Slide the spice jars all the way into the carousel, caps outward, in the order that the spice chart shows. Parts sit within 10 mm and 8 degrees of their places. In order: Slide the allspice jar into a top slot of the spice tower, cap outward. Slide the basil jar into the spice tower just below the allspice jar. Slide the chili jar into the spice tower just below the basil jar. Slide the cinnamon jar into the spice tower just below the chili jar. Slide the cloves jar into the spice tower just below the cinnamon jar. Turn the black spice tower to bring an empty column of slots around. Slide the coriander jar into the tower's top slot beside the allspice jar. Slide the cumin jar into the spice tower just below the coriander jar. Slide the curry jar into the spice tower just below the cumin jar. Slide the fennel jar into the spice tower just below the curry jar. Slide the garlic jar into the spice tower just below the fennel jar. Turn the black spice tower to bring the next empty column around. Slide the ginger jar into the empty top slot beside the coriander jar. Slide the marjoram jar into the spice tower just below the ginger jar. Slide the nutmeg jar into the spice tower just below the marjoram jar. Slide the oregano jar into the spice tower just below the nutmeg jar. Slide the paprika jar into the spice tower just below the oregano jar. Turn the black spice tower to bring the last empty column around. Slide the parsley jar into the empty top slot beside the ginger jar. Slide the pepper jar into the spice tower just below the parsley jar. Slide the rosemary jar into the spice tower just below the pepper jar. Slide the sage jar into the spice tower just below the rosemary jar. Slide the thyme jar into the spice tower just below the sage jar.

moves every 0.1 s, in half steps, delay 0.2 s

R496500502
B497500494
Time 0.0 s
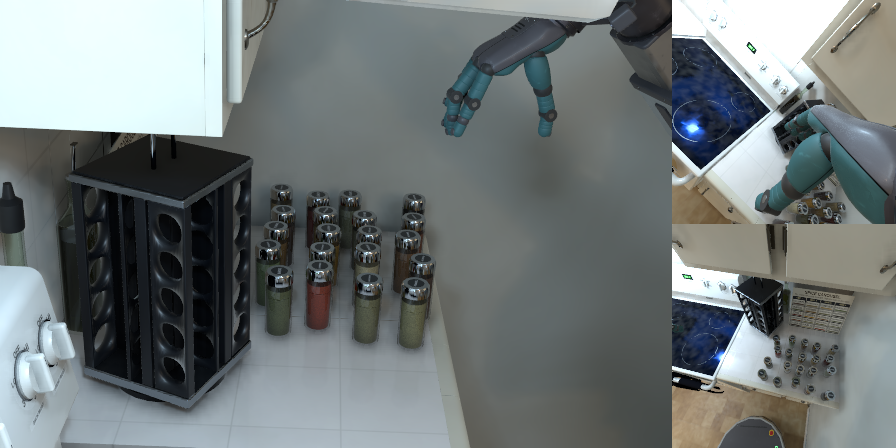C525 R558584513500600500402500482093t515490622i521603619m504605623r487605619l472601598e601552527

B489501479
B480502462
B473502451
R504498501 B473502449
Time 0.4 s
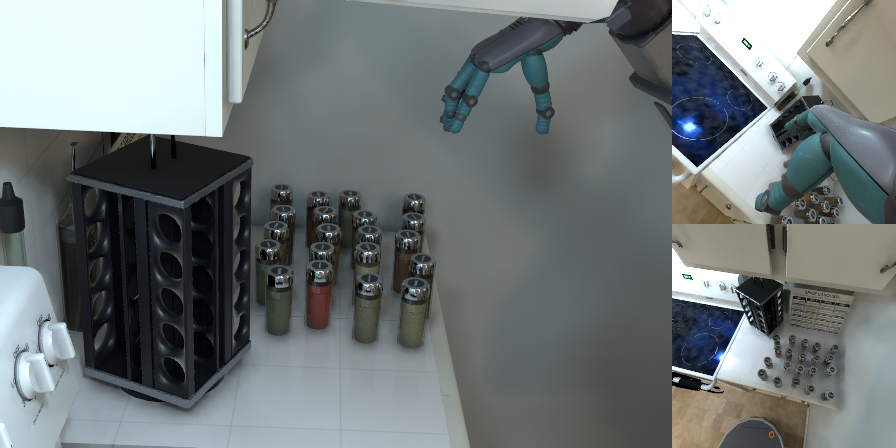C525 R559584519500600500401500486093t515490622i521603619m504605623r487605619l472601598e602552530

B478502457
B486502474
hold
hold
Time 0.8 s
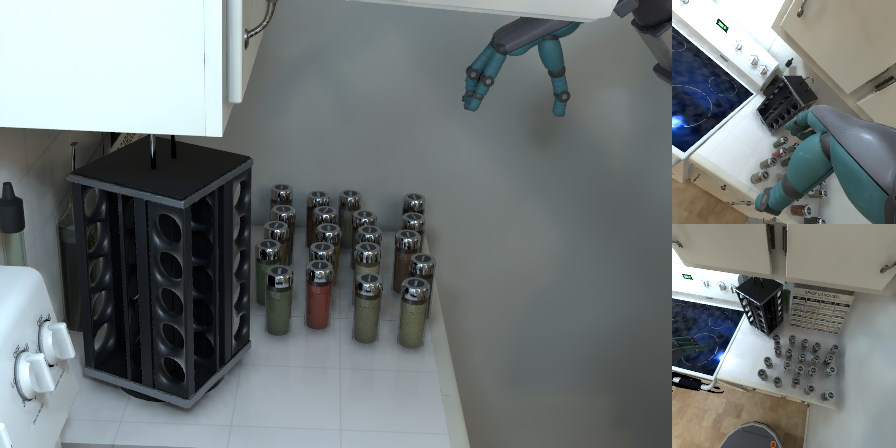C525 R567584537499600500400499499093t515490622i521603619m504605623r487605619l472601598e611552542

hold
hold
hold
hold
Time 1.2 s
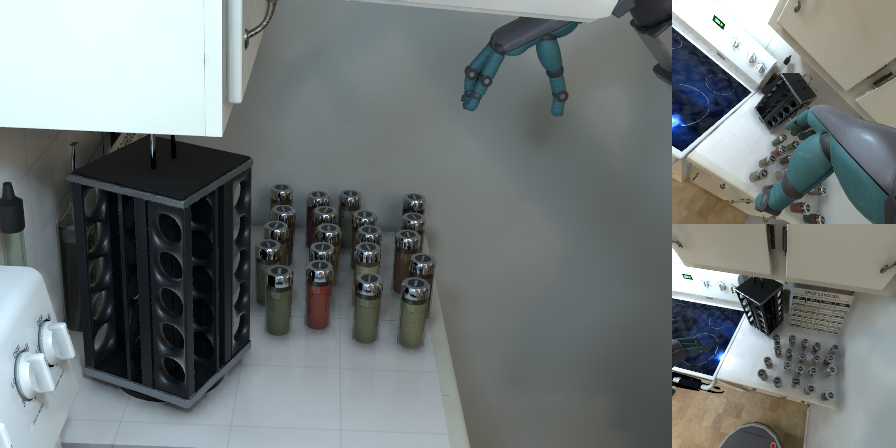C525 R567584538500600500400500500093t515490622i521603619m504605623r487605619l472601598e612552543

hold
hold
Rr500499500
Ri501500500m501500500r500482503l500494503
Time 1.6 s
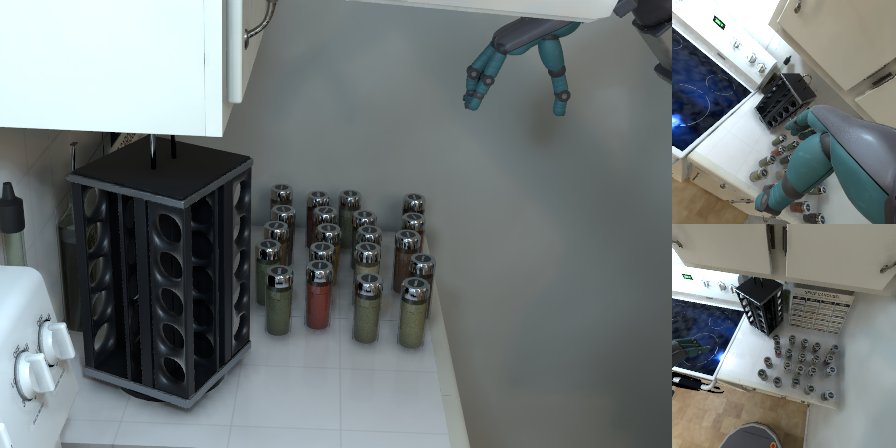C525 R567584538500600500400500500093t515490622i521603619m504605623r487605619l472601598e612552543

Ri502500500m502500500r501452496l501474507
Ri502500500r502438475l507445495
Rr503448462l509441475
Rr503472463l508460467
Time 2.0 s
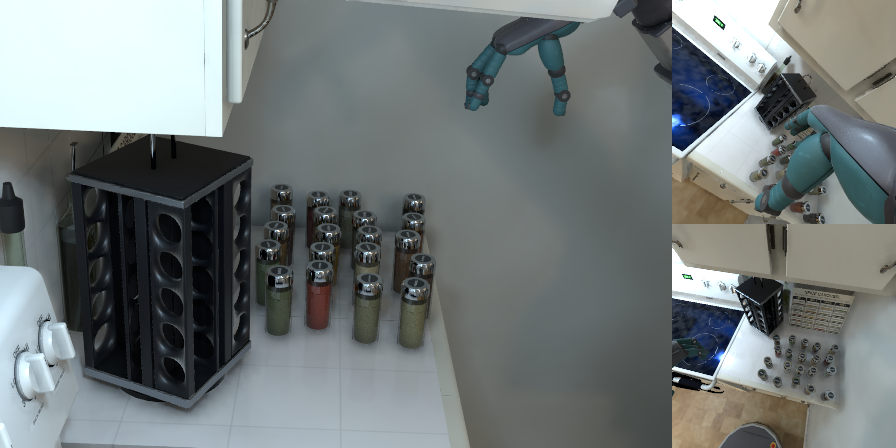C525 R567584538500600500400500500093t515490622i523603619m505605623r488572621l472585605e612552543

Rr501491483l503485477
Rr501498495l503496489
R497502505t500502500i500499501m500498500r500499496l502499496
R492514525500504500500t500505500i500496502m500495500
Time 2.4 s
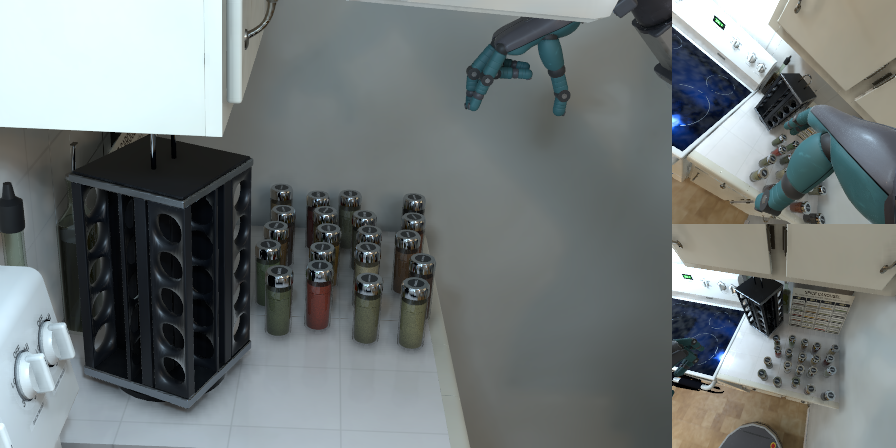C525 R567584538500600500400500500093t515490622i523603619m506605623r491532582l480534574e612552543

R488530547499508498500t500508500i500493502m500492500
R483546569499512498500t500510500i500491503m500490500
R479554584499516498500t500511500i500490502m500489500
R478560597499518498500t500511500i500492502m500489500
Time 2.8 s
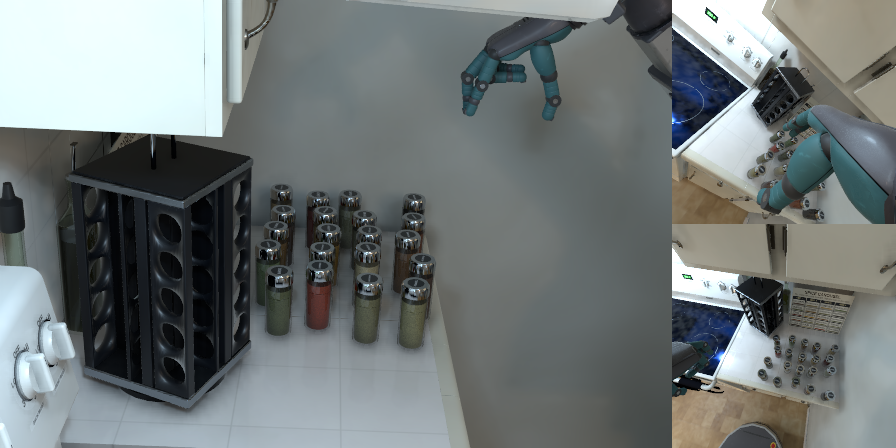C525 R566588544500600500400500504087t515497622i523598621m506599623r491531579l482533571e611555547

R479562601501518498500t500504500i500493501m500495500
R481564605501520498500t500502500m501496500
R481562605501520498500
R482560604502520499500t500502500m500498500
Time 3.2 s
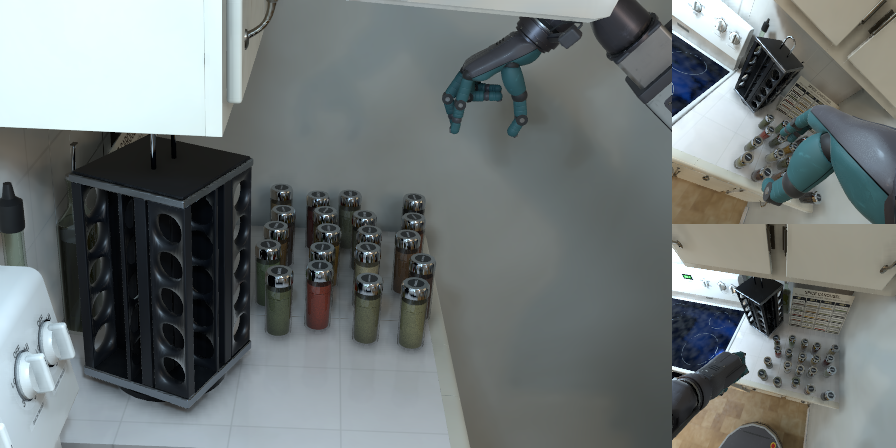C525 R562601565502600499401502516066t515507622i523588623m506588623r491531579l482533571e608565560

R483560606502520499500i500498500m500498500r500500498
R483560606502520499500t500513499i500492500m500492499r500499496l501499497
R483560606502520501500t500501500i501500500m500501500r500500499l500499500
R482560604502520501500m500502500l500500501
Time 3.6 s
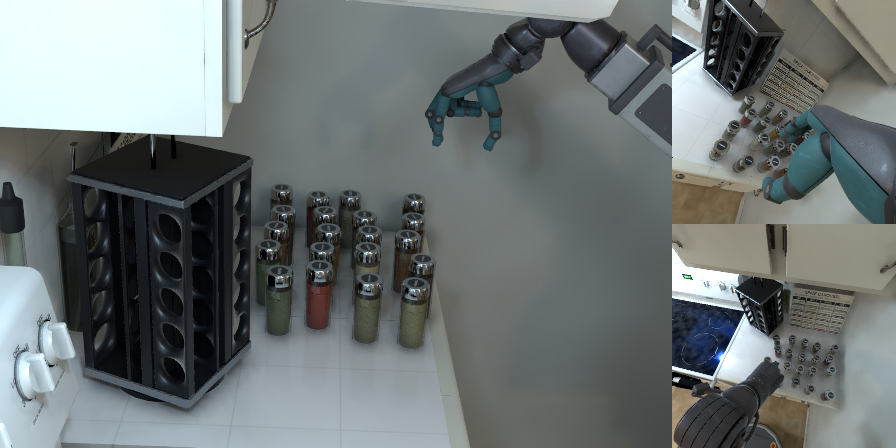C525 R559614587503600498405504531062t515509622i523585623m506585623r491531579l482533571e605575575

R482562604504520501500i500504500
R482562604504520501500
R482562604502520501500
R481562605502520501500
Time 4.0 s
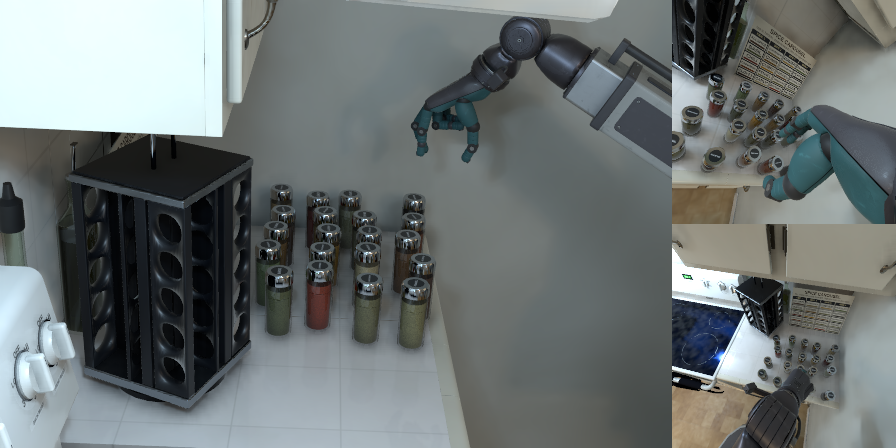C525 R555627609503600498410503544061t515510622i524586623m506586623r491532579l482532570e601586589

R480562603503520503500
R482558596505520503500
R484554587505516503500
R486542570502512501500
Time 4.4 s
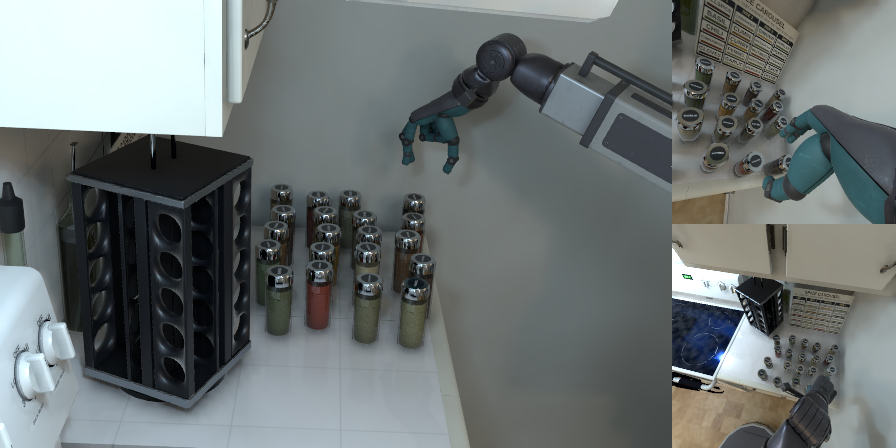C525 R552641631501600498418502557061t515509622i524586623m506586623r491532579l482532570e597596605

R489532553502510501500
R493518527502506501500
hold
R498500501
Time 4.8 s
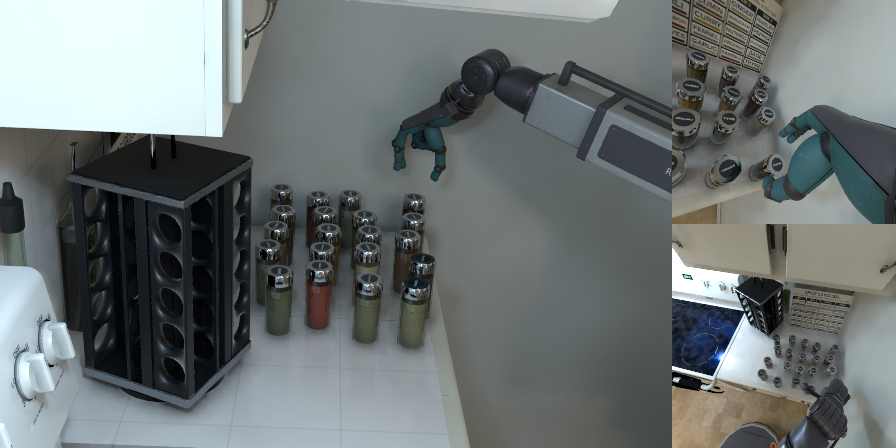C525 R550649644500600499423501563061t515509622i524586623m506586623r491532579l482532570e593604615

hold
hold
hold
R490500486499488498500
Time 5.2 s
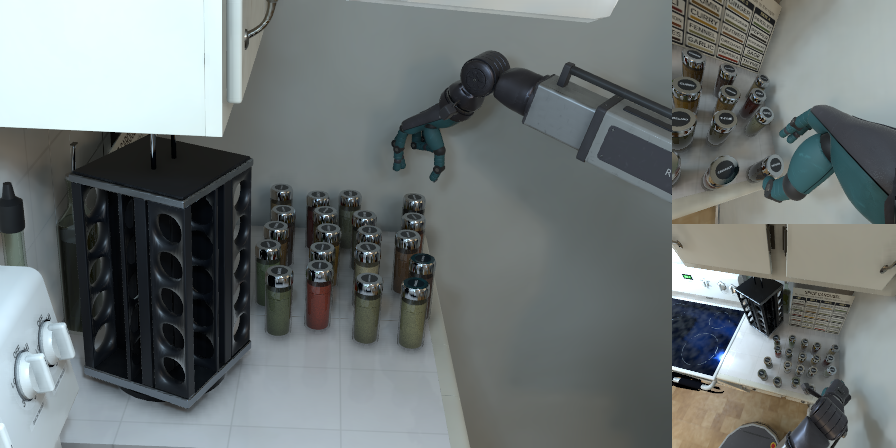C525 R550649645500600500423500564061t515509622i524586623m506586623r491532579l482532570e593605616

R484500471499474496500
R475502453499460496500
R467504438498450499500
R458504420498442499500
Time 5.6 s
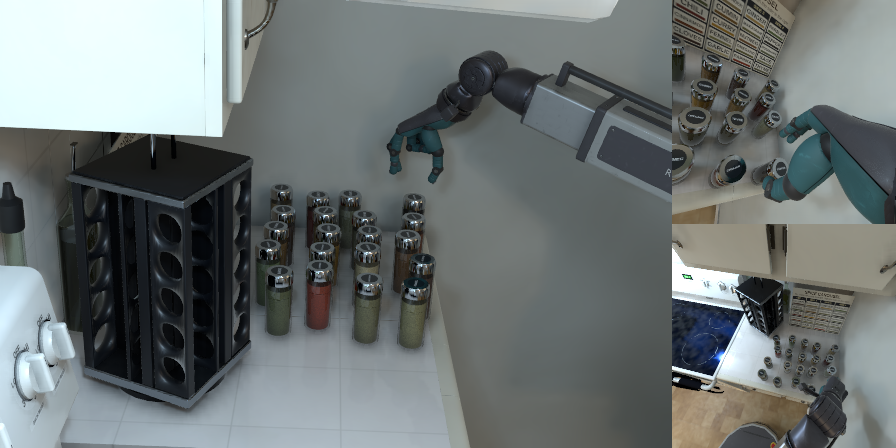C525 R548649641502600500415501553061t515509622i524586623m506586623r491532579l482532570e592605615

R453506409498440499500
R449506404498440501500
R450506406498440501500
R458504420498444501500
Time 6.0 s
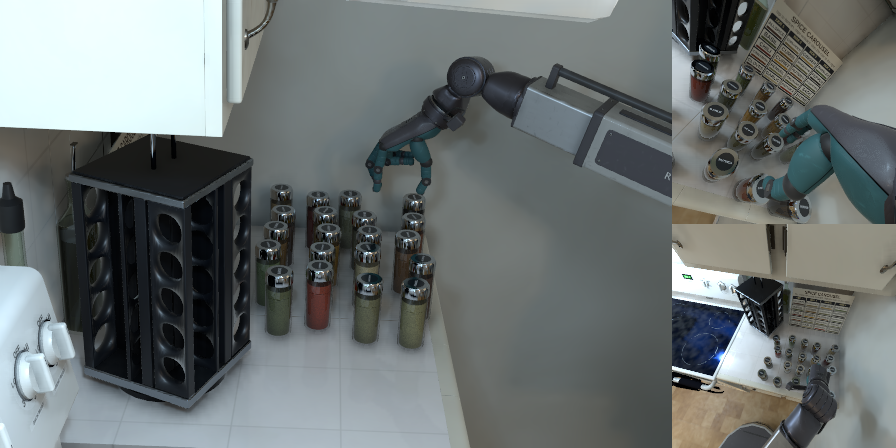C525 R539650623503600500401503514061t515509622i523586623m506586623r491532579l482532570e587605611

R467504439497450503500
R478502456497460505500
R486502471497472505500
R492502486499486502500
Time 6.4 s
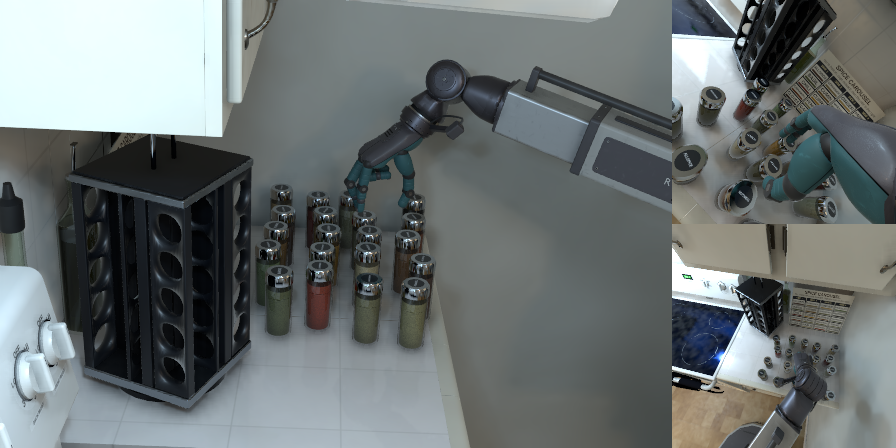C525 R531651608501600501403502475061t515509622i523586623m506586623r491532579l482532570e578605606

hold
hold
hold
R492500510499512498500
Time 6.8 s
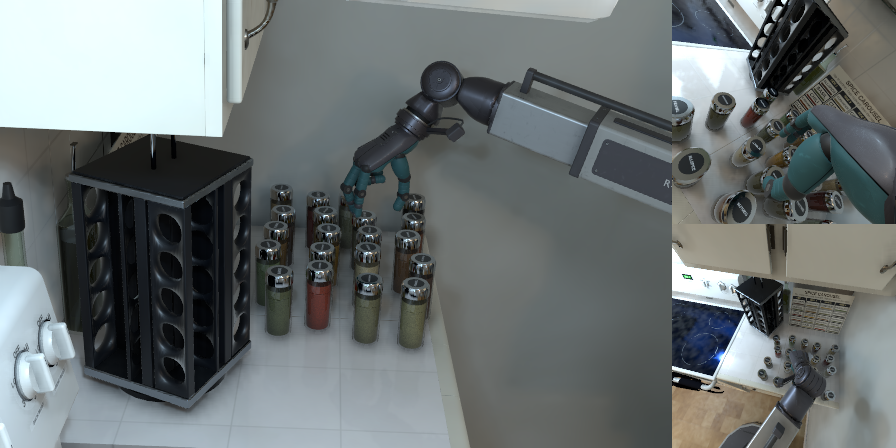C525 R530651605500600501406500466061t515509622i523586623m506586623r491532579l482532570e576606606

R485500521499526496500
R477500529501540496500
R473500536501548498500
R470500541502556499500
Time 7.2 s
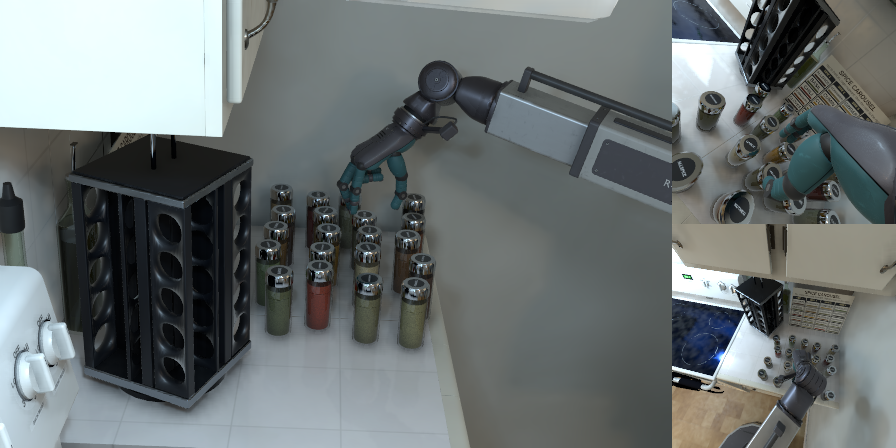C525 R528651608502600500402502478061t515509622i523586623m506586623r491532579l482532570e575606606

R469500546502562499500
R469500546502564499500
R469500546502562501500
R472500541502556501500
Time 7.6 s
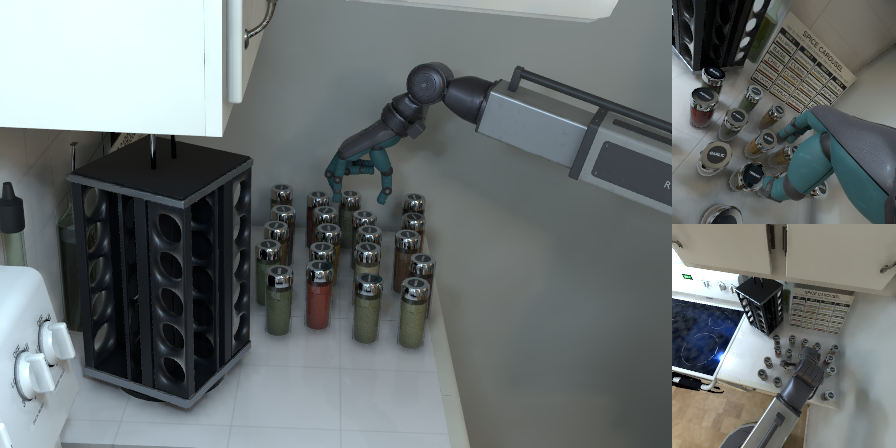C525 R522651617503600499402503520061t515509622i523586623m506586623r491532579l482532570e571605605

R474500536502548501500
R481500528503538503500
R487502520503528503500
R492502510503514503500
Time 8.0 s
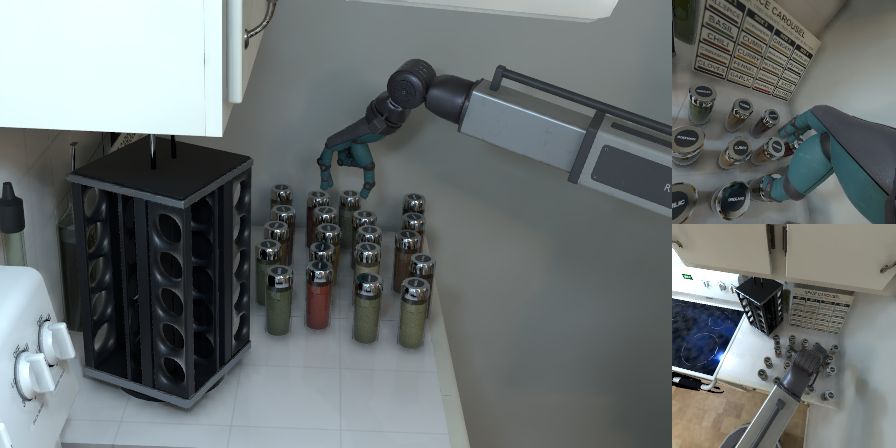C525 R516651625502600499417502556061t515509622i523586623m506586623r491532579l482532570e563605603

R497500503502504501500
hold
hold
R512504484504506493500
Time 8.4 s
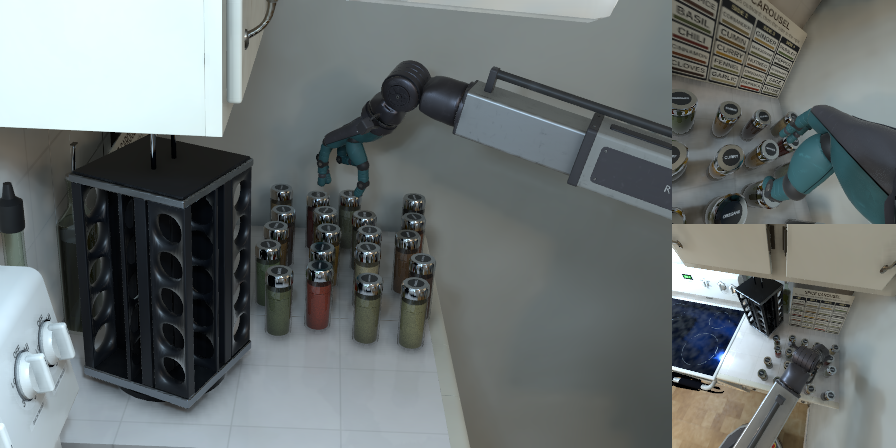C525 R515651627500600500423500563061t515509622i523586623m506586623r491532579l482532570e561606603

R527508464509514487500
R541512443515520479500
R552516430518524474500
R562516421521528470500
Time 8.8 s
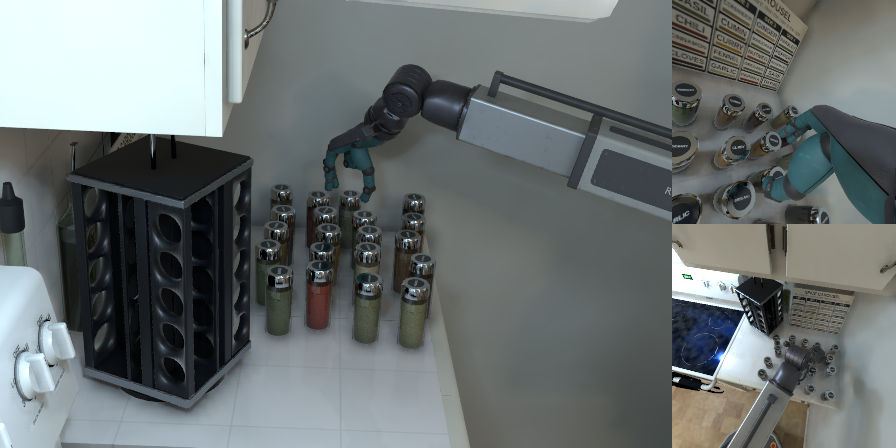C525 R519652622506600504427502569061t515509622i523586623m506586623r491532579l482532570e561606597

R566518416522530467500
R568518413522532467500
R566518414522532467500
R558516424519528470500
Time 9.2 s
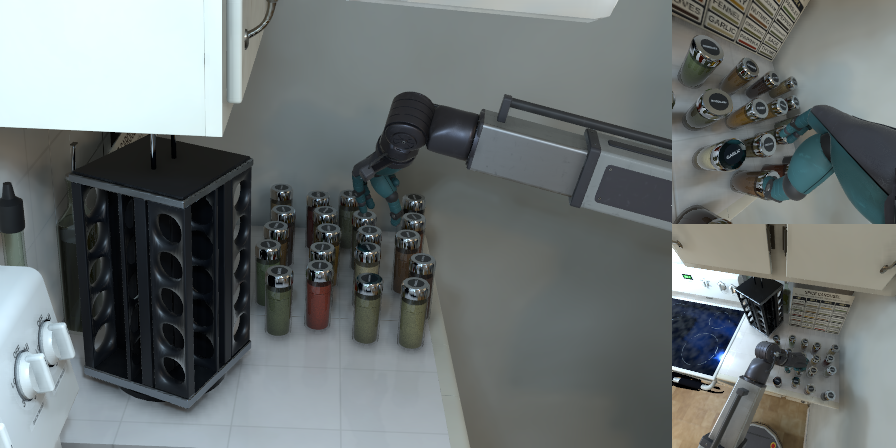C525 R534656606529595516444503583061t515509622i523586623m506586623r491532579l482532570e562610575

R549514437516524475500
R536514455511518480500
R520514474505510486500
R509510487502506491500
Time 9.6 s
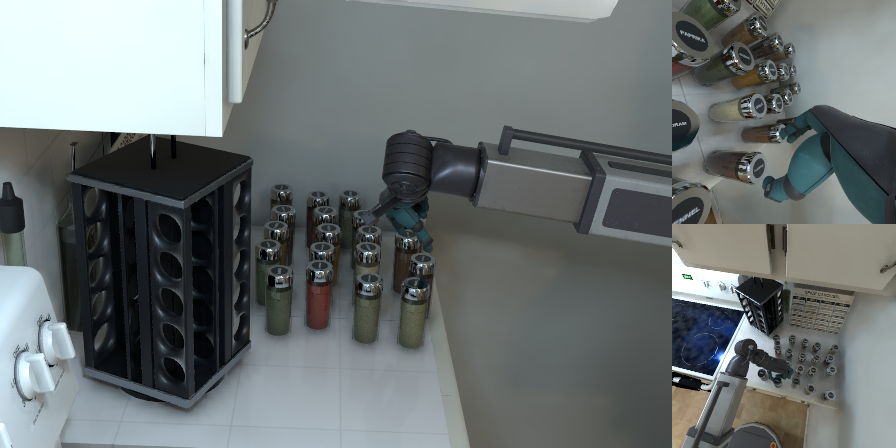C525 R546659591549585521461500592061t515509622i523586623m506586623r491532579l482532570e561616556

R503506495
hold
R500500500
hold
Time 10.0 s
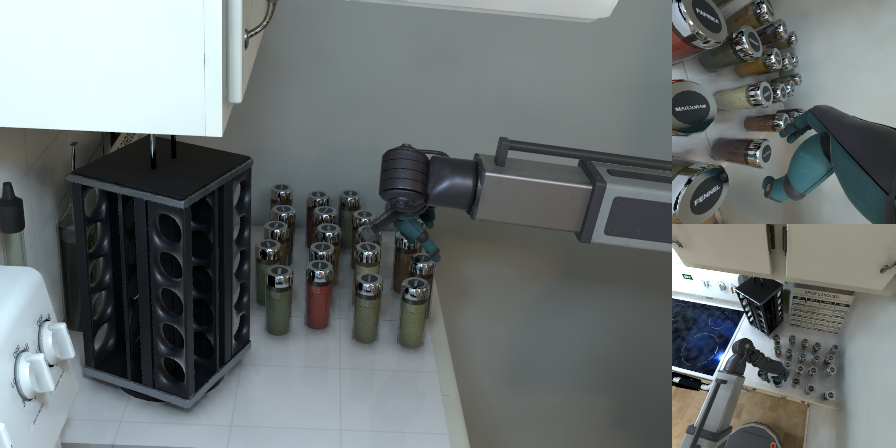C525 R549660588553582521464500593061t515509622i523586623m506586623r491532579l482532570e559619552

hold
hold
hold
R499502502
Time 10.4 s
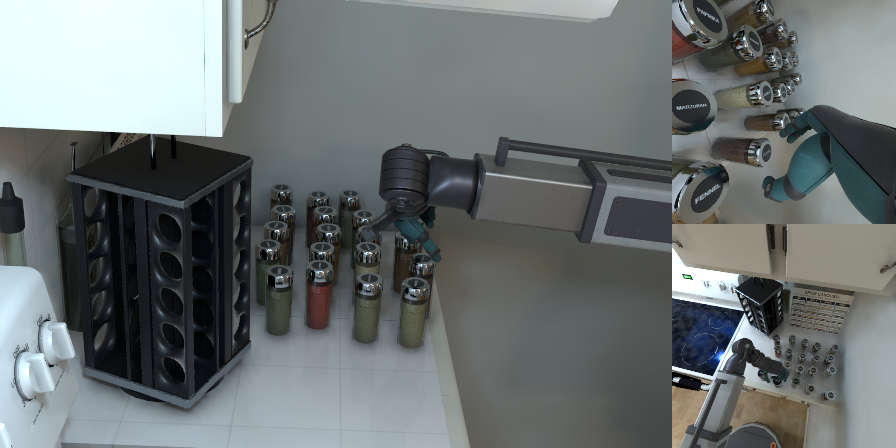C525 R549660588554582520464500593061t515509622i523586623m506586623r491532579l482532570e559619552

hold
R499500502
R499500502
hold
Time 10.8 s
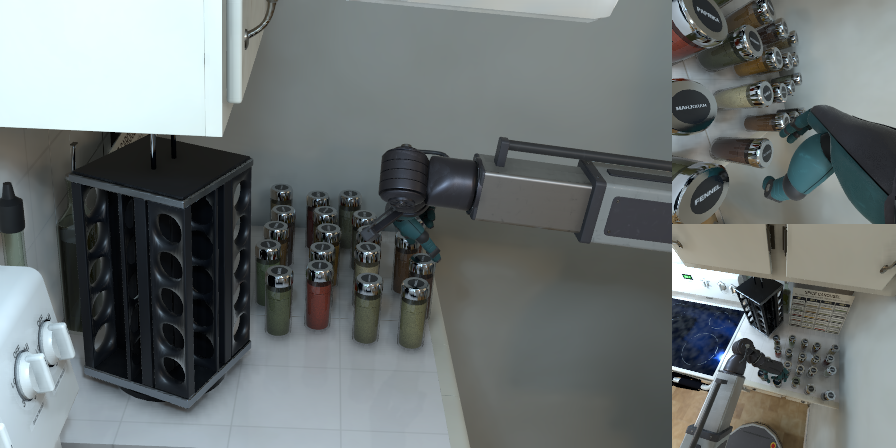C525 R549660588554582520464500593061t515509622i523586623m506586623r491532579l482532570e559620552

hold
R497518503t500503500i500498500m500497500
R497534503t500506500r500500499l501500500
R497536503t501518497i500493500m500492499r500499496l501500498
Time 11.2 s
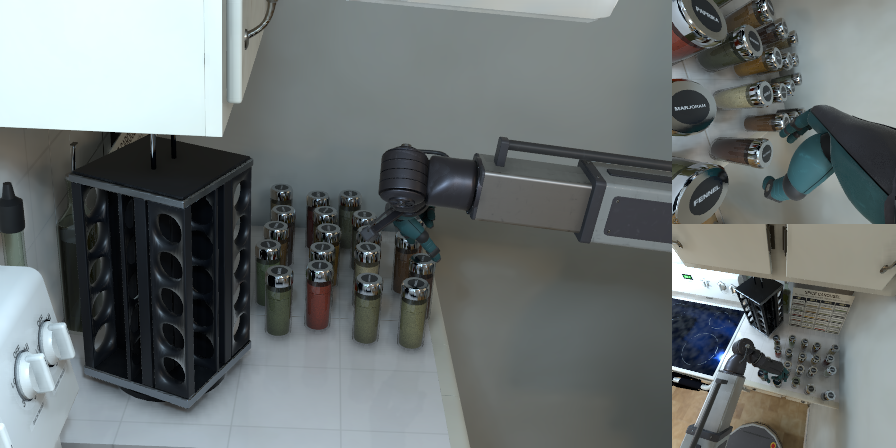C525 R549661588554582520464500593061t515509622i523586623m506586623r491532579l482532570e559620552

R498530501t500501500i500499500m500499500r500500499l500500501
R498520501t500506499i500496500m500496499r500499498l501500500
R498510501t499492501i500502500m500503501r500500501l500501502
Rt499494501
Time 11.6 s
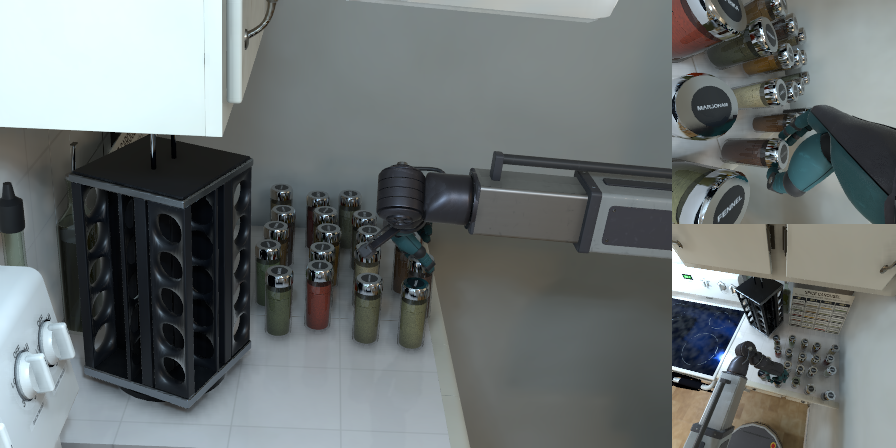C525 R548668588554582520464500593048t516518621i523581623m506581622r491531578l482532569e559625553

R501502502
Rt500497500m500501500
hold
Rt500504500m500498500
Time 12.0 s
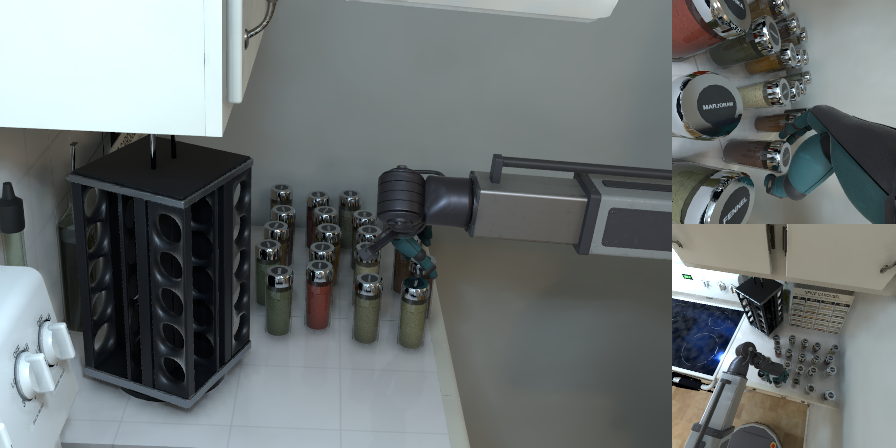C525 R548669588554582520464500593055t515512623i523583623m506583623r491531579l482533571e559627552

Rt500507500i500497500m500494500
R498502501t500510500i500493500m500491500
R498504501t500509500i500490500m500489500
Ri500491500m500489500
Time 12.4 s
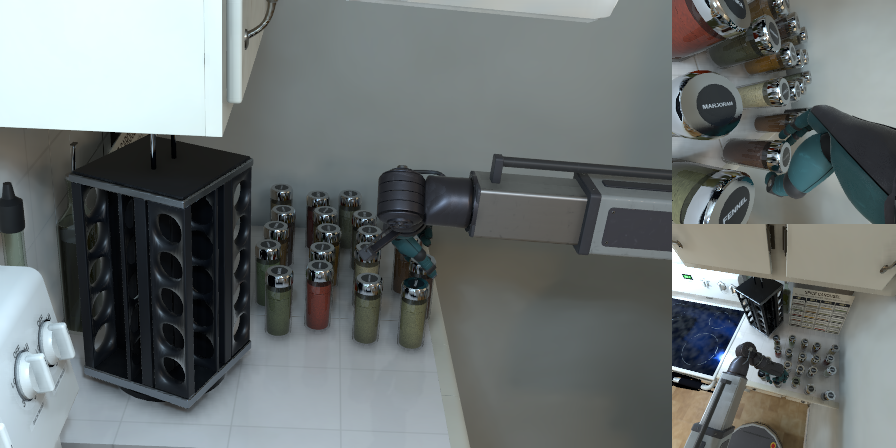C525 R548669588554582520464500593049t515517622i523581623m506579623r491531579l482533571e559627553

R499502502t501495499i500498499m500499499
R497502505t502510497i500495499m500495498r500499497l501499498
Rt503525492i499489498m499490495r500499496l501499496
Rt503534488i498485497m499485494r500499496l502499496
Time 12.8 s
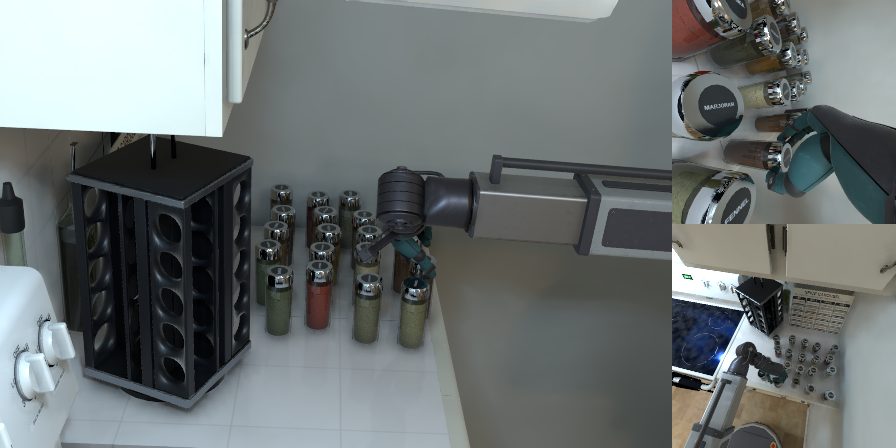C525 R548669589554582520464500593042t515516622i524575623m506573623r491531579l482533571e559627553

R499500502t503531489i498484497r500499496l502500496
R499494502t503533488i498480496m500481494r500499496l502500496
R498472501501502504500t503532488r500499496l501499496
R498446494503506512500r500499496l501499496
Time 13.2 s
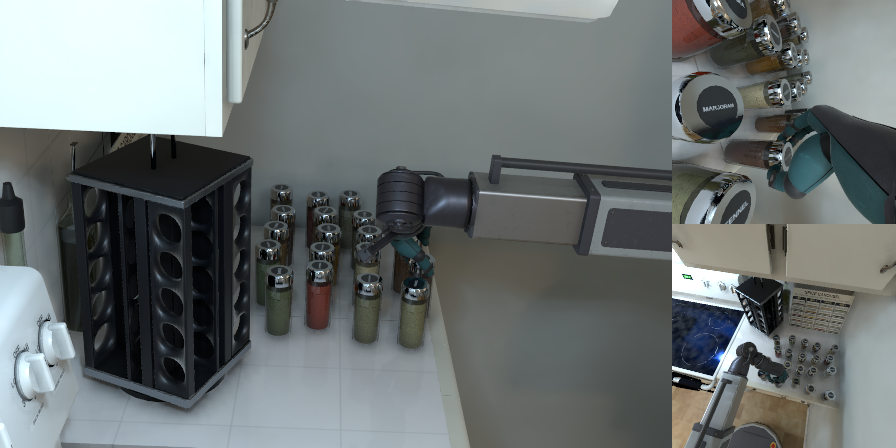C525 R548669589554582520464500593038t515520621i523574623m506572622r491530574l483531565e559627553

R498418484504514530500i498482497r500499496l501499496
R495404472506522546500t503534488r500499496
R487406460507528556500r500499496l500500498
R480418449506532562500r500500496l500500498
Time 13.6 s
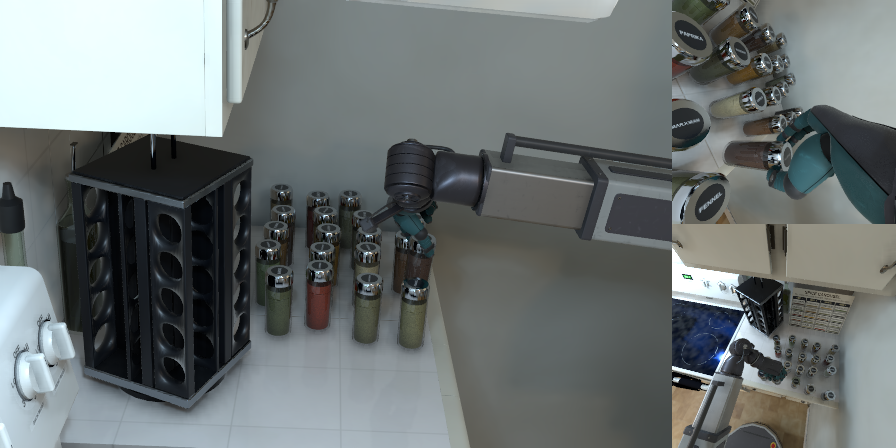C525 R547656586541589519472493596038t515520622i524573623m507572623r491529570l484530560e561618551

R474432441503534565500
R468442434501534566500r500500496l500501499
R459454426501534566500
R454464421501534566500
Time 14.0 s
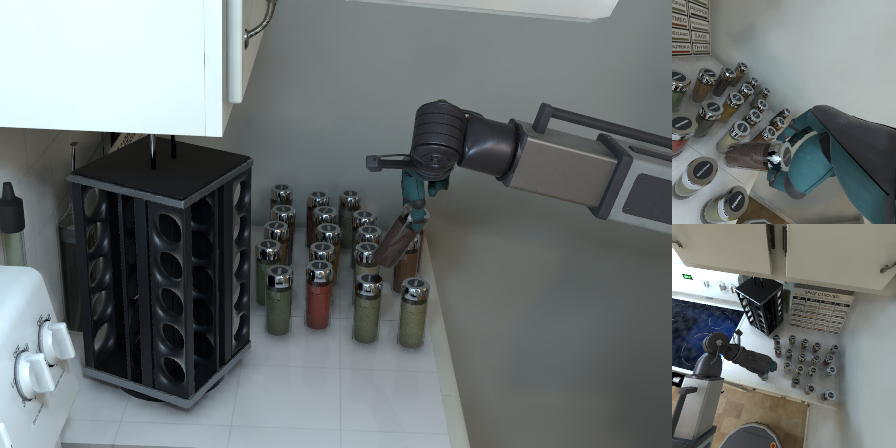C525 R541640575501599517502483599038t514520622i524573623m507572623r492528567l483530557e568602542

R447470417499534566500
R444474414497532567500
R441478410496532569500
R439480411496530569500t505534487r500501498
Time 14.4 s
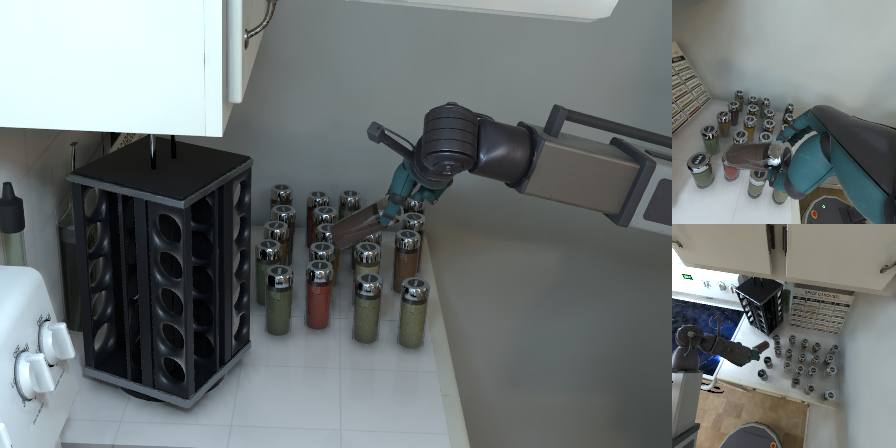C525 R530632557459588523533491594038t514520622i524573623m507572623r492528565l483531556e568598526

R441482419496526563500
R446484430497522557500
R456488454497514542500
R469494477497508526500
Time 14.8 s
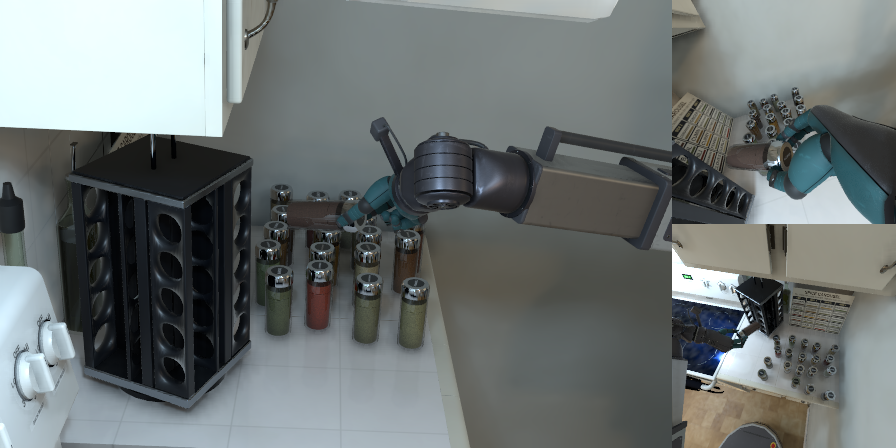C525 R516626539428561533551514585038t514520622i524573623m507572623r492529564l483531556e563600507

R481496493497504513500
R491498498498502507500
R496498501
hold
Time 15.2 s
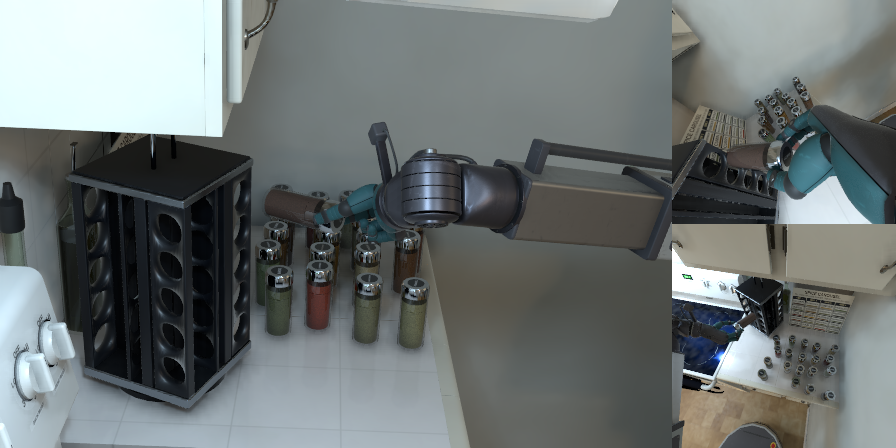C525 R510625533421548537553525581038t515520622i524573623m507572623r492529564l483531556e559602499

hold
hold
hold
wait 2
R499500504
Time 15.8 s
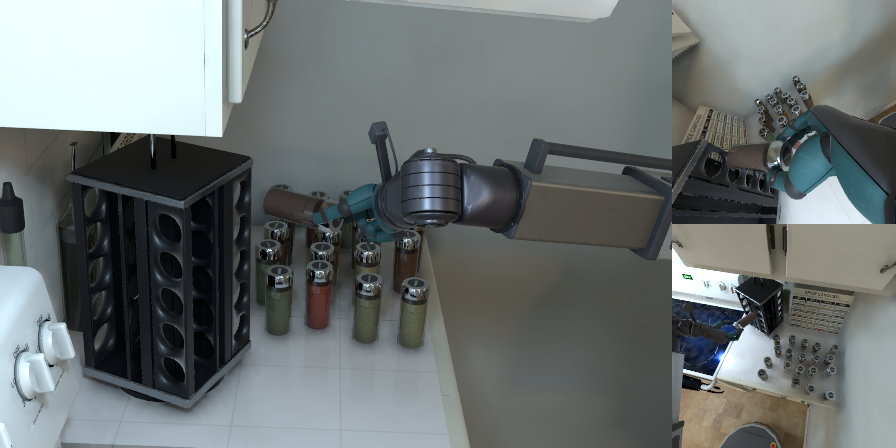C525 R510625533420548537553526581038t515520622i524573623m507572623r492529564l483531556e559602499

hold
hold
hold
R485498498504506501500t505533488i497482496
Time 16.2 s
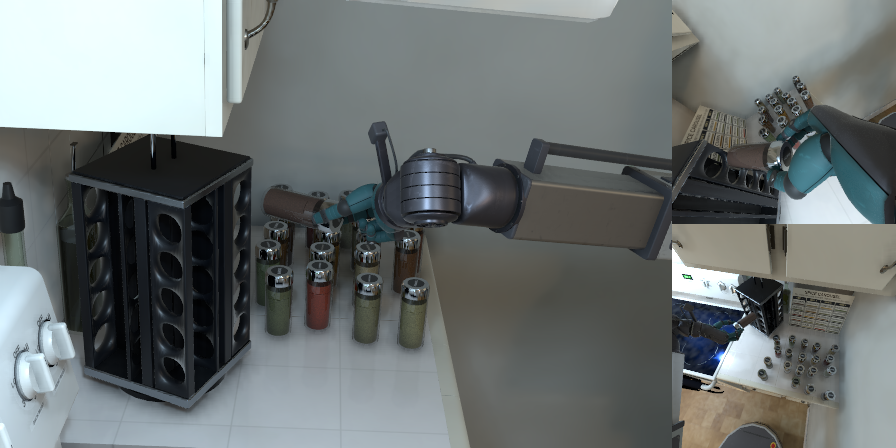C525 R510625533420548537553526581038t515520622i524573623m507572623r492529564l483531556e559602499

R470496496506510500500
R463496493506512500500
R464496495507512502500
R471498500
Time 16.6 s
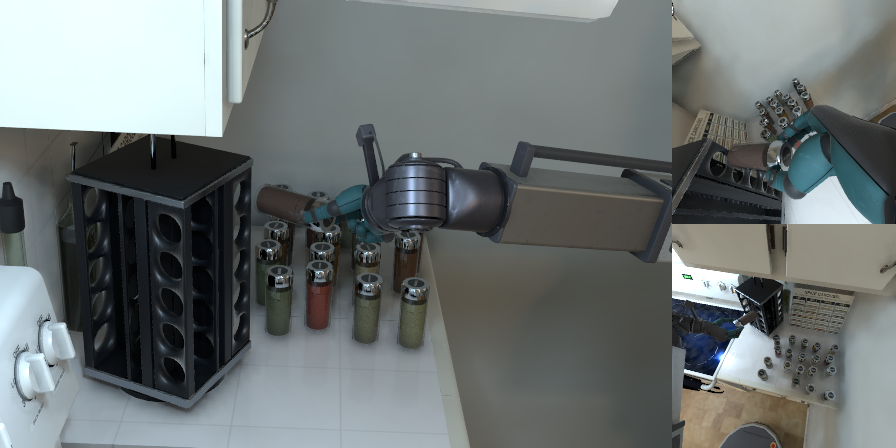C525 R506624533422547542557523579038t516519622i524573623m507571623r492529564l483531556e554602497

R479500506
R482500511500494500500
R483500513500490500500
R488498516500488500500
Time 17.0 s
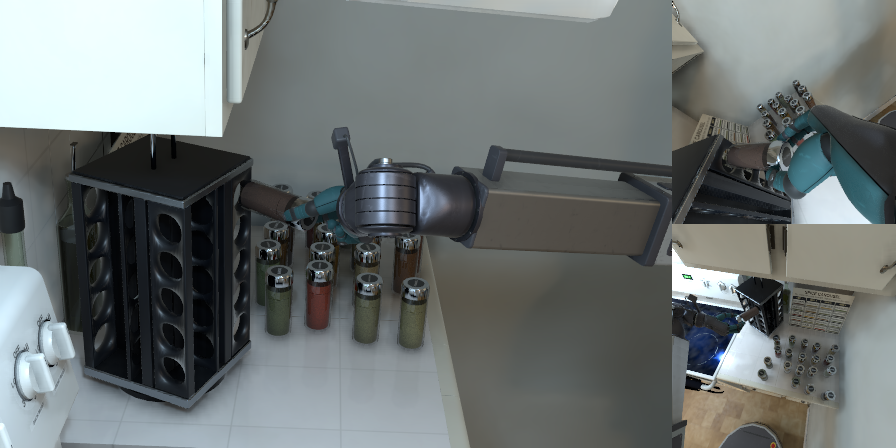C525 R500624533424545546560522577038t516519622i523573623m507571623r492529564l483531556e546603495

R492498517500488500500
R498500515500492500500
R499500511500494500500
hold
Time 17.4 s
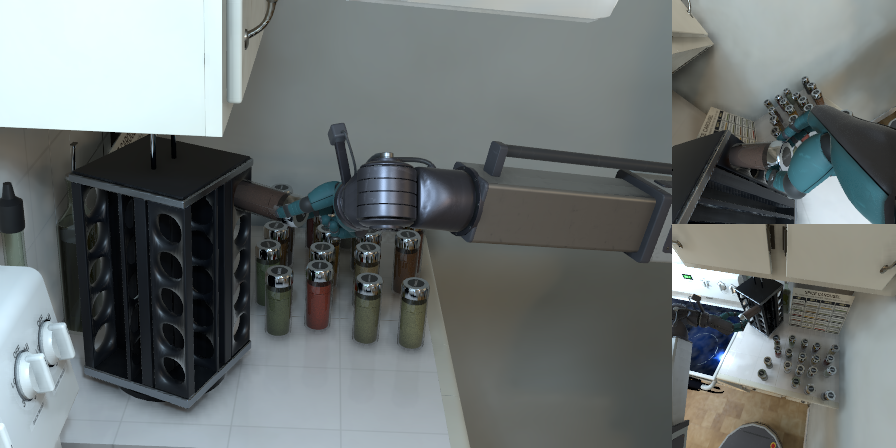C525 R498624535420545540553522582038t516519622i523573623m507571623r492529564l483531556e547603498

hold
hold
R495500512501492502500
R490502523501484502500
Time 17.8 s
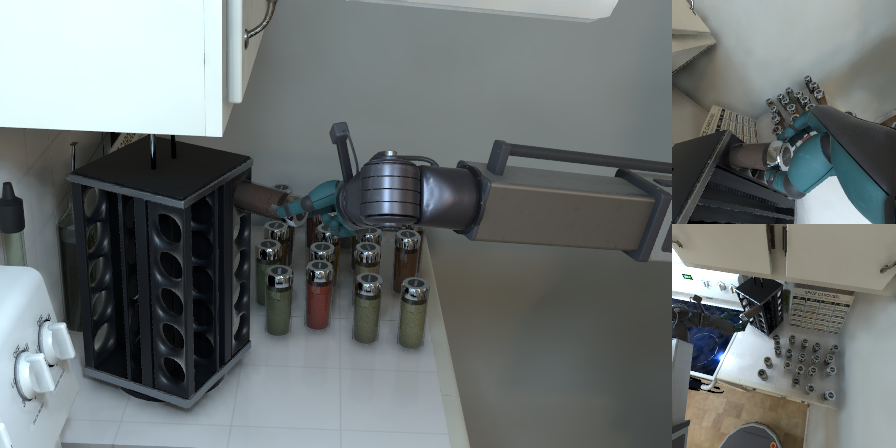C525 R498624536420545538552522583038t516519622i523573623m507571623r492529564l483531556e548603500

R484502531501480502500t502534488m499483494
R476502533503480503500
R465500530502488501500
R453500527500494500500
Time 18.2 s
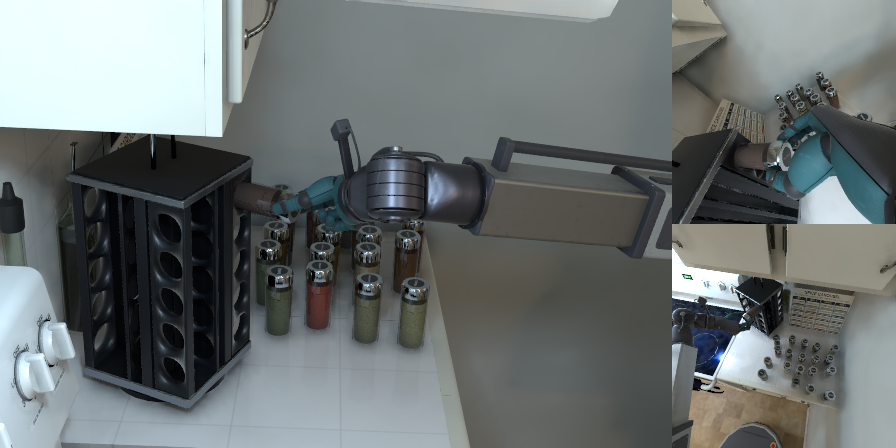C525 R495624540415544529542522588038t515520622i523573623m506571623r492529564l483531556e550604505

R452498523
R460498521
R477498516501496502500
R492498517501490502500
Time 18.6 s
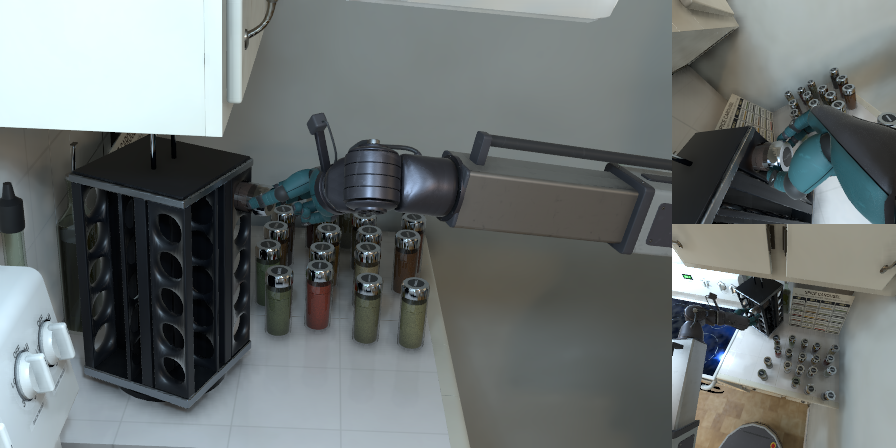C525 R485624545414544526538521590038t515520622i523573623m506571623r492529564l483531556e544604511

R500498516500488500500
R500498515500490500500
hold
R499500504500498500500
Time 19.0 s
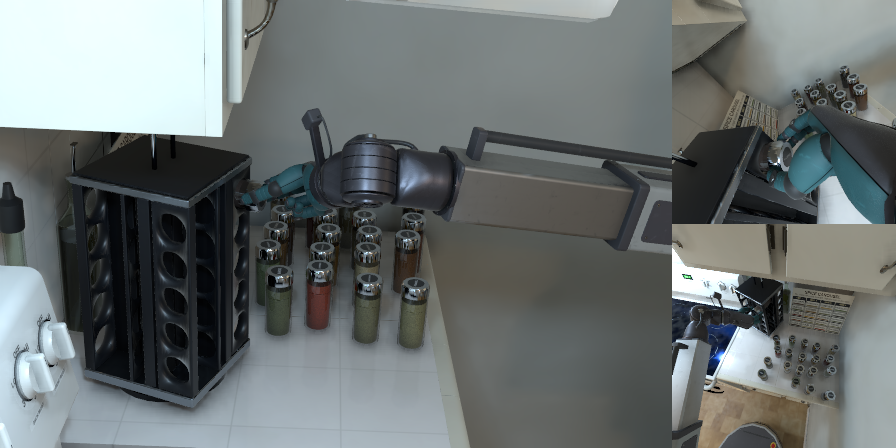C525 R483624548412544520532521592038t515519622i523573623m506571623r492529564l483531556e543604516

hold
hold
Rt503526492i499486498m500487496
Rt501509499i500495500m500496499r500500499
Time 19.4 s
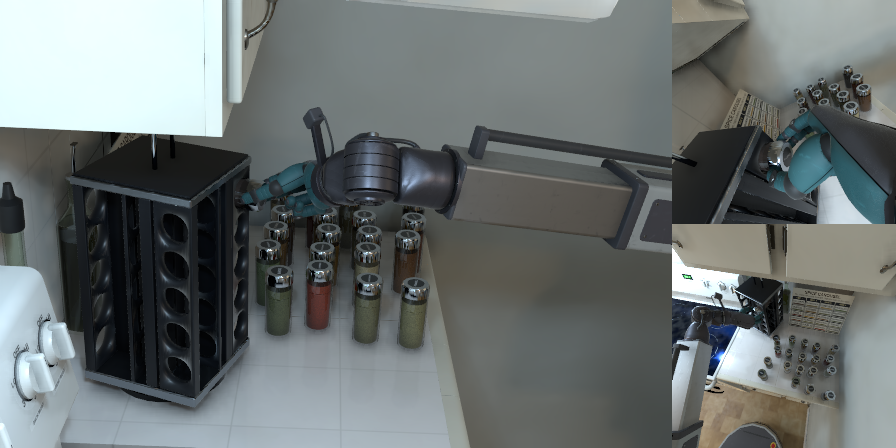C525 R483624548412544519530521593038t515519622i523573623m506571623r492529564l483531556e544604517

Rt500499500i500501500m500501500r500500501l500500501
Rr499500500l500500499
Ri499501500m500501500r500500499l500500499
Rt500500499i500501500m500501500r500500499l501500500
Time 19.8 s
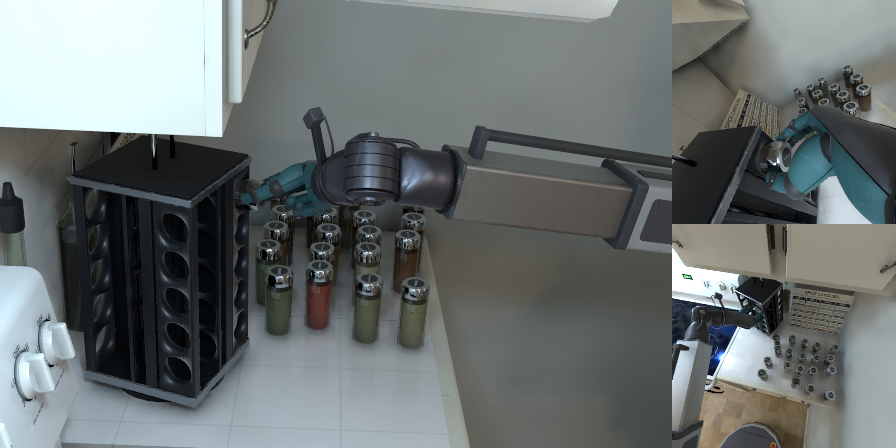C525 R483624548412544519530521593041t515517622i524574623m506573623r492529565l483531556e544604517

Rt500498500i500503500m500503500l500500501
Rt500494500i500506500m500507500r500500503l500499504
Rt500493500i500508499m500509499l500499507
Rt501493500i500509500m500510500r500501509l500499508
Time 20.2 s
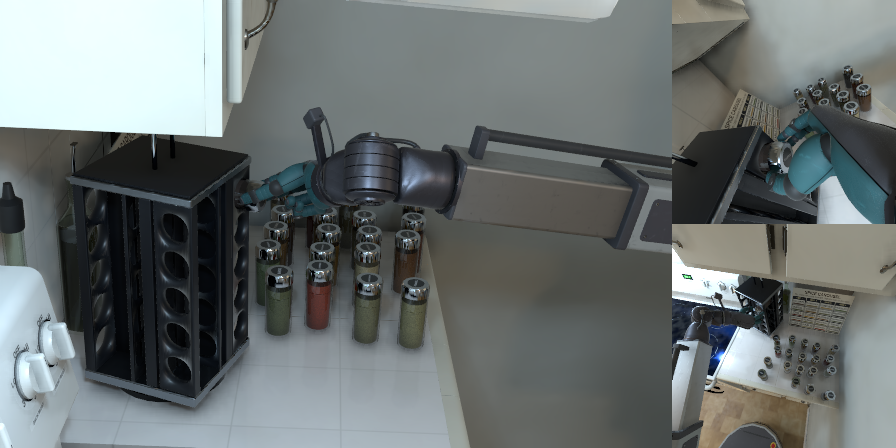C525 R483624548412544519530521593045t514516622i524577623m506575623r492529565l483531556e544604517

Ri500505500m500506500l500501509
Rt500498500r500501504l500502506
Rr499501503l500501503
Rr499501503l500501502
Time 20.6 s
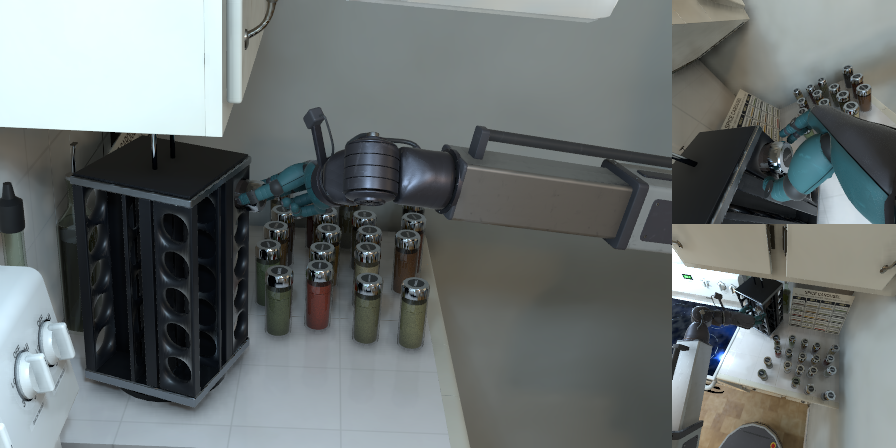C525 R483624548412544519530521593062t515509622i524586623m506586623r492530574l482531566e544604517

R498500501l500501502
Rr500501502l500501502
R498500501l500501502
R499500498
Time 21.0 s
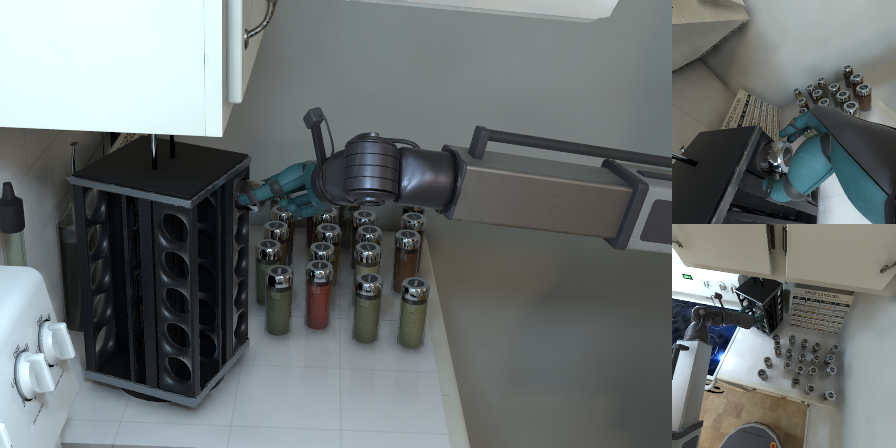C525 R483624548412544519530521593062t515509622i524586623m506586623r491531577l482532568e544604517

R503500497l500500502
R521498492
R537498484
R531500471
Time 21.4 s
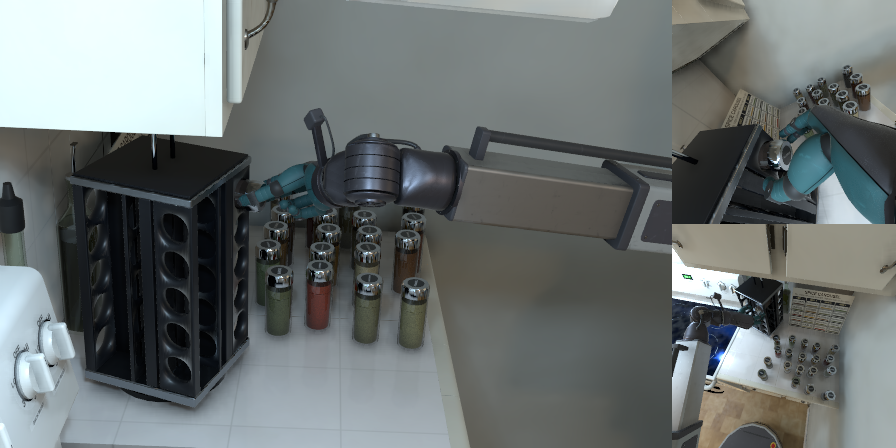C525 R484624547412544519530521593062t515509622i524586623m506586623r491531578l482532570e544604516

R512500460
R488500456
R473500462
R469500484
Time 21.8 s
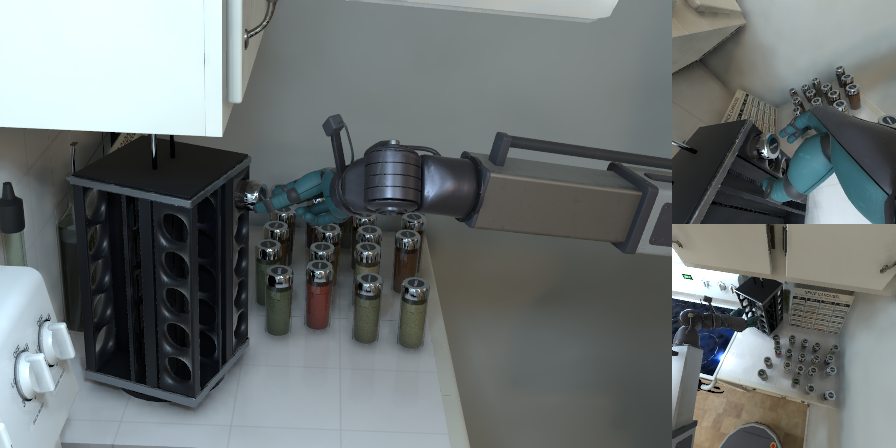C525 R489624540412544519530521593062t515509622i523586623m506586623r491531578l482532570e550604511

R472500503
R480500510
R489500507
R495500505
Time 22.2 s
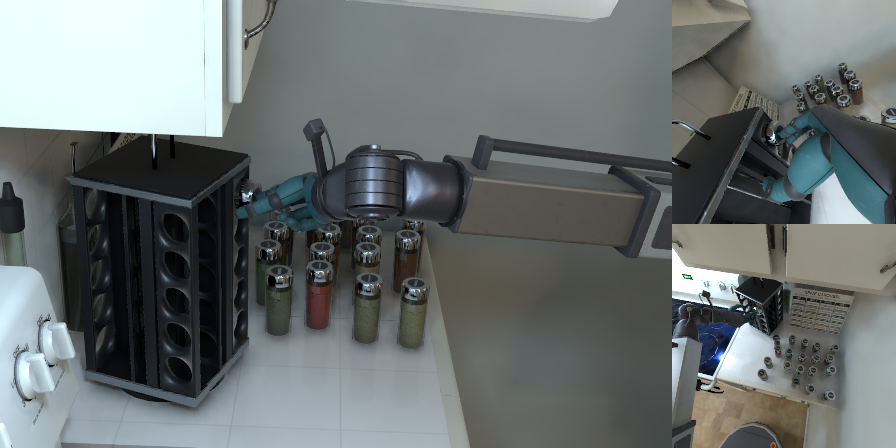C525 R483624537412544519531521593062t515509622i523586623m506586623r491531578l482532570e544604507

hold
hold
hold
R514504505503488497500
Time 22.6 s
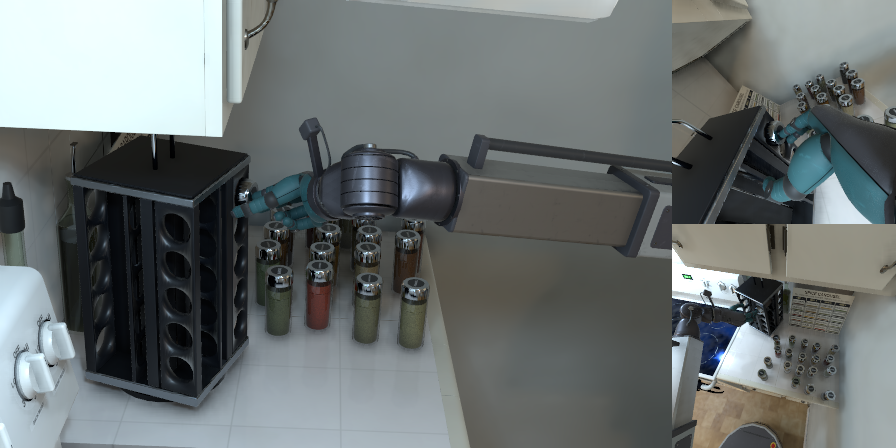C525 R482624537412544519530521593062t515509622i523586623m506586623r491531578l482532570e543604507

R527510509510474491500i501500499
R532516518519458487500
R528520526526448483500
R525522531535444482500i500501500
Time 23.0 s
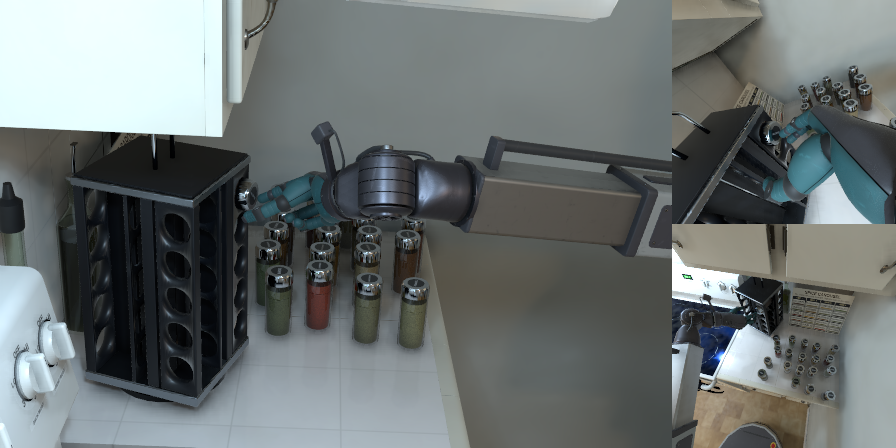C525 R486626538412547510519515597062t515509622i524586623m506586623r491531578l482532570e548605510

R521522532539442483500i499500501
R517522531541442485500
R514522529546444486500
R512522530548446487500
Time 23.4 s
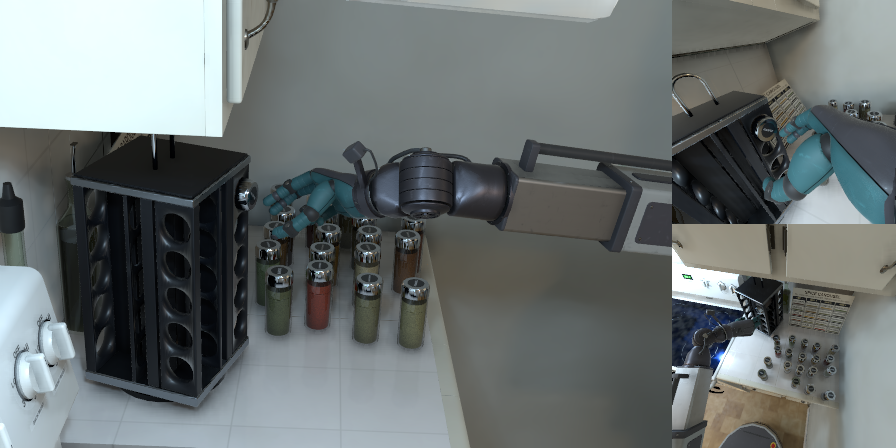C525 R491631543420558488478489597063t515509622i524586623m506586623r491531578l482532570e562611525

R510522528551448488500
R510522528551450490500
R507522527553452490500
R505522528555452489500
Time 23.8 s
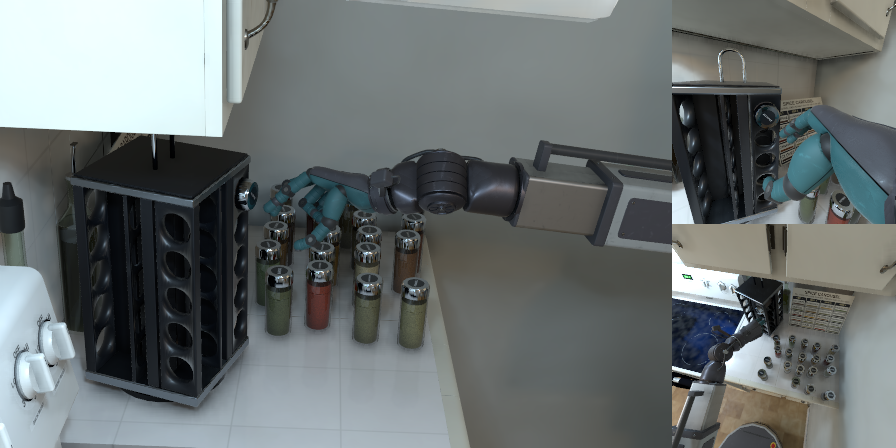C525 R494636548432571483442461571062t515509622i523586623m506586623r491531578l482532570e570616540

R503522526555452489500
R501522527553454488500
R499522527553454488500
R497522526555452487500
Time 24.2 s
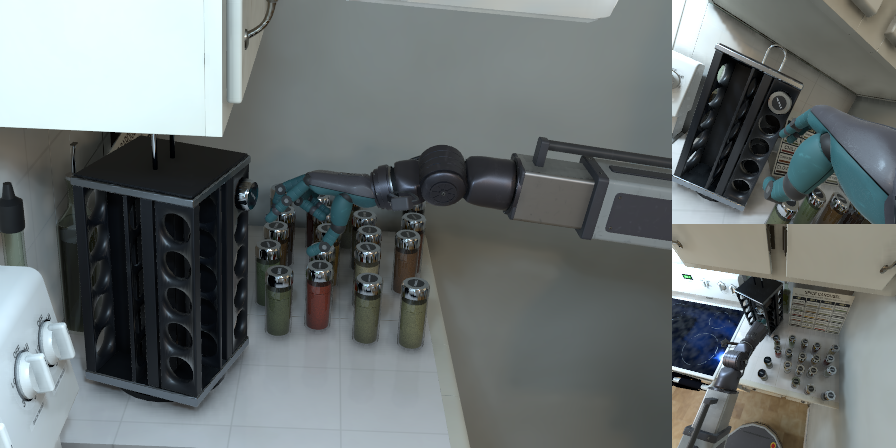C525 R496641554442581492420446527062t515509622i523586623m506586623r491531578l482532570e573619552

R494524524553450488500
R493524527551450488500
R493524527551448488500
R492524525549446489500
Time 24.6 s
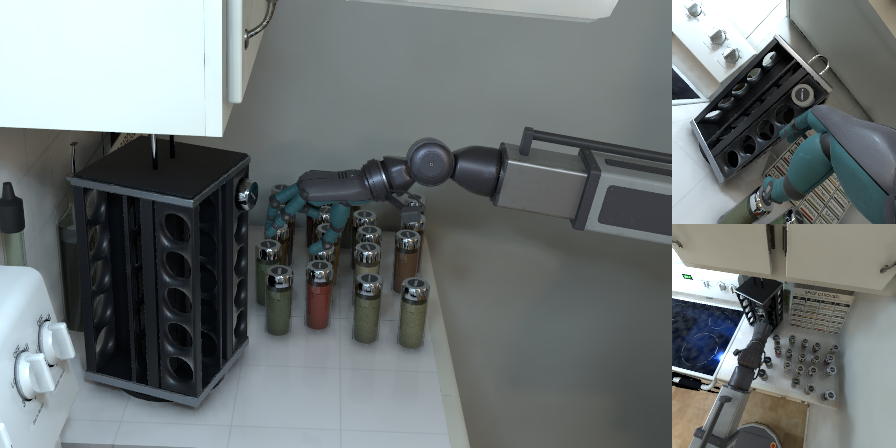C525 R496646560450586507415452477062t515509622i523586623m506586623r491531578l482532570e569618562

R490526525547444489500
R488526524543442490500
R488526524539440492500
R488528524533442493500
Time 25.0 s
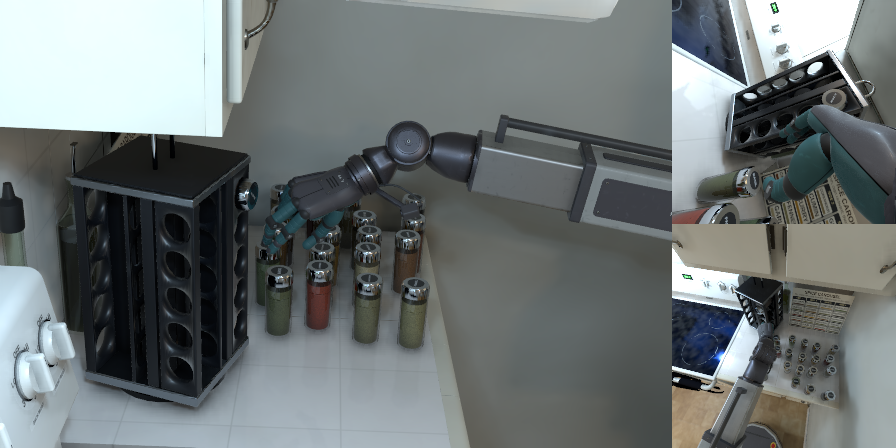C525 R495651565451585519431475432062t515509622i523586623m506586623r491531578l482532570e562617572

R487530522528446497500
R490528515518460497500
R494524510510474497500
R497518505506486498500
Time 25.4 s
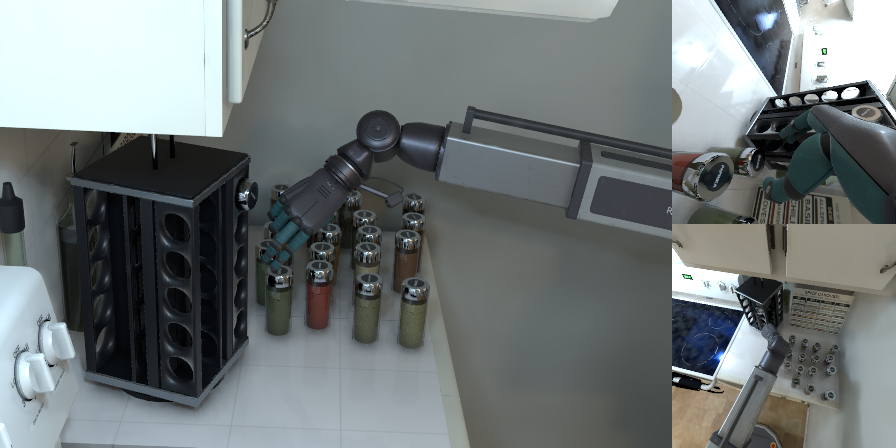C525 R492657570446582517465496407062t515509622i523586623m506586623r491531578l482532570e551617581

R497510503502494499500
R499504502
hold
R500500500502500499500
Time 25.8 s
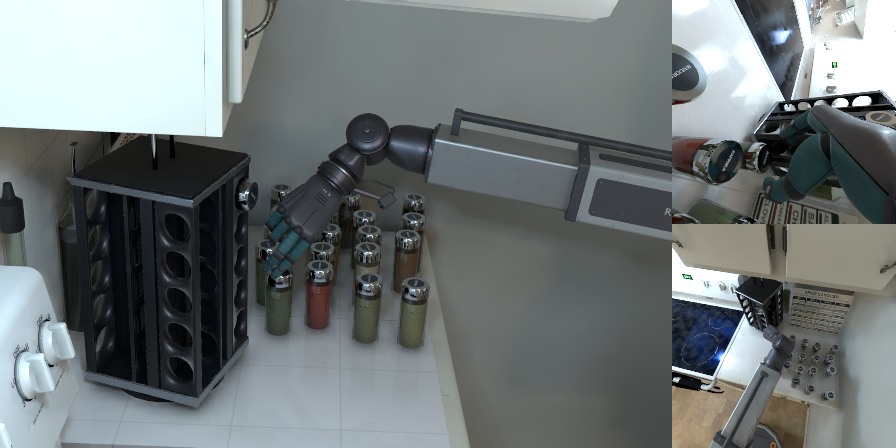C525 R491660571445582515474500404062t515509622i523586623m506586623r491531578l482532570e547619584

R498500501
R498500501500500500500
R499504502t500501500i500501500m500498500
R499518504t500503500i500498500m500497500
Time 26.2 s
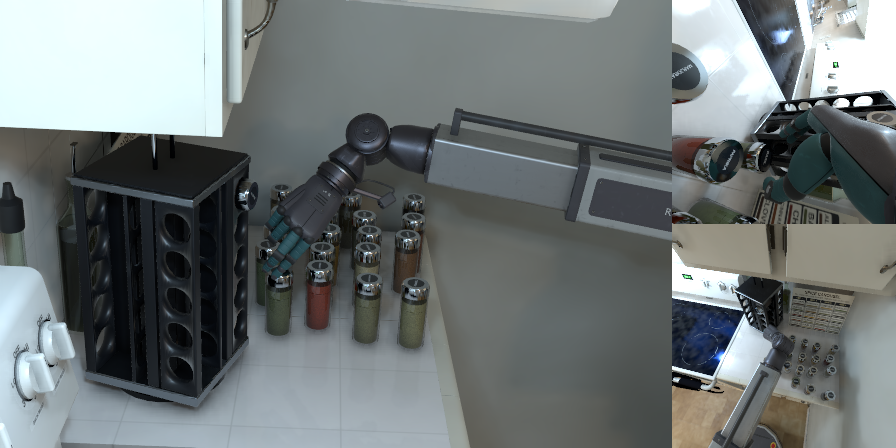C525 R491660571445582516474501404062t515509622i523586623m506586623r491531578l482532570e547619584

R500532508
R500534506
R499530504t500502500i500502500m500498500
R501520502t501513499i500497500m500493499r500499497l501500498
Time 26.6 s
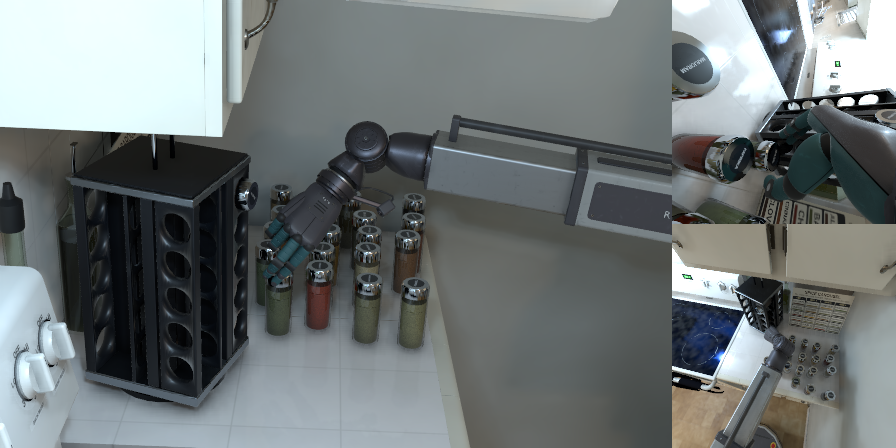C525 R491665572445582515474500404058t515511622i523584623m506583623r491531578l482532570e547622585

R500512500t500501500i500499500m500501500r500500499l501500500
Rt500505499m500498499
Rt500494500m500504500r500500501
hold
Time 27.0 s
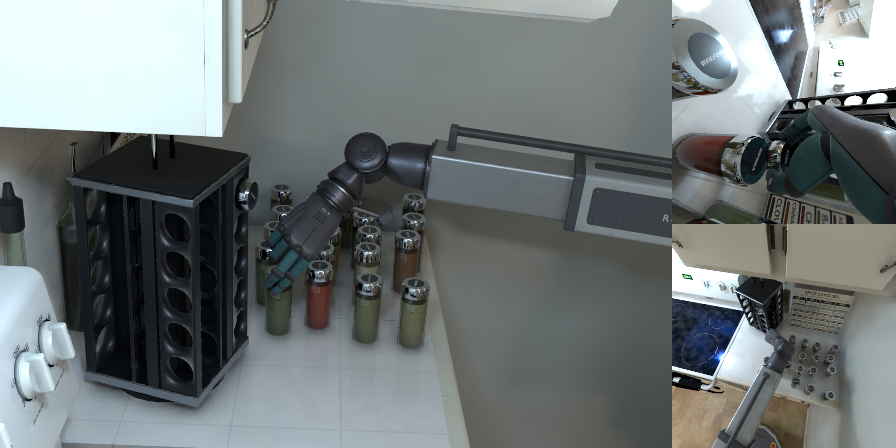C525 R491669572445582515474500404050t515517622i523583623m506581623r491531577l482532569e547626585

hold
hold
hold
hold
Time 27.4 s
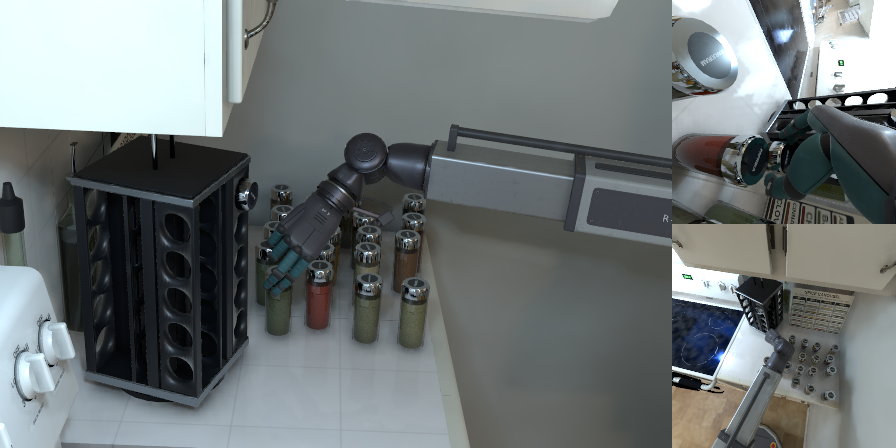C525 R491669572445582515474500404056t515513622i523583623m506583623r491531578l482532570e547626585

R499500498
hold
hold
hold
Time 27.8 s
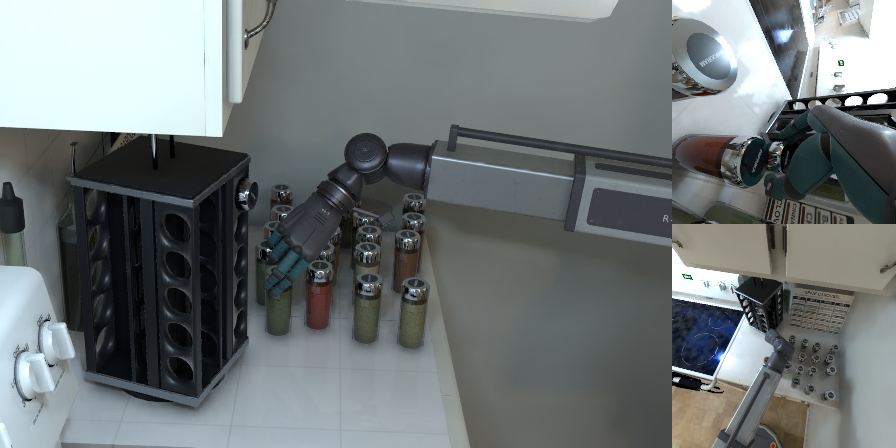C525 R491669571445582515474500404056t515512622i523583623m506583623r491531578l482532570e547626585

R499502502t500502500m500497500
Rt500505500i500497499m500493500
R500504500t500508500i500493499m500490500
Rt500510500i500491499m500489500
Ri500490500m500489500
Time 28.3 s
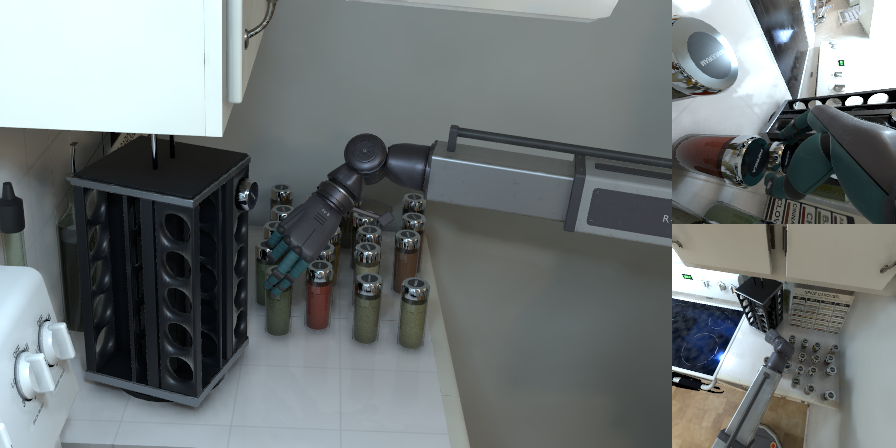C525 R491669571445582515474500404052t515514622i523583623m506580623r491531578l482532570e547627585

R498500499t500494500i500489500m500501500
Rt500501499i500499500m500497499r500500499
R498502499t501518496i499497500m500492497r500499496l501500498
R498500499t503533490i499492498m500485494l501499496
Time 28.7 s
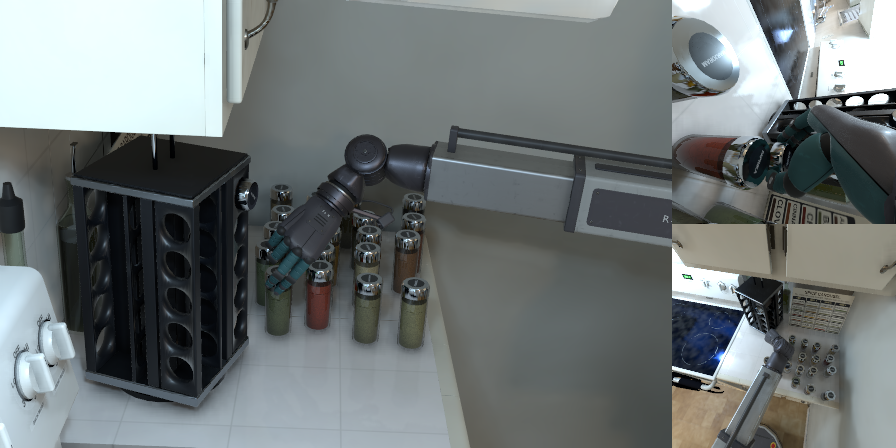C525 R491669571445582515474500404041t515516622i524572623m506572623r491531578l482532570e547627585

R499496498t503533489i499487498m499484494r500499496
R501476496496510499500t503530490i499484497m499481494r500499496l502499496
R504456491494522500500t501522494i499488498m499483495r500499496l502500496
R508452483487538499500r500499496l501500496
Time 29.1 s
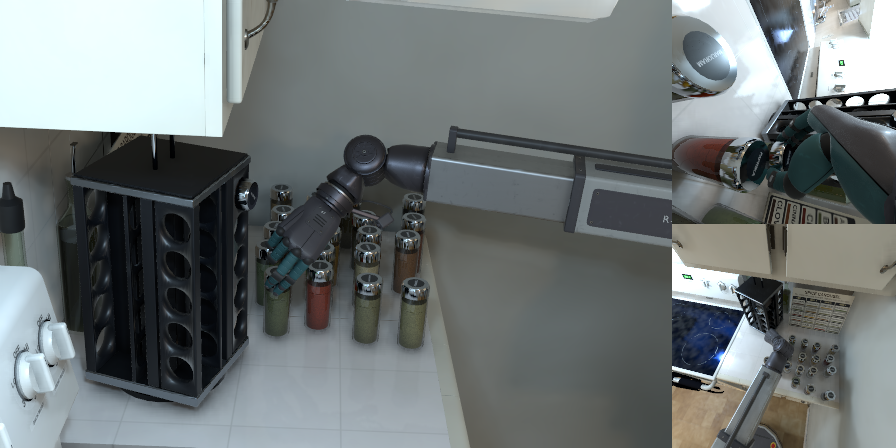C525 R491669571445582515474500404037t516520621i524573623m506572623r492530575l483531566e547627584

R510460477480554501500t500525493i498489498r500499496l501499496
R512468474472562503500t500529491i498487498m500482494r500499496l500499496
R514474474467562507500t501532489i498486497m500481493r500499496l500500497
R514478474463562510500t501534487i498485496m501480492r500499496
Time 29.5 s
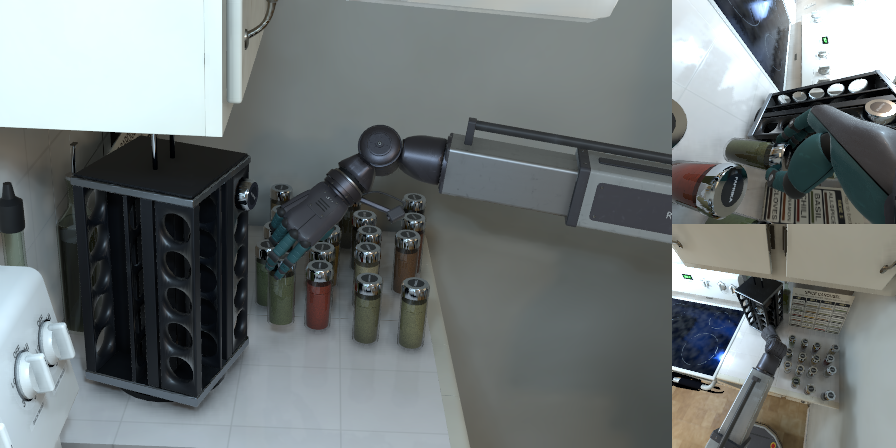C525 R493661568450584521449491415037t517519622i524571623m505571623r492529571l484531561e553621577

R512482476459560511500r500500496l500501499
R512482476458556513500i498486497l500501499
R513482478456554514500
R515482477454554514500r500500497
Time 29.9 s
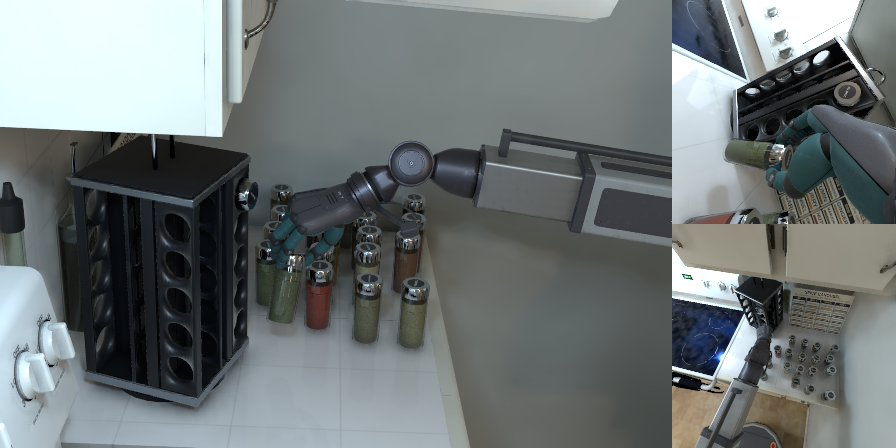C525 R496656562455587519418469452036t516519622i524570622m507571623r492528567l483530558e564621565

R513482478452552515500
R513482478450550515500
R515484477450550515500
R515484479448550516500
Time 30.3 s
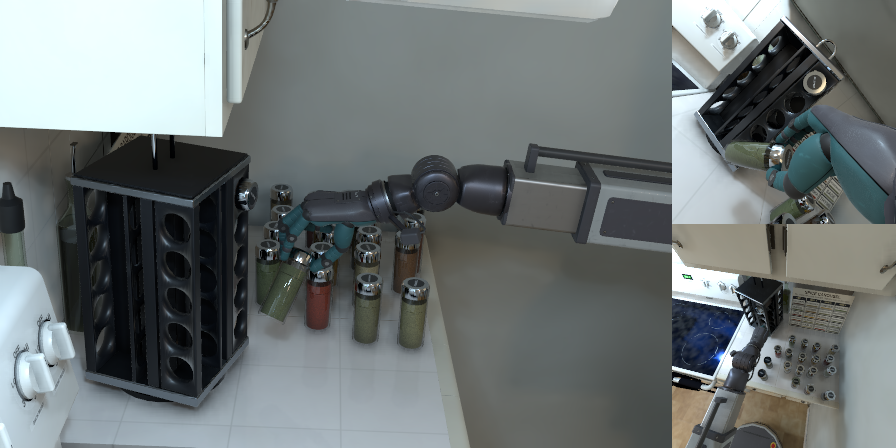C525 R499652557452587508412452500036t516519622i524571623m507571623r492528565l483531557e572623555

R513486480448550516500
R513486480448550514500
R515486477450550514500
R515488477450552515500
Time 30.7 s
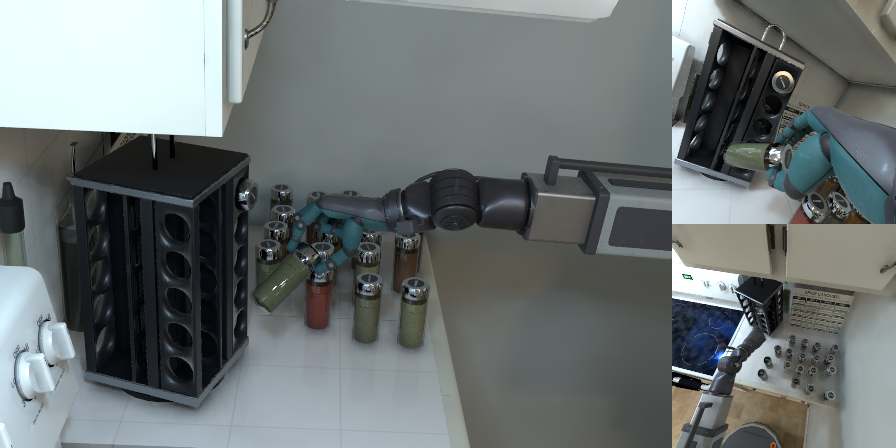C525 R502648551442581494427452549036t515519622i524570623m507571623r492528565l483531557e577624545

R513488478452552515500
R511488478452554515500
R511486478454556514500
R508488477458556513500
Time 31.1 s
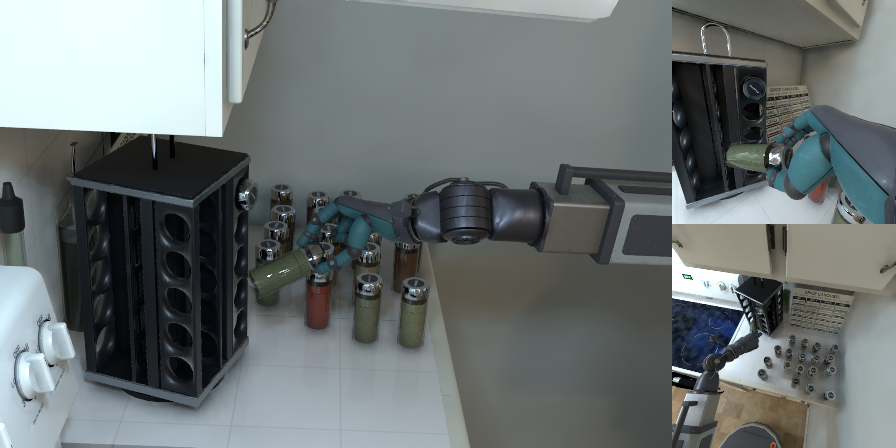C525 R505645546430571489457471585036t515519622i524570623m507571623r492528565l483531557e578622533

R506488476460558515500
R503488474463560516500t504534488r500501498
R501488475467562517500
R500488477474560517500
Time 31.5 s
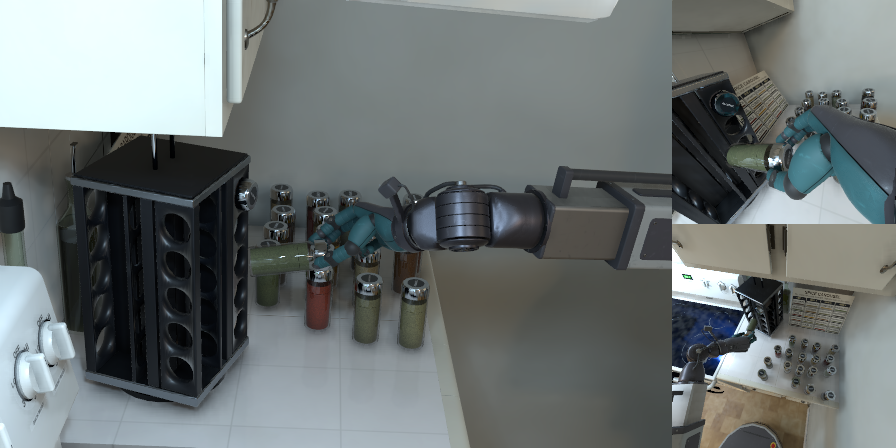C525 R507642541420560499498498600036t515519622i524571623m507571623r492528565l483531557e573618520

R497490480480554518500
R492492488487542514500
R490496494493528506500
R494498500497516503500
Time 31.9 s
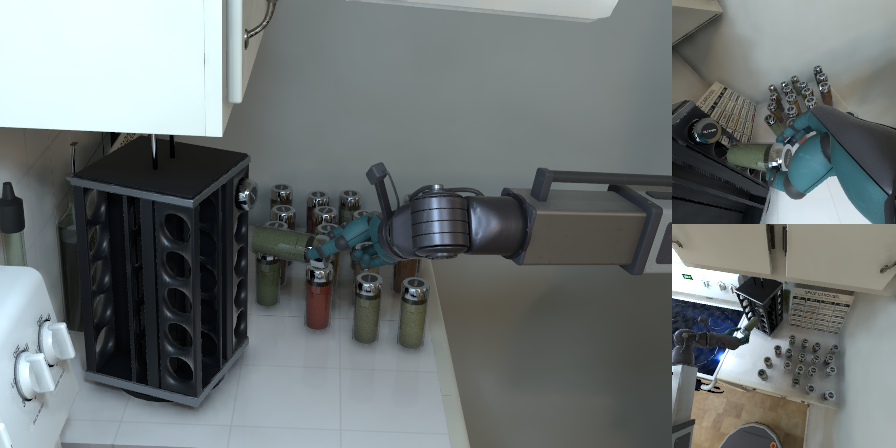C525 R507639536417550523538521590036t516519622i524571623m507571623r492529564l483531557e563614506

R496498501499508502500
hold
hold
hold
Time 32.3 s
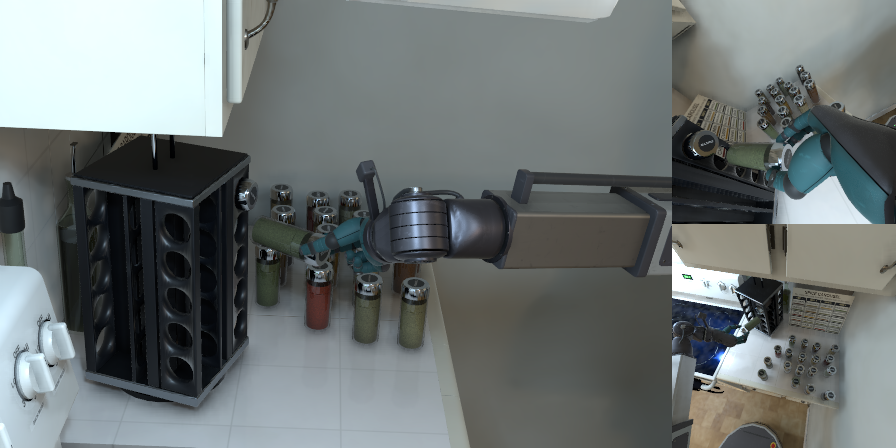C525 R506638536419547534549526583036t516519622i524571623m507571623r492529564l483531557e557613502

hold
hold
R499500504
hold
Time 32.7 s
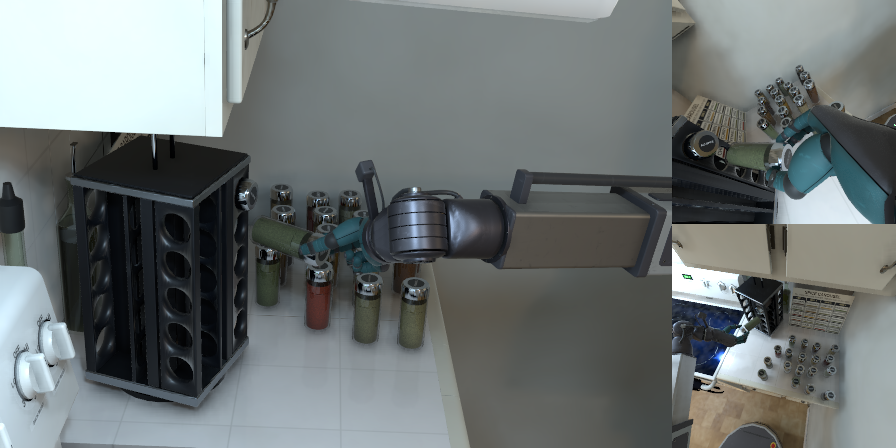C525 R506638536419548534549526583036t516519622i524571623m507571623r492529564l483531557e557613502

hold
hold
R486498510498500499500
R475494515497498495500
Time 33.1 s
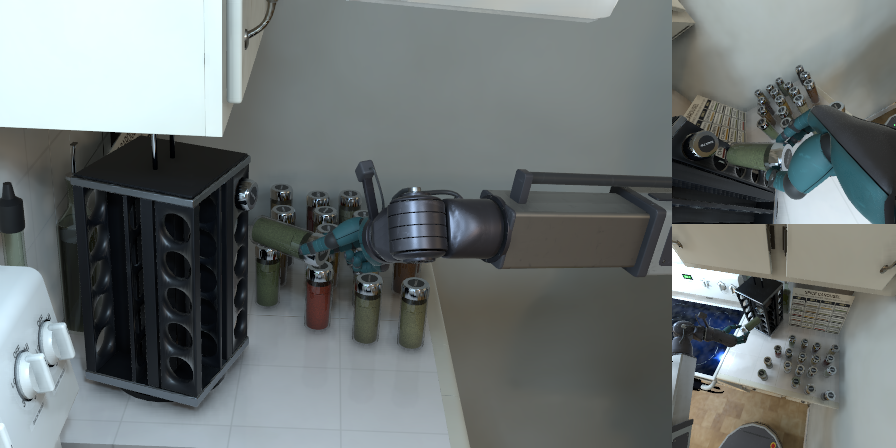C525 R506638536419548534549525583036t516519622i524571623m507571623r492529564l483531557e557613502

R473494514
R477498508499496498500
R482500509500494500500
R484498510501490502500
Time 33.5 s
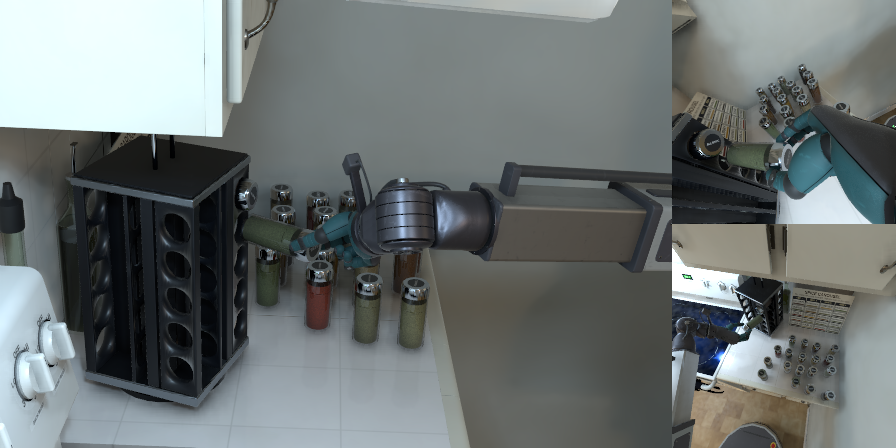C525 R502637538420550532550525583036t516519622i524571623m507571623r492529564l483531557e553611504

R488498516501488502500
R490498517500488500500
R493500514498492501500
R496500509
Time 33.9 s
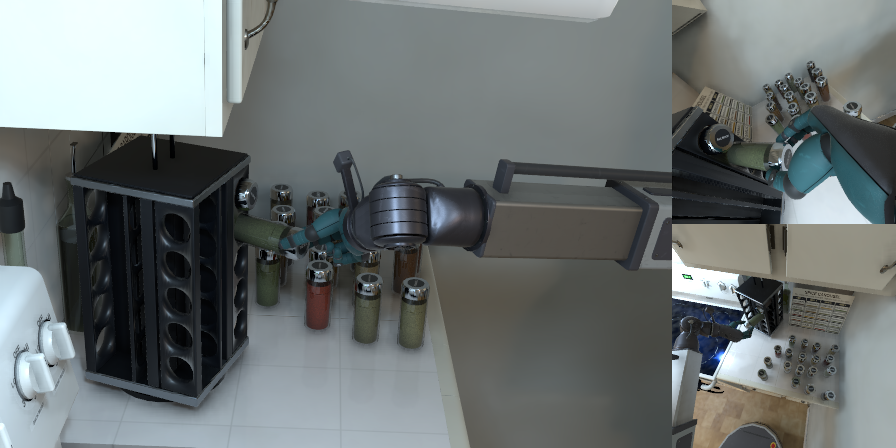C525 R498637539418550527544525586036t516519622i524571623m507571623r492529564l483531557e552612507

R499500504500498500500
hold
hold
R499498502
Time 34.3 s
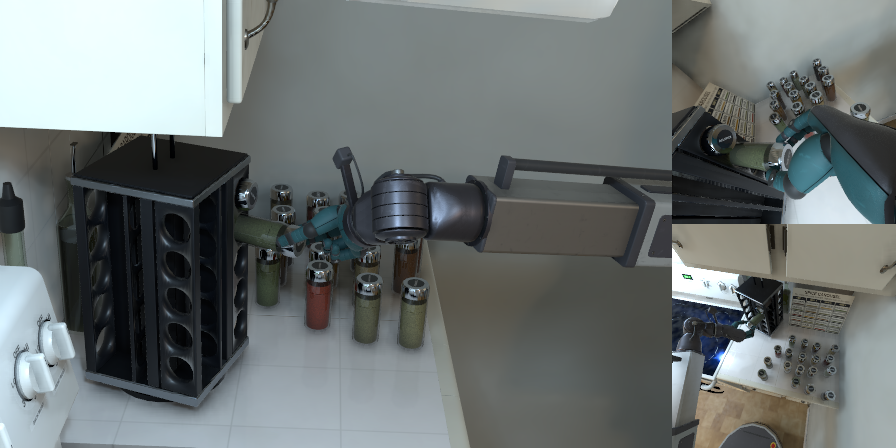C525 R497637541417550524540526588036t516519622i524571623m507571623r492529564l483531557e553611510

hold
hold
hold
R493502512501494502500
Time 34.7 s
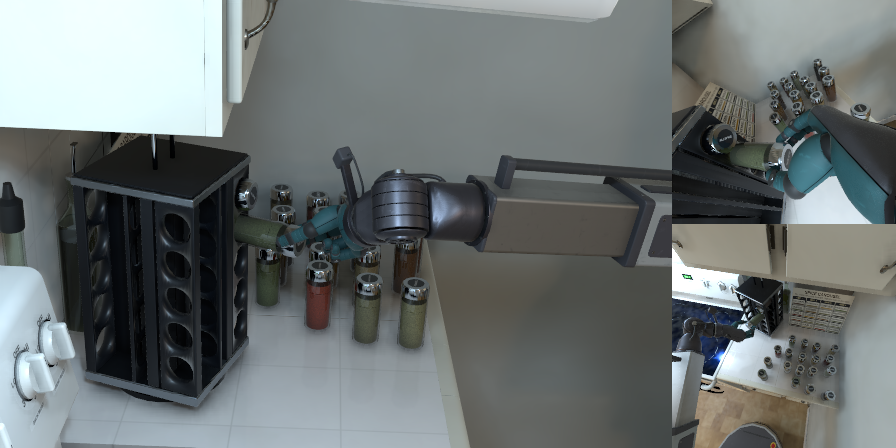C525 R497637541417550523540526588036t516519622i524571623m507571623r492529564l483531557e553611510

R485502521501488502500
R476502527501486502500
R466500528501486502500
R459500524
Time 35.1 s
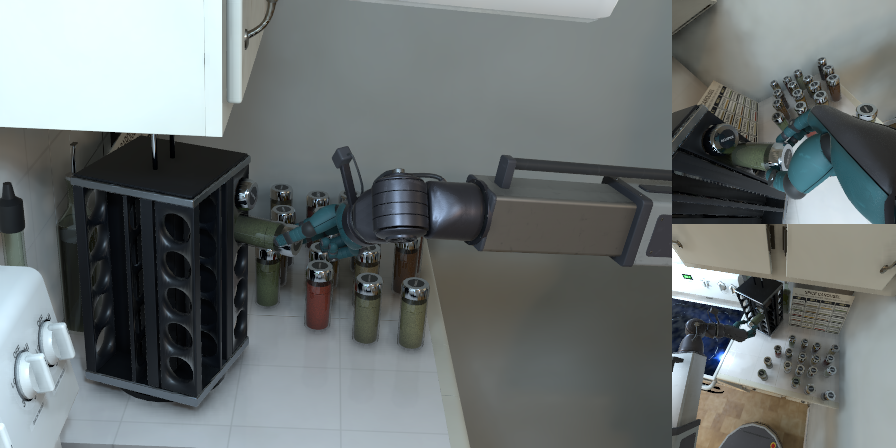C525 R496638543416550520536526590036t516519622i524571623m507571623r492529564l483531557e553612513

R456500520t504534488i497485496
R460500515
R469498515
R482498511
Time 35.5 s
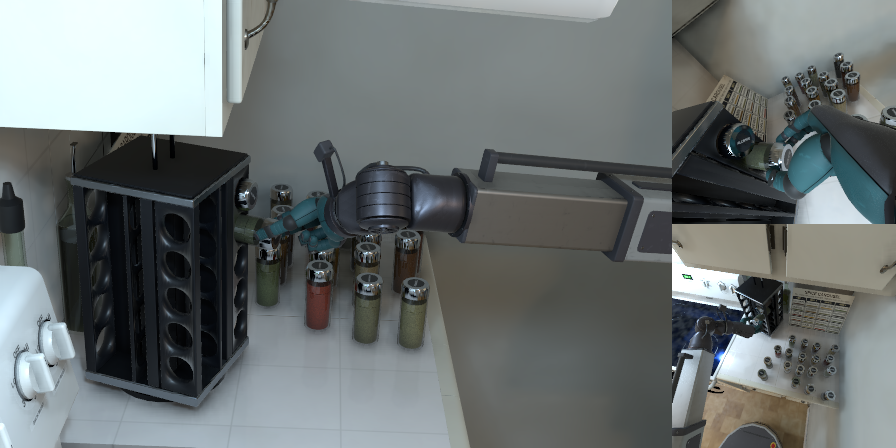C525 R487638547414549515531526592036t516519622i524571623m507571623r492529564l483531557e547612518

R491500506
R497500503
hold
hold
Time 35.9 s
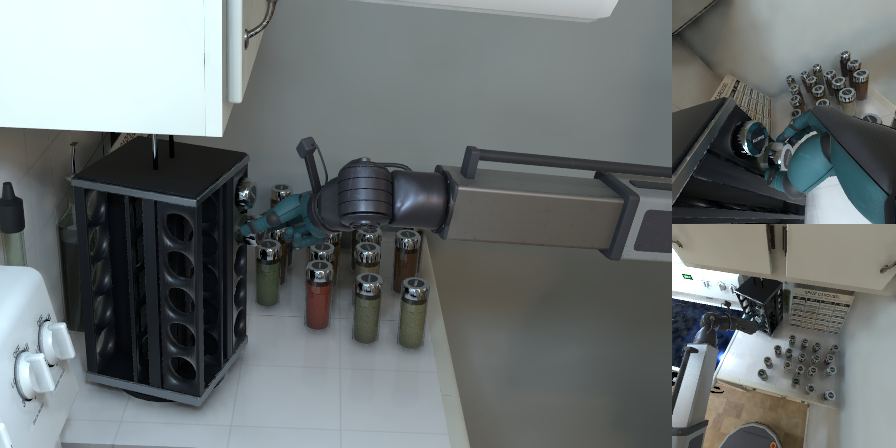C525 R483638549414549515531526592036t517519622i524571623m507570623r492529564l483531557e543612519

R508500498
R517500495501500502500
R516498498501496502500
R507498502501492504500
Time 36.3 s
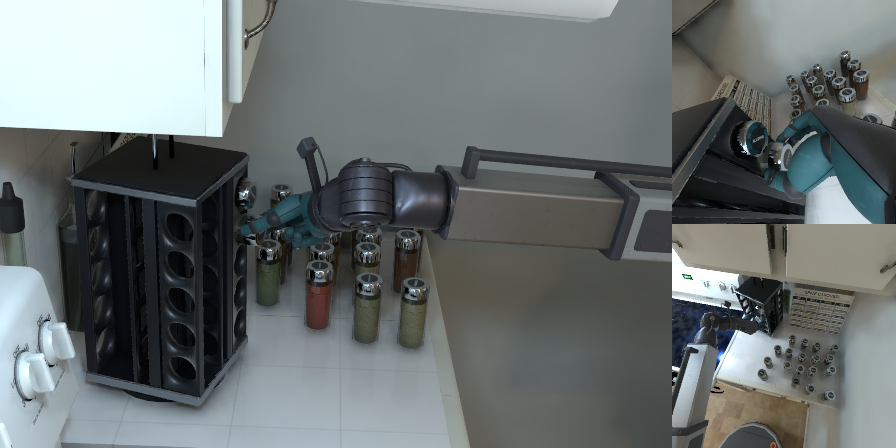C525 R483638549414549515531526592036t517519622i524571622m507570623r492529564l483531557e544612519

R495498505t501534488i498485497
R488500508501498502500
R485500506500498500500
R489498505
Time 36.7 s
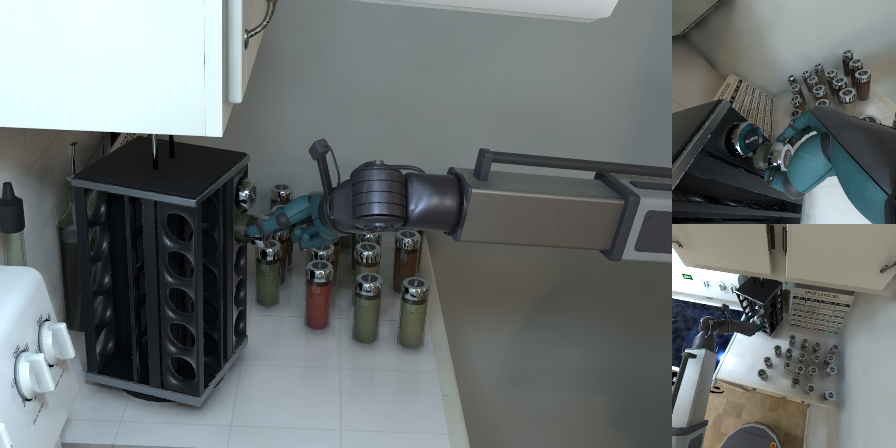C525 R485637548413547512527526593036t518519622i524571623m507570623r492529564l483531557e547613520

R493498504
hold
R499500502
hold
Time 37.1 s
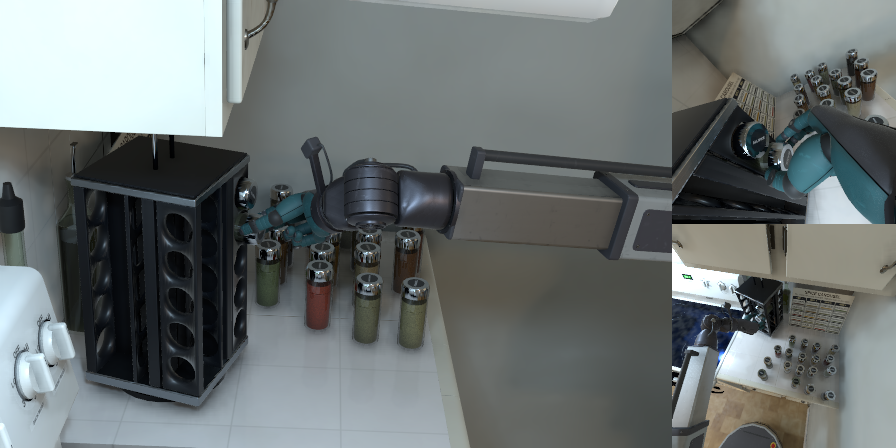C525 R483637549413547511526526593036t517519622i524570623m507570623r492529564l483531557e545613521

hold
R499500502t500518496i499492499m499490497r500500499
Rt501500500i500501500m500499500r500501500l499500500
Rt500499500m500501500r499500500l499500500
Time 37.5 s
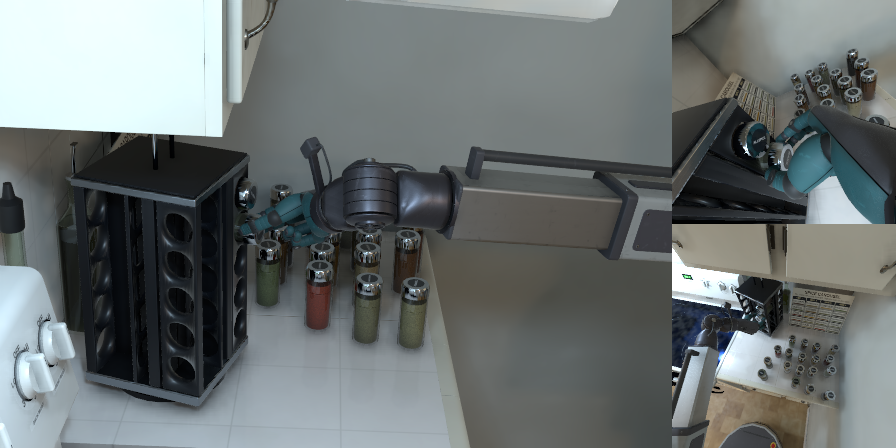C525 R483637549413547511526526593036t517519622i524570623m507570623r492529564l483531557e545613521

Rr499500500l501500500
Rt500500499i500501500m500501500r500499500l501500500
Ri500501500m500501500
Rt500496500i500505500m501505500l500500501
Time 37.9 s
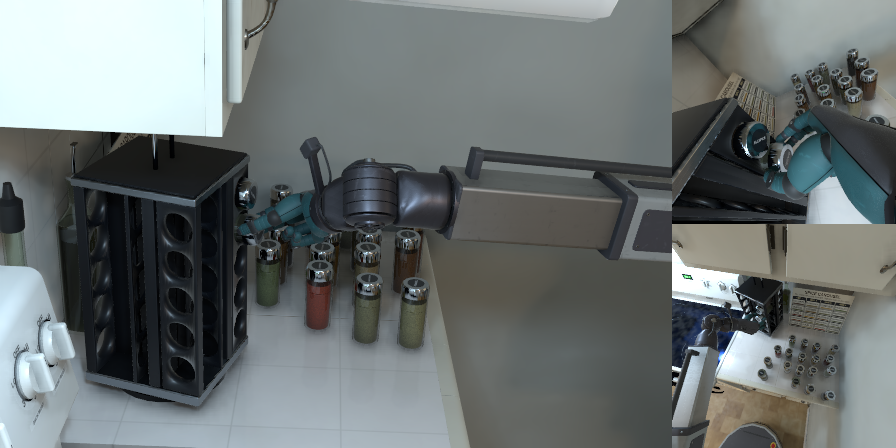C525 R482637549413547511526526593041t517517622i525572623m507572623r492529564l482531556e545613521

Rt499494500i500508500m500510499r500501505l500499505
Rt498493500i499511500m500511499r499501506l500500509
Rt498495500i499509500m499509500l500501510
Rr499502508
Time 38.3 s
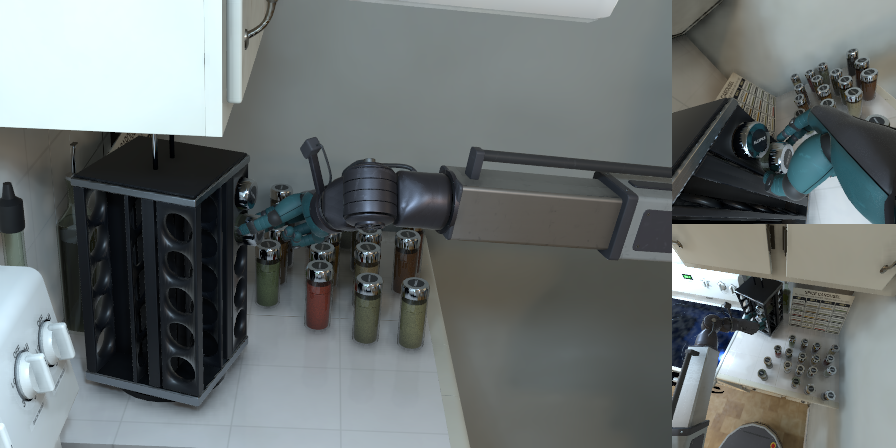C525 R483637549413547511526526593049t517513622i525577623m507578623r492529565l482531558e545613521

Rr500502507
Rr500501504
R498500501r500500502l500501502
R498498499r500500501l500501503
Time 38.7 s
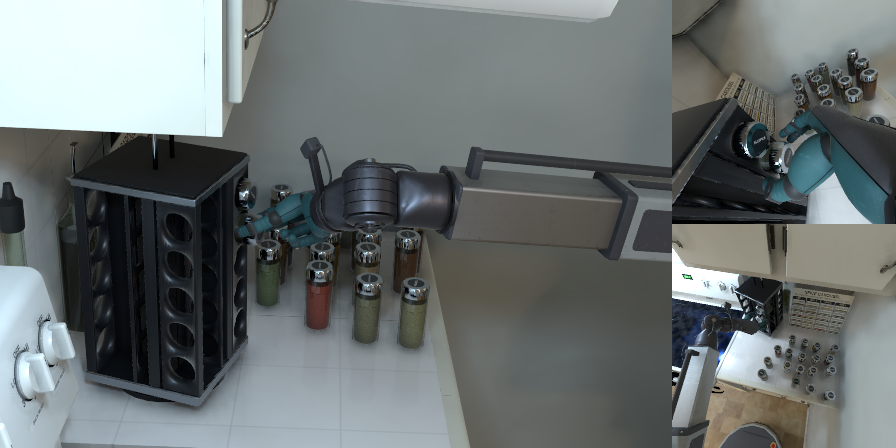C525 R483637549413547511526526593062t515509622i524585623m506586623r491531576l482532567e545613521

hold
R500500500
R502500499
R513500494
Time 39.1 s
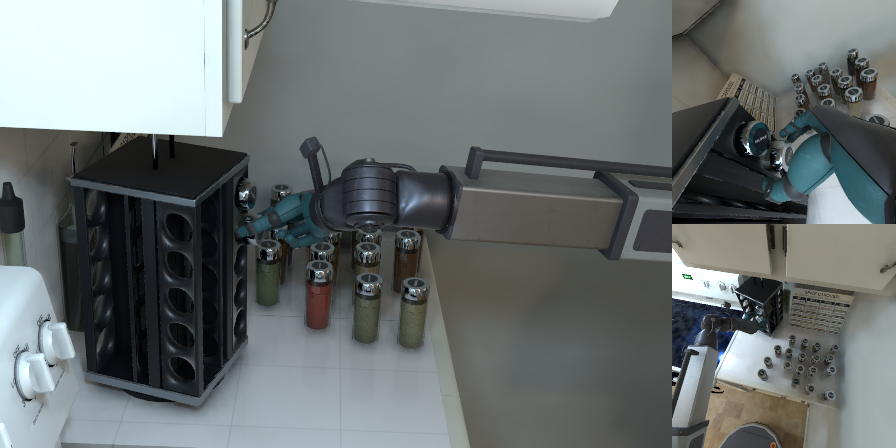C525 R482637549413547511526526593062t515509622i524586623m506586623r492531578l482532570e545613520

R530498490
R536498480l500500501
R527498468
R506498459
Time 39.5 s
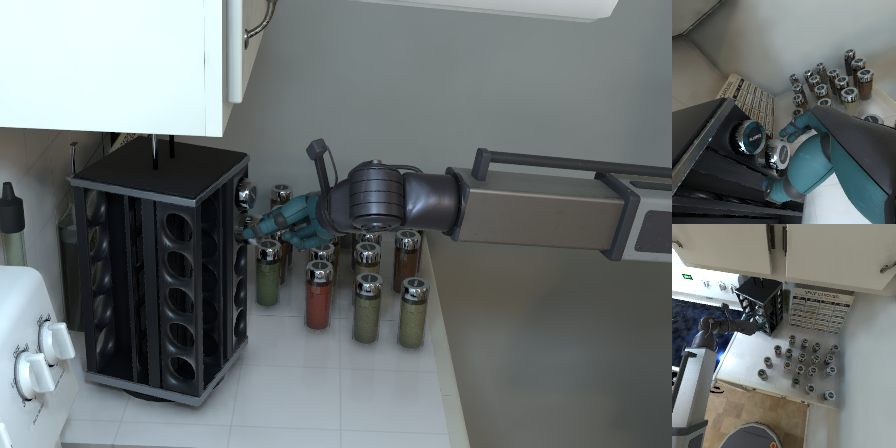C525 R486637547413547511526526593062t515509622i524586623m506586623r492531578l482532570e548613519

R485498459
R472500472
R469500494
R475500507
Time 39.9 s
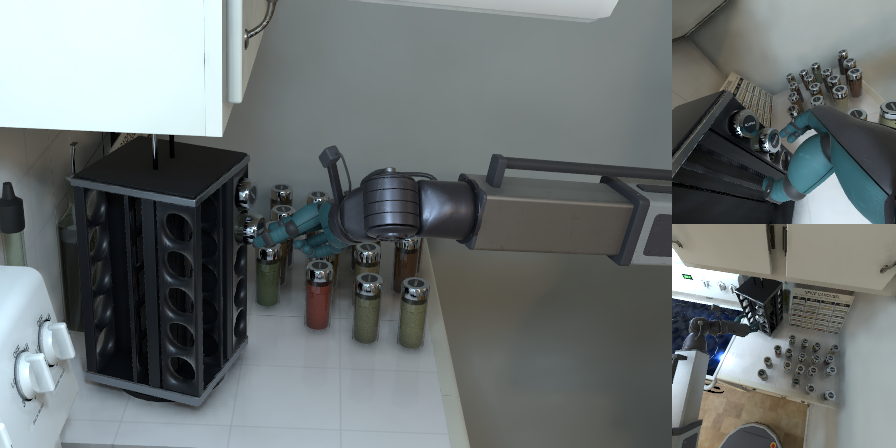C525 R488637539413547512526525593062t515509622i524586623m506586623r492531578l482532570e550612512

R486500508
R493500504
hold
hold
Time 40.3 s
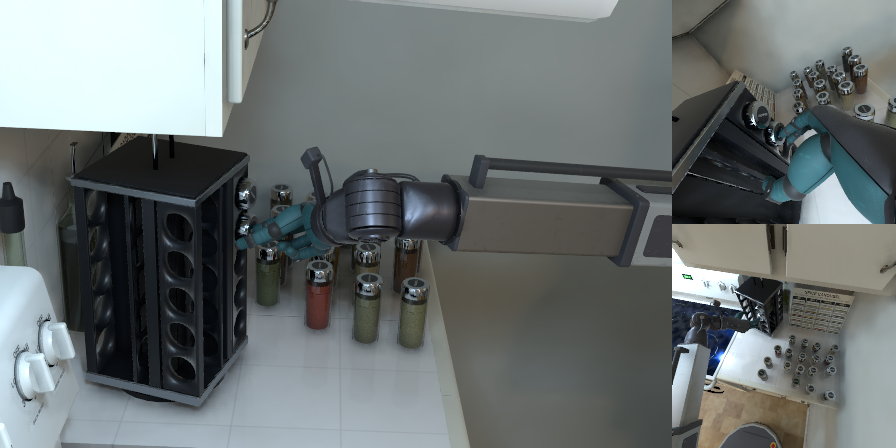C525 R483637538413547512526526593062t515509622i524586623m506586623r492531578l482532570e545612511

hold
R510502516504494493500
R524506535508488485500
R527508563516480475500
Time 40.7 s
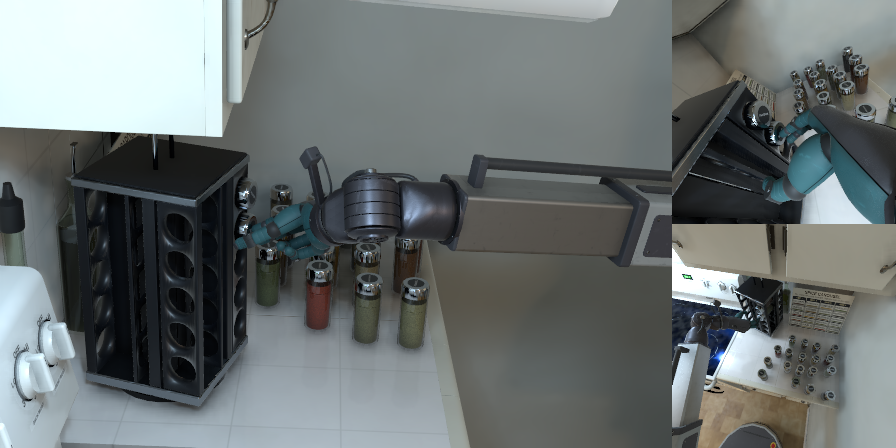C525 R483637538413547511526526593062t515509622i524586623m506586623r492531578l482532570e545612511

R521512587522472467500
R518514605526466460500
R516516614530464457500
R515516618531462454500
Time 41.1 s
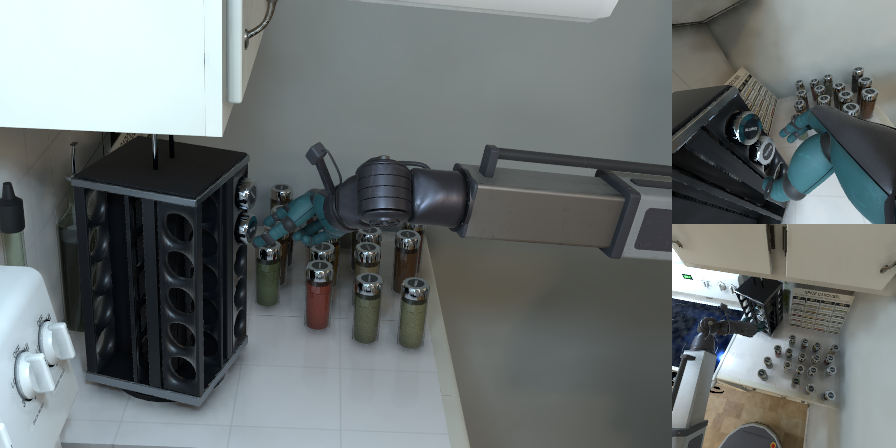C525 R488639550421561506515511598062t515509622i524586623m506586623r492531578l482532570e550612523

R513516617531462454500
R513516617532462456500
R515518616532462456500
R514520614532462456500
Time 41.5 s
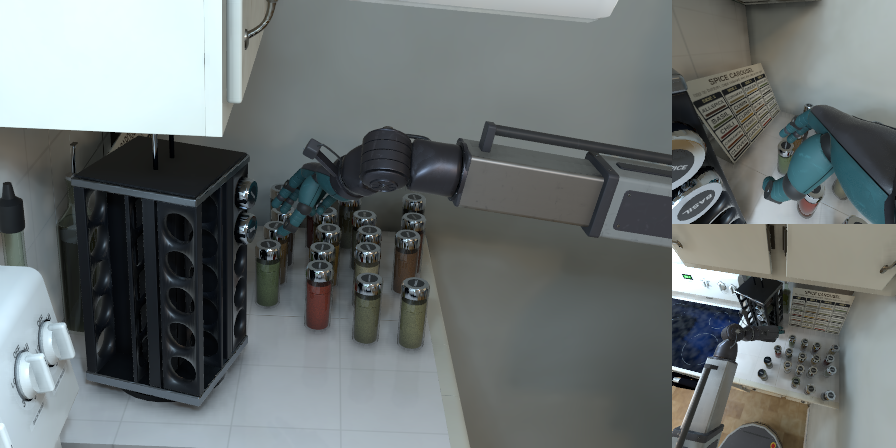C525 R492643574444583502487488598062t515509622i524586623m506586623r492531578l482532570e551611546

R514520612532460456500
R514522612532460456500
R512522613532462456500
R512522613531462454500
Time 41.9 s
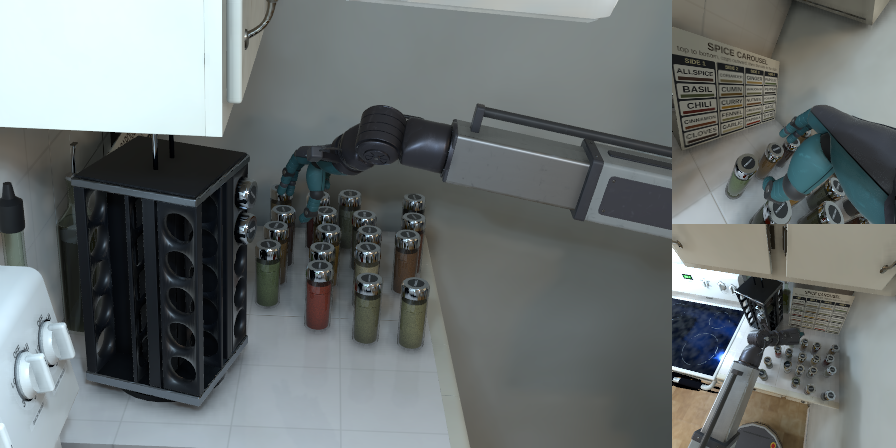C525 R496648599471595511453476585062t515509622i524586623m506586623r492531578l482532570e551611568

R513522610532462456500
R513524610532462456500
R515524608532464456500
R512524598528466459500
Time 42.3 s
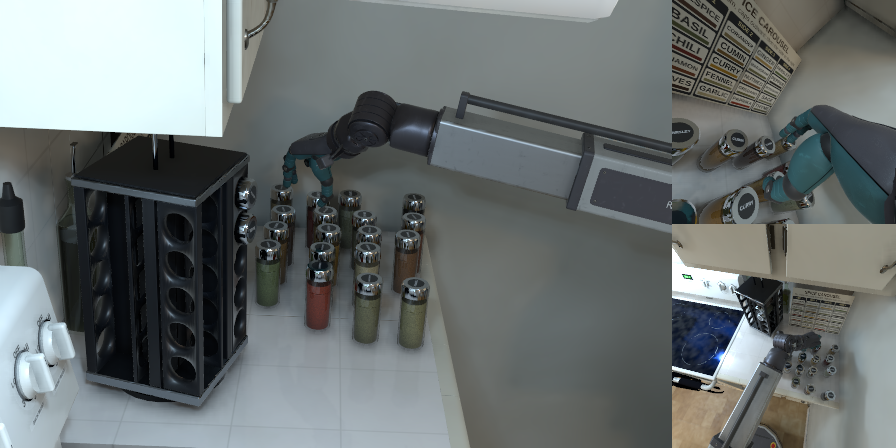C525 R500653624497596529424479562062t515509622i524586623m506586623r492531578l482532570e548613588

R512524584524470465500
R507522558516480475500
R505518536508488485500
R503512518504494493500
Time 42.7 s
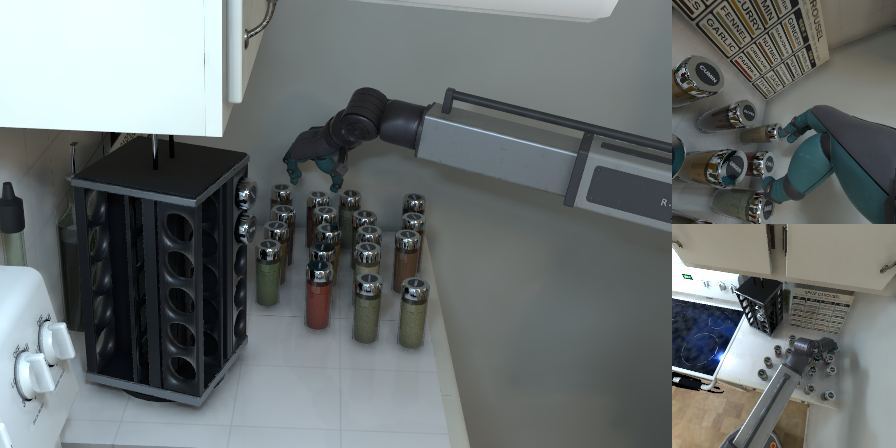C525 R503658646515586549407495537062t515509622i524586623m506586623r492531578l482532570e546617604

R500506508503496497500
R499502502
hold
hold
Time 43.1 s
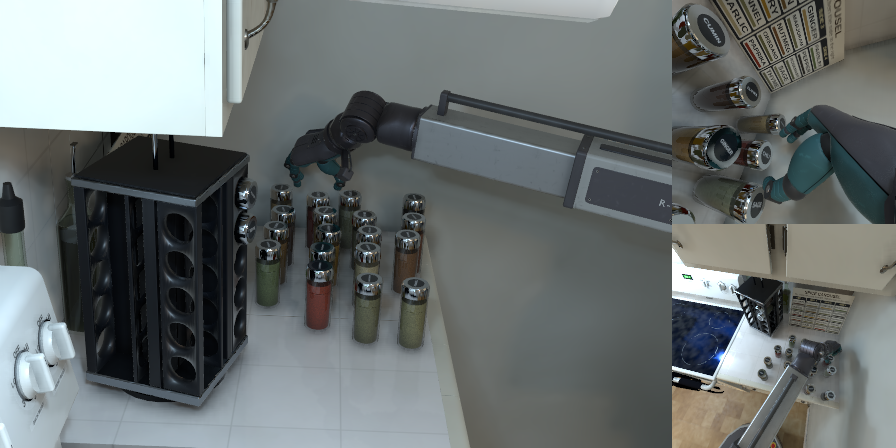C525 R504660651518582554405500531062t515509622i524586623m506586623r492531578l482532570e545619608

hold
hold
R499500498
hold
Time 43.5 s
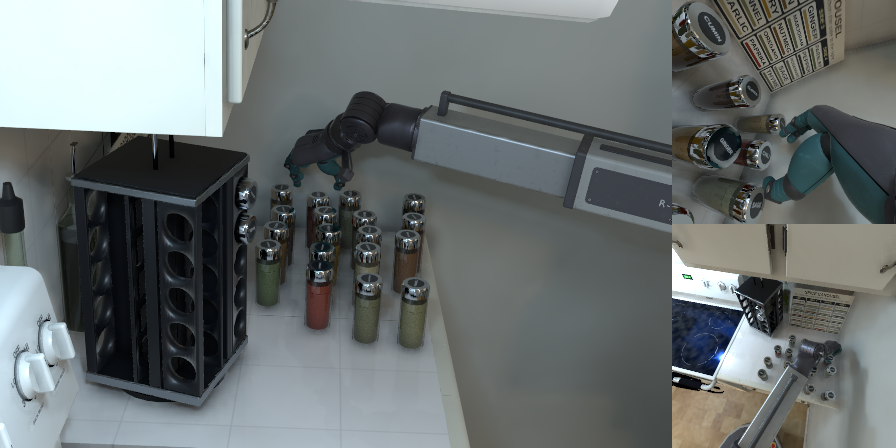C525 R504660651518582555405500531062t515509622i524586623m506586623r492531578l482532570e545619608

R499500498
hold
hold
R501516498t500501500i500498500m500498500
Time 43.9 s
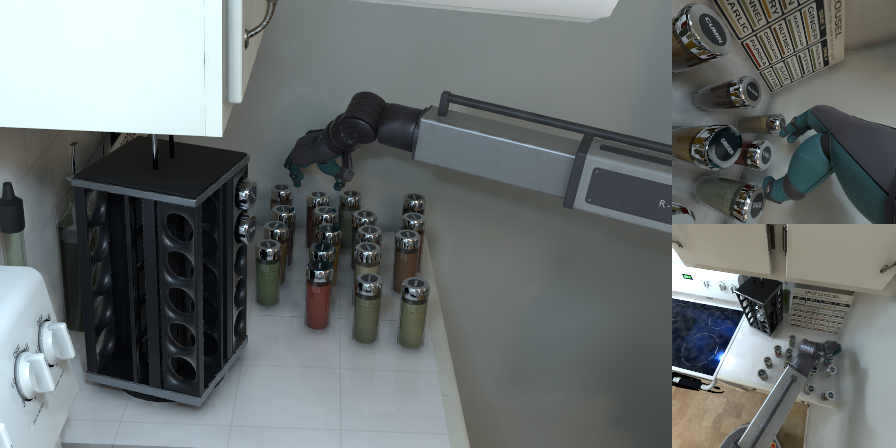C525 R504660651518582555405500531062t515509622i524586623m506586623r492531578l482532570e545619608

R503532495i500499500m500499500
R501536496t500509499i500495500m500495499r500500498l501500499
R499530498t500501500i500498500m500499500r499500500l501500500
R500520500t500502500i500498500m500498500
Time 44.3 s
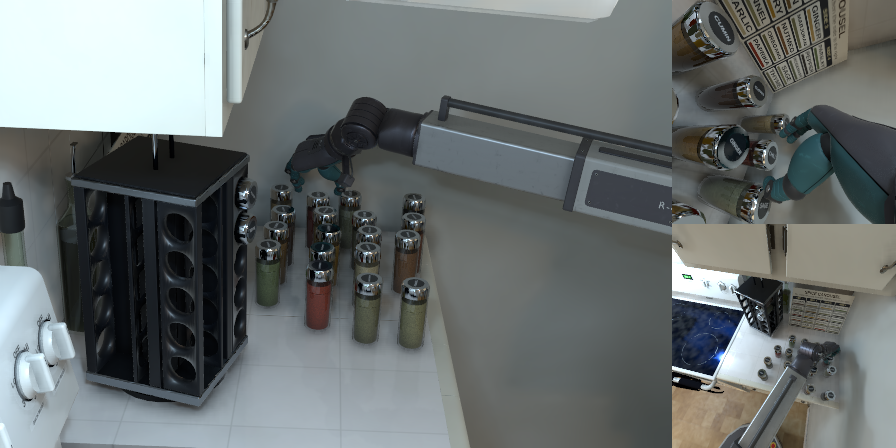C525 R505664650518582554405500531061t515509622i524585623m506585623r492531578l482532570e546622607

R500512500t501512499i500493500m500493499r500499497l501500499
Rt500499500i500501500m500499500r501500500l500500501
Rm500502500
R498500501r500500501
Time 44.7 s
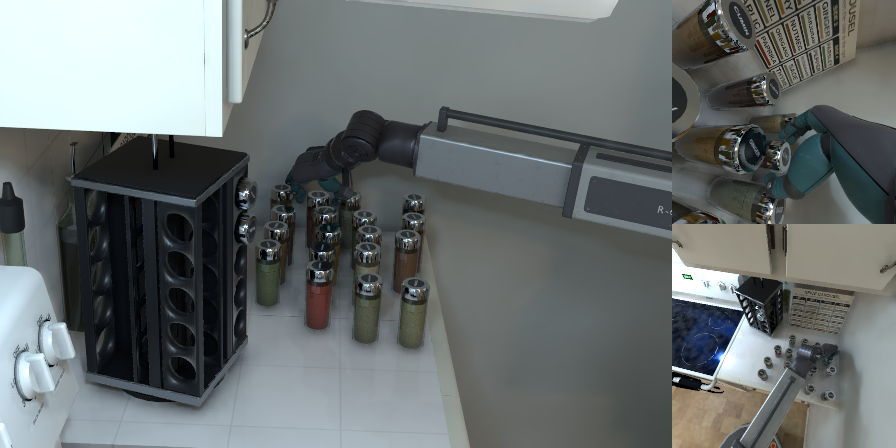C525 R505668650518582555405500531051t515515622i524581623m506582623r491531578l482532570e546626607

hold
Rt500500501i500498500m500498500
Rt500504500i500494500m500494500
R500502500t500508500i500491500m500491500
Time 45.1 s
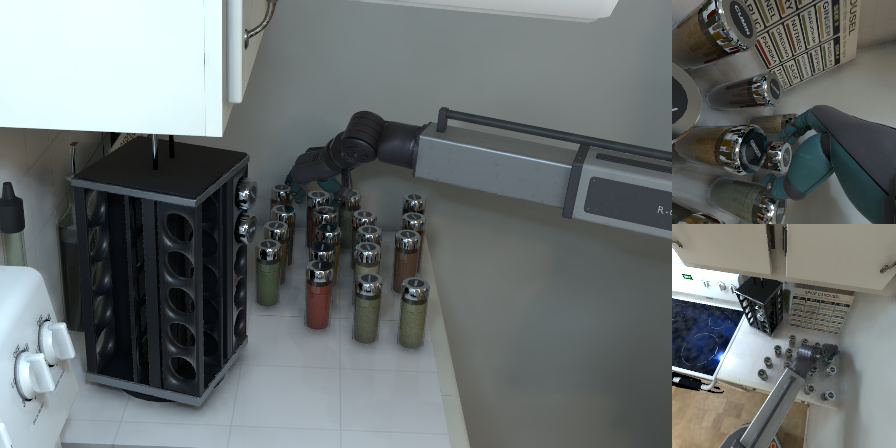C525 R505668650518582555405500531056t515512622i524583623m506583623r492531578l482532571e546626607

R500504500t500510500i500490500m500490500
Rt500509500i500489500m500489500
R498502501t500495500i500498500m500496500
R496502501t501509497i499495499m500496498r500500497l501500499
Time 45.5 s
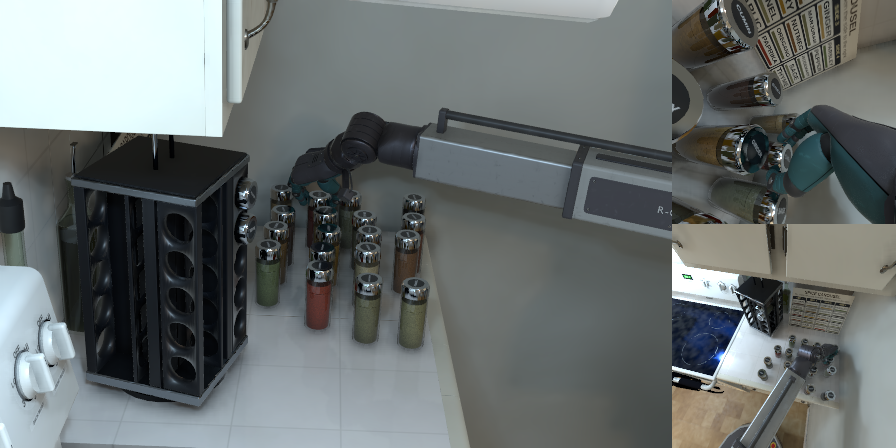C525 R505669650518582555405500531041t515518622i524574623m506574623r492531579l482532571e546627607

Rt503524493i499490498m500492497r500499496l501499496
R496500501t504534488i498485497m500487495r500499496l502499496
Rt503531490r500499496l502499496
R498494501t503533489i498480496m499481494r500499496l502500496
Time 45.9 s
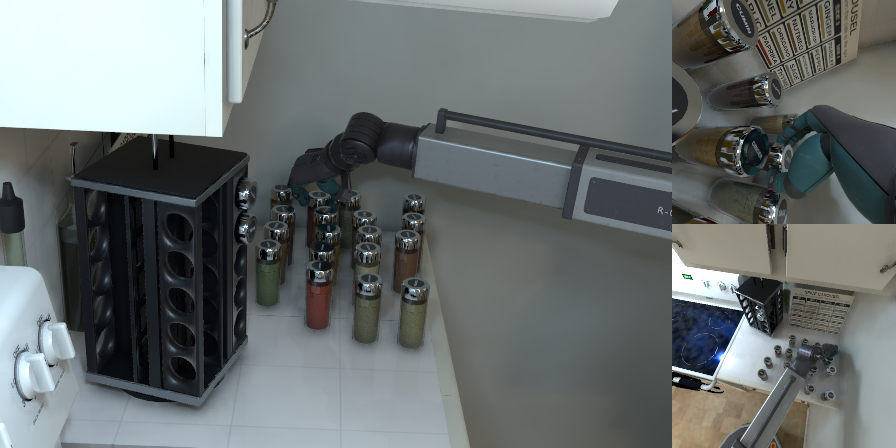C525 R504669650518582554405500531038t515519621i524572623m506572623r492531576l482531568e545627607

R499470498501502502500i498479495r500499496l501499496
R499440496500504506500t503533488r500499496l501499496
R499412488498510517500i497482496r500499496l501499496
R499396480497520528500r500499496
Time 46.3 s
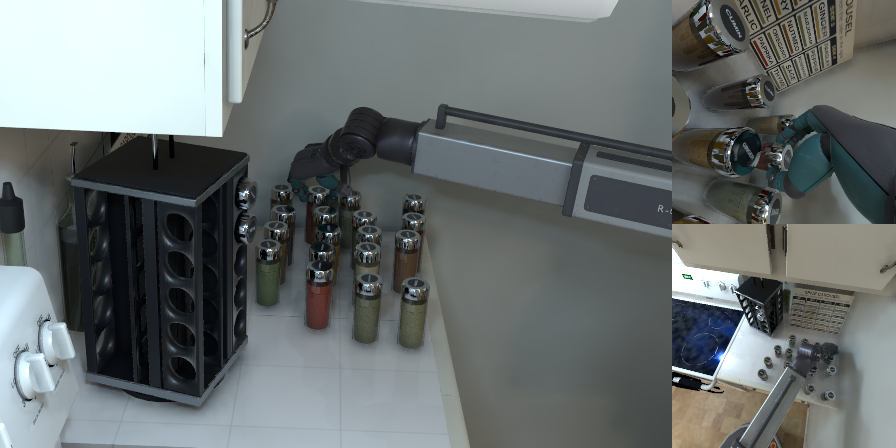C525 R504665650517582554405499532036t516520622i525571623m506571623r492529572l483530563e545625607

R500392461494530541500r500499496
R501402442491536552500r500499496l500501499
R507428417491538558500
R513458401489540559500
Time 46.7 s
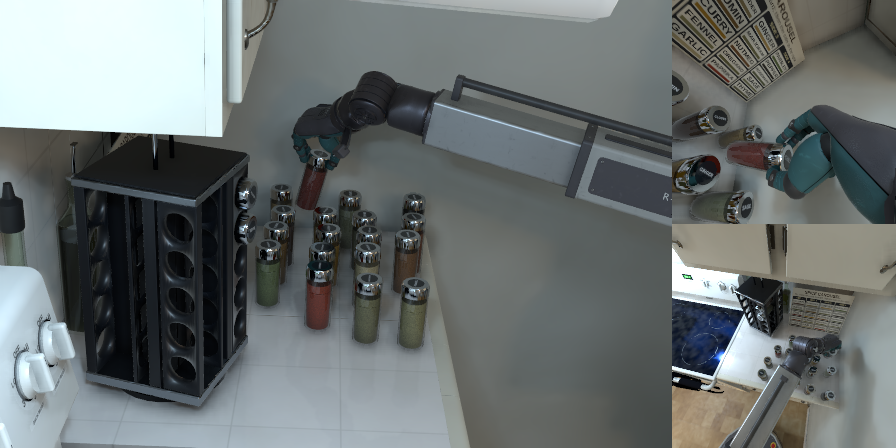C525 R504644643505587549415478548036t516520622i524571623m506571623r492528568l484530559e548610601

R515482388486538556500r500500497l500501499
R517500379485534552500
R519514379484532548500
R520520381481530544500
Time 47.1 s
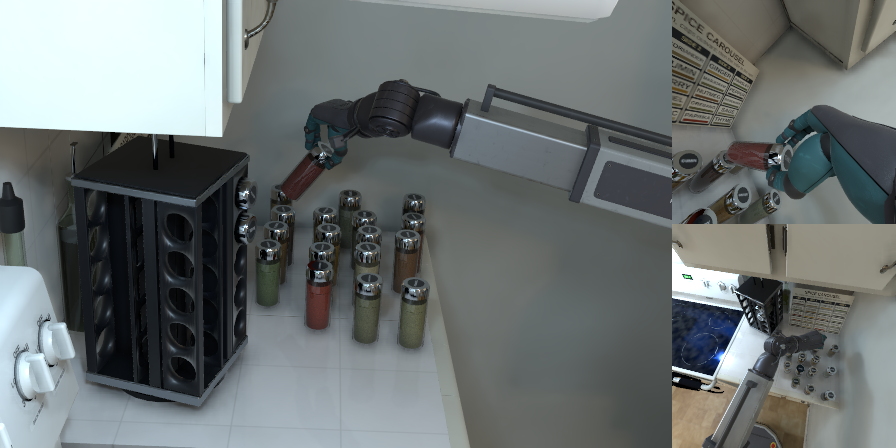C525 R506636621480588542447454571036t516520622i524571623m506571623r492528566l483531557e556607580

R517524379478528543500
R515524378478528543500
R513524378477528544500
R513526378475528544500
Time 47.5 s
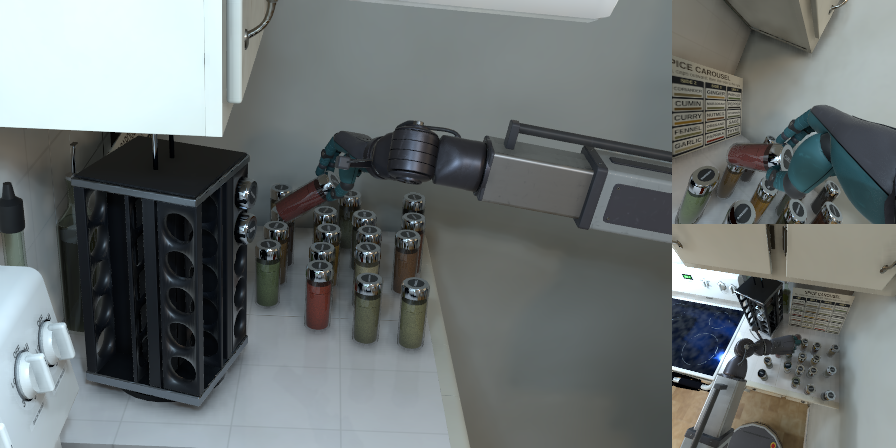C525 R509639596459584537481453586036t516520622i524570623m506571623r492528565l483531557e562614556

R507526380473530545500
R502526377471530545500
R496530379471530545500
R493530382471532547500
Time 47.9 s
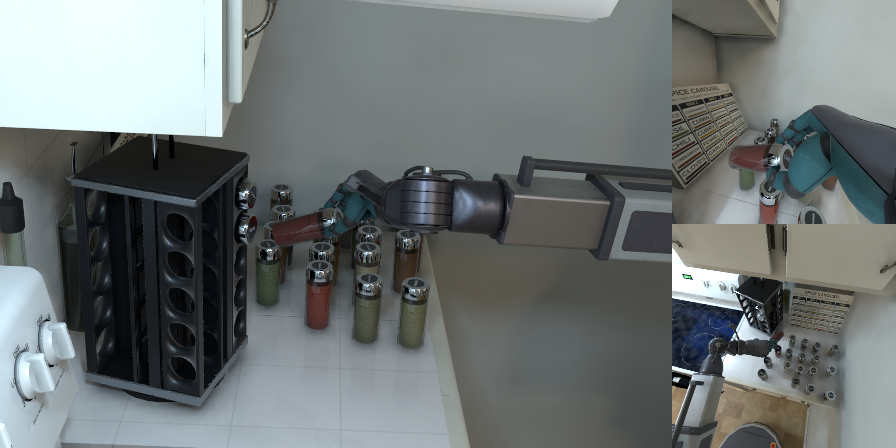C525 R511643569440572533514469594036t516520622i524570623m505571623r492528565l483531557e565620533

R487530392474530542500t502534488m500482493r500501498
R484528409477524537500
R481520437483518527500
R482512465490512515500
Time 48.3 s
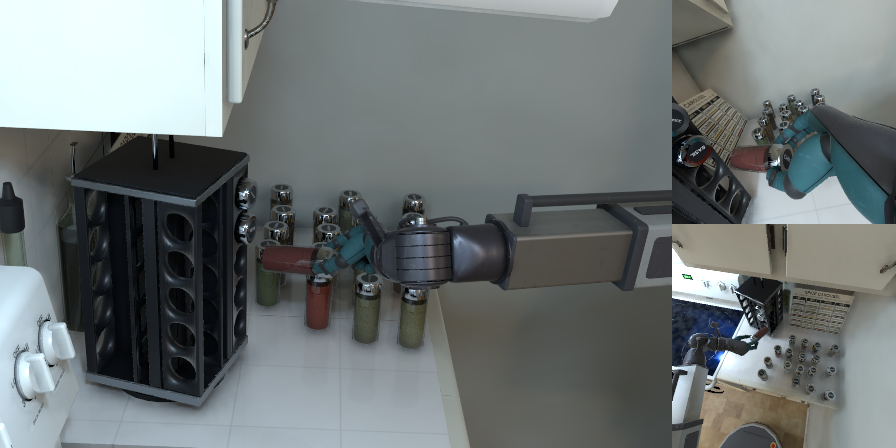C525 R509649545425556536541497591036t515520622i524570623m505571623r492528564l483531556e561625511

R488508485494506508500
R492504494497502505500
R497502497
hold
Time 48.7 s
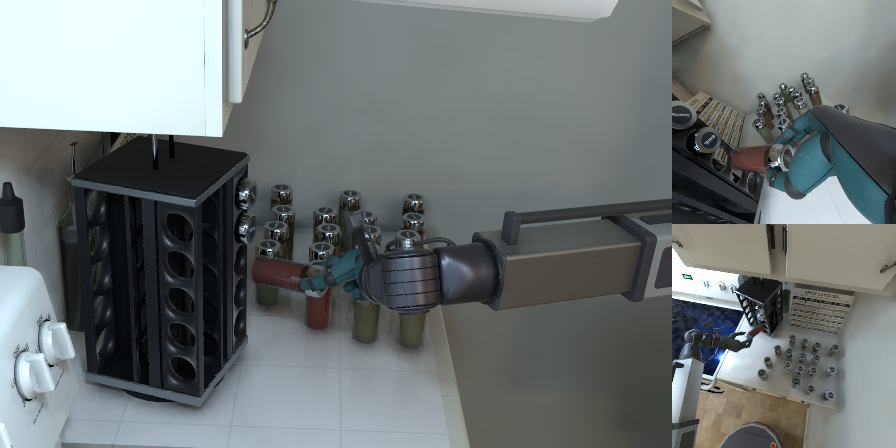C525 R506651538422550538548508587036t514520622i524570623m505571623r492529564l483531556e557627502

hold
hold
hold
hold
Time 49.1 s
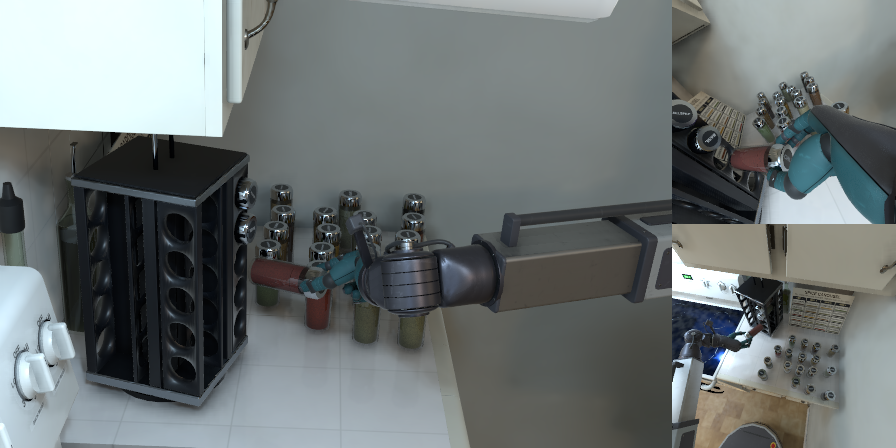C525 R506651537422549538548508587036t514520622i524570623m505571623r492529564l483531556e557628501

R497500505
R498500507
hold
hold
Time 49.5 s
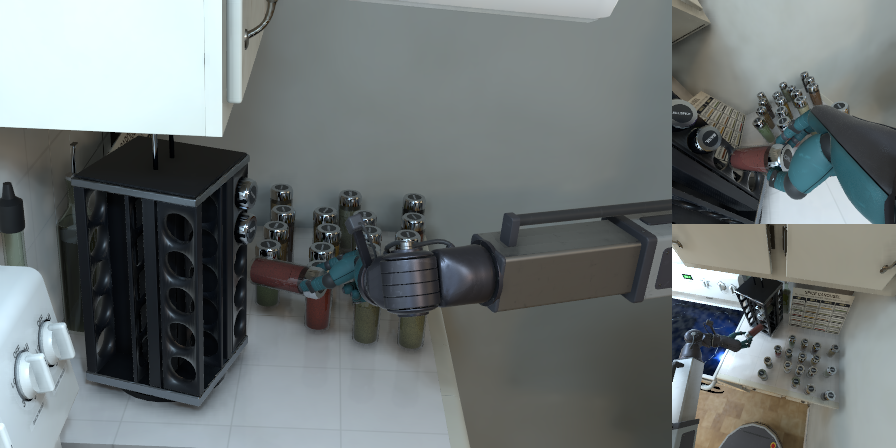C525 R506651538422549538548508587036t514520622i524570623m505571623r492529564l483531556e556628501

R501498502
R499498502
R493496506503500505500
R488496509505502511500
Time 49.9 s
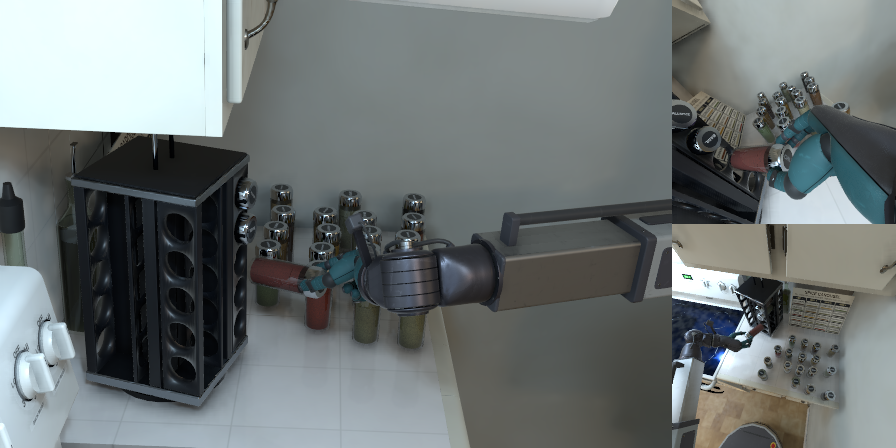C525 R506651538422549538548508587036t514520622i524570623m505571623r492529564l483531556e556628502

R484496510505502511500
R482496509504500507500
R481498507
R483498507501498502500t505534488
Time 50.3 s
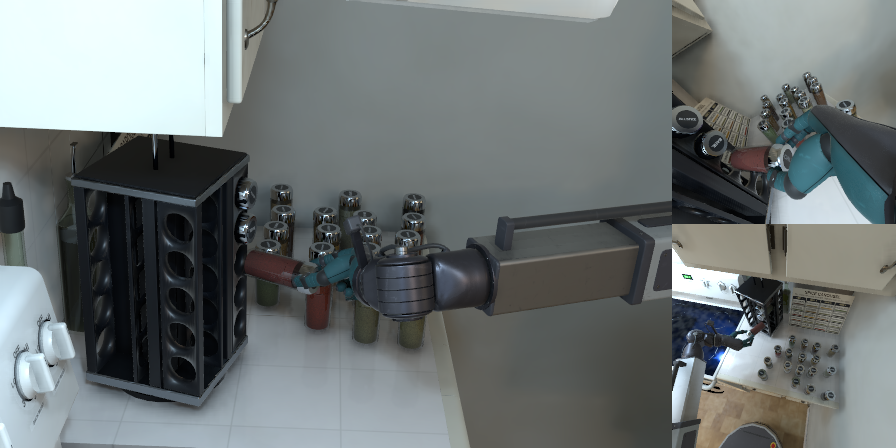C525 R503650539419543540548509587036t514520622i524569623m505571623r492529564l483531556e555629502

R486498508501494502500
R487500512501490502500
R488500516500488500500
R492500515500488500500
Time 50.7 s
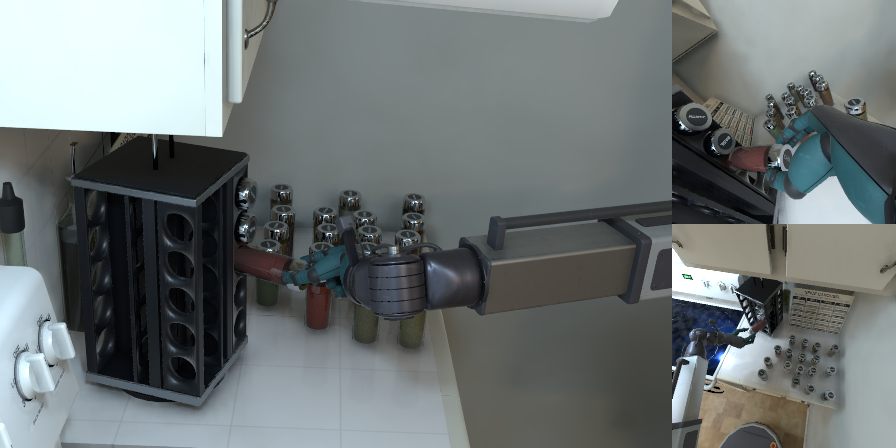C525 R499650540418542538545509589036t515520622i524570623m505571623r492529564l483531556e553630503

R495498512500492500500
R498500509500496500500
R499500504
hold
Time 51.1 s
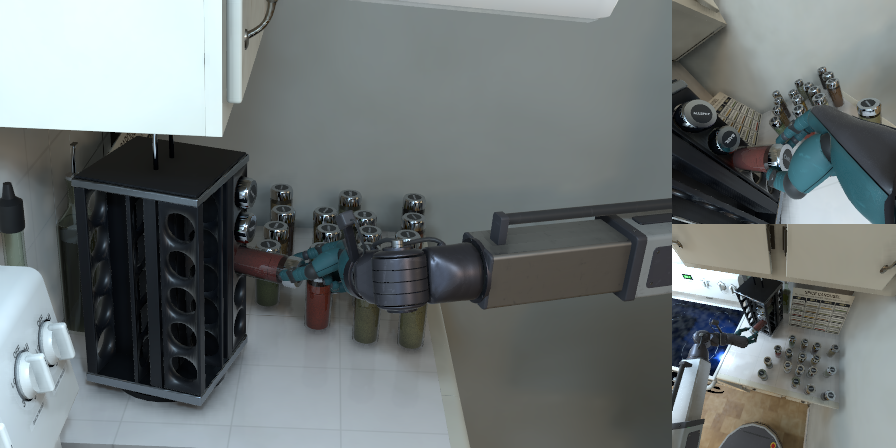C525 R498650542415542532539508592036t515520622i524570623m505571623r492529564l483531556e554630507

hold
hold
R493500512501494502500
R485502523501486502500
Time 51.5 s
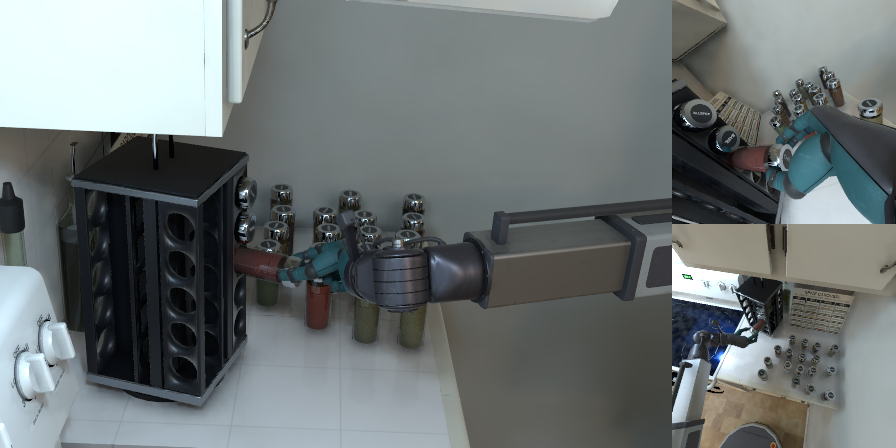C525 R498650543415542532539508592036t515520622i524570623m505571623r492529564l483531556e555630507

R476502527501484502500
R468502527501484502500
R459500525501490502500
R454500521
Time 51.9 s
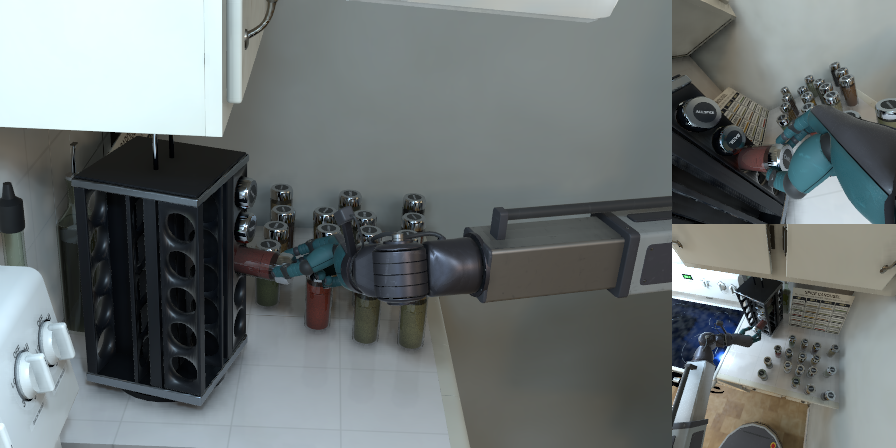C525 R494650546412541524530508595036t515520622i524570623m505571623r492529564l483531556e555631512

R457500516
R468500511
R479498508
R489498505
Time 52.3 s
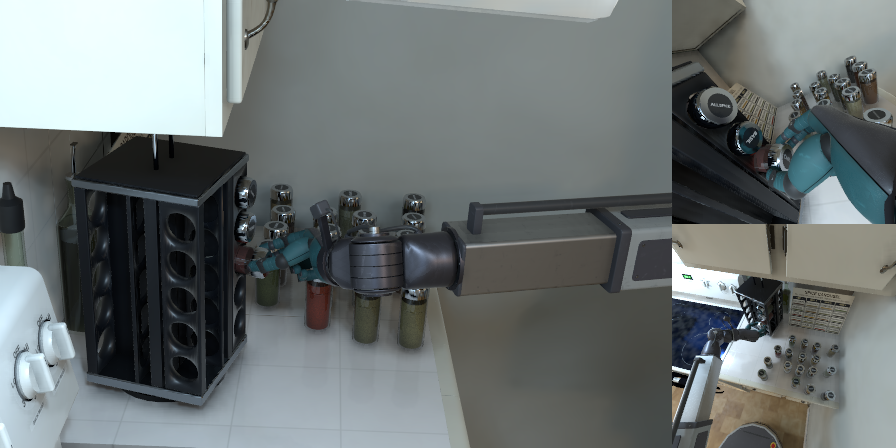C525 R485650550411541522527508596036t515520622i524570623m505571623r492529564l483531556e548631517

hold
hold
hold
Rt501518496i498491498m501490497
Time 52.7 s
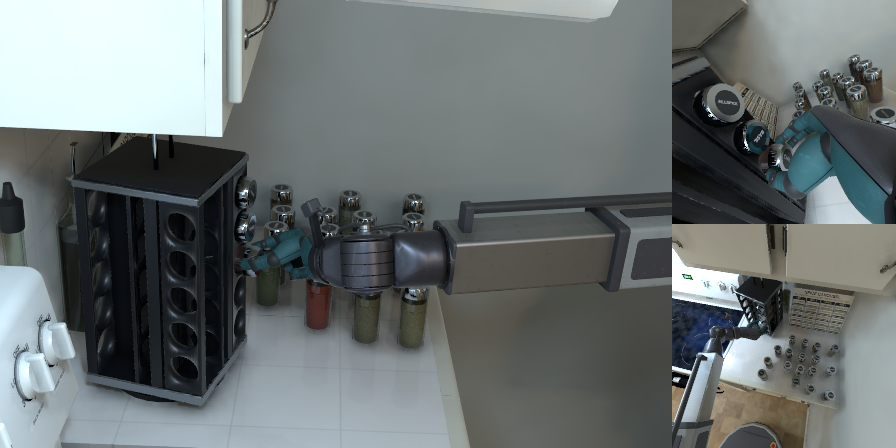C525 R483650551411541522527508596036t515520622i524570623m505571623r492529564l483531556e545631517

Rt501500500i500501500m500499500r500500501
Rt500499500m500501500r500500501
Ri500501500r500500499
Rt500500499i500501500m500501500r500500499
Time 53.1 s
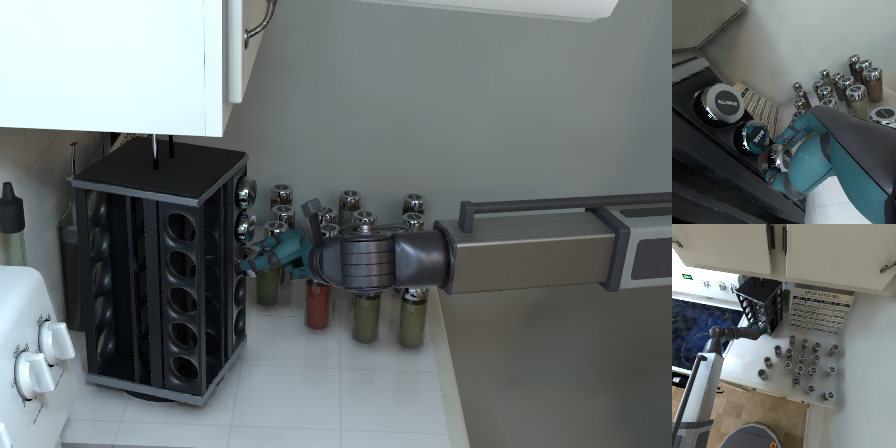C525 R483650551411540522527508596039t515518622i524571623m506572623r493529565l483531557e545631517

Ri500501500m500501500
Rt500496500i500505500m500505500r500500501
Rt500494500i500509500m500509499r499501505l499501504
Rt500493501i500511500m500510500r499501506l499500506
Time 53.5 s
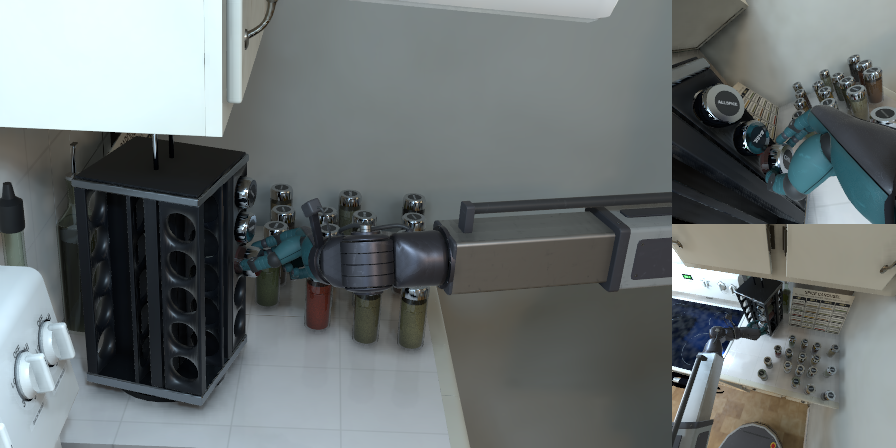C525 R483650551411540522527508596041t515517621i524572623m506574623r493529564l483531557e545631517

Rt500494500i500510500m501508500l500500510
Rt500497500r499502508l500500506
hold
Rr500501503l500500504
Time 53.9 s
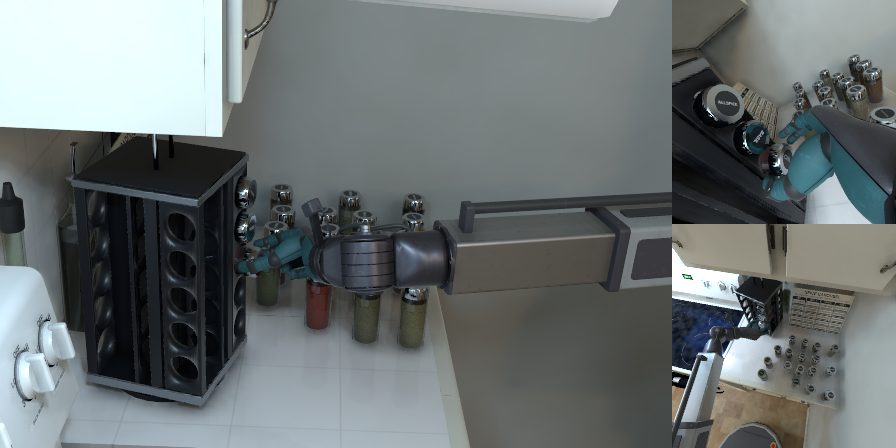C525 R483650551411540522527508596061t515509622i524584623m506585623r492530571l482531564e545631517

R498500501r500501502l500501505
R498500499
Rr500500501
R499500498
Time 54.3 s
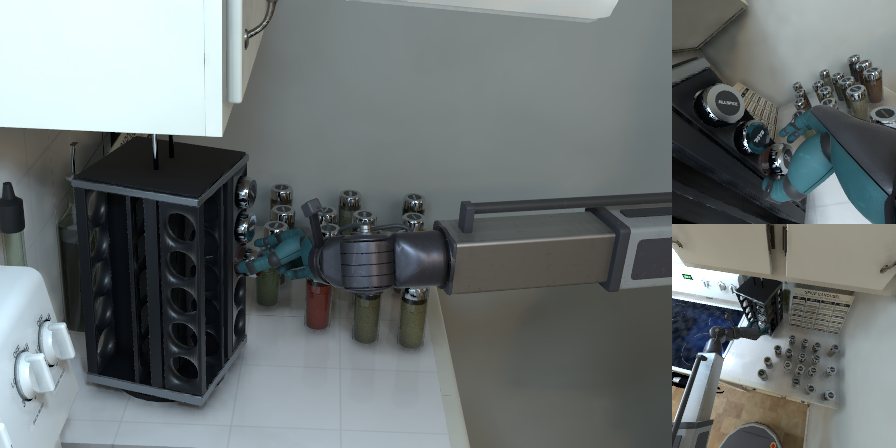C525 R483650550411540522527508596062t515509622i524586623m507586623r491531577l482532569e545631517

hold
R512500497
R531500494
R536502480
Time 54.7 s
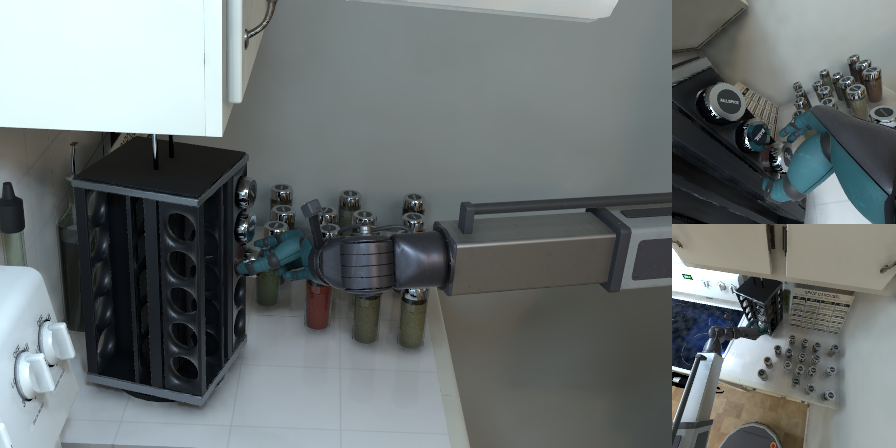C525 R483650550411540522527508596062t515509622i524586623m507586623r491531578l482532570e545631517

R521506463
R499508457
R481508460
R472506474
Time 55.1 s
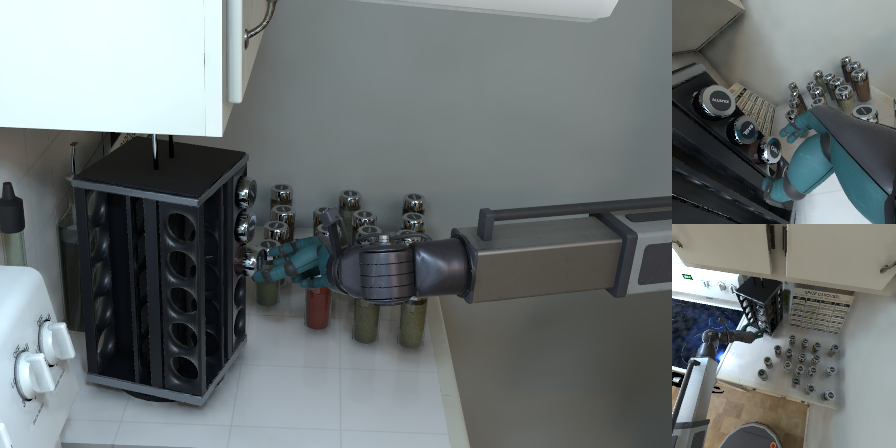C525 R489651544411540522527508596062t515509622i524586623m507586623r491531578l482532570e551632513

R471504493
R476500504
R485500506
R493500504
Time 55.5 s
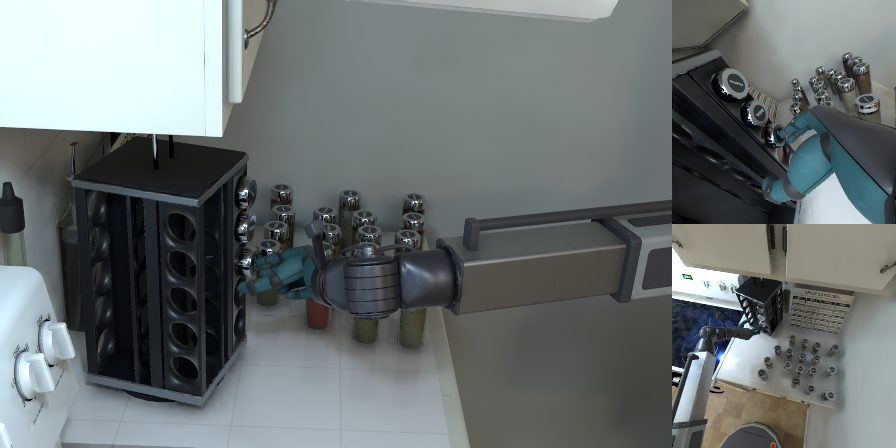C525 R483652539411540522527508596062t515509622i524586623m507586623r491531578l482532570e546633507

R497500503
hold
Ri500499500
hold
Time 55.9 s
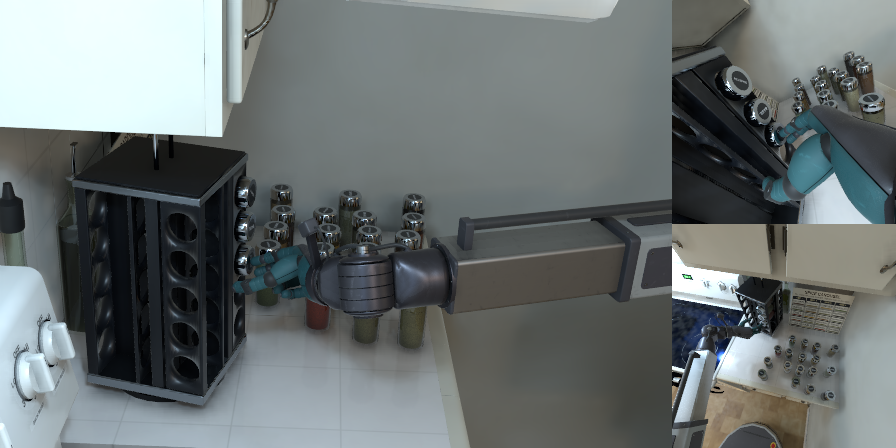C525 R482652539411540522527508596063t515509622i524587623m507586623r491531578l482532570e544633508

R508500508500498494500
R530500519501496487500
R548500541504494476500
R559500567506490461500
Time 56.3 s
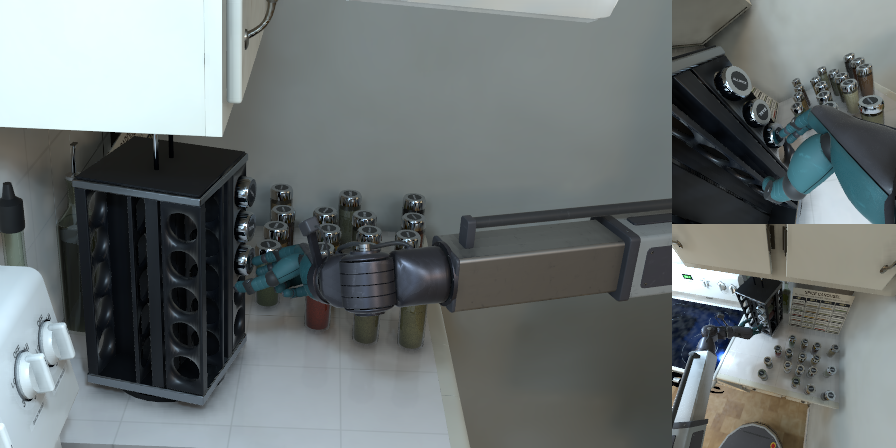C525 R484652540412543521527507596062t515509622i524586623m507586623r491531578l482532570e545632508

R563500589507484450500
R566500600510482445500
R565502603510480444500
R564500605511478441500
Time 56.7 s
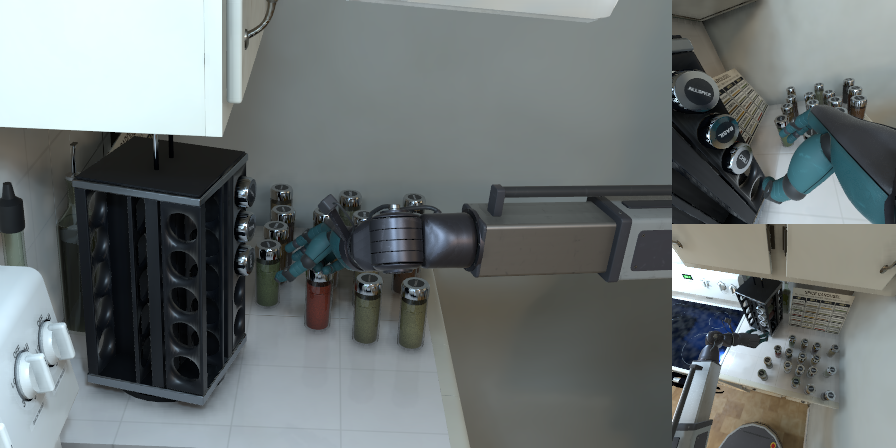C525 R497653555427566516518495598062t515509622i524586623m507586623r491531578l482532570e554626521

R563502603511476441500
R563504603511476441500
R563506603511476441500
R562506601514476443500
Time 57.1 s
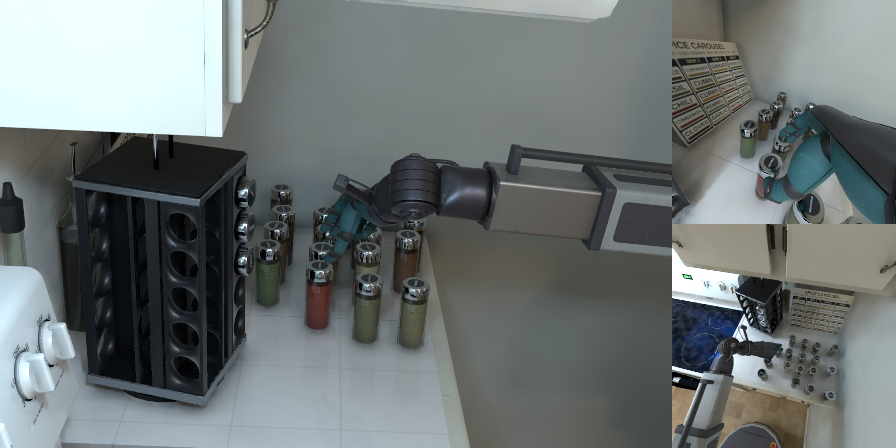C525 R512654577458590513496484599062t515509622i524586623m507586623r491531578l482532570e562619542

R562506601514476443500
R561508602514478443500
R561508602513478441500
R560510600511480441500
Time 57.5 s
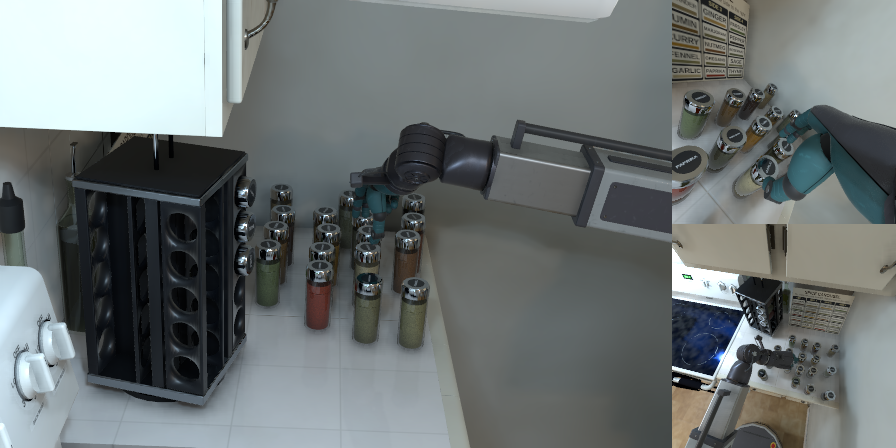C525 R528656599496598517471483594062t515509622i524586623m507586623r491531578l482532570e565615560

R558510594510482444500
R553512587509482448500
R542512570508486459500
R527512545505492472500
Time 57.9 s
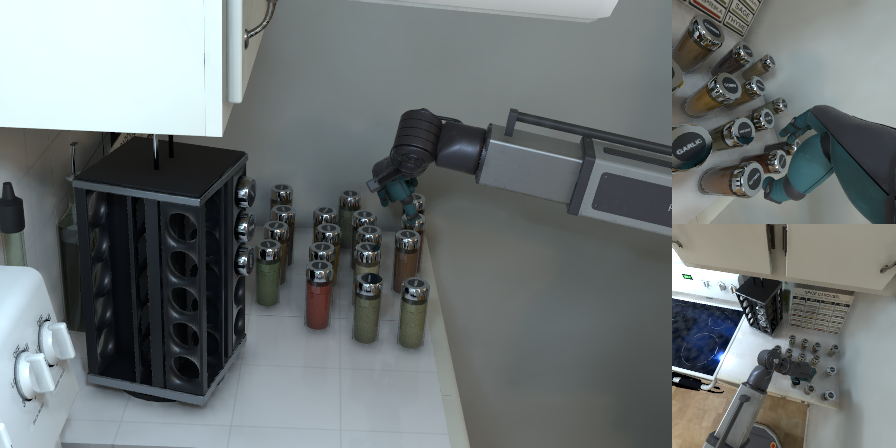C525 R542658620533591526452492587062t515509622i524586623m507586623r491531578l482532570e566616576

R515510525502496485500
R506508513502498491500
R502504506
hold
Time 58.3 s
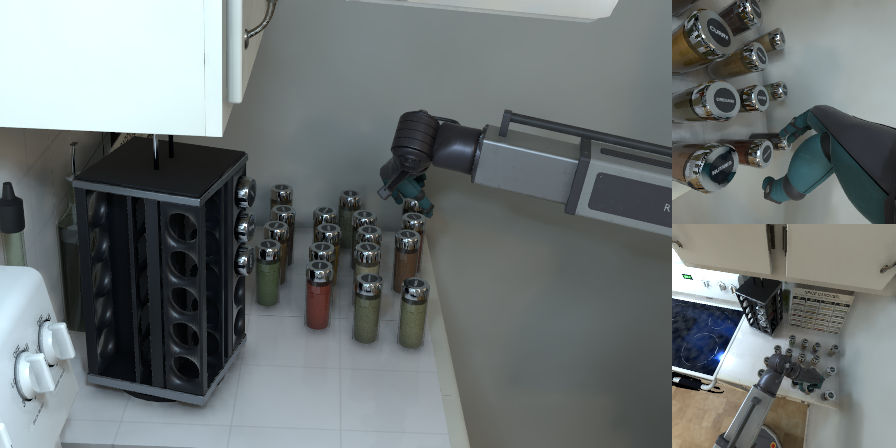C525 R548660629547583531446500584062t515509622i524586623m507586623r491531578l482532570e566619585

hold
hold
hold
hold
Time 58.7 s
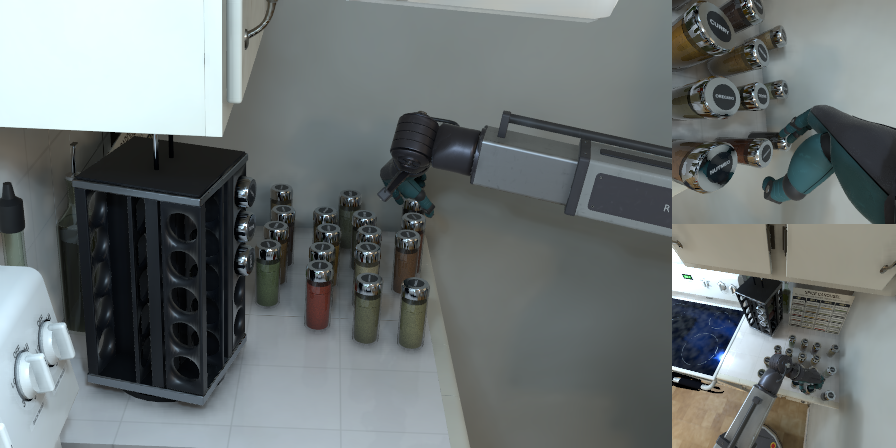C525 R548660630548582531446500584062t515509622i524586623m507586623r491531578l482532570e565619585

hold
R499502498
hold
hold
hold
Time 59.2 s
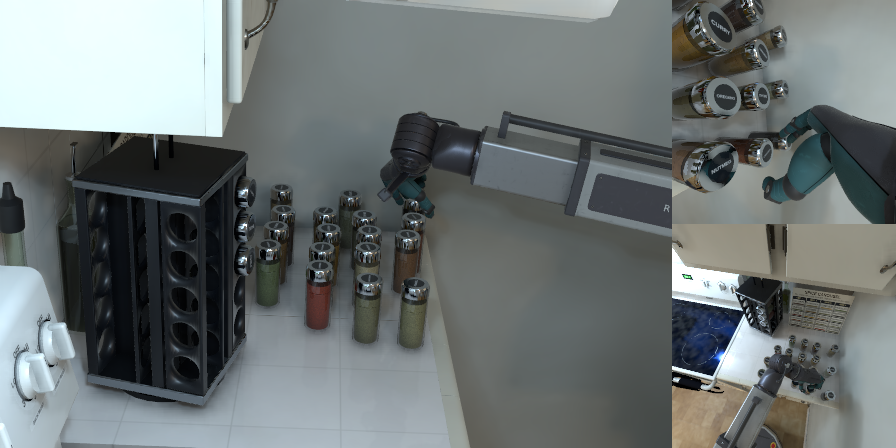C525 R549660629548582531446500584062t515509622i524586623m507586623r491531578l482532570e565620585

R498518501t500503500i500497500m500497500
R498534501t500504500i500498500
R498538501t500515499i499493500m500492499r500499497l501500498
R498530501t500501500i500499500m500499500r500500499l500500501
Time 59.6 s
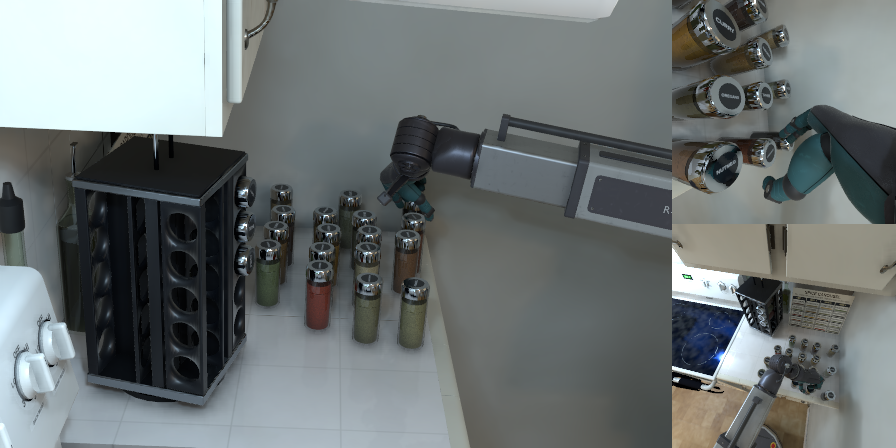C525 R549663629548582531446500584060t515510622i524584623m507584623r491531578l482532570e565621585

R498520501t500506499i500496500m500496499r500500499l501500500
R498512501t500494500i500502500m500503500r500500501l500501502
Ri500502500
hold
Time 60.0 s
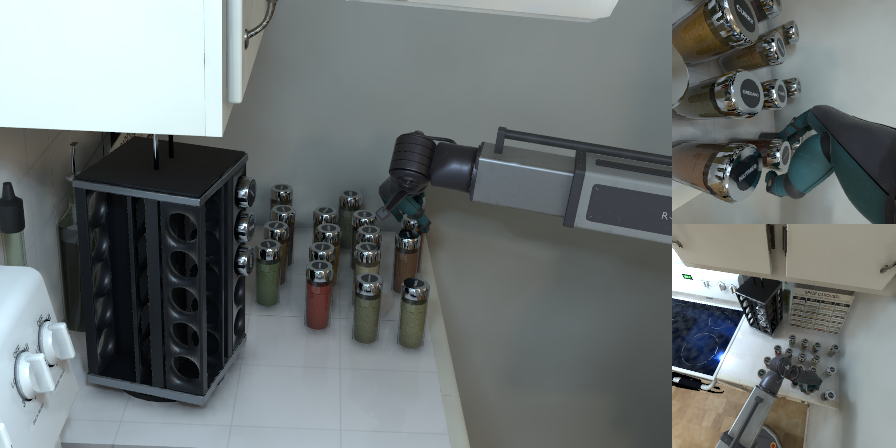C525 R548669629548582531446500584048t515517621i524581623m507580622r491531577l482532570e565626585

hold
hold
Rm500499500
R498502501t500504500i500496500m500495500
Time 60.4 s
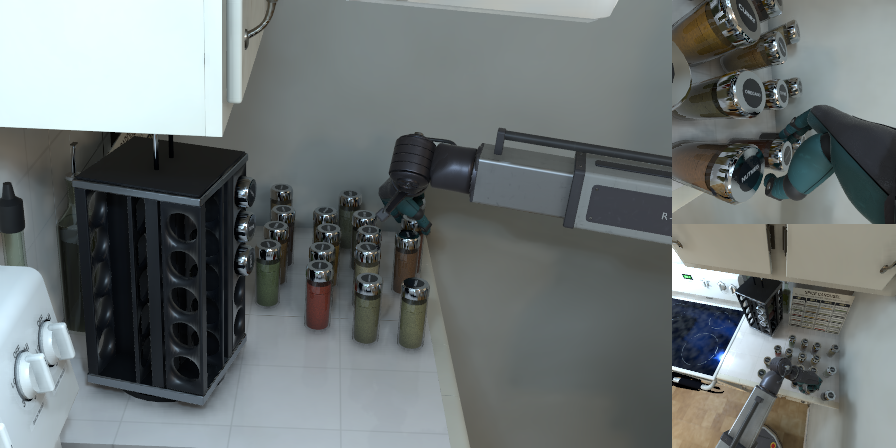C525 R548669629548582531446500584056t515512622i524583623m507583623r491531578l482533571e565627585

R498504501t500507500i500493500m500492500
Rt500510500i500490500m500489500
R499502502t500509500i500490500m500489500
Rt500498501i500492500m500498501
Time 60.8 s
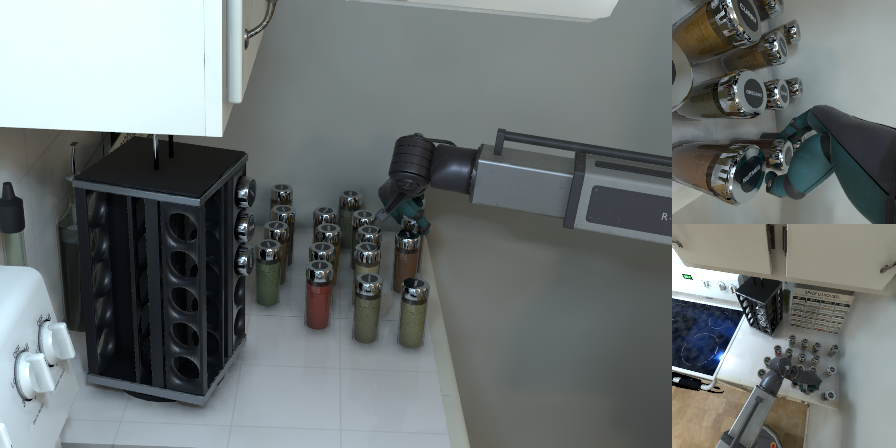C525 R548669629548582531446500584046t515517622i524578623m507577623r491531578l482533571e565627585

R499502502t500500499i500496499m500497499
R499502502t501516496i499492499m499491497r500499496l501499497
R499500502t503531490i499487497m499486494
R498494501t504534488i498485496m499484494r500499496l502499496
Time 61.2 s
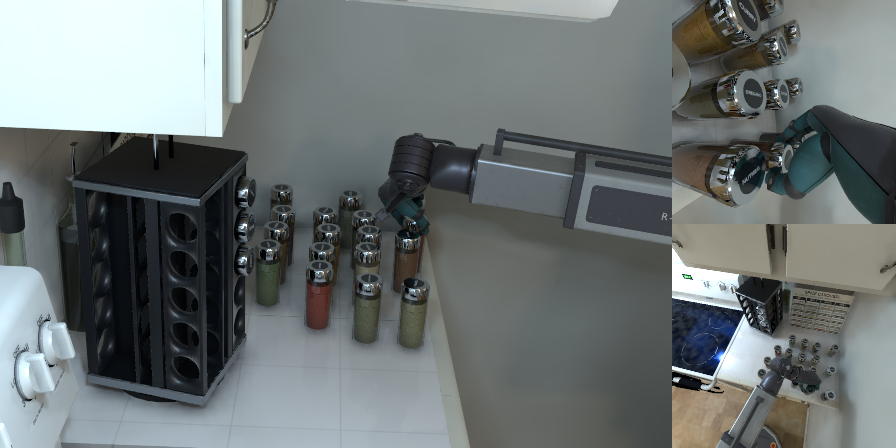C525 R548669630548582531446500584041t515516622i524571623m507573623r491531578l482533571e565627585

R496472499501500502500t504535488i498481496m499481494r500499496l502500496
R495444497502502506500t503534488i498481496r500499496l502500496
R491416490502506516500r500499496l501499496
R487400481503510526500r500499496l501499496
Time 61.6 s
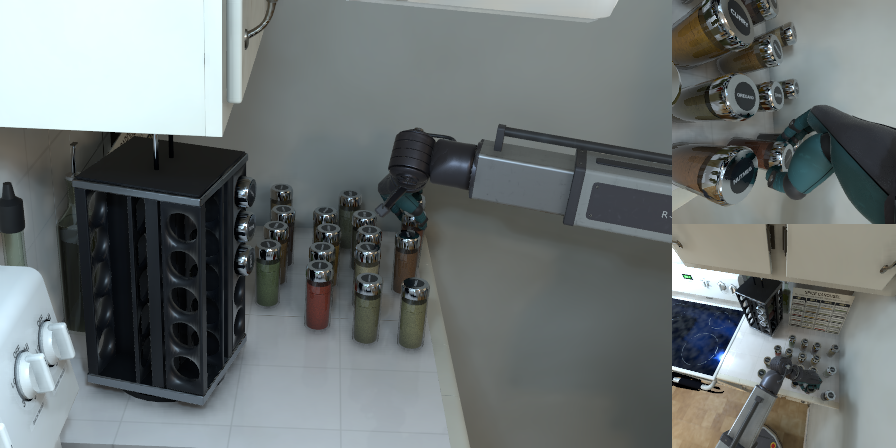C525 R548666630547582531446499584037t516519622i524570623m506572623r492530574l483531565e565625585

R484396465505514540500
R484402448505518550500t502535487r500499496l501500497
R492426425504520555500r500499496l500500497
R500452407502520555500
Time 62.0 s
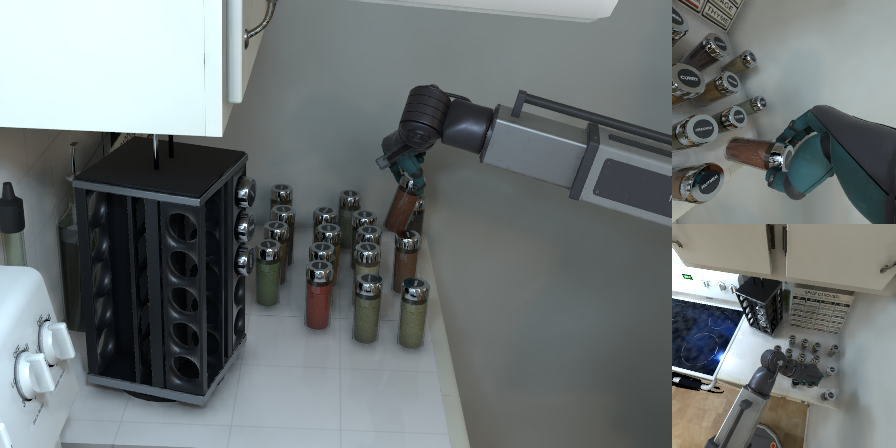C525 R544645624529591530455485588036t516519622i524569623m505571623r492529570l484530560e568609581

R508480392500520554500m501482493r500500496l500500498
R511504385497518551500
R508522382496516547500
R500530384494516545500
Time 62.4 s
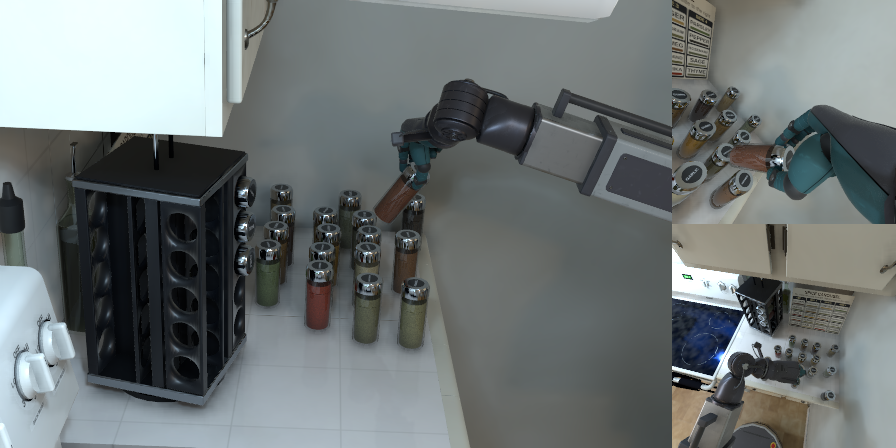C525 R544636603495595529478470593034t515520621i524567623m506571623r492528566l483530557e578602563

R483536391491518544500i497486496r500501498
R464540396492518546500
R442540406490518546500
R428540416488518547500
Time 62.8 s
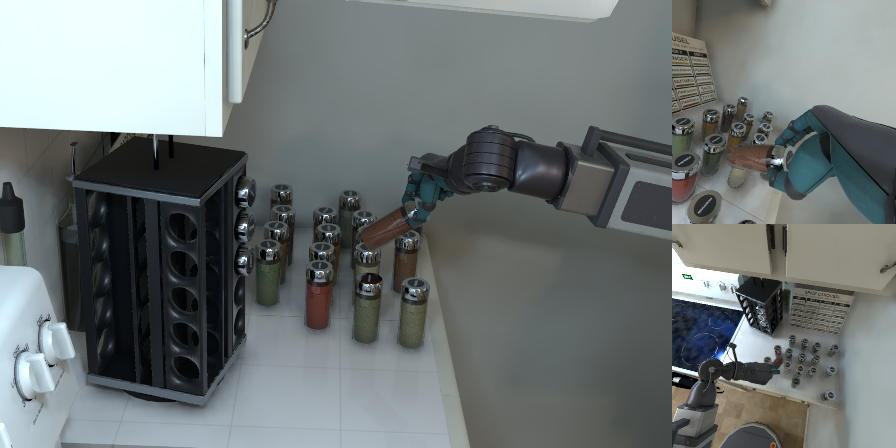C525 R541642579466590528501470596034t515520621i524567623m506572623r492528565l483531556e586610543

R417542423488520547500
R416542427487520545500
R421548424485520545500
R431554421486520547500
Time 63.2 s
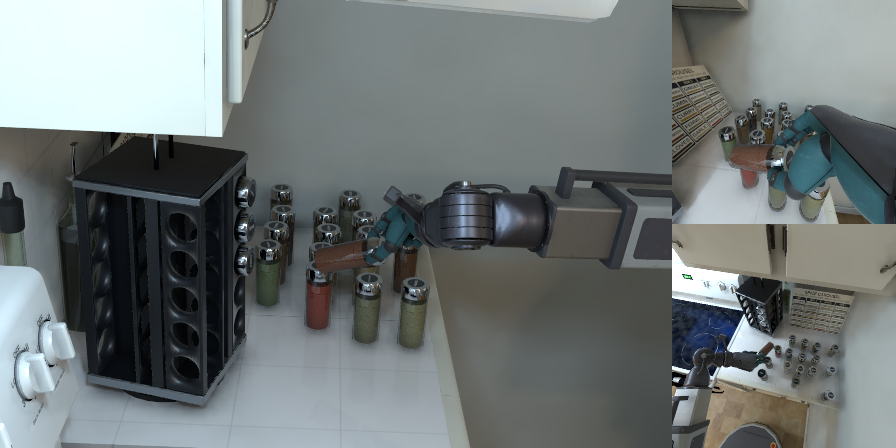C525 R525650560441576529524482595034t514520621i524567623m506572623r492529564l483531556e577621526

R447554427487518543500
R459546439489516536500
R469532461492510525500
R476520482495506514500t505533488m499481492
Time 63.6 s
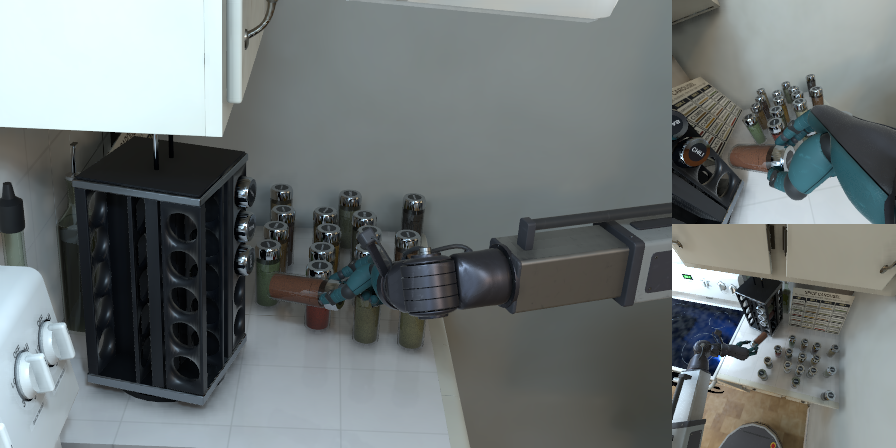C525 R511661544424556533540501591034t514520621i524567623m506572623r492529564l483531556e564633511

R484510496496502507500
R492504500
R496502501
hold
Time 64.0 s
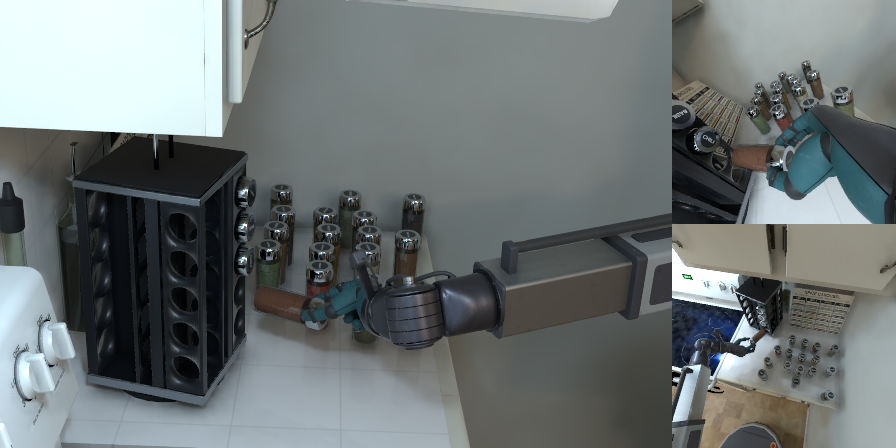C525 R506665540420549535544509589034t516520621i524567623m505571623r492529564l483531556e559639505

hold
hold
hold
hold
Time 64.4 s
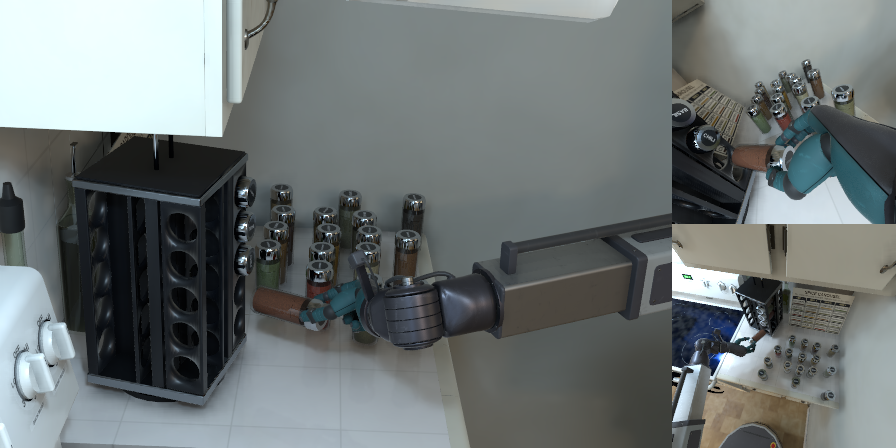C525 R506665540420550534544509590034t516520621i524567623m505571623r492529564l483531556e559639505

R499498504
R500498506
hold
Rt502534488i498485496m501482493
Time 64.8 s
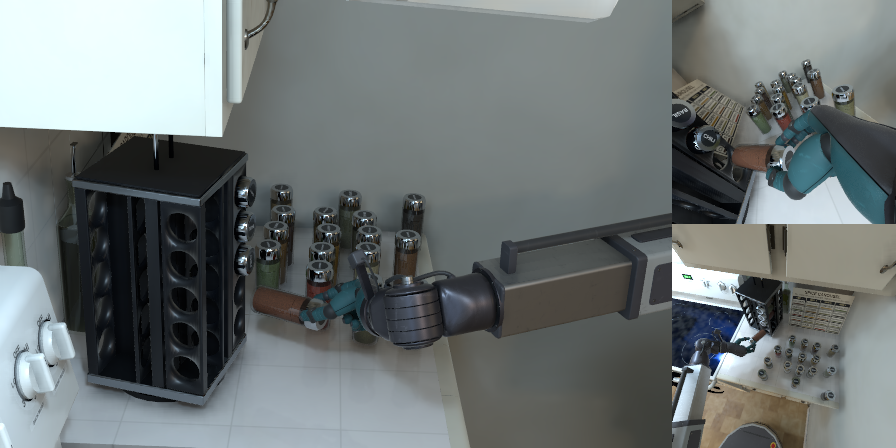C525 R506665540420550534544509590034t516520621i524567623m505571623r492529564l483531556e559639505

hold
R499498502
R489494507501498504500
R482490511503494505500
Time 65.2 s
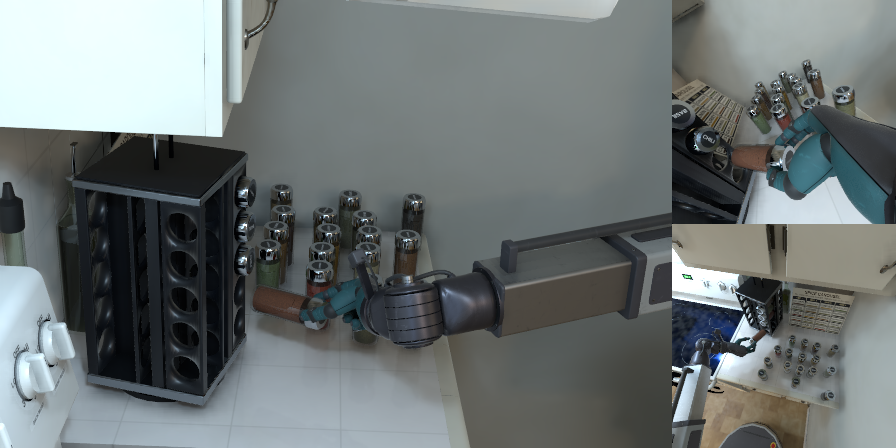C525 R506665540420550534544509590034t515520622i524567623m506571623r492529564l483531556e559639505

R478492512503494505500
R480494510
R483496505501498502500
R485498504501496502500
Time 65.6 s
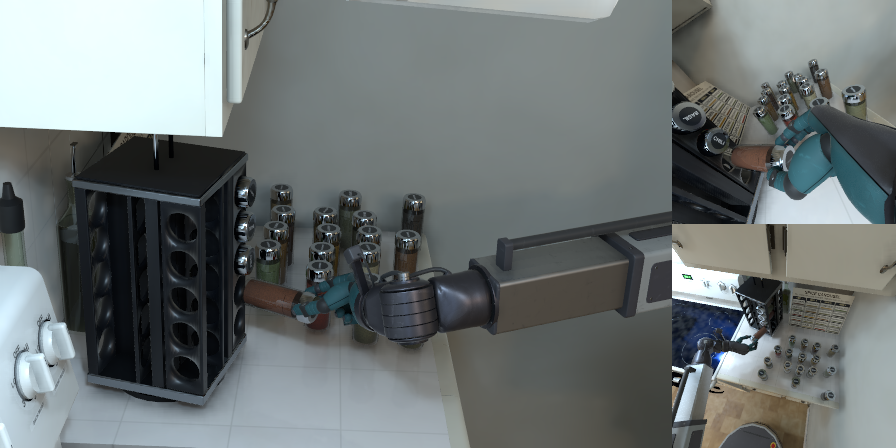C525 R502663542418547532541508591034t515520621i524567623m506571623r492529564l483531556e558639507

R484500509501492502500
R485500514500490500500
R488500516500490500500
R491498513500490500500
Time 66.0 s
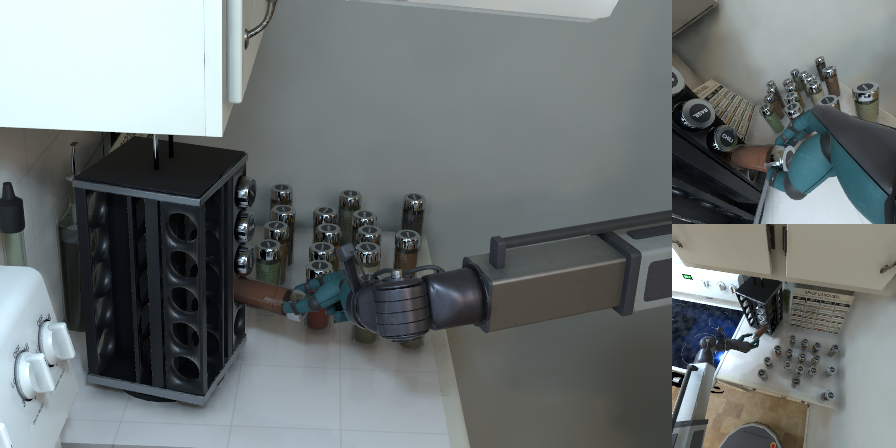C525 R499663543416546529537508593034t515520621i524567623m506571623r492529564l483531556e556639508

R494498510500492500500
R498500507
hold
hold
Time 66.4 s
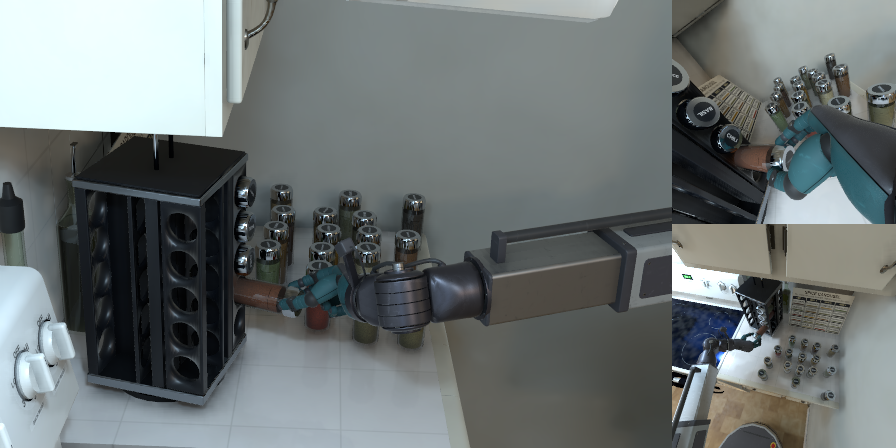C525 R497663545415546524531508595034t515520621i524567623m506571623r492529564l483531556e557639512

hold
R492500510501492502500
R483502521501488502500
R474502526501488502500
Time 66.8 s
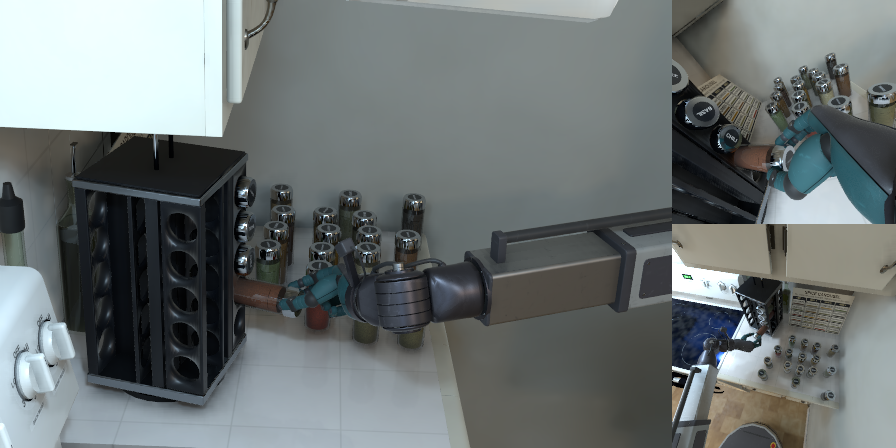C525 R497663545414546523530508595034t515520621i524567623m506571623r492529564l483531556e557639512

R463502523501488502500
R456500520
R453498517
R460498513
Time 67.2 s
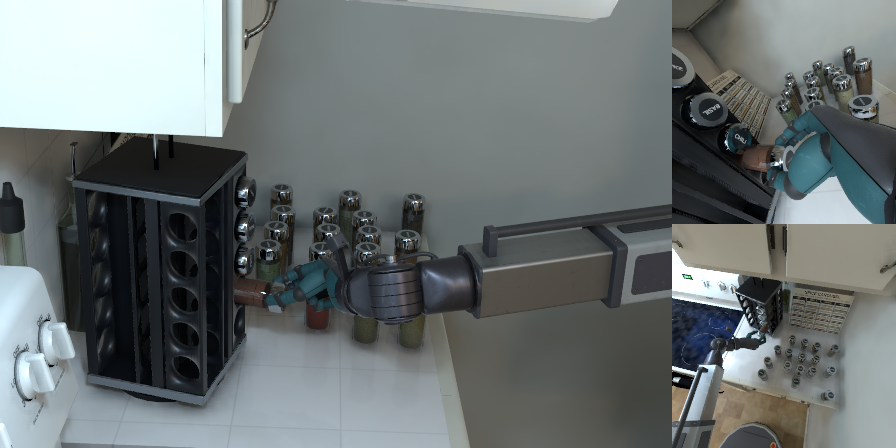C525 R490663549412545516522508597034t515520621i524567623m506571623r492529564l483531556e555640518

R472500510
R483500507
R491498505
hold
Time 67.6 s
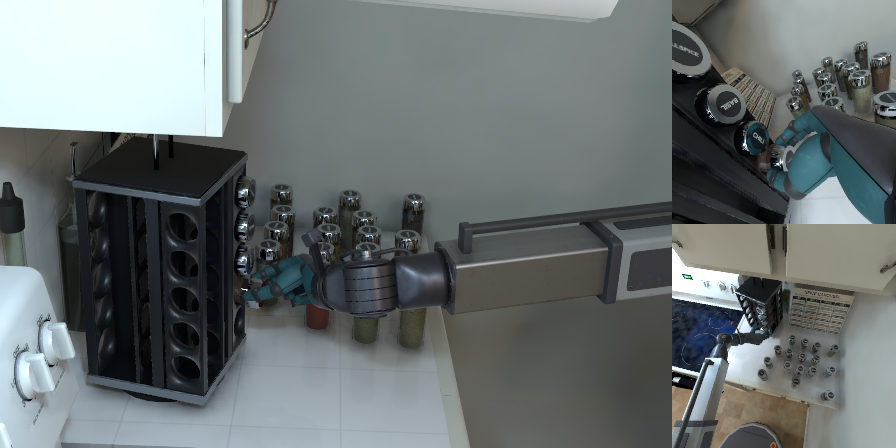C525 R483663552412545516522508597034t515520621i524567623m506571623r492529564l483531556e547640520

hold
hold
R498500501t502518495i498492498m501490497
Rt500499500i500499500m500499500r500501500
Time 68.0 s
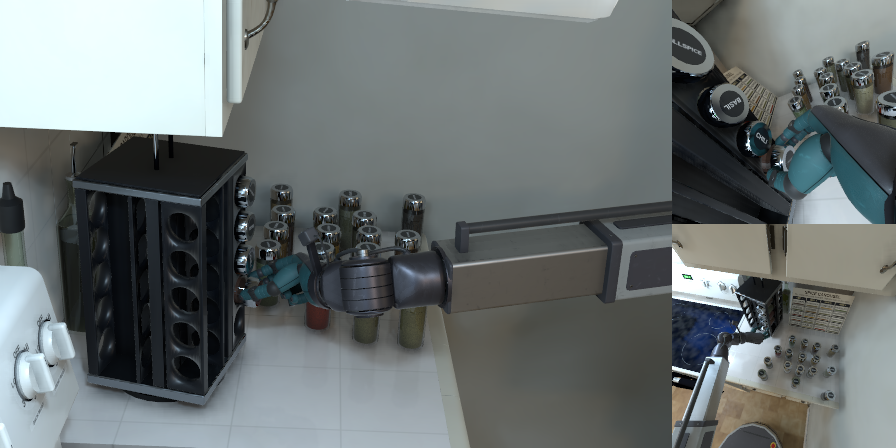C525 R482663552412545516521508597034t515520621i524567623m506571623r492529564l483531556e546640521

Ri500501500m500501500r500499500
Rr500499500
Rt500501500i500501500m500501500r500500499
Rt501500500i500501500m500501500
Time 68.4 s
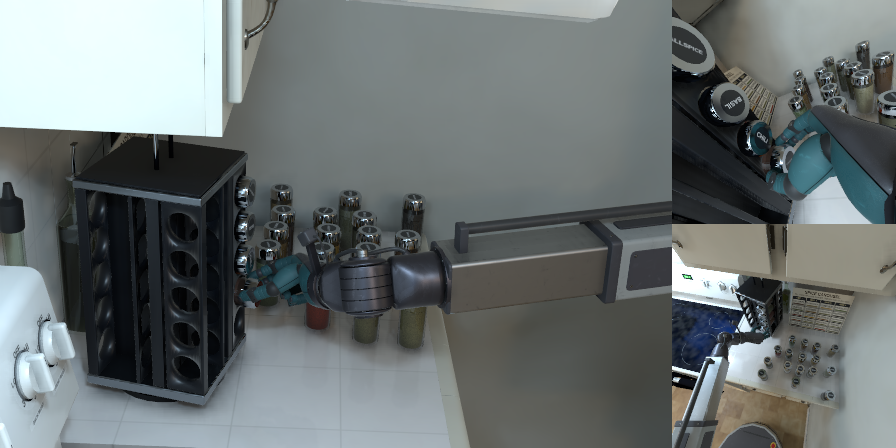C525 R482663552412545516522508597038t515517622i524568623m506573623r493529565l483530556e546640521

Rt501496500i500506500m500505500r500501500l500500501
Rt501494500i500511500m500509500r499501505l500500506
Rt500493500i499513500m500510500r499501506l500499507
Rt500494500i499512500m500509500r499500504l500501509
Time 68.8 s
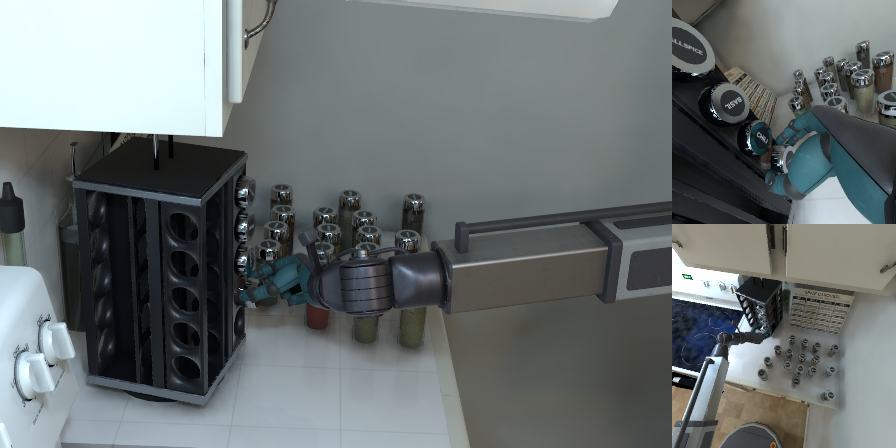C525 R482663552412545516521508597044t515515622i524572623m506576623r493529565l483530557e546640521

Rt499497500m500504500r500500506l500501505
Rr500500505
Rr500501503l500501502
Rr499501502l500501502
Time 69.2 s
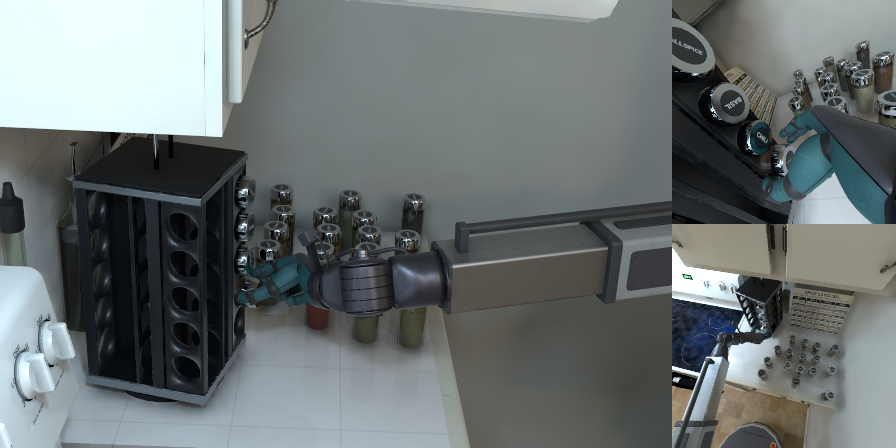C525 R482663552412545516521508597062t515509622i524585623m506586623r492529573l482531565e546640521

R500500500r499502503l500501505
R499500498l500501504
hold
R499500498
R512500497
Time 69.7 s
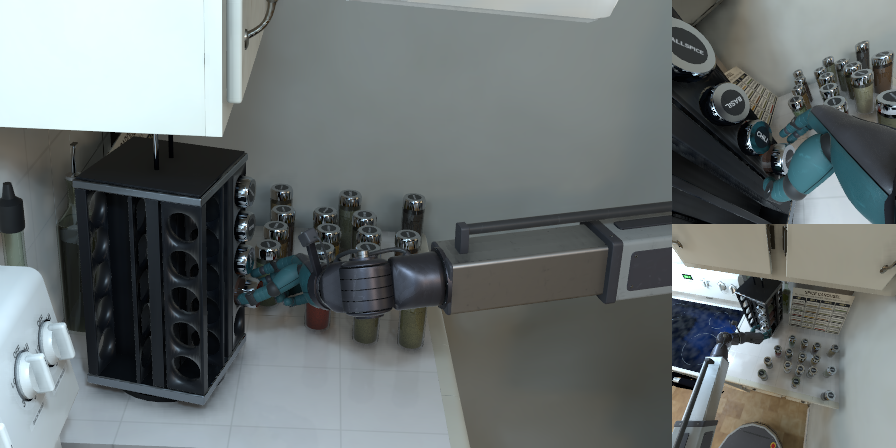C525 R482663551412545516521508597062t515509622i524586623m506586623r491532578l482532570e546640520

R533500493
R541502483
R529506467
R507510457
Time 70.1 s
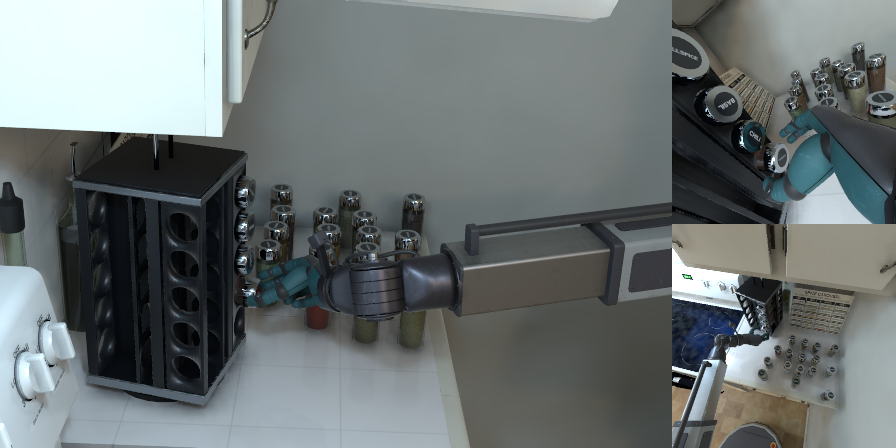C525 R487663549412545516521508597062t515509622i524586623m506586623r491532579l482532570e549640519

R486512456
R473510470
R470504489
R476500504
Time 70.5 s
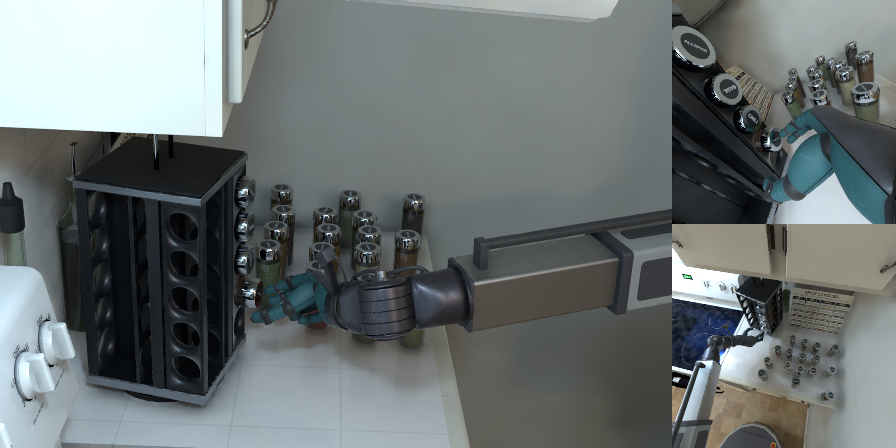C525 R487665541412545516522508597062t515509622i524586623m506586623r491532579l482532570e551642512

R483498507
hold
R497500503
hold
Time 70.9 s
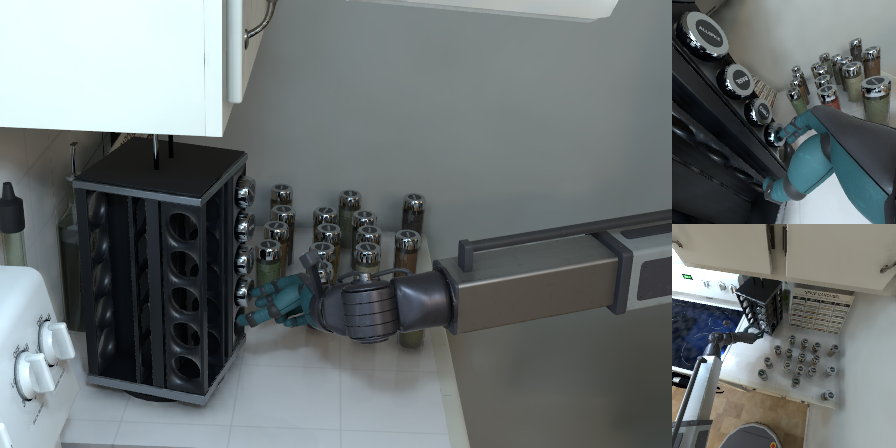C525 R483665540412545516522508597062t515509622i523586623m506586623r491532579l482532570e546642511

hold
hold
R512498513502494493500
R521494532507490481500
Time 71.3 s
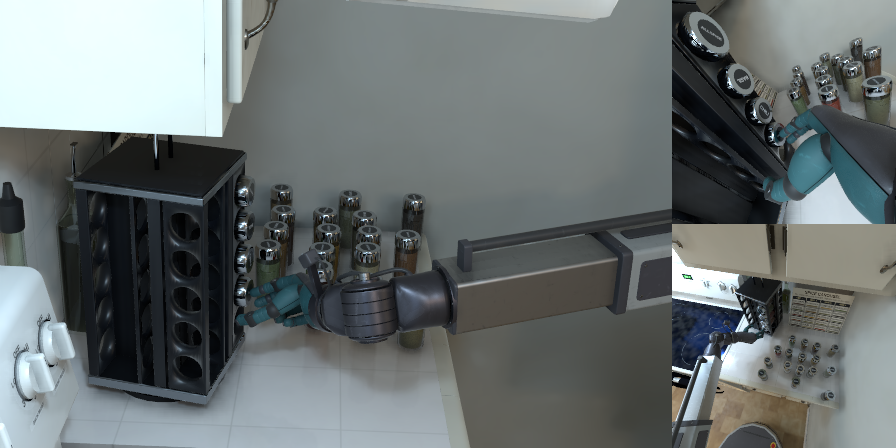C525 R483666540412545516522508597062t515509622i523586623m506586623r491532579l482532570e546642511

R520490559514482469500
R512488582522476459500
R506484598524470452500
R503482605527468447500
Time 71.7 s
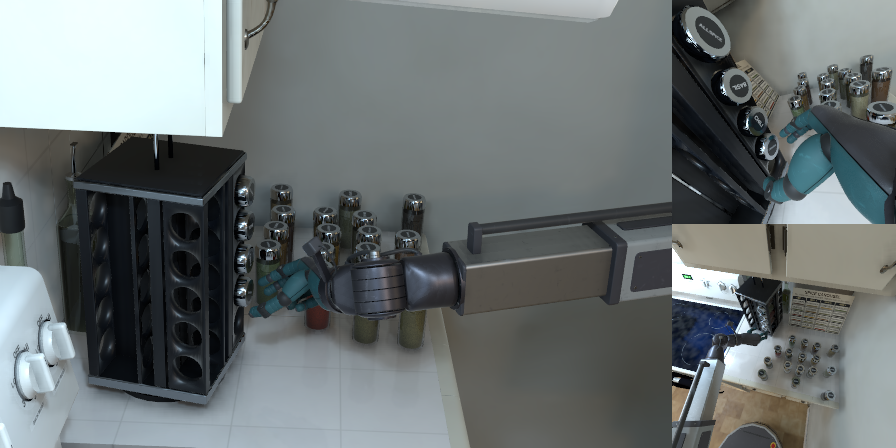C525 R486665549419558511512497599062t515509622i523586623m506586623r491532579l482532570e550639518

R501484605529466447500
R499484606530466449500
R499486606530464449500
R499488604530464449500
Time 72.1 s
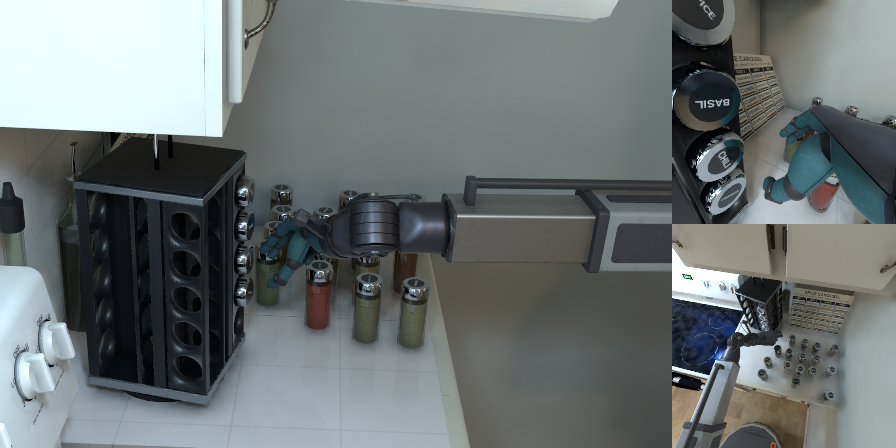C525 R488662571444582509483478596062t515509622i523586623m506586623r491532579l482532570e549630539

R498490602530466449500
R496490602530466449500
R495492605530466449500
R495494605529466447500
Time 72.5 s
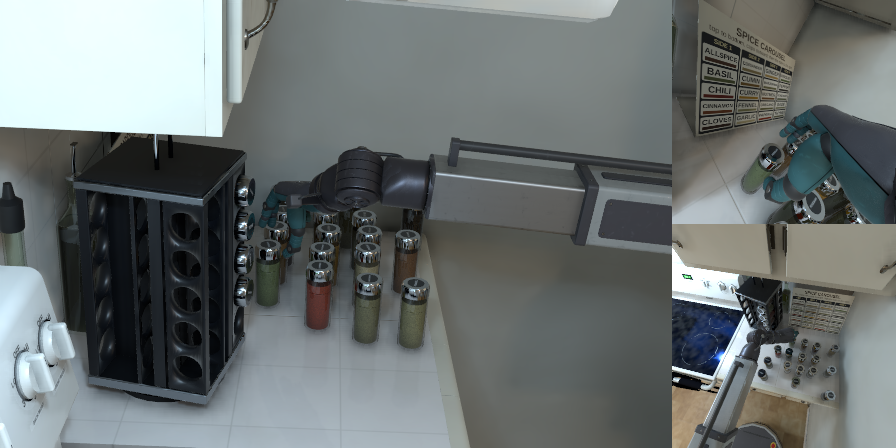C525 R489660593475595518449471581062t515509622i523586623m506586623r491532579l482532570e544623559

R495494603529464447500
R496496600528466449500
R495500590525470454500
R497502580522474459500
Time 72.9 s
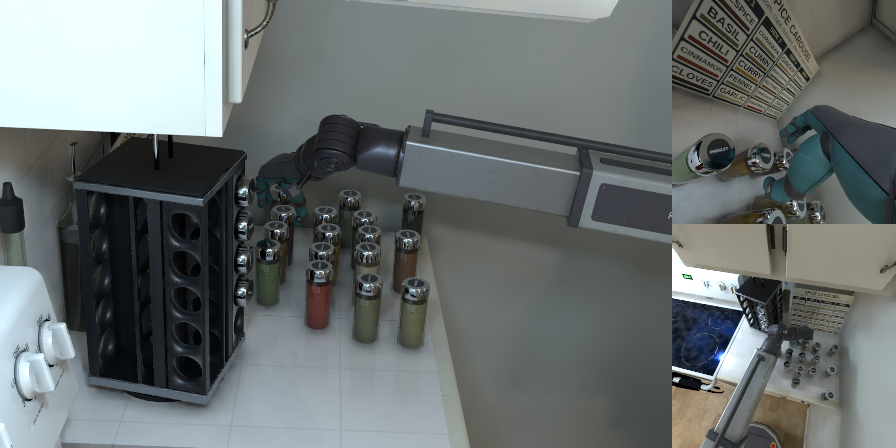C525 R489659616506593536421482559062t515509622i523586623m506586623r491532579l482532570e535618577

R499508556515480471500
R499510533509488481500
R498508517506494490500
R498504509
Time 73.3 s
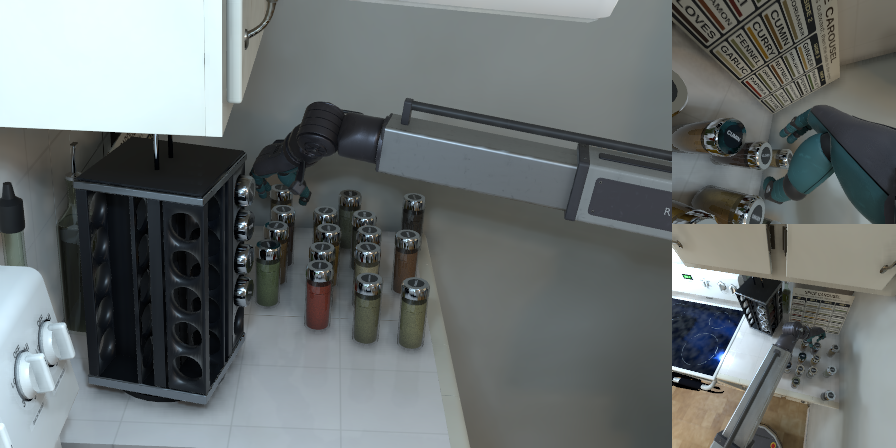C525 R489659631522584550410498543062t515509622i523586623m506586623r491532579l482532570e529618590

hold
R500500500500500500500
R500500500
hold
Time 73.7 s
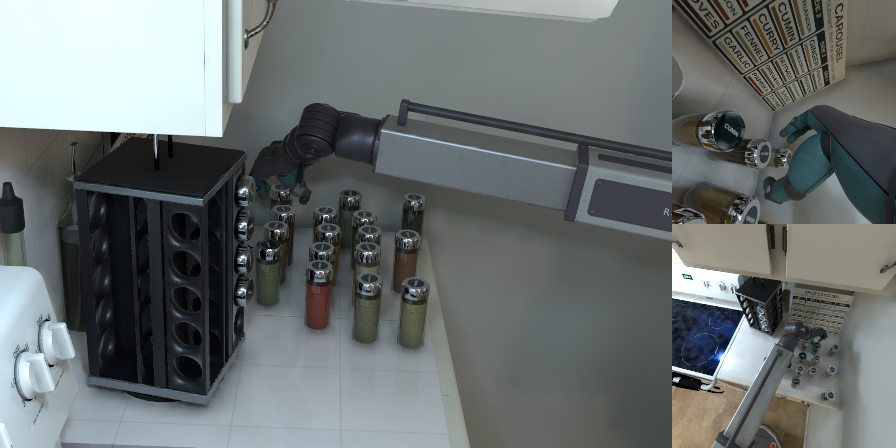C525 R489660633523582552409500541062t515509622i523586623m506586623r491532579l482532570e528619591

hold
hold
R499500498
hold
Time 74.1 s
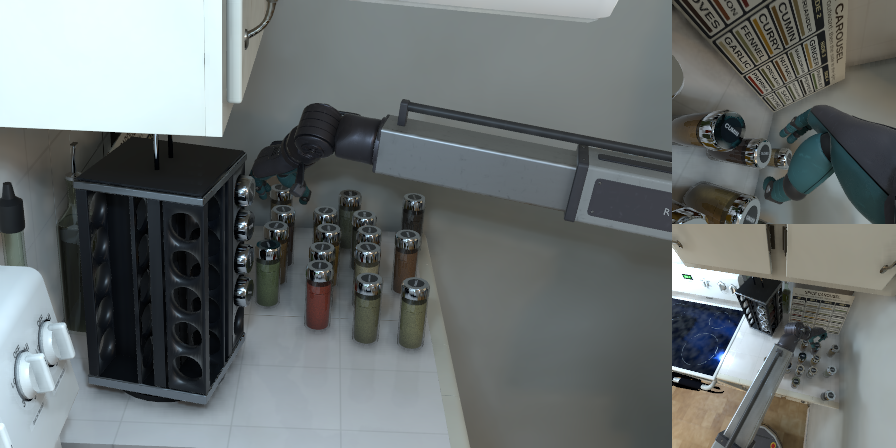C525 R489660633523582552409500541062t515509622i523586623m506586623r491532579l482532570e528619591

hold
hold
R501516496t500503500i500497500m500497500
R502532491t501504500r500499499
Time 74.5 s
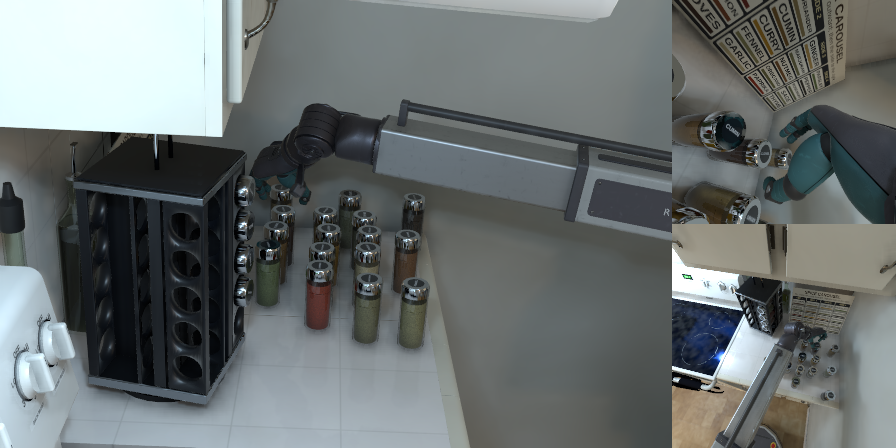C525 R489660633523582552409500541062t515509622i523586623m506586623r491532579l482532570e528619591

R500538494t501515499i500492500m500492499r500499496l501500498
R499532498t500501500i500499500m500499500r500500499l500500501
R498520501t500506499i500496500m500496499r500500499l500500501
R500510500t500494500i500503500m500503500r500500501
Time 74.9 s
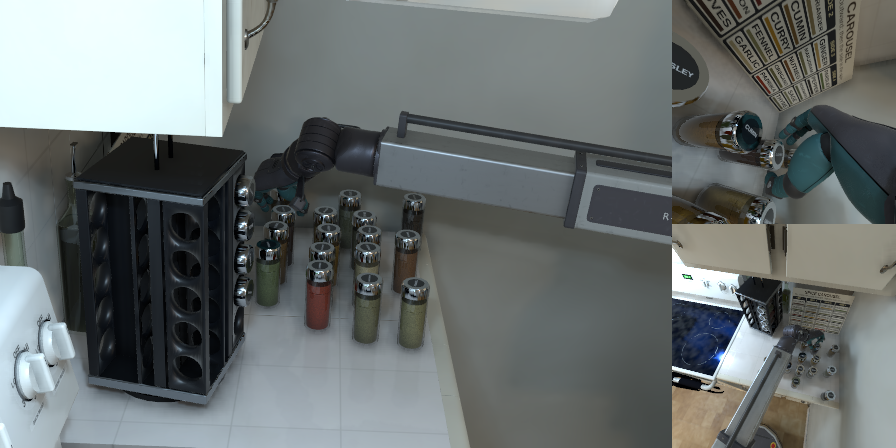C525 R489666632523582552409500541048t515517622i523581623m506580623r491531577l482532569e528624590

R500504500
R500502500t500495501
hold
hold
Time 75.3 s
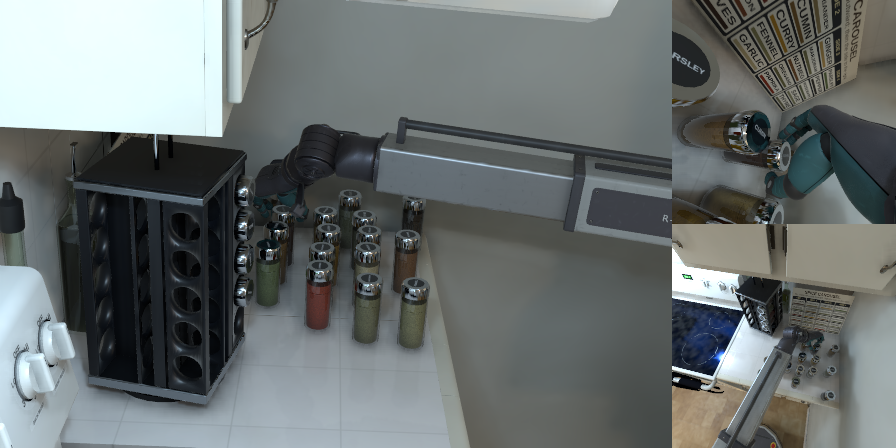C525 R489668632523582552409500541054t515513621i523583623m506582623r491531579l482532570e528626590

Rt500501500i500498500m500499500
R500502500t500505500i500495500m500495500
R500504500t500508500i500492500m500492500
Rt500511500i500490500m500490500
R498502501i500489500m500489500
R497500503t500495500i500494500m501500500
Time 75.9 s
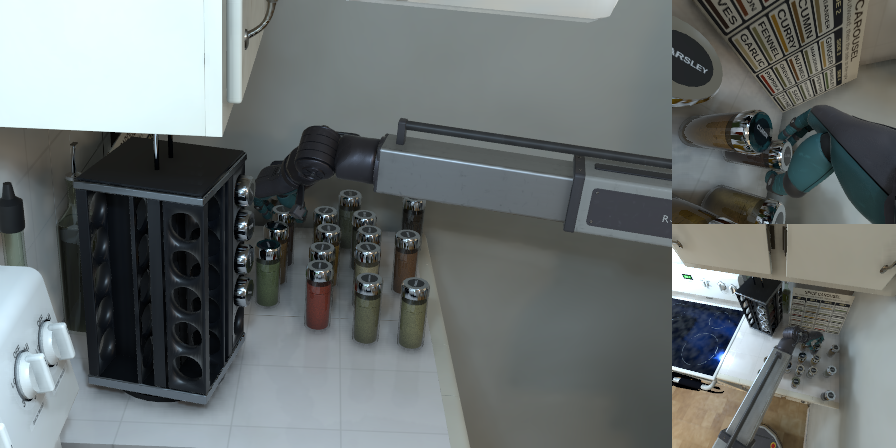C525 R489669632523582552409500541044t515518622i523577623m506577623r491531579l482532570e528626590

Rt501509497m500495498r500499497l501500499
R496502501t503524492i499491498m500490496r500499496l501499497
R498500501t503529491i499490498m500488496l502499496
R500494500t502521494i499491498m500491497r500499496l502499496
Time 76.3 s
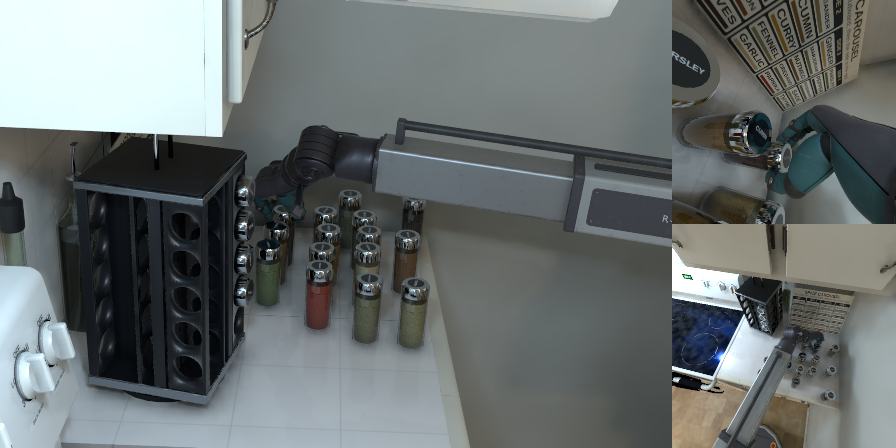C525 R489669632523582552409500541040t515518622i524572623m506574623r491531578l482532569e528627590

R502468499t502524493i498485497m500485496r500499496l502500496
R505436497501502502500i498484497r500499496l501499496
R516410490500506508500t502525493i498484497m499484496r500499496l501499496
R528396480497512513500t502529491i498483497m499483495r500499496l500500497
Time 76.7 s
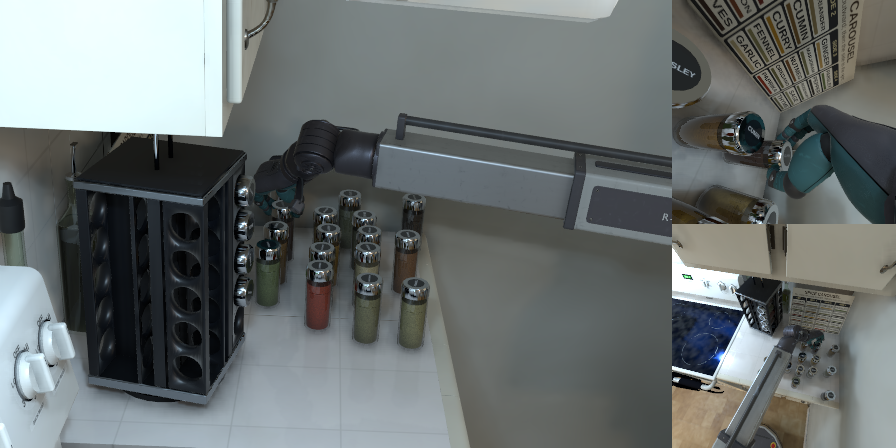C525 R489665632523582552409500541038t516520621i524573623m506573623r491530573l484531564e528624590

R541392466497516521500t503532488i498481496m499482494r500499496l500500498
R550398454497522528500t503534487r500499496l500500498
R551418435497526536500r500499496l500501498
R547442419494528541500i497481496r500500496
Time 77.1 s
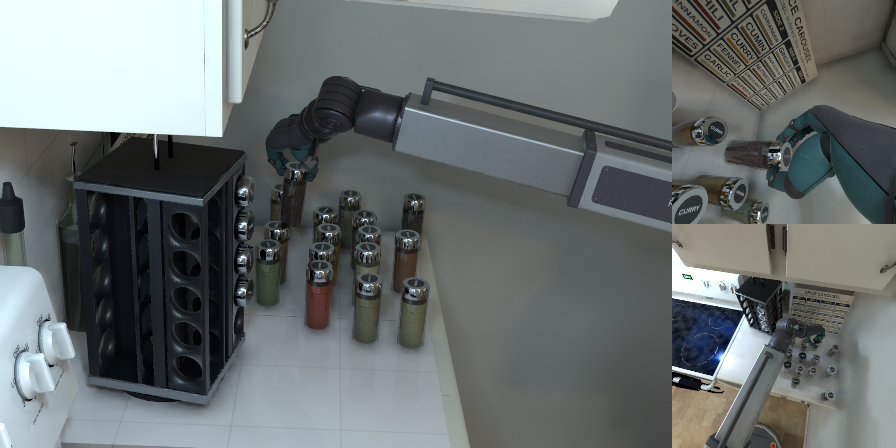C525 R496643626517585549414489549037t516520622i524572623m506572623r491529569l484530560e535608586

R535474399494530545500r500500496l500501499
R520502389492532546500
R507528386492530546500
R498546387490526546500
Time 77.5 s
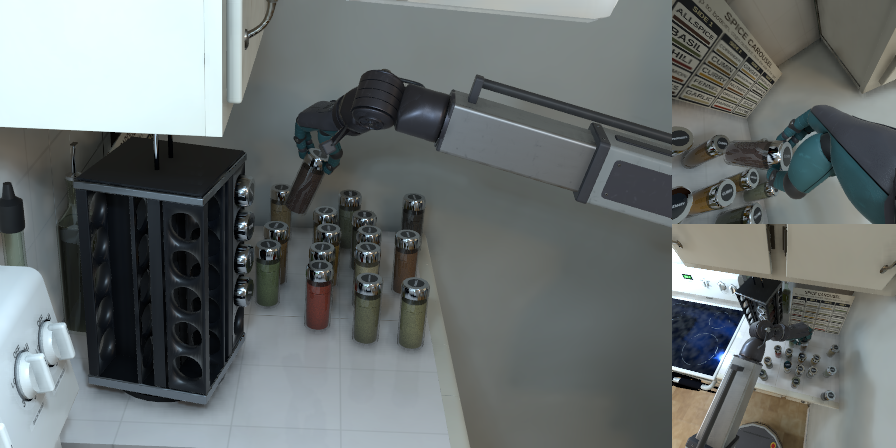C525 R504633607499590543433467567037t516520622i524572623m505572623r492528566l483531557e549601569

R495558389489524544500
R497562395487524543500r500501498
R504568400484526548500
R513572403483528552500
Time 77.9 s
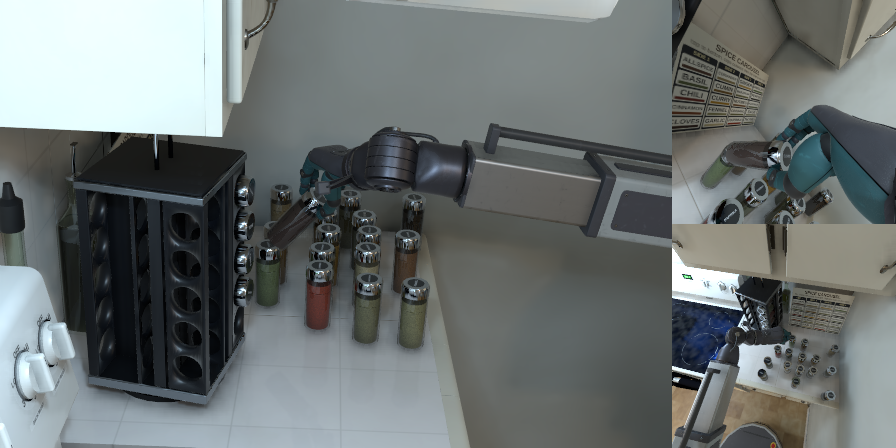C525 R503643583476589539461455580037t515520622i524572623m505572623r492528565l483531557e554613546

R525576408480530557500
R530576417477530560500
R529576422475532561500
R521574424475532561500
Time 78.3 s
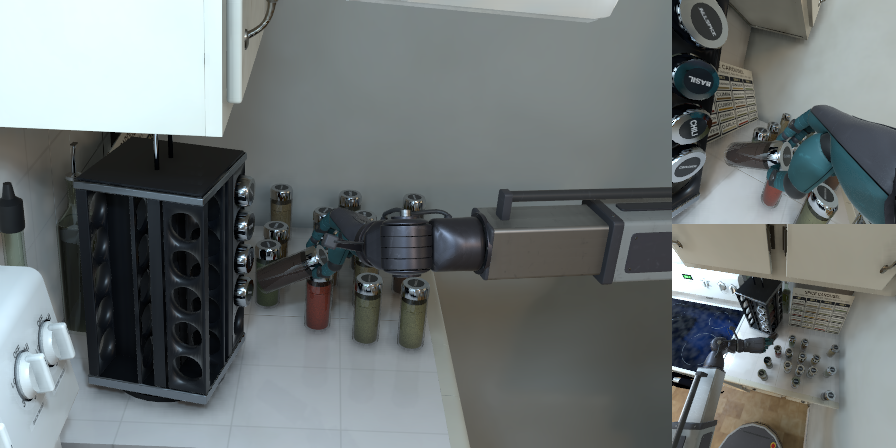C525 R506658562450579536498458591037t515520622i524572623m505572623r492529565l483531556e559630527

R508570430478530556500
R498562438479526547500
R487542460484518533500
R485524481491510519500
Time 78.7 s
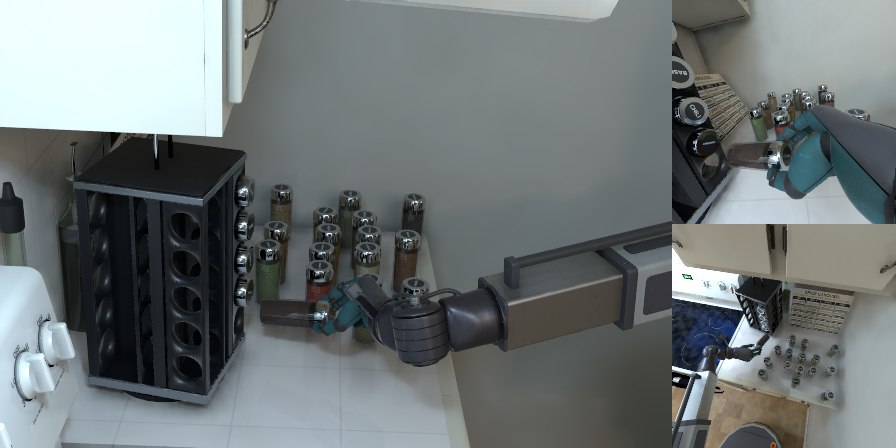C525 R509673546428558538533480592037t515520622i524572623m505572623r492529565l483531556e563648510

R488512495494504510500
R491506498497502505500
hold
hold
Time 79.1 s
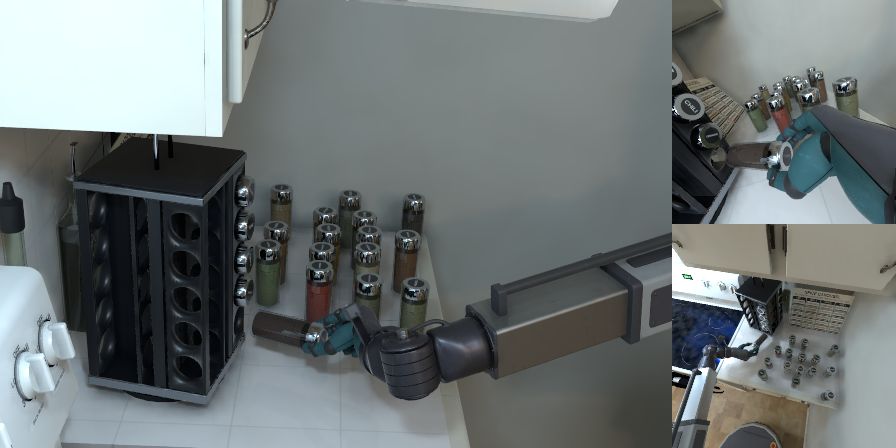C525 R507678542423550540541491591037t515520622i524572623m505572623r492529565l483531556e559655504

hold
hold
hold
R499500504
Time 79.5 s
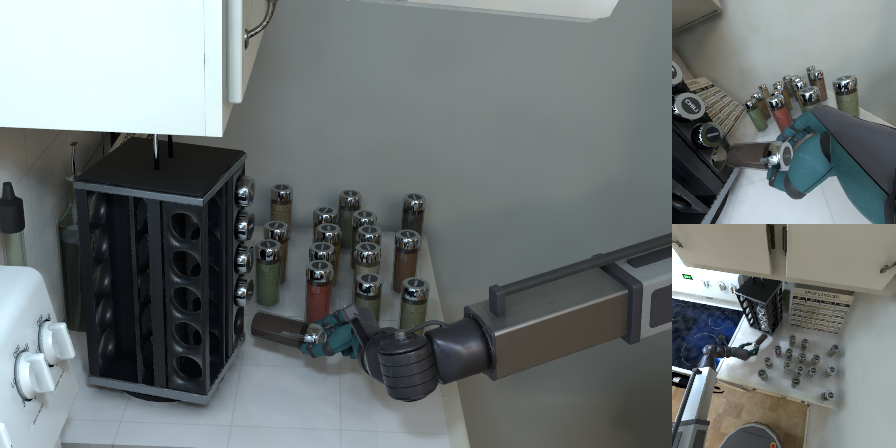C525 R506678541423550540541491591037t515520622i524572623m505572623r492529565l483531556e558655503

hold
hold
hold
R485498506499502504500
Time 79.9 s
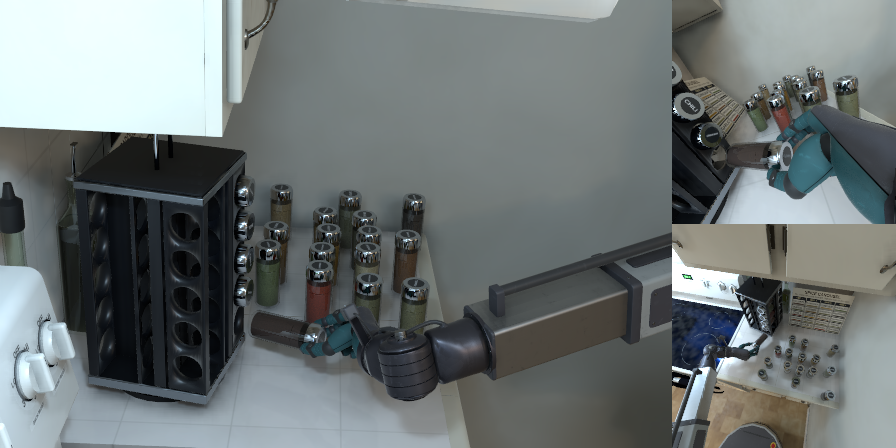C525 R506678542423550540541491591037t515520622i524572623m505572623r492529565l483531556e558655504

R473498509500502506500
R472498510
R479500506501498502500
R481500505501494502500t504533488i498480495m500482493r500500498
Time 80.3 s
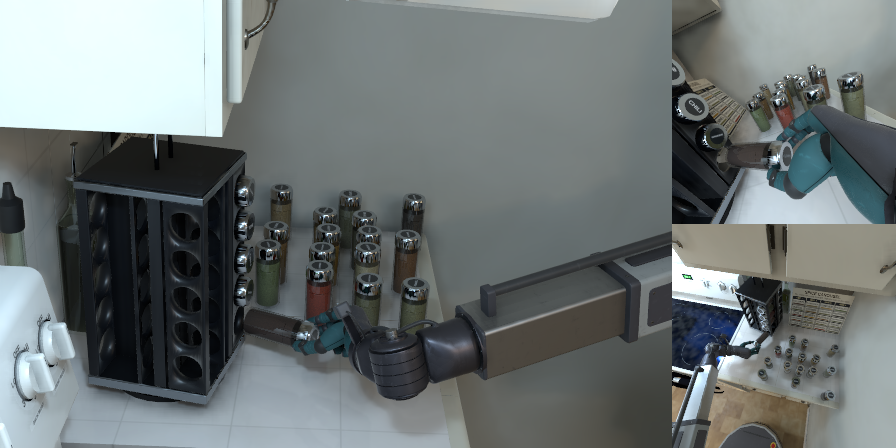C525 R503678543422548541542492590037t515520622i524572623m505572623r492529565l483531556e556655504

R482500509501492502500
R485498514500490500500
R490498515500488500500
R495498512500490500500
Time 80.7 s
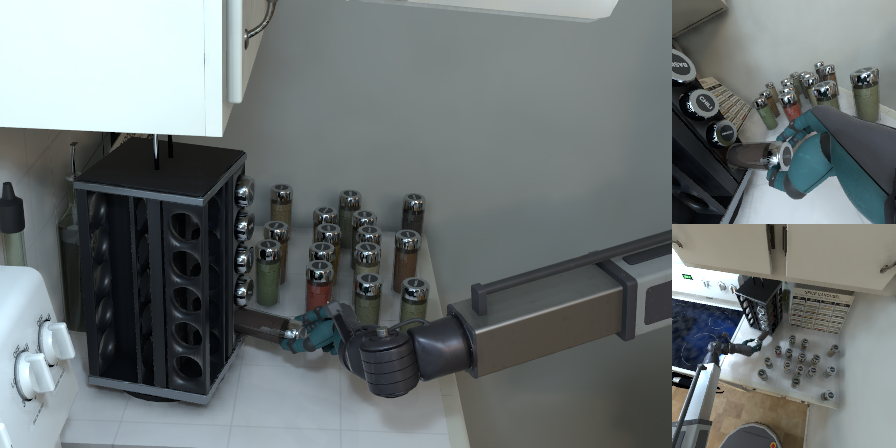C525 R499678544420547538539492592037t515520622i524572623m505572623r492529564l483531556e553656506

R498500509
R499500504500498500500
R499500502
hold
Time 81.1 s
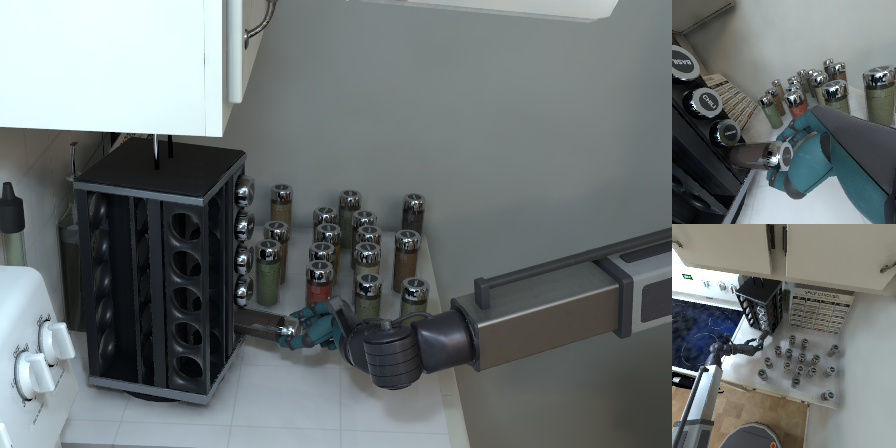C525 R497678546418547533533492594037t515520622i524572623m505572623r492529564l483531556e554656509

hold
R492500510501494502500
R484502519501488502500
R473502524501486502500
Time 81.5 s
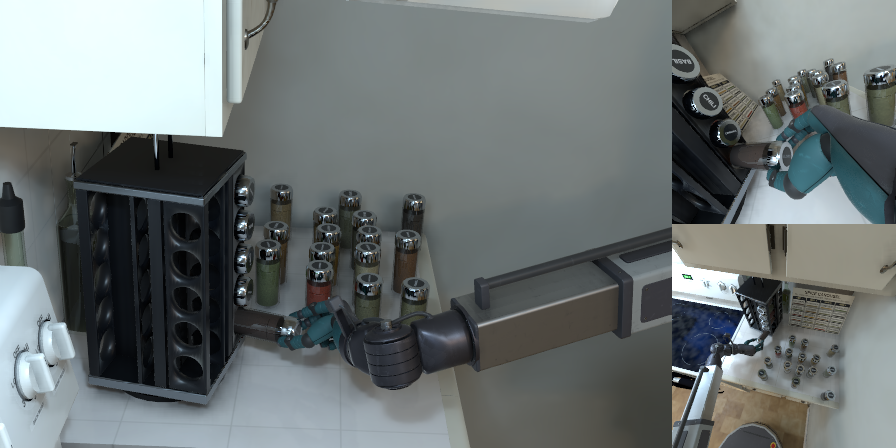C525 R497678546418547532533492594037t515520622i524572623m505572622r492529564l483531556e554656510

R465502524501488502500
R458500520501492502500
R452498515
R458498511
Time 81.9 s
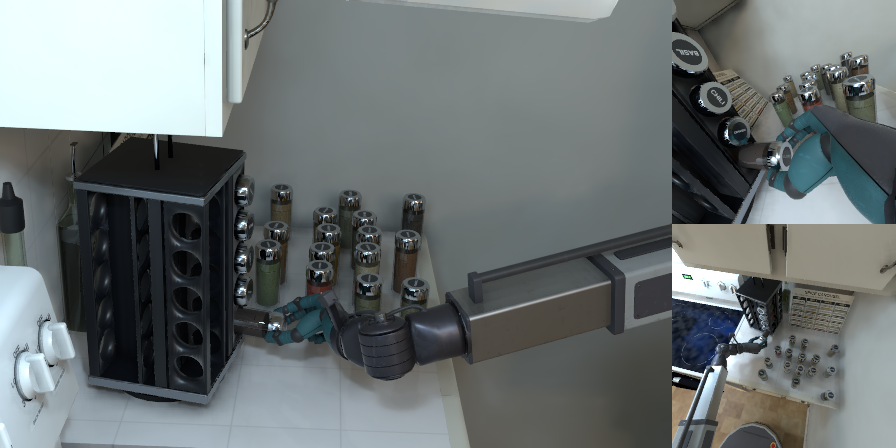C525 R491679550415546525524492597037t515520622i524572623m505572622r492529564l483531556e553657515

R469500508
R481500507
R491498505
R497498503
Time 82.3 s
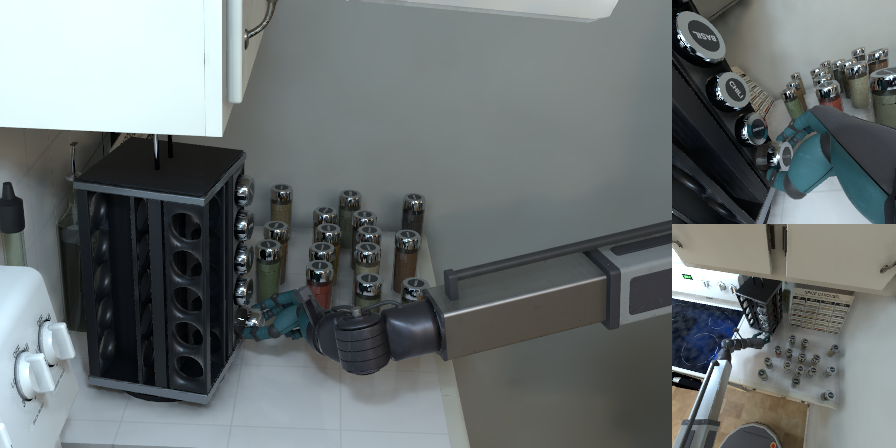C525 R483679552415546525523492597037t515520622i524572623m505572622r492529564l483531556e545657517

hold
hold
R499500502t502518496i498490498m501491497r500500499
Rt501500500i500501500m500499500r500499500l500500499
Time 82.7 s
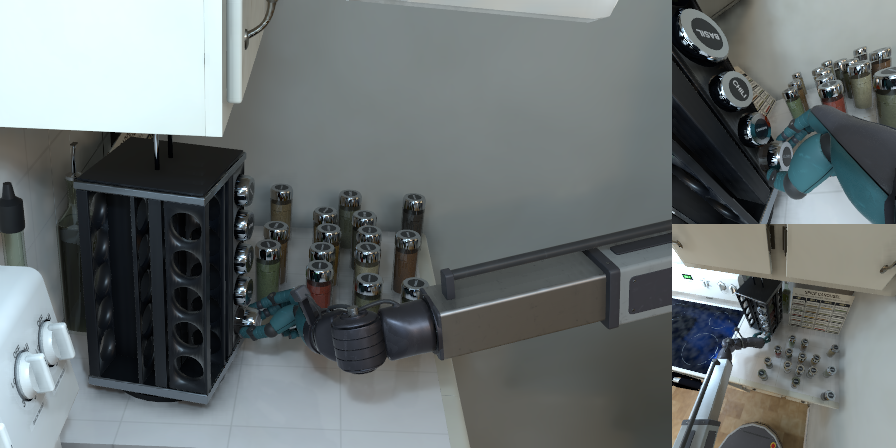C525 R482678552415546524523492597037t515520622i524571623m505572622r492529564l483531556e544657518

Rt500499500m500501500r499500500l500500499
Rr500501500l500500501
Rt500501500i500501500m500501500r500501500l500500501
Rt500500499i500501500m500501500
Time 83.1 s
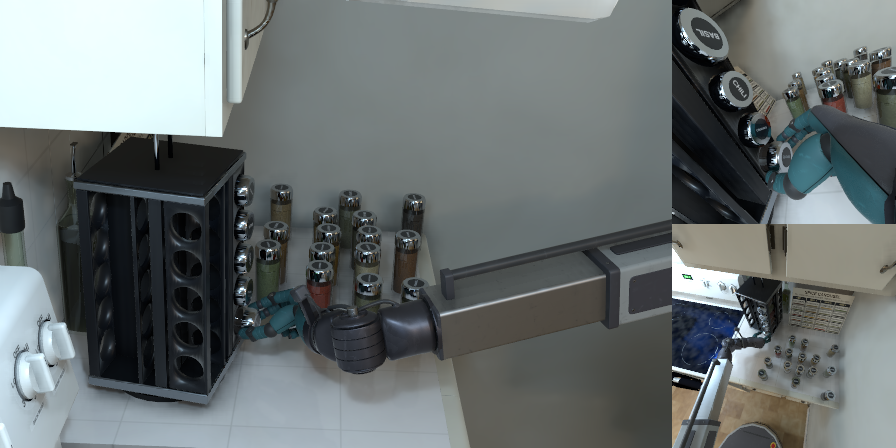C525 R482678552414546524523492597041t515517622i524573623m506573623r492528565l483531556e544657518

Rt500496499i500505500m500505500l500500501
Rt500494500i500508500m500510500r500500503l500500506
Rt500492500i500510500m500511500l500500509
Ri500508500r499501509l500501510
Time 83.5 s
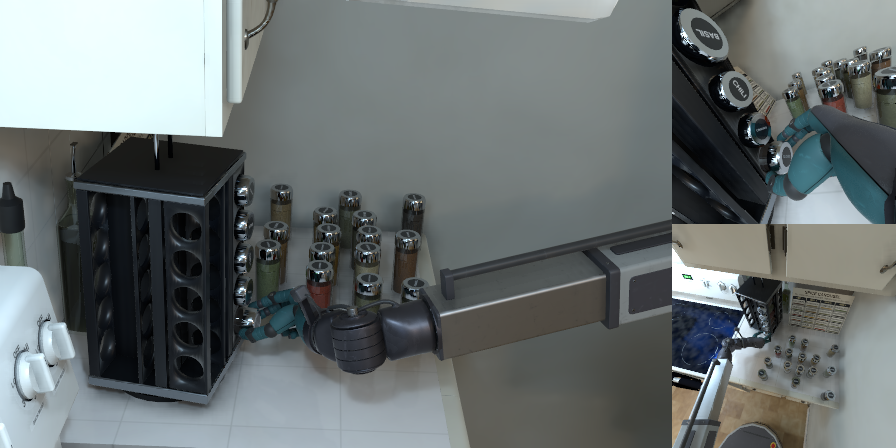C525 R482678552414546524523492597047t515515621i524576623m506577623r492529565l482531557e544657518

Rt500497500m501503500l500501505
Rr499502506l500502504
R500500500t500501500r500501503l500501502
Rr500501503l500501502
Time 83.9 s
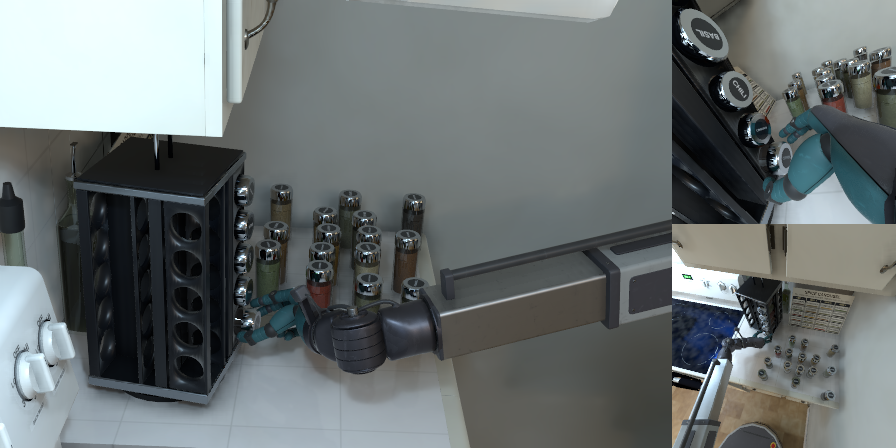C525 R482678552414546524523492597062t515508622i524585623m506586623r491530574l482532566e544657518

R498500501
R498500499l501500503
R499500498
Rl500500501
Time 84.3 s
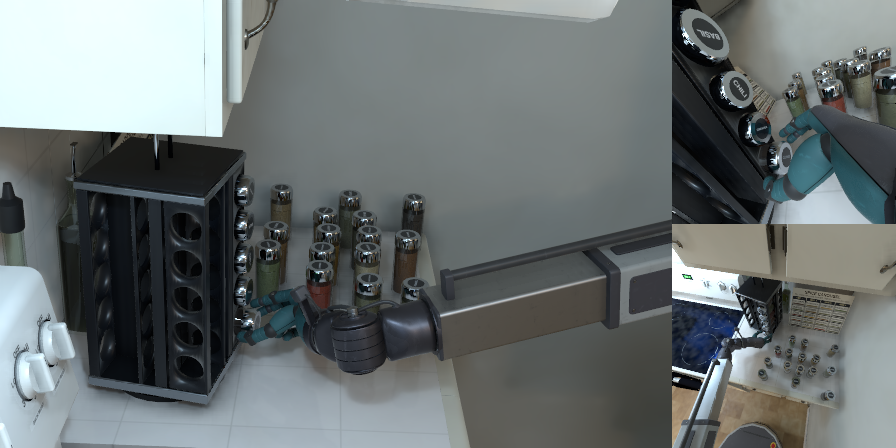C525 R482678552414546524523492597061t515510622i524586623m507586623r491531578l482533568e544657517

R512500497l500500501
R531500494
R537502484
R525506469
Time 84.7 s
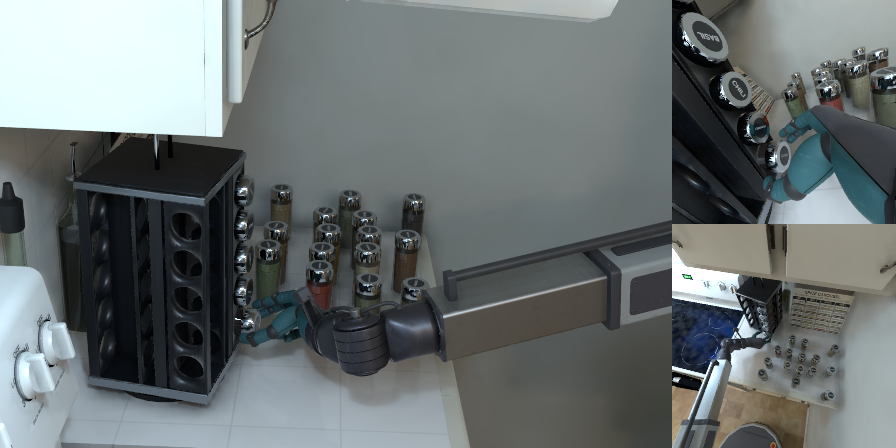C525 R484678551414546524523492597061t515510622i524586623m507586623r491531578l482532570e545657517

R504510460
R485512459
R476510471
R473504493
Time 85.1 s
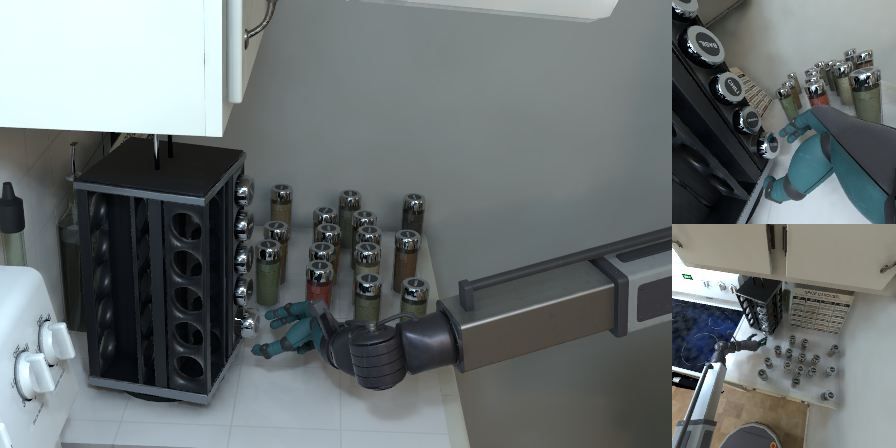C525 R488680544414546524523492597061t515510622i524586623m507586623r491531579l482532570e550658512

R476500504
R485500506
R493500504
hold
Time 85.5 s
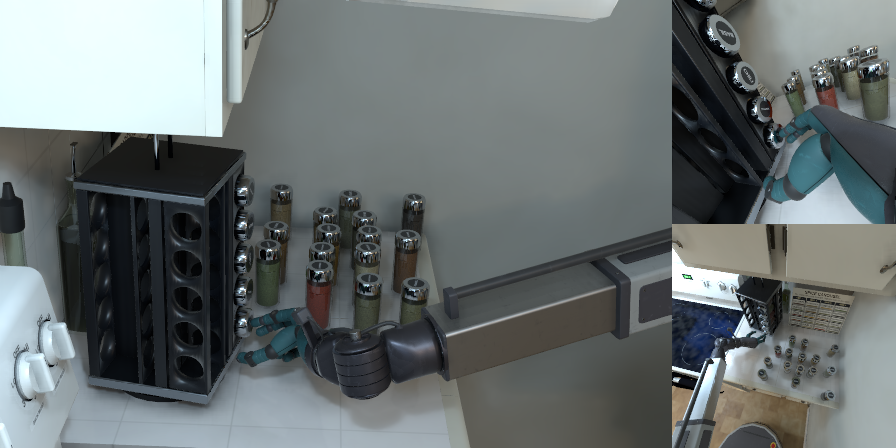C525 R483681541415546525523492597061t515510622i524586623m507586623r491531579l482532570e545659508

Ri499500500
hold
hold
R512492505496496501500
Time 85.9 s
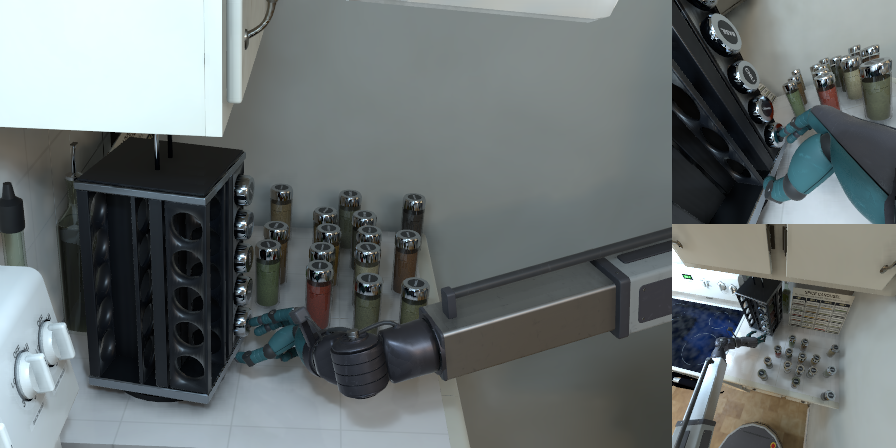C525 R482681542414546525523492597061t515510622i524586623m507586623r491531579l482532570e544659508

R524482512494490502500
R524462529490478503500
R516444543485468504500i501500500
R509428558481458505500
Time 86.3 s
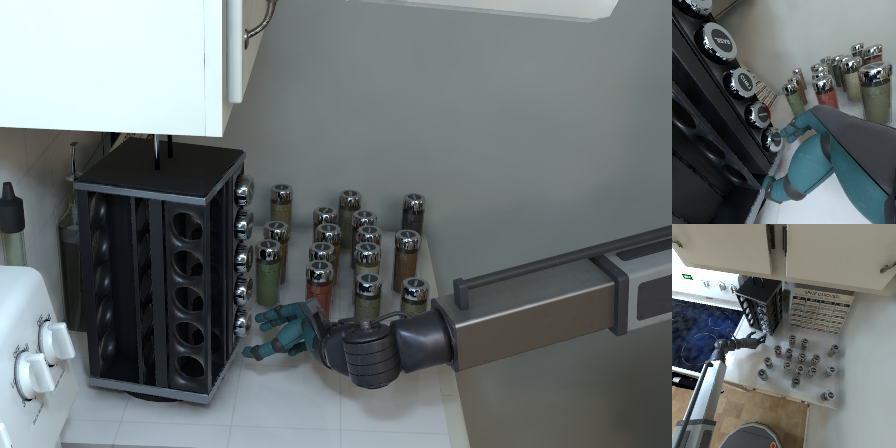C525 R485678543413546519518495598061t515510622i523586623m507586623r491531579l482532570e548657511

R503418564477452506500
R493420558479452506500
R483428546481456507500
R478446527487468506500
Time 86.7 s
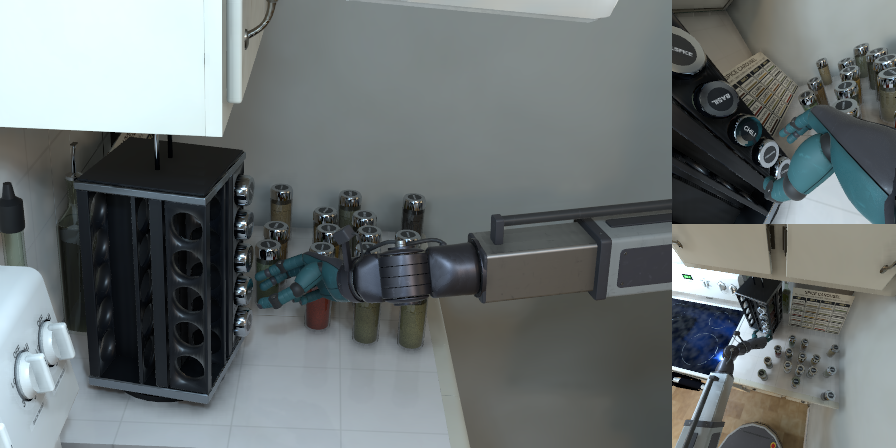C525 R487663553411543484487510599062t515510622i524586623m507586623r491531579l482532570e560642532

R476466511493480504500
R482484496497490503500
R491496488
R495500483
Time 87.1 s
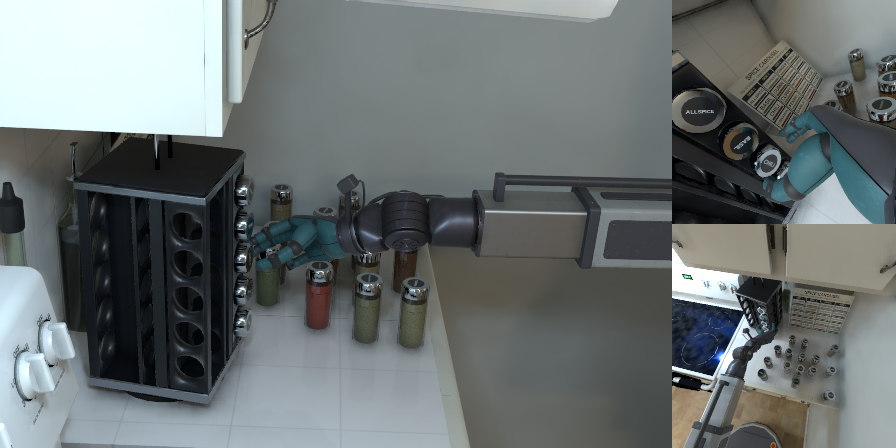C525 R482652557415538463467517593062t515510622i524586623m507586623r491531579l482532570e561632549

R499500482
R507500479
R514500475
R516502469i499499500
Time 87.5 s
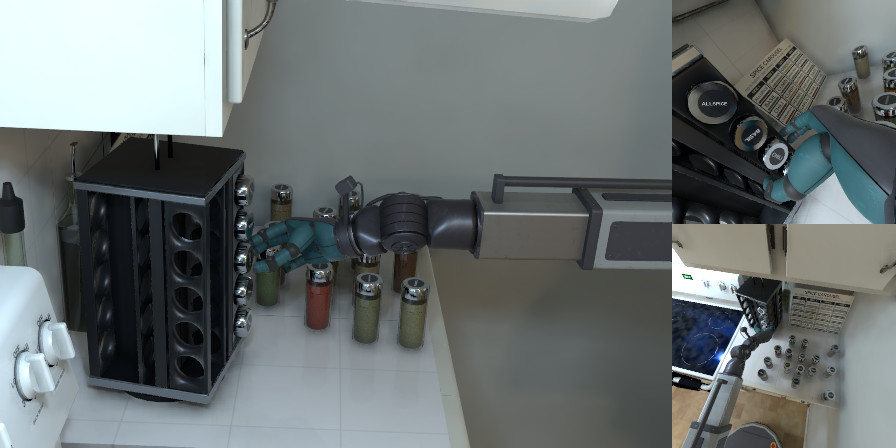C525 R482652553415537463467517593062t515510622i524587623m507586623r491531579l482532570e560632547

R517502464
R516500460i499498500
R513500457i500499500
R509500458
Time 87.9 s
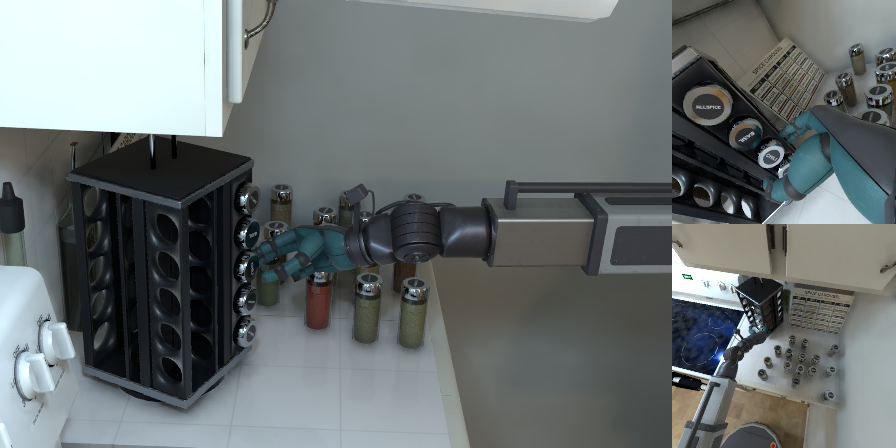C525 R486652546415537463467517593062t515510622i523587623m507586623r491531579l482532570e564632541

R505500457
R501500458
R499500457
R496500455
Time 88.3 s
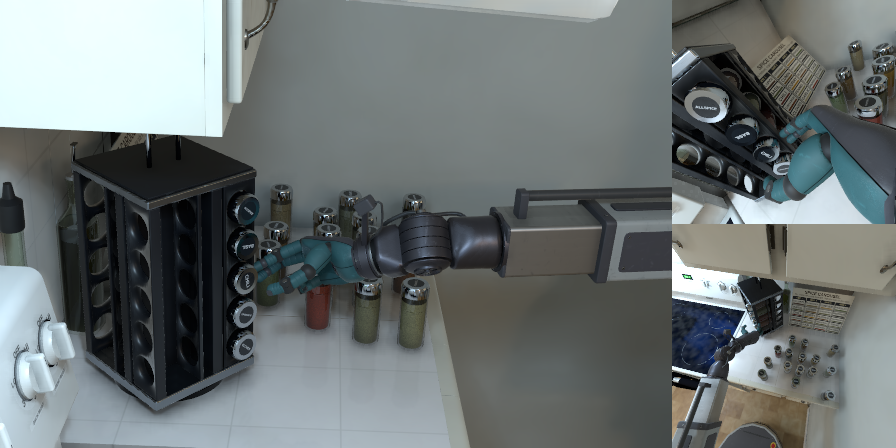C525 R488652536415537463467517593061t515510622i523586623m507586623r491531579l482532570e566632533

R492500456
R487500458
R485500459
R481502462
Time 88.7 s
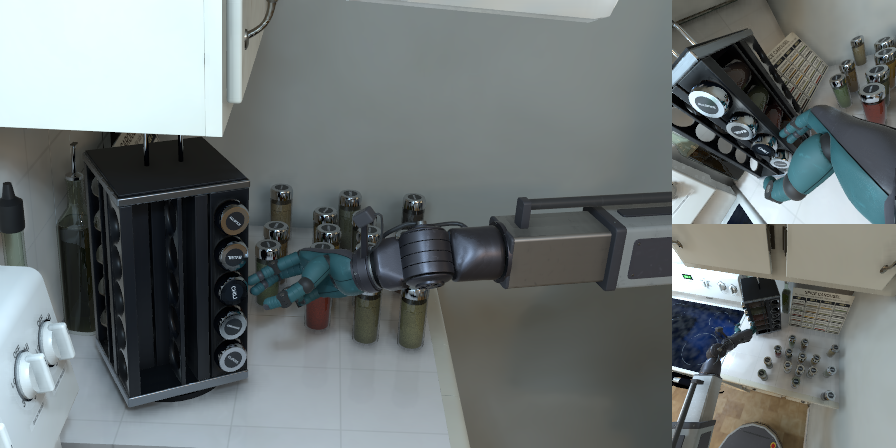C525 R487652527415537463467517593061t515510622i523586623m507586623r491531579l482532570e565632525

R480502464
R479500468
R481500474
R482500480
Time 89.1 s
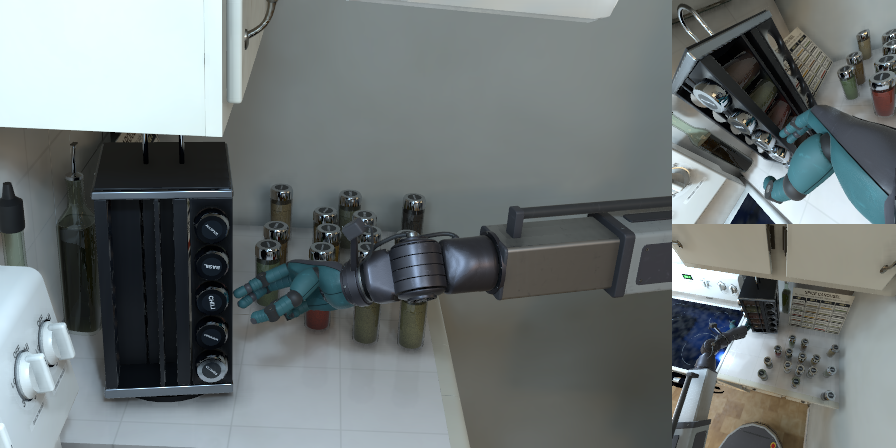C525 R483652518415537463467517593061t515510622i523586623m507586623r491531579l482532570e561632517

R483500484
R487500489
R492500494
R495500497
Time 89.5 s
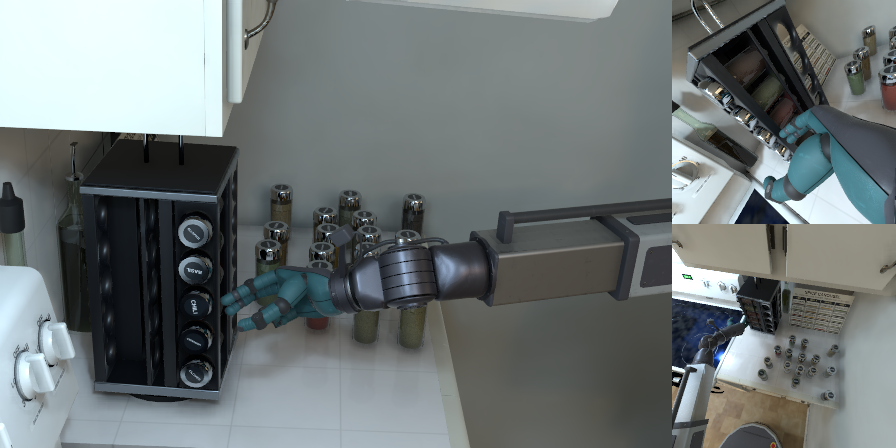C525 R480652513415537463467517593061t515510622i523586623m507586623r491531579l482532570e557632513

R496500499
hold
hold
hold
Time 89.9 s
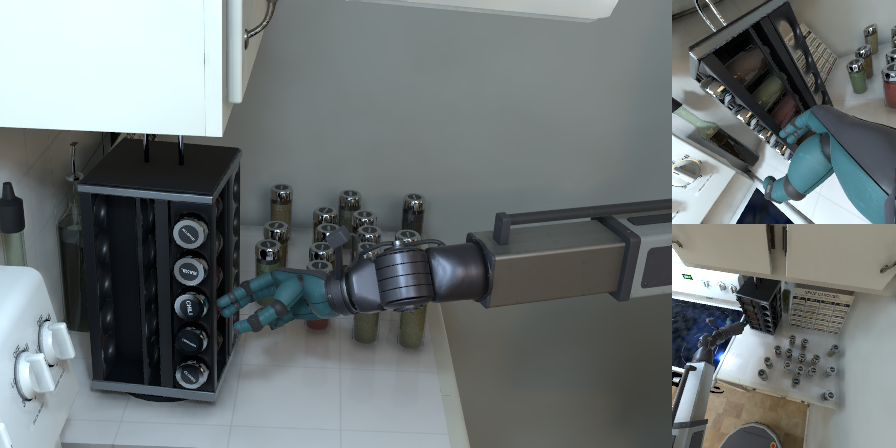C525 R479652512415537463467517593061t515510622i523586623m507586623r491531579l482532570e556632512

R512500520505498495500
R525498541511496489500
R531498568521492484500
R527500592527490478500
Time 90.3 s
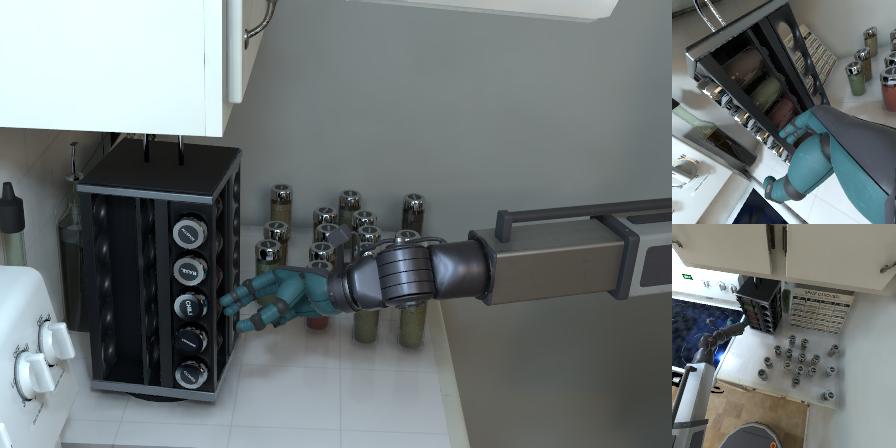C525 R481652514416540463466515593061t515510622i523586623m507586623r491531579l482532570e557632513

R519500609530488473500
R513500619533486470500
R509500620535484470500
R507500620535482470500
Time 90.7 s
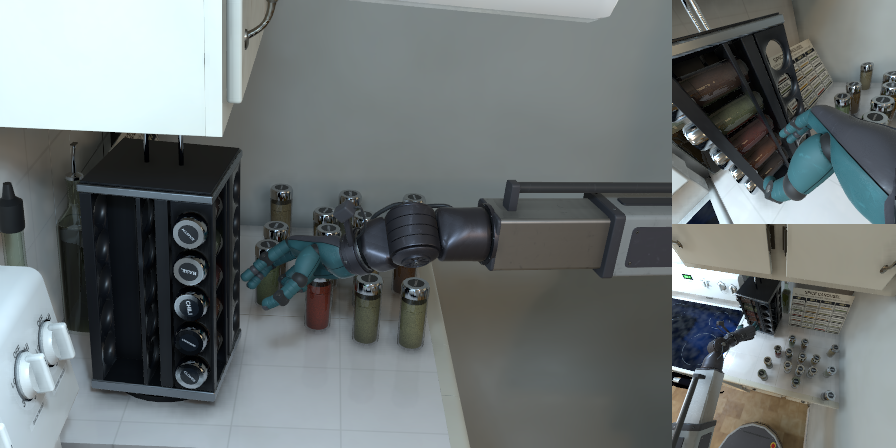C525 R486653534428560467460503592061t515510622i523586623m507586623r491531579l482532570e560627528

R503502617533482470500
R501502618533482470500
R499502618533480470500
R497502621535480470500
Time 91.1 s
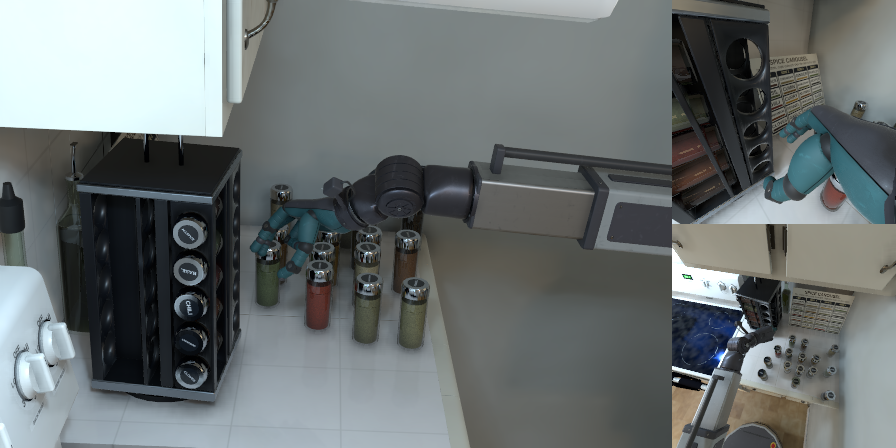C525 R489654560447582476447490585061t515510622i523586623m507586623r491531579l482532570e557621548

R495502619536480472500
R494504616534480472500
R494504616534480472500
R492504616534480472500
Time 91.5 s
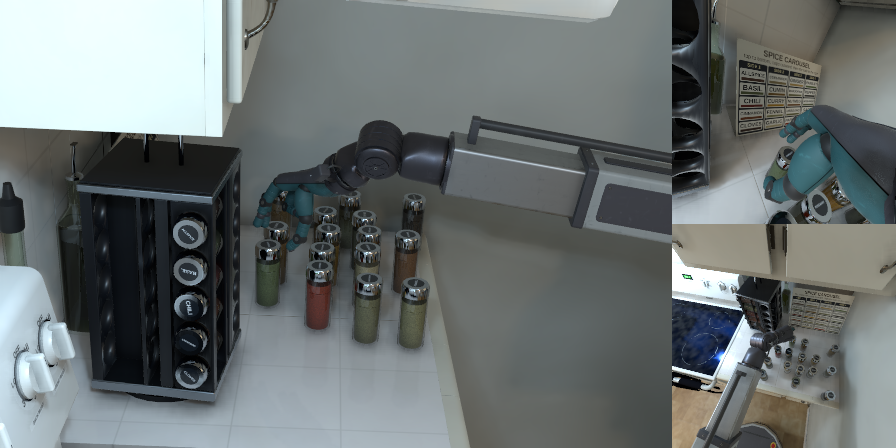C525 R489655586469595492432483572061t515510622i523586623m507586623r491531579l482532570e551616567

R492504616534482472500
R492506616534482472500
R492506616534482472500
R493506614533482470500
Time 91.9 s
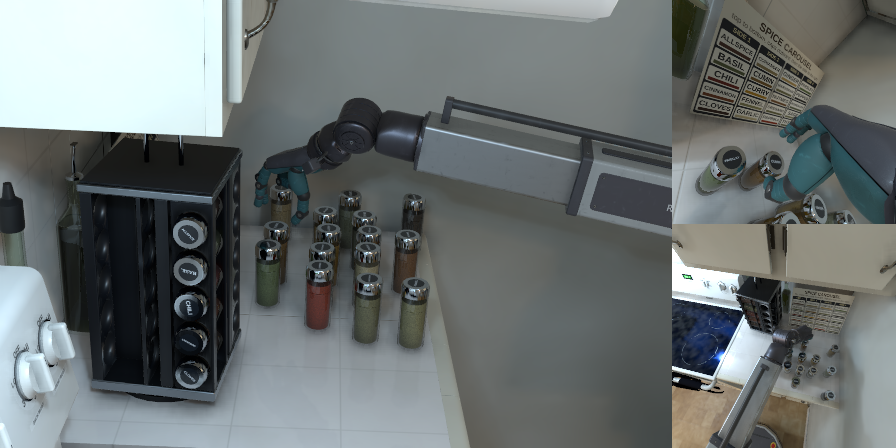C525 R488656612489598514419483557061t515510622i523586623m507586623r491531579l482532570e543614584

R493508614533482470500
R493508614533482470500
R493508605530484473500
R495510588527486476500
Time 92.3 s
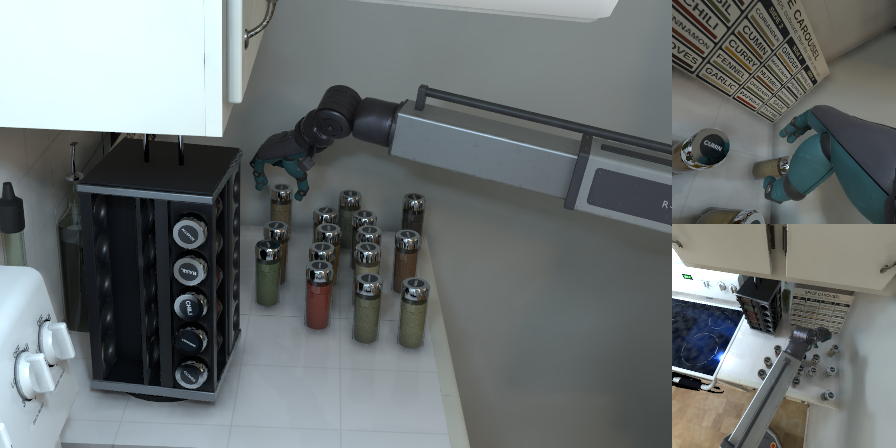C525 R487658638507593537409490541061t515510622i523586623m507586623r491531579l482532570e535615600

R496512563518492483500
R498510540511496489500
R499506521507498494500
R499502511504498499500
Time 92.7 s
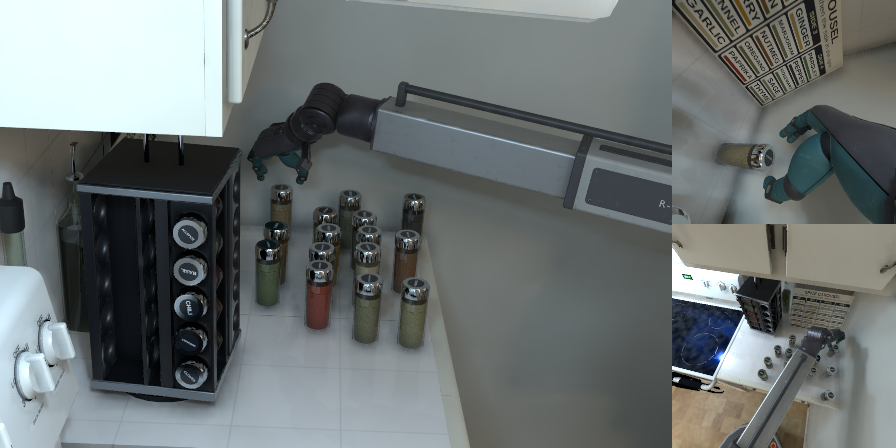C525 R487660655517584552405499532061t515510622i523586623m507586623r491531579l482532570e528617612

R499500504502498499500
hold
hold
hold
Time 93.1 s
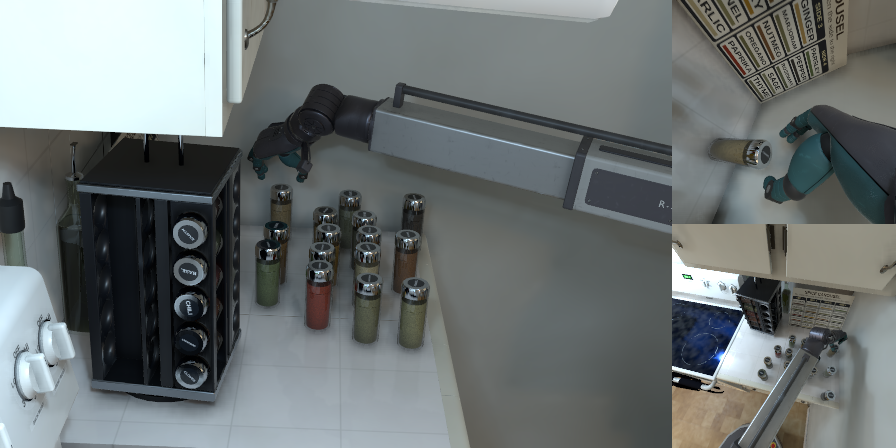C525 R487660658518582554405500531061t515510622i523586623m507586623r491531579l482532570e528619615

hold
R499500496
hold
hold
hold
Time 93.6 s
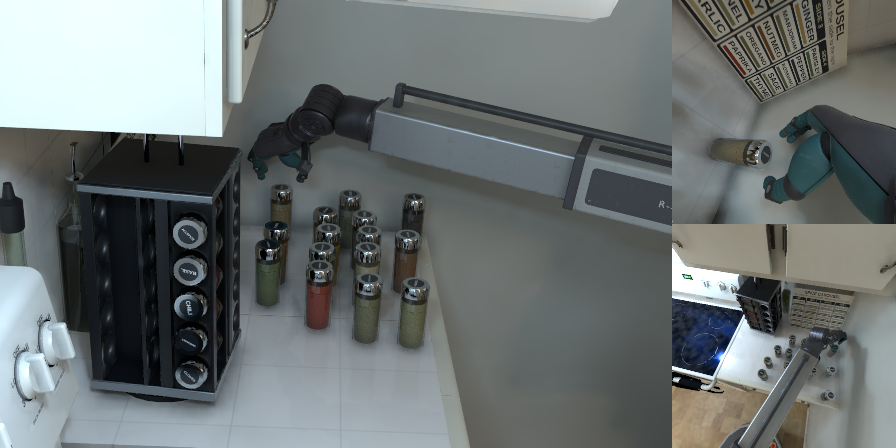C525 R487660657518582555405500531061t515510622i523586623m507586623r491531579l482532570e528619614

R501518498t500502500i500497500m500497500
R501534498t501504500r500500499
R499538498t501515499i500492500m500492499r500499496l501500498
R500530500t500501500i500499500m500499500r500500499l500500501
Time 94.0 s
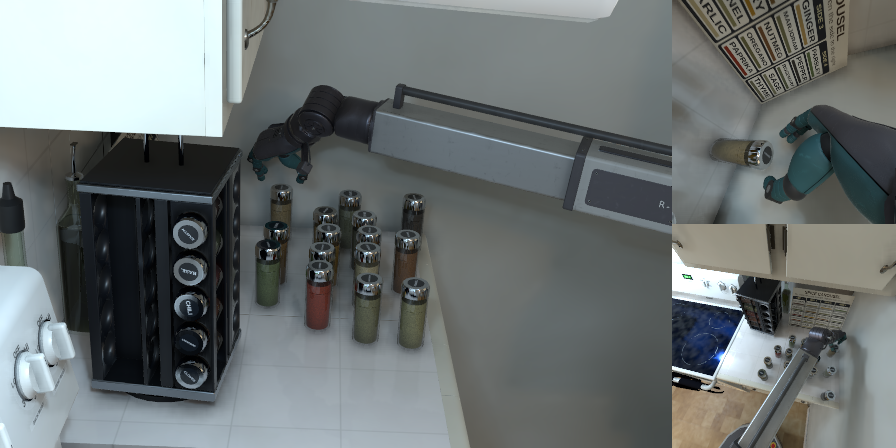C525 R487661657518582554405500531060t515510622i523585623m507585623r491531579l482532570e528620614

R500518500i500501500l500500501
R500510500r500500501
R500506500
hold
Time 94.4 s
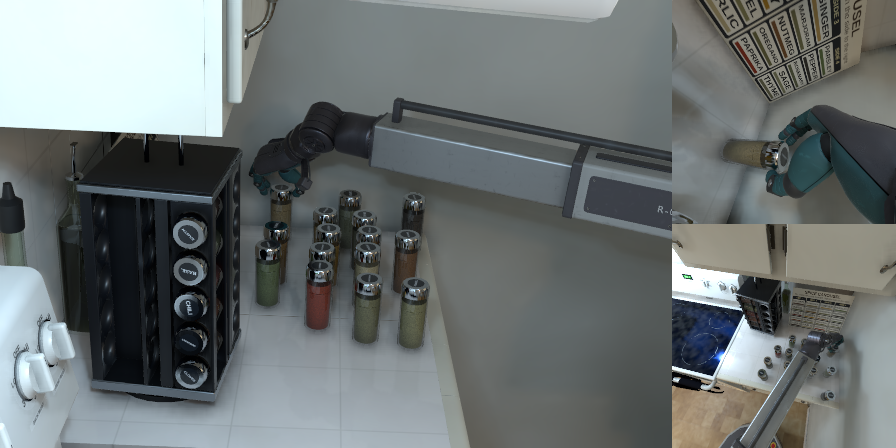C525 R487668657518582555405500531051t515515622i523581623m507582623r491531578l482532570e528625614

hold
hold
Rt500502500i500497500m500496500
R498502501t500505500i500493500m500493500
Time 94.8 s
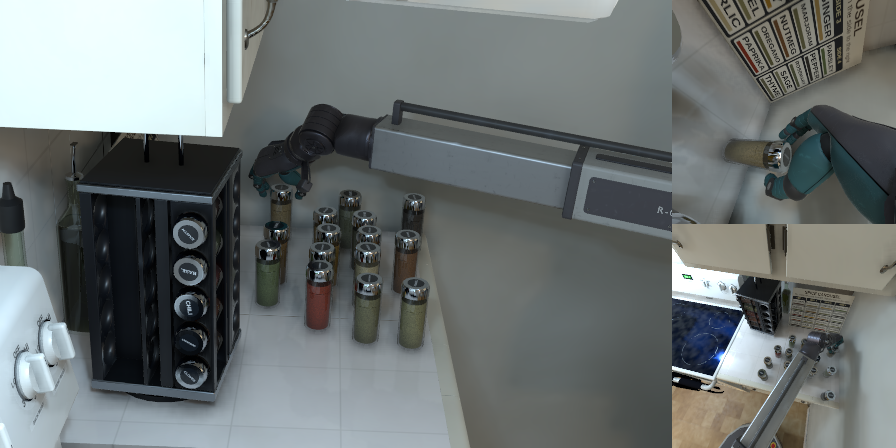C525 R487669657518582555405500531055t515513622i523583623m507583623r491531578l482532570e528626614

Rt500509500i500490500m500490500
R500504500t500510500i500489500m500489500
R500502500i500489500m500489500
R498502501t501501499i500497499m500498499r500500499
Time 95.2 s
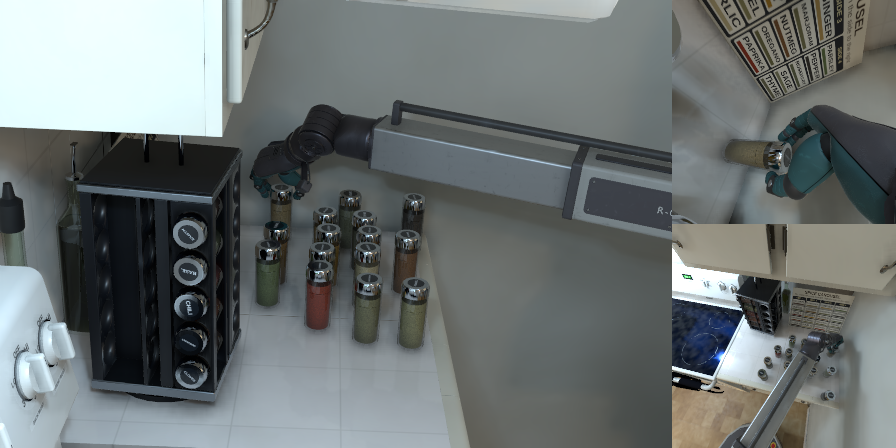C525 R487669657518582554405500531044t515517622i523576623m507576623r491531578l482532570e528626614

R496502501t502516496i499493499m499493497r500499496l501500497
R496502501t504530490i498488497m499488494l502499496
R498500501t504532489i498484496m499485494r500499496
R500494500501502502500t504534488i498480495m500481493r500499496l502500496
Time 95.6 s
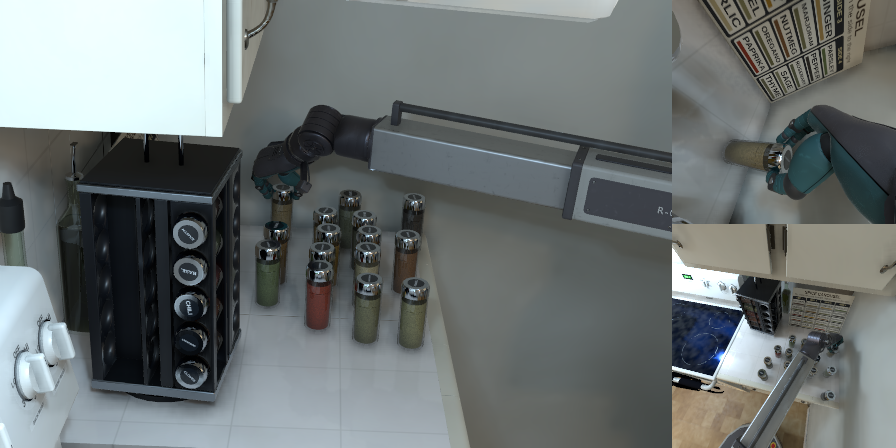C525 R487669657518582555405500531039t515518622i524572623m506572623r491531578l482532570e528627614

R500472494497504505500i498480496r500499496l501499496
R504446484494508510500t503533488r500499496l501499496
R513424465485520523500i497482496m499482494r500499496l501499496
R521412447478532533500t503534487r500499496l501500497
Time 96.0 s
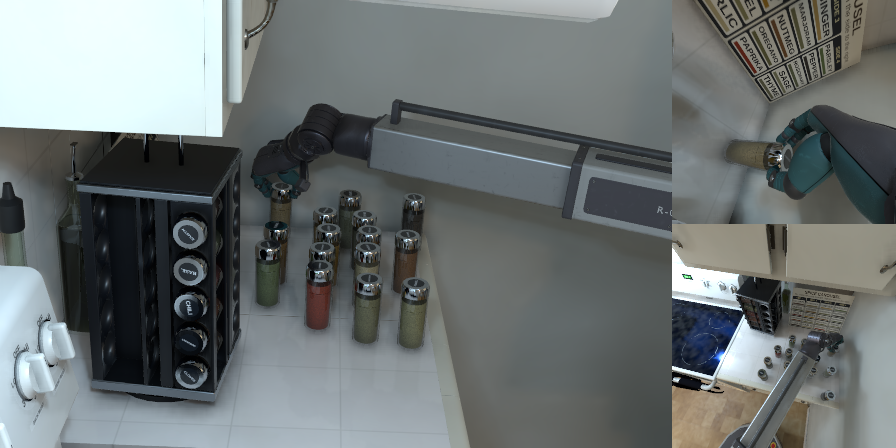C525 R486667657517583554405499532037t515520622i524571623m506571622r492530573l483531564e528625614

R524414429472540541500r500499496l501500497
R527424416469542546500r500499496
R528434405465544549500
R531444399465546549500r500500496l500501499
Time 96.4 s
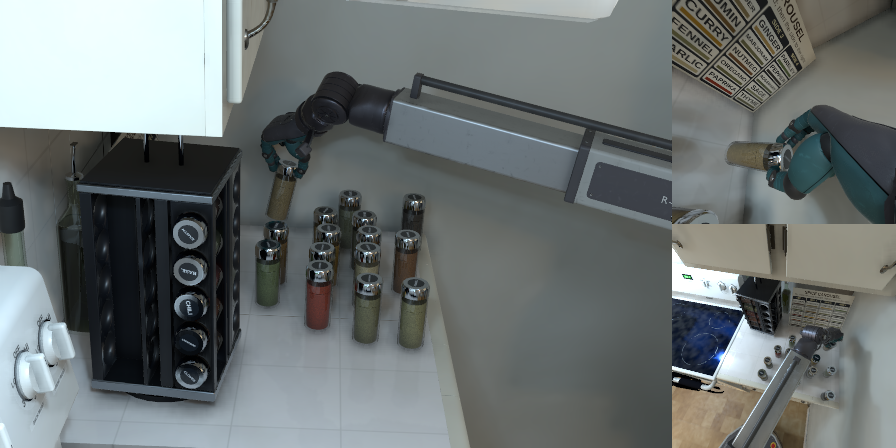C525 R490650646507592538416485552036t515519622i524571623m506571623r492529569l484530559e534610606

R531454390465544547500
R531462386464542545500
R531468386464542545500
R533474383464542545500
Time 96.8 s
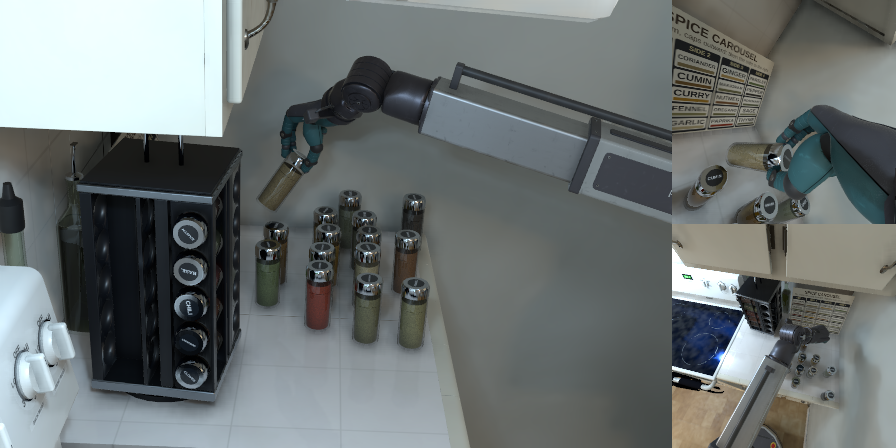C525 R496638623481597515446477581036t515520622i524571623m506571623r492528566l483531557e547601588

R533480383466540542500
R532482382465540540500
R529484378465540540500
R525486377464540543500
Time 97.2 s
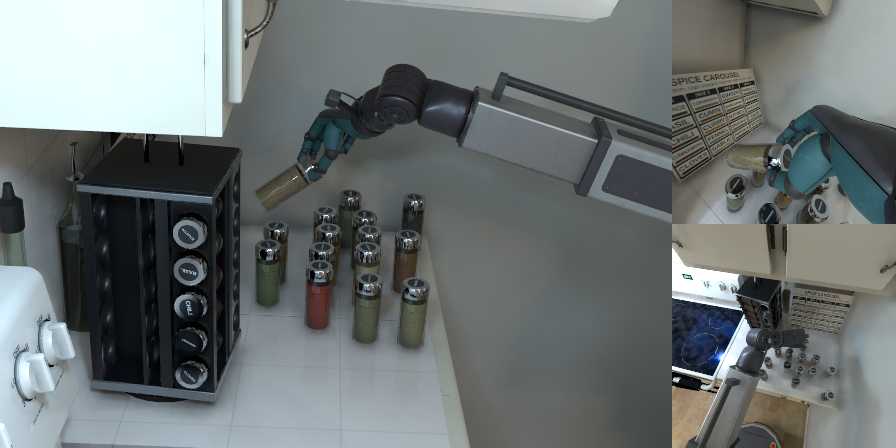C525 R502632598452588501480487597036t515520622i523571623m506571623r492528565l483531557e559599567

R519488377462540543500
R510488377461538541500
R502488385465536538500
R498490401470532533500
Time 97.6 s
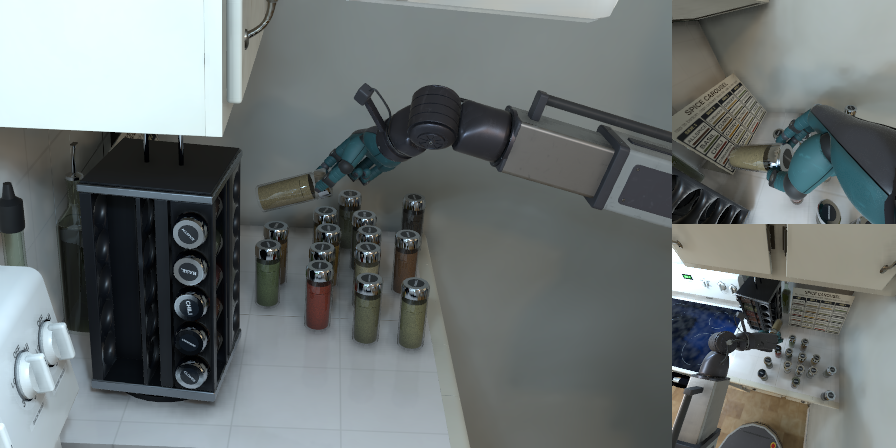C525 R507628572427568499510512599036t515520622i523571623m506571623r492528565l483531557e567599545

R492492432478522525500
R489496458486514516500
R490498480492508508500
R495498489495502503500
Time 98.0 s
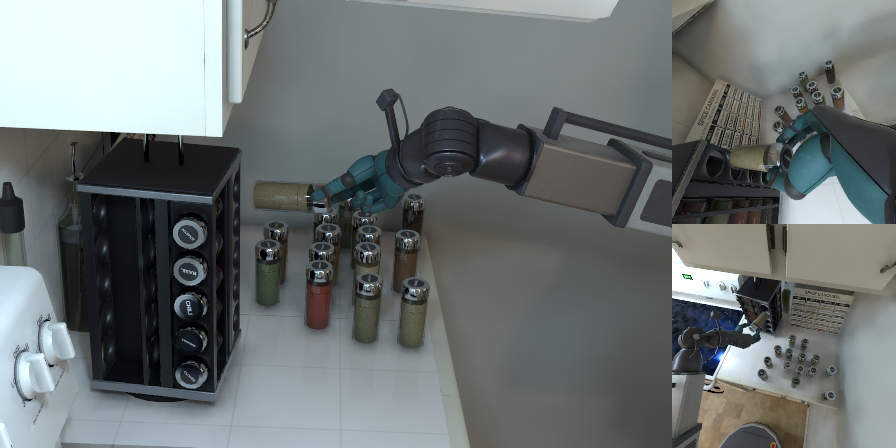C525 R507625551413548505526537589036t515520622i523570623m506571623r492528565l483531557e568599527

hold
hold
hold
hold
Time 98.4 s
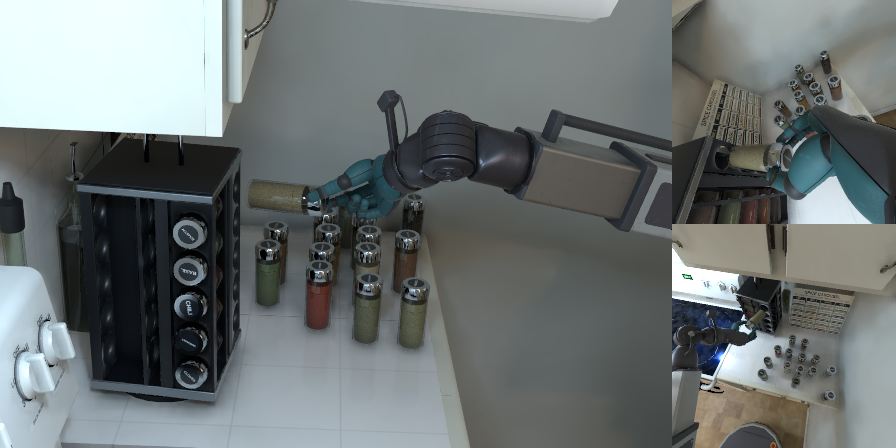C525 R506624548411545506527542586036t515520622i523571623m506571623r492528565l483531557e567599524

hold
R497500505
Rt502533488r500501498
R499500504501500502500
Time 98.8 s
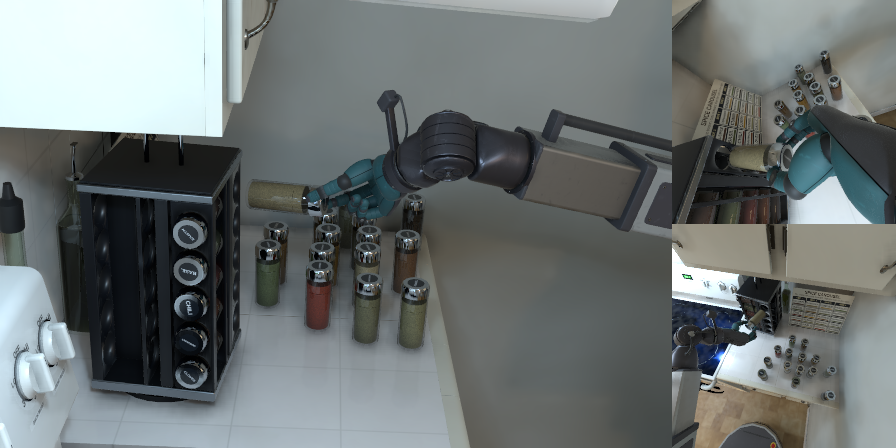C525 R506624548411545506527542587036t515520622i523571623m506571623r492528565l483531557e567599524

hold
R499500502
R497500503500502500500
R492498502501504504500
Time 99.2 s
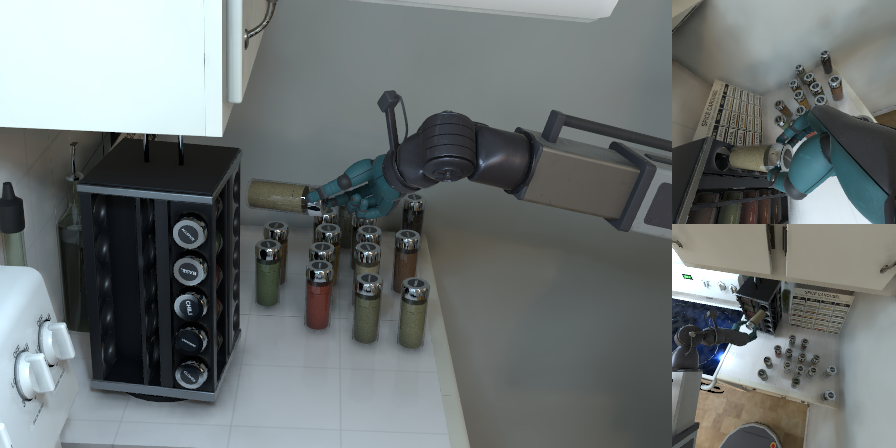C525 R505624548411544506527542587036t514520622i523570623m506571623r492529565l483531557e568599524

R486496502502506508500
R482496503502506508500
R480496503
R482496503
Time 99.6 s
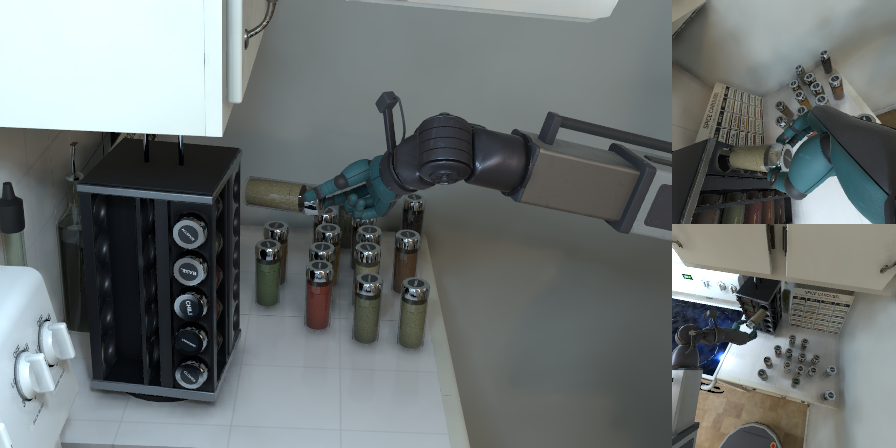C525 R504624548410542509528542586036t514520622i523570623m506571623r492529565l483531557e566600523

R484498502501498502500
R485500506501492502500
R485500512500490500500
R487498514500488500500
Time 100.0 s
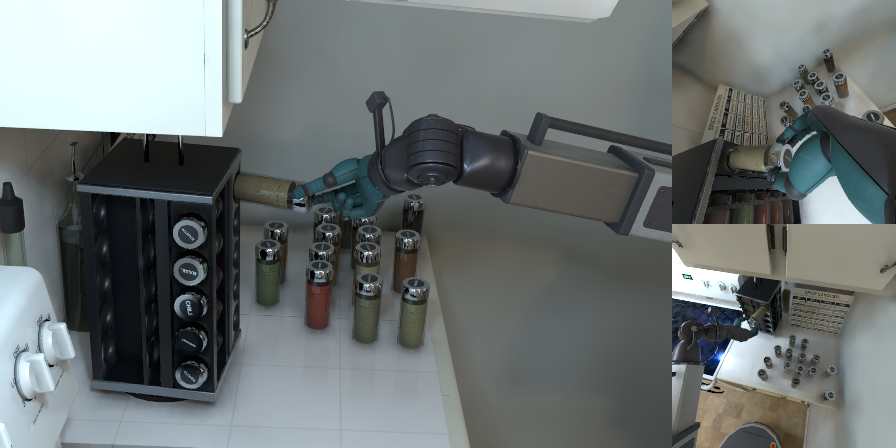C525 R500623548409540510528542586036t514520622i523570623m506571623r492529565l483531557e563600523

R489498513500490500500
R494500510500494500500
R495500505500496500500t505533488m500481493r500500498
hold
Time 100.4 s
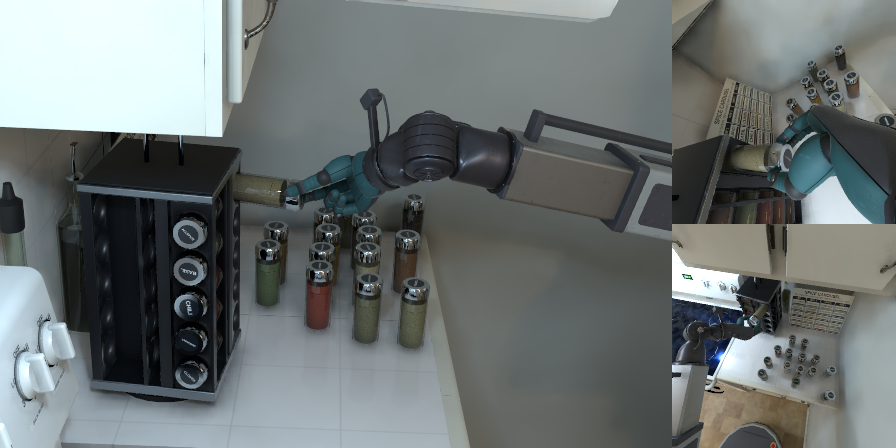C525 R497623550409540503521542588036t514520622i523570623m506571623r492529565l483531557e562600527

hold
hold
R490502511501494502500
R482502519501488502500
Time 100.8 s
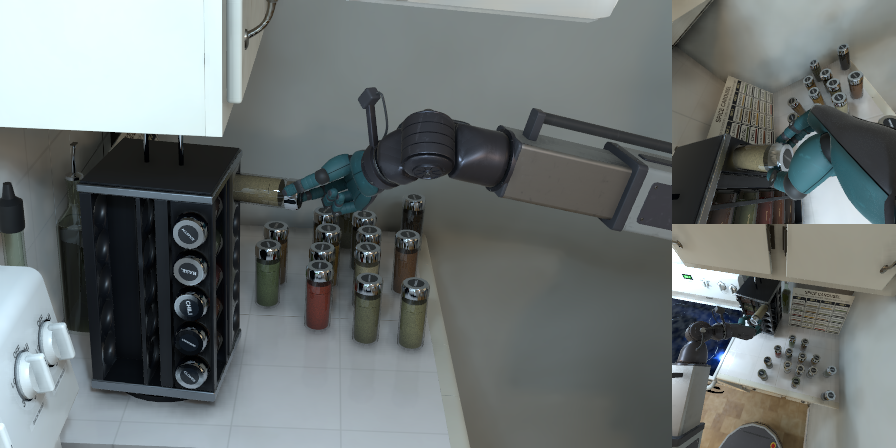C525 R497623551409540501520542589036t515520622i524570623m506571623r492529564l483531557e562600528

R471502522499486502500
R460502521499488502500
R452502515
R451500511
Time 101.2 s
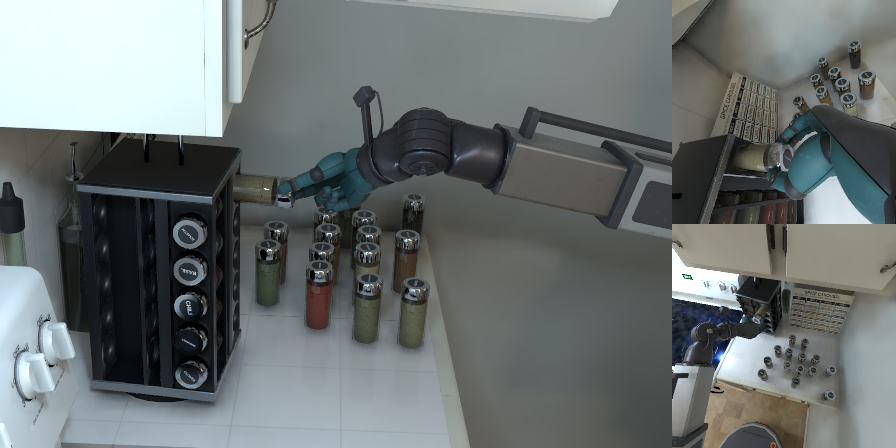C525 R493624553408539495513542590036t515520622i524570623m506571623r492529564l483531557e561601532

R460498507
R471498506
R483500505
R490500503
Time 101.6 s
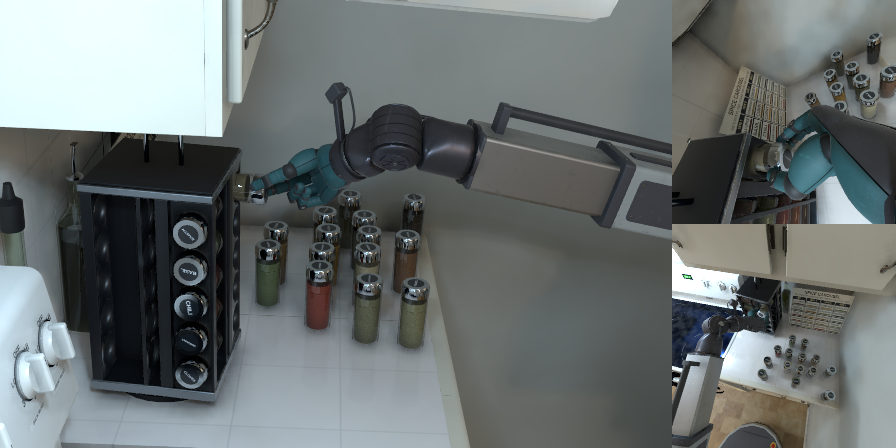C525 R484624555408539492511542590036t515520622i524570623m506571623r492529564l483531557e552601535

hold
hold
R499500502
hold
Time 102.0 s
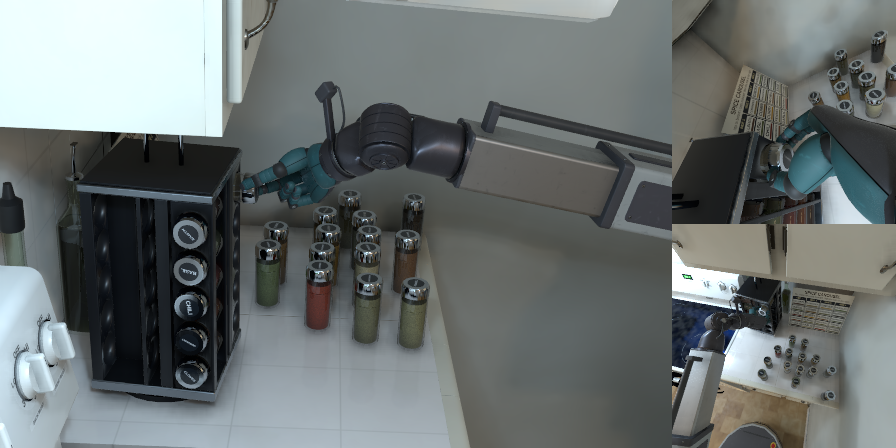C525 R481624556408539492511542590036t515520622i524570623m506571623r492529564l483531557e550601535

hold
hold
Rt502526492i498486497m500486495
Rt501509498i499495499m500495498r500500499l501500500
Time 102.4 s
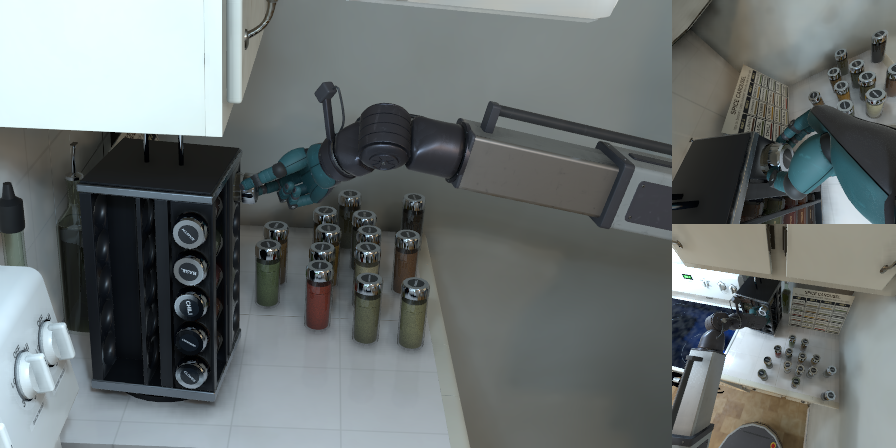C525 R481624556408539492511542590036t515520622i524570623m506571623r492529564l483531557e549601535

Rt500499500i500501500m500501500r500500501l500500501
Rr499500500l500500501
Ri500501500m500501500r500500499l500500501
Rt501500500i500501500m500501500r500500499l500500499
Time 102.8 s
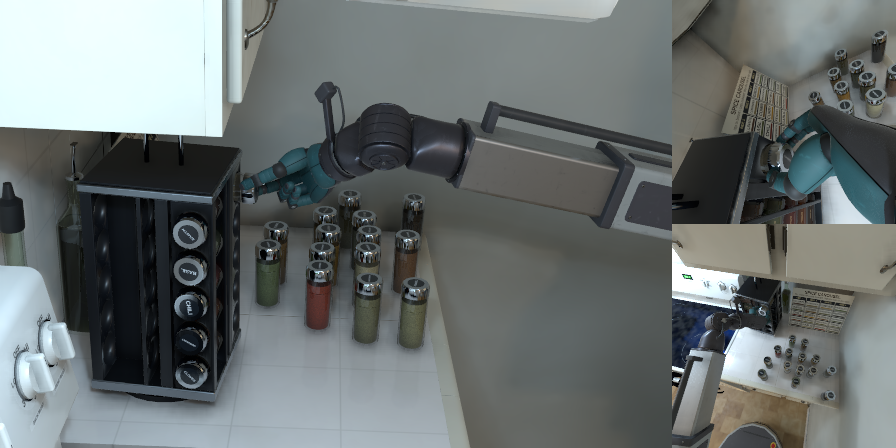C525 R481624556408539492511542590039t514518622i524571623m506572623r493529565l483531557e549601535

Rt501498500i500503500m500503500
Rt501495500i500507500m500506500r500500503l500500504
Rt500494500i500509500m500508500r499501507l500500505
Rt500493500i500510500m500510500r499501505l500501509
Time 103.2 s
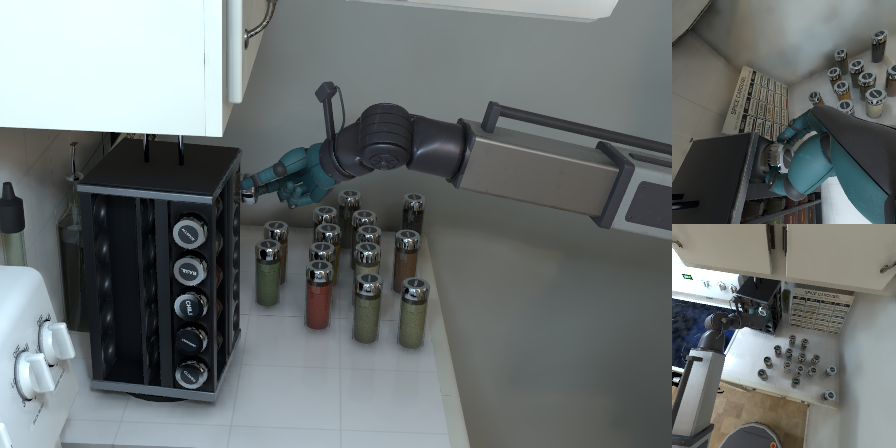C525 R481624556408539492511542590043t515516622i524574623m506575623r492529565l483531556e550601535

Ri500507500r499500503l500500505
Rr500501503l500500506
Rr500501503l500500505
R498500501r500501503
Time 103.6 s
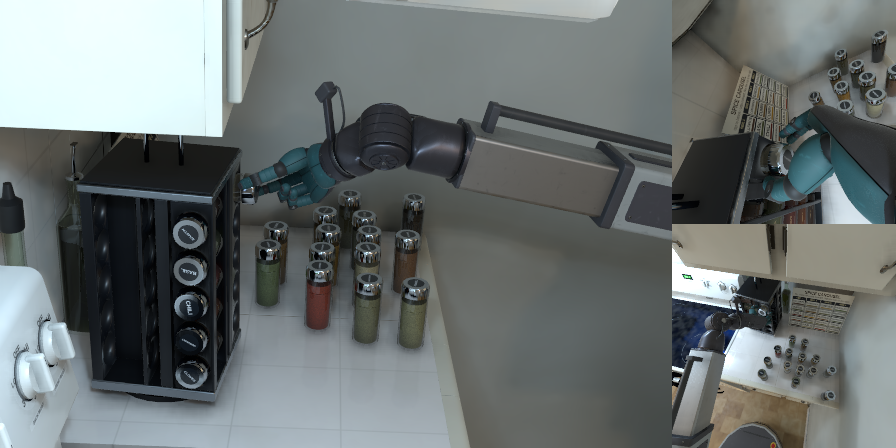C525 R481624556408539492511542590061t515509622i524585623m506586623r492529572l482531564e550601535

R499498498r500501503
Rr500501503l500501502
Rl500501502
R500500500l500501502
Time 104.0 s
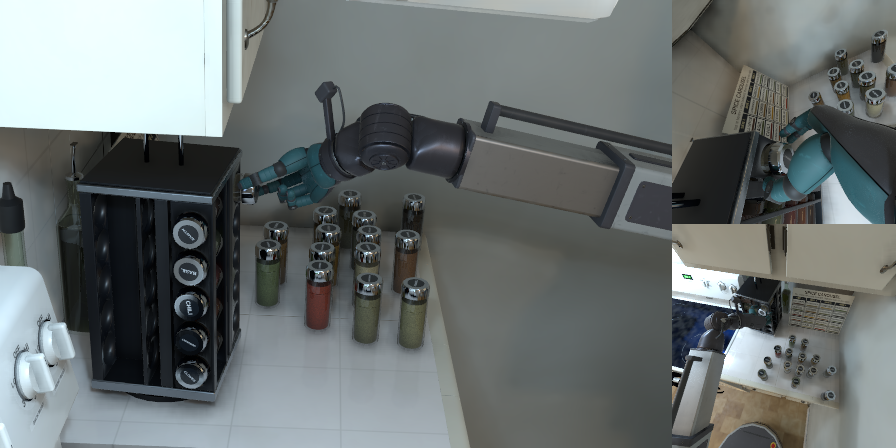C525 R481624555408539492511542590062t515509622i524586623m506586623r492531576l482531568e549601535

R504500499l500501502
R522500496
R540498493
R537496477
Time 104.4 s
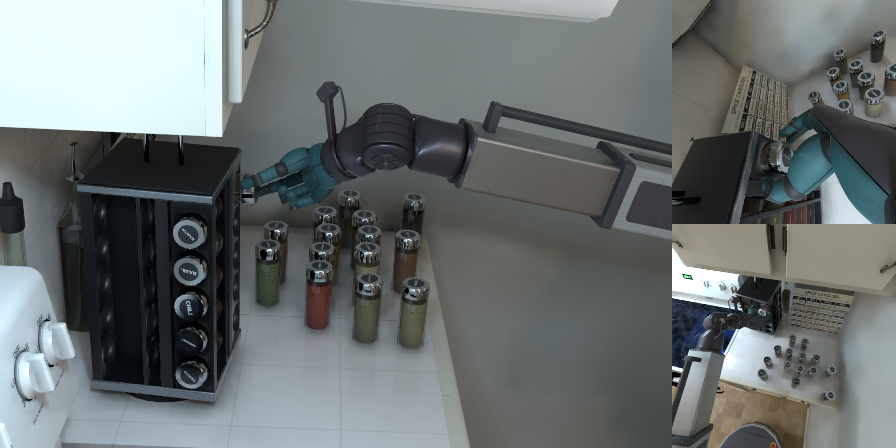C525 R482624555408539492511542590062t515509622i524586623m506586623r492532578l482532570e550601534

R521494463
R498492455
R483492459
R473496476
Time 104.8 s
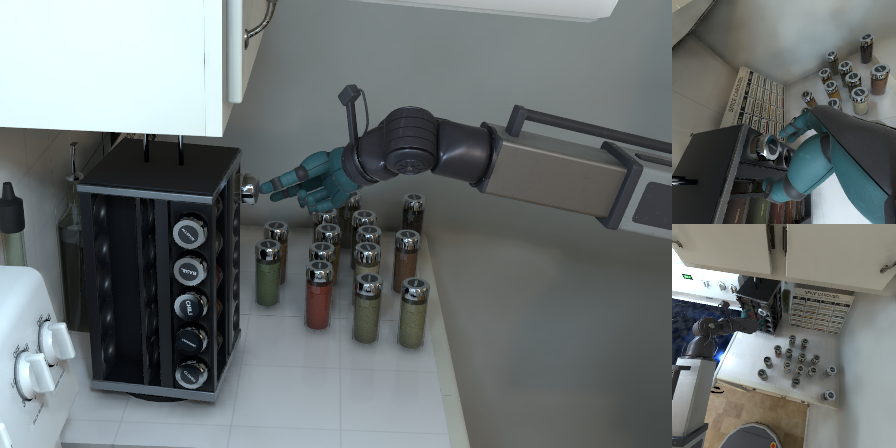C525 R489623549408539492510542590062t515509622i524586623m506586623r492532578l482532570e557600530

R472500495
R478500504
R489500505
R495500503
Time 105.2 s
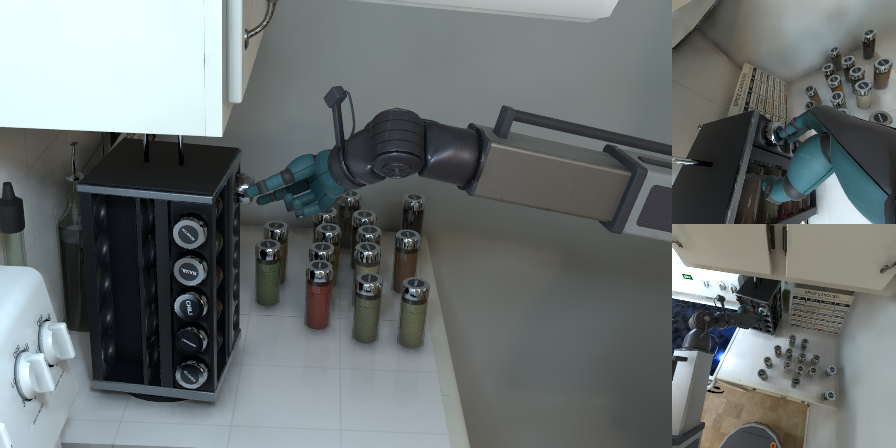C525 R483622544408539493511542590062t515509622i524586623m506586623r492532578l482532570e552599525

hold
hold
hold
R510506514508494492500
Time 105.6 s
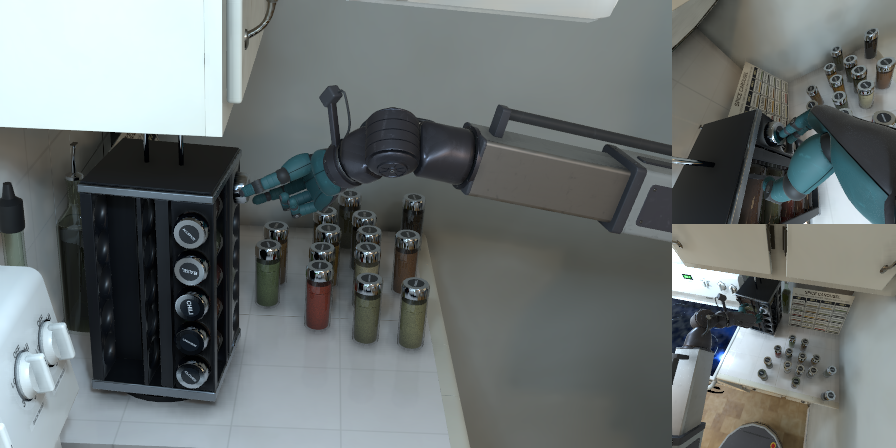C525 R482622545408539493511542590063t515509622i524586623m506586623r492532578l482532570e551599526

R520512528516486481500
R517518549526476472500
R508524566534468464500
R499530575538462457500
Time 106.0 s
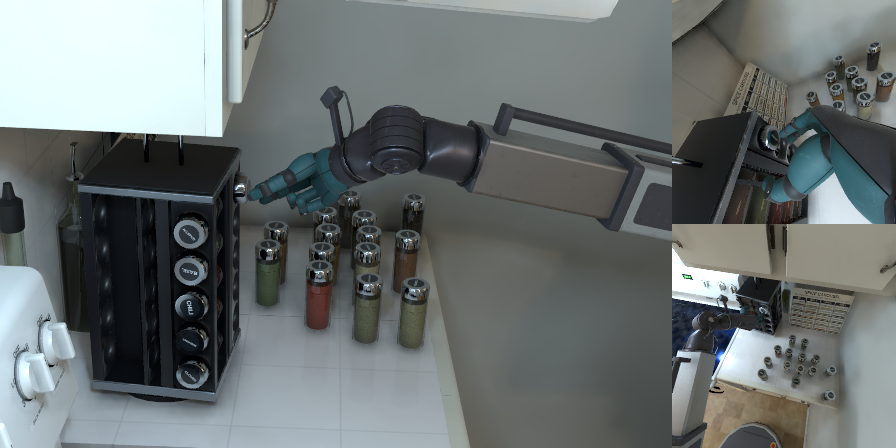C525 R485624548413548490507534594063t515509622i524586623m506586623r492532578l482532570e552599528

R496532578541458454500
R495532580542458456500
R496532578542458456500
R496534576542458456500
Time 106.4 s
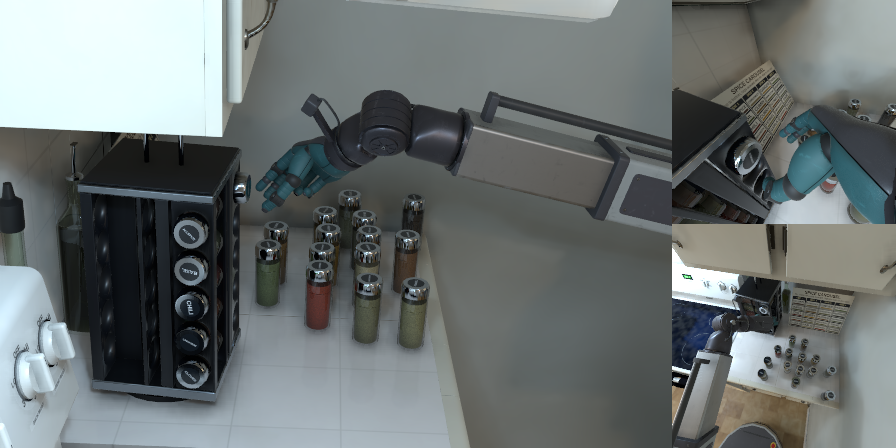C525 R486631564436576486485506599063t515509622i524586623m506586623r492532578l482532570e550599542

R496536576542456456500
R494536576542456456500
R493536574542456456500
R494538572542458456500
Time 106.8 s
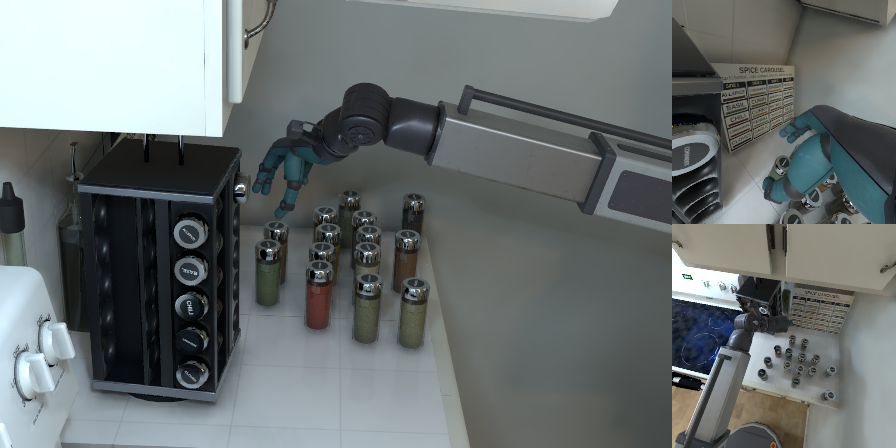C525 R487639580468595497453487588063t515509622i524586623m506586623r492532578l482532570e544601556

R495540572542458456500
R495540574542458456500
R496542571542458456500
R497542567540460458500
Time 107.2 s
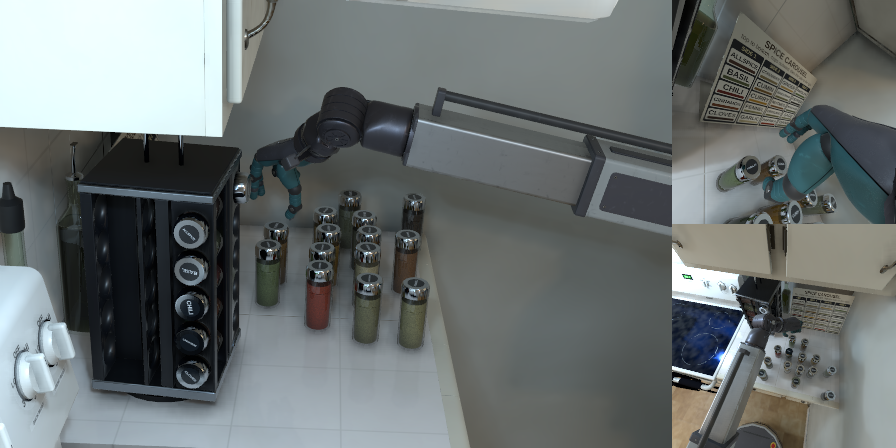C525 R486648597497598522424484563063t515509622i524586623m506586623r492532578l482532570e536606567

R497540559535466462500
R497538544525476470500
R499532527514486484500
R499522513506492492500
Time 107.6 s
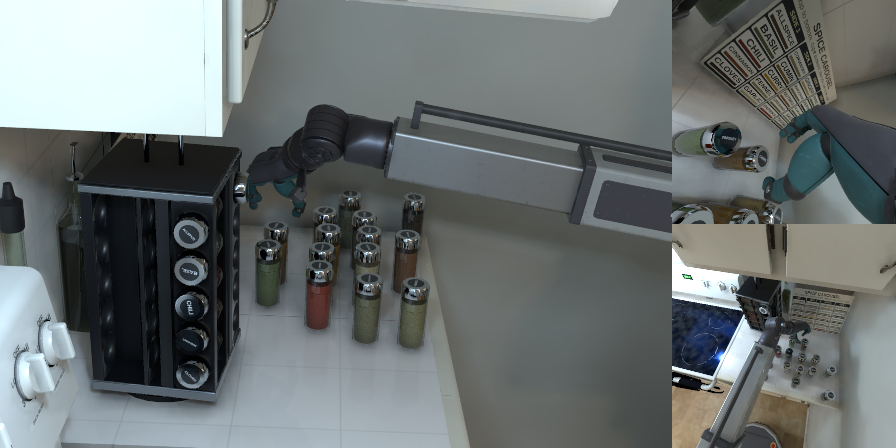C525 R487656611516586549407496536063t515509622i524586623m506586623r492532578l482532570e531614574

R500510506503496497500
R499504502
hold
hold
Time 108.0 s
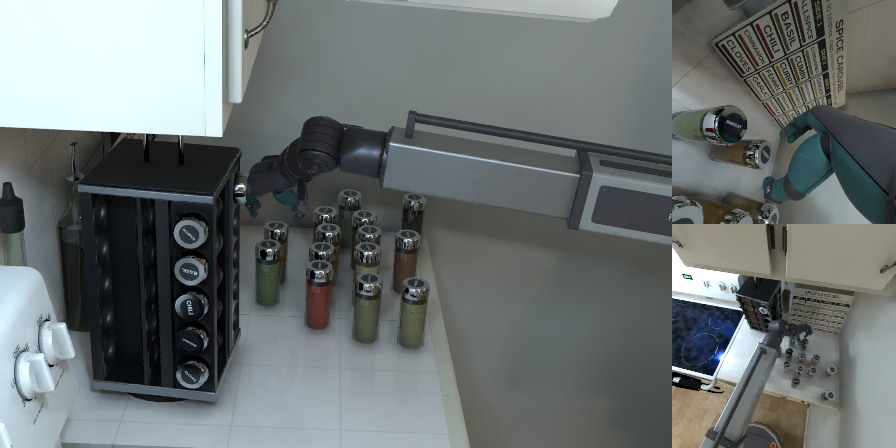C525 R486660614518582554405500531063t515509622i524586623m506586623r492532578l482532570e529619577

hold
hold
hold
R502498499
hold
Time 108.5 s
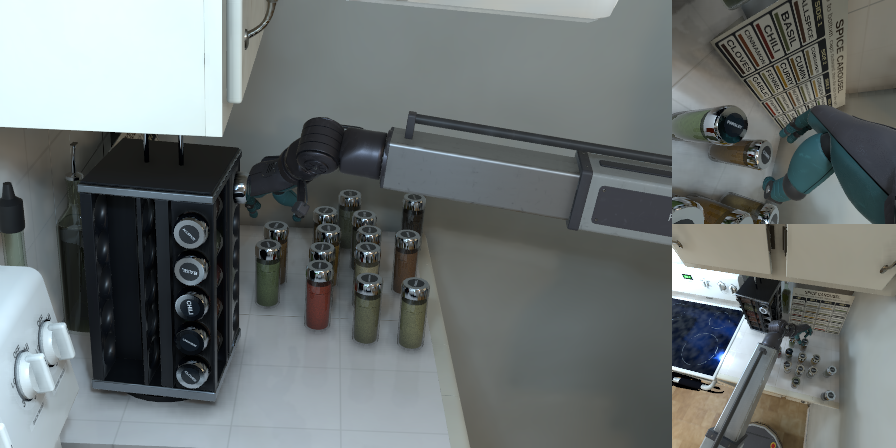C525 R486660614518582554405500531063t515509622i524586623m506586623r492532578l482532570e529619576

hold
hold
R502516499t500503500i500498500m500497500
R504532499t500504500i500499500
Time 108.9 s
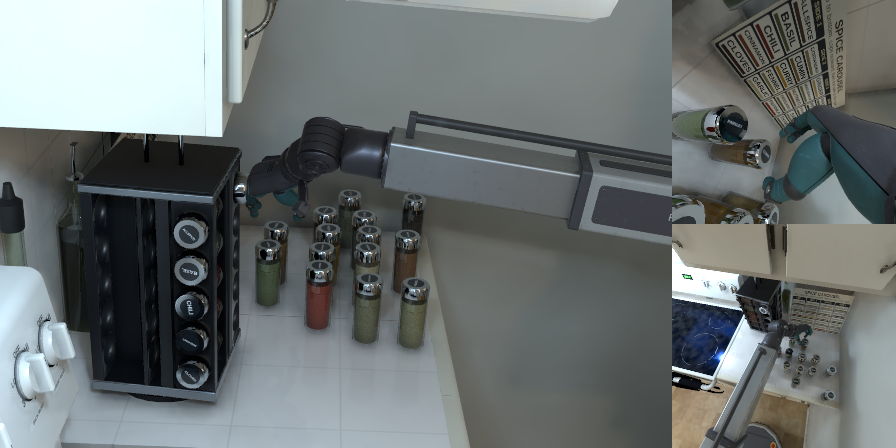C525 R487660614518582554405500531063t515509622i524586623m506586623r492532578l482532570e530619576

R502536499t501515499i499494500m500492499r500499497l501500498
R500530500t500501500i500499500m500499500r499500500l501500500
R500518500t500505499i500497500m500496499r500500499
R500510500t499494500i501501500m500503500r500500501l500500502
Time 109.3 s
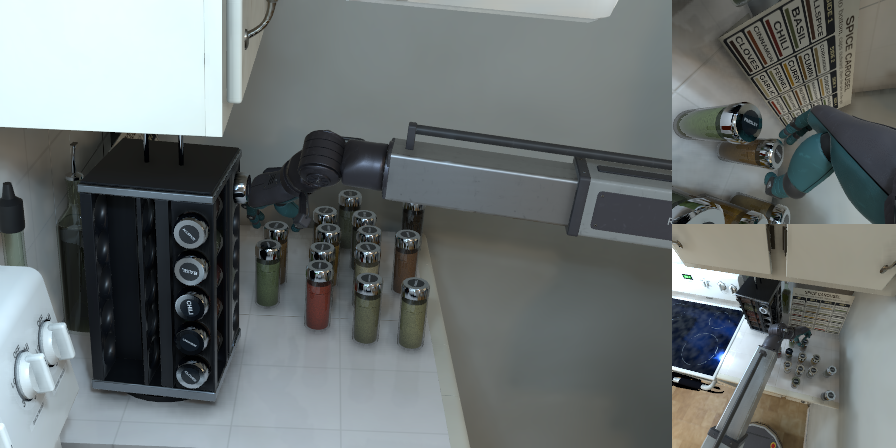C525 R487666614518582554405500531049t516517622i523582623m506581623r492531577l482532569e530623576

Rm500502500
Ri500501500
hold
hold
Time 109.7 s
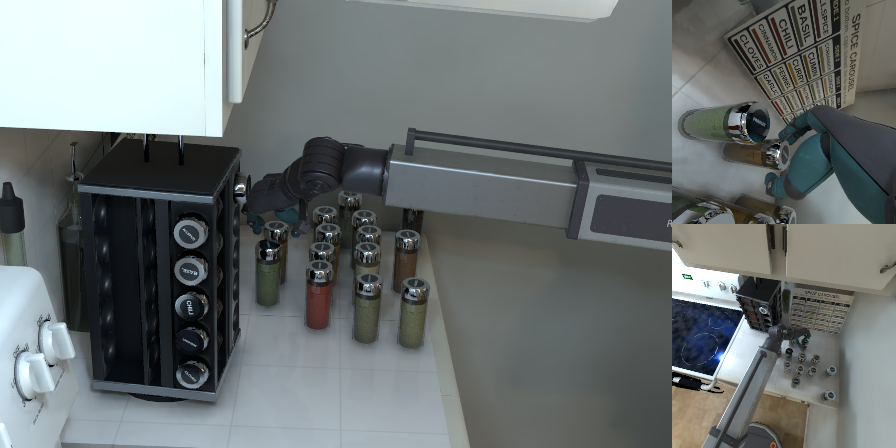C525 R487668614518582554405500531055t515513621i524582623m506583623r492531579l482532571e530626576

R498502501t500502500i500499500m500497500
Rt500505500i500495500m500493500
R500504500t500508500i500492500m500490500
Rt500510500i500491500m500489500
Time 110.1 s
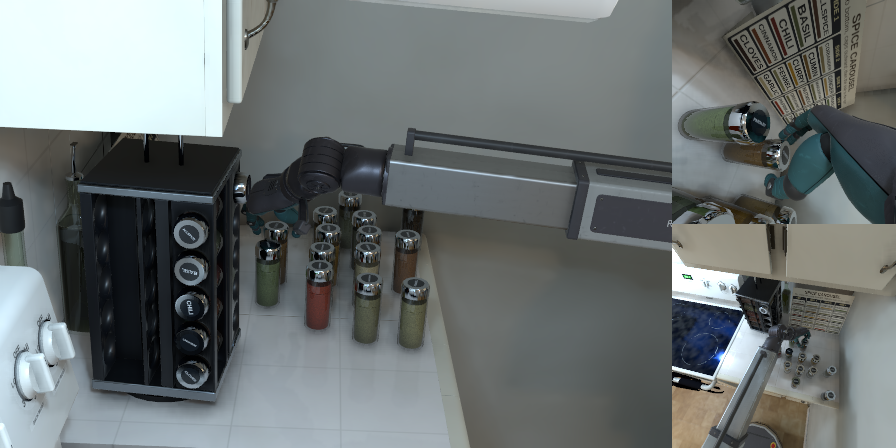C525 R487668614518582554405500531054t515513622i524582623m506581623r492531579l482532571e530626576

R499502502i500491500m500489500
Rt501500499i500495499m500498499r500500499l500501500
R497500503t502515496i499490498m500493497r500499496l501500498
Rt503529491i498486497m500488495l502499496
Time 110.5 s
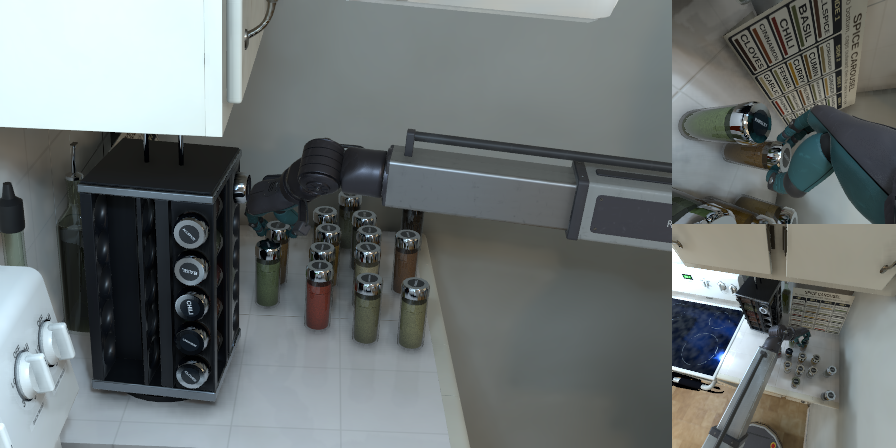C525 R487669614518582554405500531040t515518622i524574623m506572624r492531579l482532571e530626576

R498500501t503533489i498484497m500486495r500499496
R500494500t503534488i498481496m499483494r500499496l502499496
R502474499500502500500i498480496m499482494r500499496l502499496
R510448497499504502500r500499496l501499496
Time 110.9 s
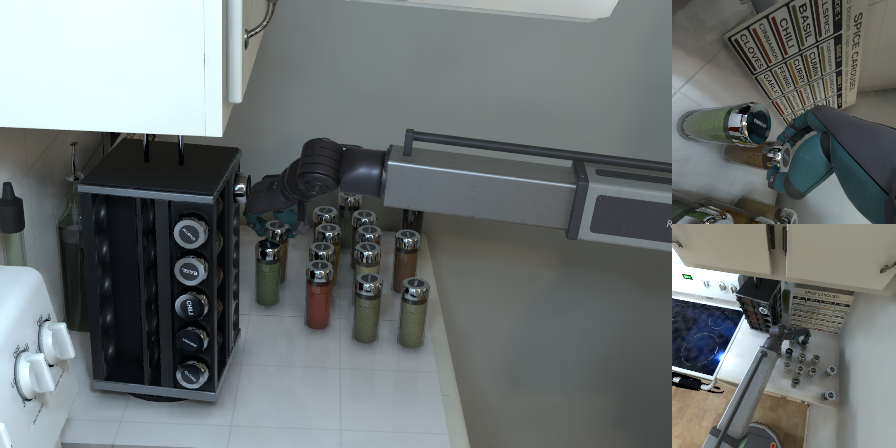C525 R487669614518582554405500531038t515519621i524573623m507572623r492530575l483531567e530626576

R522426490494510510500r500499496l501499496
R535410484488516518500
R550406476482524526500r500499496l501500497
R560412469478532533500
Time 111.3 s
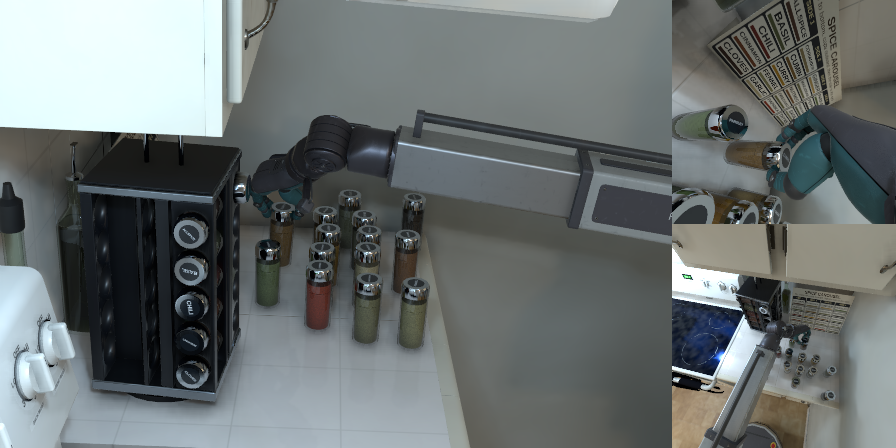C525 R490657612516585551407496536037t515519622i524572623m506571623r492529571l484530561e532618575

R560430461475538538500i498482496r500499496
R555452458472542541500r500500496l500501499
R546476455470544543500
R536494451468544544500
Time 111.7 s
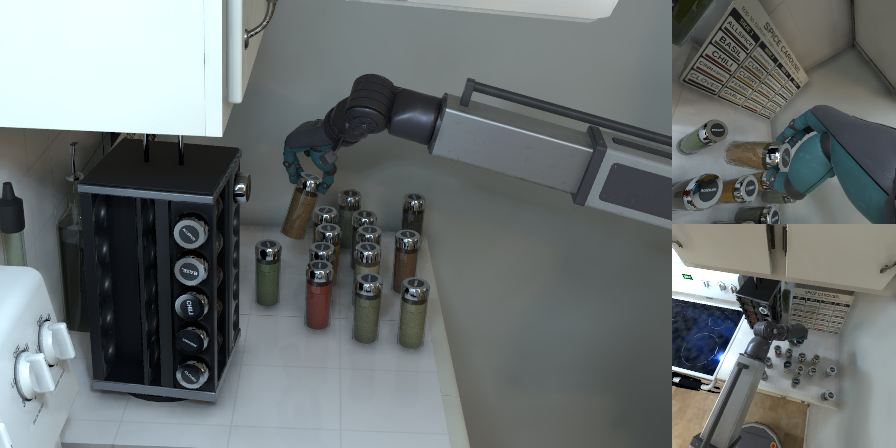C525 R502640604503595533422482559037t515519622i524572623m506571623r492528568l484530559e546603571

R525508448468542544500i497482496r500500497l500501499
R520514443468542544500
R512514439468540542500
R509508433468540542500
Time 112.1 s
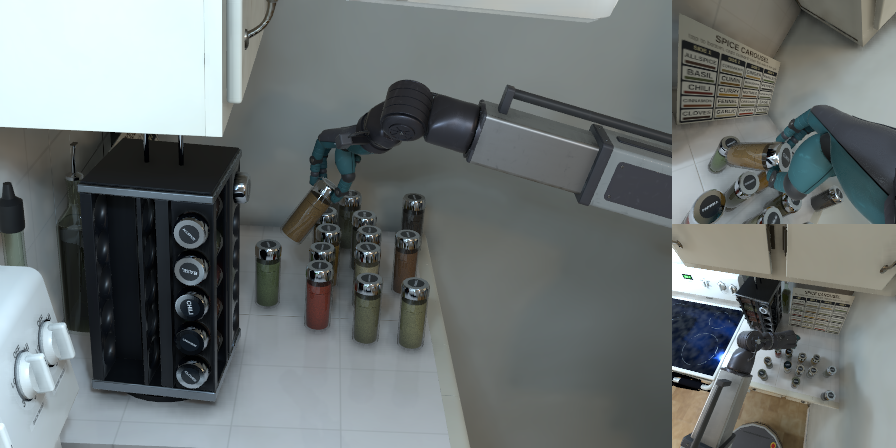C525 R508639593478597513452478585037t515519622i524571623m506571623r492529565l483531557e559602563

R506502430466542544500
R503498425466542544500
R500494423466540544500
R500492421464538545500
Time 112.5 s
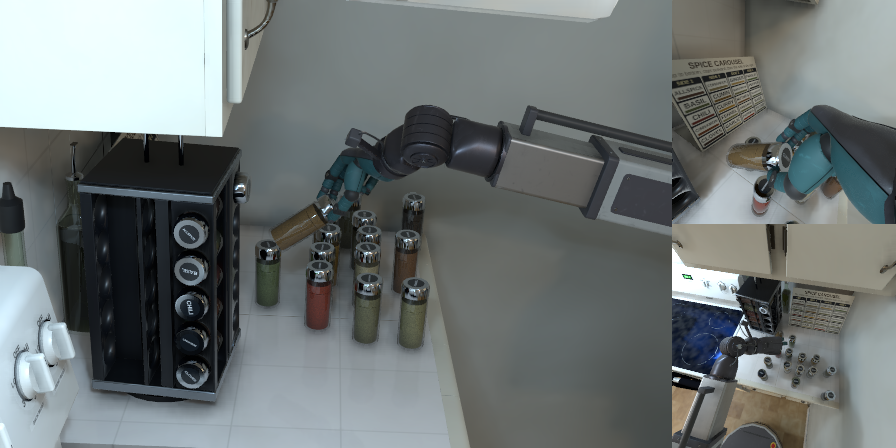C525 R510640577449586501486490599037t514519622i524571623m506571623r492528564l483531556e566606551

R498494422464538543500
R498498424464538543500
R496500431467536540500
R494500439470532535500
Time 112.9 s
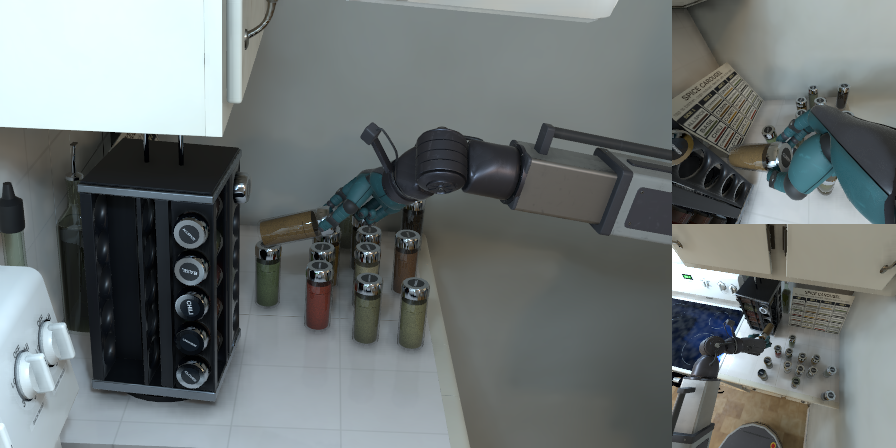C525 R509638560424565500515516598037t514519622i524571623m506571623r492528564l483531556e569608537

R489500459478522525500
R488500478486512516500
R491500490492506508500t505534488
R495500497495504505500
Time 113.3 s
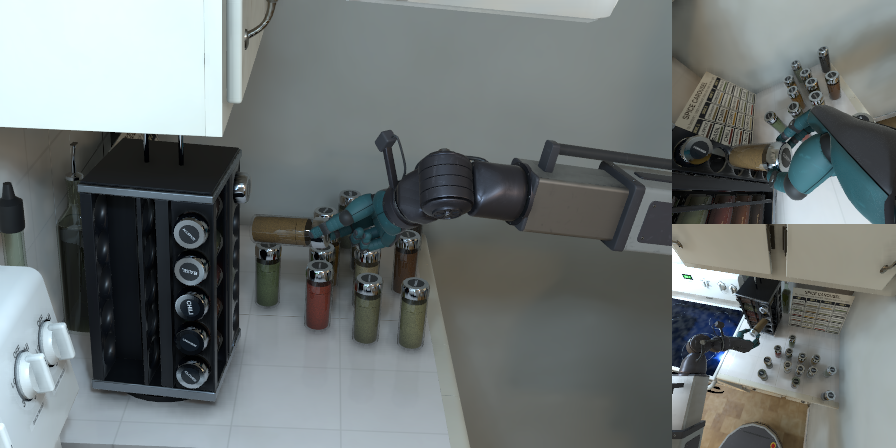C525 R507638549412547507528539588037t514519622i524571623m506571623r492528564l483531556e569610525

R496500501
hold
hold
hold
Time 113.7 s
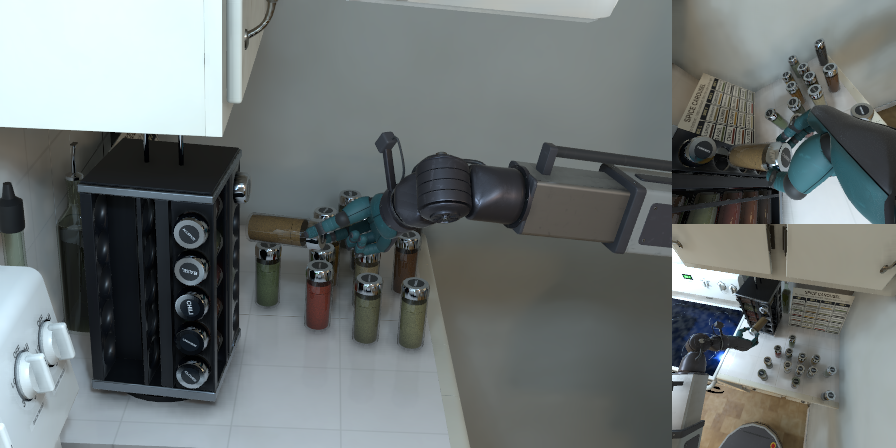C525 R506638548411544508528542586037t515519622i524571623m506571623r492528564l483531556e568611523

hold
hold
R499500502
hold
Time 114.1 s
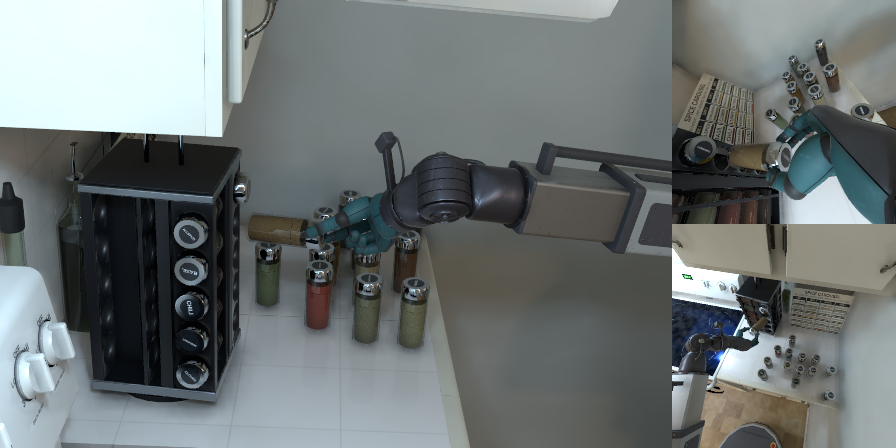C525 R506638548411544508528542586037t515519622i524571623m506571623r492528564l483531556e568611523

hold
hold
R493500504502500506500
R485498504503502510500
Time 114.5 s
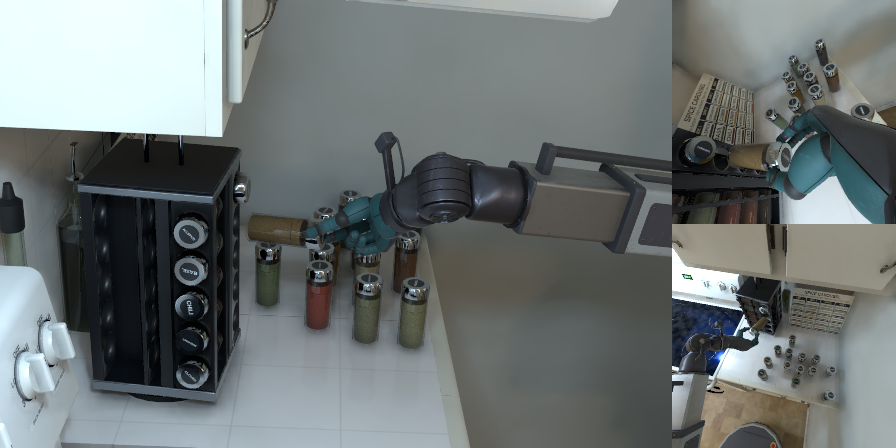C525 R506638548411544508528542586037t515519622i524571623m506571623r492528564l483531556e568611523

R480498503503502510500
R480498501504502507500
R482500503501500504500
R484500502501498502500
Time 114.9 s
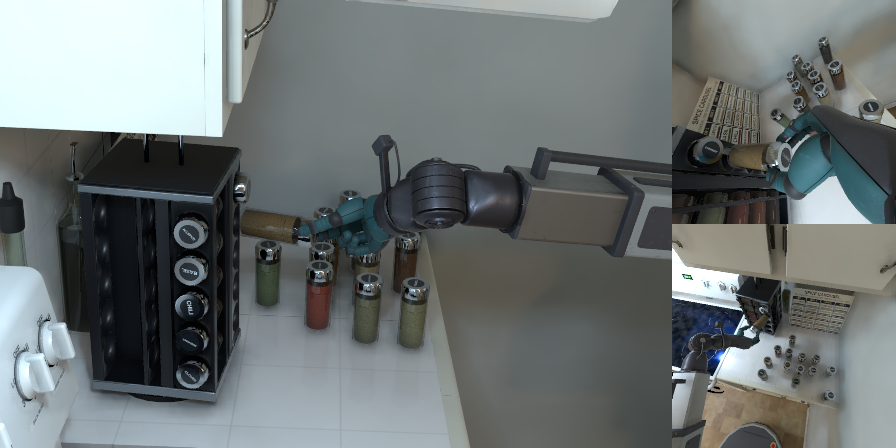C525 R502638548409539509527542587037t515519622i524571623m506571623r492528564l483531556e566613523

R483498507500494500500
R482498511500488500500
R487500514500488500500
R491500513500490500500
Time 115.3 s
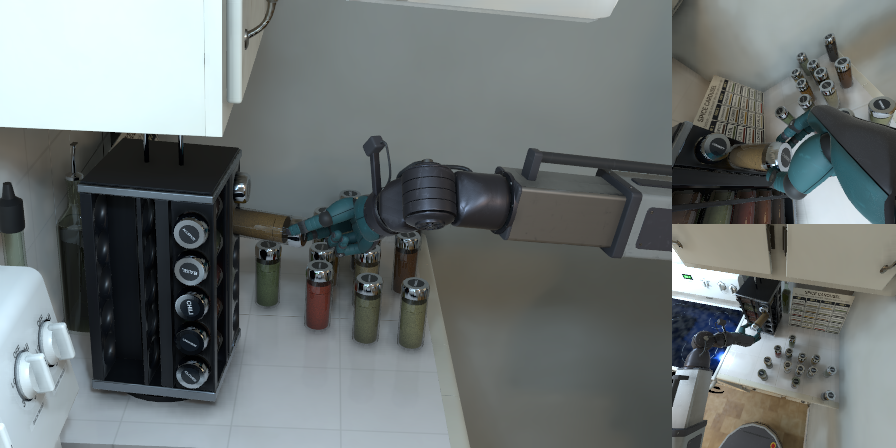C525 R499637549408539507524542588037t515519622i524571623m506571623r492528564l483531556e564613523

R494500510
R496500507500496500500
hold
hold
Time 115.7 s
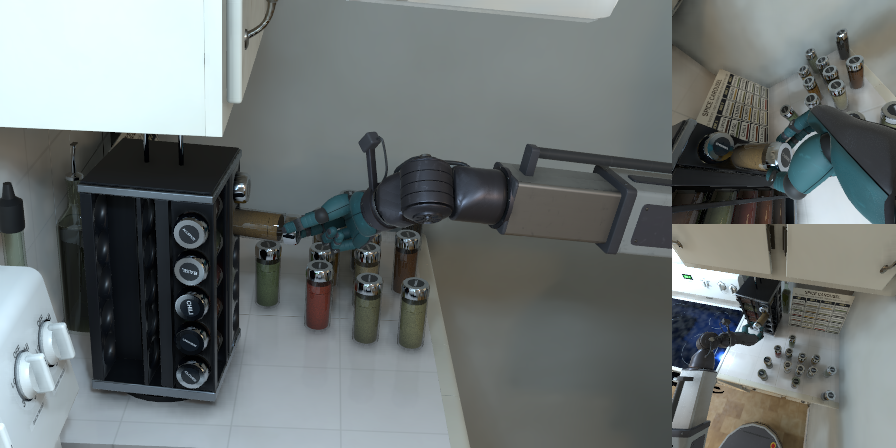C525 R497638550408539501519542589037t515519622i524571623m506571623r492528564l483531556e563613527

hold
R492500510499494502500
R482502519499486502500
R471502524501484502500t503534487
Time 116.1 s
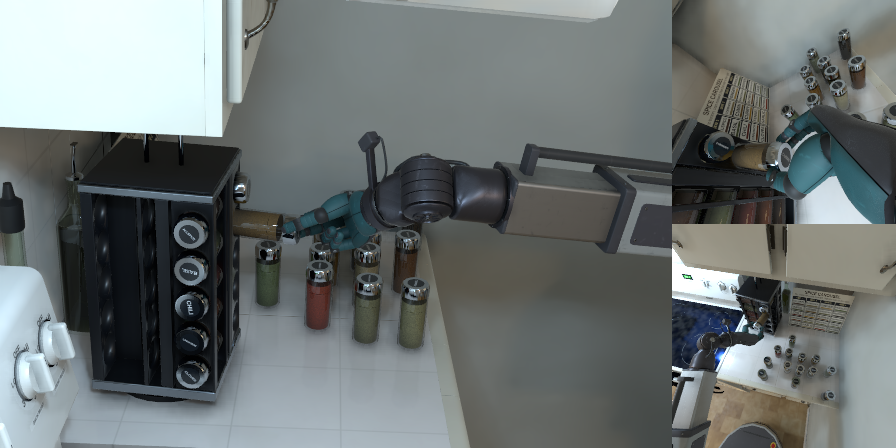C525 R497638551408539500517542589037t515519622i524571623m506571623r492528564l483531556e564613528

R463502523501484502500
R455502516501490502500
R449500512
R456498506
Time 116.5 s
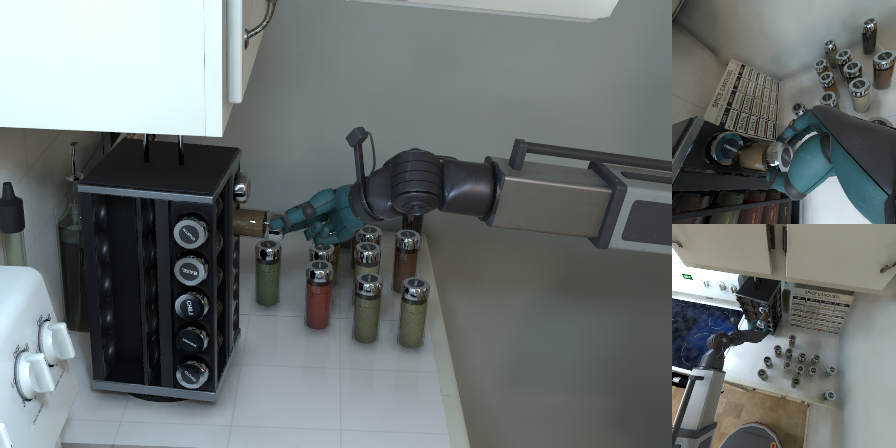C525 R490638555408537490507542591037t515519622i524571623m506571623r492528564l483531556e561614535

R466500505
R480500503
R488500503
hold
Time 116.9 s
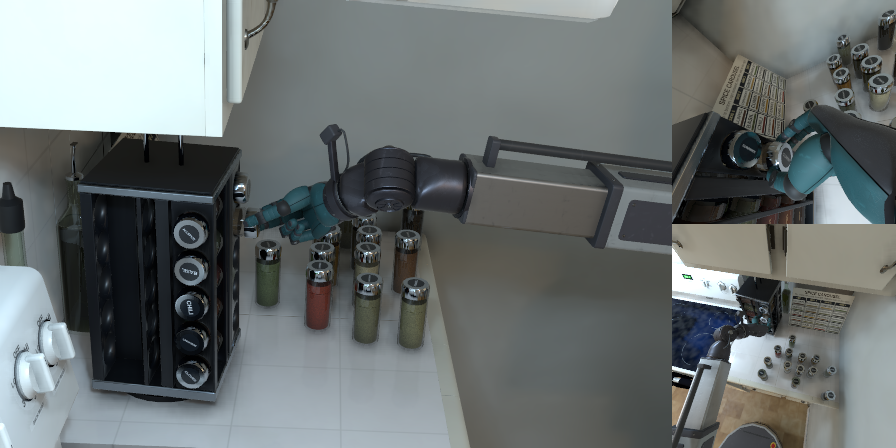C525 R481638556408537489506542591037t515519622i524571623m506571623r492528564l483531556e552614536

hold
hold
Rt501518495i499491498m500491497
Rt500501500i500499500m500499500r500501500
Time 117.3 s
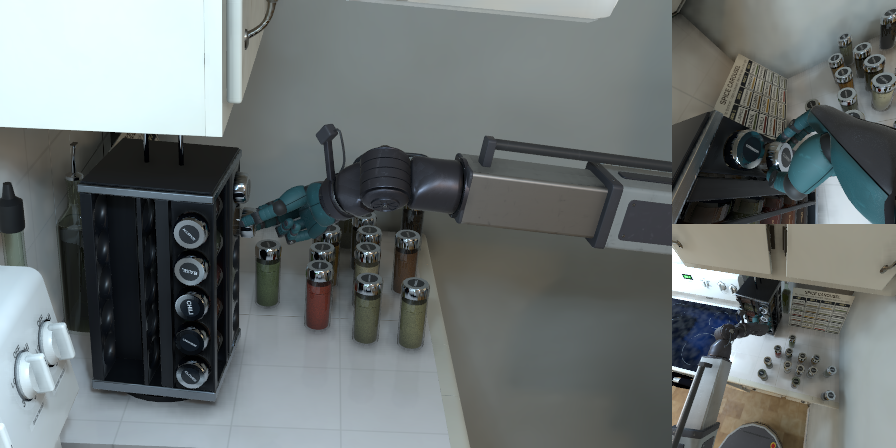C525 R481638556408537489506542591037t515519622i524571623m506571623r492528564l483531556e551614536

Rt500499500i500501500m500501500r500500501
Rm500501500r500499500
Rt500501500i500501500m500501500r500500499
Rt500500499i500501500m500501500r500500499
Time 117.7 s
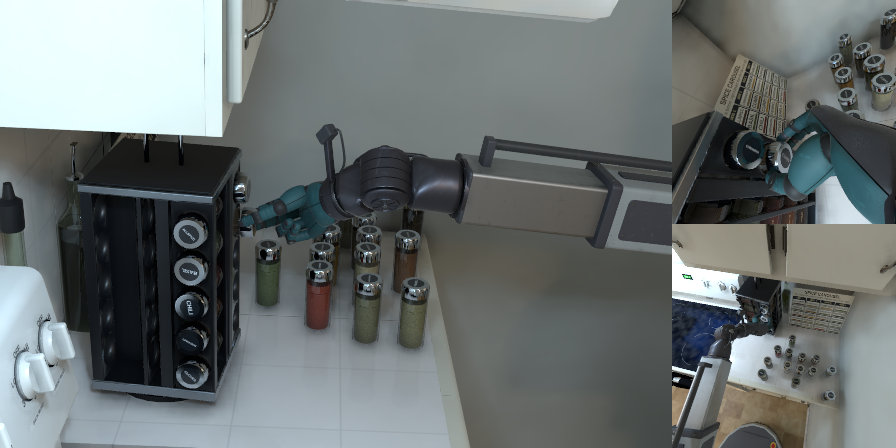C525 R481638556408537489506542591041t515516622i524573623m506572623r492529565l483531556e551614536

Rt500497500i500505500m500505500r500501500
Rt500494500i500508500m500508500r499501505l500500502
Rt500492500i500510500m500510500r499501506l499500509
Ri500508500m500509500r499500504l499501511
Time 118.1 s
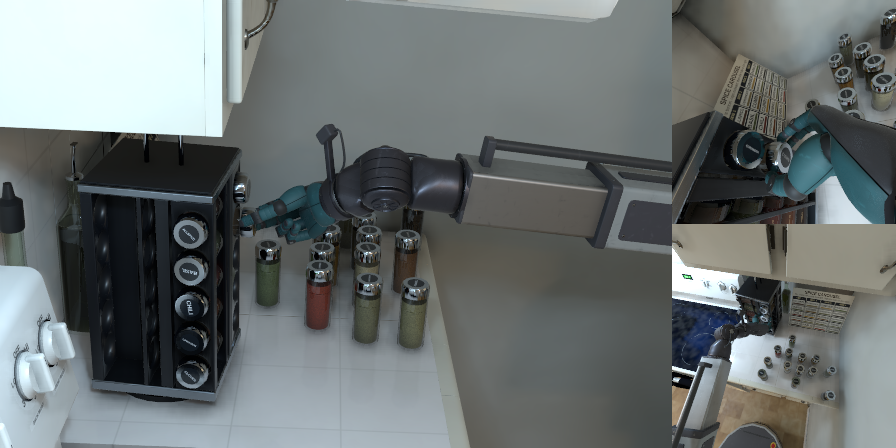C525 R481638556408537489506542591046t515515622i524576623m506576623r493529565l483531556e551614536

Rt500498500r500500506l500500506
Rr500500505l500501502
Rr500501503l500501502
R498498501r499502504l500501505
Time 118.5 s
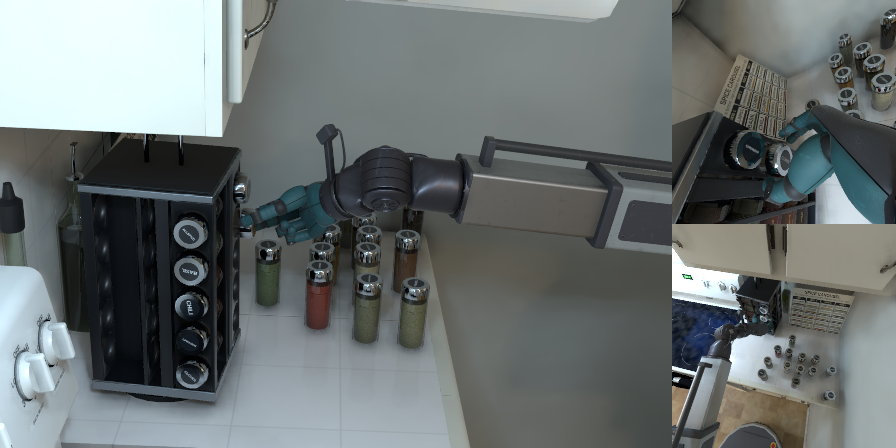C525 R481638556408537489506542591062t515508622i524585623m506586623r492529573l482531565e551614536

hold
R499500498l500501502
R499500498l500500502
R502498499
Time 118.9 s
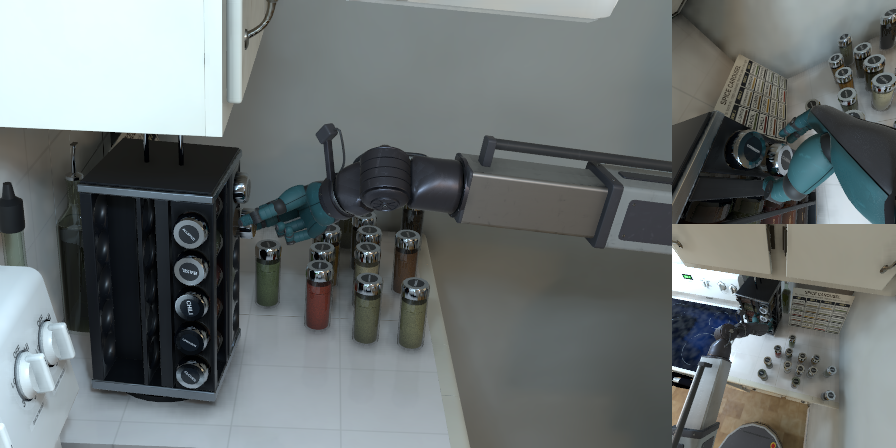C525 R481638556408537489506542591062t515509622i524586623m506586623r491531578l482532569e551614536

R514498498
R534500495
R541498485
R531492471
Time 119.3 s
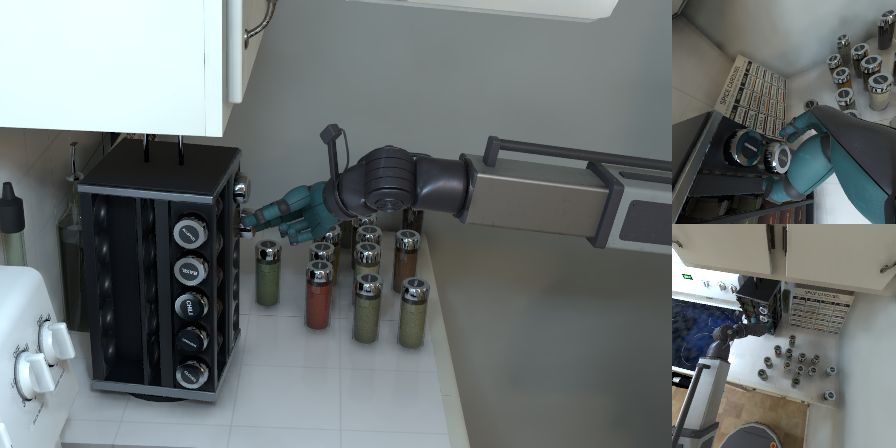C525 R483638555408537489506542591062t515509622i524586623m506586623r491531579l482532571e552614536

R512488460
R492488455
R478490464
R472496487
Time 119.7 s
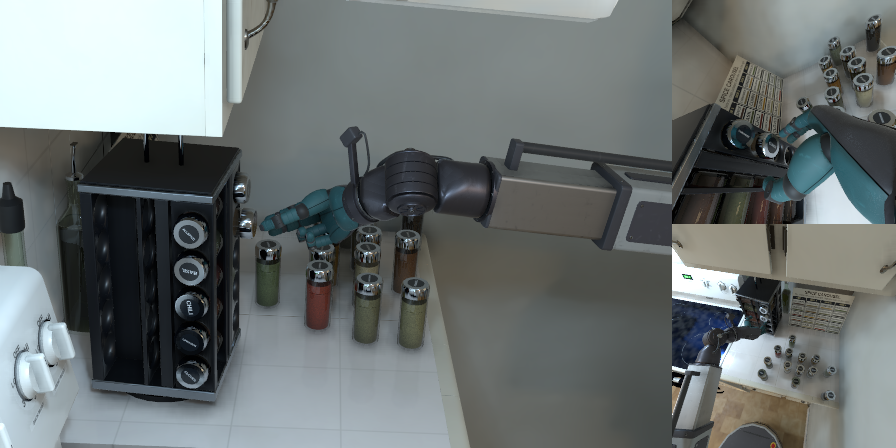C525 R488636548408537489506542591062t515509622i524586623m506586623r491531579l481532571e559613531

R473500501
R483500505
R493500504
hold
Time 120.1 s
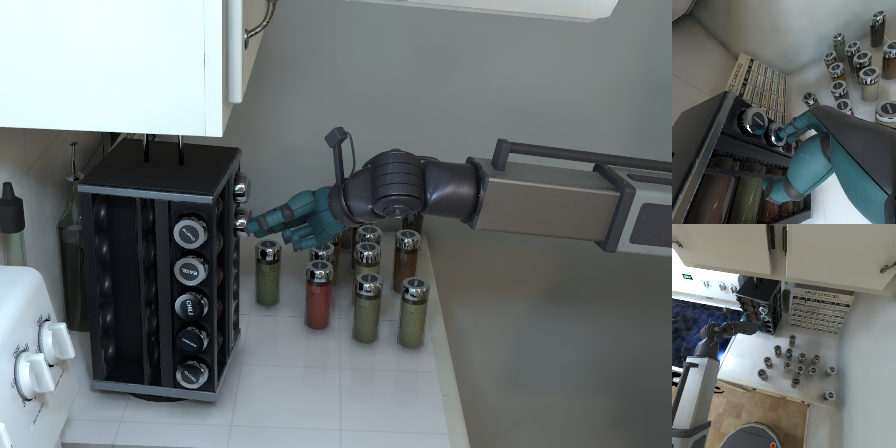C525 R483635545408537490506542591062t515509622i524586623m506586623r491531579l481532571e554612527

R499500502
hold
hold
R514504515506496490500i499500500
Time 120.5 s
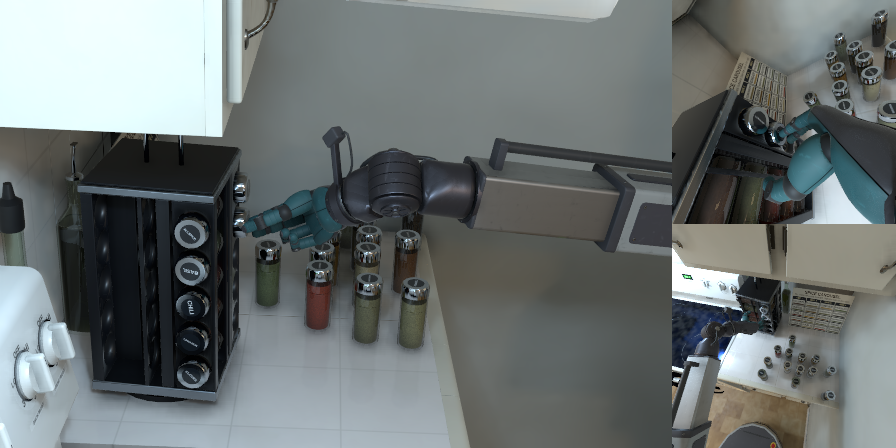C525 R483635545408537489506542591062t515509622i524586623m506586623r491531579l481532571e553612527

R531508531513490478500
R533512555519484464500
R530516575526478450500
R525520584530472442500
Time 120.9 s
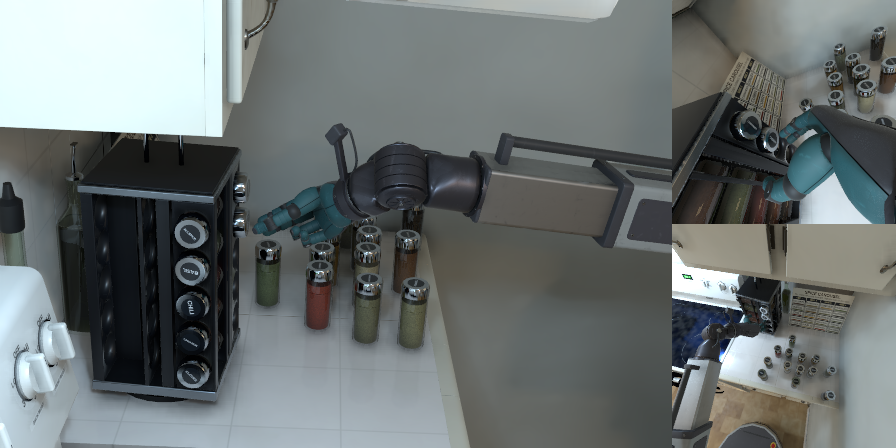C525 R487636549413547488506535593062t515509622i523586623m506586623r491531579l481532571e555610530

R523520587530468442500i501500500
R521522585530468442500
R521524585531466440500
R521524585531464440500
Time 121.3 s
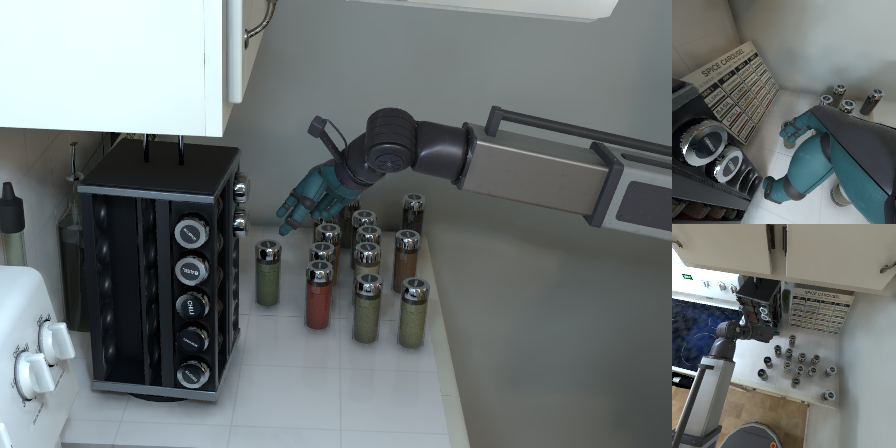C525 R494642566442581486495514599062t515509622i524586623m506586623r491531579l481532571e552605544

R521526585530464442500
R520528582531466444500
R519528580532466444500
R520528582532466442500
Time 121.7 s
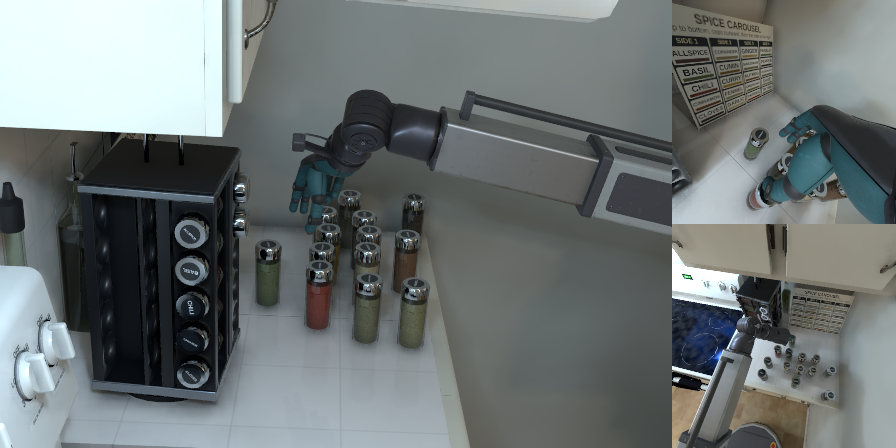C525 R500648585484599497471498596062t515509622i524586623m506586623r491531579l481532571e545604557

R519530580532468442500
R518532576529472445500
R518532568525478448500
R513528548519484462500
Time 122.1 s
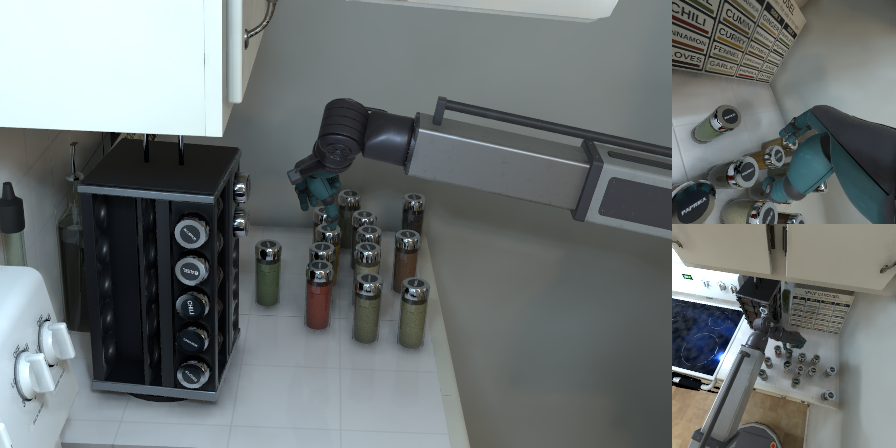C525 R506654603524595521447495585062t515509622i524586623m506586623r491531579l481532571e537609566

R508524529510490477500
R504516515505496488500
R500510508503498495500
hold
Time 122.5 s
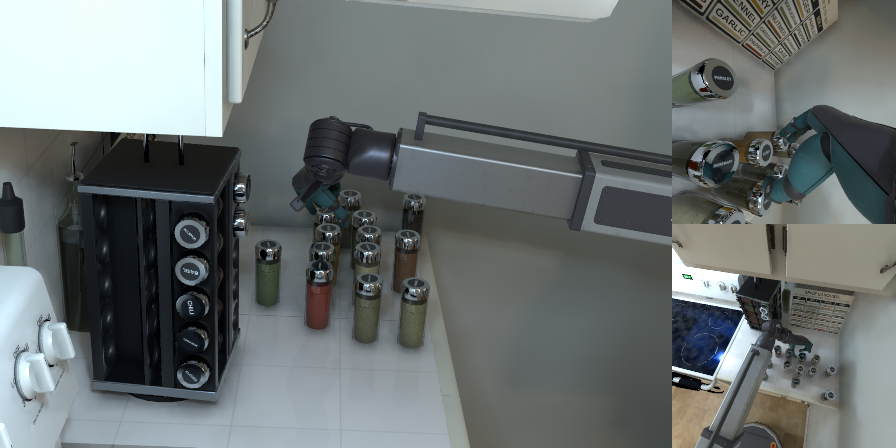C525 R510659613544583535438500578062t515509622i524586623m506586623r491531579l481532571e532617571

hold
R500500500500500500500
hold
hold
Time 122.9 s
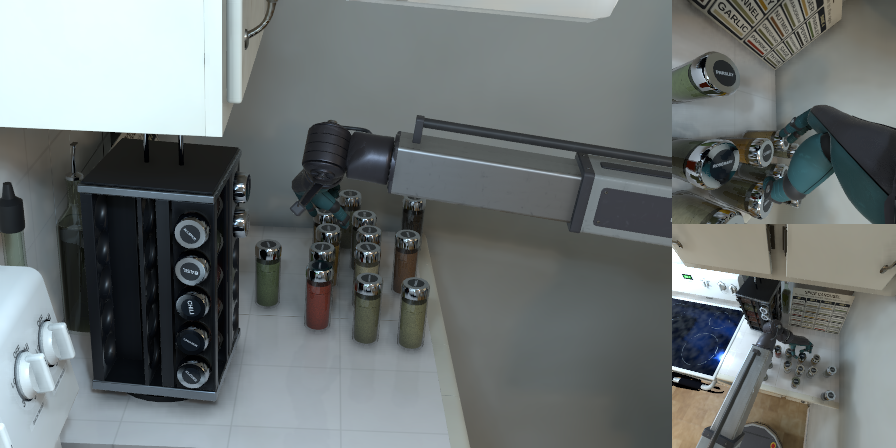C525 R510660613545582536437500578062t515509622i524586623m506586623r491531579l481532571e532619571

hold
hold
R500500500
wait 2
R499516502t500501500m500498500
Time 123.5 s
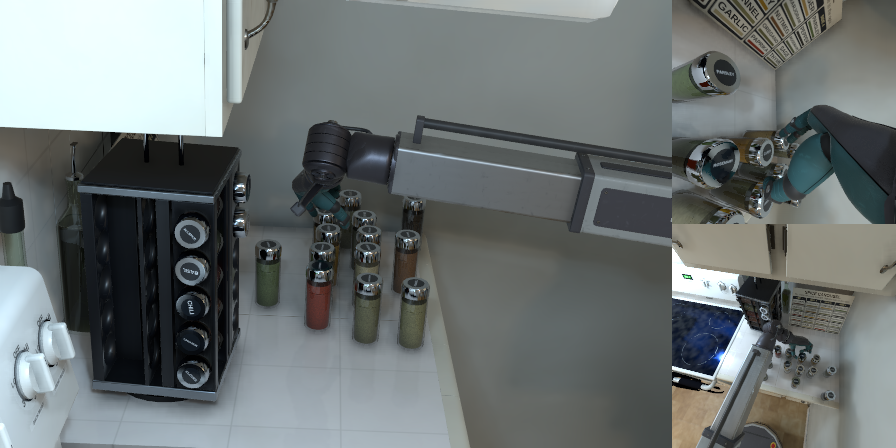C525 R510660613545582536437500578062t515509622i524586623m506586623r491531579l481532571e532619571

R499534504i500501500m500499500
R499538504t500509499i499496500m500495499r500500498l501500499
R499530502t500500501i499500500m500499500r500500499l501501500
R498520501t500501500i500497500m500499500
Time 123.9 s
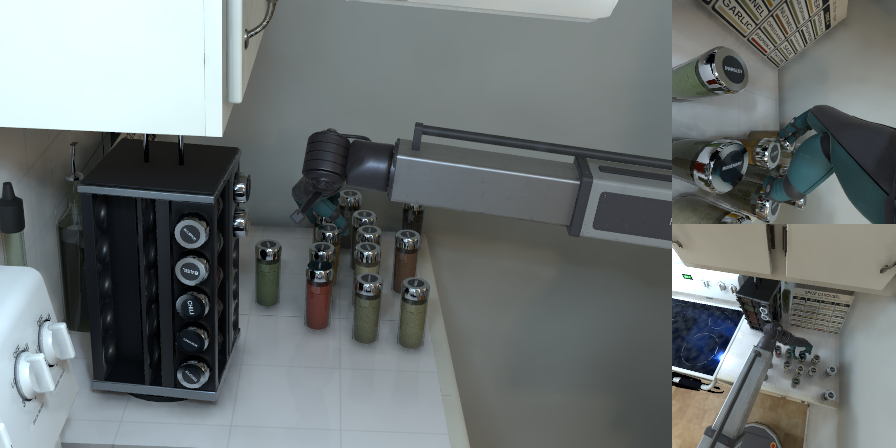C525 R510665614545582536437500578061t515510622i524586623m506585623r491531579l481532571e532622572

R500512500t501509499i500496500m500494499r500499498l501500499
Rt500499500i500501500m501500500r501500500l500500501
Rt500499500i500501500m501500500
Rt499495501i500501500m500503501
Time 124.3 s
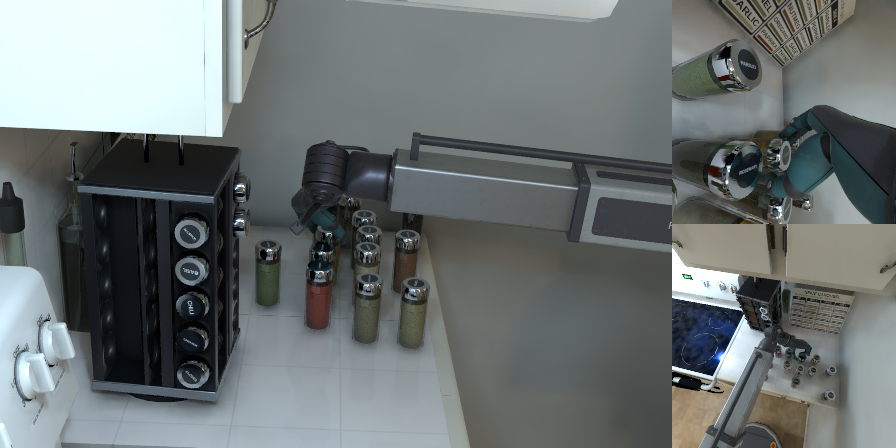C525 R510669614545582536437500578049t516517621i524582623m506580622r491531578l482532569e532626572

Rt500498500r499500500
Rt500501500i500501500m500498500r499500500
Rt500505500i500498500m500494500
R498502501t500508500i500494500m500491500
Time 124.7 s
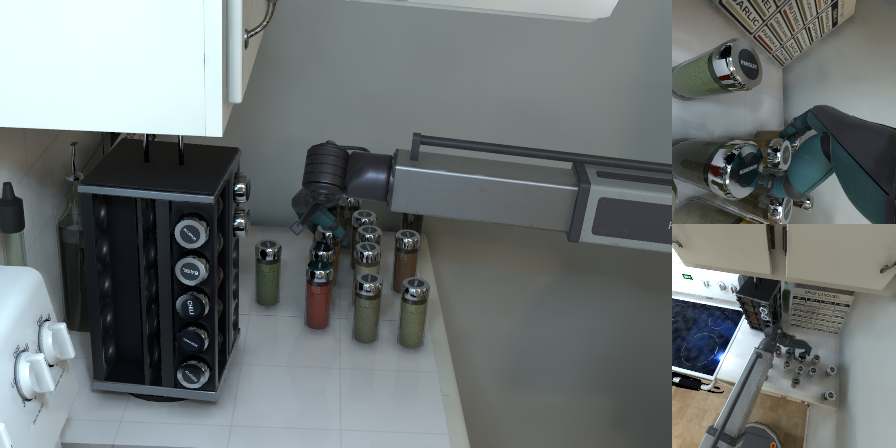C525 R510669614545582536437500578055t515513622i523583623m506583623r491531578l482532571e532626572

R498504501t500510500i500491500m500490500
Ri500492500m500489500
R499502502t500494500i500493500m500500499
Rt501502498i500494499m500496498r500500499l501500500
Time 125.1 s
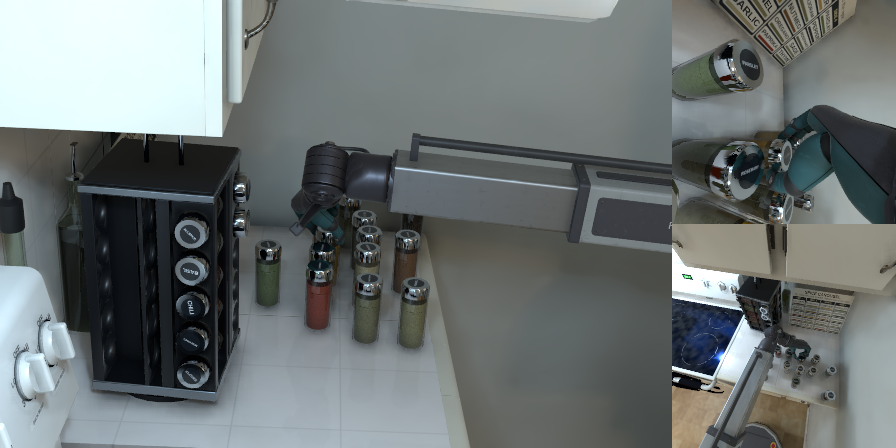C525 R510669614545582536437500578042t515519622i524577623m506575623r491532578l481532571e532627572

R499502504t502518495i499490499m500491497r500499496l501500497
Rt503533489i499486497m499484495l502499496
R499500502t503533489i498484497m499484495r500499496
R498494501t503531490i498483496m499482494r500499496l502500496
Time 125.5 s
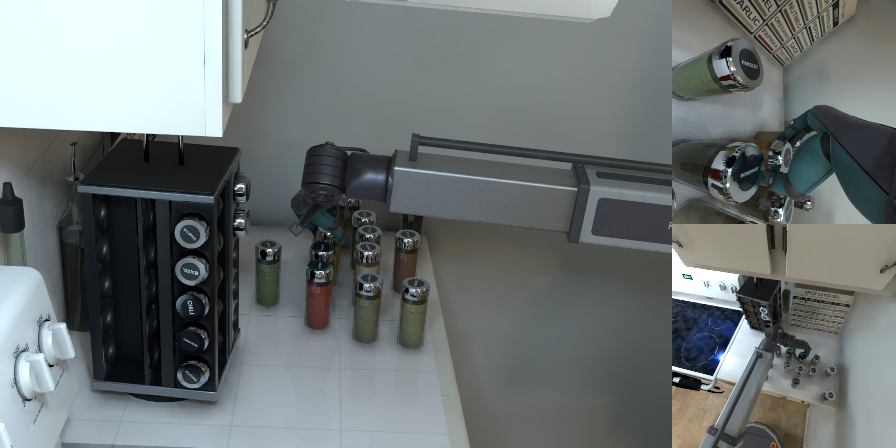C525 R510669614545582536437500578039t515518621i524573623m506572623r491531577l482532569e531627572

R498472501501502502500t502524494i498487498m500486496r500499496l502500496
R498446499498504509500r500499496l501499496
R495418495497510521500t502525493i499488498r500499496l501499496
R493400489495518535500t502529491i499486497m500485495r500499496l500499496
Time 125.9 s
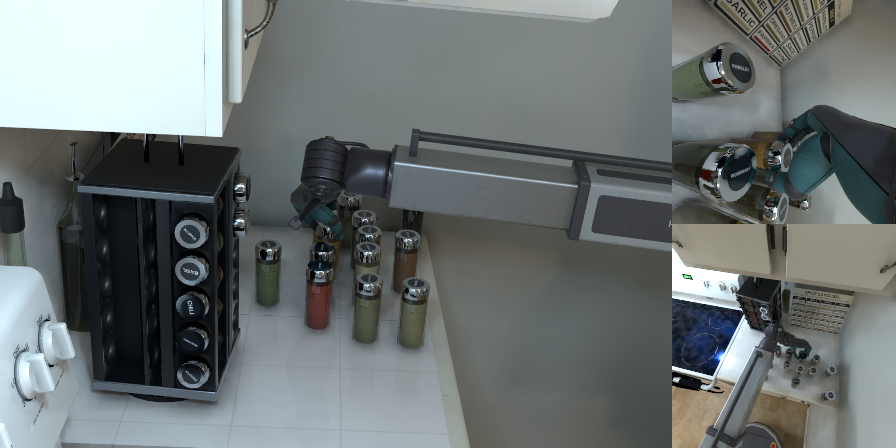C525 R509665614544583535438499579038t516518622i524573623m506571623r491530573l483531563e531625572

R492400477492524548500t502532489i498484497m500484494r500499496l501500497
R495414464488530557500t503535487i498482496m499482493r500499496l501500498
R501444448485532560500r500500496l500501498
R507472434483532560500r500500496
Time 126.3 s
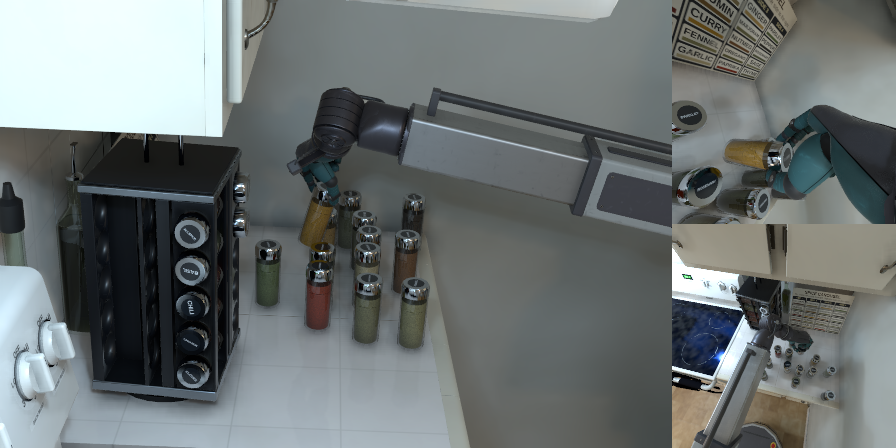C525 R507646610522594526452487587038t515519622i524572623m506571623r492529568l483530559e535607571

R511500418481534561500
R514518405479534560500
R513530401478532558500r500500497
R511532404476532558500
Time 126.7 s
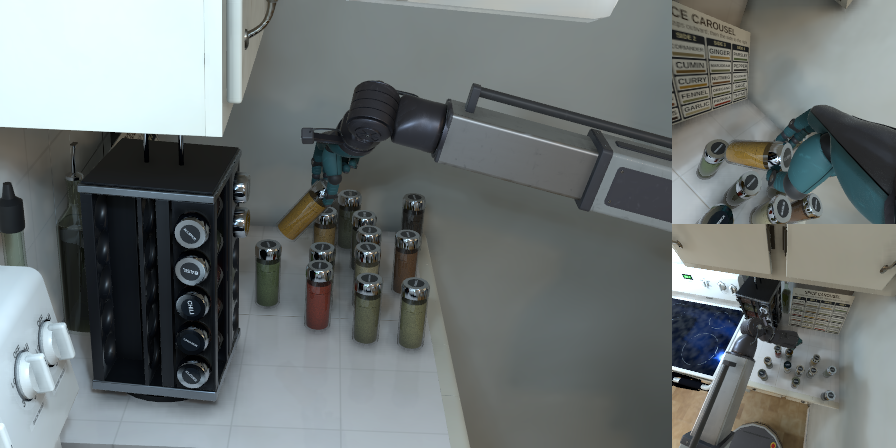C525 R507642594483598513482484597037t515519622i525572623m505571623r492528565l483531557e547602561

R509530409474534557500
R505526412472534557500
R502524415470532558500
R500520417469530556500
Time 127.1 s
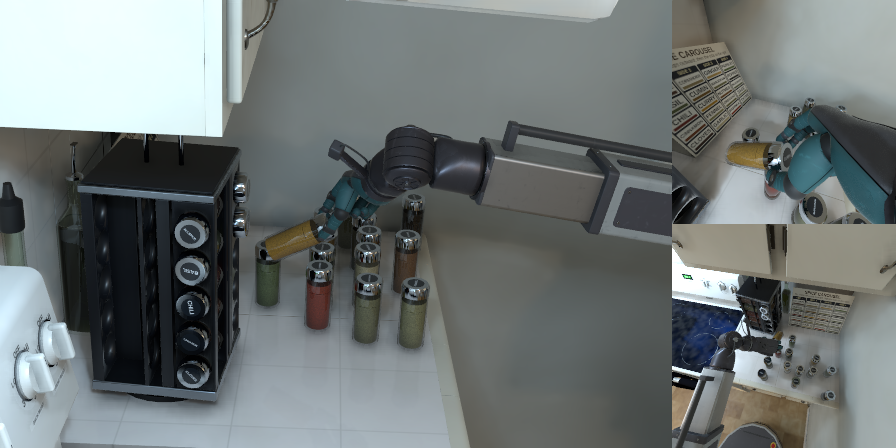C525 R508648573445583505511500599037t515519622i525572623m505571623r492528564l483531556e559611545

R500516421468526550500
R498512430471522545500
R493506452478516533500
R490504472485510521500
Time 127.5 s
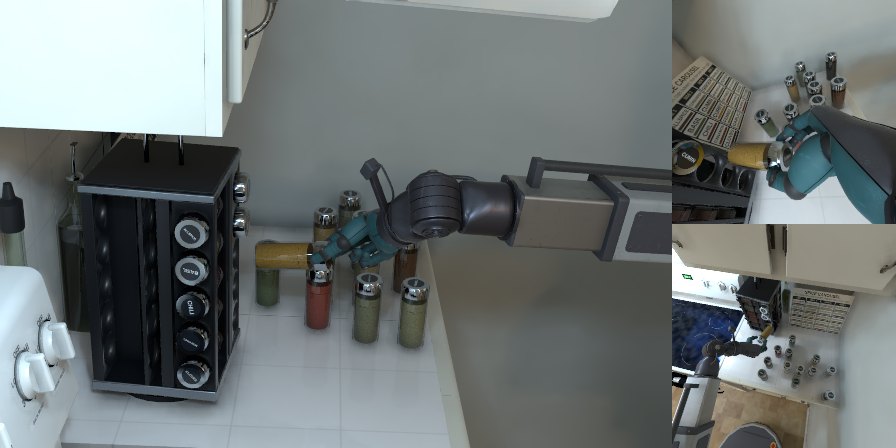C525 R507651555418557504525529592037t515519622i525572623m505571623r492528564l483531556e567619531

R492502488492506510500
R497500495495502505500
hold
R499500502
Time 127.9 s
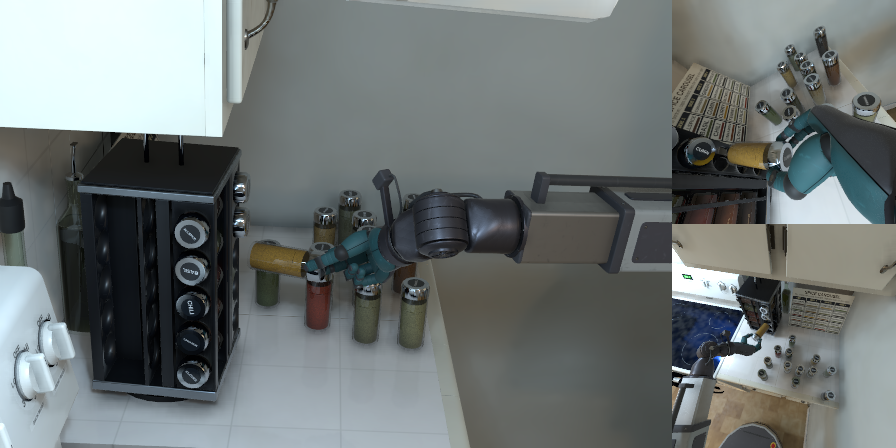C525 R506652549411545506527541587037t515519622i525572623m505571623r492528564l483531556e569622525

hold
hold
hold
hold
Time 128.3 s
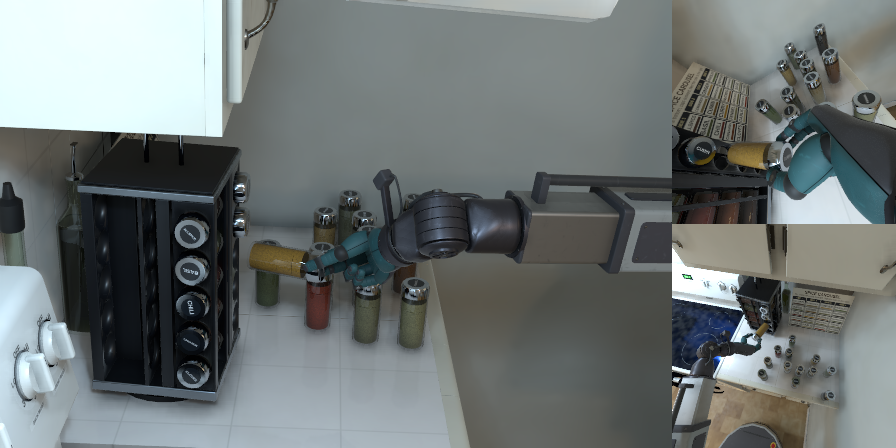C525 R506652549411545505526542587037t515519622i525572623m505571623r492528564l483531556e569622525

hold
R499498504t502534488i497482496m501481493
hold
R499500502
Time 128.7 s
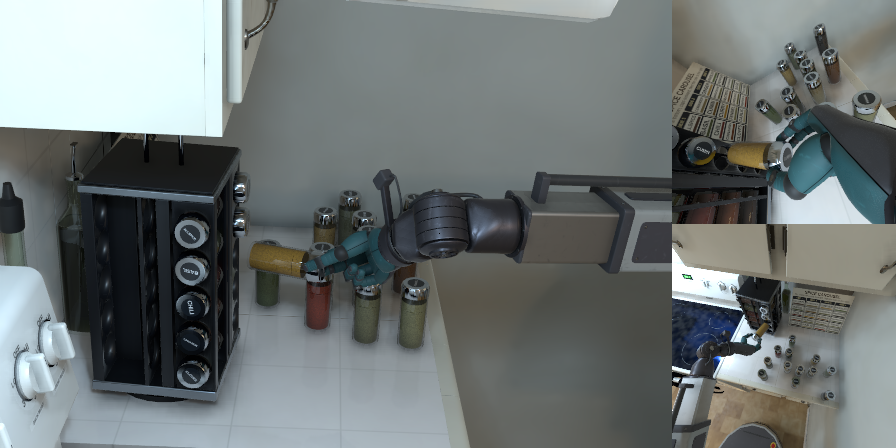C525 R506652549411545505526542587037t515519622i525572623m505571623r492528564l483531556e569622525

hold
hold
hold
R485498506t505534488
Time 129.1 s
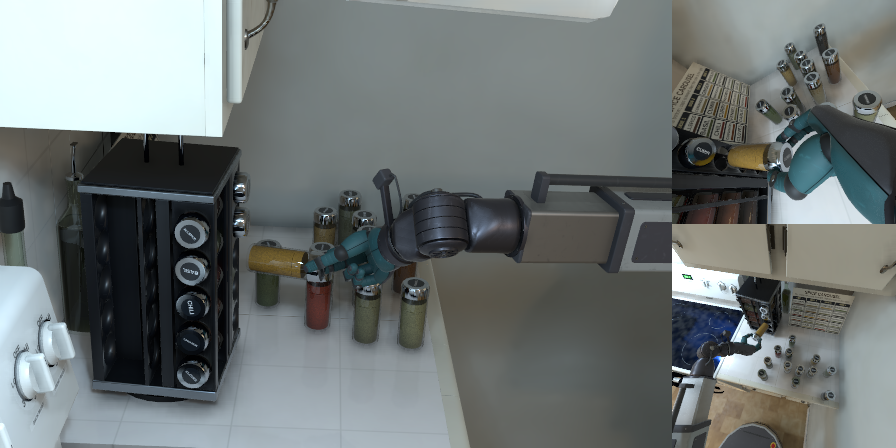C525 R506652549411545505526542587037t514519622i524571623m507571623r492528564l483531556e569622525

R473496507501498502500
R472496505
R478498504500498500500
R481498505500494500500
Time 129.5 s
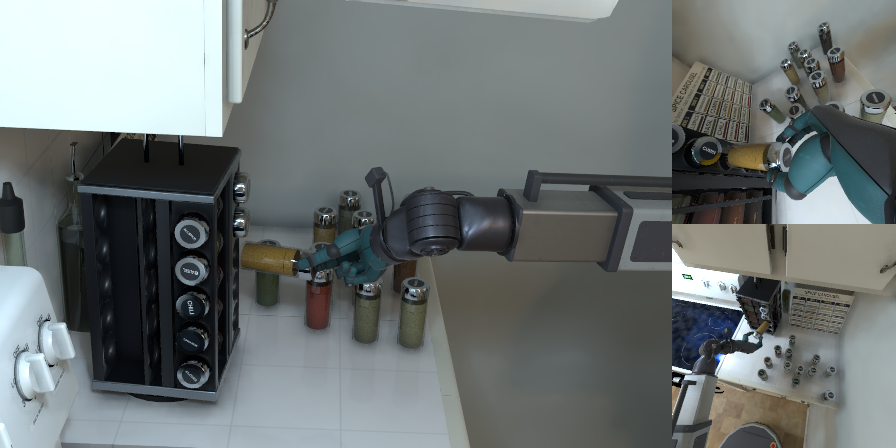C525 R502651549410544505526542587037t514519622i524571623m507571623r492528564l483531556e566622526

R479498508500490500500
R482500511501488502500
R487500514501488502500
R493500512500492500500
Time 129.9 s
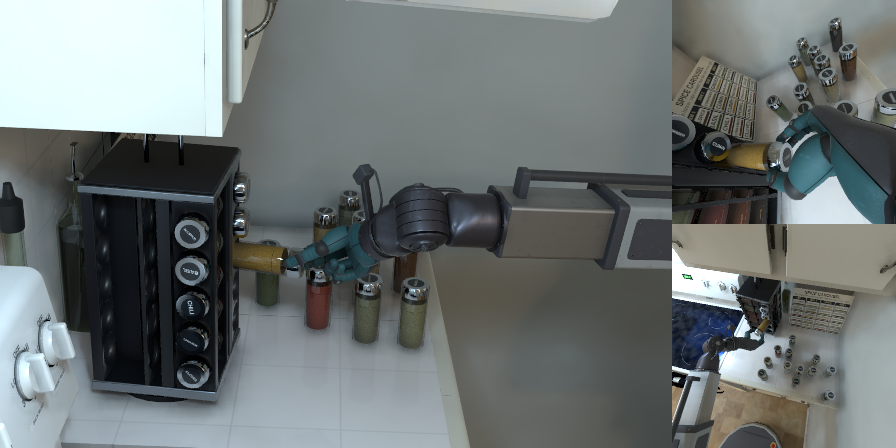C525 R498651550410544500521542588037t515519622i524571623m507571623r492528564l483531556e563622527

R496500507500494500500
hold
R499500502t505534487
hold
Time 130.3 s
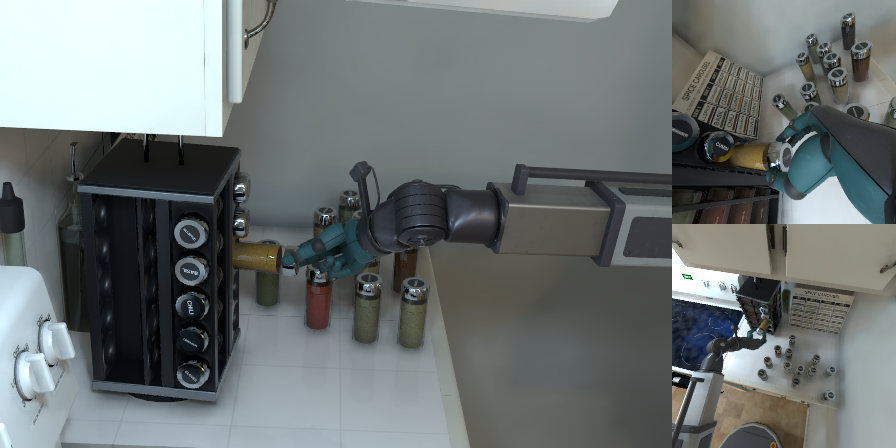C525 R496651552410544495516542589037t515519622i524571623m507571623r492528564l483531556e563622531

hold
hold
R485502512500492500500
R466502521501486502500
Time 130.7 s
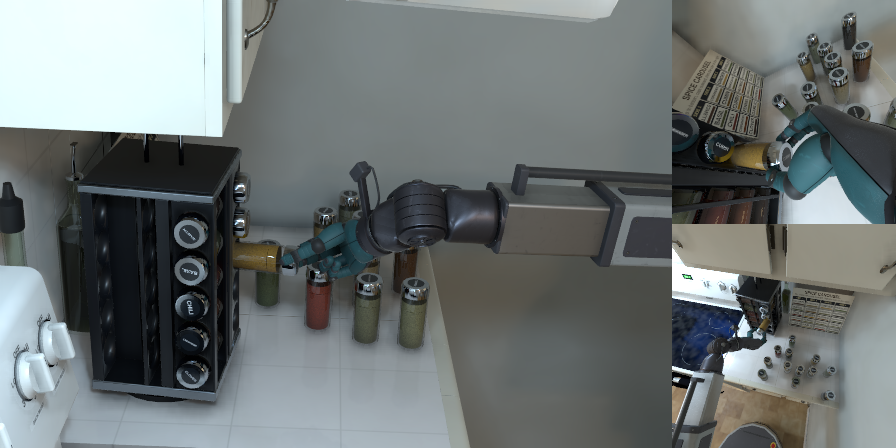C525 R496651552410544495516542589037t516519622i524571623m507571623r492528564l483531556e563622531

R451502519499490502500
R443500513
R446500508500498500500
R458500505
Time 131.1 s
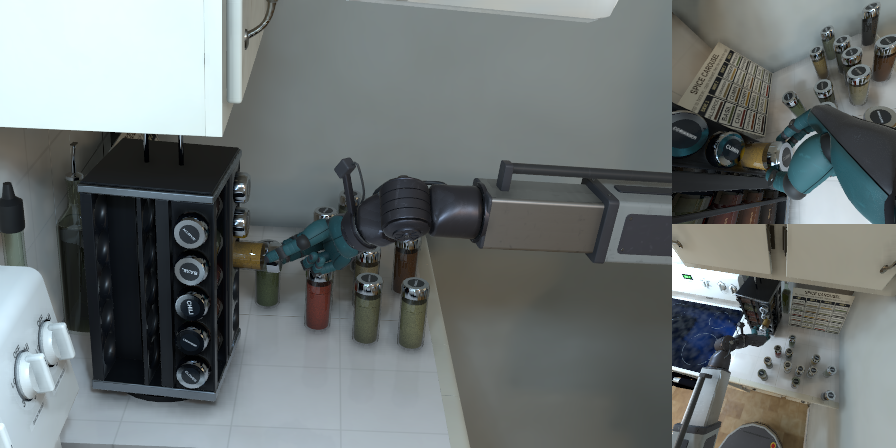C525 R489651555411543489509542590037t516519622i524571623m507571623r492528564l483531556e559623535

R474500505
R486498504
hold
R499500502
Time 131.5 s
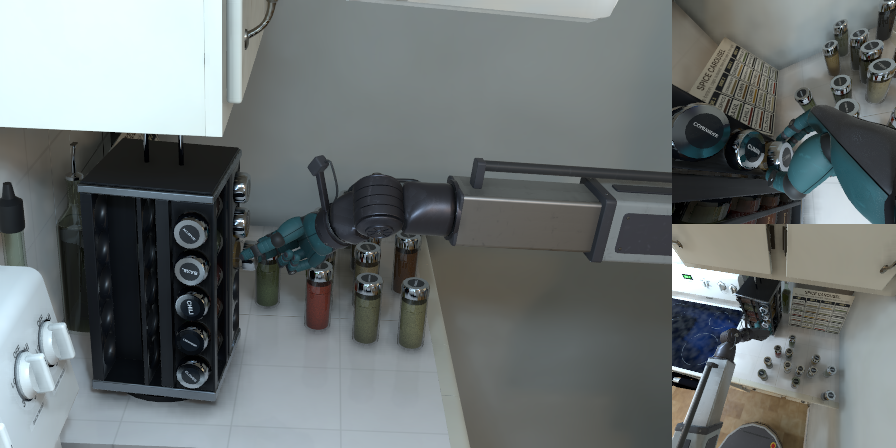C525 R481651555411544488509542590037t516519622i524571623m507571623r492528564l483531556e550622537

hold
hold
Rt502526492i497487497m499485494r500500499
Rt501509498i499495499m500495498
Rt500499500i500501500m500501500r499500500l500500499
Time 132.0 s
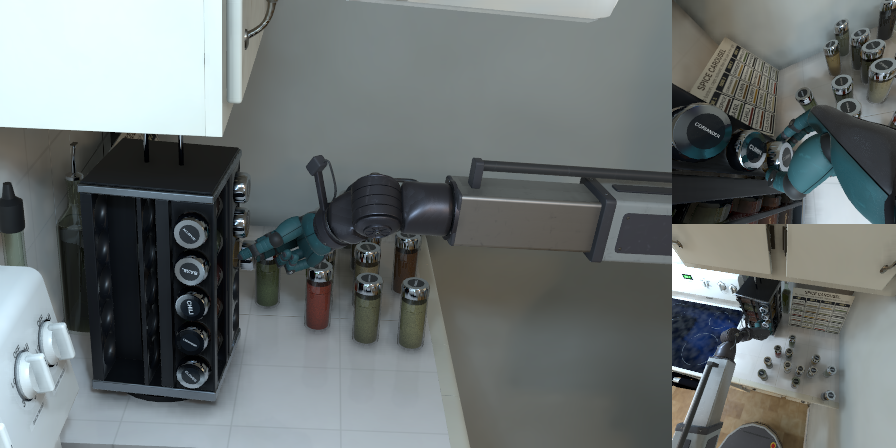C525 R480651556411543488509542590037t516519622i524571623m507571623r492528564l483531556e549623537

Rr499500500l500500499
Ri500501500m500501500r500500499l500500501
Rt501500500i500501500m500501500r501500500l500500501
Rt500498500i500503500m500503500
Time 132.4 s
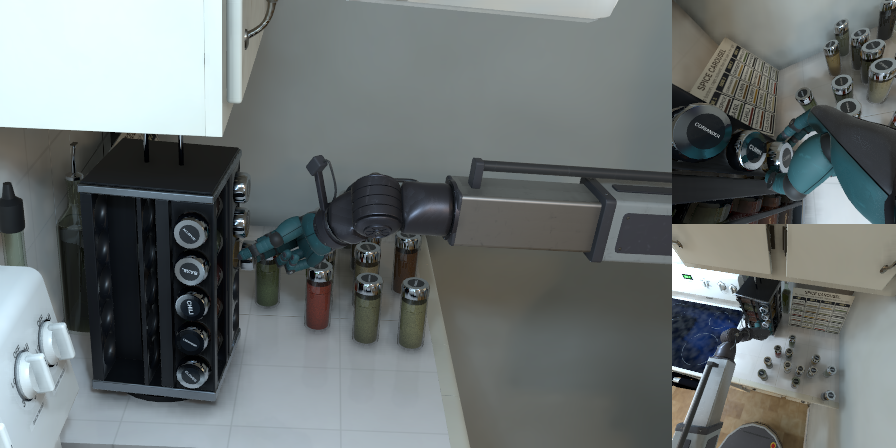C525 R480651556411543488509542590041t516516622i524573623m506572623r491528564l482531556e549623537

Rt500495500i500506500m500507500r500500503l500500502
Rt499494500i500509500m500510500r500499505l500500508
Rt499493500i500510500m500510500r499502509l500500510
Rt499496500i499507500r499503509l500500505
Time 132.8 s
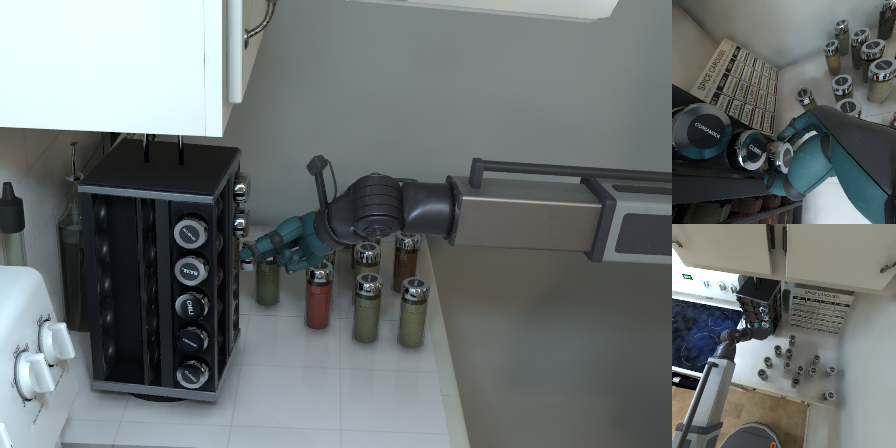C525 R480651556411543488509542590047t516514622i524576623m506576623r492528565l482531557e549623537

Rl501500505
Rr500501503l501500504
R500500500r500501503l500502505
Rt500501500l500501502
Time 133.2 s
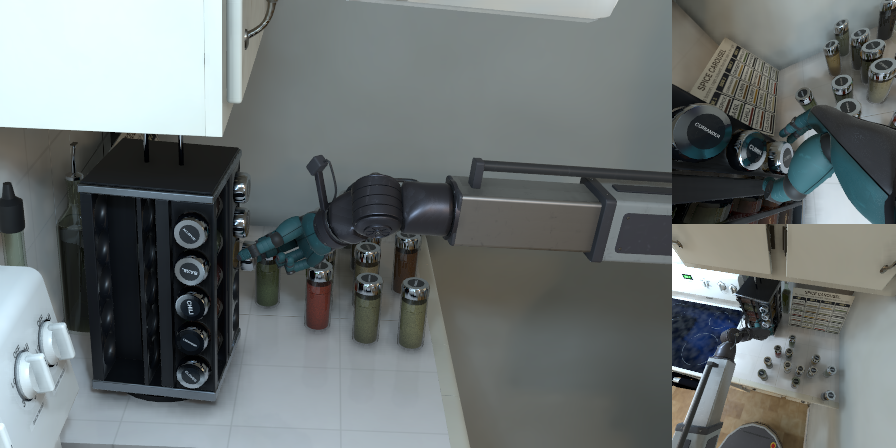C525 R480651556411543488509542590062t515508622i524586623m506586623r491531575l482531565e549623537

R498498499l500501502
R498498499l500501502
R500498500
R506500498
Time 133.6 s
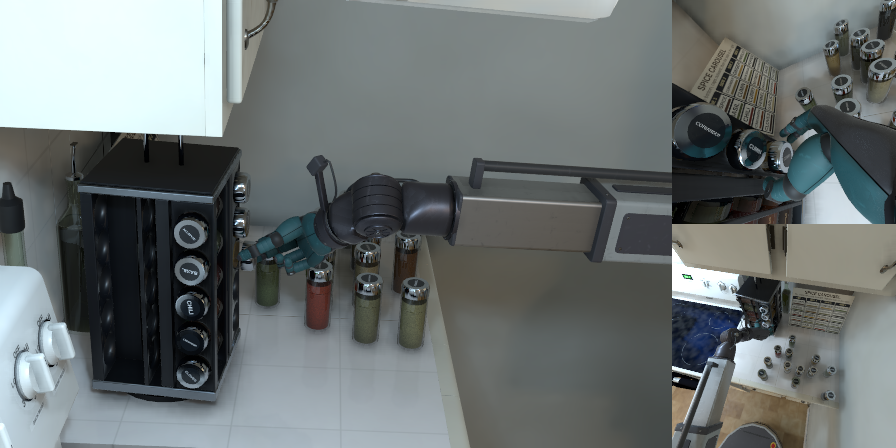C525 R480651555411543489509542590062t515509622i523586623m506586623r491532578l482532569e549622536

R524500496
R542500493
R542496480
R530492465
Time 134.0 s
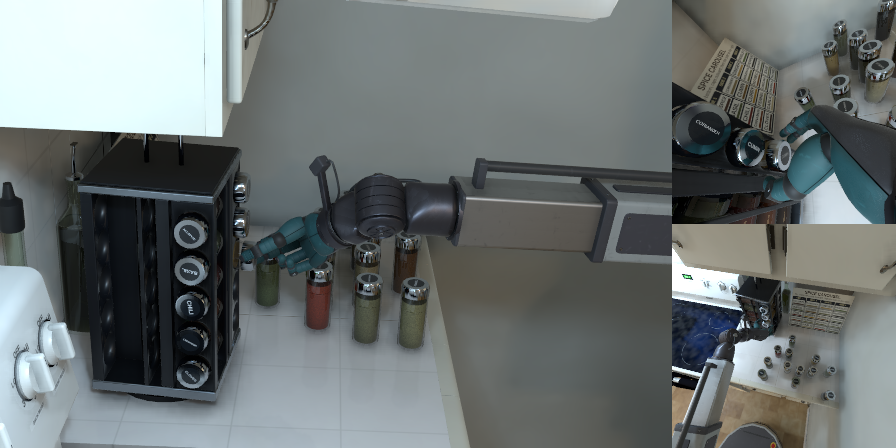C525 R483651554411543489509542590061t515510622i523586623m506586623r491532579l482533570e551622536

R505488455
R484488457
R472492474
R472498495
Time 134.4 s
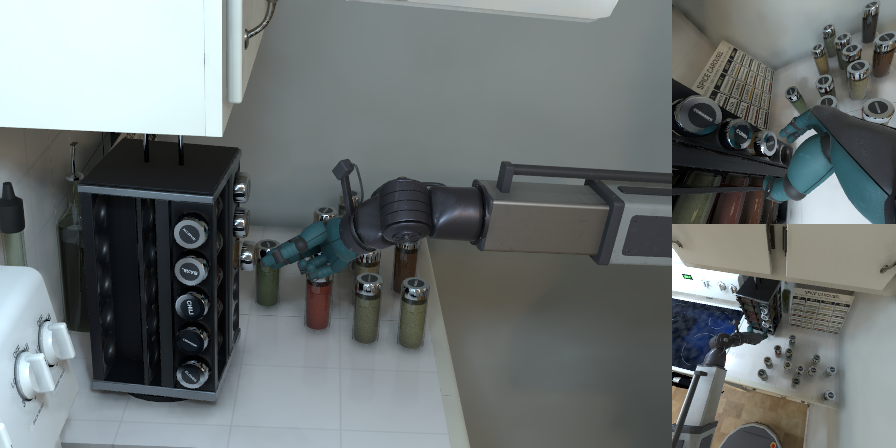C525 R489650548411543489509542590061t515510622i523586623m506586623r491532579l482533570e557621530

R478500504
R487500506
R495500503
hold
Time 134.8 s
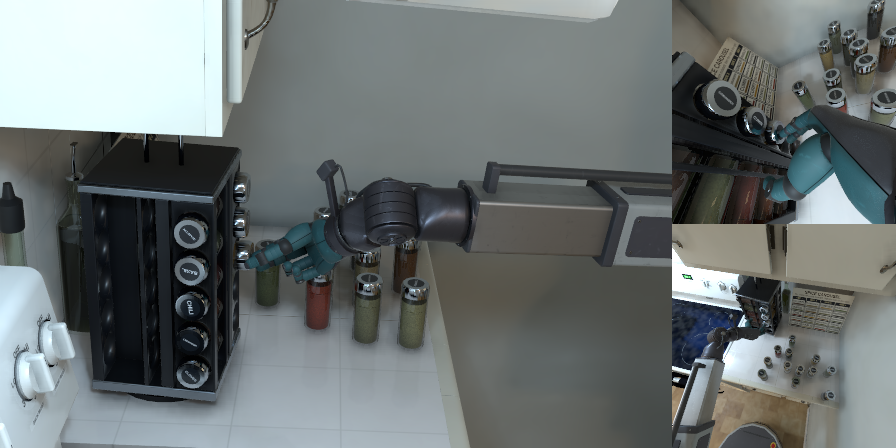C525 R484649544411543489509542590061t515510622i523586623m506586623r491532579l482533570e552620527

hold
R521500503502498493500
R547502506508496485500
R564502516516488469500
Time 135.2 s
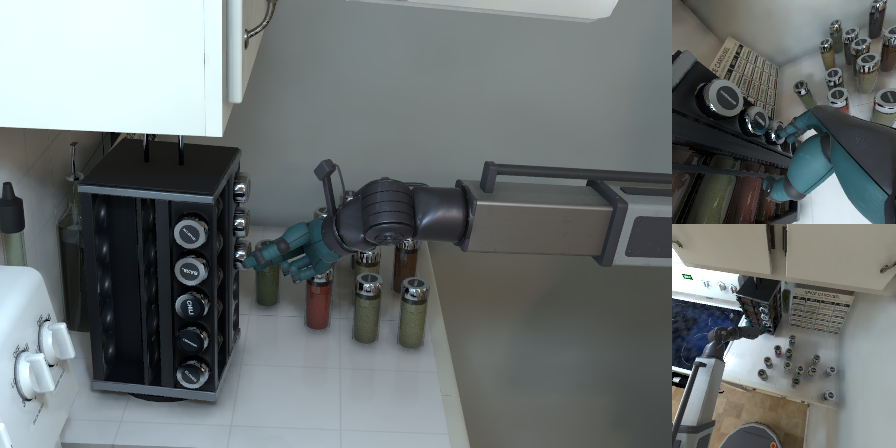C525 R483649545411543489509542590061t515510622i523586623m506586623r491532579l482533570e552620527

R570504523521480453500
R569504527524476444500
R566506530525472439500
R564508530525470439500
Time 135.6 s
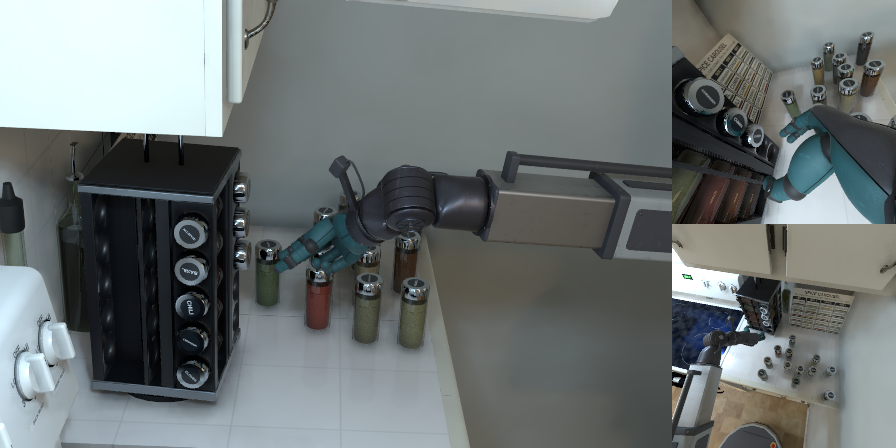C525 R496650547423562487509530595061t515510622i523586623m506586623r491532579l482533570e559616530

R564508530523468440500
R564510528525466439500
R562510529525466439500
R561512527525468439500
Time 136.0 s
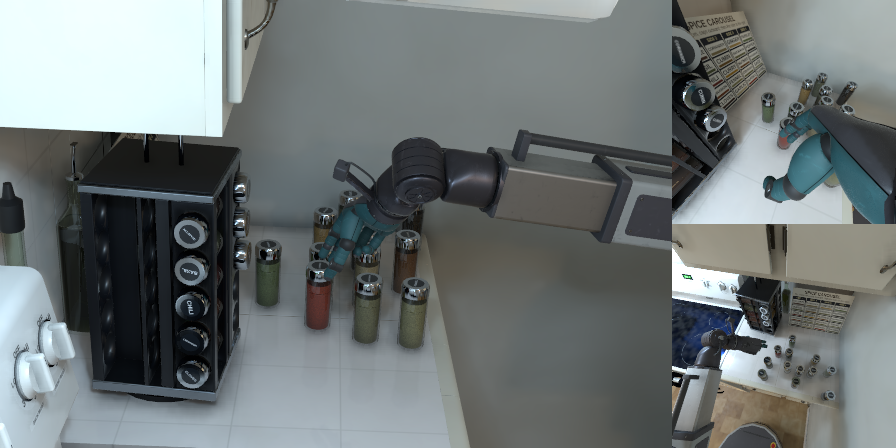C525 R512652553459591488496511599062t515510622i523586623m506586623r491532579l482533570e561610534

R561512527525468439500
R561514525525468439500
R561516527527470439500
R558518524524474442500
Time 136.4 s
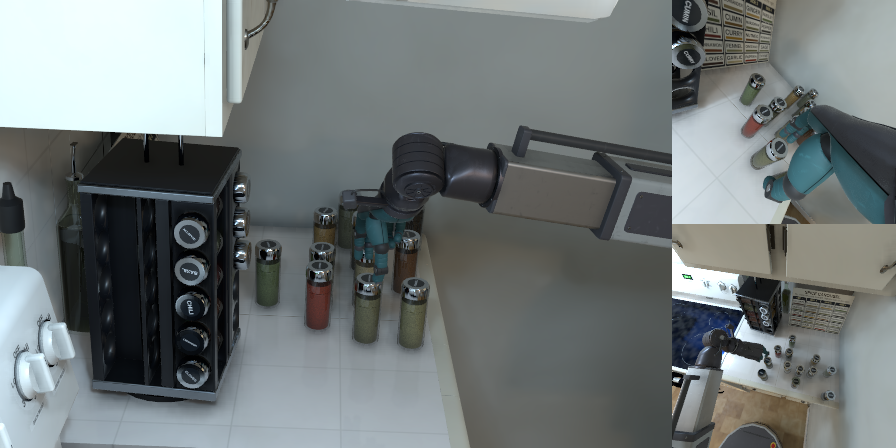C525 R527655559503600502474499596062t515510622i523586623m506586623r491532579l482533570e561609535

R551518521519478449500
R536516517514486461500
R522514511510492475500
R510510506505496486500
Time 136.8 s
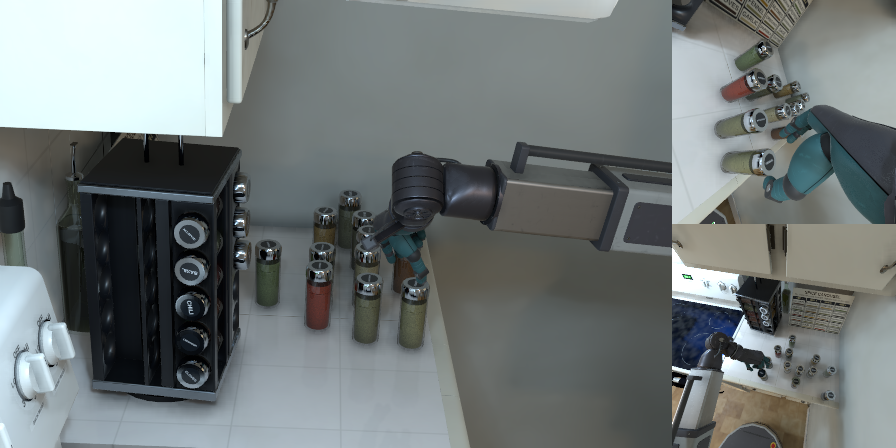C525 R541658564540589523454498589062t515510622i523586623m506586623r491532579l482533570e562615533

R505506503502498493500
hold
hold
hold
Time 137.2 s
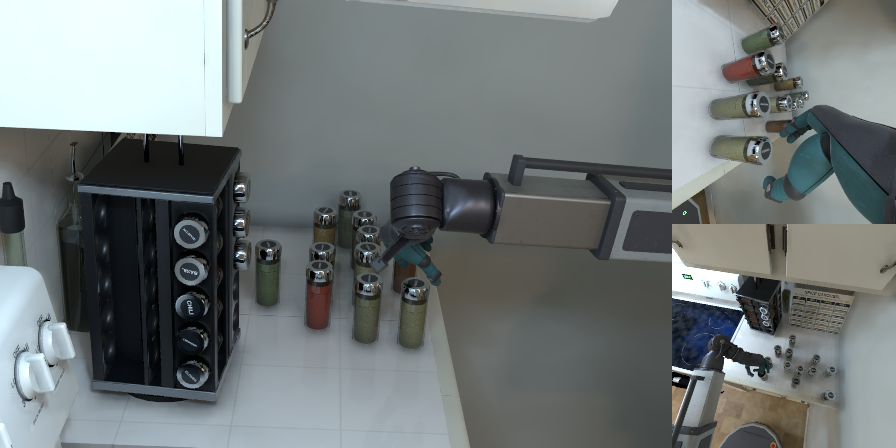C525 R545660566549582529450500587062t515510622i523586623m506586623r491532579l482533570e561619532

R497518505t500502500i500497500m500497500
R495536505t501508499i500496500m500496499r500499498l500500499
R495540505t500501500i500499500m500499500r500500499l500500501
R497532503t500502500i500499500m500498500l500500501
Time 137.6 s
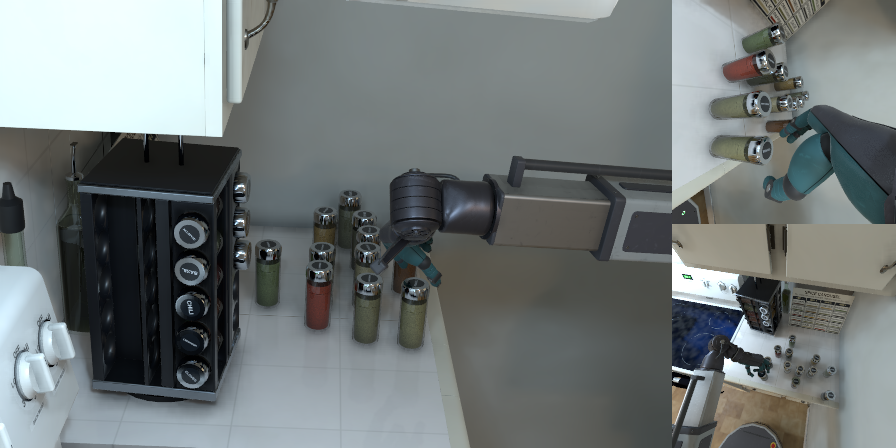C525 R545661566550582529450500587061t515510622i523586623m506585623r491532579l482533570e561620532

R498520501t500512498i500493500m500492499r500499497l501499499
R498510501t500499500i500499500m500500501r500499500l500500501
R499506502m500502501l500500501
Rt500492501m500505501r500500501
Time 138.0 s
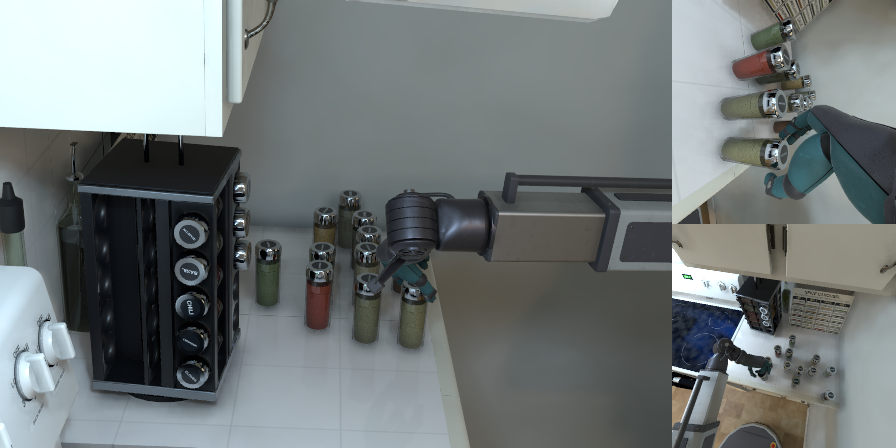C525 R545668567550582529450500587051t515516622i523582623m506581623r491532578l482532570e561626533

hold
Rt500499500
Rt500501500i500499500m500497499
Rt500505500i500496500m500494500
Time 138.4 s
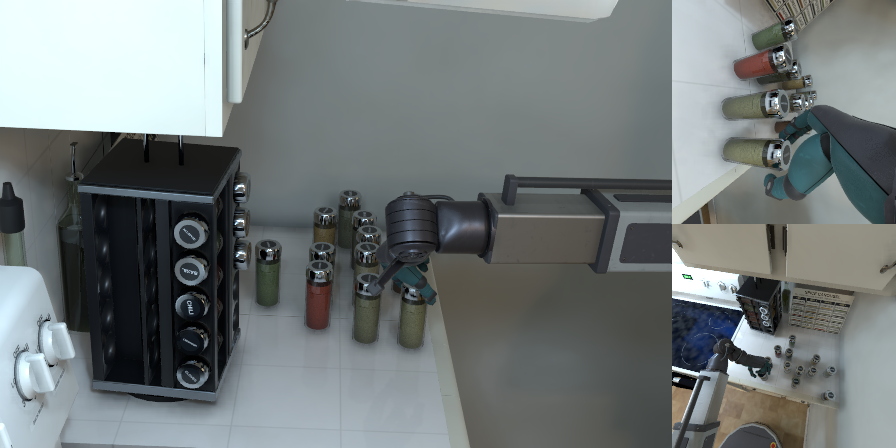C525 R544669567550582529450500587056t515512622i523582623m506583623r491531579l482532571e561627533

R498502501t500508500i500492500m500491500
Rt500510500i500490500m500489500r500500499
R499504502t500508500i500489500m500489500
Rt500501499i500497499m500498499
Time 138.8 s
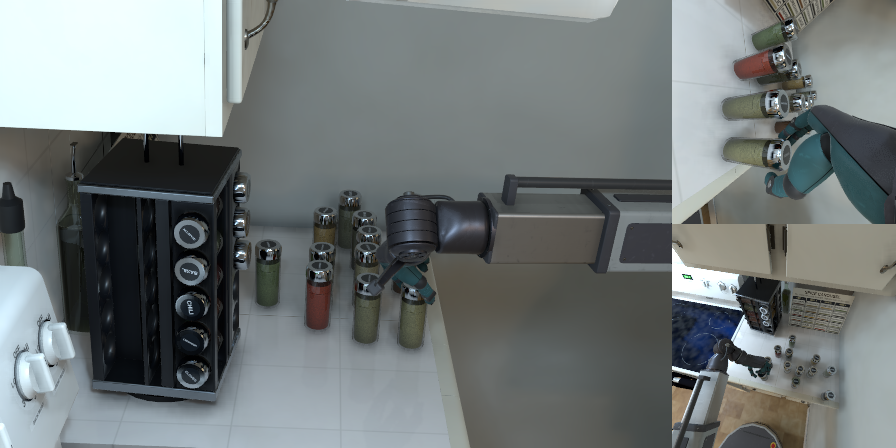C525 R544669567550582529450500587047t515516622i523579623m506578623r491531579l482532571e561627533

R499502502t502515496i499492499m500494497r500499497l501500497
R497502503t504529491i498486497m499489495r500499496l502499496
R497500505t504532490i498483497m499486495r500499496
Rt504533489i498479496m499482494r500499496l502499496
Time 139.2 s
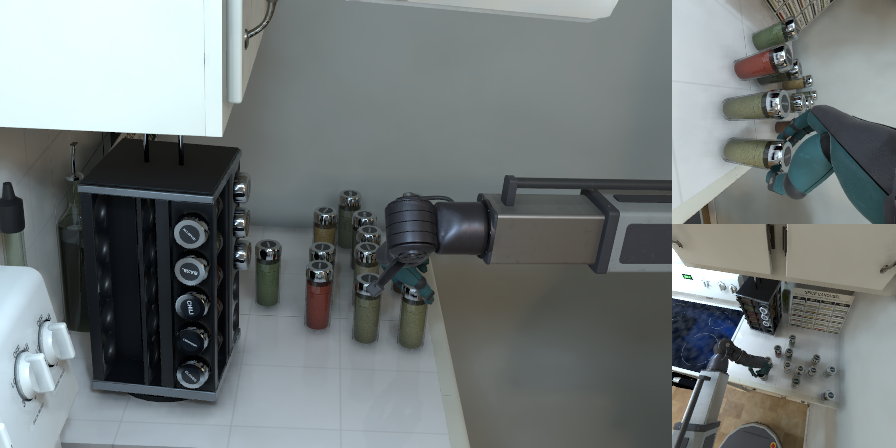C525 R544670567550582529450500587041t515518622i524575623m506572623r491531578l482532570e561627533

R498494501t503529490i498481496m500484495r500499496l502500496
R498476492500502506500t502522494i498485498m500488497r500499496l501499496
R495458483498508515500t501523493r500499496l501499496
R491456465493516535500t501524493r500499496l500499496
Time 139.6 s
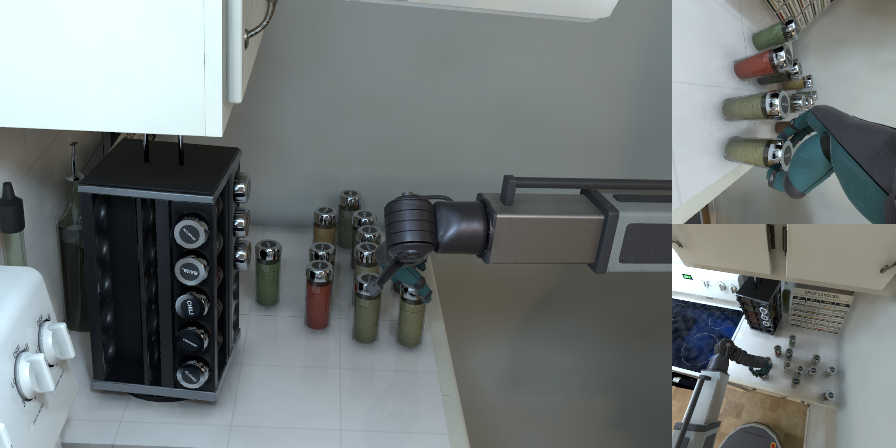C525 R544669567550582529450500587037t516520622i524573623m505570622r492530573l483531564e560627533

R483466451491524550500t501526492i498484497r500499496
R477476454487530559500t501529490i498482496m500486495r500499496l500501498
R472484466484532562500t502532489i498481496m500485495r500500496
R467488484482534563500t502533488i498480496m500484494l500501499
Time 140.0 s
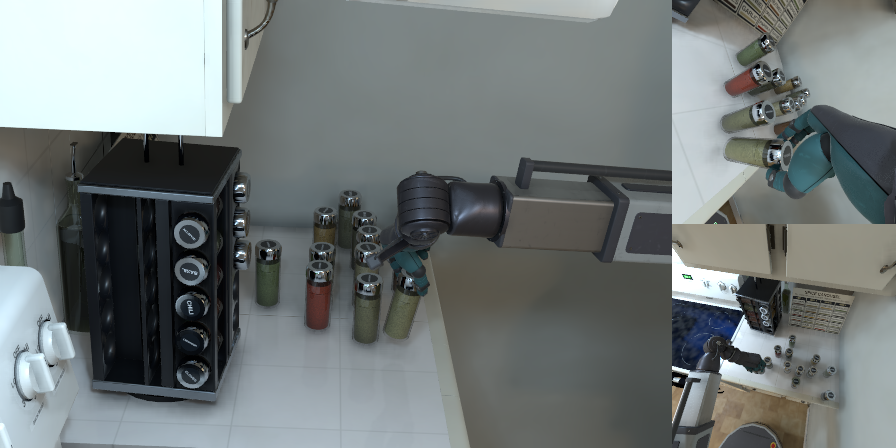C525 R542662559531593520461493592037t516520622i524574623m505570623r492528569l484530559e564618529

R464492495482534563500r500500497l500501499
R459496501482536563500r500500497
R459500501482536563500
R457504495480536563500
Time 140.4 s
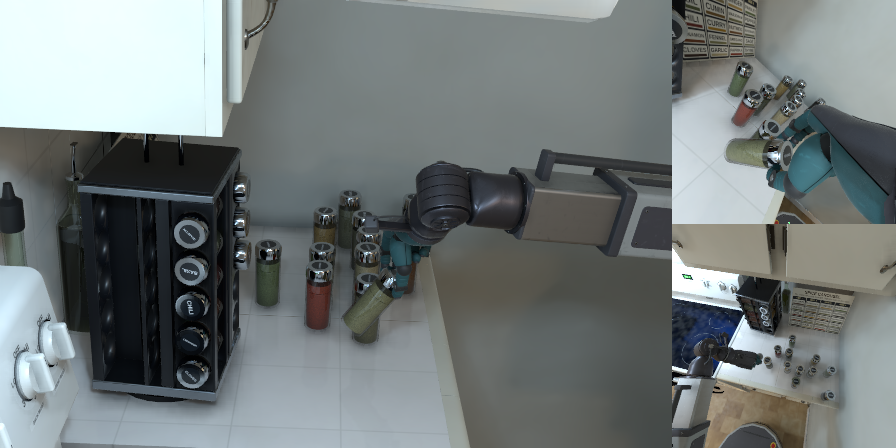C525 R533659554489599506489493599037t515520622i524573623m505570623r492528566l483531557e570615528

R457508487480534563500
R454514483480534563500
R454520483477532562500
R452526484476528558500
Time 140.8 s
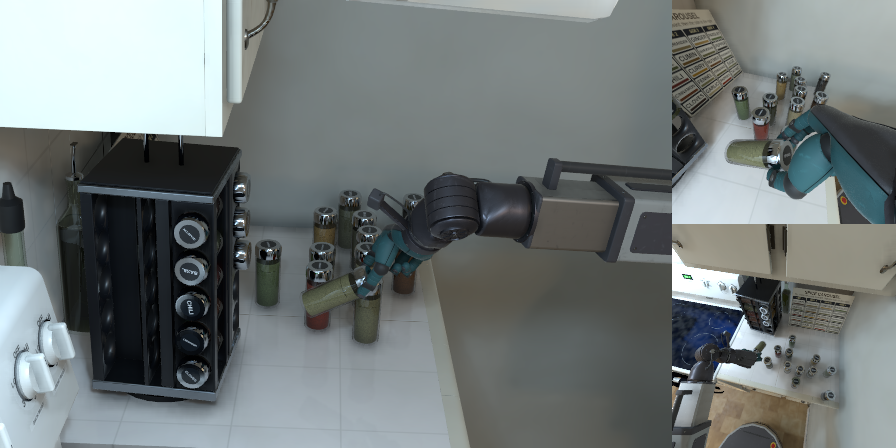C525 R522659552446584501515509598037t515520622i524573623m505570623r492528565l483531556e572619528

R451526488477524554500
R458518497483516538500
R466512503491508521500
R476506504497504511500
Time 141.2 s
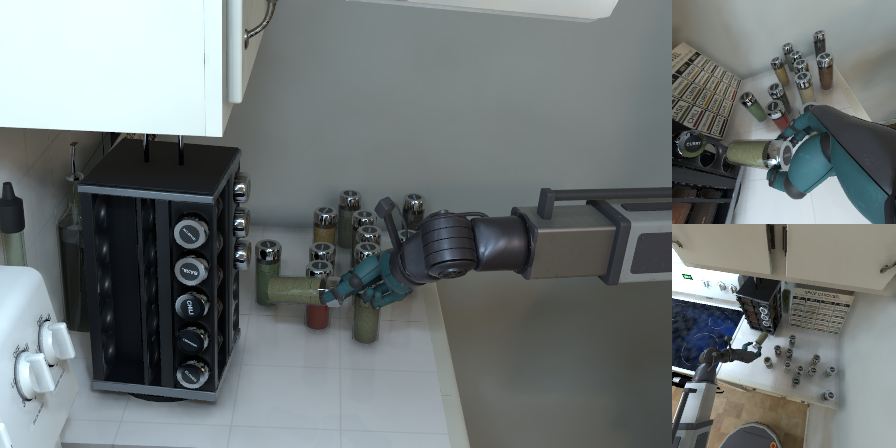C525 R511663549416554504527535590037t515520622i524573623m505570623r492528565l483531556e572630525

R486504504498502507500
hold
hold
hold
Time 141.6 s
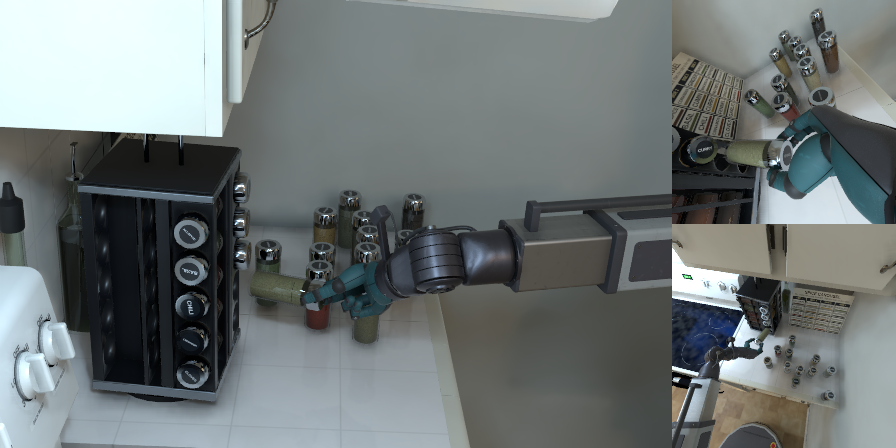C525 R505665549411545506527542587037t515520622i524573623m505570623r492528565l483531556e568633525

R485500498
R472502495501502502500
R470502498
R477500500500500500500
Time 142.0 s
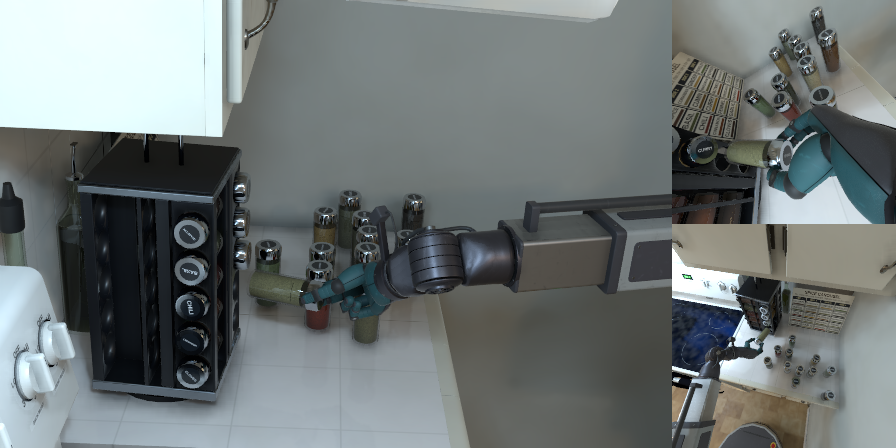C525 R505665549411545506526542587037t515520622i524573623m505570623r492528565l483531556e567633525

R481500505500494500500
R481500507500490500500
R484500510500488500500
R487498514500488500500
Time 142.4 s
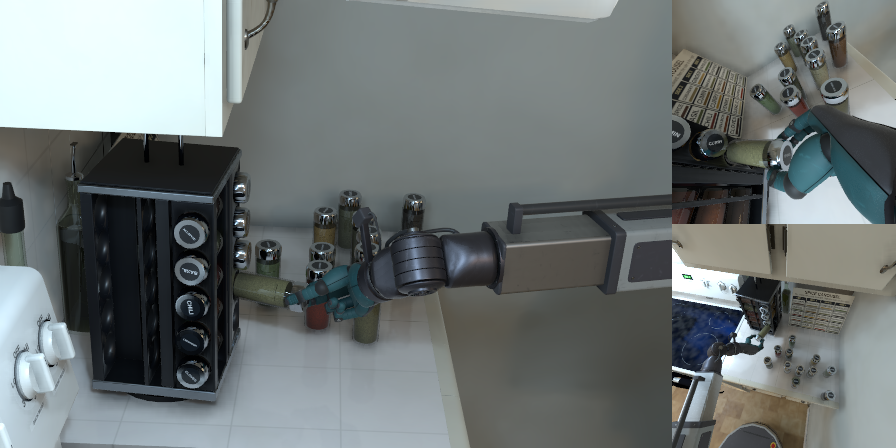C525 R499665548410544505526542587037t515520622i524573623m505570623r492528565l483531556e562634524

R493498512500492500500
R496500507500496500500
hold
R499500502
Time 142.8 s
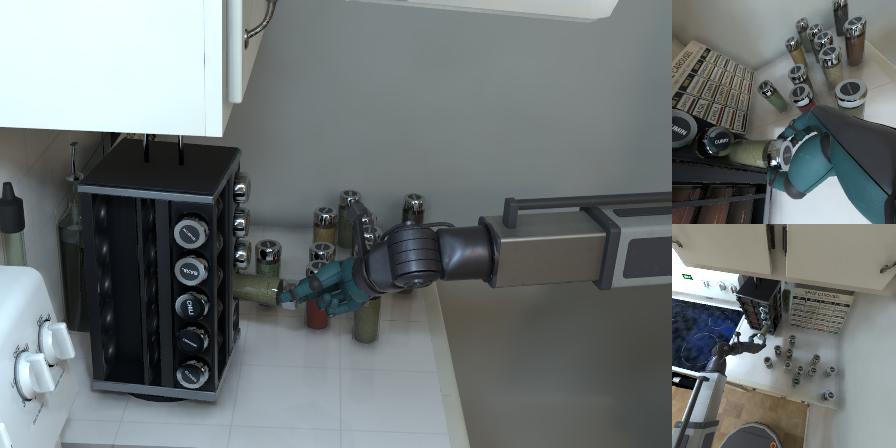C525 R496665550410545498519542589037t515520622i524573623m505570623r492528565l483531556e562634528

hold
hold
R490500511501492502500
R482502517501486502500
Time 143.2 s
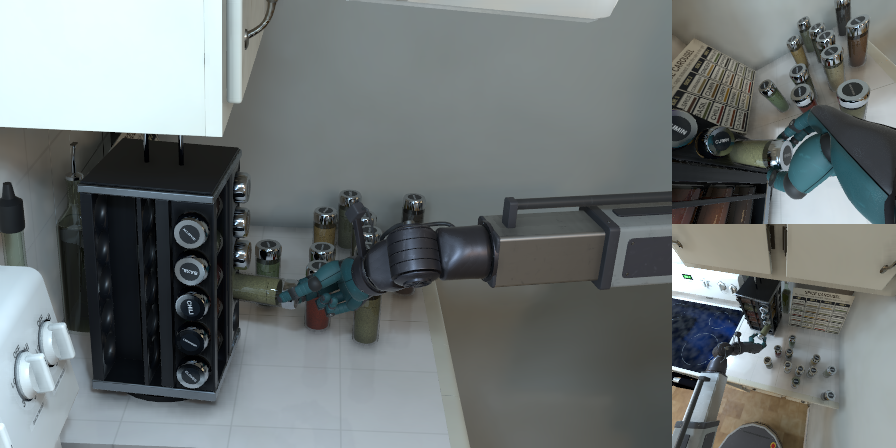C525 R496665550410545498518542589037t515520622i524573623m505570623r492528565l483531556e562634529

R472502520499486502500
R462502519499488502500
R454500514501492502500
R451500511i497480495m501485495r500501498
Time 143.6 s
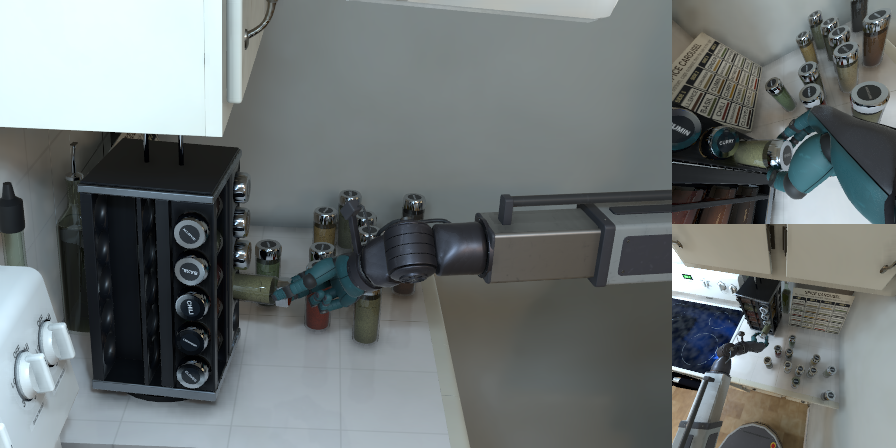C525 R493666553410543491511542590037t515520622i524573623m505570623r492528565l483531556e560634533

R458500507
R469498506
R481498505
R490498503
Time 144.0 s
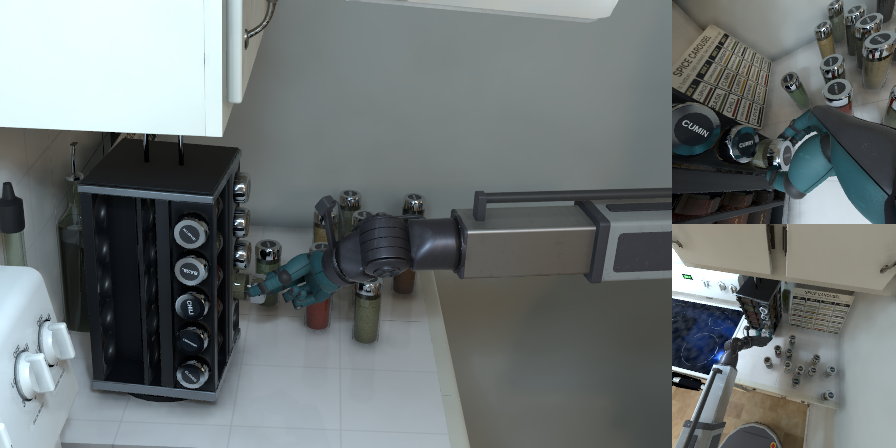C525 R483666555411543488508542590037t515520622i523573623m506570623r492529564l483531556e552635536

R496500501
hold
hold
hold
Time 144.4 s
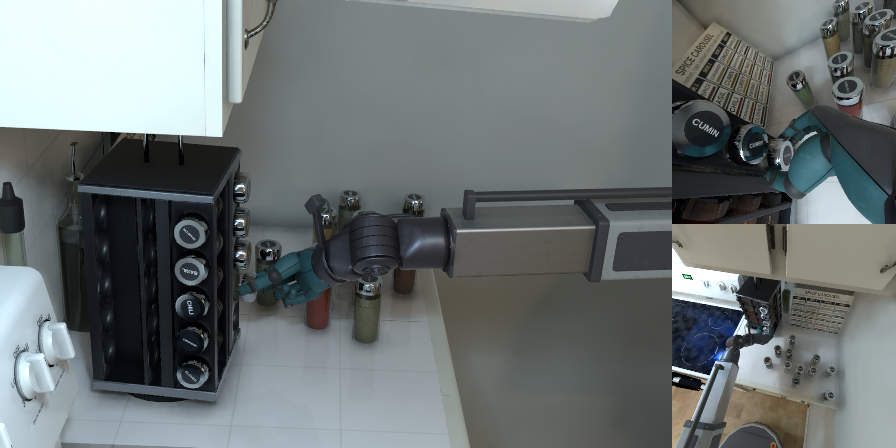C525 R480666555411543488508542590037t515520622i523573623m506570623r492529564l483531556e549635536

Rt501518496i499490499m500493498r500500499
Rt501500500i500499500m500501500r500500501
Rt500499500i500501500r499500500
Rr500500499
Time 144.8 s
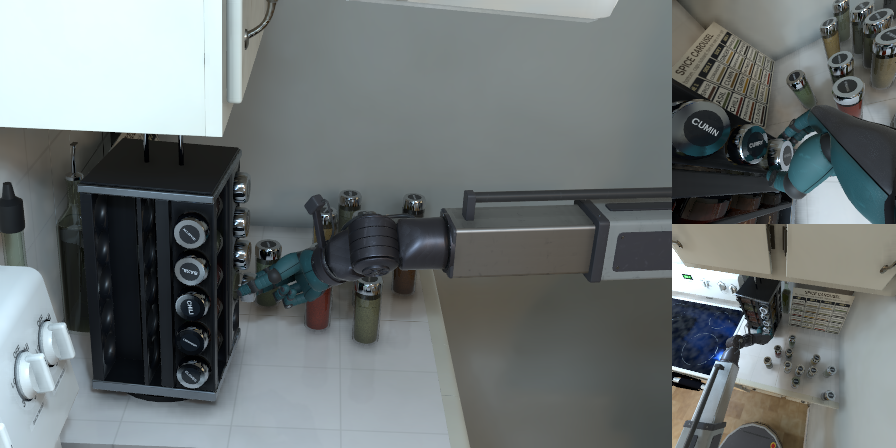C525 R480666555410543488508542590037t515519622i523573623m506570623r492529564l483531556e549635536

Rt500500499i499500500m500501500r500500499
Ri500501500
Rt500496500i500505500m500505500r500500501
Rt500493500i500509499m500510499r500500503l499501504
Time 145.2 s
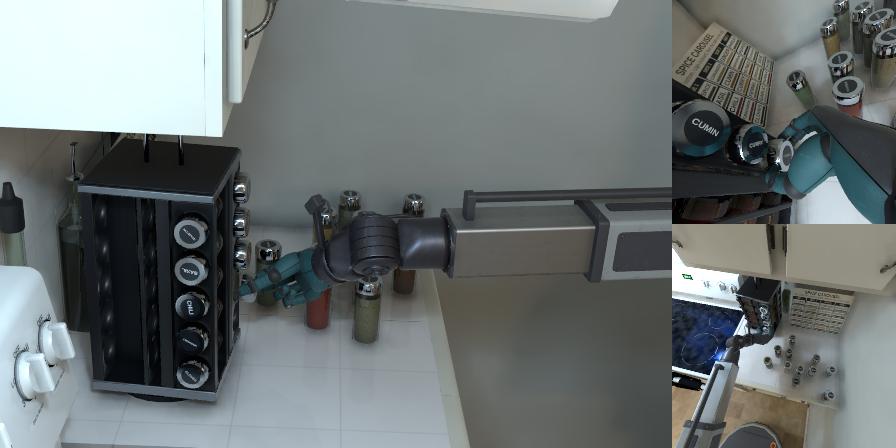C525 R480666555410543488508542590042t515517622i523575623m506572623r492529564l483531557e549635536

Rt500492500i500510499m500513499r499501510l500500506
Ri500507500m500509500l500500509
Ri501502500r499502508l500501507
Rr500502505l500501506
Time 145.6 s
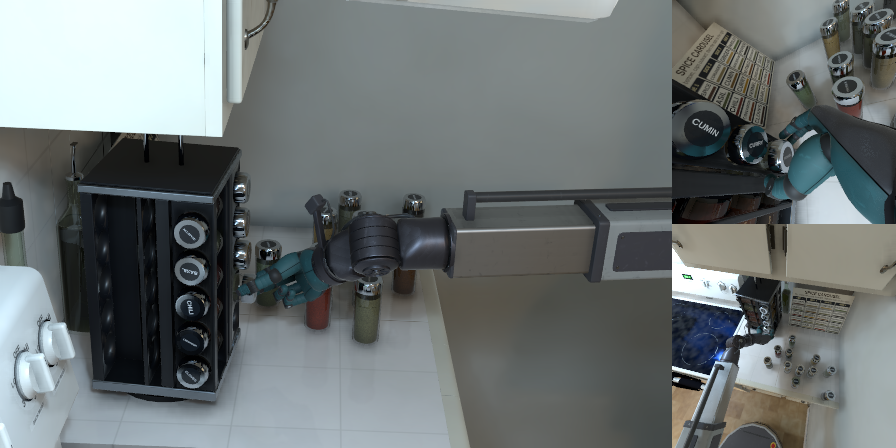C525 R480666555410543488508542590057t515511622i523584623m506582622r492529568l482532560e549635536

Rr500501503l500500504
R500500500l500500504
hold
R498498499
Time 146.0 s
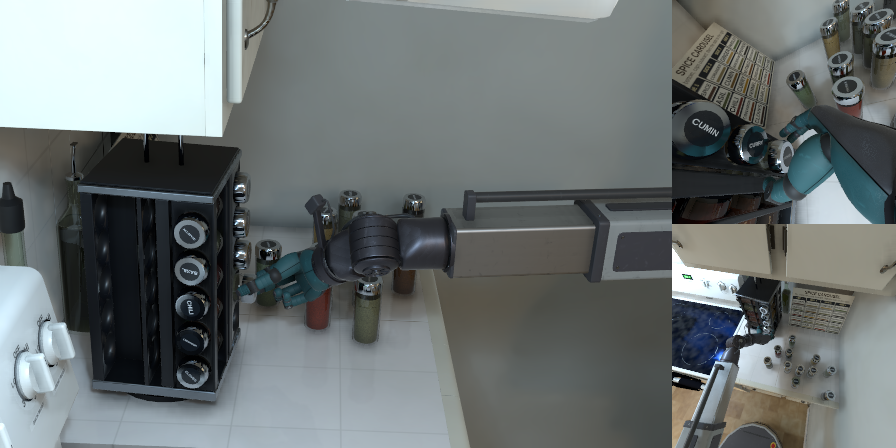C525 R480666555410543488508542590062t515509621i524586623m506586623r492531577l482532568e549635536

R499498498
hold
R514500498
R536500495
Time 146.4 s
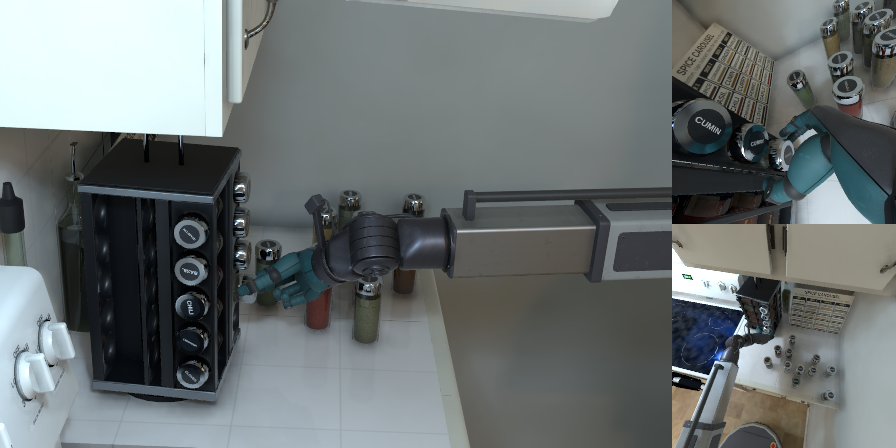C525 R480665554410543488508542590062t515509621i524586623m506586623r492531578l482532570e549635536

R546496486
R541492475
R519488464
R496484455
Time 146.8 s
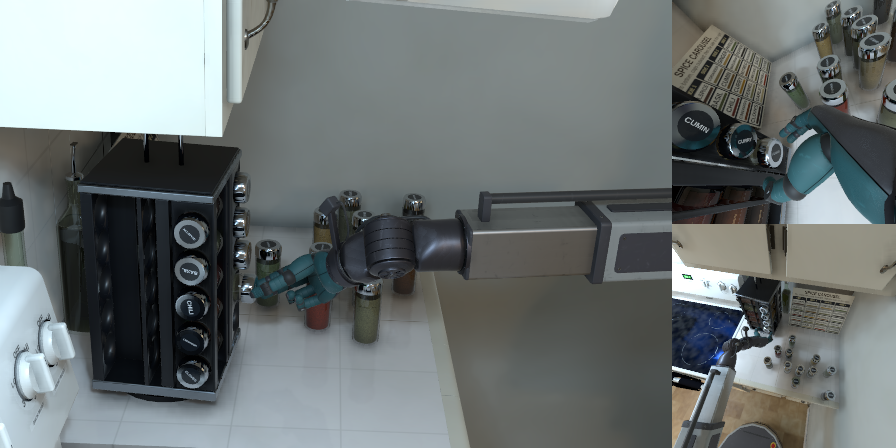C525 R486665553410543488508542590062t515509621i524586623m506586623r492531578l482532570e555634534

R478488464
R472494487
R475498500
R483500505
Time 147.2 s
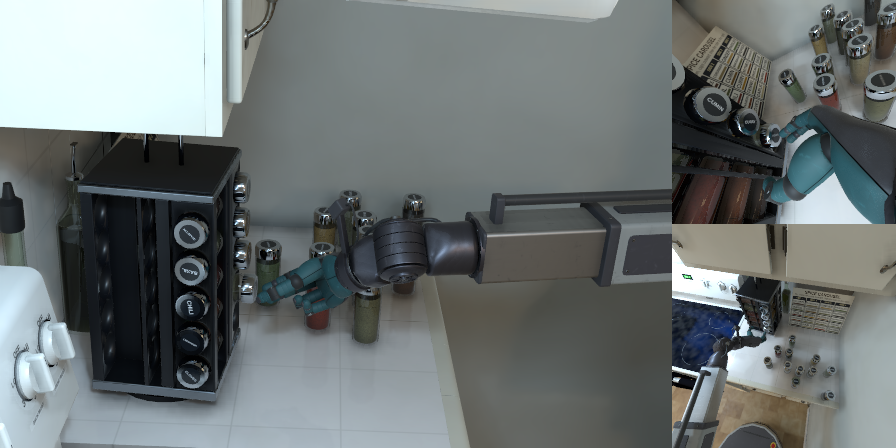C525 R487662544410543488508542590062t515509621i524586623m506586623r492531578l482532570e556632527

hold
hold
hold
R520496507504496493500
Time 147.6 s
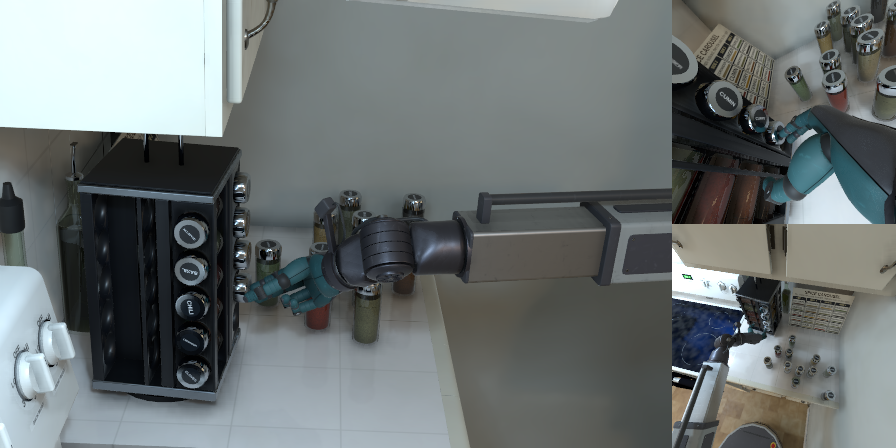C525 R484662544410543488508542590062t515509621i524586623m506586623r492531578l482532570e552632527

R543492515510492483500
R559486534518486468500
R559480550525478454500
R556476562529472445500
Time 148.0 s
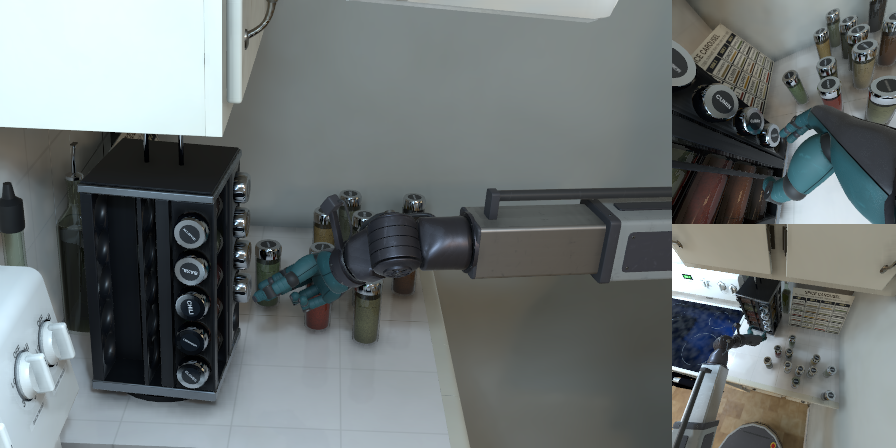C525 R488661545413548487508538592062t515509621i524586623m506586623r492531578l482532570e556630529

R551476565530468442500
R545480569532466442500
R541482568530464442500
R537484569530464442500
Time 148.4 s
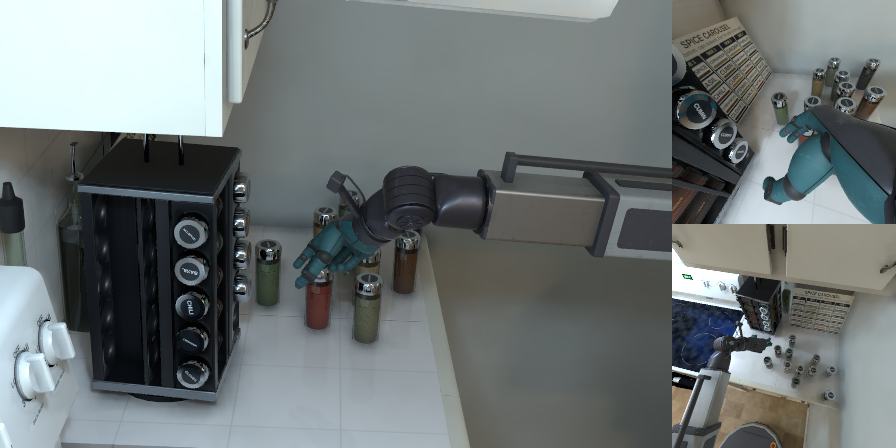C525 R502658557440579486499517599062t515509621i524586623m506586623r492531578l482532570e560618538

R535488569530464442500
R535490567531464444500
R534496565531466444500
R532502566532466444500
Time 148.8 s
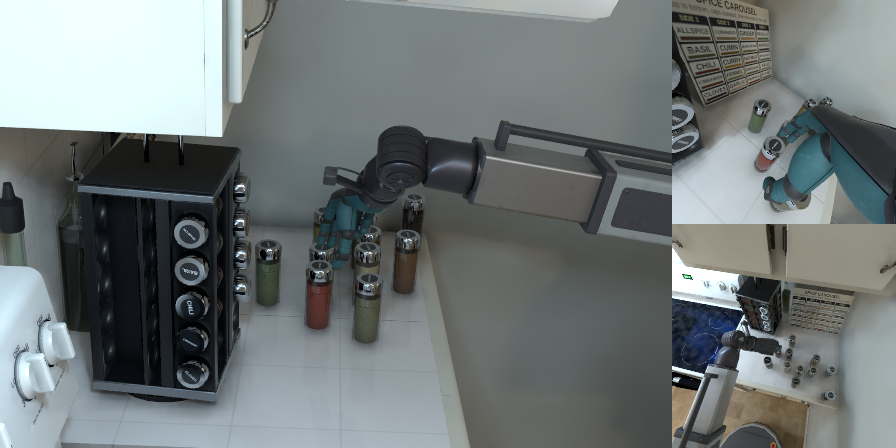C525 R512655572481598495476500597062t515509621i524586623m506586623r492531578l482532570e556611548

R529508563532468442500
R526514557529472445500
R522518552524476450500
R516522537517482462500
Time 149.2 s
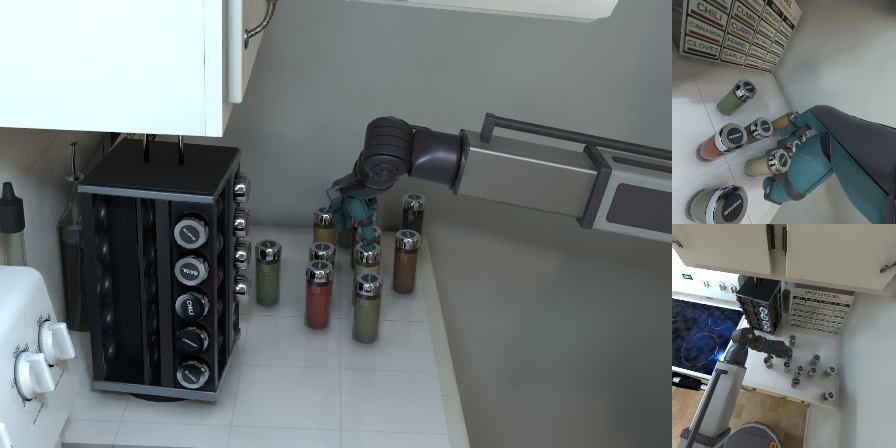C525 R521655586521596518450494587062t515509621i524586623m506586623r492531578l482532570e552611554

R510522522510490477500
R505514511505496488500
R502508506503498495500
R501504504501498498500
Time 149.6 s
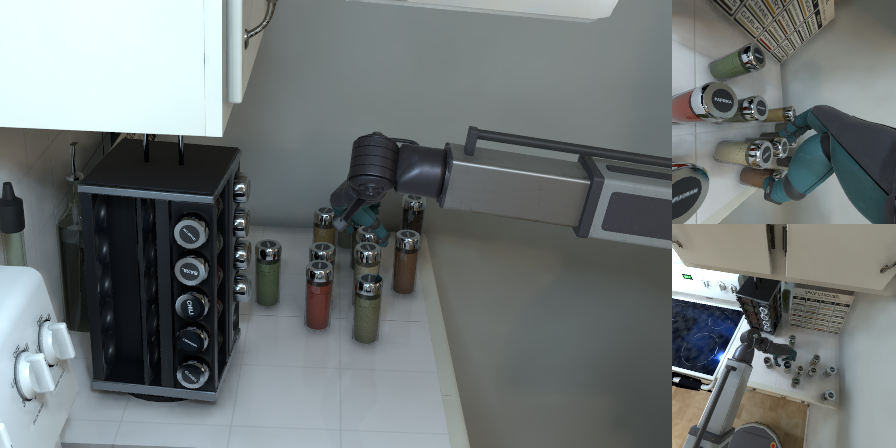C525 R526659595543584534438500579062t515509621i524586623m506586623r492531578l482532570e548618556

hold
R498500501
hold
hold
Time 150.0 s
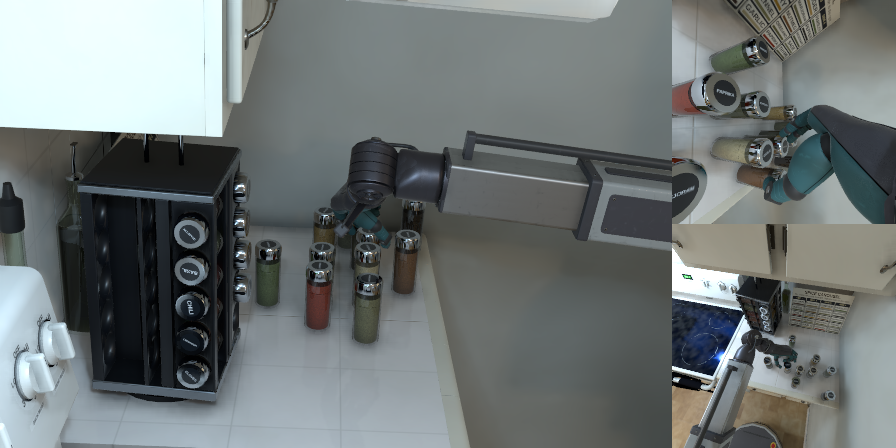C525 R526660596545582536437500578062t515509621i524586623m506586623r492531578l482532570e548619556

hold
hold
R500500500
hold
hold
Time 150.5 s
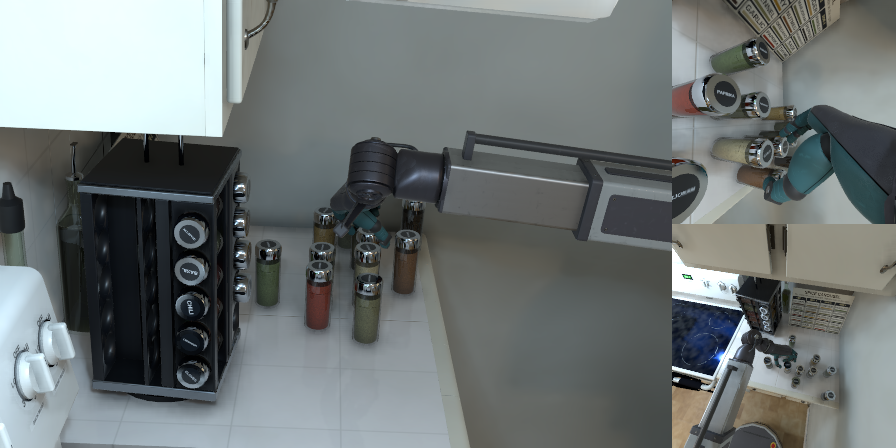C525 R526660596545582536437500578062t515509621i524586623m506586623r492531578l482532570e548619556

hold
R499518504t500501500i500497500m500497500
R500534506t500503500
R499536504
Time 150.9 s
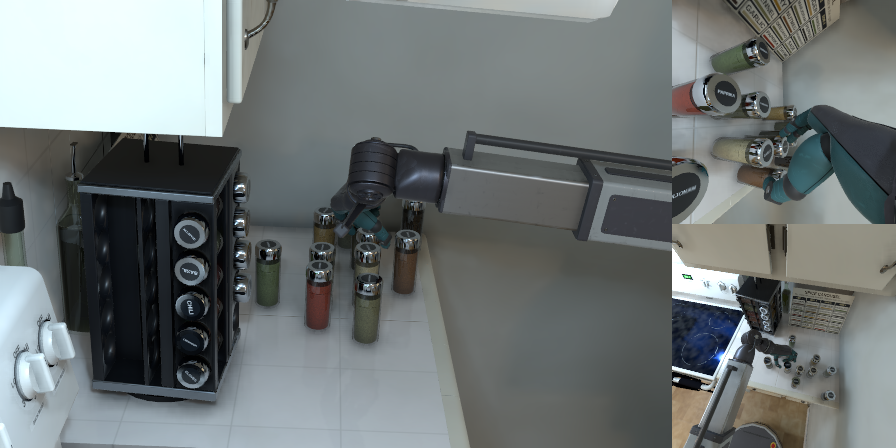C525 R526660596545582536437500578062t515509621i524586623m506586623r492531578l482532570e548619556

R499530502i500497501m500498500
R498520501t501510499i499494500m500494499r500499497l501500498
R498510501t500501500i500501500m500499500r499500500l500501501
Rt500503500i500499500m500498500r500500499l500501500
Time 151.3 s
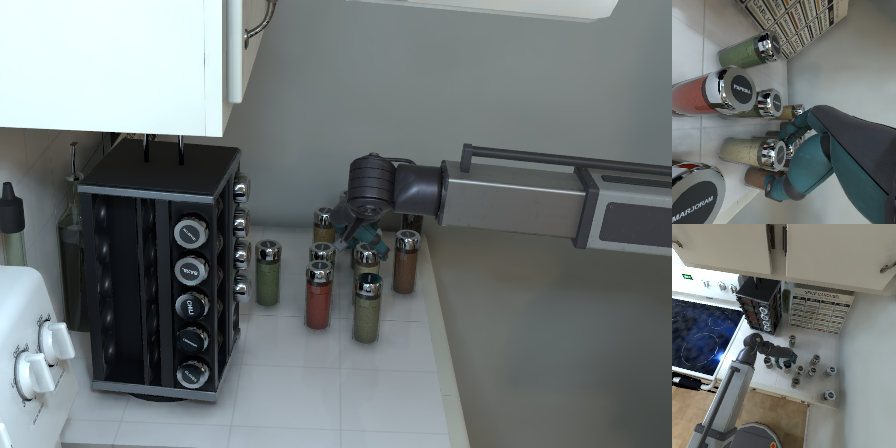C525 R526667596545582536437500578057t515511621i524583623m506583623r492531578l482532570e548625557

R500502500t499496501i500504500m500503501r500501501l500501502
Ri500502500m500502500
hold
Rt500501500i500499500m500498500
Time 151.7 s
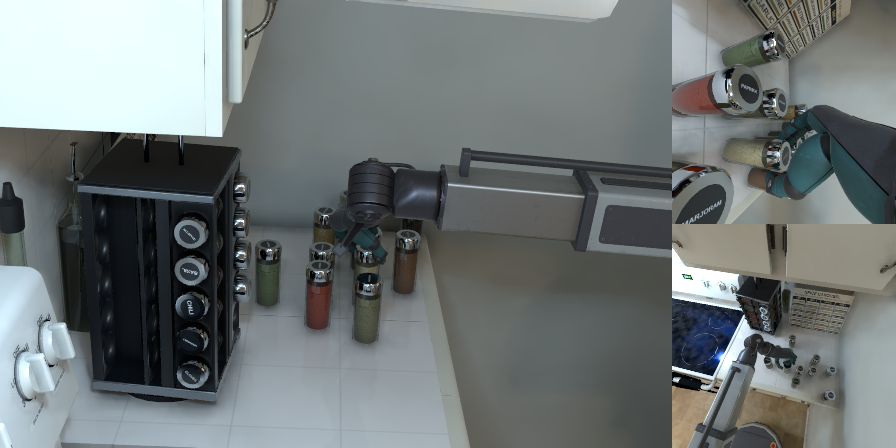C525 R526668596545582536437500578051t515515622i524581623m506581623r491531578l482532570e548626557

R499502502t500505500i500495500m500494500
Rt500509500i500491500m500490500
R499504502t500511500i500489500m500489500
Rt500508500i500489500m500489500
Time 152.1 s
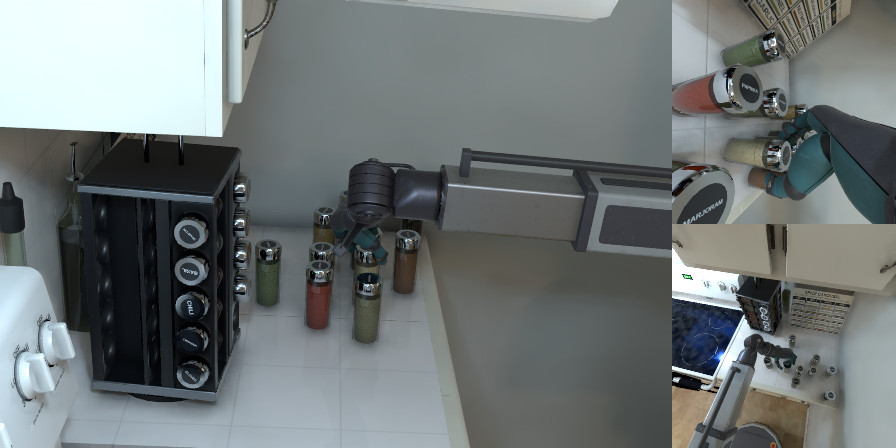C525 R526669596545582536437500578051t515514622i524581623m506580623r491532579l482533570e548626557

Rt501500499i500497500m500498499
R499502502t502515496i499493499m500493497r500499496l501499498
Rt504529490i498487497m499488495l501499496
R499502502t504532489i498485497m499485495r500499496l502499496
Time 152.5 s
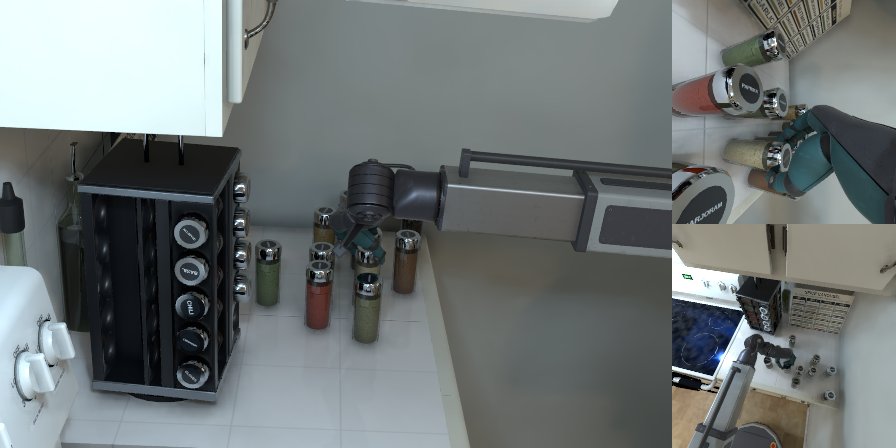C525 R526669596545582536437500578040t514518623i524573623m506572624r491532579l482533570e548627557

R499500502t504534488i498480496m499480494r500499496l502499496
R498494501r500499496l502500496
R498472499499502502500r500499496l501499496
R498446492498504507500t503534487m500482493r500499496l501499496
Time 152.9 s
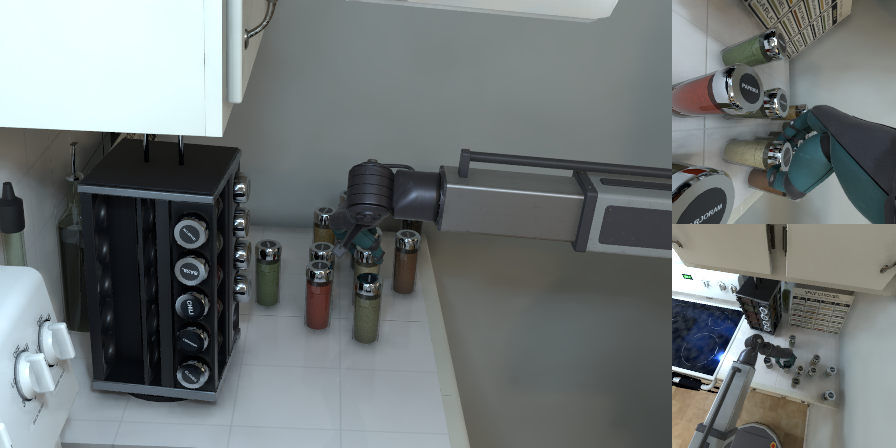C525 R526669597545582536437500578038t515520622i523573623m506572623r492531575l483531566e548627557

R501420479496506516500t503535487r500499496l500499496
R501404465493510527500
R502402448490516538500r500499496
R504410437485522545500r500499496l500501498
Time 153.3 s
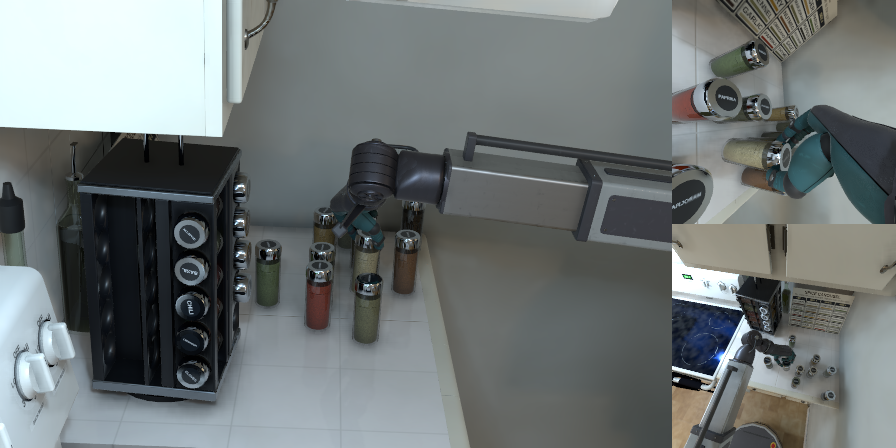C525 R526659594541585533439498579037t516519622i523572623m506571623r492529570l484530560e549617556

R506436428481528553500
R504468424480530555500t502535487r500500496
R501506421478532556500
R496540422476534556500
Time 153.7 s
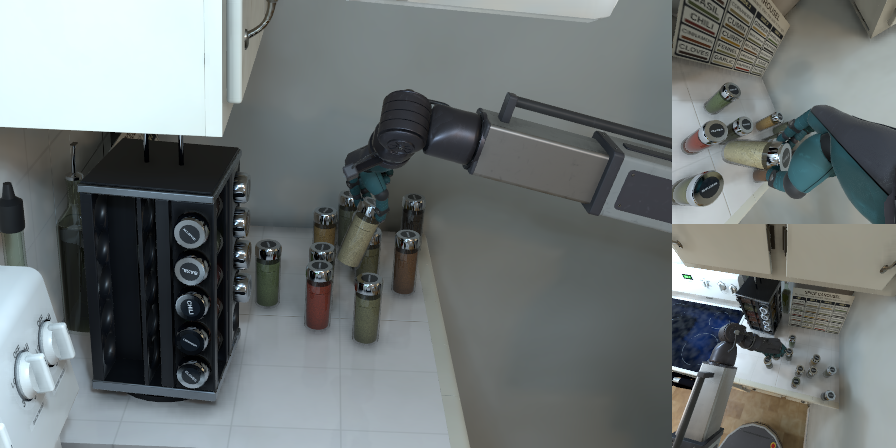C525 R526641580514597519455489588037t515519622i523572623m506571623r492528566l483531557e558600548

R479566429476536558500
R464578435478536558500
R449586443480536557500
R443588451480538557500
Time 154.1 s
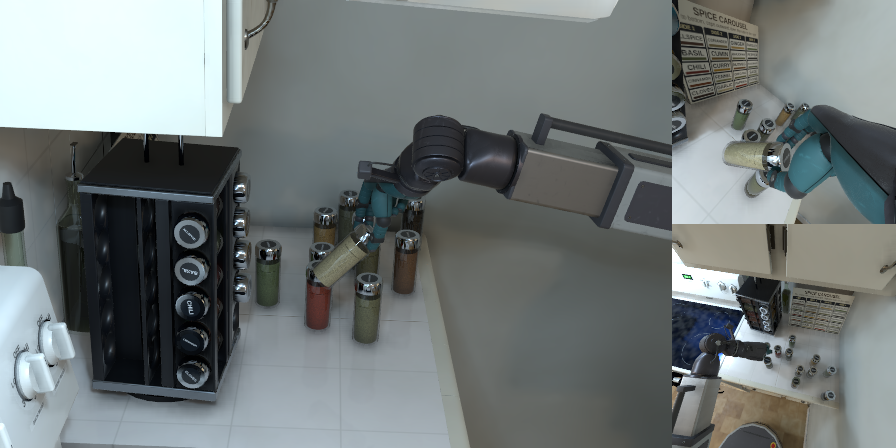C525 R523648563475597505483491598037t514519622i523572623m506571623r492528565l483531557e568607537

R448586460480538557500
R456580468481536559500
R473568478482532555500t505534487r500501498
R488556485484528550500
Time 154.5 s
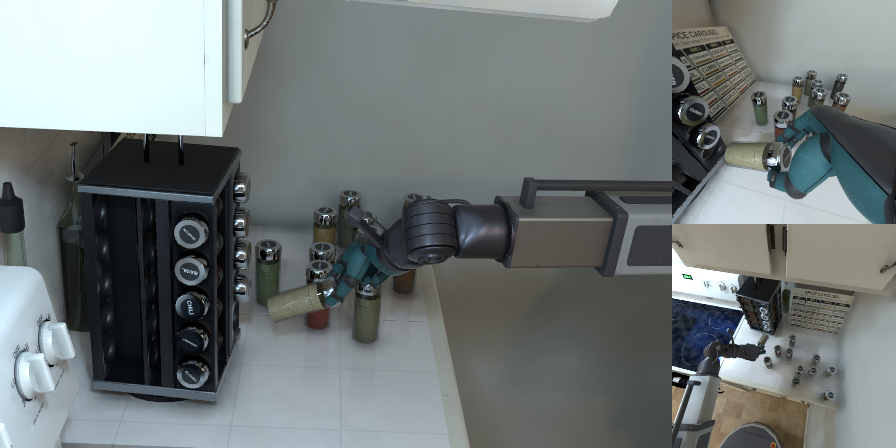C525 R511666552438578504512504599037t513519622i523572623m506571623r492528565l483531557e565628526

R494536493489520536500
R495522497492512523500
R496510501495506514500
R497504503498504507500
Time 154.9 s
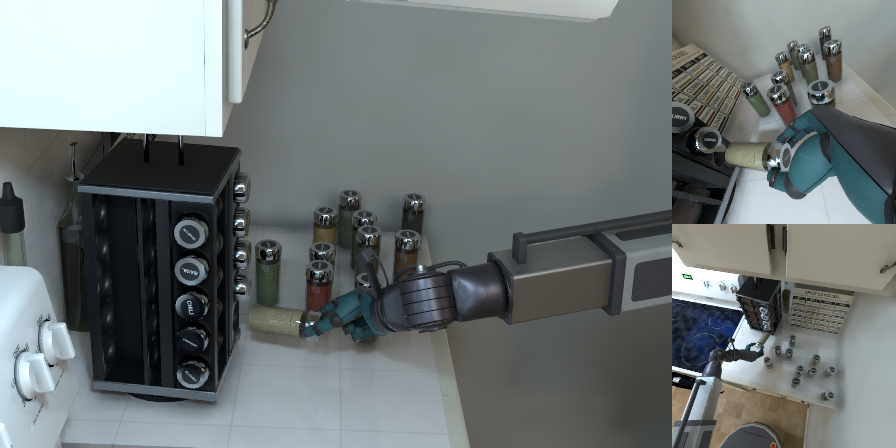C525 R506677548416553512527522594037t514519622i523572623m506571623r492529564l483531557e566645520

R499502502
hold
hold
R487498506499500496500t505535487
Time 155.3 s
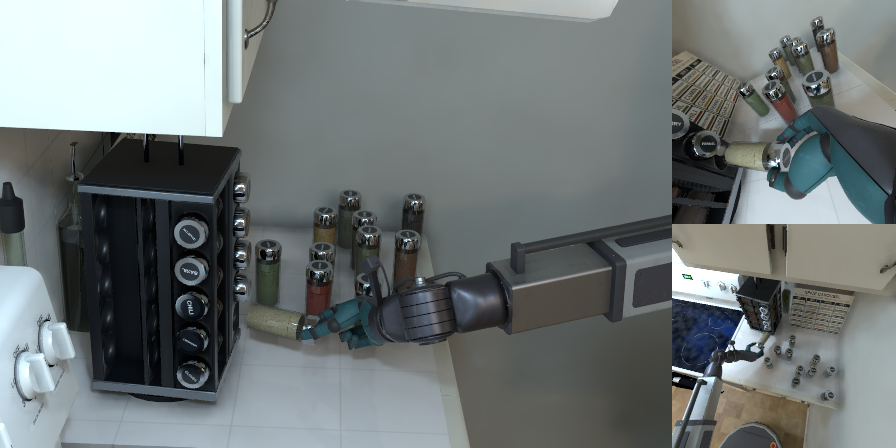C525 R505678548413548514529526592037t514519622i523572623m506571623r492529564l483531557e566647520

R477498506498500494500
R474498505498500494500
R478498504
R481498505500496500500
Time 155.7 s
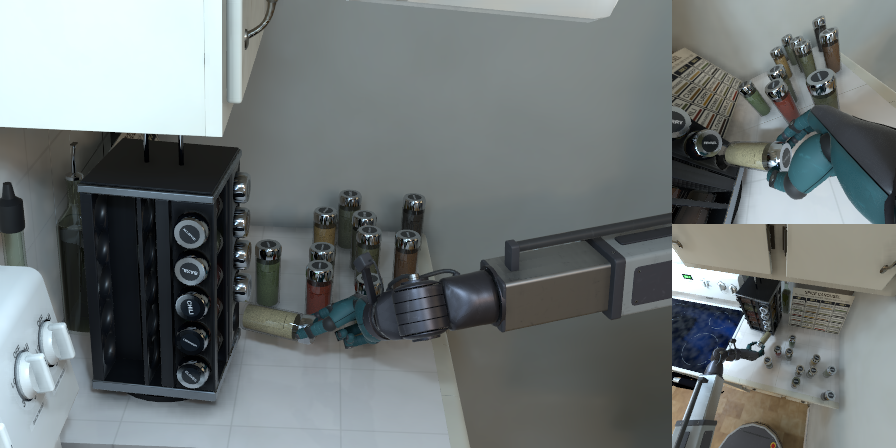C525 R503678549415550514530526592037t514519622i523572623m506571623r492529564l483531557e563646520

R481498507501490502500
R484500510501488502500
R490500515500488500500
R493498512500492500500
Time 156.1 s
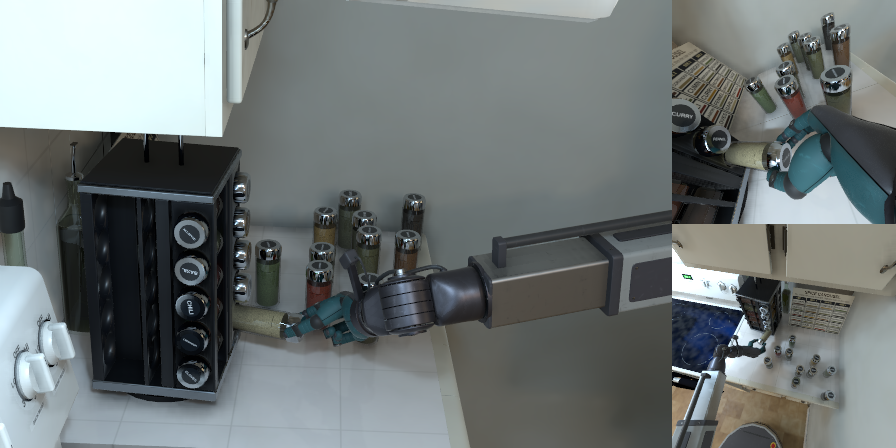C525 R499678549415551511527525593037t515519622i523572623m506571623r492529564l483531557e560646522

R496498507498496501500
hold
hold
hold
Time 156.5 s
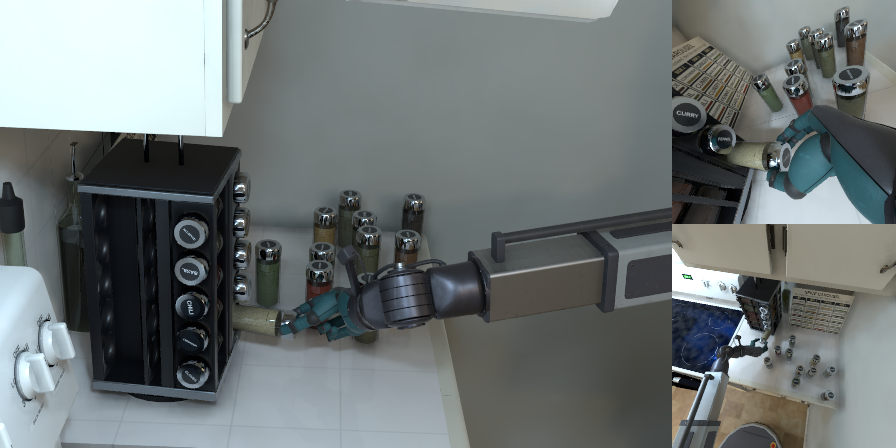C525 R497678551414551505521526594037t515519622i523572623m506571623r492529564l483531557e560646525

R492502508501492502500
R482502517501486502500
R471502522501486502500
R462502519501488502500
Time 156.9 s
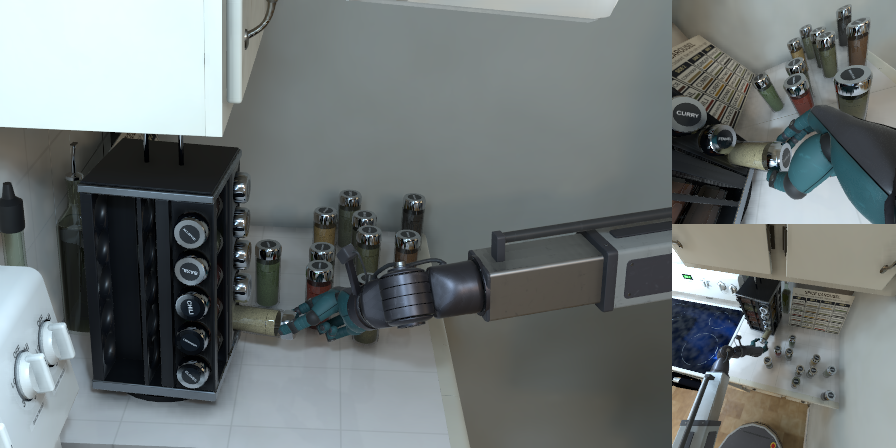C525 R496678551414551503519526595037t515519622i523572623m506571623r492529564l483531557e560646526

R454500514501492502500
R451500509
R458500505
R468498504
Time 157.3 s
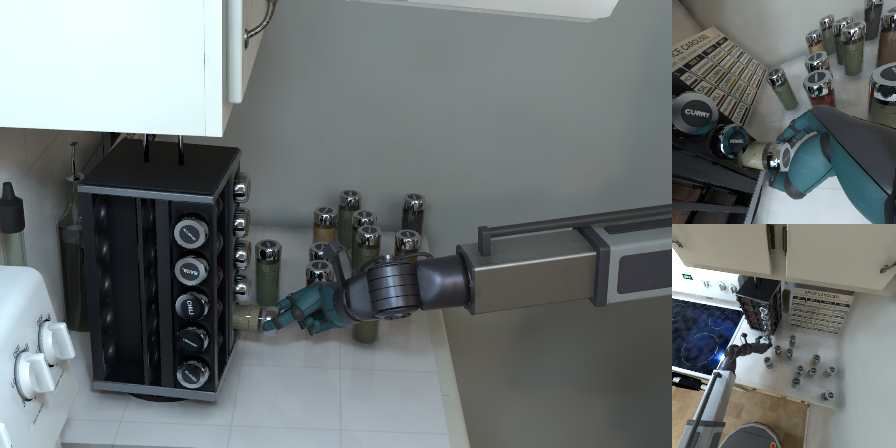C525 R488679555414550496510526596037t515519622i523572623m506571623r492529564l483531557e555647532

R481498505
R491500505
R497500503
hold
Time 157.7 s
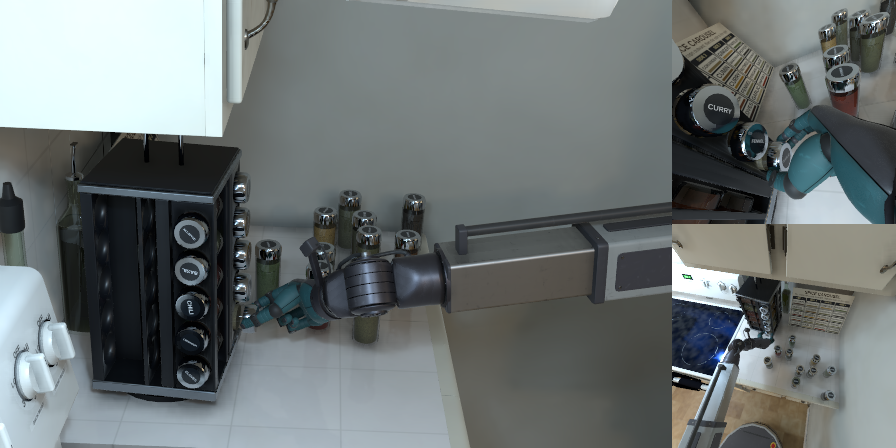C525 R481679556413550496510526596037t515519622i523572623m506571623r492529564l483531557e548647532

hold
Rt502519495i499491498m500491497r500500499
Rt499500500i499500500m500501500r500500499
R498500501t500499500i500501500r499500500
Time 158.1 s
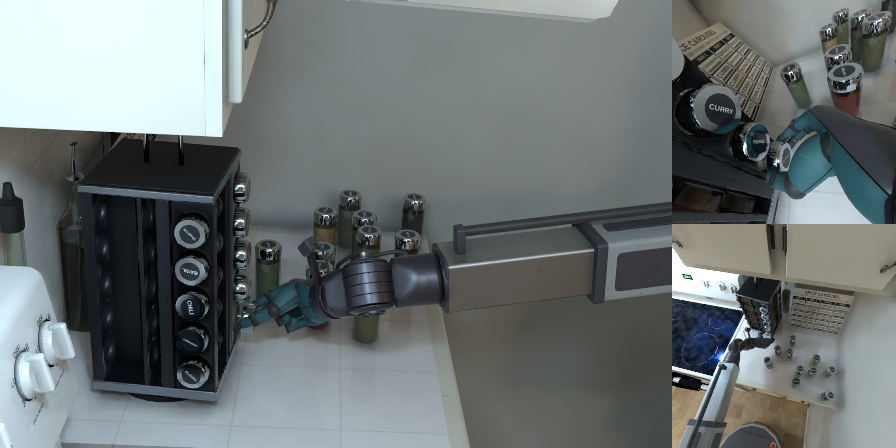C525 R481679556413550496510526596037t515519622i523572623m506571623r492529564l483531557e548647533

Rr499500500
Rt501500500i500501500m500501500r500500499
Rr500500499
Rt500496500i500505500m500505500r500500501l500500501
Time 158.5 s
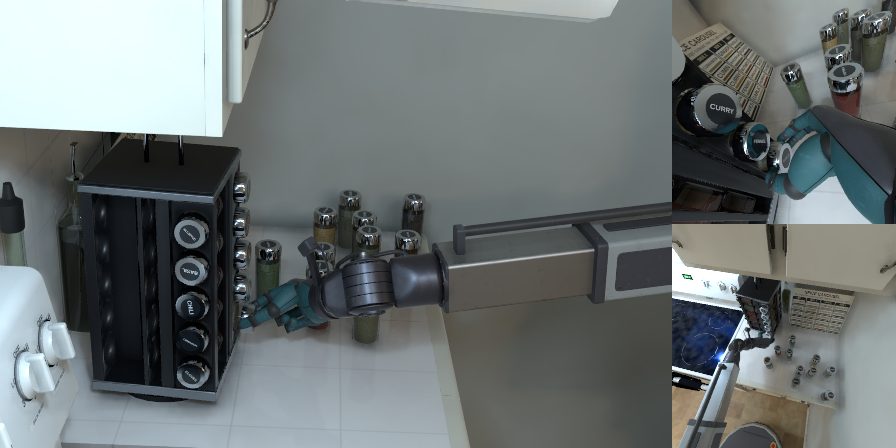C525 R481678556413550496510526596042t515517622i523574623m506573623r492529565l483531557e548647533

Rt500494500i500507500m500508500r500500505l500500502
Rt500493500i500509500m500510500r499501510l500500509
Rt500495500i500508500m500509500l500500506
Rm500505500r499502507l500501509
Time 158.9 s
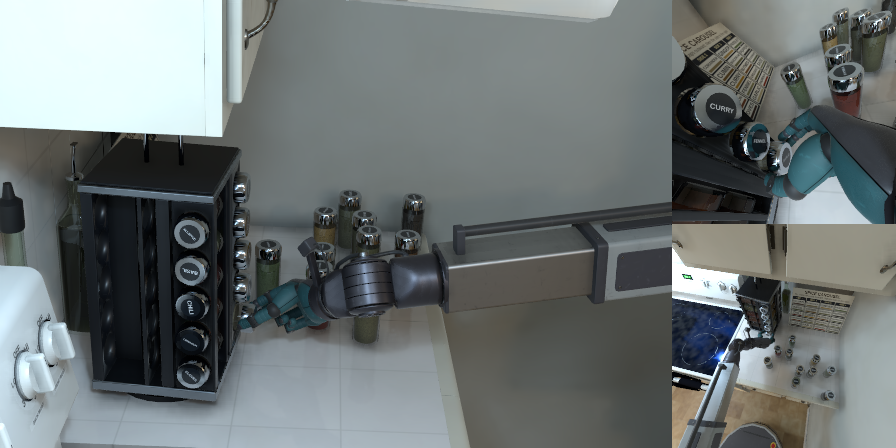C525 R481679556413550496510526596052t515512622i523580623m506579623r492529567l483531558e548647532

Rr500502504
Rr500501503l500501503
R500500500l500501502
Rl500501502
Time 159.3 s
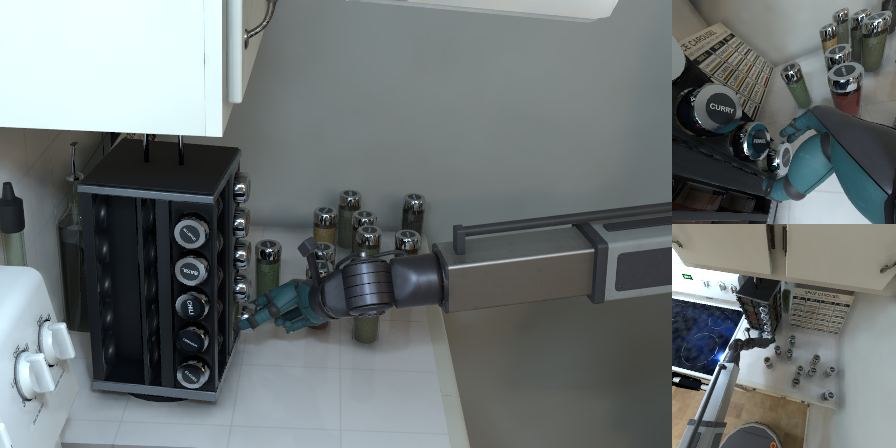C525 R481679556413550496510526596062t515509622i523586623m506586623r491531577l483531568e548647532

R499498498l500501503
hold
R502500499
R512500499l500500501
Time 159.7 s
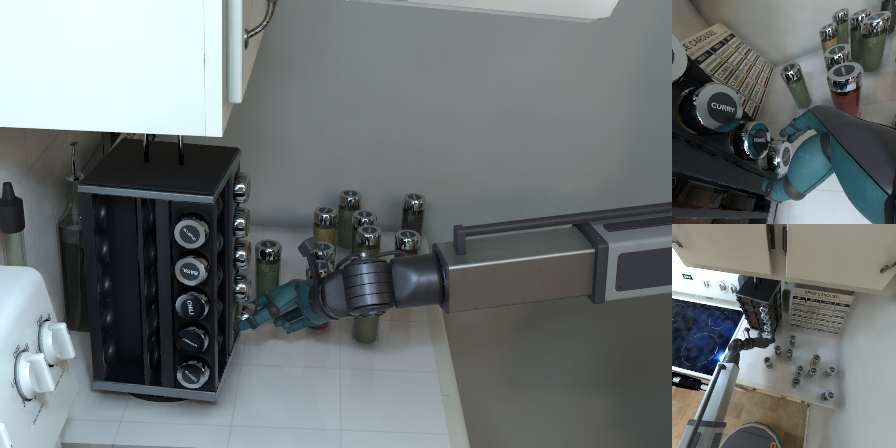C525 R481678555413550496510526596063t515508622i523586623m506586623r491531578l482532570e548647532

R530500496
R538498488
R530496471
R510496460
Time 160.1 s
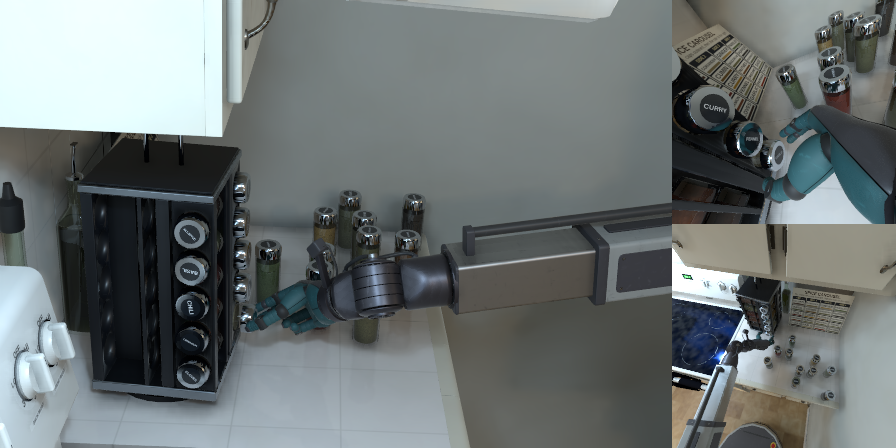C525 R485678554413550496510526596063t515508622i523586623m506586623r491531578l482532570e551647532

R492496456
R480496466
R474498486
R477500500
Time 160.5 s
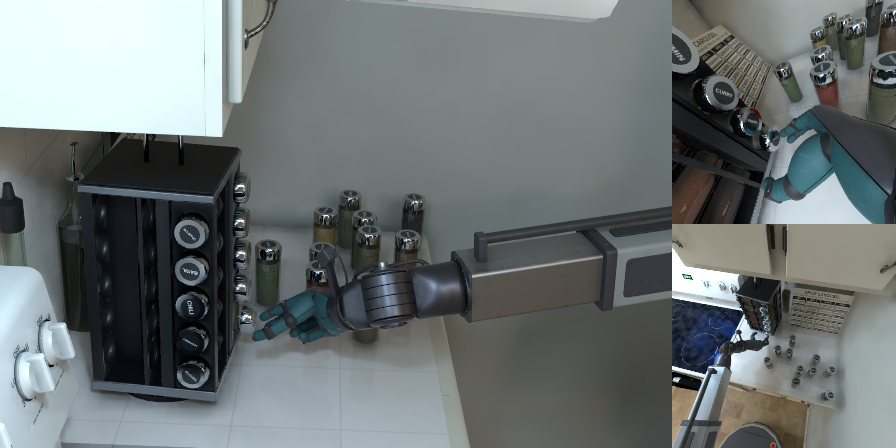C525 R487677546413550496510526596063t515508622i523586623m506586623r491531578l482532570e554646525

R485500504
hold
R497500503
hold
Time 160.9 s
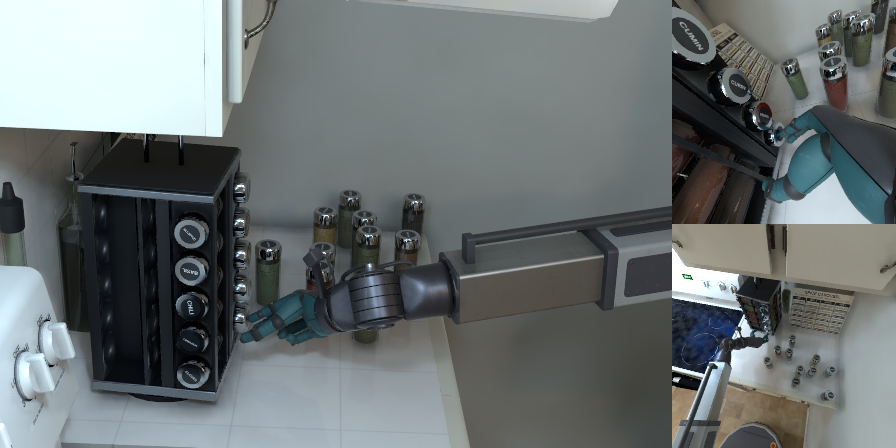C525 R483677545413550496510526596063t515508622i523586623m506586623r491531578l482532570e550646523

hold
hold
R514494505500498500500
R525484510502492499500i501499500
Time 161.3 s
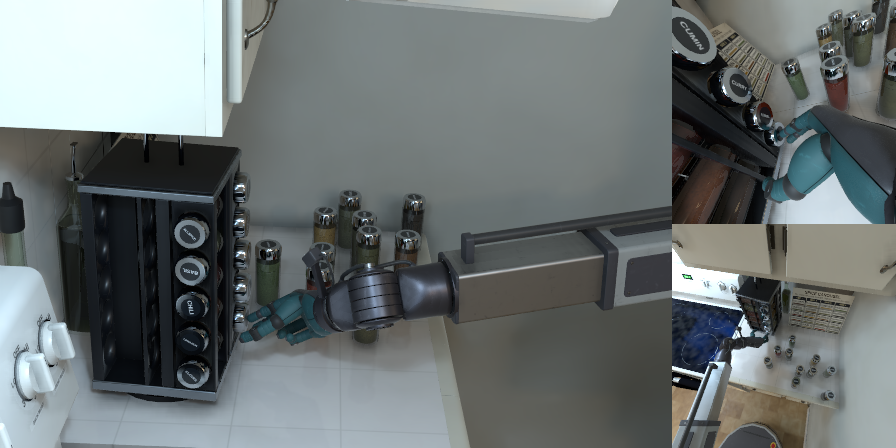C525 R483677545413550496510526596063t515508622i523586623m506586623r491531578l482532570e549646523

R523466525503482497500
R511450541505472497500
R499432552507464496500
R491424558507460494500i500501500
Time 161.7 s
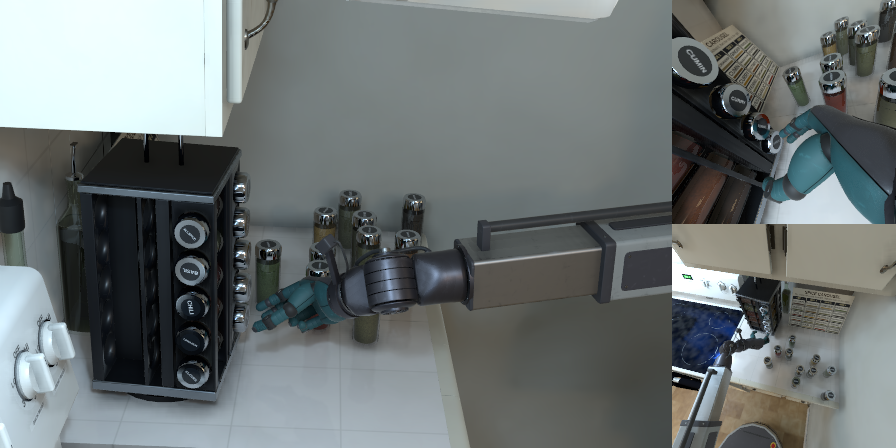C525 R487672548415551489502524597062t515508622i524585623m506586623r491531578l482532570e555642528

R481426553507462494500
R475436540507466496500
R472454520506476498500
R474474505504486499500
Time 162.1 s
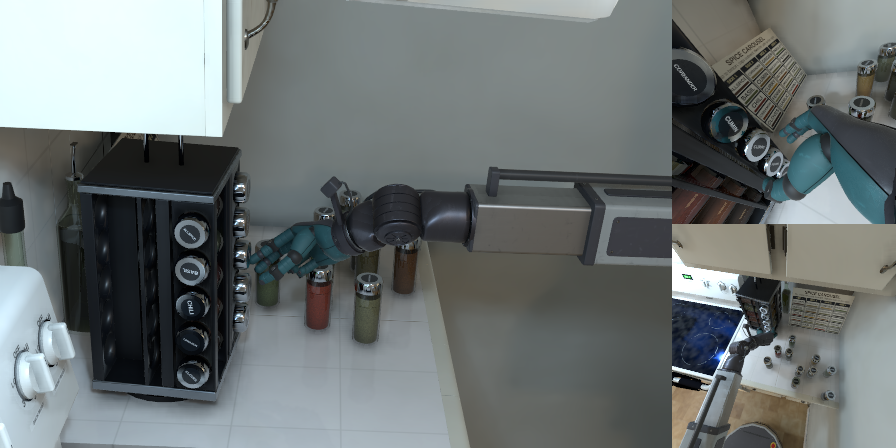C525 R484657558423555469476519595063t515509622i524586623m506586623r491531578l482532570e557629545

R481488493
R492498486500498500500
R499500482
R503500481
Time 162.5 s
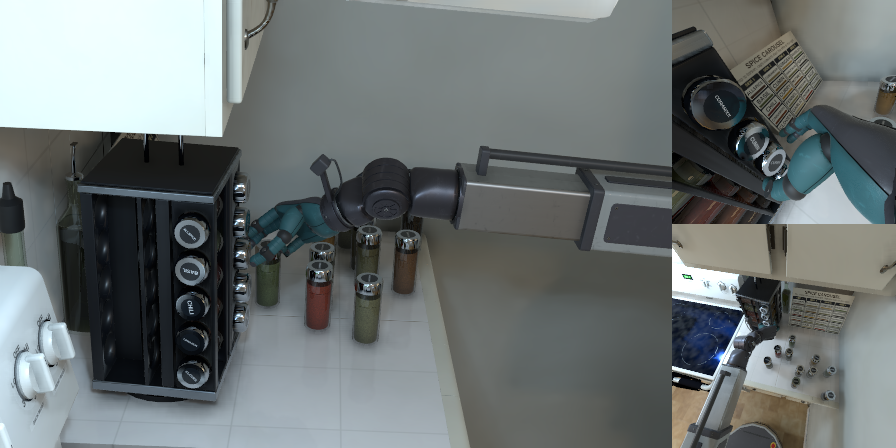C525 R480652558427557463467517593063t515509622i524586623m506586623r491531578l482532570e553623551

R511500478
R518502474
R520502468i499498500
R521500461i499497500
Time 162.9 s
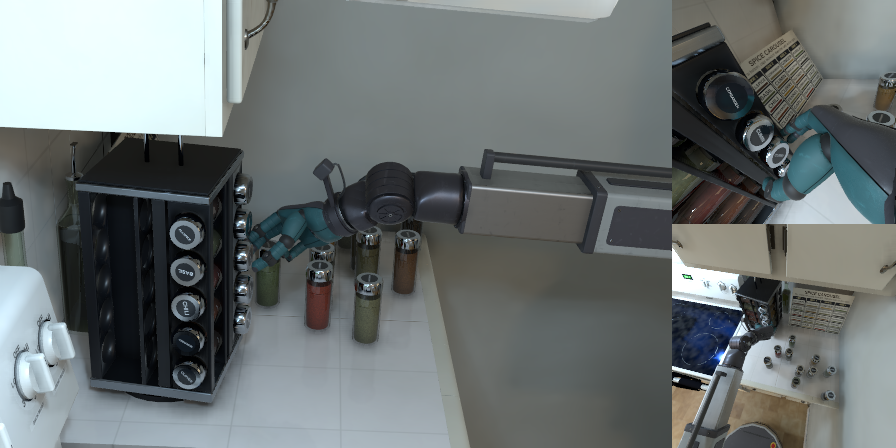C525 R482652554426557463467517593063t515509622i524588623m506586623r491531578l482532570e554623547

R520500457
R516500458
R511502458
R509500456i500501500
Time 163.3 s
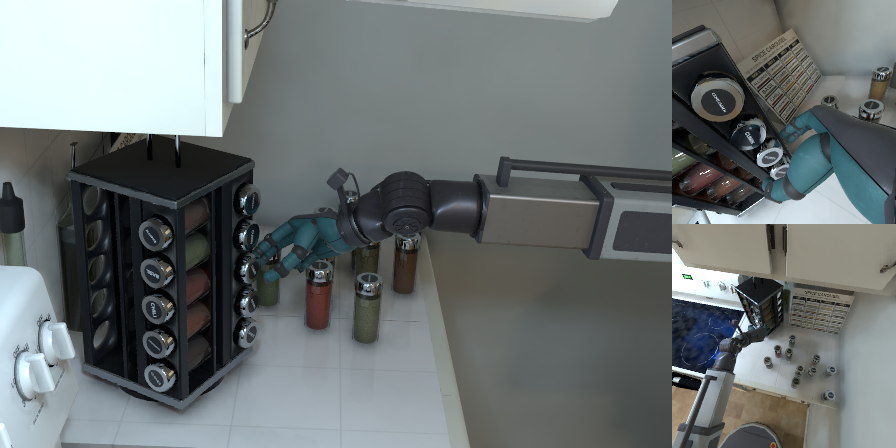C525 R487652545426557463467517593062t515508622i523585623m506586623r491531578l482532570e559623540

R506500453
R502500454i501500500
R496500454
R492500455
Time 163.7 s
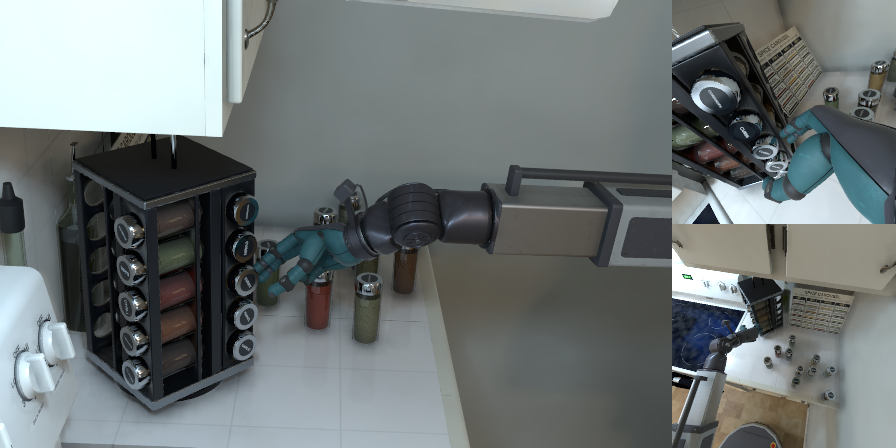C525 R488652535426557463467517593062t515509622i523586623m506586623r491531578l482532570e561623532

R490500455
R487500458
R483500459
R479502462
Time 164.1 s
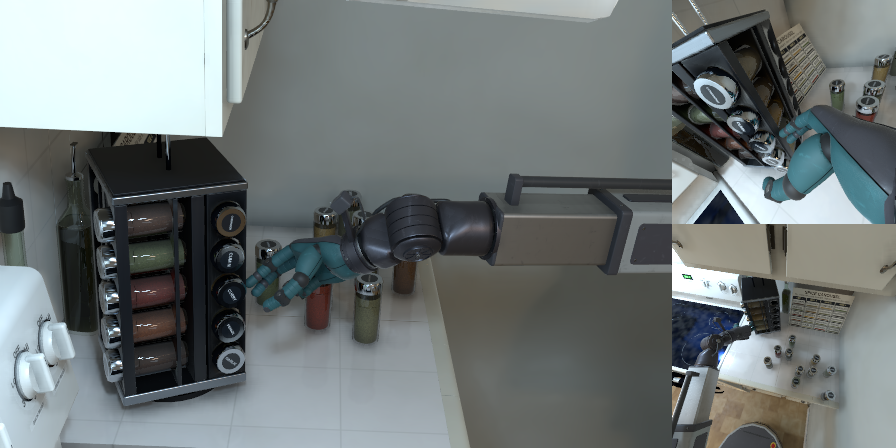C525 R487652525426557463467517593062t515509622i524586623m506586623r491531578l482532570e560623524

R479502466
R480500470i499500500
R482500478
R483500482
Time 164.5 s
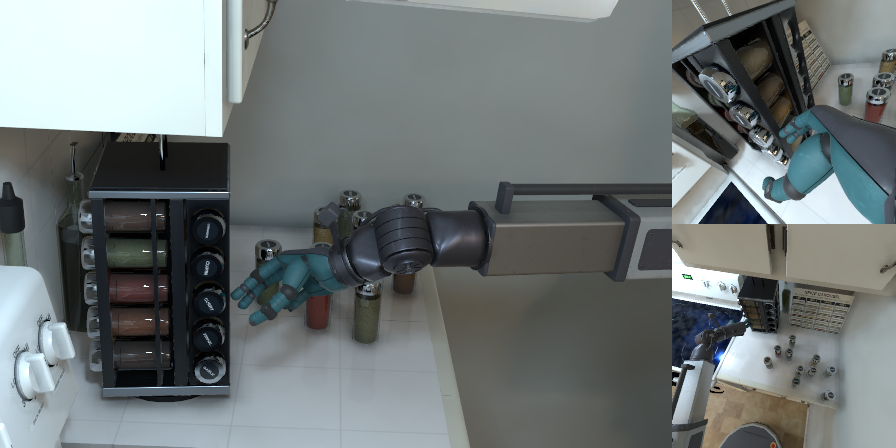C525 R483652517426557463467517593062t515509622i524586623m506586623r491531578l482532570e556623516

R486500487
R490500492i501500500
hold
R496498501
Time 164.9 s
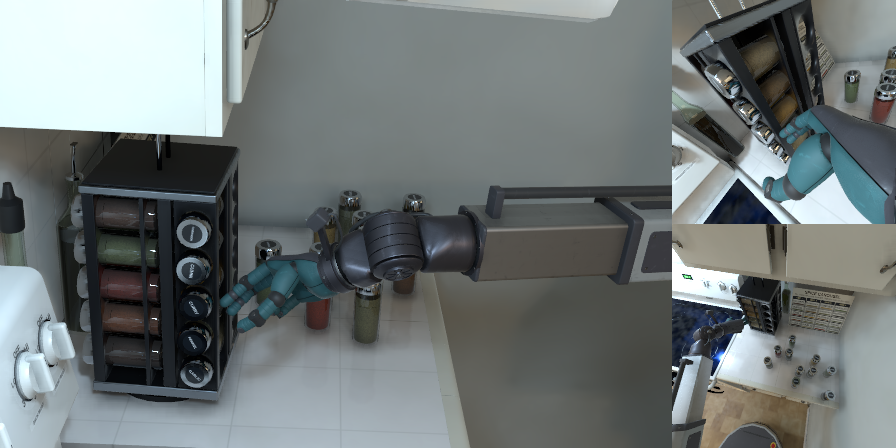C525 R480652513427557463467517593062t515509622i523586623m506586623r491531578l482532570e552623512

R496498501
R498500501
hold
hold
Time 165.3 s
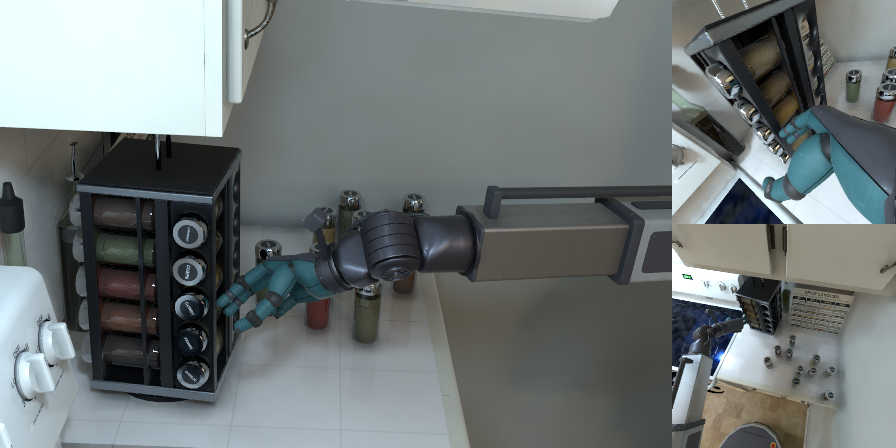C525 R479652512427557463467517593062t515509622i524586623m506586623r491531578l482532570e551623511

hold
hold
hold
R499500504
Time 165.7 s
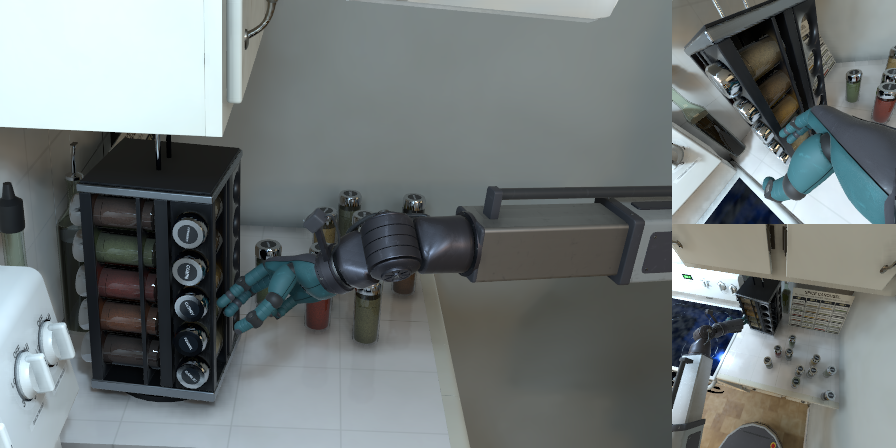C525 R479652512427557463467517593062t515509622i524586623m506586623r491531578l482532570e551623511

hold
hold
hold
R513500519505498495500
R527500540509498487500
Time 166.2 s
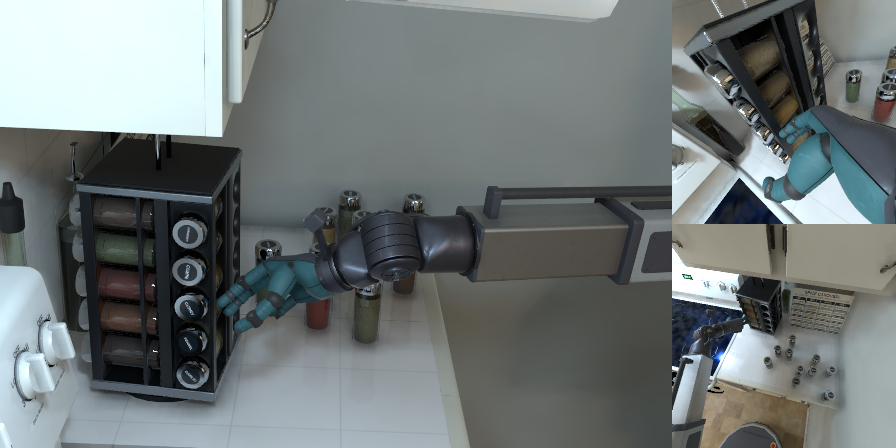C525 R479652512427557463467517593062t515509622i524586623m506586623r491531578l482532570e551623512

R531500570515496479500
R525500595521494471500
R522500612524494465500
R522502618525492462500
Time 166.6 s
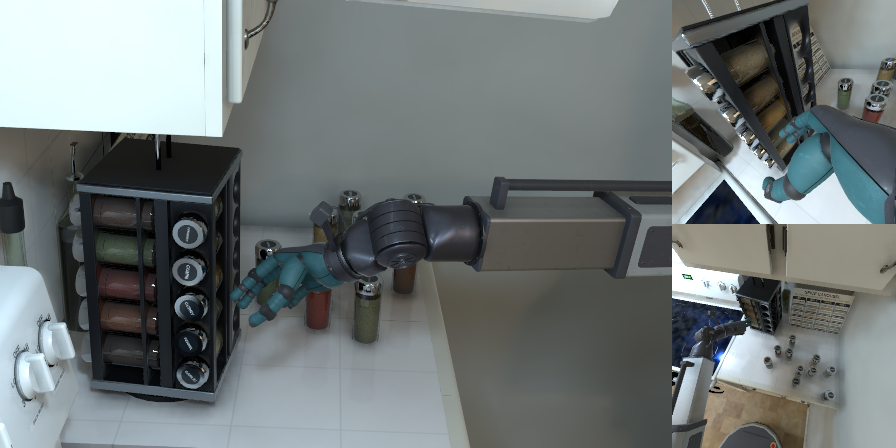C525 R484652520432565466466514593062t515509622i524586623m506586623r491531578l482532570e554621517

R520502621525490462500
R520502621525488462500
R520504619525488462500
R520504619527488462500
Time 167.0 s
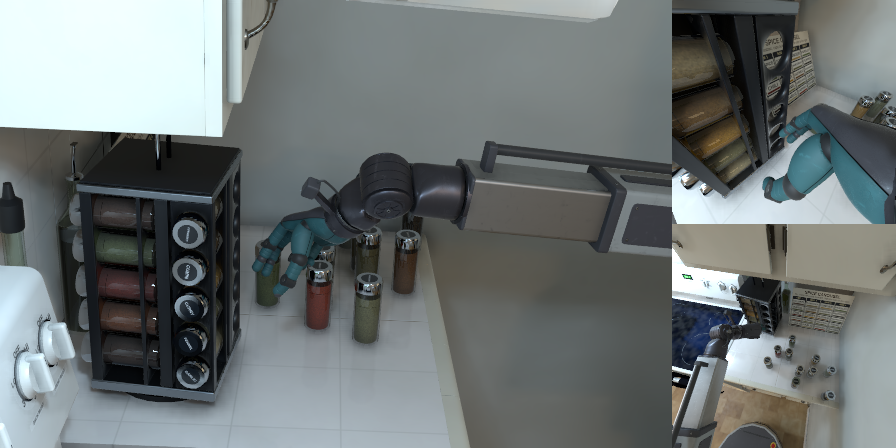C525 R490653545454586476463506593062t515509622i524586623m506586623r491531578l482532570e550614535

R520504619527486462500
R520506619527486462500
R519508617527486462500
R517508618527488462500
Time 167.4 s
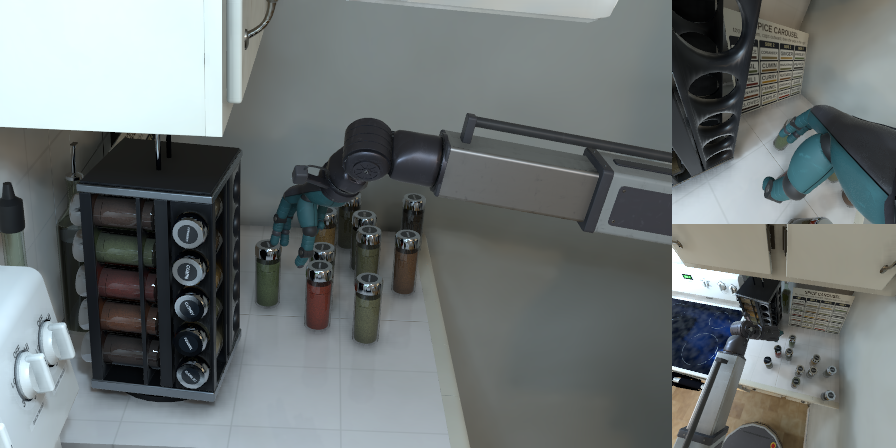C525 R495655571482598490455501589062t515509622i524586623m506586623r491531578l482532570e545610552

R517508618527488464500
R517508618527488464500
R519508617527490462500
R519510615527490462500
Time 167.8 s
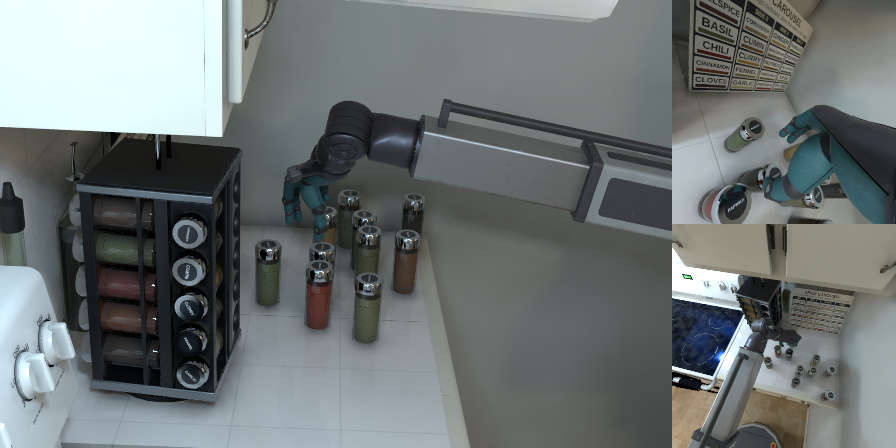C525 R501656597510599509446498584062t515509622i524586623m506586623r491531578l482532570e538610568

R518512607524492465500
R515512593521494470500
R510512568515496479500
R505512542511498487500
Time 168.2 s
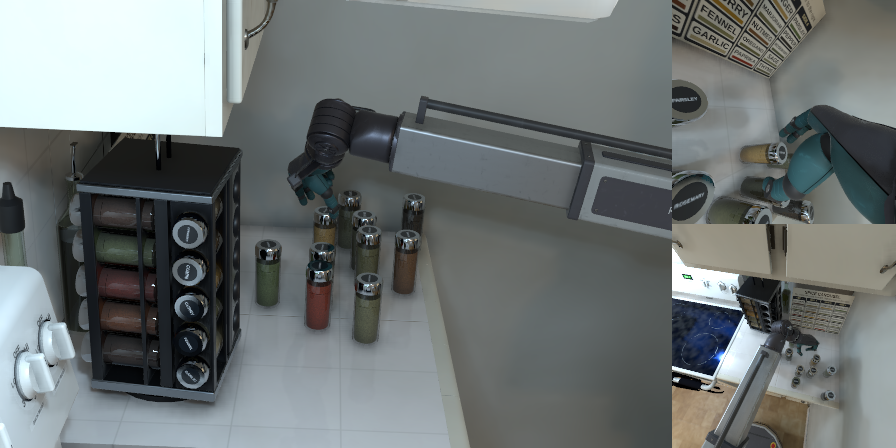C525 R506658622535590528439499579062t515509622i524586623m506586623r491531578l482532570e532614582

R502508522506498492500
R501504510
R501502504502500499500
hold
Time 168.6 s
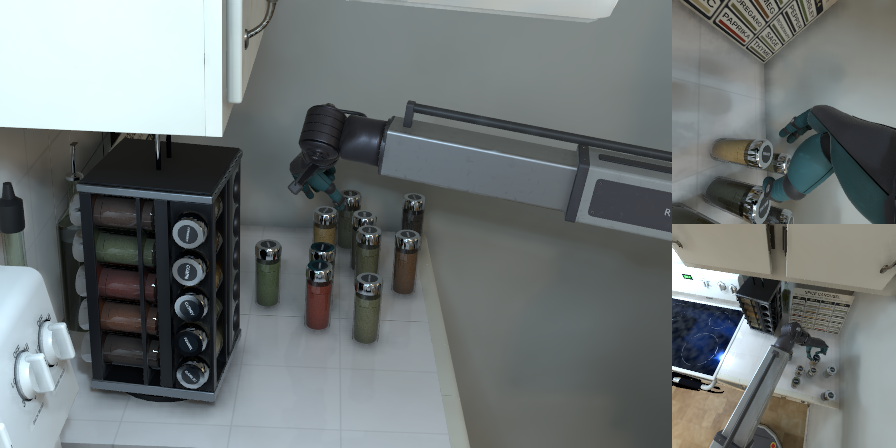C525 R508660633544582535437500578062t515509622i524586623m506586623r491531578l482532570e529619589

hold
hold
hold
R499500498
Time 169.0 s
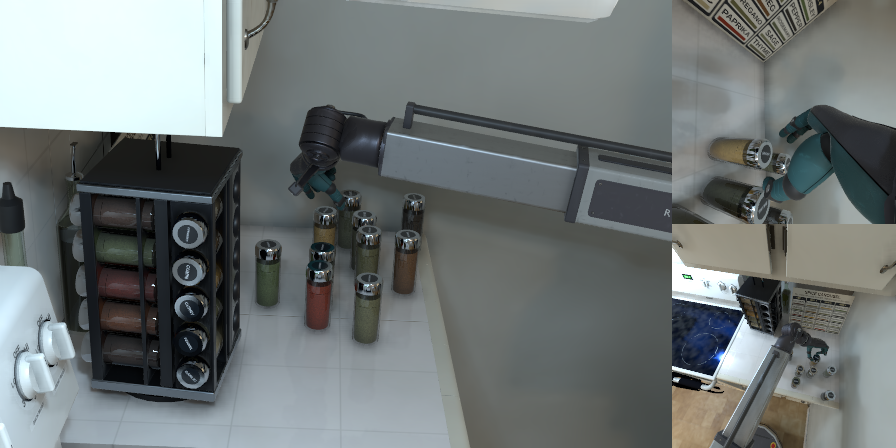C525 R508660633545582536437500578062t515509622i524586623m506586623r491531578l482532570e530619589

hold
hold
hold
R499518496t500502500
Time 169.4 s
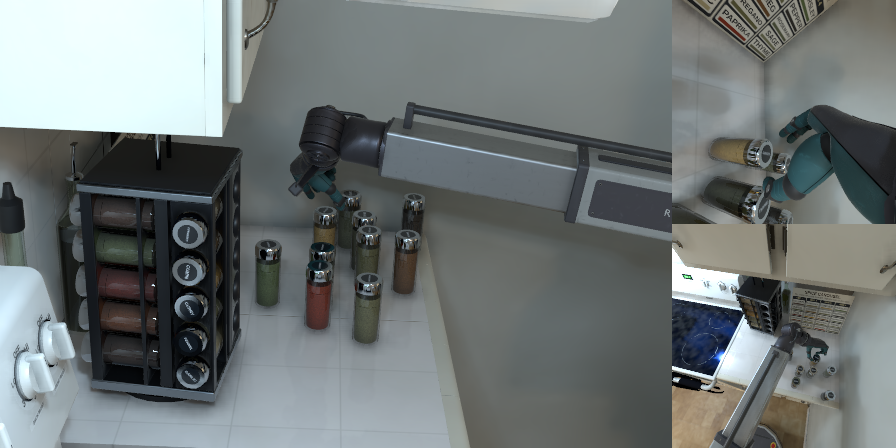C525 R508660633544582536437500578062t515509622i524586623m506586623r491531578l482532570e530619588

R498534494t500510499i499495500m500495499r500500498l500500499
R499536496t500502500i500499500m500499500r500500499l500500501
R498530499t500505499i500497500m500497499l500500501
R498520501t501516497i499492500m500491499r500499496l501500498
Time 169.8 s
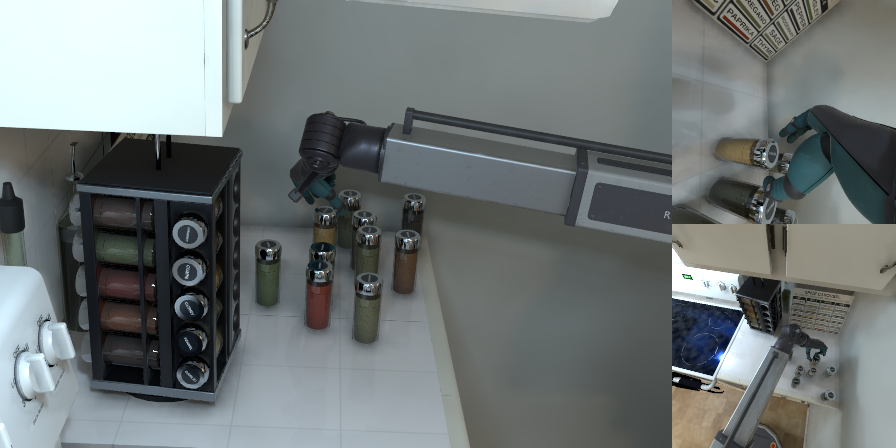C525 R508664632544582536437500578059t515511622i524585623m506585623r491531578l482532570e530622588

R500512500t500499500i500499500m500499500r499500500l500500501
Rt500494501i500502500m500502501r500500501
Rt500489501m500505501
Rt500495500m500502500
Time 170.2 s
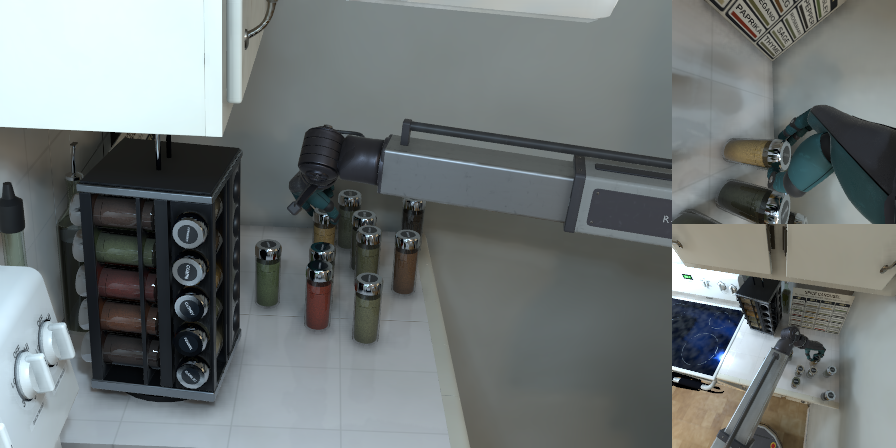C525 R508668632544582536437500578043t515521621i523579623m506579622r491531576l482532569e529626588

Rt500499500
Rt500501500i500499500m500498500r500500499
Rt500505500i500496500m500494500
R498502501t500508500i500492500m500491500
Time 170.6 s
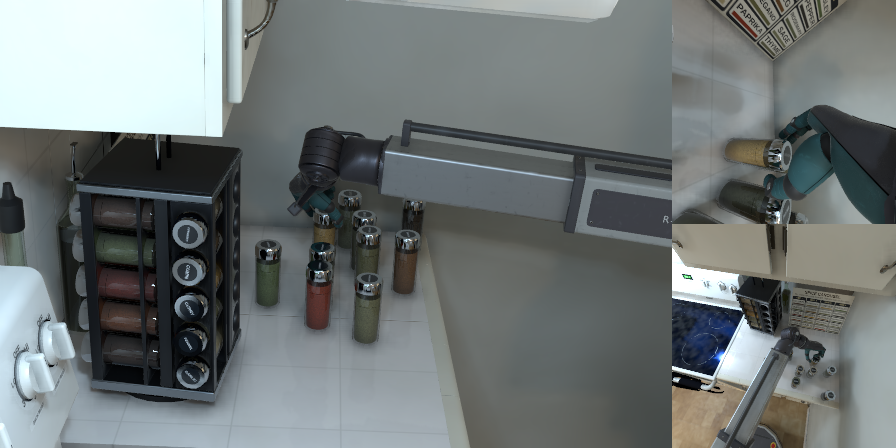C525 R508669632544582536437500578056t515512622i524583623m506583623r491531579l482532571e530626588

R498504501t500510500i500490500m500490500
Rt500509500i500490500m500489500
R501502502t500494500m500501500
R499502502t501502499m500497499l501500500
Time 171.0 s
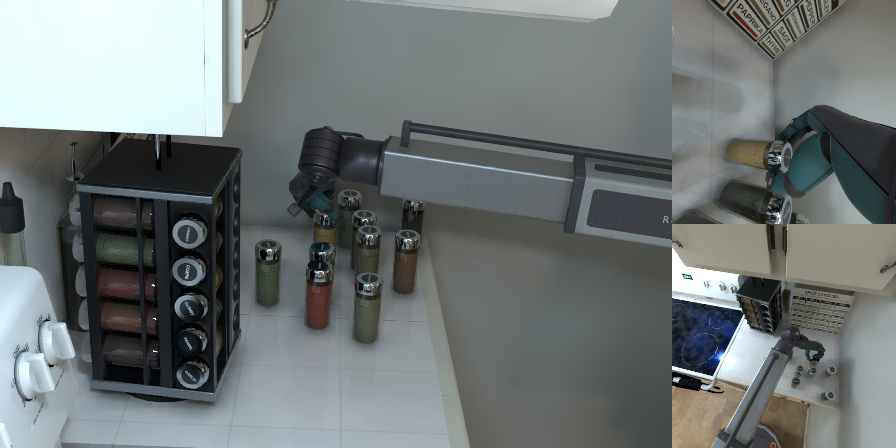C525 R508669632544582536437500578042t515518622i524575623m506575623r491531578l482532571e529627588

Rt502518495i499492498m500491496r500499496l501500497
R497500503t503533490i498487497m499484495l502499496
Rt503533489i498485496m499484494r500499496
R500494500t503534488i498481496m499481494r500499496l502500496
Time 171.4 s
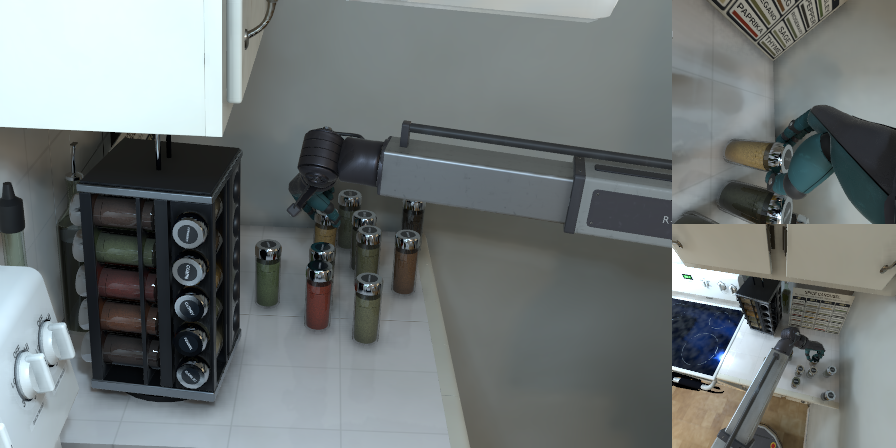C525 R508669632544582536437500578040t515517622i524571623m506573623r491531578l482532570e529627588

R500474494499502504500r500499496l502500496
R500452485497506511500m500481494r500499496l501499496
R499434467494514524500r500499496l501499496
R500422446490520538500
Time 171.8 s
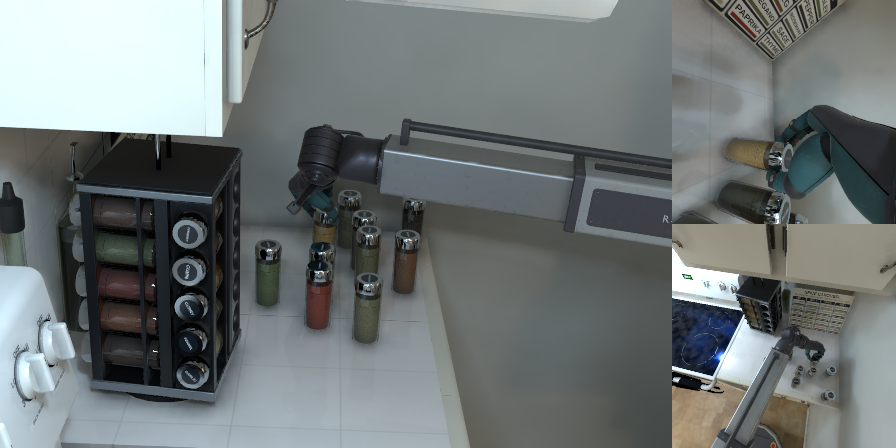C525 R508667632544583536438499578037t515519622i524571623m506572623r492530573l483531564e529625588

R504424429486528549500r500499496l501500497
R505430418482532557500r500499496l500500498
R505438412480534557500
R507442409480536557500r500500496l500501499
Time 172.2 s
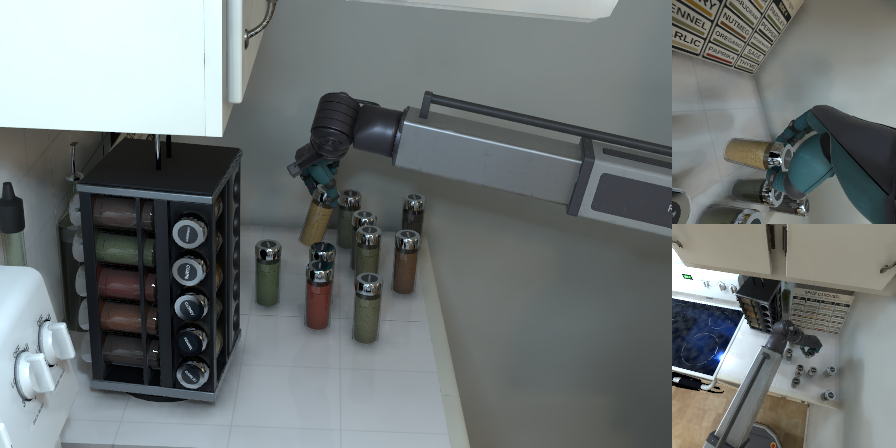C525 R507653621525594524451490587037t515519622i524570623m507572623r492529569l484530560e536610581

R508448407480536555500
R509454404478536556500
R509462402478536556500
R508468400478536556500r500501497
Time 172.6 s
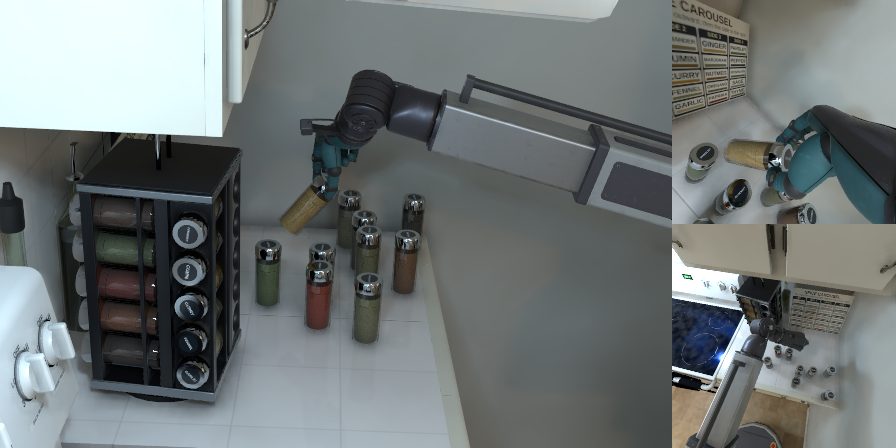C525 R507640601487599509480489597037t515519622i524570623m507572623r492528566l483531557e547600567

R508472398475534554500
R505476397475534554500
R505478395476534556500
R503478396473534555500
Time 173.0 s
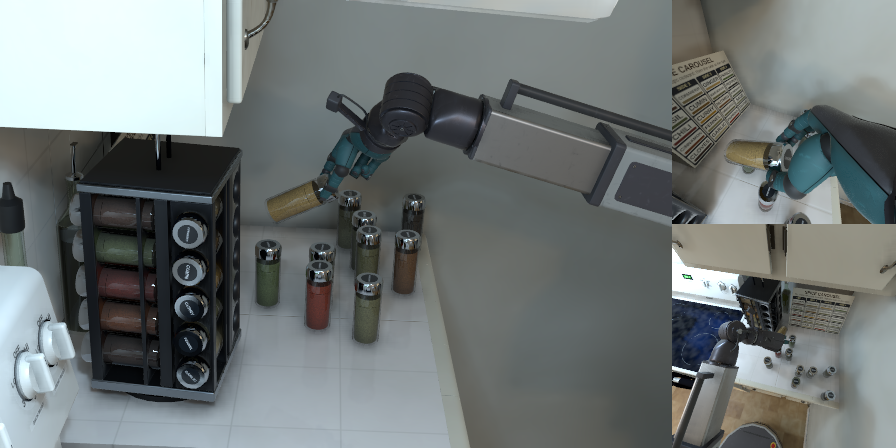C525 R508632579449586501509503600037t515519622i524570623m507572623r492529564l483531557e559597550

R500480407474530550500
R495484421477524544500
R492488446484516531500
R489492468489510520500
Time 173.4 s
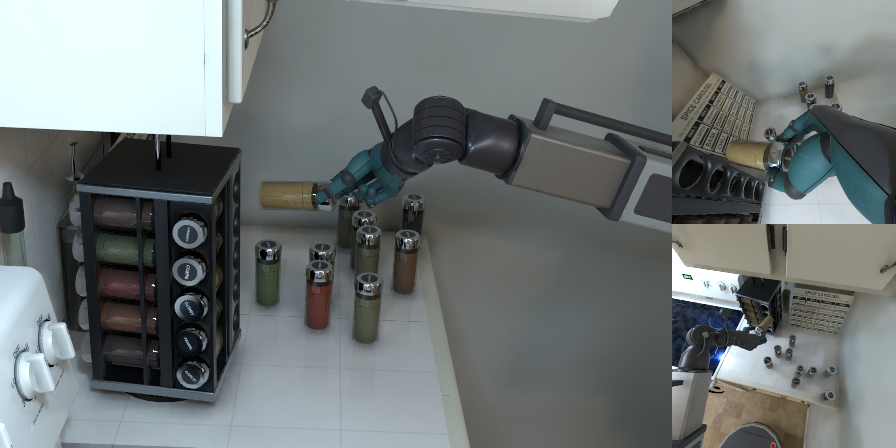C525 R508627557420560505526528592037t515519622i524570623m507572623r492529564l483531557e566598531

R492496486495504512500
R495500495498502507500
R496500499
hold
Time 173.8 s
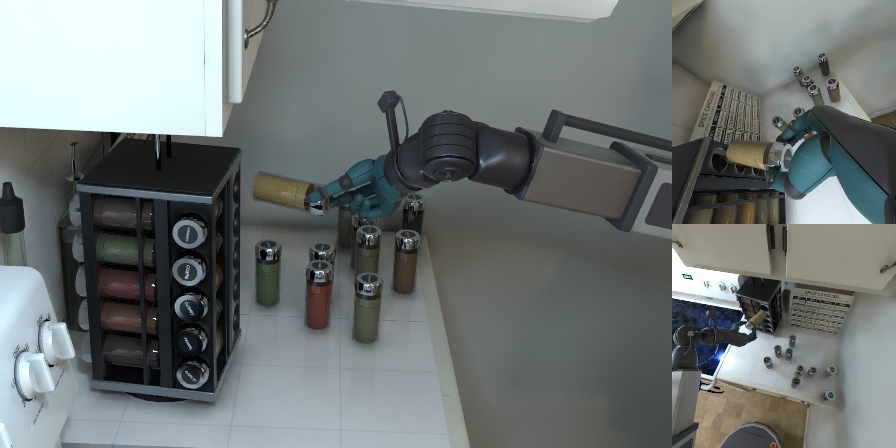C525 R506624548411546507528541587037t515519622i524570623m507572623r492529564l483531557e568599523

hold
R501500504
hold
hold
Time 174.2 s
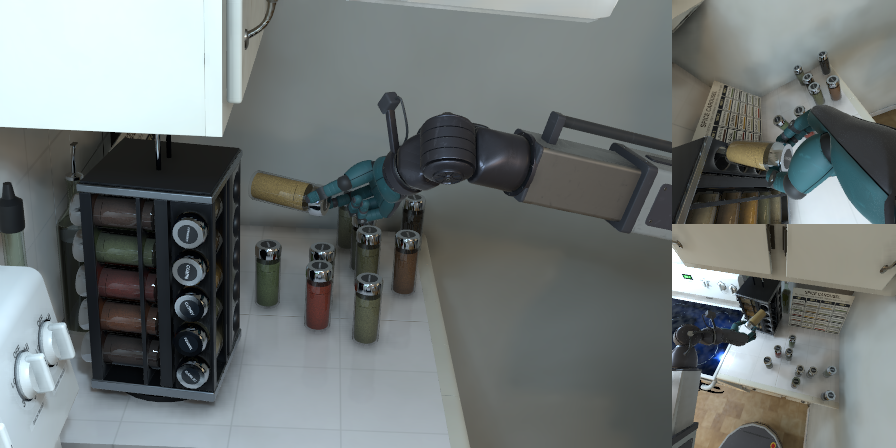C525 R506624547411545508528542586037t515519622i524570623m507572623r492529564l483531557e567600523

hold
R499500504
hold
hold
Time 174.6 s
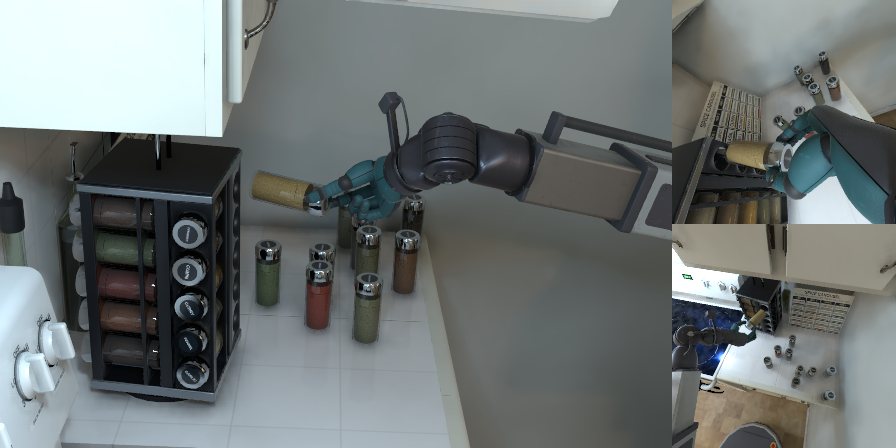C525 R506624548411545508528542586037t515519622i524570623m507572623r492529564l483531557e568600523

R499500502
hold
R493498504498498499500
R483498505497496495500
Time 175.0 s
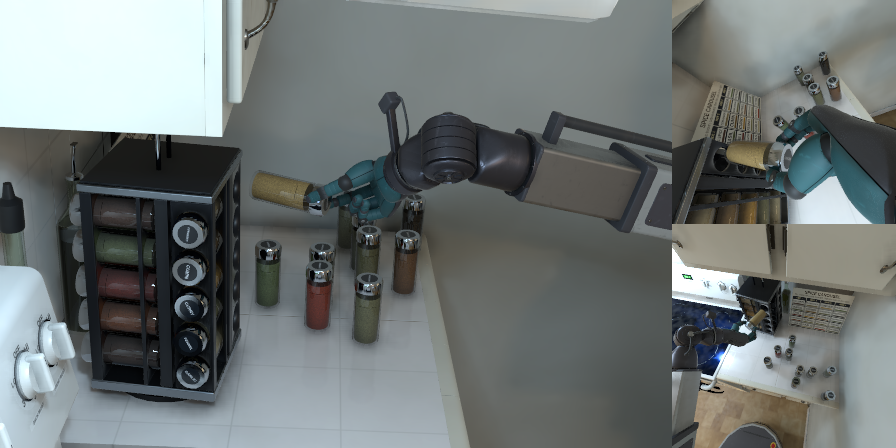C525 R506624548411545508528542586037t515519622i524570623m507572623r492529564l483531557e568600523

R477498506498494494500
R477498506499494496500
R480498503
R484498502500498500500
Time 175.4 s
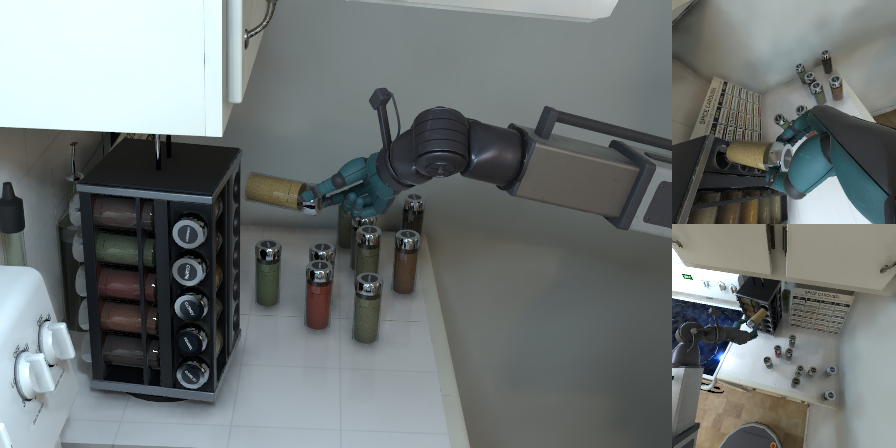C525 R503624548412547505527542587037t515519622i524570623m507572623r492529564l483531557e565598525

R485500504500494500500
R484500509500490500500
R485498512500488500500
R487498514500490500500
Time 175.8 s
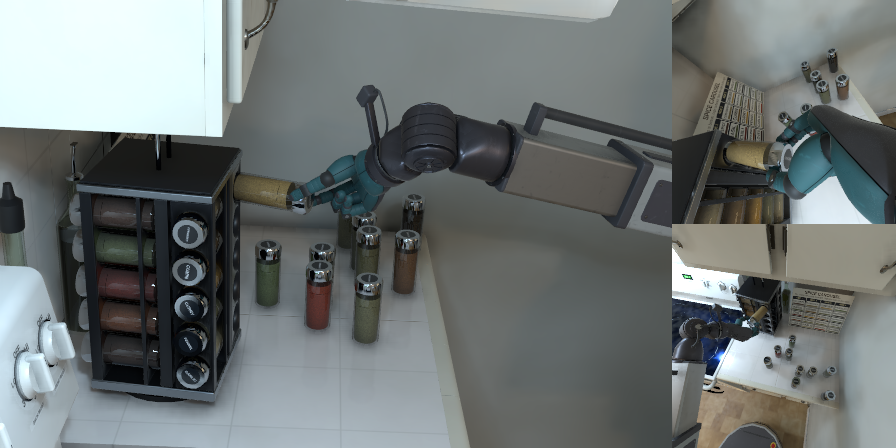C525 R499624549412548502525542587037t515519622i524570623m507572623r492529564l483531557e561598526

R492500510500492500500
R496500507
R498500507501498502500
hold
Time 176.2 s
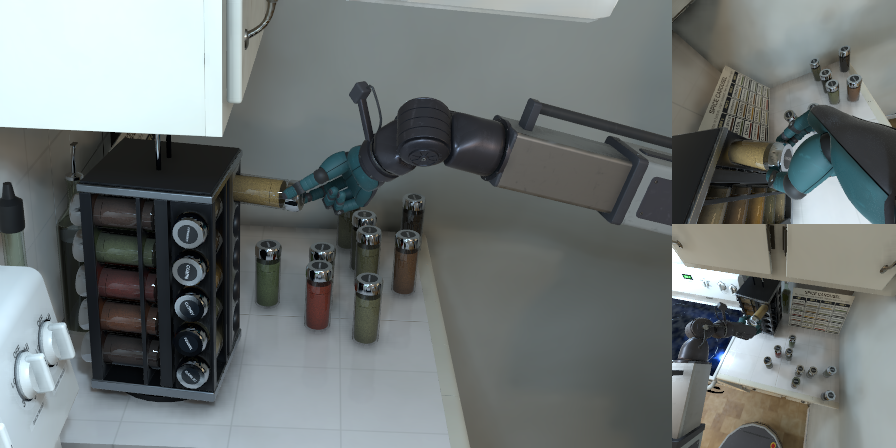C525 R497624550413549495519542589037t515519622i524570623m507572623r492529564l483531557e561597530

hold
hold
R490500509500494500500
R482502517501488502500
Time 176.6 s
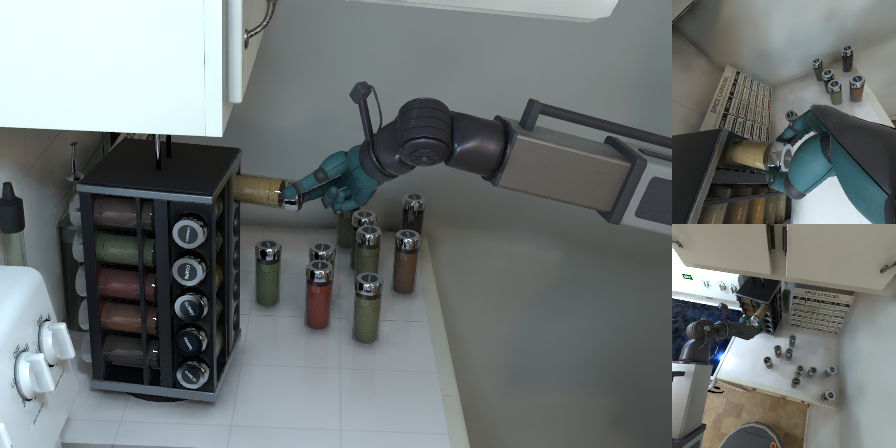C525 R497624551412548495517542589037t515519622i524570623m507572623r492529564l483531557e561598530

R470502520499486502500
R462502519499486502500
R455500516
R451500511
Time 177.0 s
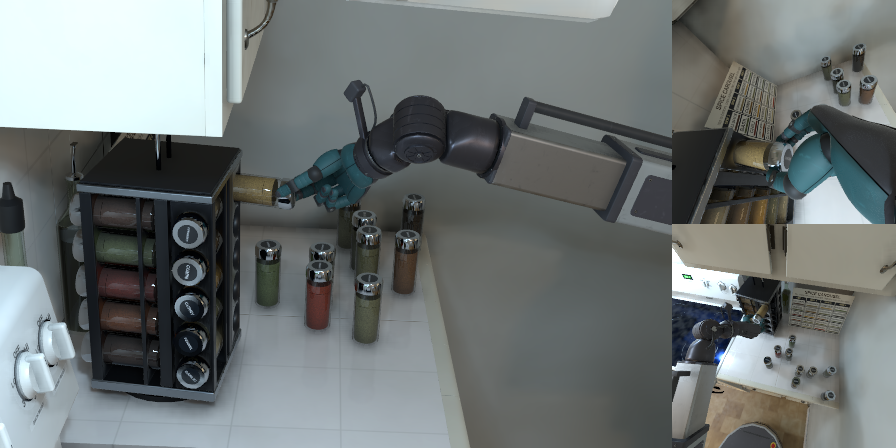C525 R493625553413547488511542590037t515519622i524570623m507572623r492529564l483531557e559598535

R456498508
R469498506
R481500505
R488500503
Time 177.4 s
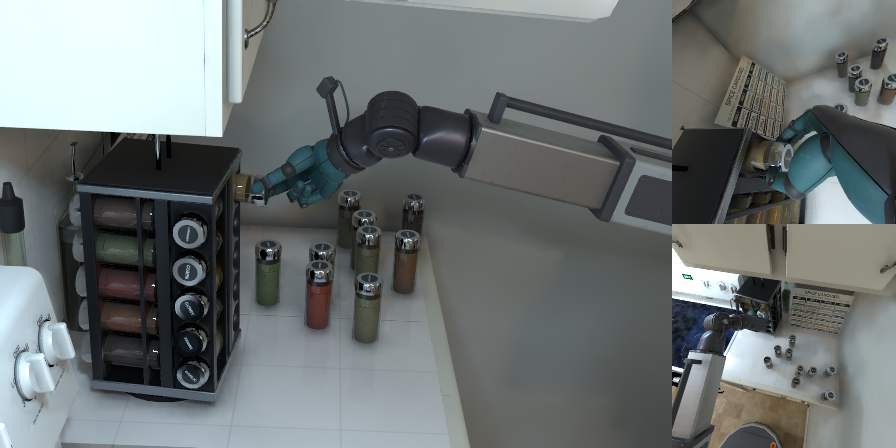C525 R483625555413547485508542590037t515519622i524570623m507572623r492529564l483531557e551598538

hold
hold
hold
Rt502518495i499491498m499490497r500500499l501500500
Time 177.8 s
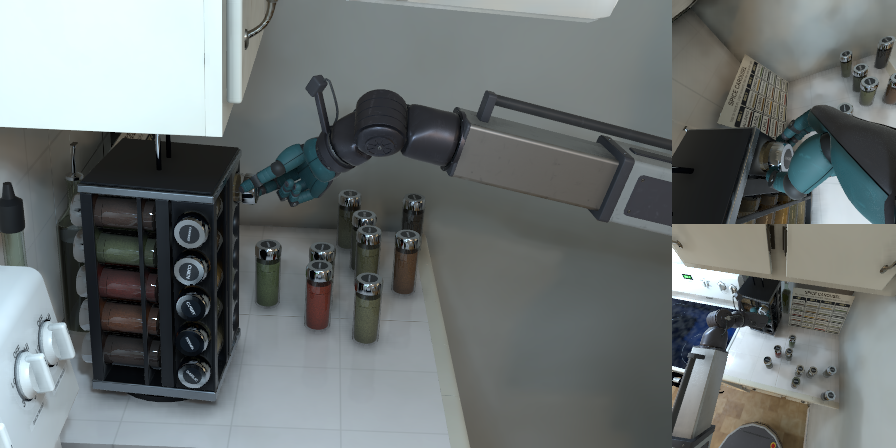C525 R481625556413547485508542590037t515519622i524570623m507572623r492529564l483531557e548598538

Rt500499500i500499500m500499500r500500501l500500501
Ri500501500m500501500r499500500l500500501
Ri500501500r500500499l500500501
Rt500501500i500501500m500501500r500500499l501500500
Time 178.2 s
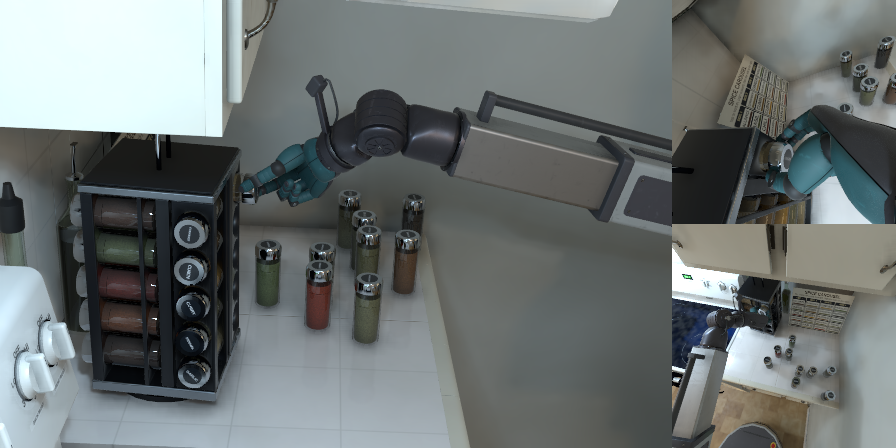C525 R481625556413547485508542590039t515517622i524570623m506572623r493529564l483531557e548598538

Rt500500499i500501500m500501500
Rt500497500i500505500m500505500r500500501l500500501
Rt500494500i500509500m500508500r499500503l500500502
Rt500493500i500511500m500510500r499501509l500500509
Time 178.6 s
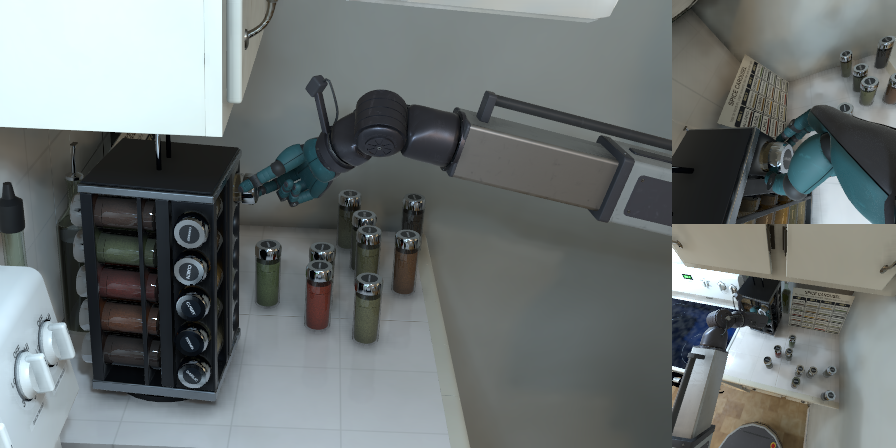C525 R481625556413547485508542590043t515516622i524572623m507574623r493529565l483531557e548598538

Ri500510500m500508500l500500506
Rr500501506l500501509
Rt499500500r500502504
Rr500501503l500501505
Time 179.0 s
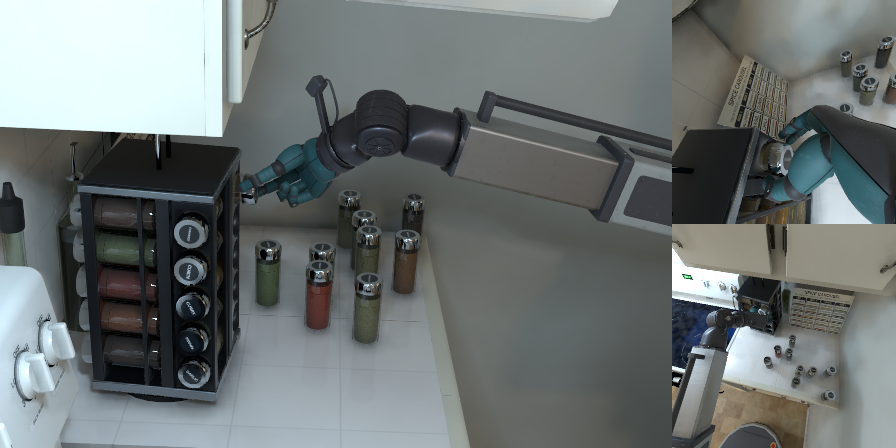C525 R481625556413547485508542590060t515509622i524584623m507584623r492529572l483531563e548598538

R500500500r499501502
Ri499499500l500501502
R498498499r500500501l500501502
R499498498
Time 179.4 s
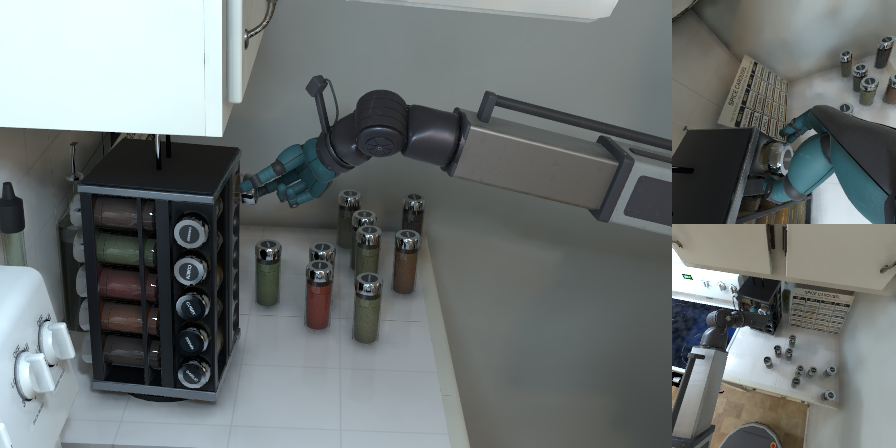C525 R481625556413547485508542590062t515509622i524587623m507586623r492531577l482532569e548598538

hold
R514500498
R532500497
R542496487
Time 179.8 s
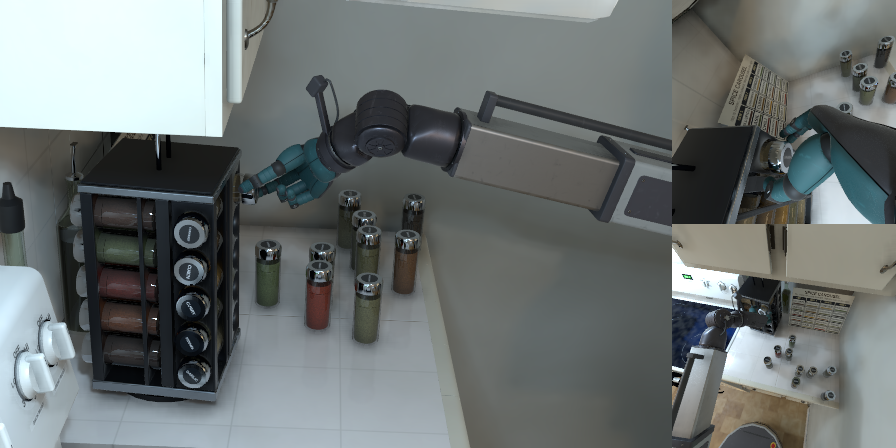C525 R481624555413547485507542590062t514509622i523586623m507586623r492531579l482532570e548598537

R532492473
R512490460
R490488455
R477490467
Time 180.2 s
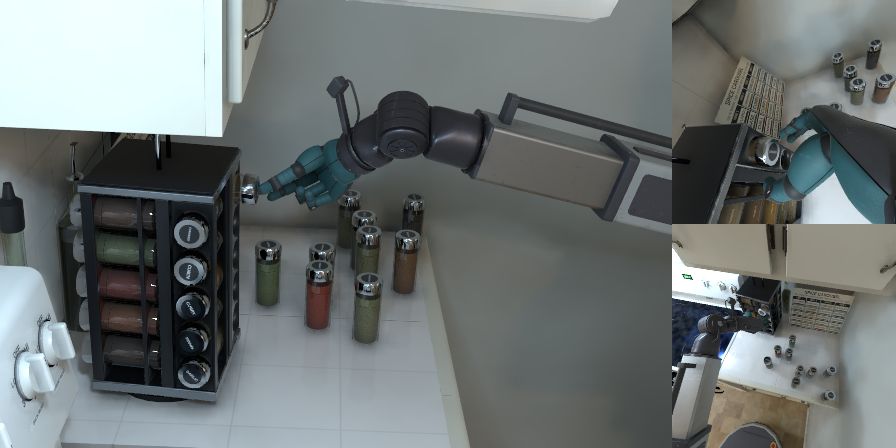C525 R488623552413547485507542590062t514509622i523586623m507586623r492531579l482532570e555597535

R472494487
R476500502
R485500506
R493500504i501500500
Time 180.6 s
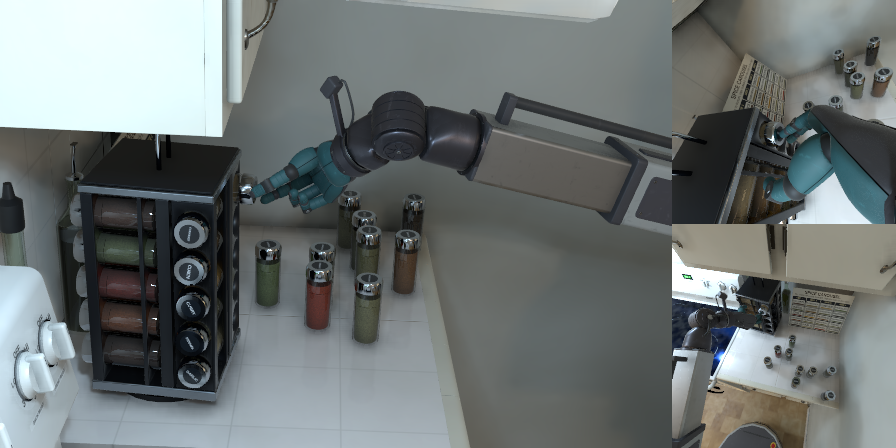C525 R485621544413547486508542590062t514509622i523586623m507586623r492531579l482532570e552595528

hold
hold
hold
R516506506506494492500
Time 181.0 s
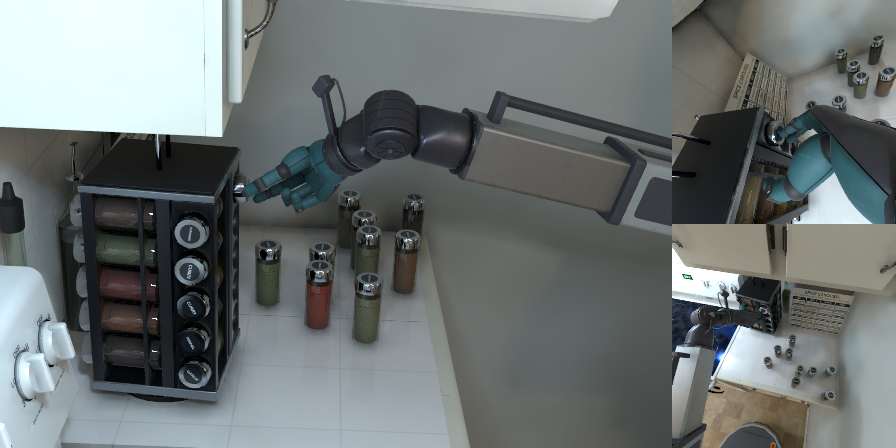C525 R483621545413547485508542590062t514509622i524586623m507586623r492531579l482532570e550595529

R536512509514488484500i500500499
R543518515522480473500
R543526522530472465500i499500500
R540530526534466458500
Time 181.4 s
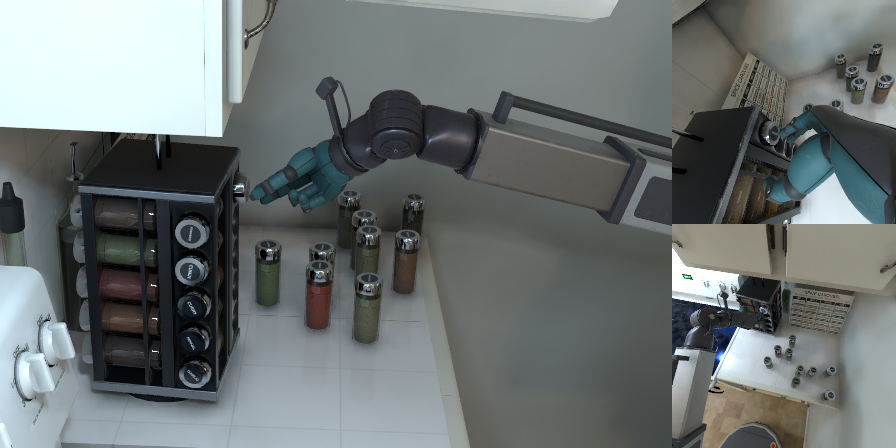C525 R487623546416552484506537593062t514509622i524586623m507586623r492531579l482532570e553595530

R538532527536464455500
R536534527536462455500
R536534527536462455500
R538536525536462455500
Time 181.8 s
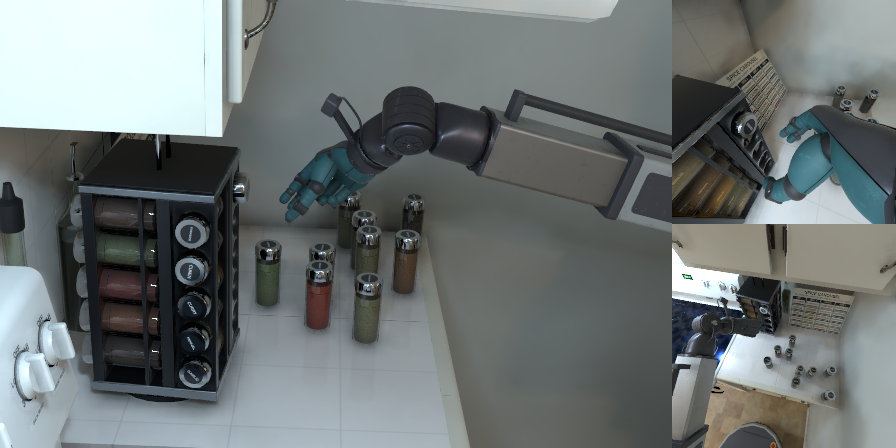C525 R497630550439578483490514599062t514509622i523586623m507586623r492531579l482532570e556596534

R537536523536460455500
R537538523536460455500i501500500
R535538524536460455500
R535540524536460457500
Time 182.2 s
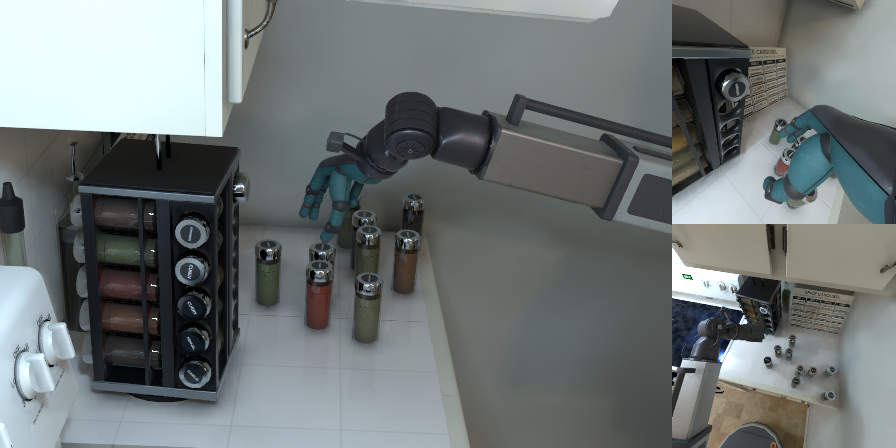C525 R506638556472596494463496593062t514509622i523586623m507586623r492531579l482532570e558599537

R537542521536462457500
R537542521536464455500
R537540521536464455500
R534542520534466456500
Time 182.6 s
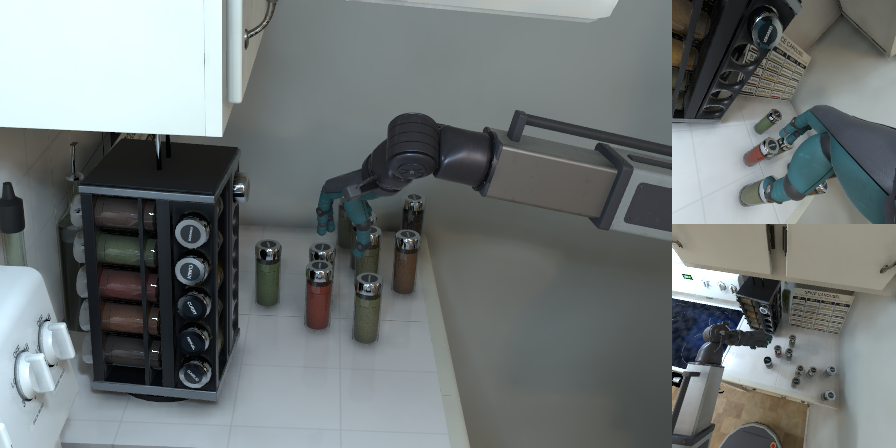C525 R515647561502599516436489576062t514509622i524586623m507586623r492531579l482532570e559605537

R529542517529472461500
R520538513520482474500
R513530509510490485500
R505520505504494493500
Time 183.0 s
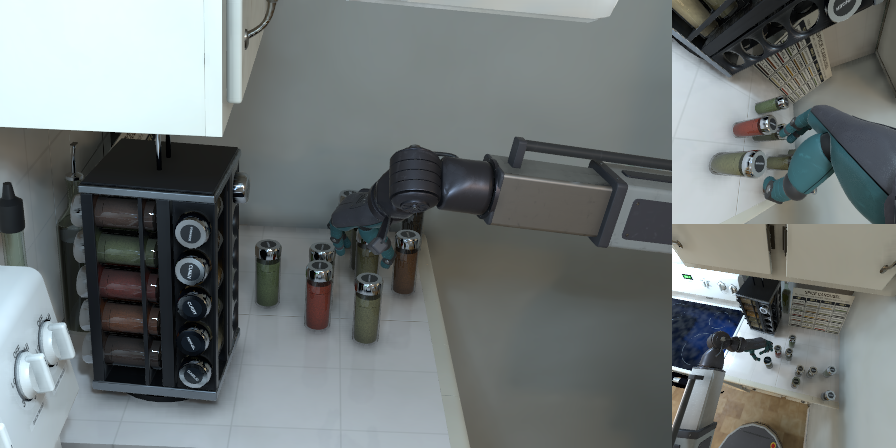C525 R524656566525587543417496555062t514509622i524586623m507586623r492531579l482532570e561615535

R501512504503498495500
hold
hold
hold
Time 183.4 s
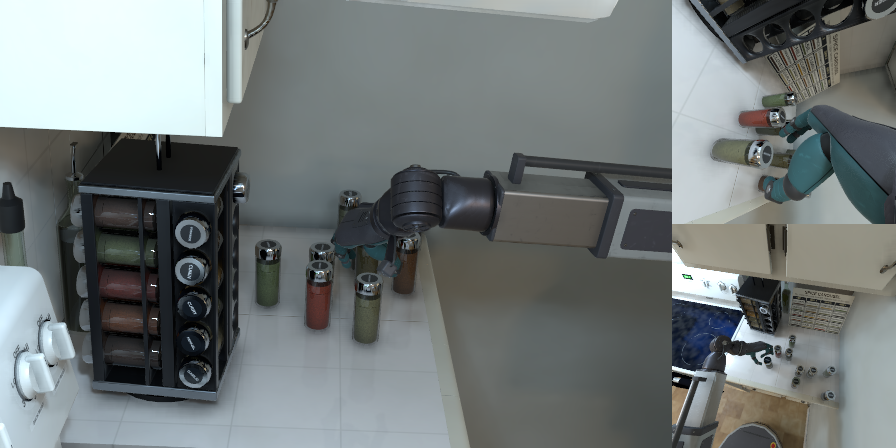C525 R526660568529582550414500550062t514509622i524586623m507586623r492531579l482532570e561619534

hold
R500518506t501501500i500499500m500498500
R501534510i499500500m500499500
R500536508t501509499i499496500m500495499r500500497l500500499
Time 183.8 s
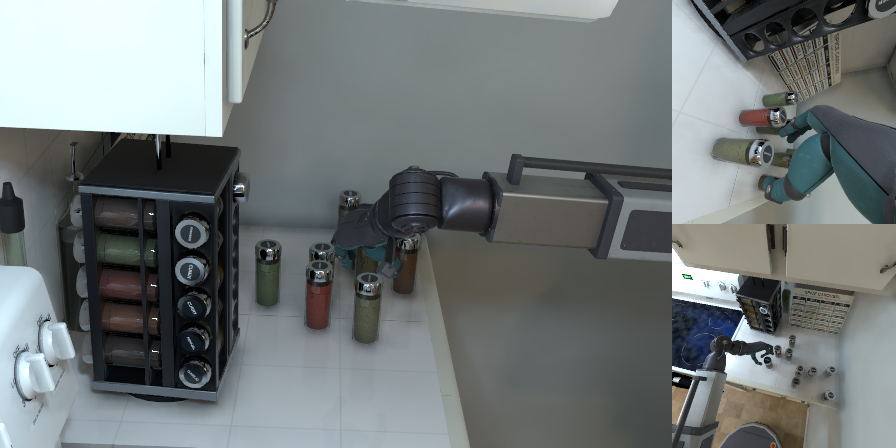C525 R526660568529582550414500551062t514509622i524586623m507586623r492531579l482532570e561619534

R499530502t500501500i500499500m500498500r500500499l500500501
R498520501t500503500i500499500m500497500
R498510501t501514498i500493500m499492499r500499497l501500498
R501504502t500499500i500501500m500499500r499500500l500500501
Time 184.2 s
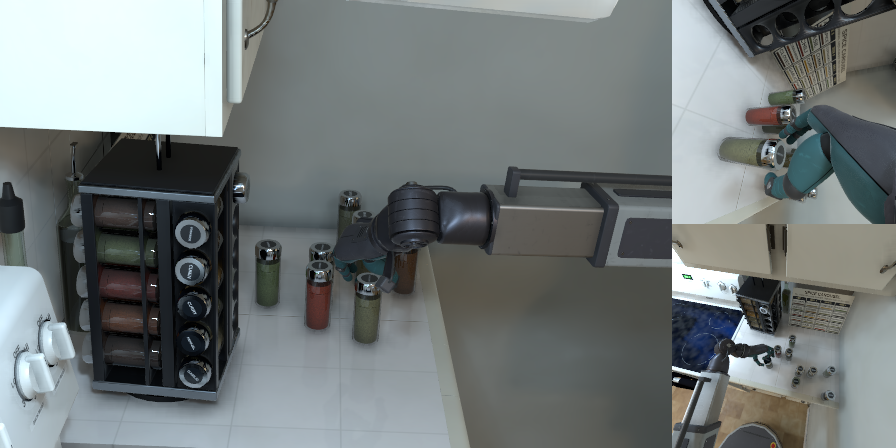C525 R526667569529582550414500551054t516514621i523583623m507582623r492531578l482532570e561625535

Ri500501500m500503500
Rt499490501r500500501
Rt499496501
Rt499500500m500498500
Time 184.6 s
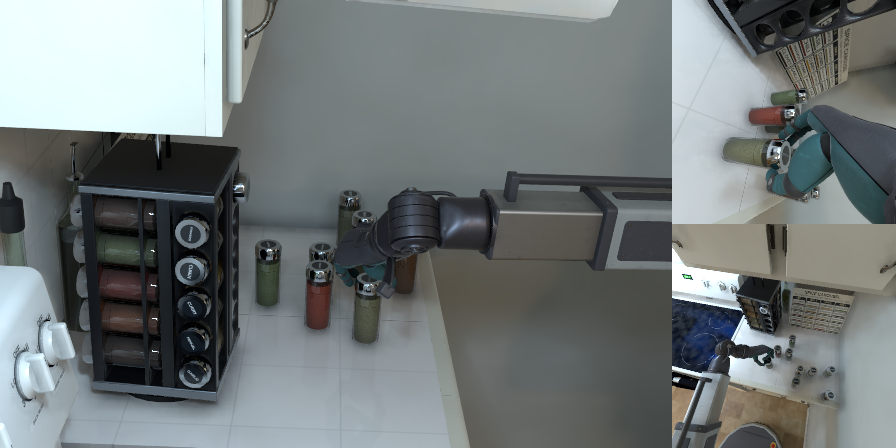C525 R526669569529582550414500551051t515516621i524583623m506580623r491531578l481532570e562626535

R499502502t500505500i500497500m500494500
Rt500508500i500494500m500491500
R498504501t500510500i500491500m500489500
Rt500509500i500491500m500489500
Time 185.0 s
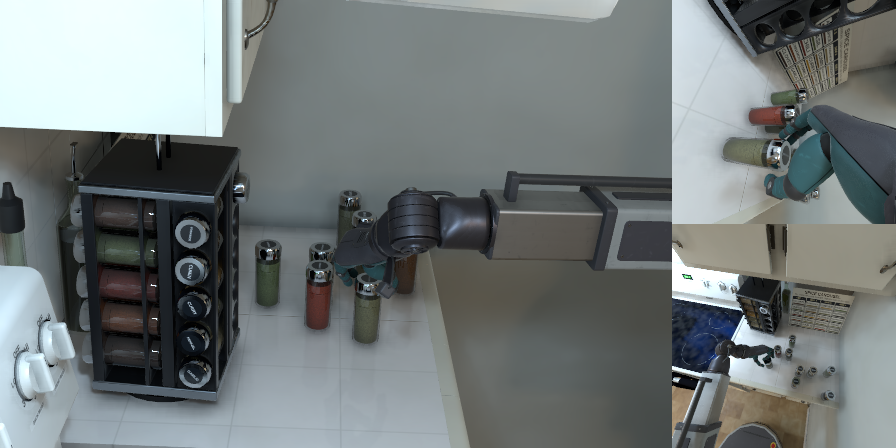C525 R526669569529582550414500551053t515513622i523583623m506580623r491531578l481532571e562627535

R499502502t500494500i500491500m500501500
R497502503t501495500i500497500m500498500
R497502503t502510497i500494499m500493498r500500498l501500498
R497500503t502526493i499487497m499486495r500499496l502499497
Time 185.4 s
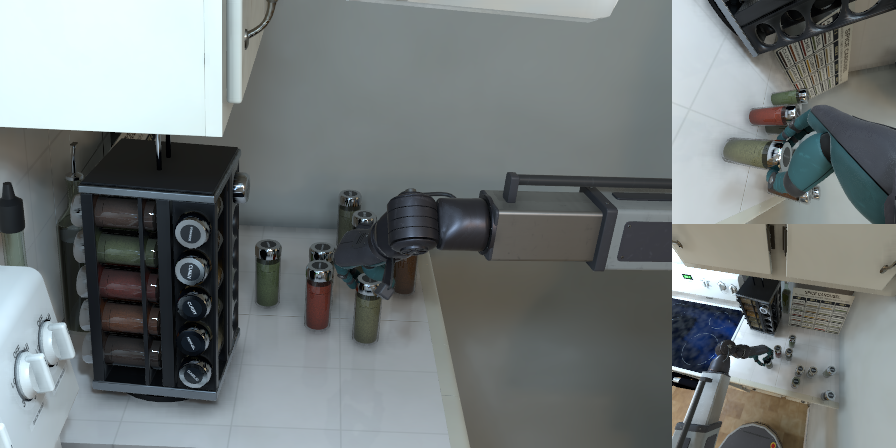C525 R526669569529582550414500551041t514517623i524573623m506573624r491531578l481532571e561627535

Rt502529491i498485496m499485494l502499496
R499494502t501521494i498487497m500488496r500499496l502500496
R498474499496504507500t502524494i498485497m500487496r500499496l502500496
R495452495492510515500r500499496l501499496
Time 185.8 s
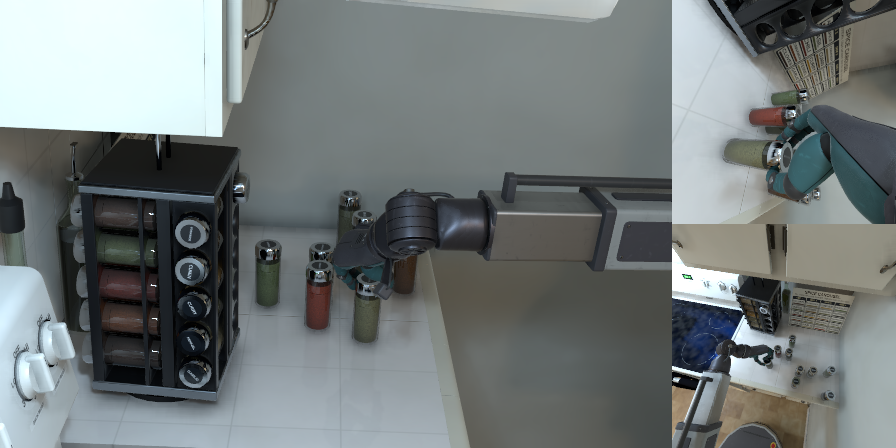C525 R525669569529582550414500551037t515518622i524570623m506570622r492531576l482531568e561627535

R491444490483522529500r500499496l501499496
R490450486476532542500t502528492i498484497m500487496r500499496l501499496
R487460483471538547500t503532490i498483496m500485495r500499496
R485466483468540550500t504535488i497481495m500484494r500499496l500500498
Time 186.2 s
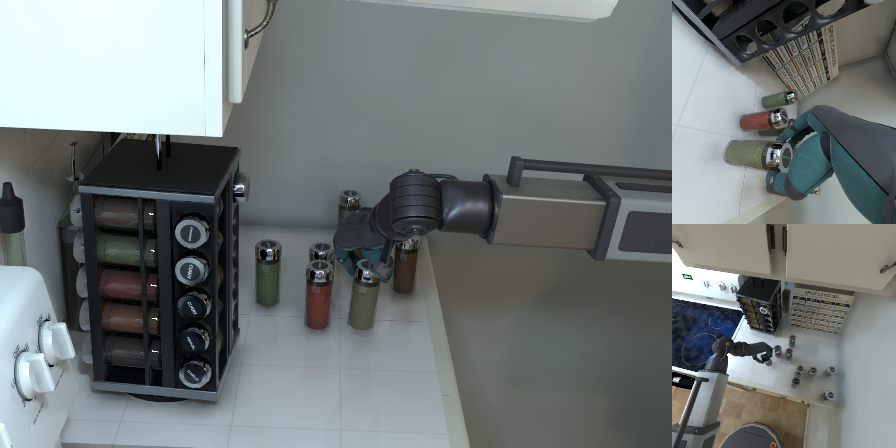C525 R524661567523588542419494558037t515517622i524569623m506569622r492529572l483530562e562619536

R483470484468542550500r500499496
R485470483468544550500r500500496l500501499
R485472481468544550500l501501499
R483474484467542548500
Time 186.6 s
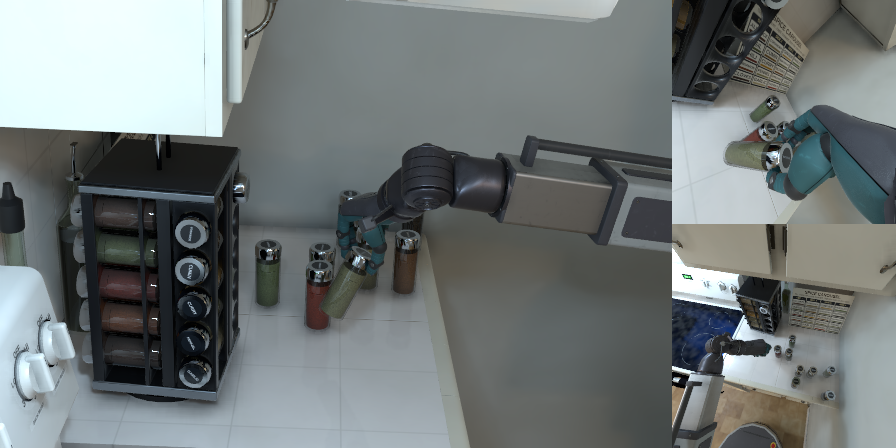C525 R521654563497599517444484581036t514517622i524569623m506569622r492528568l483530559e565612536

R483476484467542548500r500500497l500501499
R483476482470544550500
R484478479470544550500
R484478479468544550500
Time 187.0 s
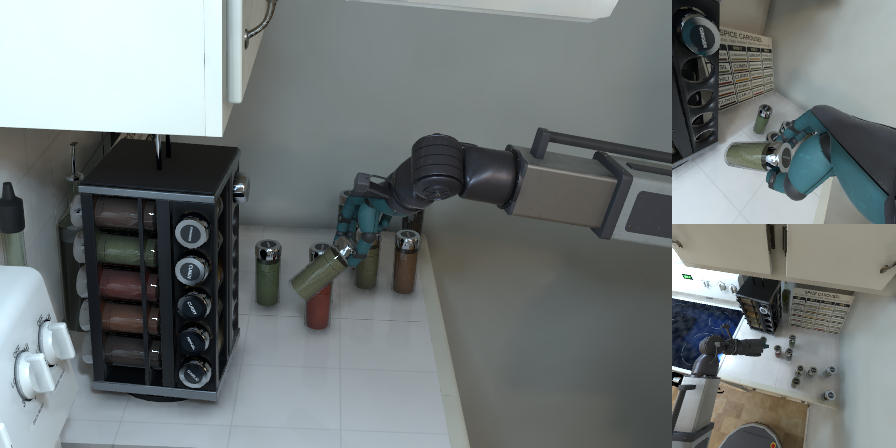C525 R516648558464593499478492597036t514517622i523569623m506569622r492528565l483531557e568609535

R482480480466542551500
R482480478468542550500
R482482480469538548500
R481484482472534543500
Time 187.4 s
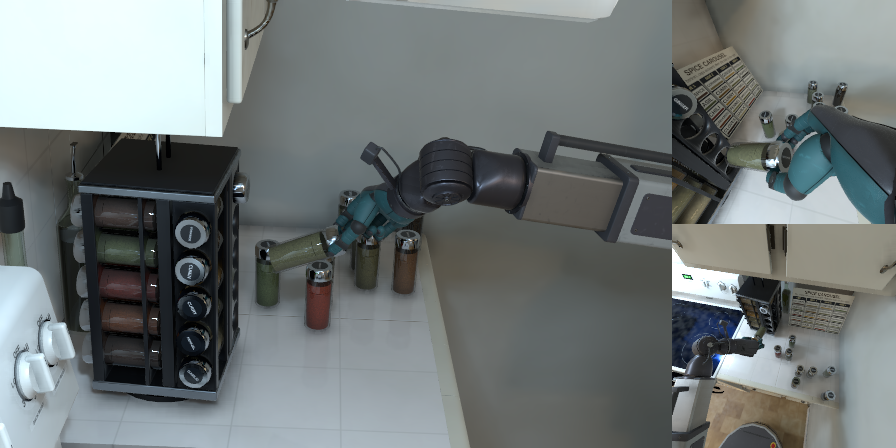C525 R511643553432573497510513599036t514517622i523569623m506568622r492528564l483531556e570609530

R481488491480524532500
R484492494487514520500
R489496499492508510500
R494498500497504505500
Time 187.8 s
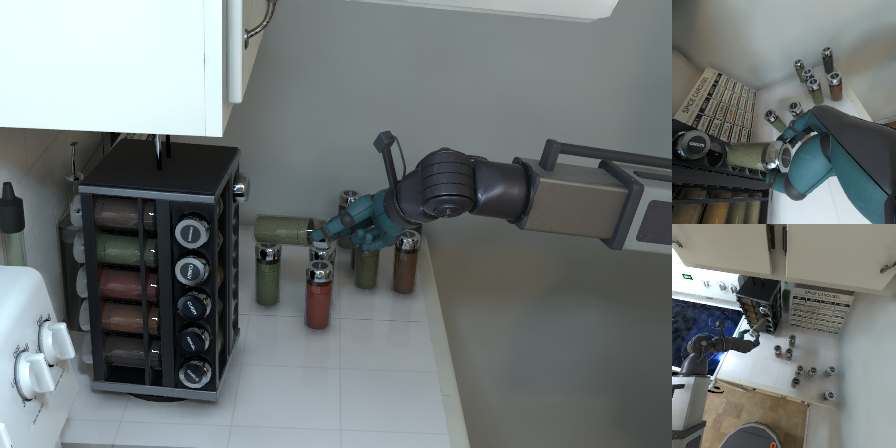C525 R507639549413549504525537589036t514517622i523569623m506568622r492528564l483531556e569611526

R496498501499502502500
R499500502
hold
hold
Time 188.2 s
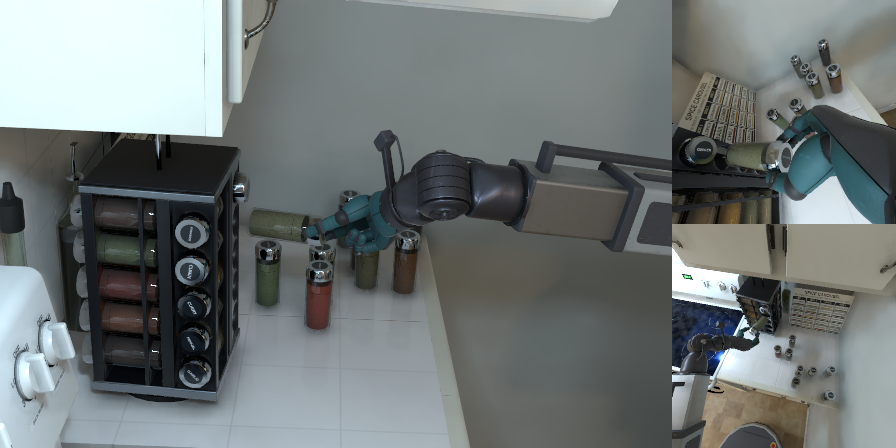C525 R505638549411545506527542587036t514517622i523569623m506568622r492528564l483531556e568611525

R486502504501500504500
R474504505502502508500
R472504505
R478502504501498502500
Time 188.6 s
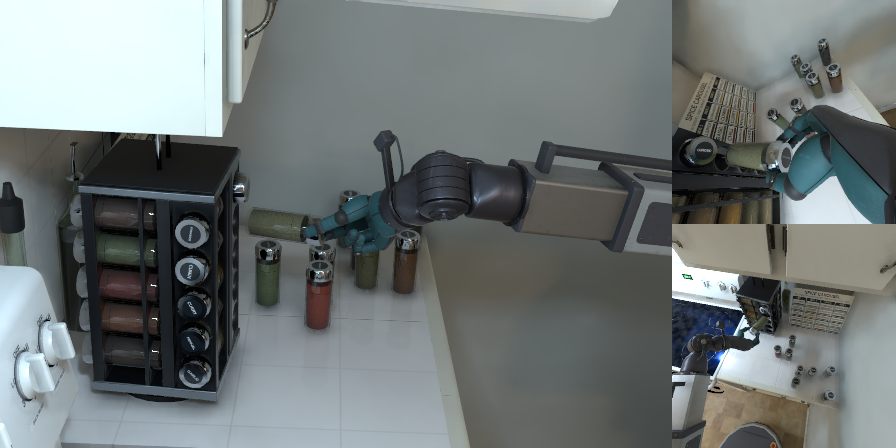C525 R504638549410544506526542587036t514517622i523569623m506568622r492528564l483531556e567611525

R481500505501494502500
R481498507500490500500
R482498511500488500500
R487498514500488500500
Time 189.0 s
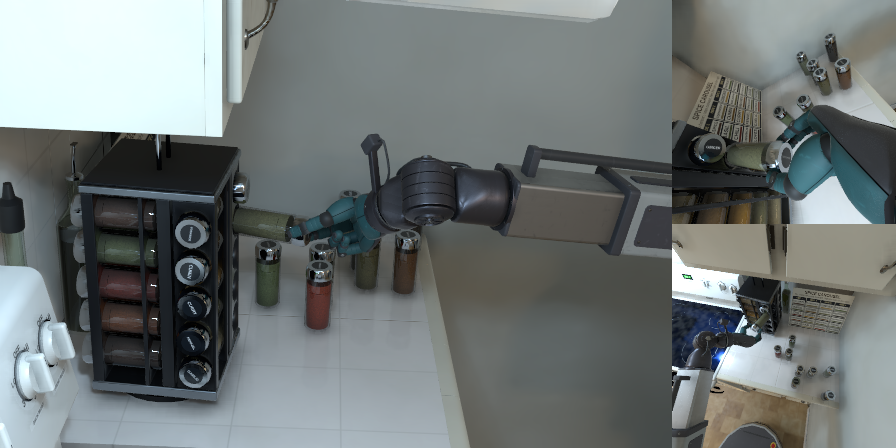C525 R499639550409541506524542587036t514517622i523569623m506568622r492528564l483531556e563613525

R493500512500492500500
R496500507500496500500
hold
R499500502
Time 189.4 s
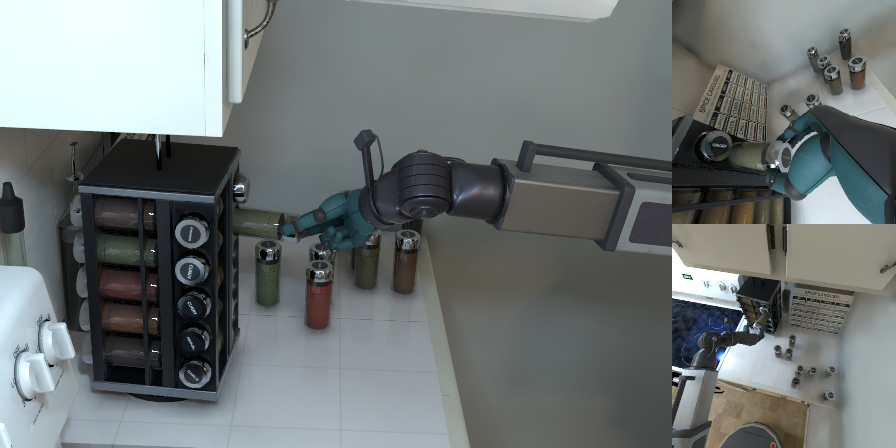C525 R496638551409542499518542589036t514517622i523569623m506568622r492528564l483531556e563612529

hold
hold
R490502511501492502500
R482502517501486502500
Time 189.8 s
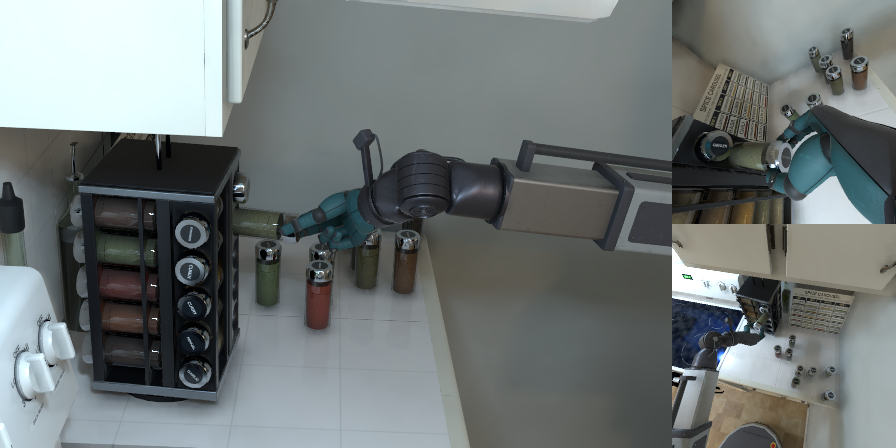C525 R496639552409542498517542589036t514517622i523569623m506568622r492528564l483531556e562613530

R470502520499486502500
R462500519499488504500
R454500514501492502500t506535488
R453500509
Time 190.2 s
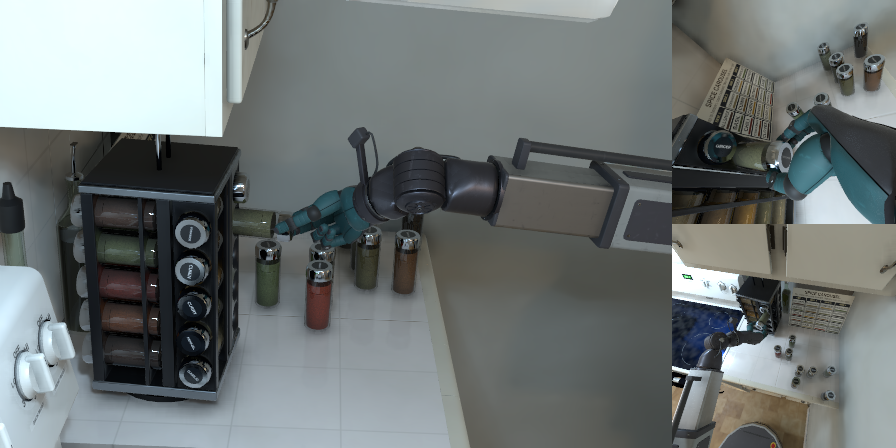C525 R493639554409541491510542590036t514517622i523569623m506568622r492528564l483531556e561613534

R458500507
R469498506
R481498505
R488500503
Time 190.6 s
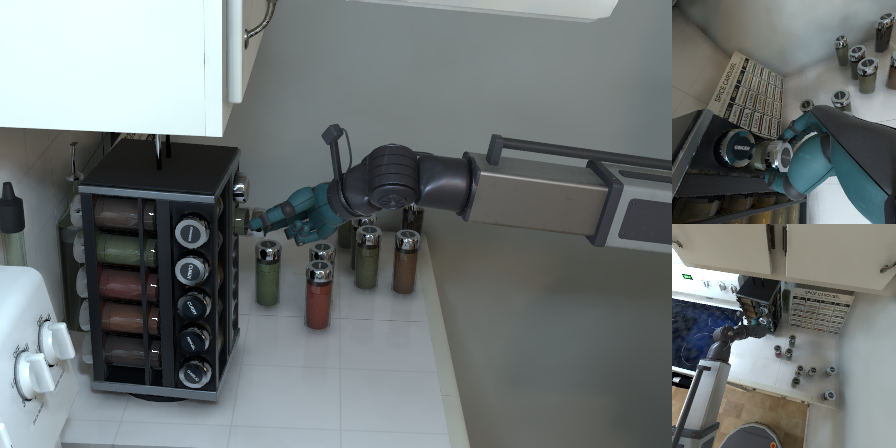C525 R483639556409540488507542591036t516517622i523569623m506568622r492528564l483531556e553613537

Rt503536487m499486495
hold
hold
Rt502519496i499490498m500492498
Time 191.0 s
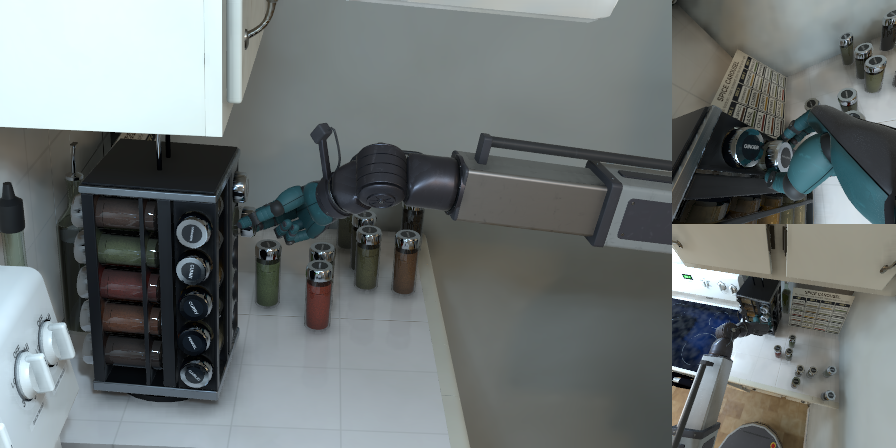C525 R480639556409540488507542591036t516517622i523569623m506568622r492528564l483531556e550613537

Rt501500500i500499500m501500500r500499500
Rt501499500i500501500m501500500r500500499
Rt501499500m501501500r500501500
Ri500501500r500501500
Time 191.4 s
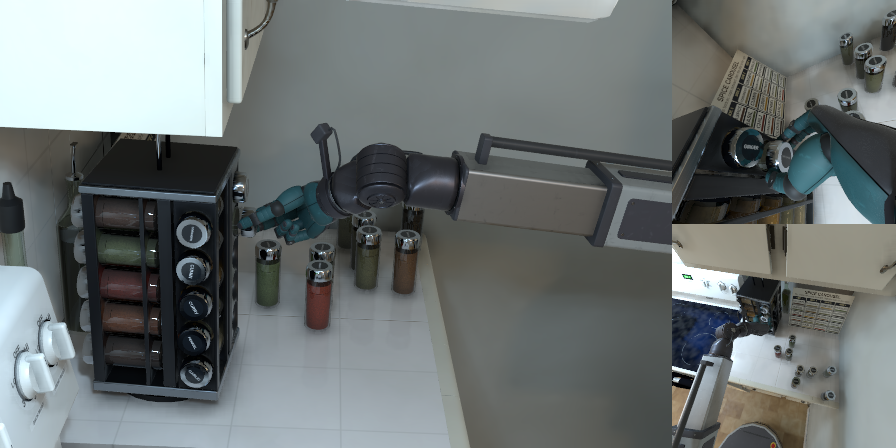C525 R480639556409540488507542591038t515517622i524570623m505569623r492528564l483531556e550613537

Rt500499500m500501500
Rt500496499i500505499m500505499
Rt500494499i500510499m500511499r499501506l500500506
Rt500494500i500512500m500513500l500500509
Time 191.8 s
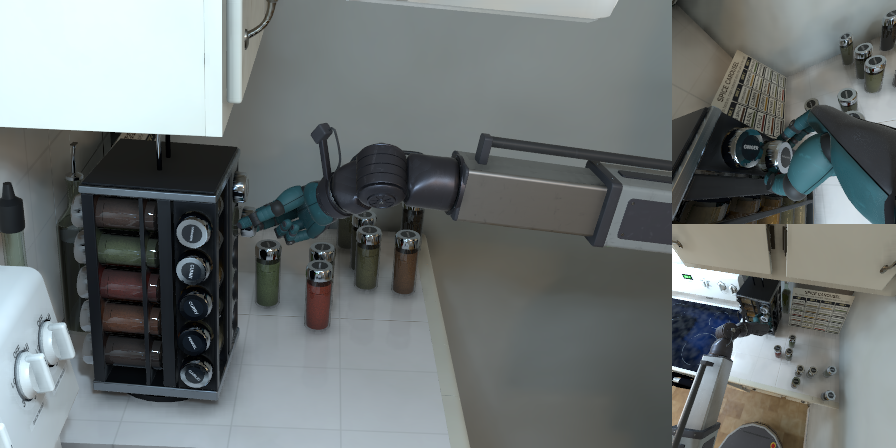C525 R480639556409540488507542591042t516515622i524572623m506571623r492529565l483531556e550613537

Rt499496500i500510500m500511500l500500510
Rt500499500r500501503l500501505
Rt500501500i500502500m500502500r500501503l499502504
Rr500501503l500501504
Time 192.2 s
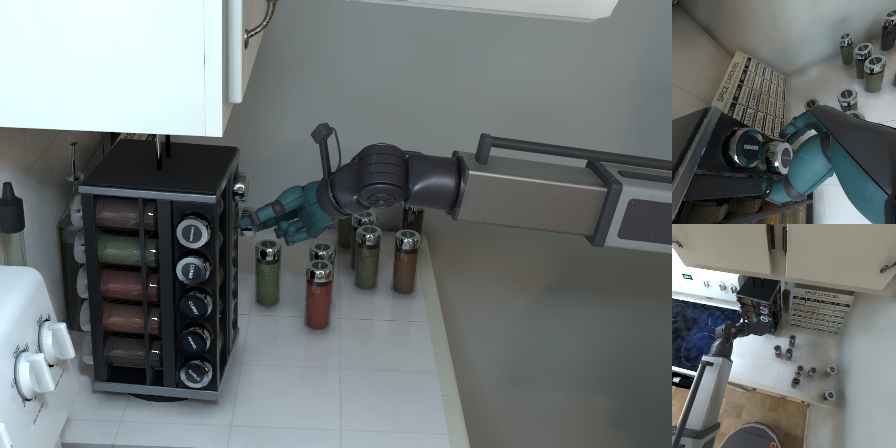C525 R480639556409540488507542591061t515508622i524584623m506584622r492530571l482531564e550613537

R498500501r500501503l500501502
R498498501r500501503l500500502
R499498498
Rl501500503
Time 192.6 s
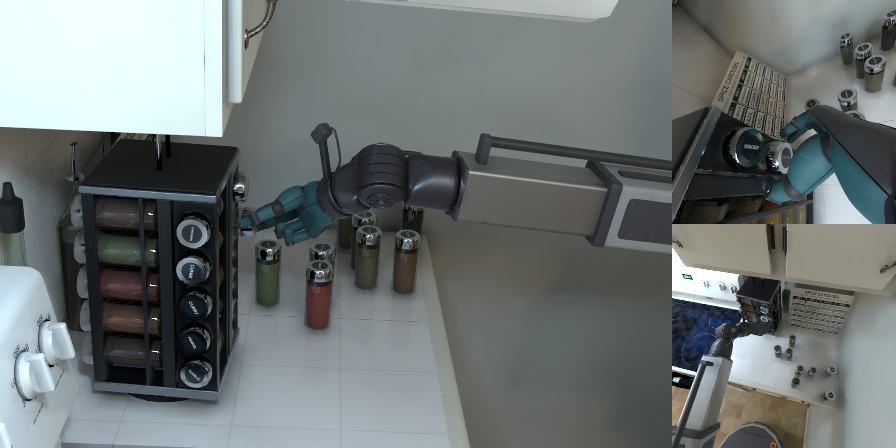C525 R480639556409540488507542591062t515509622i524586623m506586622r492531576l482532568e550613537

R502500499
R514500498
R534500497
R542496489
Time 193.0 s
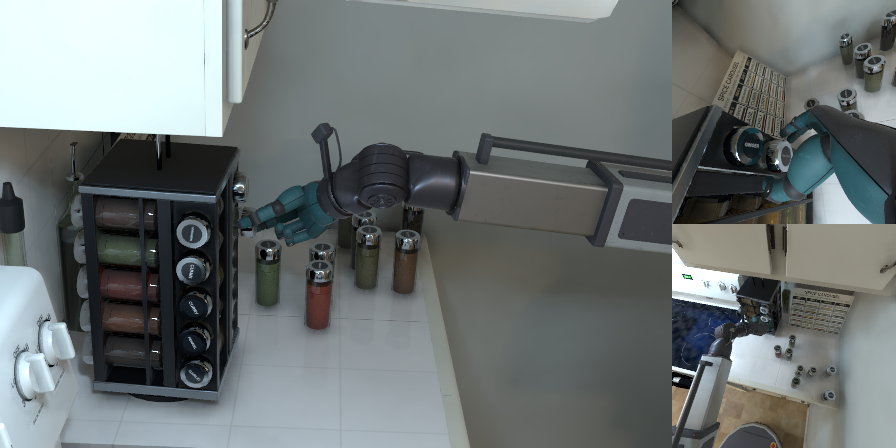C525 R481639555409540488507542591062t515509622i524586623m506586622r492532578l482532570e550613537

R534490472
R514486459
R492484456
R479486466
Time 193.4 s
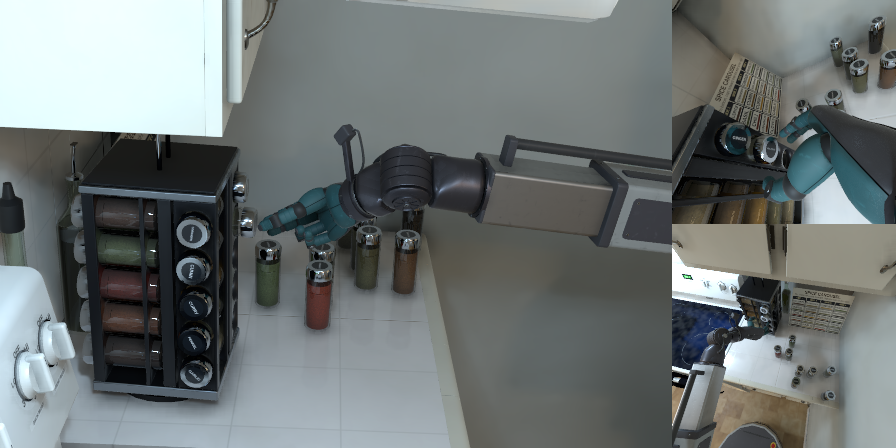C525 R488637551409540488506542591062t515509622i524586623m506586622r492532578l482532571e557613534

R471492485
R475498500
R485502504
R493502504
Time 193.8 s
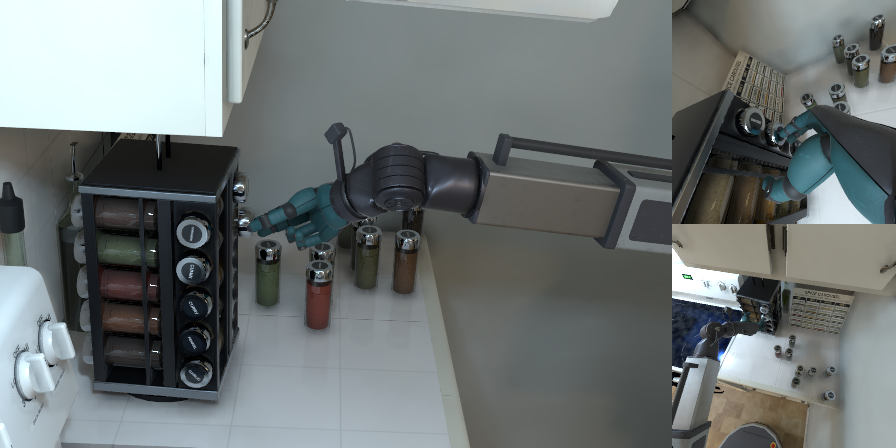C525 R484635545409540488507542591062t515509622i524586623m506586622r492532578l482532571e554610528

R497500503
hold
hold
R521502509502500493500
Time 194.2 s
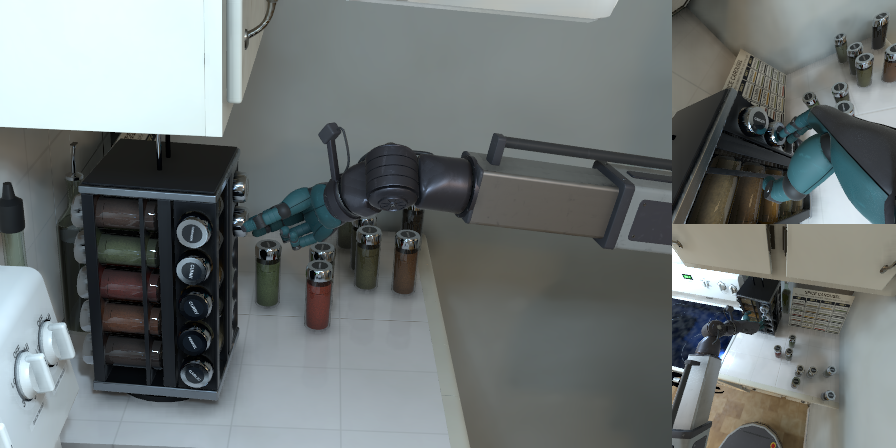C525 R483635545409540488507542591062t515509622i524586623m506586622r492532578l482532571e552610528

R543504520505498486500
R559510542509494471500
R564516561513490455500
R566518577515486442500
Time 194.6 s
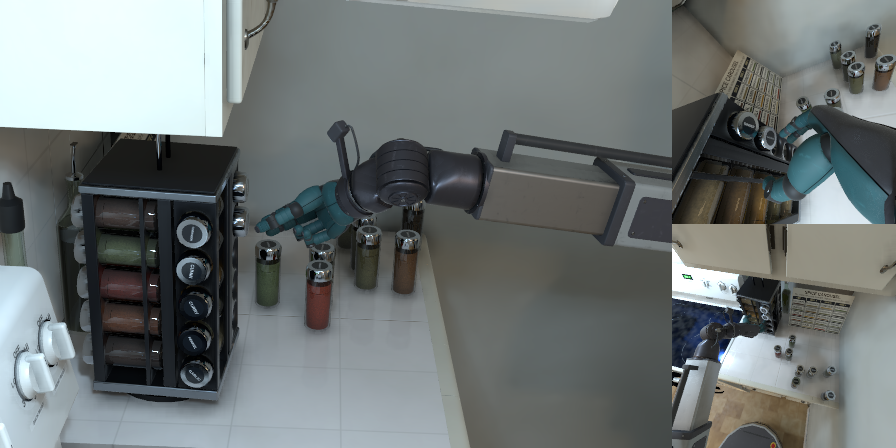C525 R489636548412547488508539592062t515509622i524586623m506586622r492532578l482532571e555609530

R567520586516482436500
R568522590517478433500
R568524590517476433500
R565526588517474433500
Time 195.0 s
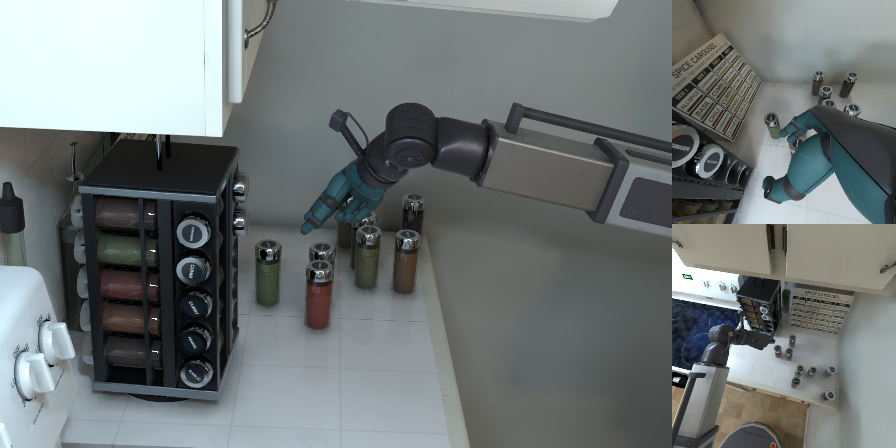C525 R505641564441580487511524597062t515509622i524586623m506586622r492532578l482532571e559603542

R565528588517474433500
R565530588517474433500
R563530587517474433500
R563532587517476433500
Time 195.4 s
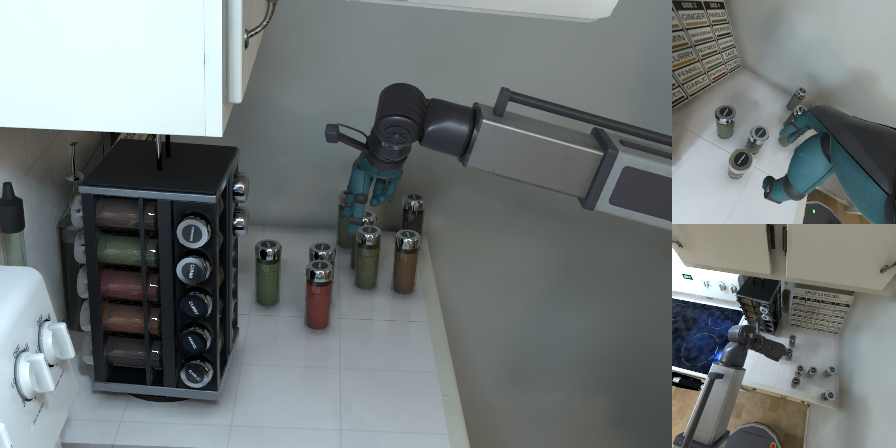C525 R521648583487599491499509600062t515509622i524586623m506586622r492532578l482532571e556601556

R562532585517480433500
R556534578516484438500
R549532566513488447500
R533530547509492462500
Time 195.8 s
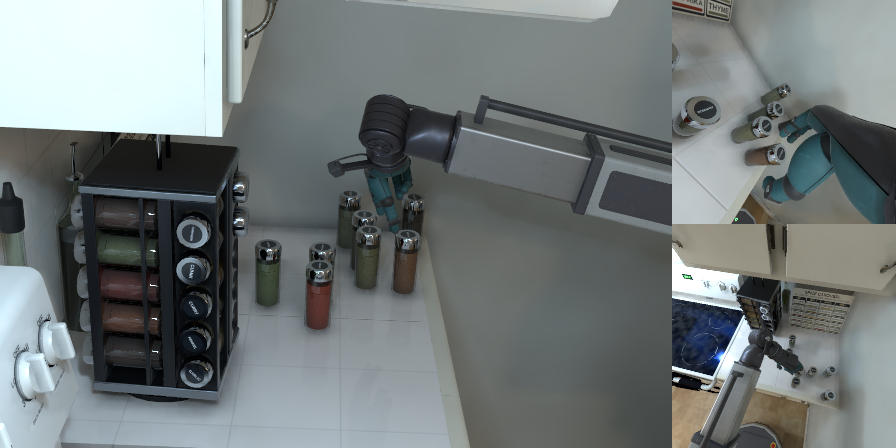C525 R536654602534594505484501599062t515509622i524586623m506586622r492532578l482532571e552608567

R518524528504496478500
R508516514503498489500
R504510507502500493500
hold
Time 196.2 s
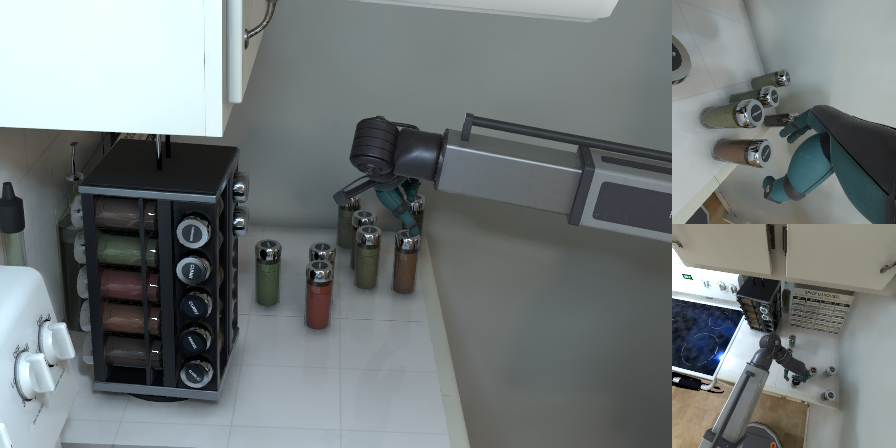C525 R544659610554583511479500598062t515509622i524586623m506586622r492532578l482532571e549618573

hold
hold
hold
hold
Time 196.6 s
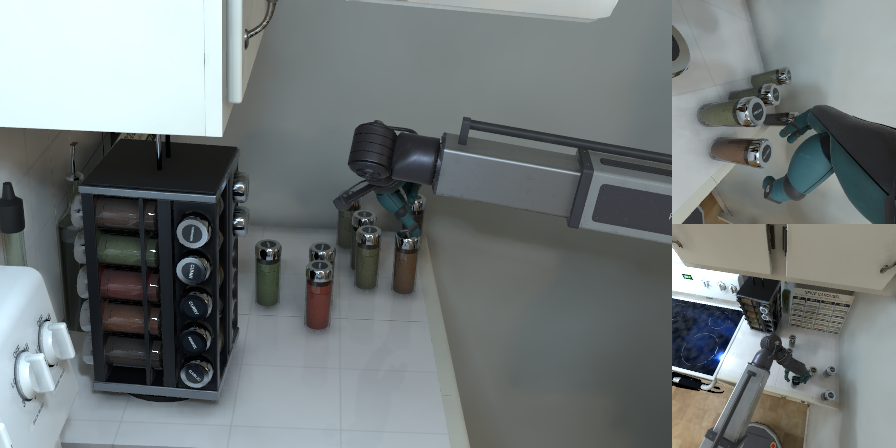C525 R544660611556582512480500598062t515509622i524586623m506586622r492532578l482532571e549619574

hold
R499500498
hold
hold
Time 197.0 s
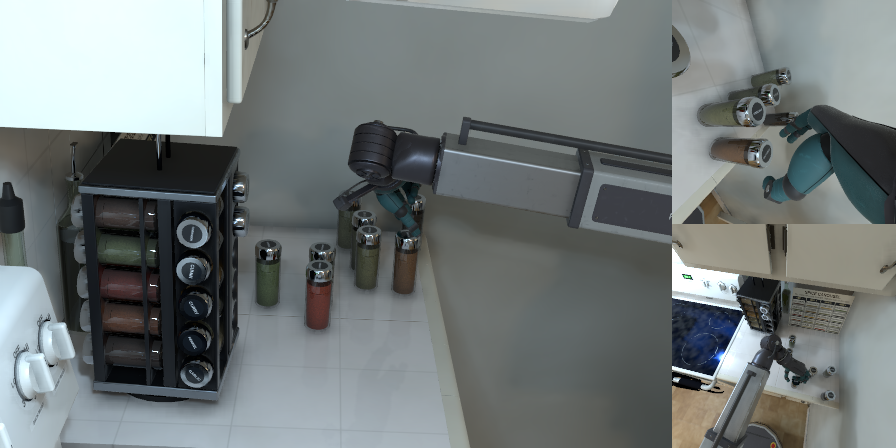C525 R544660611556582512480500598062t515509622i524586623m506586622r492532578l482532571e549619574

hold
R499518502t500502500i500497500m500497500
R498534501t500504500r500499499l500500499
R498536501t500515498i500491500m500492499r500499496l501500497
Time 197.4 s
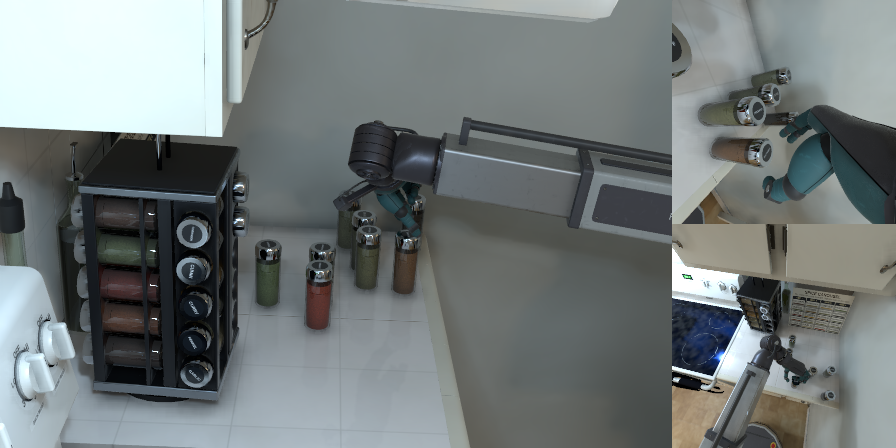C525 R544661611556582512480500598062t515509622i524586623m506586622r492532578l482532571e549619573

R498530501t500501500i500499500m500499500r500499500l500500501
R498520501t500506500i500496500m500496500r500500499l500500501
R500510500t500494501i500503500m500503501r500500501
R500504500
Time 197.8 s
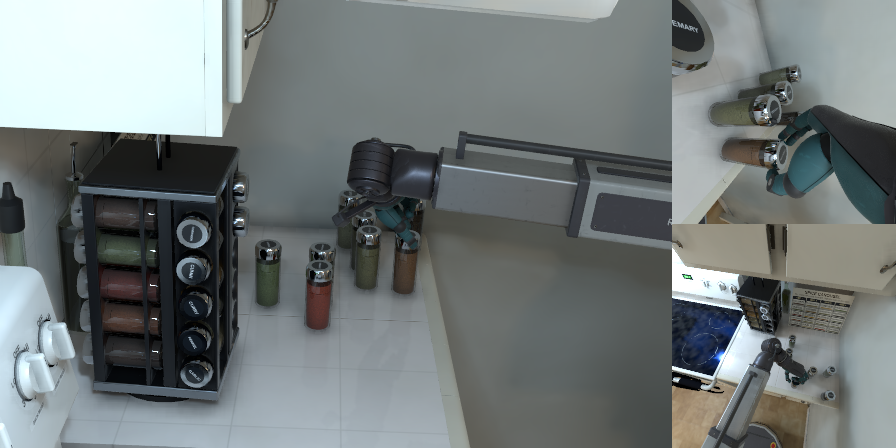C525 R544668611556582512480500598049t515517621i524580623m506581622r492531577l482532569e549625573

Ri500503500
hold
hold
R499502502t500503500i500496500m500496500
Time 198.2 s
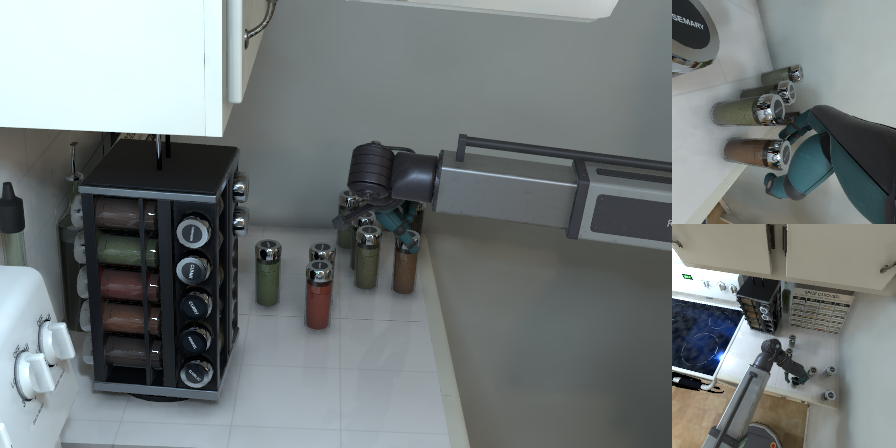C525 R544669611556582512480500598055t515513622i524582623m506583623r492531578l482532570e549626573

R499504502t500507500i500493500m500493500
Rt500510500i500490500m500490500
R500502500t500509500i500489500m500489500
Rt500502500i500489500
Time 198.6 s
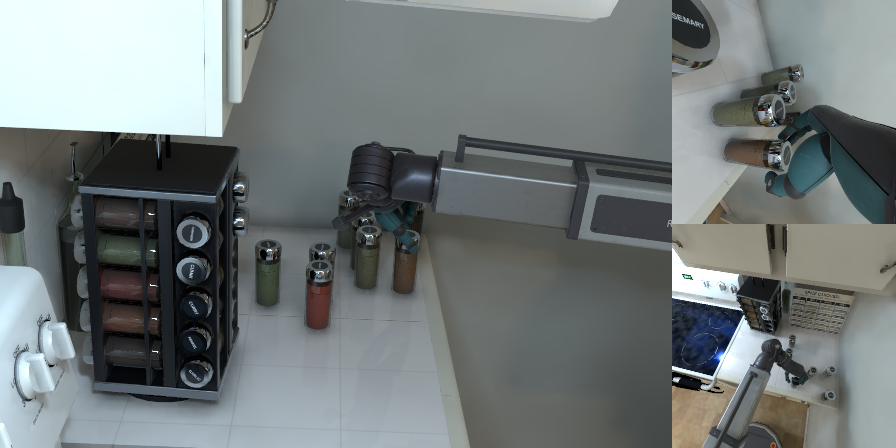C525 R544669611556582512480500598046t515517622i524578623m506578623r492531578l482532570e549627573

R499502502t501507498i499495499m500495498r500500499l501500500
Rt502522493i499491498m500491496r500499496l501500497
R499502502t504535487i498487496m499487494l502499496
R499500502t503532489i498485497r500499496
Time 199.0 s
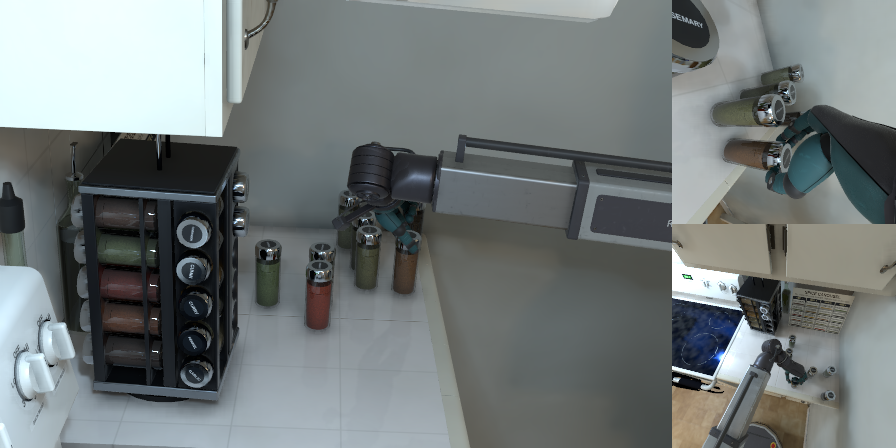C525 R544669611556582512480500598040t515518622i524572623m506572623r492531578l482532570e549627574

R498494501t503533488i498479496m499481494r500499496l502500496
R498474494499502504500t503531489r500499496l501499496
R498450486500504515500t503532488r500499496l501499496
R496434464499508533500r500499496l501499496
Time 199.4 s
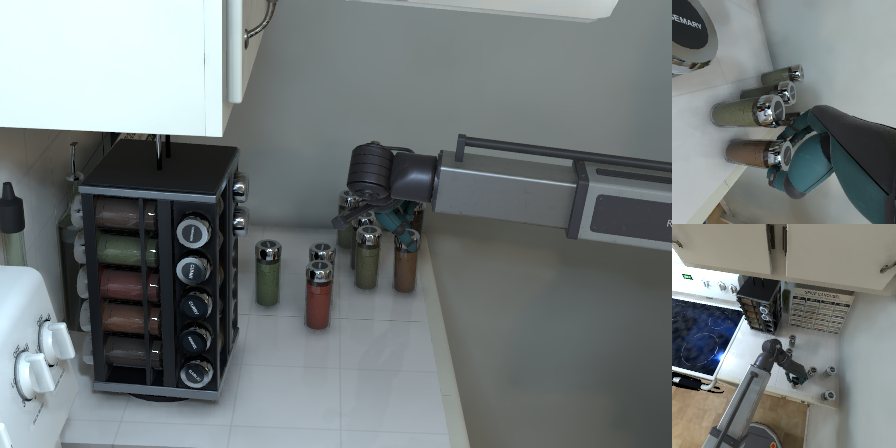C525 R544668611556582512480500598037t515521621i524573623m505572623r492530573l483531564e549627574

R495430441495514551500r500499496
R491436428492520562500r500499496l500500498
R486446425491524567500r500499496l500501498
R482454424489528567500
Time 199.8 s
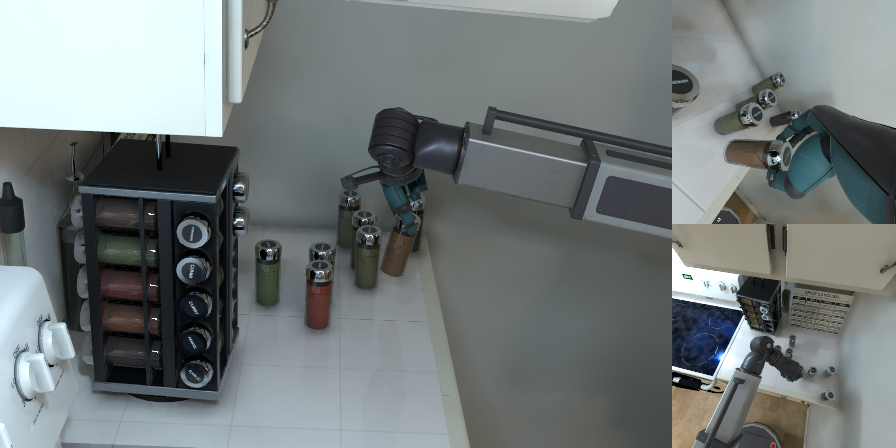C525 R542655601531595506488497599037t515520622i525572623m505572623r492529569l484530560e556613569

R477462421489530565500
R472476420489530565500r500501498l500501499
R469488417487530566500
R465504416487530566500
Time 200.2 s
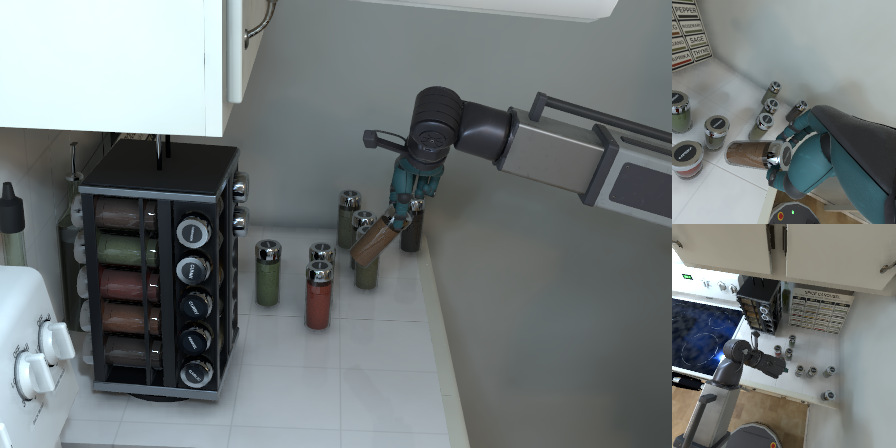C525 R536646584482598498509504600037t515520622i525572623m505571623r492528566l483531558e569603557

R456518412487530568500i497480495m501483494r499500498
R443526412487528566500
R433530414486524564500
R426528427486520557500
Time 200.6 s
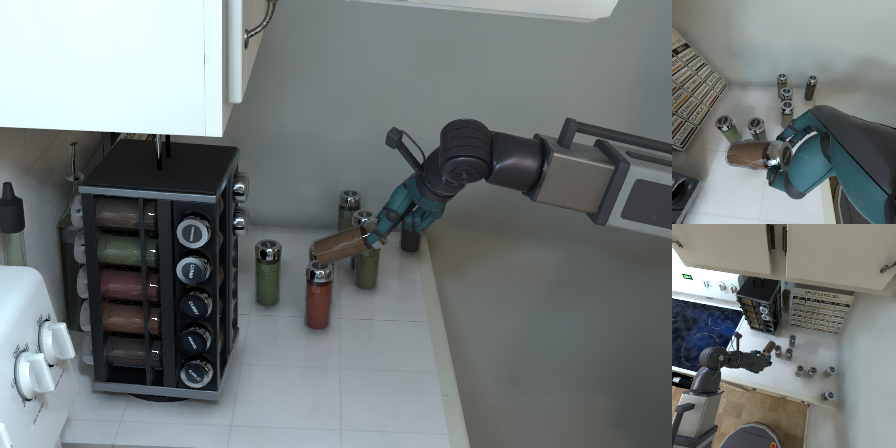C525 R526647566438578499525521595037t515520622i524572623m506571623r492529564l483531556e577608543

R427522443488514547500
R437514467491508529500
R455508487496502516500
R473504499498500507500
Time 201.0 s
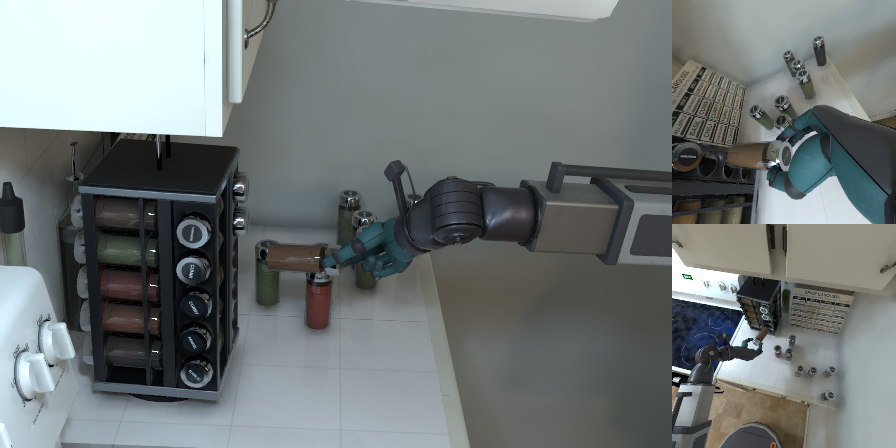C525 R511651551413549504526539588037t515520622i524572623m507571623r492528564l483531556e574620528

R486502502499500504500
Rt505534487
hold
hold
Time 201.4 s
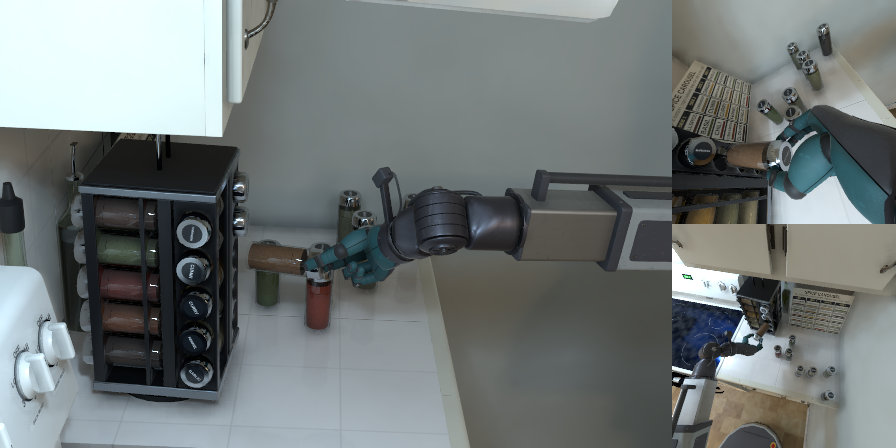C525 R505652550411545504525542587037t515520622i524572623m507571623r492528564l483531556e569622527

hold
hold
R497498503
hold
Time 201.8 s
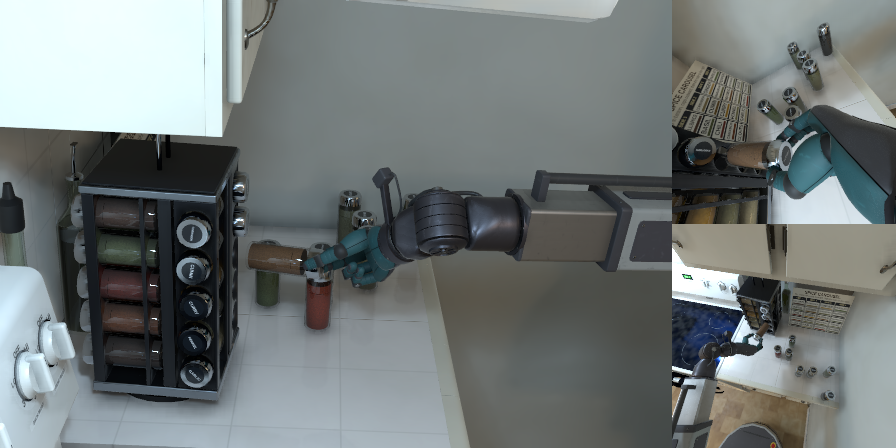C525 R505652550411545503524542587037t516520622i524572623m507571623r492528564l483531556e569622527

R499500504
hold
hold
R487500499501504504500
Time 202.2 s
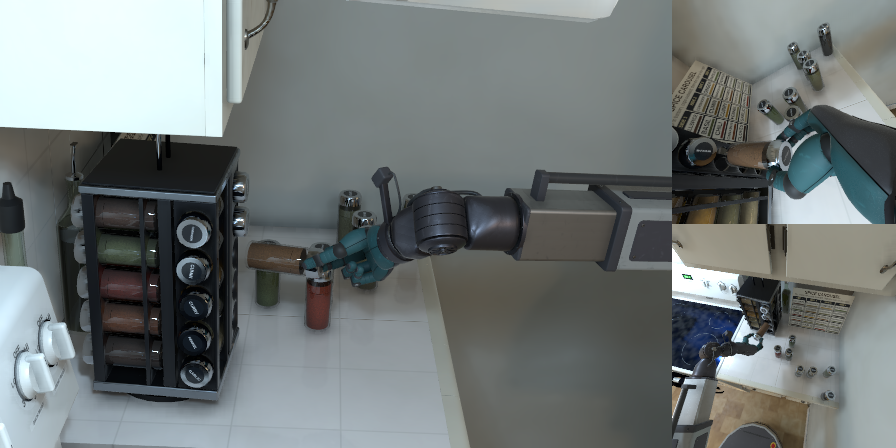C525 R505652550411545504524542587037t516520622i524572623m507571623r492528564l483531556e569622527

R475500499502506508500
R473500499
R477500500
R480500503500496500500
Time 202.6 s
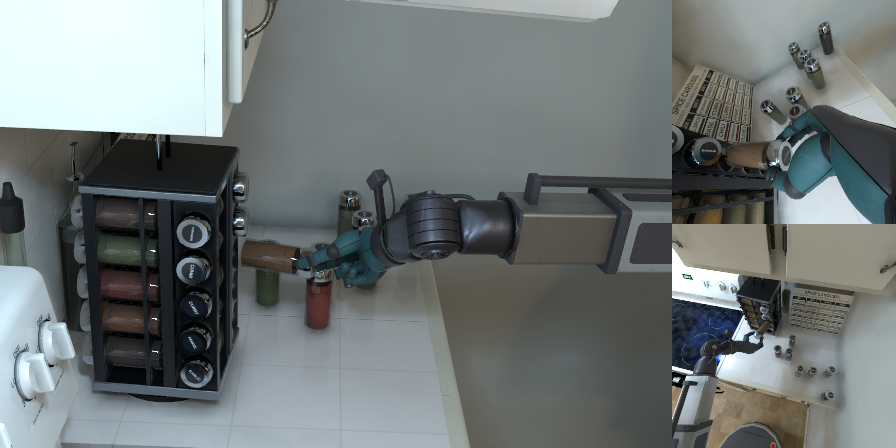C525 R502652550409542506525542587037t516520622i524572623m507571623r492528564l483531556e566623526

R481500507500490500500
R485500512501488502500
R487500514501488502500
R493500512500492500500
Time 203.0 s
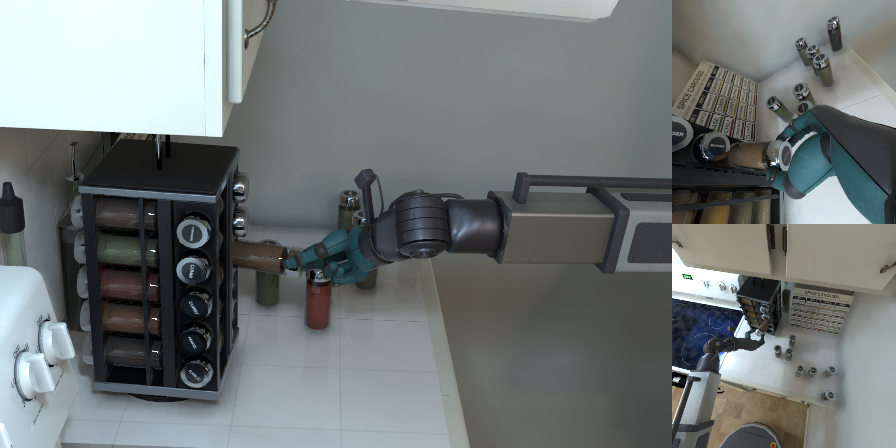C525 R498652551409542502521542588037t516520622i524572623m507571623r492528564l483531556e563623527

R496500507500496500500
R497498505498498501500
R499500502
R501500502
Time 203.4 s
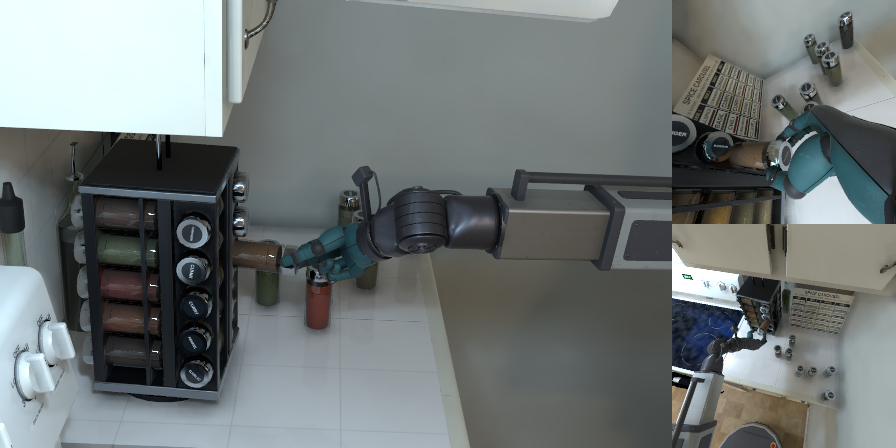C525 R496652552409541498517542589037t516520622i524572623m507571623r492528564l483531556e563624530

hold
R499500502500498500500
R490500509501494502500
R479502516501490502500
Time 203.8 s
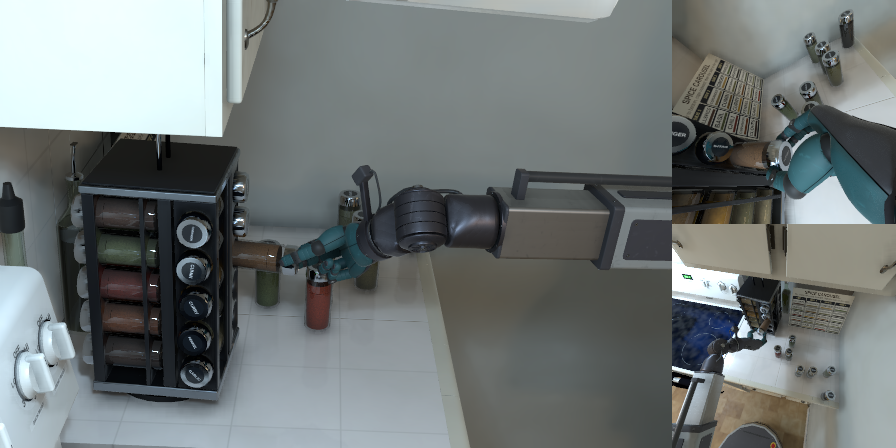C525 R496652552409541497516542589037t516520622i524572623m507571623r492528564l483531556e563624531

R467502517501490502500
R458502513501492502500
R453500511501494502500
R455498508
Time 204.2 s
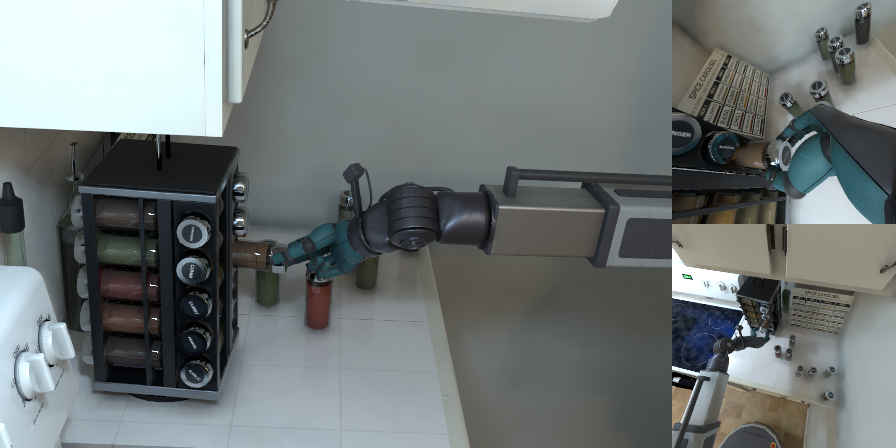C525 R491652554409541492510542590037t516520622i524572623m507571623r492528564l483531556e561624534

R462498506
R472498503
R482500503
R490500503
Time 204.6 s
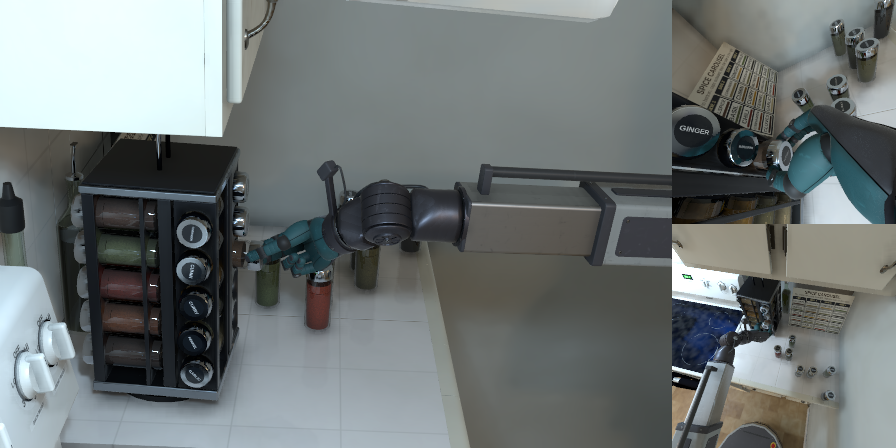C525 R482652556409540490508542590037t516520622i524572623m507571623r492528564l483531556e552625536

hold
hold
hold
Rt503518495i498490498m500492497r500500499
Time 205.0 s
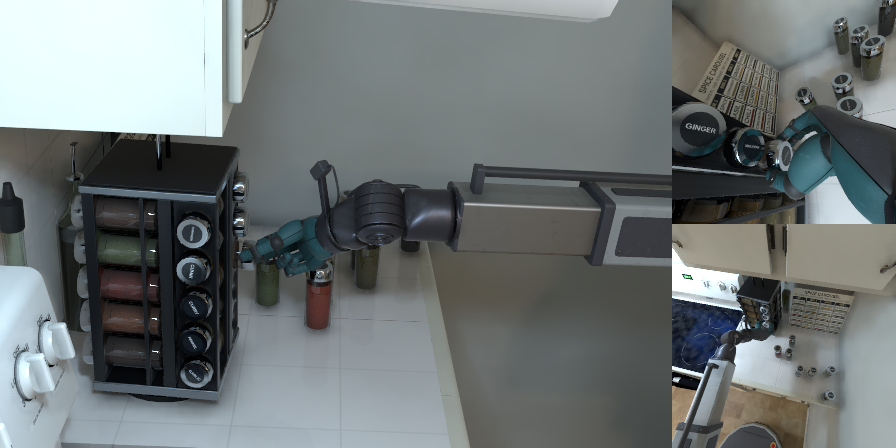C525 R480652556409540490508542590037t516520622i524572623m507571623r492528564l483531556e550625536

Rt499500500i499500500m500501500r500500499
Rt500499500i500501500r499500500
Rr499500500
Rt500500499i500501500m500501500r500500499
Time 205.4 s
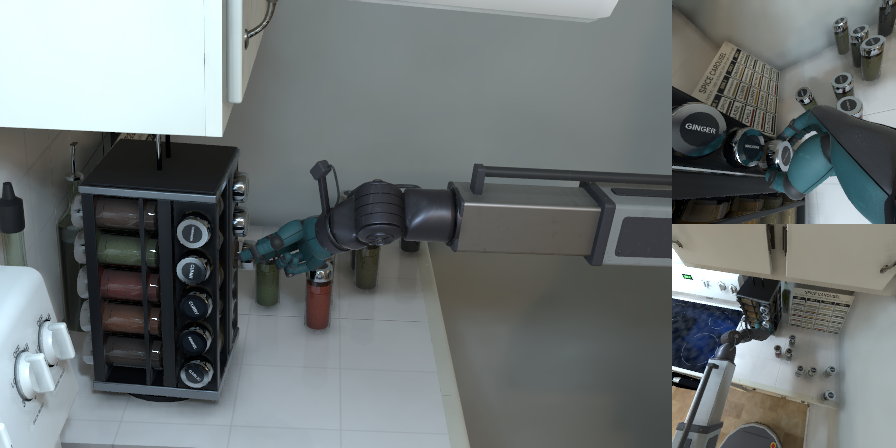C525 R481652556409540490508542590040t516518622i524573623m507573623r492528564l483531556e550625536

Ri500501500m500501500r500500501l500500501
Rt500497500i500505500m500505500l500500502
Rt500494501i500508500m500509500r500500505l500499505
Rt499492501i500510500m500510500r500502509l501499507
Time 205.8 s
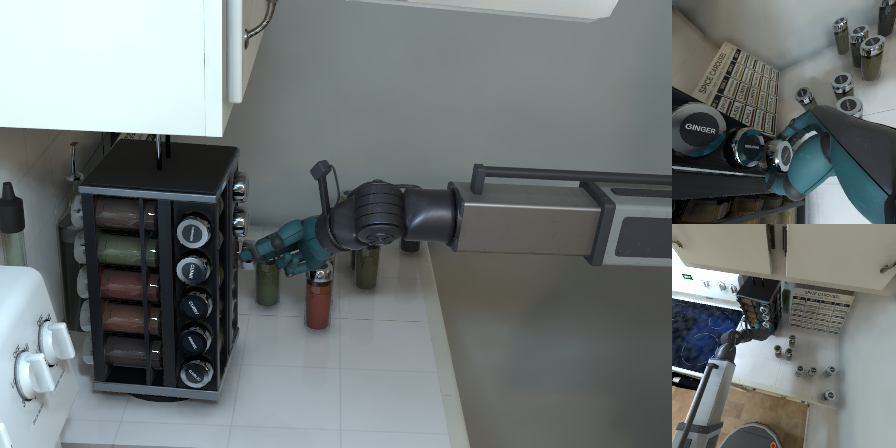C525 R481652556409540490508542590042t516517621i524575623m507574623r492528565l482531557e550625536

Ri499508500m500508500l500500506
Rr500501505l500500506
Rr500501504l500502507
R498500501r500501504l500502506
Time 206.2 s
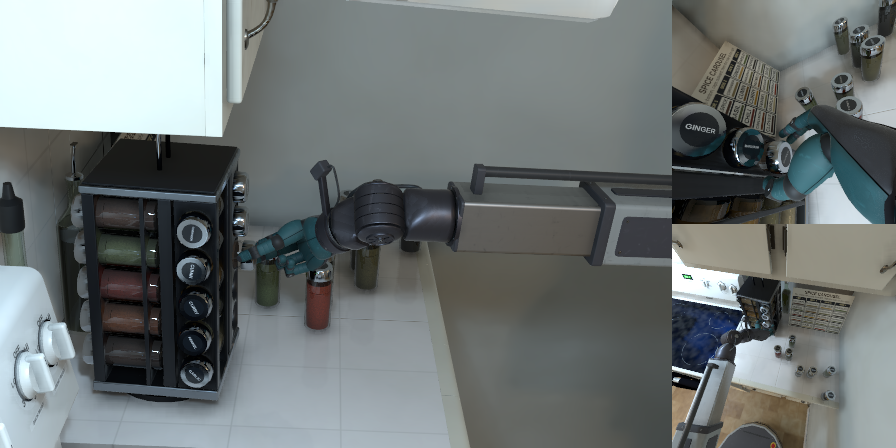C525 R481652556409540490508542590061t515509622i524586623m507585623r492530574l483531564e550625536

Rl500501502
R498498501l500501502
R499498498
hold
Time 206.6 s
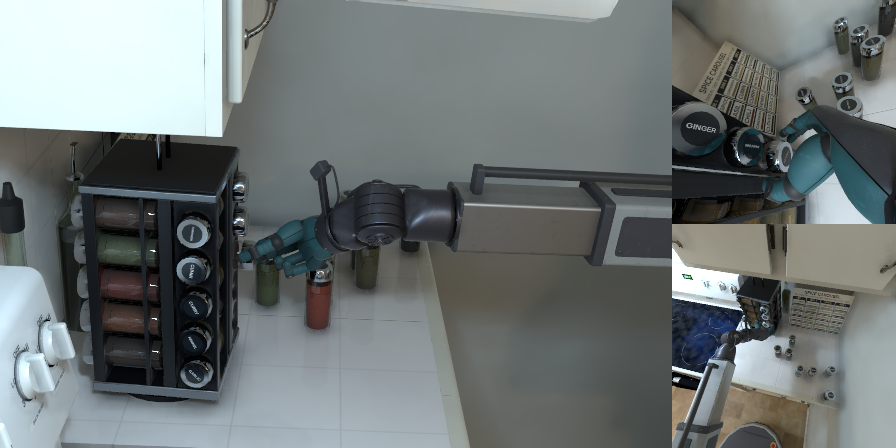C525 R480652556409540490508542590063t515508622i524587623m507586623r492531578l482532569e550625536

R500500500
R512500499
R531498498
R537496490
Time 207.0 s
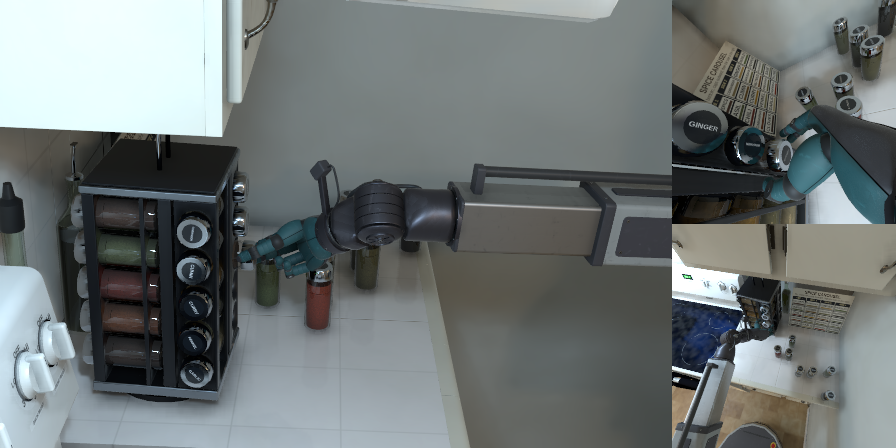C525 R481652555409540490508542590063t515508622i524587623m507586623r492531579l482532570e550624536

R528492474
R510488462
R492488461
R480492470
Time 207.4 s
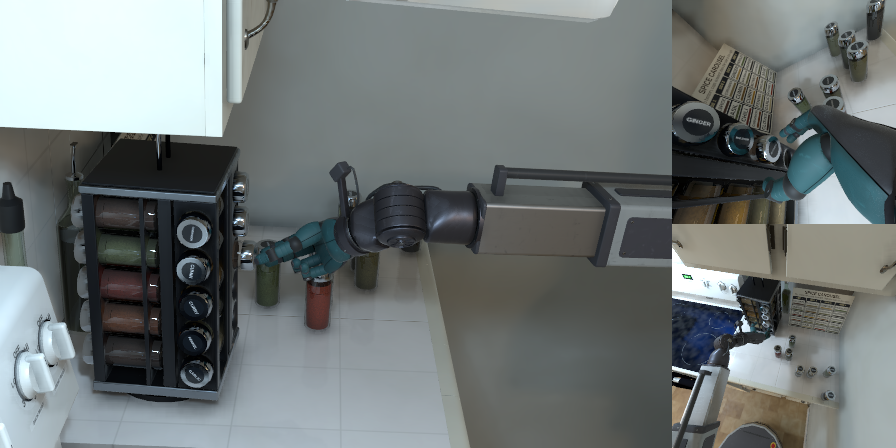C525 R487650551409540490508542590063t515508622i523587623m507586623r492531579l482532570e556624533

R475496490
R478498502
R485500504
R492500502
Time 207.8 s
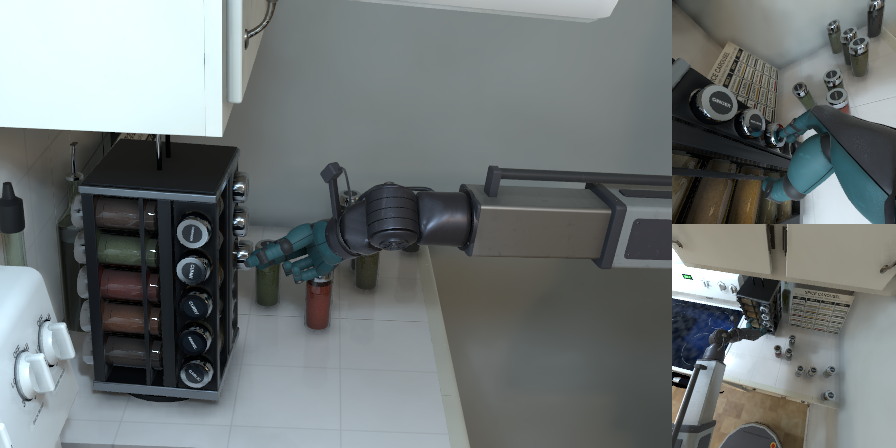C525 R483649546409540490509542590063t515508622i523587623m507586623r492531579l482532570e553622528

hold
R499500502
hold
hold
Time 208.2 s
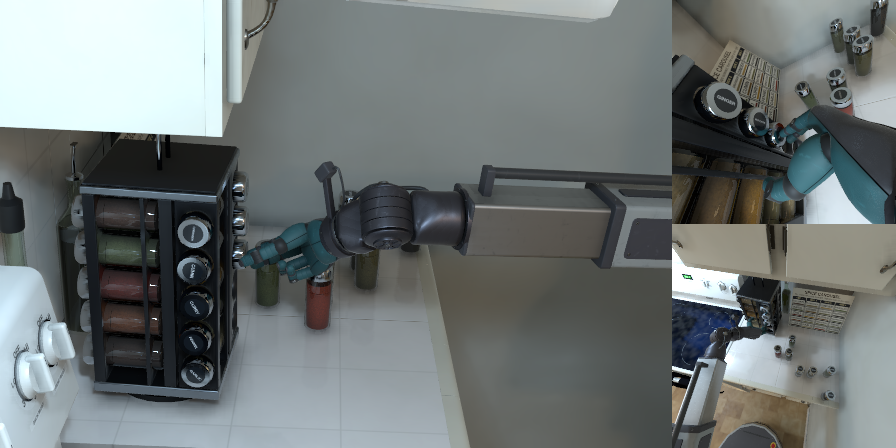C525 R482649546409540490508542590063t515508622i523587623m507586623r492531579l482532570e551622528

R518502512504496493500
R536502526512490482500
R545500546521482470500
R544502563529476461500
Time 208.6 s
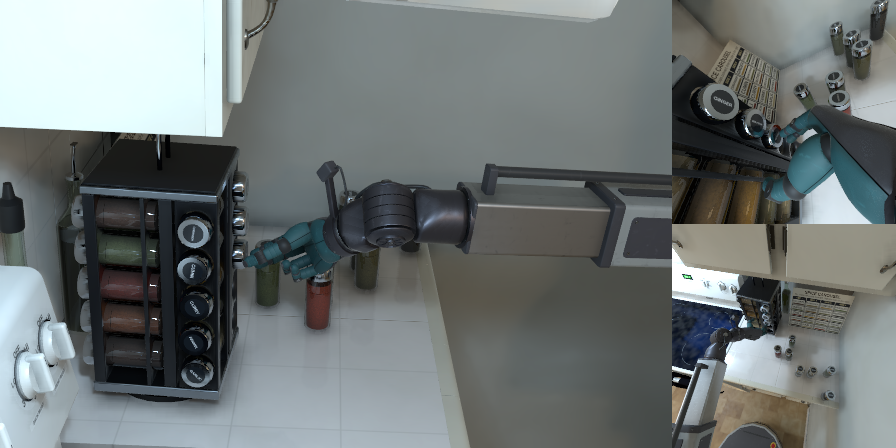C525 R485649547411544489508539592063t515508622i523587623m507586623r492531579l482532570e552622529

R542504572531470454500
R541506576533466452500
R539504576535464451500
R539506576534464449500
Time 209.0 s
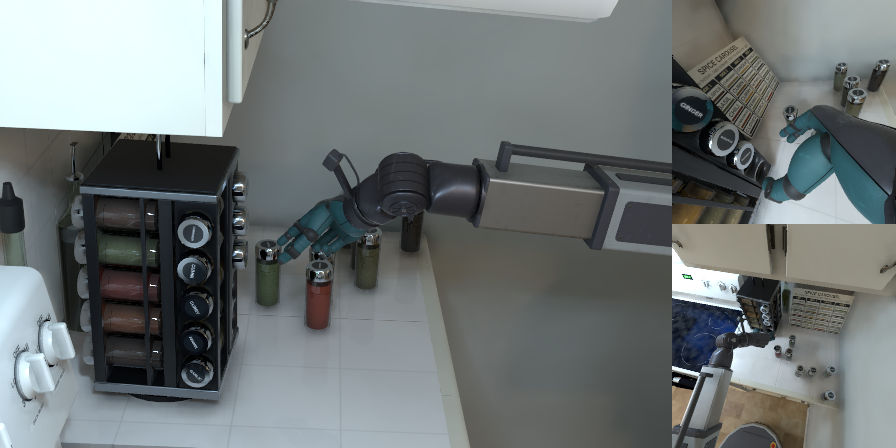C525 R495651561430570485498518598063t515508622i523587623m507586623r492531579l482532570e558617540

R539508575534464449500
R539508575535462451500
R538508573535462453500
R538510573535462451500
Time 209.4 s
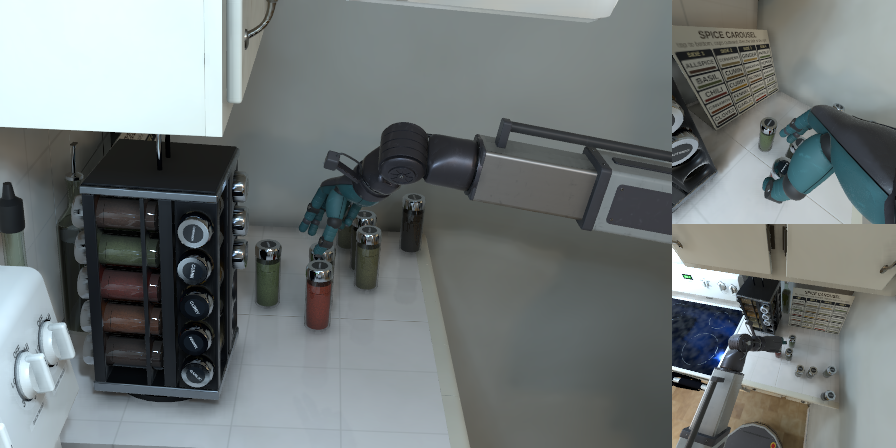C525 R505653577464593492474498596063t515508622i523587623m507586623r492531579l482532570e558612553

R538512571535464451500
R538512571535464451500
R539512568535466451500
R539514568535466451500
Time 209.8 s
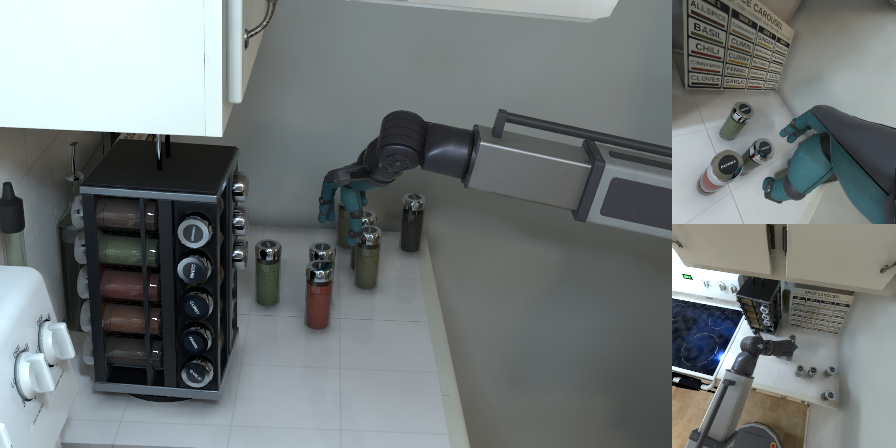C525 R515655593498599511446490583063t515508622i523587623m507586623r492531579l482532570e558612562

R536516565531470454500
R532516556526474458500
R521514540519482470500
R513512525511490480500
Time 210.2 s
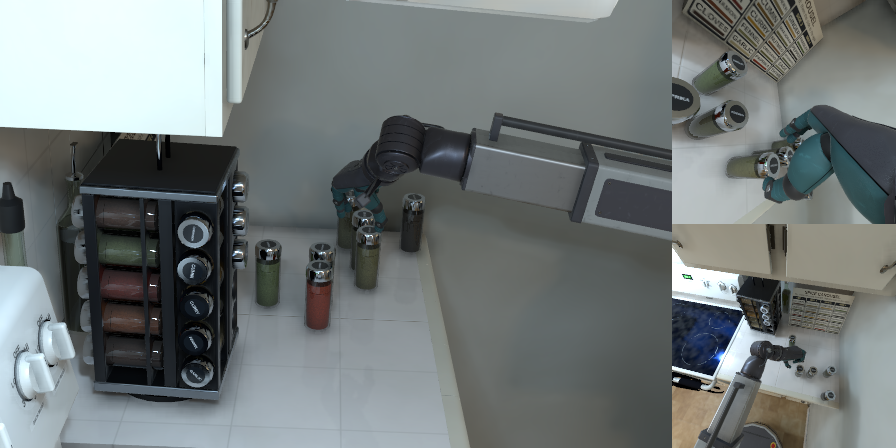C525 R524658608525589537425494566063t515508622i523587623m507586623r492531579l482532570e559615569

R506510515506494490500
R502506508503498495500
R501504502501500498500
hold
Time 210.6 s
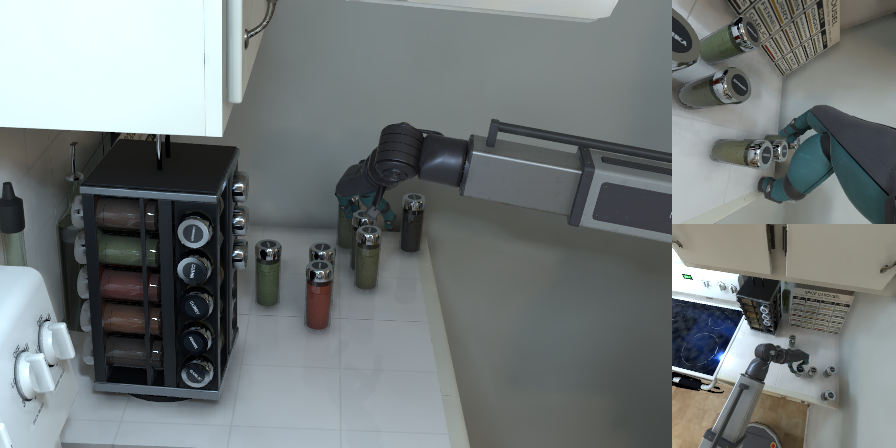C525 R527660613533582546419500559063t515508622i523587623m507586623r492531579l482532570e559619572

hold
hold
hold
hold
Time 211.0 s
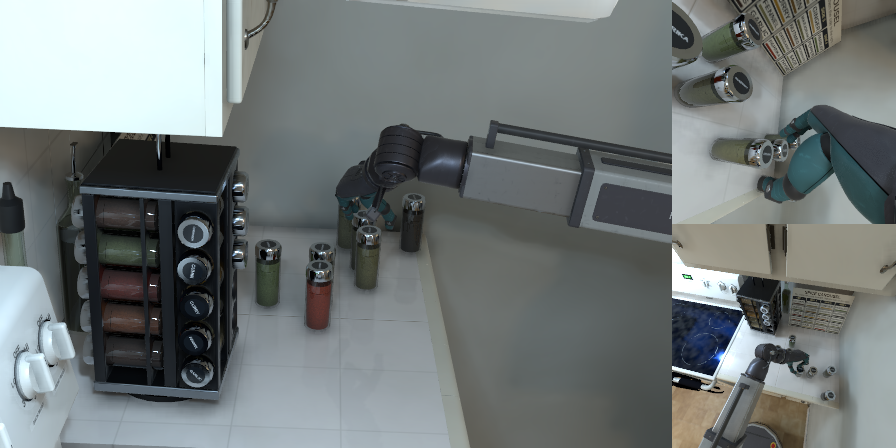C525 R527660613534582546419500559063t515508622i523587623m507586623r492531579l482532570e559619572

R500500500
hold
hold
hold
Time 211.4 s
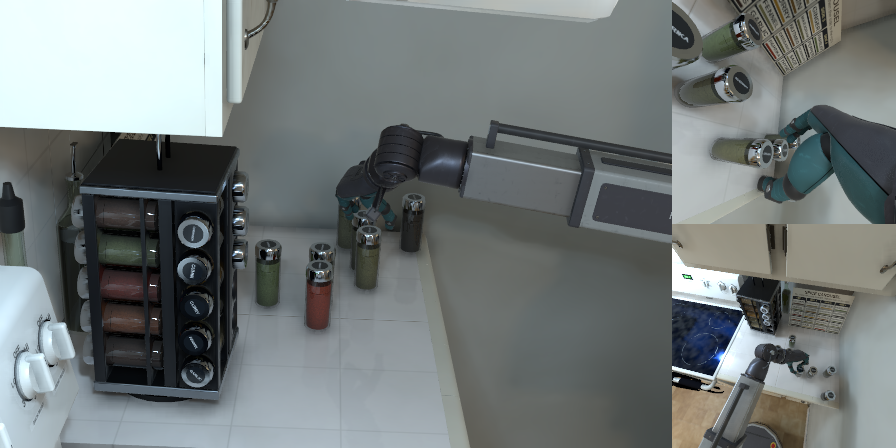C525 R528660613534582546419500559063t515508622i523587623m507586623r492531579l482532570e559619572

R498518501t500504500i500499500m500497500
R500534500i500498500
R500536500i500498500
R498530501t500500499i500499500
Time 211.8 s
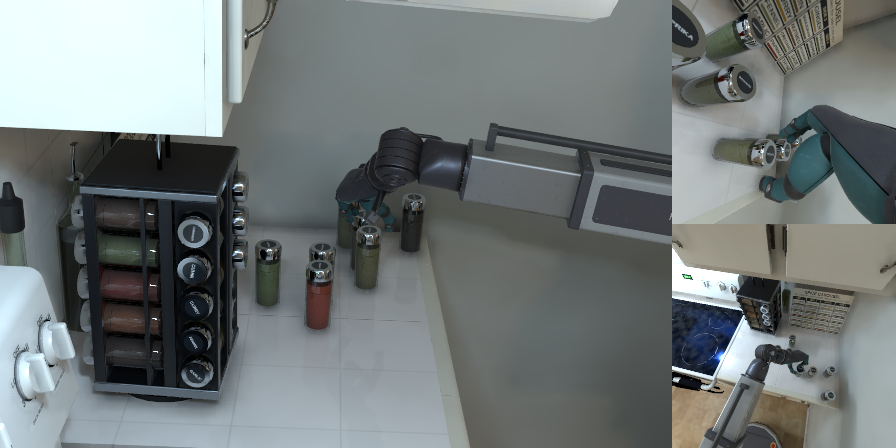C525 R528663613534582546419500559060t515510622i523586623m507585623r492531579l482532570e559621572

R498520501t501507499i500498500m499495499r500500498l500500499
R498510501t500499500i500501500m499500500r500500499l500500501
Rt500499500i500501500
Rt500509499i500495500m500496500r500499498l500500499
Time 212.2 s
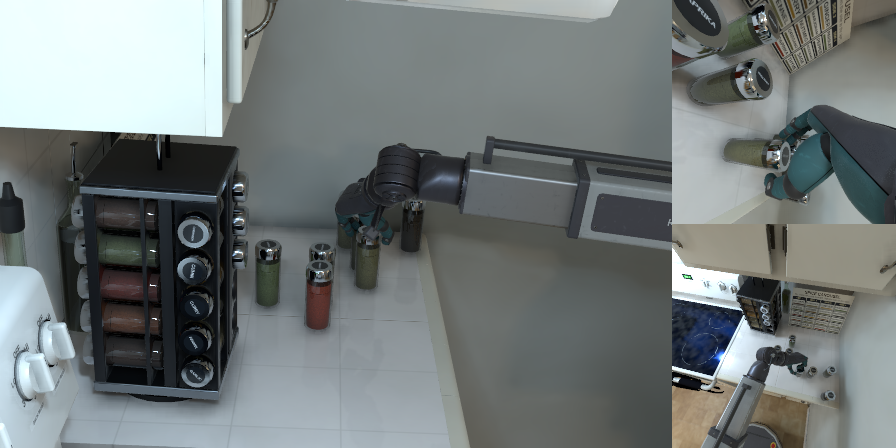C525 R527668613534582546419500559053t515515622i523584623m506581622r492531578l482532570e559626571

R501500502t500499500i500498500m500501500r499500500l500500501
Rl500500501
Rr500500501
hold
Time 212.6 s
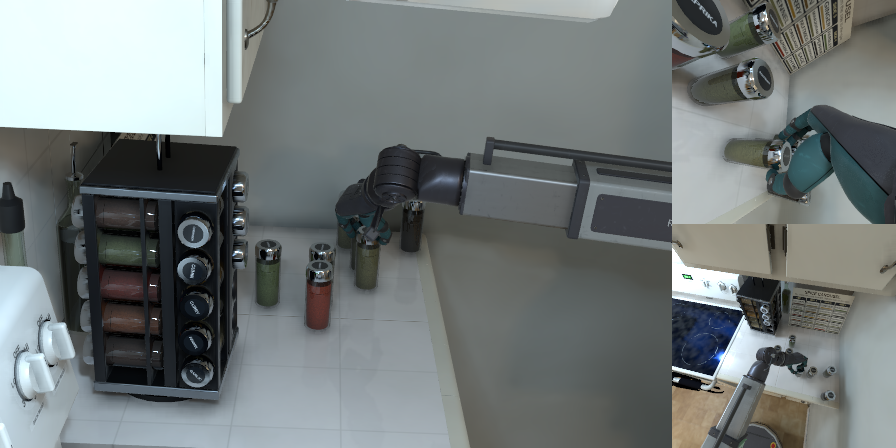C525 R528669613534582546419500559050t515517622i523582623m506581623r491531578l482532570e559626571

R498502501t500503500m500496500
Rt500507500i500496500m500492500r500500499
R498502501t500510500i500493500m500489500
R500504500t500509500i500492500m500489500
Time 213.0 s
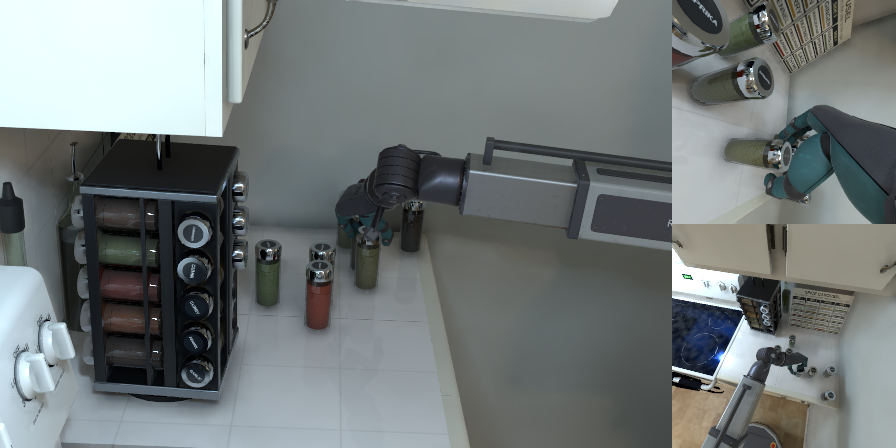C525 R528669613534582546419500559053t515514622i523583623m506581623r491531579l482532571e559626571

Rt500495500i500493500m501498500
R499502502i500492500m501501500
R497502503i500492499
R495502503t500504499i500495499m500496499
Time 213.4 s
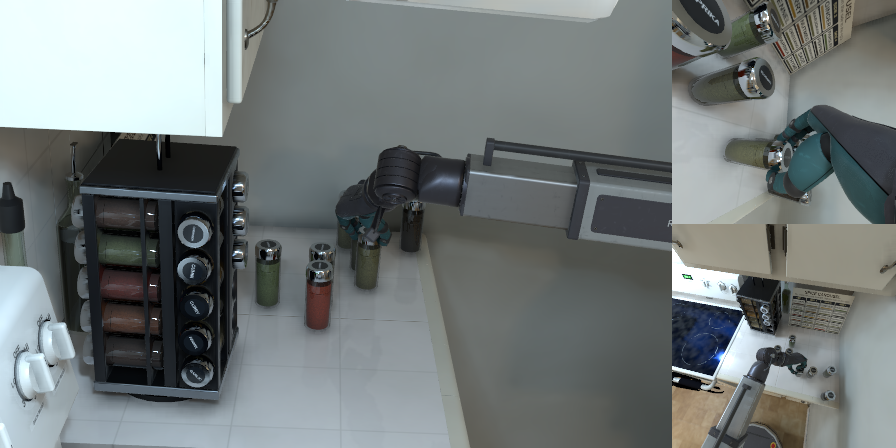C525 R528669613534582546419500559043t515516622i523574623m506575623r491531578l482532571e559627571

Rt501519496i499490498m499488497r500499497l501500497
R498498501t503532491i498485496m499482494r500499496l502499496
R499484498501500502500t504534489i498481495m499484494r500499496
R501464496497502505500t503531491m500485495r500499496l502499496
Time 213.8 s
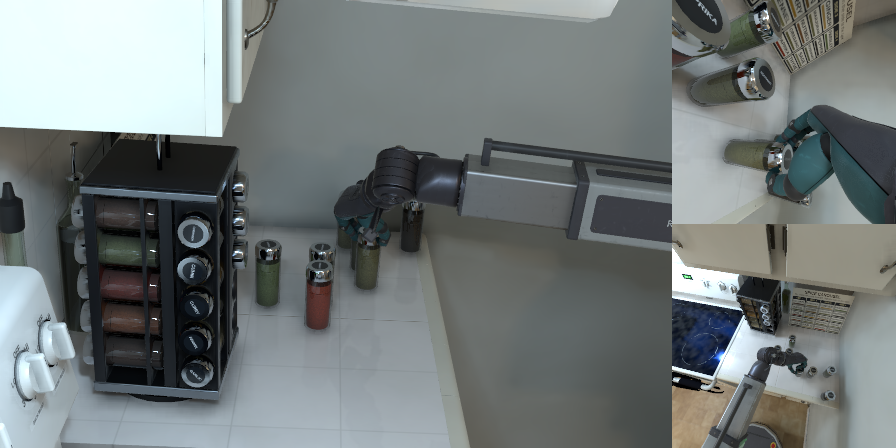C525 R527669613534582546419500559039t515517621i524569623m506571623r491531577l482532569e558627572

R504442484491510513500t502524494i498485497m500489497r500499496l501499496
R508424469486518525500t503526493i498484496m500488496r500499496l501499496
R512418451481526536500t503530491i497483496m499486495r500499496l501499496
R513422441475534544500t504533489i497481495m499485494r500499496l501500497
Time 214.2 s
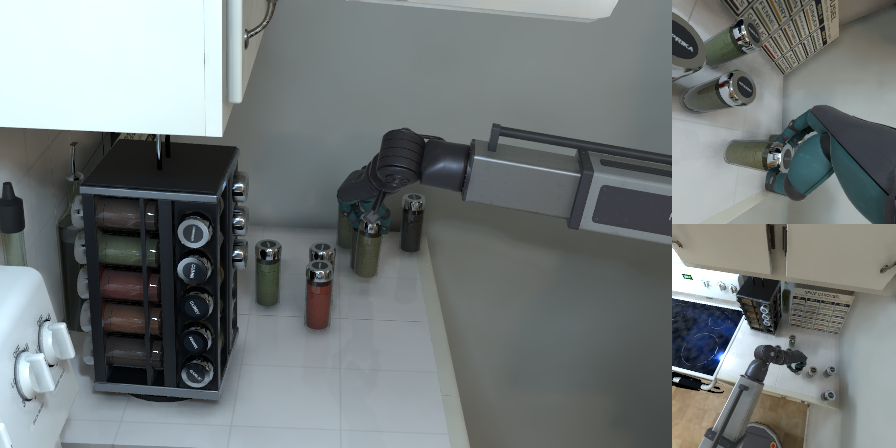C525 R527660611530586541423497563038t515517622i524569623m506570622r492530573l483530564e560621571

R511434435471538547500t504535488i497480495m499484494r500499496l501500497
R508444431469540548500r500499496
R504454431471540547500r500499496l500501498
R501464427471540547500
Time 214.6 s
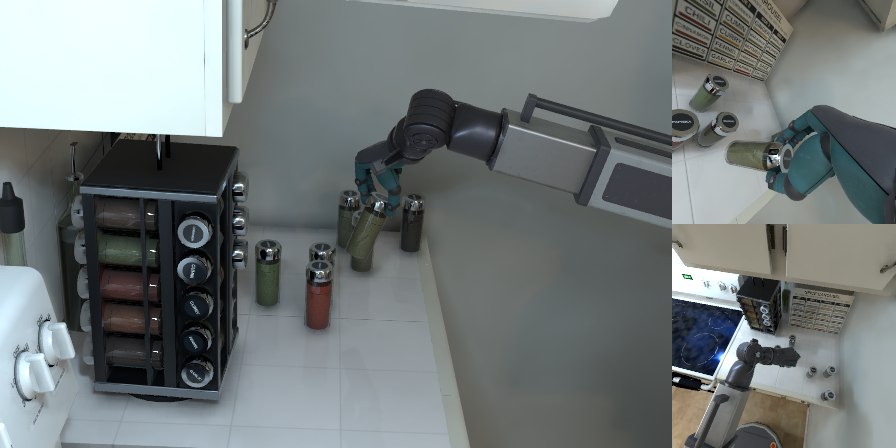C525 R530645597507598519443488582037t515517622i524569623m505570622r492528569l484530559e568606565

R497480428471540547500
R495492427471542547500r500501498
R488506426471542547500
R482518426473540547500
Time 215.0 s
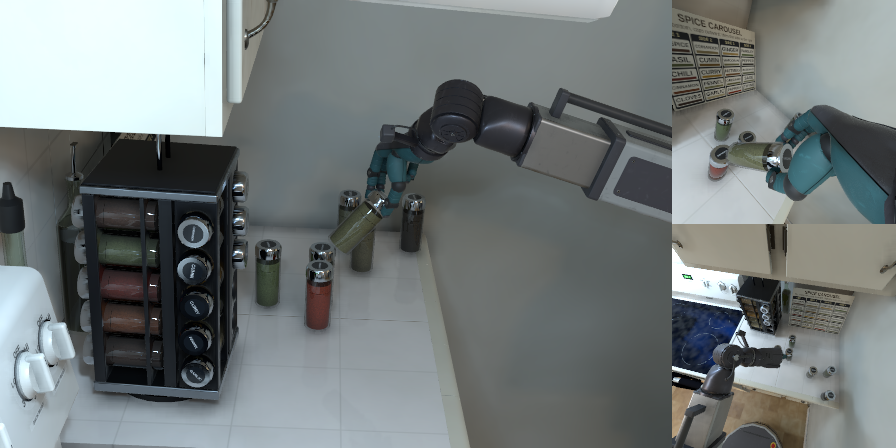C525 R529639581474597501474493596037t515517622i524569623m505569622r492528566l483531557e575600555

R477534430474538549500r500501497
R472548433472538549500
R464562437472538549500
R455574442472538549500
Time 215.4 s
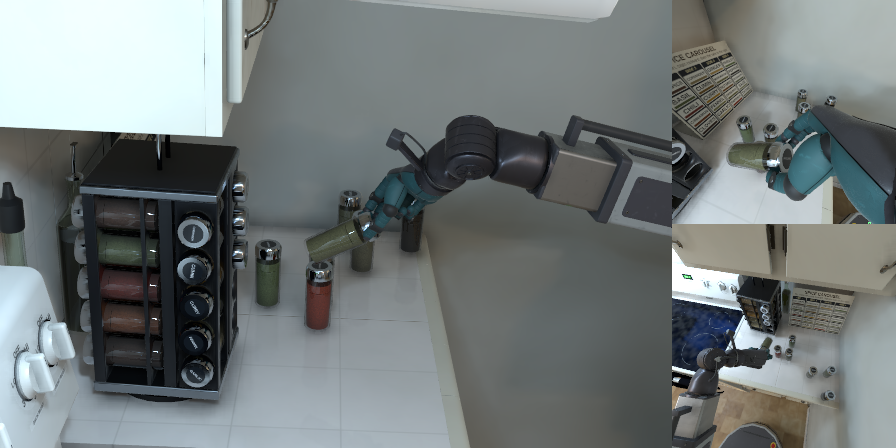C525 R524644564441581495504508600037t515517622i524569623m505569622r492529565l483531557e579606542

R449578449473532547500
R448574462475526540500
R456556477483520529500
R464534491488512518500
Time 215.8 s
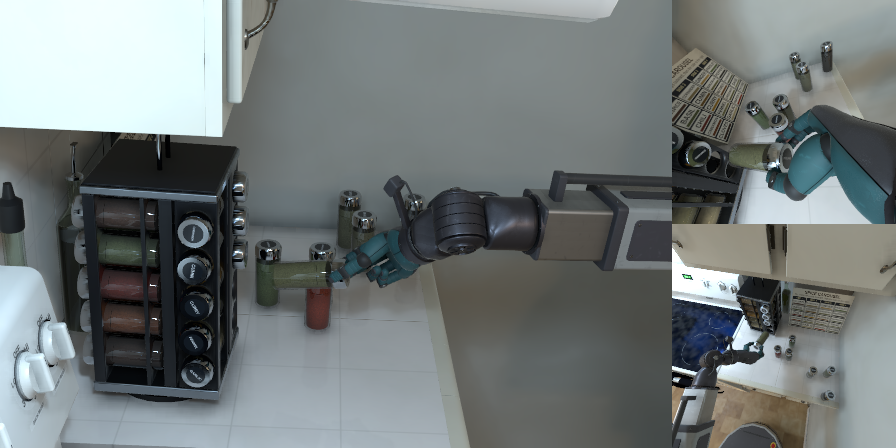C525 R513658552417555500522532592037t515517622i524569623m505569622r492529564l483531557e576624531

R475516499494504508500
R484506502497502503500
R492502502
hold
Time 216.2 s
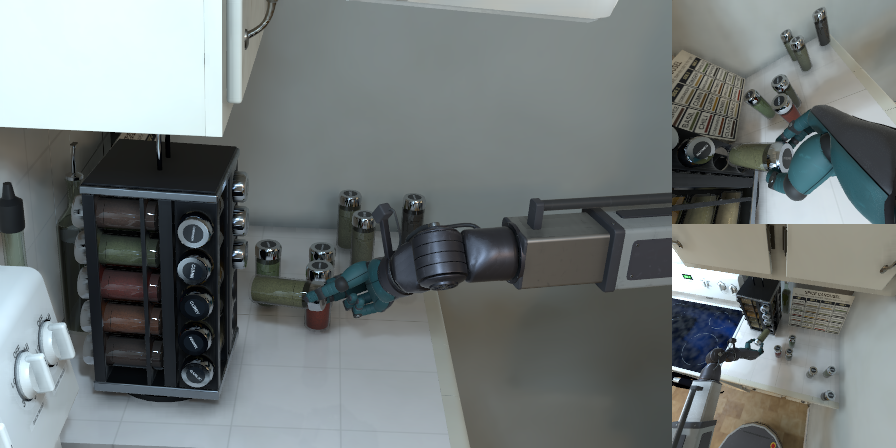C525 R506665550411545504525542588037t515517622i524569623m505569622r492529564l483531557e570633527

hold
Ri497479494m501485495
hold
hold
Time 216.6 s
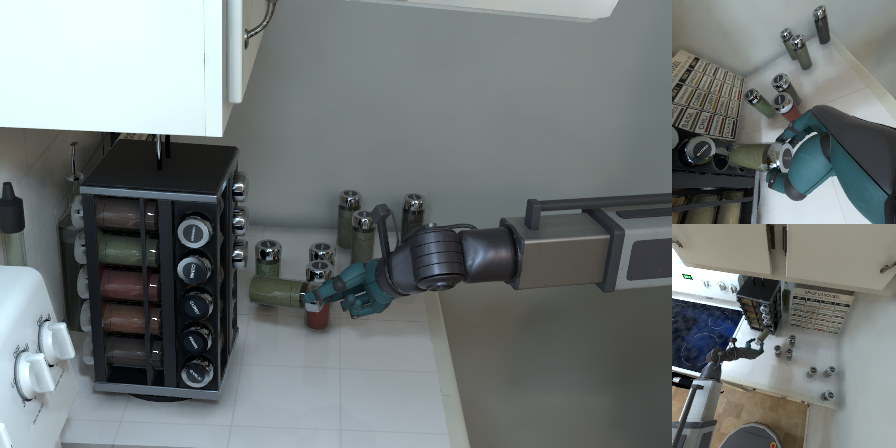C525 R506665550411545504525542587037t515517622i524569623m505569622r492529564l483531557e569633527

hold
R486500504502500506500
R472500505503500512500
R470500504
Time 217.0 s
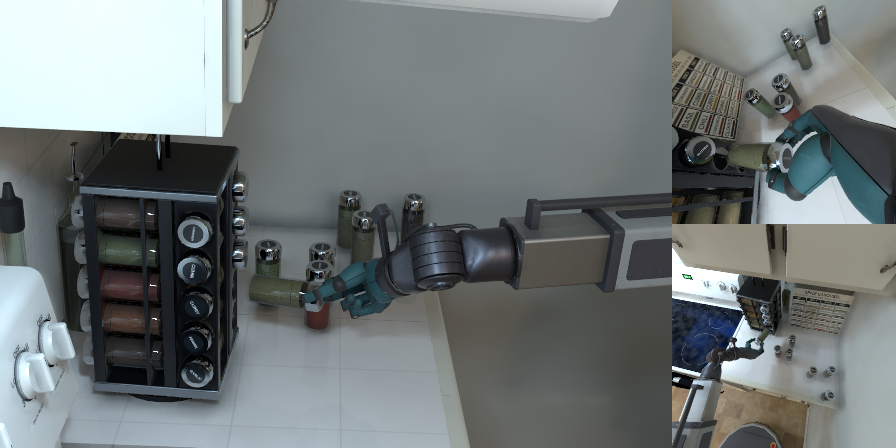C525 R505665550411545504525542587037t514517622i524569623m506570622r492529564l483531557e569633527

R478500502501498504500
R480498503501494502500
R481500507500492500500
R483500513500490500500
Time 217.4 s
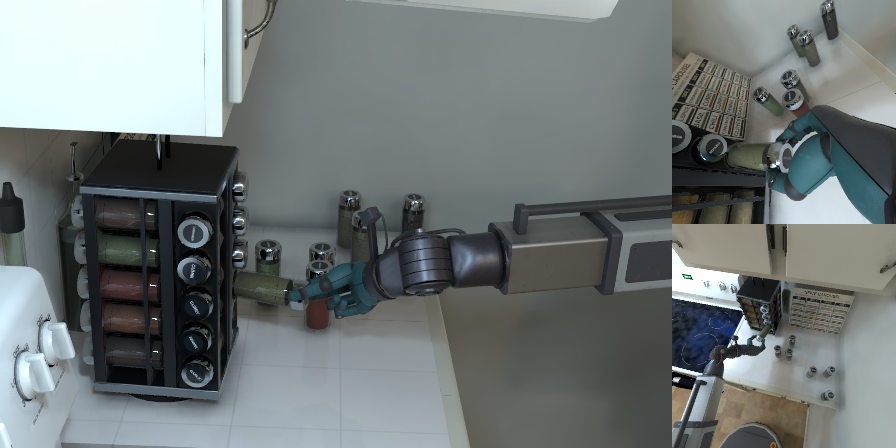C525 R500665550408540503521542588037t514517622i524569623m506570622r492529564l483531557e565635527

R487500514500488500500
R492500510500490500500
R496498507
hold
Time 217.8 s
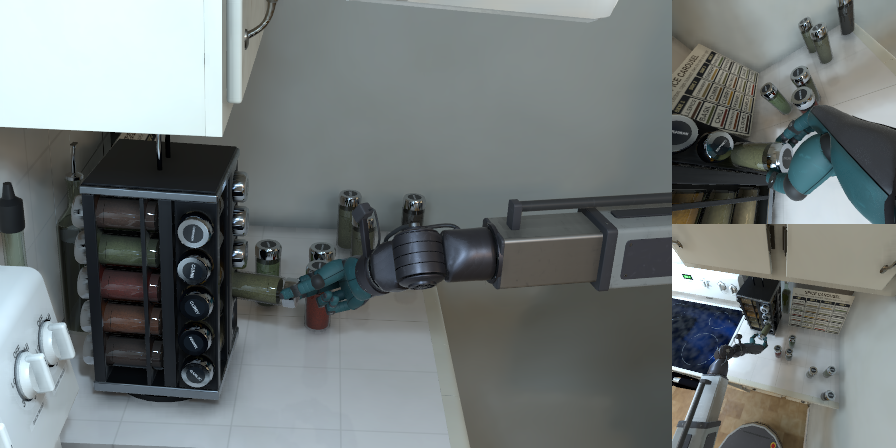C525 R496665552409540496515542590037t515517622i524569623m506570622r492529564l483531557e564635530

R499500502
hold
hold
R490502509499492502500
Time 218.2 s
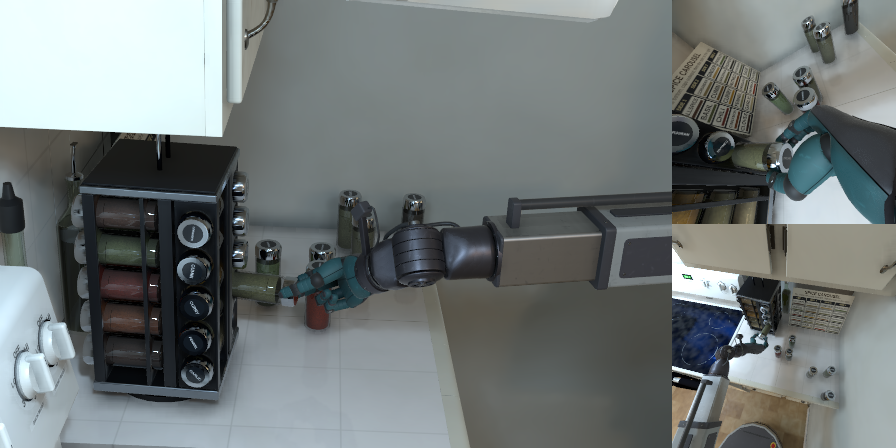C525 R496665553409540495514542590037t514517622i524569623m506570622r492529564l483531557e564635532

R481502515499486502500
R470502518501486502500
R462502519501488502500
R454500512501492502500
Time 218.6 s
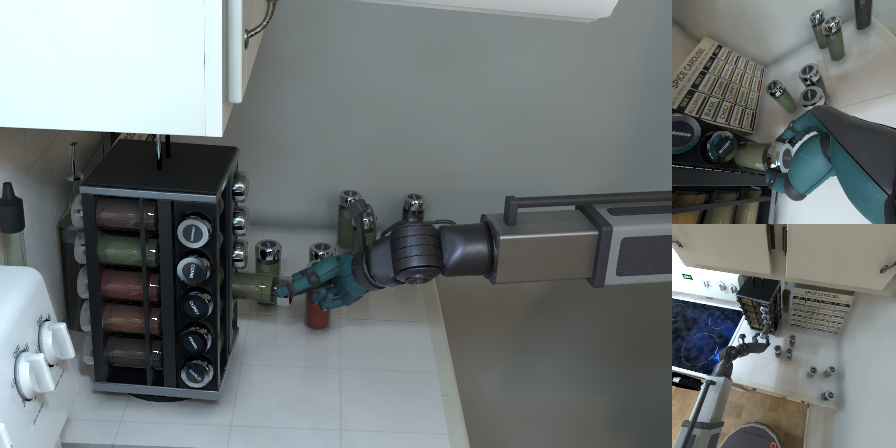C525 R493665554409540490508542590037t514517622i524569623m506570622r492529564l483531557e563636535

R451498509
R458498505
R468498504
R480498503
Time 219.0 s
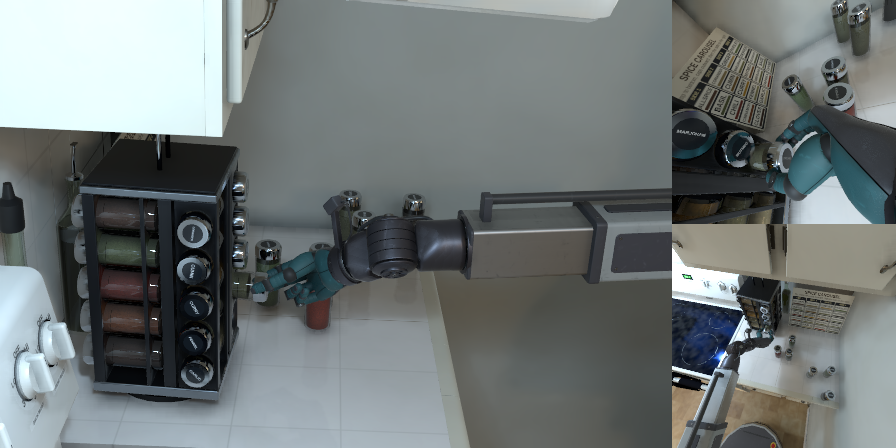C525 R483665556409539485503542591037t514517622i524569623m506570622r492529564l483531557e556636539

R490500503
R496500501
hold
hold
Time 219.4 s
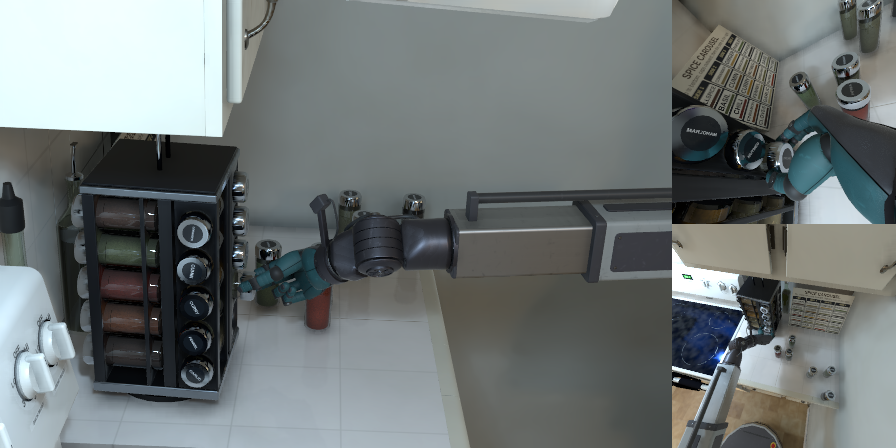C525 R480665557409539486503542591037t514517622i524569623m506570622r492529564l483531557e551636539

hold
Rt502518496i498489498m500492498r500500499l501500500
Rt499500500i500501500m500499500r500500501l501500500
Rt500499500m500501500r499500500l500500501
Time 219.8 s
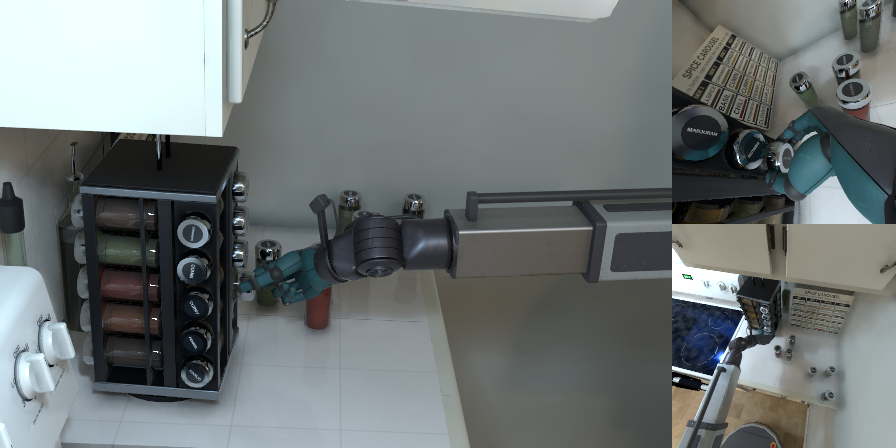C525 R480665557409539486503542591037t514517622i524569623m506570622r492529564l483531557e551636539

Rr500500499l500500501
Rt501500500i500501500m500501500r500500499
Rt501499500
Rt501496500i500505500m500505500r500500501
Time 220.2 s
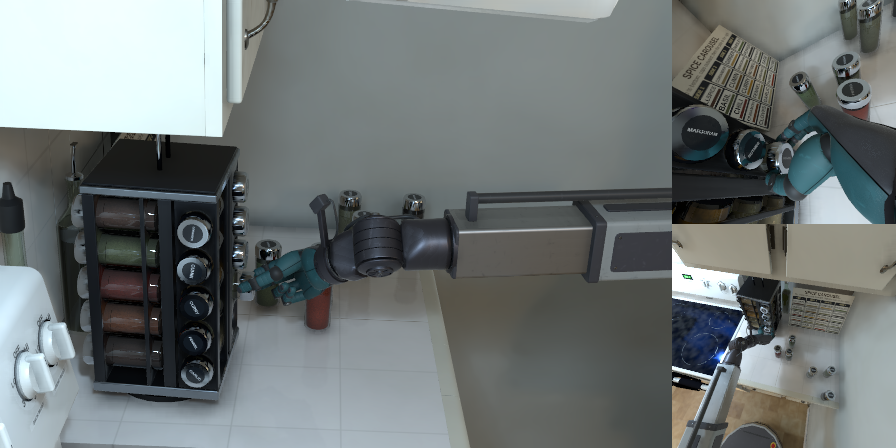C525 R480665557409539486503542591041t514515622i524571623m506572623r492529565l483531557e551636539

Rt501494499i499511499m500510499r500500503l500500502
Rt500494500i500512500m500512500r499501509l500500509
Rt500495500i500510500m500510500l499500506
Rt500499500m500505500r499501506l499501509
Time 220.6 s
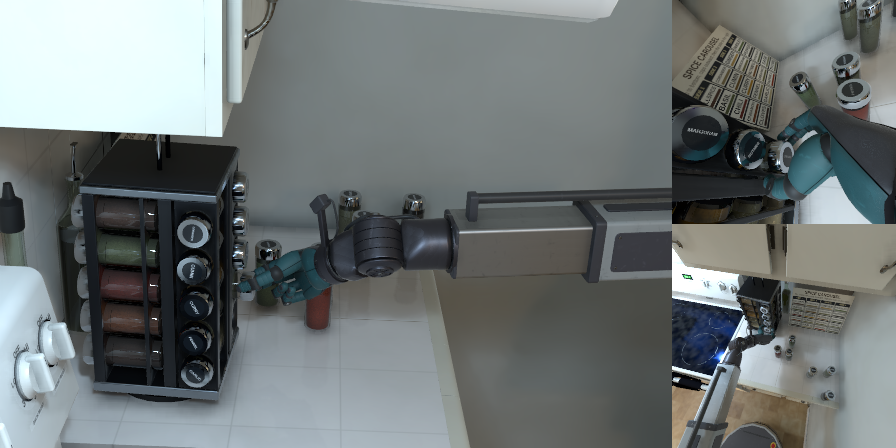C525 R480665557409539485503542591054t515510622i524579623m506579622r493529567l483531558e551636539

Rm500502500r499502504
Rr500502504l500501506
Rt500501500l500501502
R500500500r500500501l500501502
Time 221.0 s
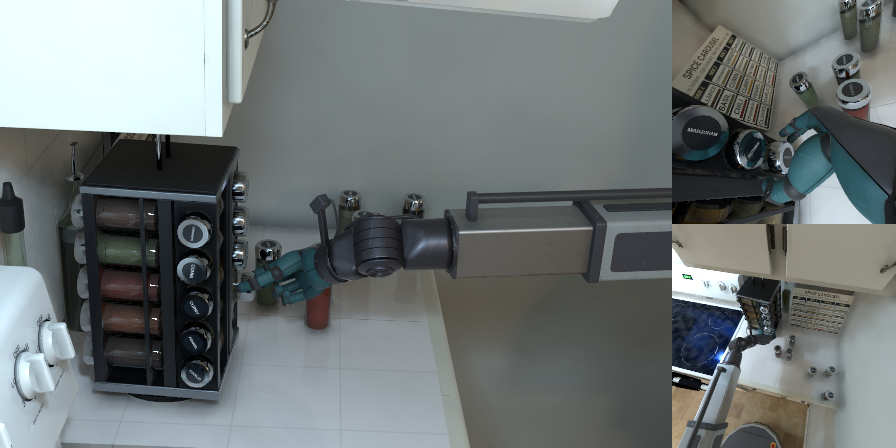C525 R480665557409539486503542591063t515508622i524586623m506586623r491531576l482531568e551636539

R499498498
R499498498
hold
R512500499
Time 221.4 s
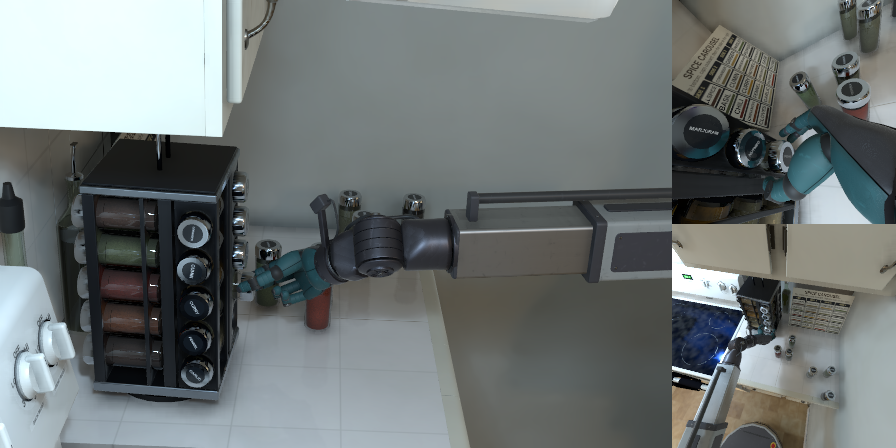C525 R480665556409539485503542591062t515509622i524586623m506586623r491531578l482532570e551636538

R528500497
R542500493
R545498490
R534494479
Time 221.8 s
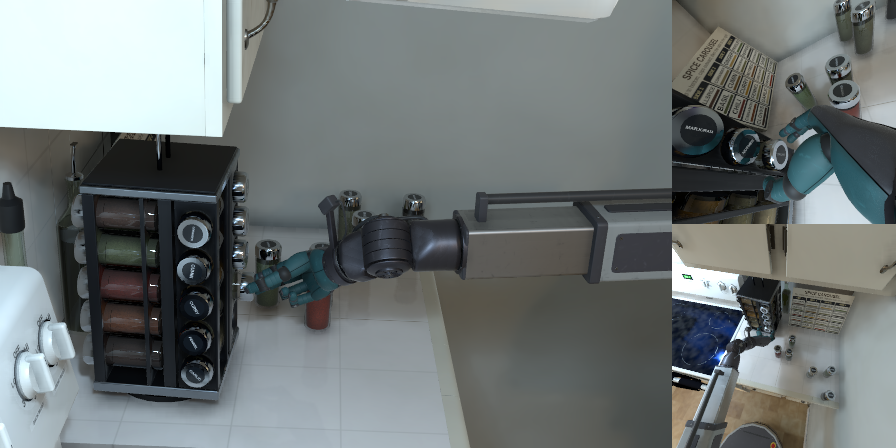C525 R484665555409539485503542591062t515509622i524586623m506586623r491531578l482532570e554636538

R511490464
R490490457
R480492464
R475494478
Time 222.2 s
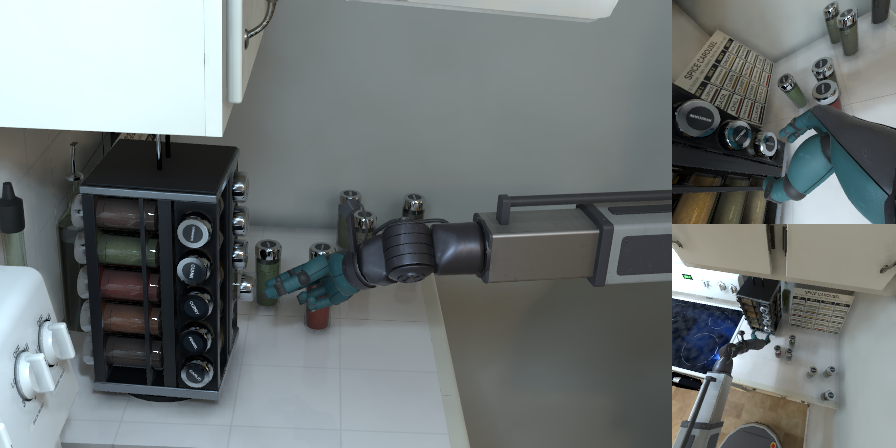C525 R489663549409539486503542591062t515509622i524586623m506586623r491531578l482532570e560635534

R474496495
R478500502
R486500504
hold
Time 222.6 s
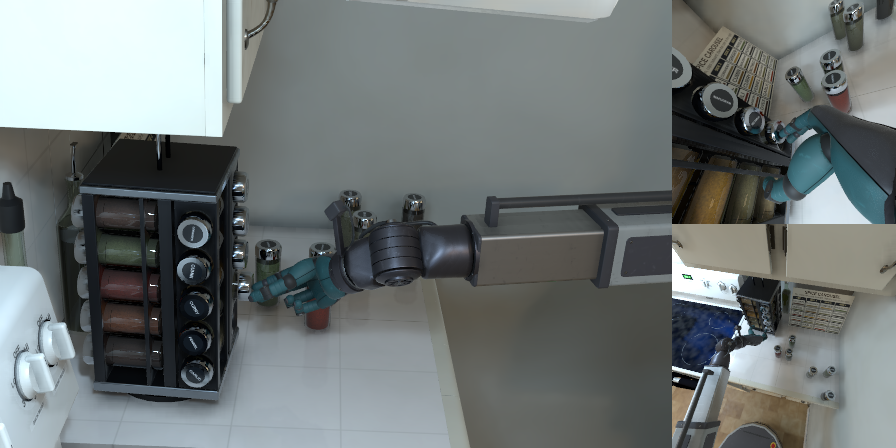C525 R484662545409539486503542591062t515509622i524586623m506586623r491531578l482532570e556634529

R499500502
hold
hold
R515498508506496490500
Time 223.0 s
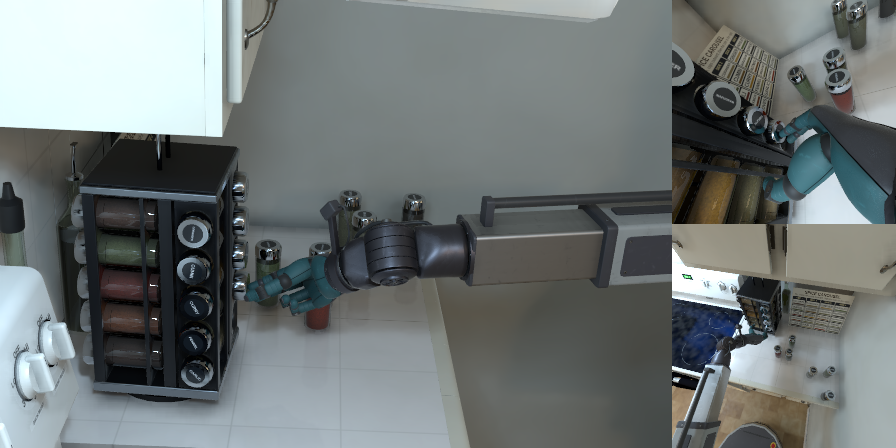C525 R483662545409539486503542591062t515509622i524586623m506586623r491531578l482532570e554634529

R529494515513490478500
R532490527523484463500
R526490534529478453500
R519490538531472446500
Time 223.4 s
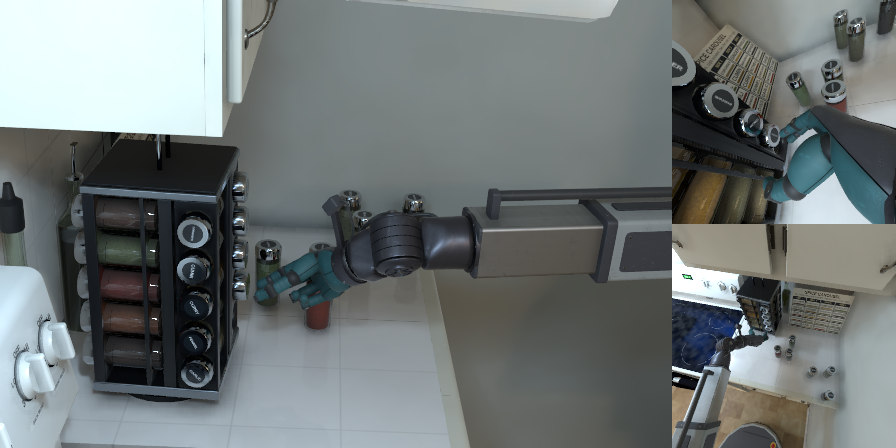C525 R488662547414549484503535594062t515509622i524586623m506586623r491531578l482532570e556632531

R517490539532468444500
R515490540532466444500
R517492539532466444500
R517492539532464444500
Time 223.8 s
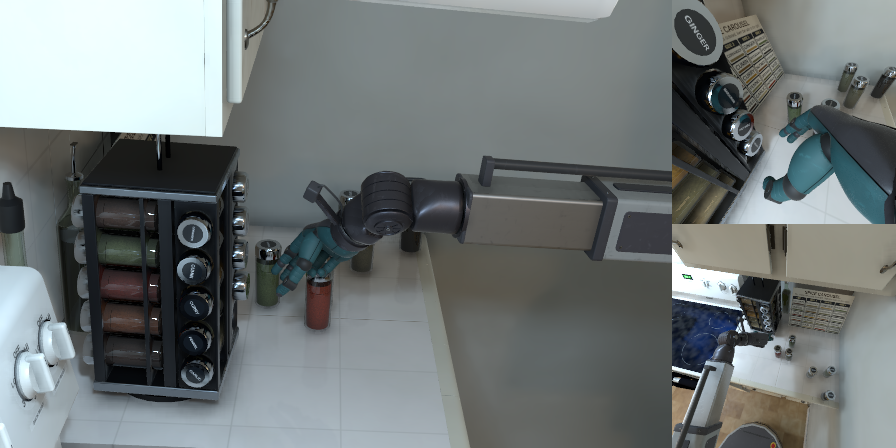C525 R493661555444582485491513599062t515509622i524586623m506586623r491531578l482532570e552622537

R516494535532464444500
R514494536533464446500
R514496536533464446500
R516498535534466443500
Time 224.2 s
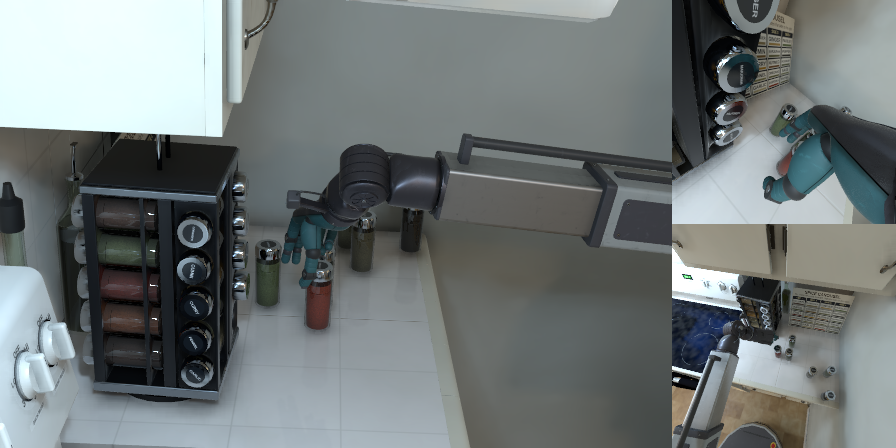C525 R499660563485599497467497594062t515509622i524586623m506586623r491531578l482532570e544615541

R516498535532470444500
R513500532529472447500
R512502530526476451500
R510506522519484464500
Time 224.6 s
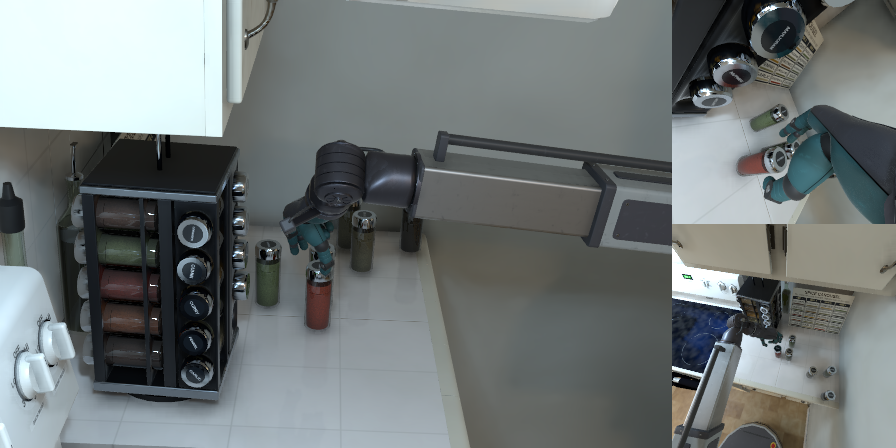C525 R504659572523595522443495582062t515509622i524586623m506586623r491531578l482532570e536614541

R506508513512490476500
R502508508507494486500
R502504506
R501502504501500498500
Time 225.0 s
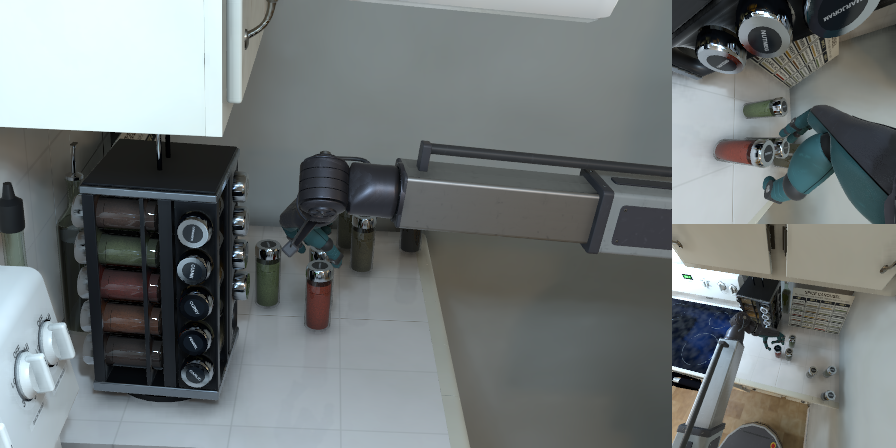C525 R506660576542583537434500575062t515509622i524586623m506586623r491531578l482532570e531618540

hold
hold
hold
R499516504t500502500i500499500m500497500
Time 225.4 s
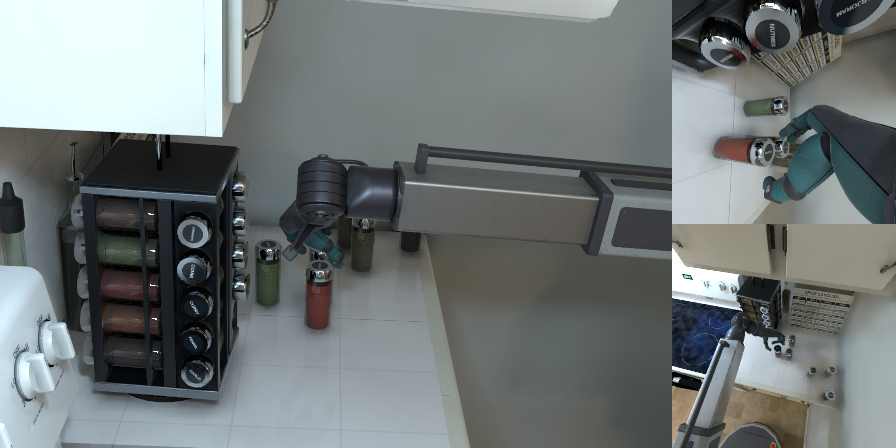C525 R506660577543582538433500575062t515509622i524586623m506586623r491531578l482532570e530619540

R498532509t500503500i500497500
R498536509
R499532504t500504500i499500500m500498500r500500499
R499522502t501514498i499495500m500492499r500499496l501500498
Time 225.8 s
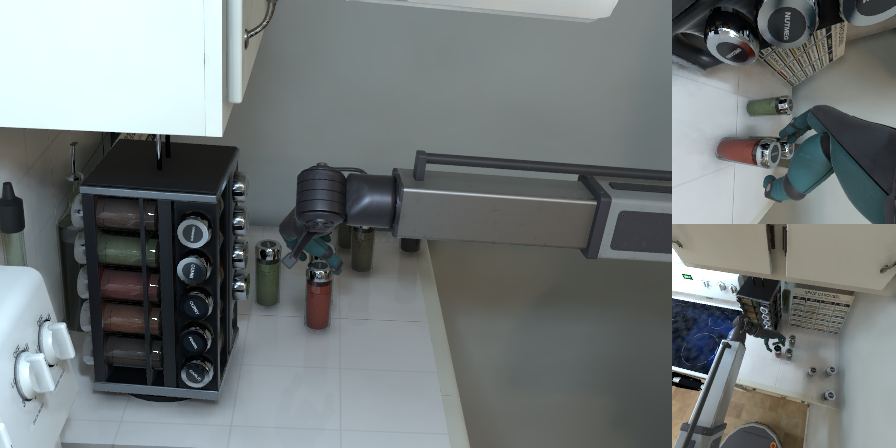C525 R506665577543582538433500575058t515511622i524584623m506584623r491531578l482532570e530622540

R498512501t500500501i500499500m500499500r500500499l501500501
Rt500506500i500497500m500496500r500500499l501500500
Rt499493501i501502500m500504501r500500501l500500502
R501500502
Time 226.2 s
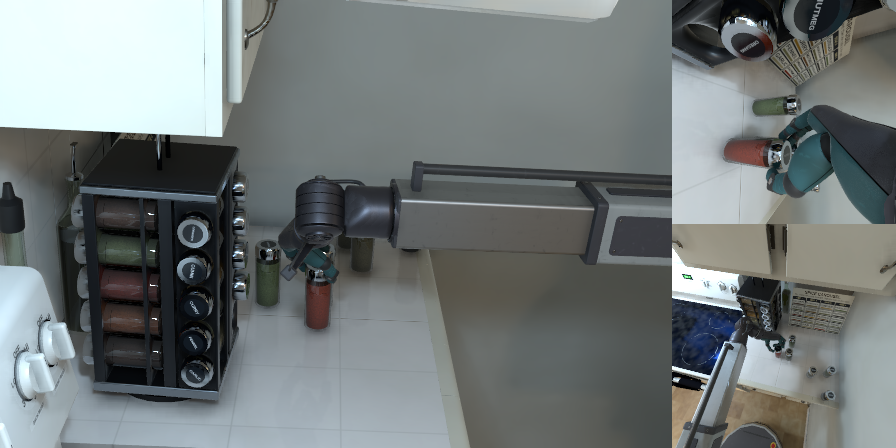C525 R506669578543582538433500575048t515517622i523581623m506580622r491531577l482532569e530626541

hold
hold
hold
Rt500504500m500496500
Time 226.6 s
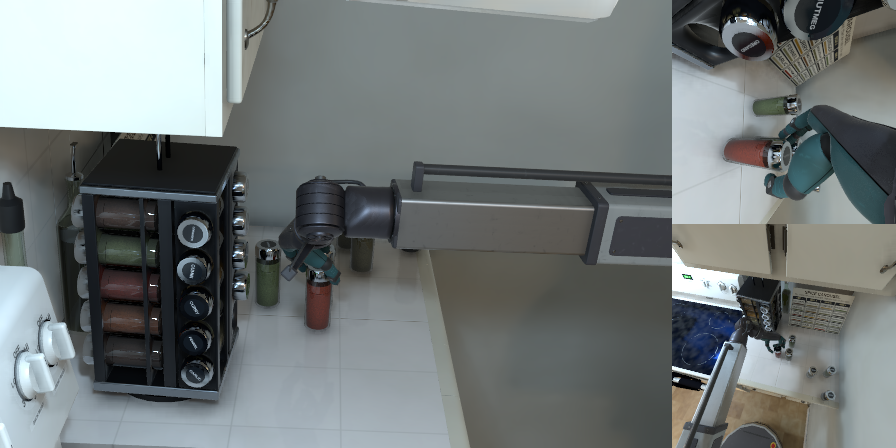C525 R506669578543582538433500575055t515513622i524583623m506583623r491531578l482532570e530626541

R499502502t500508500i500496500m500492500
Rt500510500i500493500m500489500
R501504502t500509500i500492500m500489500
Rt500495500i500493500m500498500
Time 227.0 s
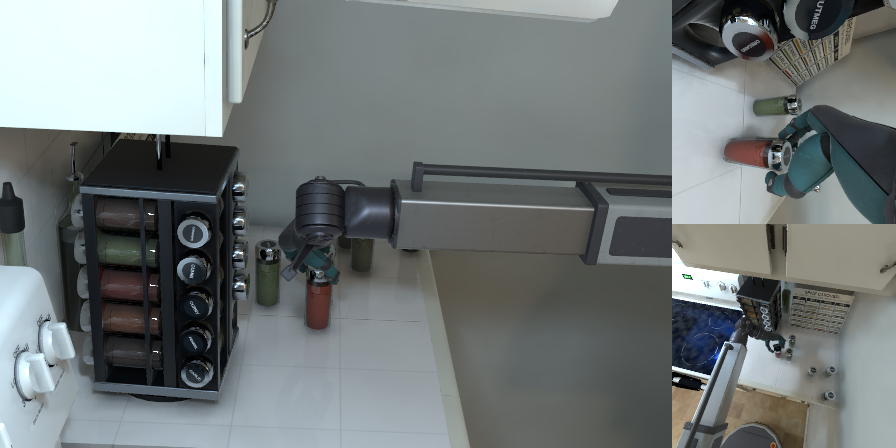C525 R506669578543582538433500575047t515517622i524581623m506577623r491531578l482532570e530627541

R497502503i500493499m500500499
Rt501503498i499494499m500494498
R497500503t502519495i498488498m500487496r500499496l501500498
R499498502t503532491i498484497m499482494l502499496
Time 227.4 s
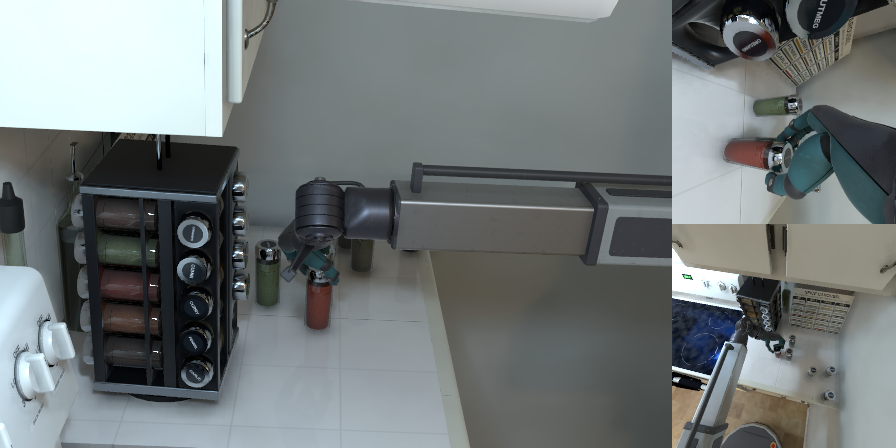C525 R506669578543582538433500575044t514514622i524572623m506574623r491531578l482532570e530627541

R501494502501500502500t503533490i498481496m499482494r500499496
R501478498498504507500t503534489i498480495m499482493r500499496l502500496
R500464492494508516500m500482493r500499496l502500496
R502470485490514532500t503534488i497479495m500484494r500499496l501499496
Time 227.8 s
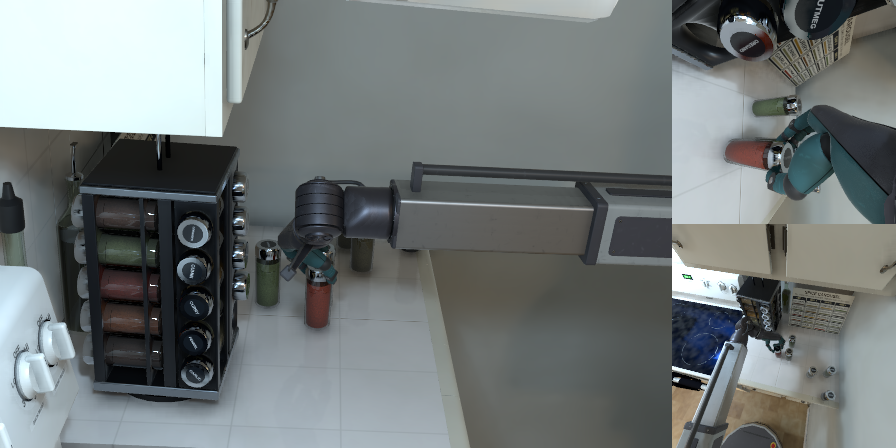C525 R506669578542582538434499575037t515517622i524570623m506569622r492530575l483531566e530627541

R506486478487522545500r500499496l501499496
R507504471482530555500r500499496l500499496
R508512469479534560500r500499496
R508516469479536560500r500499496l500501498
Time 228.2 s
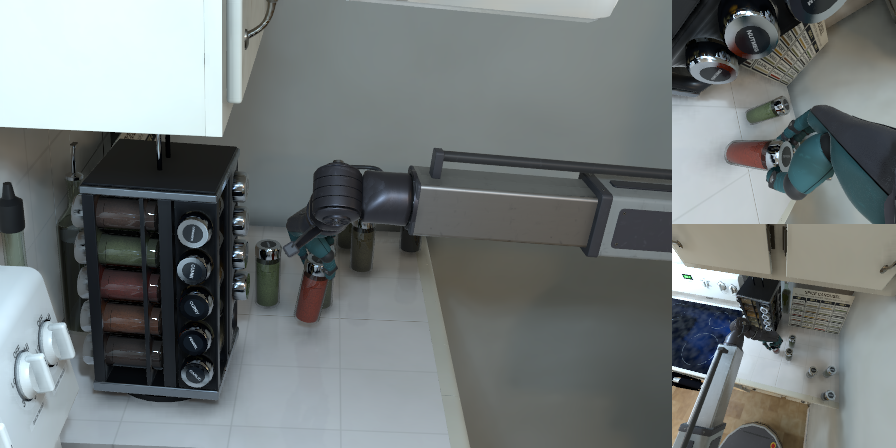C525 R506664573523594527446490583035t515518622i524569623m506567622r492529570l484530561e536621540

R508518469477536560500r500500496
R508520469477536560500
R508520469479536560500
R508522467477538560500r500500497l500500499
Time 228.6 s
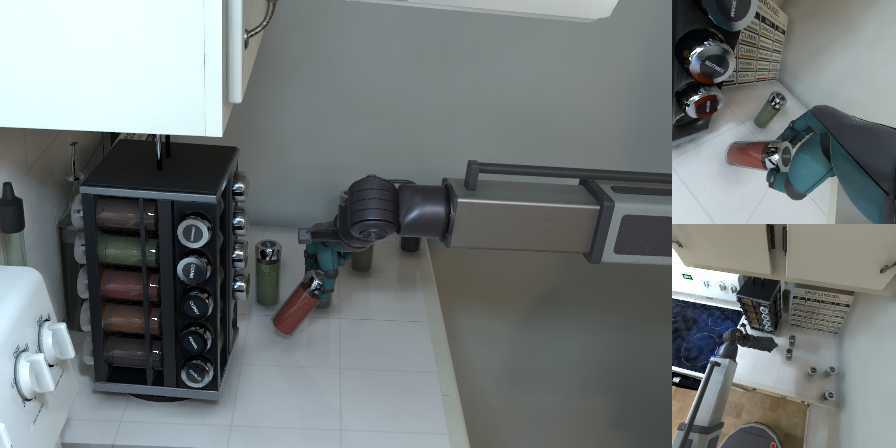C525 R506668566484598509475487596035t514518622i524569623m506567622r492528566l483531558e548624538

R510526466477538560500
R508526467477536562500
R507528465479534560500
R506526467480532557500
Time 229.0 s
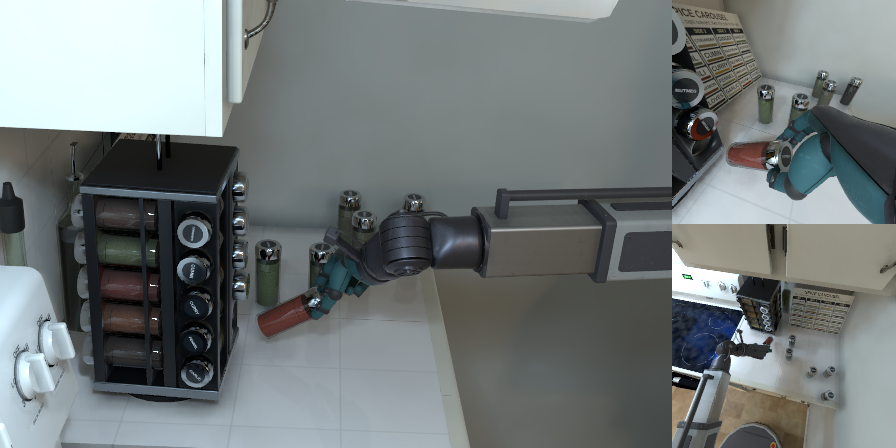C525 R507673558444583504507499600035t514518622i524569623m506567622r492528565l483531556e559632532

R502522470481528551500
R497518482483520538500
R494512491490512523500
R495506497495506514500
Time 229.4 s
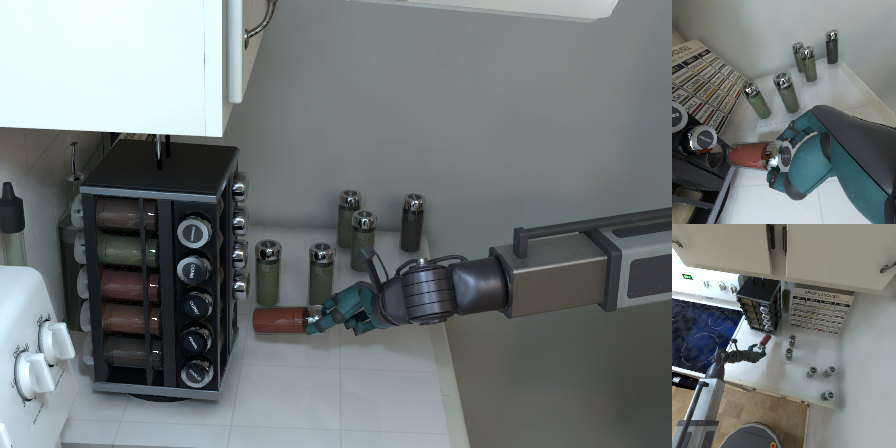C525 R507677551417556509524520595035t514518622i524569623m506567622r492528564l483531556e567643525

R498502499498502507500
R498500501
hold
hold
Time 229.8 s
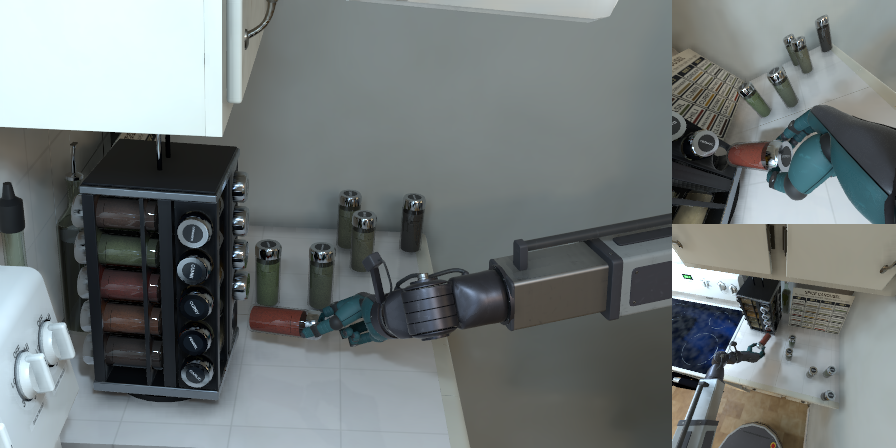C525 R506678550413548511526525593035t514518622i524569623m506567622r492528564l483531556e567647523

hold
hold
R501500502501500502500
hold
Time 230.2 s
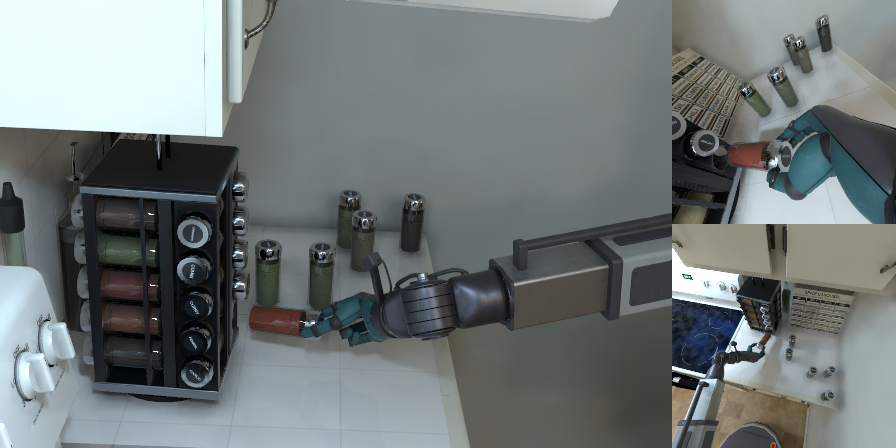C525 R506678550413548511526525593035t514518622i524569623m506567622r492528564l483531556e567647523

R499500502
hold
hold
hold
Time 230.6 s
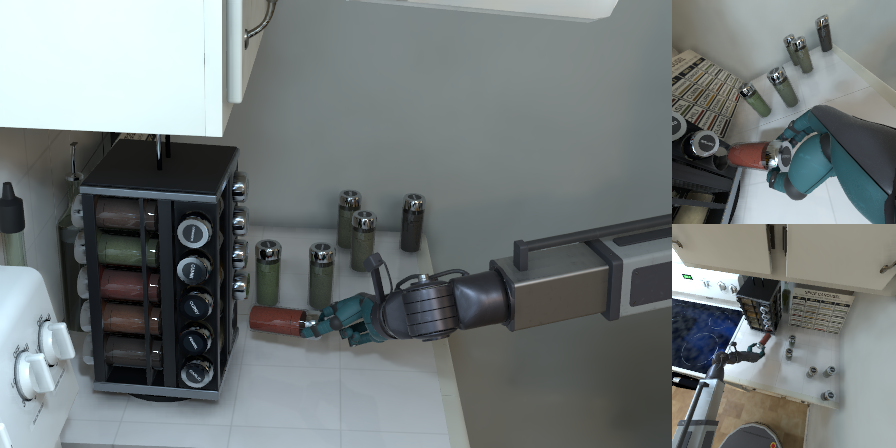C525 R505678550413548511526525593035t514518622i524569623m506567622r492528564l483531556e568647523

R499500502506500500500
R499502502515500500500
R499502502523500500500
R498502501525498501500
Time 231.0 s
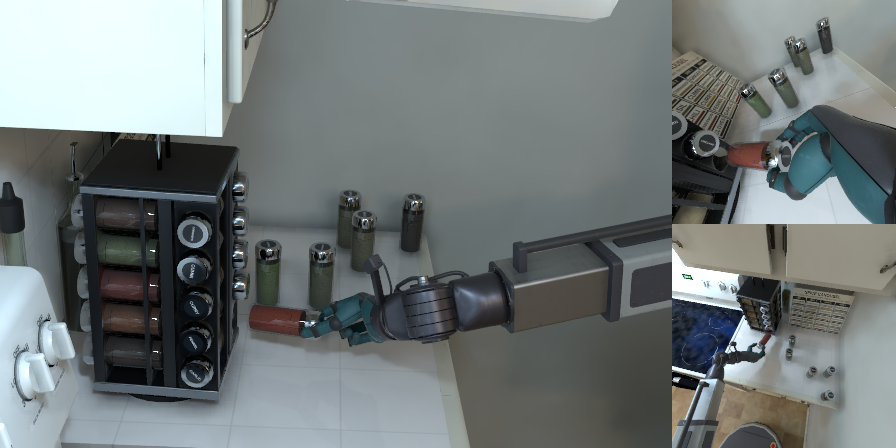C525 R505678551413547513526522594035t514518622i524569623m506567622r492528564l483531556e567648522

R498504501521498501500
R499504502515500500500
R499500502509500502500
R499500502504500501500
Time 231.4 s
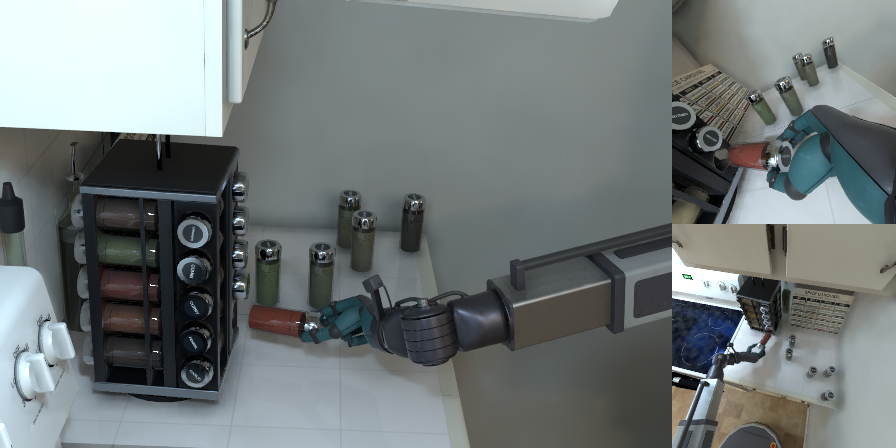C525 R505679551413545519525507597035t514518622i524569623m506567622r492528564l483531556e567653520

hold
hold
hold
R486500502504500501500
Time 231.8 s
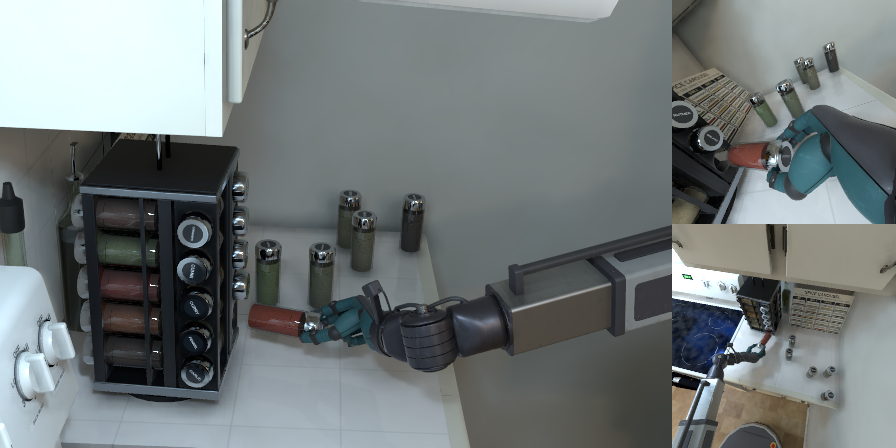C525 R505679551413544521525504597035t514518622i524569623m506567622r492528564l483531556e567655519

R471498501506502500500
R469498500504500501500
R477500500
R482500503502494499500
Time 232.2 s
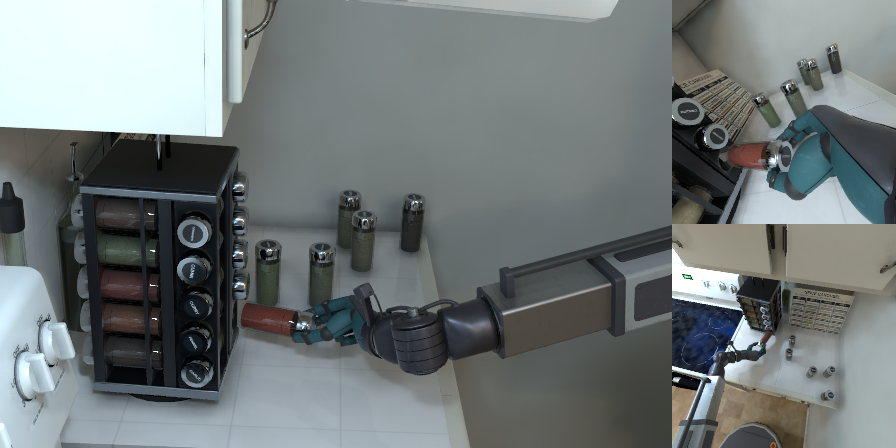C525 R501679551413543523526501597035t514518622i524569623m506567622r492528564l483531556e564656518

R481500507500490500500
R484500510500488500500
R487498514500488500500
R492498510500492500500
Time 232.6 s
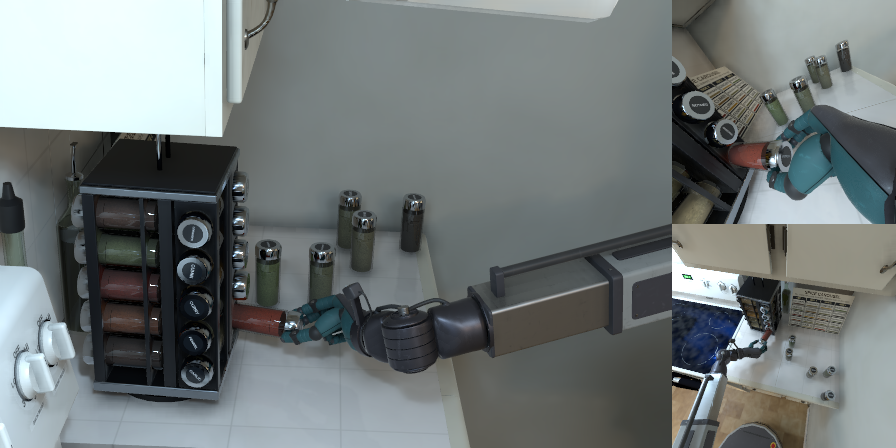C525 R497679551412543518521501598035t514518622i524569623m506567622r492528564l483531556e561656519

R496500507
R497500505501498502500
hold
hold
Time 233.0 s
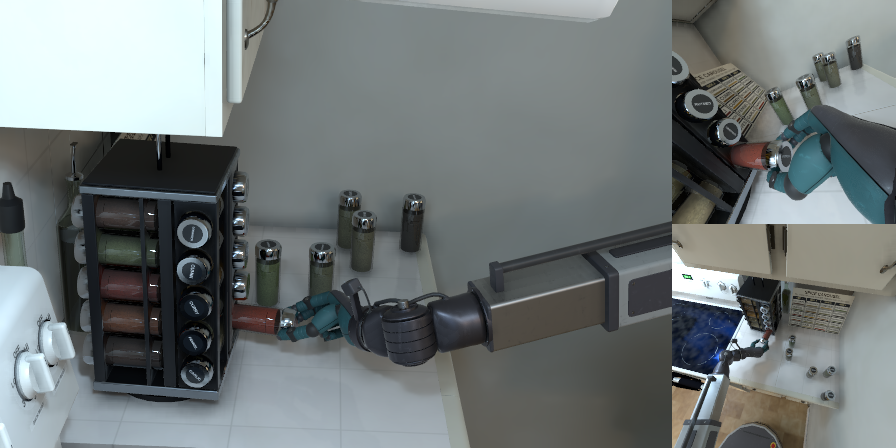C525 R496679553411543514516500599035t514518622i524569623m506567622r492528564l483531556e561656523

Rt505535488i497479494m500485495r500501498l501500501
R499500502
R492502508500494500500
R481502515499488502500
R470502518499486502500
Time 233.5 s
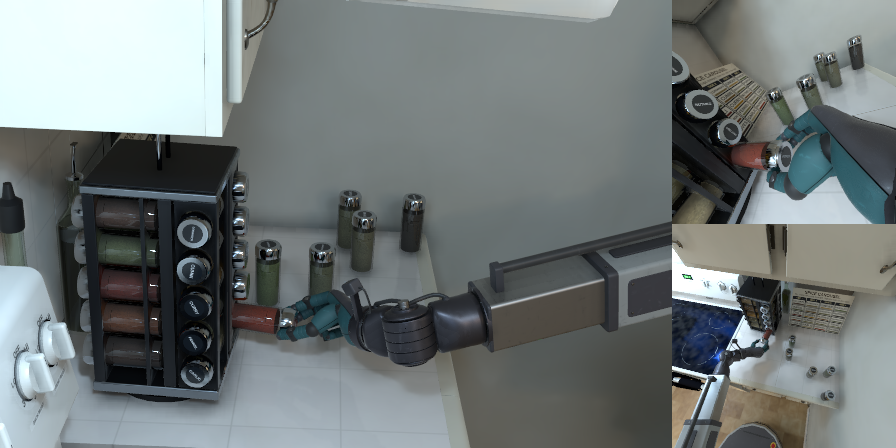C525 R496679553411543514515500599035t514518622i524569623m506567623r492529564l483531556e561656523

R462502519501486502500
R454500512
R452498507
R458498505
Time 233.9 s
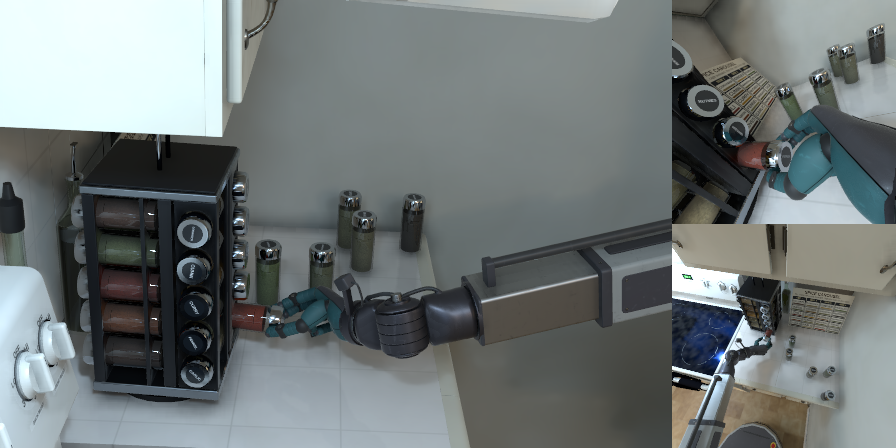C525 R490680556409542505506500600035t514518622i524569623m507566623r492529564l483531556e559657529

R468500504
R480498503
R490498503
hold
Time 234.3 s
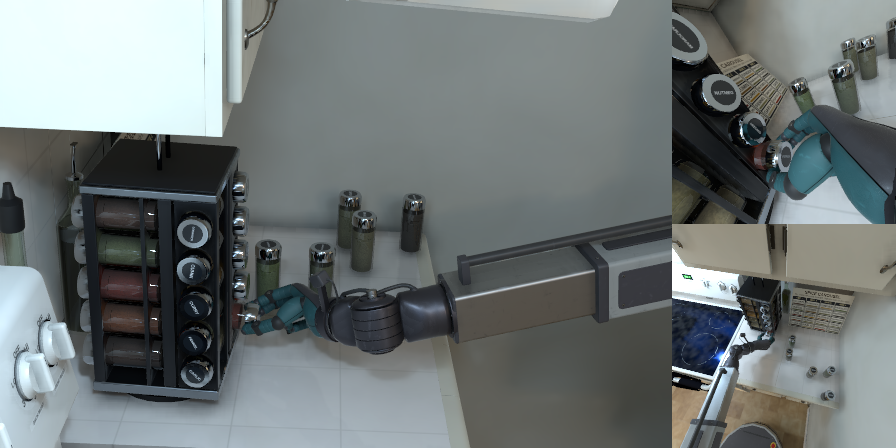C525 R481680557409542504505500600035t514518622i524569623m507566623r492529564l483531556e550657530

hold
hold
R498500501t502519496i499489498m499492498r500500499
Rt499500500i500499500m500501500r500500501l500500501
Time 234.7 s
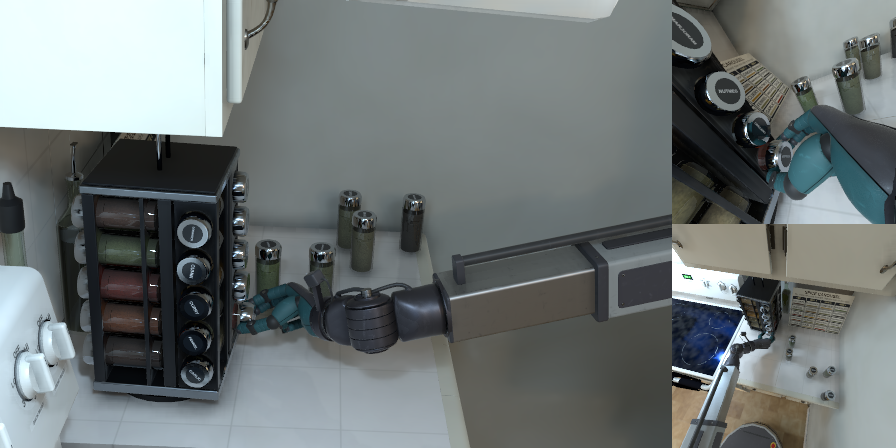C525 R480680557409542504505500600035t514518622i524569623m507566623r492529564l483531556e549657530

Rt500499500i500501500r499500500l500500499
Rr500500499l500500499
Rt501500500i499501500m500501500r500500499l501500500
Rm500501500l500500501
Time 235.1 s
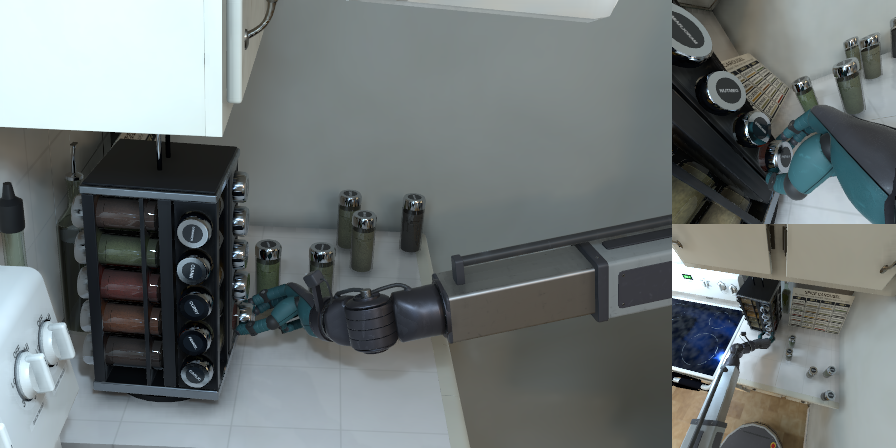C525 R479680557409542504505500600038t514516622i524570623m506568623r492529565l483531556e549657530

Rt501496500i500505500m500505500r500500501
Rt501495499i500510499m500512499r499501507l500499505
Rt501494499i500512499m500514499r499501505l500500506
Rt500494500i500511500m500513500l500501510
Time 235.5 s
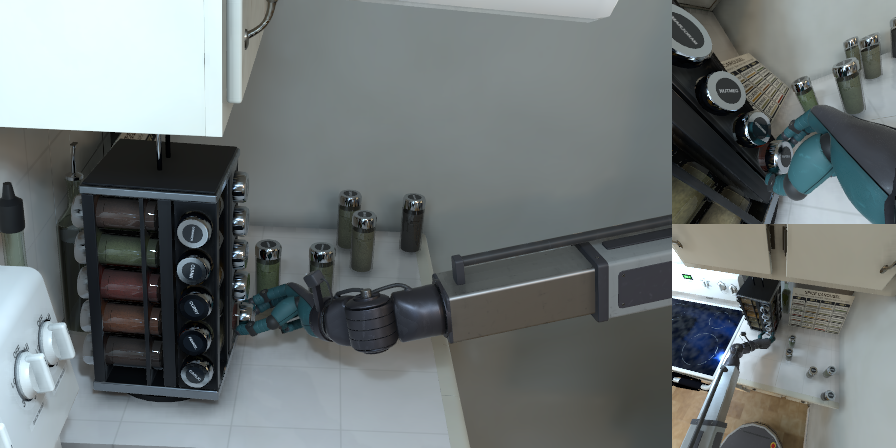C525 R479680557409542504505500600042t514514622i524572623m506570623r492529564l483531556e549657530

Rt500497500i500506500m500507500r500501507l500501508
Rt500500501r500501507l500501504
Rt500501500l500501502
R500500500t500501500r500501503l500501502
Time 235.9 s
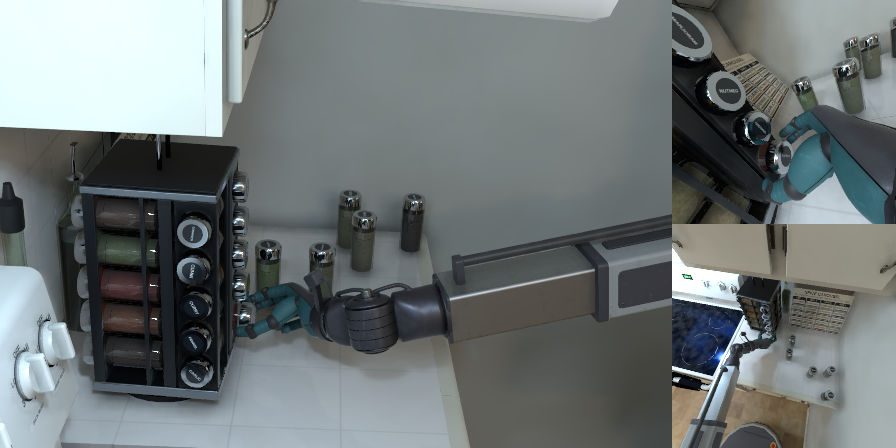C525 R479680557409542504505500600063t515508622i524586623m506586623r492530572l482531565e549657530

Rl500501504
R499500498l500501504
R499500498
hold
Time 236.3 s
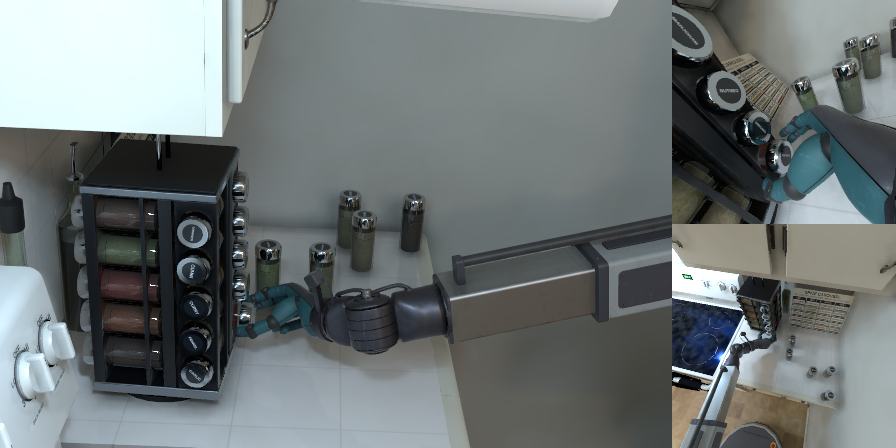C525 R479679557409542504505500600062t515509622i524586623m506586622r492531578l482532568e549657530

R512500499
R535500499
R543500490
R536502474
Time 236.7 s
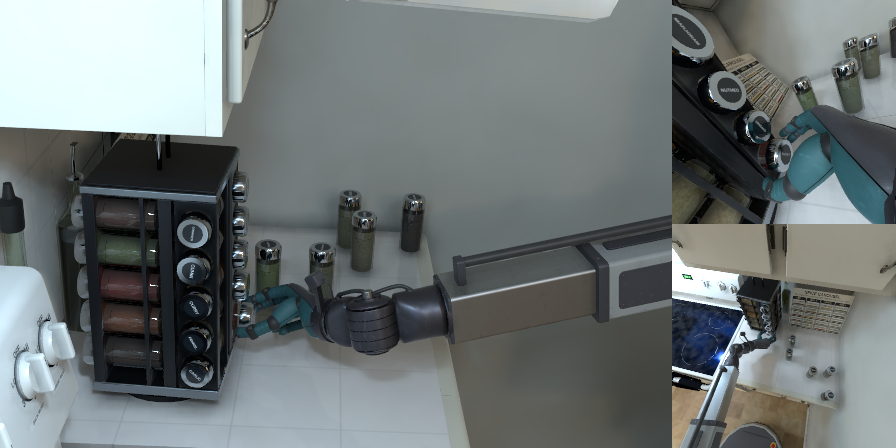C525 R480680556409542504505500600062t515509622i524586623m506586622r492531578l482532570e550657529

R516504460
R496504455
R480502466
R473500484
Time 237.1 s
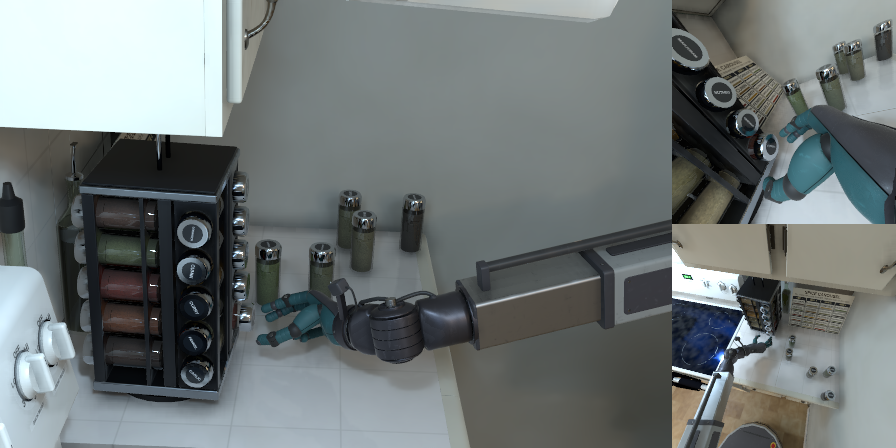C525 R488680550409542504505500600062t515509622i524586623m506586622r492531578l482532570e557658525

R475500499
R484500502
R492500502
R497500503
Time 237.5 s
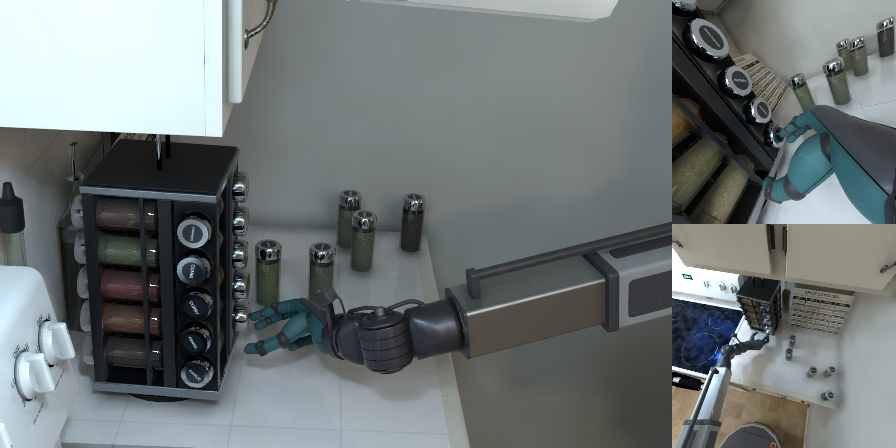C525 R483680546409542505505500600063t515509622i524586623m506586622r492531578l482532570e553658520

hold
Ri500499500
hold
R505496505498496501500
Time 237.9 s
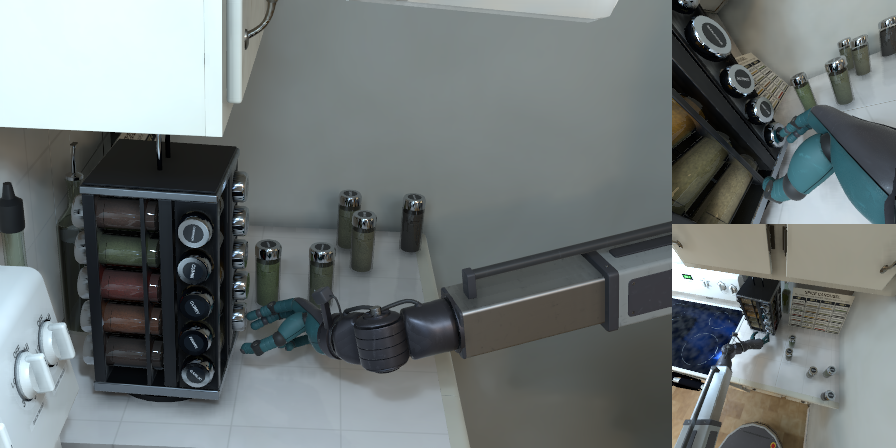C525 R482680546409542505505500600063t515509622i524587623m506586622r492531578l482532570e552658521

R519490509498492499500i500499501
R523474523496484499500
R515454540492470500500
R504438555487460499500
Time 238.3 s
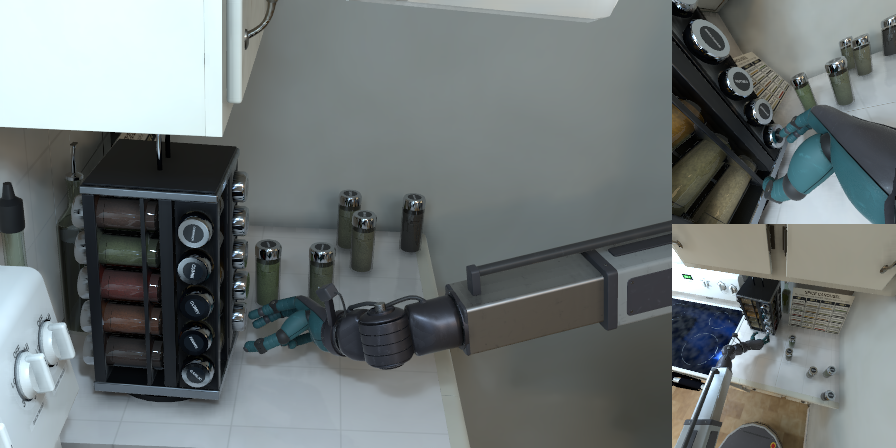C525 R484679547409542502502501600062t515509622i524586623m506586622r492531578l482532570e555657522

R500430560485452498500
R493428558485450500500
R486432547488454501500
R481440538490460501500
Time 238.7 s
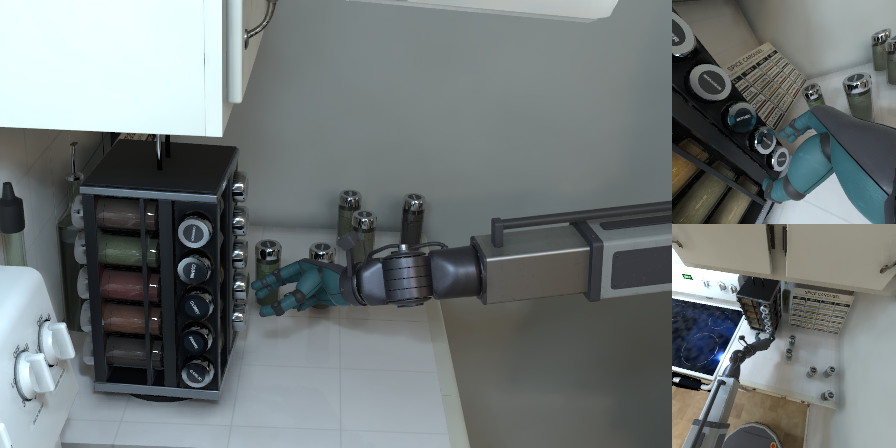C525 R486668555413542474476510597062t515509622i524586623m506586622r492531578l482532570e562645543

R478452525492468502500
R475466509495476503500
R482482494496486501500
R490492486
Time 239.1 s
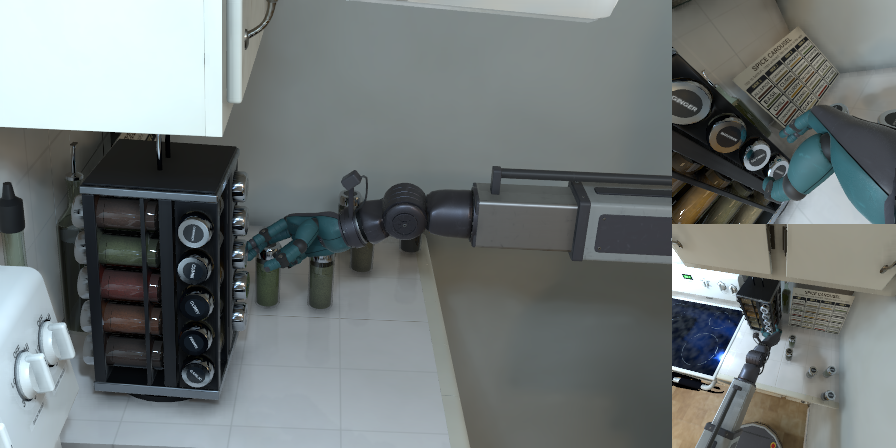C525 R483655562424538447449516585062t515509622i524586623m506586622r492531578l482532570e561634562

R497498482
R502500483
R507502481
R515502477
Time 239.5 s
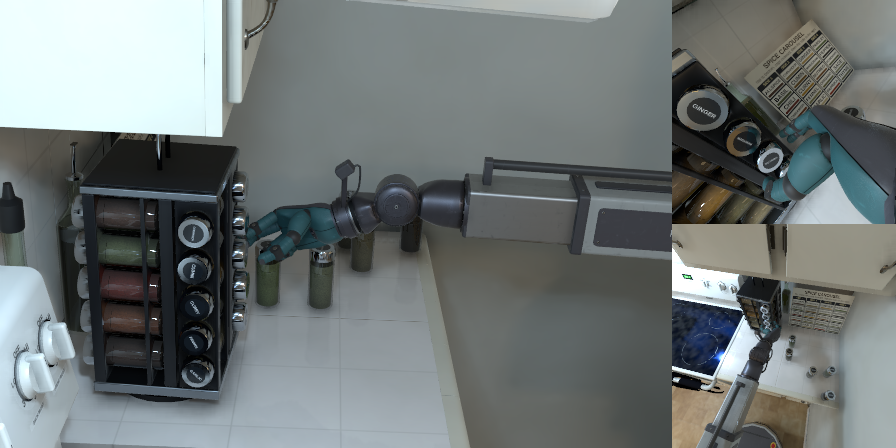C525 R481652559428537442444517581062t515509622i524586623m506586622r492531578l482532570e559632563

R521500471
R522500465i500499499
R521500461i500499499
R518500460
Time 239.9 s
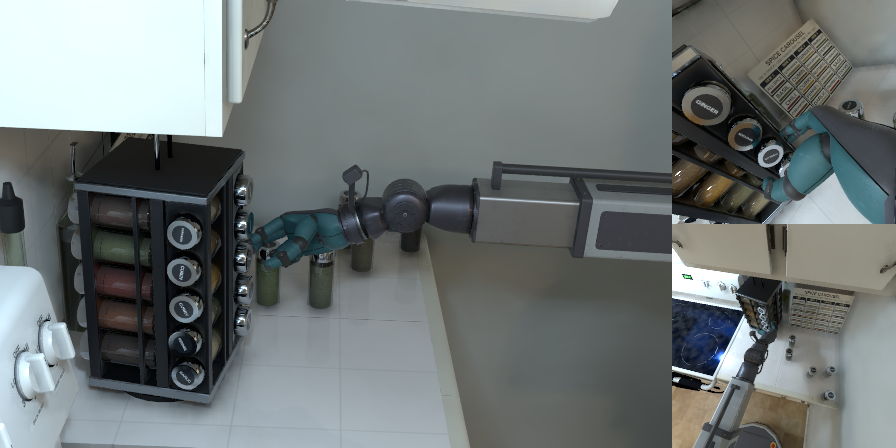C525 R484652555427537442444517581063t515509622i524587623m506586622r492531578l482532570e562632559

R516500458
R513500457
R509500456
R505500457i500500501
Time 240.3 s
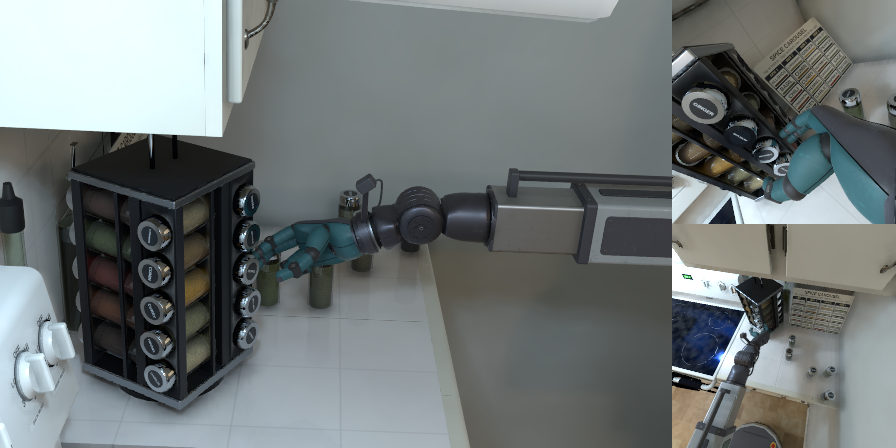C525 R488652546427537442444517581062t515509622i524585622m506586622r492531578l482532570e567632552

R503502456
R498502455
R494500454
R490500457
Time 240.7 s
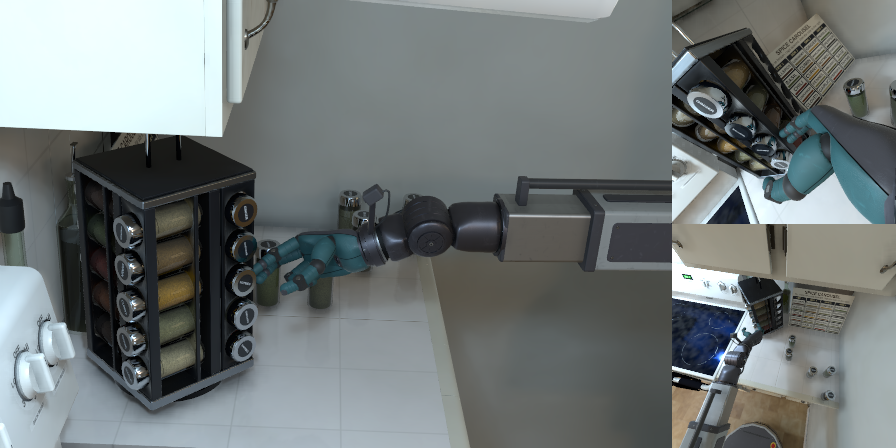C525 R490652536427537442444517581063t515509622i524586623m506586622r492531578l482532570e568632544

R487500460
R485500460
R484500463
R483500469
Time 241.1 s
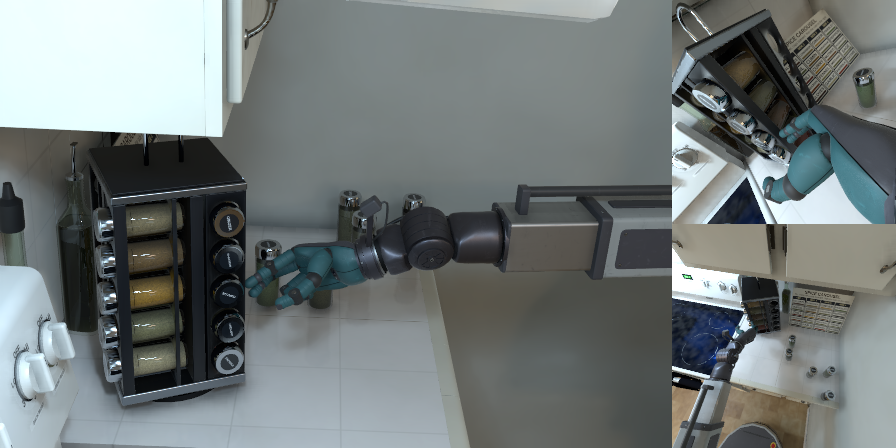C525 R489652527427537442444517581063t515509622i524586623m506586622r492531578l482532570e567632536

R483500476
R484500479
R488500485
R491500490
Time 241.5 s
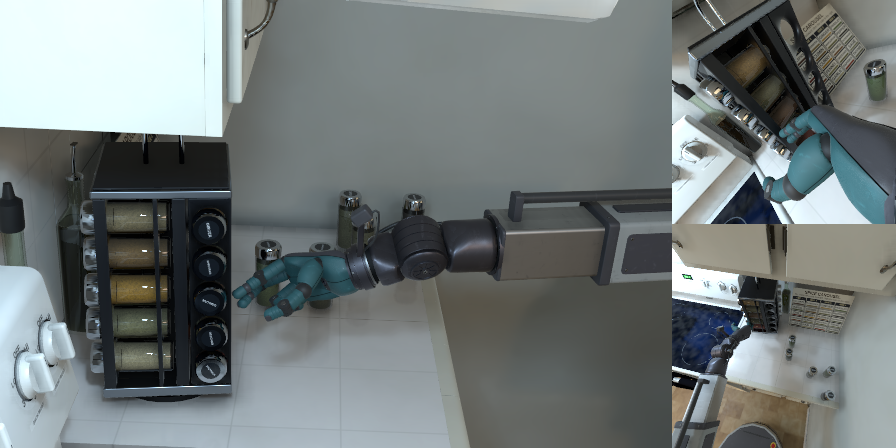C525 R485652519428537442444517581062t515509622i524586623m506586622r492531578l482532570e563632530

R493500496
hold
R498502501
R498500501
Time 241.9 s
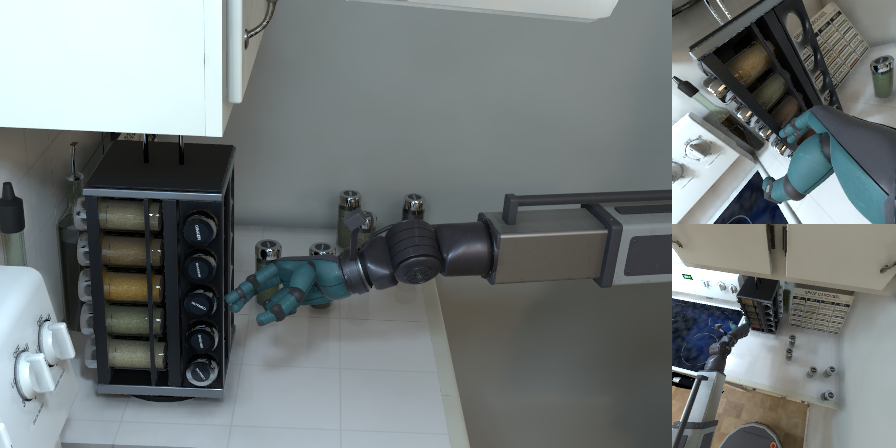C525 R483652516428537442444517581062t515509622i524586623m506586622r492531578l482532570e561632527

R498500501
hold
hold
R513500517509498495500
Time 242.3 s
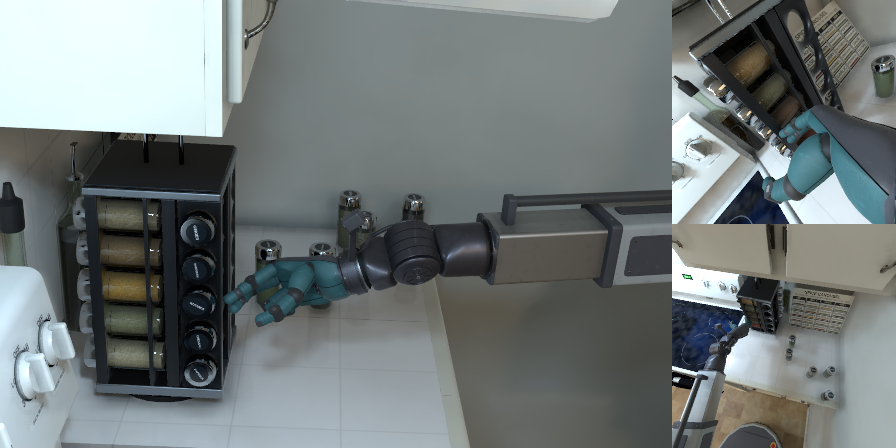C525 R483652516428537442444517581062t515509622i524586623m506586622r492531578l482532570e561632527

R525500539520494488500
R523498564534490479500
R517498585546486471500
R510500597555482466500
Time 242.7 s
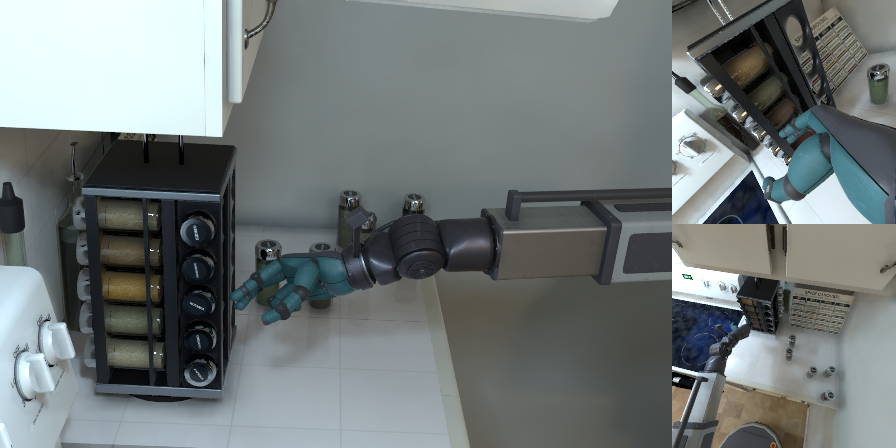C525 R486653520430544443443514581062t515509622i524586623m506586622r492531578l482532570e563630530

R507502602557478464500
R507502602559476464500
R504502598559476465500
R499504596557474466500
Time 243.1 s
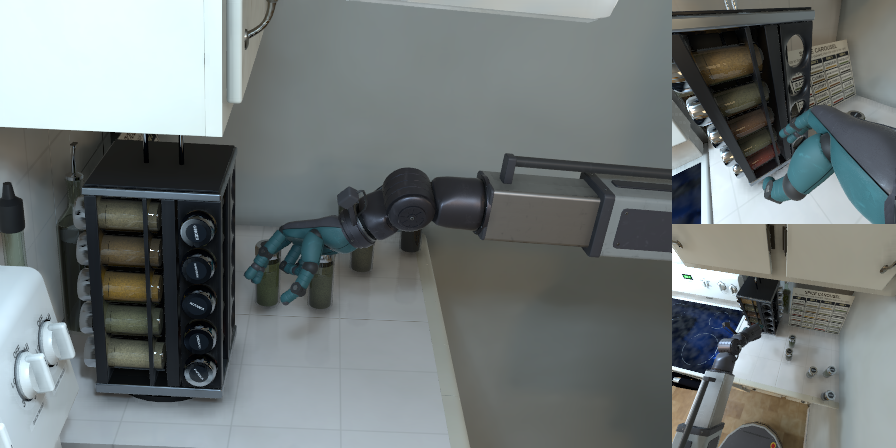C525 R490654540451577459434498575062t515509622i524586623m506586622r492531578l482532570e559621542

R492504595557474466500
R486506593559474465500
R483510590559476465500
R478510589557476466500
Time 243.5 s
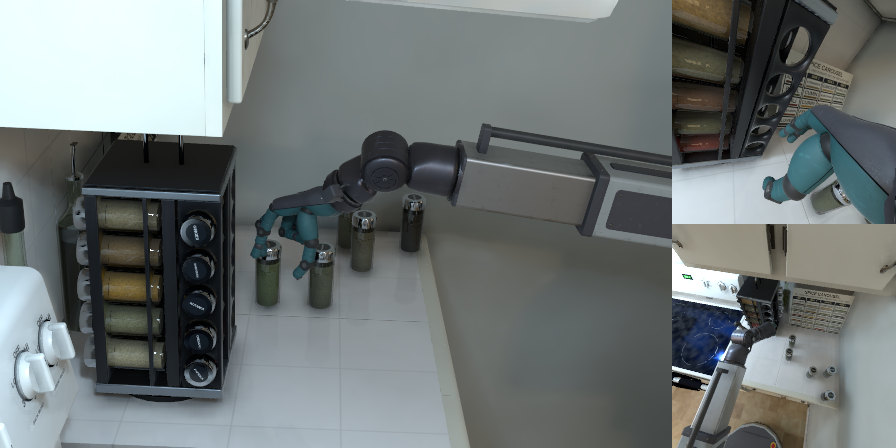C525 R491655562478597490419488558062t515509622i524586623m506586622r492531578l482532570e551614553

R476512587557478466500
R474512581553480467500
R476512571546482469500
R481512551533488477500
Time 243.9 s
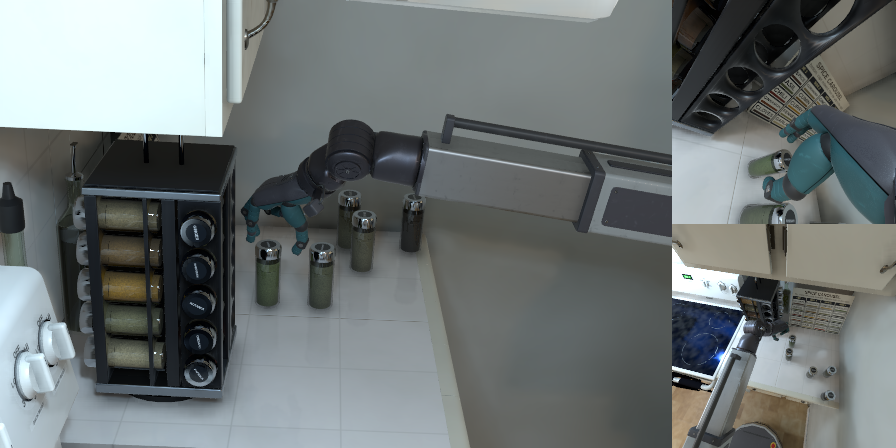C525 R488657582502596529408490537062t515509622i524586623m506586622r492531578l482532570e538614558

R488514532521494484500
R495510518512496492500
R496504509507498496500
hold
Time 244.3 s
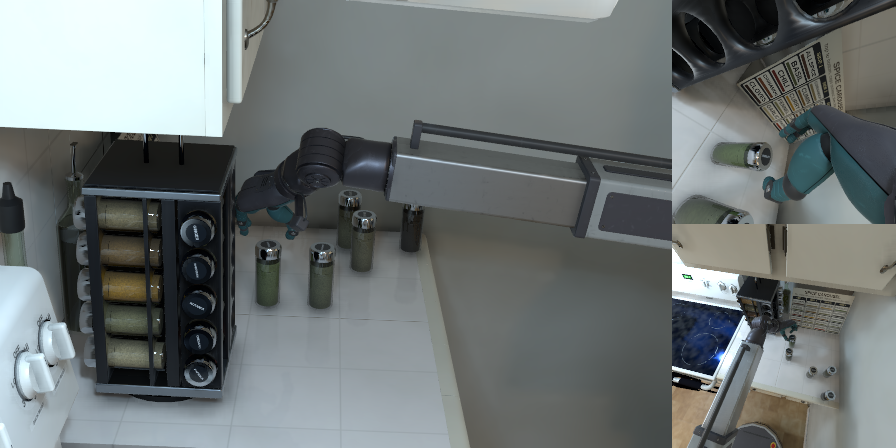C525 R484660594514584553404499527062t515509622i524586623m506586622r492531578l482532570e529618561

hold
hold
hold
R503518497t500502500i500501500m500498501
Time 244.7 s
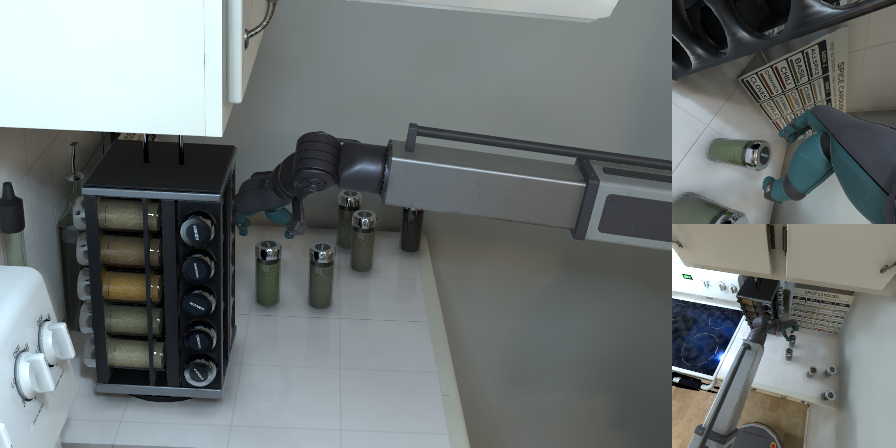C525 R484660596515582556403500526062t515509622i524586623m506586622r492531578l482532570e528619561

R504534493t500503500i500498500m500497501
R503538495t500503500m500497500
R502530499
R501520502i500502500m500498500
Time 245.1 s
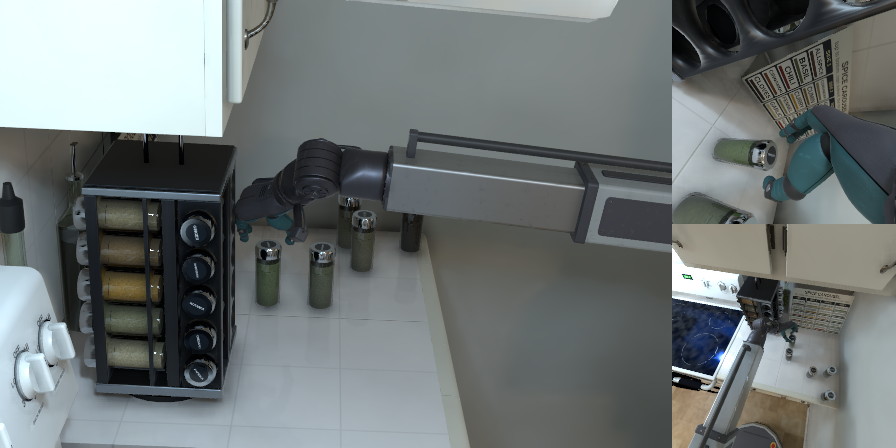C525 R484664595515582556403500526060t515510622i524586623m506585623r492531578l482532570e529622560

R500512500t501512499i500496500m500493499r500499497l501499498
Rt500501500i500499500m500501500r500500499l500500501
Rt500505499m500498499l500500501
R499500502t499494500m500504500
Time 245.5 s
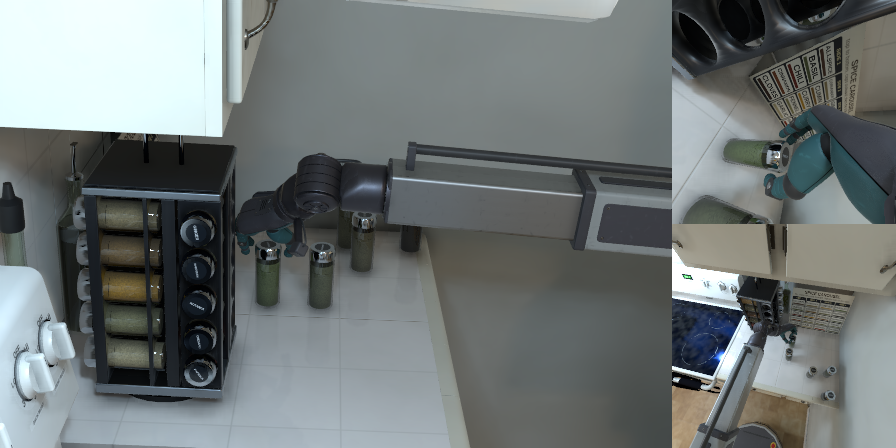C525 R485668594515582556403500526054t515514622i524585623m506581623r492531578l482532570e529626560

hold
Rt500497501i500502500m500499501
Rt500504501i500498500m500494501
R500502500t500508500i500494499m500490500
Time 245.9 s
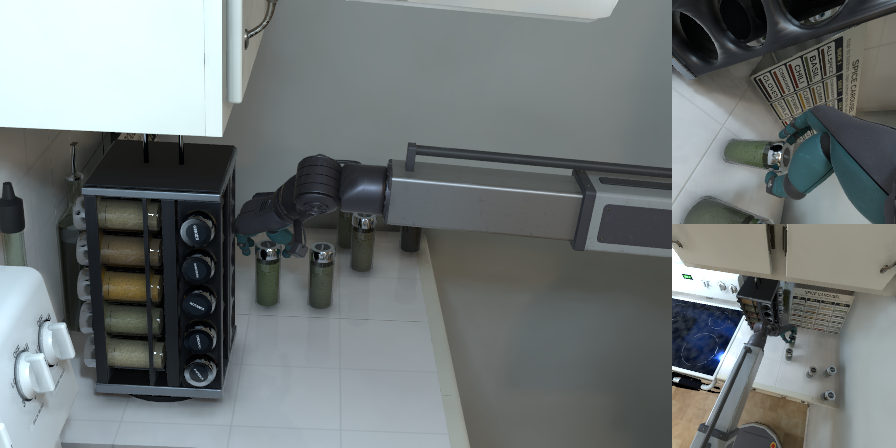C525 R484669594515582556403500526054t515514622i524583623m506582622r492531578l482532570e529626560

Rt500511500i500491500m500489500
R500504500i500492500m500489500
R499502502t500494500i500491500m500500499
R497502503i500493500
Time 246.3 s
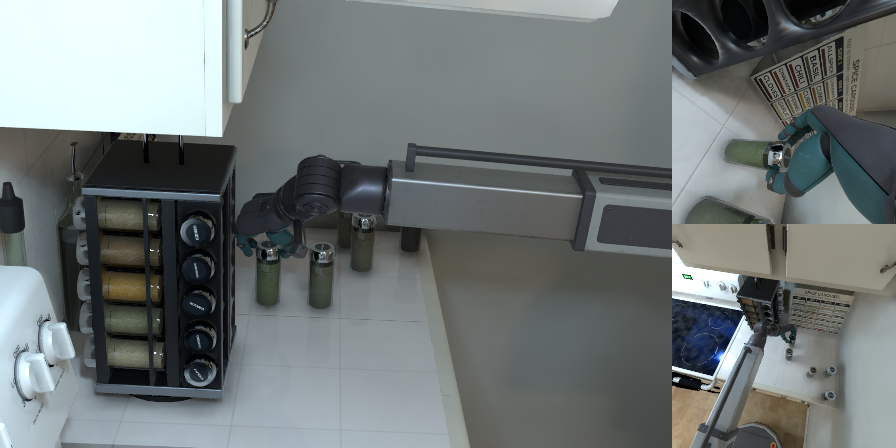C525 R484669594515582556403500526043t515519622i524578623m506575623r492531578l482532570e529626560

Rt501499499i500498500m500495499
Rt501515497i499493499m500489498r500499498l501500499
R498498501t502528493i498487497m499483496r500499496l501499497
R498494501t503535488i498482495m499481493l502499496
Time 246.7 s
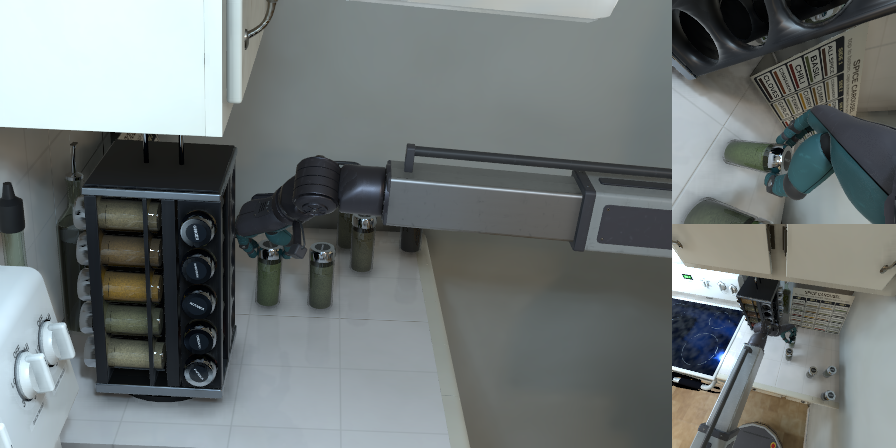C525 R484669595515582556403500526043t515514622i524571623m506573623r492531578l482532570e529627560

R501474498497504505500r500499496l502499496
R507454494492510510500t503536488i498482496m499480493r500499496l502500496
R516438483481520522500r500499496l501499496
R526432472471530531500r500499496l501499496
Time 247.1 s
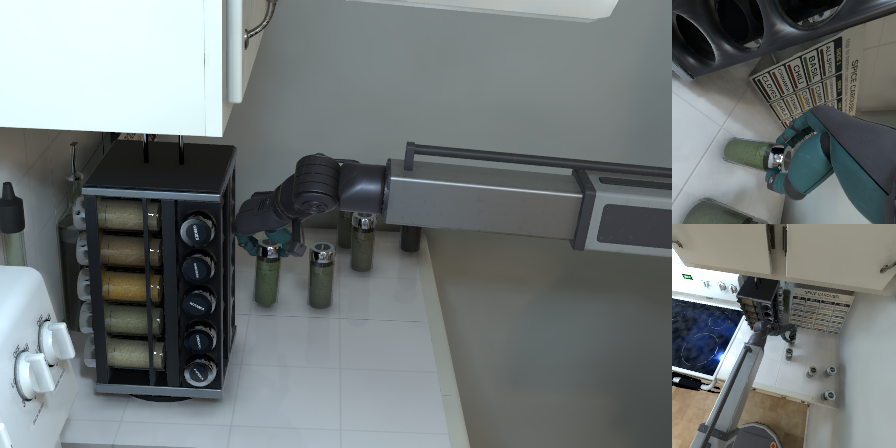C525 R484667594515582555404499527037t516517622i523569623m506570623r492530575l483531566e529625560

R532438466467538538500r500499496l500499496
R534448464465542540500t502536487i499482495r500499496
R533454462463542541500r500499496
R535458462463542539500r500499496l501501499
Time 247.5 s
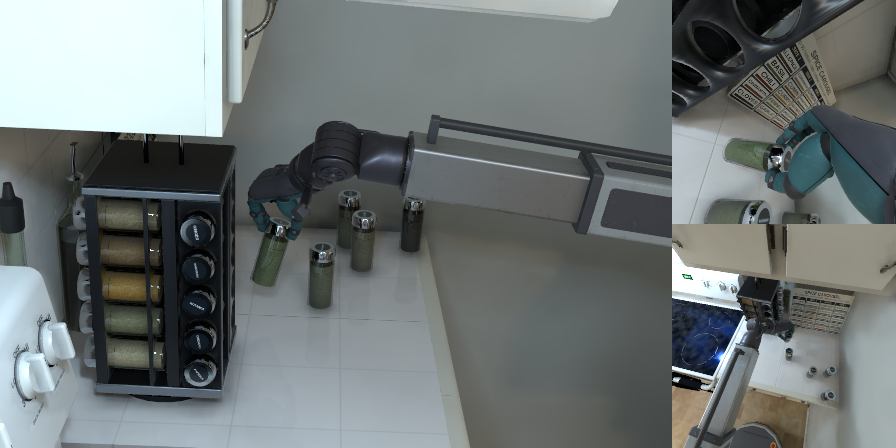C525 R489654588505593536413486548037t516517622i523569623m505569623r492529570l484530561e537613558

R535460462463542539500
R533462460463542539500
R535462460463542539500m500481492r500500497l500501499
R535466460463542539500
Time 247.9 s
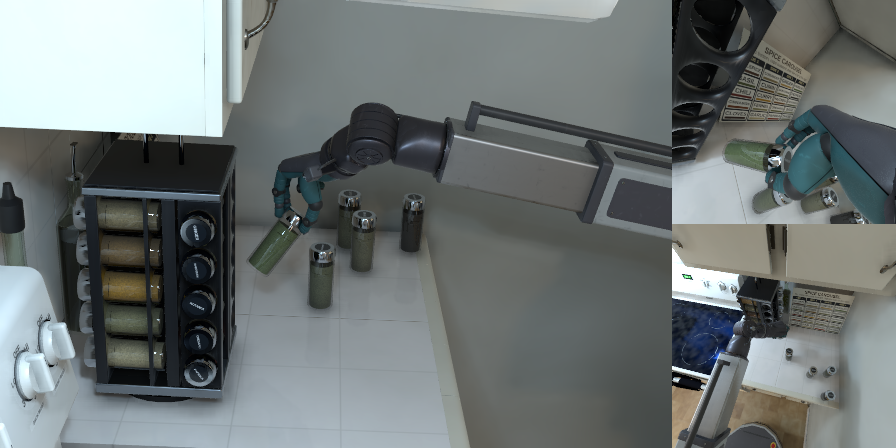C525 R496645579483598511438481576037t515517622i524568623m505569623r492528567l484530558e548606553

R533468460463542539500
R528470459463542539500
R526470460463542541500
R523472461463542541500t502536487r499501498
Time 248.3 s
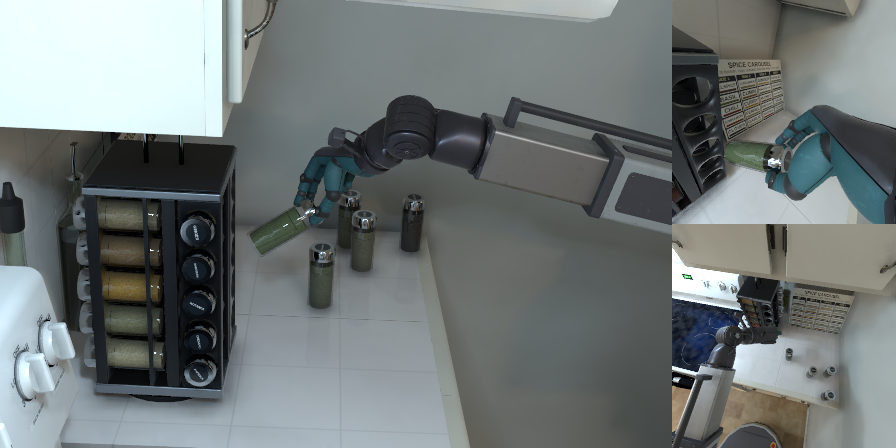C525 R502637569455589494470491595037t515517622i524568623m505569623r492528565l483531557e560602547

R517474462463542539500
R512476461461542540500
R506478467465538538500
R499480473470532533500
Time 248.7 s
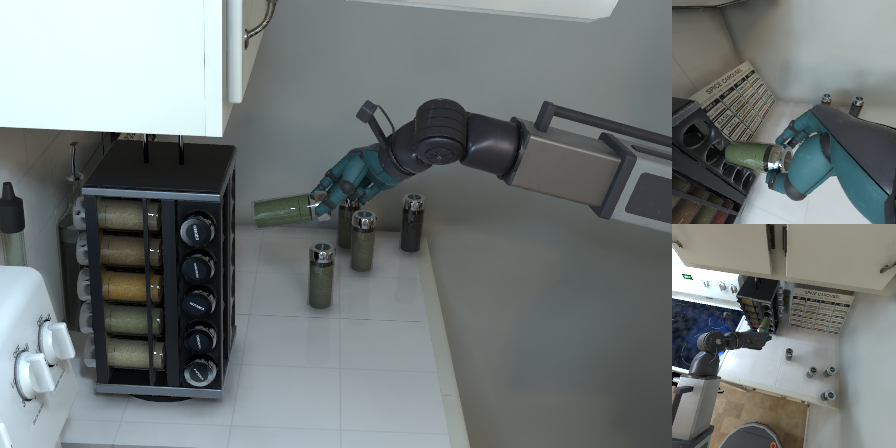C525 R506631560429569491501514599037t514516622i524568623m505569623r492528564l483531556e568601539

R493486481477524523500
R489492490485514514500
R491496498492508508500
R494498502497504505500
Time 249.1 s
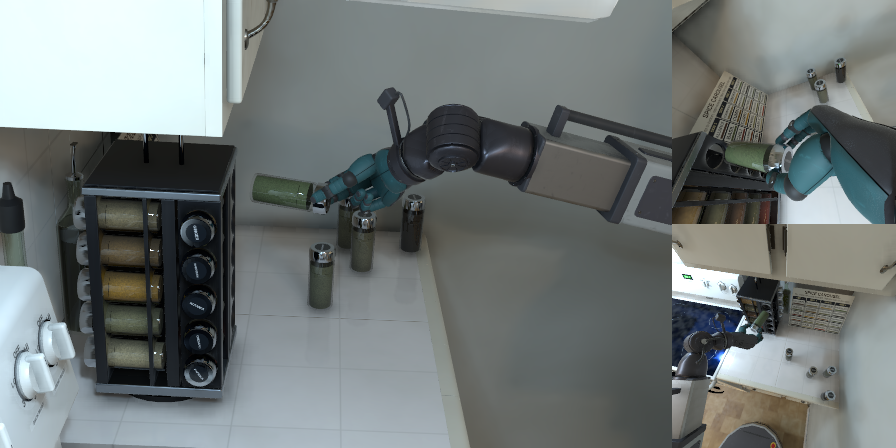C525 R506626554413549497518538591037t514516622i524568623m505569623r492529564l483531556e570600532

hold
R498500501
hold
hold
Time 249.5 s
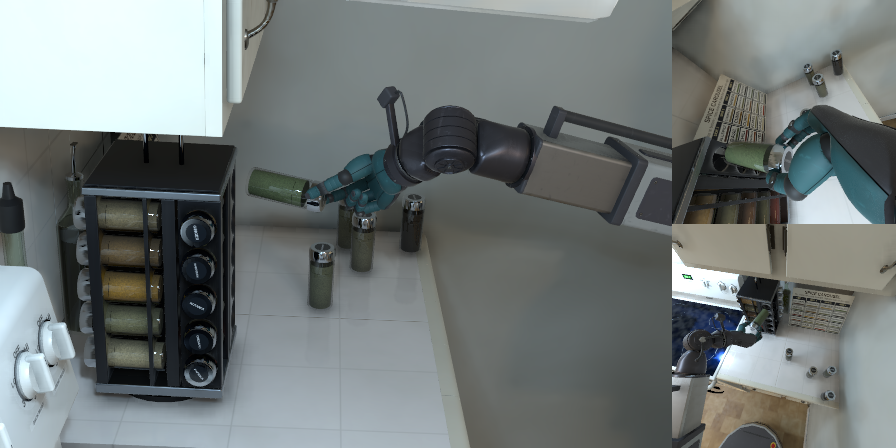C525 R505625553411545499520542589037t514517622i524568623m505569623r492529564l483531556e569600531

R491496505497496495500
R481494507497492490500
R477492506497492490500
R478494504498494492500
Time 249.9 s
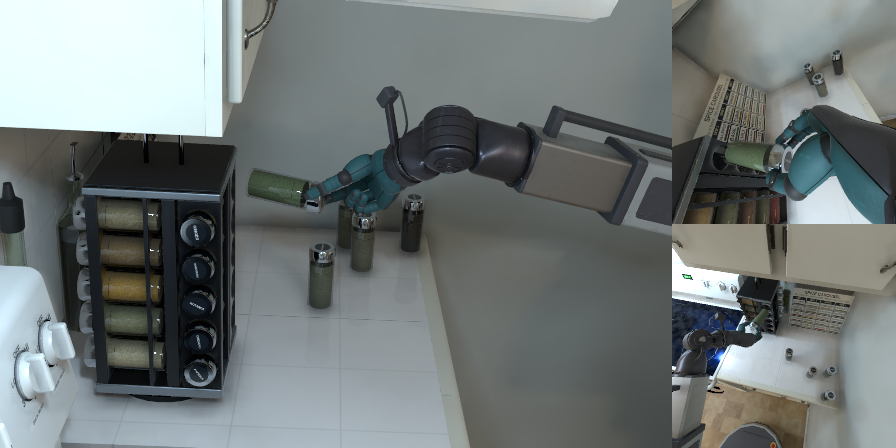C525 R504625553411546497519542589037t514517622i524568623m505569623r492529564l483531556e569599532

R482496501
R482498501500496500500t504536488m500480492
R482500503500494500500
R482500509500490500500
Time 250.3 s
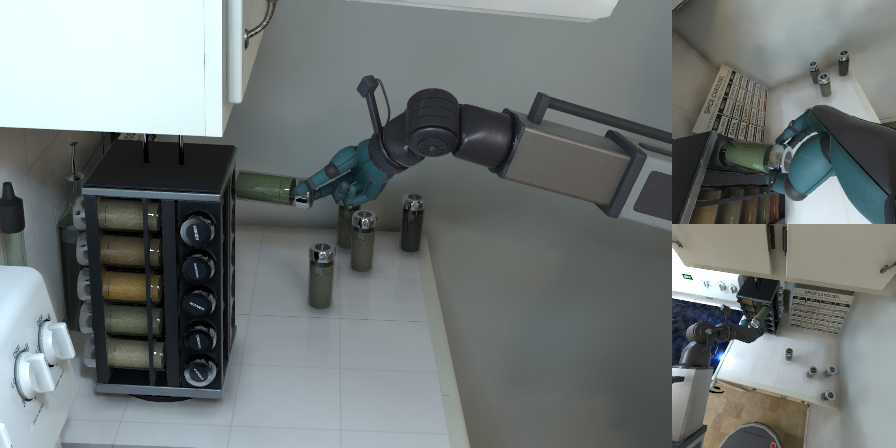C525 R500624554414551493518542589037t514517622i524568623m505569623r492529564l483531556e563596534

R485500512500488500500
R487500514501490502500
R492498508501492502500
R495498505
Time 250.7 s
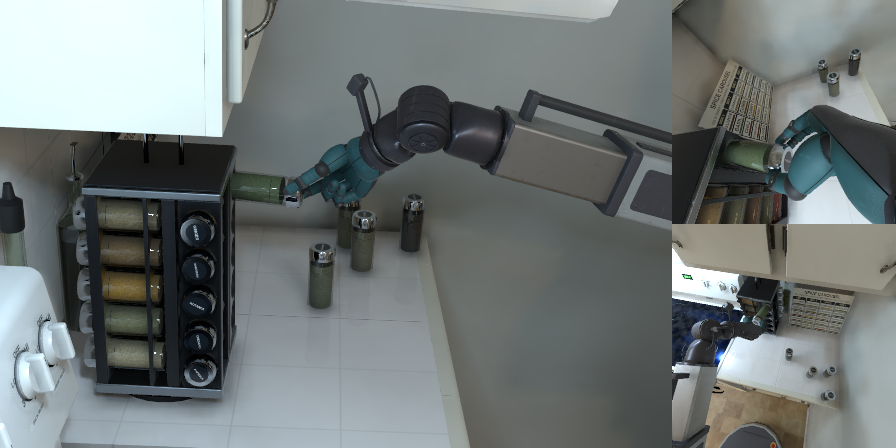C525 R496624555415552487512542590037t515516622i524568623m506569623r492529564l483531556e561596537

hold
hold
hold
R492502508498492501500
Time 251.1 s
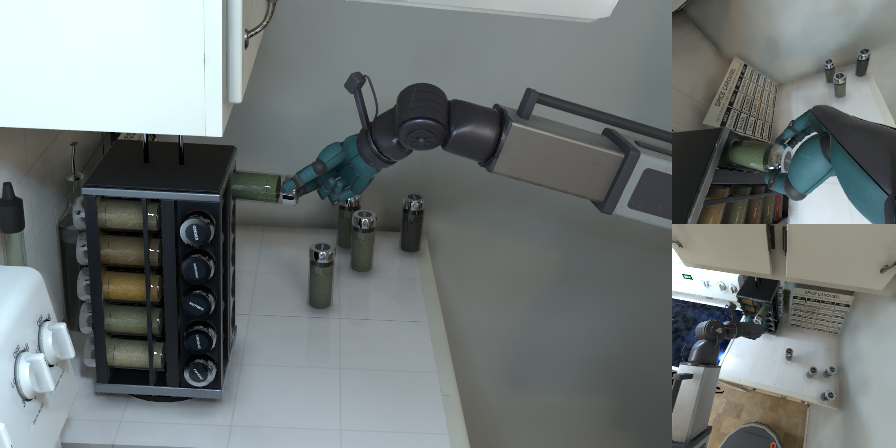C525 R495624555415551484509542590037t515516622i524568623m506569623r492529564l483531556e561596538

R481502513499486502500
R469502517501482504500
R463502516501484504500
R454500512499490502500
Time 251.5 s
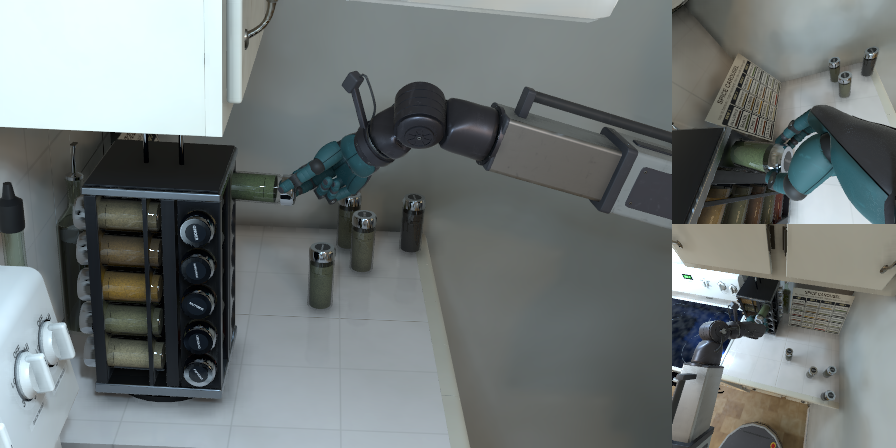C525 R493624557416550480504542591037t515516622i524568623m506569623r492529564l483531556e560597541

R450500505
R455500502
R466500503
R480498503
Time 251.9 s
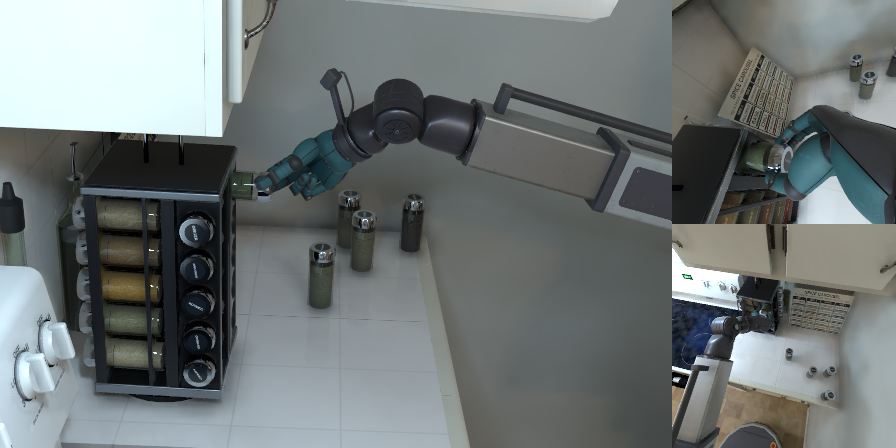C525 R484624558417549473496542590037t515516622i524568623m506569623r492529564l483531556e553597546

R488498503501500502500
hold
hold
hold
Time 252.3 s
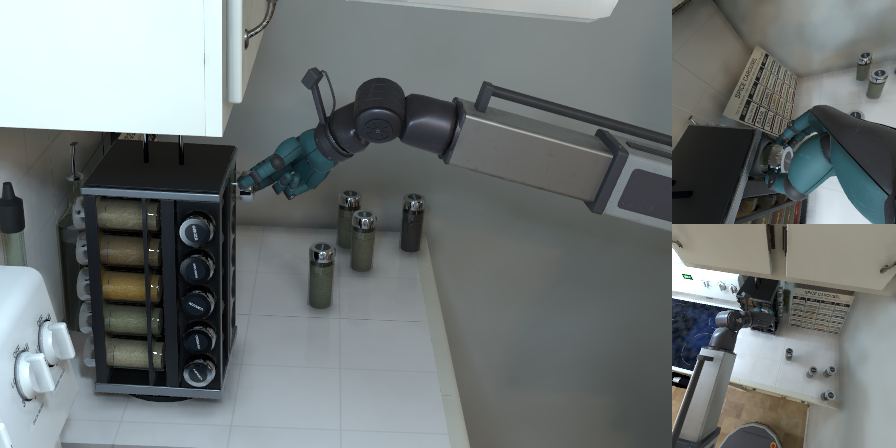C525 R479624559417549473496542591037t515516622i524568623m506569623r492529564l483531556e548597546

R500500500500500500500t501520495i498492498m500490496r500500499
Rt500499500i500499500m500499500r500501500l501500500
Ri500501500m500501500r499500500l499500500
Rt500499500r499500500l499500500
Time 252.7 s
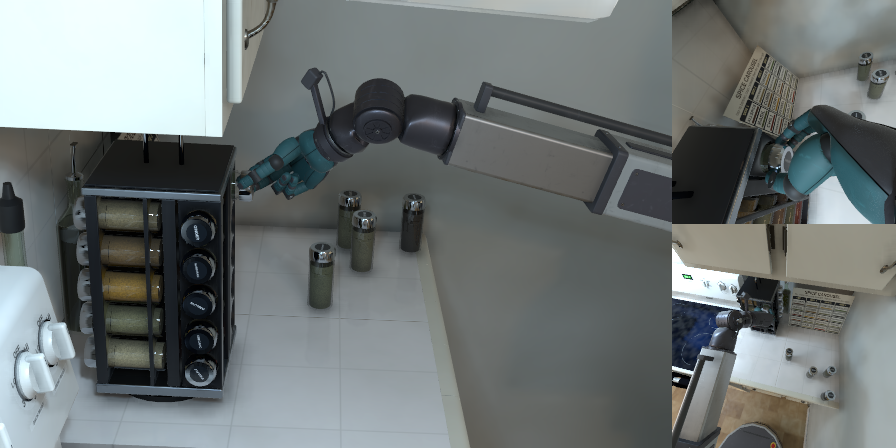C525 R479624559417549474496542591037t515516622i524568623m506569623r492529564l483531556e548597546

Rm500501500r500500499l501500500
Rt500499500i500501500m500501500l501500500
Rt500496499i500505500m500505500r500500501l501500501
Rt500495499i500511500m500510499r500500503l500500502
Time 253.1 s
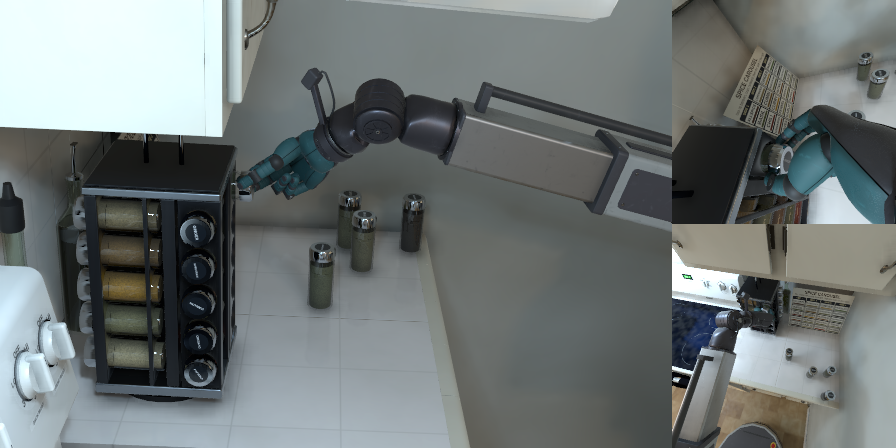C525 R479624559417549474496542591042t515514622i524570623m506571623r491529564l482531556e548597546

Rt500495500i500512500m500512500r499501510l500500507
Rt500496500i500511500m500510500l500500510
Rt500499500r500502508l500500510
Rt500501500m501503500r500501503l500500506
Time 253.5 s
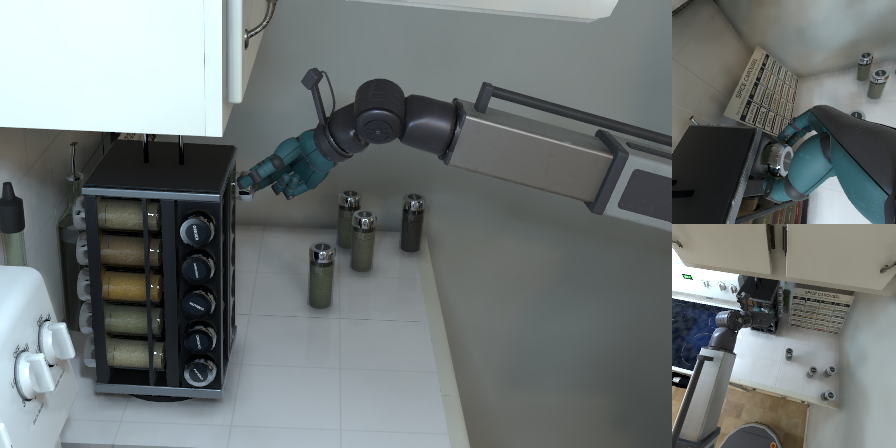C525 R479624559417549474496542591056t515509622i524580623m506580623r492529568l483531559e548597546

R498500501r500501503l500501503
Rl500501502
R498498501l500501502
R499498498l500501502
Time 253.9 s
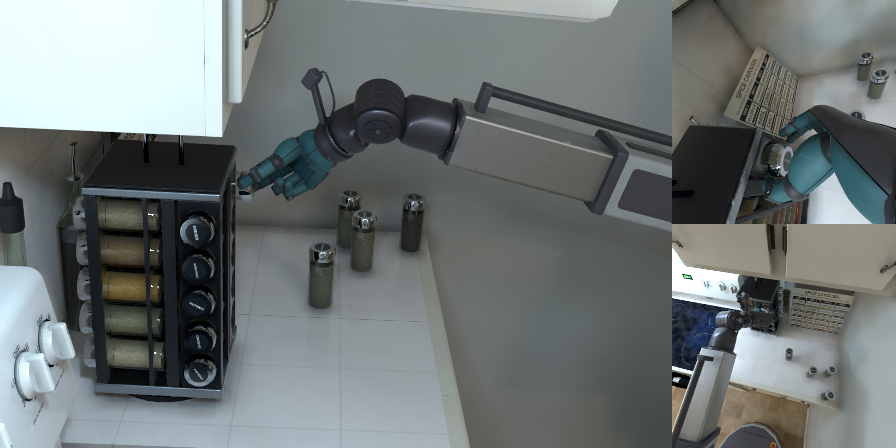C525 R479624558417549474496542591062t515509622i524586623m506586623r491531577l482531568e548597546

Rl500501502
R502500499
R512500499
R529500499
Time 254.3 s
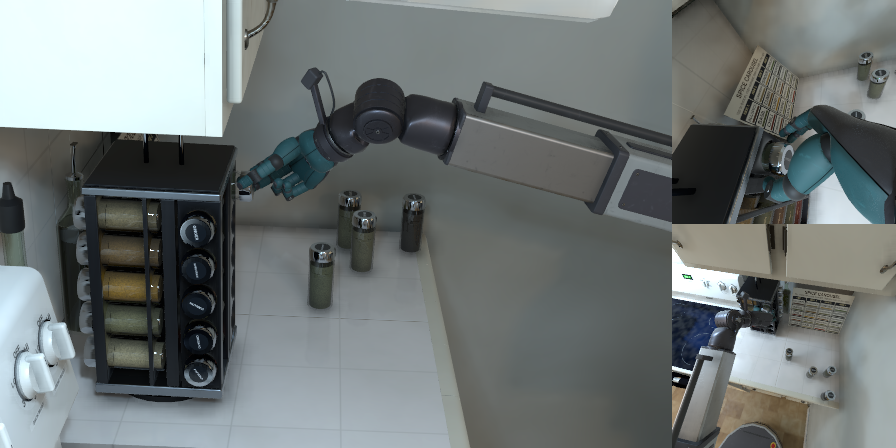C525 R479624558417549474496542591062t515509622i524586623m507586623r491531578l482532570e548597545

R539498498
R544498492
R534494479
R513490463
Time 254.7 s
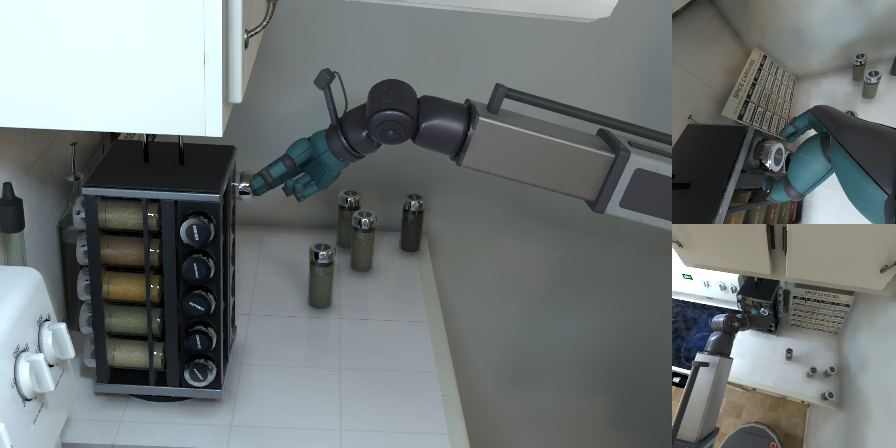C525 R484624557417549474496542591062t515509622i524586623m507586623r491531578l482532570e553597545

R493488460
R481490468
R476494480
R475498492
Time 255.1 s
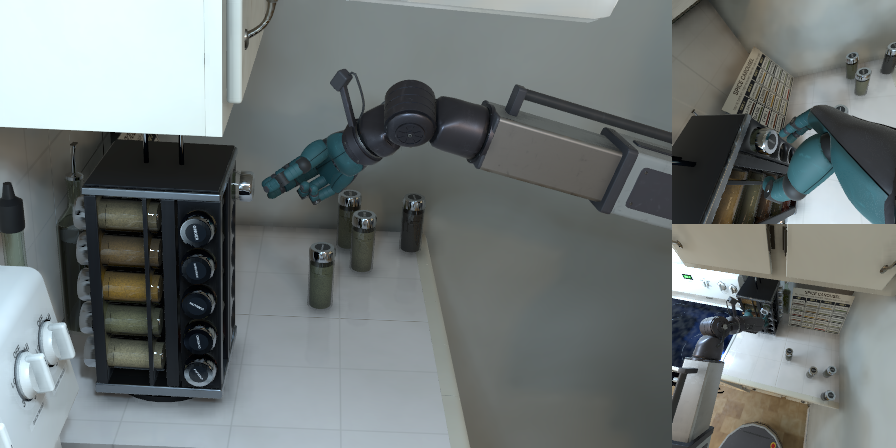C525 R488622551417549474496542591062t515509622i524586623m507586623r491531578l482532570e557595539

R479500499
R486500504
R493500504i499500500
hold
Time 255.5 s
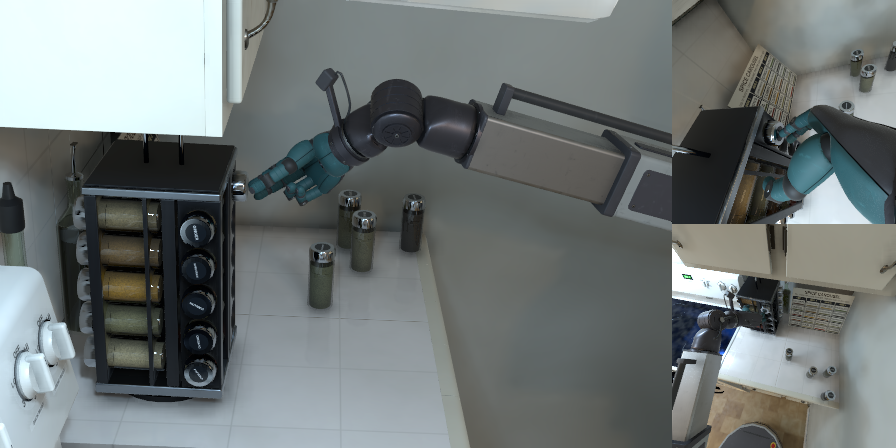C525 R483621548417549474496542591062t515509622i524586623m507586623r491531578l482532570e552594536

hold
hold
R520502511503500495500
R542506524506498490500
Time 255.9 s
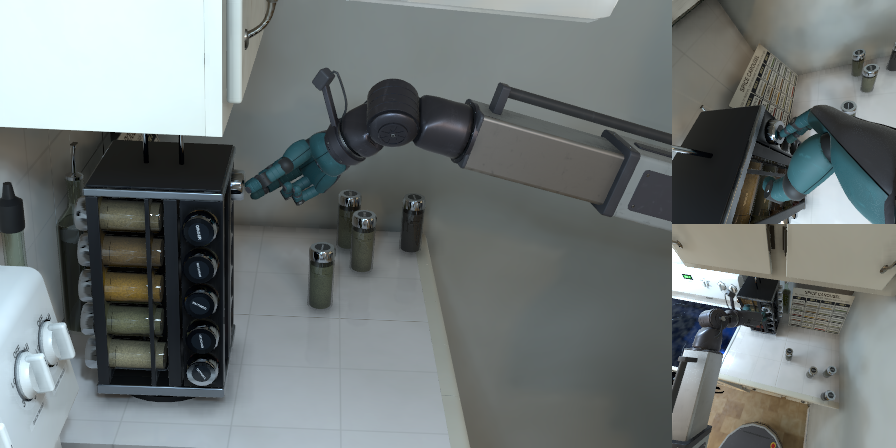C525 R483621548417549474496542591062t515509622i523586623m507586623r491531578l482532570e551594537

R554512548507496481500
R558518569511494472500
R556524586515490465500
R555528595518488460500
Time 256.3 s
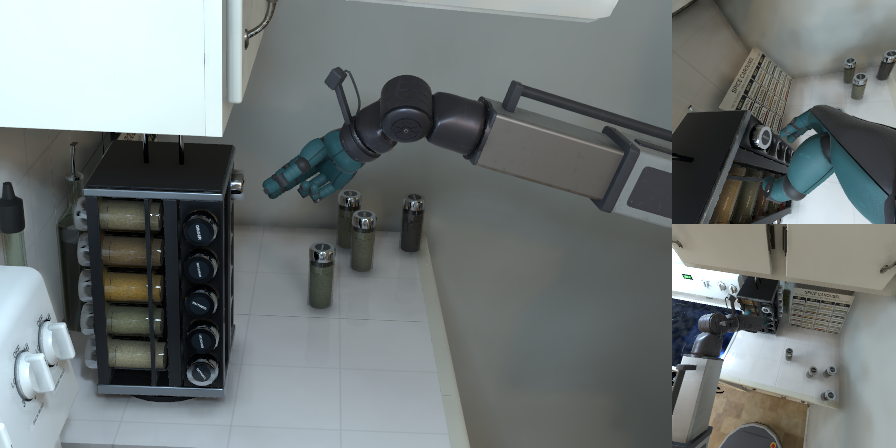C525 R490623553421556474498539592062t515509622i523586623m507586623r491531578l482532570e556594541

R552528600518488458500
R552528600516486458500
R552528600515484457500
R552528600517484456500
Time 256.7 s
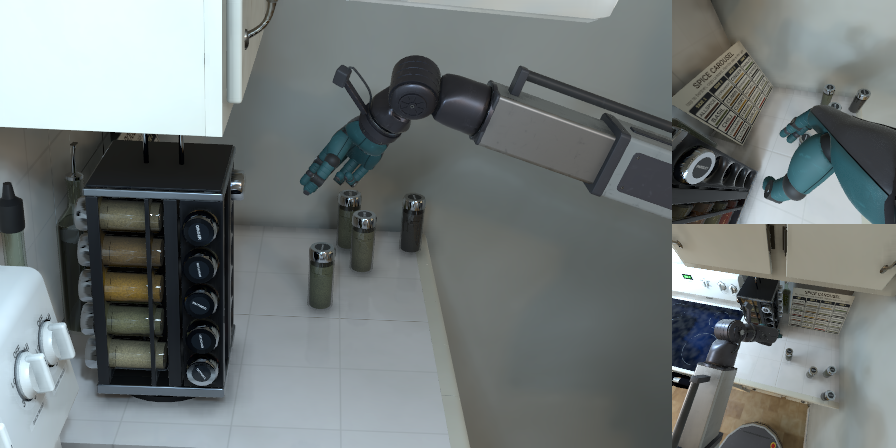C525 R503629572441578477499528596062t515509622i523586623m507586623r491531578l482532570e559592555

R551530598518484458500
R551532598518484458500
R549532599518482458500
R549532599518482458500
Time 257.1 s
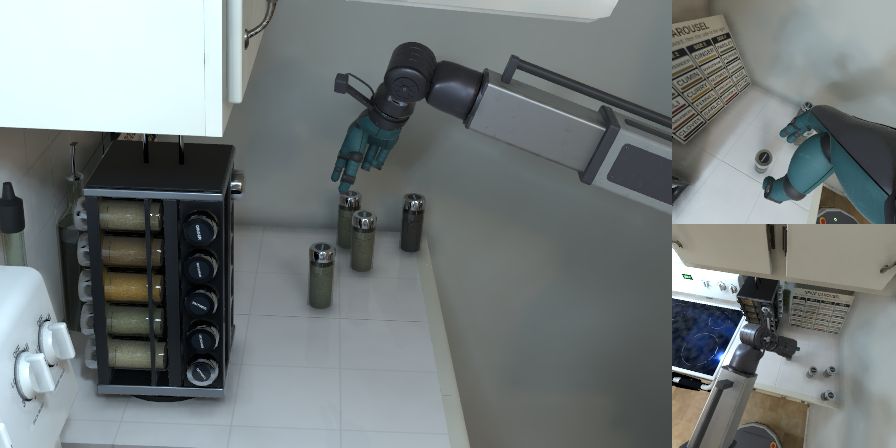C525 R516636593470594481494517598062t515509622i523586623m507586623r491531578l482532570e559592571

R549534597518484460500
R549534597518484460500
R549536597518484458500
R549534597520486457500
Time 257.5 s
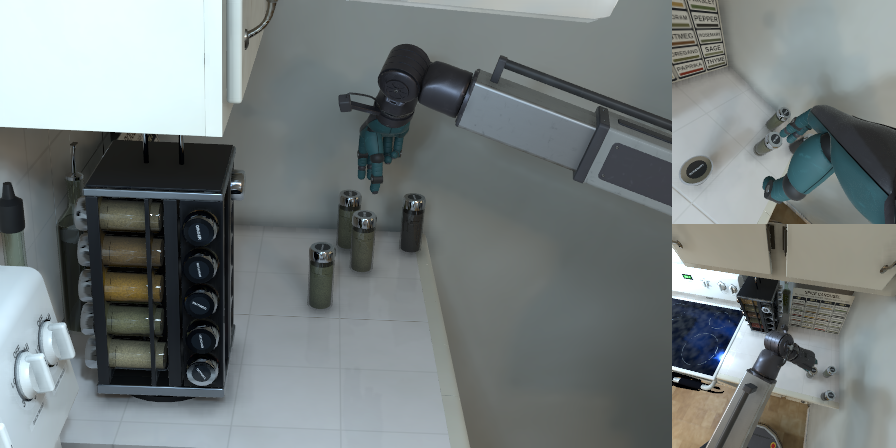C525 R528643615501600492485508598062t515509622i523586623m507586623r491531578l482532570e558597585

R549536597520486457500
R548536595518488458500
R544538587515490463500
R536538573512492468500
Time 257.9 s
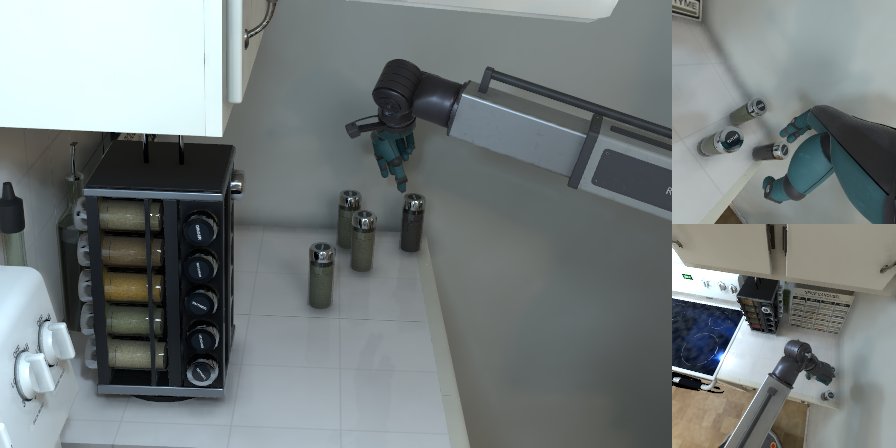C525 R540650636532595506475502597062t515509622i523586623m507586623r491531578l482532570e557606598

R524534550510494477500
R514528529507498486500
R506518515
R502510508501498498500
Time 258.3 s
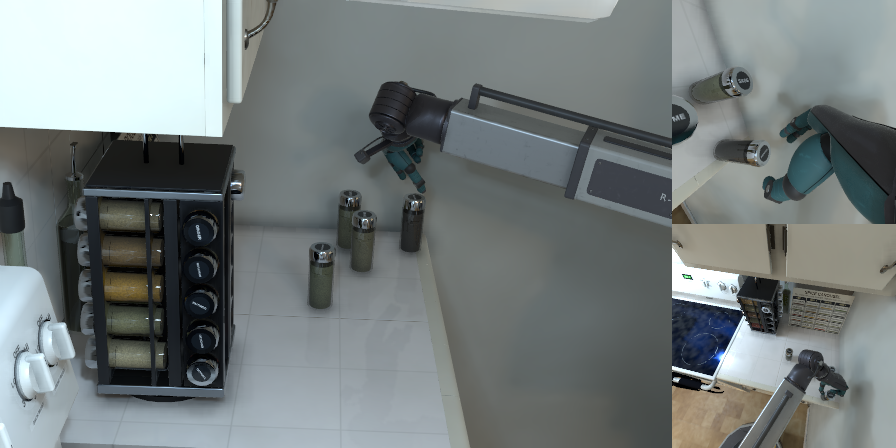C525 R549658652552584516470501595062t515509622i523586623m507586623r491531578l482532570e557616607

hold
hold
hold
hold
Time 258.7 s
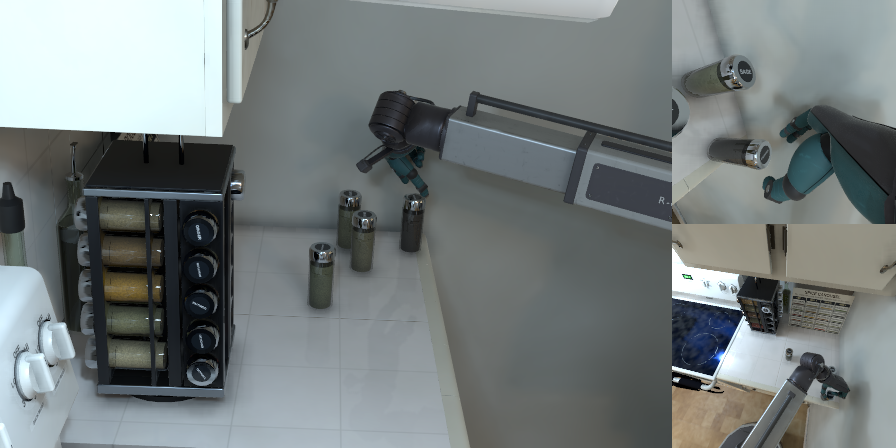C525 R551660654555582518469500595062t515509622i523586623m507586623r491531578l482532570e557619609

hold
R498500499
hold
hold
R499500498
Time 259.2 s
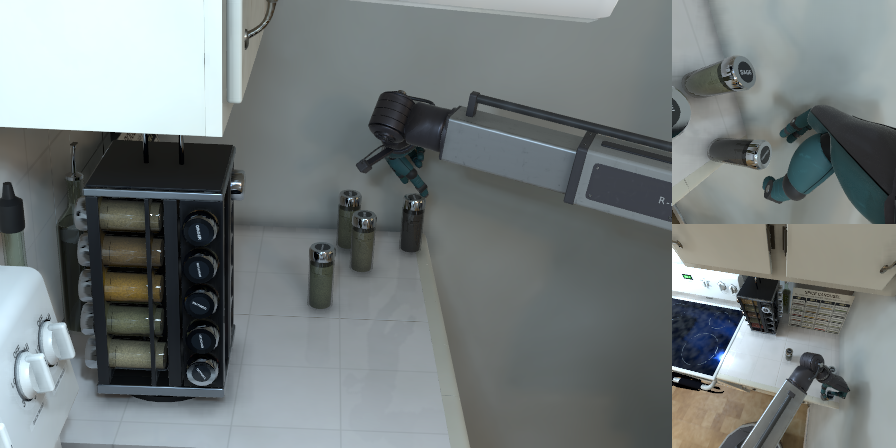C525 R550660654554582518469500595062t515509622i523586623m507586623r491531578l482532570e557619609

hold
R498504501t500501500i500499500m500498500
R498518499i501500500m500499500
R497532497t500510499i500496500m500495499r500500498l501500499
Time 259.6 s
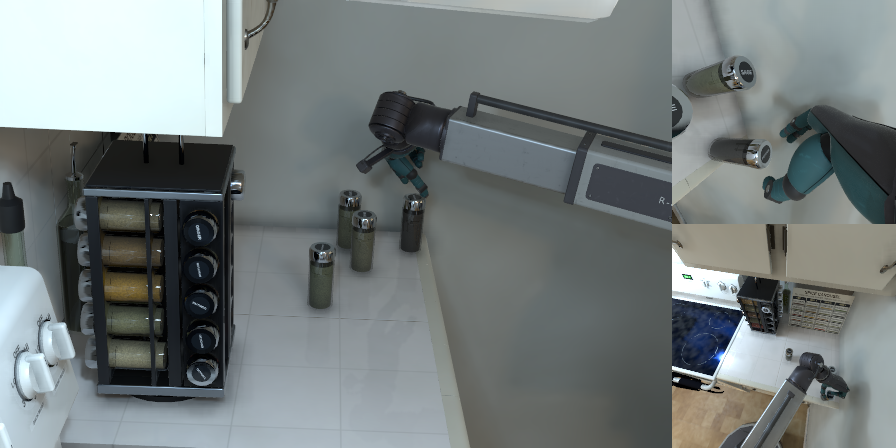C525 R550660653554582518469500595062t515509622i523586623m507586623r491531578l482532570e557619608

R497534497t500501500i500499500m500498500r500500499l500500501
R499530498t500503500i500498500m500497500l500500501
R500520500t501514498i500492500m499492499r500499497l501500498
R498512501t500499500i500499500m500499500r499500500l500500501
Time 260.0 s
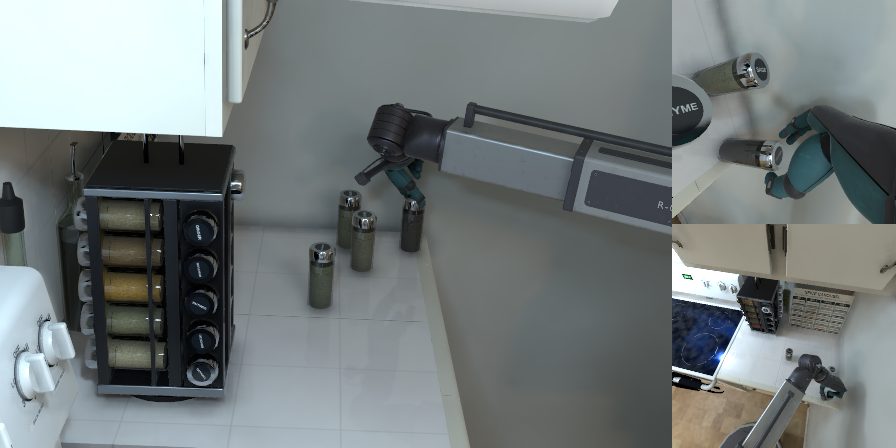C525 R550666653555582518469500595055t515514622i523584623m507583623r491531578l482532570e557624608

Rm500503500r500500501
Rt499490501
Rt500496500
Rt500499500r500500499
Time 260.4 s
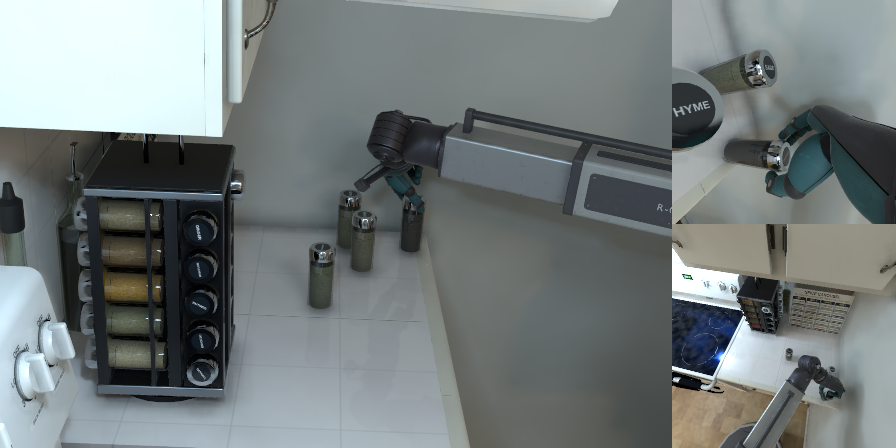C525 R550668653554582518469500595053t515514622i523582623m506582623r491531578l481532570e557626608

Rt500501500i500499500m500498500
Rt500505500i500496500m500495500
R500502500t500508500i500492500m500491500
R500504500t500510500i500490500m500489500
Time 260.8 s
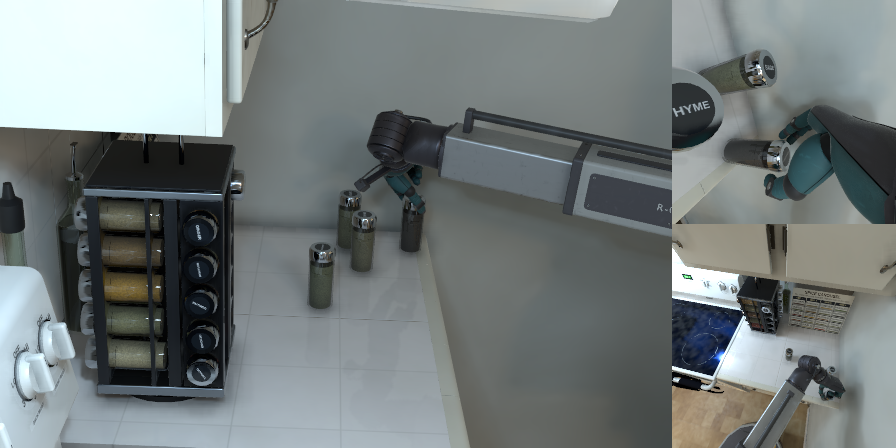C525 R550668653554582518469500595055t515512622i523582623m506582623r491531578l482532571e557626608

Rt500508500i500489500m500489500
R498502501t500494500i500494500m500501500
Rt501503499m500497499l501500500
R499502502t502519495i499492498m500491497r500499496l501500497
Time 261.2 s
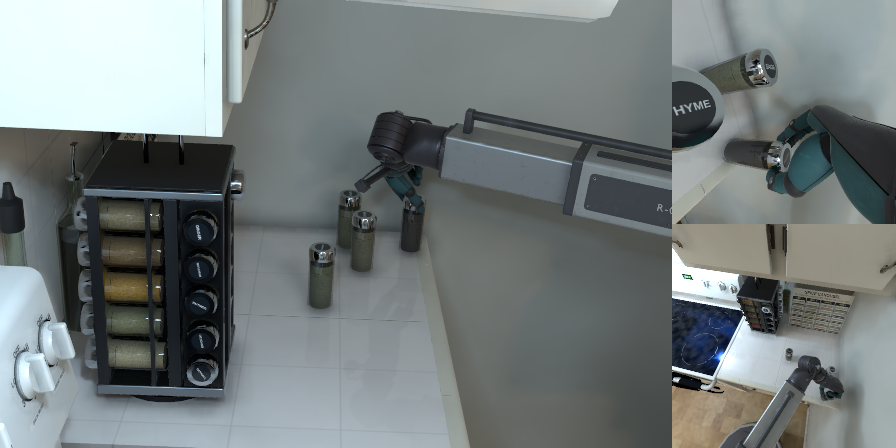C525 R550669653554582518469500595040t515518623i524573623m506574624r491531578l482532571e557626608

Rt503533490i498487497m499484495l502499496
R499500502t503533489i498485496m499483494r500499496
R498494499t504533488i498480496m499480493r500499496l502500496
R497474490501502502500r500499496l502500496
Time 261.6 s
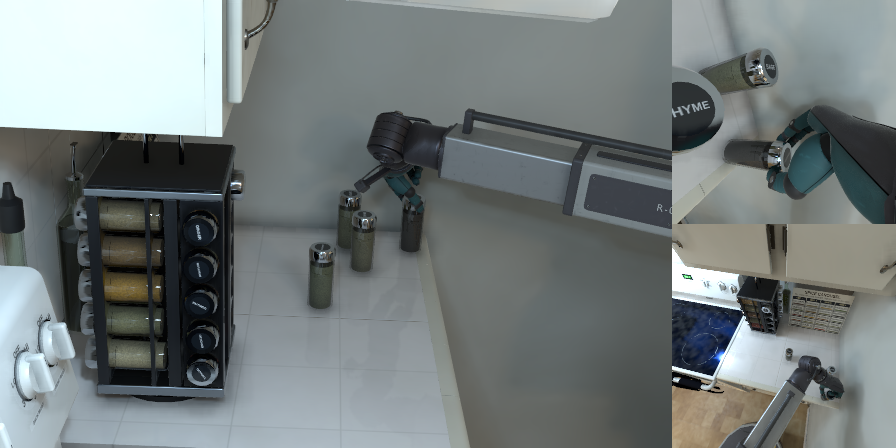C525 R550669653554582518469500595038t515519621i523572623m506573623r491530575l482531567e557627608

R498454478500504508500r500499496l501499496
R500440452497506519500t503533488r500499496l501499496
R501438427495510528500
R498442407493514537500r500499496l501500497
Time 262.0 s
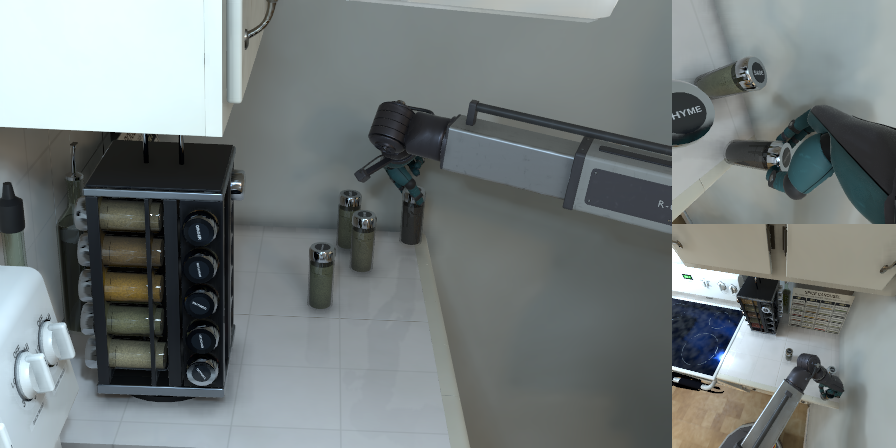C525 R550663650551585516471499596037t516519622i524571623m505572623r492529572l484530562e557622606

R495448398492516546500r500499496
R489456391489520553500
R483464391488524555500r500500496l500501499
R473470391485528558500
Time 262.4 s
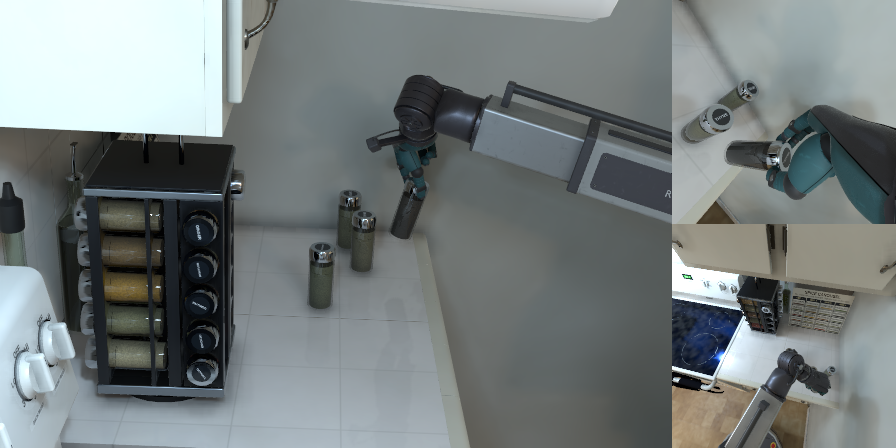C525 R548651630524597508481496598037t515519622i524571623m505571623r492528568l484530558e566609593

R465476393485530560500
R457480395485528558500
R452484397484526556500
R448488398485526554500r500501497
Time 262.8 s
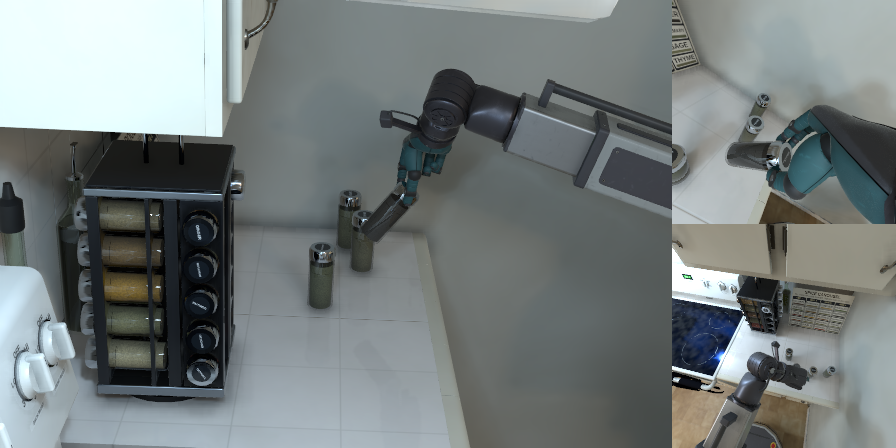C525 R541645606482598498502502600037t515519622i524571623m505571623r492528566l483531557e575602576

R445488397487524551500
R443490397486522549500
R441490398486520549500
R439492398484518550500
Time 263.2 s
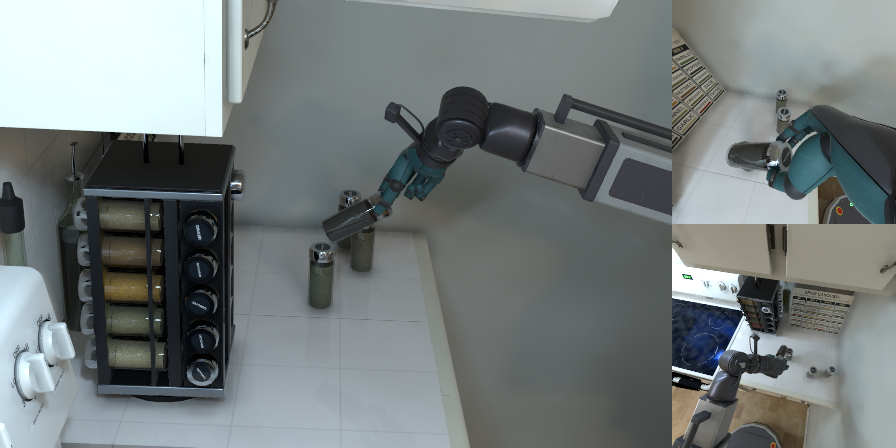C525 R529642584446584496517516597037t515519622i524571623m505571623r492529564l483531557e578603559

R439492403484516548500
R439494413485514543500
R441494429488510539500
R450496453491506527500
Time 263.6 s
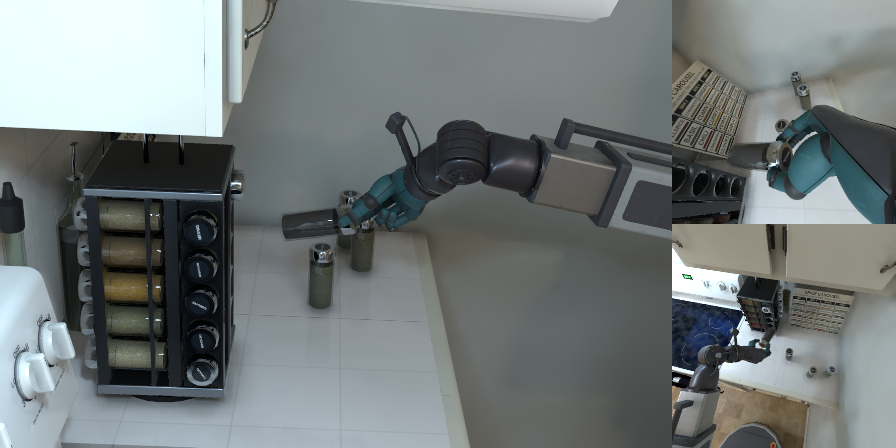C525 R515639562420560498522533592037t515519622i524571623m505571623r492529564l483531557e576607541

R463498477493502514500
R476498494496500507500
R487500499
R494500502
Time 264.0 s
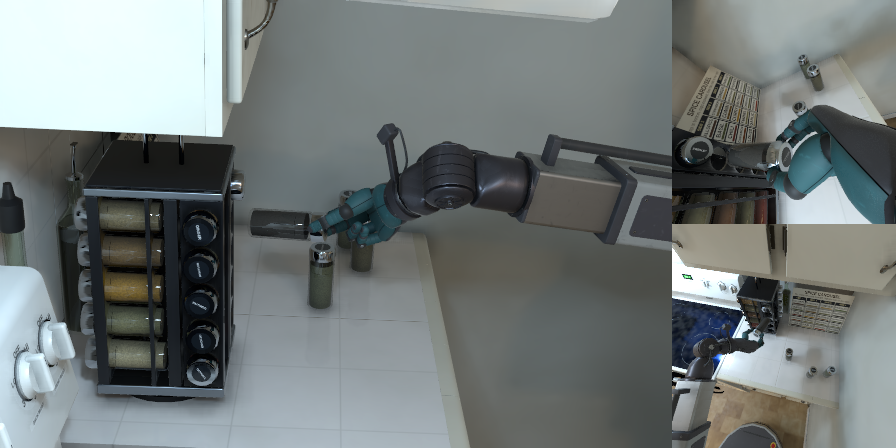C525 R505638553411546498520542589037t515519622i524571623m505571623r492529564l483531557e571611532

hold
hold
hold
hold
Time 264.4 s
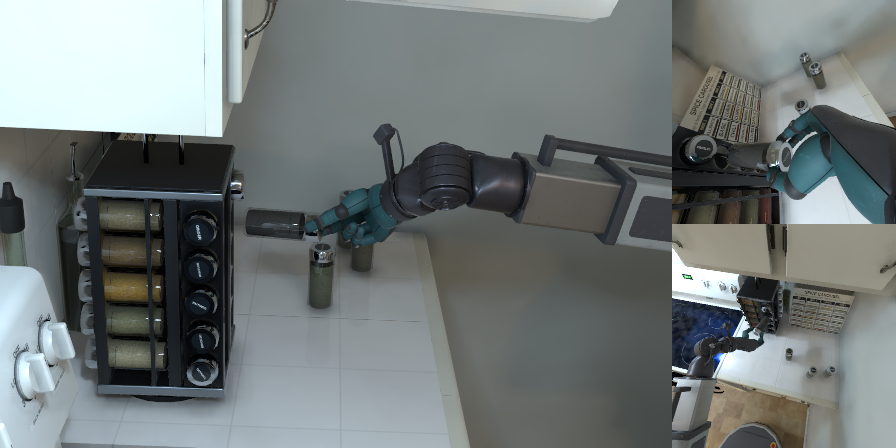C525 R504638553411545498519542589037t515519622i524571623m505571623r492529564l483531557e569611531

hold
R499500504
hold
hold
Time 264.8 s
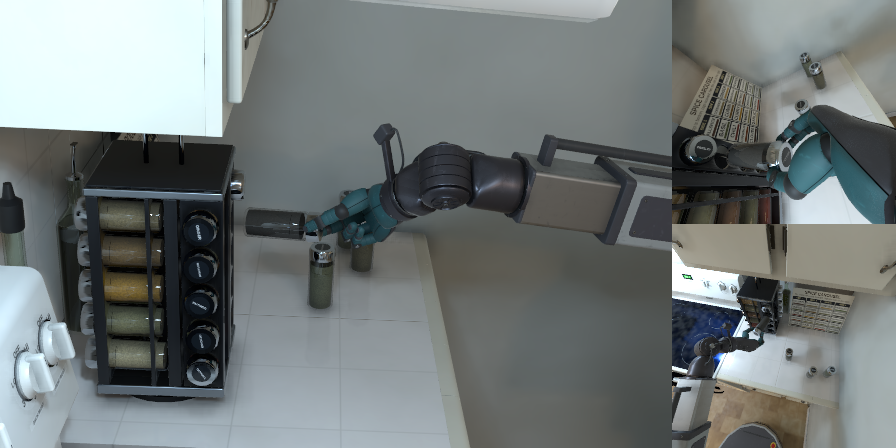C525 R504638553411545498519542589037t515519622i524571623m505571623r492529564l483531557e569611531

hold
R487500506502500506500
R476500511503500510500
R475500509502500508500
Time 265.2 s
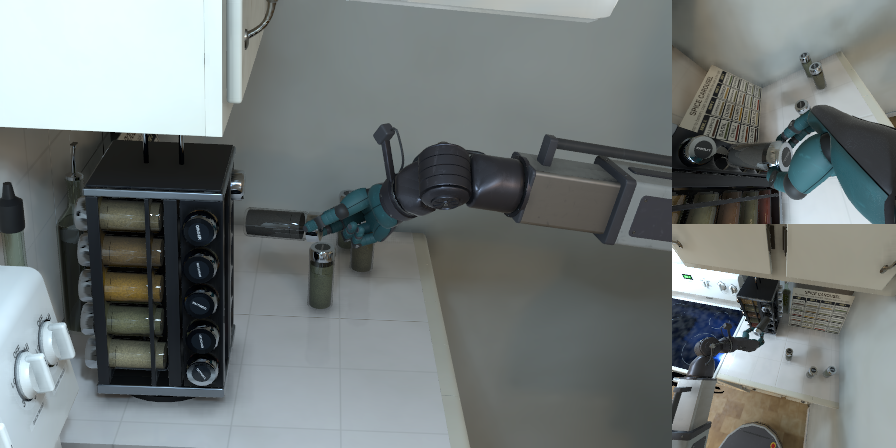C525 R504638554411545498519542589037t515519622i524571623m505571623r492529564l483531557e569611532

R478500504501498504500
R480500501501494502500
R481500505498492501500
R484500509498488501500
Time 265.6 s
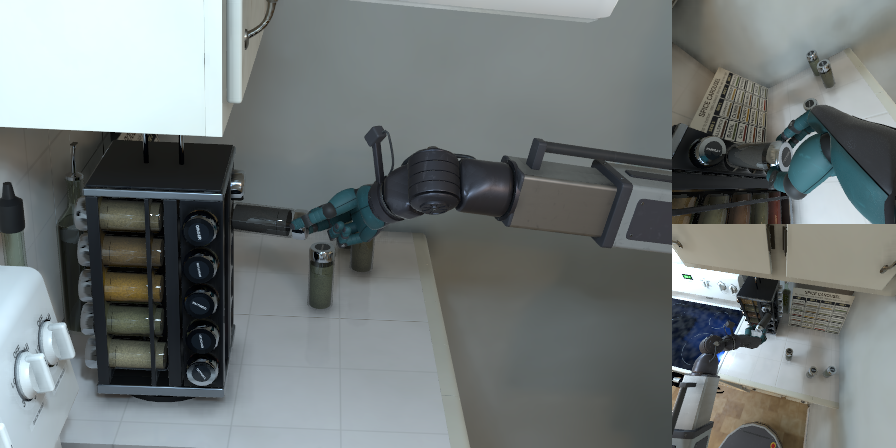C525 R499638555409541498516542589037t515519622i524571623m505571623r492529564l483531557e566613532

R487498512500488500500
R490500511500492500500
R494500508500496500500t503534488i497480495m501482494
hold
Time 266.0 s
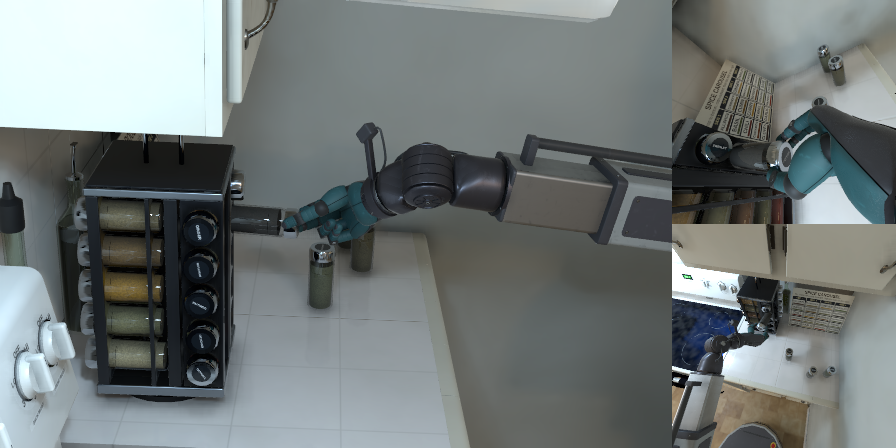C525 R496638556409541490509542590037t515519622i524571623m505571623r492529564l483531557e565613536

hold
hold
hold
R490502509501492502500
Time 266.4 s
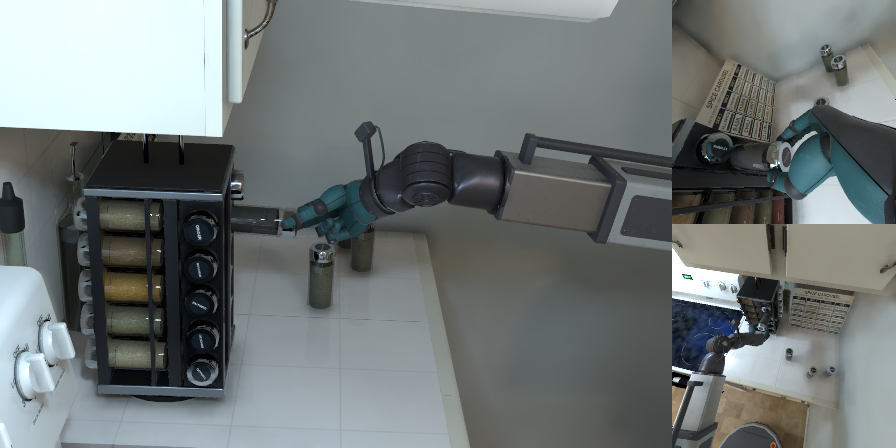C525 R495638556409541489508542590037t513519622i523571623m507572623r492529564l483531557e564613537

R479502516501486502500
R467502517499486502500
R460500515499488502500
R453500509501492502500
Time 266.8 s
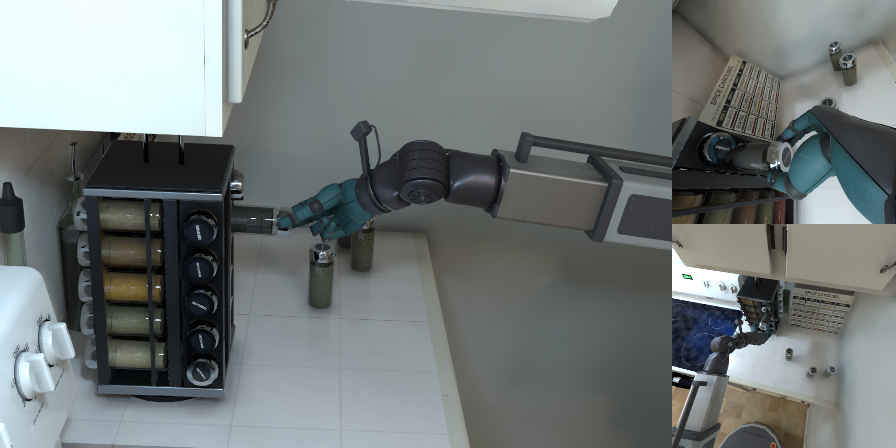C525 R493638558410540484502542591037t513519622i523571623m507572623r492529564l483531557e564613540

R452500505
R457500501t506534488
R469500502
R480500503
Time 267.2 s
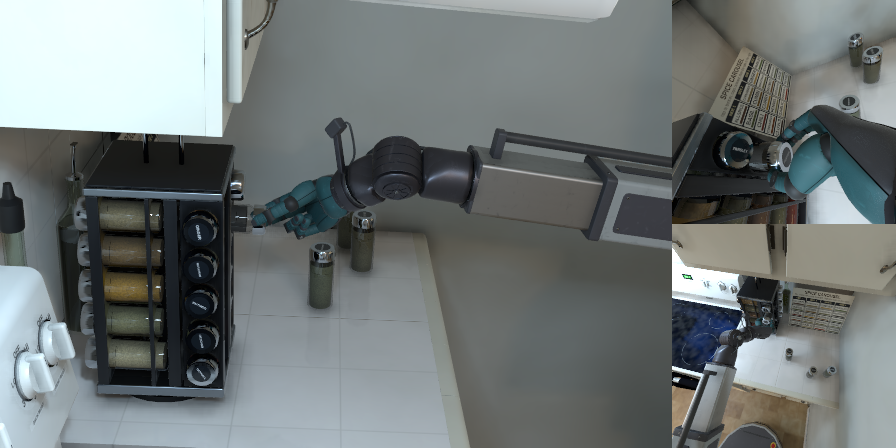C525 R483638559410539479498542591037t513519622i524571623m507572623r492529564l483531557e556613544

R490500503
R496500501
R498500501
hold
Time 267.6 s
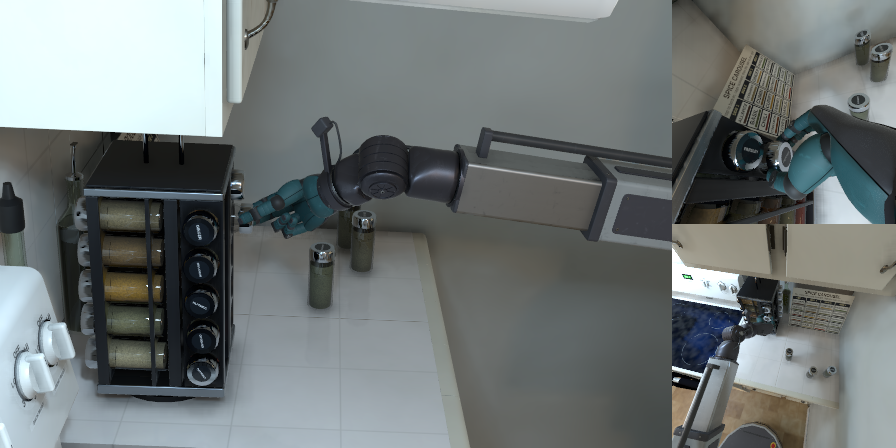C525 R479638559410539480498542591037t515519622i523571623m507572623r492529564l483531557e551613544

hold
Rt504526492i498485497m499487496l501500500
Rt501509498i499495499m500495499r500500499l501500500
Rt500499500i500501500m500501500r500500501l500500501
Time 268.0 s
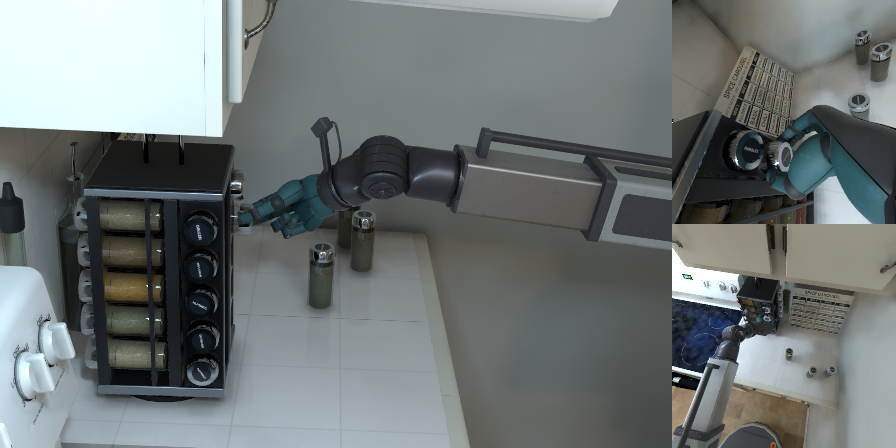C525 R479638559410539480498542591037t515519622i524571623m507572623r492529564l483531557e551613543

Rr500500501l500500501
Ri500501500m500501500r500500499
Rt500500499i500501500m500501500r500500499
Rt500498500i500503500m500503500
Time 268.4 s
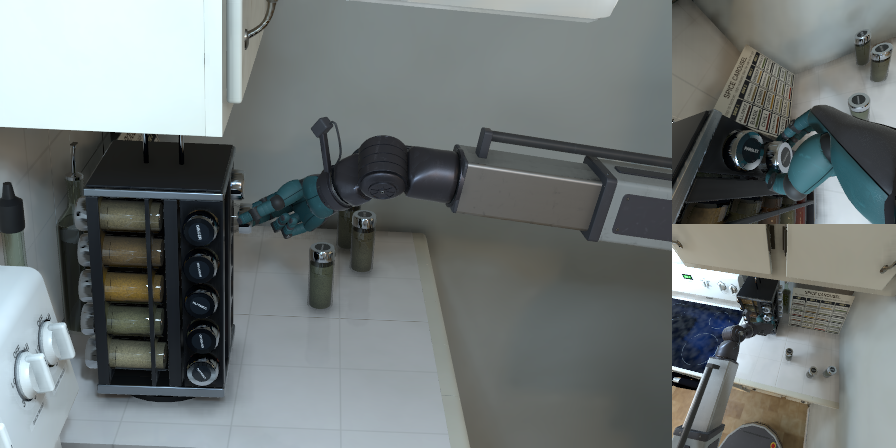C525 R479638559410539480498542591042t515516622i524573623m507573623r492529565l483531557e551613543

Rt500495500i500507500m500507500r500500503l500500503
Rt500494500i500509499m500509499r499501507l500500505
Rt500493500i500510499m500510499r499501505l499501510
Rt500496500i500507500l499501506
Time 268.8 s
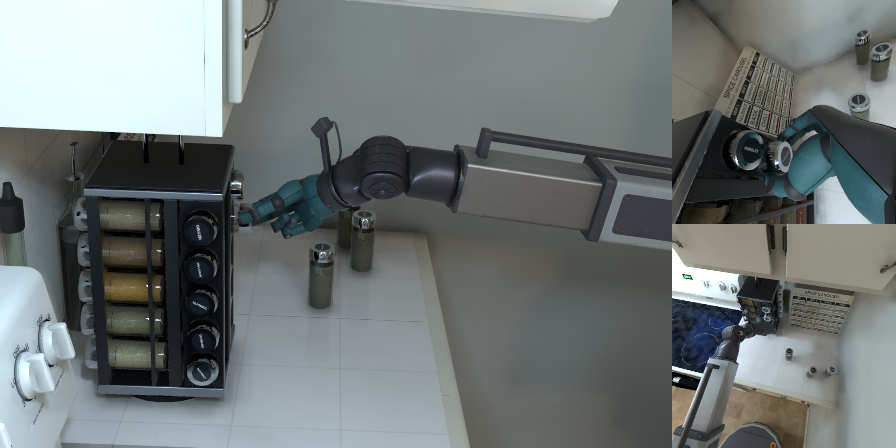C525 R479638559410539480498542591050t515513622i524578623m507578623r493529567l483531558e551613543

Rr500501503
Rm499501500r500501503l500501502
R498500501l500501503
Rt500501500r499501503
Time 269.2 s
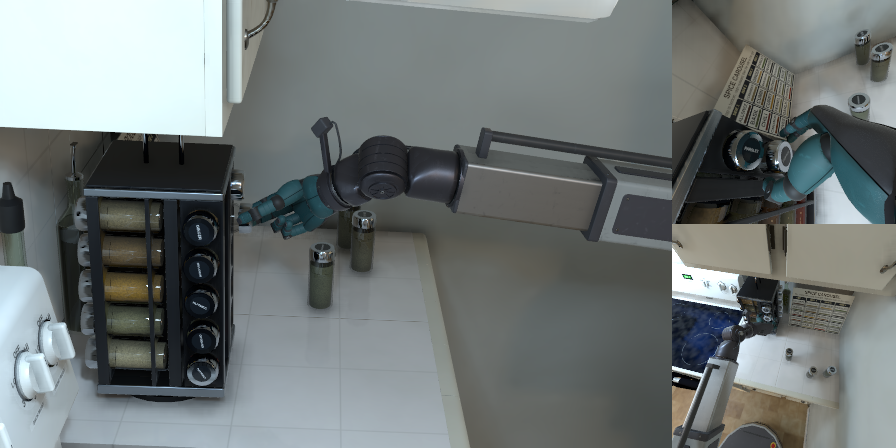C525 R479638559410539480498542591063t515508622i524586623m507586622r492530573l482532565e551613543

R499498498r499501503l500501502
hold
R502498499r500500502l501500501
R506500500
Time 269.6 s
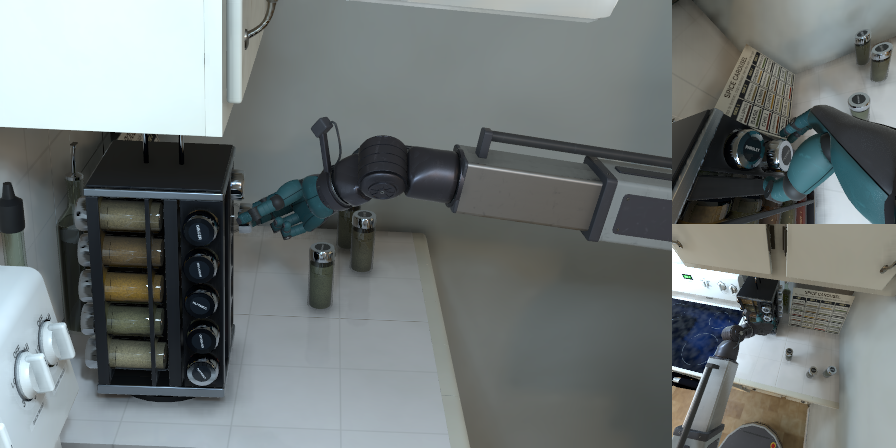C525 R479638559410539480498542591062t515509622i524586623m506586622r491531576l481533568e551613543

R523500500
R539498498l500500501
R539494483
R527490468l500500501
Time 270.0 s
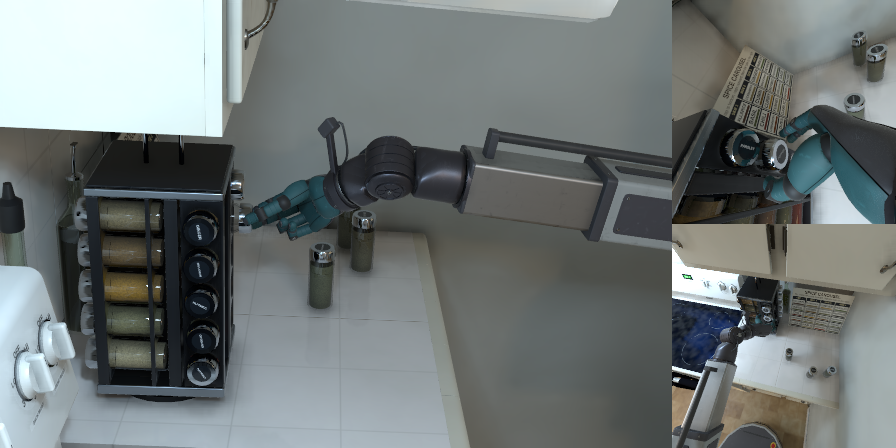C525 R482638558410539480498542591062t515510622i524586623m506586622r491531578l482532569e553613543

R505488457l500500501
R489488458
R477492475l500500501
R473498491
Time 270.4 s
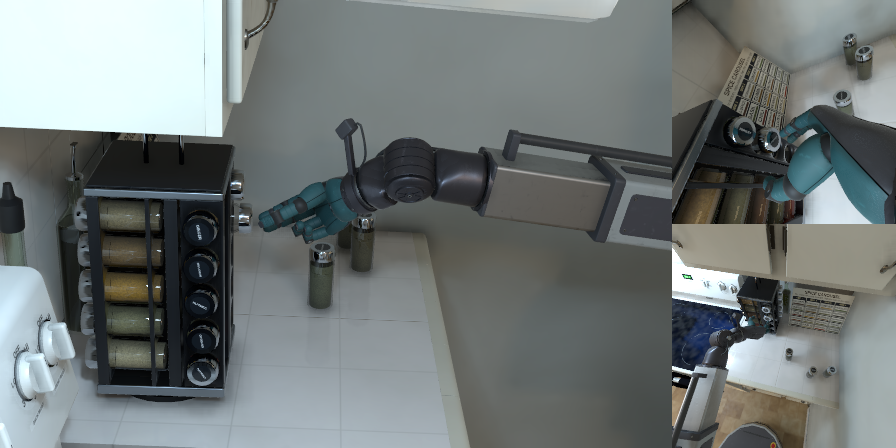C525 R487636551410539480498542591062t515510622i524586623m506586622r491531578l482532570e559612538

R480502501
R488500503
hold
hold
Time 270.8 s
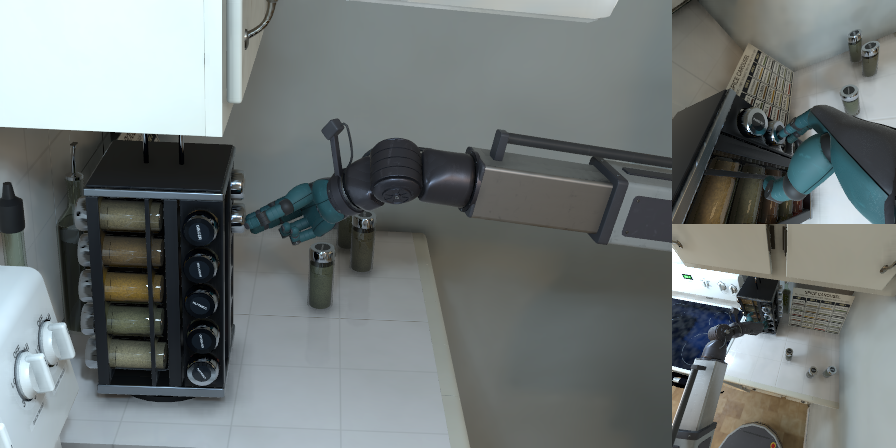C525 R482635549410539480498542591062t515510622i524586623m506586622r491531578l482532570e554611535

hold
R513504511506496490500
R529508523513492480500
R533512539522486465500
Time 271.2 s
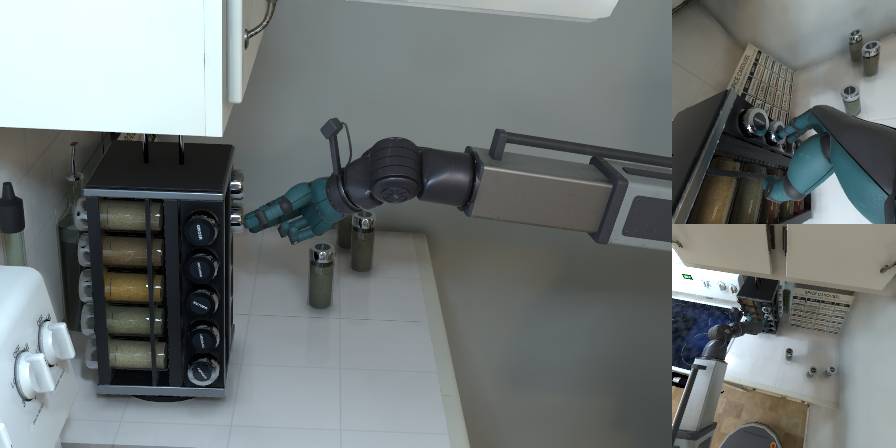C525 R482635549411540479498542591062t515510622i524586623m506586622r491531578l482532570e554611535

R528516550529480453500
R520520559533474446500
R518522559532472444500
R518522559532470444500
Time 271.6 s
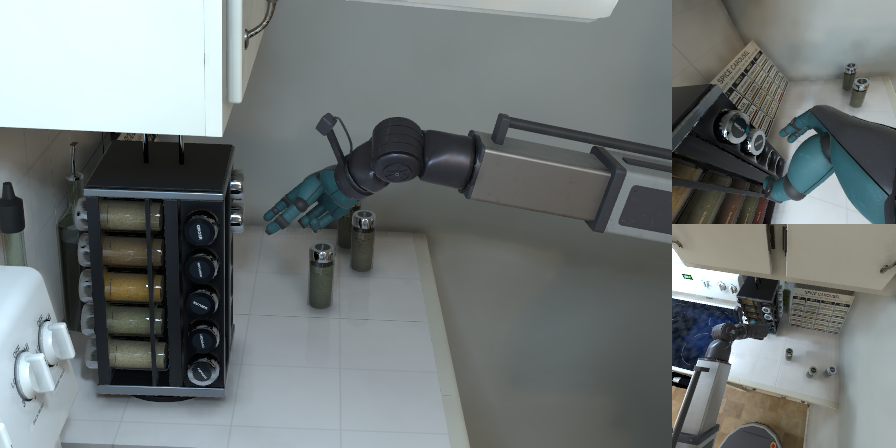C525 R490639557428566479496526597062t515510622i524586623m506586622r491531578l482532570e554607540

R517522555533468446500
R517524555533466446500
R517526555532466444500
R517526555533468446500
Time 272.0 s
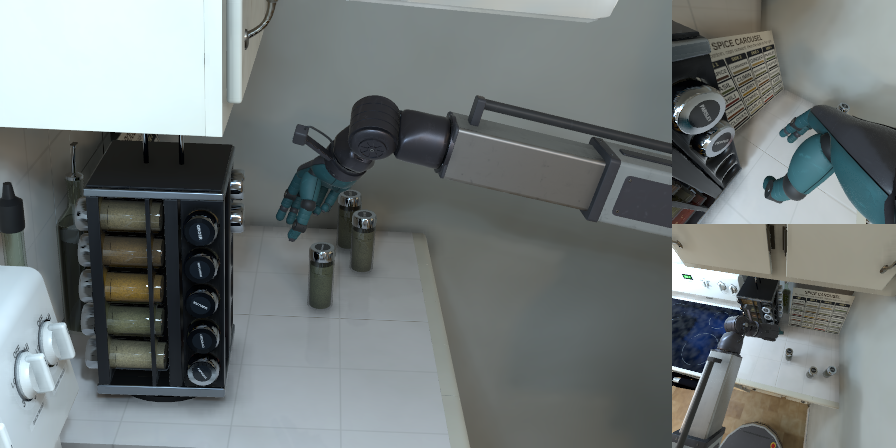C525 R495645570466593487479506598062t515510622i524586623m506586622r491531578l482532570e547603549

R516528554535468445500
R516530554534468443500
R516530552532470444500
R515532550529474447500
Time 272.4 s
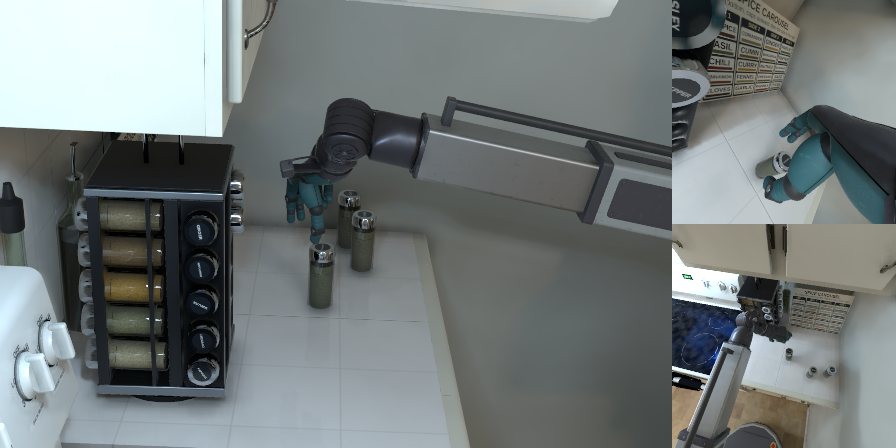C525 R501651582507599508456496590062t515510622i524586623m506586622r491531578l482532570e538605553

R514530544526480451500
R511528532520486466500
R507524519513492478500
R503516512505496488500
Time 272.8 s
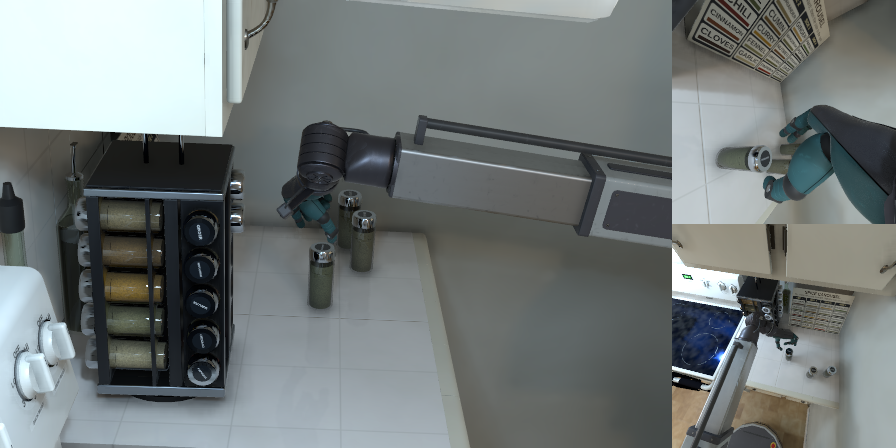C525 R505657593539587531440499580062t515510622i524586623m506586622r491531578l482532570e530614555

R500510506503498495500
hold
hold
R500500500500500500500
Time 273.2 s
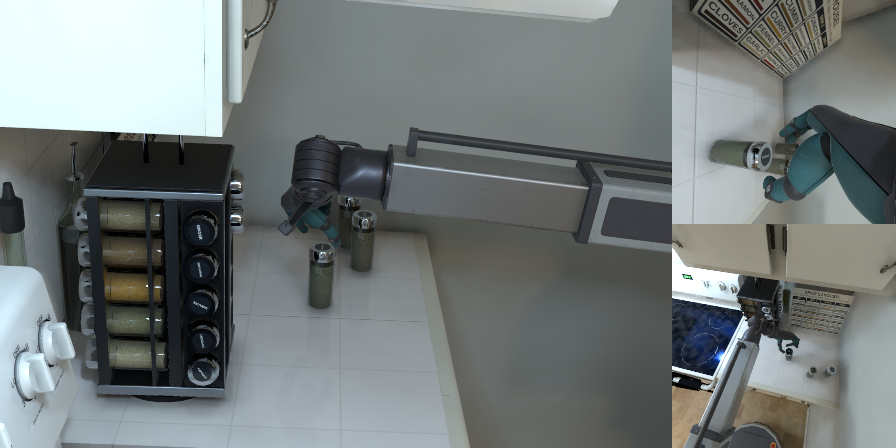C525 R506660595545582536437500578062t515510622i524586623m506586622r491531578l482532570e528619556

hold
hold
hold
R502516499t500502500i500498500m500497500
R504532499t500503500i500499500m500498500
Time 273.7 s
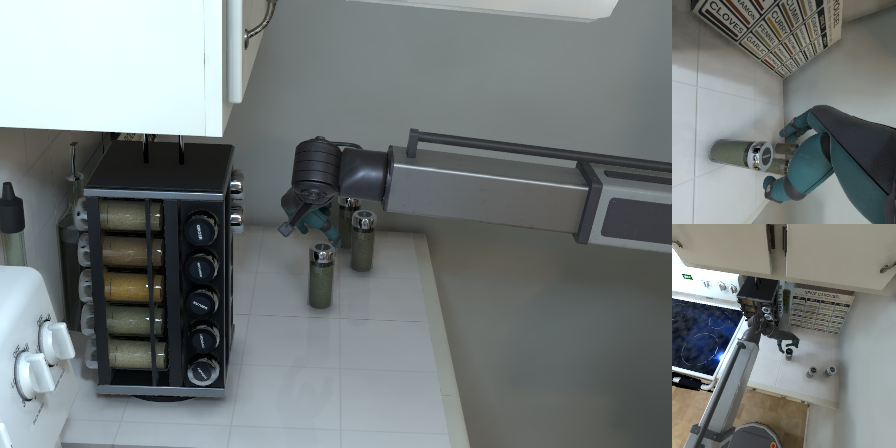C525 R506660595545582536437500578062t515510622i524586623m506586622r491531578l482532570e528619556

R504536499t501514499i500494501m500493500r500499497l501500499
R500532500t500501500i500499500m500498500r500500499l501500501
R498520501t500502500i500499500m500498500
R498510501t501512498i499494500m500493499r500499497l501500498
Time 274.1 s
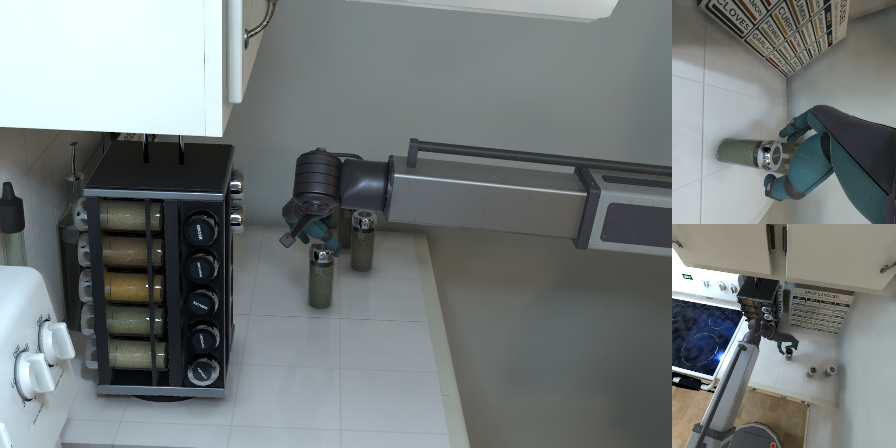C525 R507666595545582536437500578055t515514622i524584623m506583622r491531578l482532570e529624555

R501504502t502527493i499486499m500486497r500499496l501499496
R501502502r500499496l502499496
Rt499487501i501506499m500505501r500501502l500501502
Rt499484501i501507499m500506501l500501502
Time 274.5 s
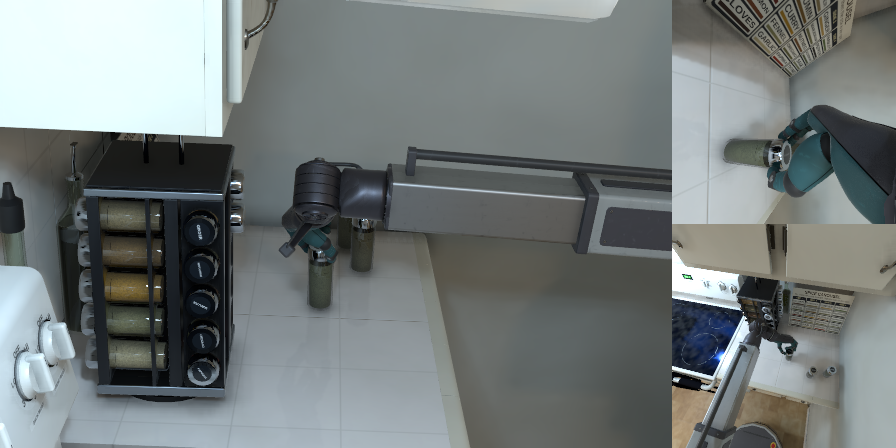C525 R507668594544582536437500578040t516523621i523578624m506579622r491531576l482532567e529626555

Rt499483501i500508499m500507501
Rt500494500i500502500m500503500l500501502
Rt500502500m500499500l500500503
Rt501500500i500495501
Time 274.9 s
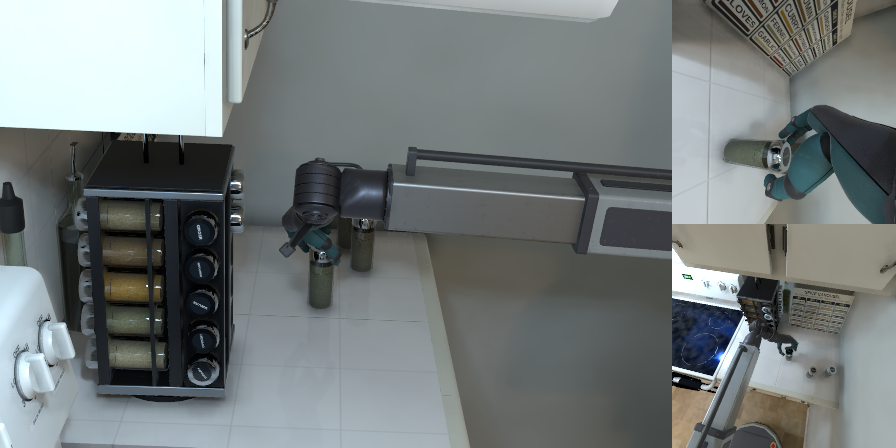C525 R507669595544582536437500578059t515510622i524584623m506584623r491531578l482532568e529626555

R500502500t500502500i500492500m500495500
Rt500505500i500489500m500492500
R498502501t500509500i500491500m500490500
R499502502t500511500i500491500m500489500
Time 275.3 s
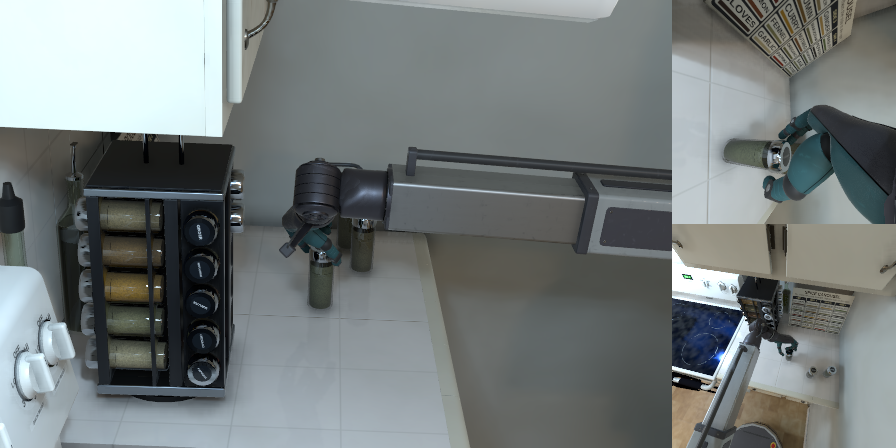C525 R507669595544582536437500578057t515509622i524580623m506582623r491532579l482532570e529626555

Rt500509500i500494500m500489500
R499502502t500498500i500497500m500499500
R499502502t501511497i499492498m500495497r500499497l500500499
R499502504t503526493i498487497m500489495r500499496l501499497
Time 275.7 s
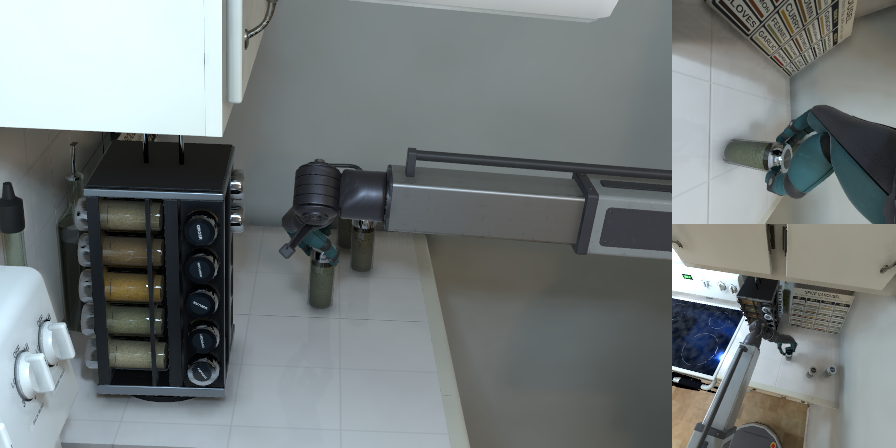C525 R507669595544582536437500578040t515516622i524571623m506572624r491532579l482532570e529627555

R499500502t504535489i498483496m500484494l502499496
R498494501t504533489r500499496l502499496
R499474496498504507500t504535488i497480495m499482494r500499496l502500496
R501454489492508517500r500499496l501499496
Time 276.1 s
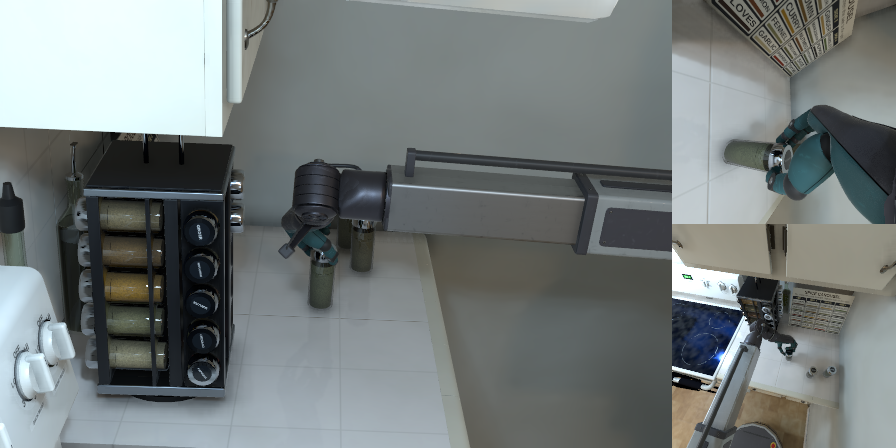C525 R506669595545582536437500578038t515517622i524569623m506571623r491531576l483531567e529627556

R504452476486516533500m499481493r500499496l501499496
R505462465479524547500r500499496l500499496
R504472460475530554500
R505478455474534557500m500483494r500499496l500501498
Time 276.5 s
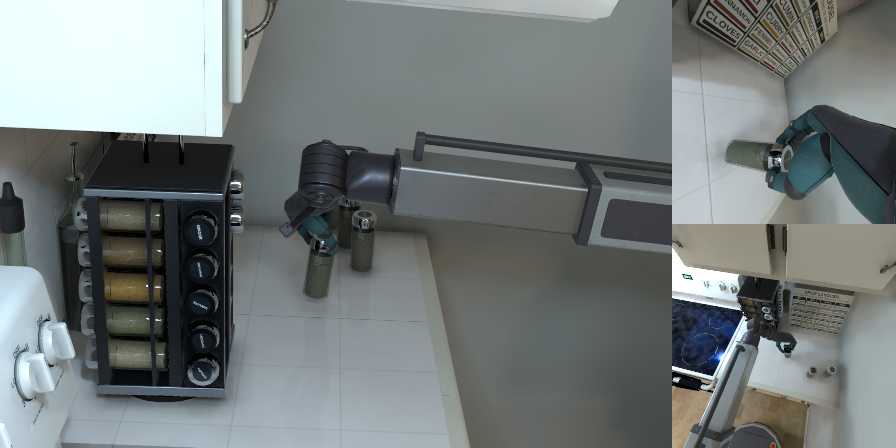C525 R506662592535589529443496582037t515517622i524569623m506570623r492530572l484530562e532619555

R505482455472538557500
R506484455472538557500r500500496l501501499
R506486455472538557500r500500496l500501499
R506486453472538557500
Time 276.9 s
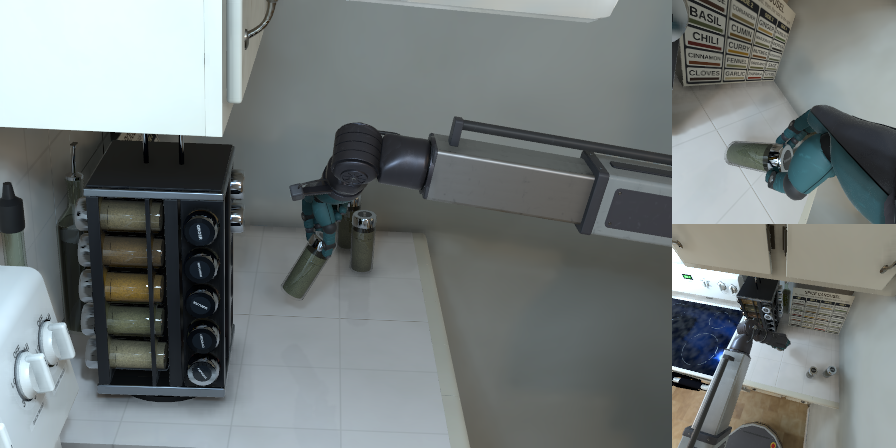C525 R506658581499600506467494594037t515517622i524569623m506570623r492529568l483530559e544612553

R506490453472538557500
R506492453474538557500r500500497
R503494451472538557500
R503494451472536557500
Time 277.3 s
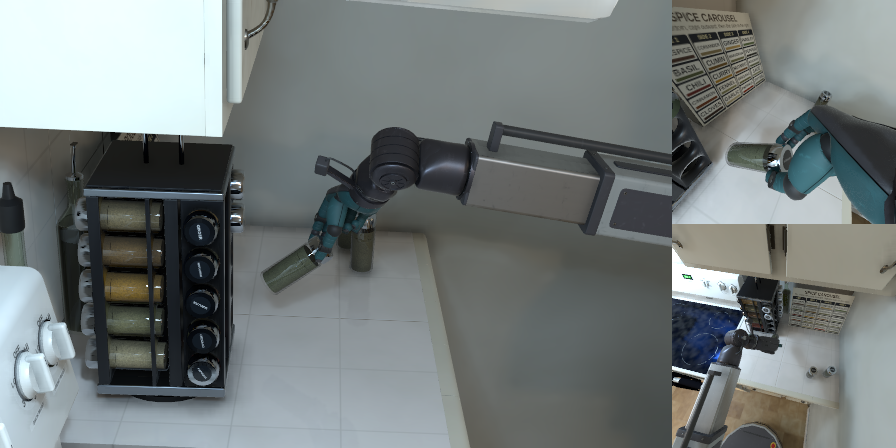C525 R506655571458590492495506600037t515517622i523569623m506570623r492529565l483531557e556613547

R503496456473532555500
R501496458474526550500
R497496472481518536500
R493498483487512522500
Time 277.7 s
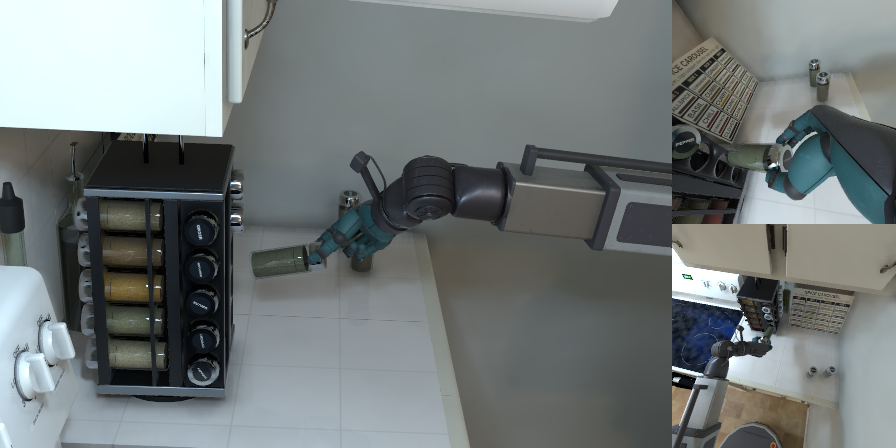C525 R506652560423563493514528595037t515517622i523569623m506570623r492529564l483531557e567618538

R492498494493506512500
R495500497496502507500
hold
hold
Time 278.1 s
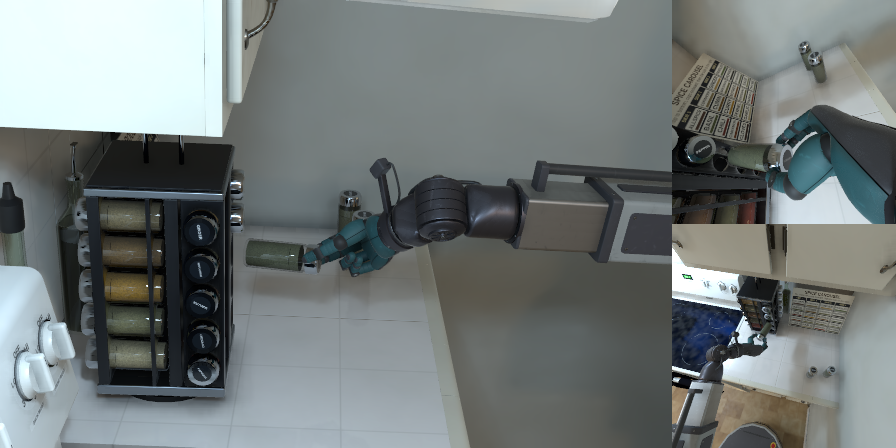C525 R504651555411546495517541590037t515517622i523569623m506570623r492529564l483531557e570622534

hold
R487496497500502500500
R476494494501504502500
R474496495501502502500
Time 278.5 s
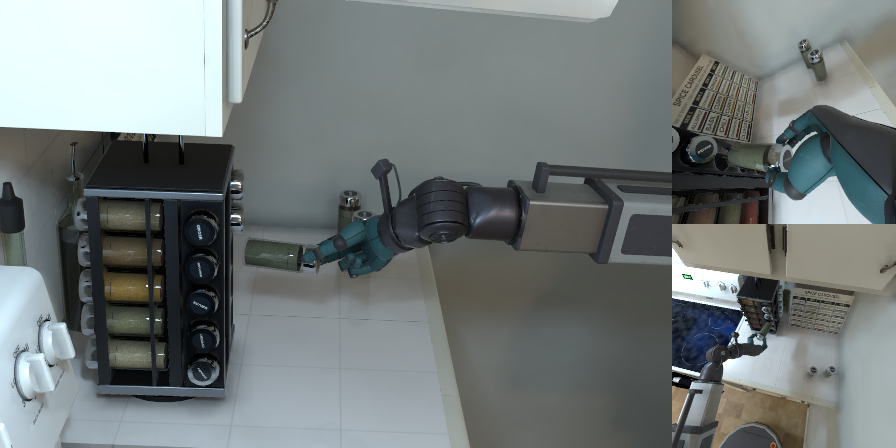C525 R504651555411545495516542589037t515517622i523569623m506570623r492529564l483531557e570622534

R479500499501498502500
R480500503500494500500
R481498507500490500500
R484498510500488500500
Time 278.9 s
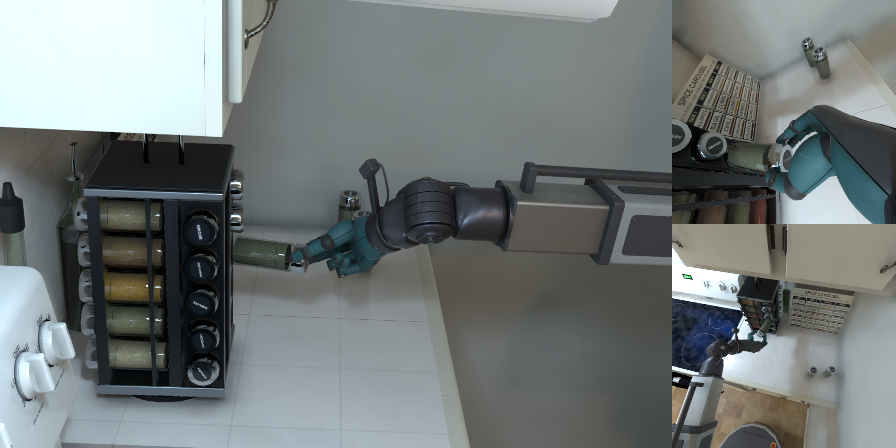C525 R499651554410544496517542589037t515517622i523569623m506570623r492529564l483531557e566622533

R487500514500488500500
R490500511500492500500
R495500505
R499500502499498502500
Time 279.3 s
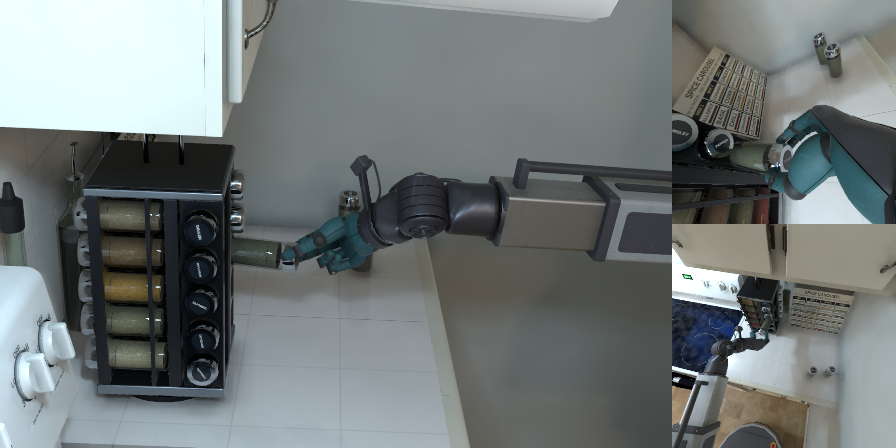C525 R496651556411544489510542590037t515517622i523569623m506570623r492529564l483531557e564622537

Rt503535487i498481495l501500500
hold
hold
R490502509500494500500
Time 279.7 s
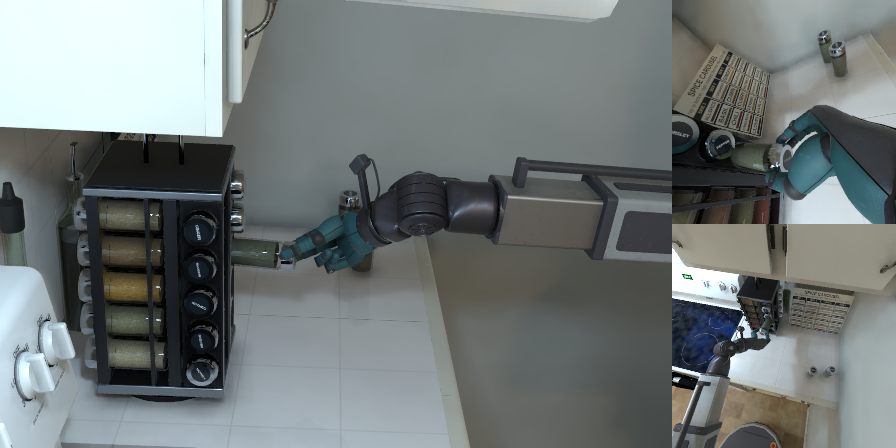C525 R495651556411544487508542590037t515517622i524569623m506570623r492529564l483531557e564622538

R479502514501488502500
R467502515501486502500
R460502513501488502500
R453500509
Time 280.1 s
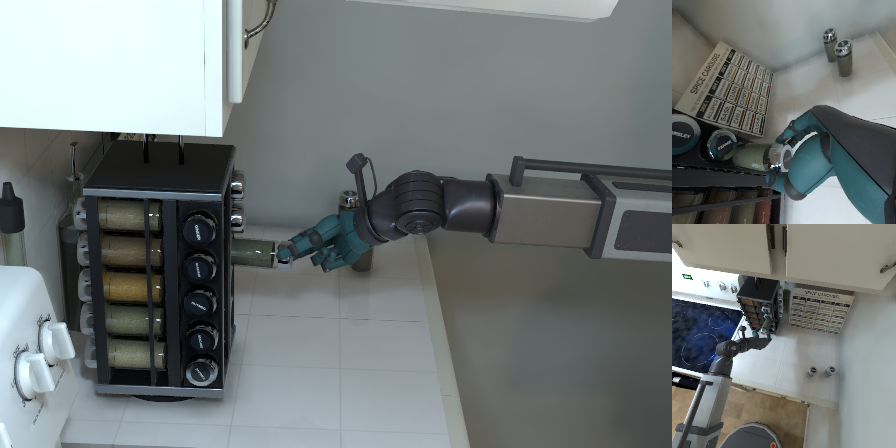C525 R493651557411543484504542591037t515518622i524569623m506570623r492528564l483531556e563622540

R452500507
R459500503
R469500502
R482498503
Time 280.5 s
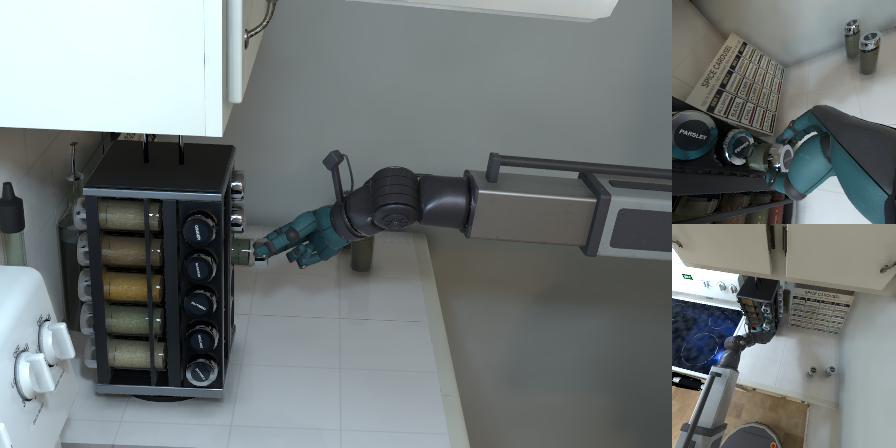C525 R484651559412543479499542591037t515518622i524569623m506570623r492528564l483531556e555623543

R490498503
hold
hold
hold
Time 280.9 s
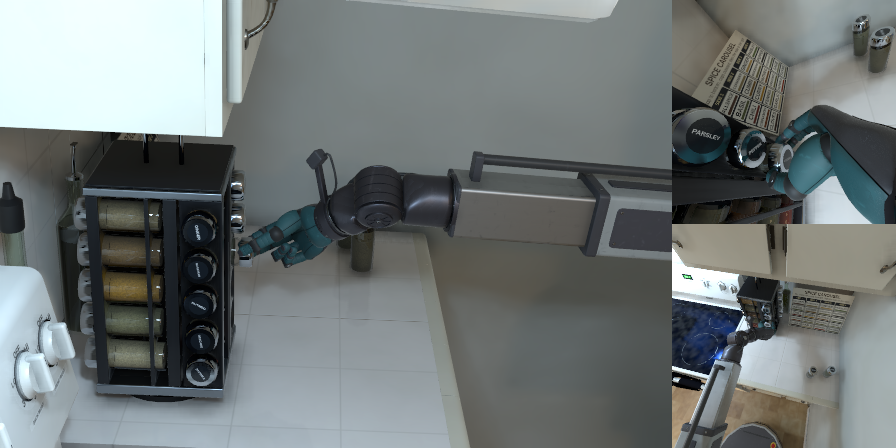C525 R479651559412543479499542591037t515518622i524569623m506570623r492528564l483531556e550623543

hold
Rt503527492i498486497m500487496
Rt501510498i499495499m500496499r500500499
Rt500499500i500501500m500501500r500499500
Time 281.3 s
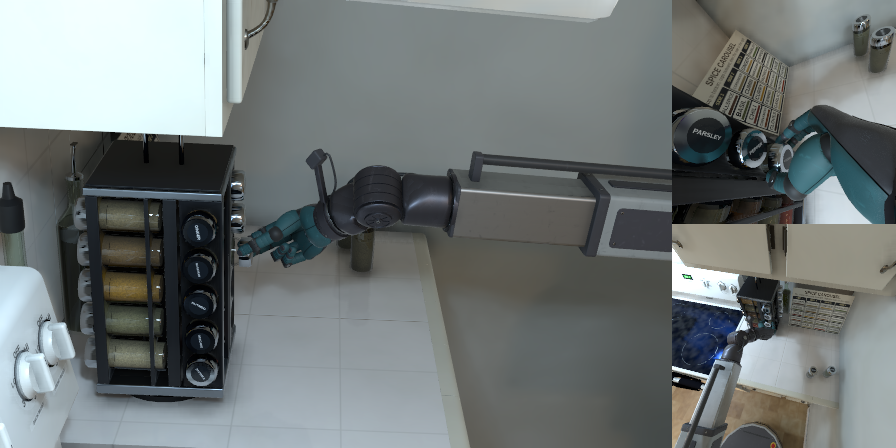C525 R479651559412543479499542591037t514518622i524569623m506570623r492528564l483531556e550623543

Rr499500500
Rr500501500
Rt500500499i500501500m500501500r500501500
Rt500498500i500503500m500503500r500500499
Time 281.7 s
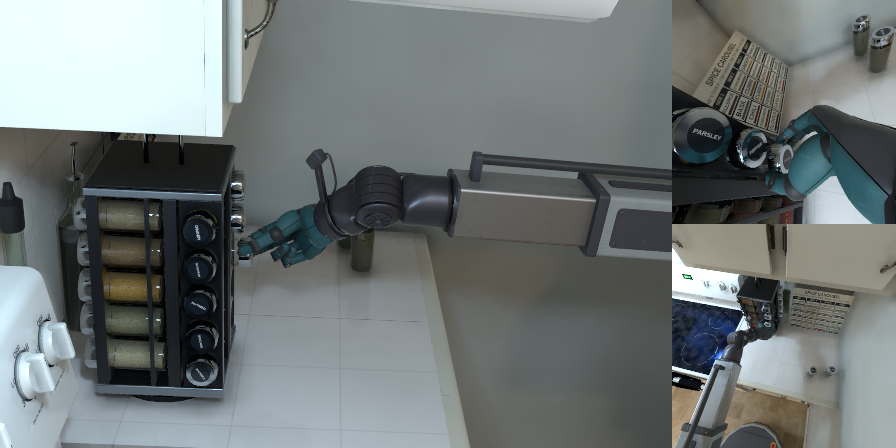C525 R479651559412543479499542591041t514515622i524570623m506572623r492528565l483531556e550623543

Rt500495500i500508500m500507500r500500503l500499504
Rt501494500i500511500m500509499l499500505
Rt501494500i500512500m500510500r499502509l499501510
Rt500497500m500507500l500501506
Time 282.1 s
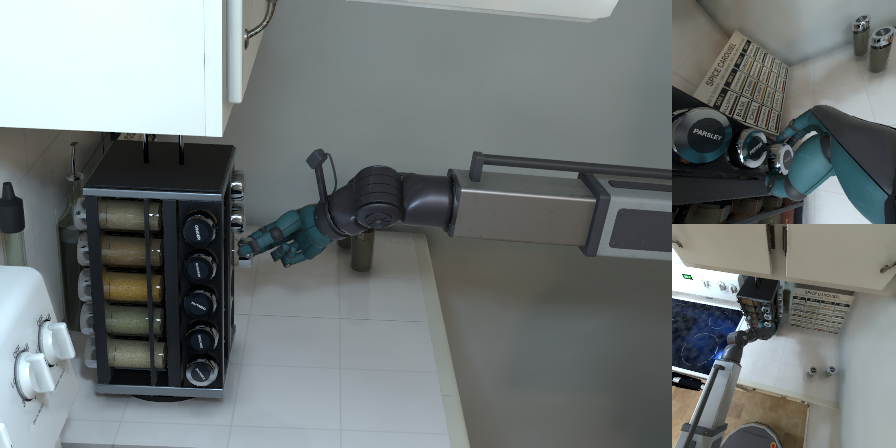C525 R479651559412542479499542591046t514513622i524574623m506576623r492529565l483531557e550623543

Ri499504500r499501506
Rt500501500r500501503l500501502
R498500501r500501503l500501502
R499500498l500501505
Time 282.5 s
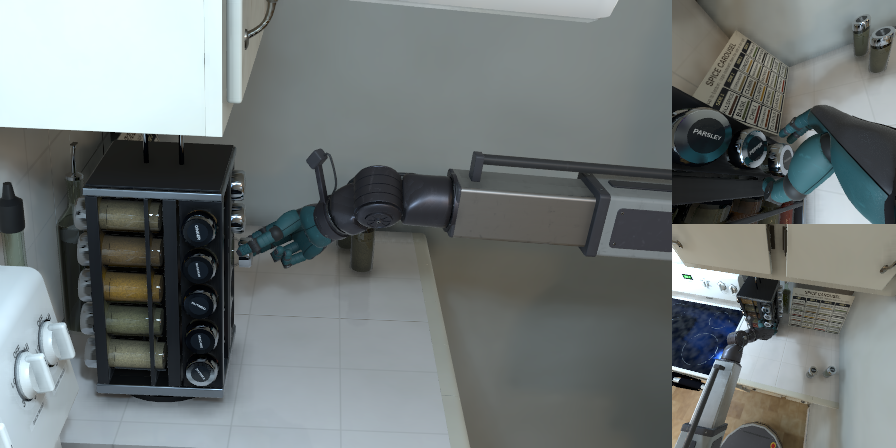C525 R479651559412542479499542591063t515508622i524586623m506585623r491530574l482531565e550623543

R499500498
Rr500500501
R500498500
R506498498
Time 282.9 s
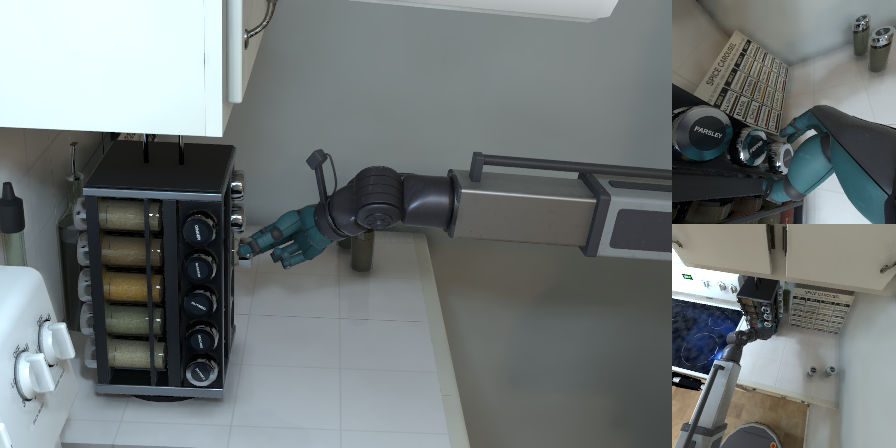C525 R479651558412542479499542591062t515509622i523586623m506586623r491531578l482532569e550623543

R525500500l500500501
R541500497
R541496483
R529492467
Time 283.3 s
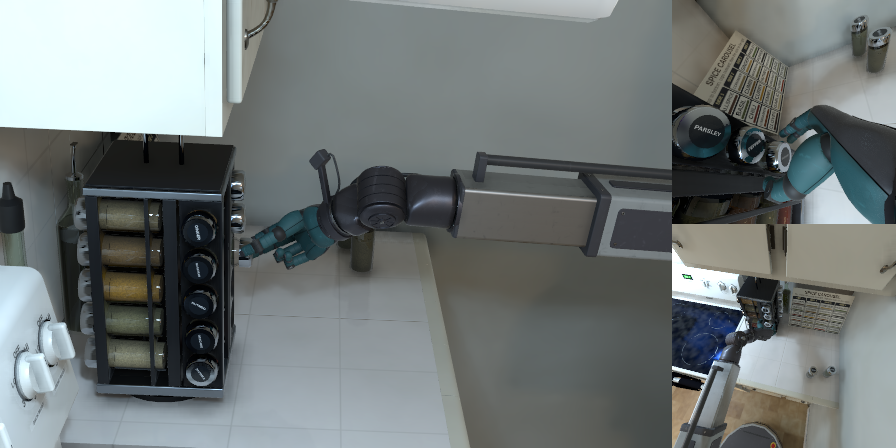C525 R481651558412543479499542591062t515509622i523586623m506586623r491531579l482532570e552622543

R508490459
R489490458
R474494474
R471498491
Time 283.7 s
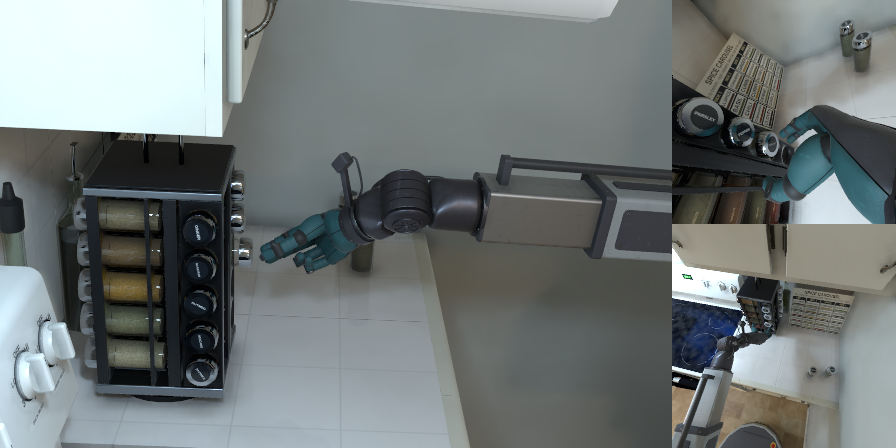C525 R488649552412542479499542591062t515509622i523586623m506586623r491531579l482532570e558621537

R478500502
R488500503
hold
hold
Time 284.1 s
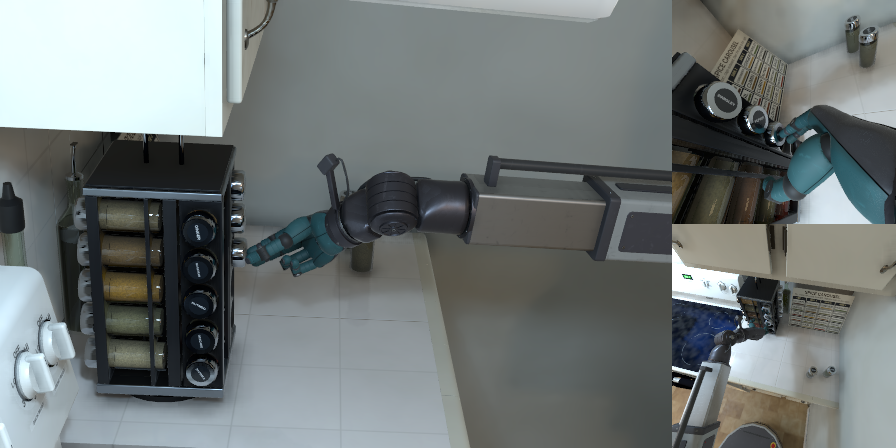C525 R483649548412543479499542591062t515509622i523586623m506586623r491531579l482532570e553621534

R512500515502498493500
R528502534507496486500
R536502559512492476500
R534502580518488468500
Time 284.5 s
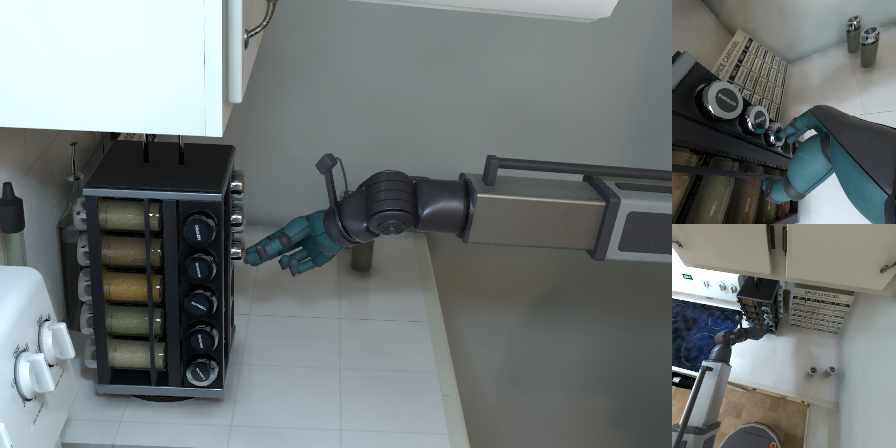C525 R483649549413544479499541591062t515509622i523586623m506586623r491531579l482532570e554620535

R530504597522484459500
R529504606523482454500
R529504608522480453500
R529506608523478454500
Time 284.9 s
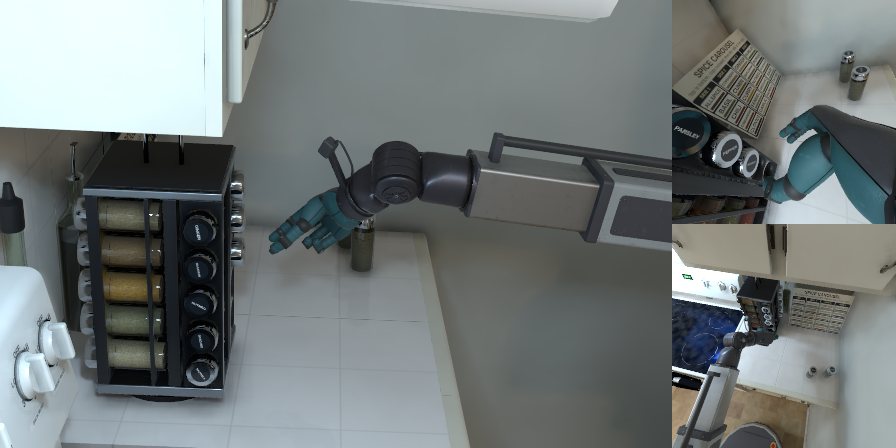C525 R491650565427565479499530595062t515509622i523586623m506586623r491531579l482532570e555615548

R527506609523478454500
R527506607523478454500
R527508607522476453500
R527510607523474454500
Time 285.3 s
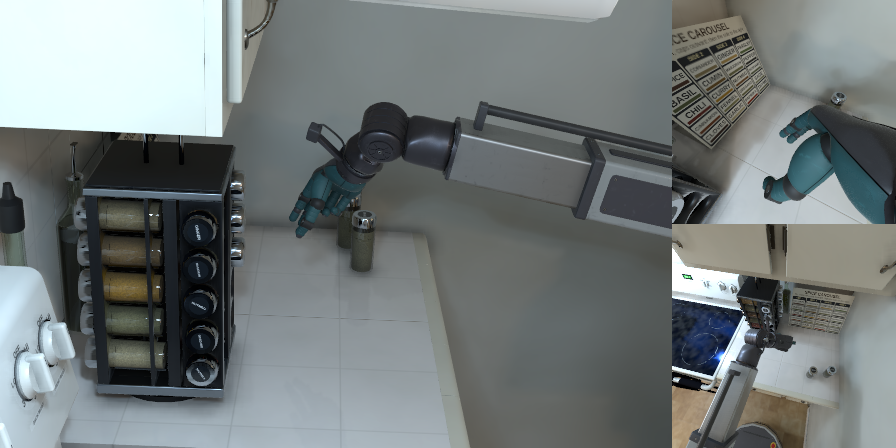C525 R499652588456588483491515598062t515509622i523586623m506586623r491531579l482532570e551609566

R526510605523476454500
R526510605525476454500
R526510603525476454500
R526512603525478454500
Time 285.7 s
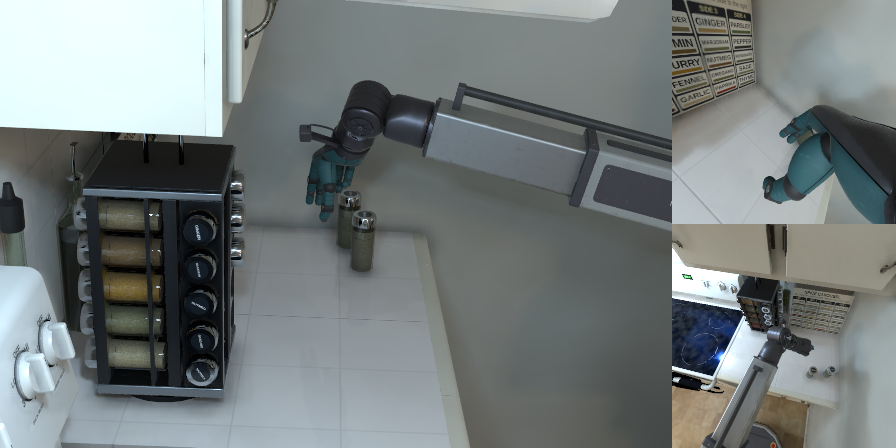C525 R506654611491599493476504597062t515509622i523586623m506586623r491531579l482532570e545608583

R526514605525480454500
R525514601523482454500
R523514591520484459500
R519514578517486464500
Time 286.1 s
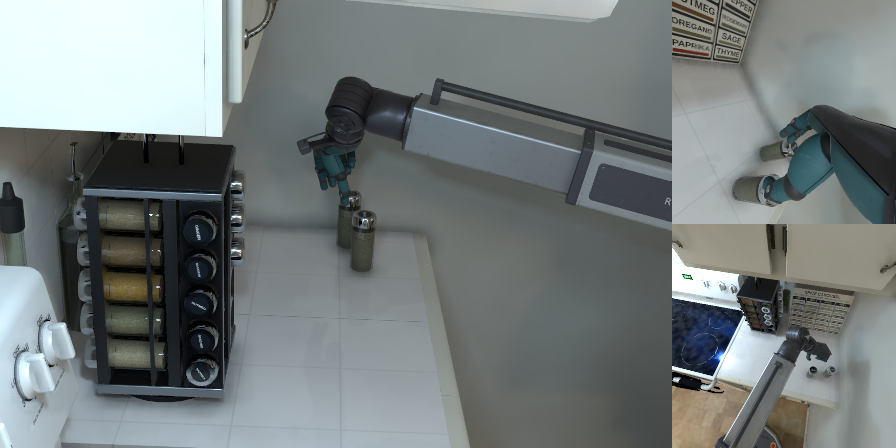C525 R514656635525596512460499592062t515509622i523586623m506586623r491531579l482532570e539611596

R515514554512492474500
R509512533508496483500
R505508517506496492500
R500506508503498497500
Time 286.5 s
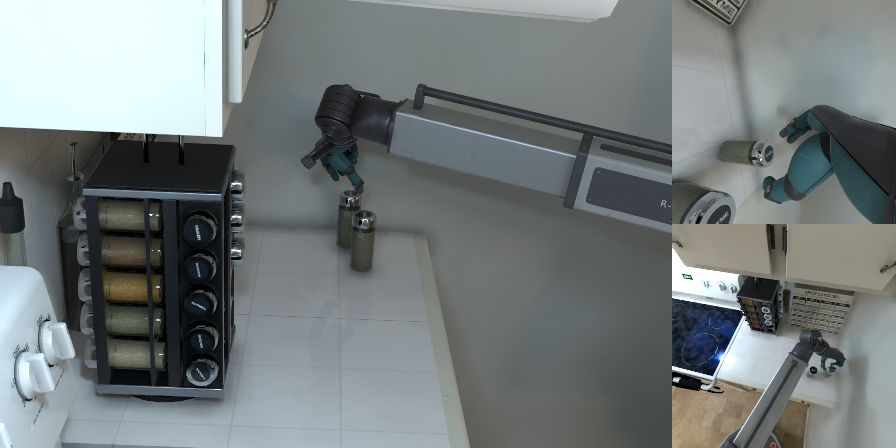C525 R519659652547585526451500587062t515509622i523586623m506586623r491531579l482532570e534617607

hold
hold
hold
hold
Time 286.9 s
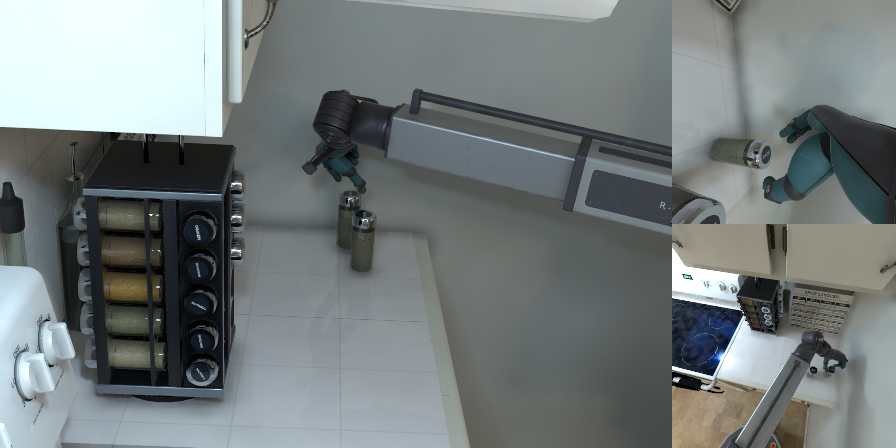C525 R520660654550582528450500587062t515509622i523586623m506586623r491531579l482532570e534619608

hold
R499498498
hold
R499500498
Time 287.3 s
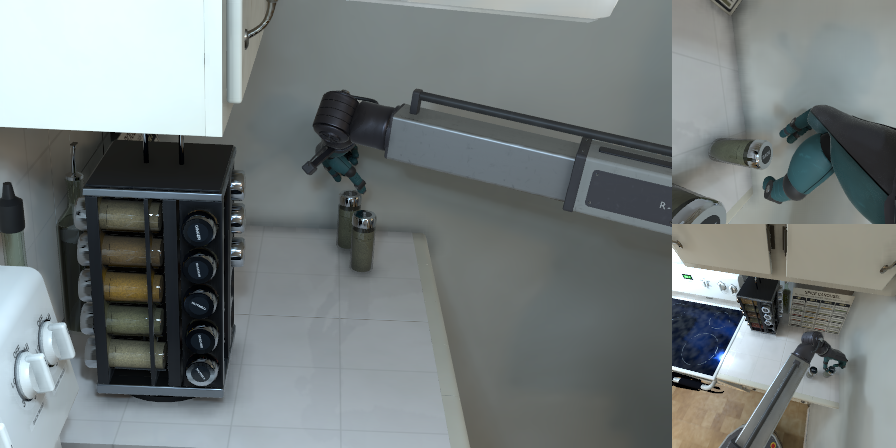C525 R520660654550582528450500587062t515509622i523586623m506586623r491531579l482532570e534619608

hold
hold
R499518498t500501500m500498500
R499534498t500503500i500497500m500497500
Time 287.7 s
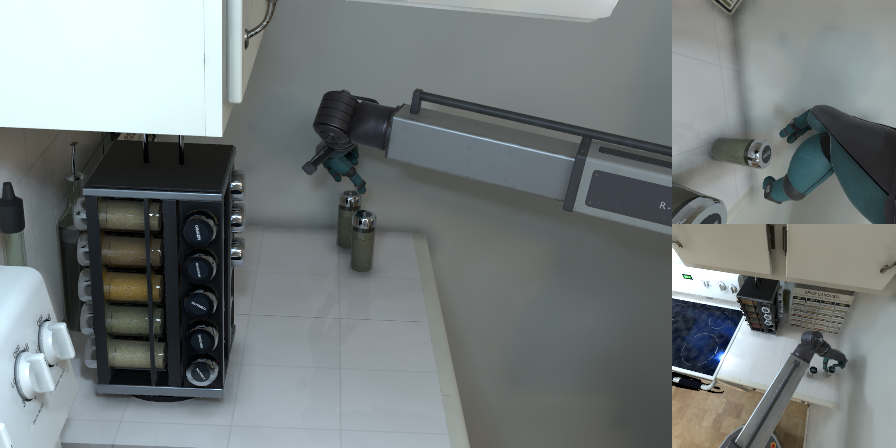C525 R520660654550582529450500587062t515509622i523586623m506586623r491531579l482532570e534619608

R499538498t500508499m500496499r500500498
R499530498t500501500i500501500m500499500r500500499
R500520500t500500501i500499500
R500512500t500507500i500496500m500495500r500499498l500500499
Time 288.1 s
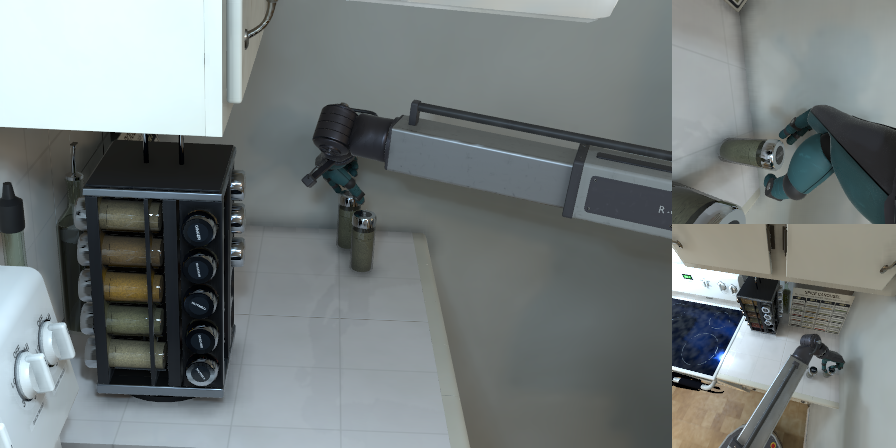C525 R520667654550582529450500587054t515514621i523583623m506582623r491531578l482532570e534624607

Rt500499500i500502500m501500500r500500499l500500501
Ri501500500m500501500
R498500501
Rt500498500
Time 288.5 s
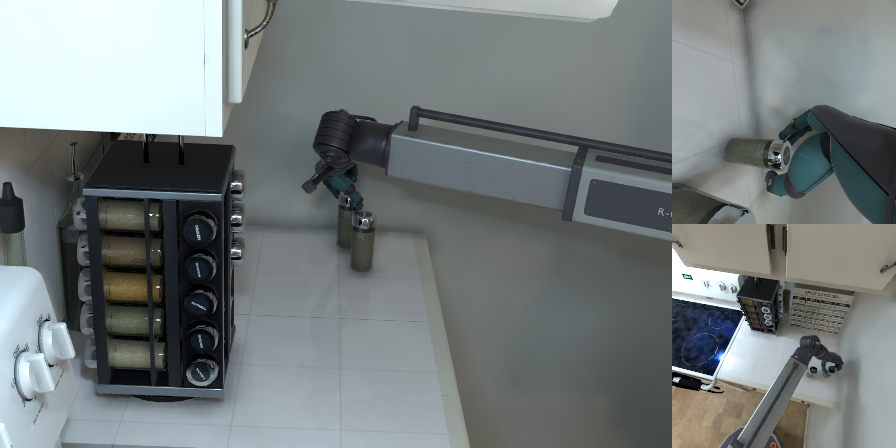C525 R520669654550582529450500587052t515515622i523584623m507581623r491531578l482532570e534626607

Rt500501500i500503500m500498500
Rt500504500i499500500m500494500
R500502500t500508500i499495500m500491500
Rt500510500i500492500m500489500
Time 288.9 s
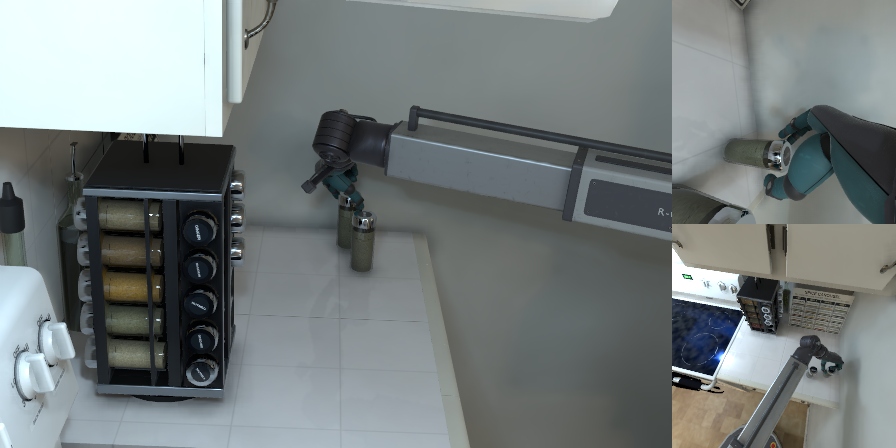C525 R520669654550582528450500587055t515513622i524585623m506582623r491531578l482532570e534626607

R500504500t500509500i500493500m500489500
R498502501t500494500i500494500m500499500
Ri500494500
R499502502i500492500m500501499
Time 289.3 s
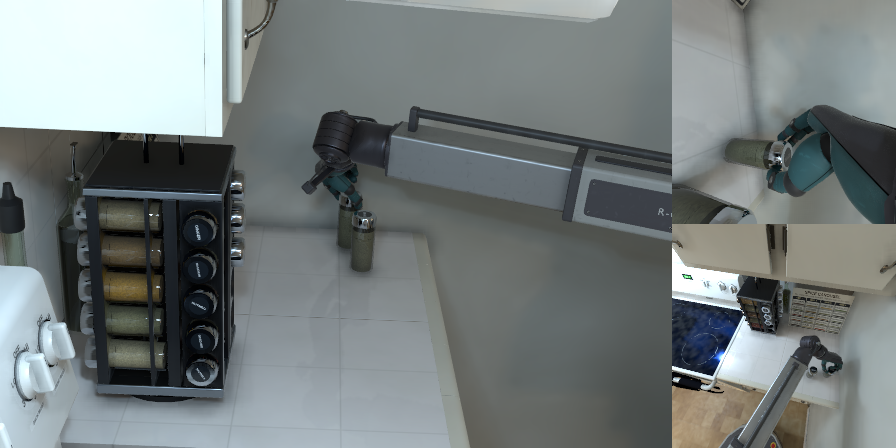C525 R520669654550582529450500587041t515519622i524577623m506573624r491531578l482532570e534627607

R499500502t500499500m500498500
Rt501514498i499491498m500491498r500499498l501500499
R498494499t502527493i498486496m500485495r500499496l501499497
R494476493499502504500t503530492i498484496m499485495l502499496
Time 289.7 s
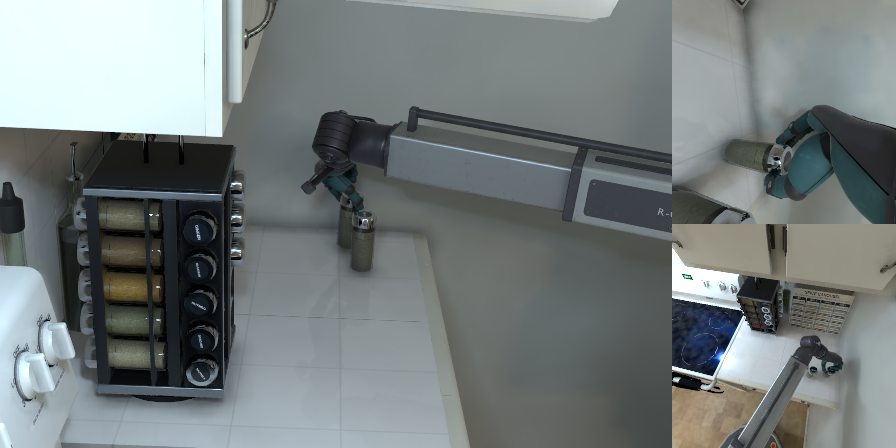C525 R519669654550582528450500587043t515513622i524570624m506572623r491531578l482532570e534627608

R489458482497506513500t502523494i499487497m499490496r500499496l502499496
R482456457492512531500r500499496l502500496
R475464430488520547500t502526493i498485497m500488496r500499496l501499496
R478478411484526556500t502529491i498483496m500487495r500499496l501499496
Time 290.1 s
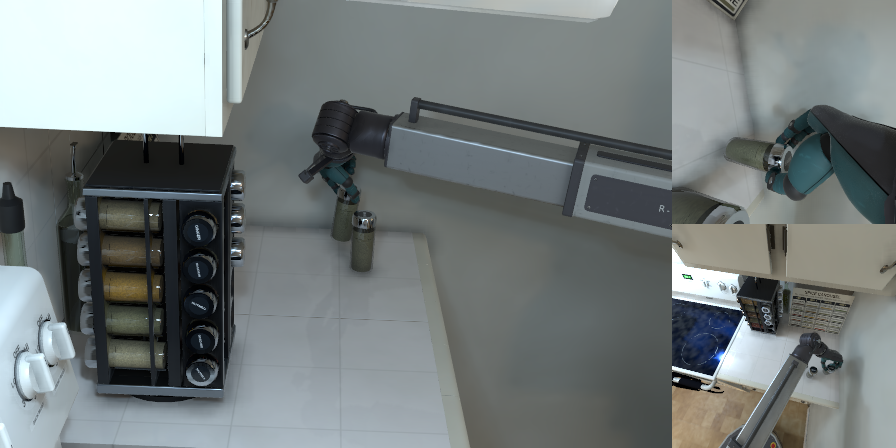C525 R517664651544586526453498588037t515517622i524569623m506569622r492530574l483531565e534622606

R483490397481530561500t502533489i497482495m500485494r500499496l501499496
R493498388479530560500r500499496
R500502384478530558500r500499496l500501498
R502506385480530555500r500499496
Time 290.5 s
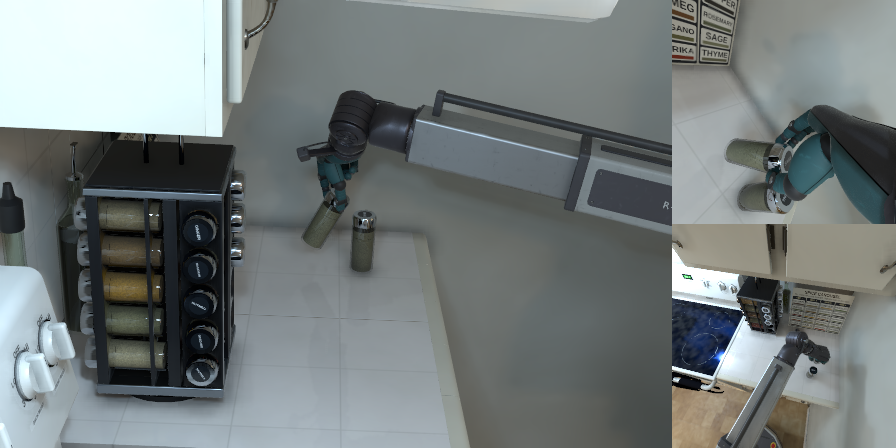C525 R512660630508599509474493596037t515517622i524568623m506569622r492529570l484530560e541615595

R503508381479530553500
R499508382479530551500r500500497l500501499
R497510381479530551500
R494512384481528551500
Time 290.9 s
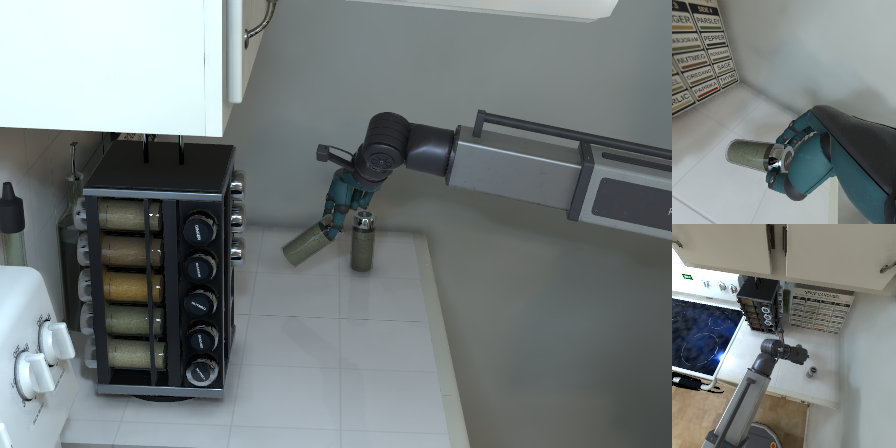C525 R511662604468595497497502600036t515517622i523568623m506569622r492528567l483530558e554617576

R493512382479526551500r500501497
R491510382477524552500
R492512386478524549500
R490512395479520545500
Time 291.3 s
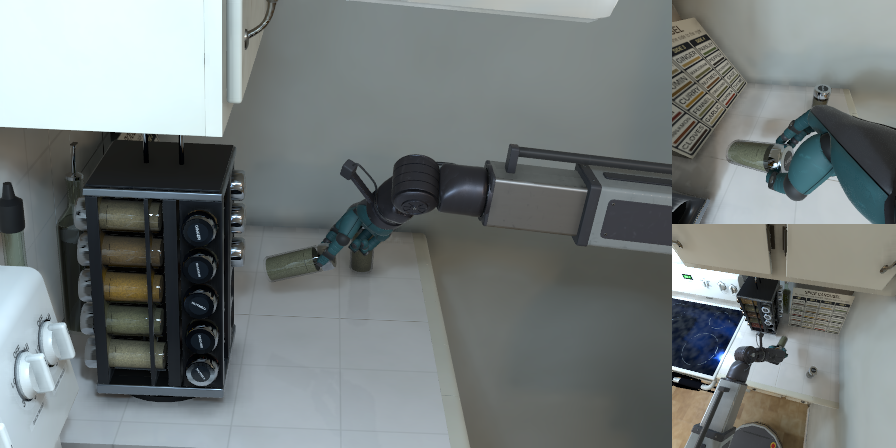C525 R509663579434575494513519597036t514517622i523568623m506569622r492529565l483531557e564623555

R489510414481516538500
R488506441484510527500
R489504466490506517500
R491502484494502510500
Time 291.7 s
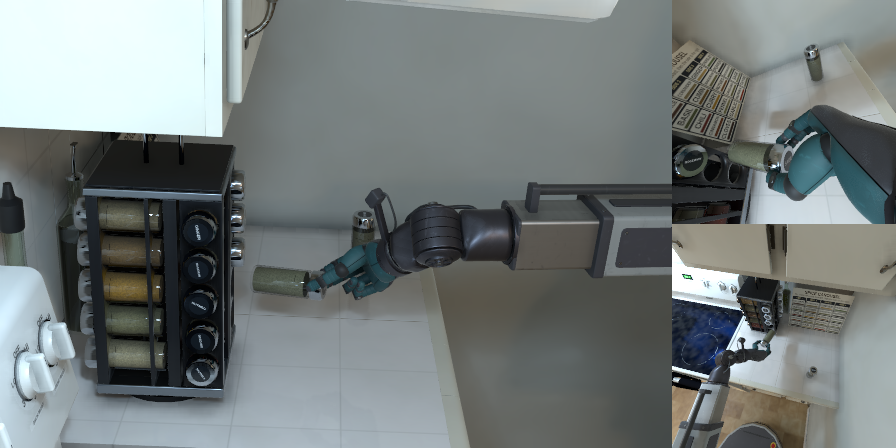C525 R506665558414550496518538591036t514517622i523568623m506569622r492529564l483531557e570631537

R494500493
R498500499
hold
hold
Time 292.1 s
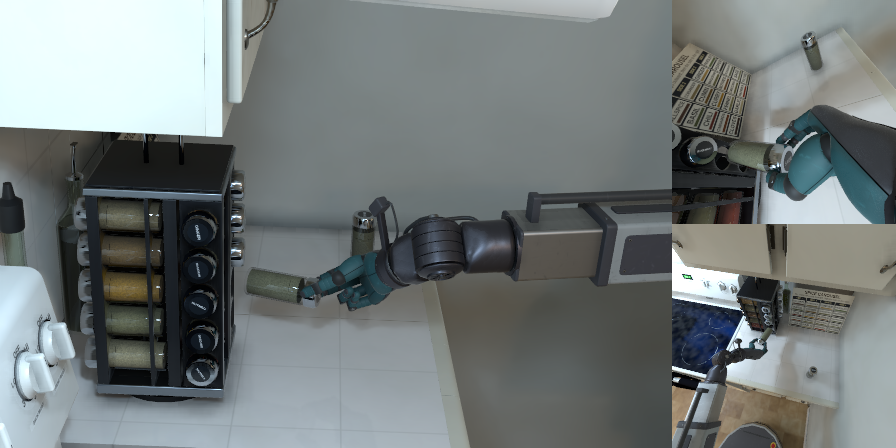C525 R504665554411545496517542589036t514517622i523568623m506569622r492529564l483531557e570633533

hold
hold
hold
R499500504
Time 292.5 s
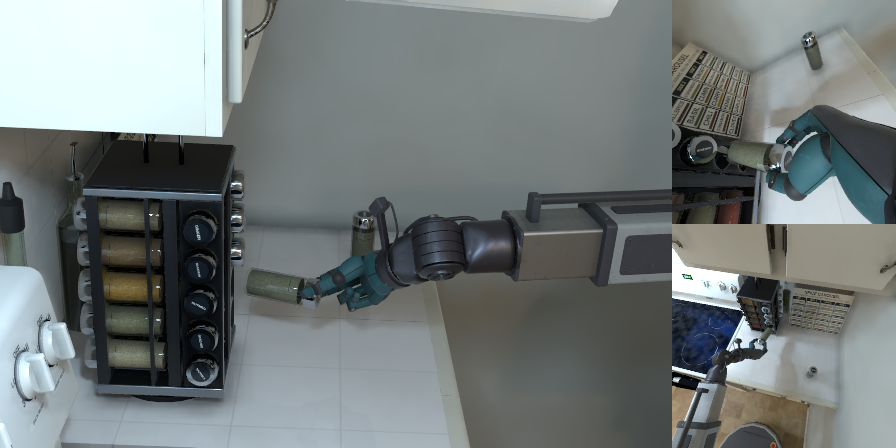C525 R504665554411545496517542589036t514517622i523568623m506569622r492529564l483531557e570633533

hold
hold
R499498502
hold
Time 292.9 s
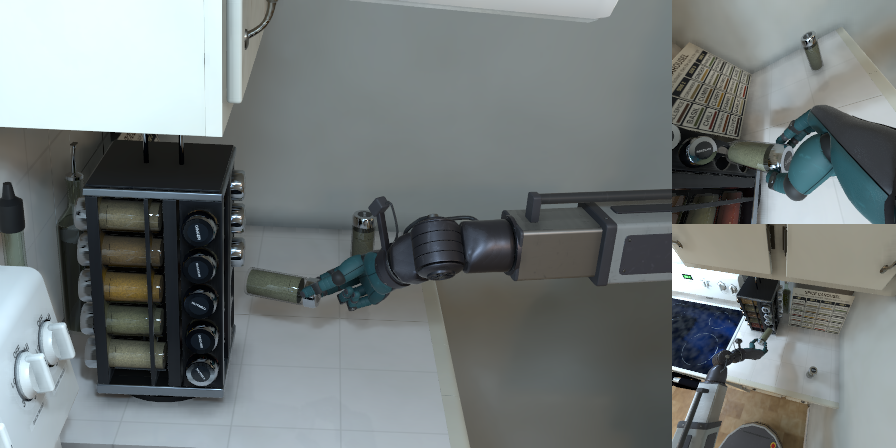C525 R504665554411545496517542589036t514517622i523568623m506569622r492529564l483531557e570633533

hold
R491498505499496498500
R481496507499490496500
R479496508499490496500
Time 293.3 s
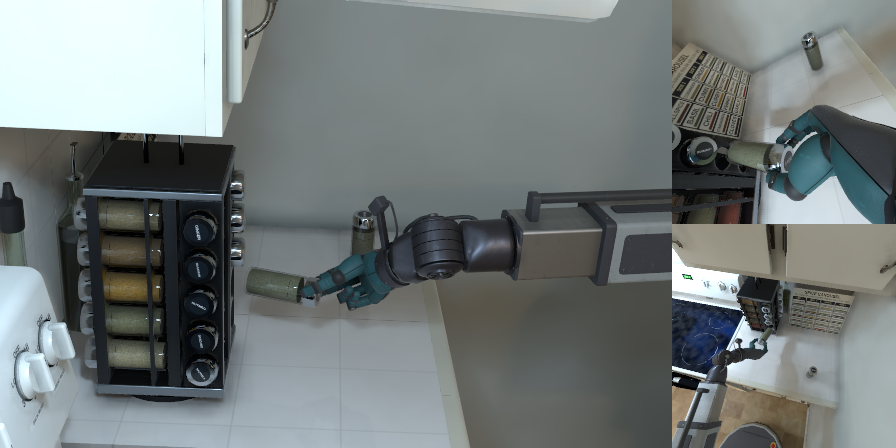C525 R504665554411545496517542589036t514517622i523568623m506569622r492529564l483531557e570633533

R481496505499494498500
R482498503500496500500
R484500500500496500500
R482500503500494500500
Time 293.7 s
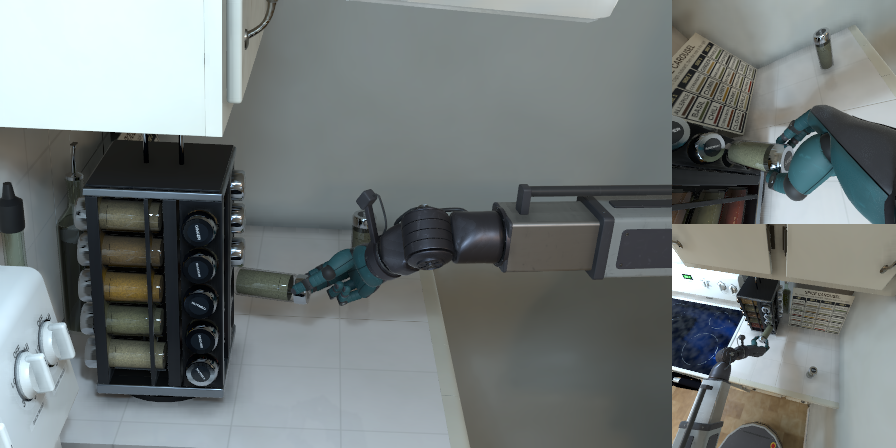C525 R500664555412547490513542590036t514517622i523568623m506569622r492529564l483531557e567632536

R481500507500490500500
R485500512500488500500
R489500511501490502500
R494500510501494502500
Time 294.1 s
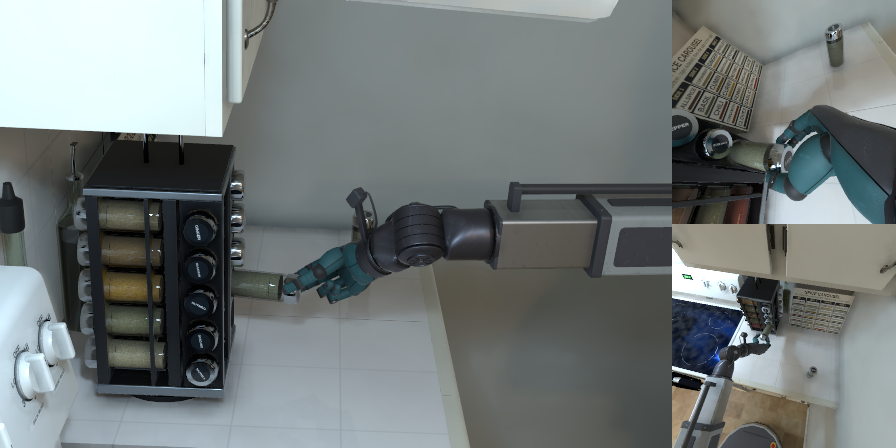C525 R496664556413548485508542591036t514517622i523568623m506569622r492529564l483531557e564632538

R497500505500496500500
hold
hold
R499500502
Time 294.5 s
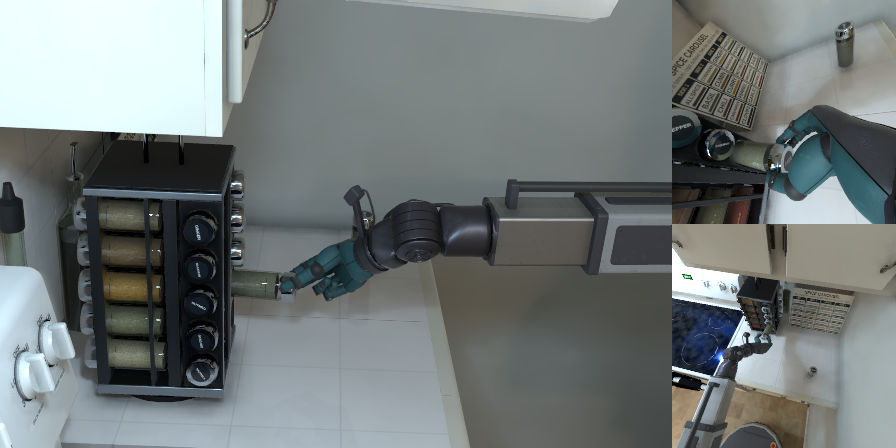C525 R495664557414547482503542591036t514517622i523568623m506569622r492529564l483531557e564632541

hold
R493500504498496501500
R484502510499490502500
R473502514501488502500
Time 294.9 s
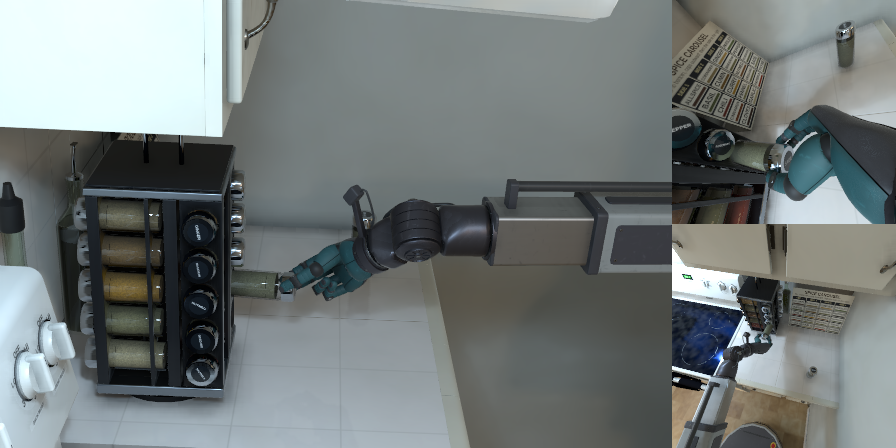C525 R495664557414547481503542591036t514517622i523568623m506569622r492529564l483531557e564632541

R464502514501490502500
R455500510501494502500
R452498505
R455498504
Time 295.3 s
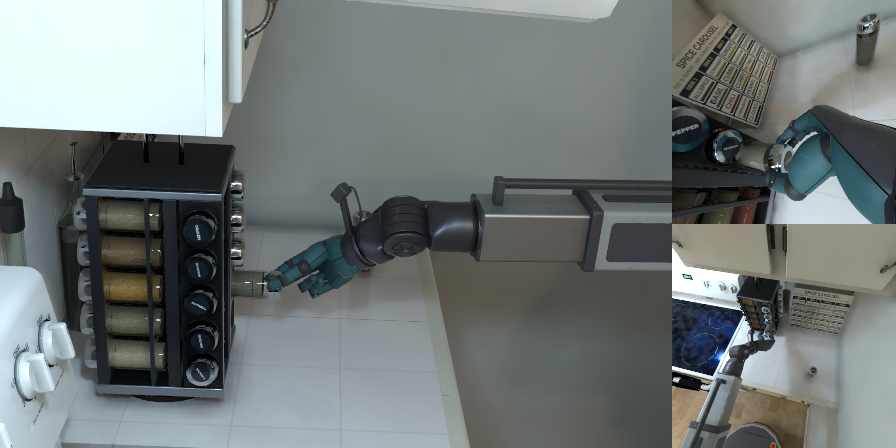C525 R489665559415546475496542591036t514517622i523568623m506569622r492529564l483531557e560633545

R466498503
R476498502
R486500502
R494500502
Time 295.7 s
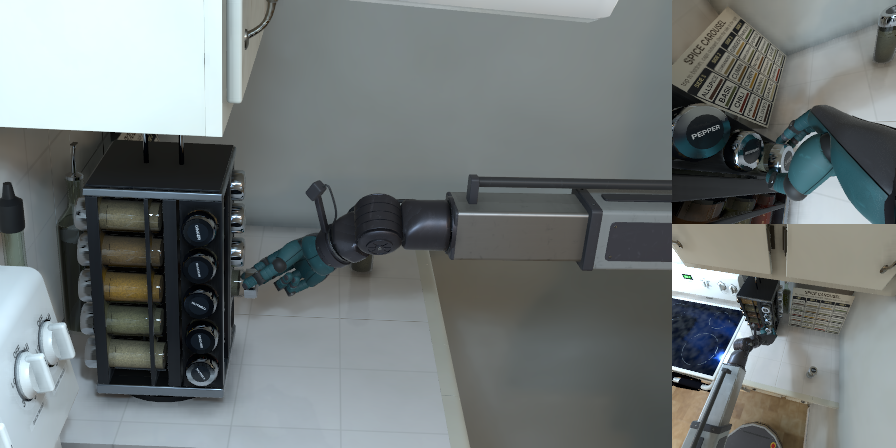C525 R480665559415546474495542591036t514517622i523568623m506569622r492529564l483531557e551633546

hold
hold
hold
Rt501517496i499491498m500493498r500500499
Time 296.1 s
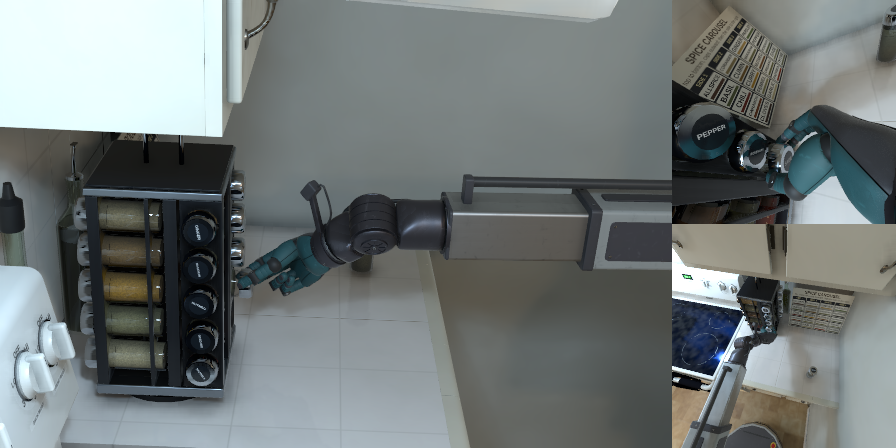C525 R479665559415546474495542591036t514517622i523568623m506569622r492529564l483531557e549633546

Rt501500500i500501500m500500501r500500499l500500499
Rt500499500m500501500r499500500l500500499
Rr499500500l500500501
Rt500499500i499500500m500500499r500500501l500500501
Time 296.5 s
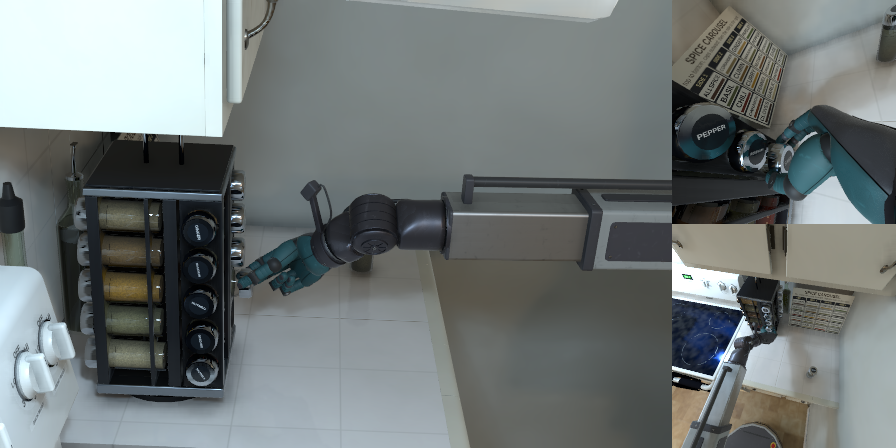C525 R479665559415546474495542591039t515516622i524570623m506570623r492529564l483531556e549633546

Ri500501500m500501500r501500500
Rt500496499i500505500m500505500r501500500
Rt500495499i500510500m500511500r500500503l500500506
Rt500494500i500512500m500512500r499501510l500500509
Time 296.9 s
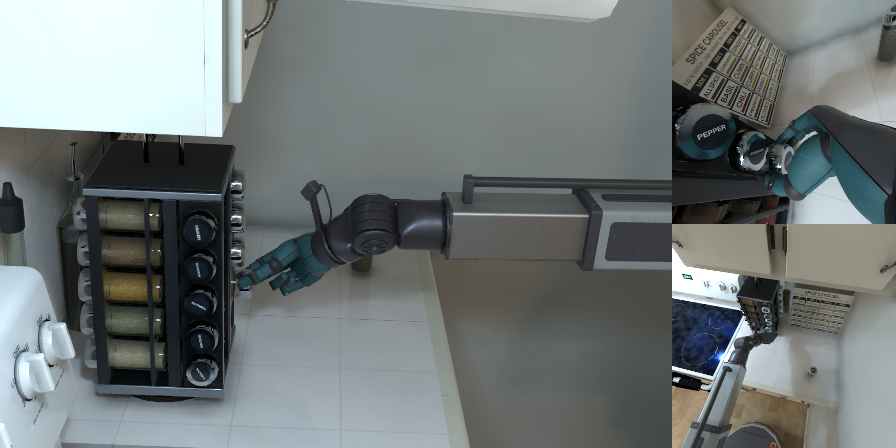C525 R479664559415546474495542591042t514514622i523571623m506572622r493529565l482531557e549633546

Ri500511500m500510500l500501510
Rt501499501l500501505
Rr499501503l500501504
Rr499501503
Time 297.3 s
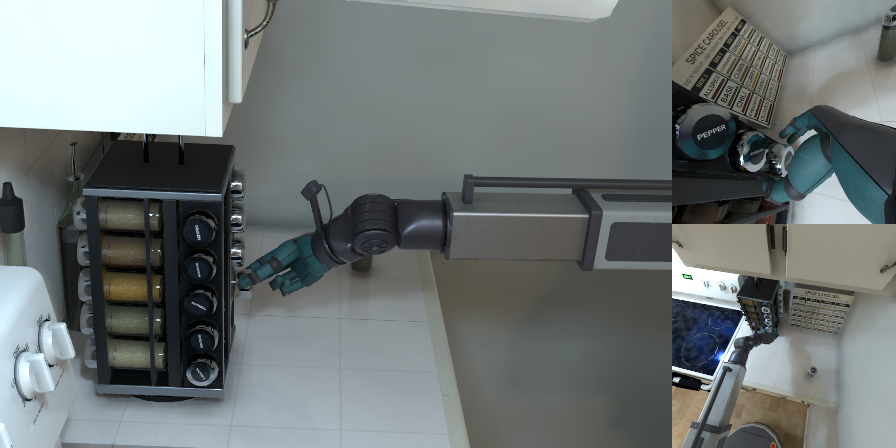C525 R479664559415546474495542591061t514508622i523584623m506585623r492530574l482531566e549633546

hold
R499500498r500501502l500501502
R499498498
R499498498l500500502
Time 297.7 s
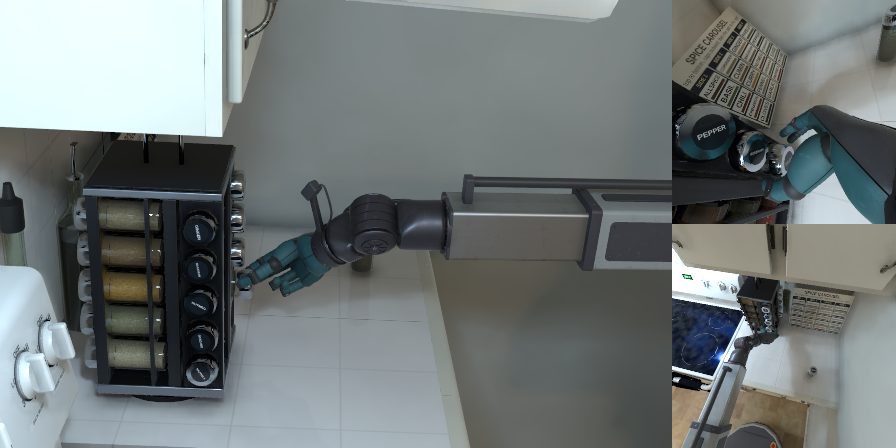C525 R479664559415546474495542591063t515509622i523586623m506586623r491531577l482532568e549633546

R502498499
R512500499
R527500501
R539500498
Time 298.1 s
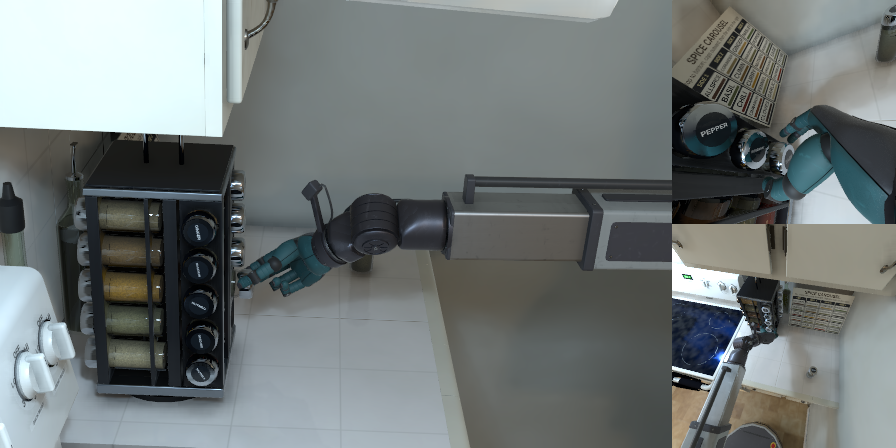C525 R479664559415546474495542591063t515509622i523586623m506586623r491532578l482532570e550632545

R544498492
R534496479
R514492461
R495492458
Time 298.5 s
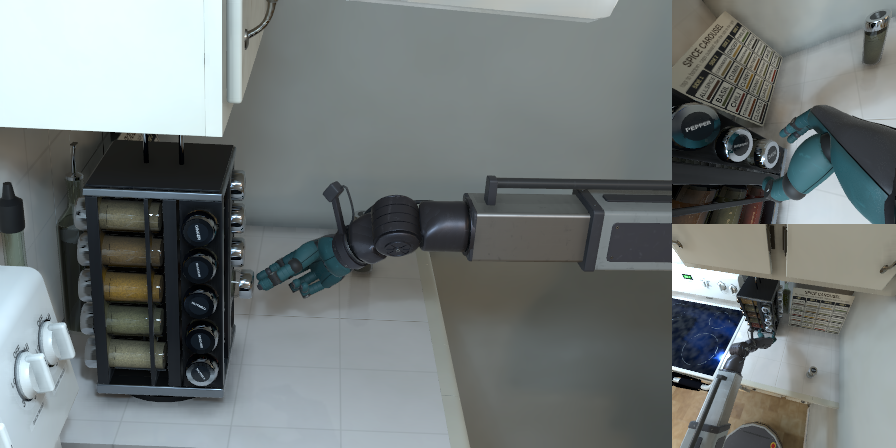C525 R488664557415546475495542591063t515509622i523586623m506586623r491532578l482532570e557632545

R482492465
R475496478
R475498492
R480500501
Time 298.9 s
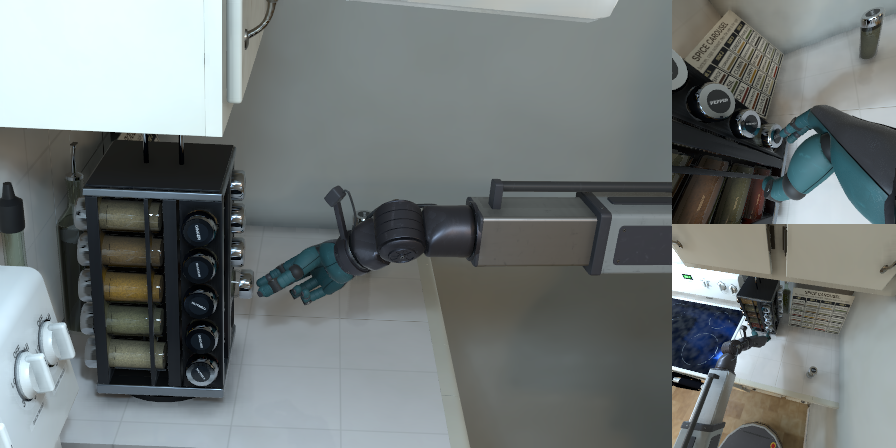C525 R486662549415546475495542591063t515509622i523586623m506586623r491532578l482532570e558631538

R486500504
R492500502
hold
hold
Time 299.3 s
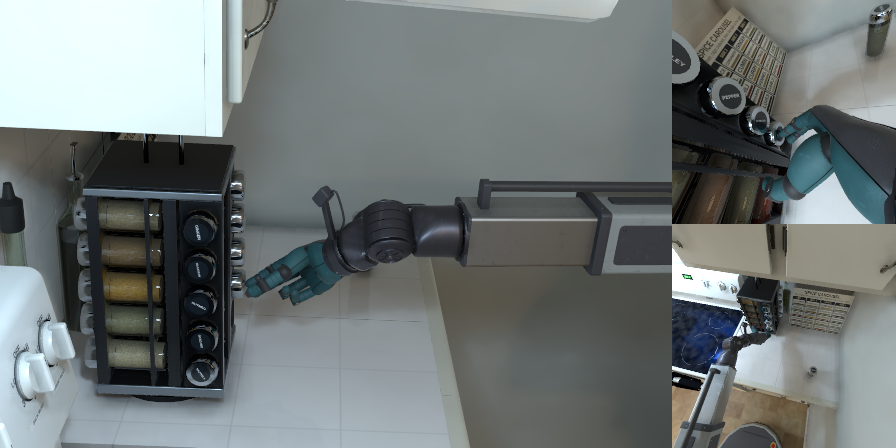C525 R483662548415546475495542591063t515509622i523586623m506586623r491532578l482532570e553630537

R518498512502498493500
R539496529504498484500
R548492555511496470500
R549490580516494458500
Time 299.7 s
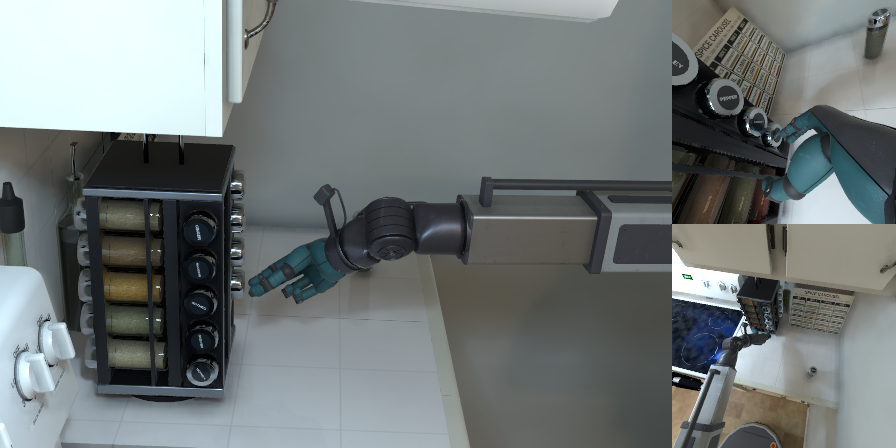C525 R485662550417549474496541591063t515509622i523586623m506586623r491532578l482532570e554630537

R546490595519490447500
R545488606519486441500
R542488609519484439500
R542490609518482437500
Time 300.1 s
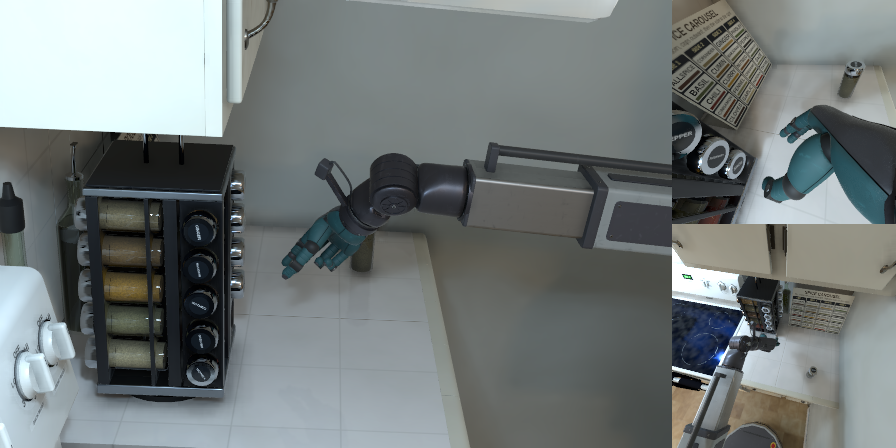C525 R497661567438575478502530595063t515509622i523586623m506586623r491532578l482532570e555621549

R542490609520480437500
R541492607520478437500
R540492609520480437500
R540494609520482437500
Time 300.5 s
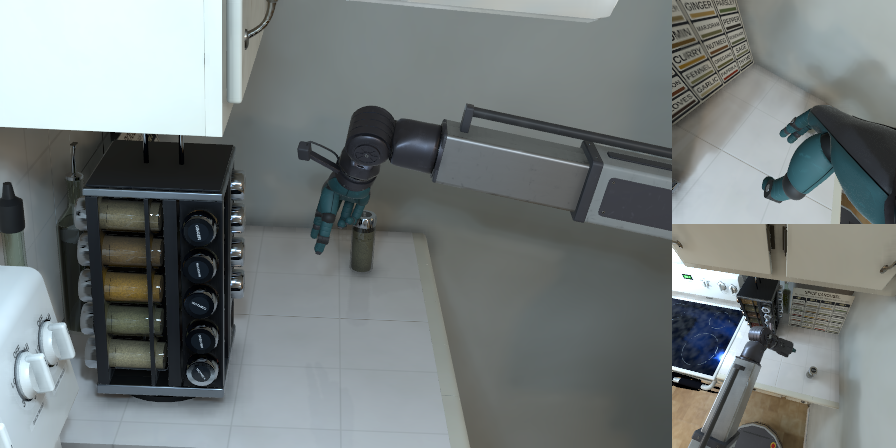C525 R508659590480597484498516599063t515509622i523586623m506586623r491532578l482532570e547611565

R539498607521482439500
R539500606521484439500
R536502596518488443500
R530504581514492451500
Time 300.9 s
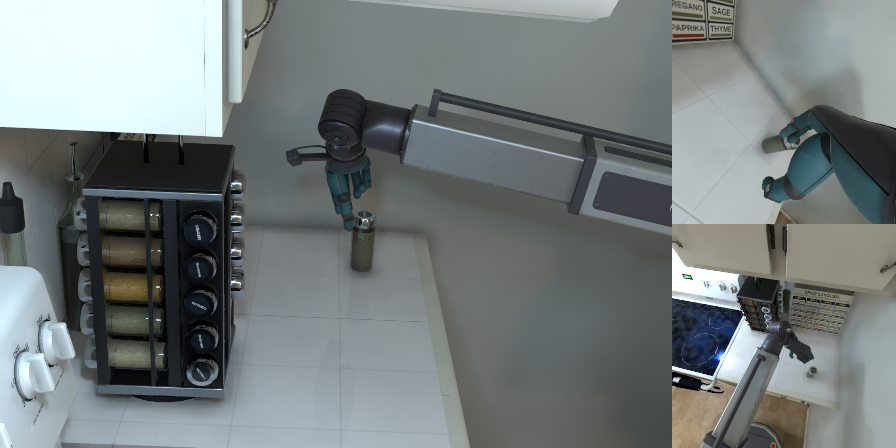C525 R518658613526597498489505599063t515509622i523586623m506586623r491532578l482532570e537610580

R521508556510496466500
R511512534507498479500
R505510517503500489500
R503506510502500493500
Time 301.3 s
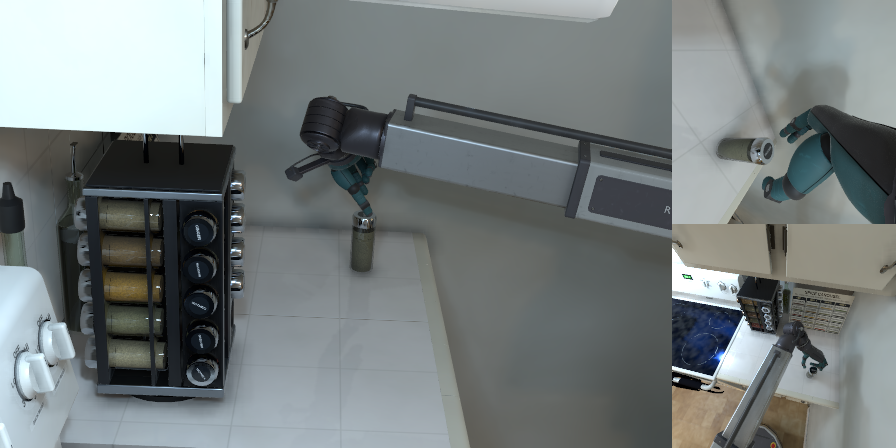C525 R525659629553584508485501599063t515509622i523586623m506586623r491532578l482532570e530616590

hold
hold
hold
hold
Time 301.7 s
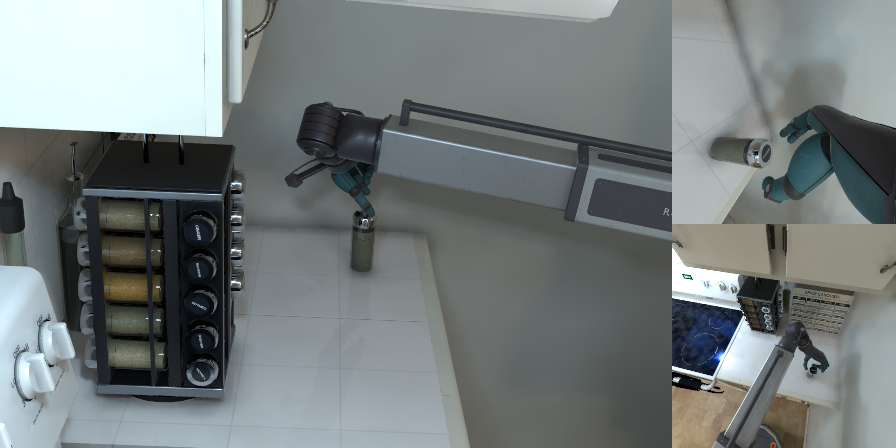C525 R526660630557582509485500599063t515509622i523586623m506586623r491532578l482532570e528619592

hold
R499500498
hold
hold
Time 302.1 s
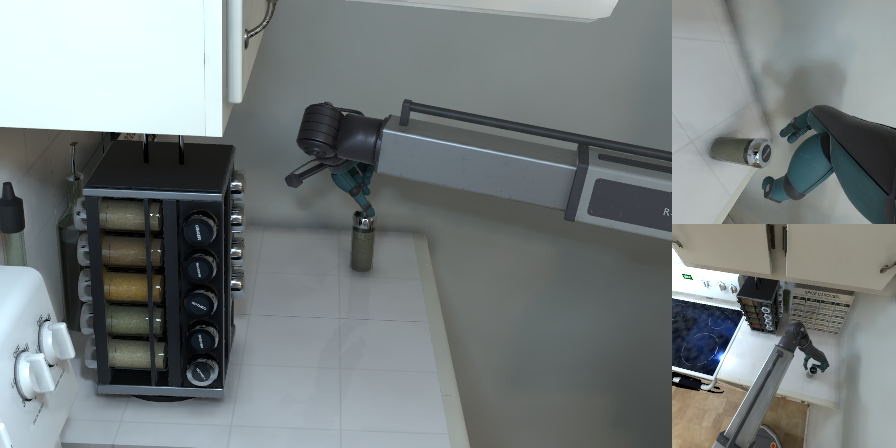C525 R526660630557582509485500599063t515509622i523586623m506586623r491532578l482532570e528619592

hold
R498518501t500503500i500497500m500497501
R498534501t500505499i500499500m500498500r500500499
R500536500t500516498i500494500m500492499r500499496l501500498
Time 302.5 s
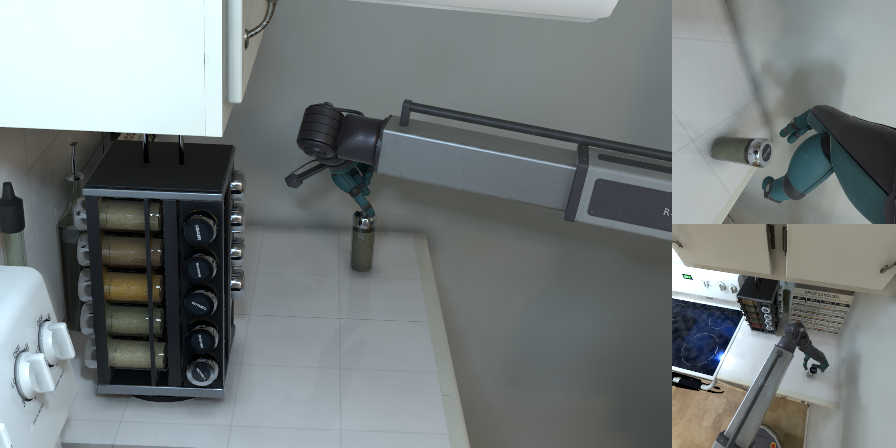C525 R526661630557582509485500599062t515509622i523586623m506586623r491532578l482532570e528619591

R500530500t499501500i500499500m500499500r500500499l501500500
R500520500t500505499i500496500m500496499r500500499l501500500
R498512501t500493501i500501500m500503501r500500501l500501502
hold
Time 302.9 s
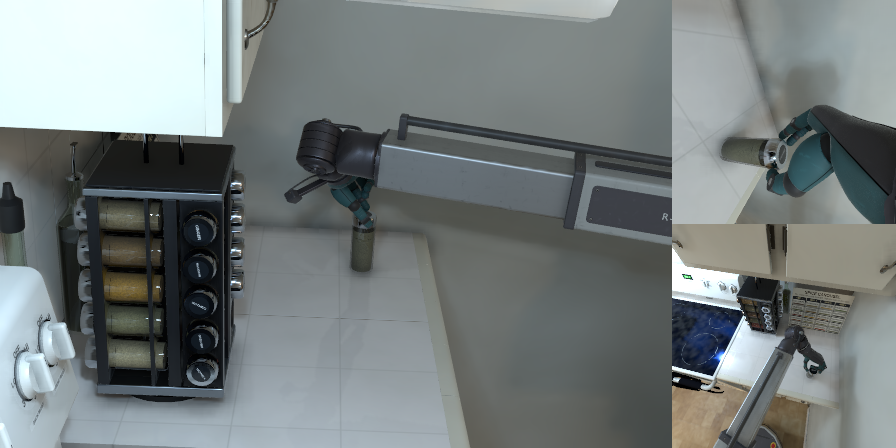C525 R526668630557582509485500599050t515517622i523582623m506581623r491531577l482532569e528625591

hold
Rt500498500
hold
Rt500503500m500498500
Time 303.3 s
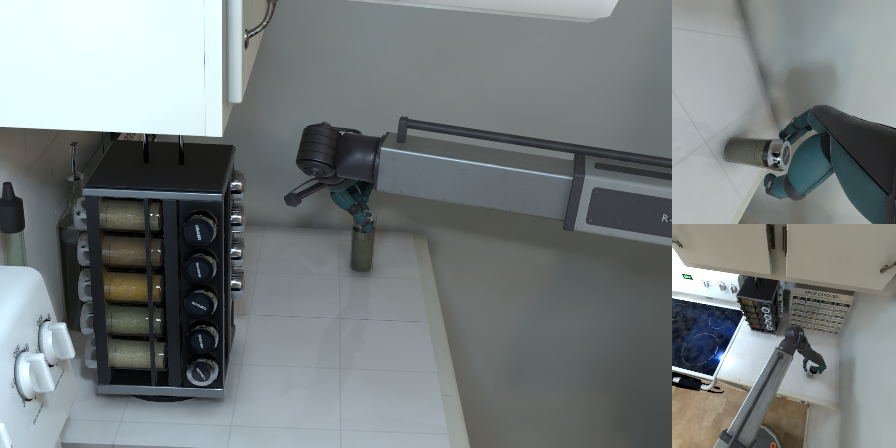C525 R526669630557582509485500599056t515512622i523583623m506583623r491531578l482532570e528626591

R501502502t500506500i500497500m500494500
Rt500509500i500493500m500491500
R500504500t500510500i500490500m500489500
Ri500491500m500489500
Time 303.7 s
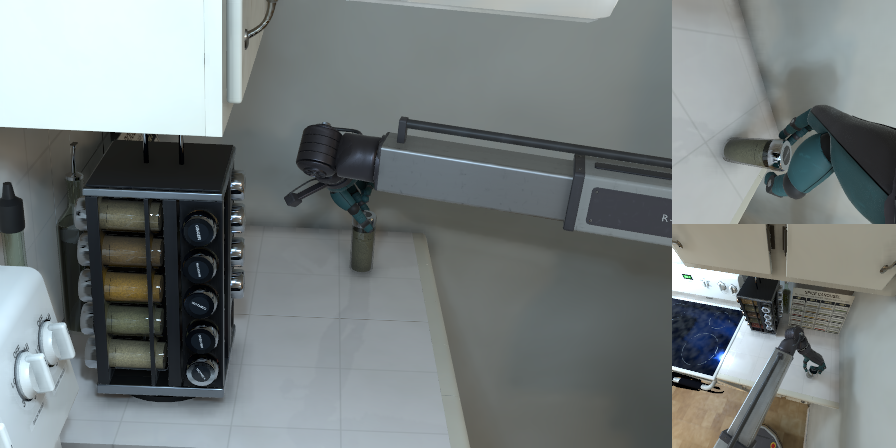C525 R526669630557582509485500599050t515516622i523581623m506580623r491531578l482533570e528626592

R498502501t500493500i500496500m500499500
R499502502t501507497i500493499m500494497r500500498l501500499
Rt502522493i499488498m500489495r500499496l501499496
R499500502t504534488i499485497m500484494l502499496
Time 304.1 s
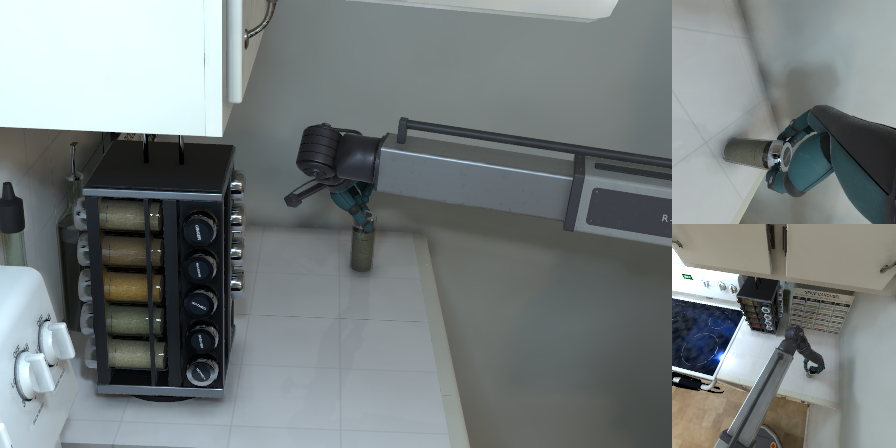C525 R526669630557582509485500599042t515517623i523574623m506573624r491531578l482533570e528627592

R499498502t503528491i498487497m500487496r500499496l502499496
R500494500t502523494i498486498m500487497r500499496l502500496
R498480492500502506500r500499496l501499496
R495466481499502513500r500499496l501499496
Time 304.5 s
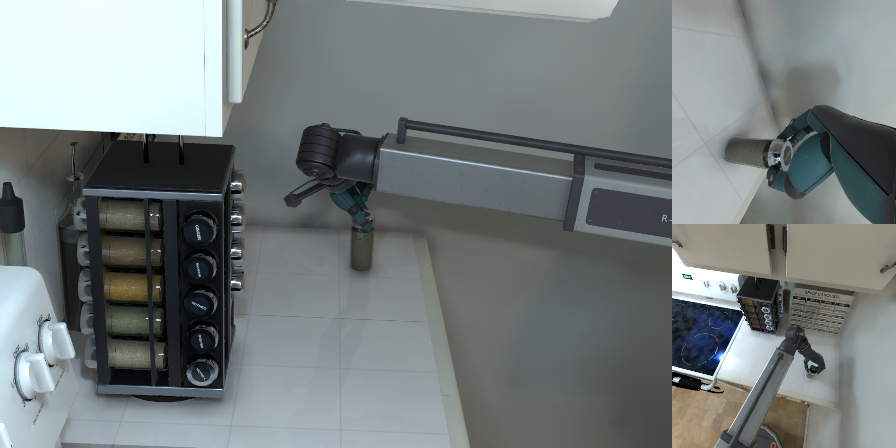C525 R526669631557582509485500599037t516520621i524573623m506571623r492530574l483531565e528627592

R491470459497506528500t502524493r500499496l500499496
R489484435495510543500t502526492r500499496
R486500417492516554500t502529490i498484497m500486495r500499496l500500497
R483510405489520561500t503532488i498482496m500484494r500499496
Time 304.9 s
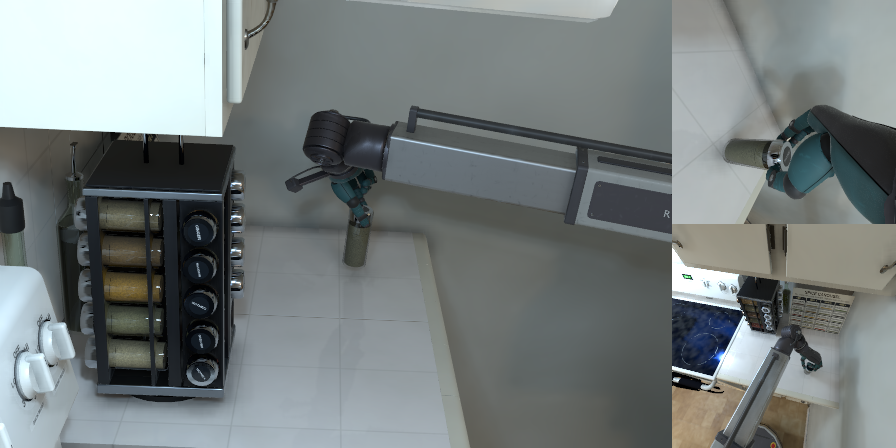C525 R524664624544590506488499599037t516520622i524572623m506571623r492529570l483530560e531621589

R482516401486524564500t503534487i498481495m500483493r500500496l501501498
R482518401486526564500
R482520401486528564500r500500497
R482522401486528564500
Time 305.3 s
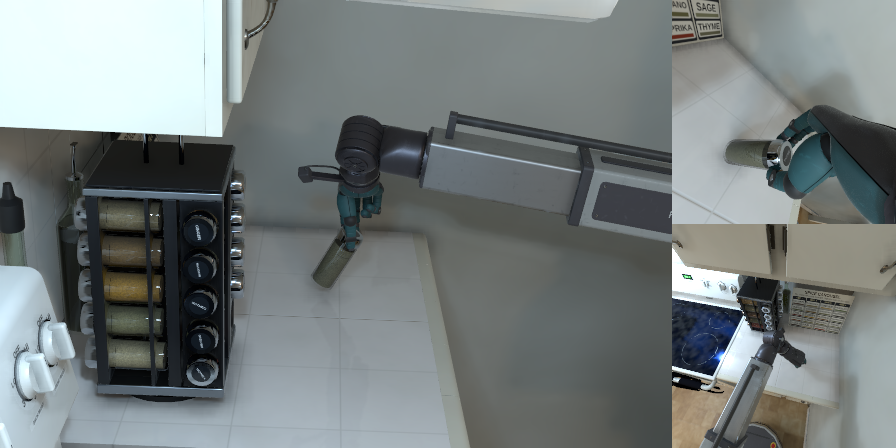C525 R519667603501600495503505600036t516520622i524572623m506570623r492528566l483531557e544618575

R481524399488528563500
R481526399489528565500
R479530398489524565500
R479530400488522563500
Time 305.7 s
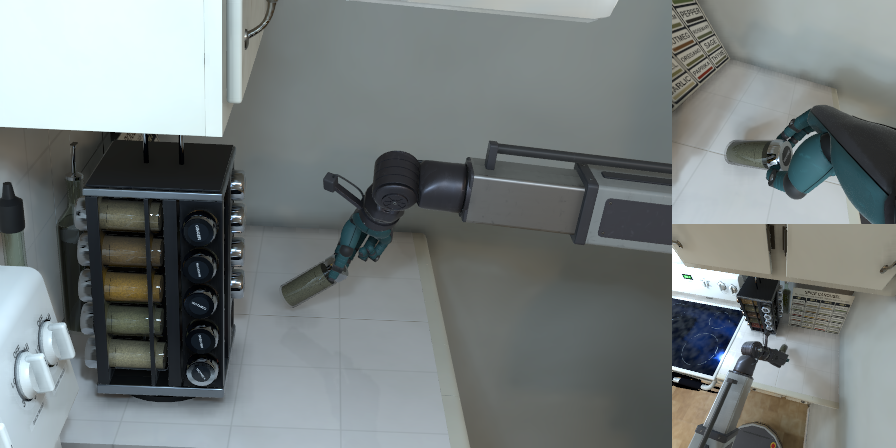C525 R513672582454588492518519597036t516520622i524572623m507570623r492528565l484531556e557624559

R479528408489518559500
R479524421489514553500
R481518443491508538500
R485512467494504522500
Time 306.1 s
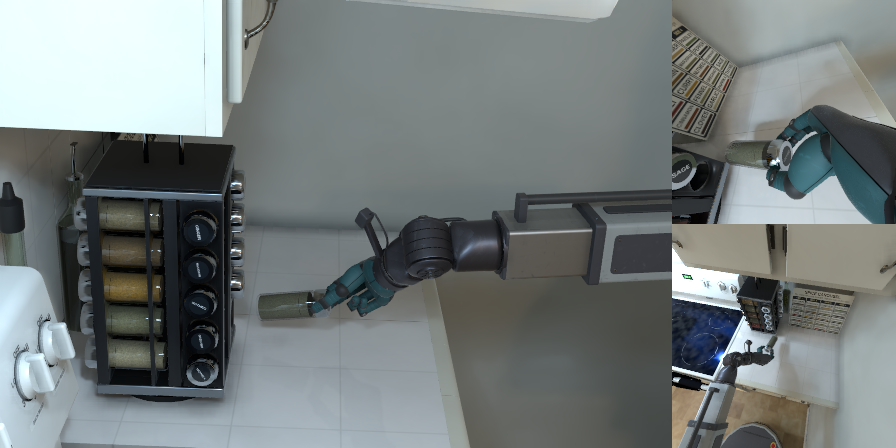C525 R508677561419559496521535591036t515520622i524572623m507570623r492528565l484531556e568637541

R490506484495502514500
R492502494
R496500499
R498500501
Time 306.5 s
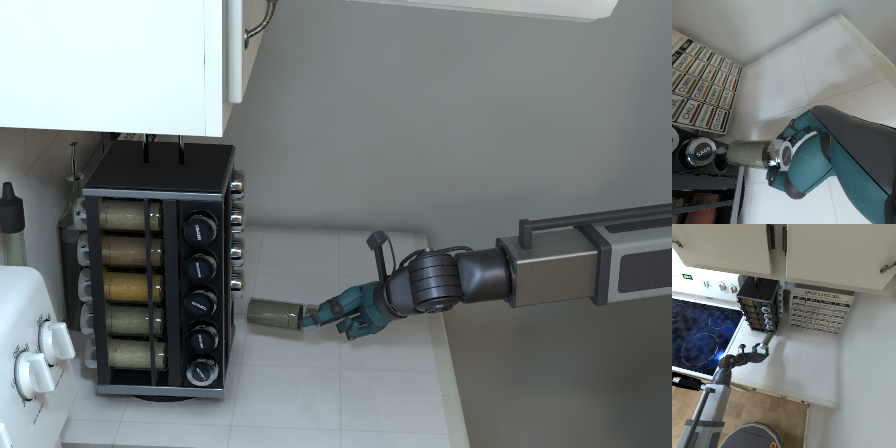C525 R505678554411545496518542589036t515520622i524572623m507570623r492528565l484531556e570644533

hold
hold
R499500502501500502500
hold
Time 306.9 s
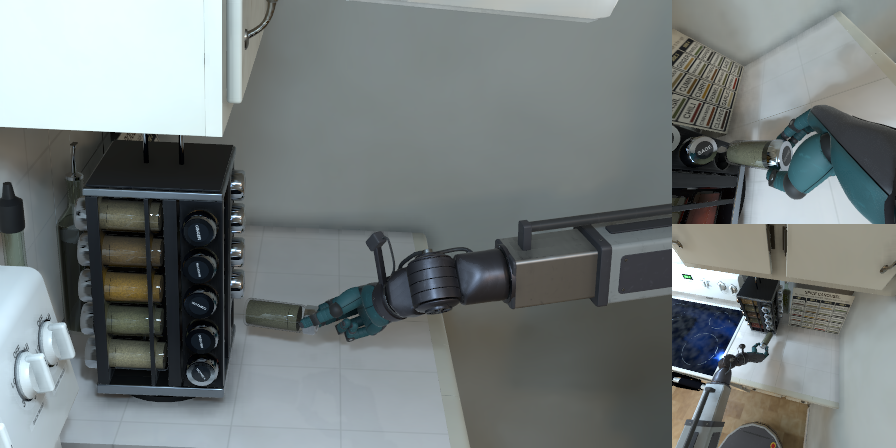C525 R504678554411545496518542589036t516520622i524572623m507570623r492528565l484531556e570644533

R492500500
R481502497501502502500
R474502495
R474502497
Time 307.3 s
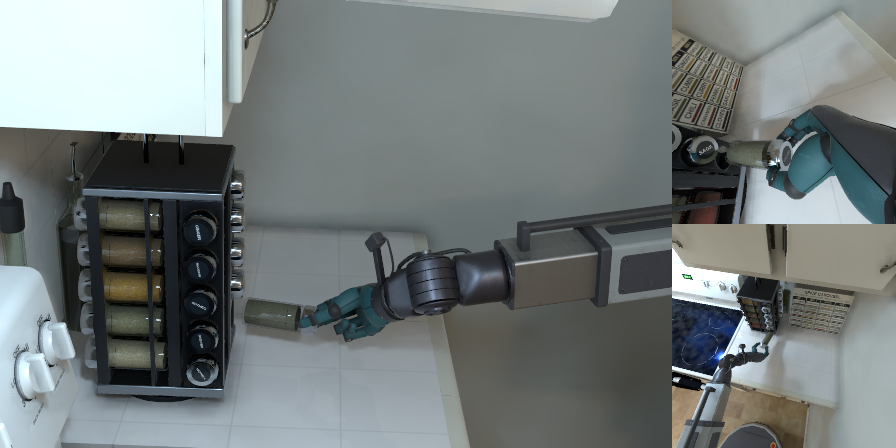C525 R503678554410544497517542589036t516520622i524572623m507570623r492528565l484531556e570645533

R478500502500496500500
R481498505500492500500
R483498507501490502500
R484500510501488502500
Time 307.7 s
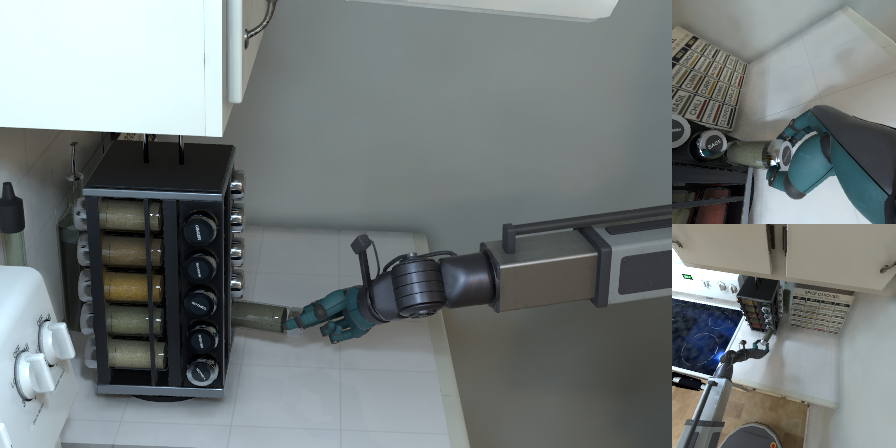C525 R498679553410544496516542589036t516520622i524572623m507570623r492528565l484531556e565645532

R489500511500488500500
R494500510
R497500505498496501500t504534487m499484495r500501498l500500501
hold
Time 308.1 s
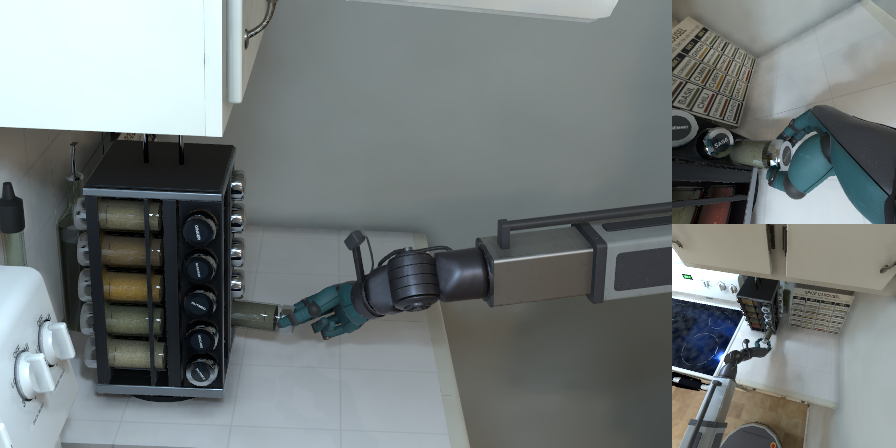C525 R495679555411544489509542590036t516520622i524572623m507570623r492528565l484531556e563645536

hold
hold
R490500509501494502500
R479502514501490502500
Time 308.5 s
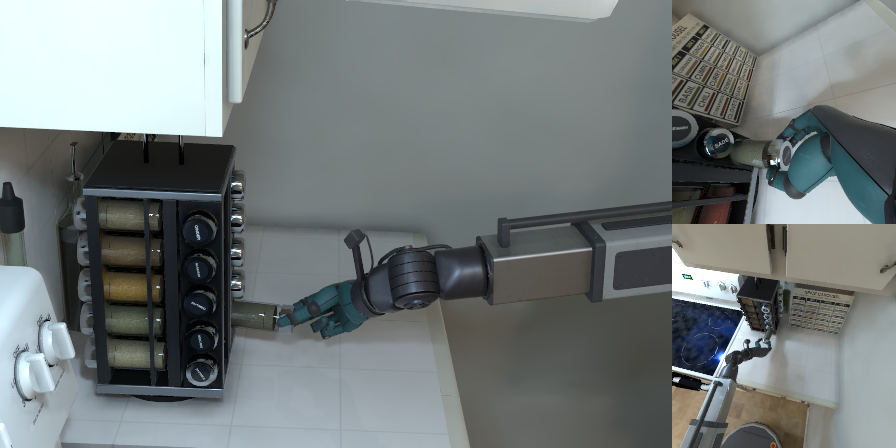C525 R495679555411544487508542590036t516520622i524572623m506570623r492529564l483531556e564645537

R467502515501490502500
R458502511501490502500
R452500507
R454498504
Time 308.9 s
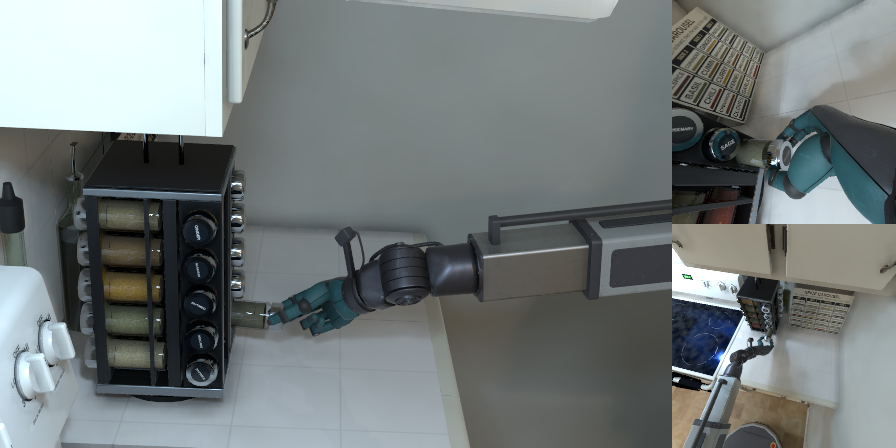C525 R490679557411543482502542591036t516520622i524572623m506570623r492529564l483531556e561646540

R462498504
R472500503
R482500503
R490498501
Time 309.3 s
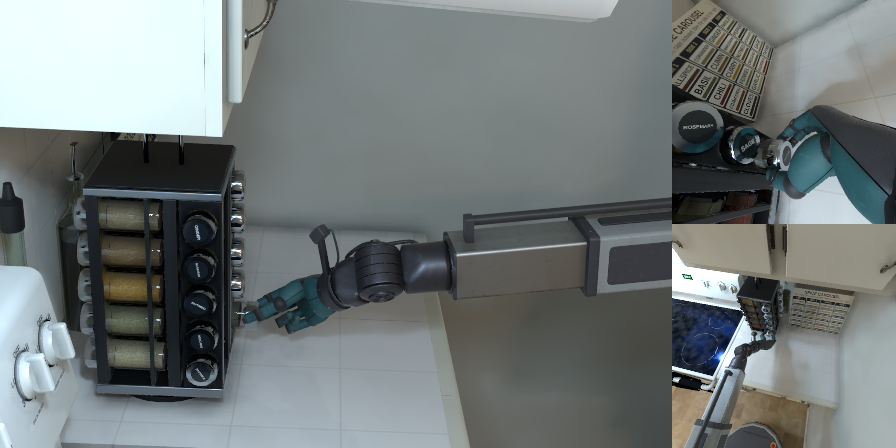C525 R481679557412543480500542591036t516520622i524572623m506570623r492529564l483531556e552646542

R496498501
hold
hold
hold
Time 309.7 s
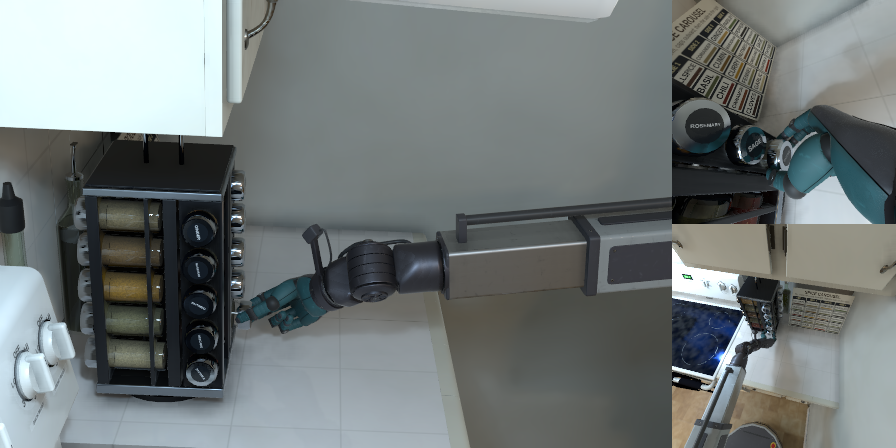C525 R479679557412543480500542591036t516520622i524572623m506570623r492529564l483531556e549646542

Rt502526492i498485497m500488496
Rt501509498i499495499m500496499r500500499
Rt500499500i500501500m500501500r500500499l499500500
Rr499500500l500500499
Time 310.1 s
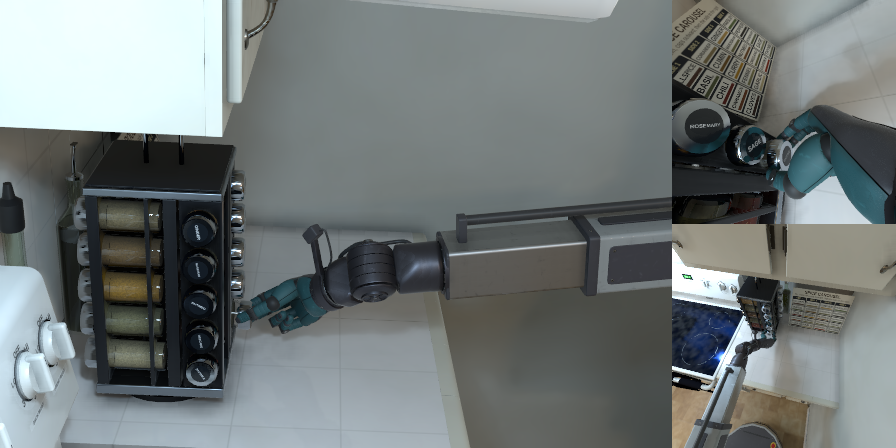C525 R479679557412542480500542591036t516520622i524572623m506570623r492529564l483531556e549647542

Rm500501500r499500500l501500500
Rt500500499i500501500r500500501l501500500
Rt500498500i500503500m500503500r501500500
Rt500495500i500507500m500508500r500500503l500500502
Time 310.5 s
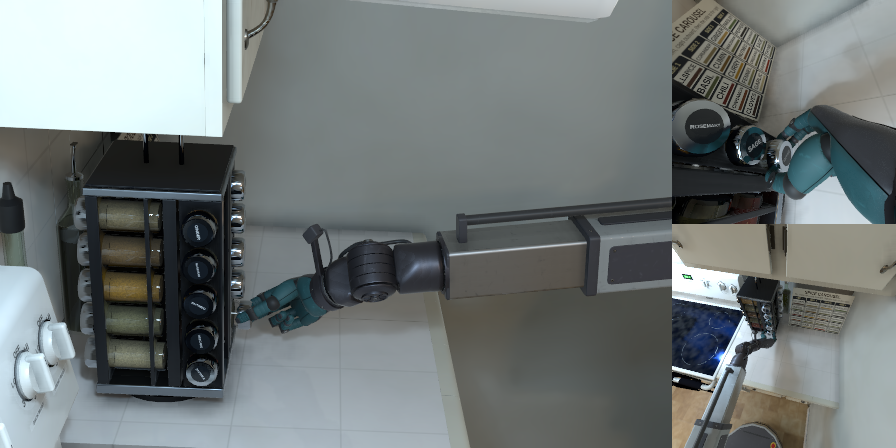C525 R479679557412542480500542591041t516518622i524574623m506573623r492529564l483531556e549647542

Rt500493500i500509500m500512499r499501506l500500508
Rt499492500i500510500m500511499l500499509
Rt499495500i500506500m500506500l500501509
Ri499502500r500501503l500501504
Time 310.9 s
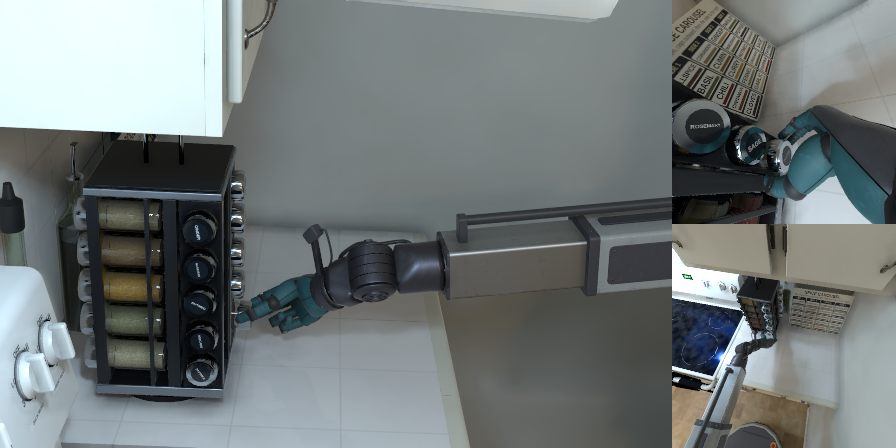C525 R479679557412542480500542591055t516512622i524582623m506582623r492529569l483531560e550647542

Rr500501503l500501503
R498500501r500501503l500501502
Rr500501503l500501502
R499500498r500501503l500501502
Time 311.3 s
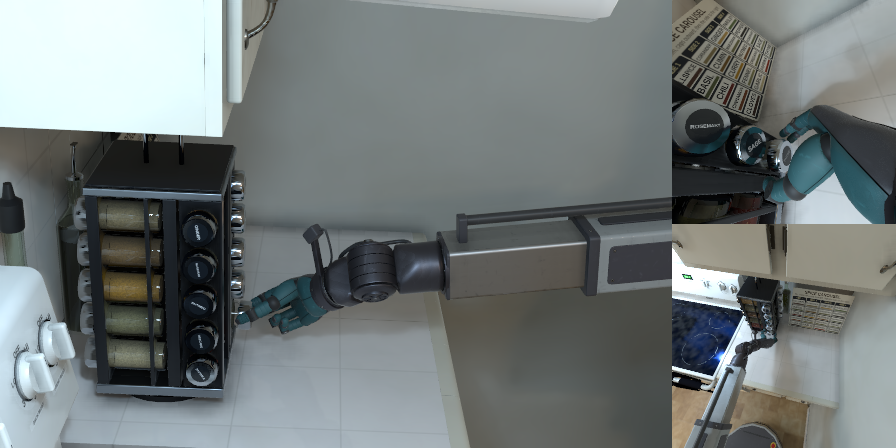C525 R479679557412542480500542591062t515509622i523586623m506586623r492531574l482531566e550647542

R499498498l500501502
R502498499l500500503
R506498498
R523500500
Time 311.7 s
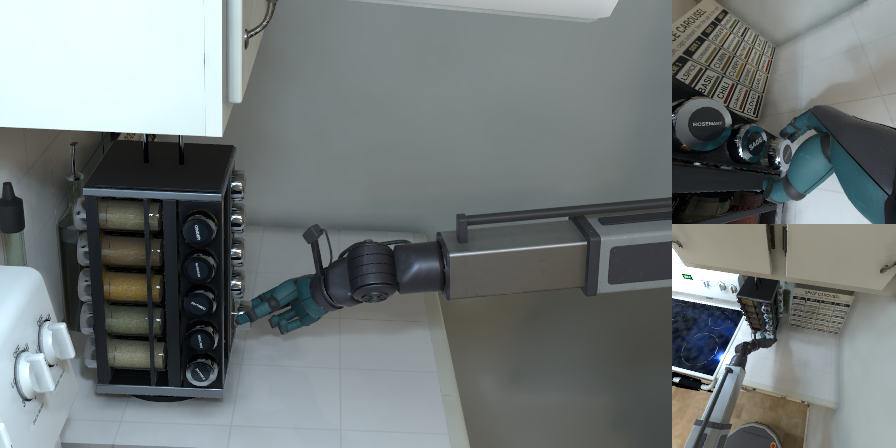C525 R479679557412542480500542591062t515509622i523586623m506586623r492532577l482532568e549646541

R539500498
R541494485
R530488471
R507486463
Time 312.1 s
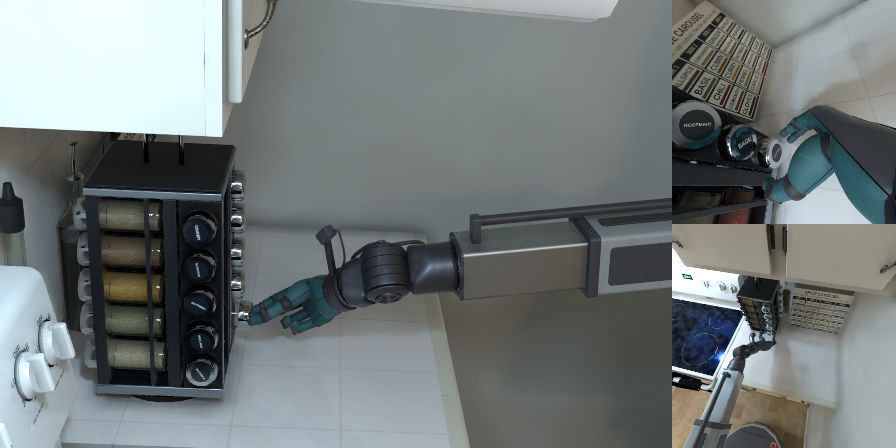C525 R485679556411542480500542591062t515509622i523586623m506586623r492532578l482532570e554646541

R488486462
R477492475
R473498493
R480500503
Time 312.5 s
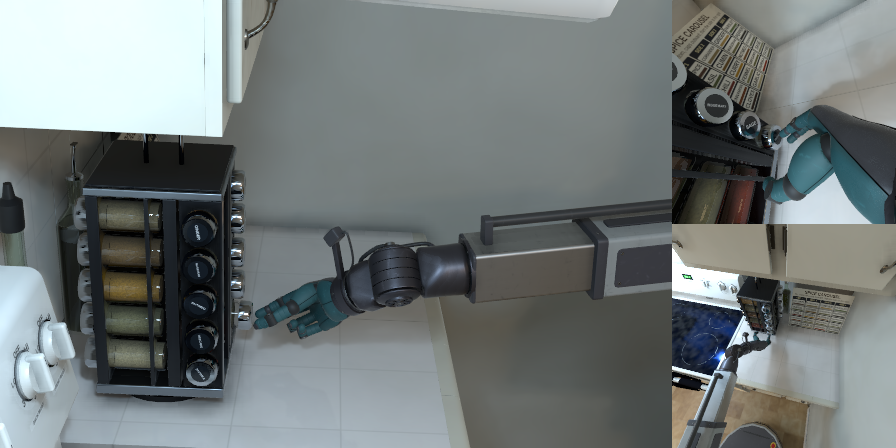C525 R486676548412542480500542591062t515509622i523586623m506586623r492532578l482532570e557644535

R488500503
hold
hold
hold
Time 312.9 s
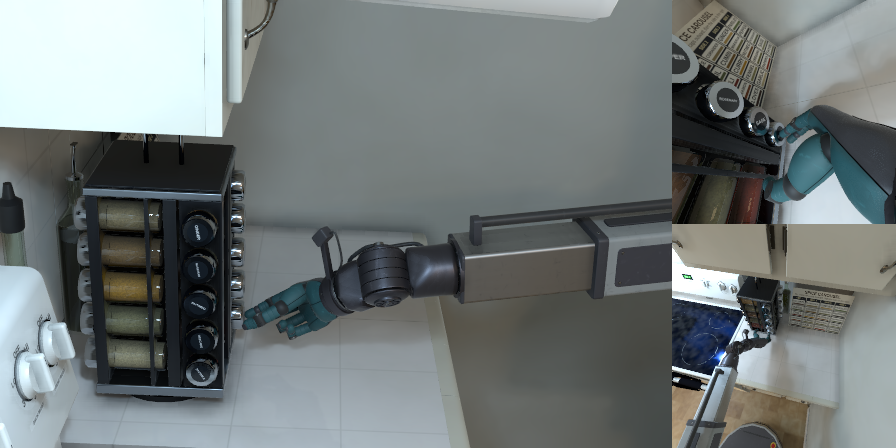C525 R482675548412542481500542591062t515509622i523586623m506586623r492532578l482532570e553643534

hold
R499500502
R499500504
hold
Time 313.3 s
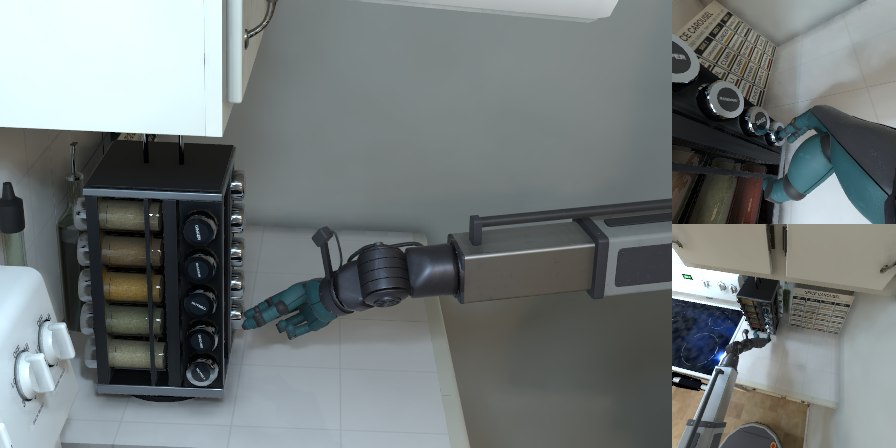C525 R482675548412542480500542591062t515509622i523586623m506586623r492532578l482532570e553643534

hold
hold
R521500501
R546500500
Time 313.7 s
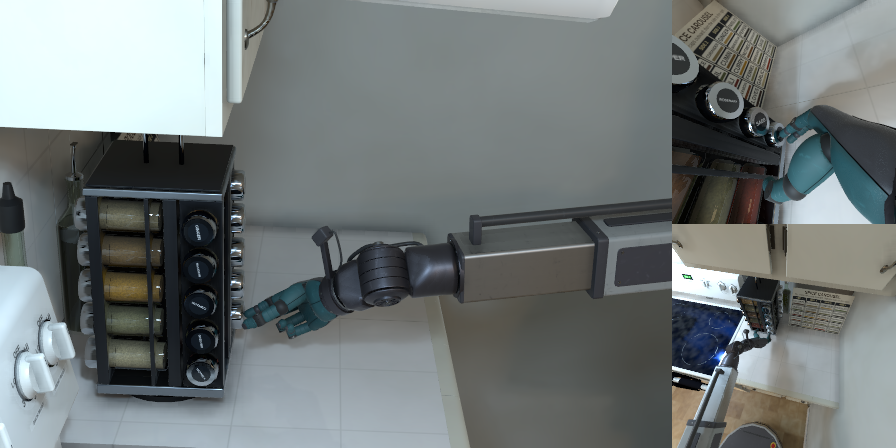C525 R482675548412542480500542591062t515509622i523586623m506586623r492532578l482532570e553643534

R566496501
R575488503
R575476503
R571462502
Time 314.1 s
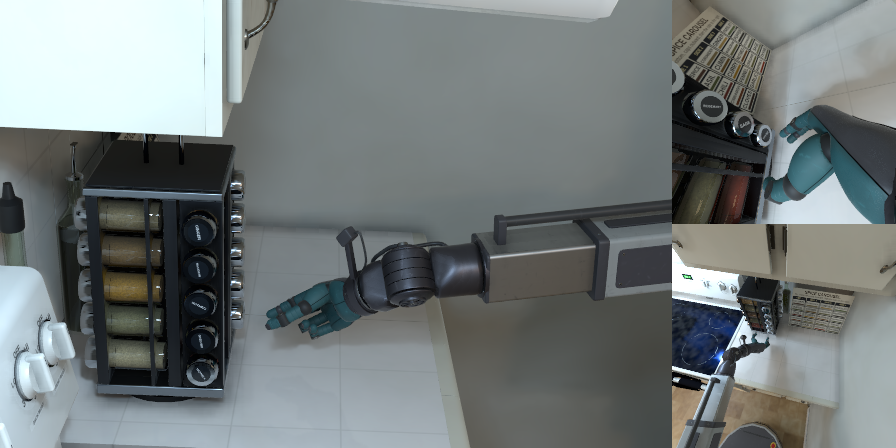C525 R493675548411542480500542591062t515509622i523586623m506586623r492532578l482532570e561643534

R564452499
R558450499
R544460501
R530472502
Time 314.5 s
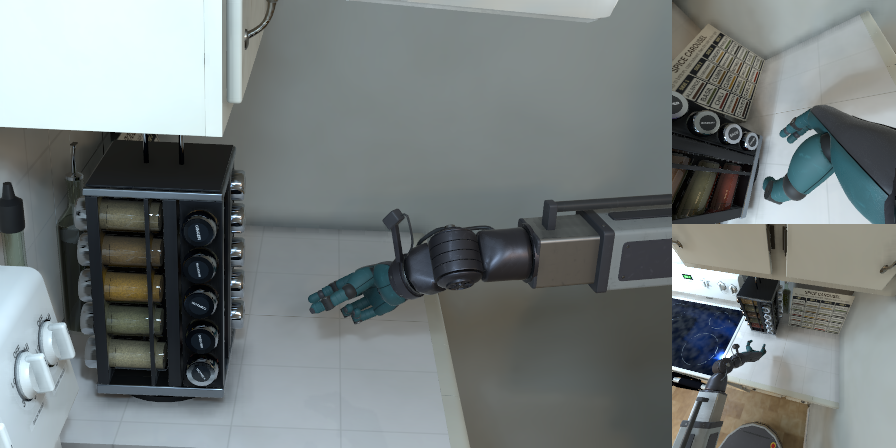C525 R508666548412542480500542591062t515509622i523586623m506586623r492532578l482532570e577637535

R517482502
R508490500
hold
R499500502
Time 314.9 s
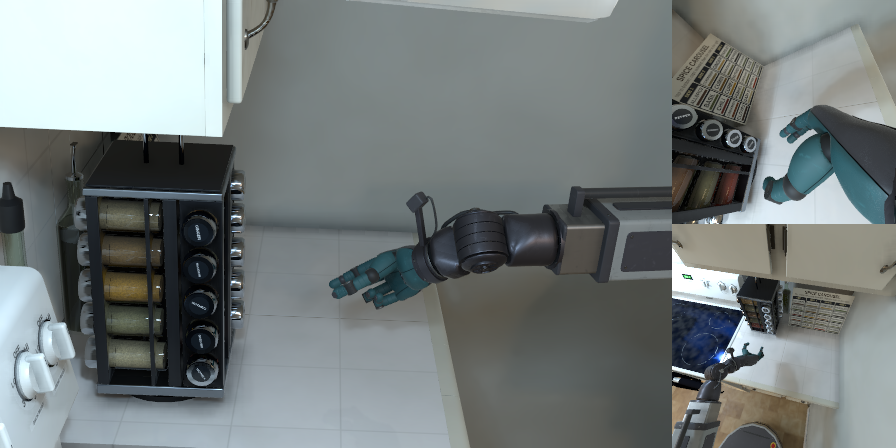C525 R515661548412542480500542591062t515509622i523586623m506586623r492532578l482532570e585631535

hold
hold
hold
hold
hold
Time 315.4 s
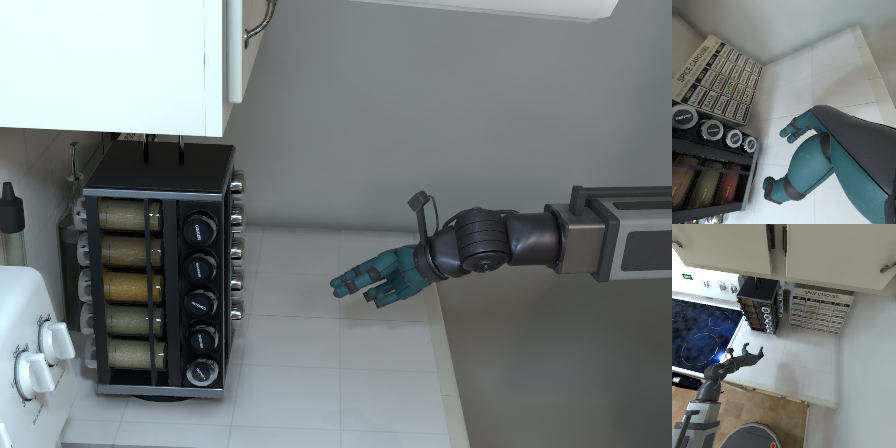C525 R515661548412542480500542591062t515509622i523586623m506586623r492532578l482532570e585631535

hold
hold
hold
hold
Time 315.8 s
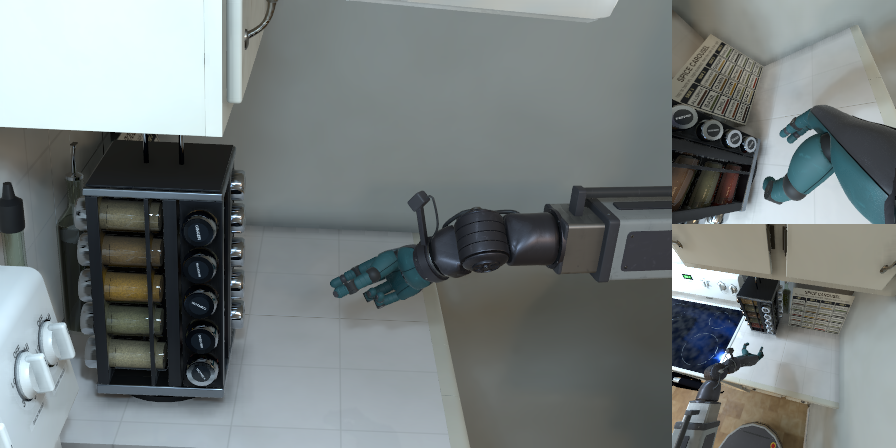C525 R515661548412542480500542591062t515509622i523586623m506586623r492532578l482532570e585631535

hold
hold
hold
hold
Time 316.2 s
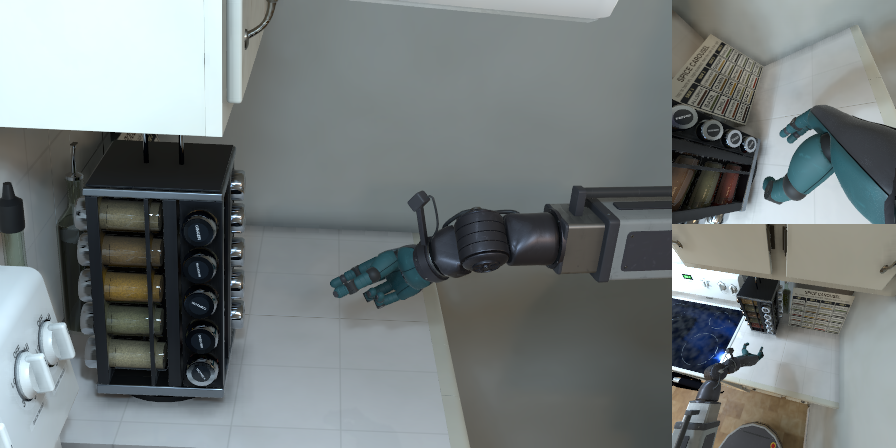C525 R515661548412542480500542591062t515509622i523586623m506586623r492532578l482532570e585631535

hold
hold
hold
hold
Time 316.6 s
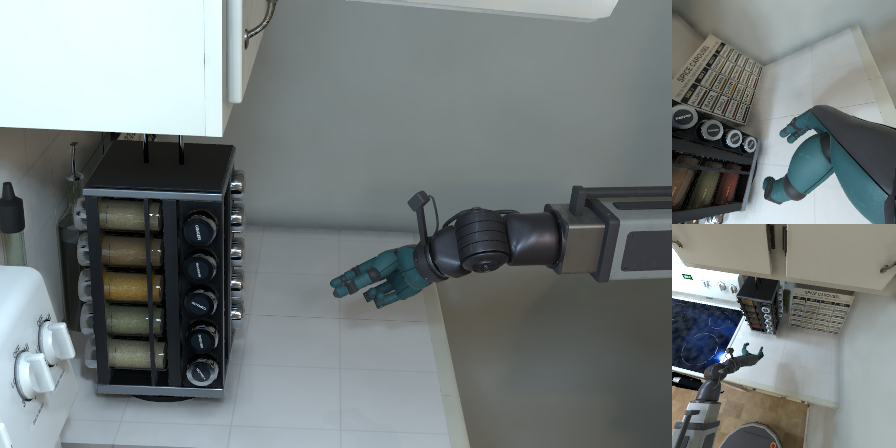C525 R515661548412542480500542591062t515509622i523586623m506586623r492532578l482532570e585631535

done
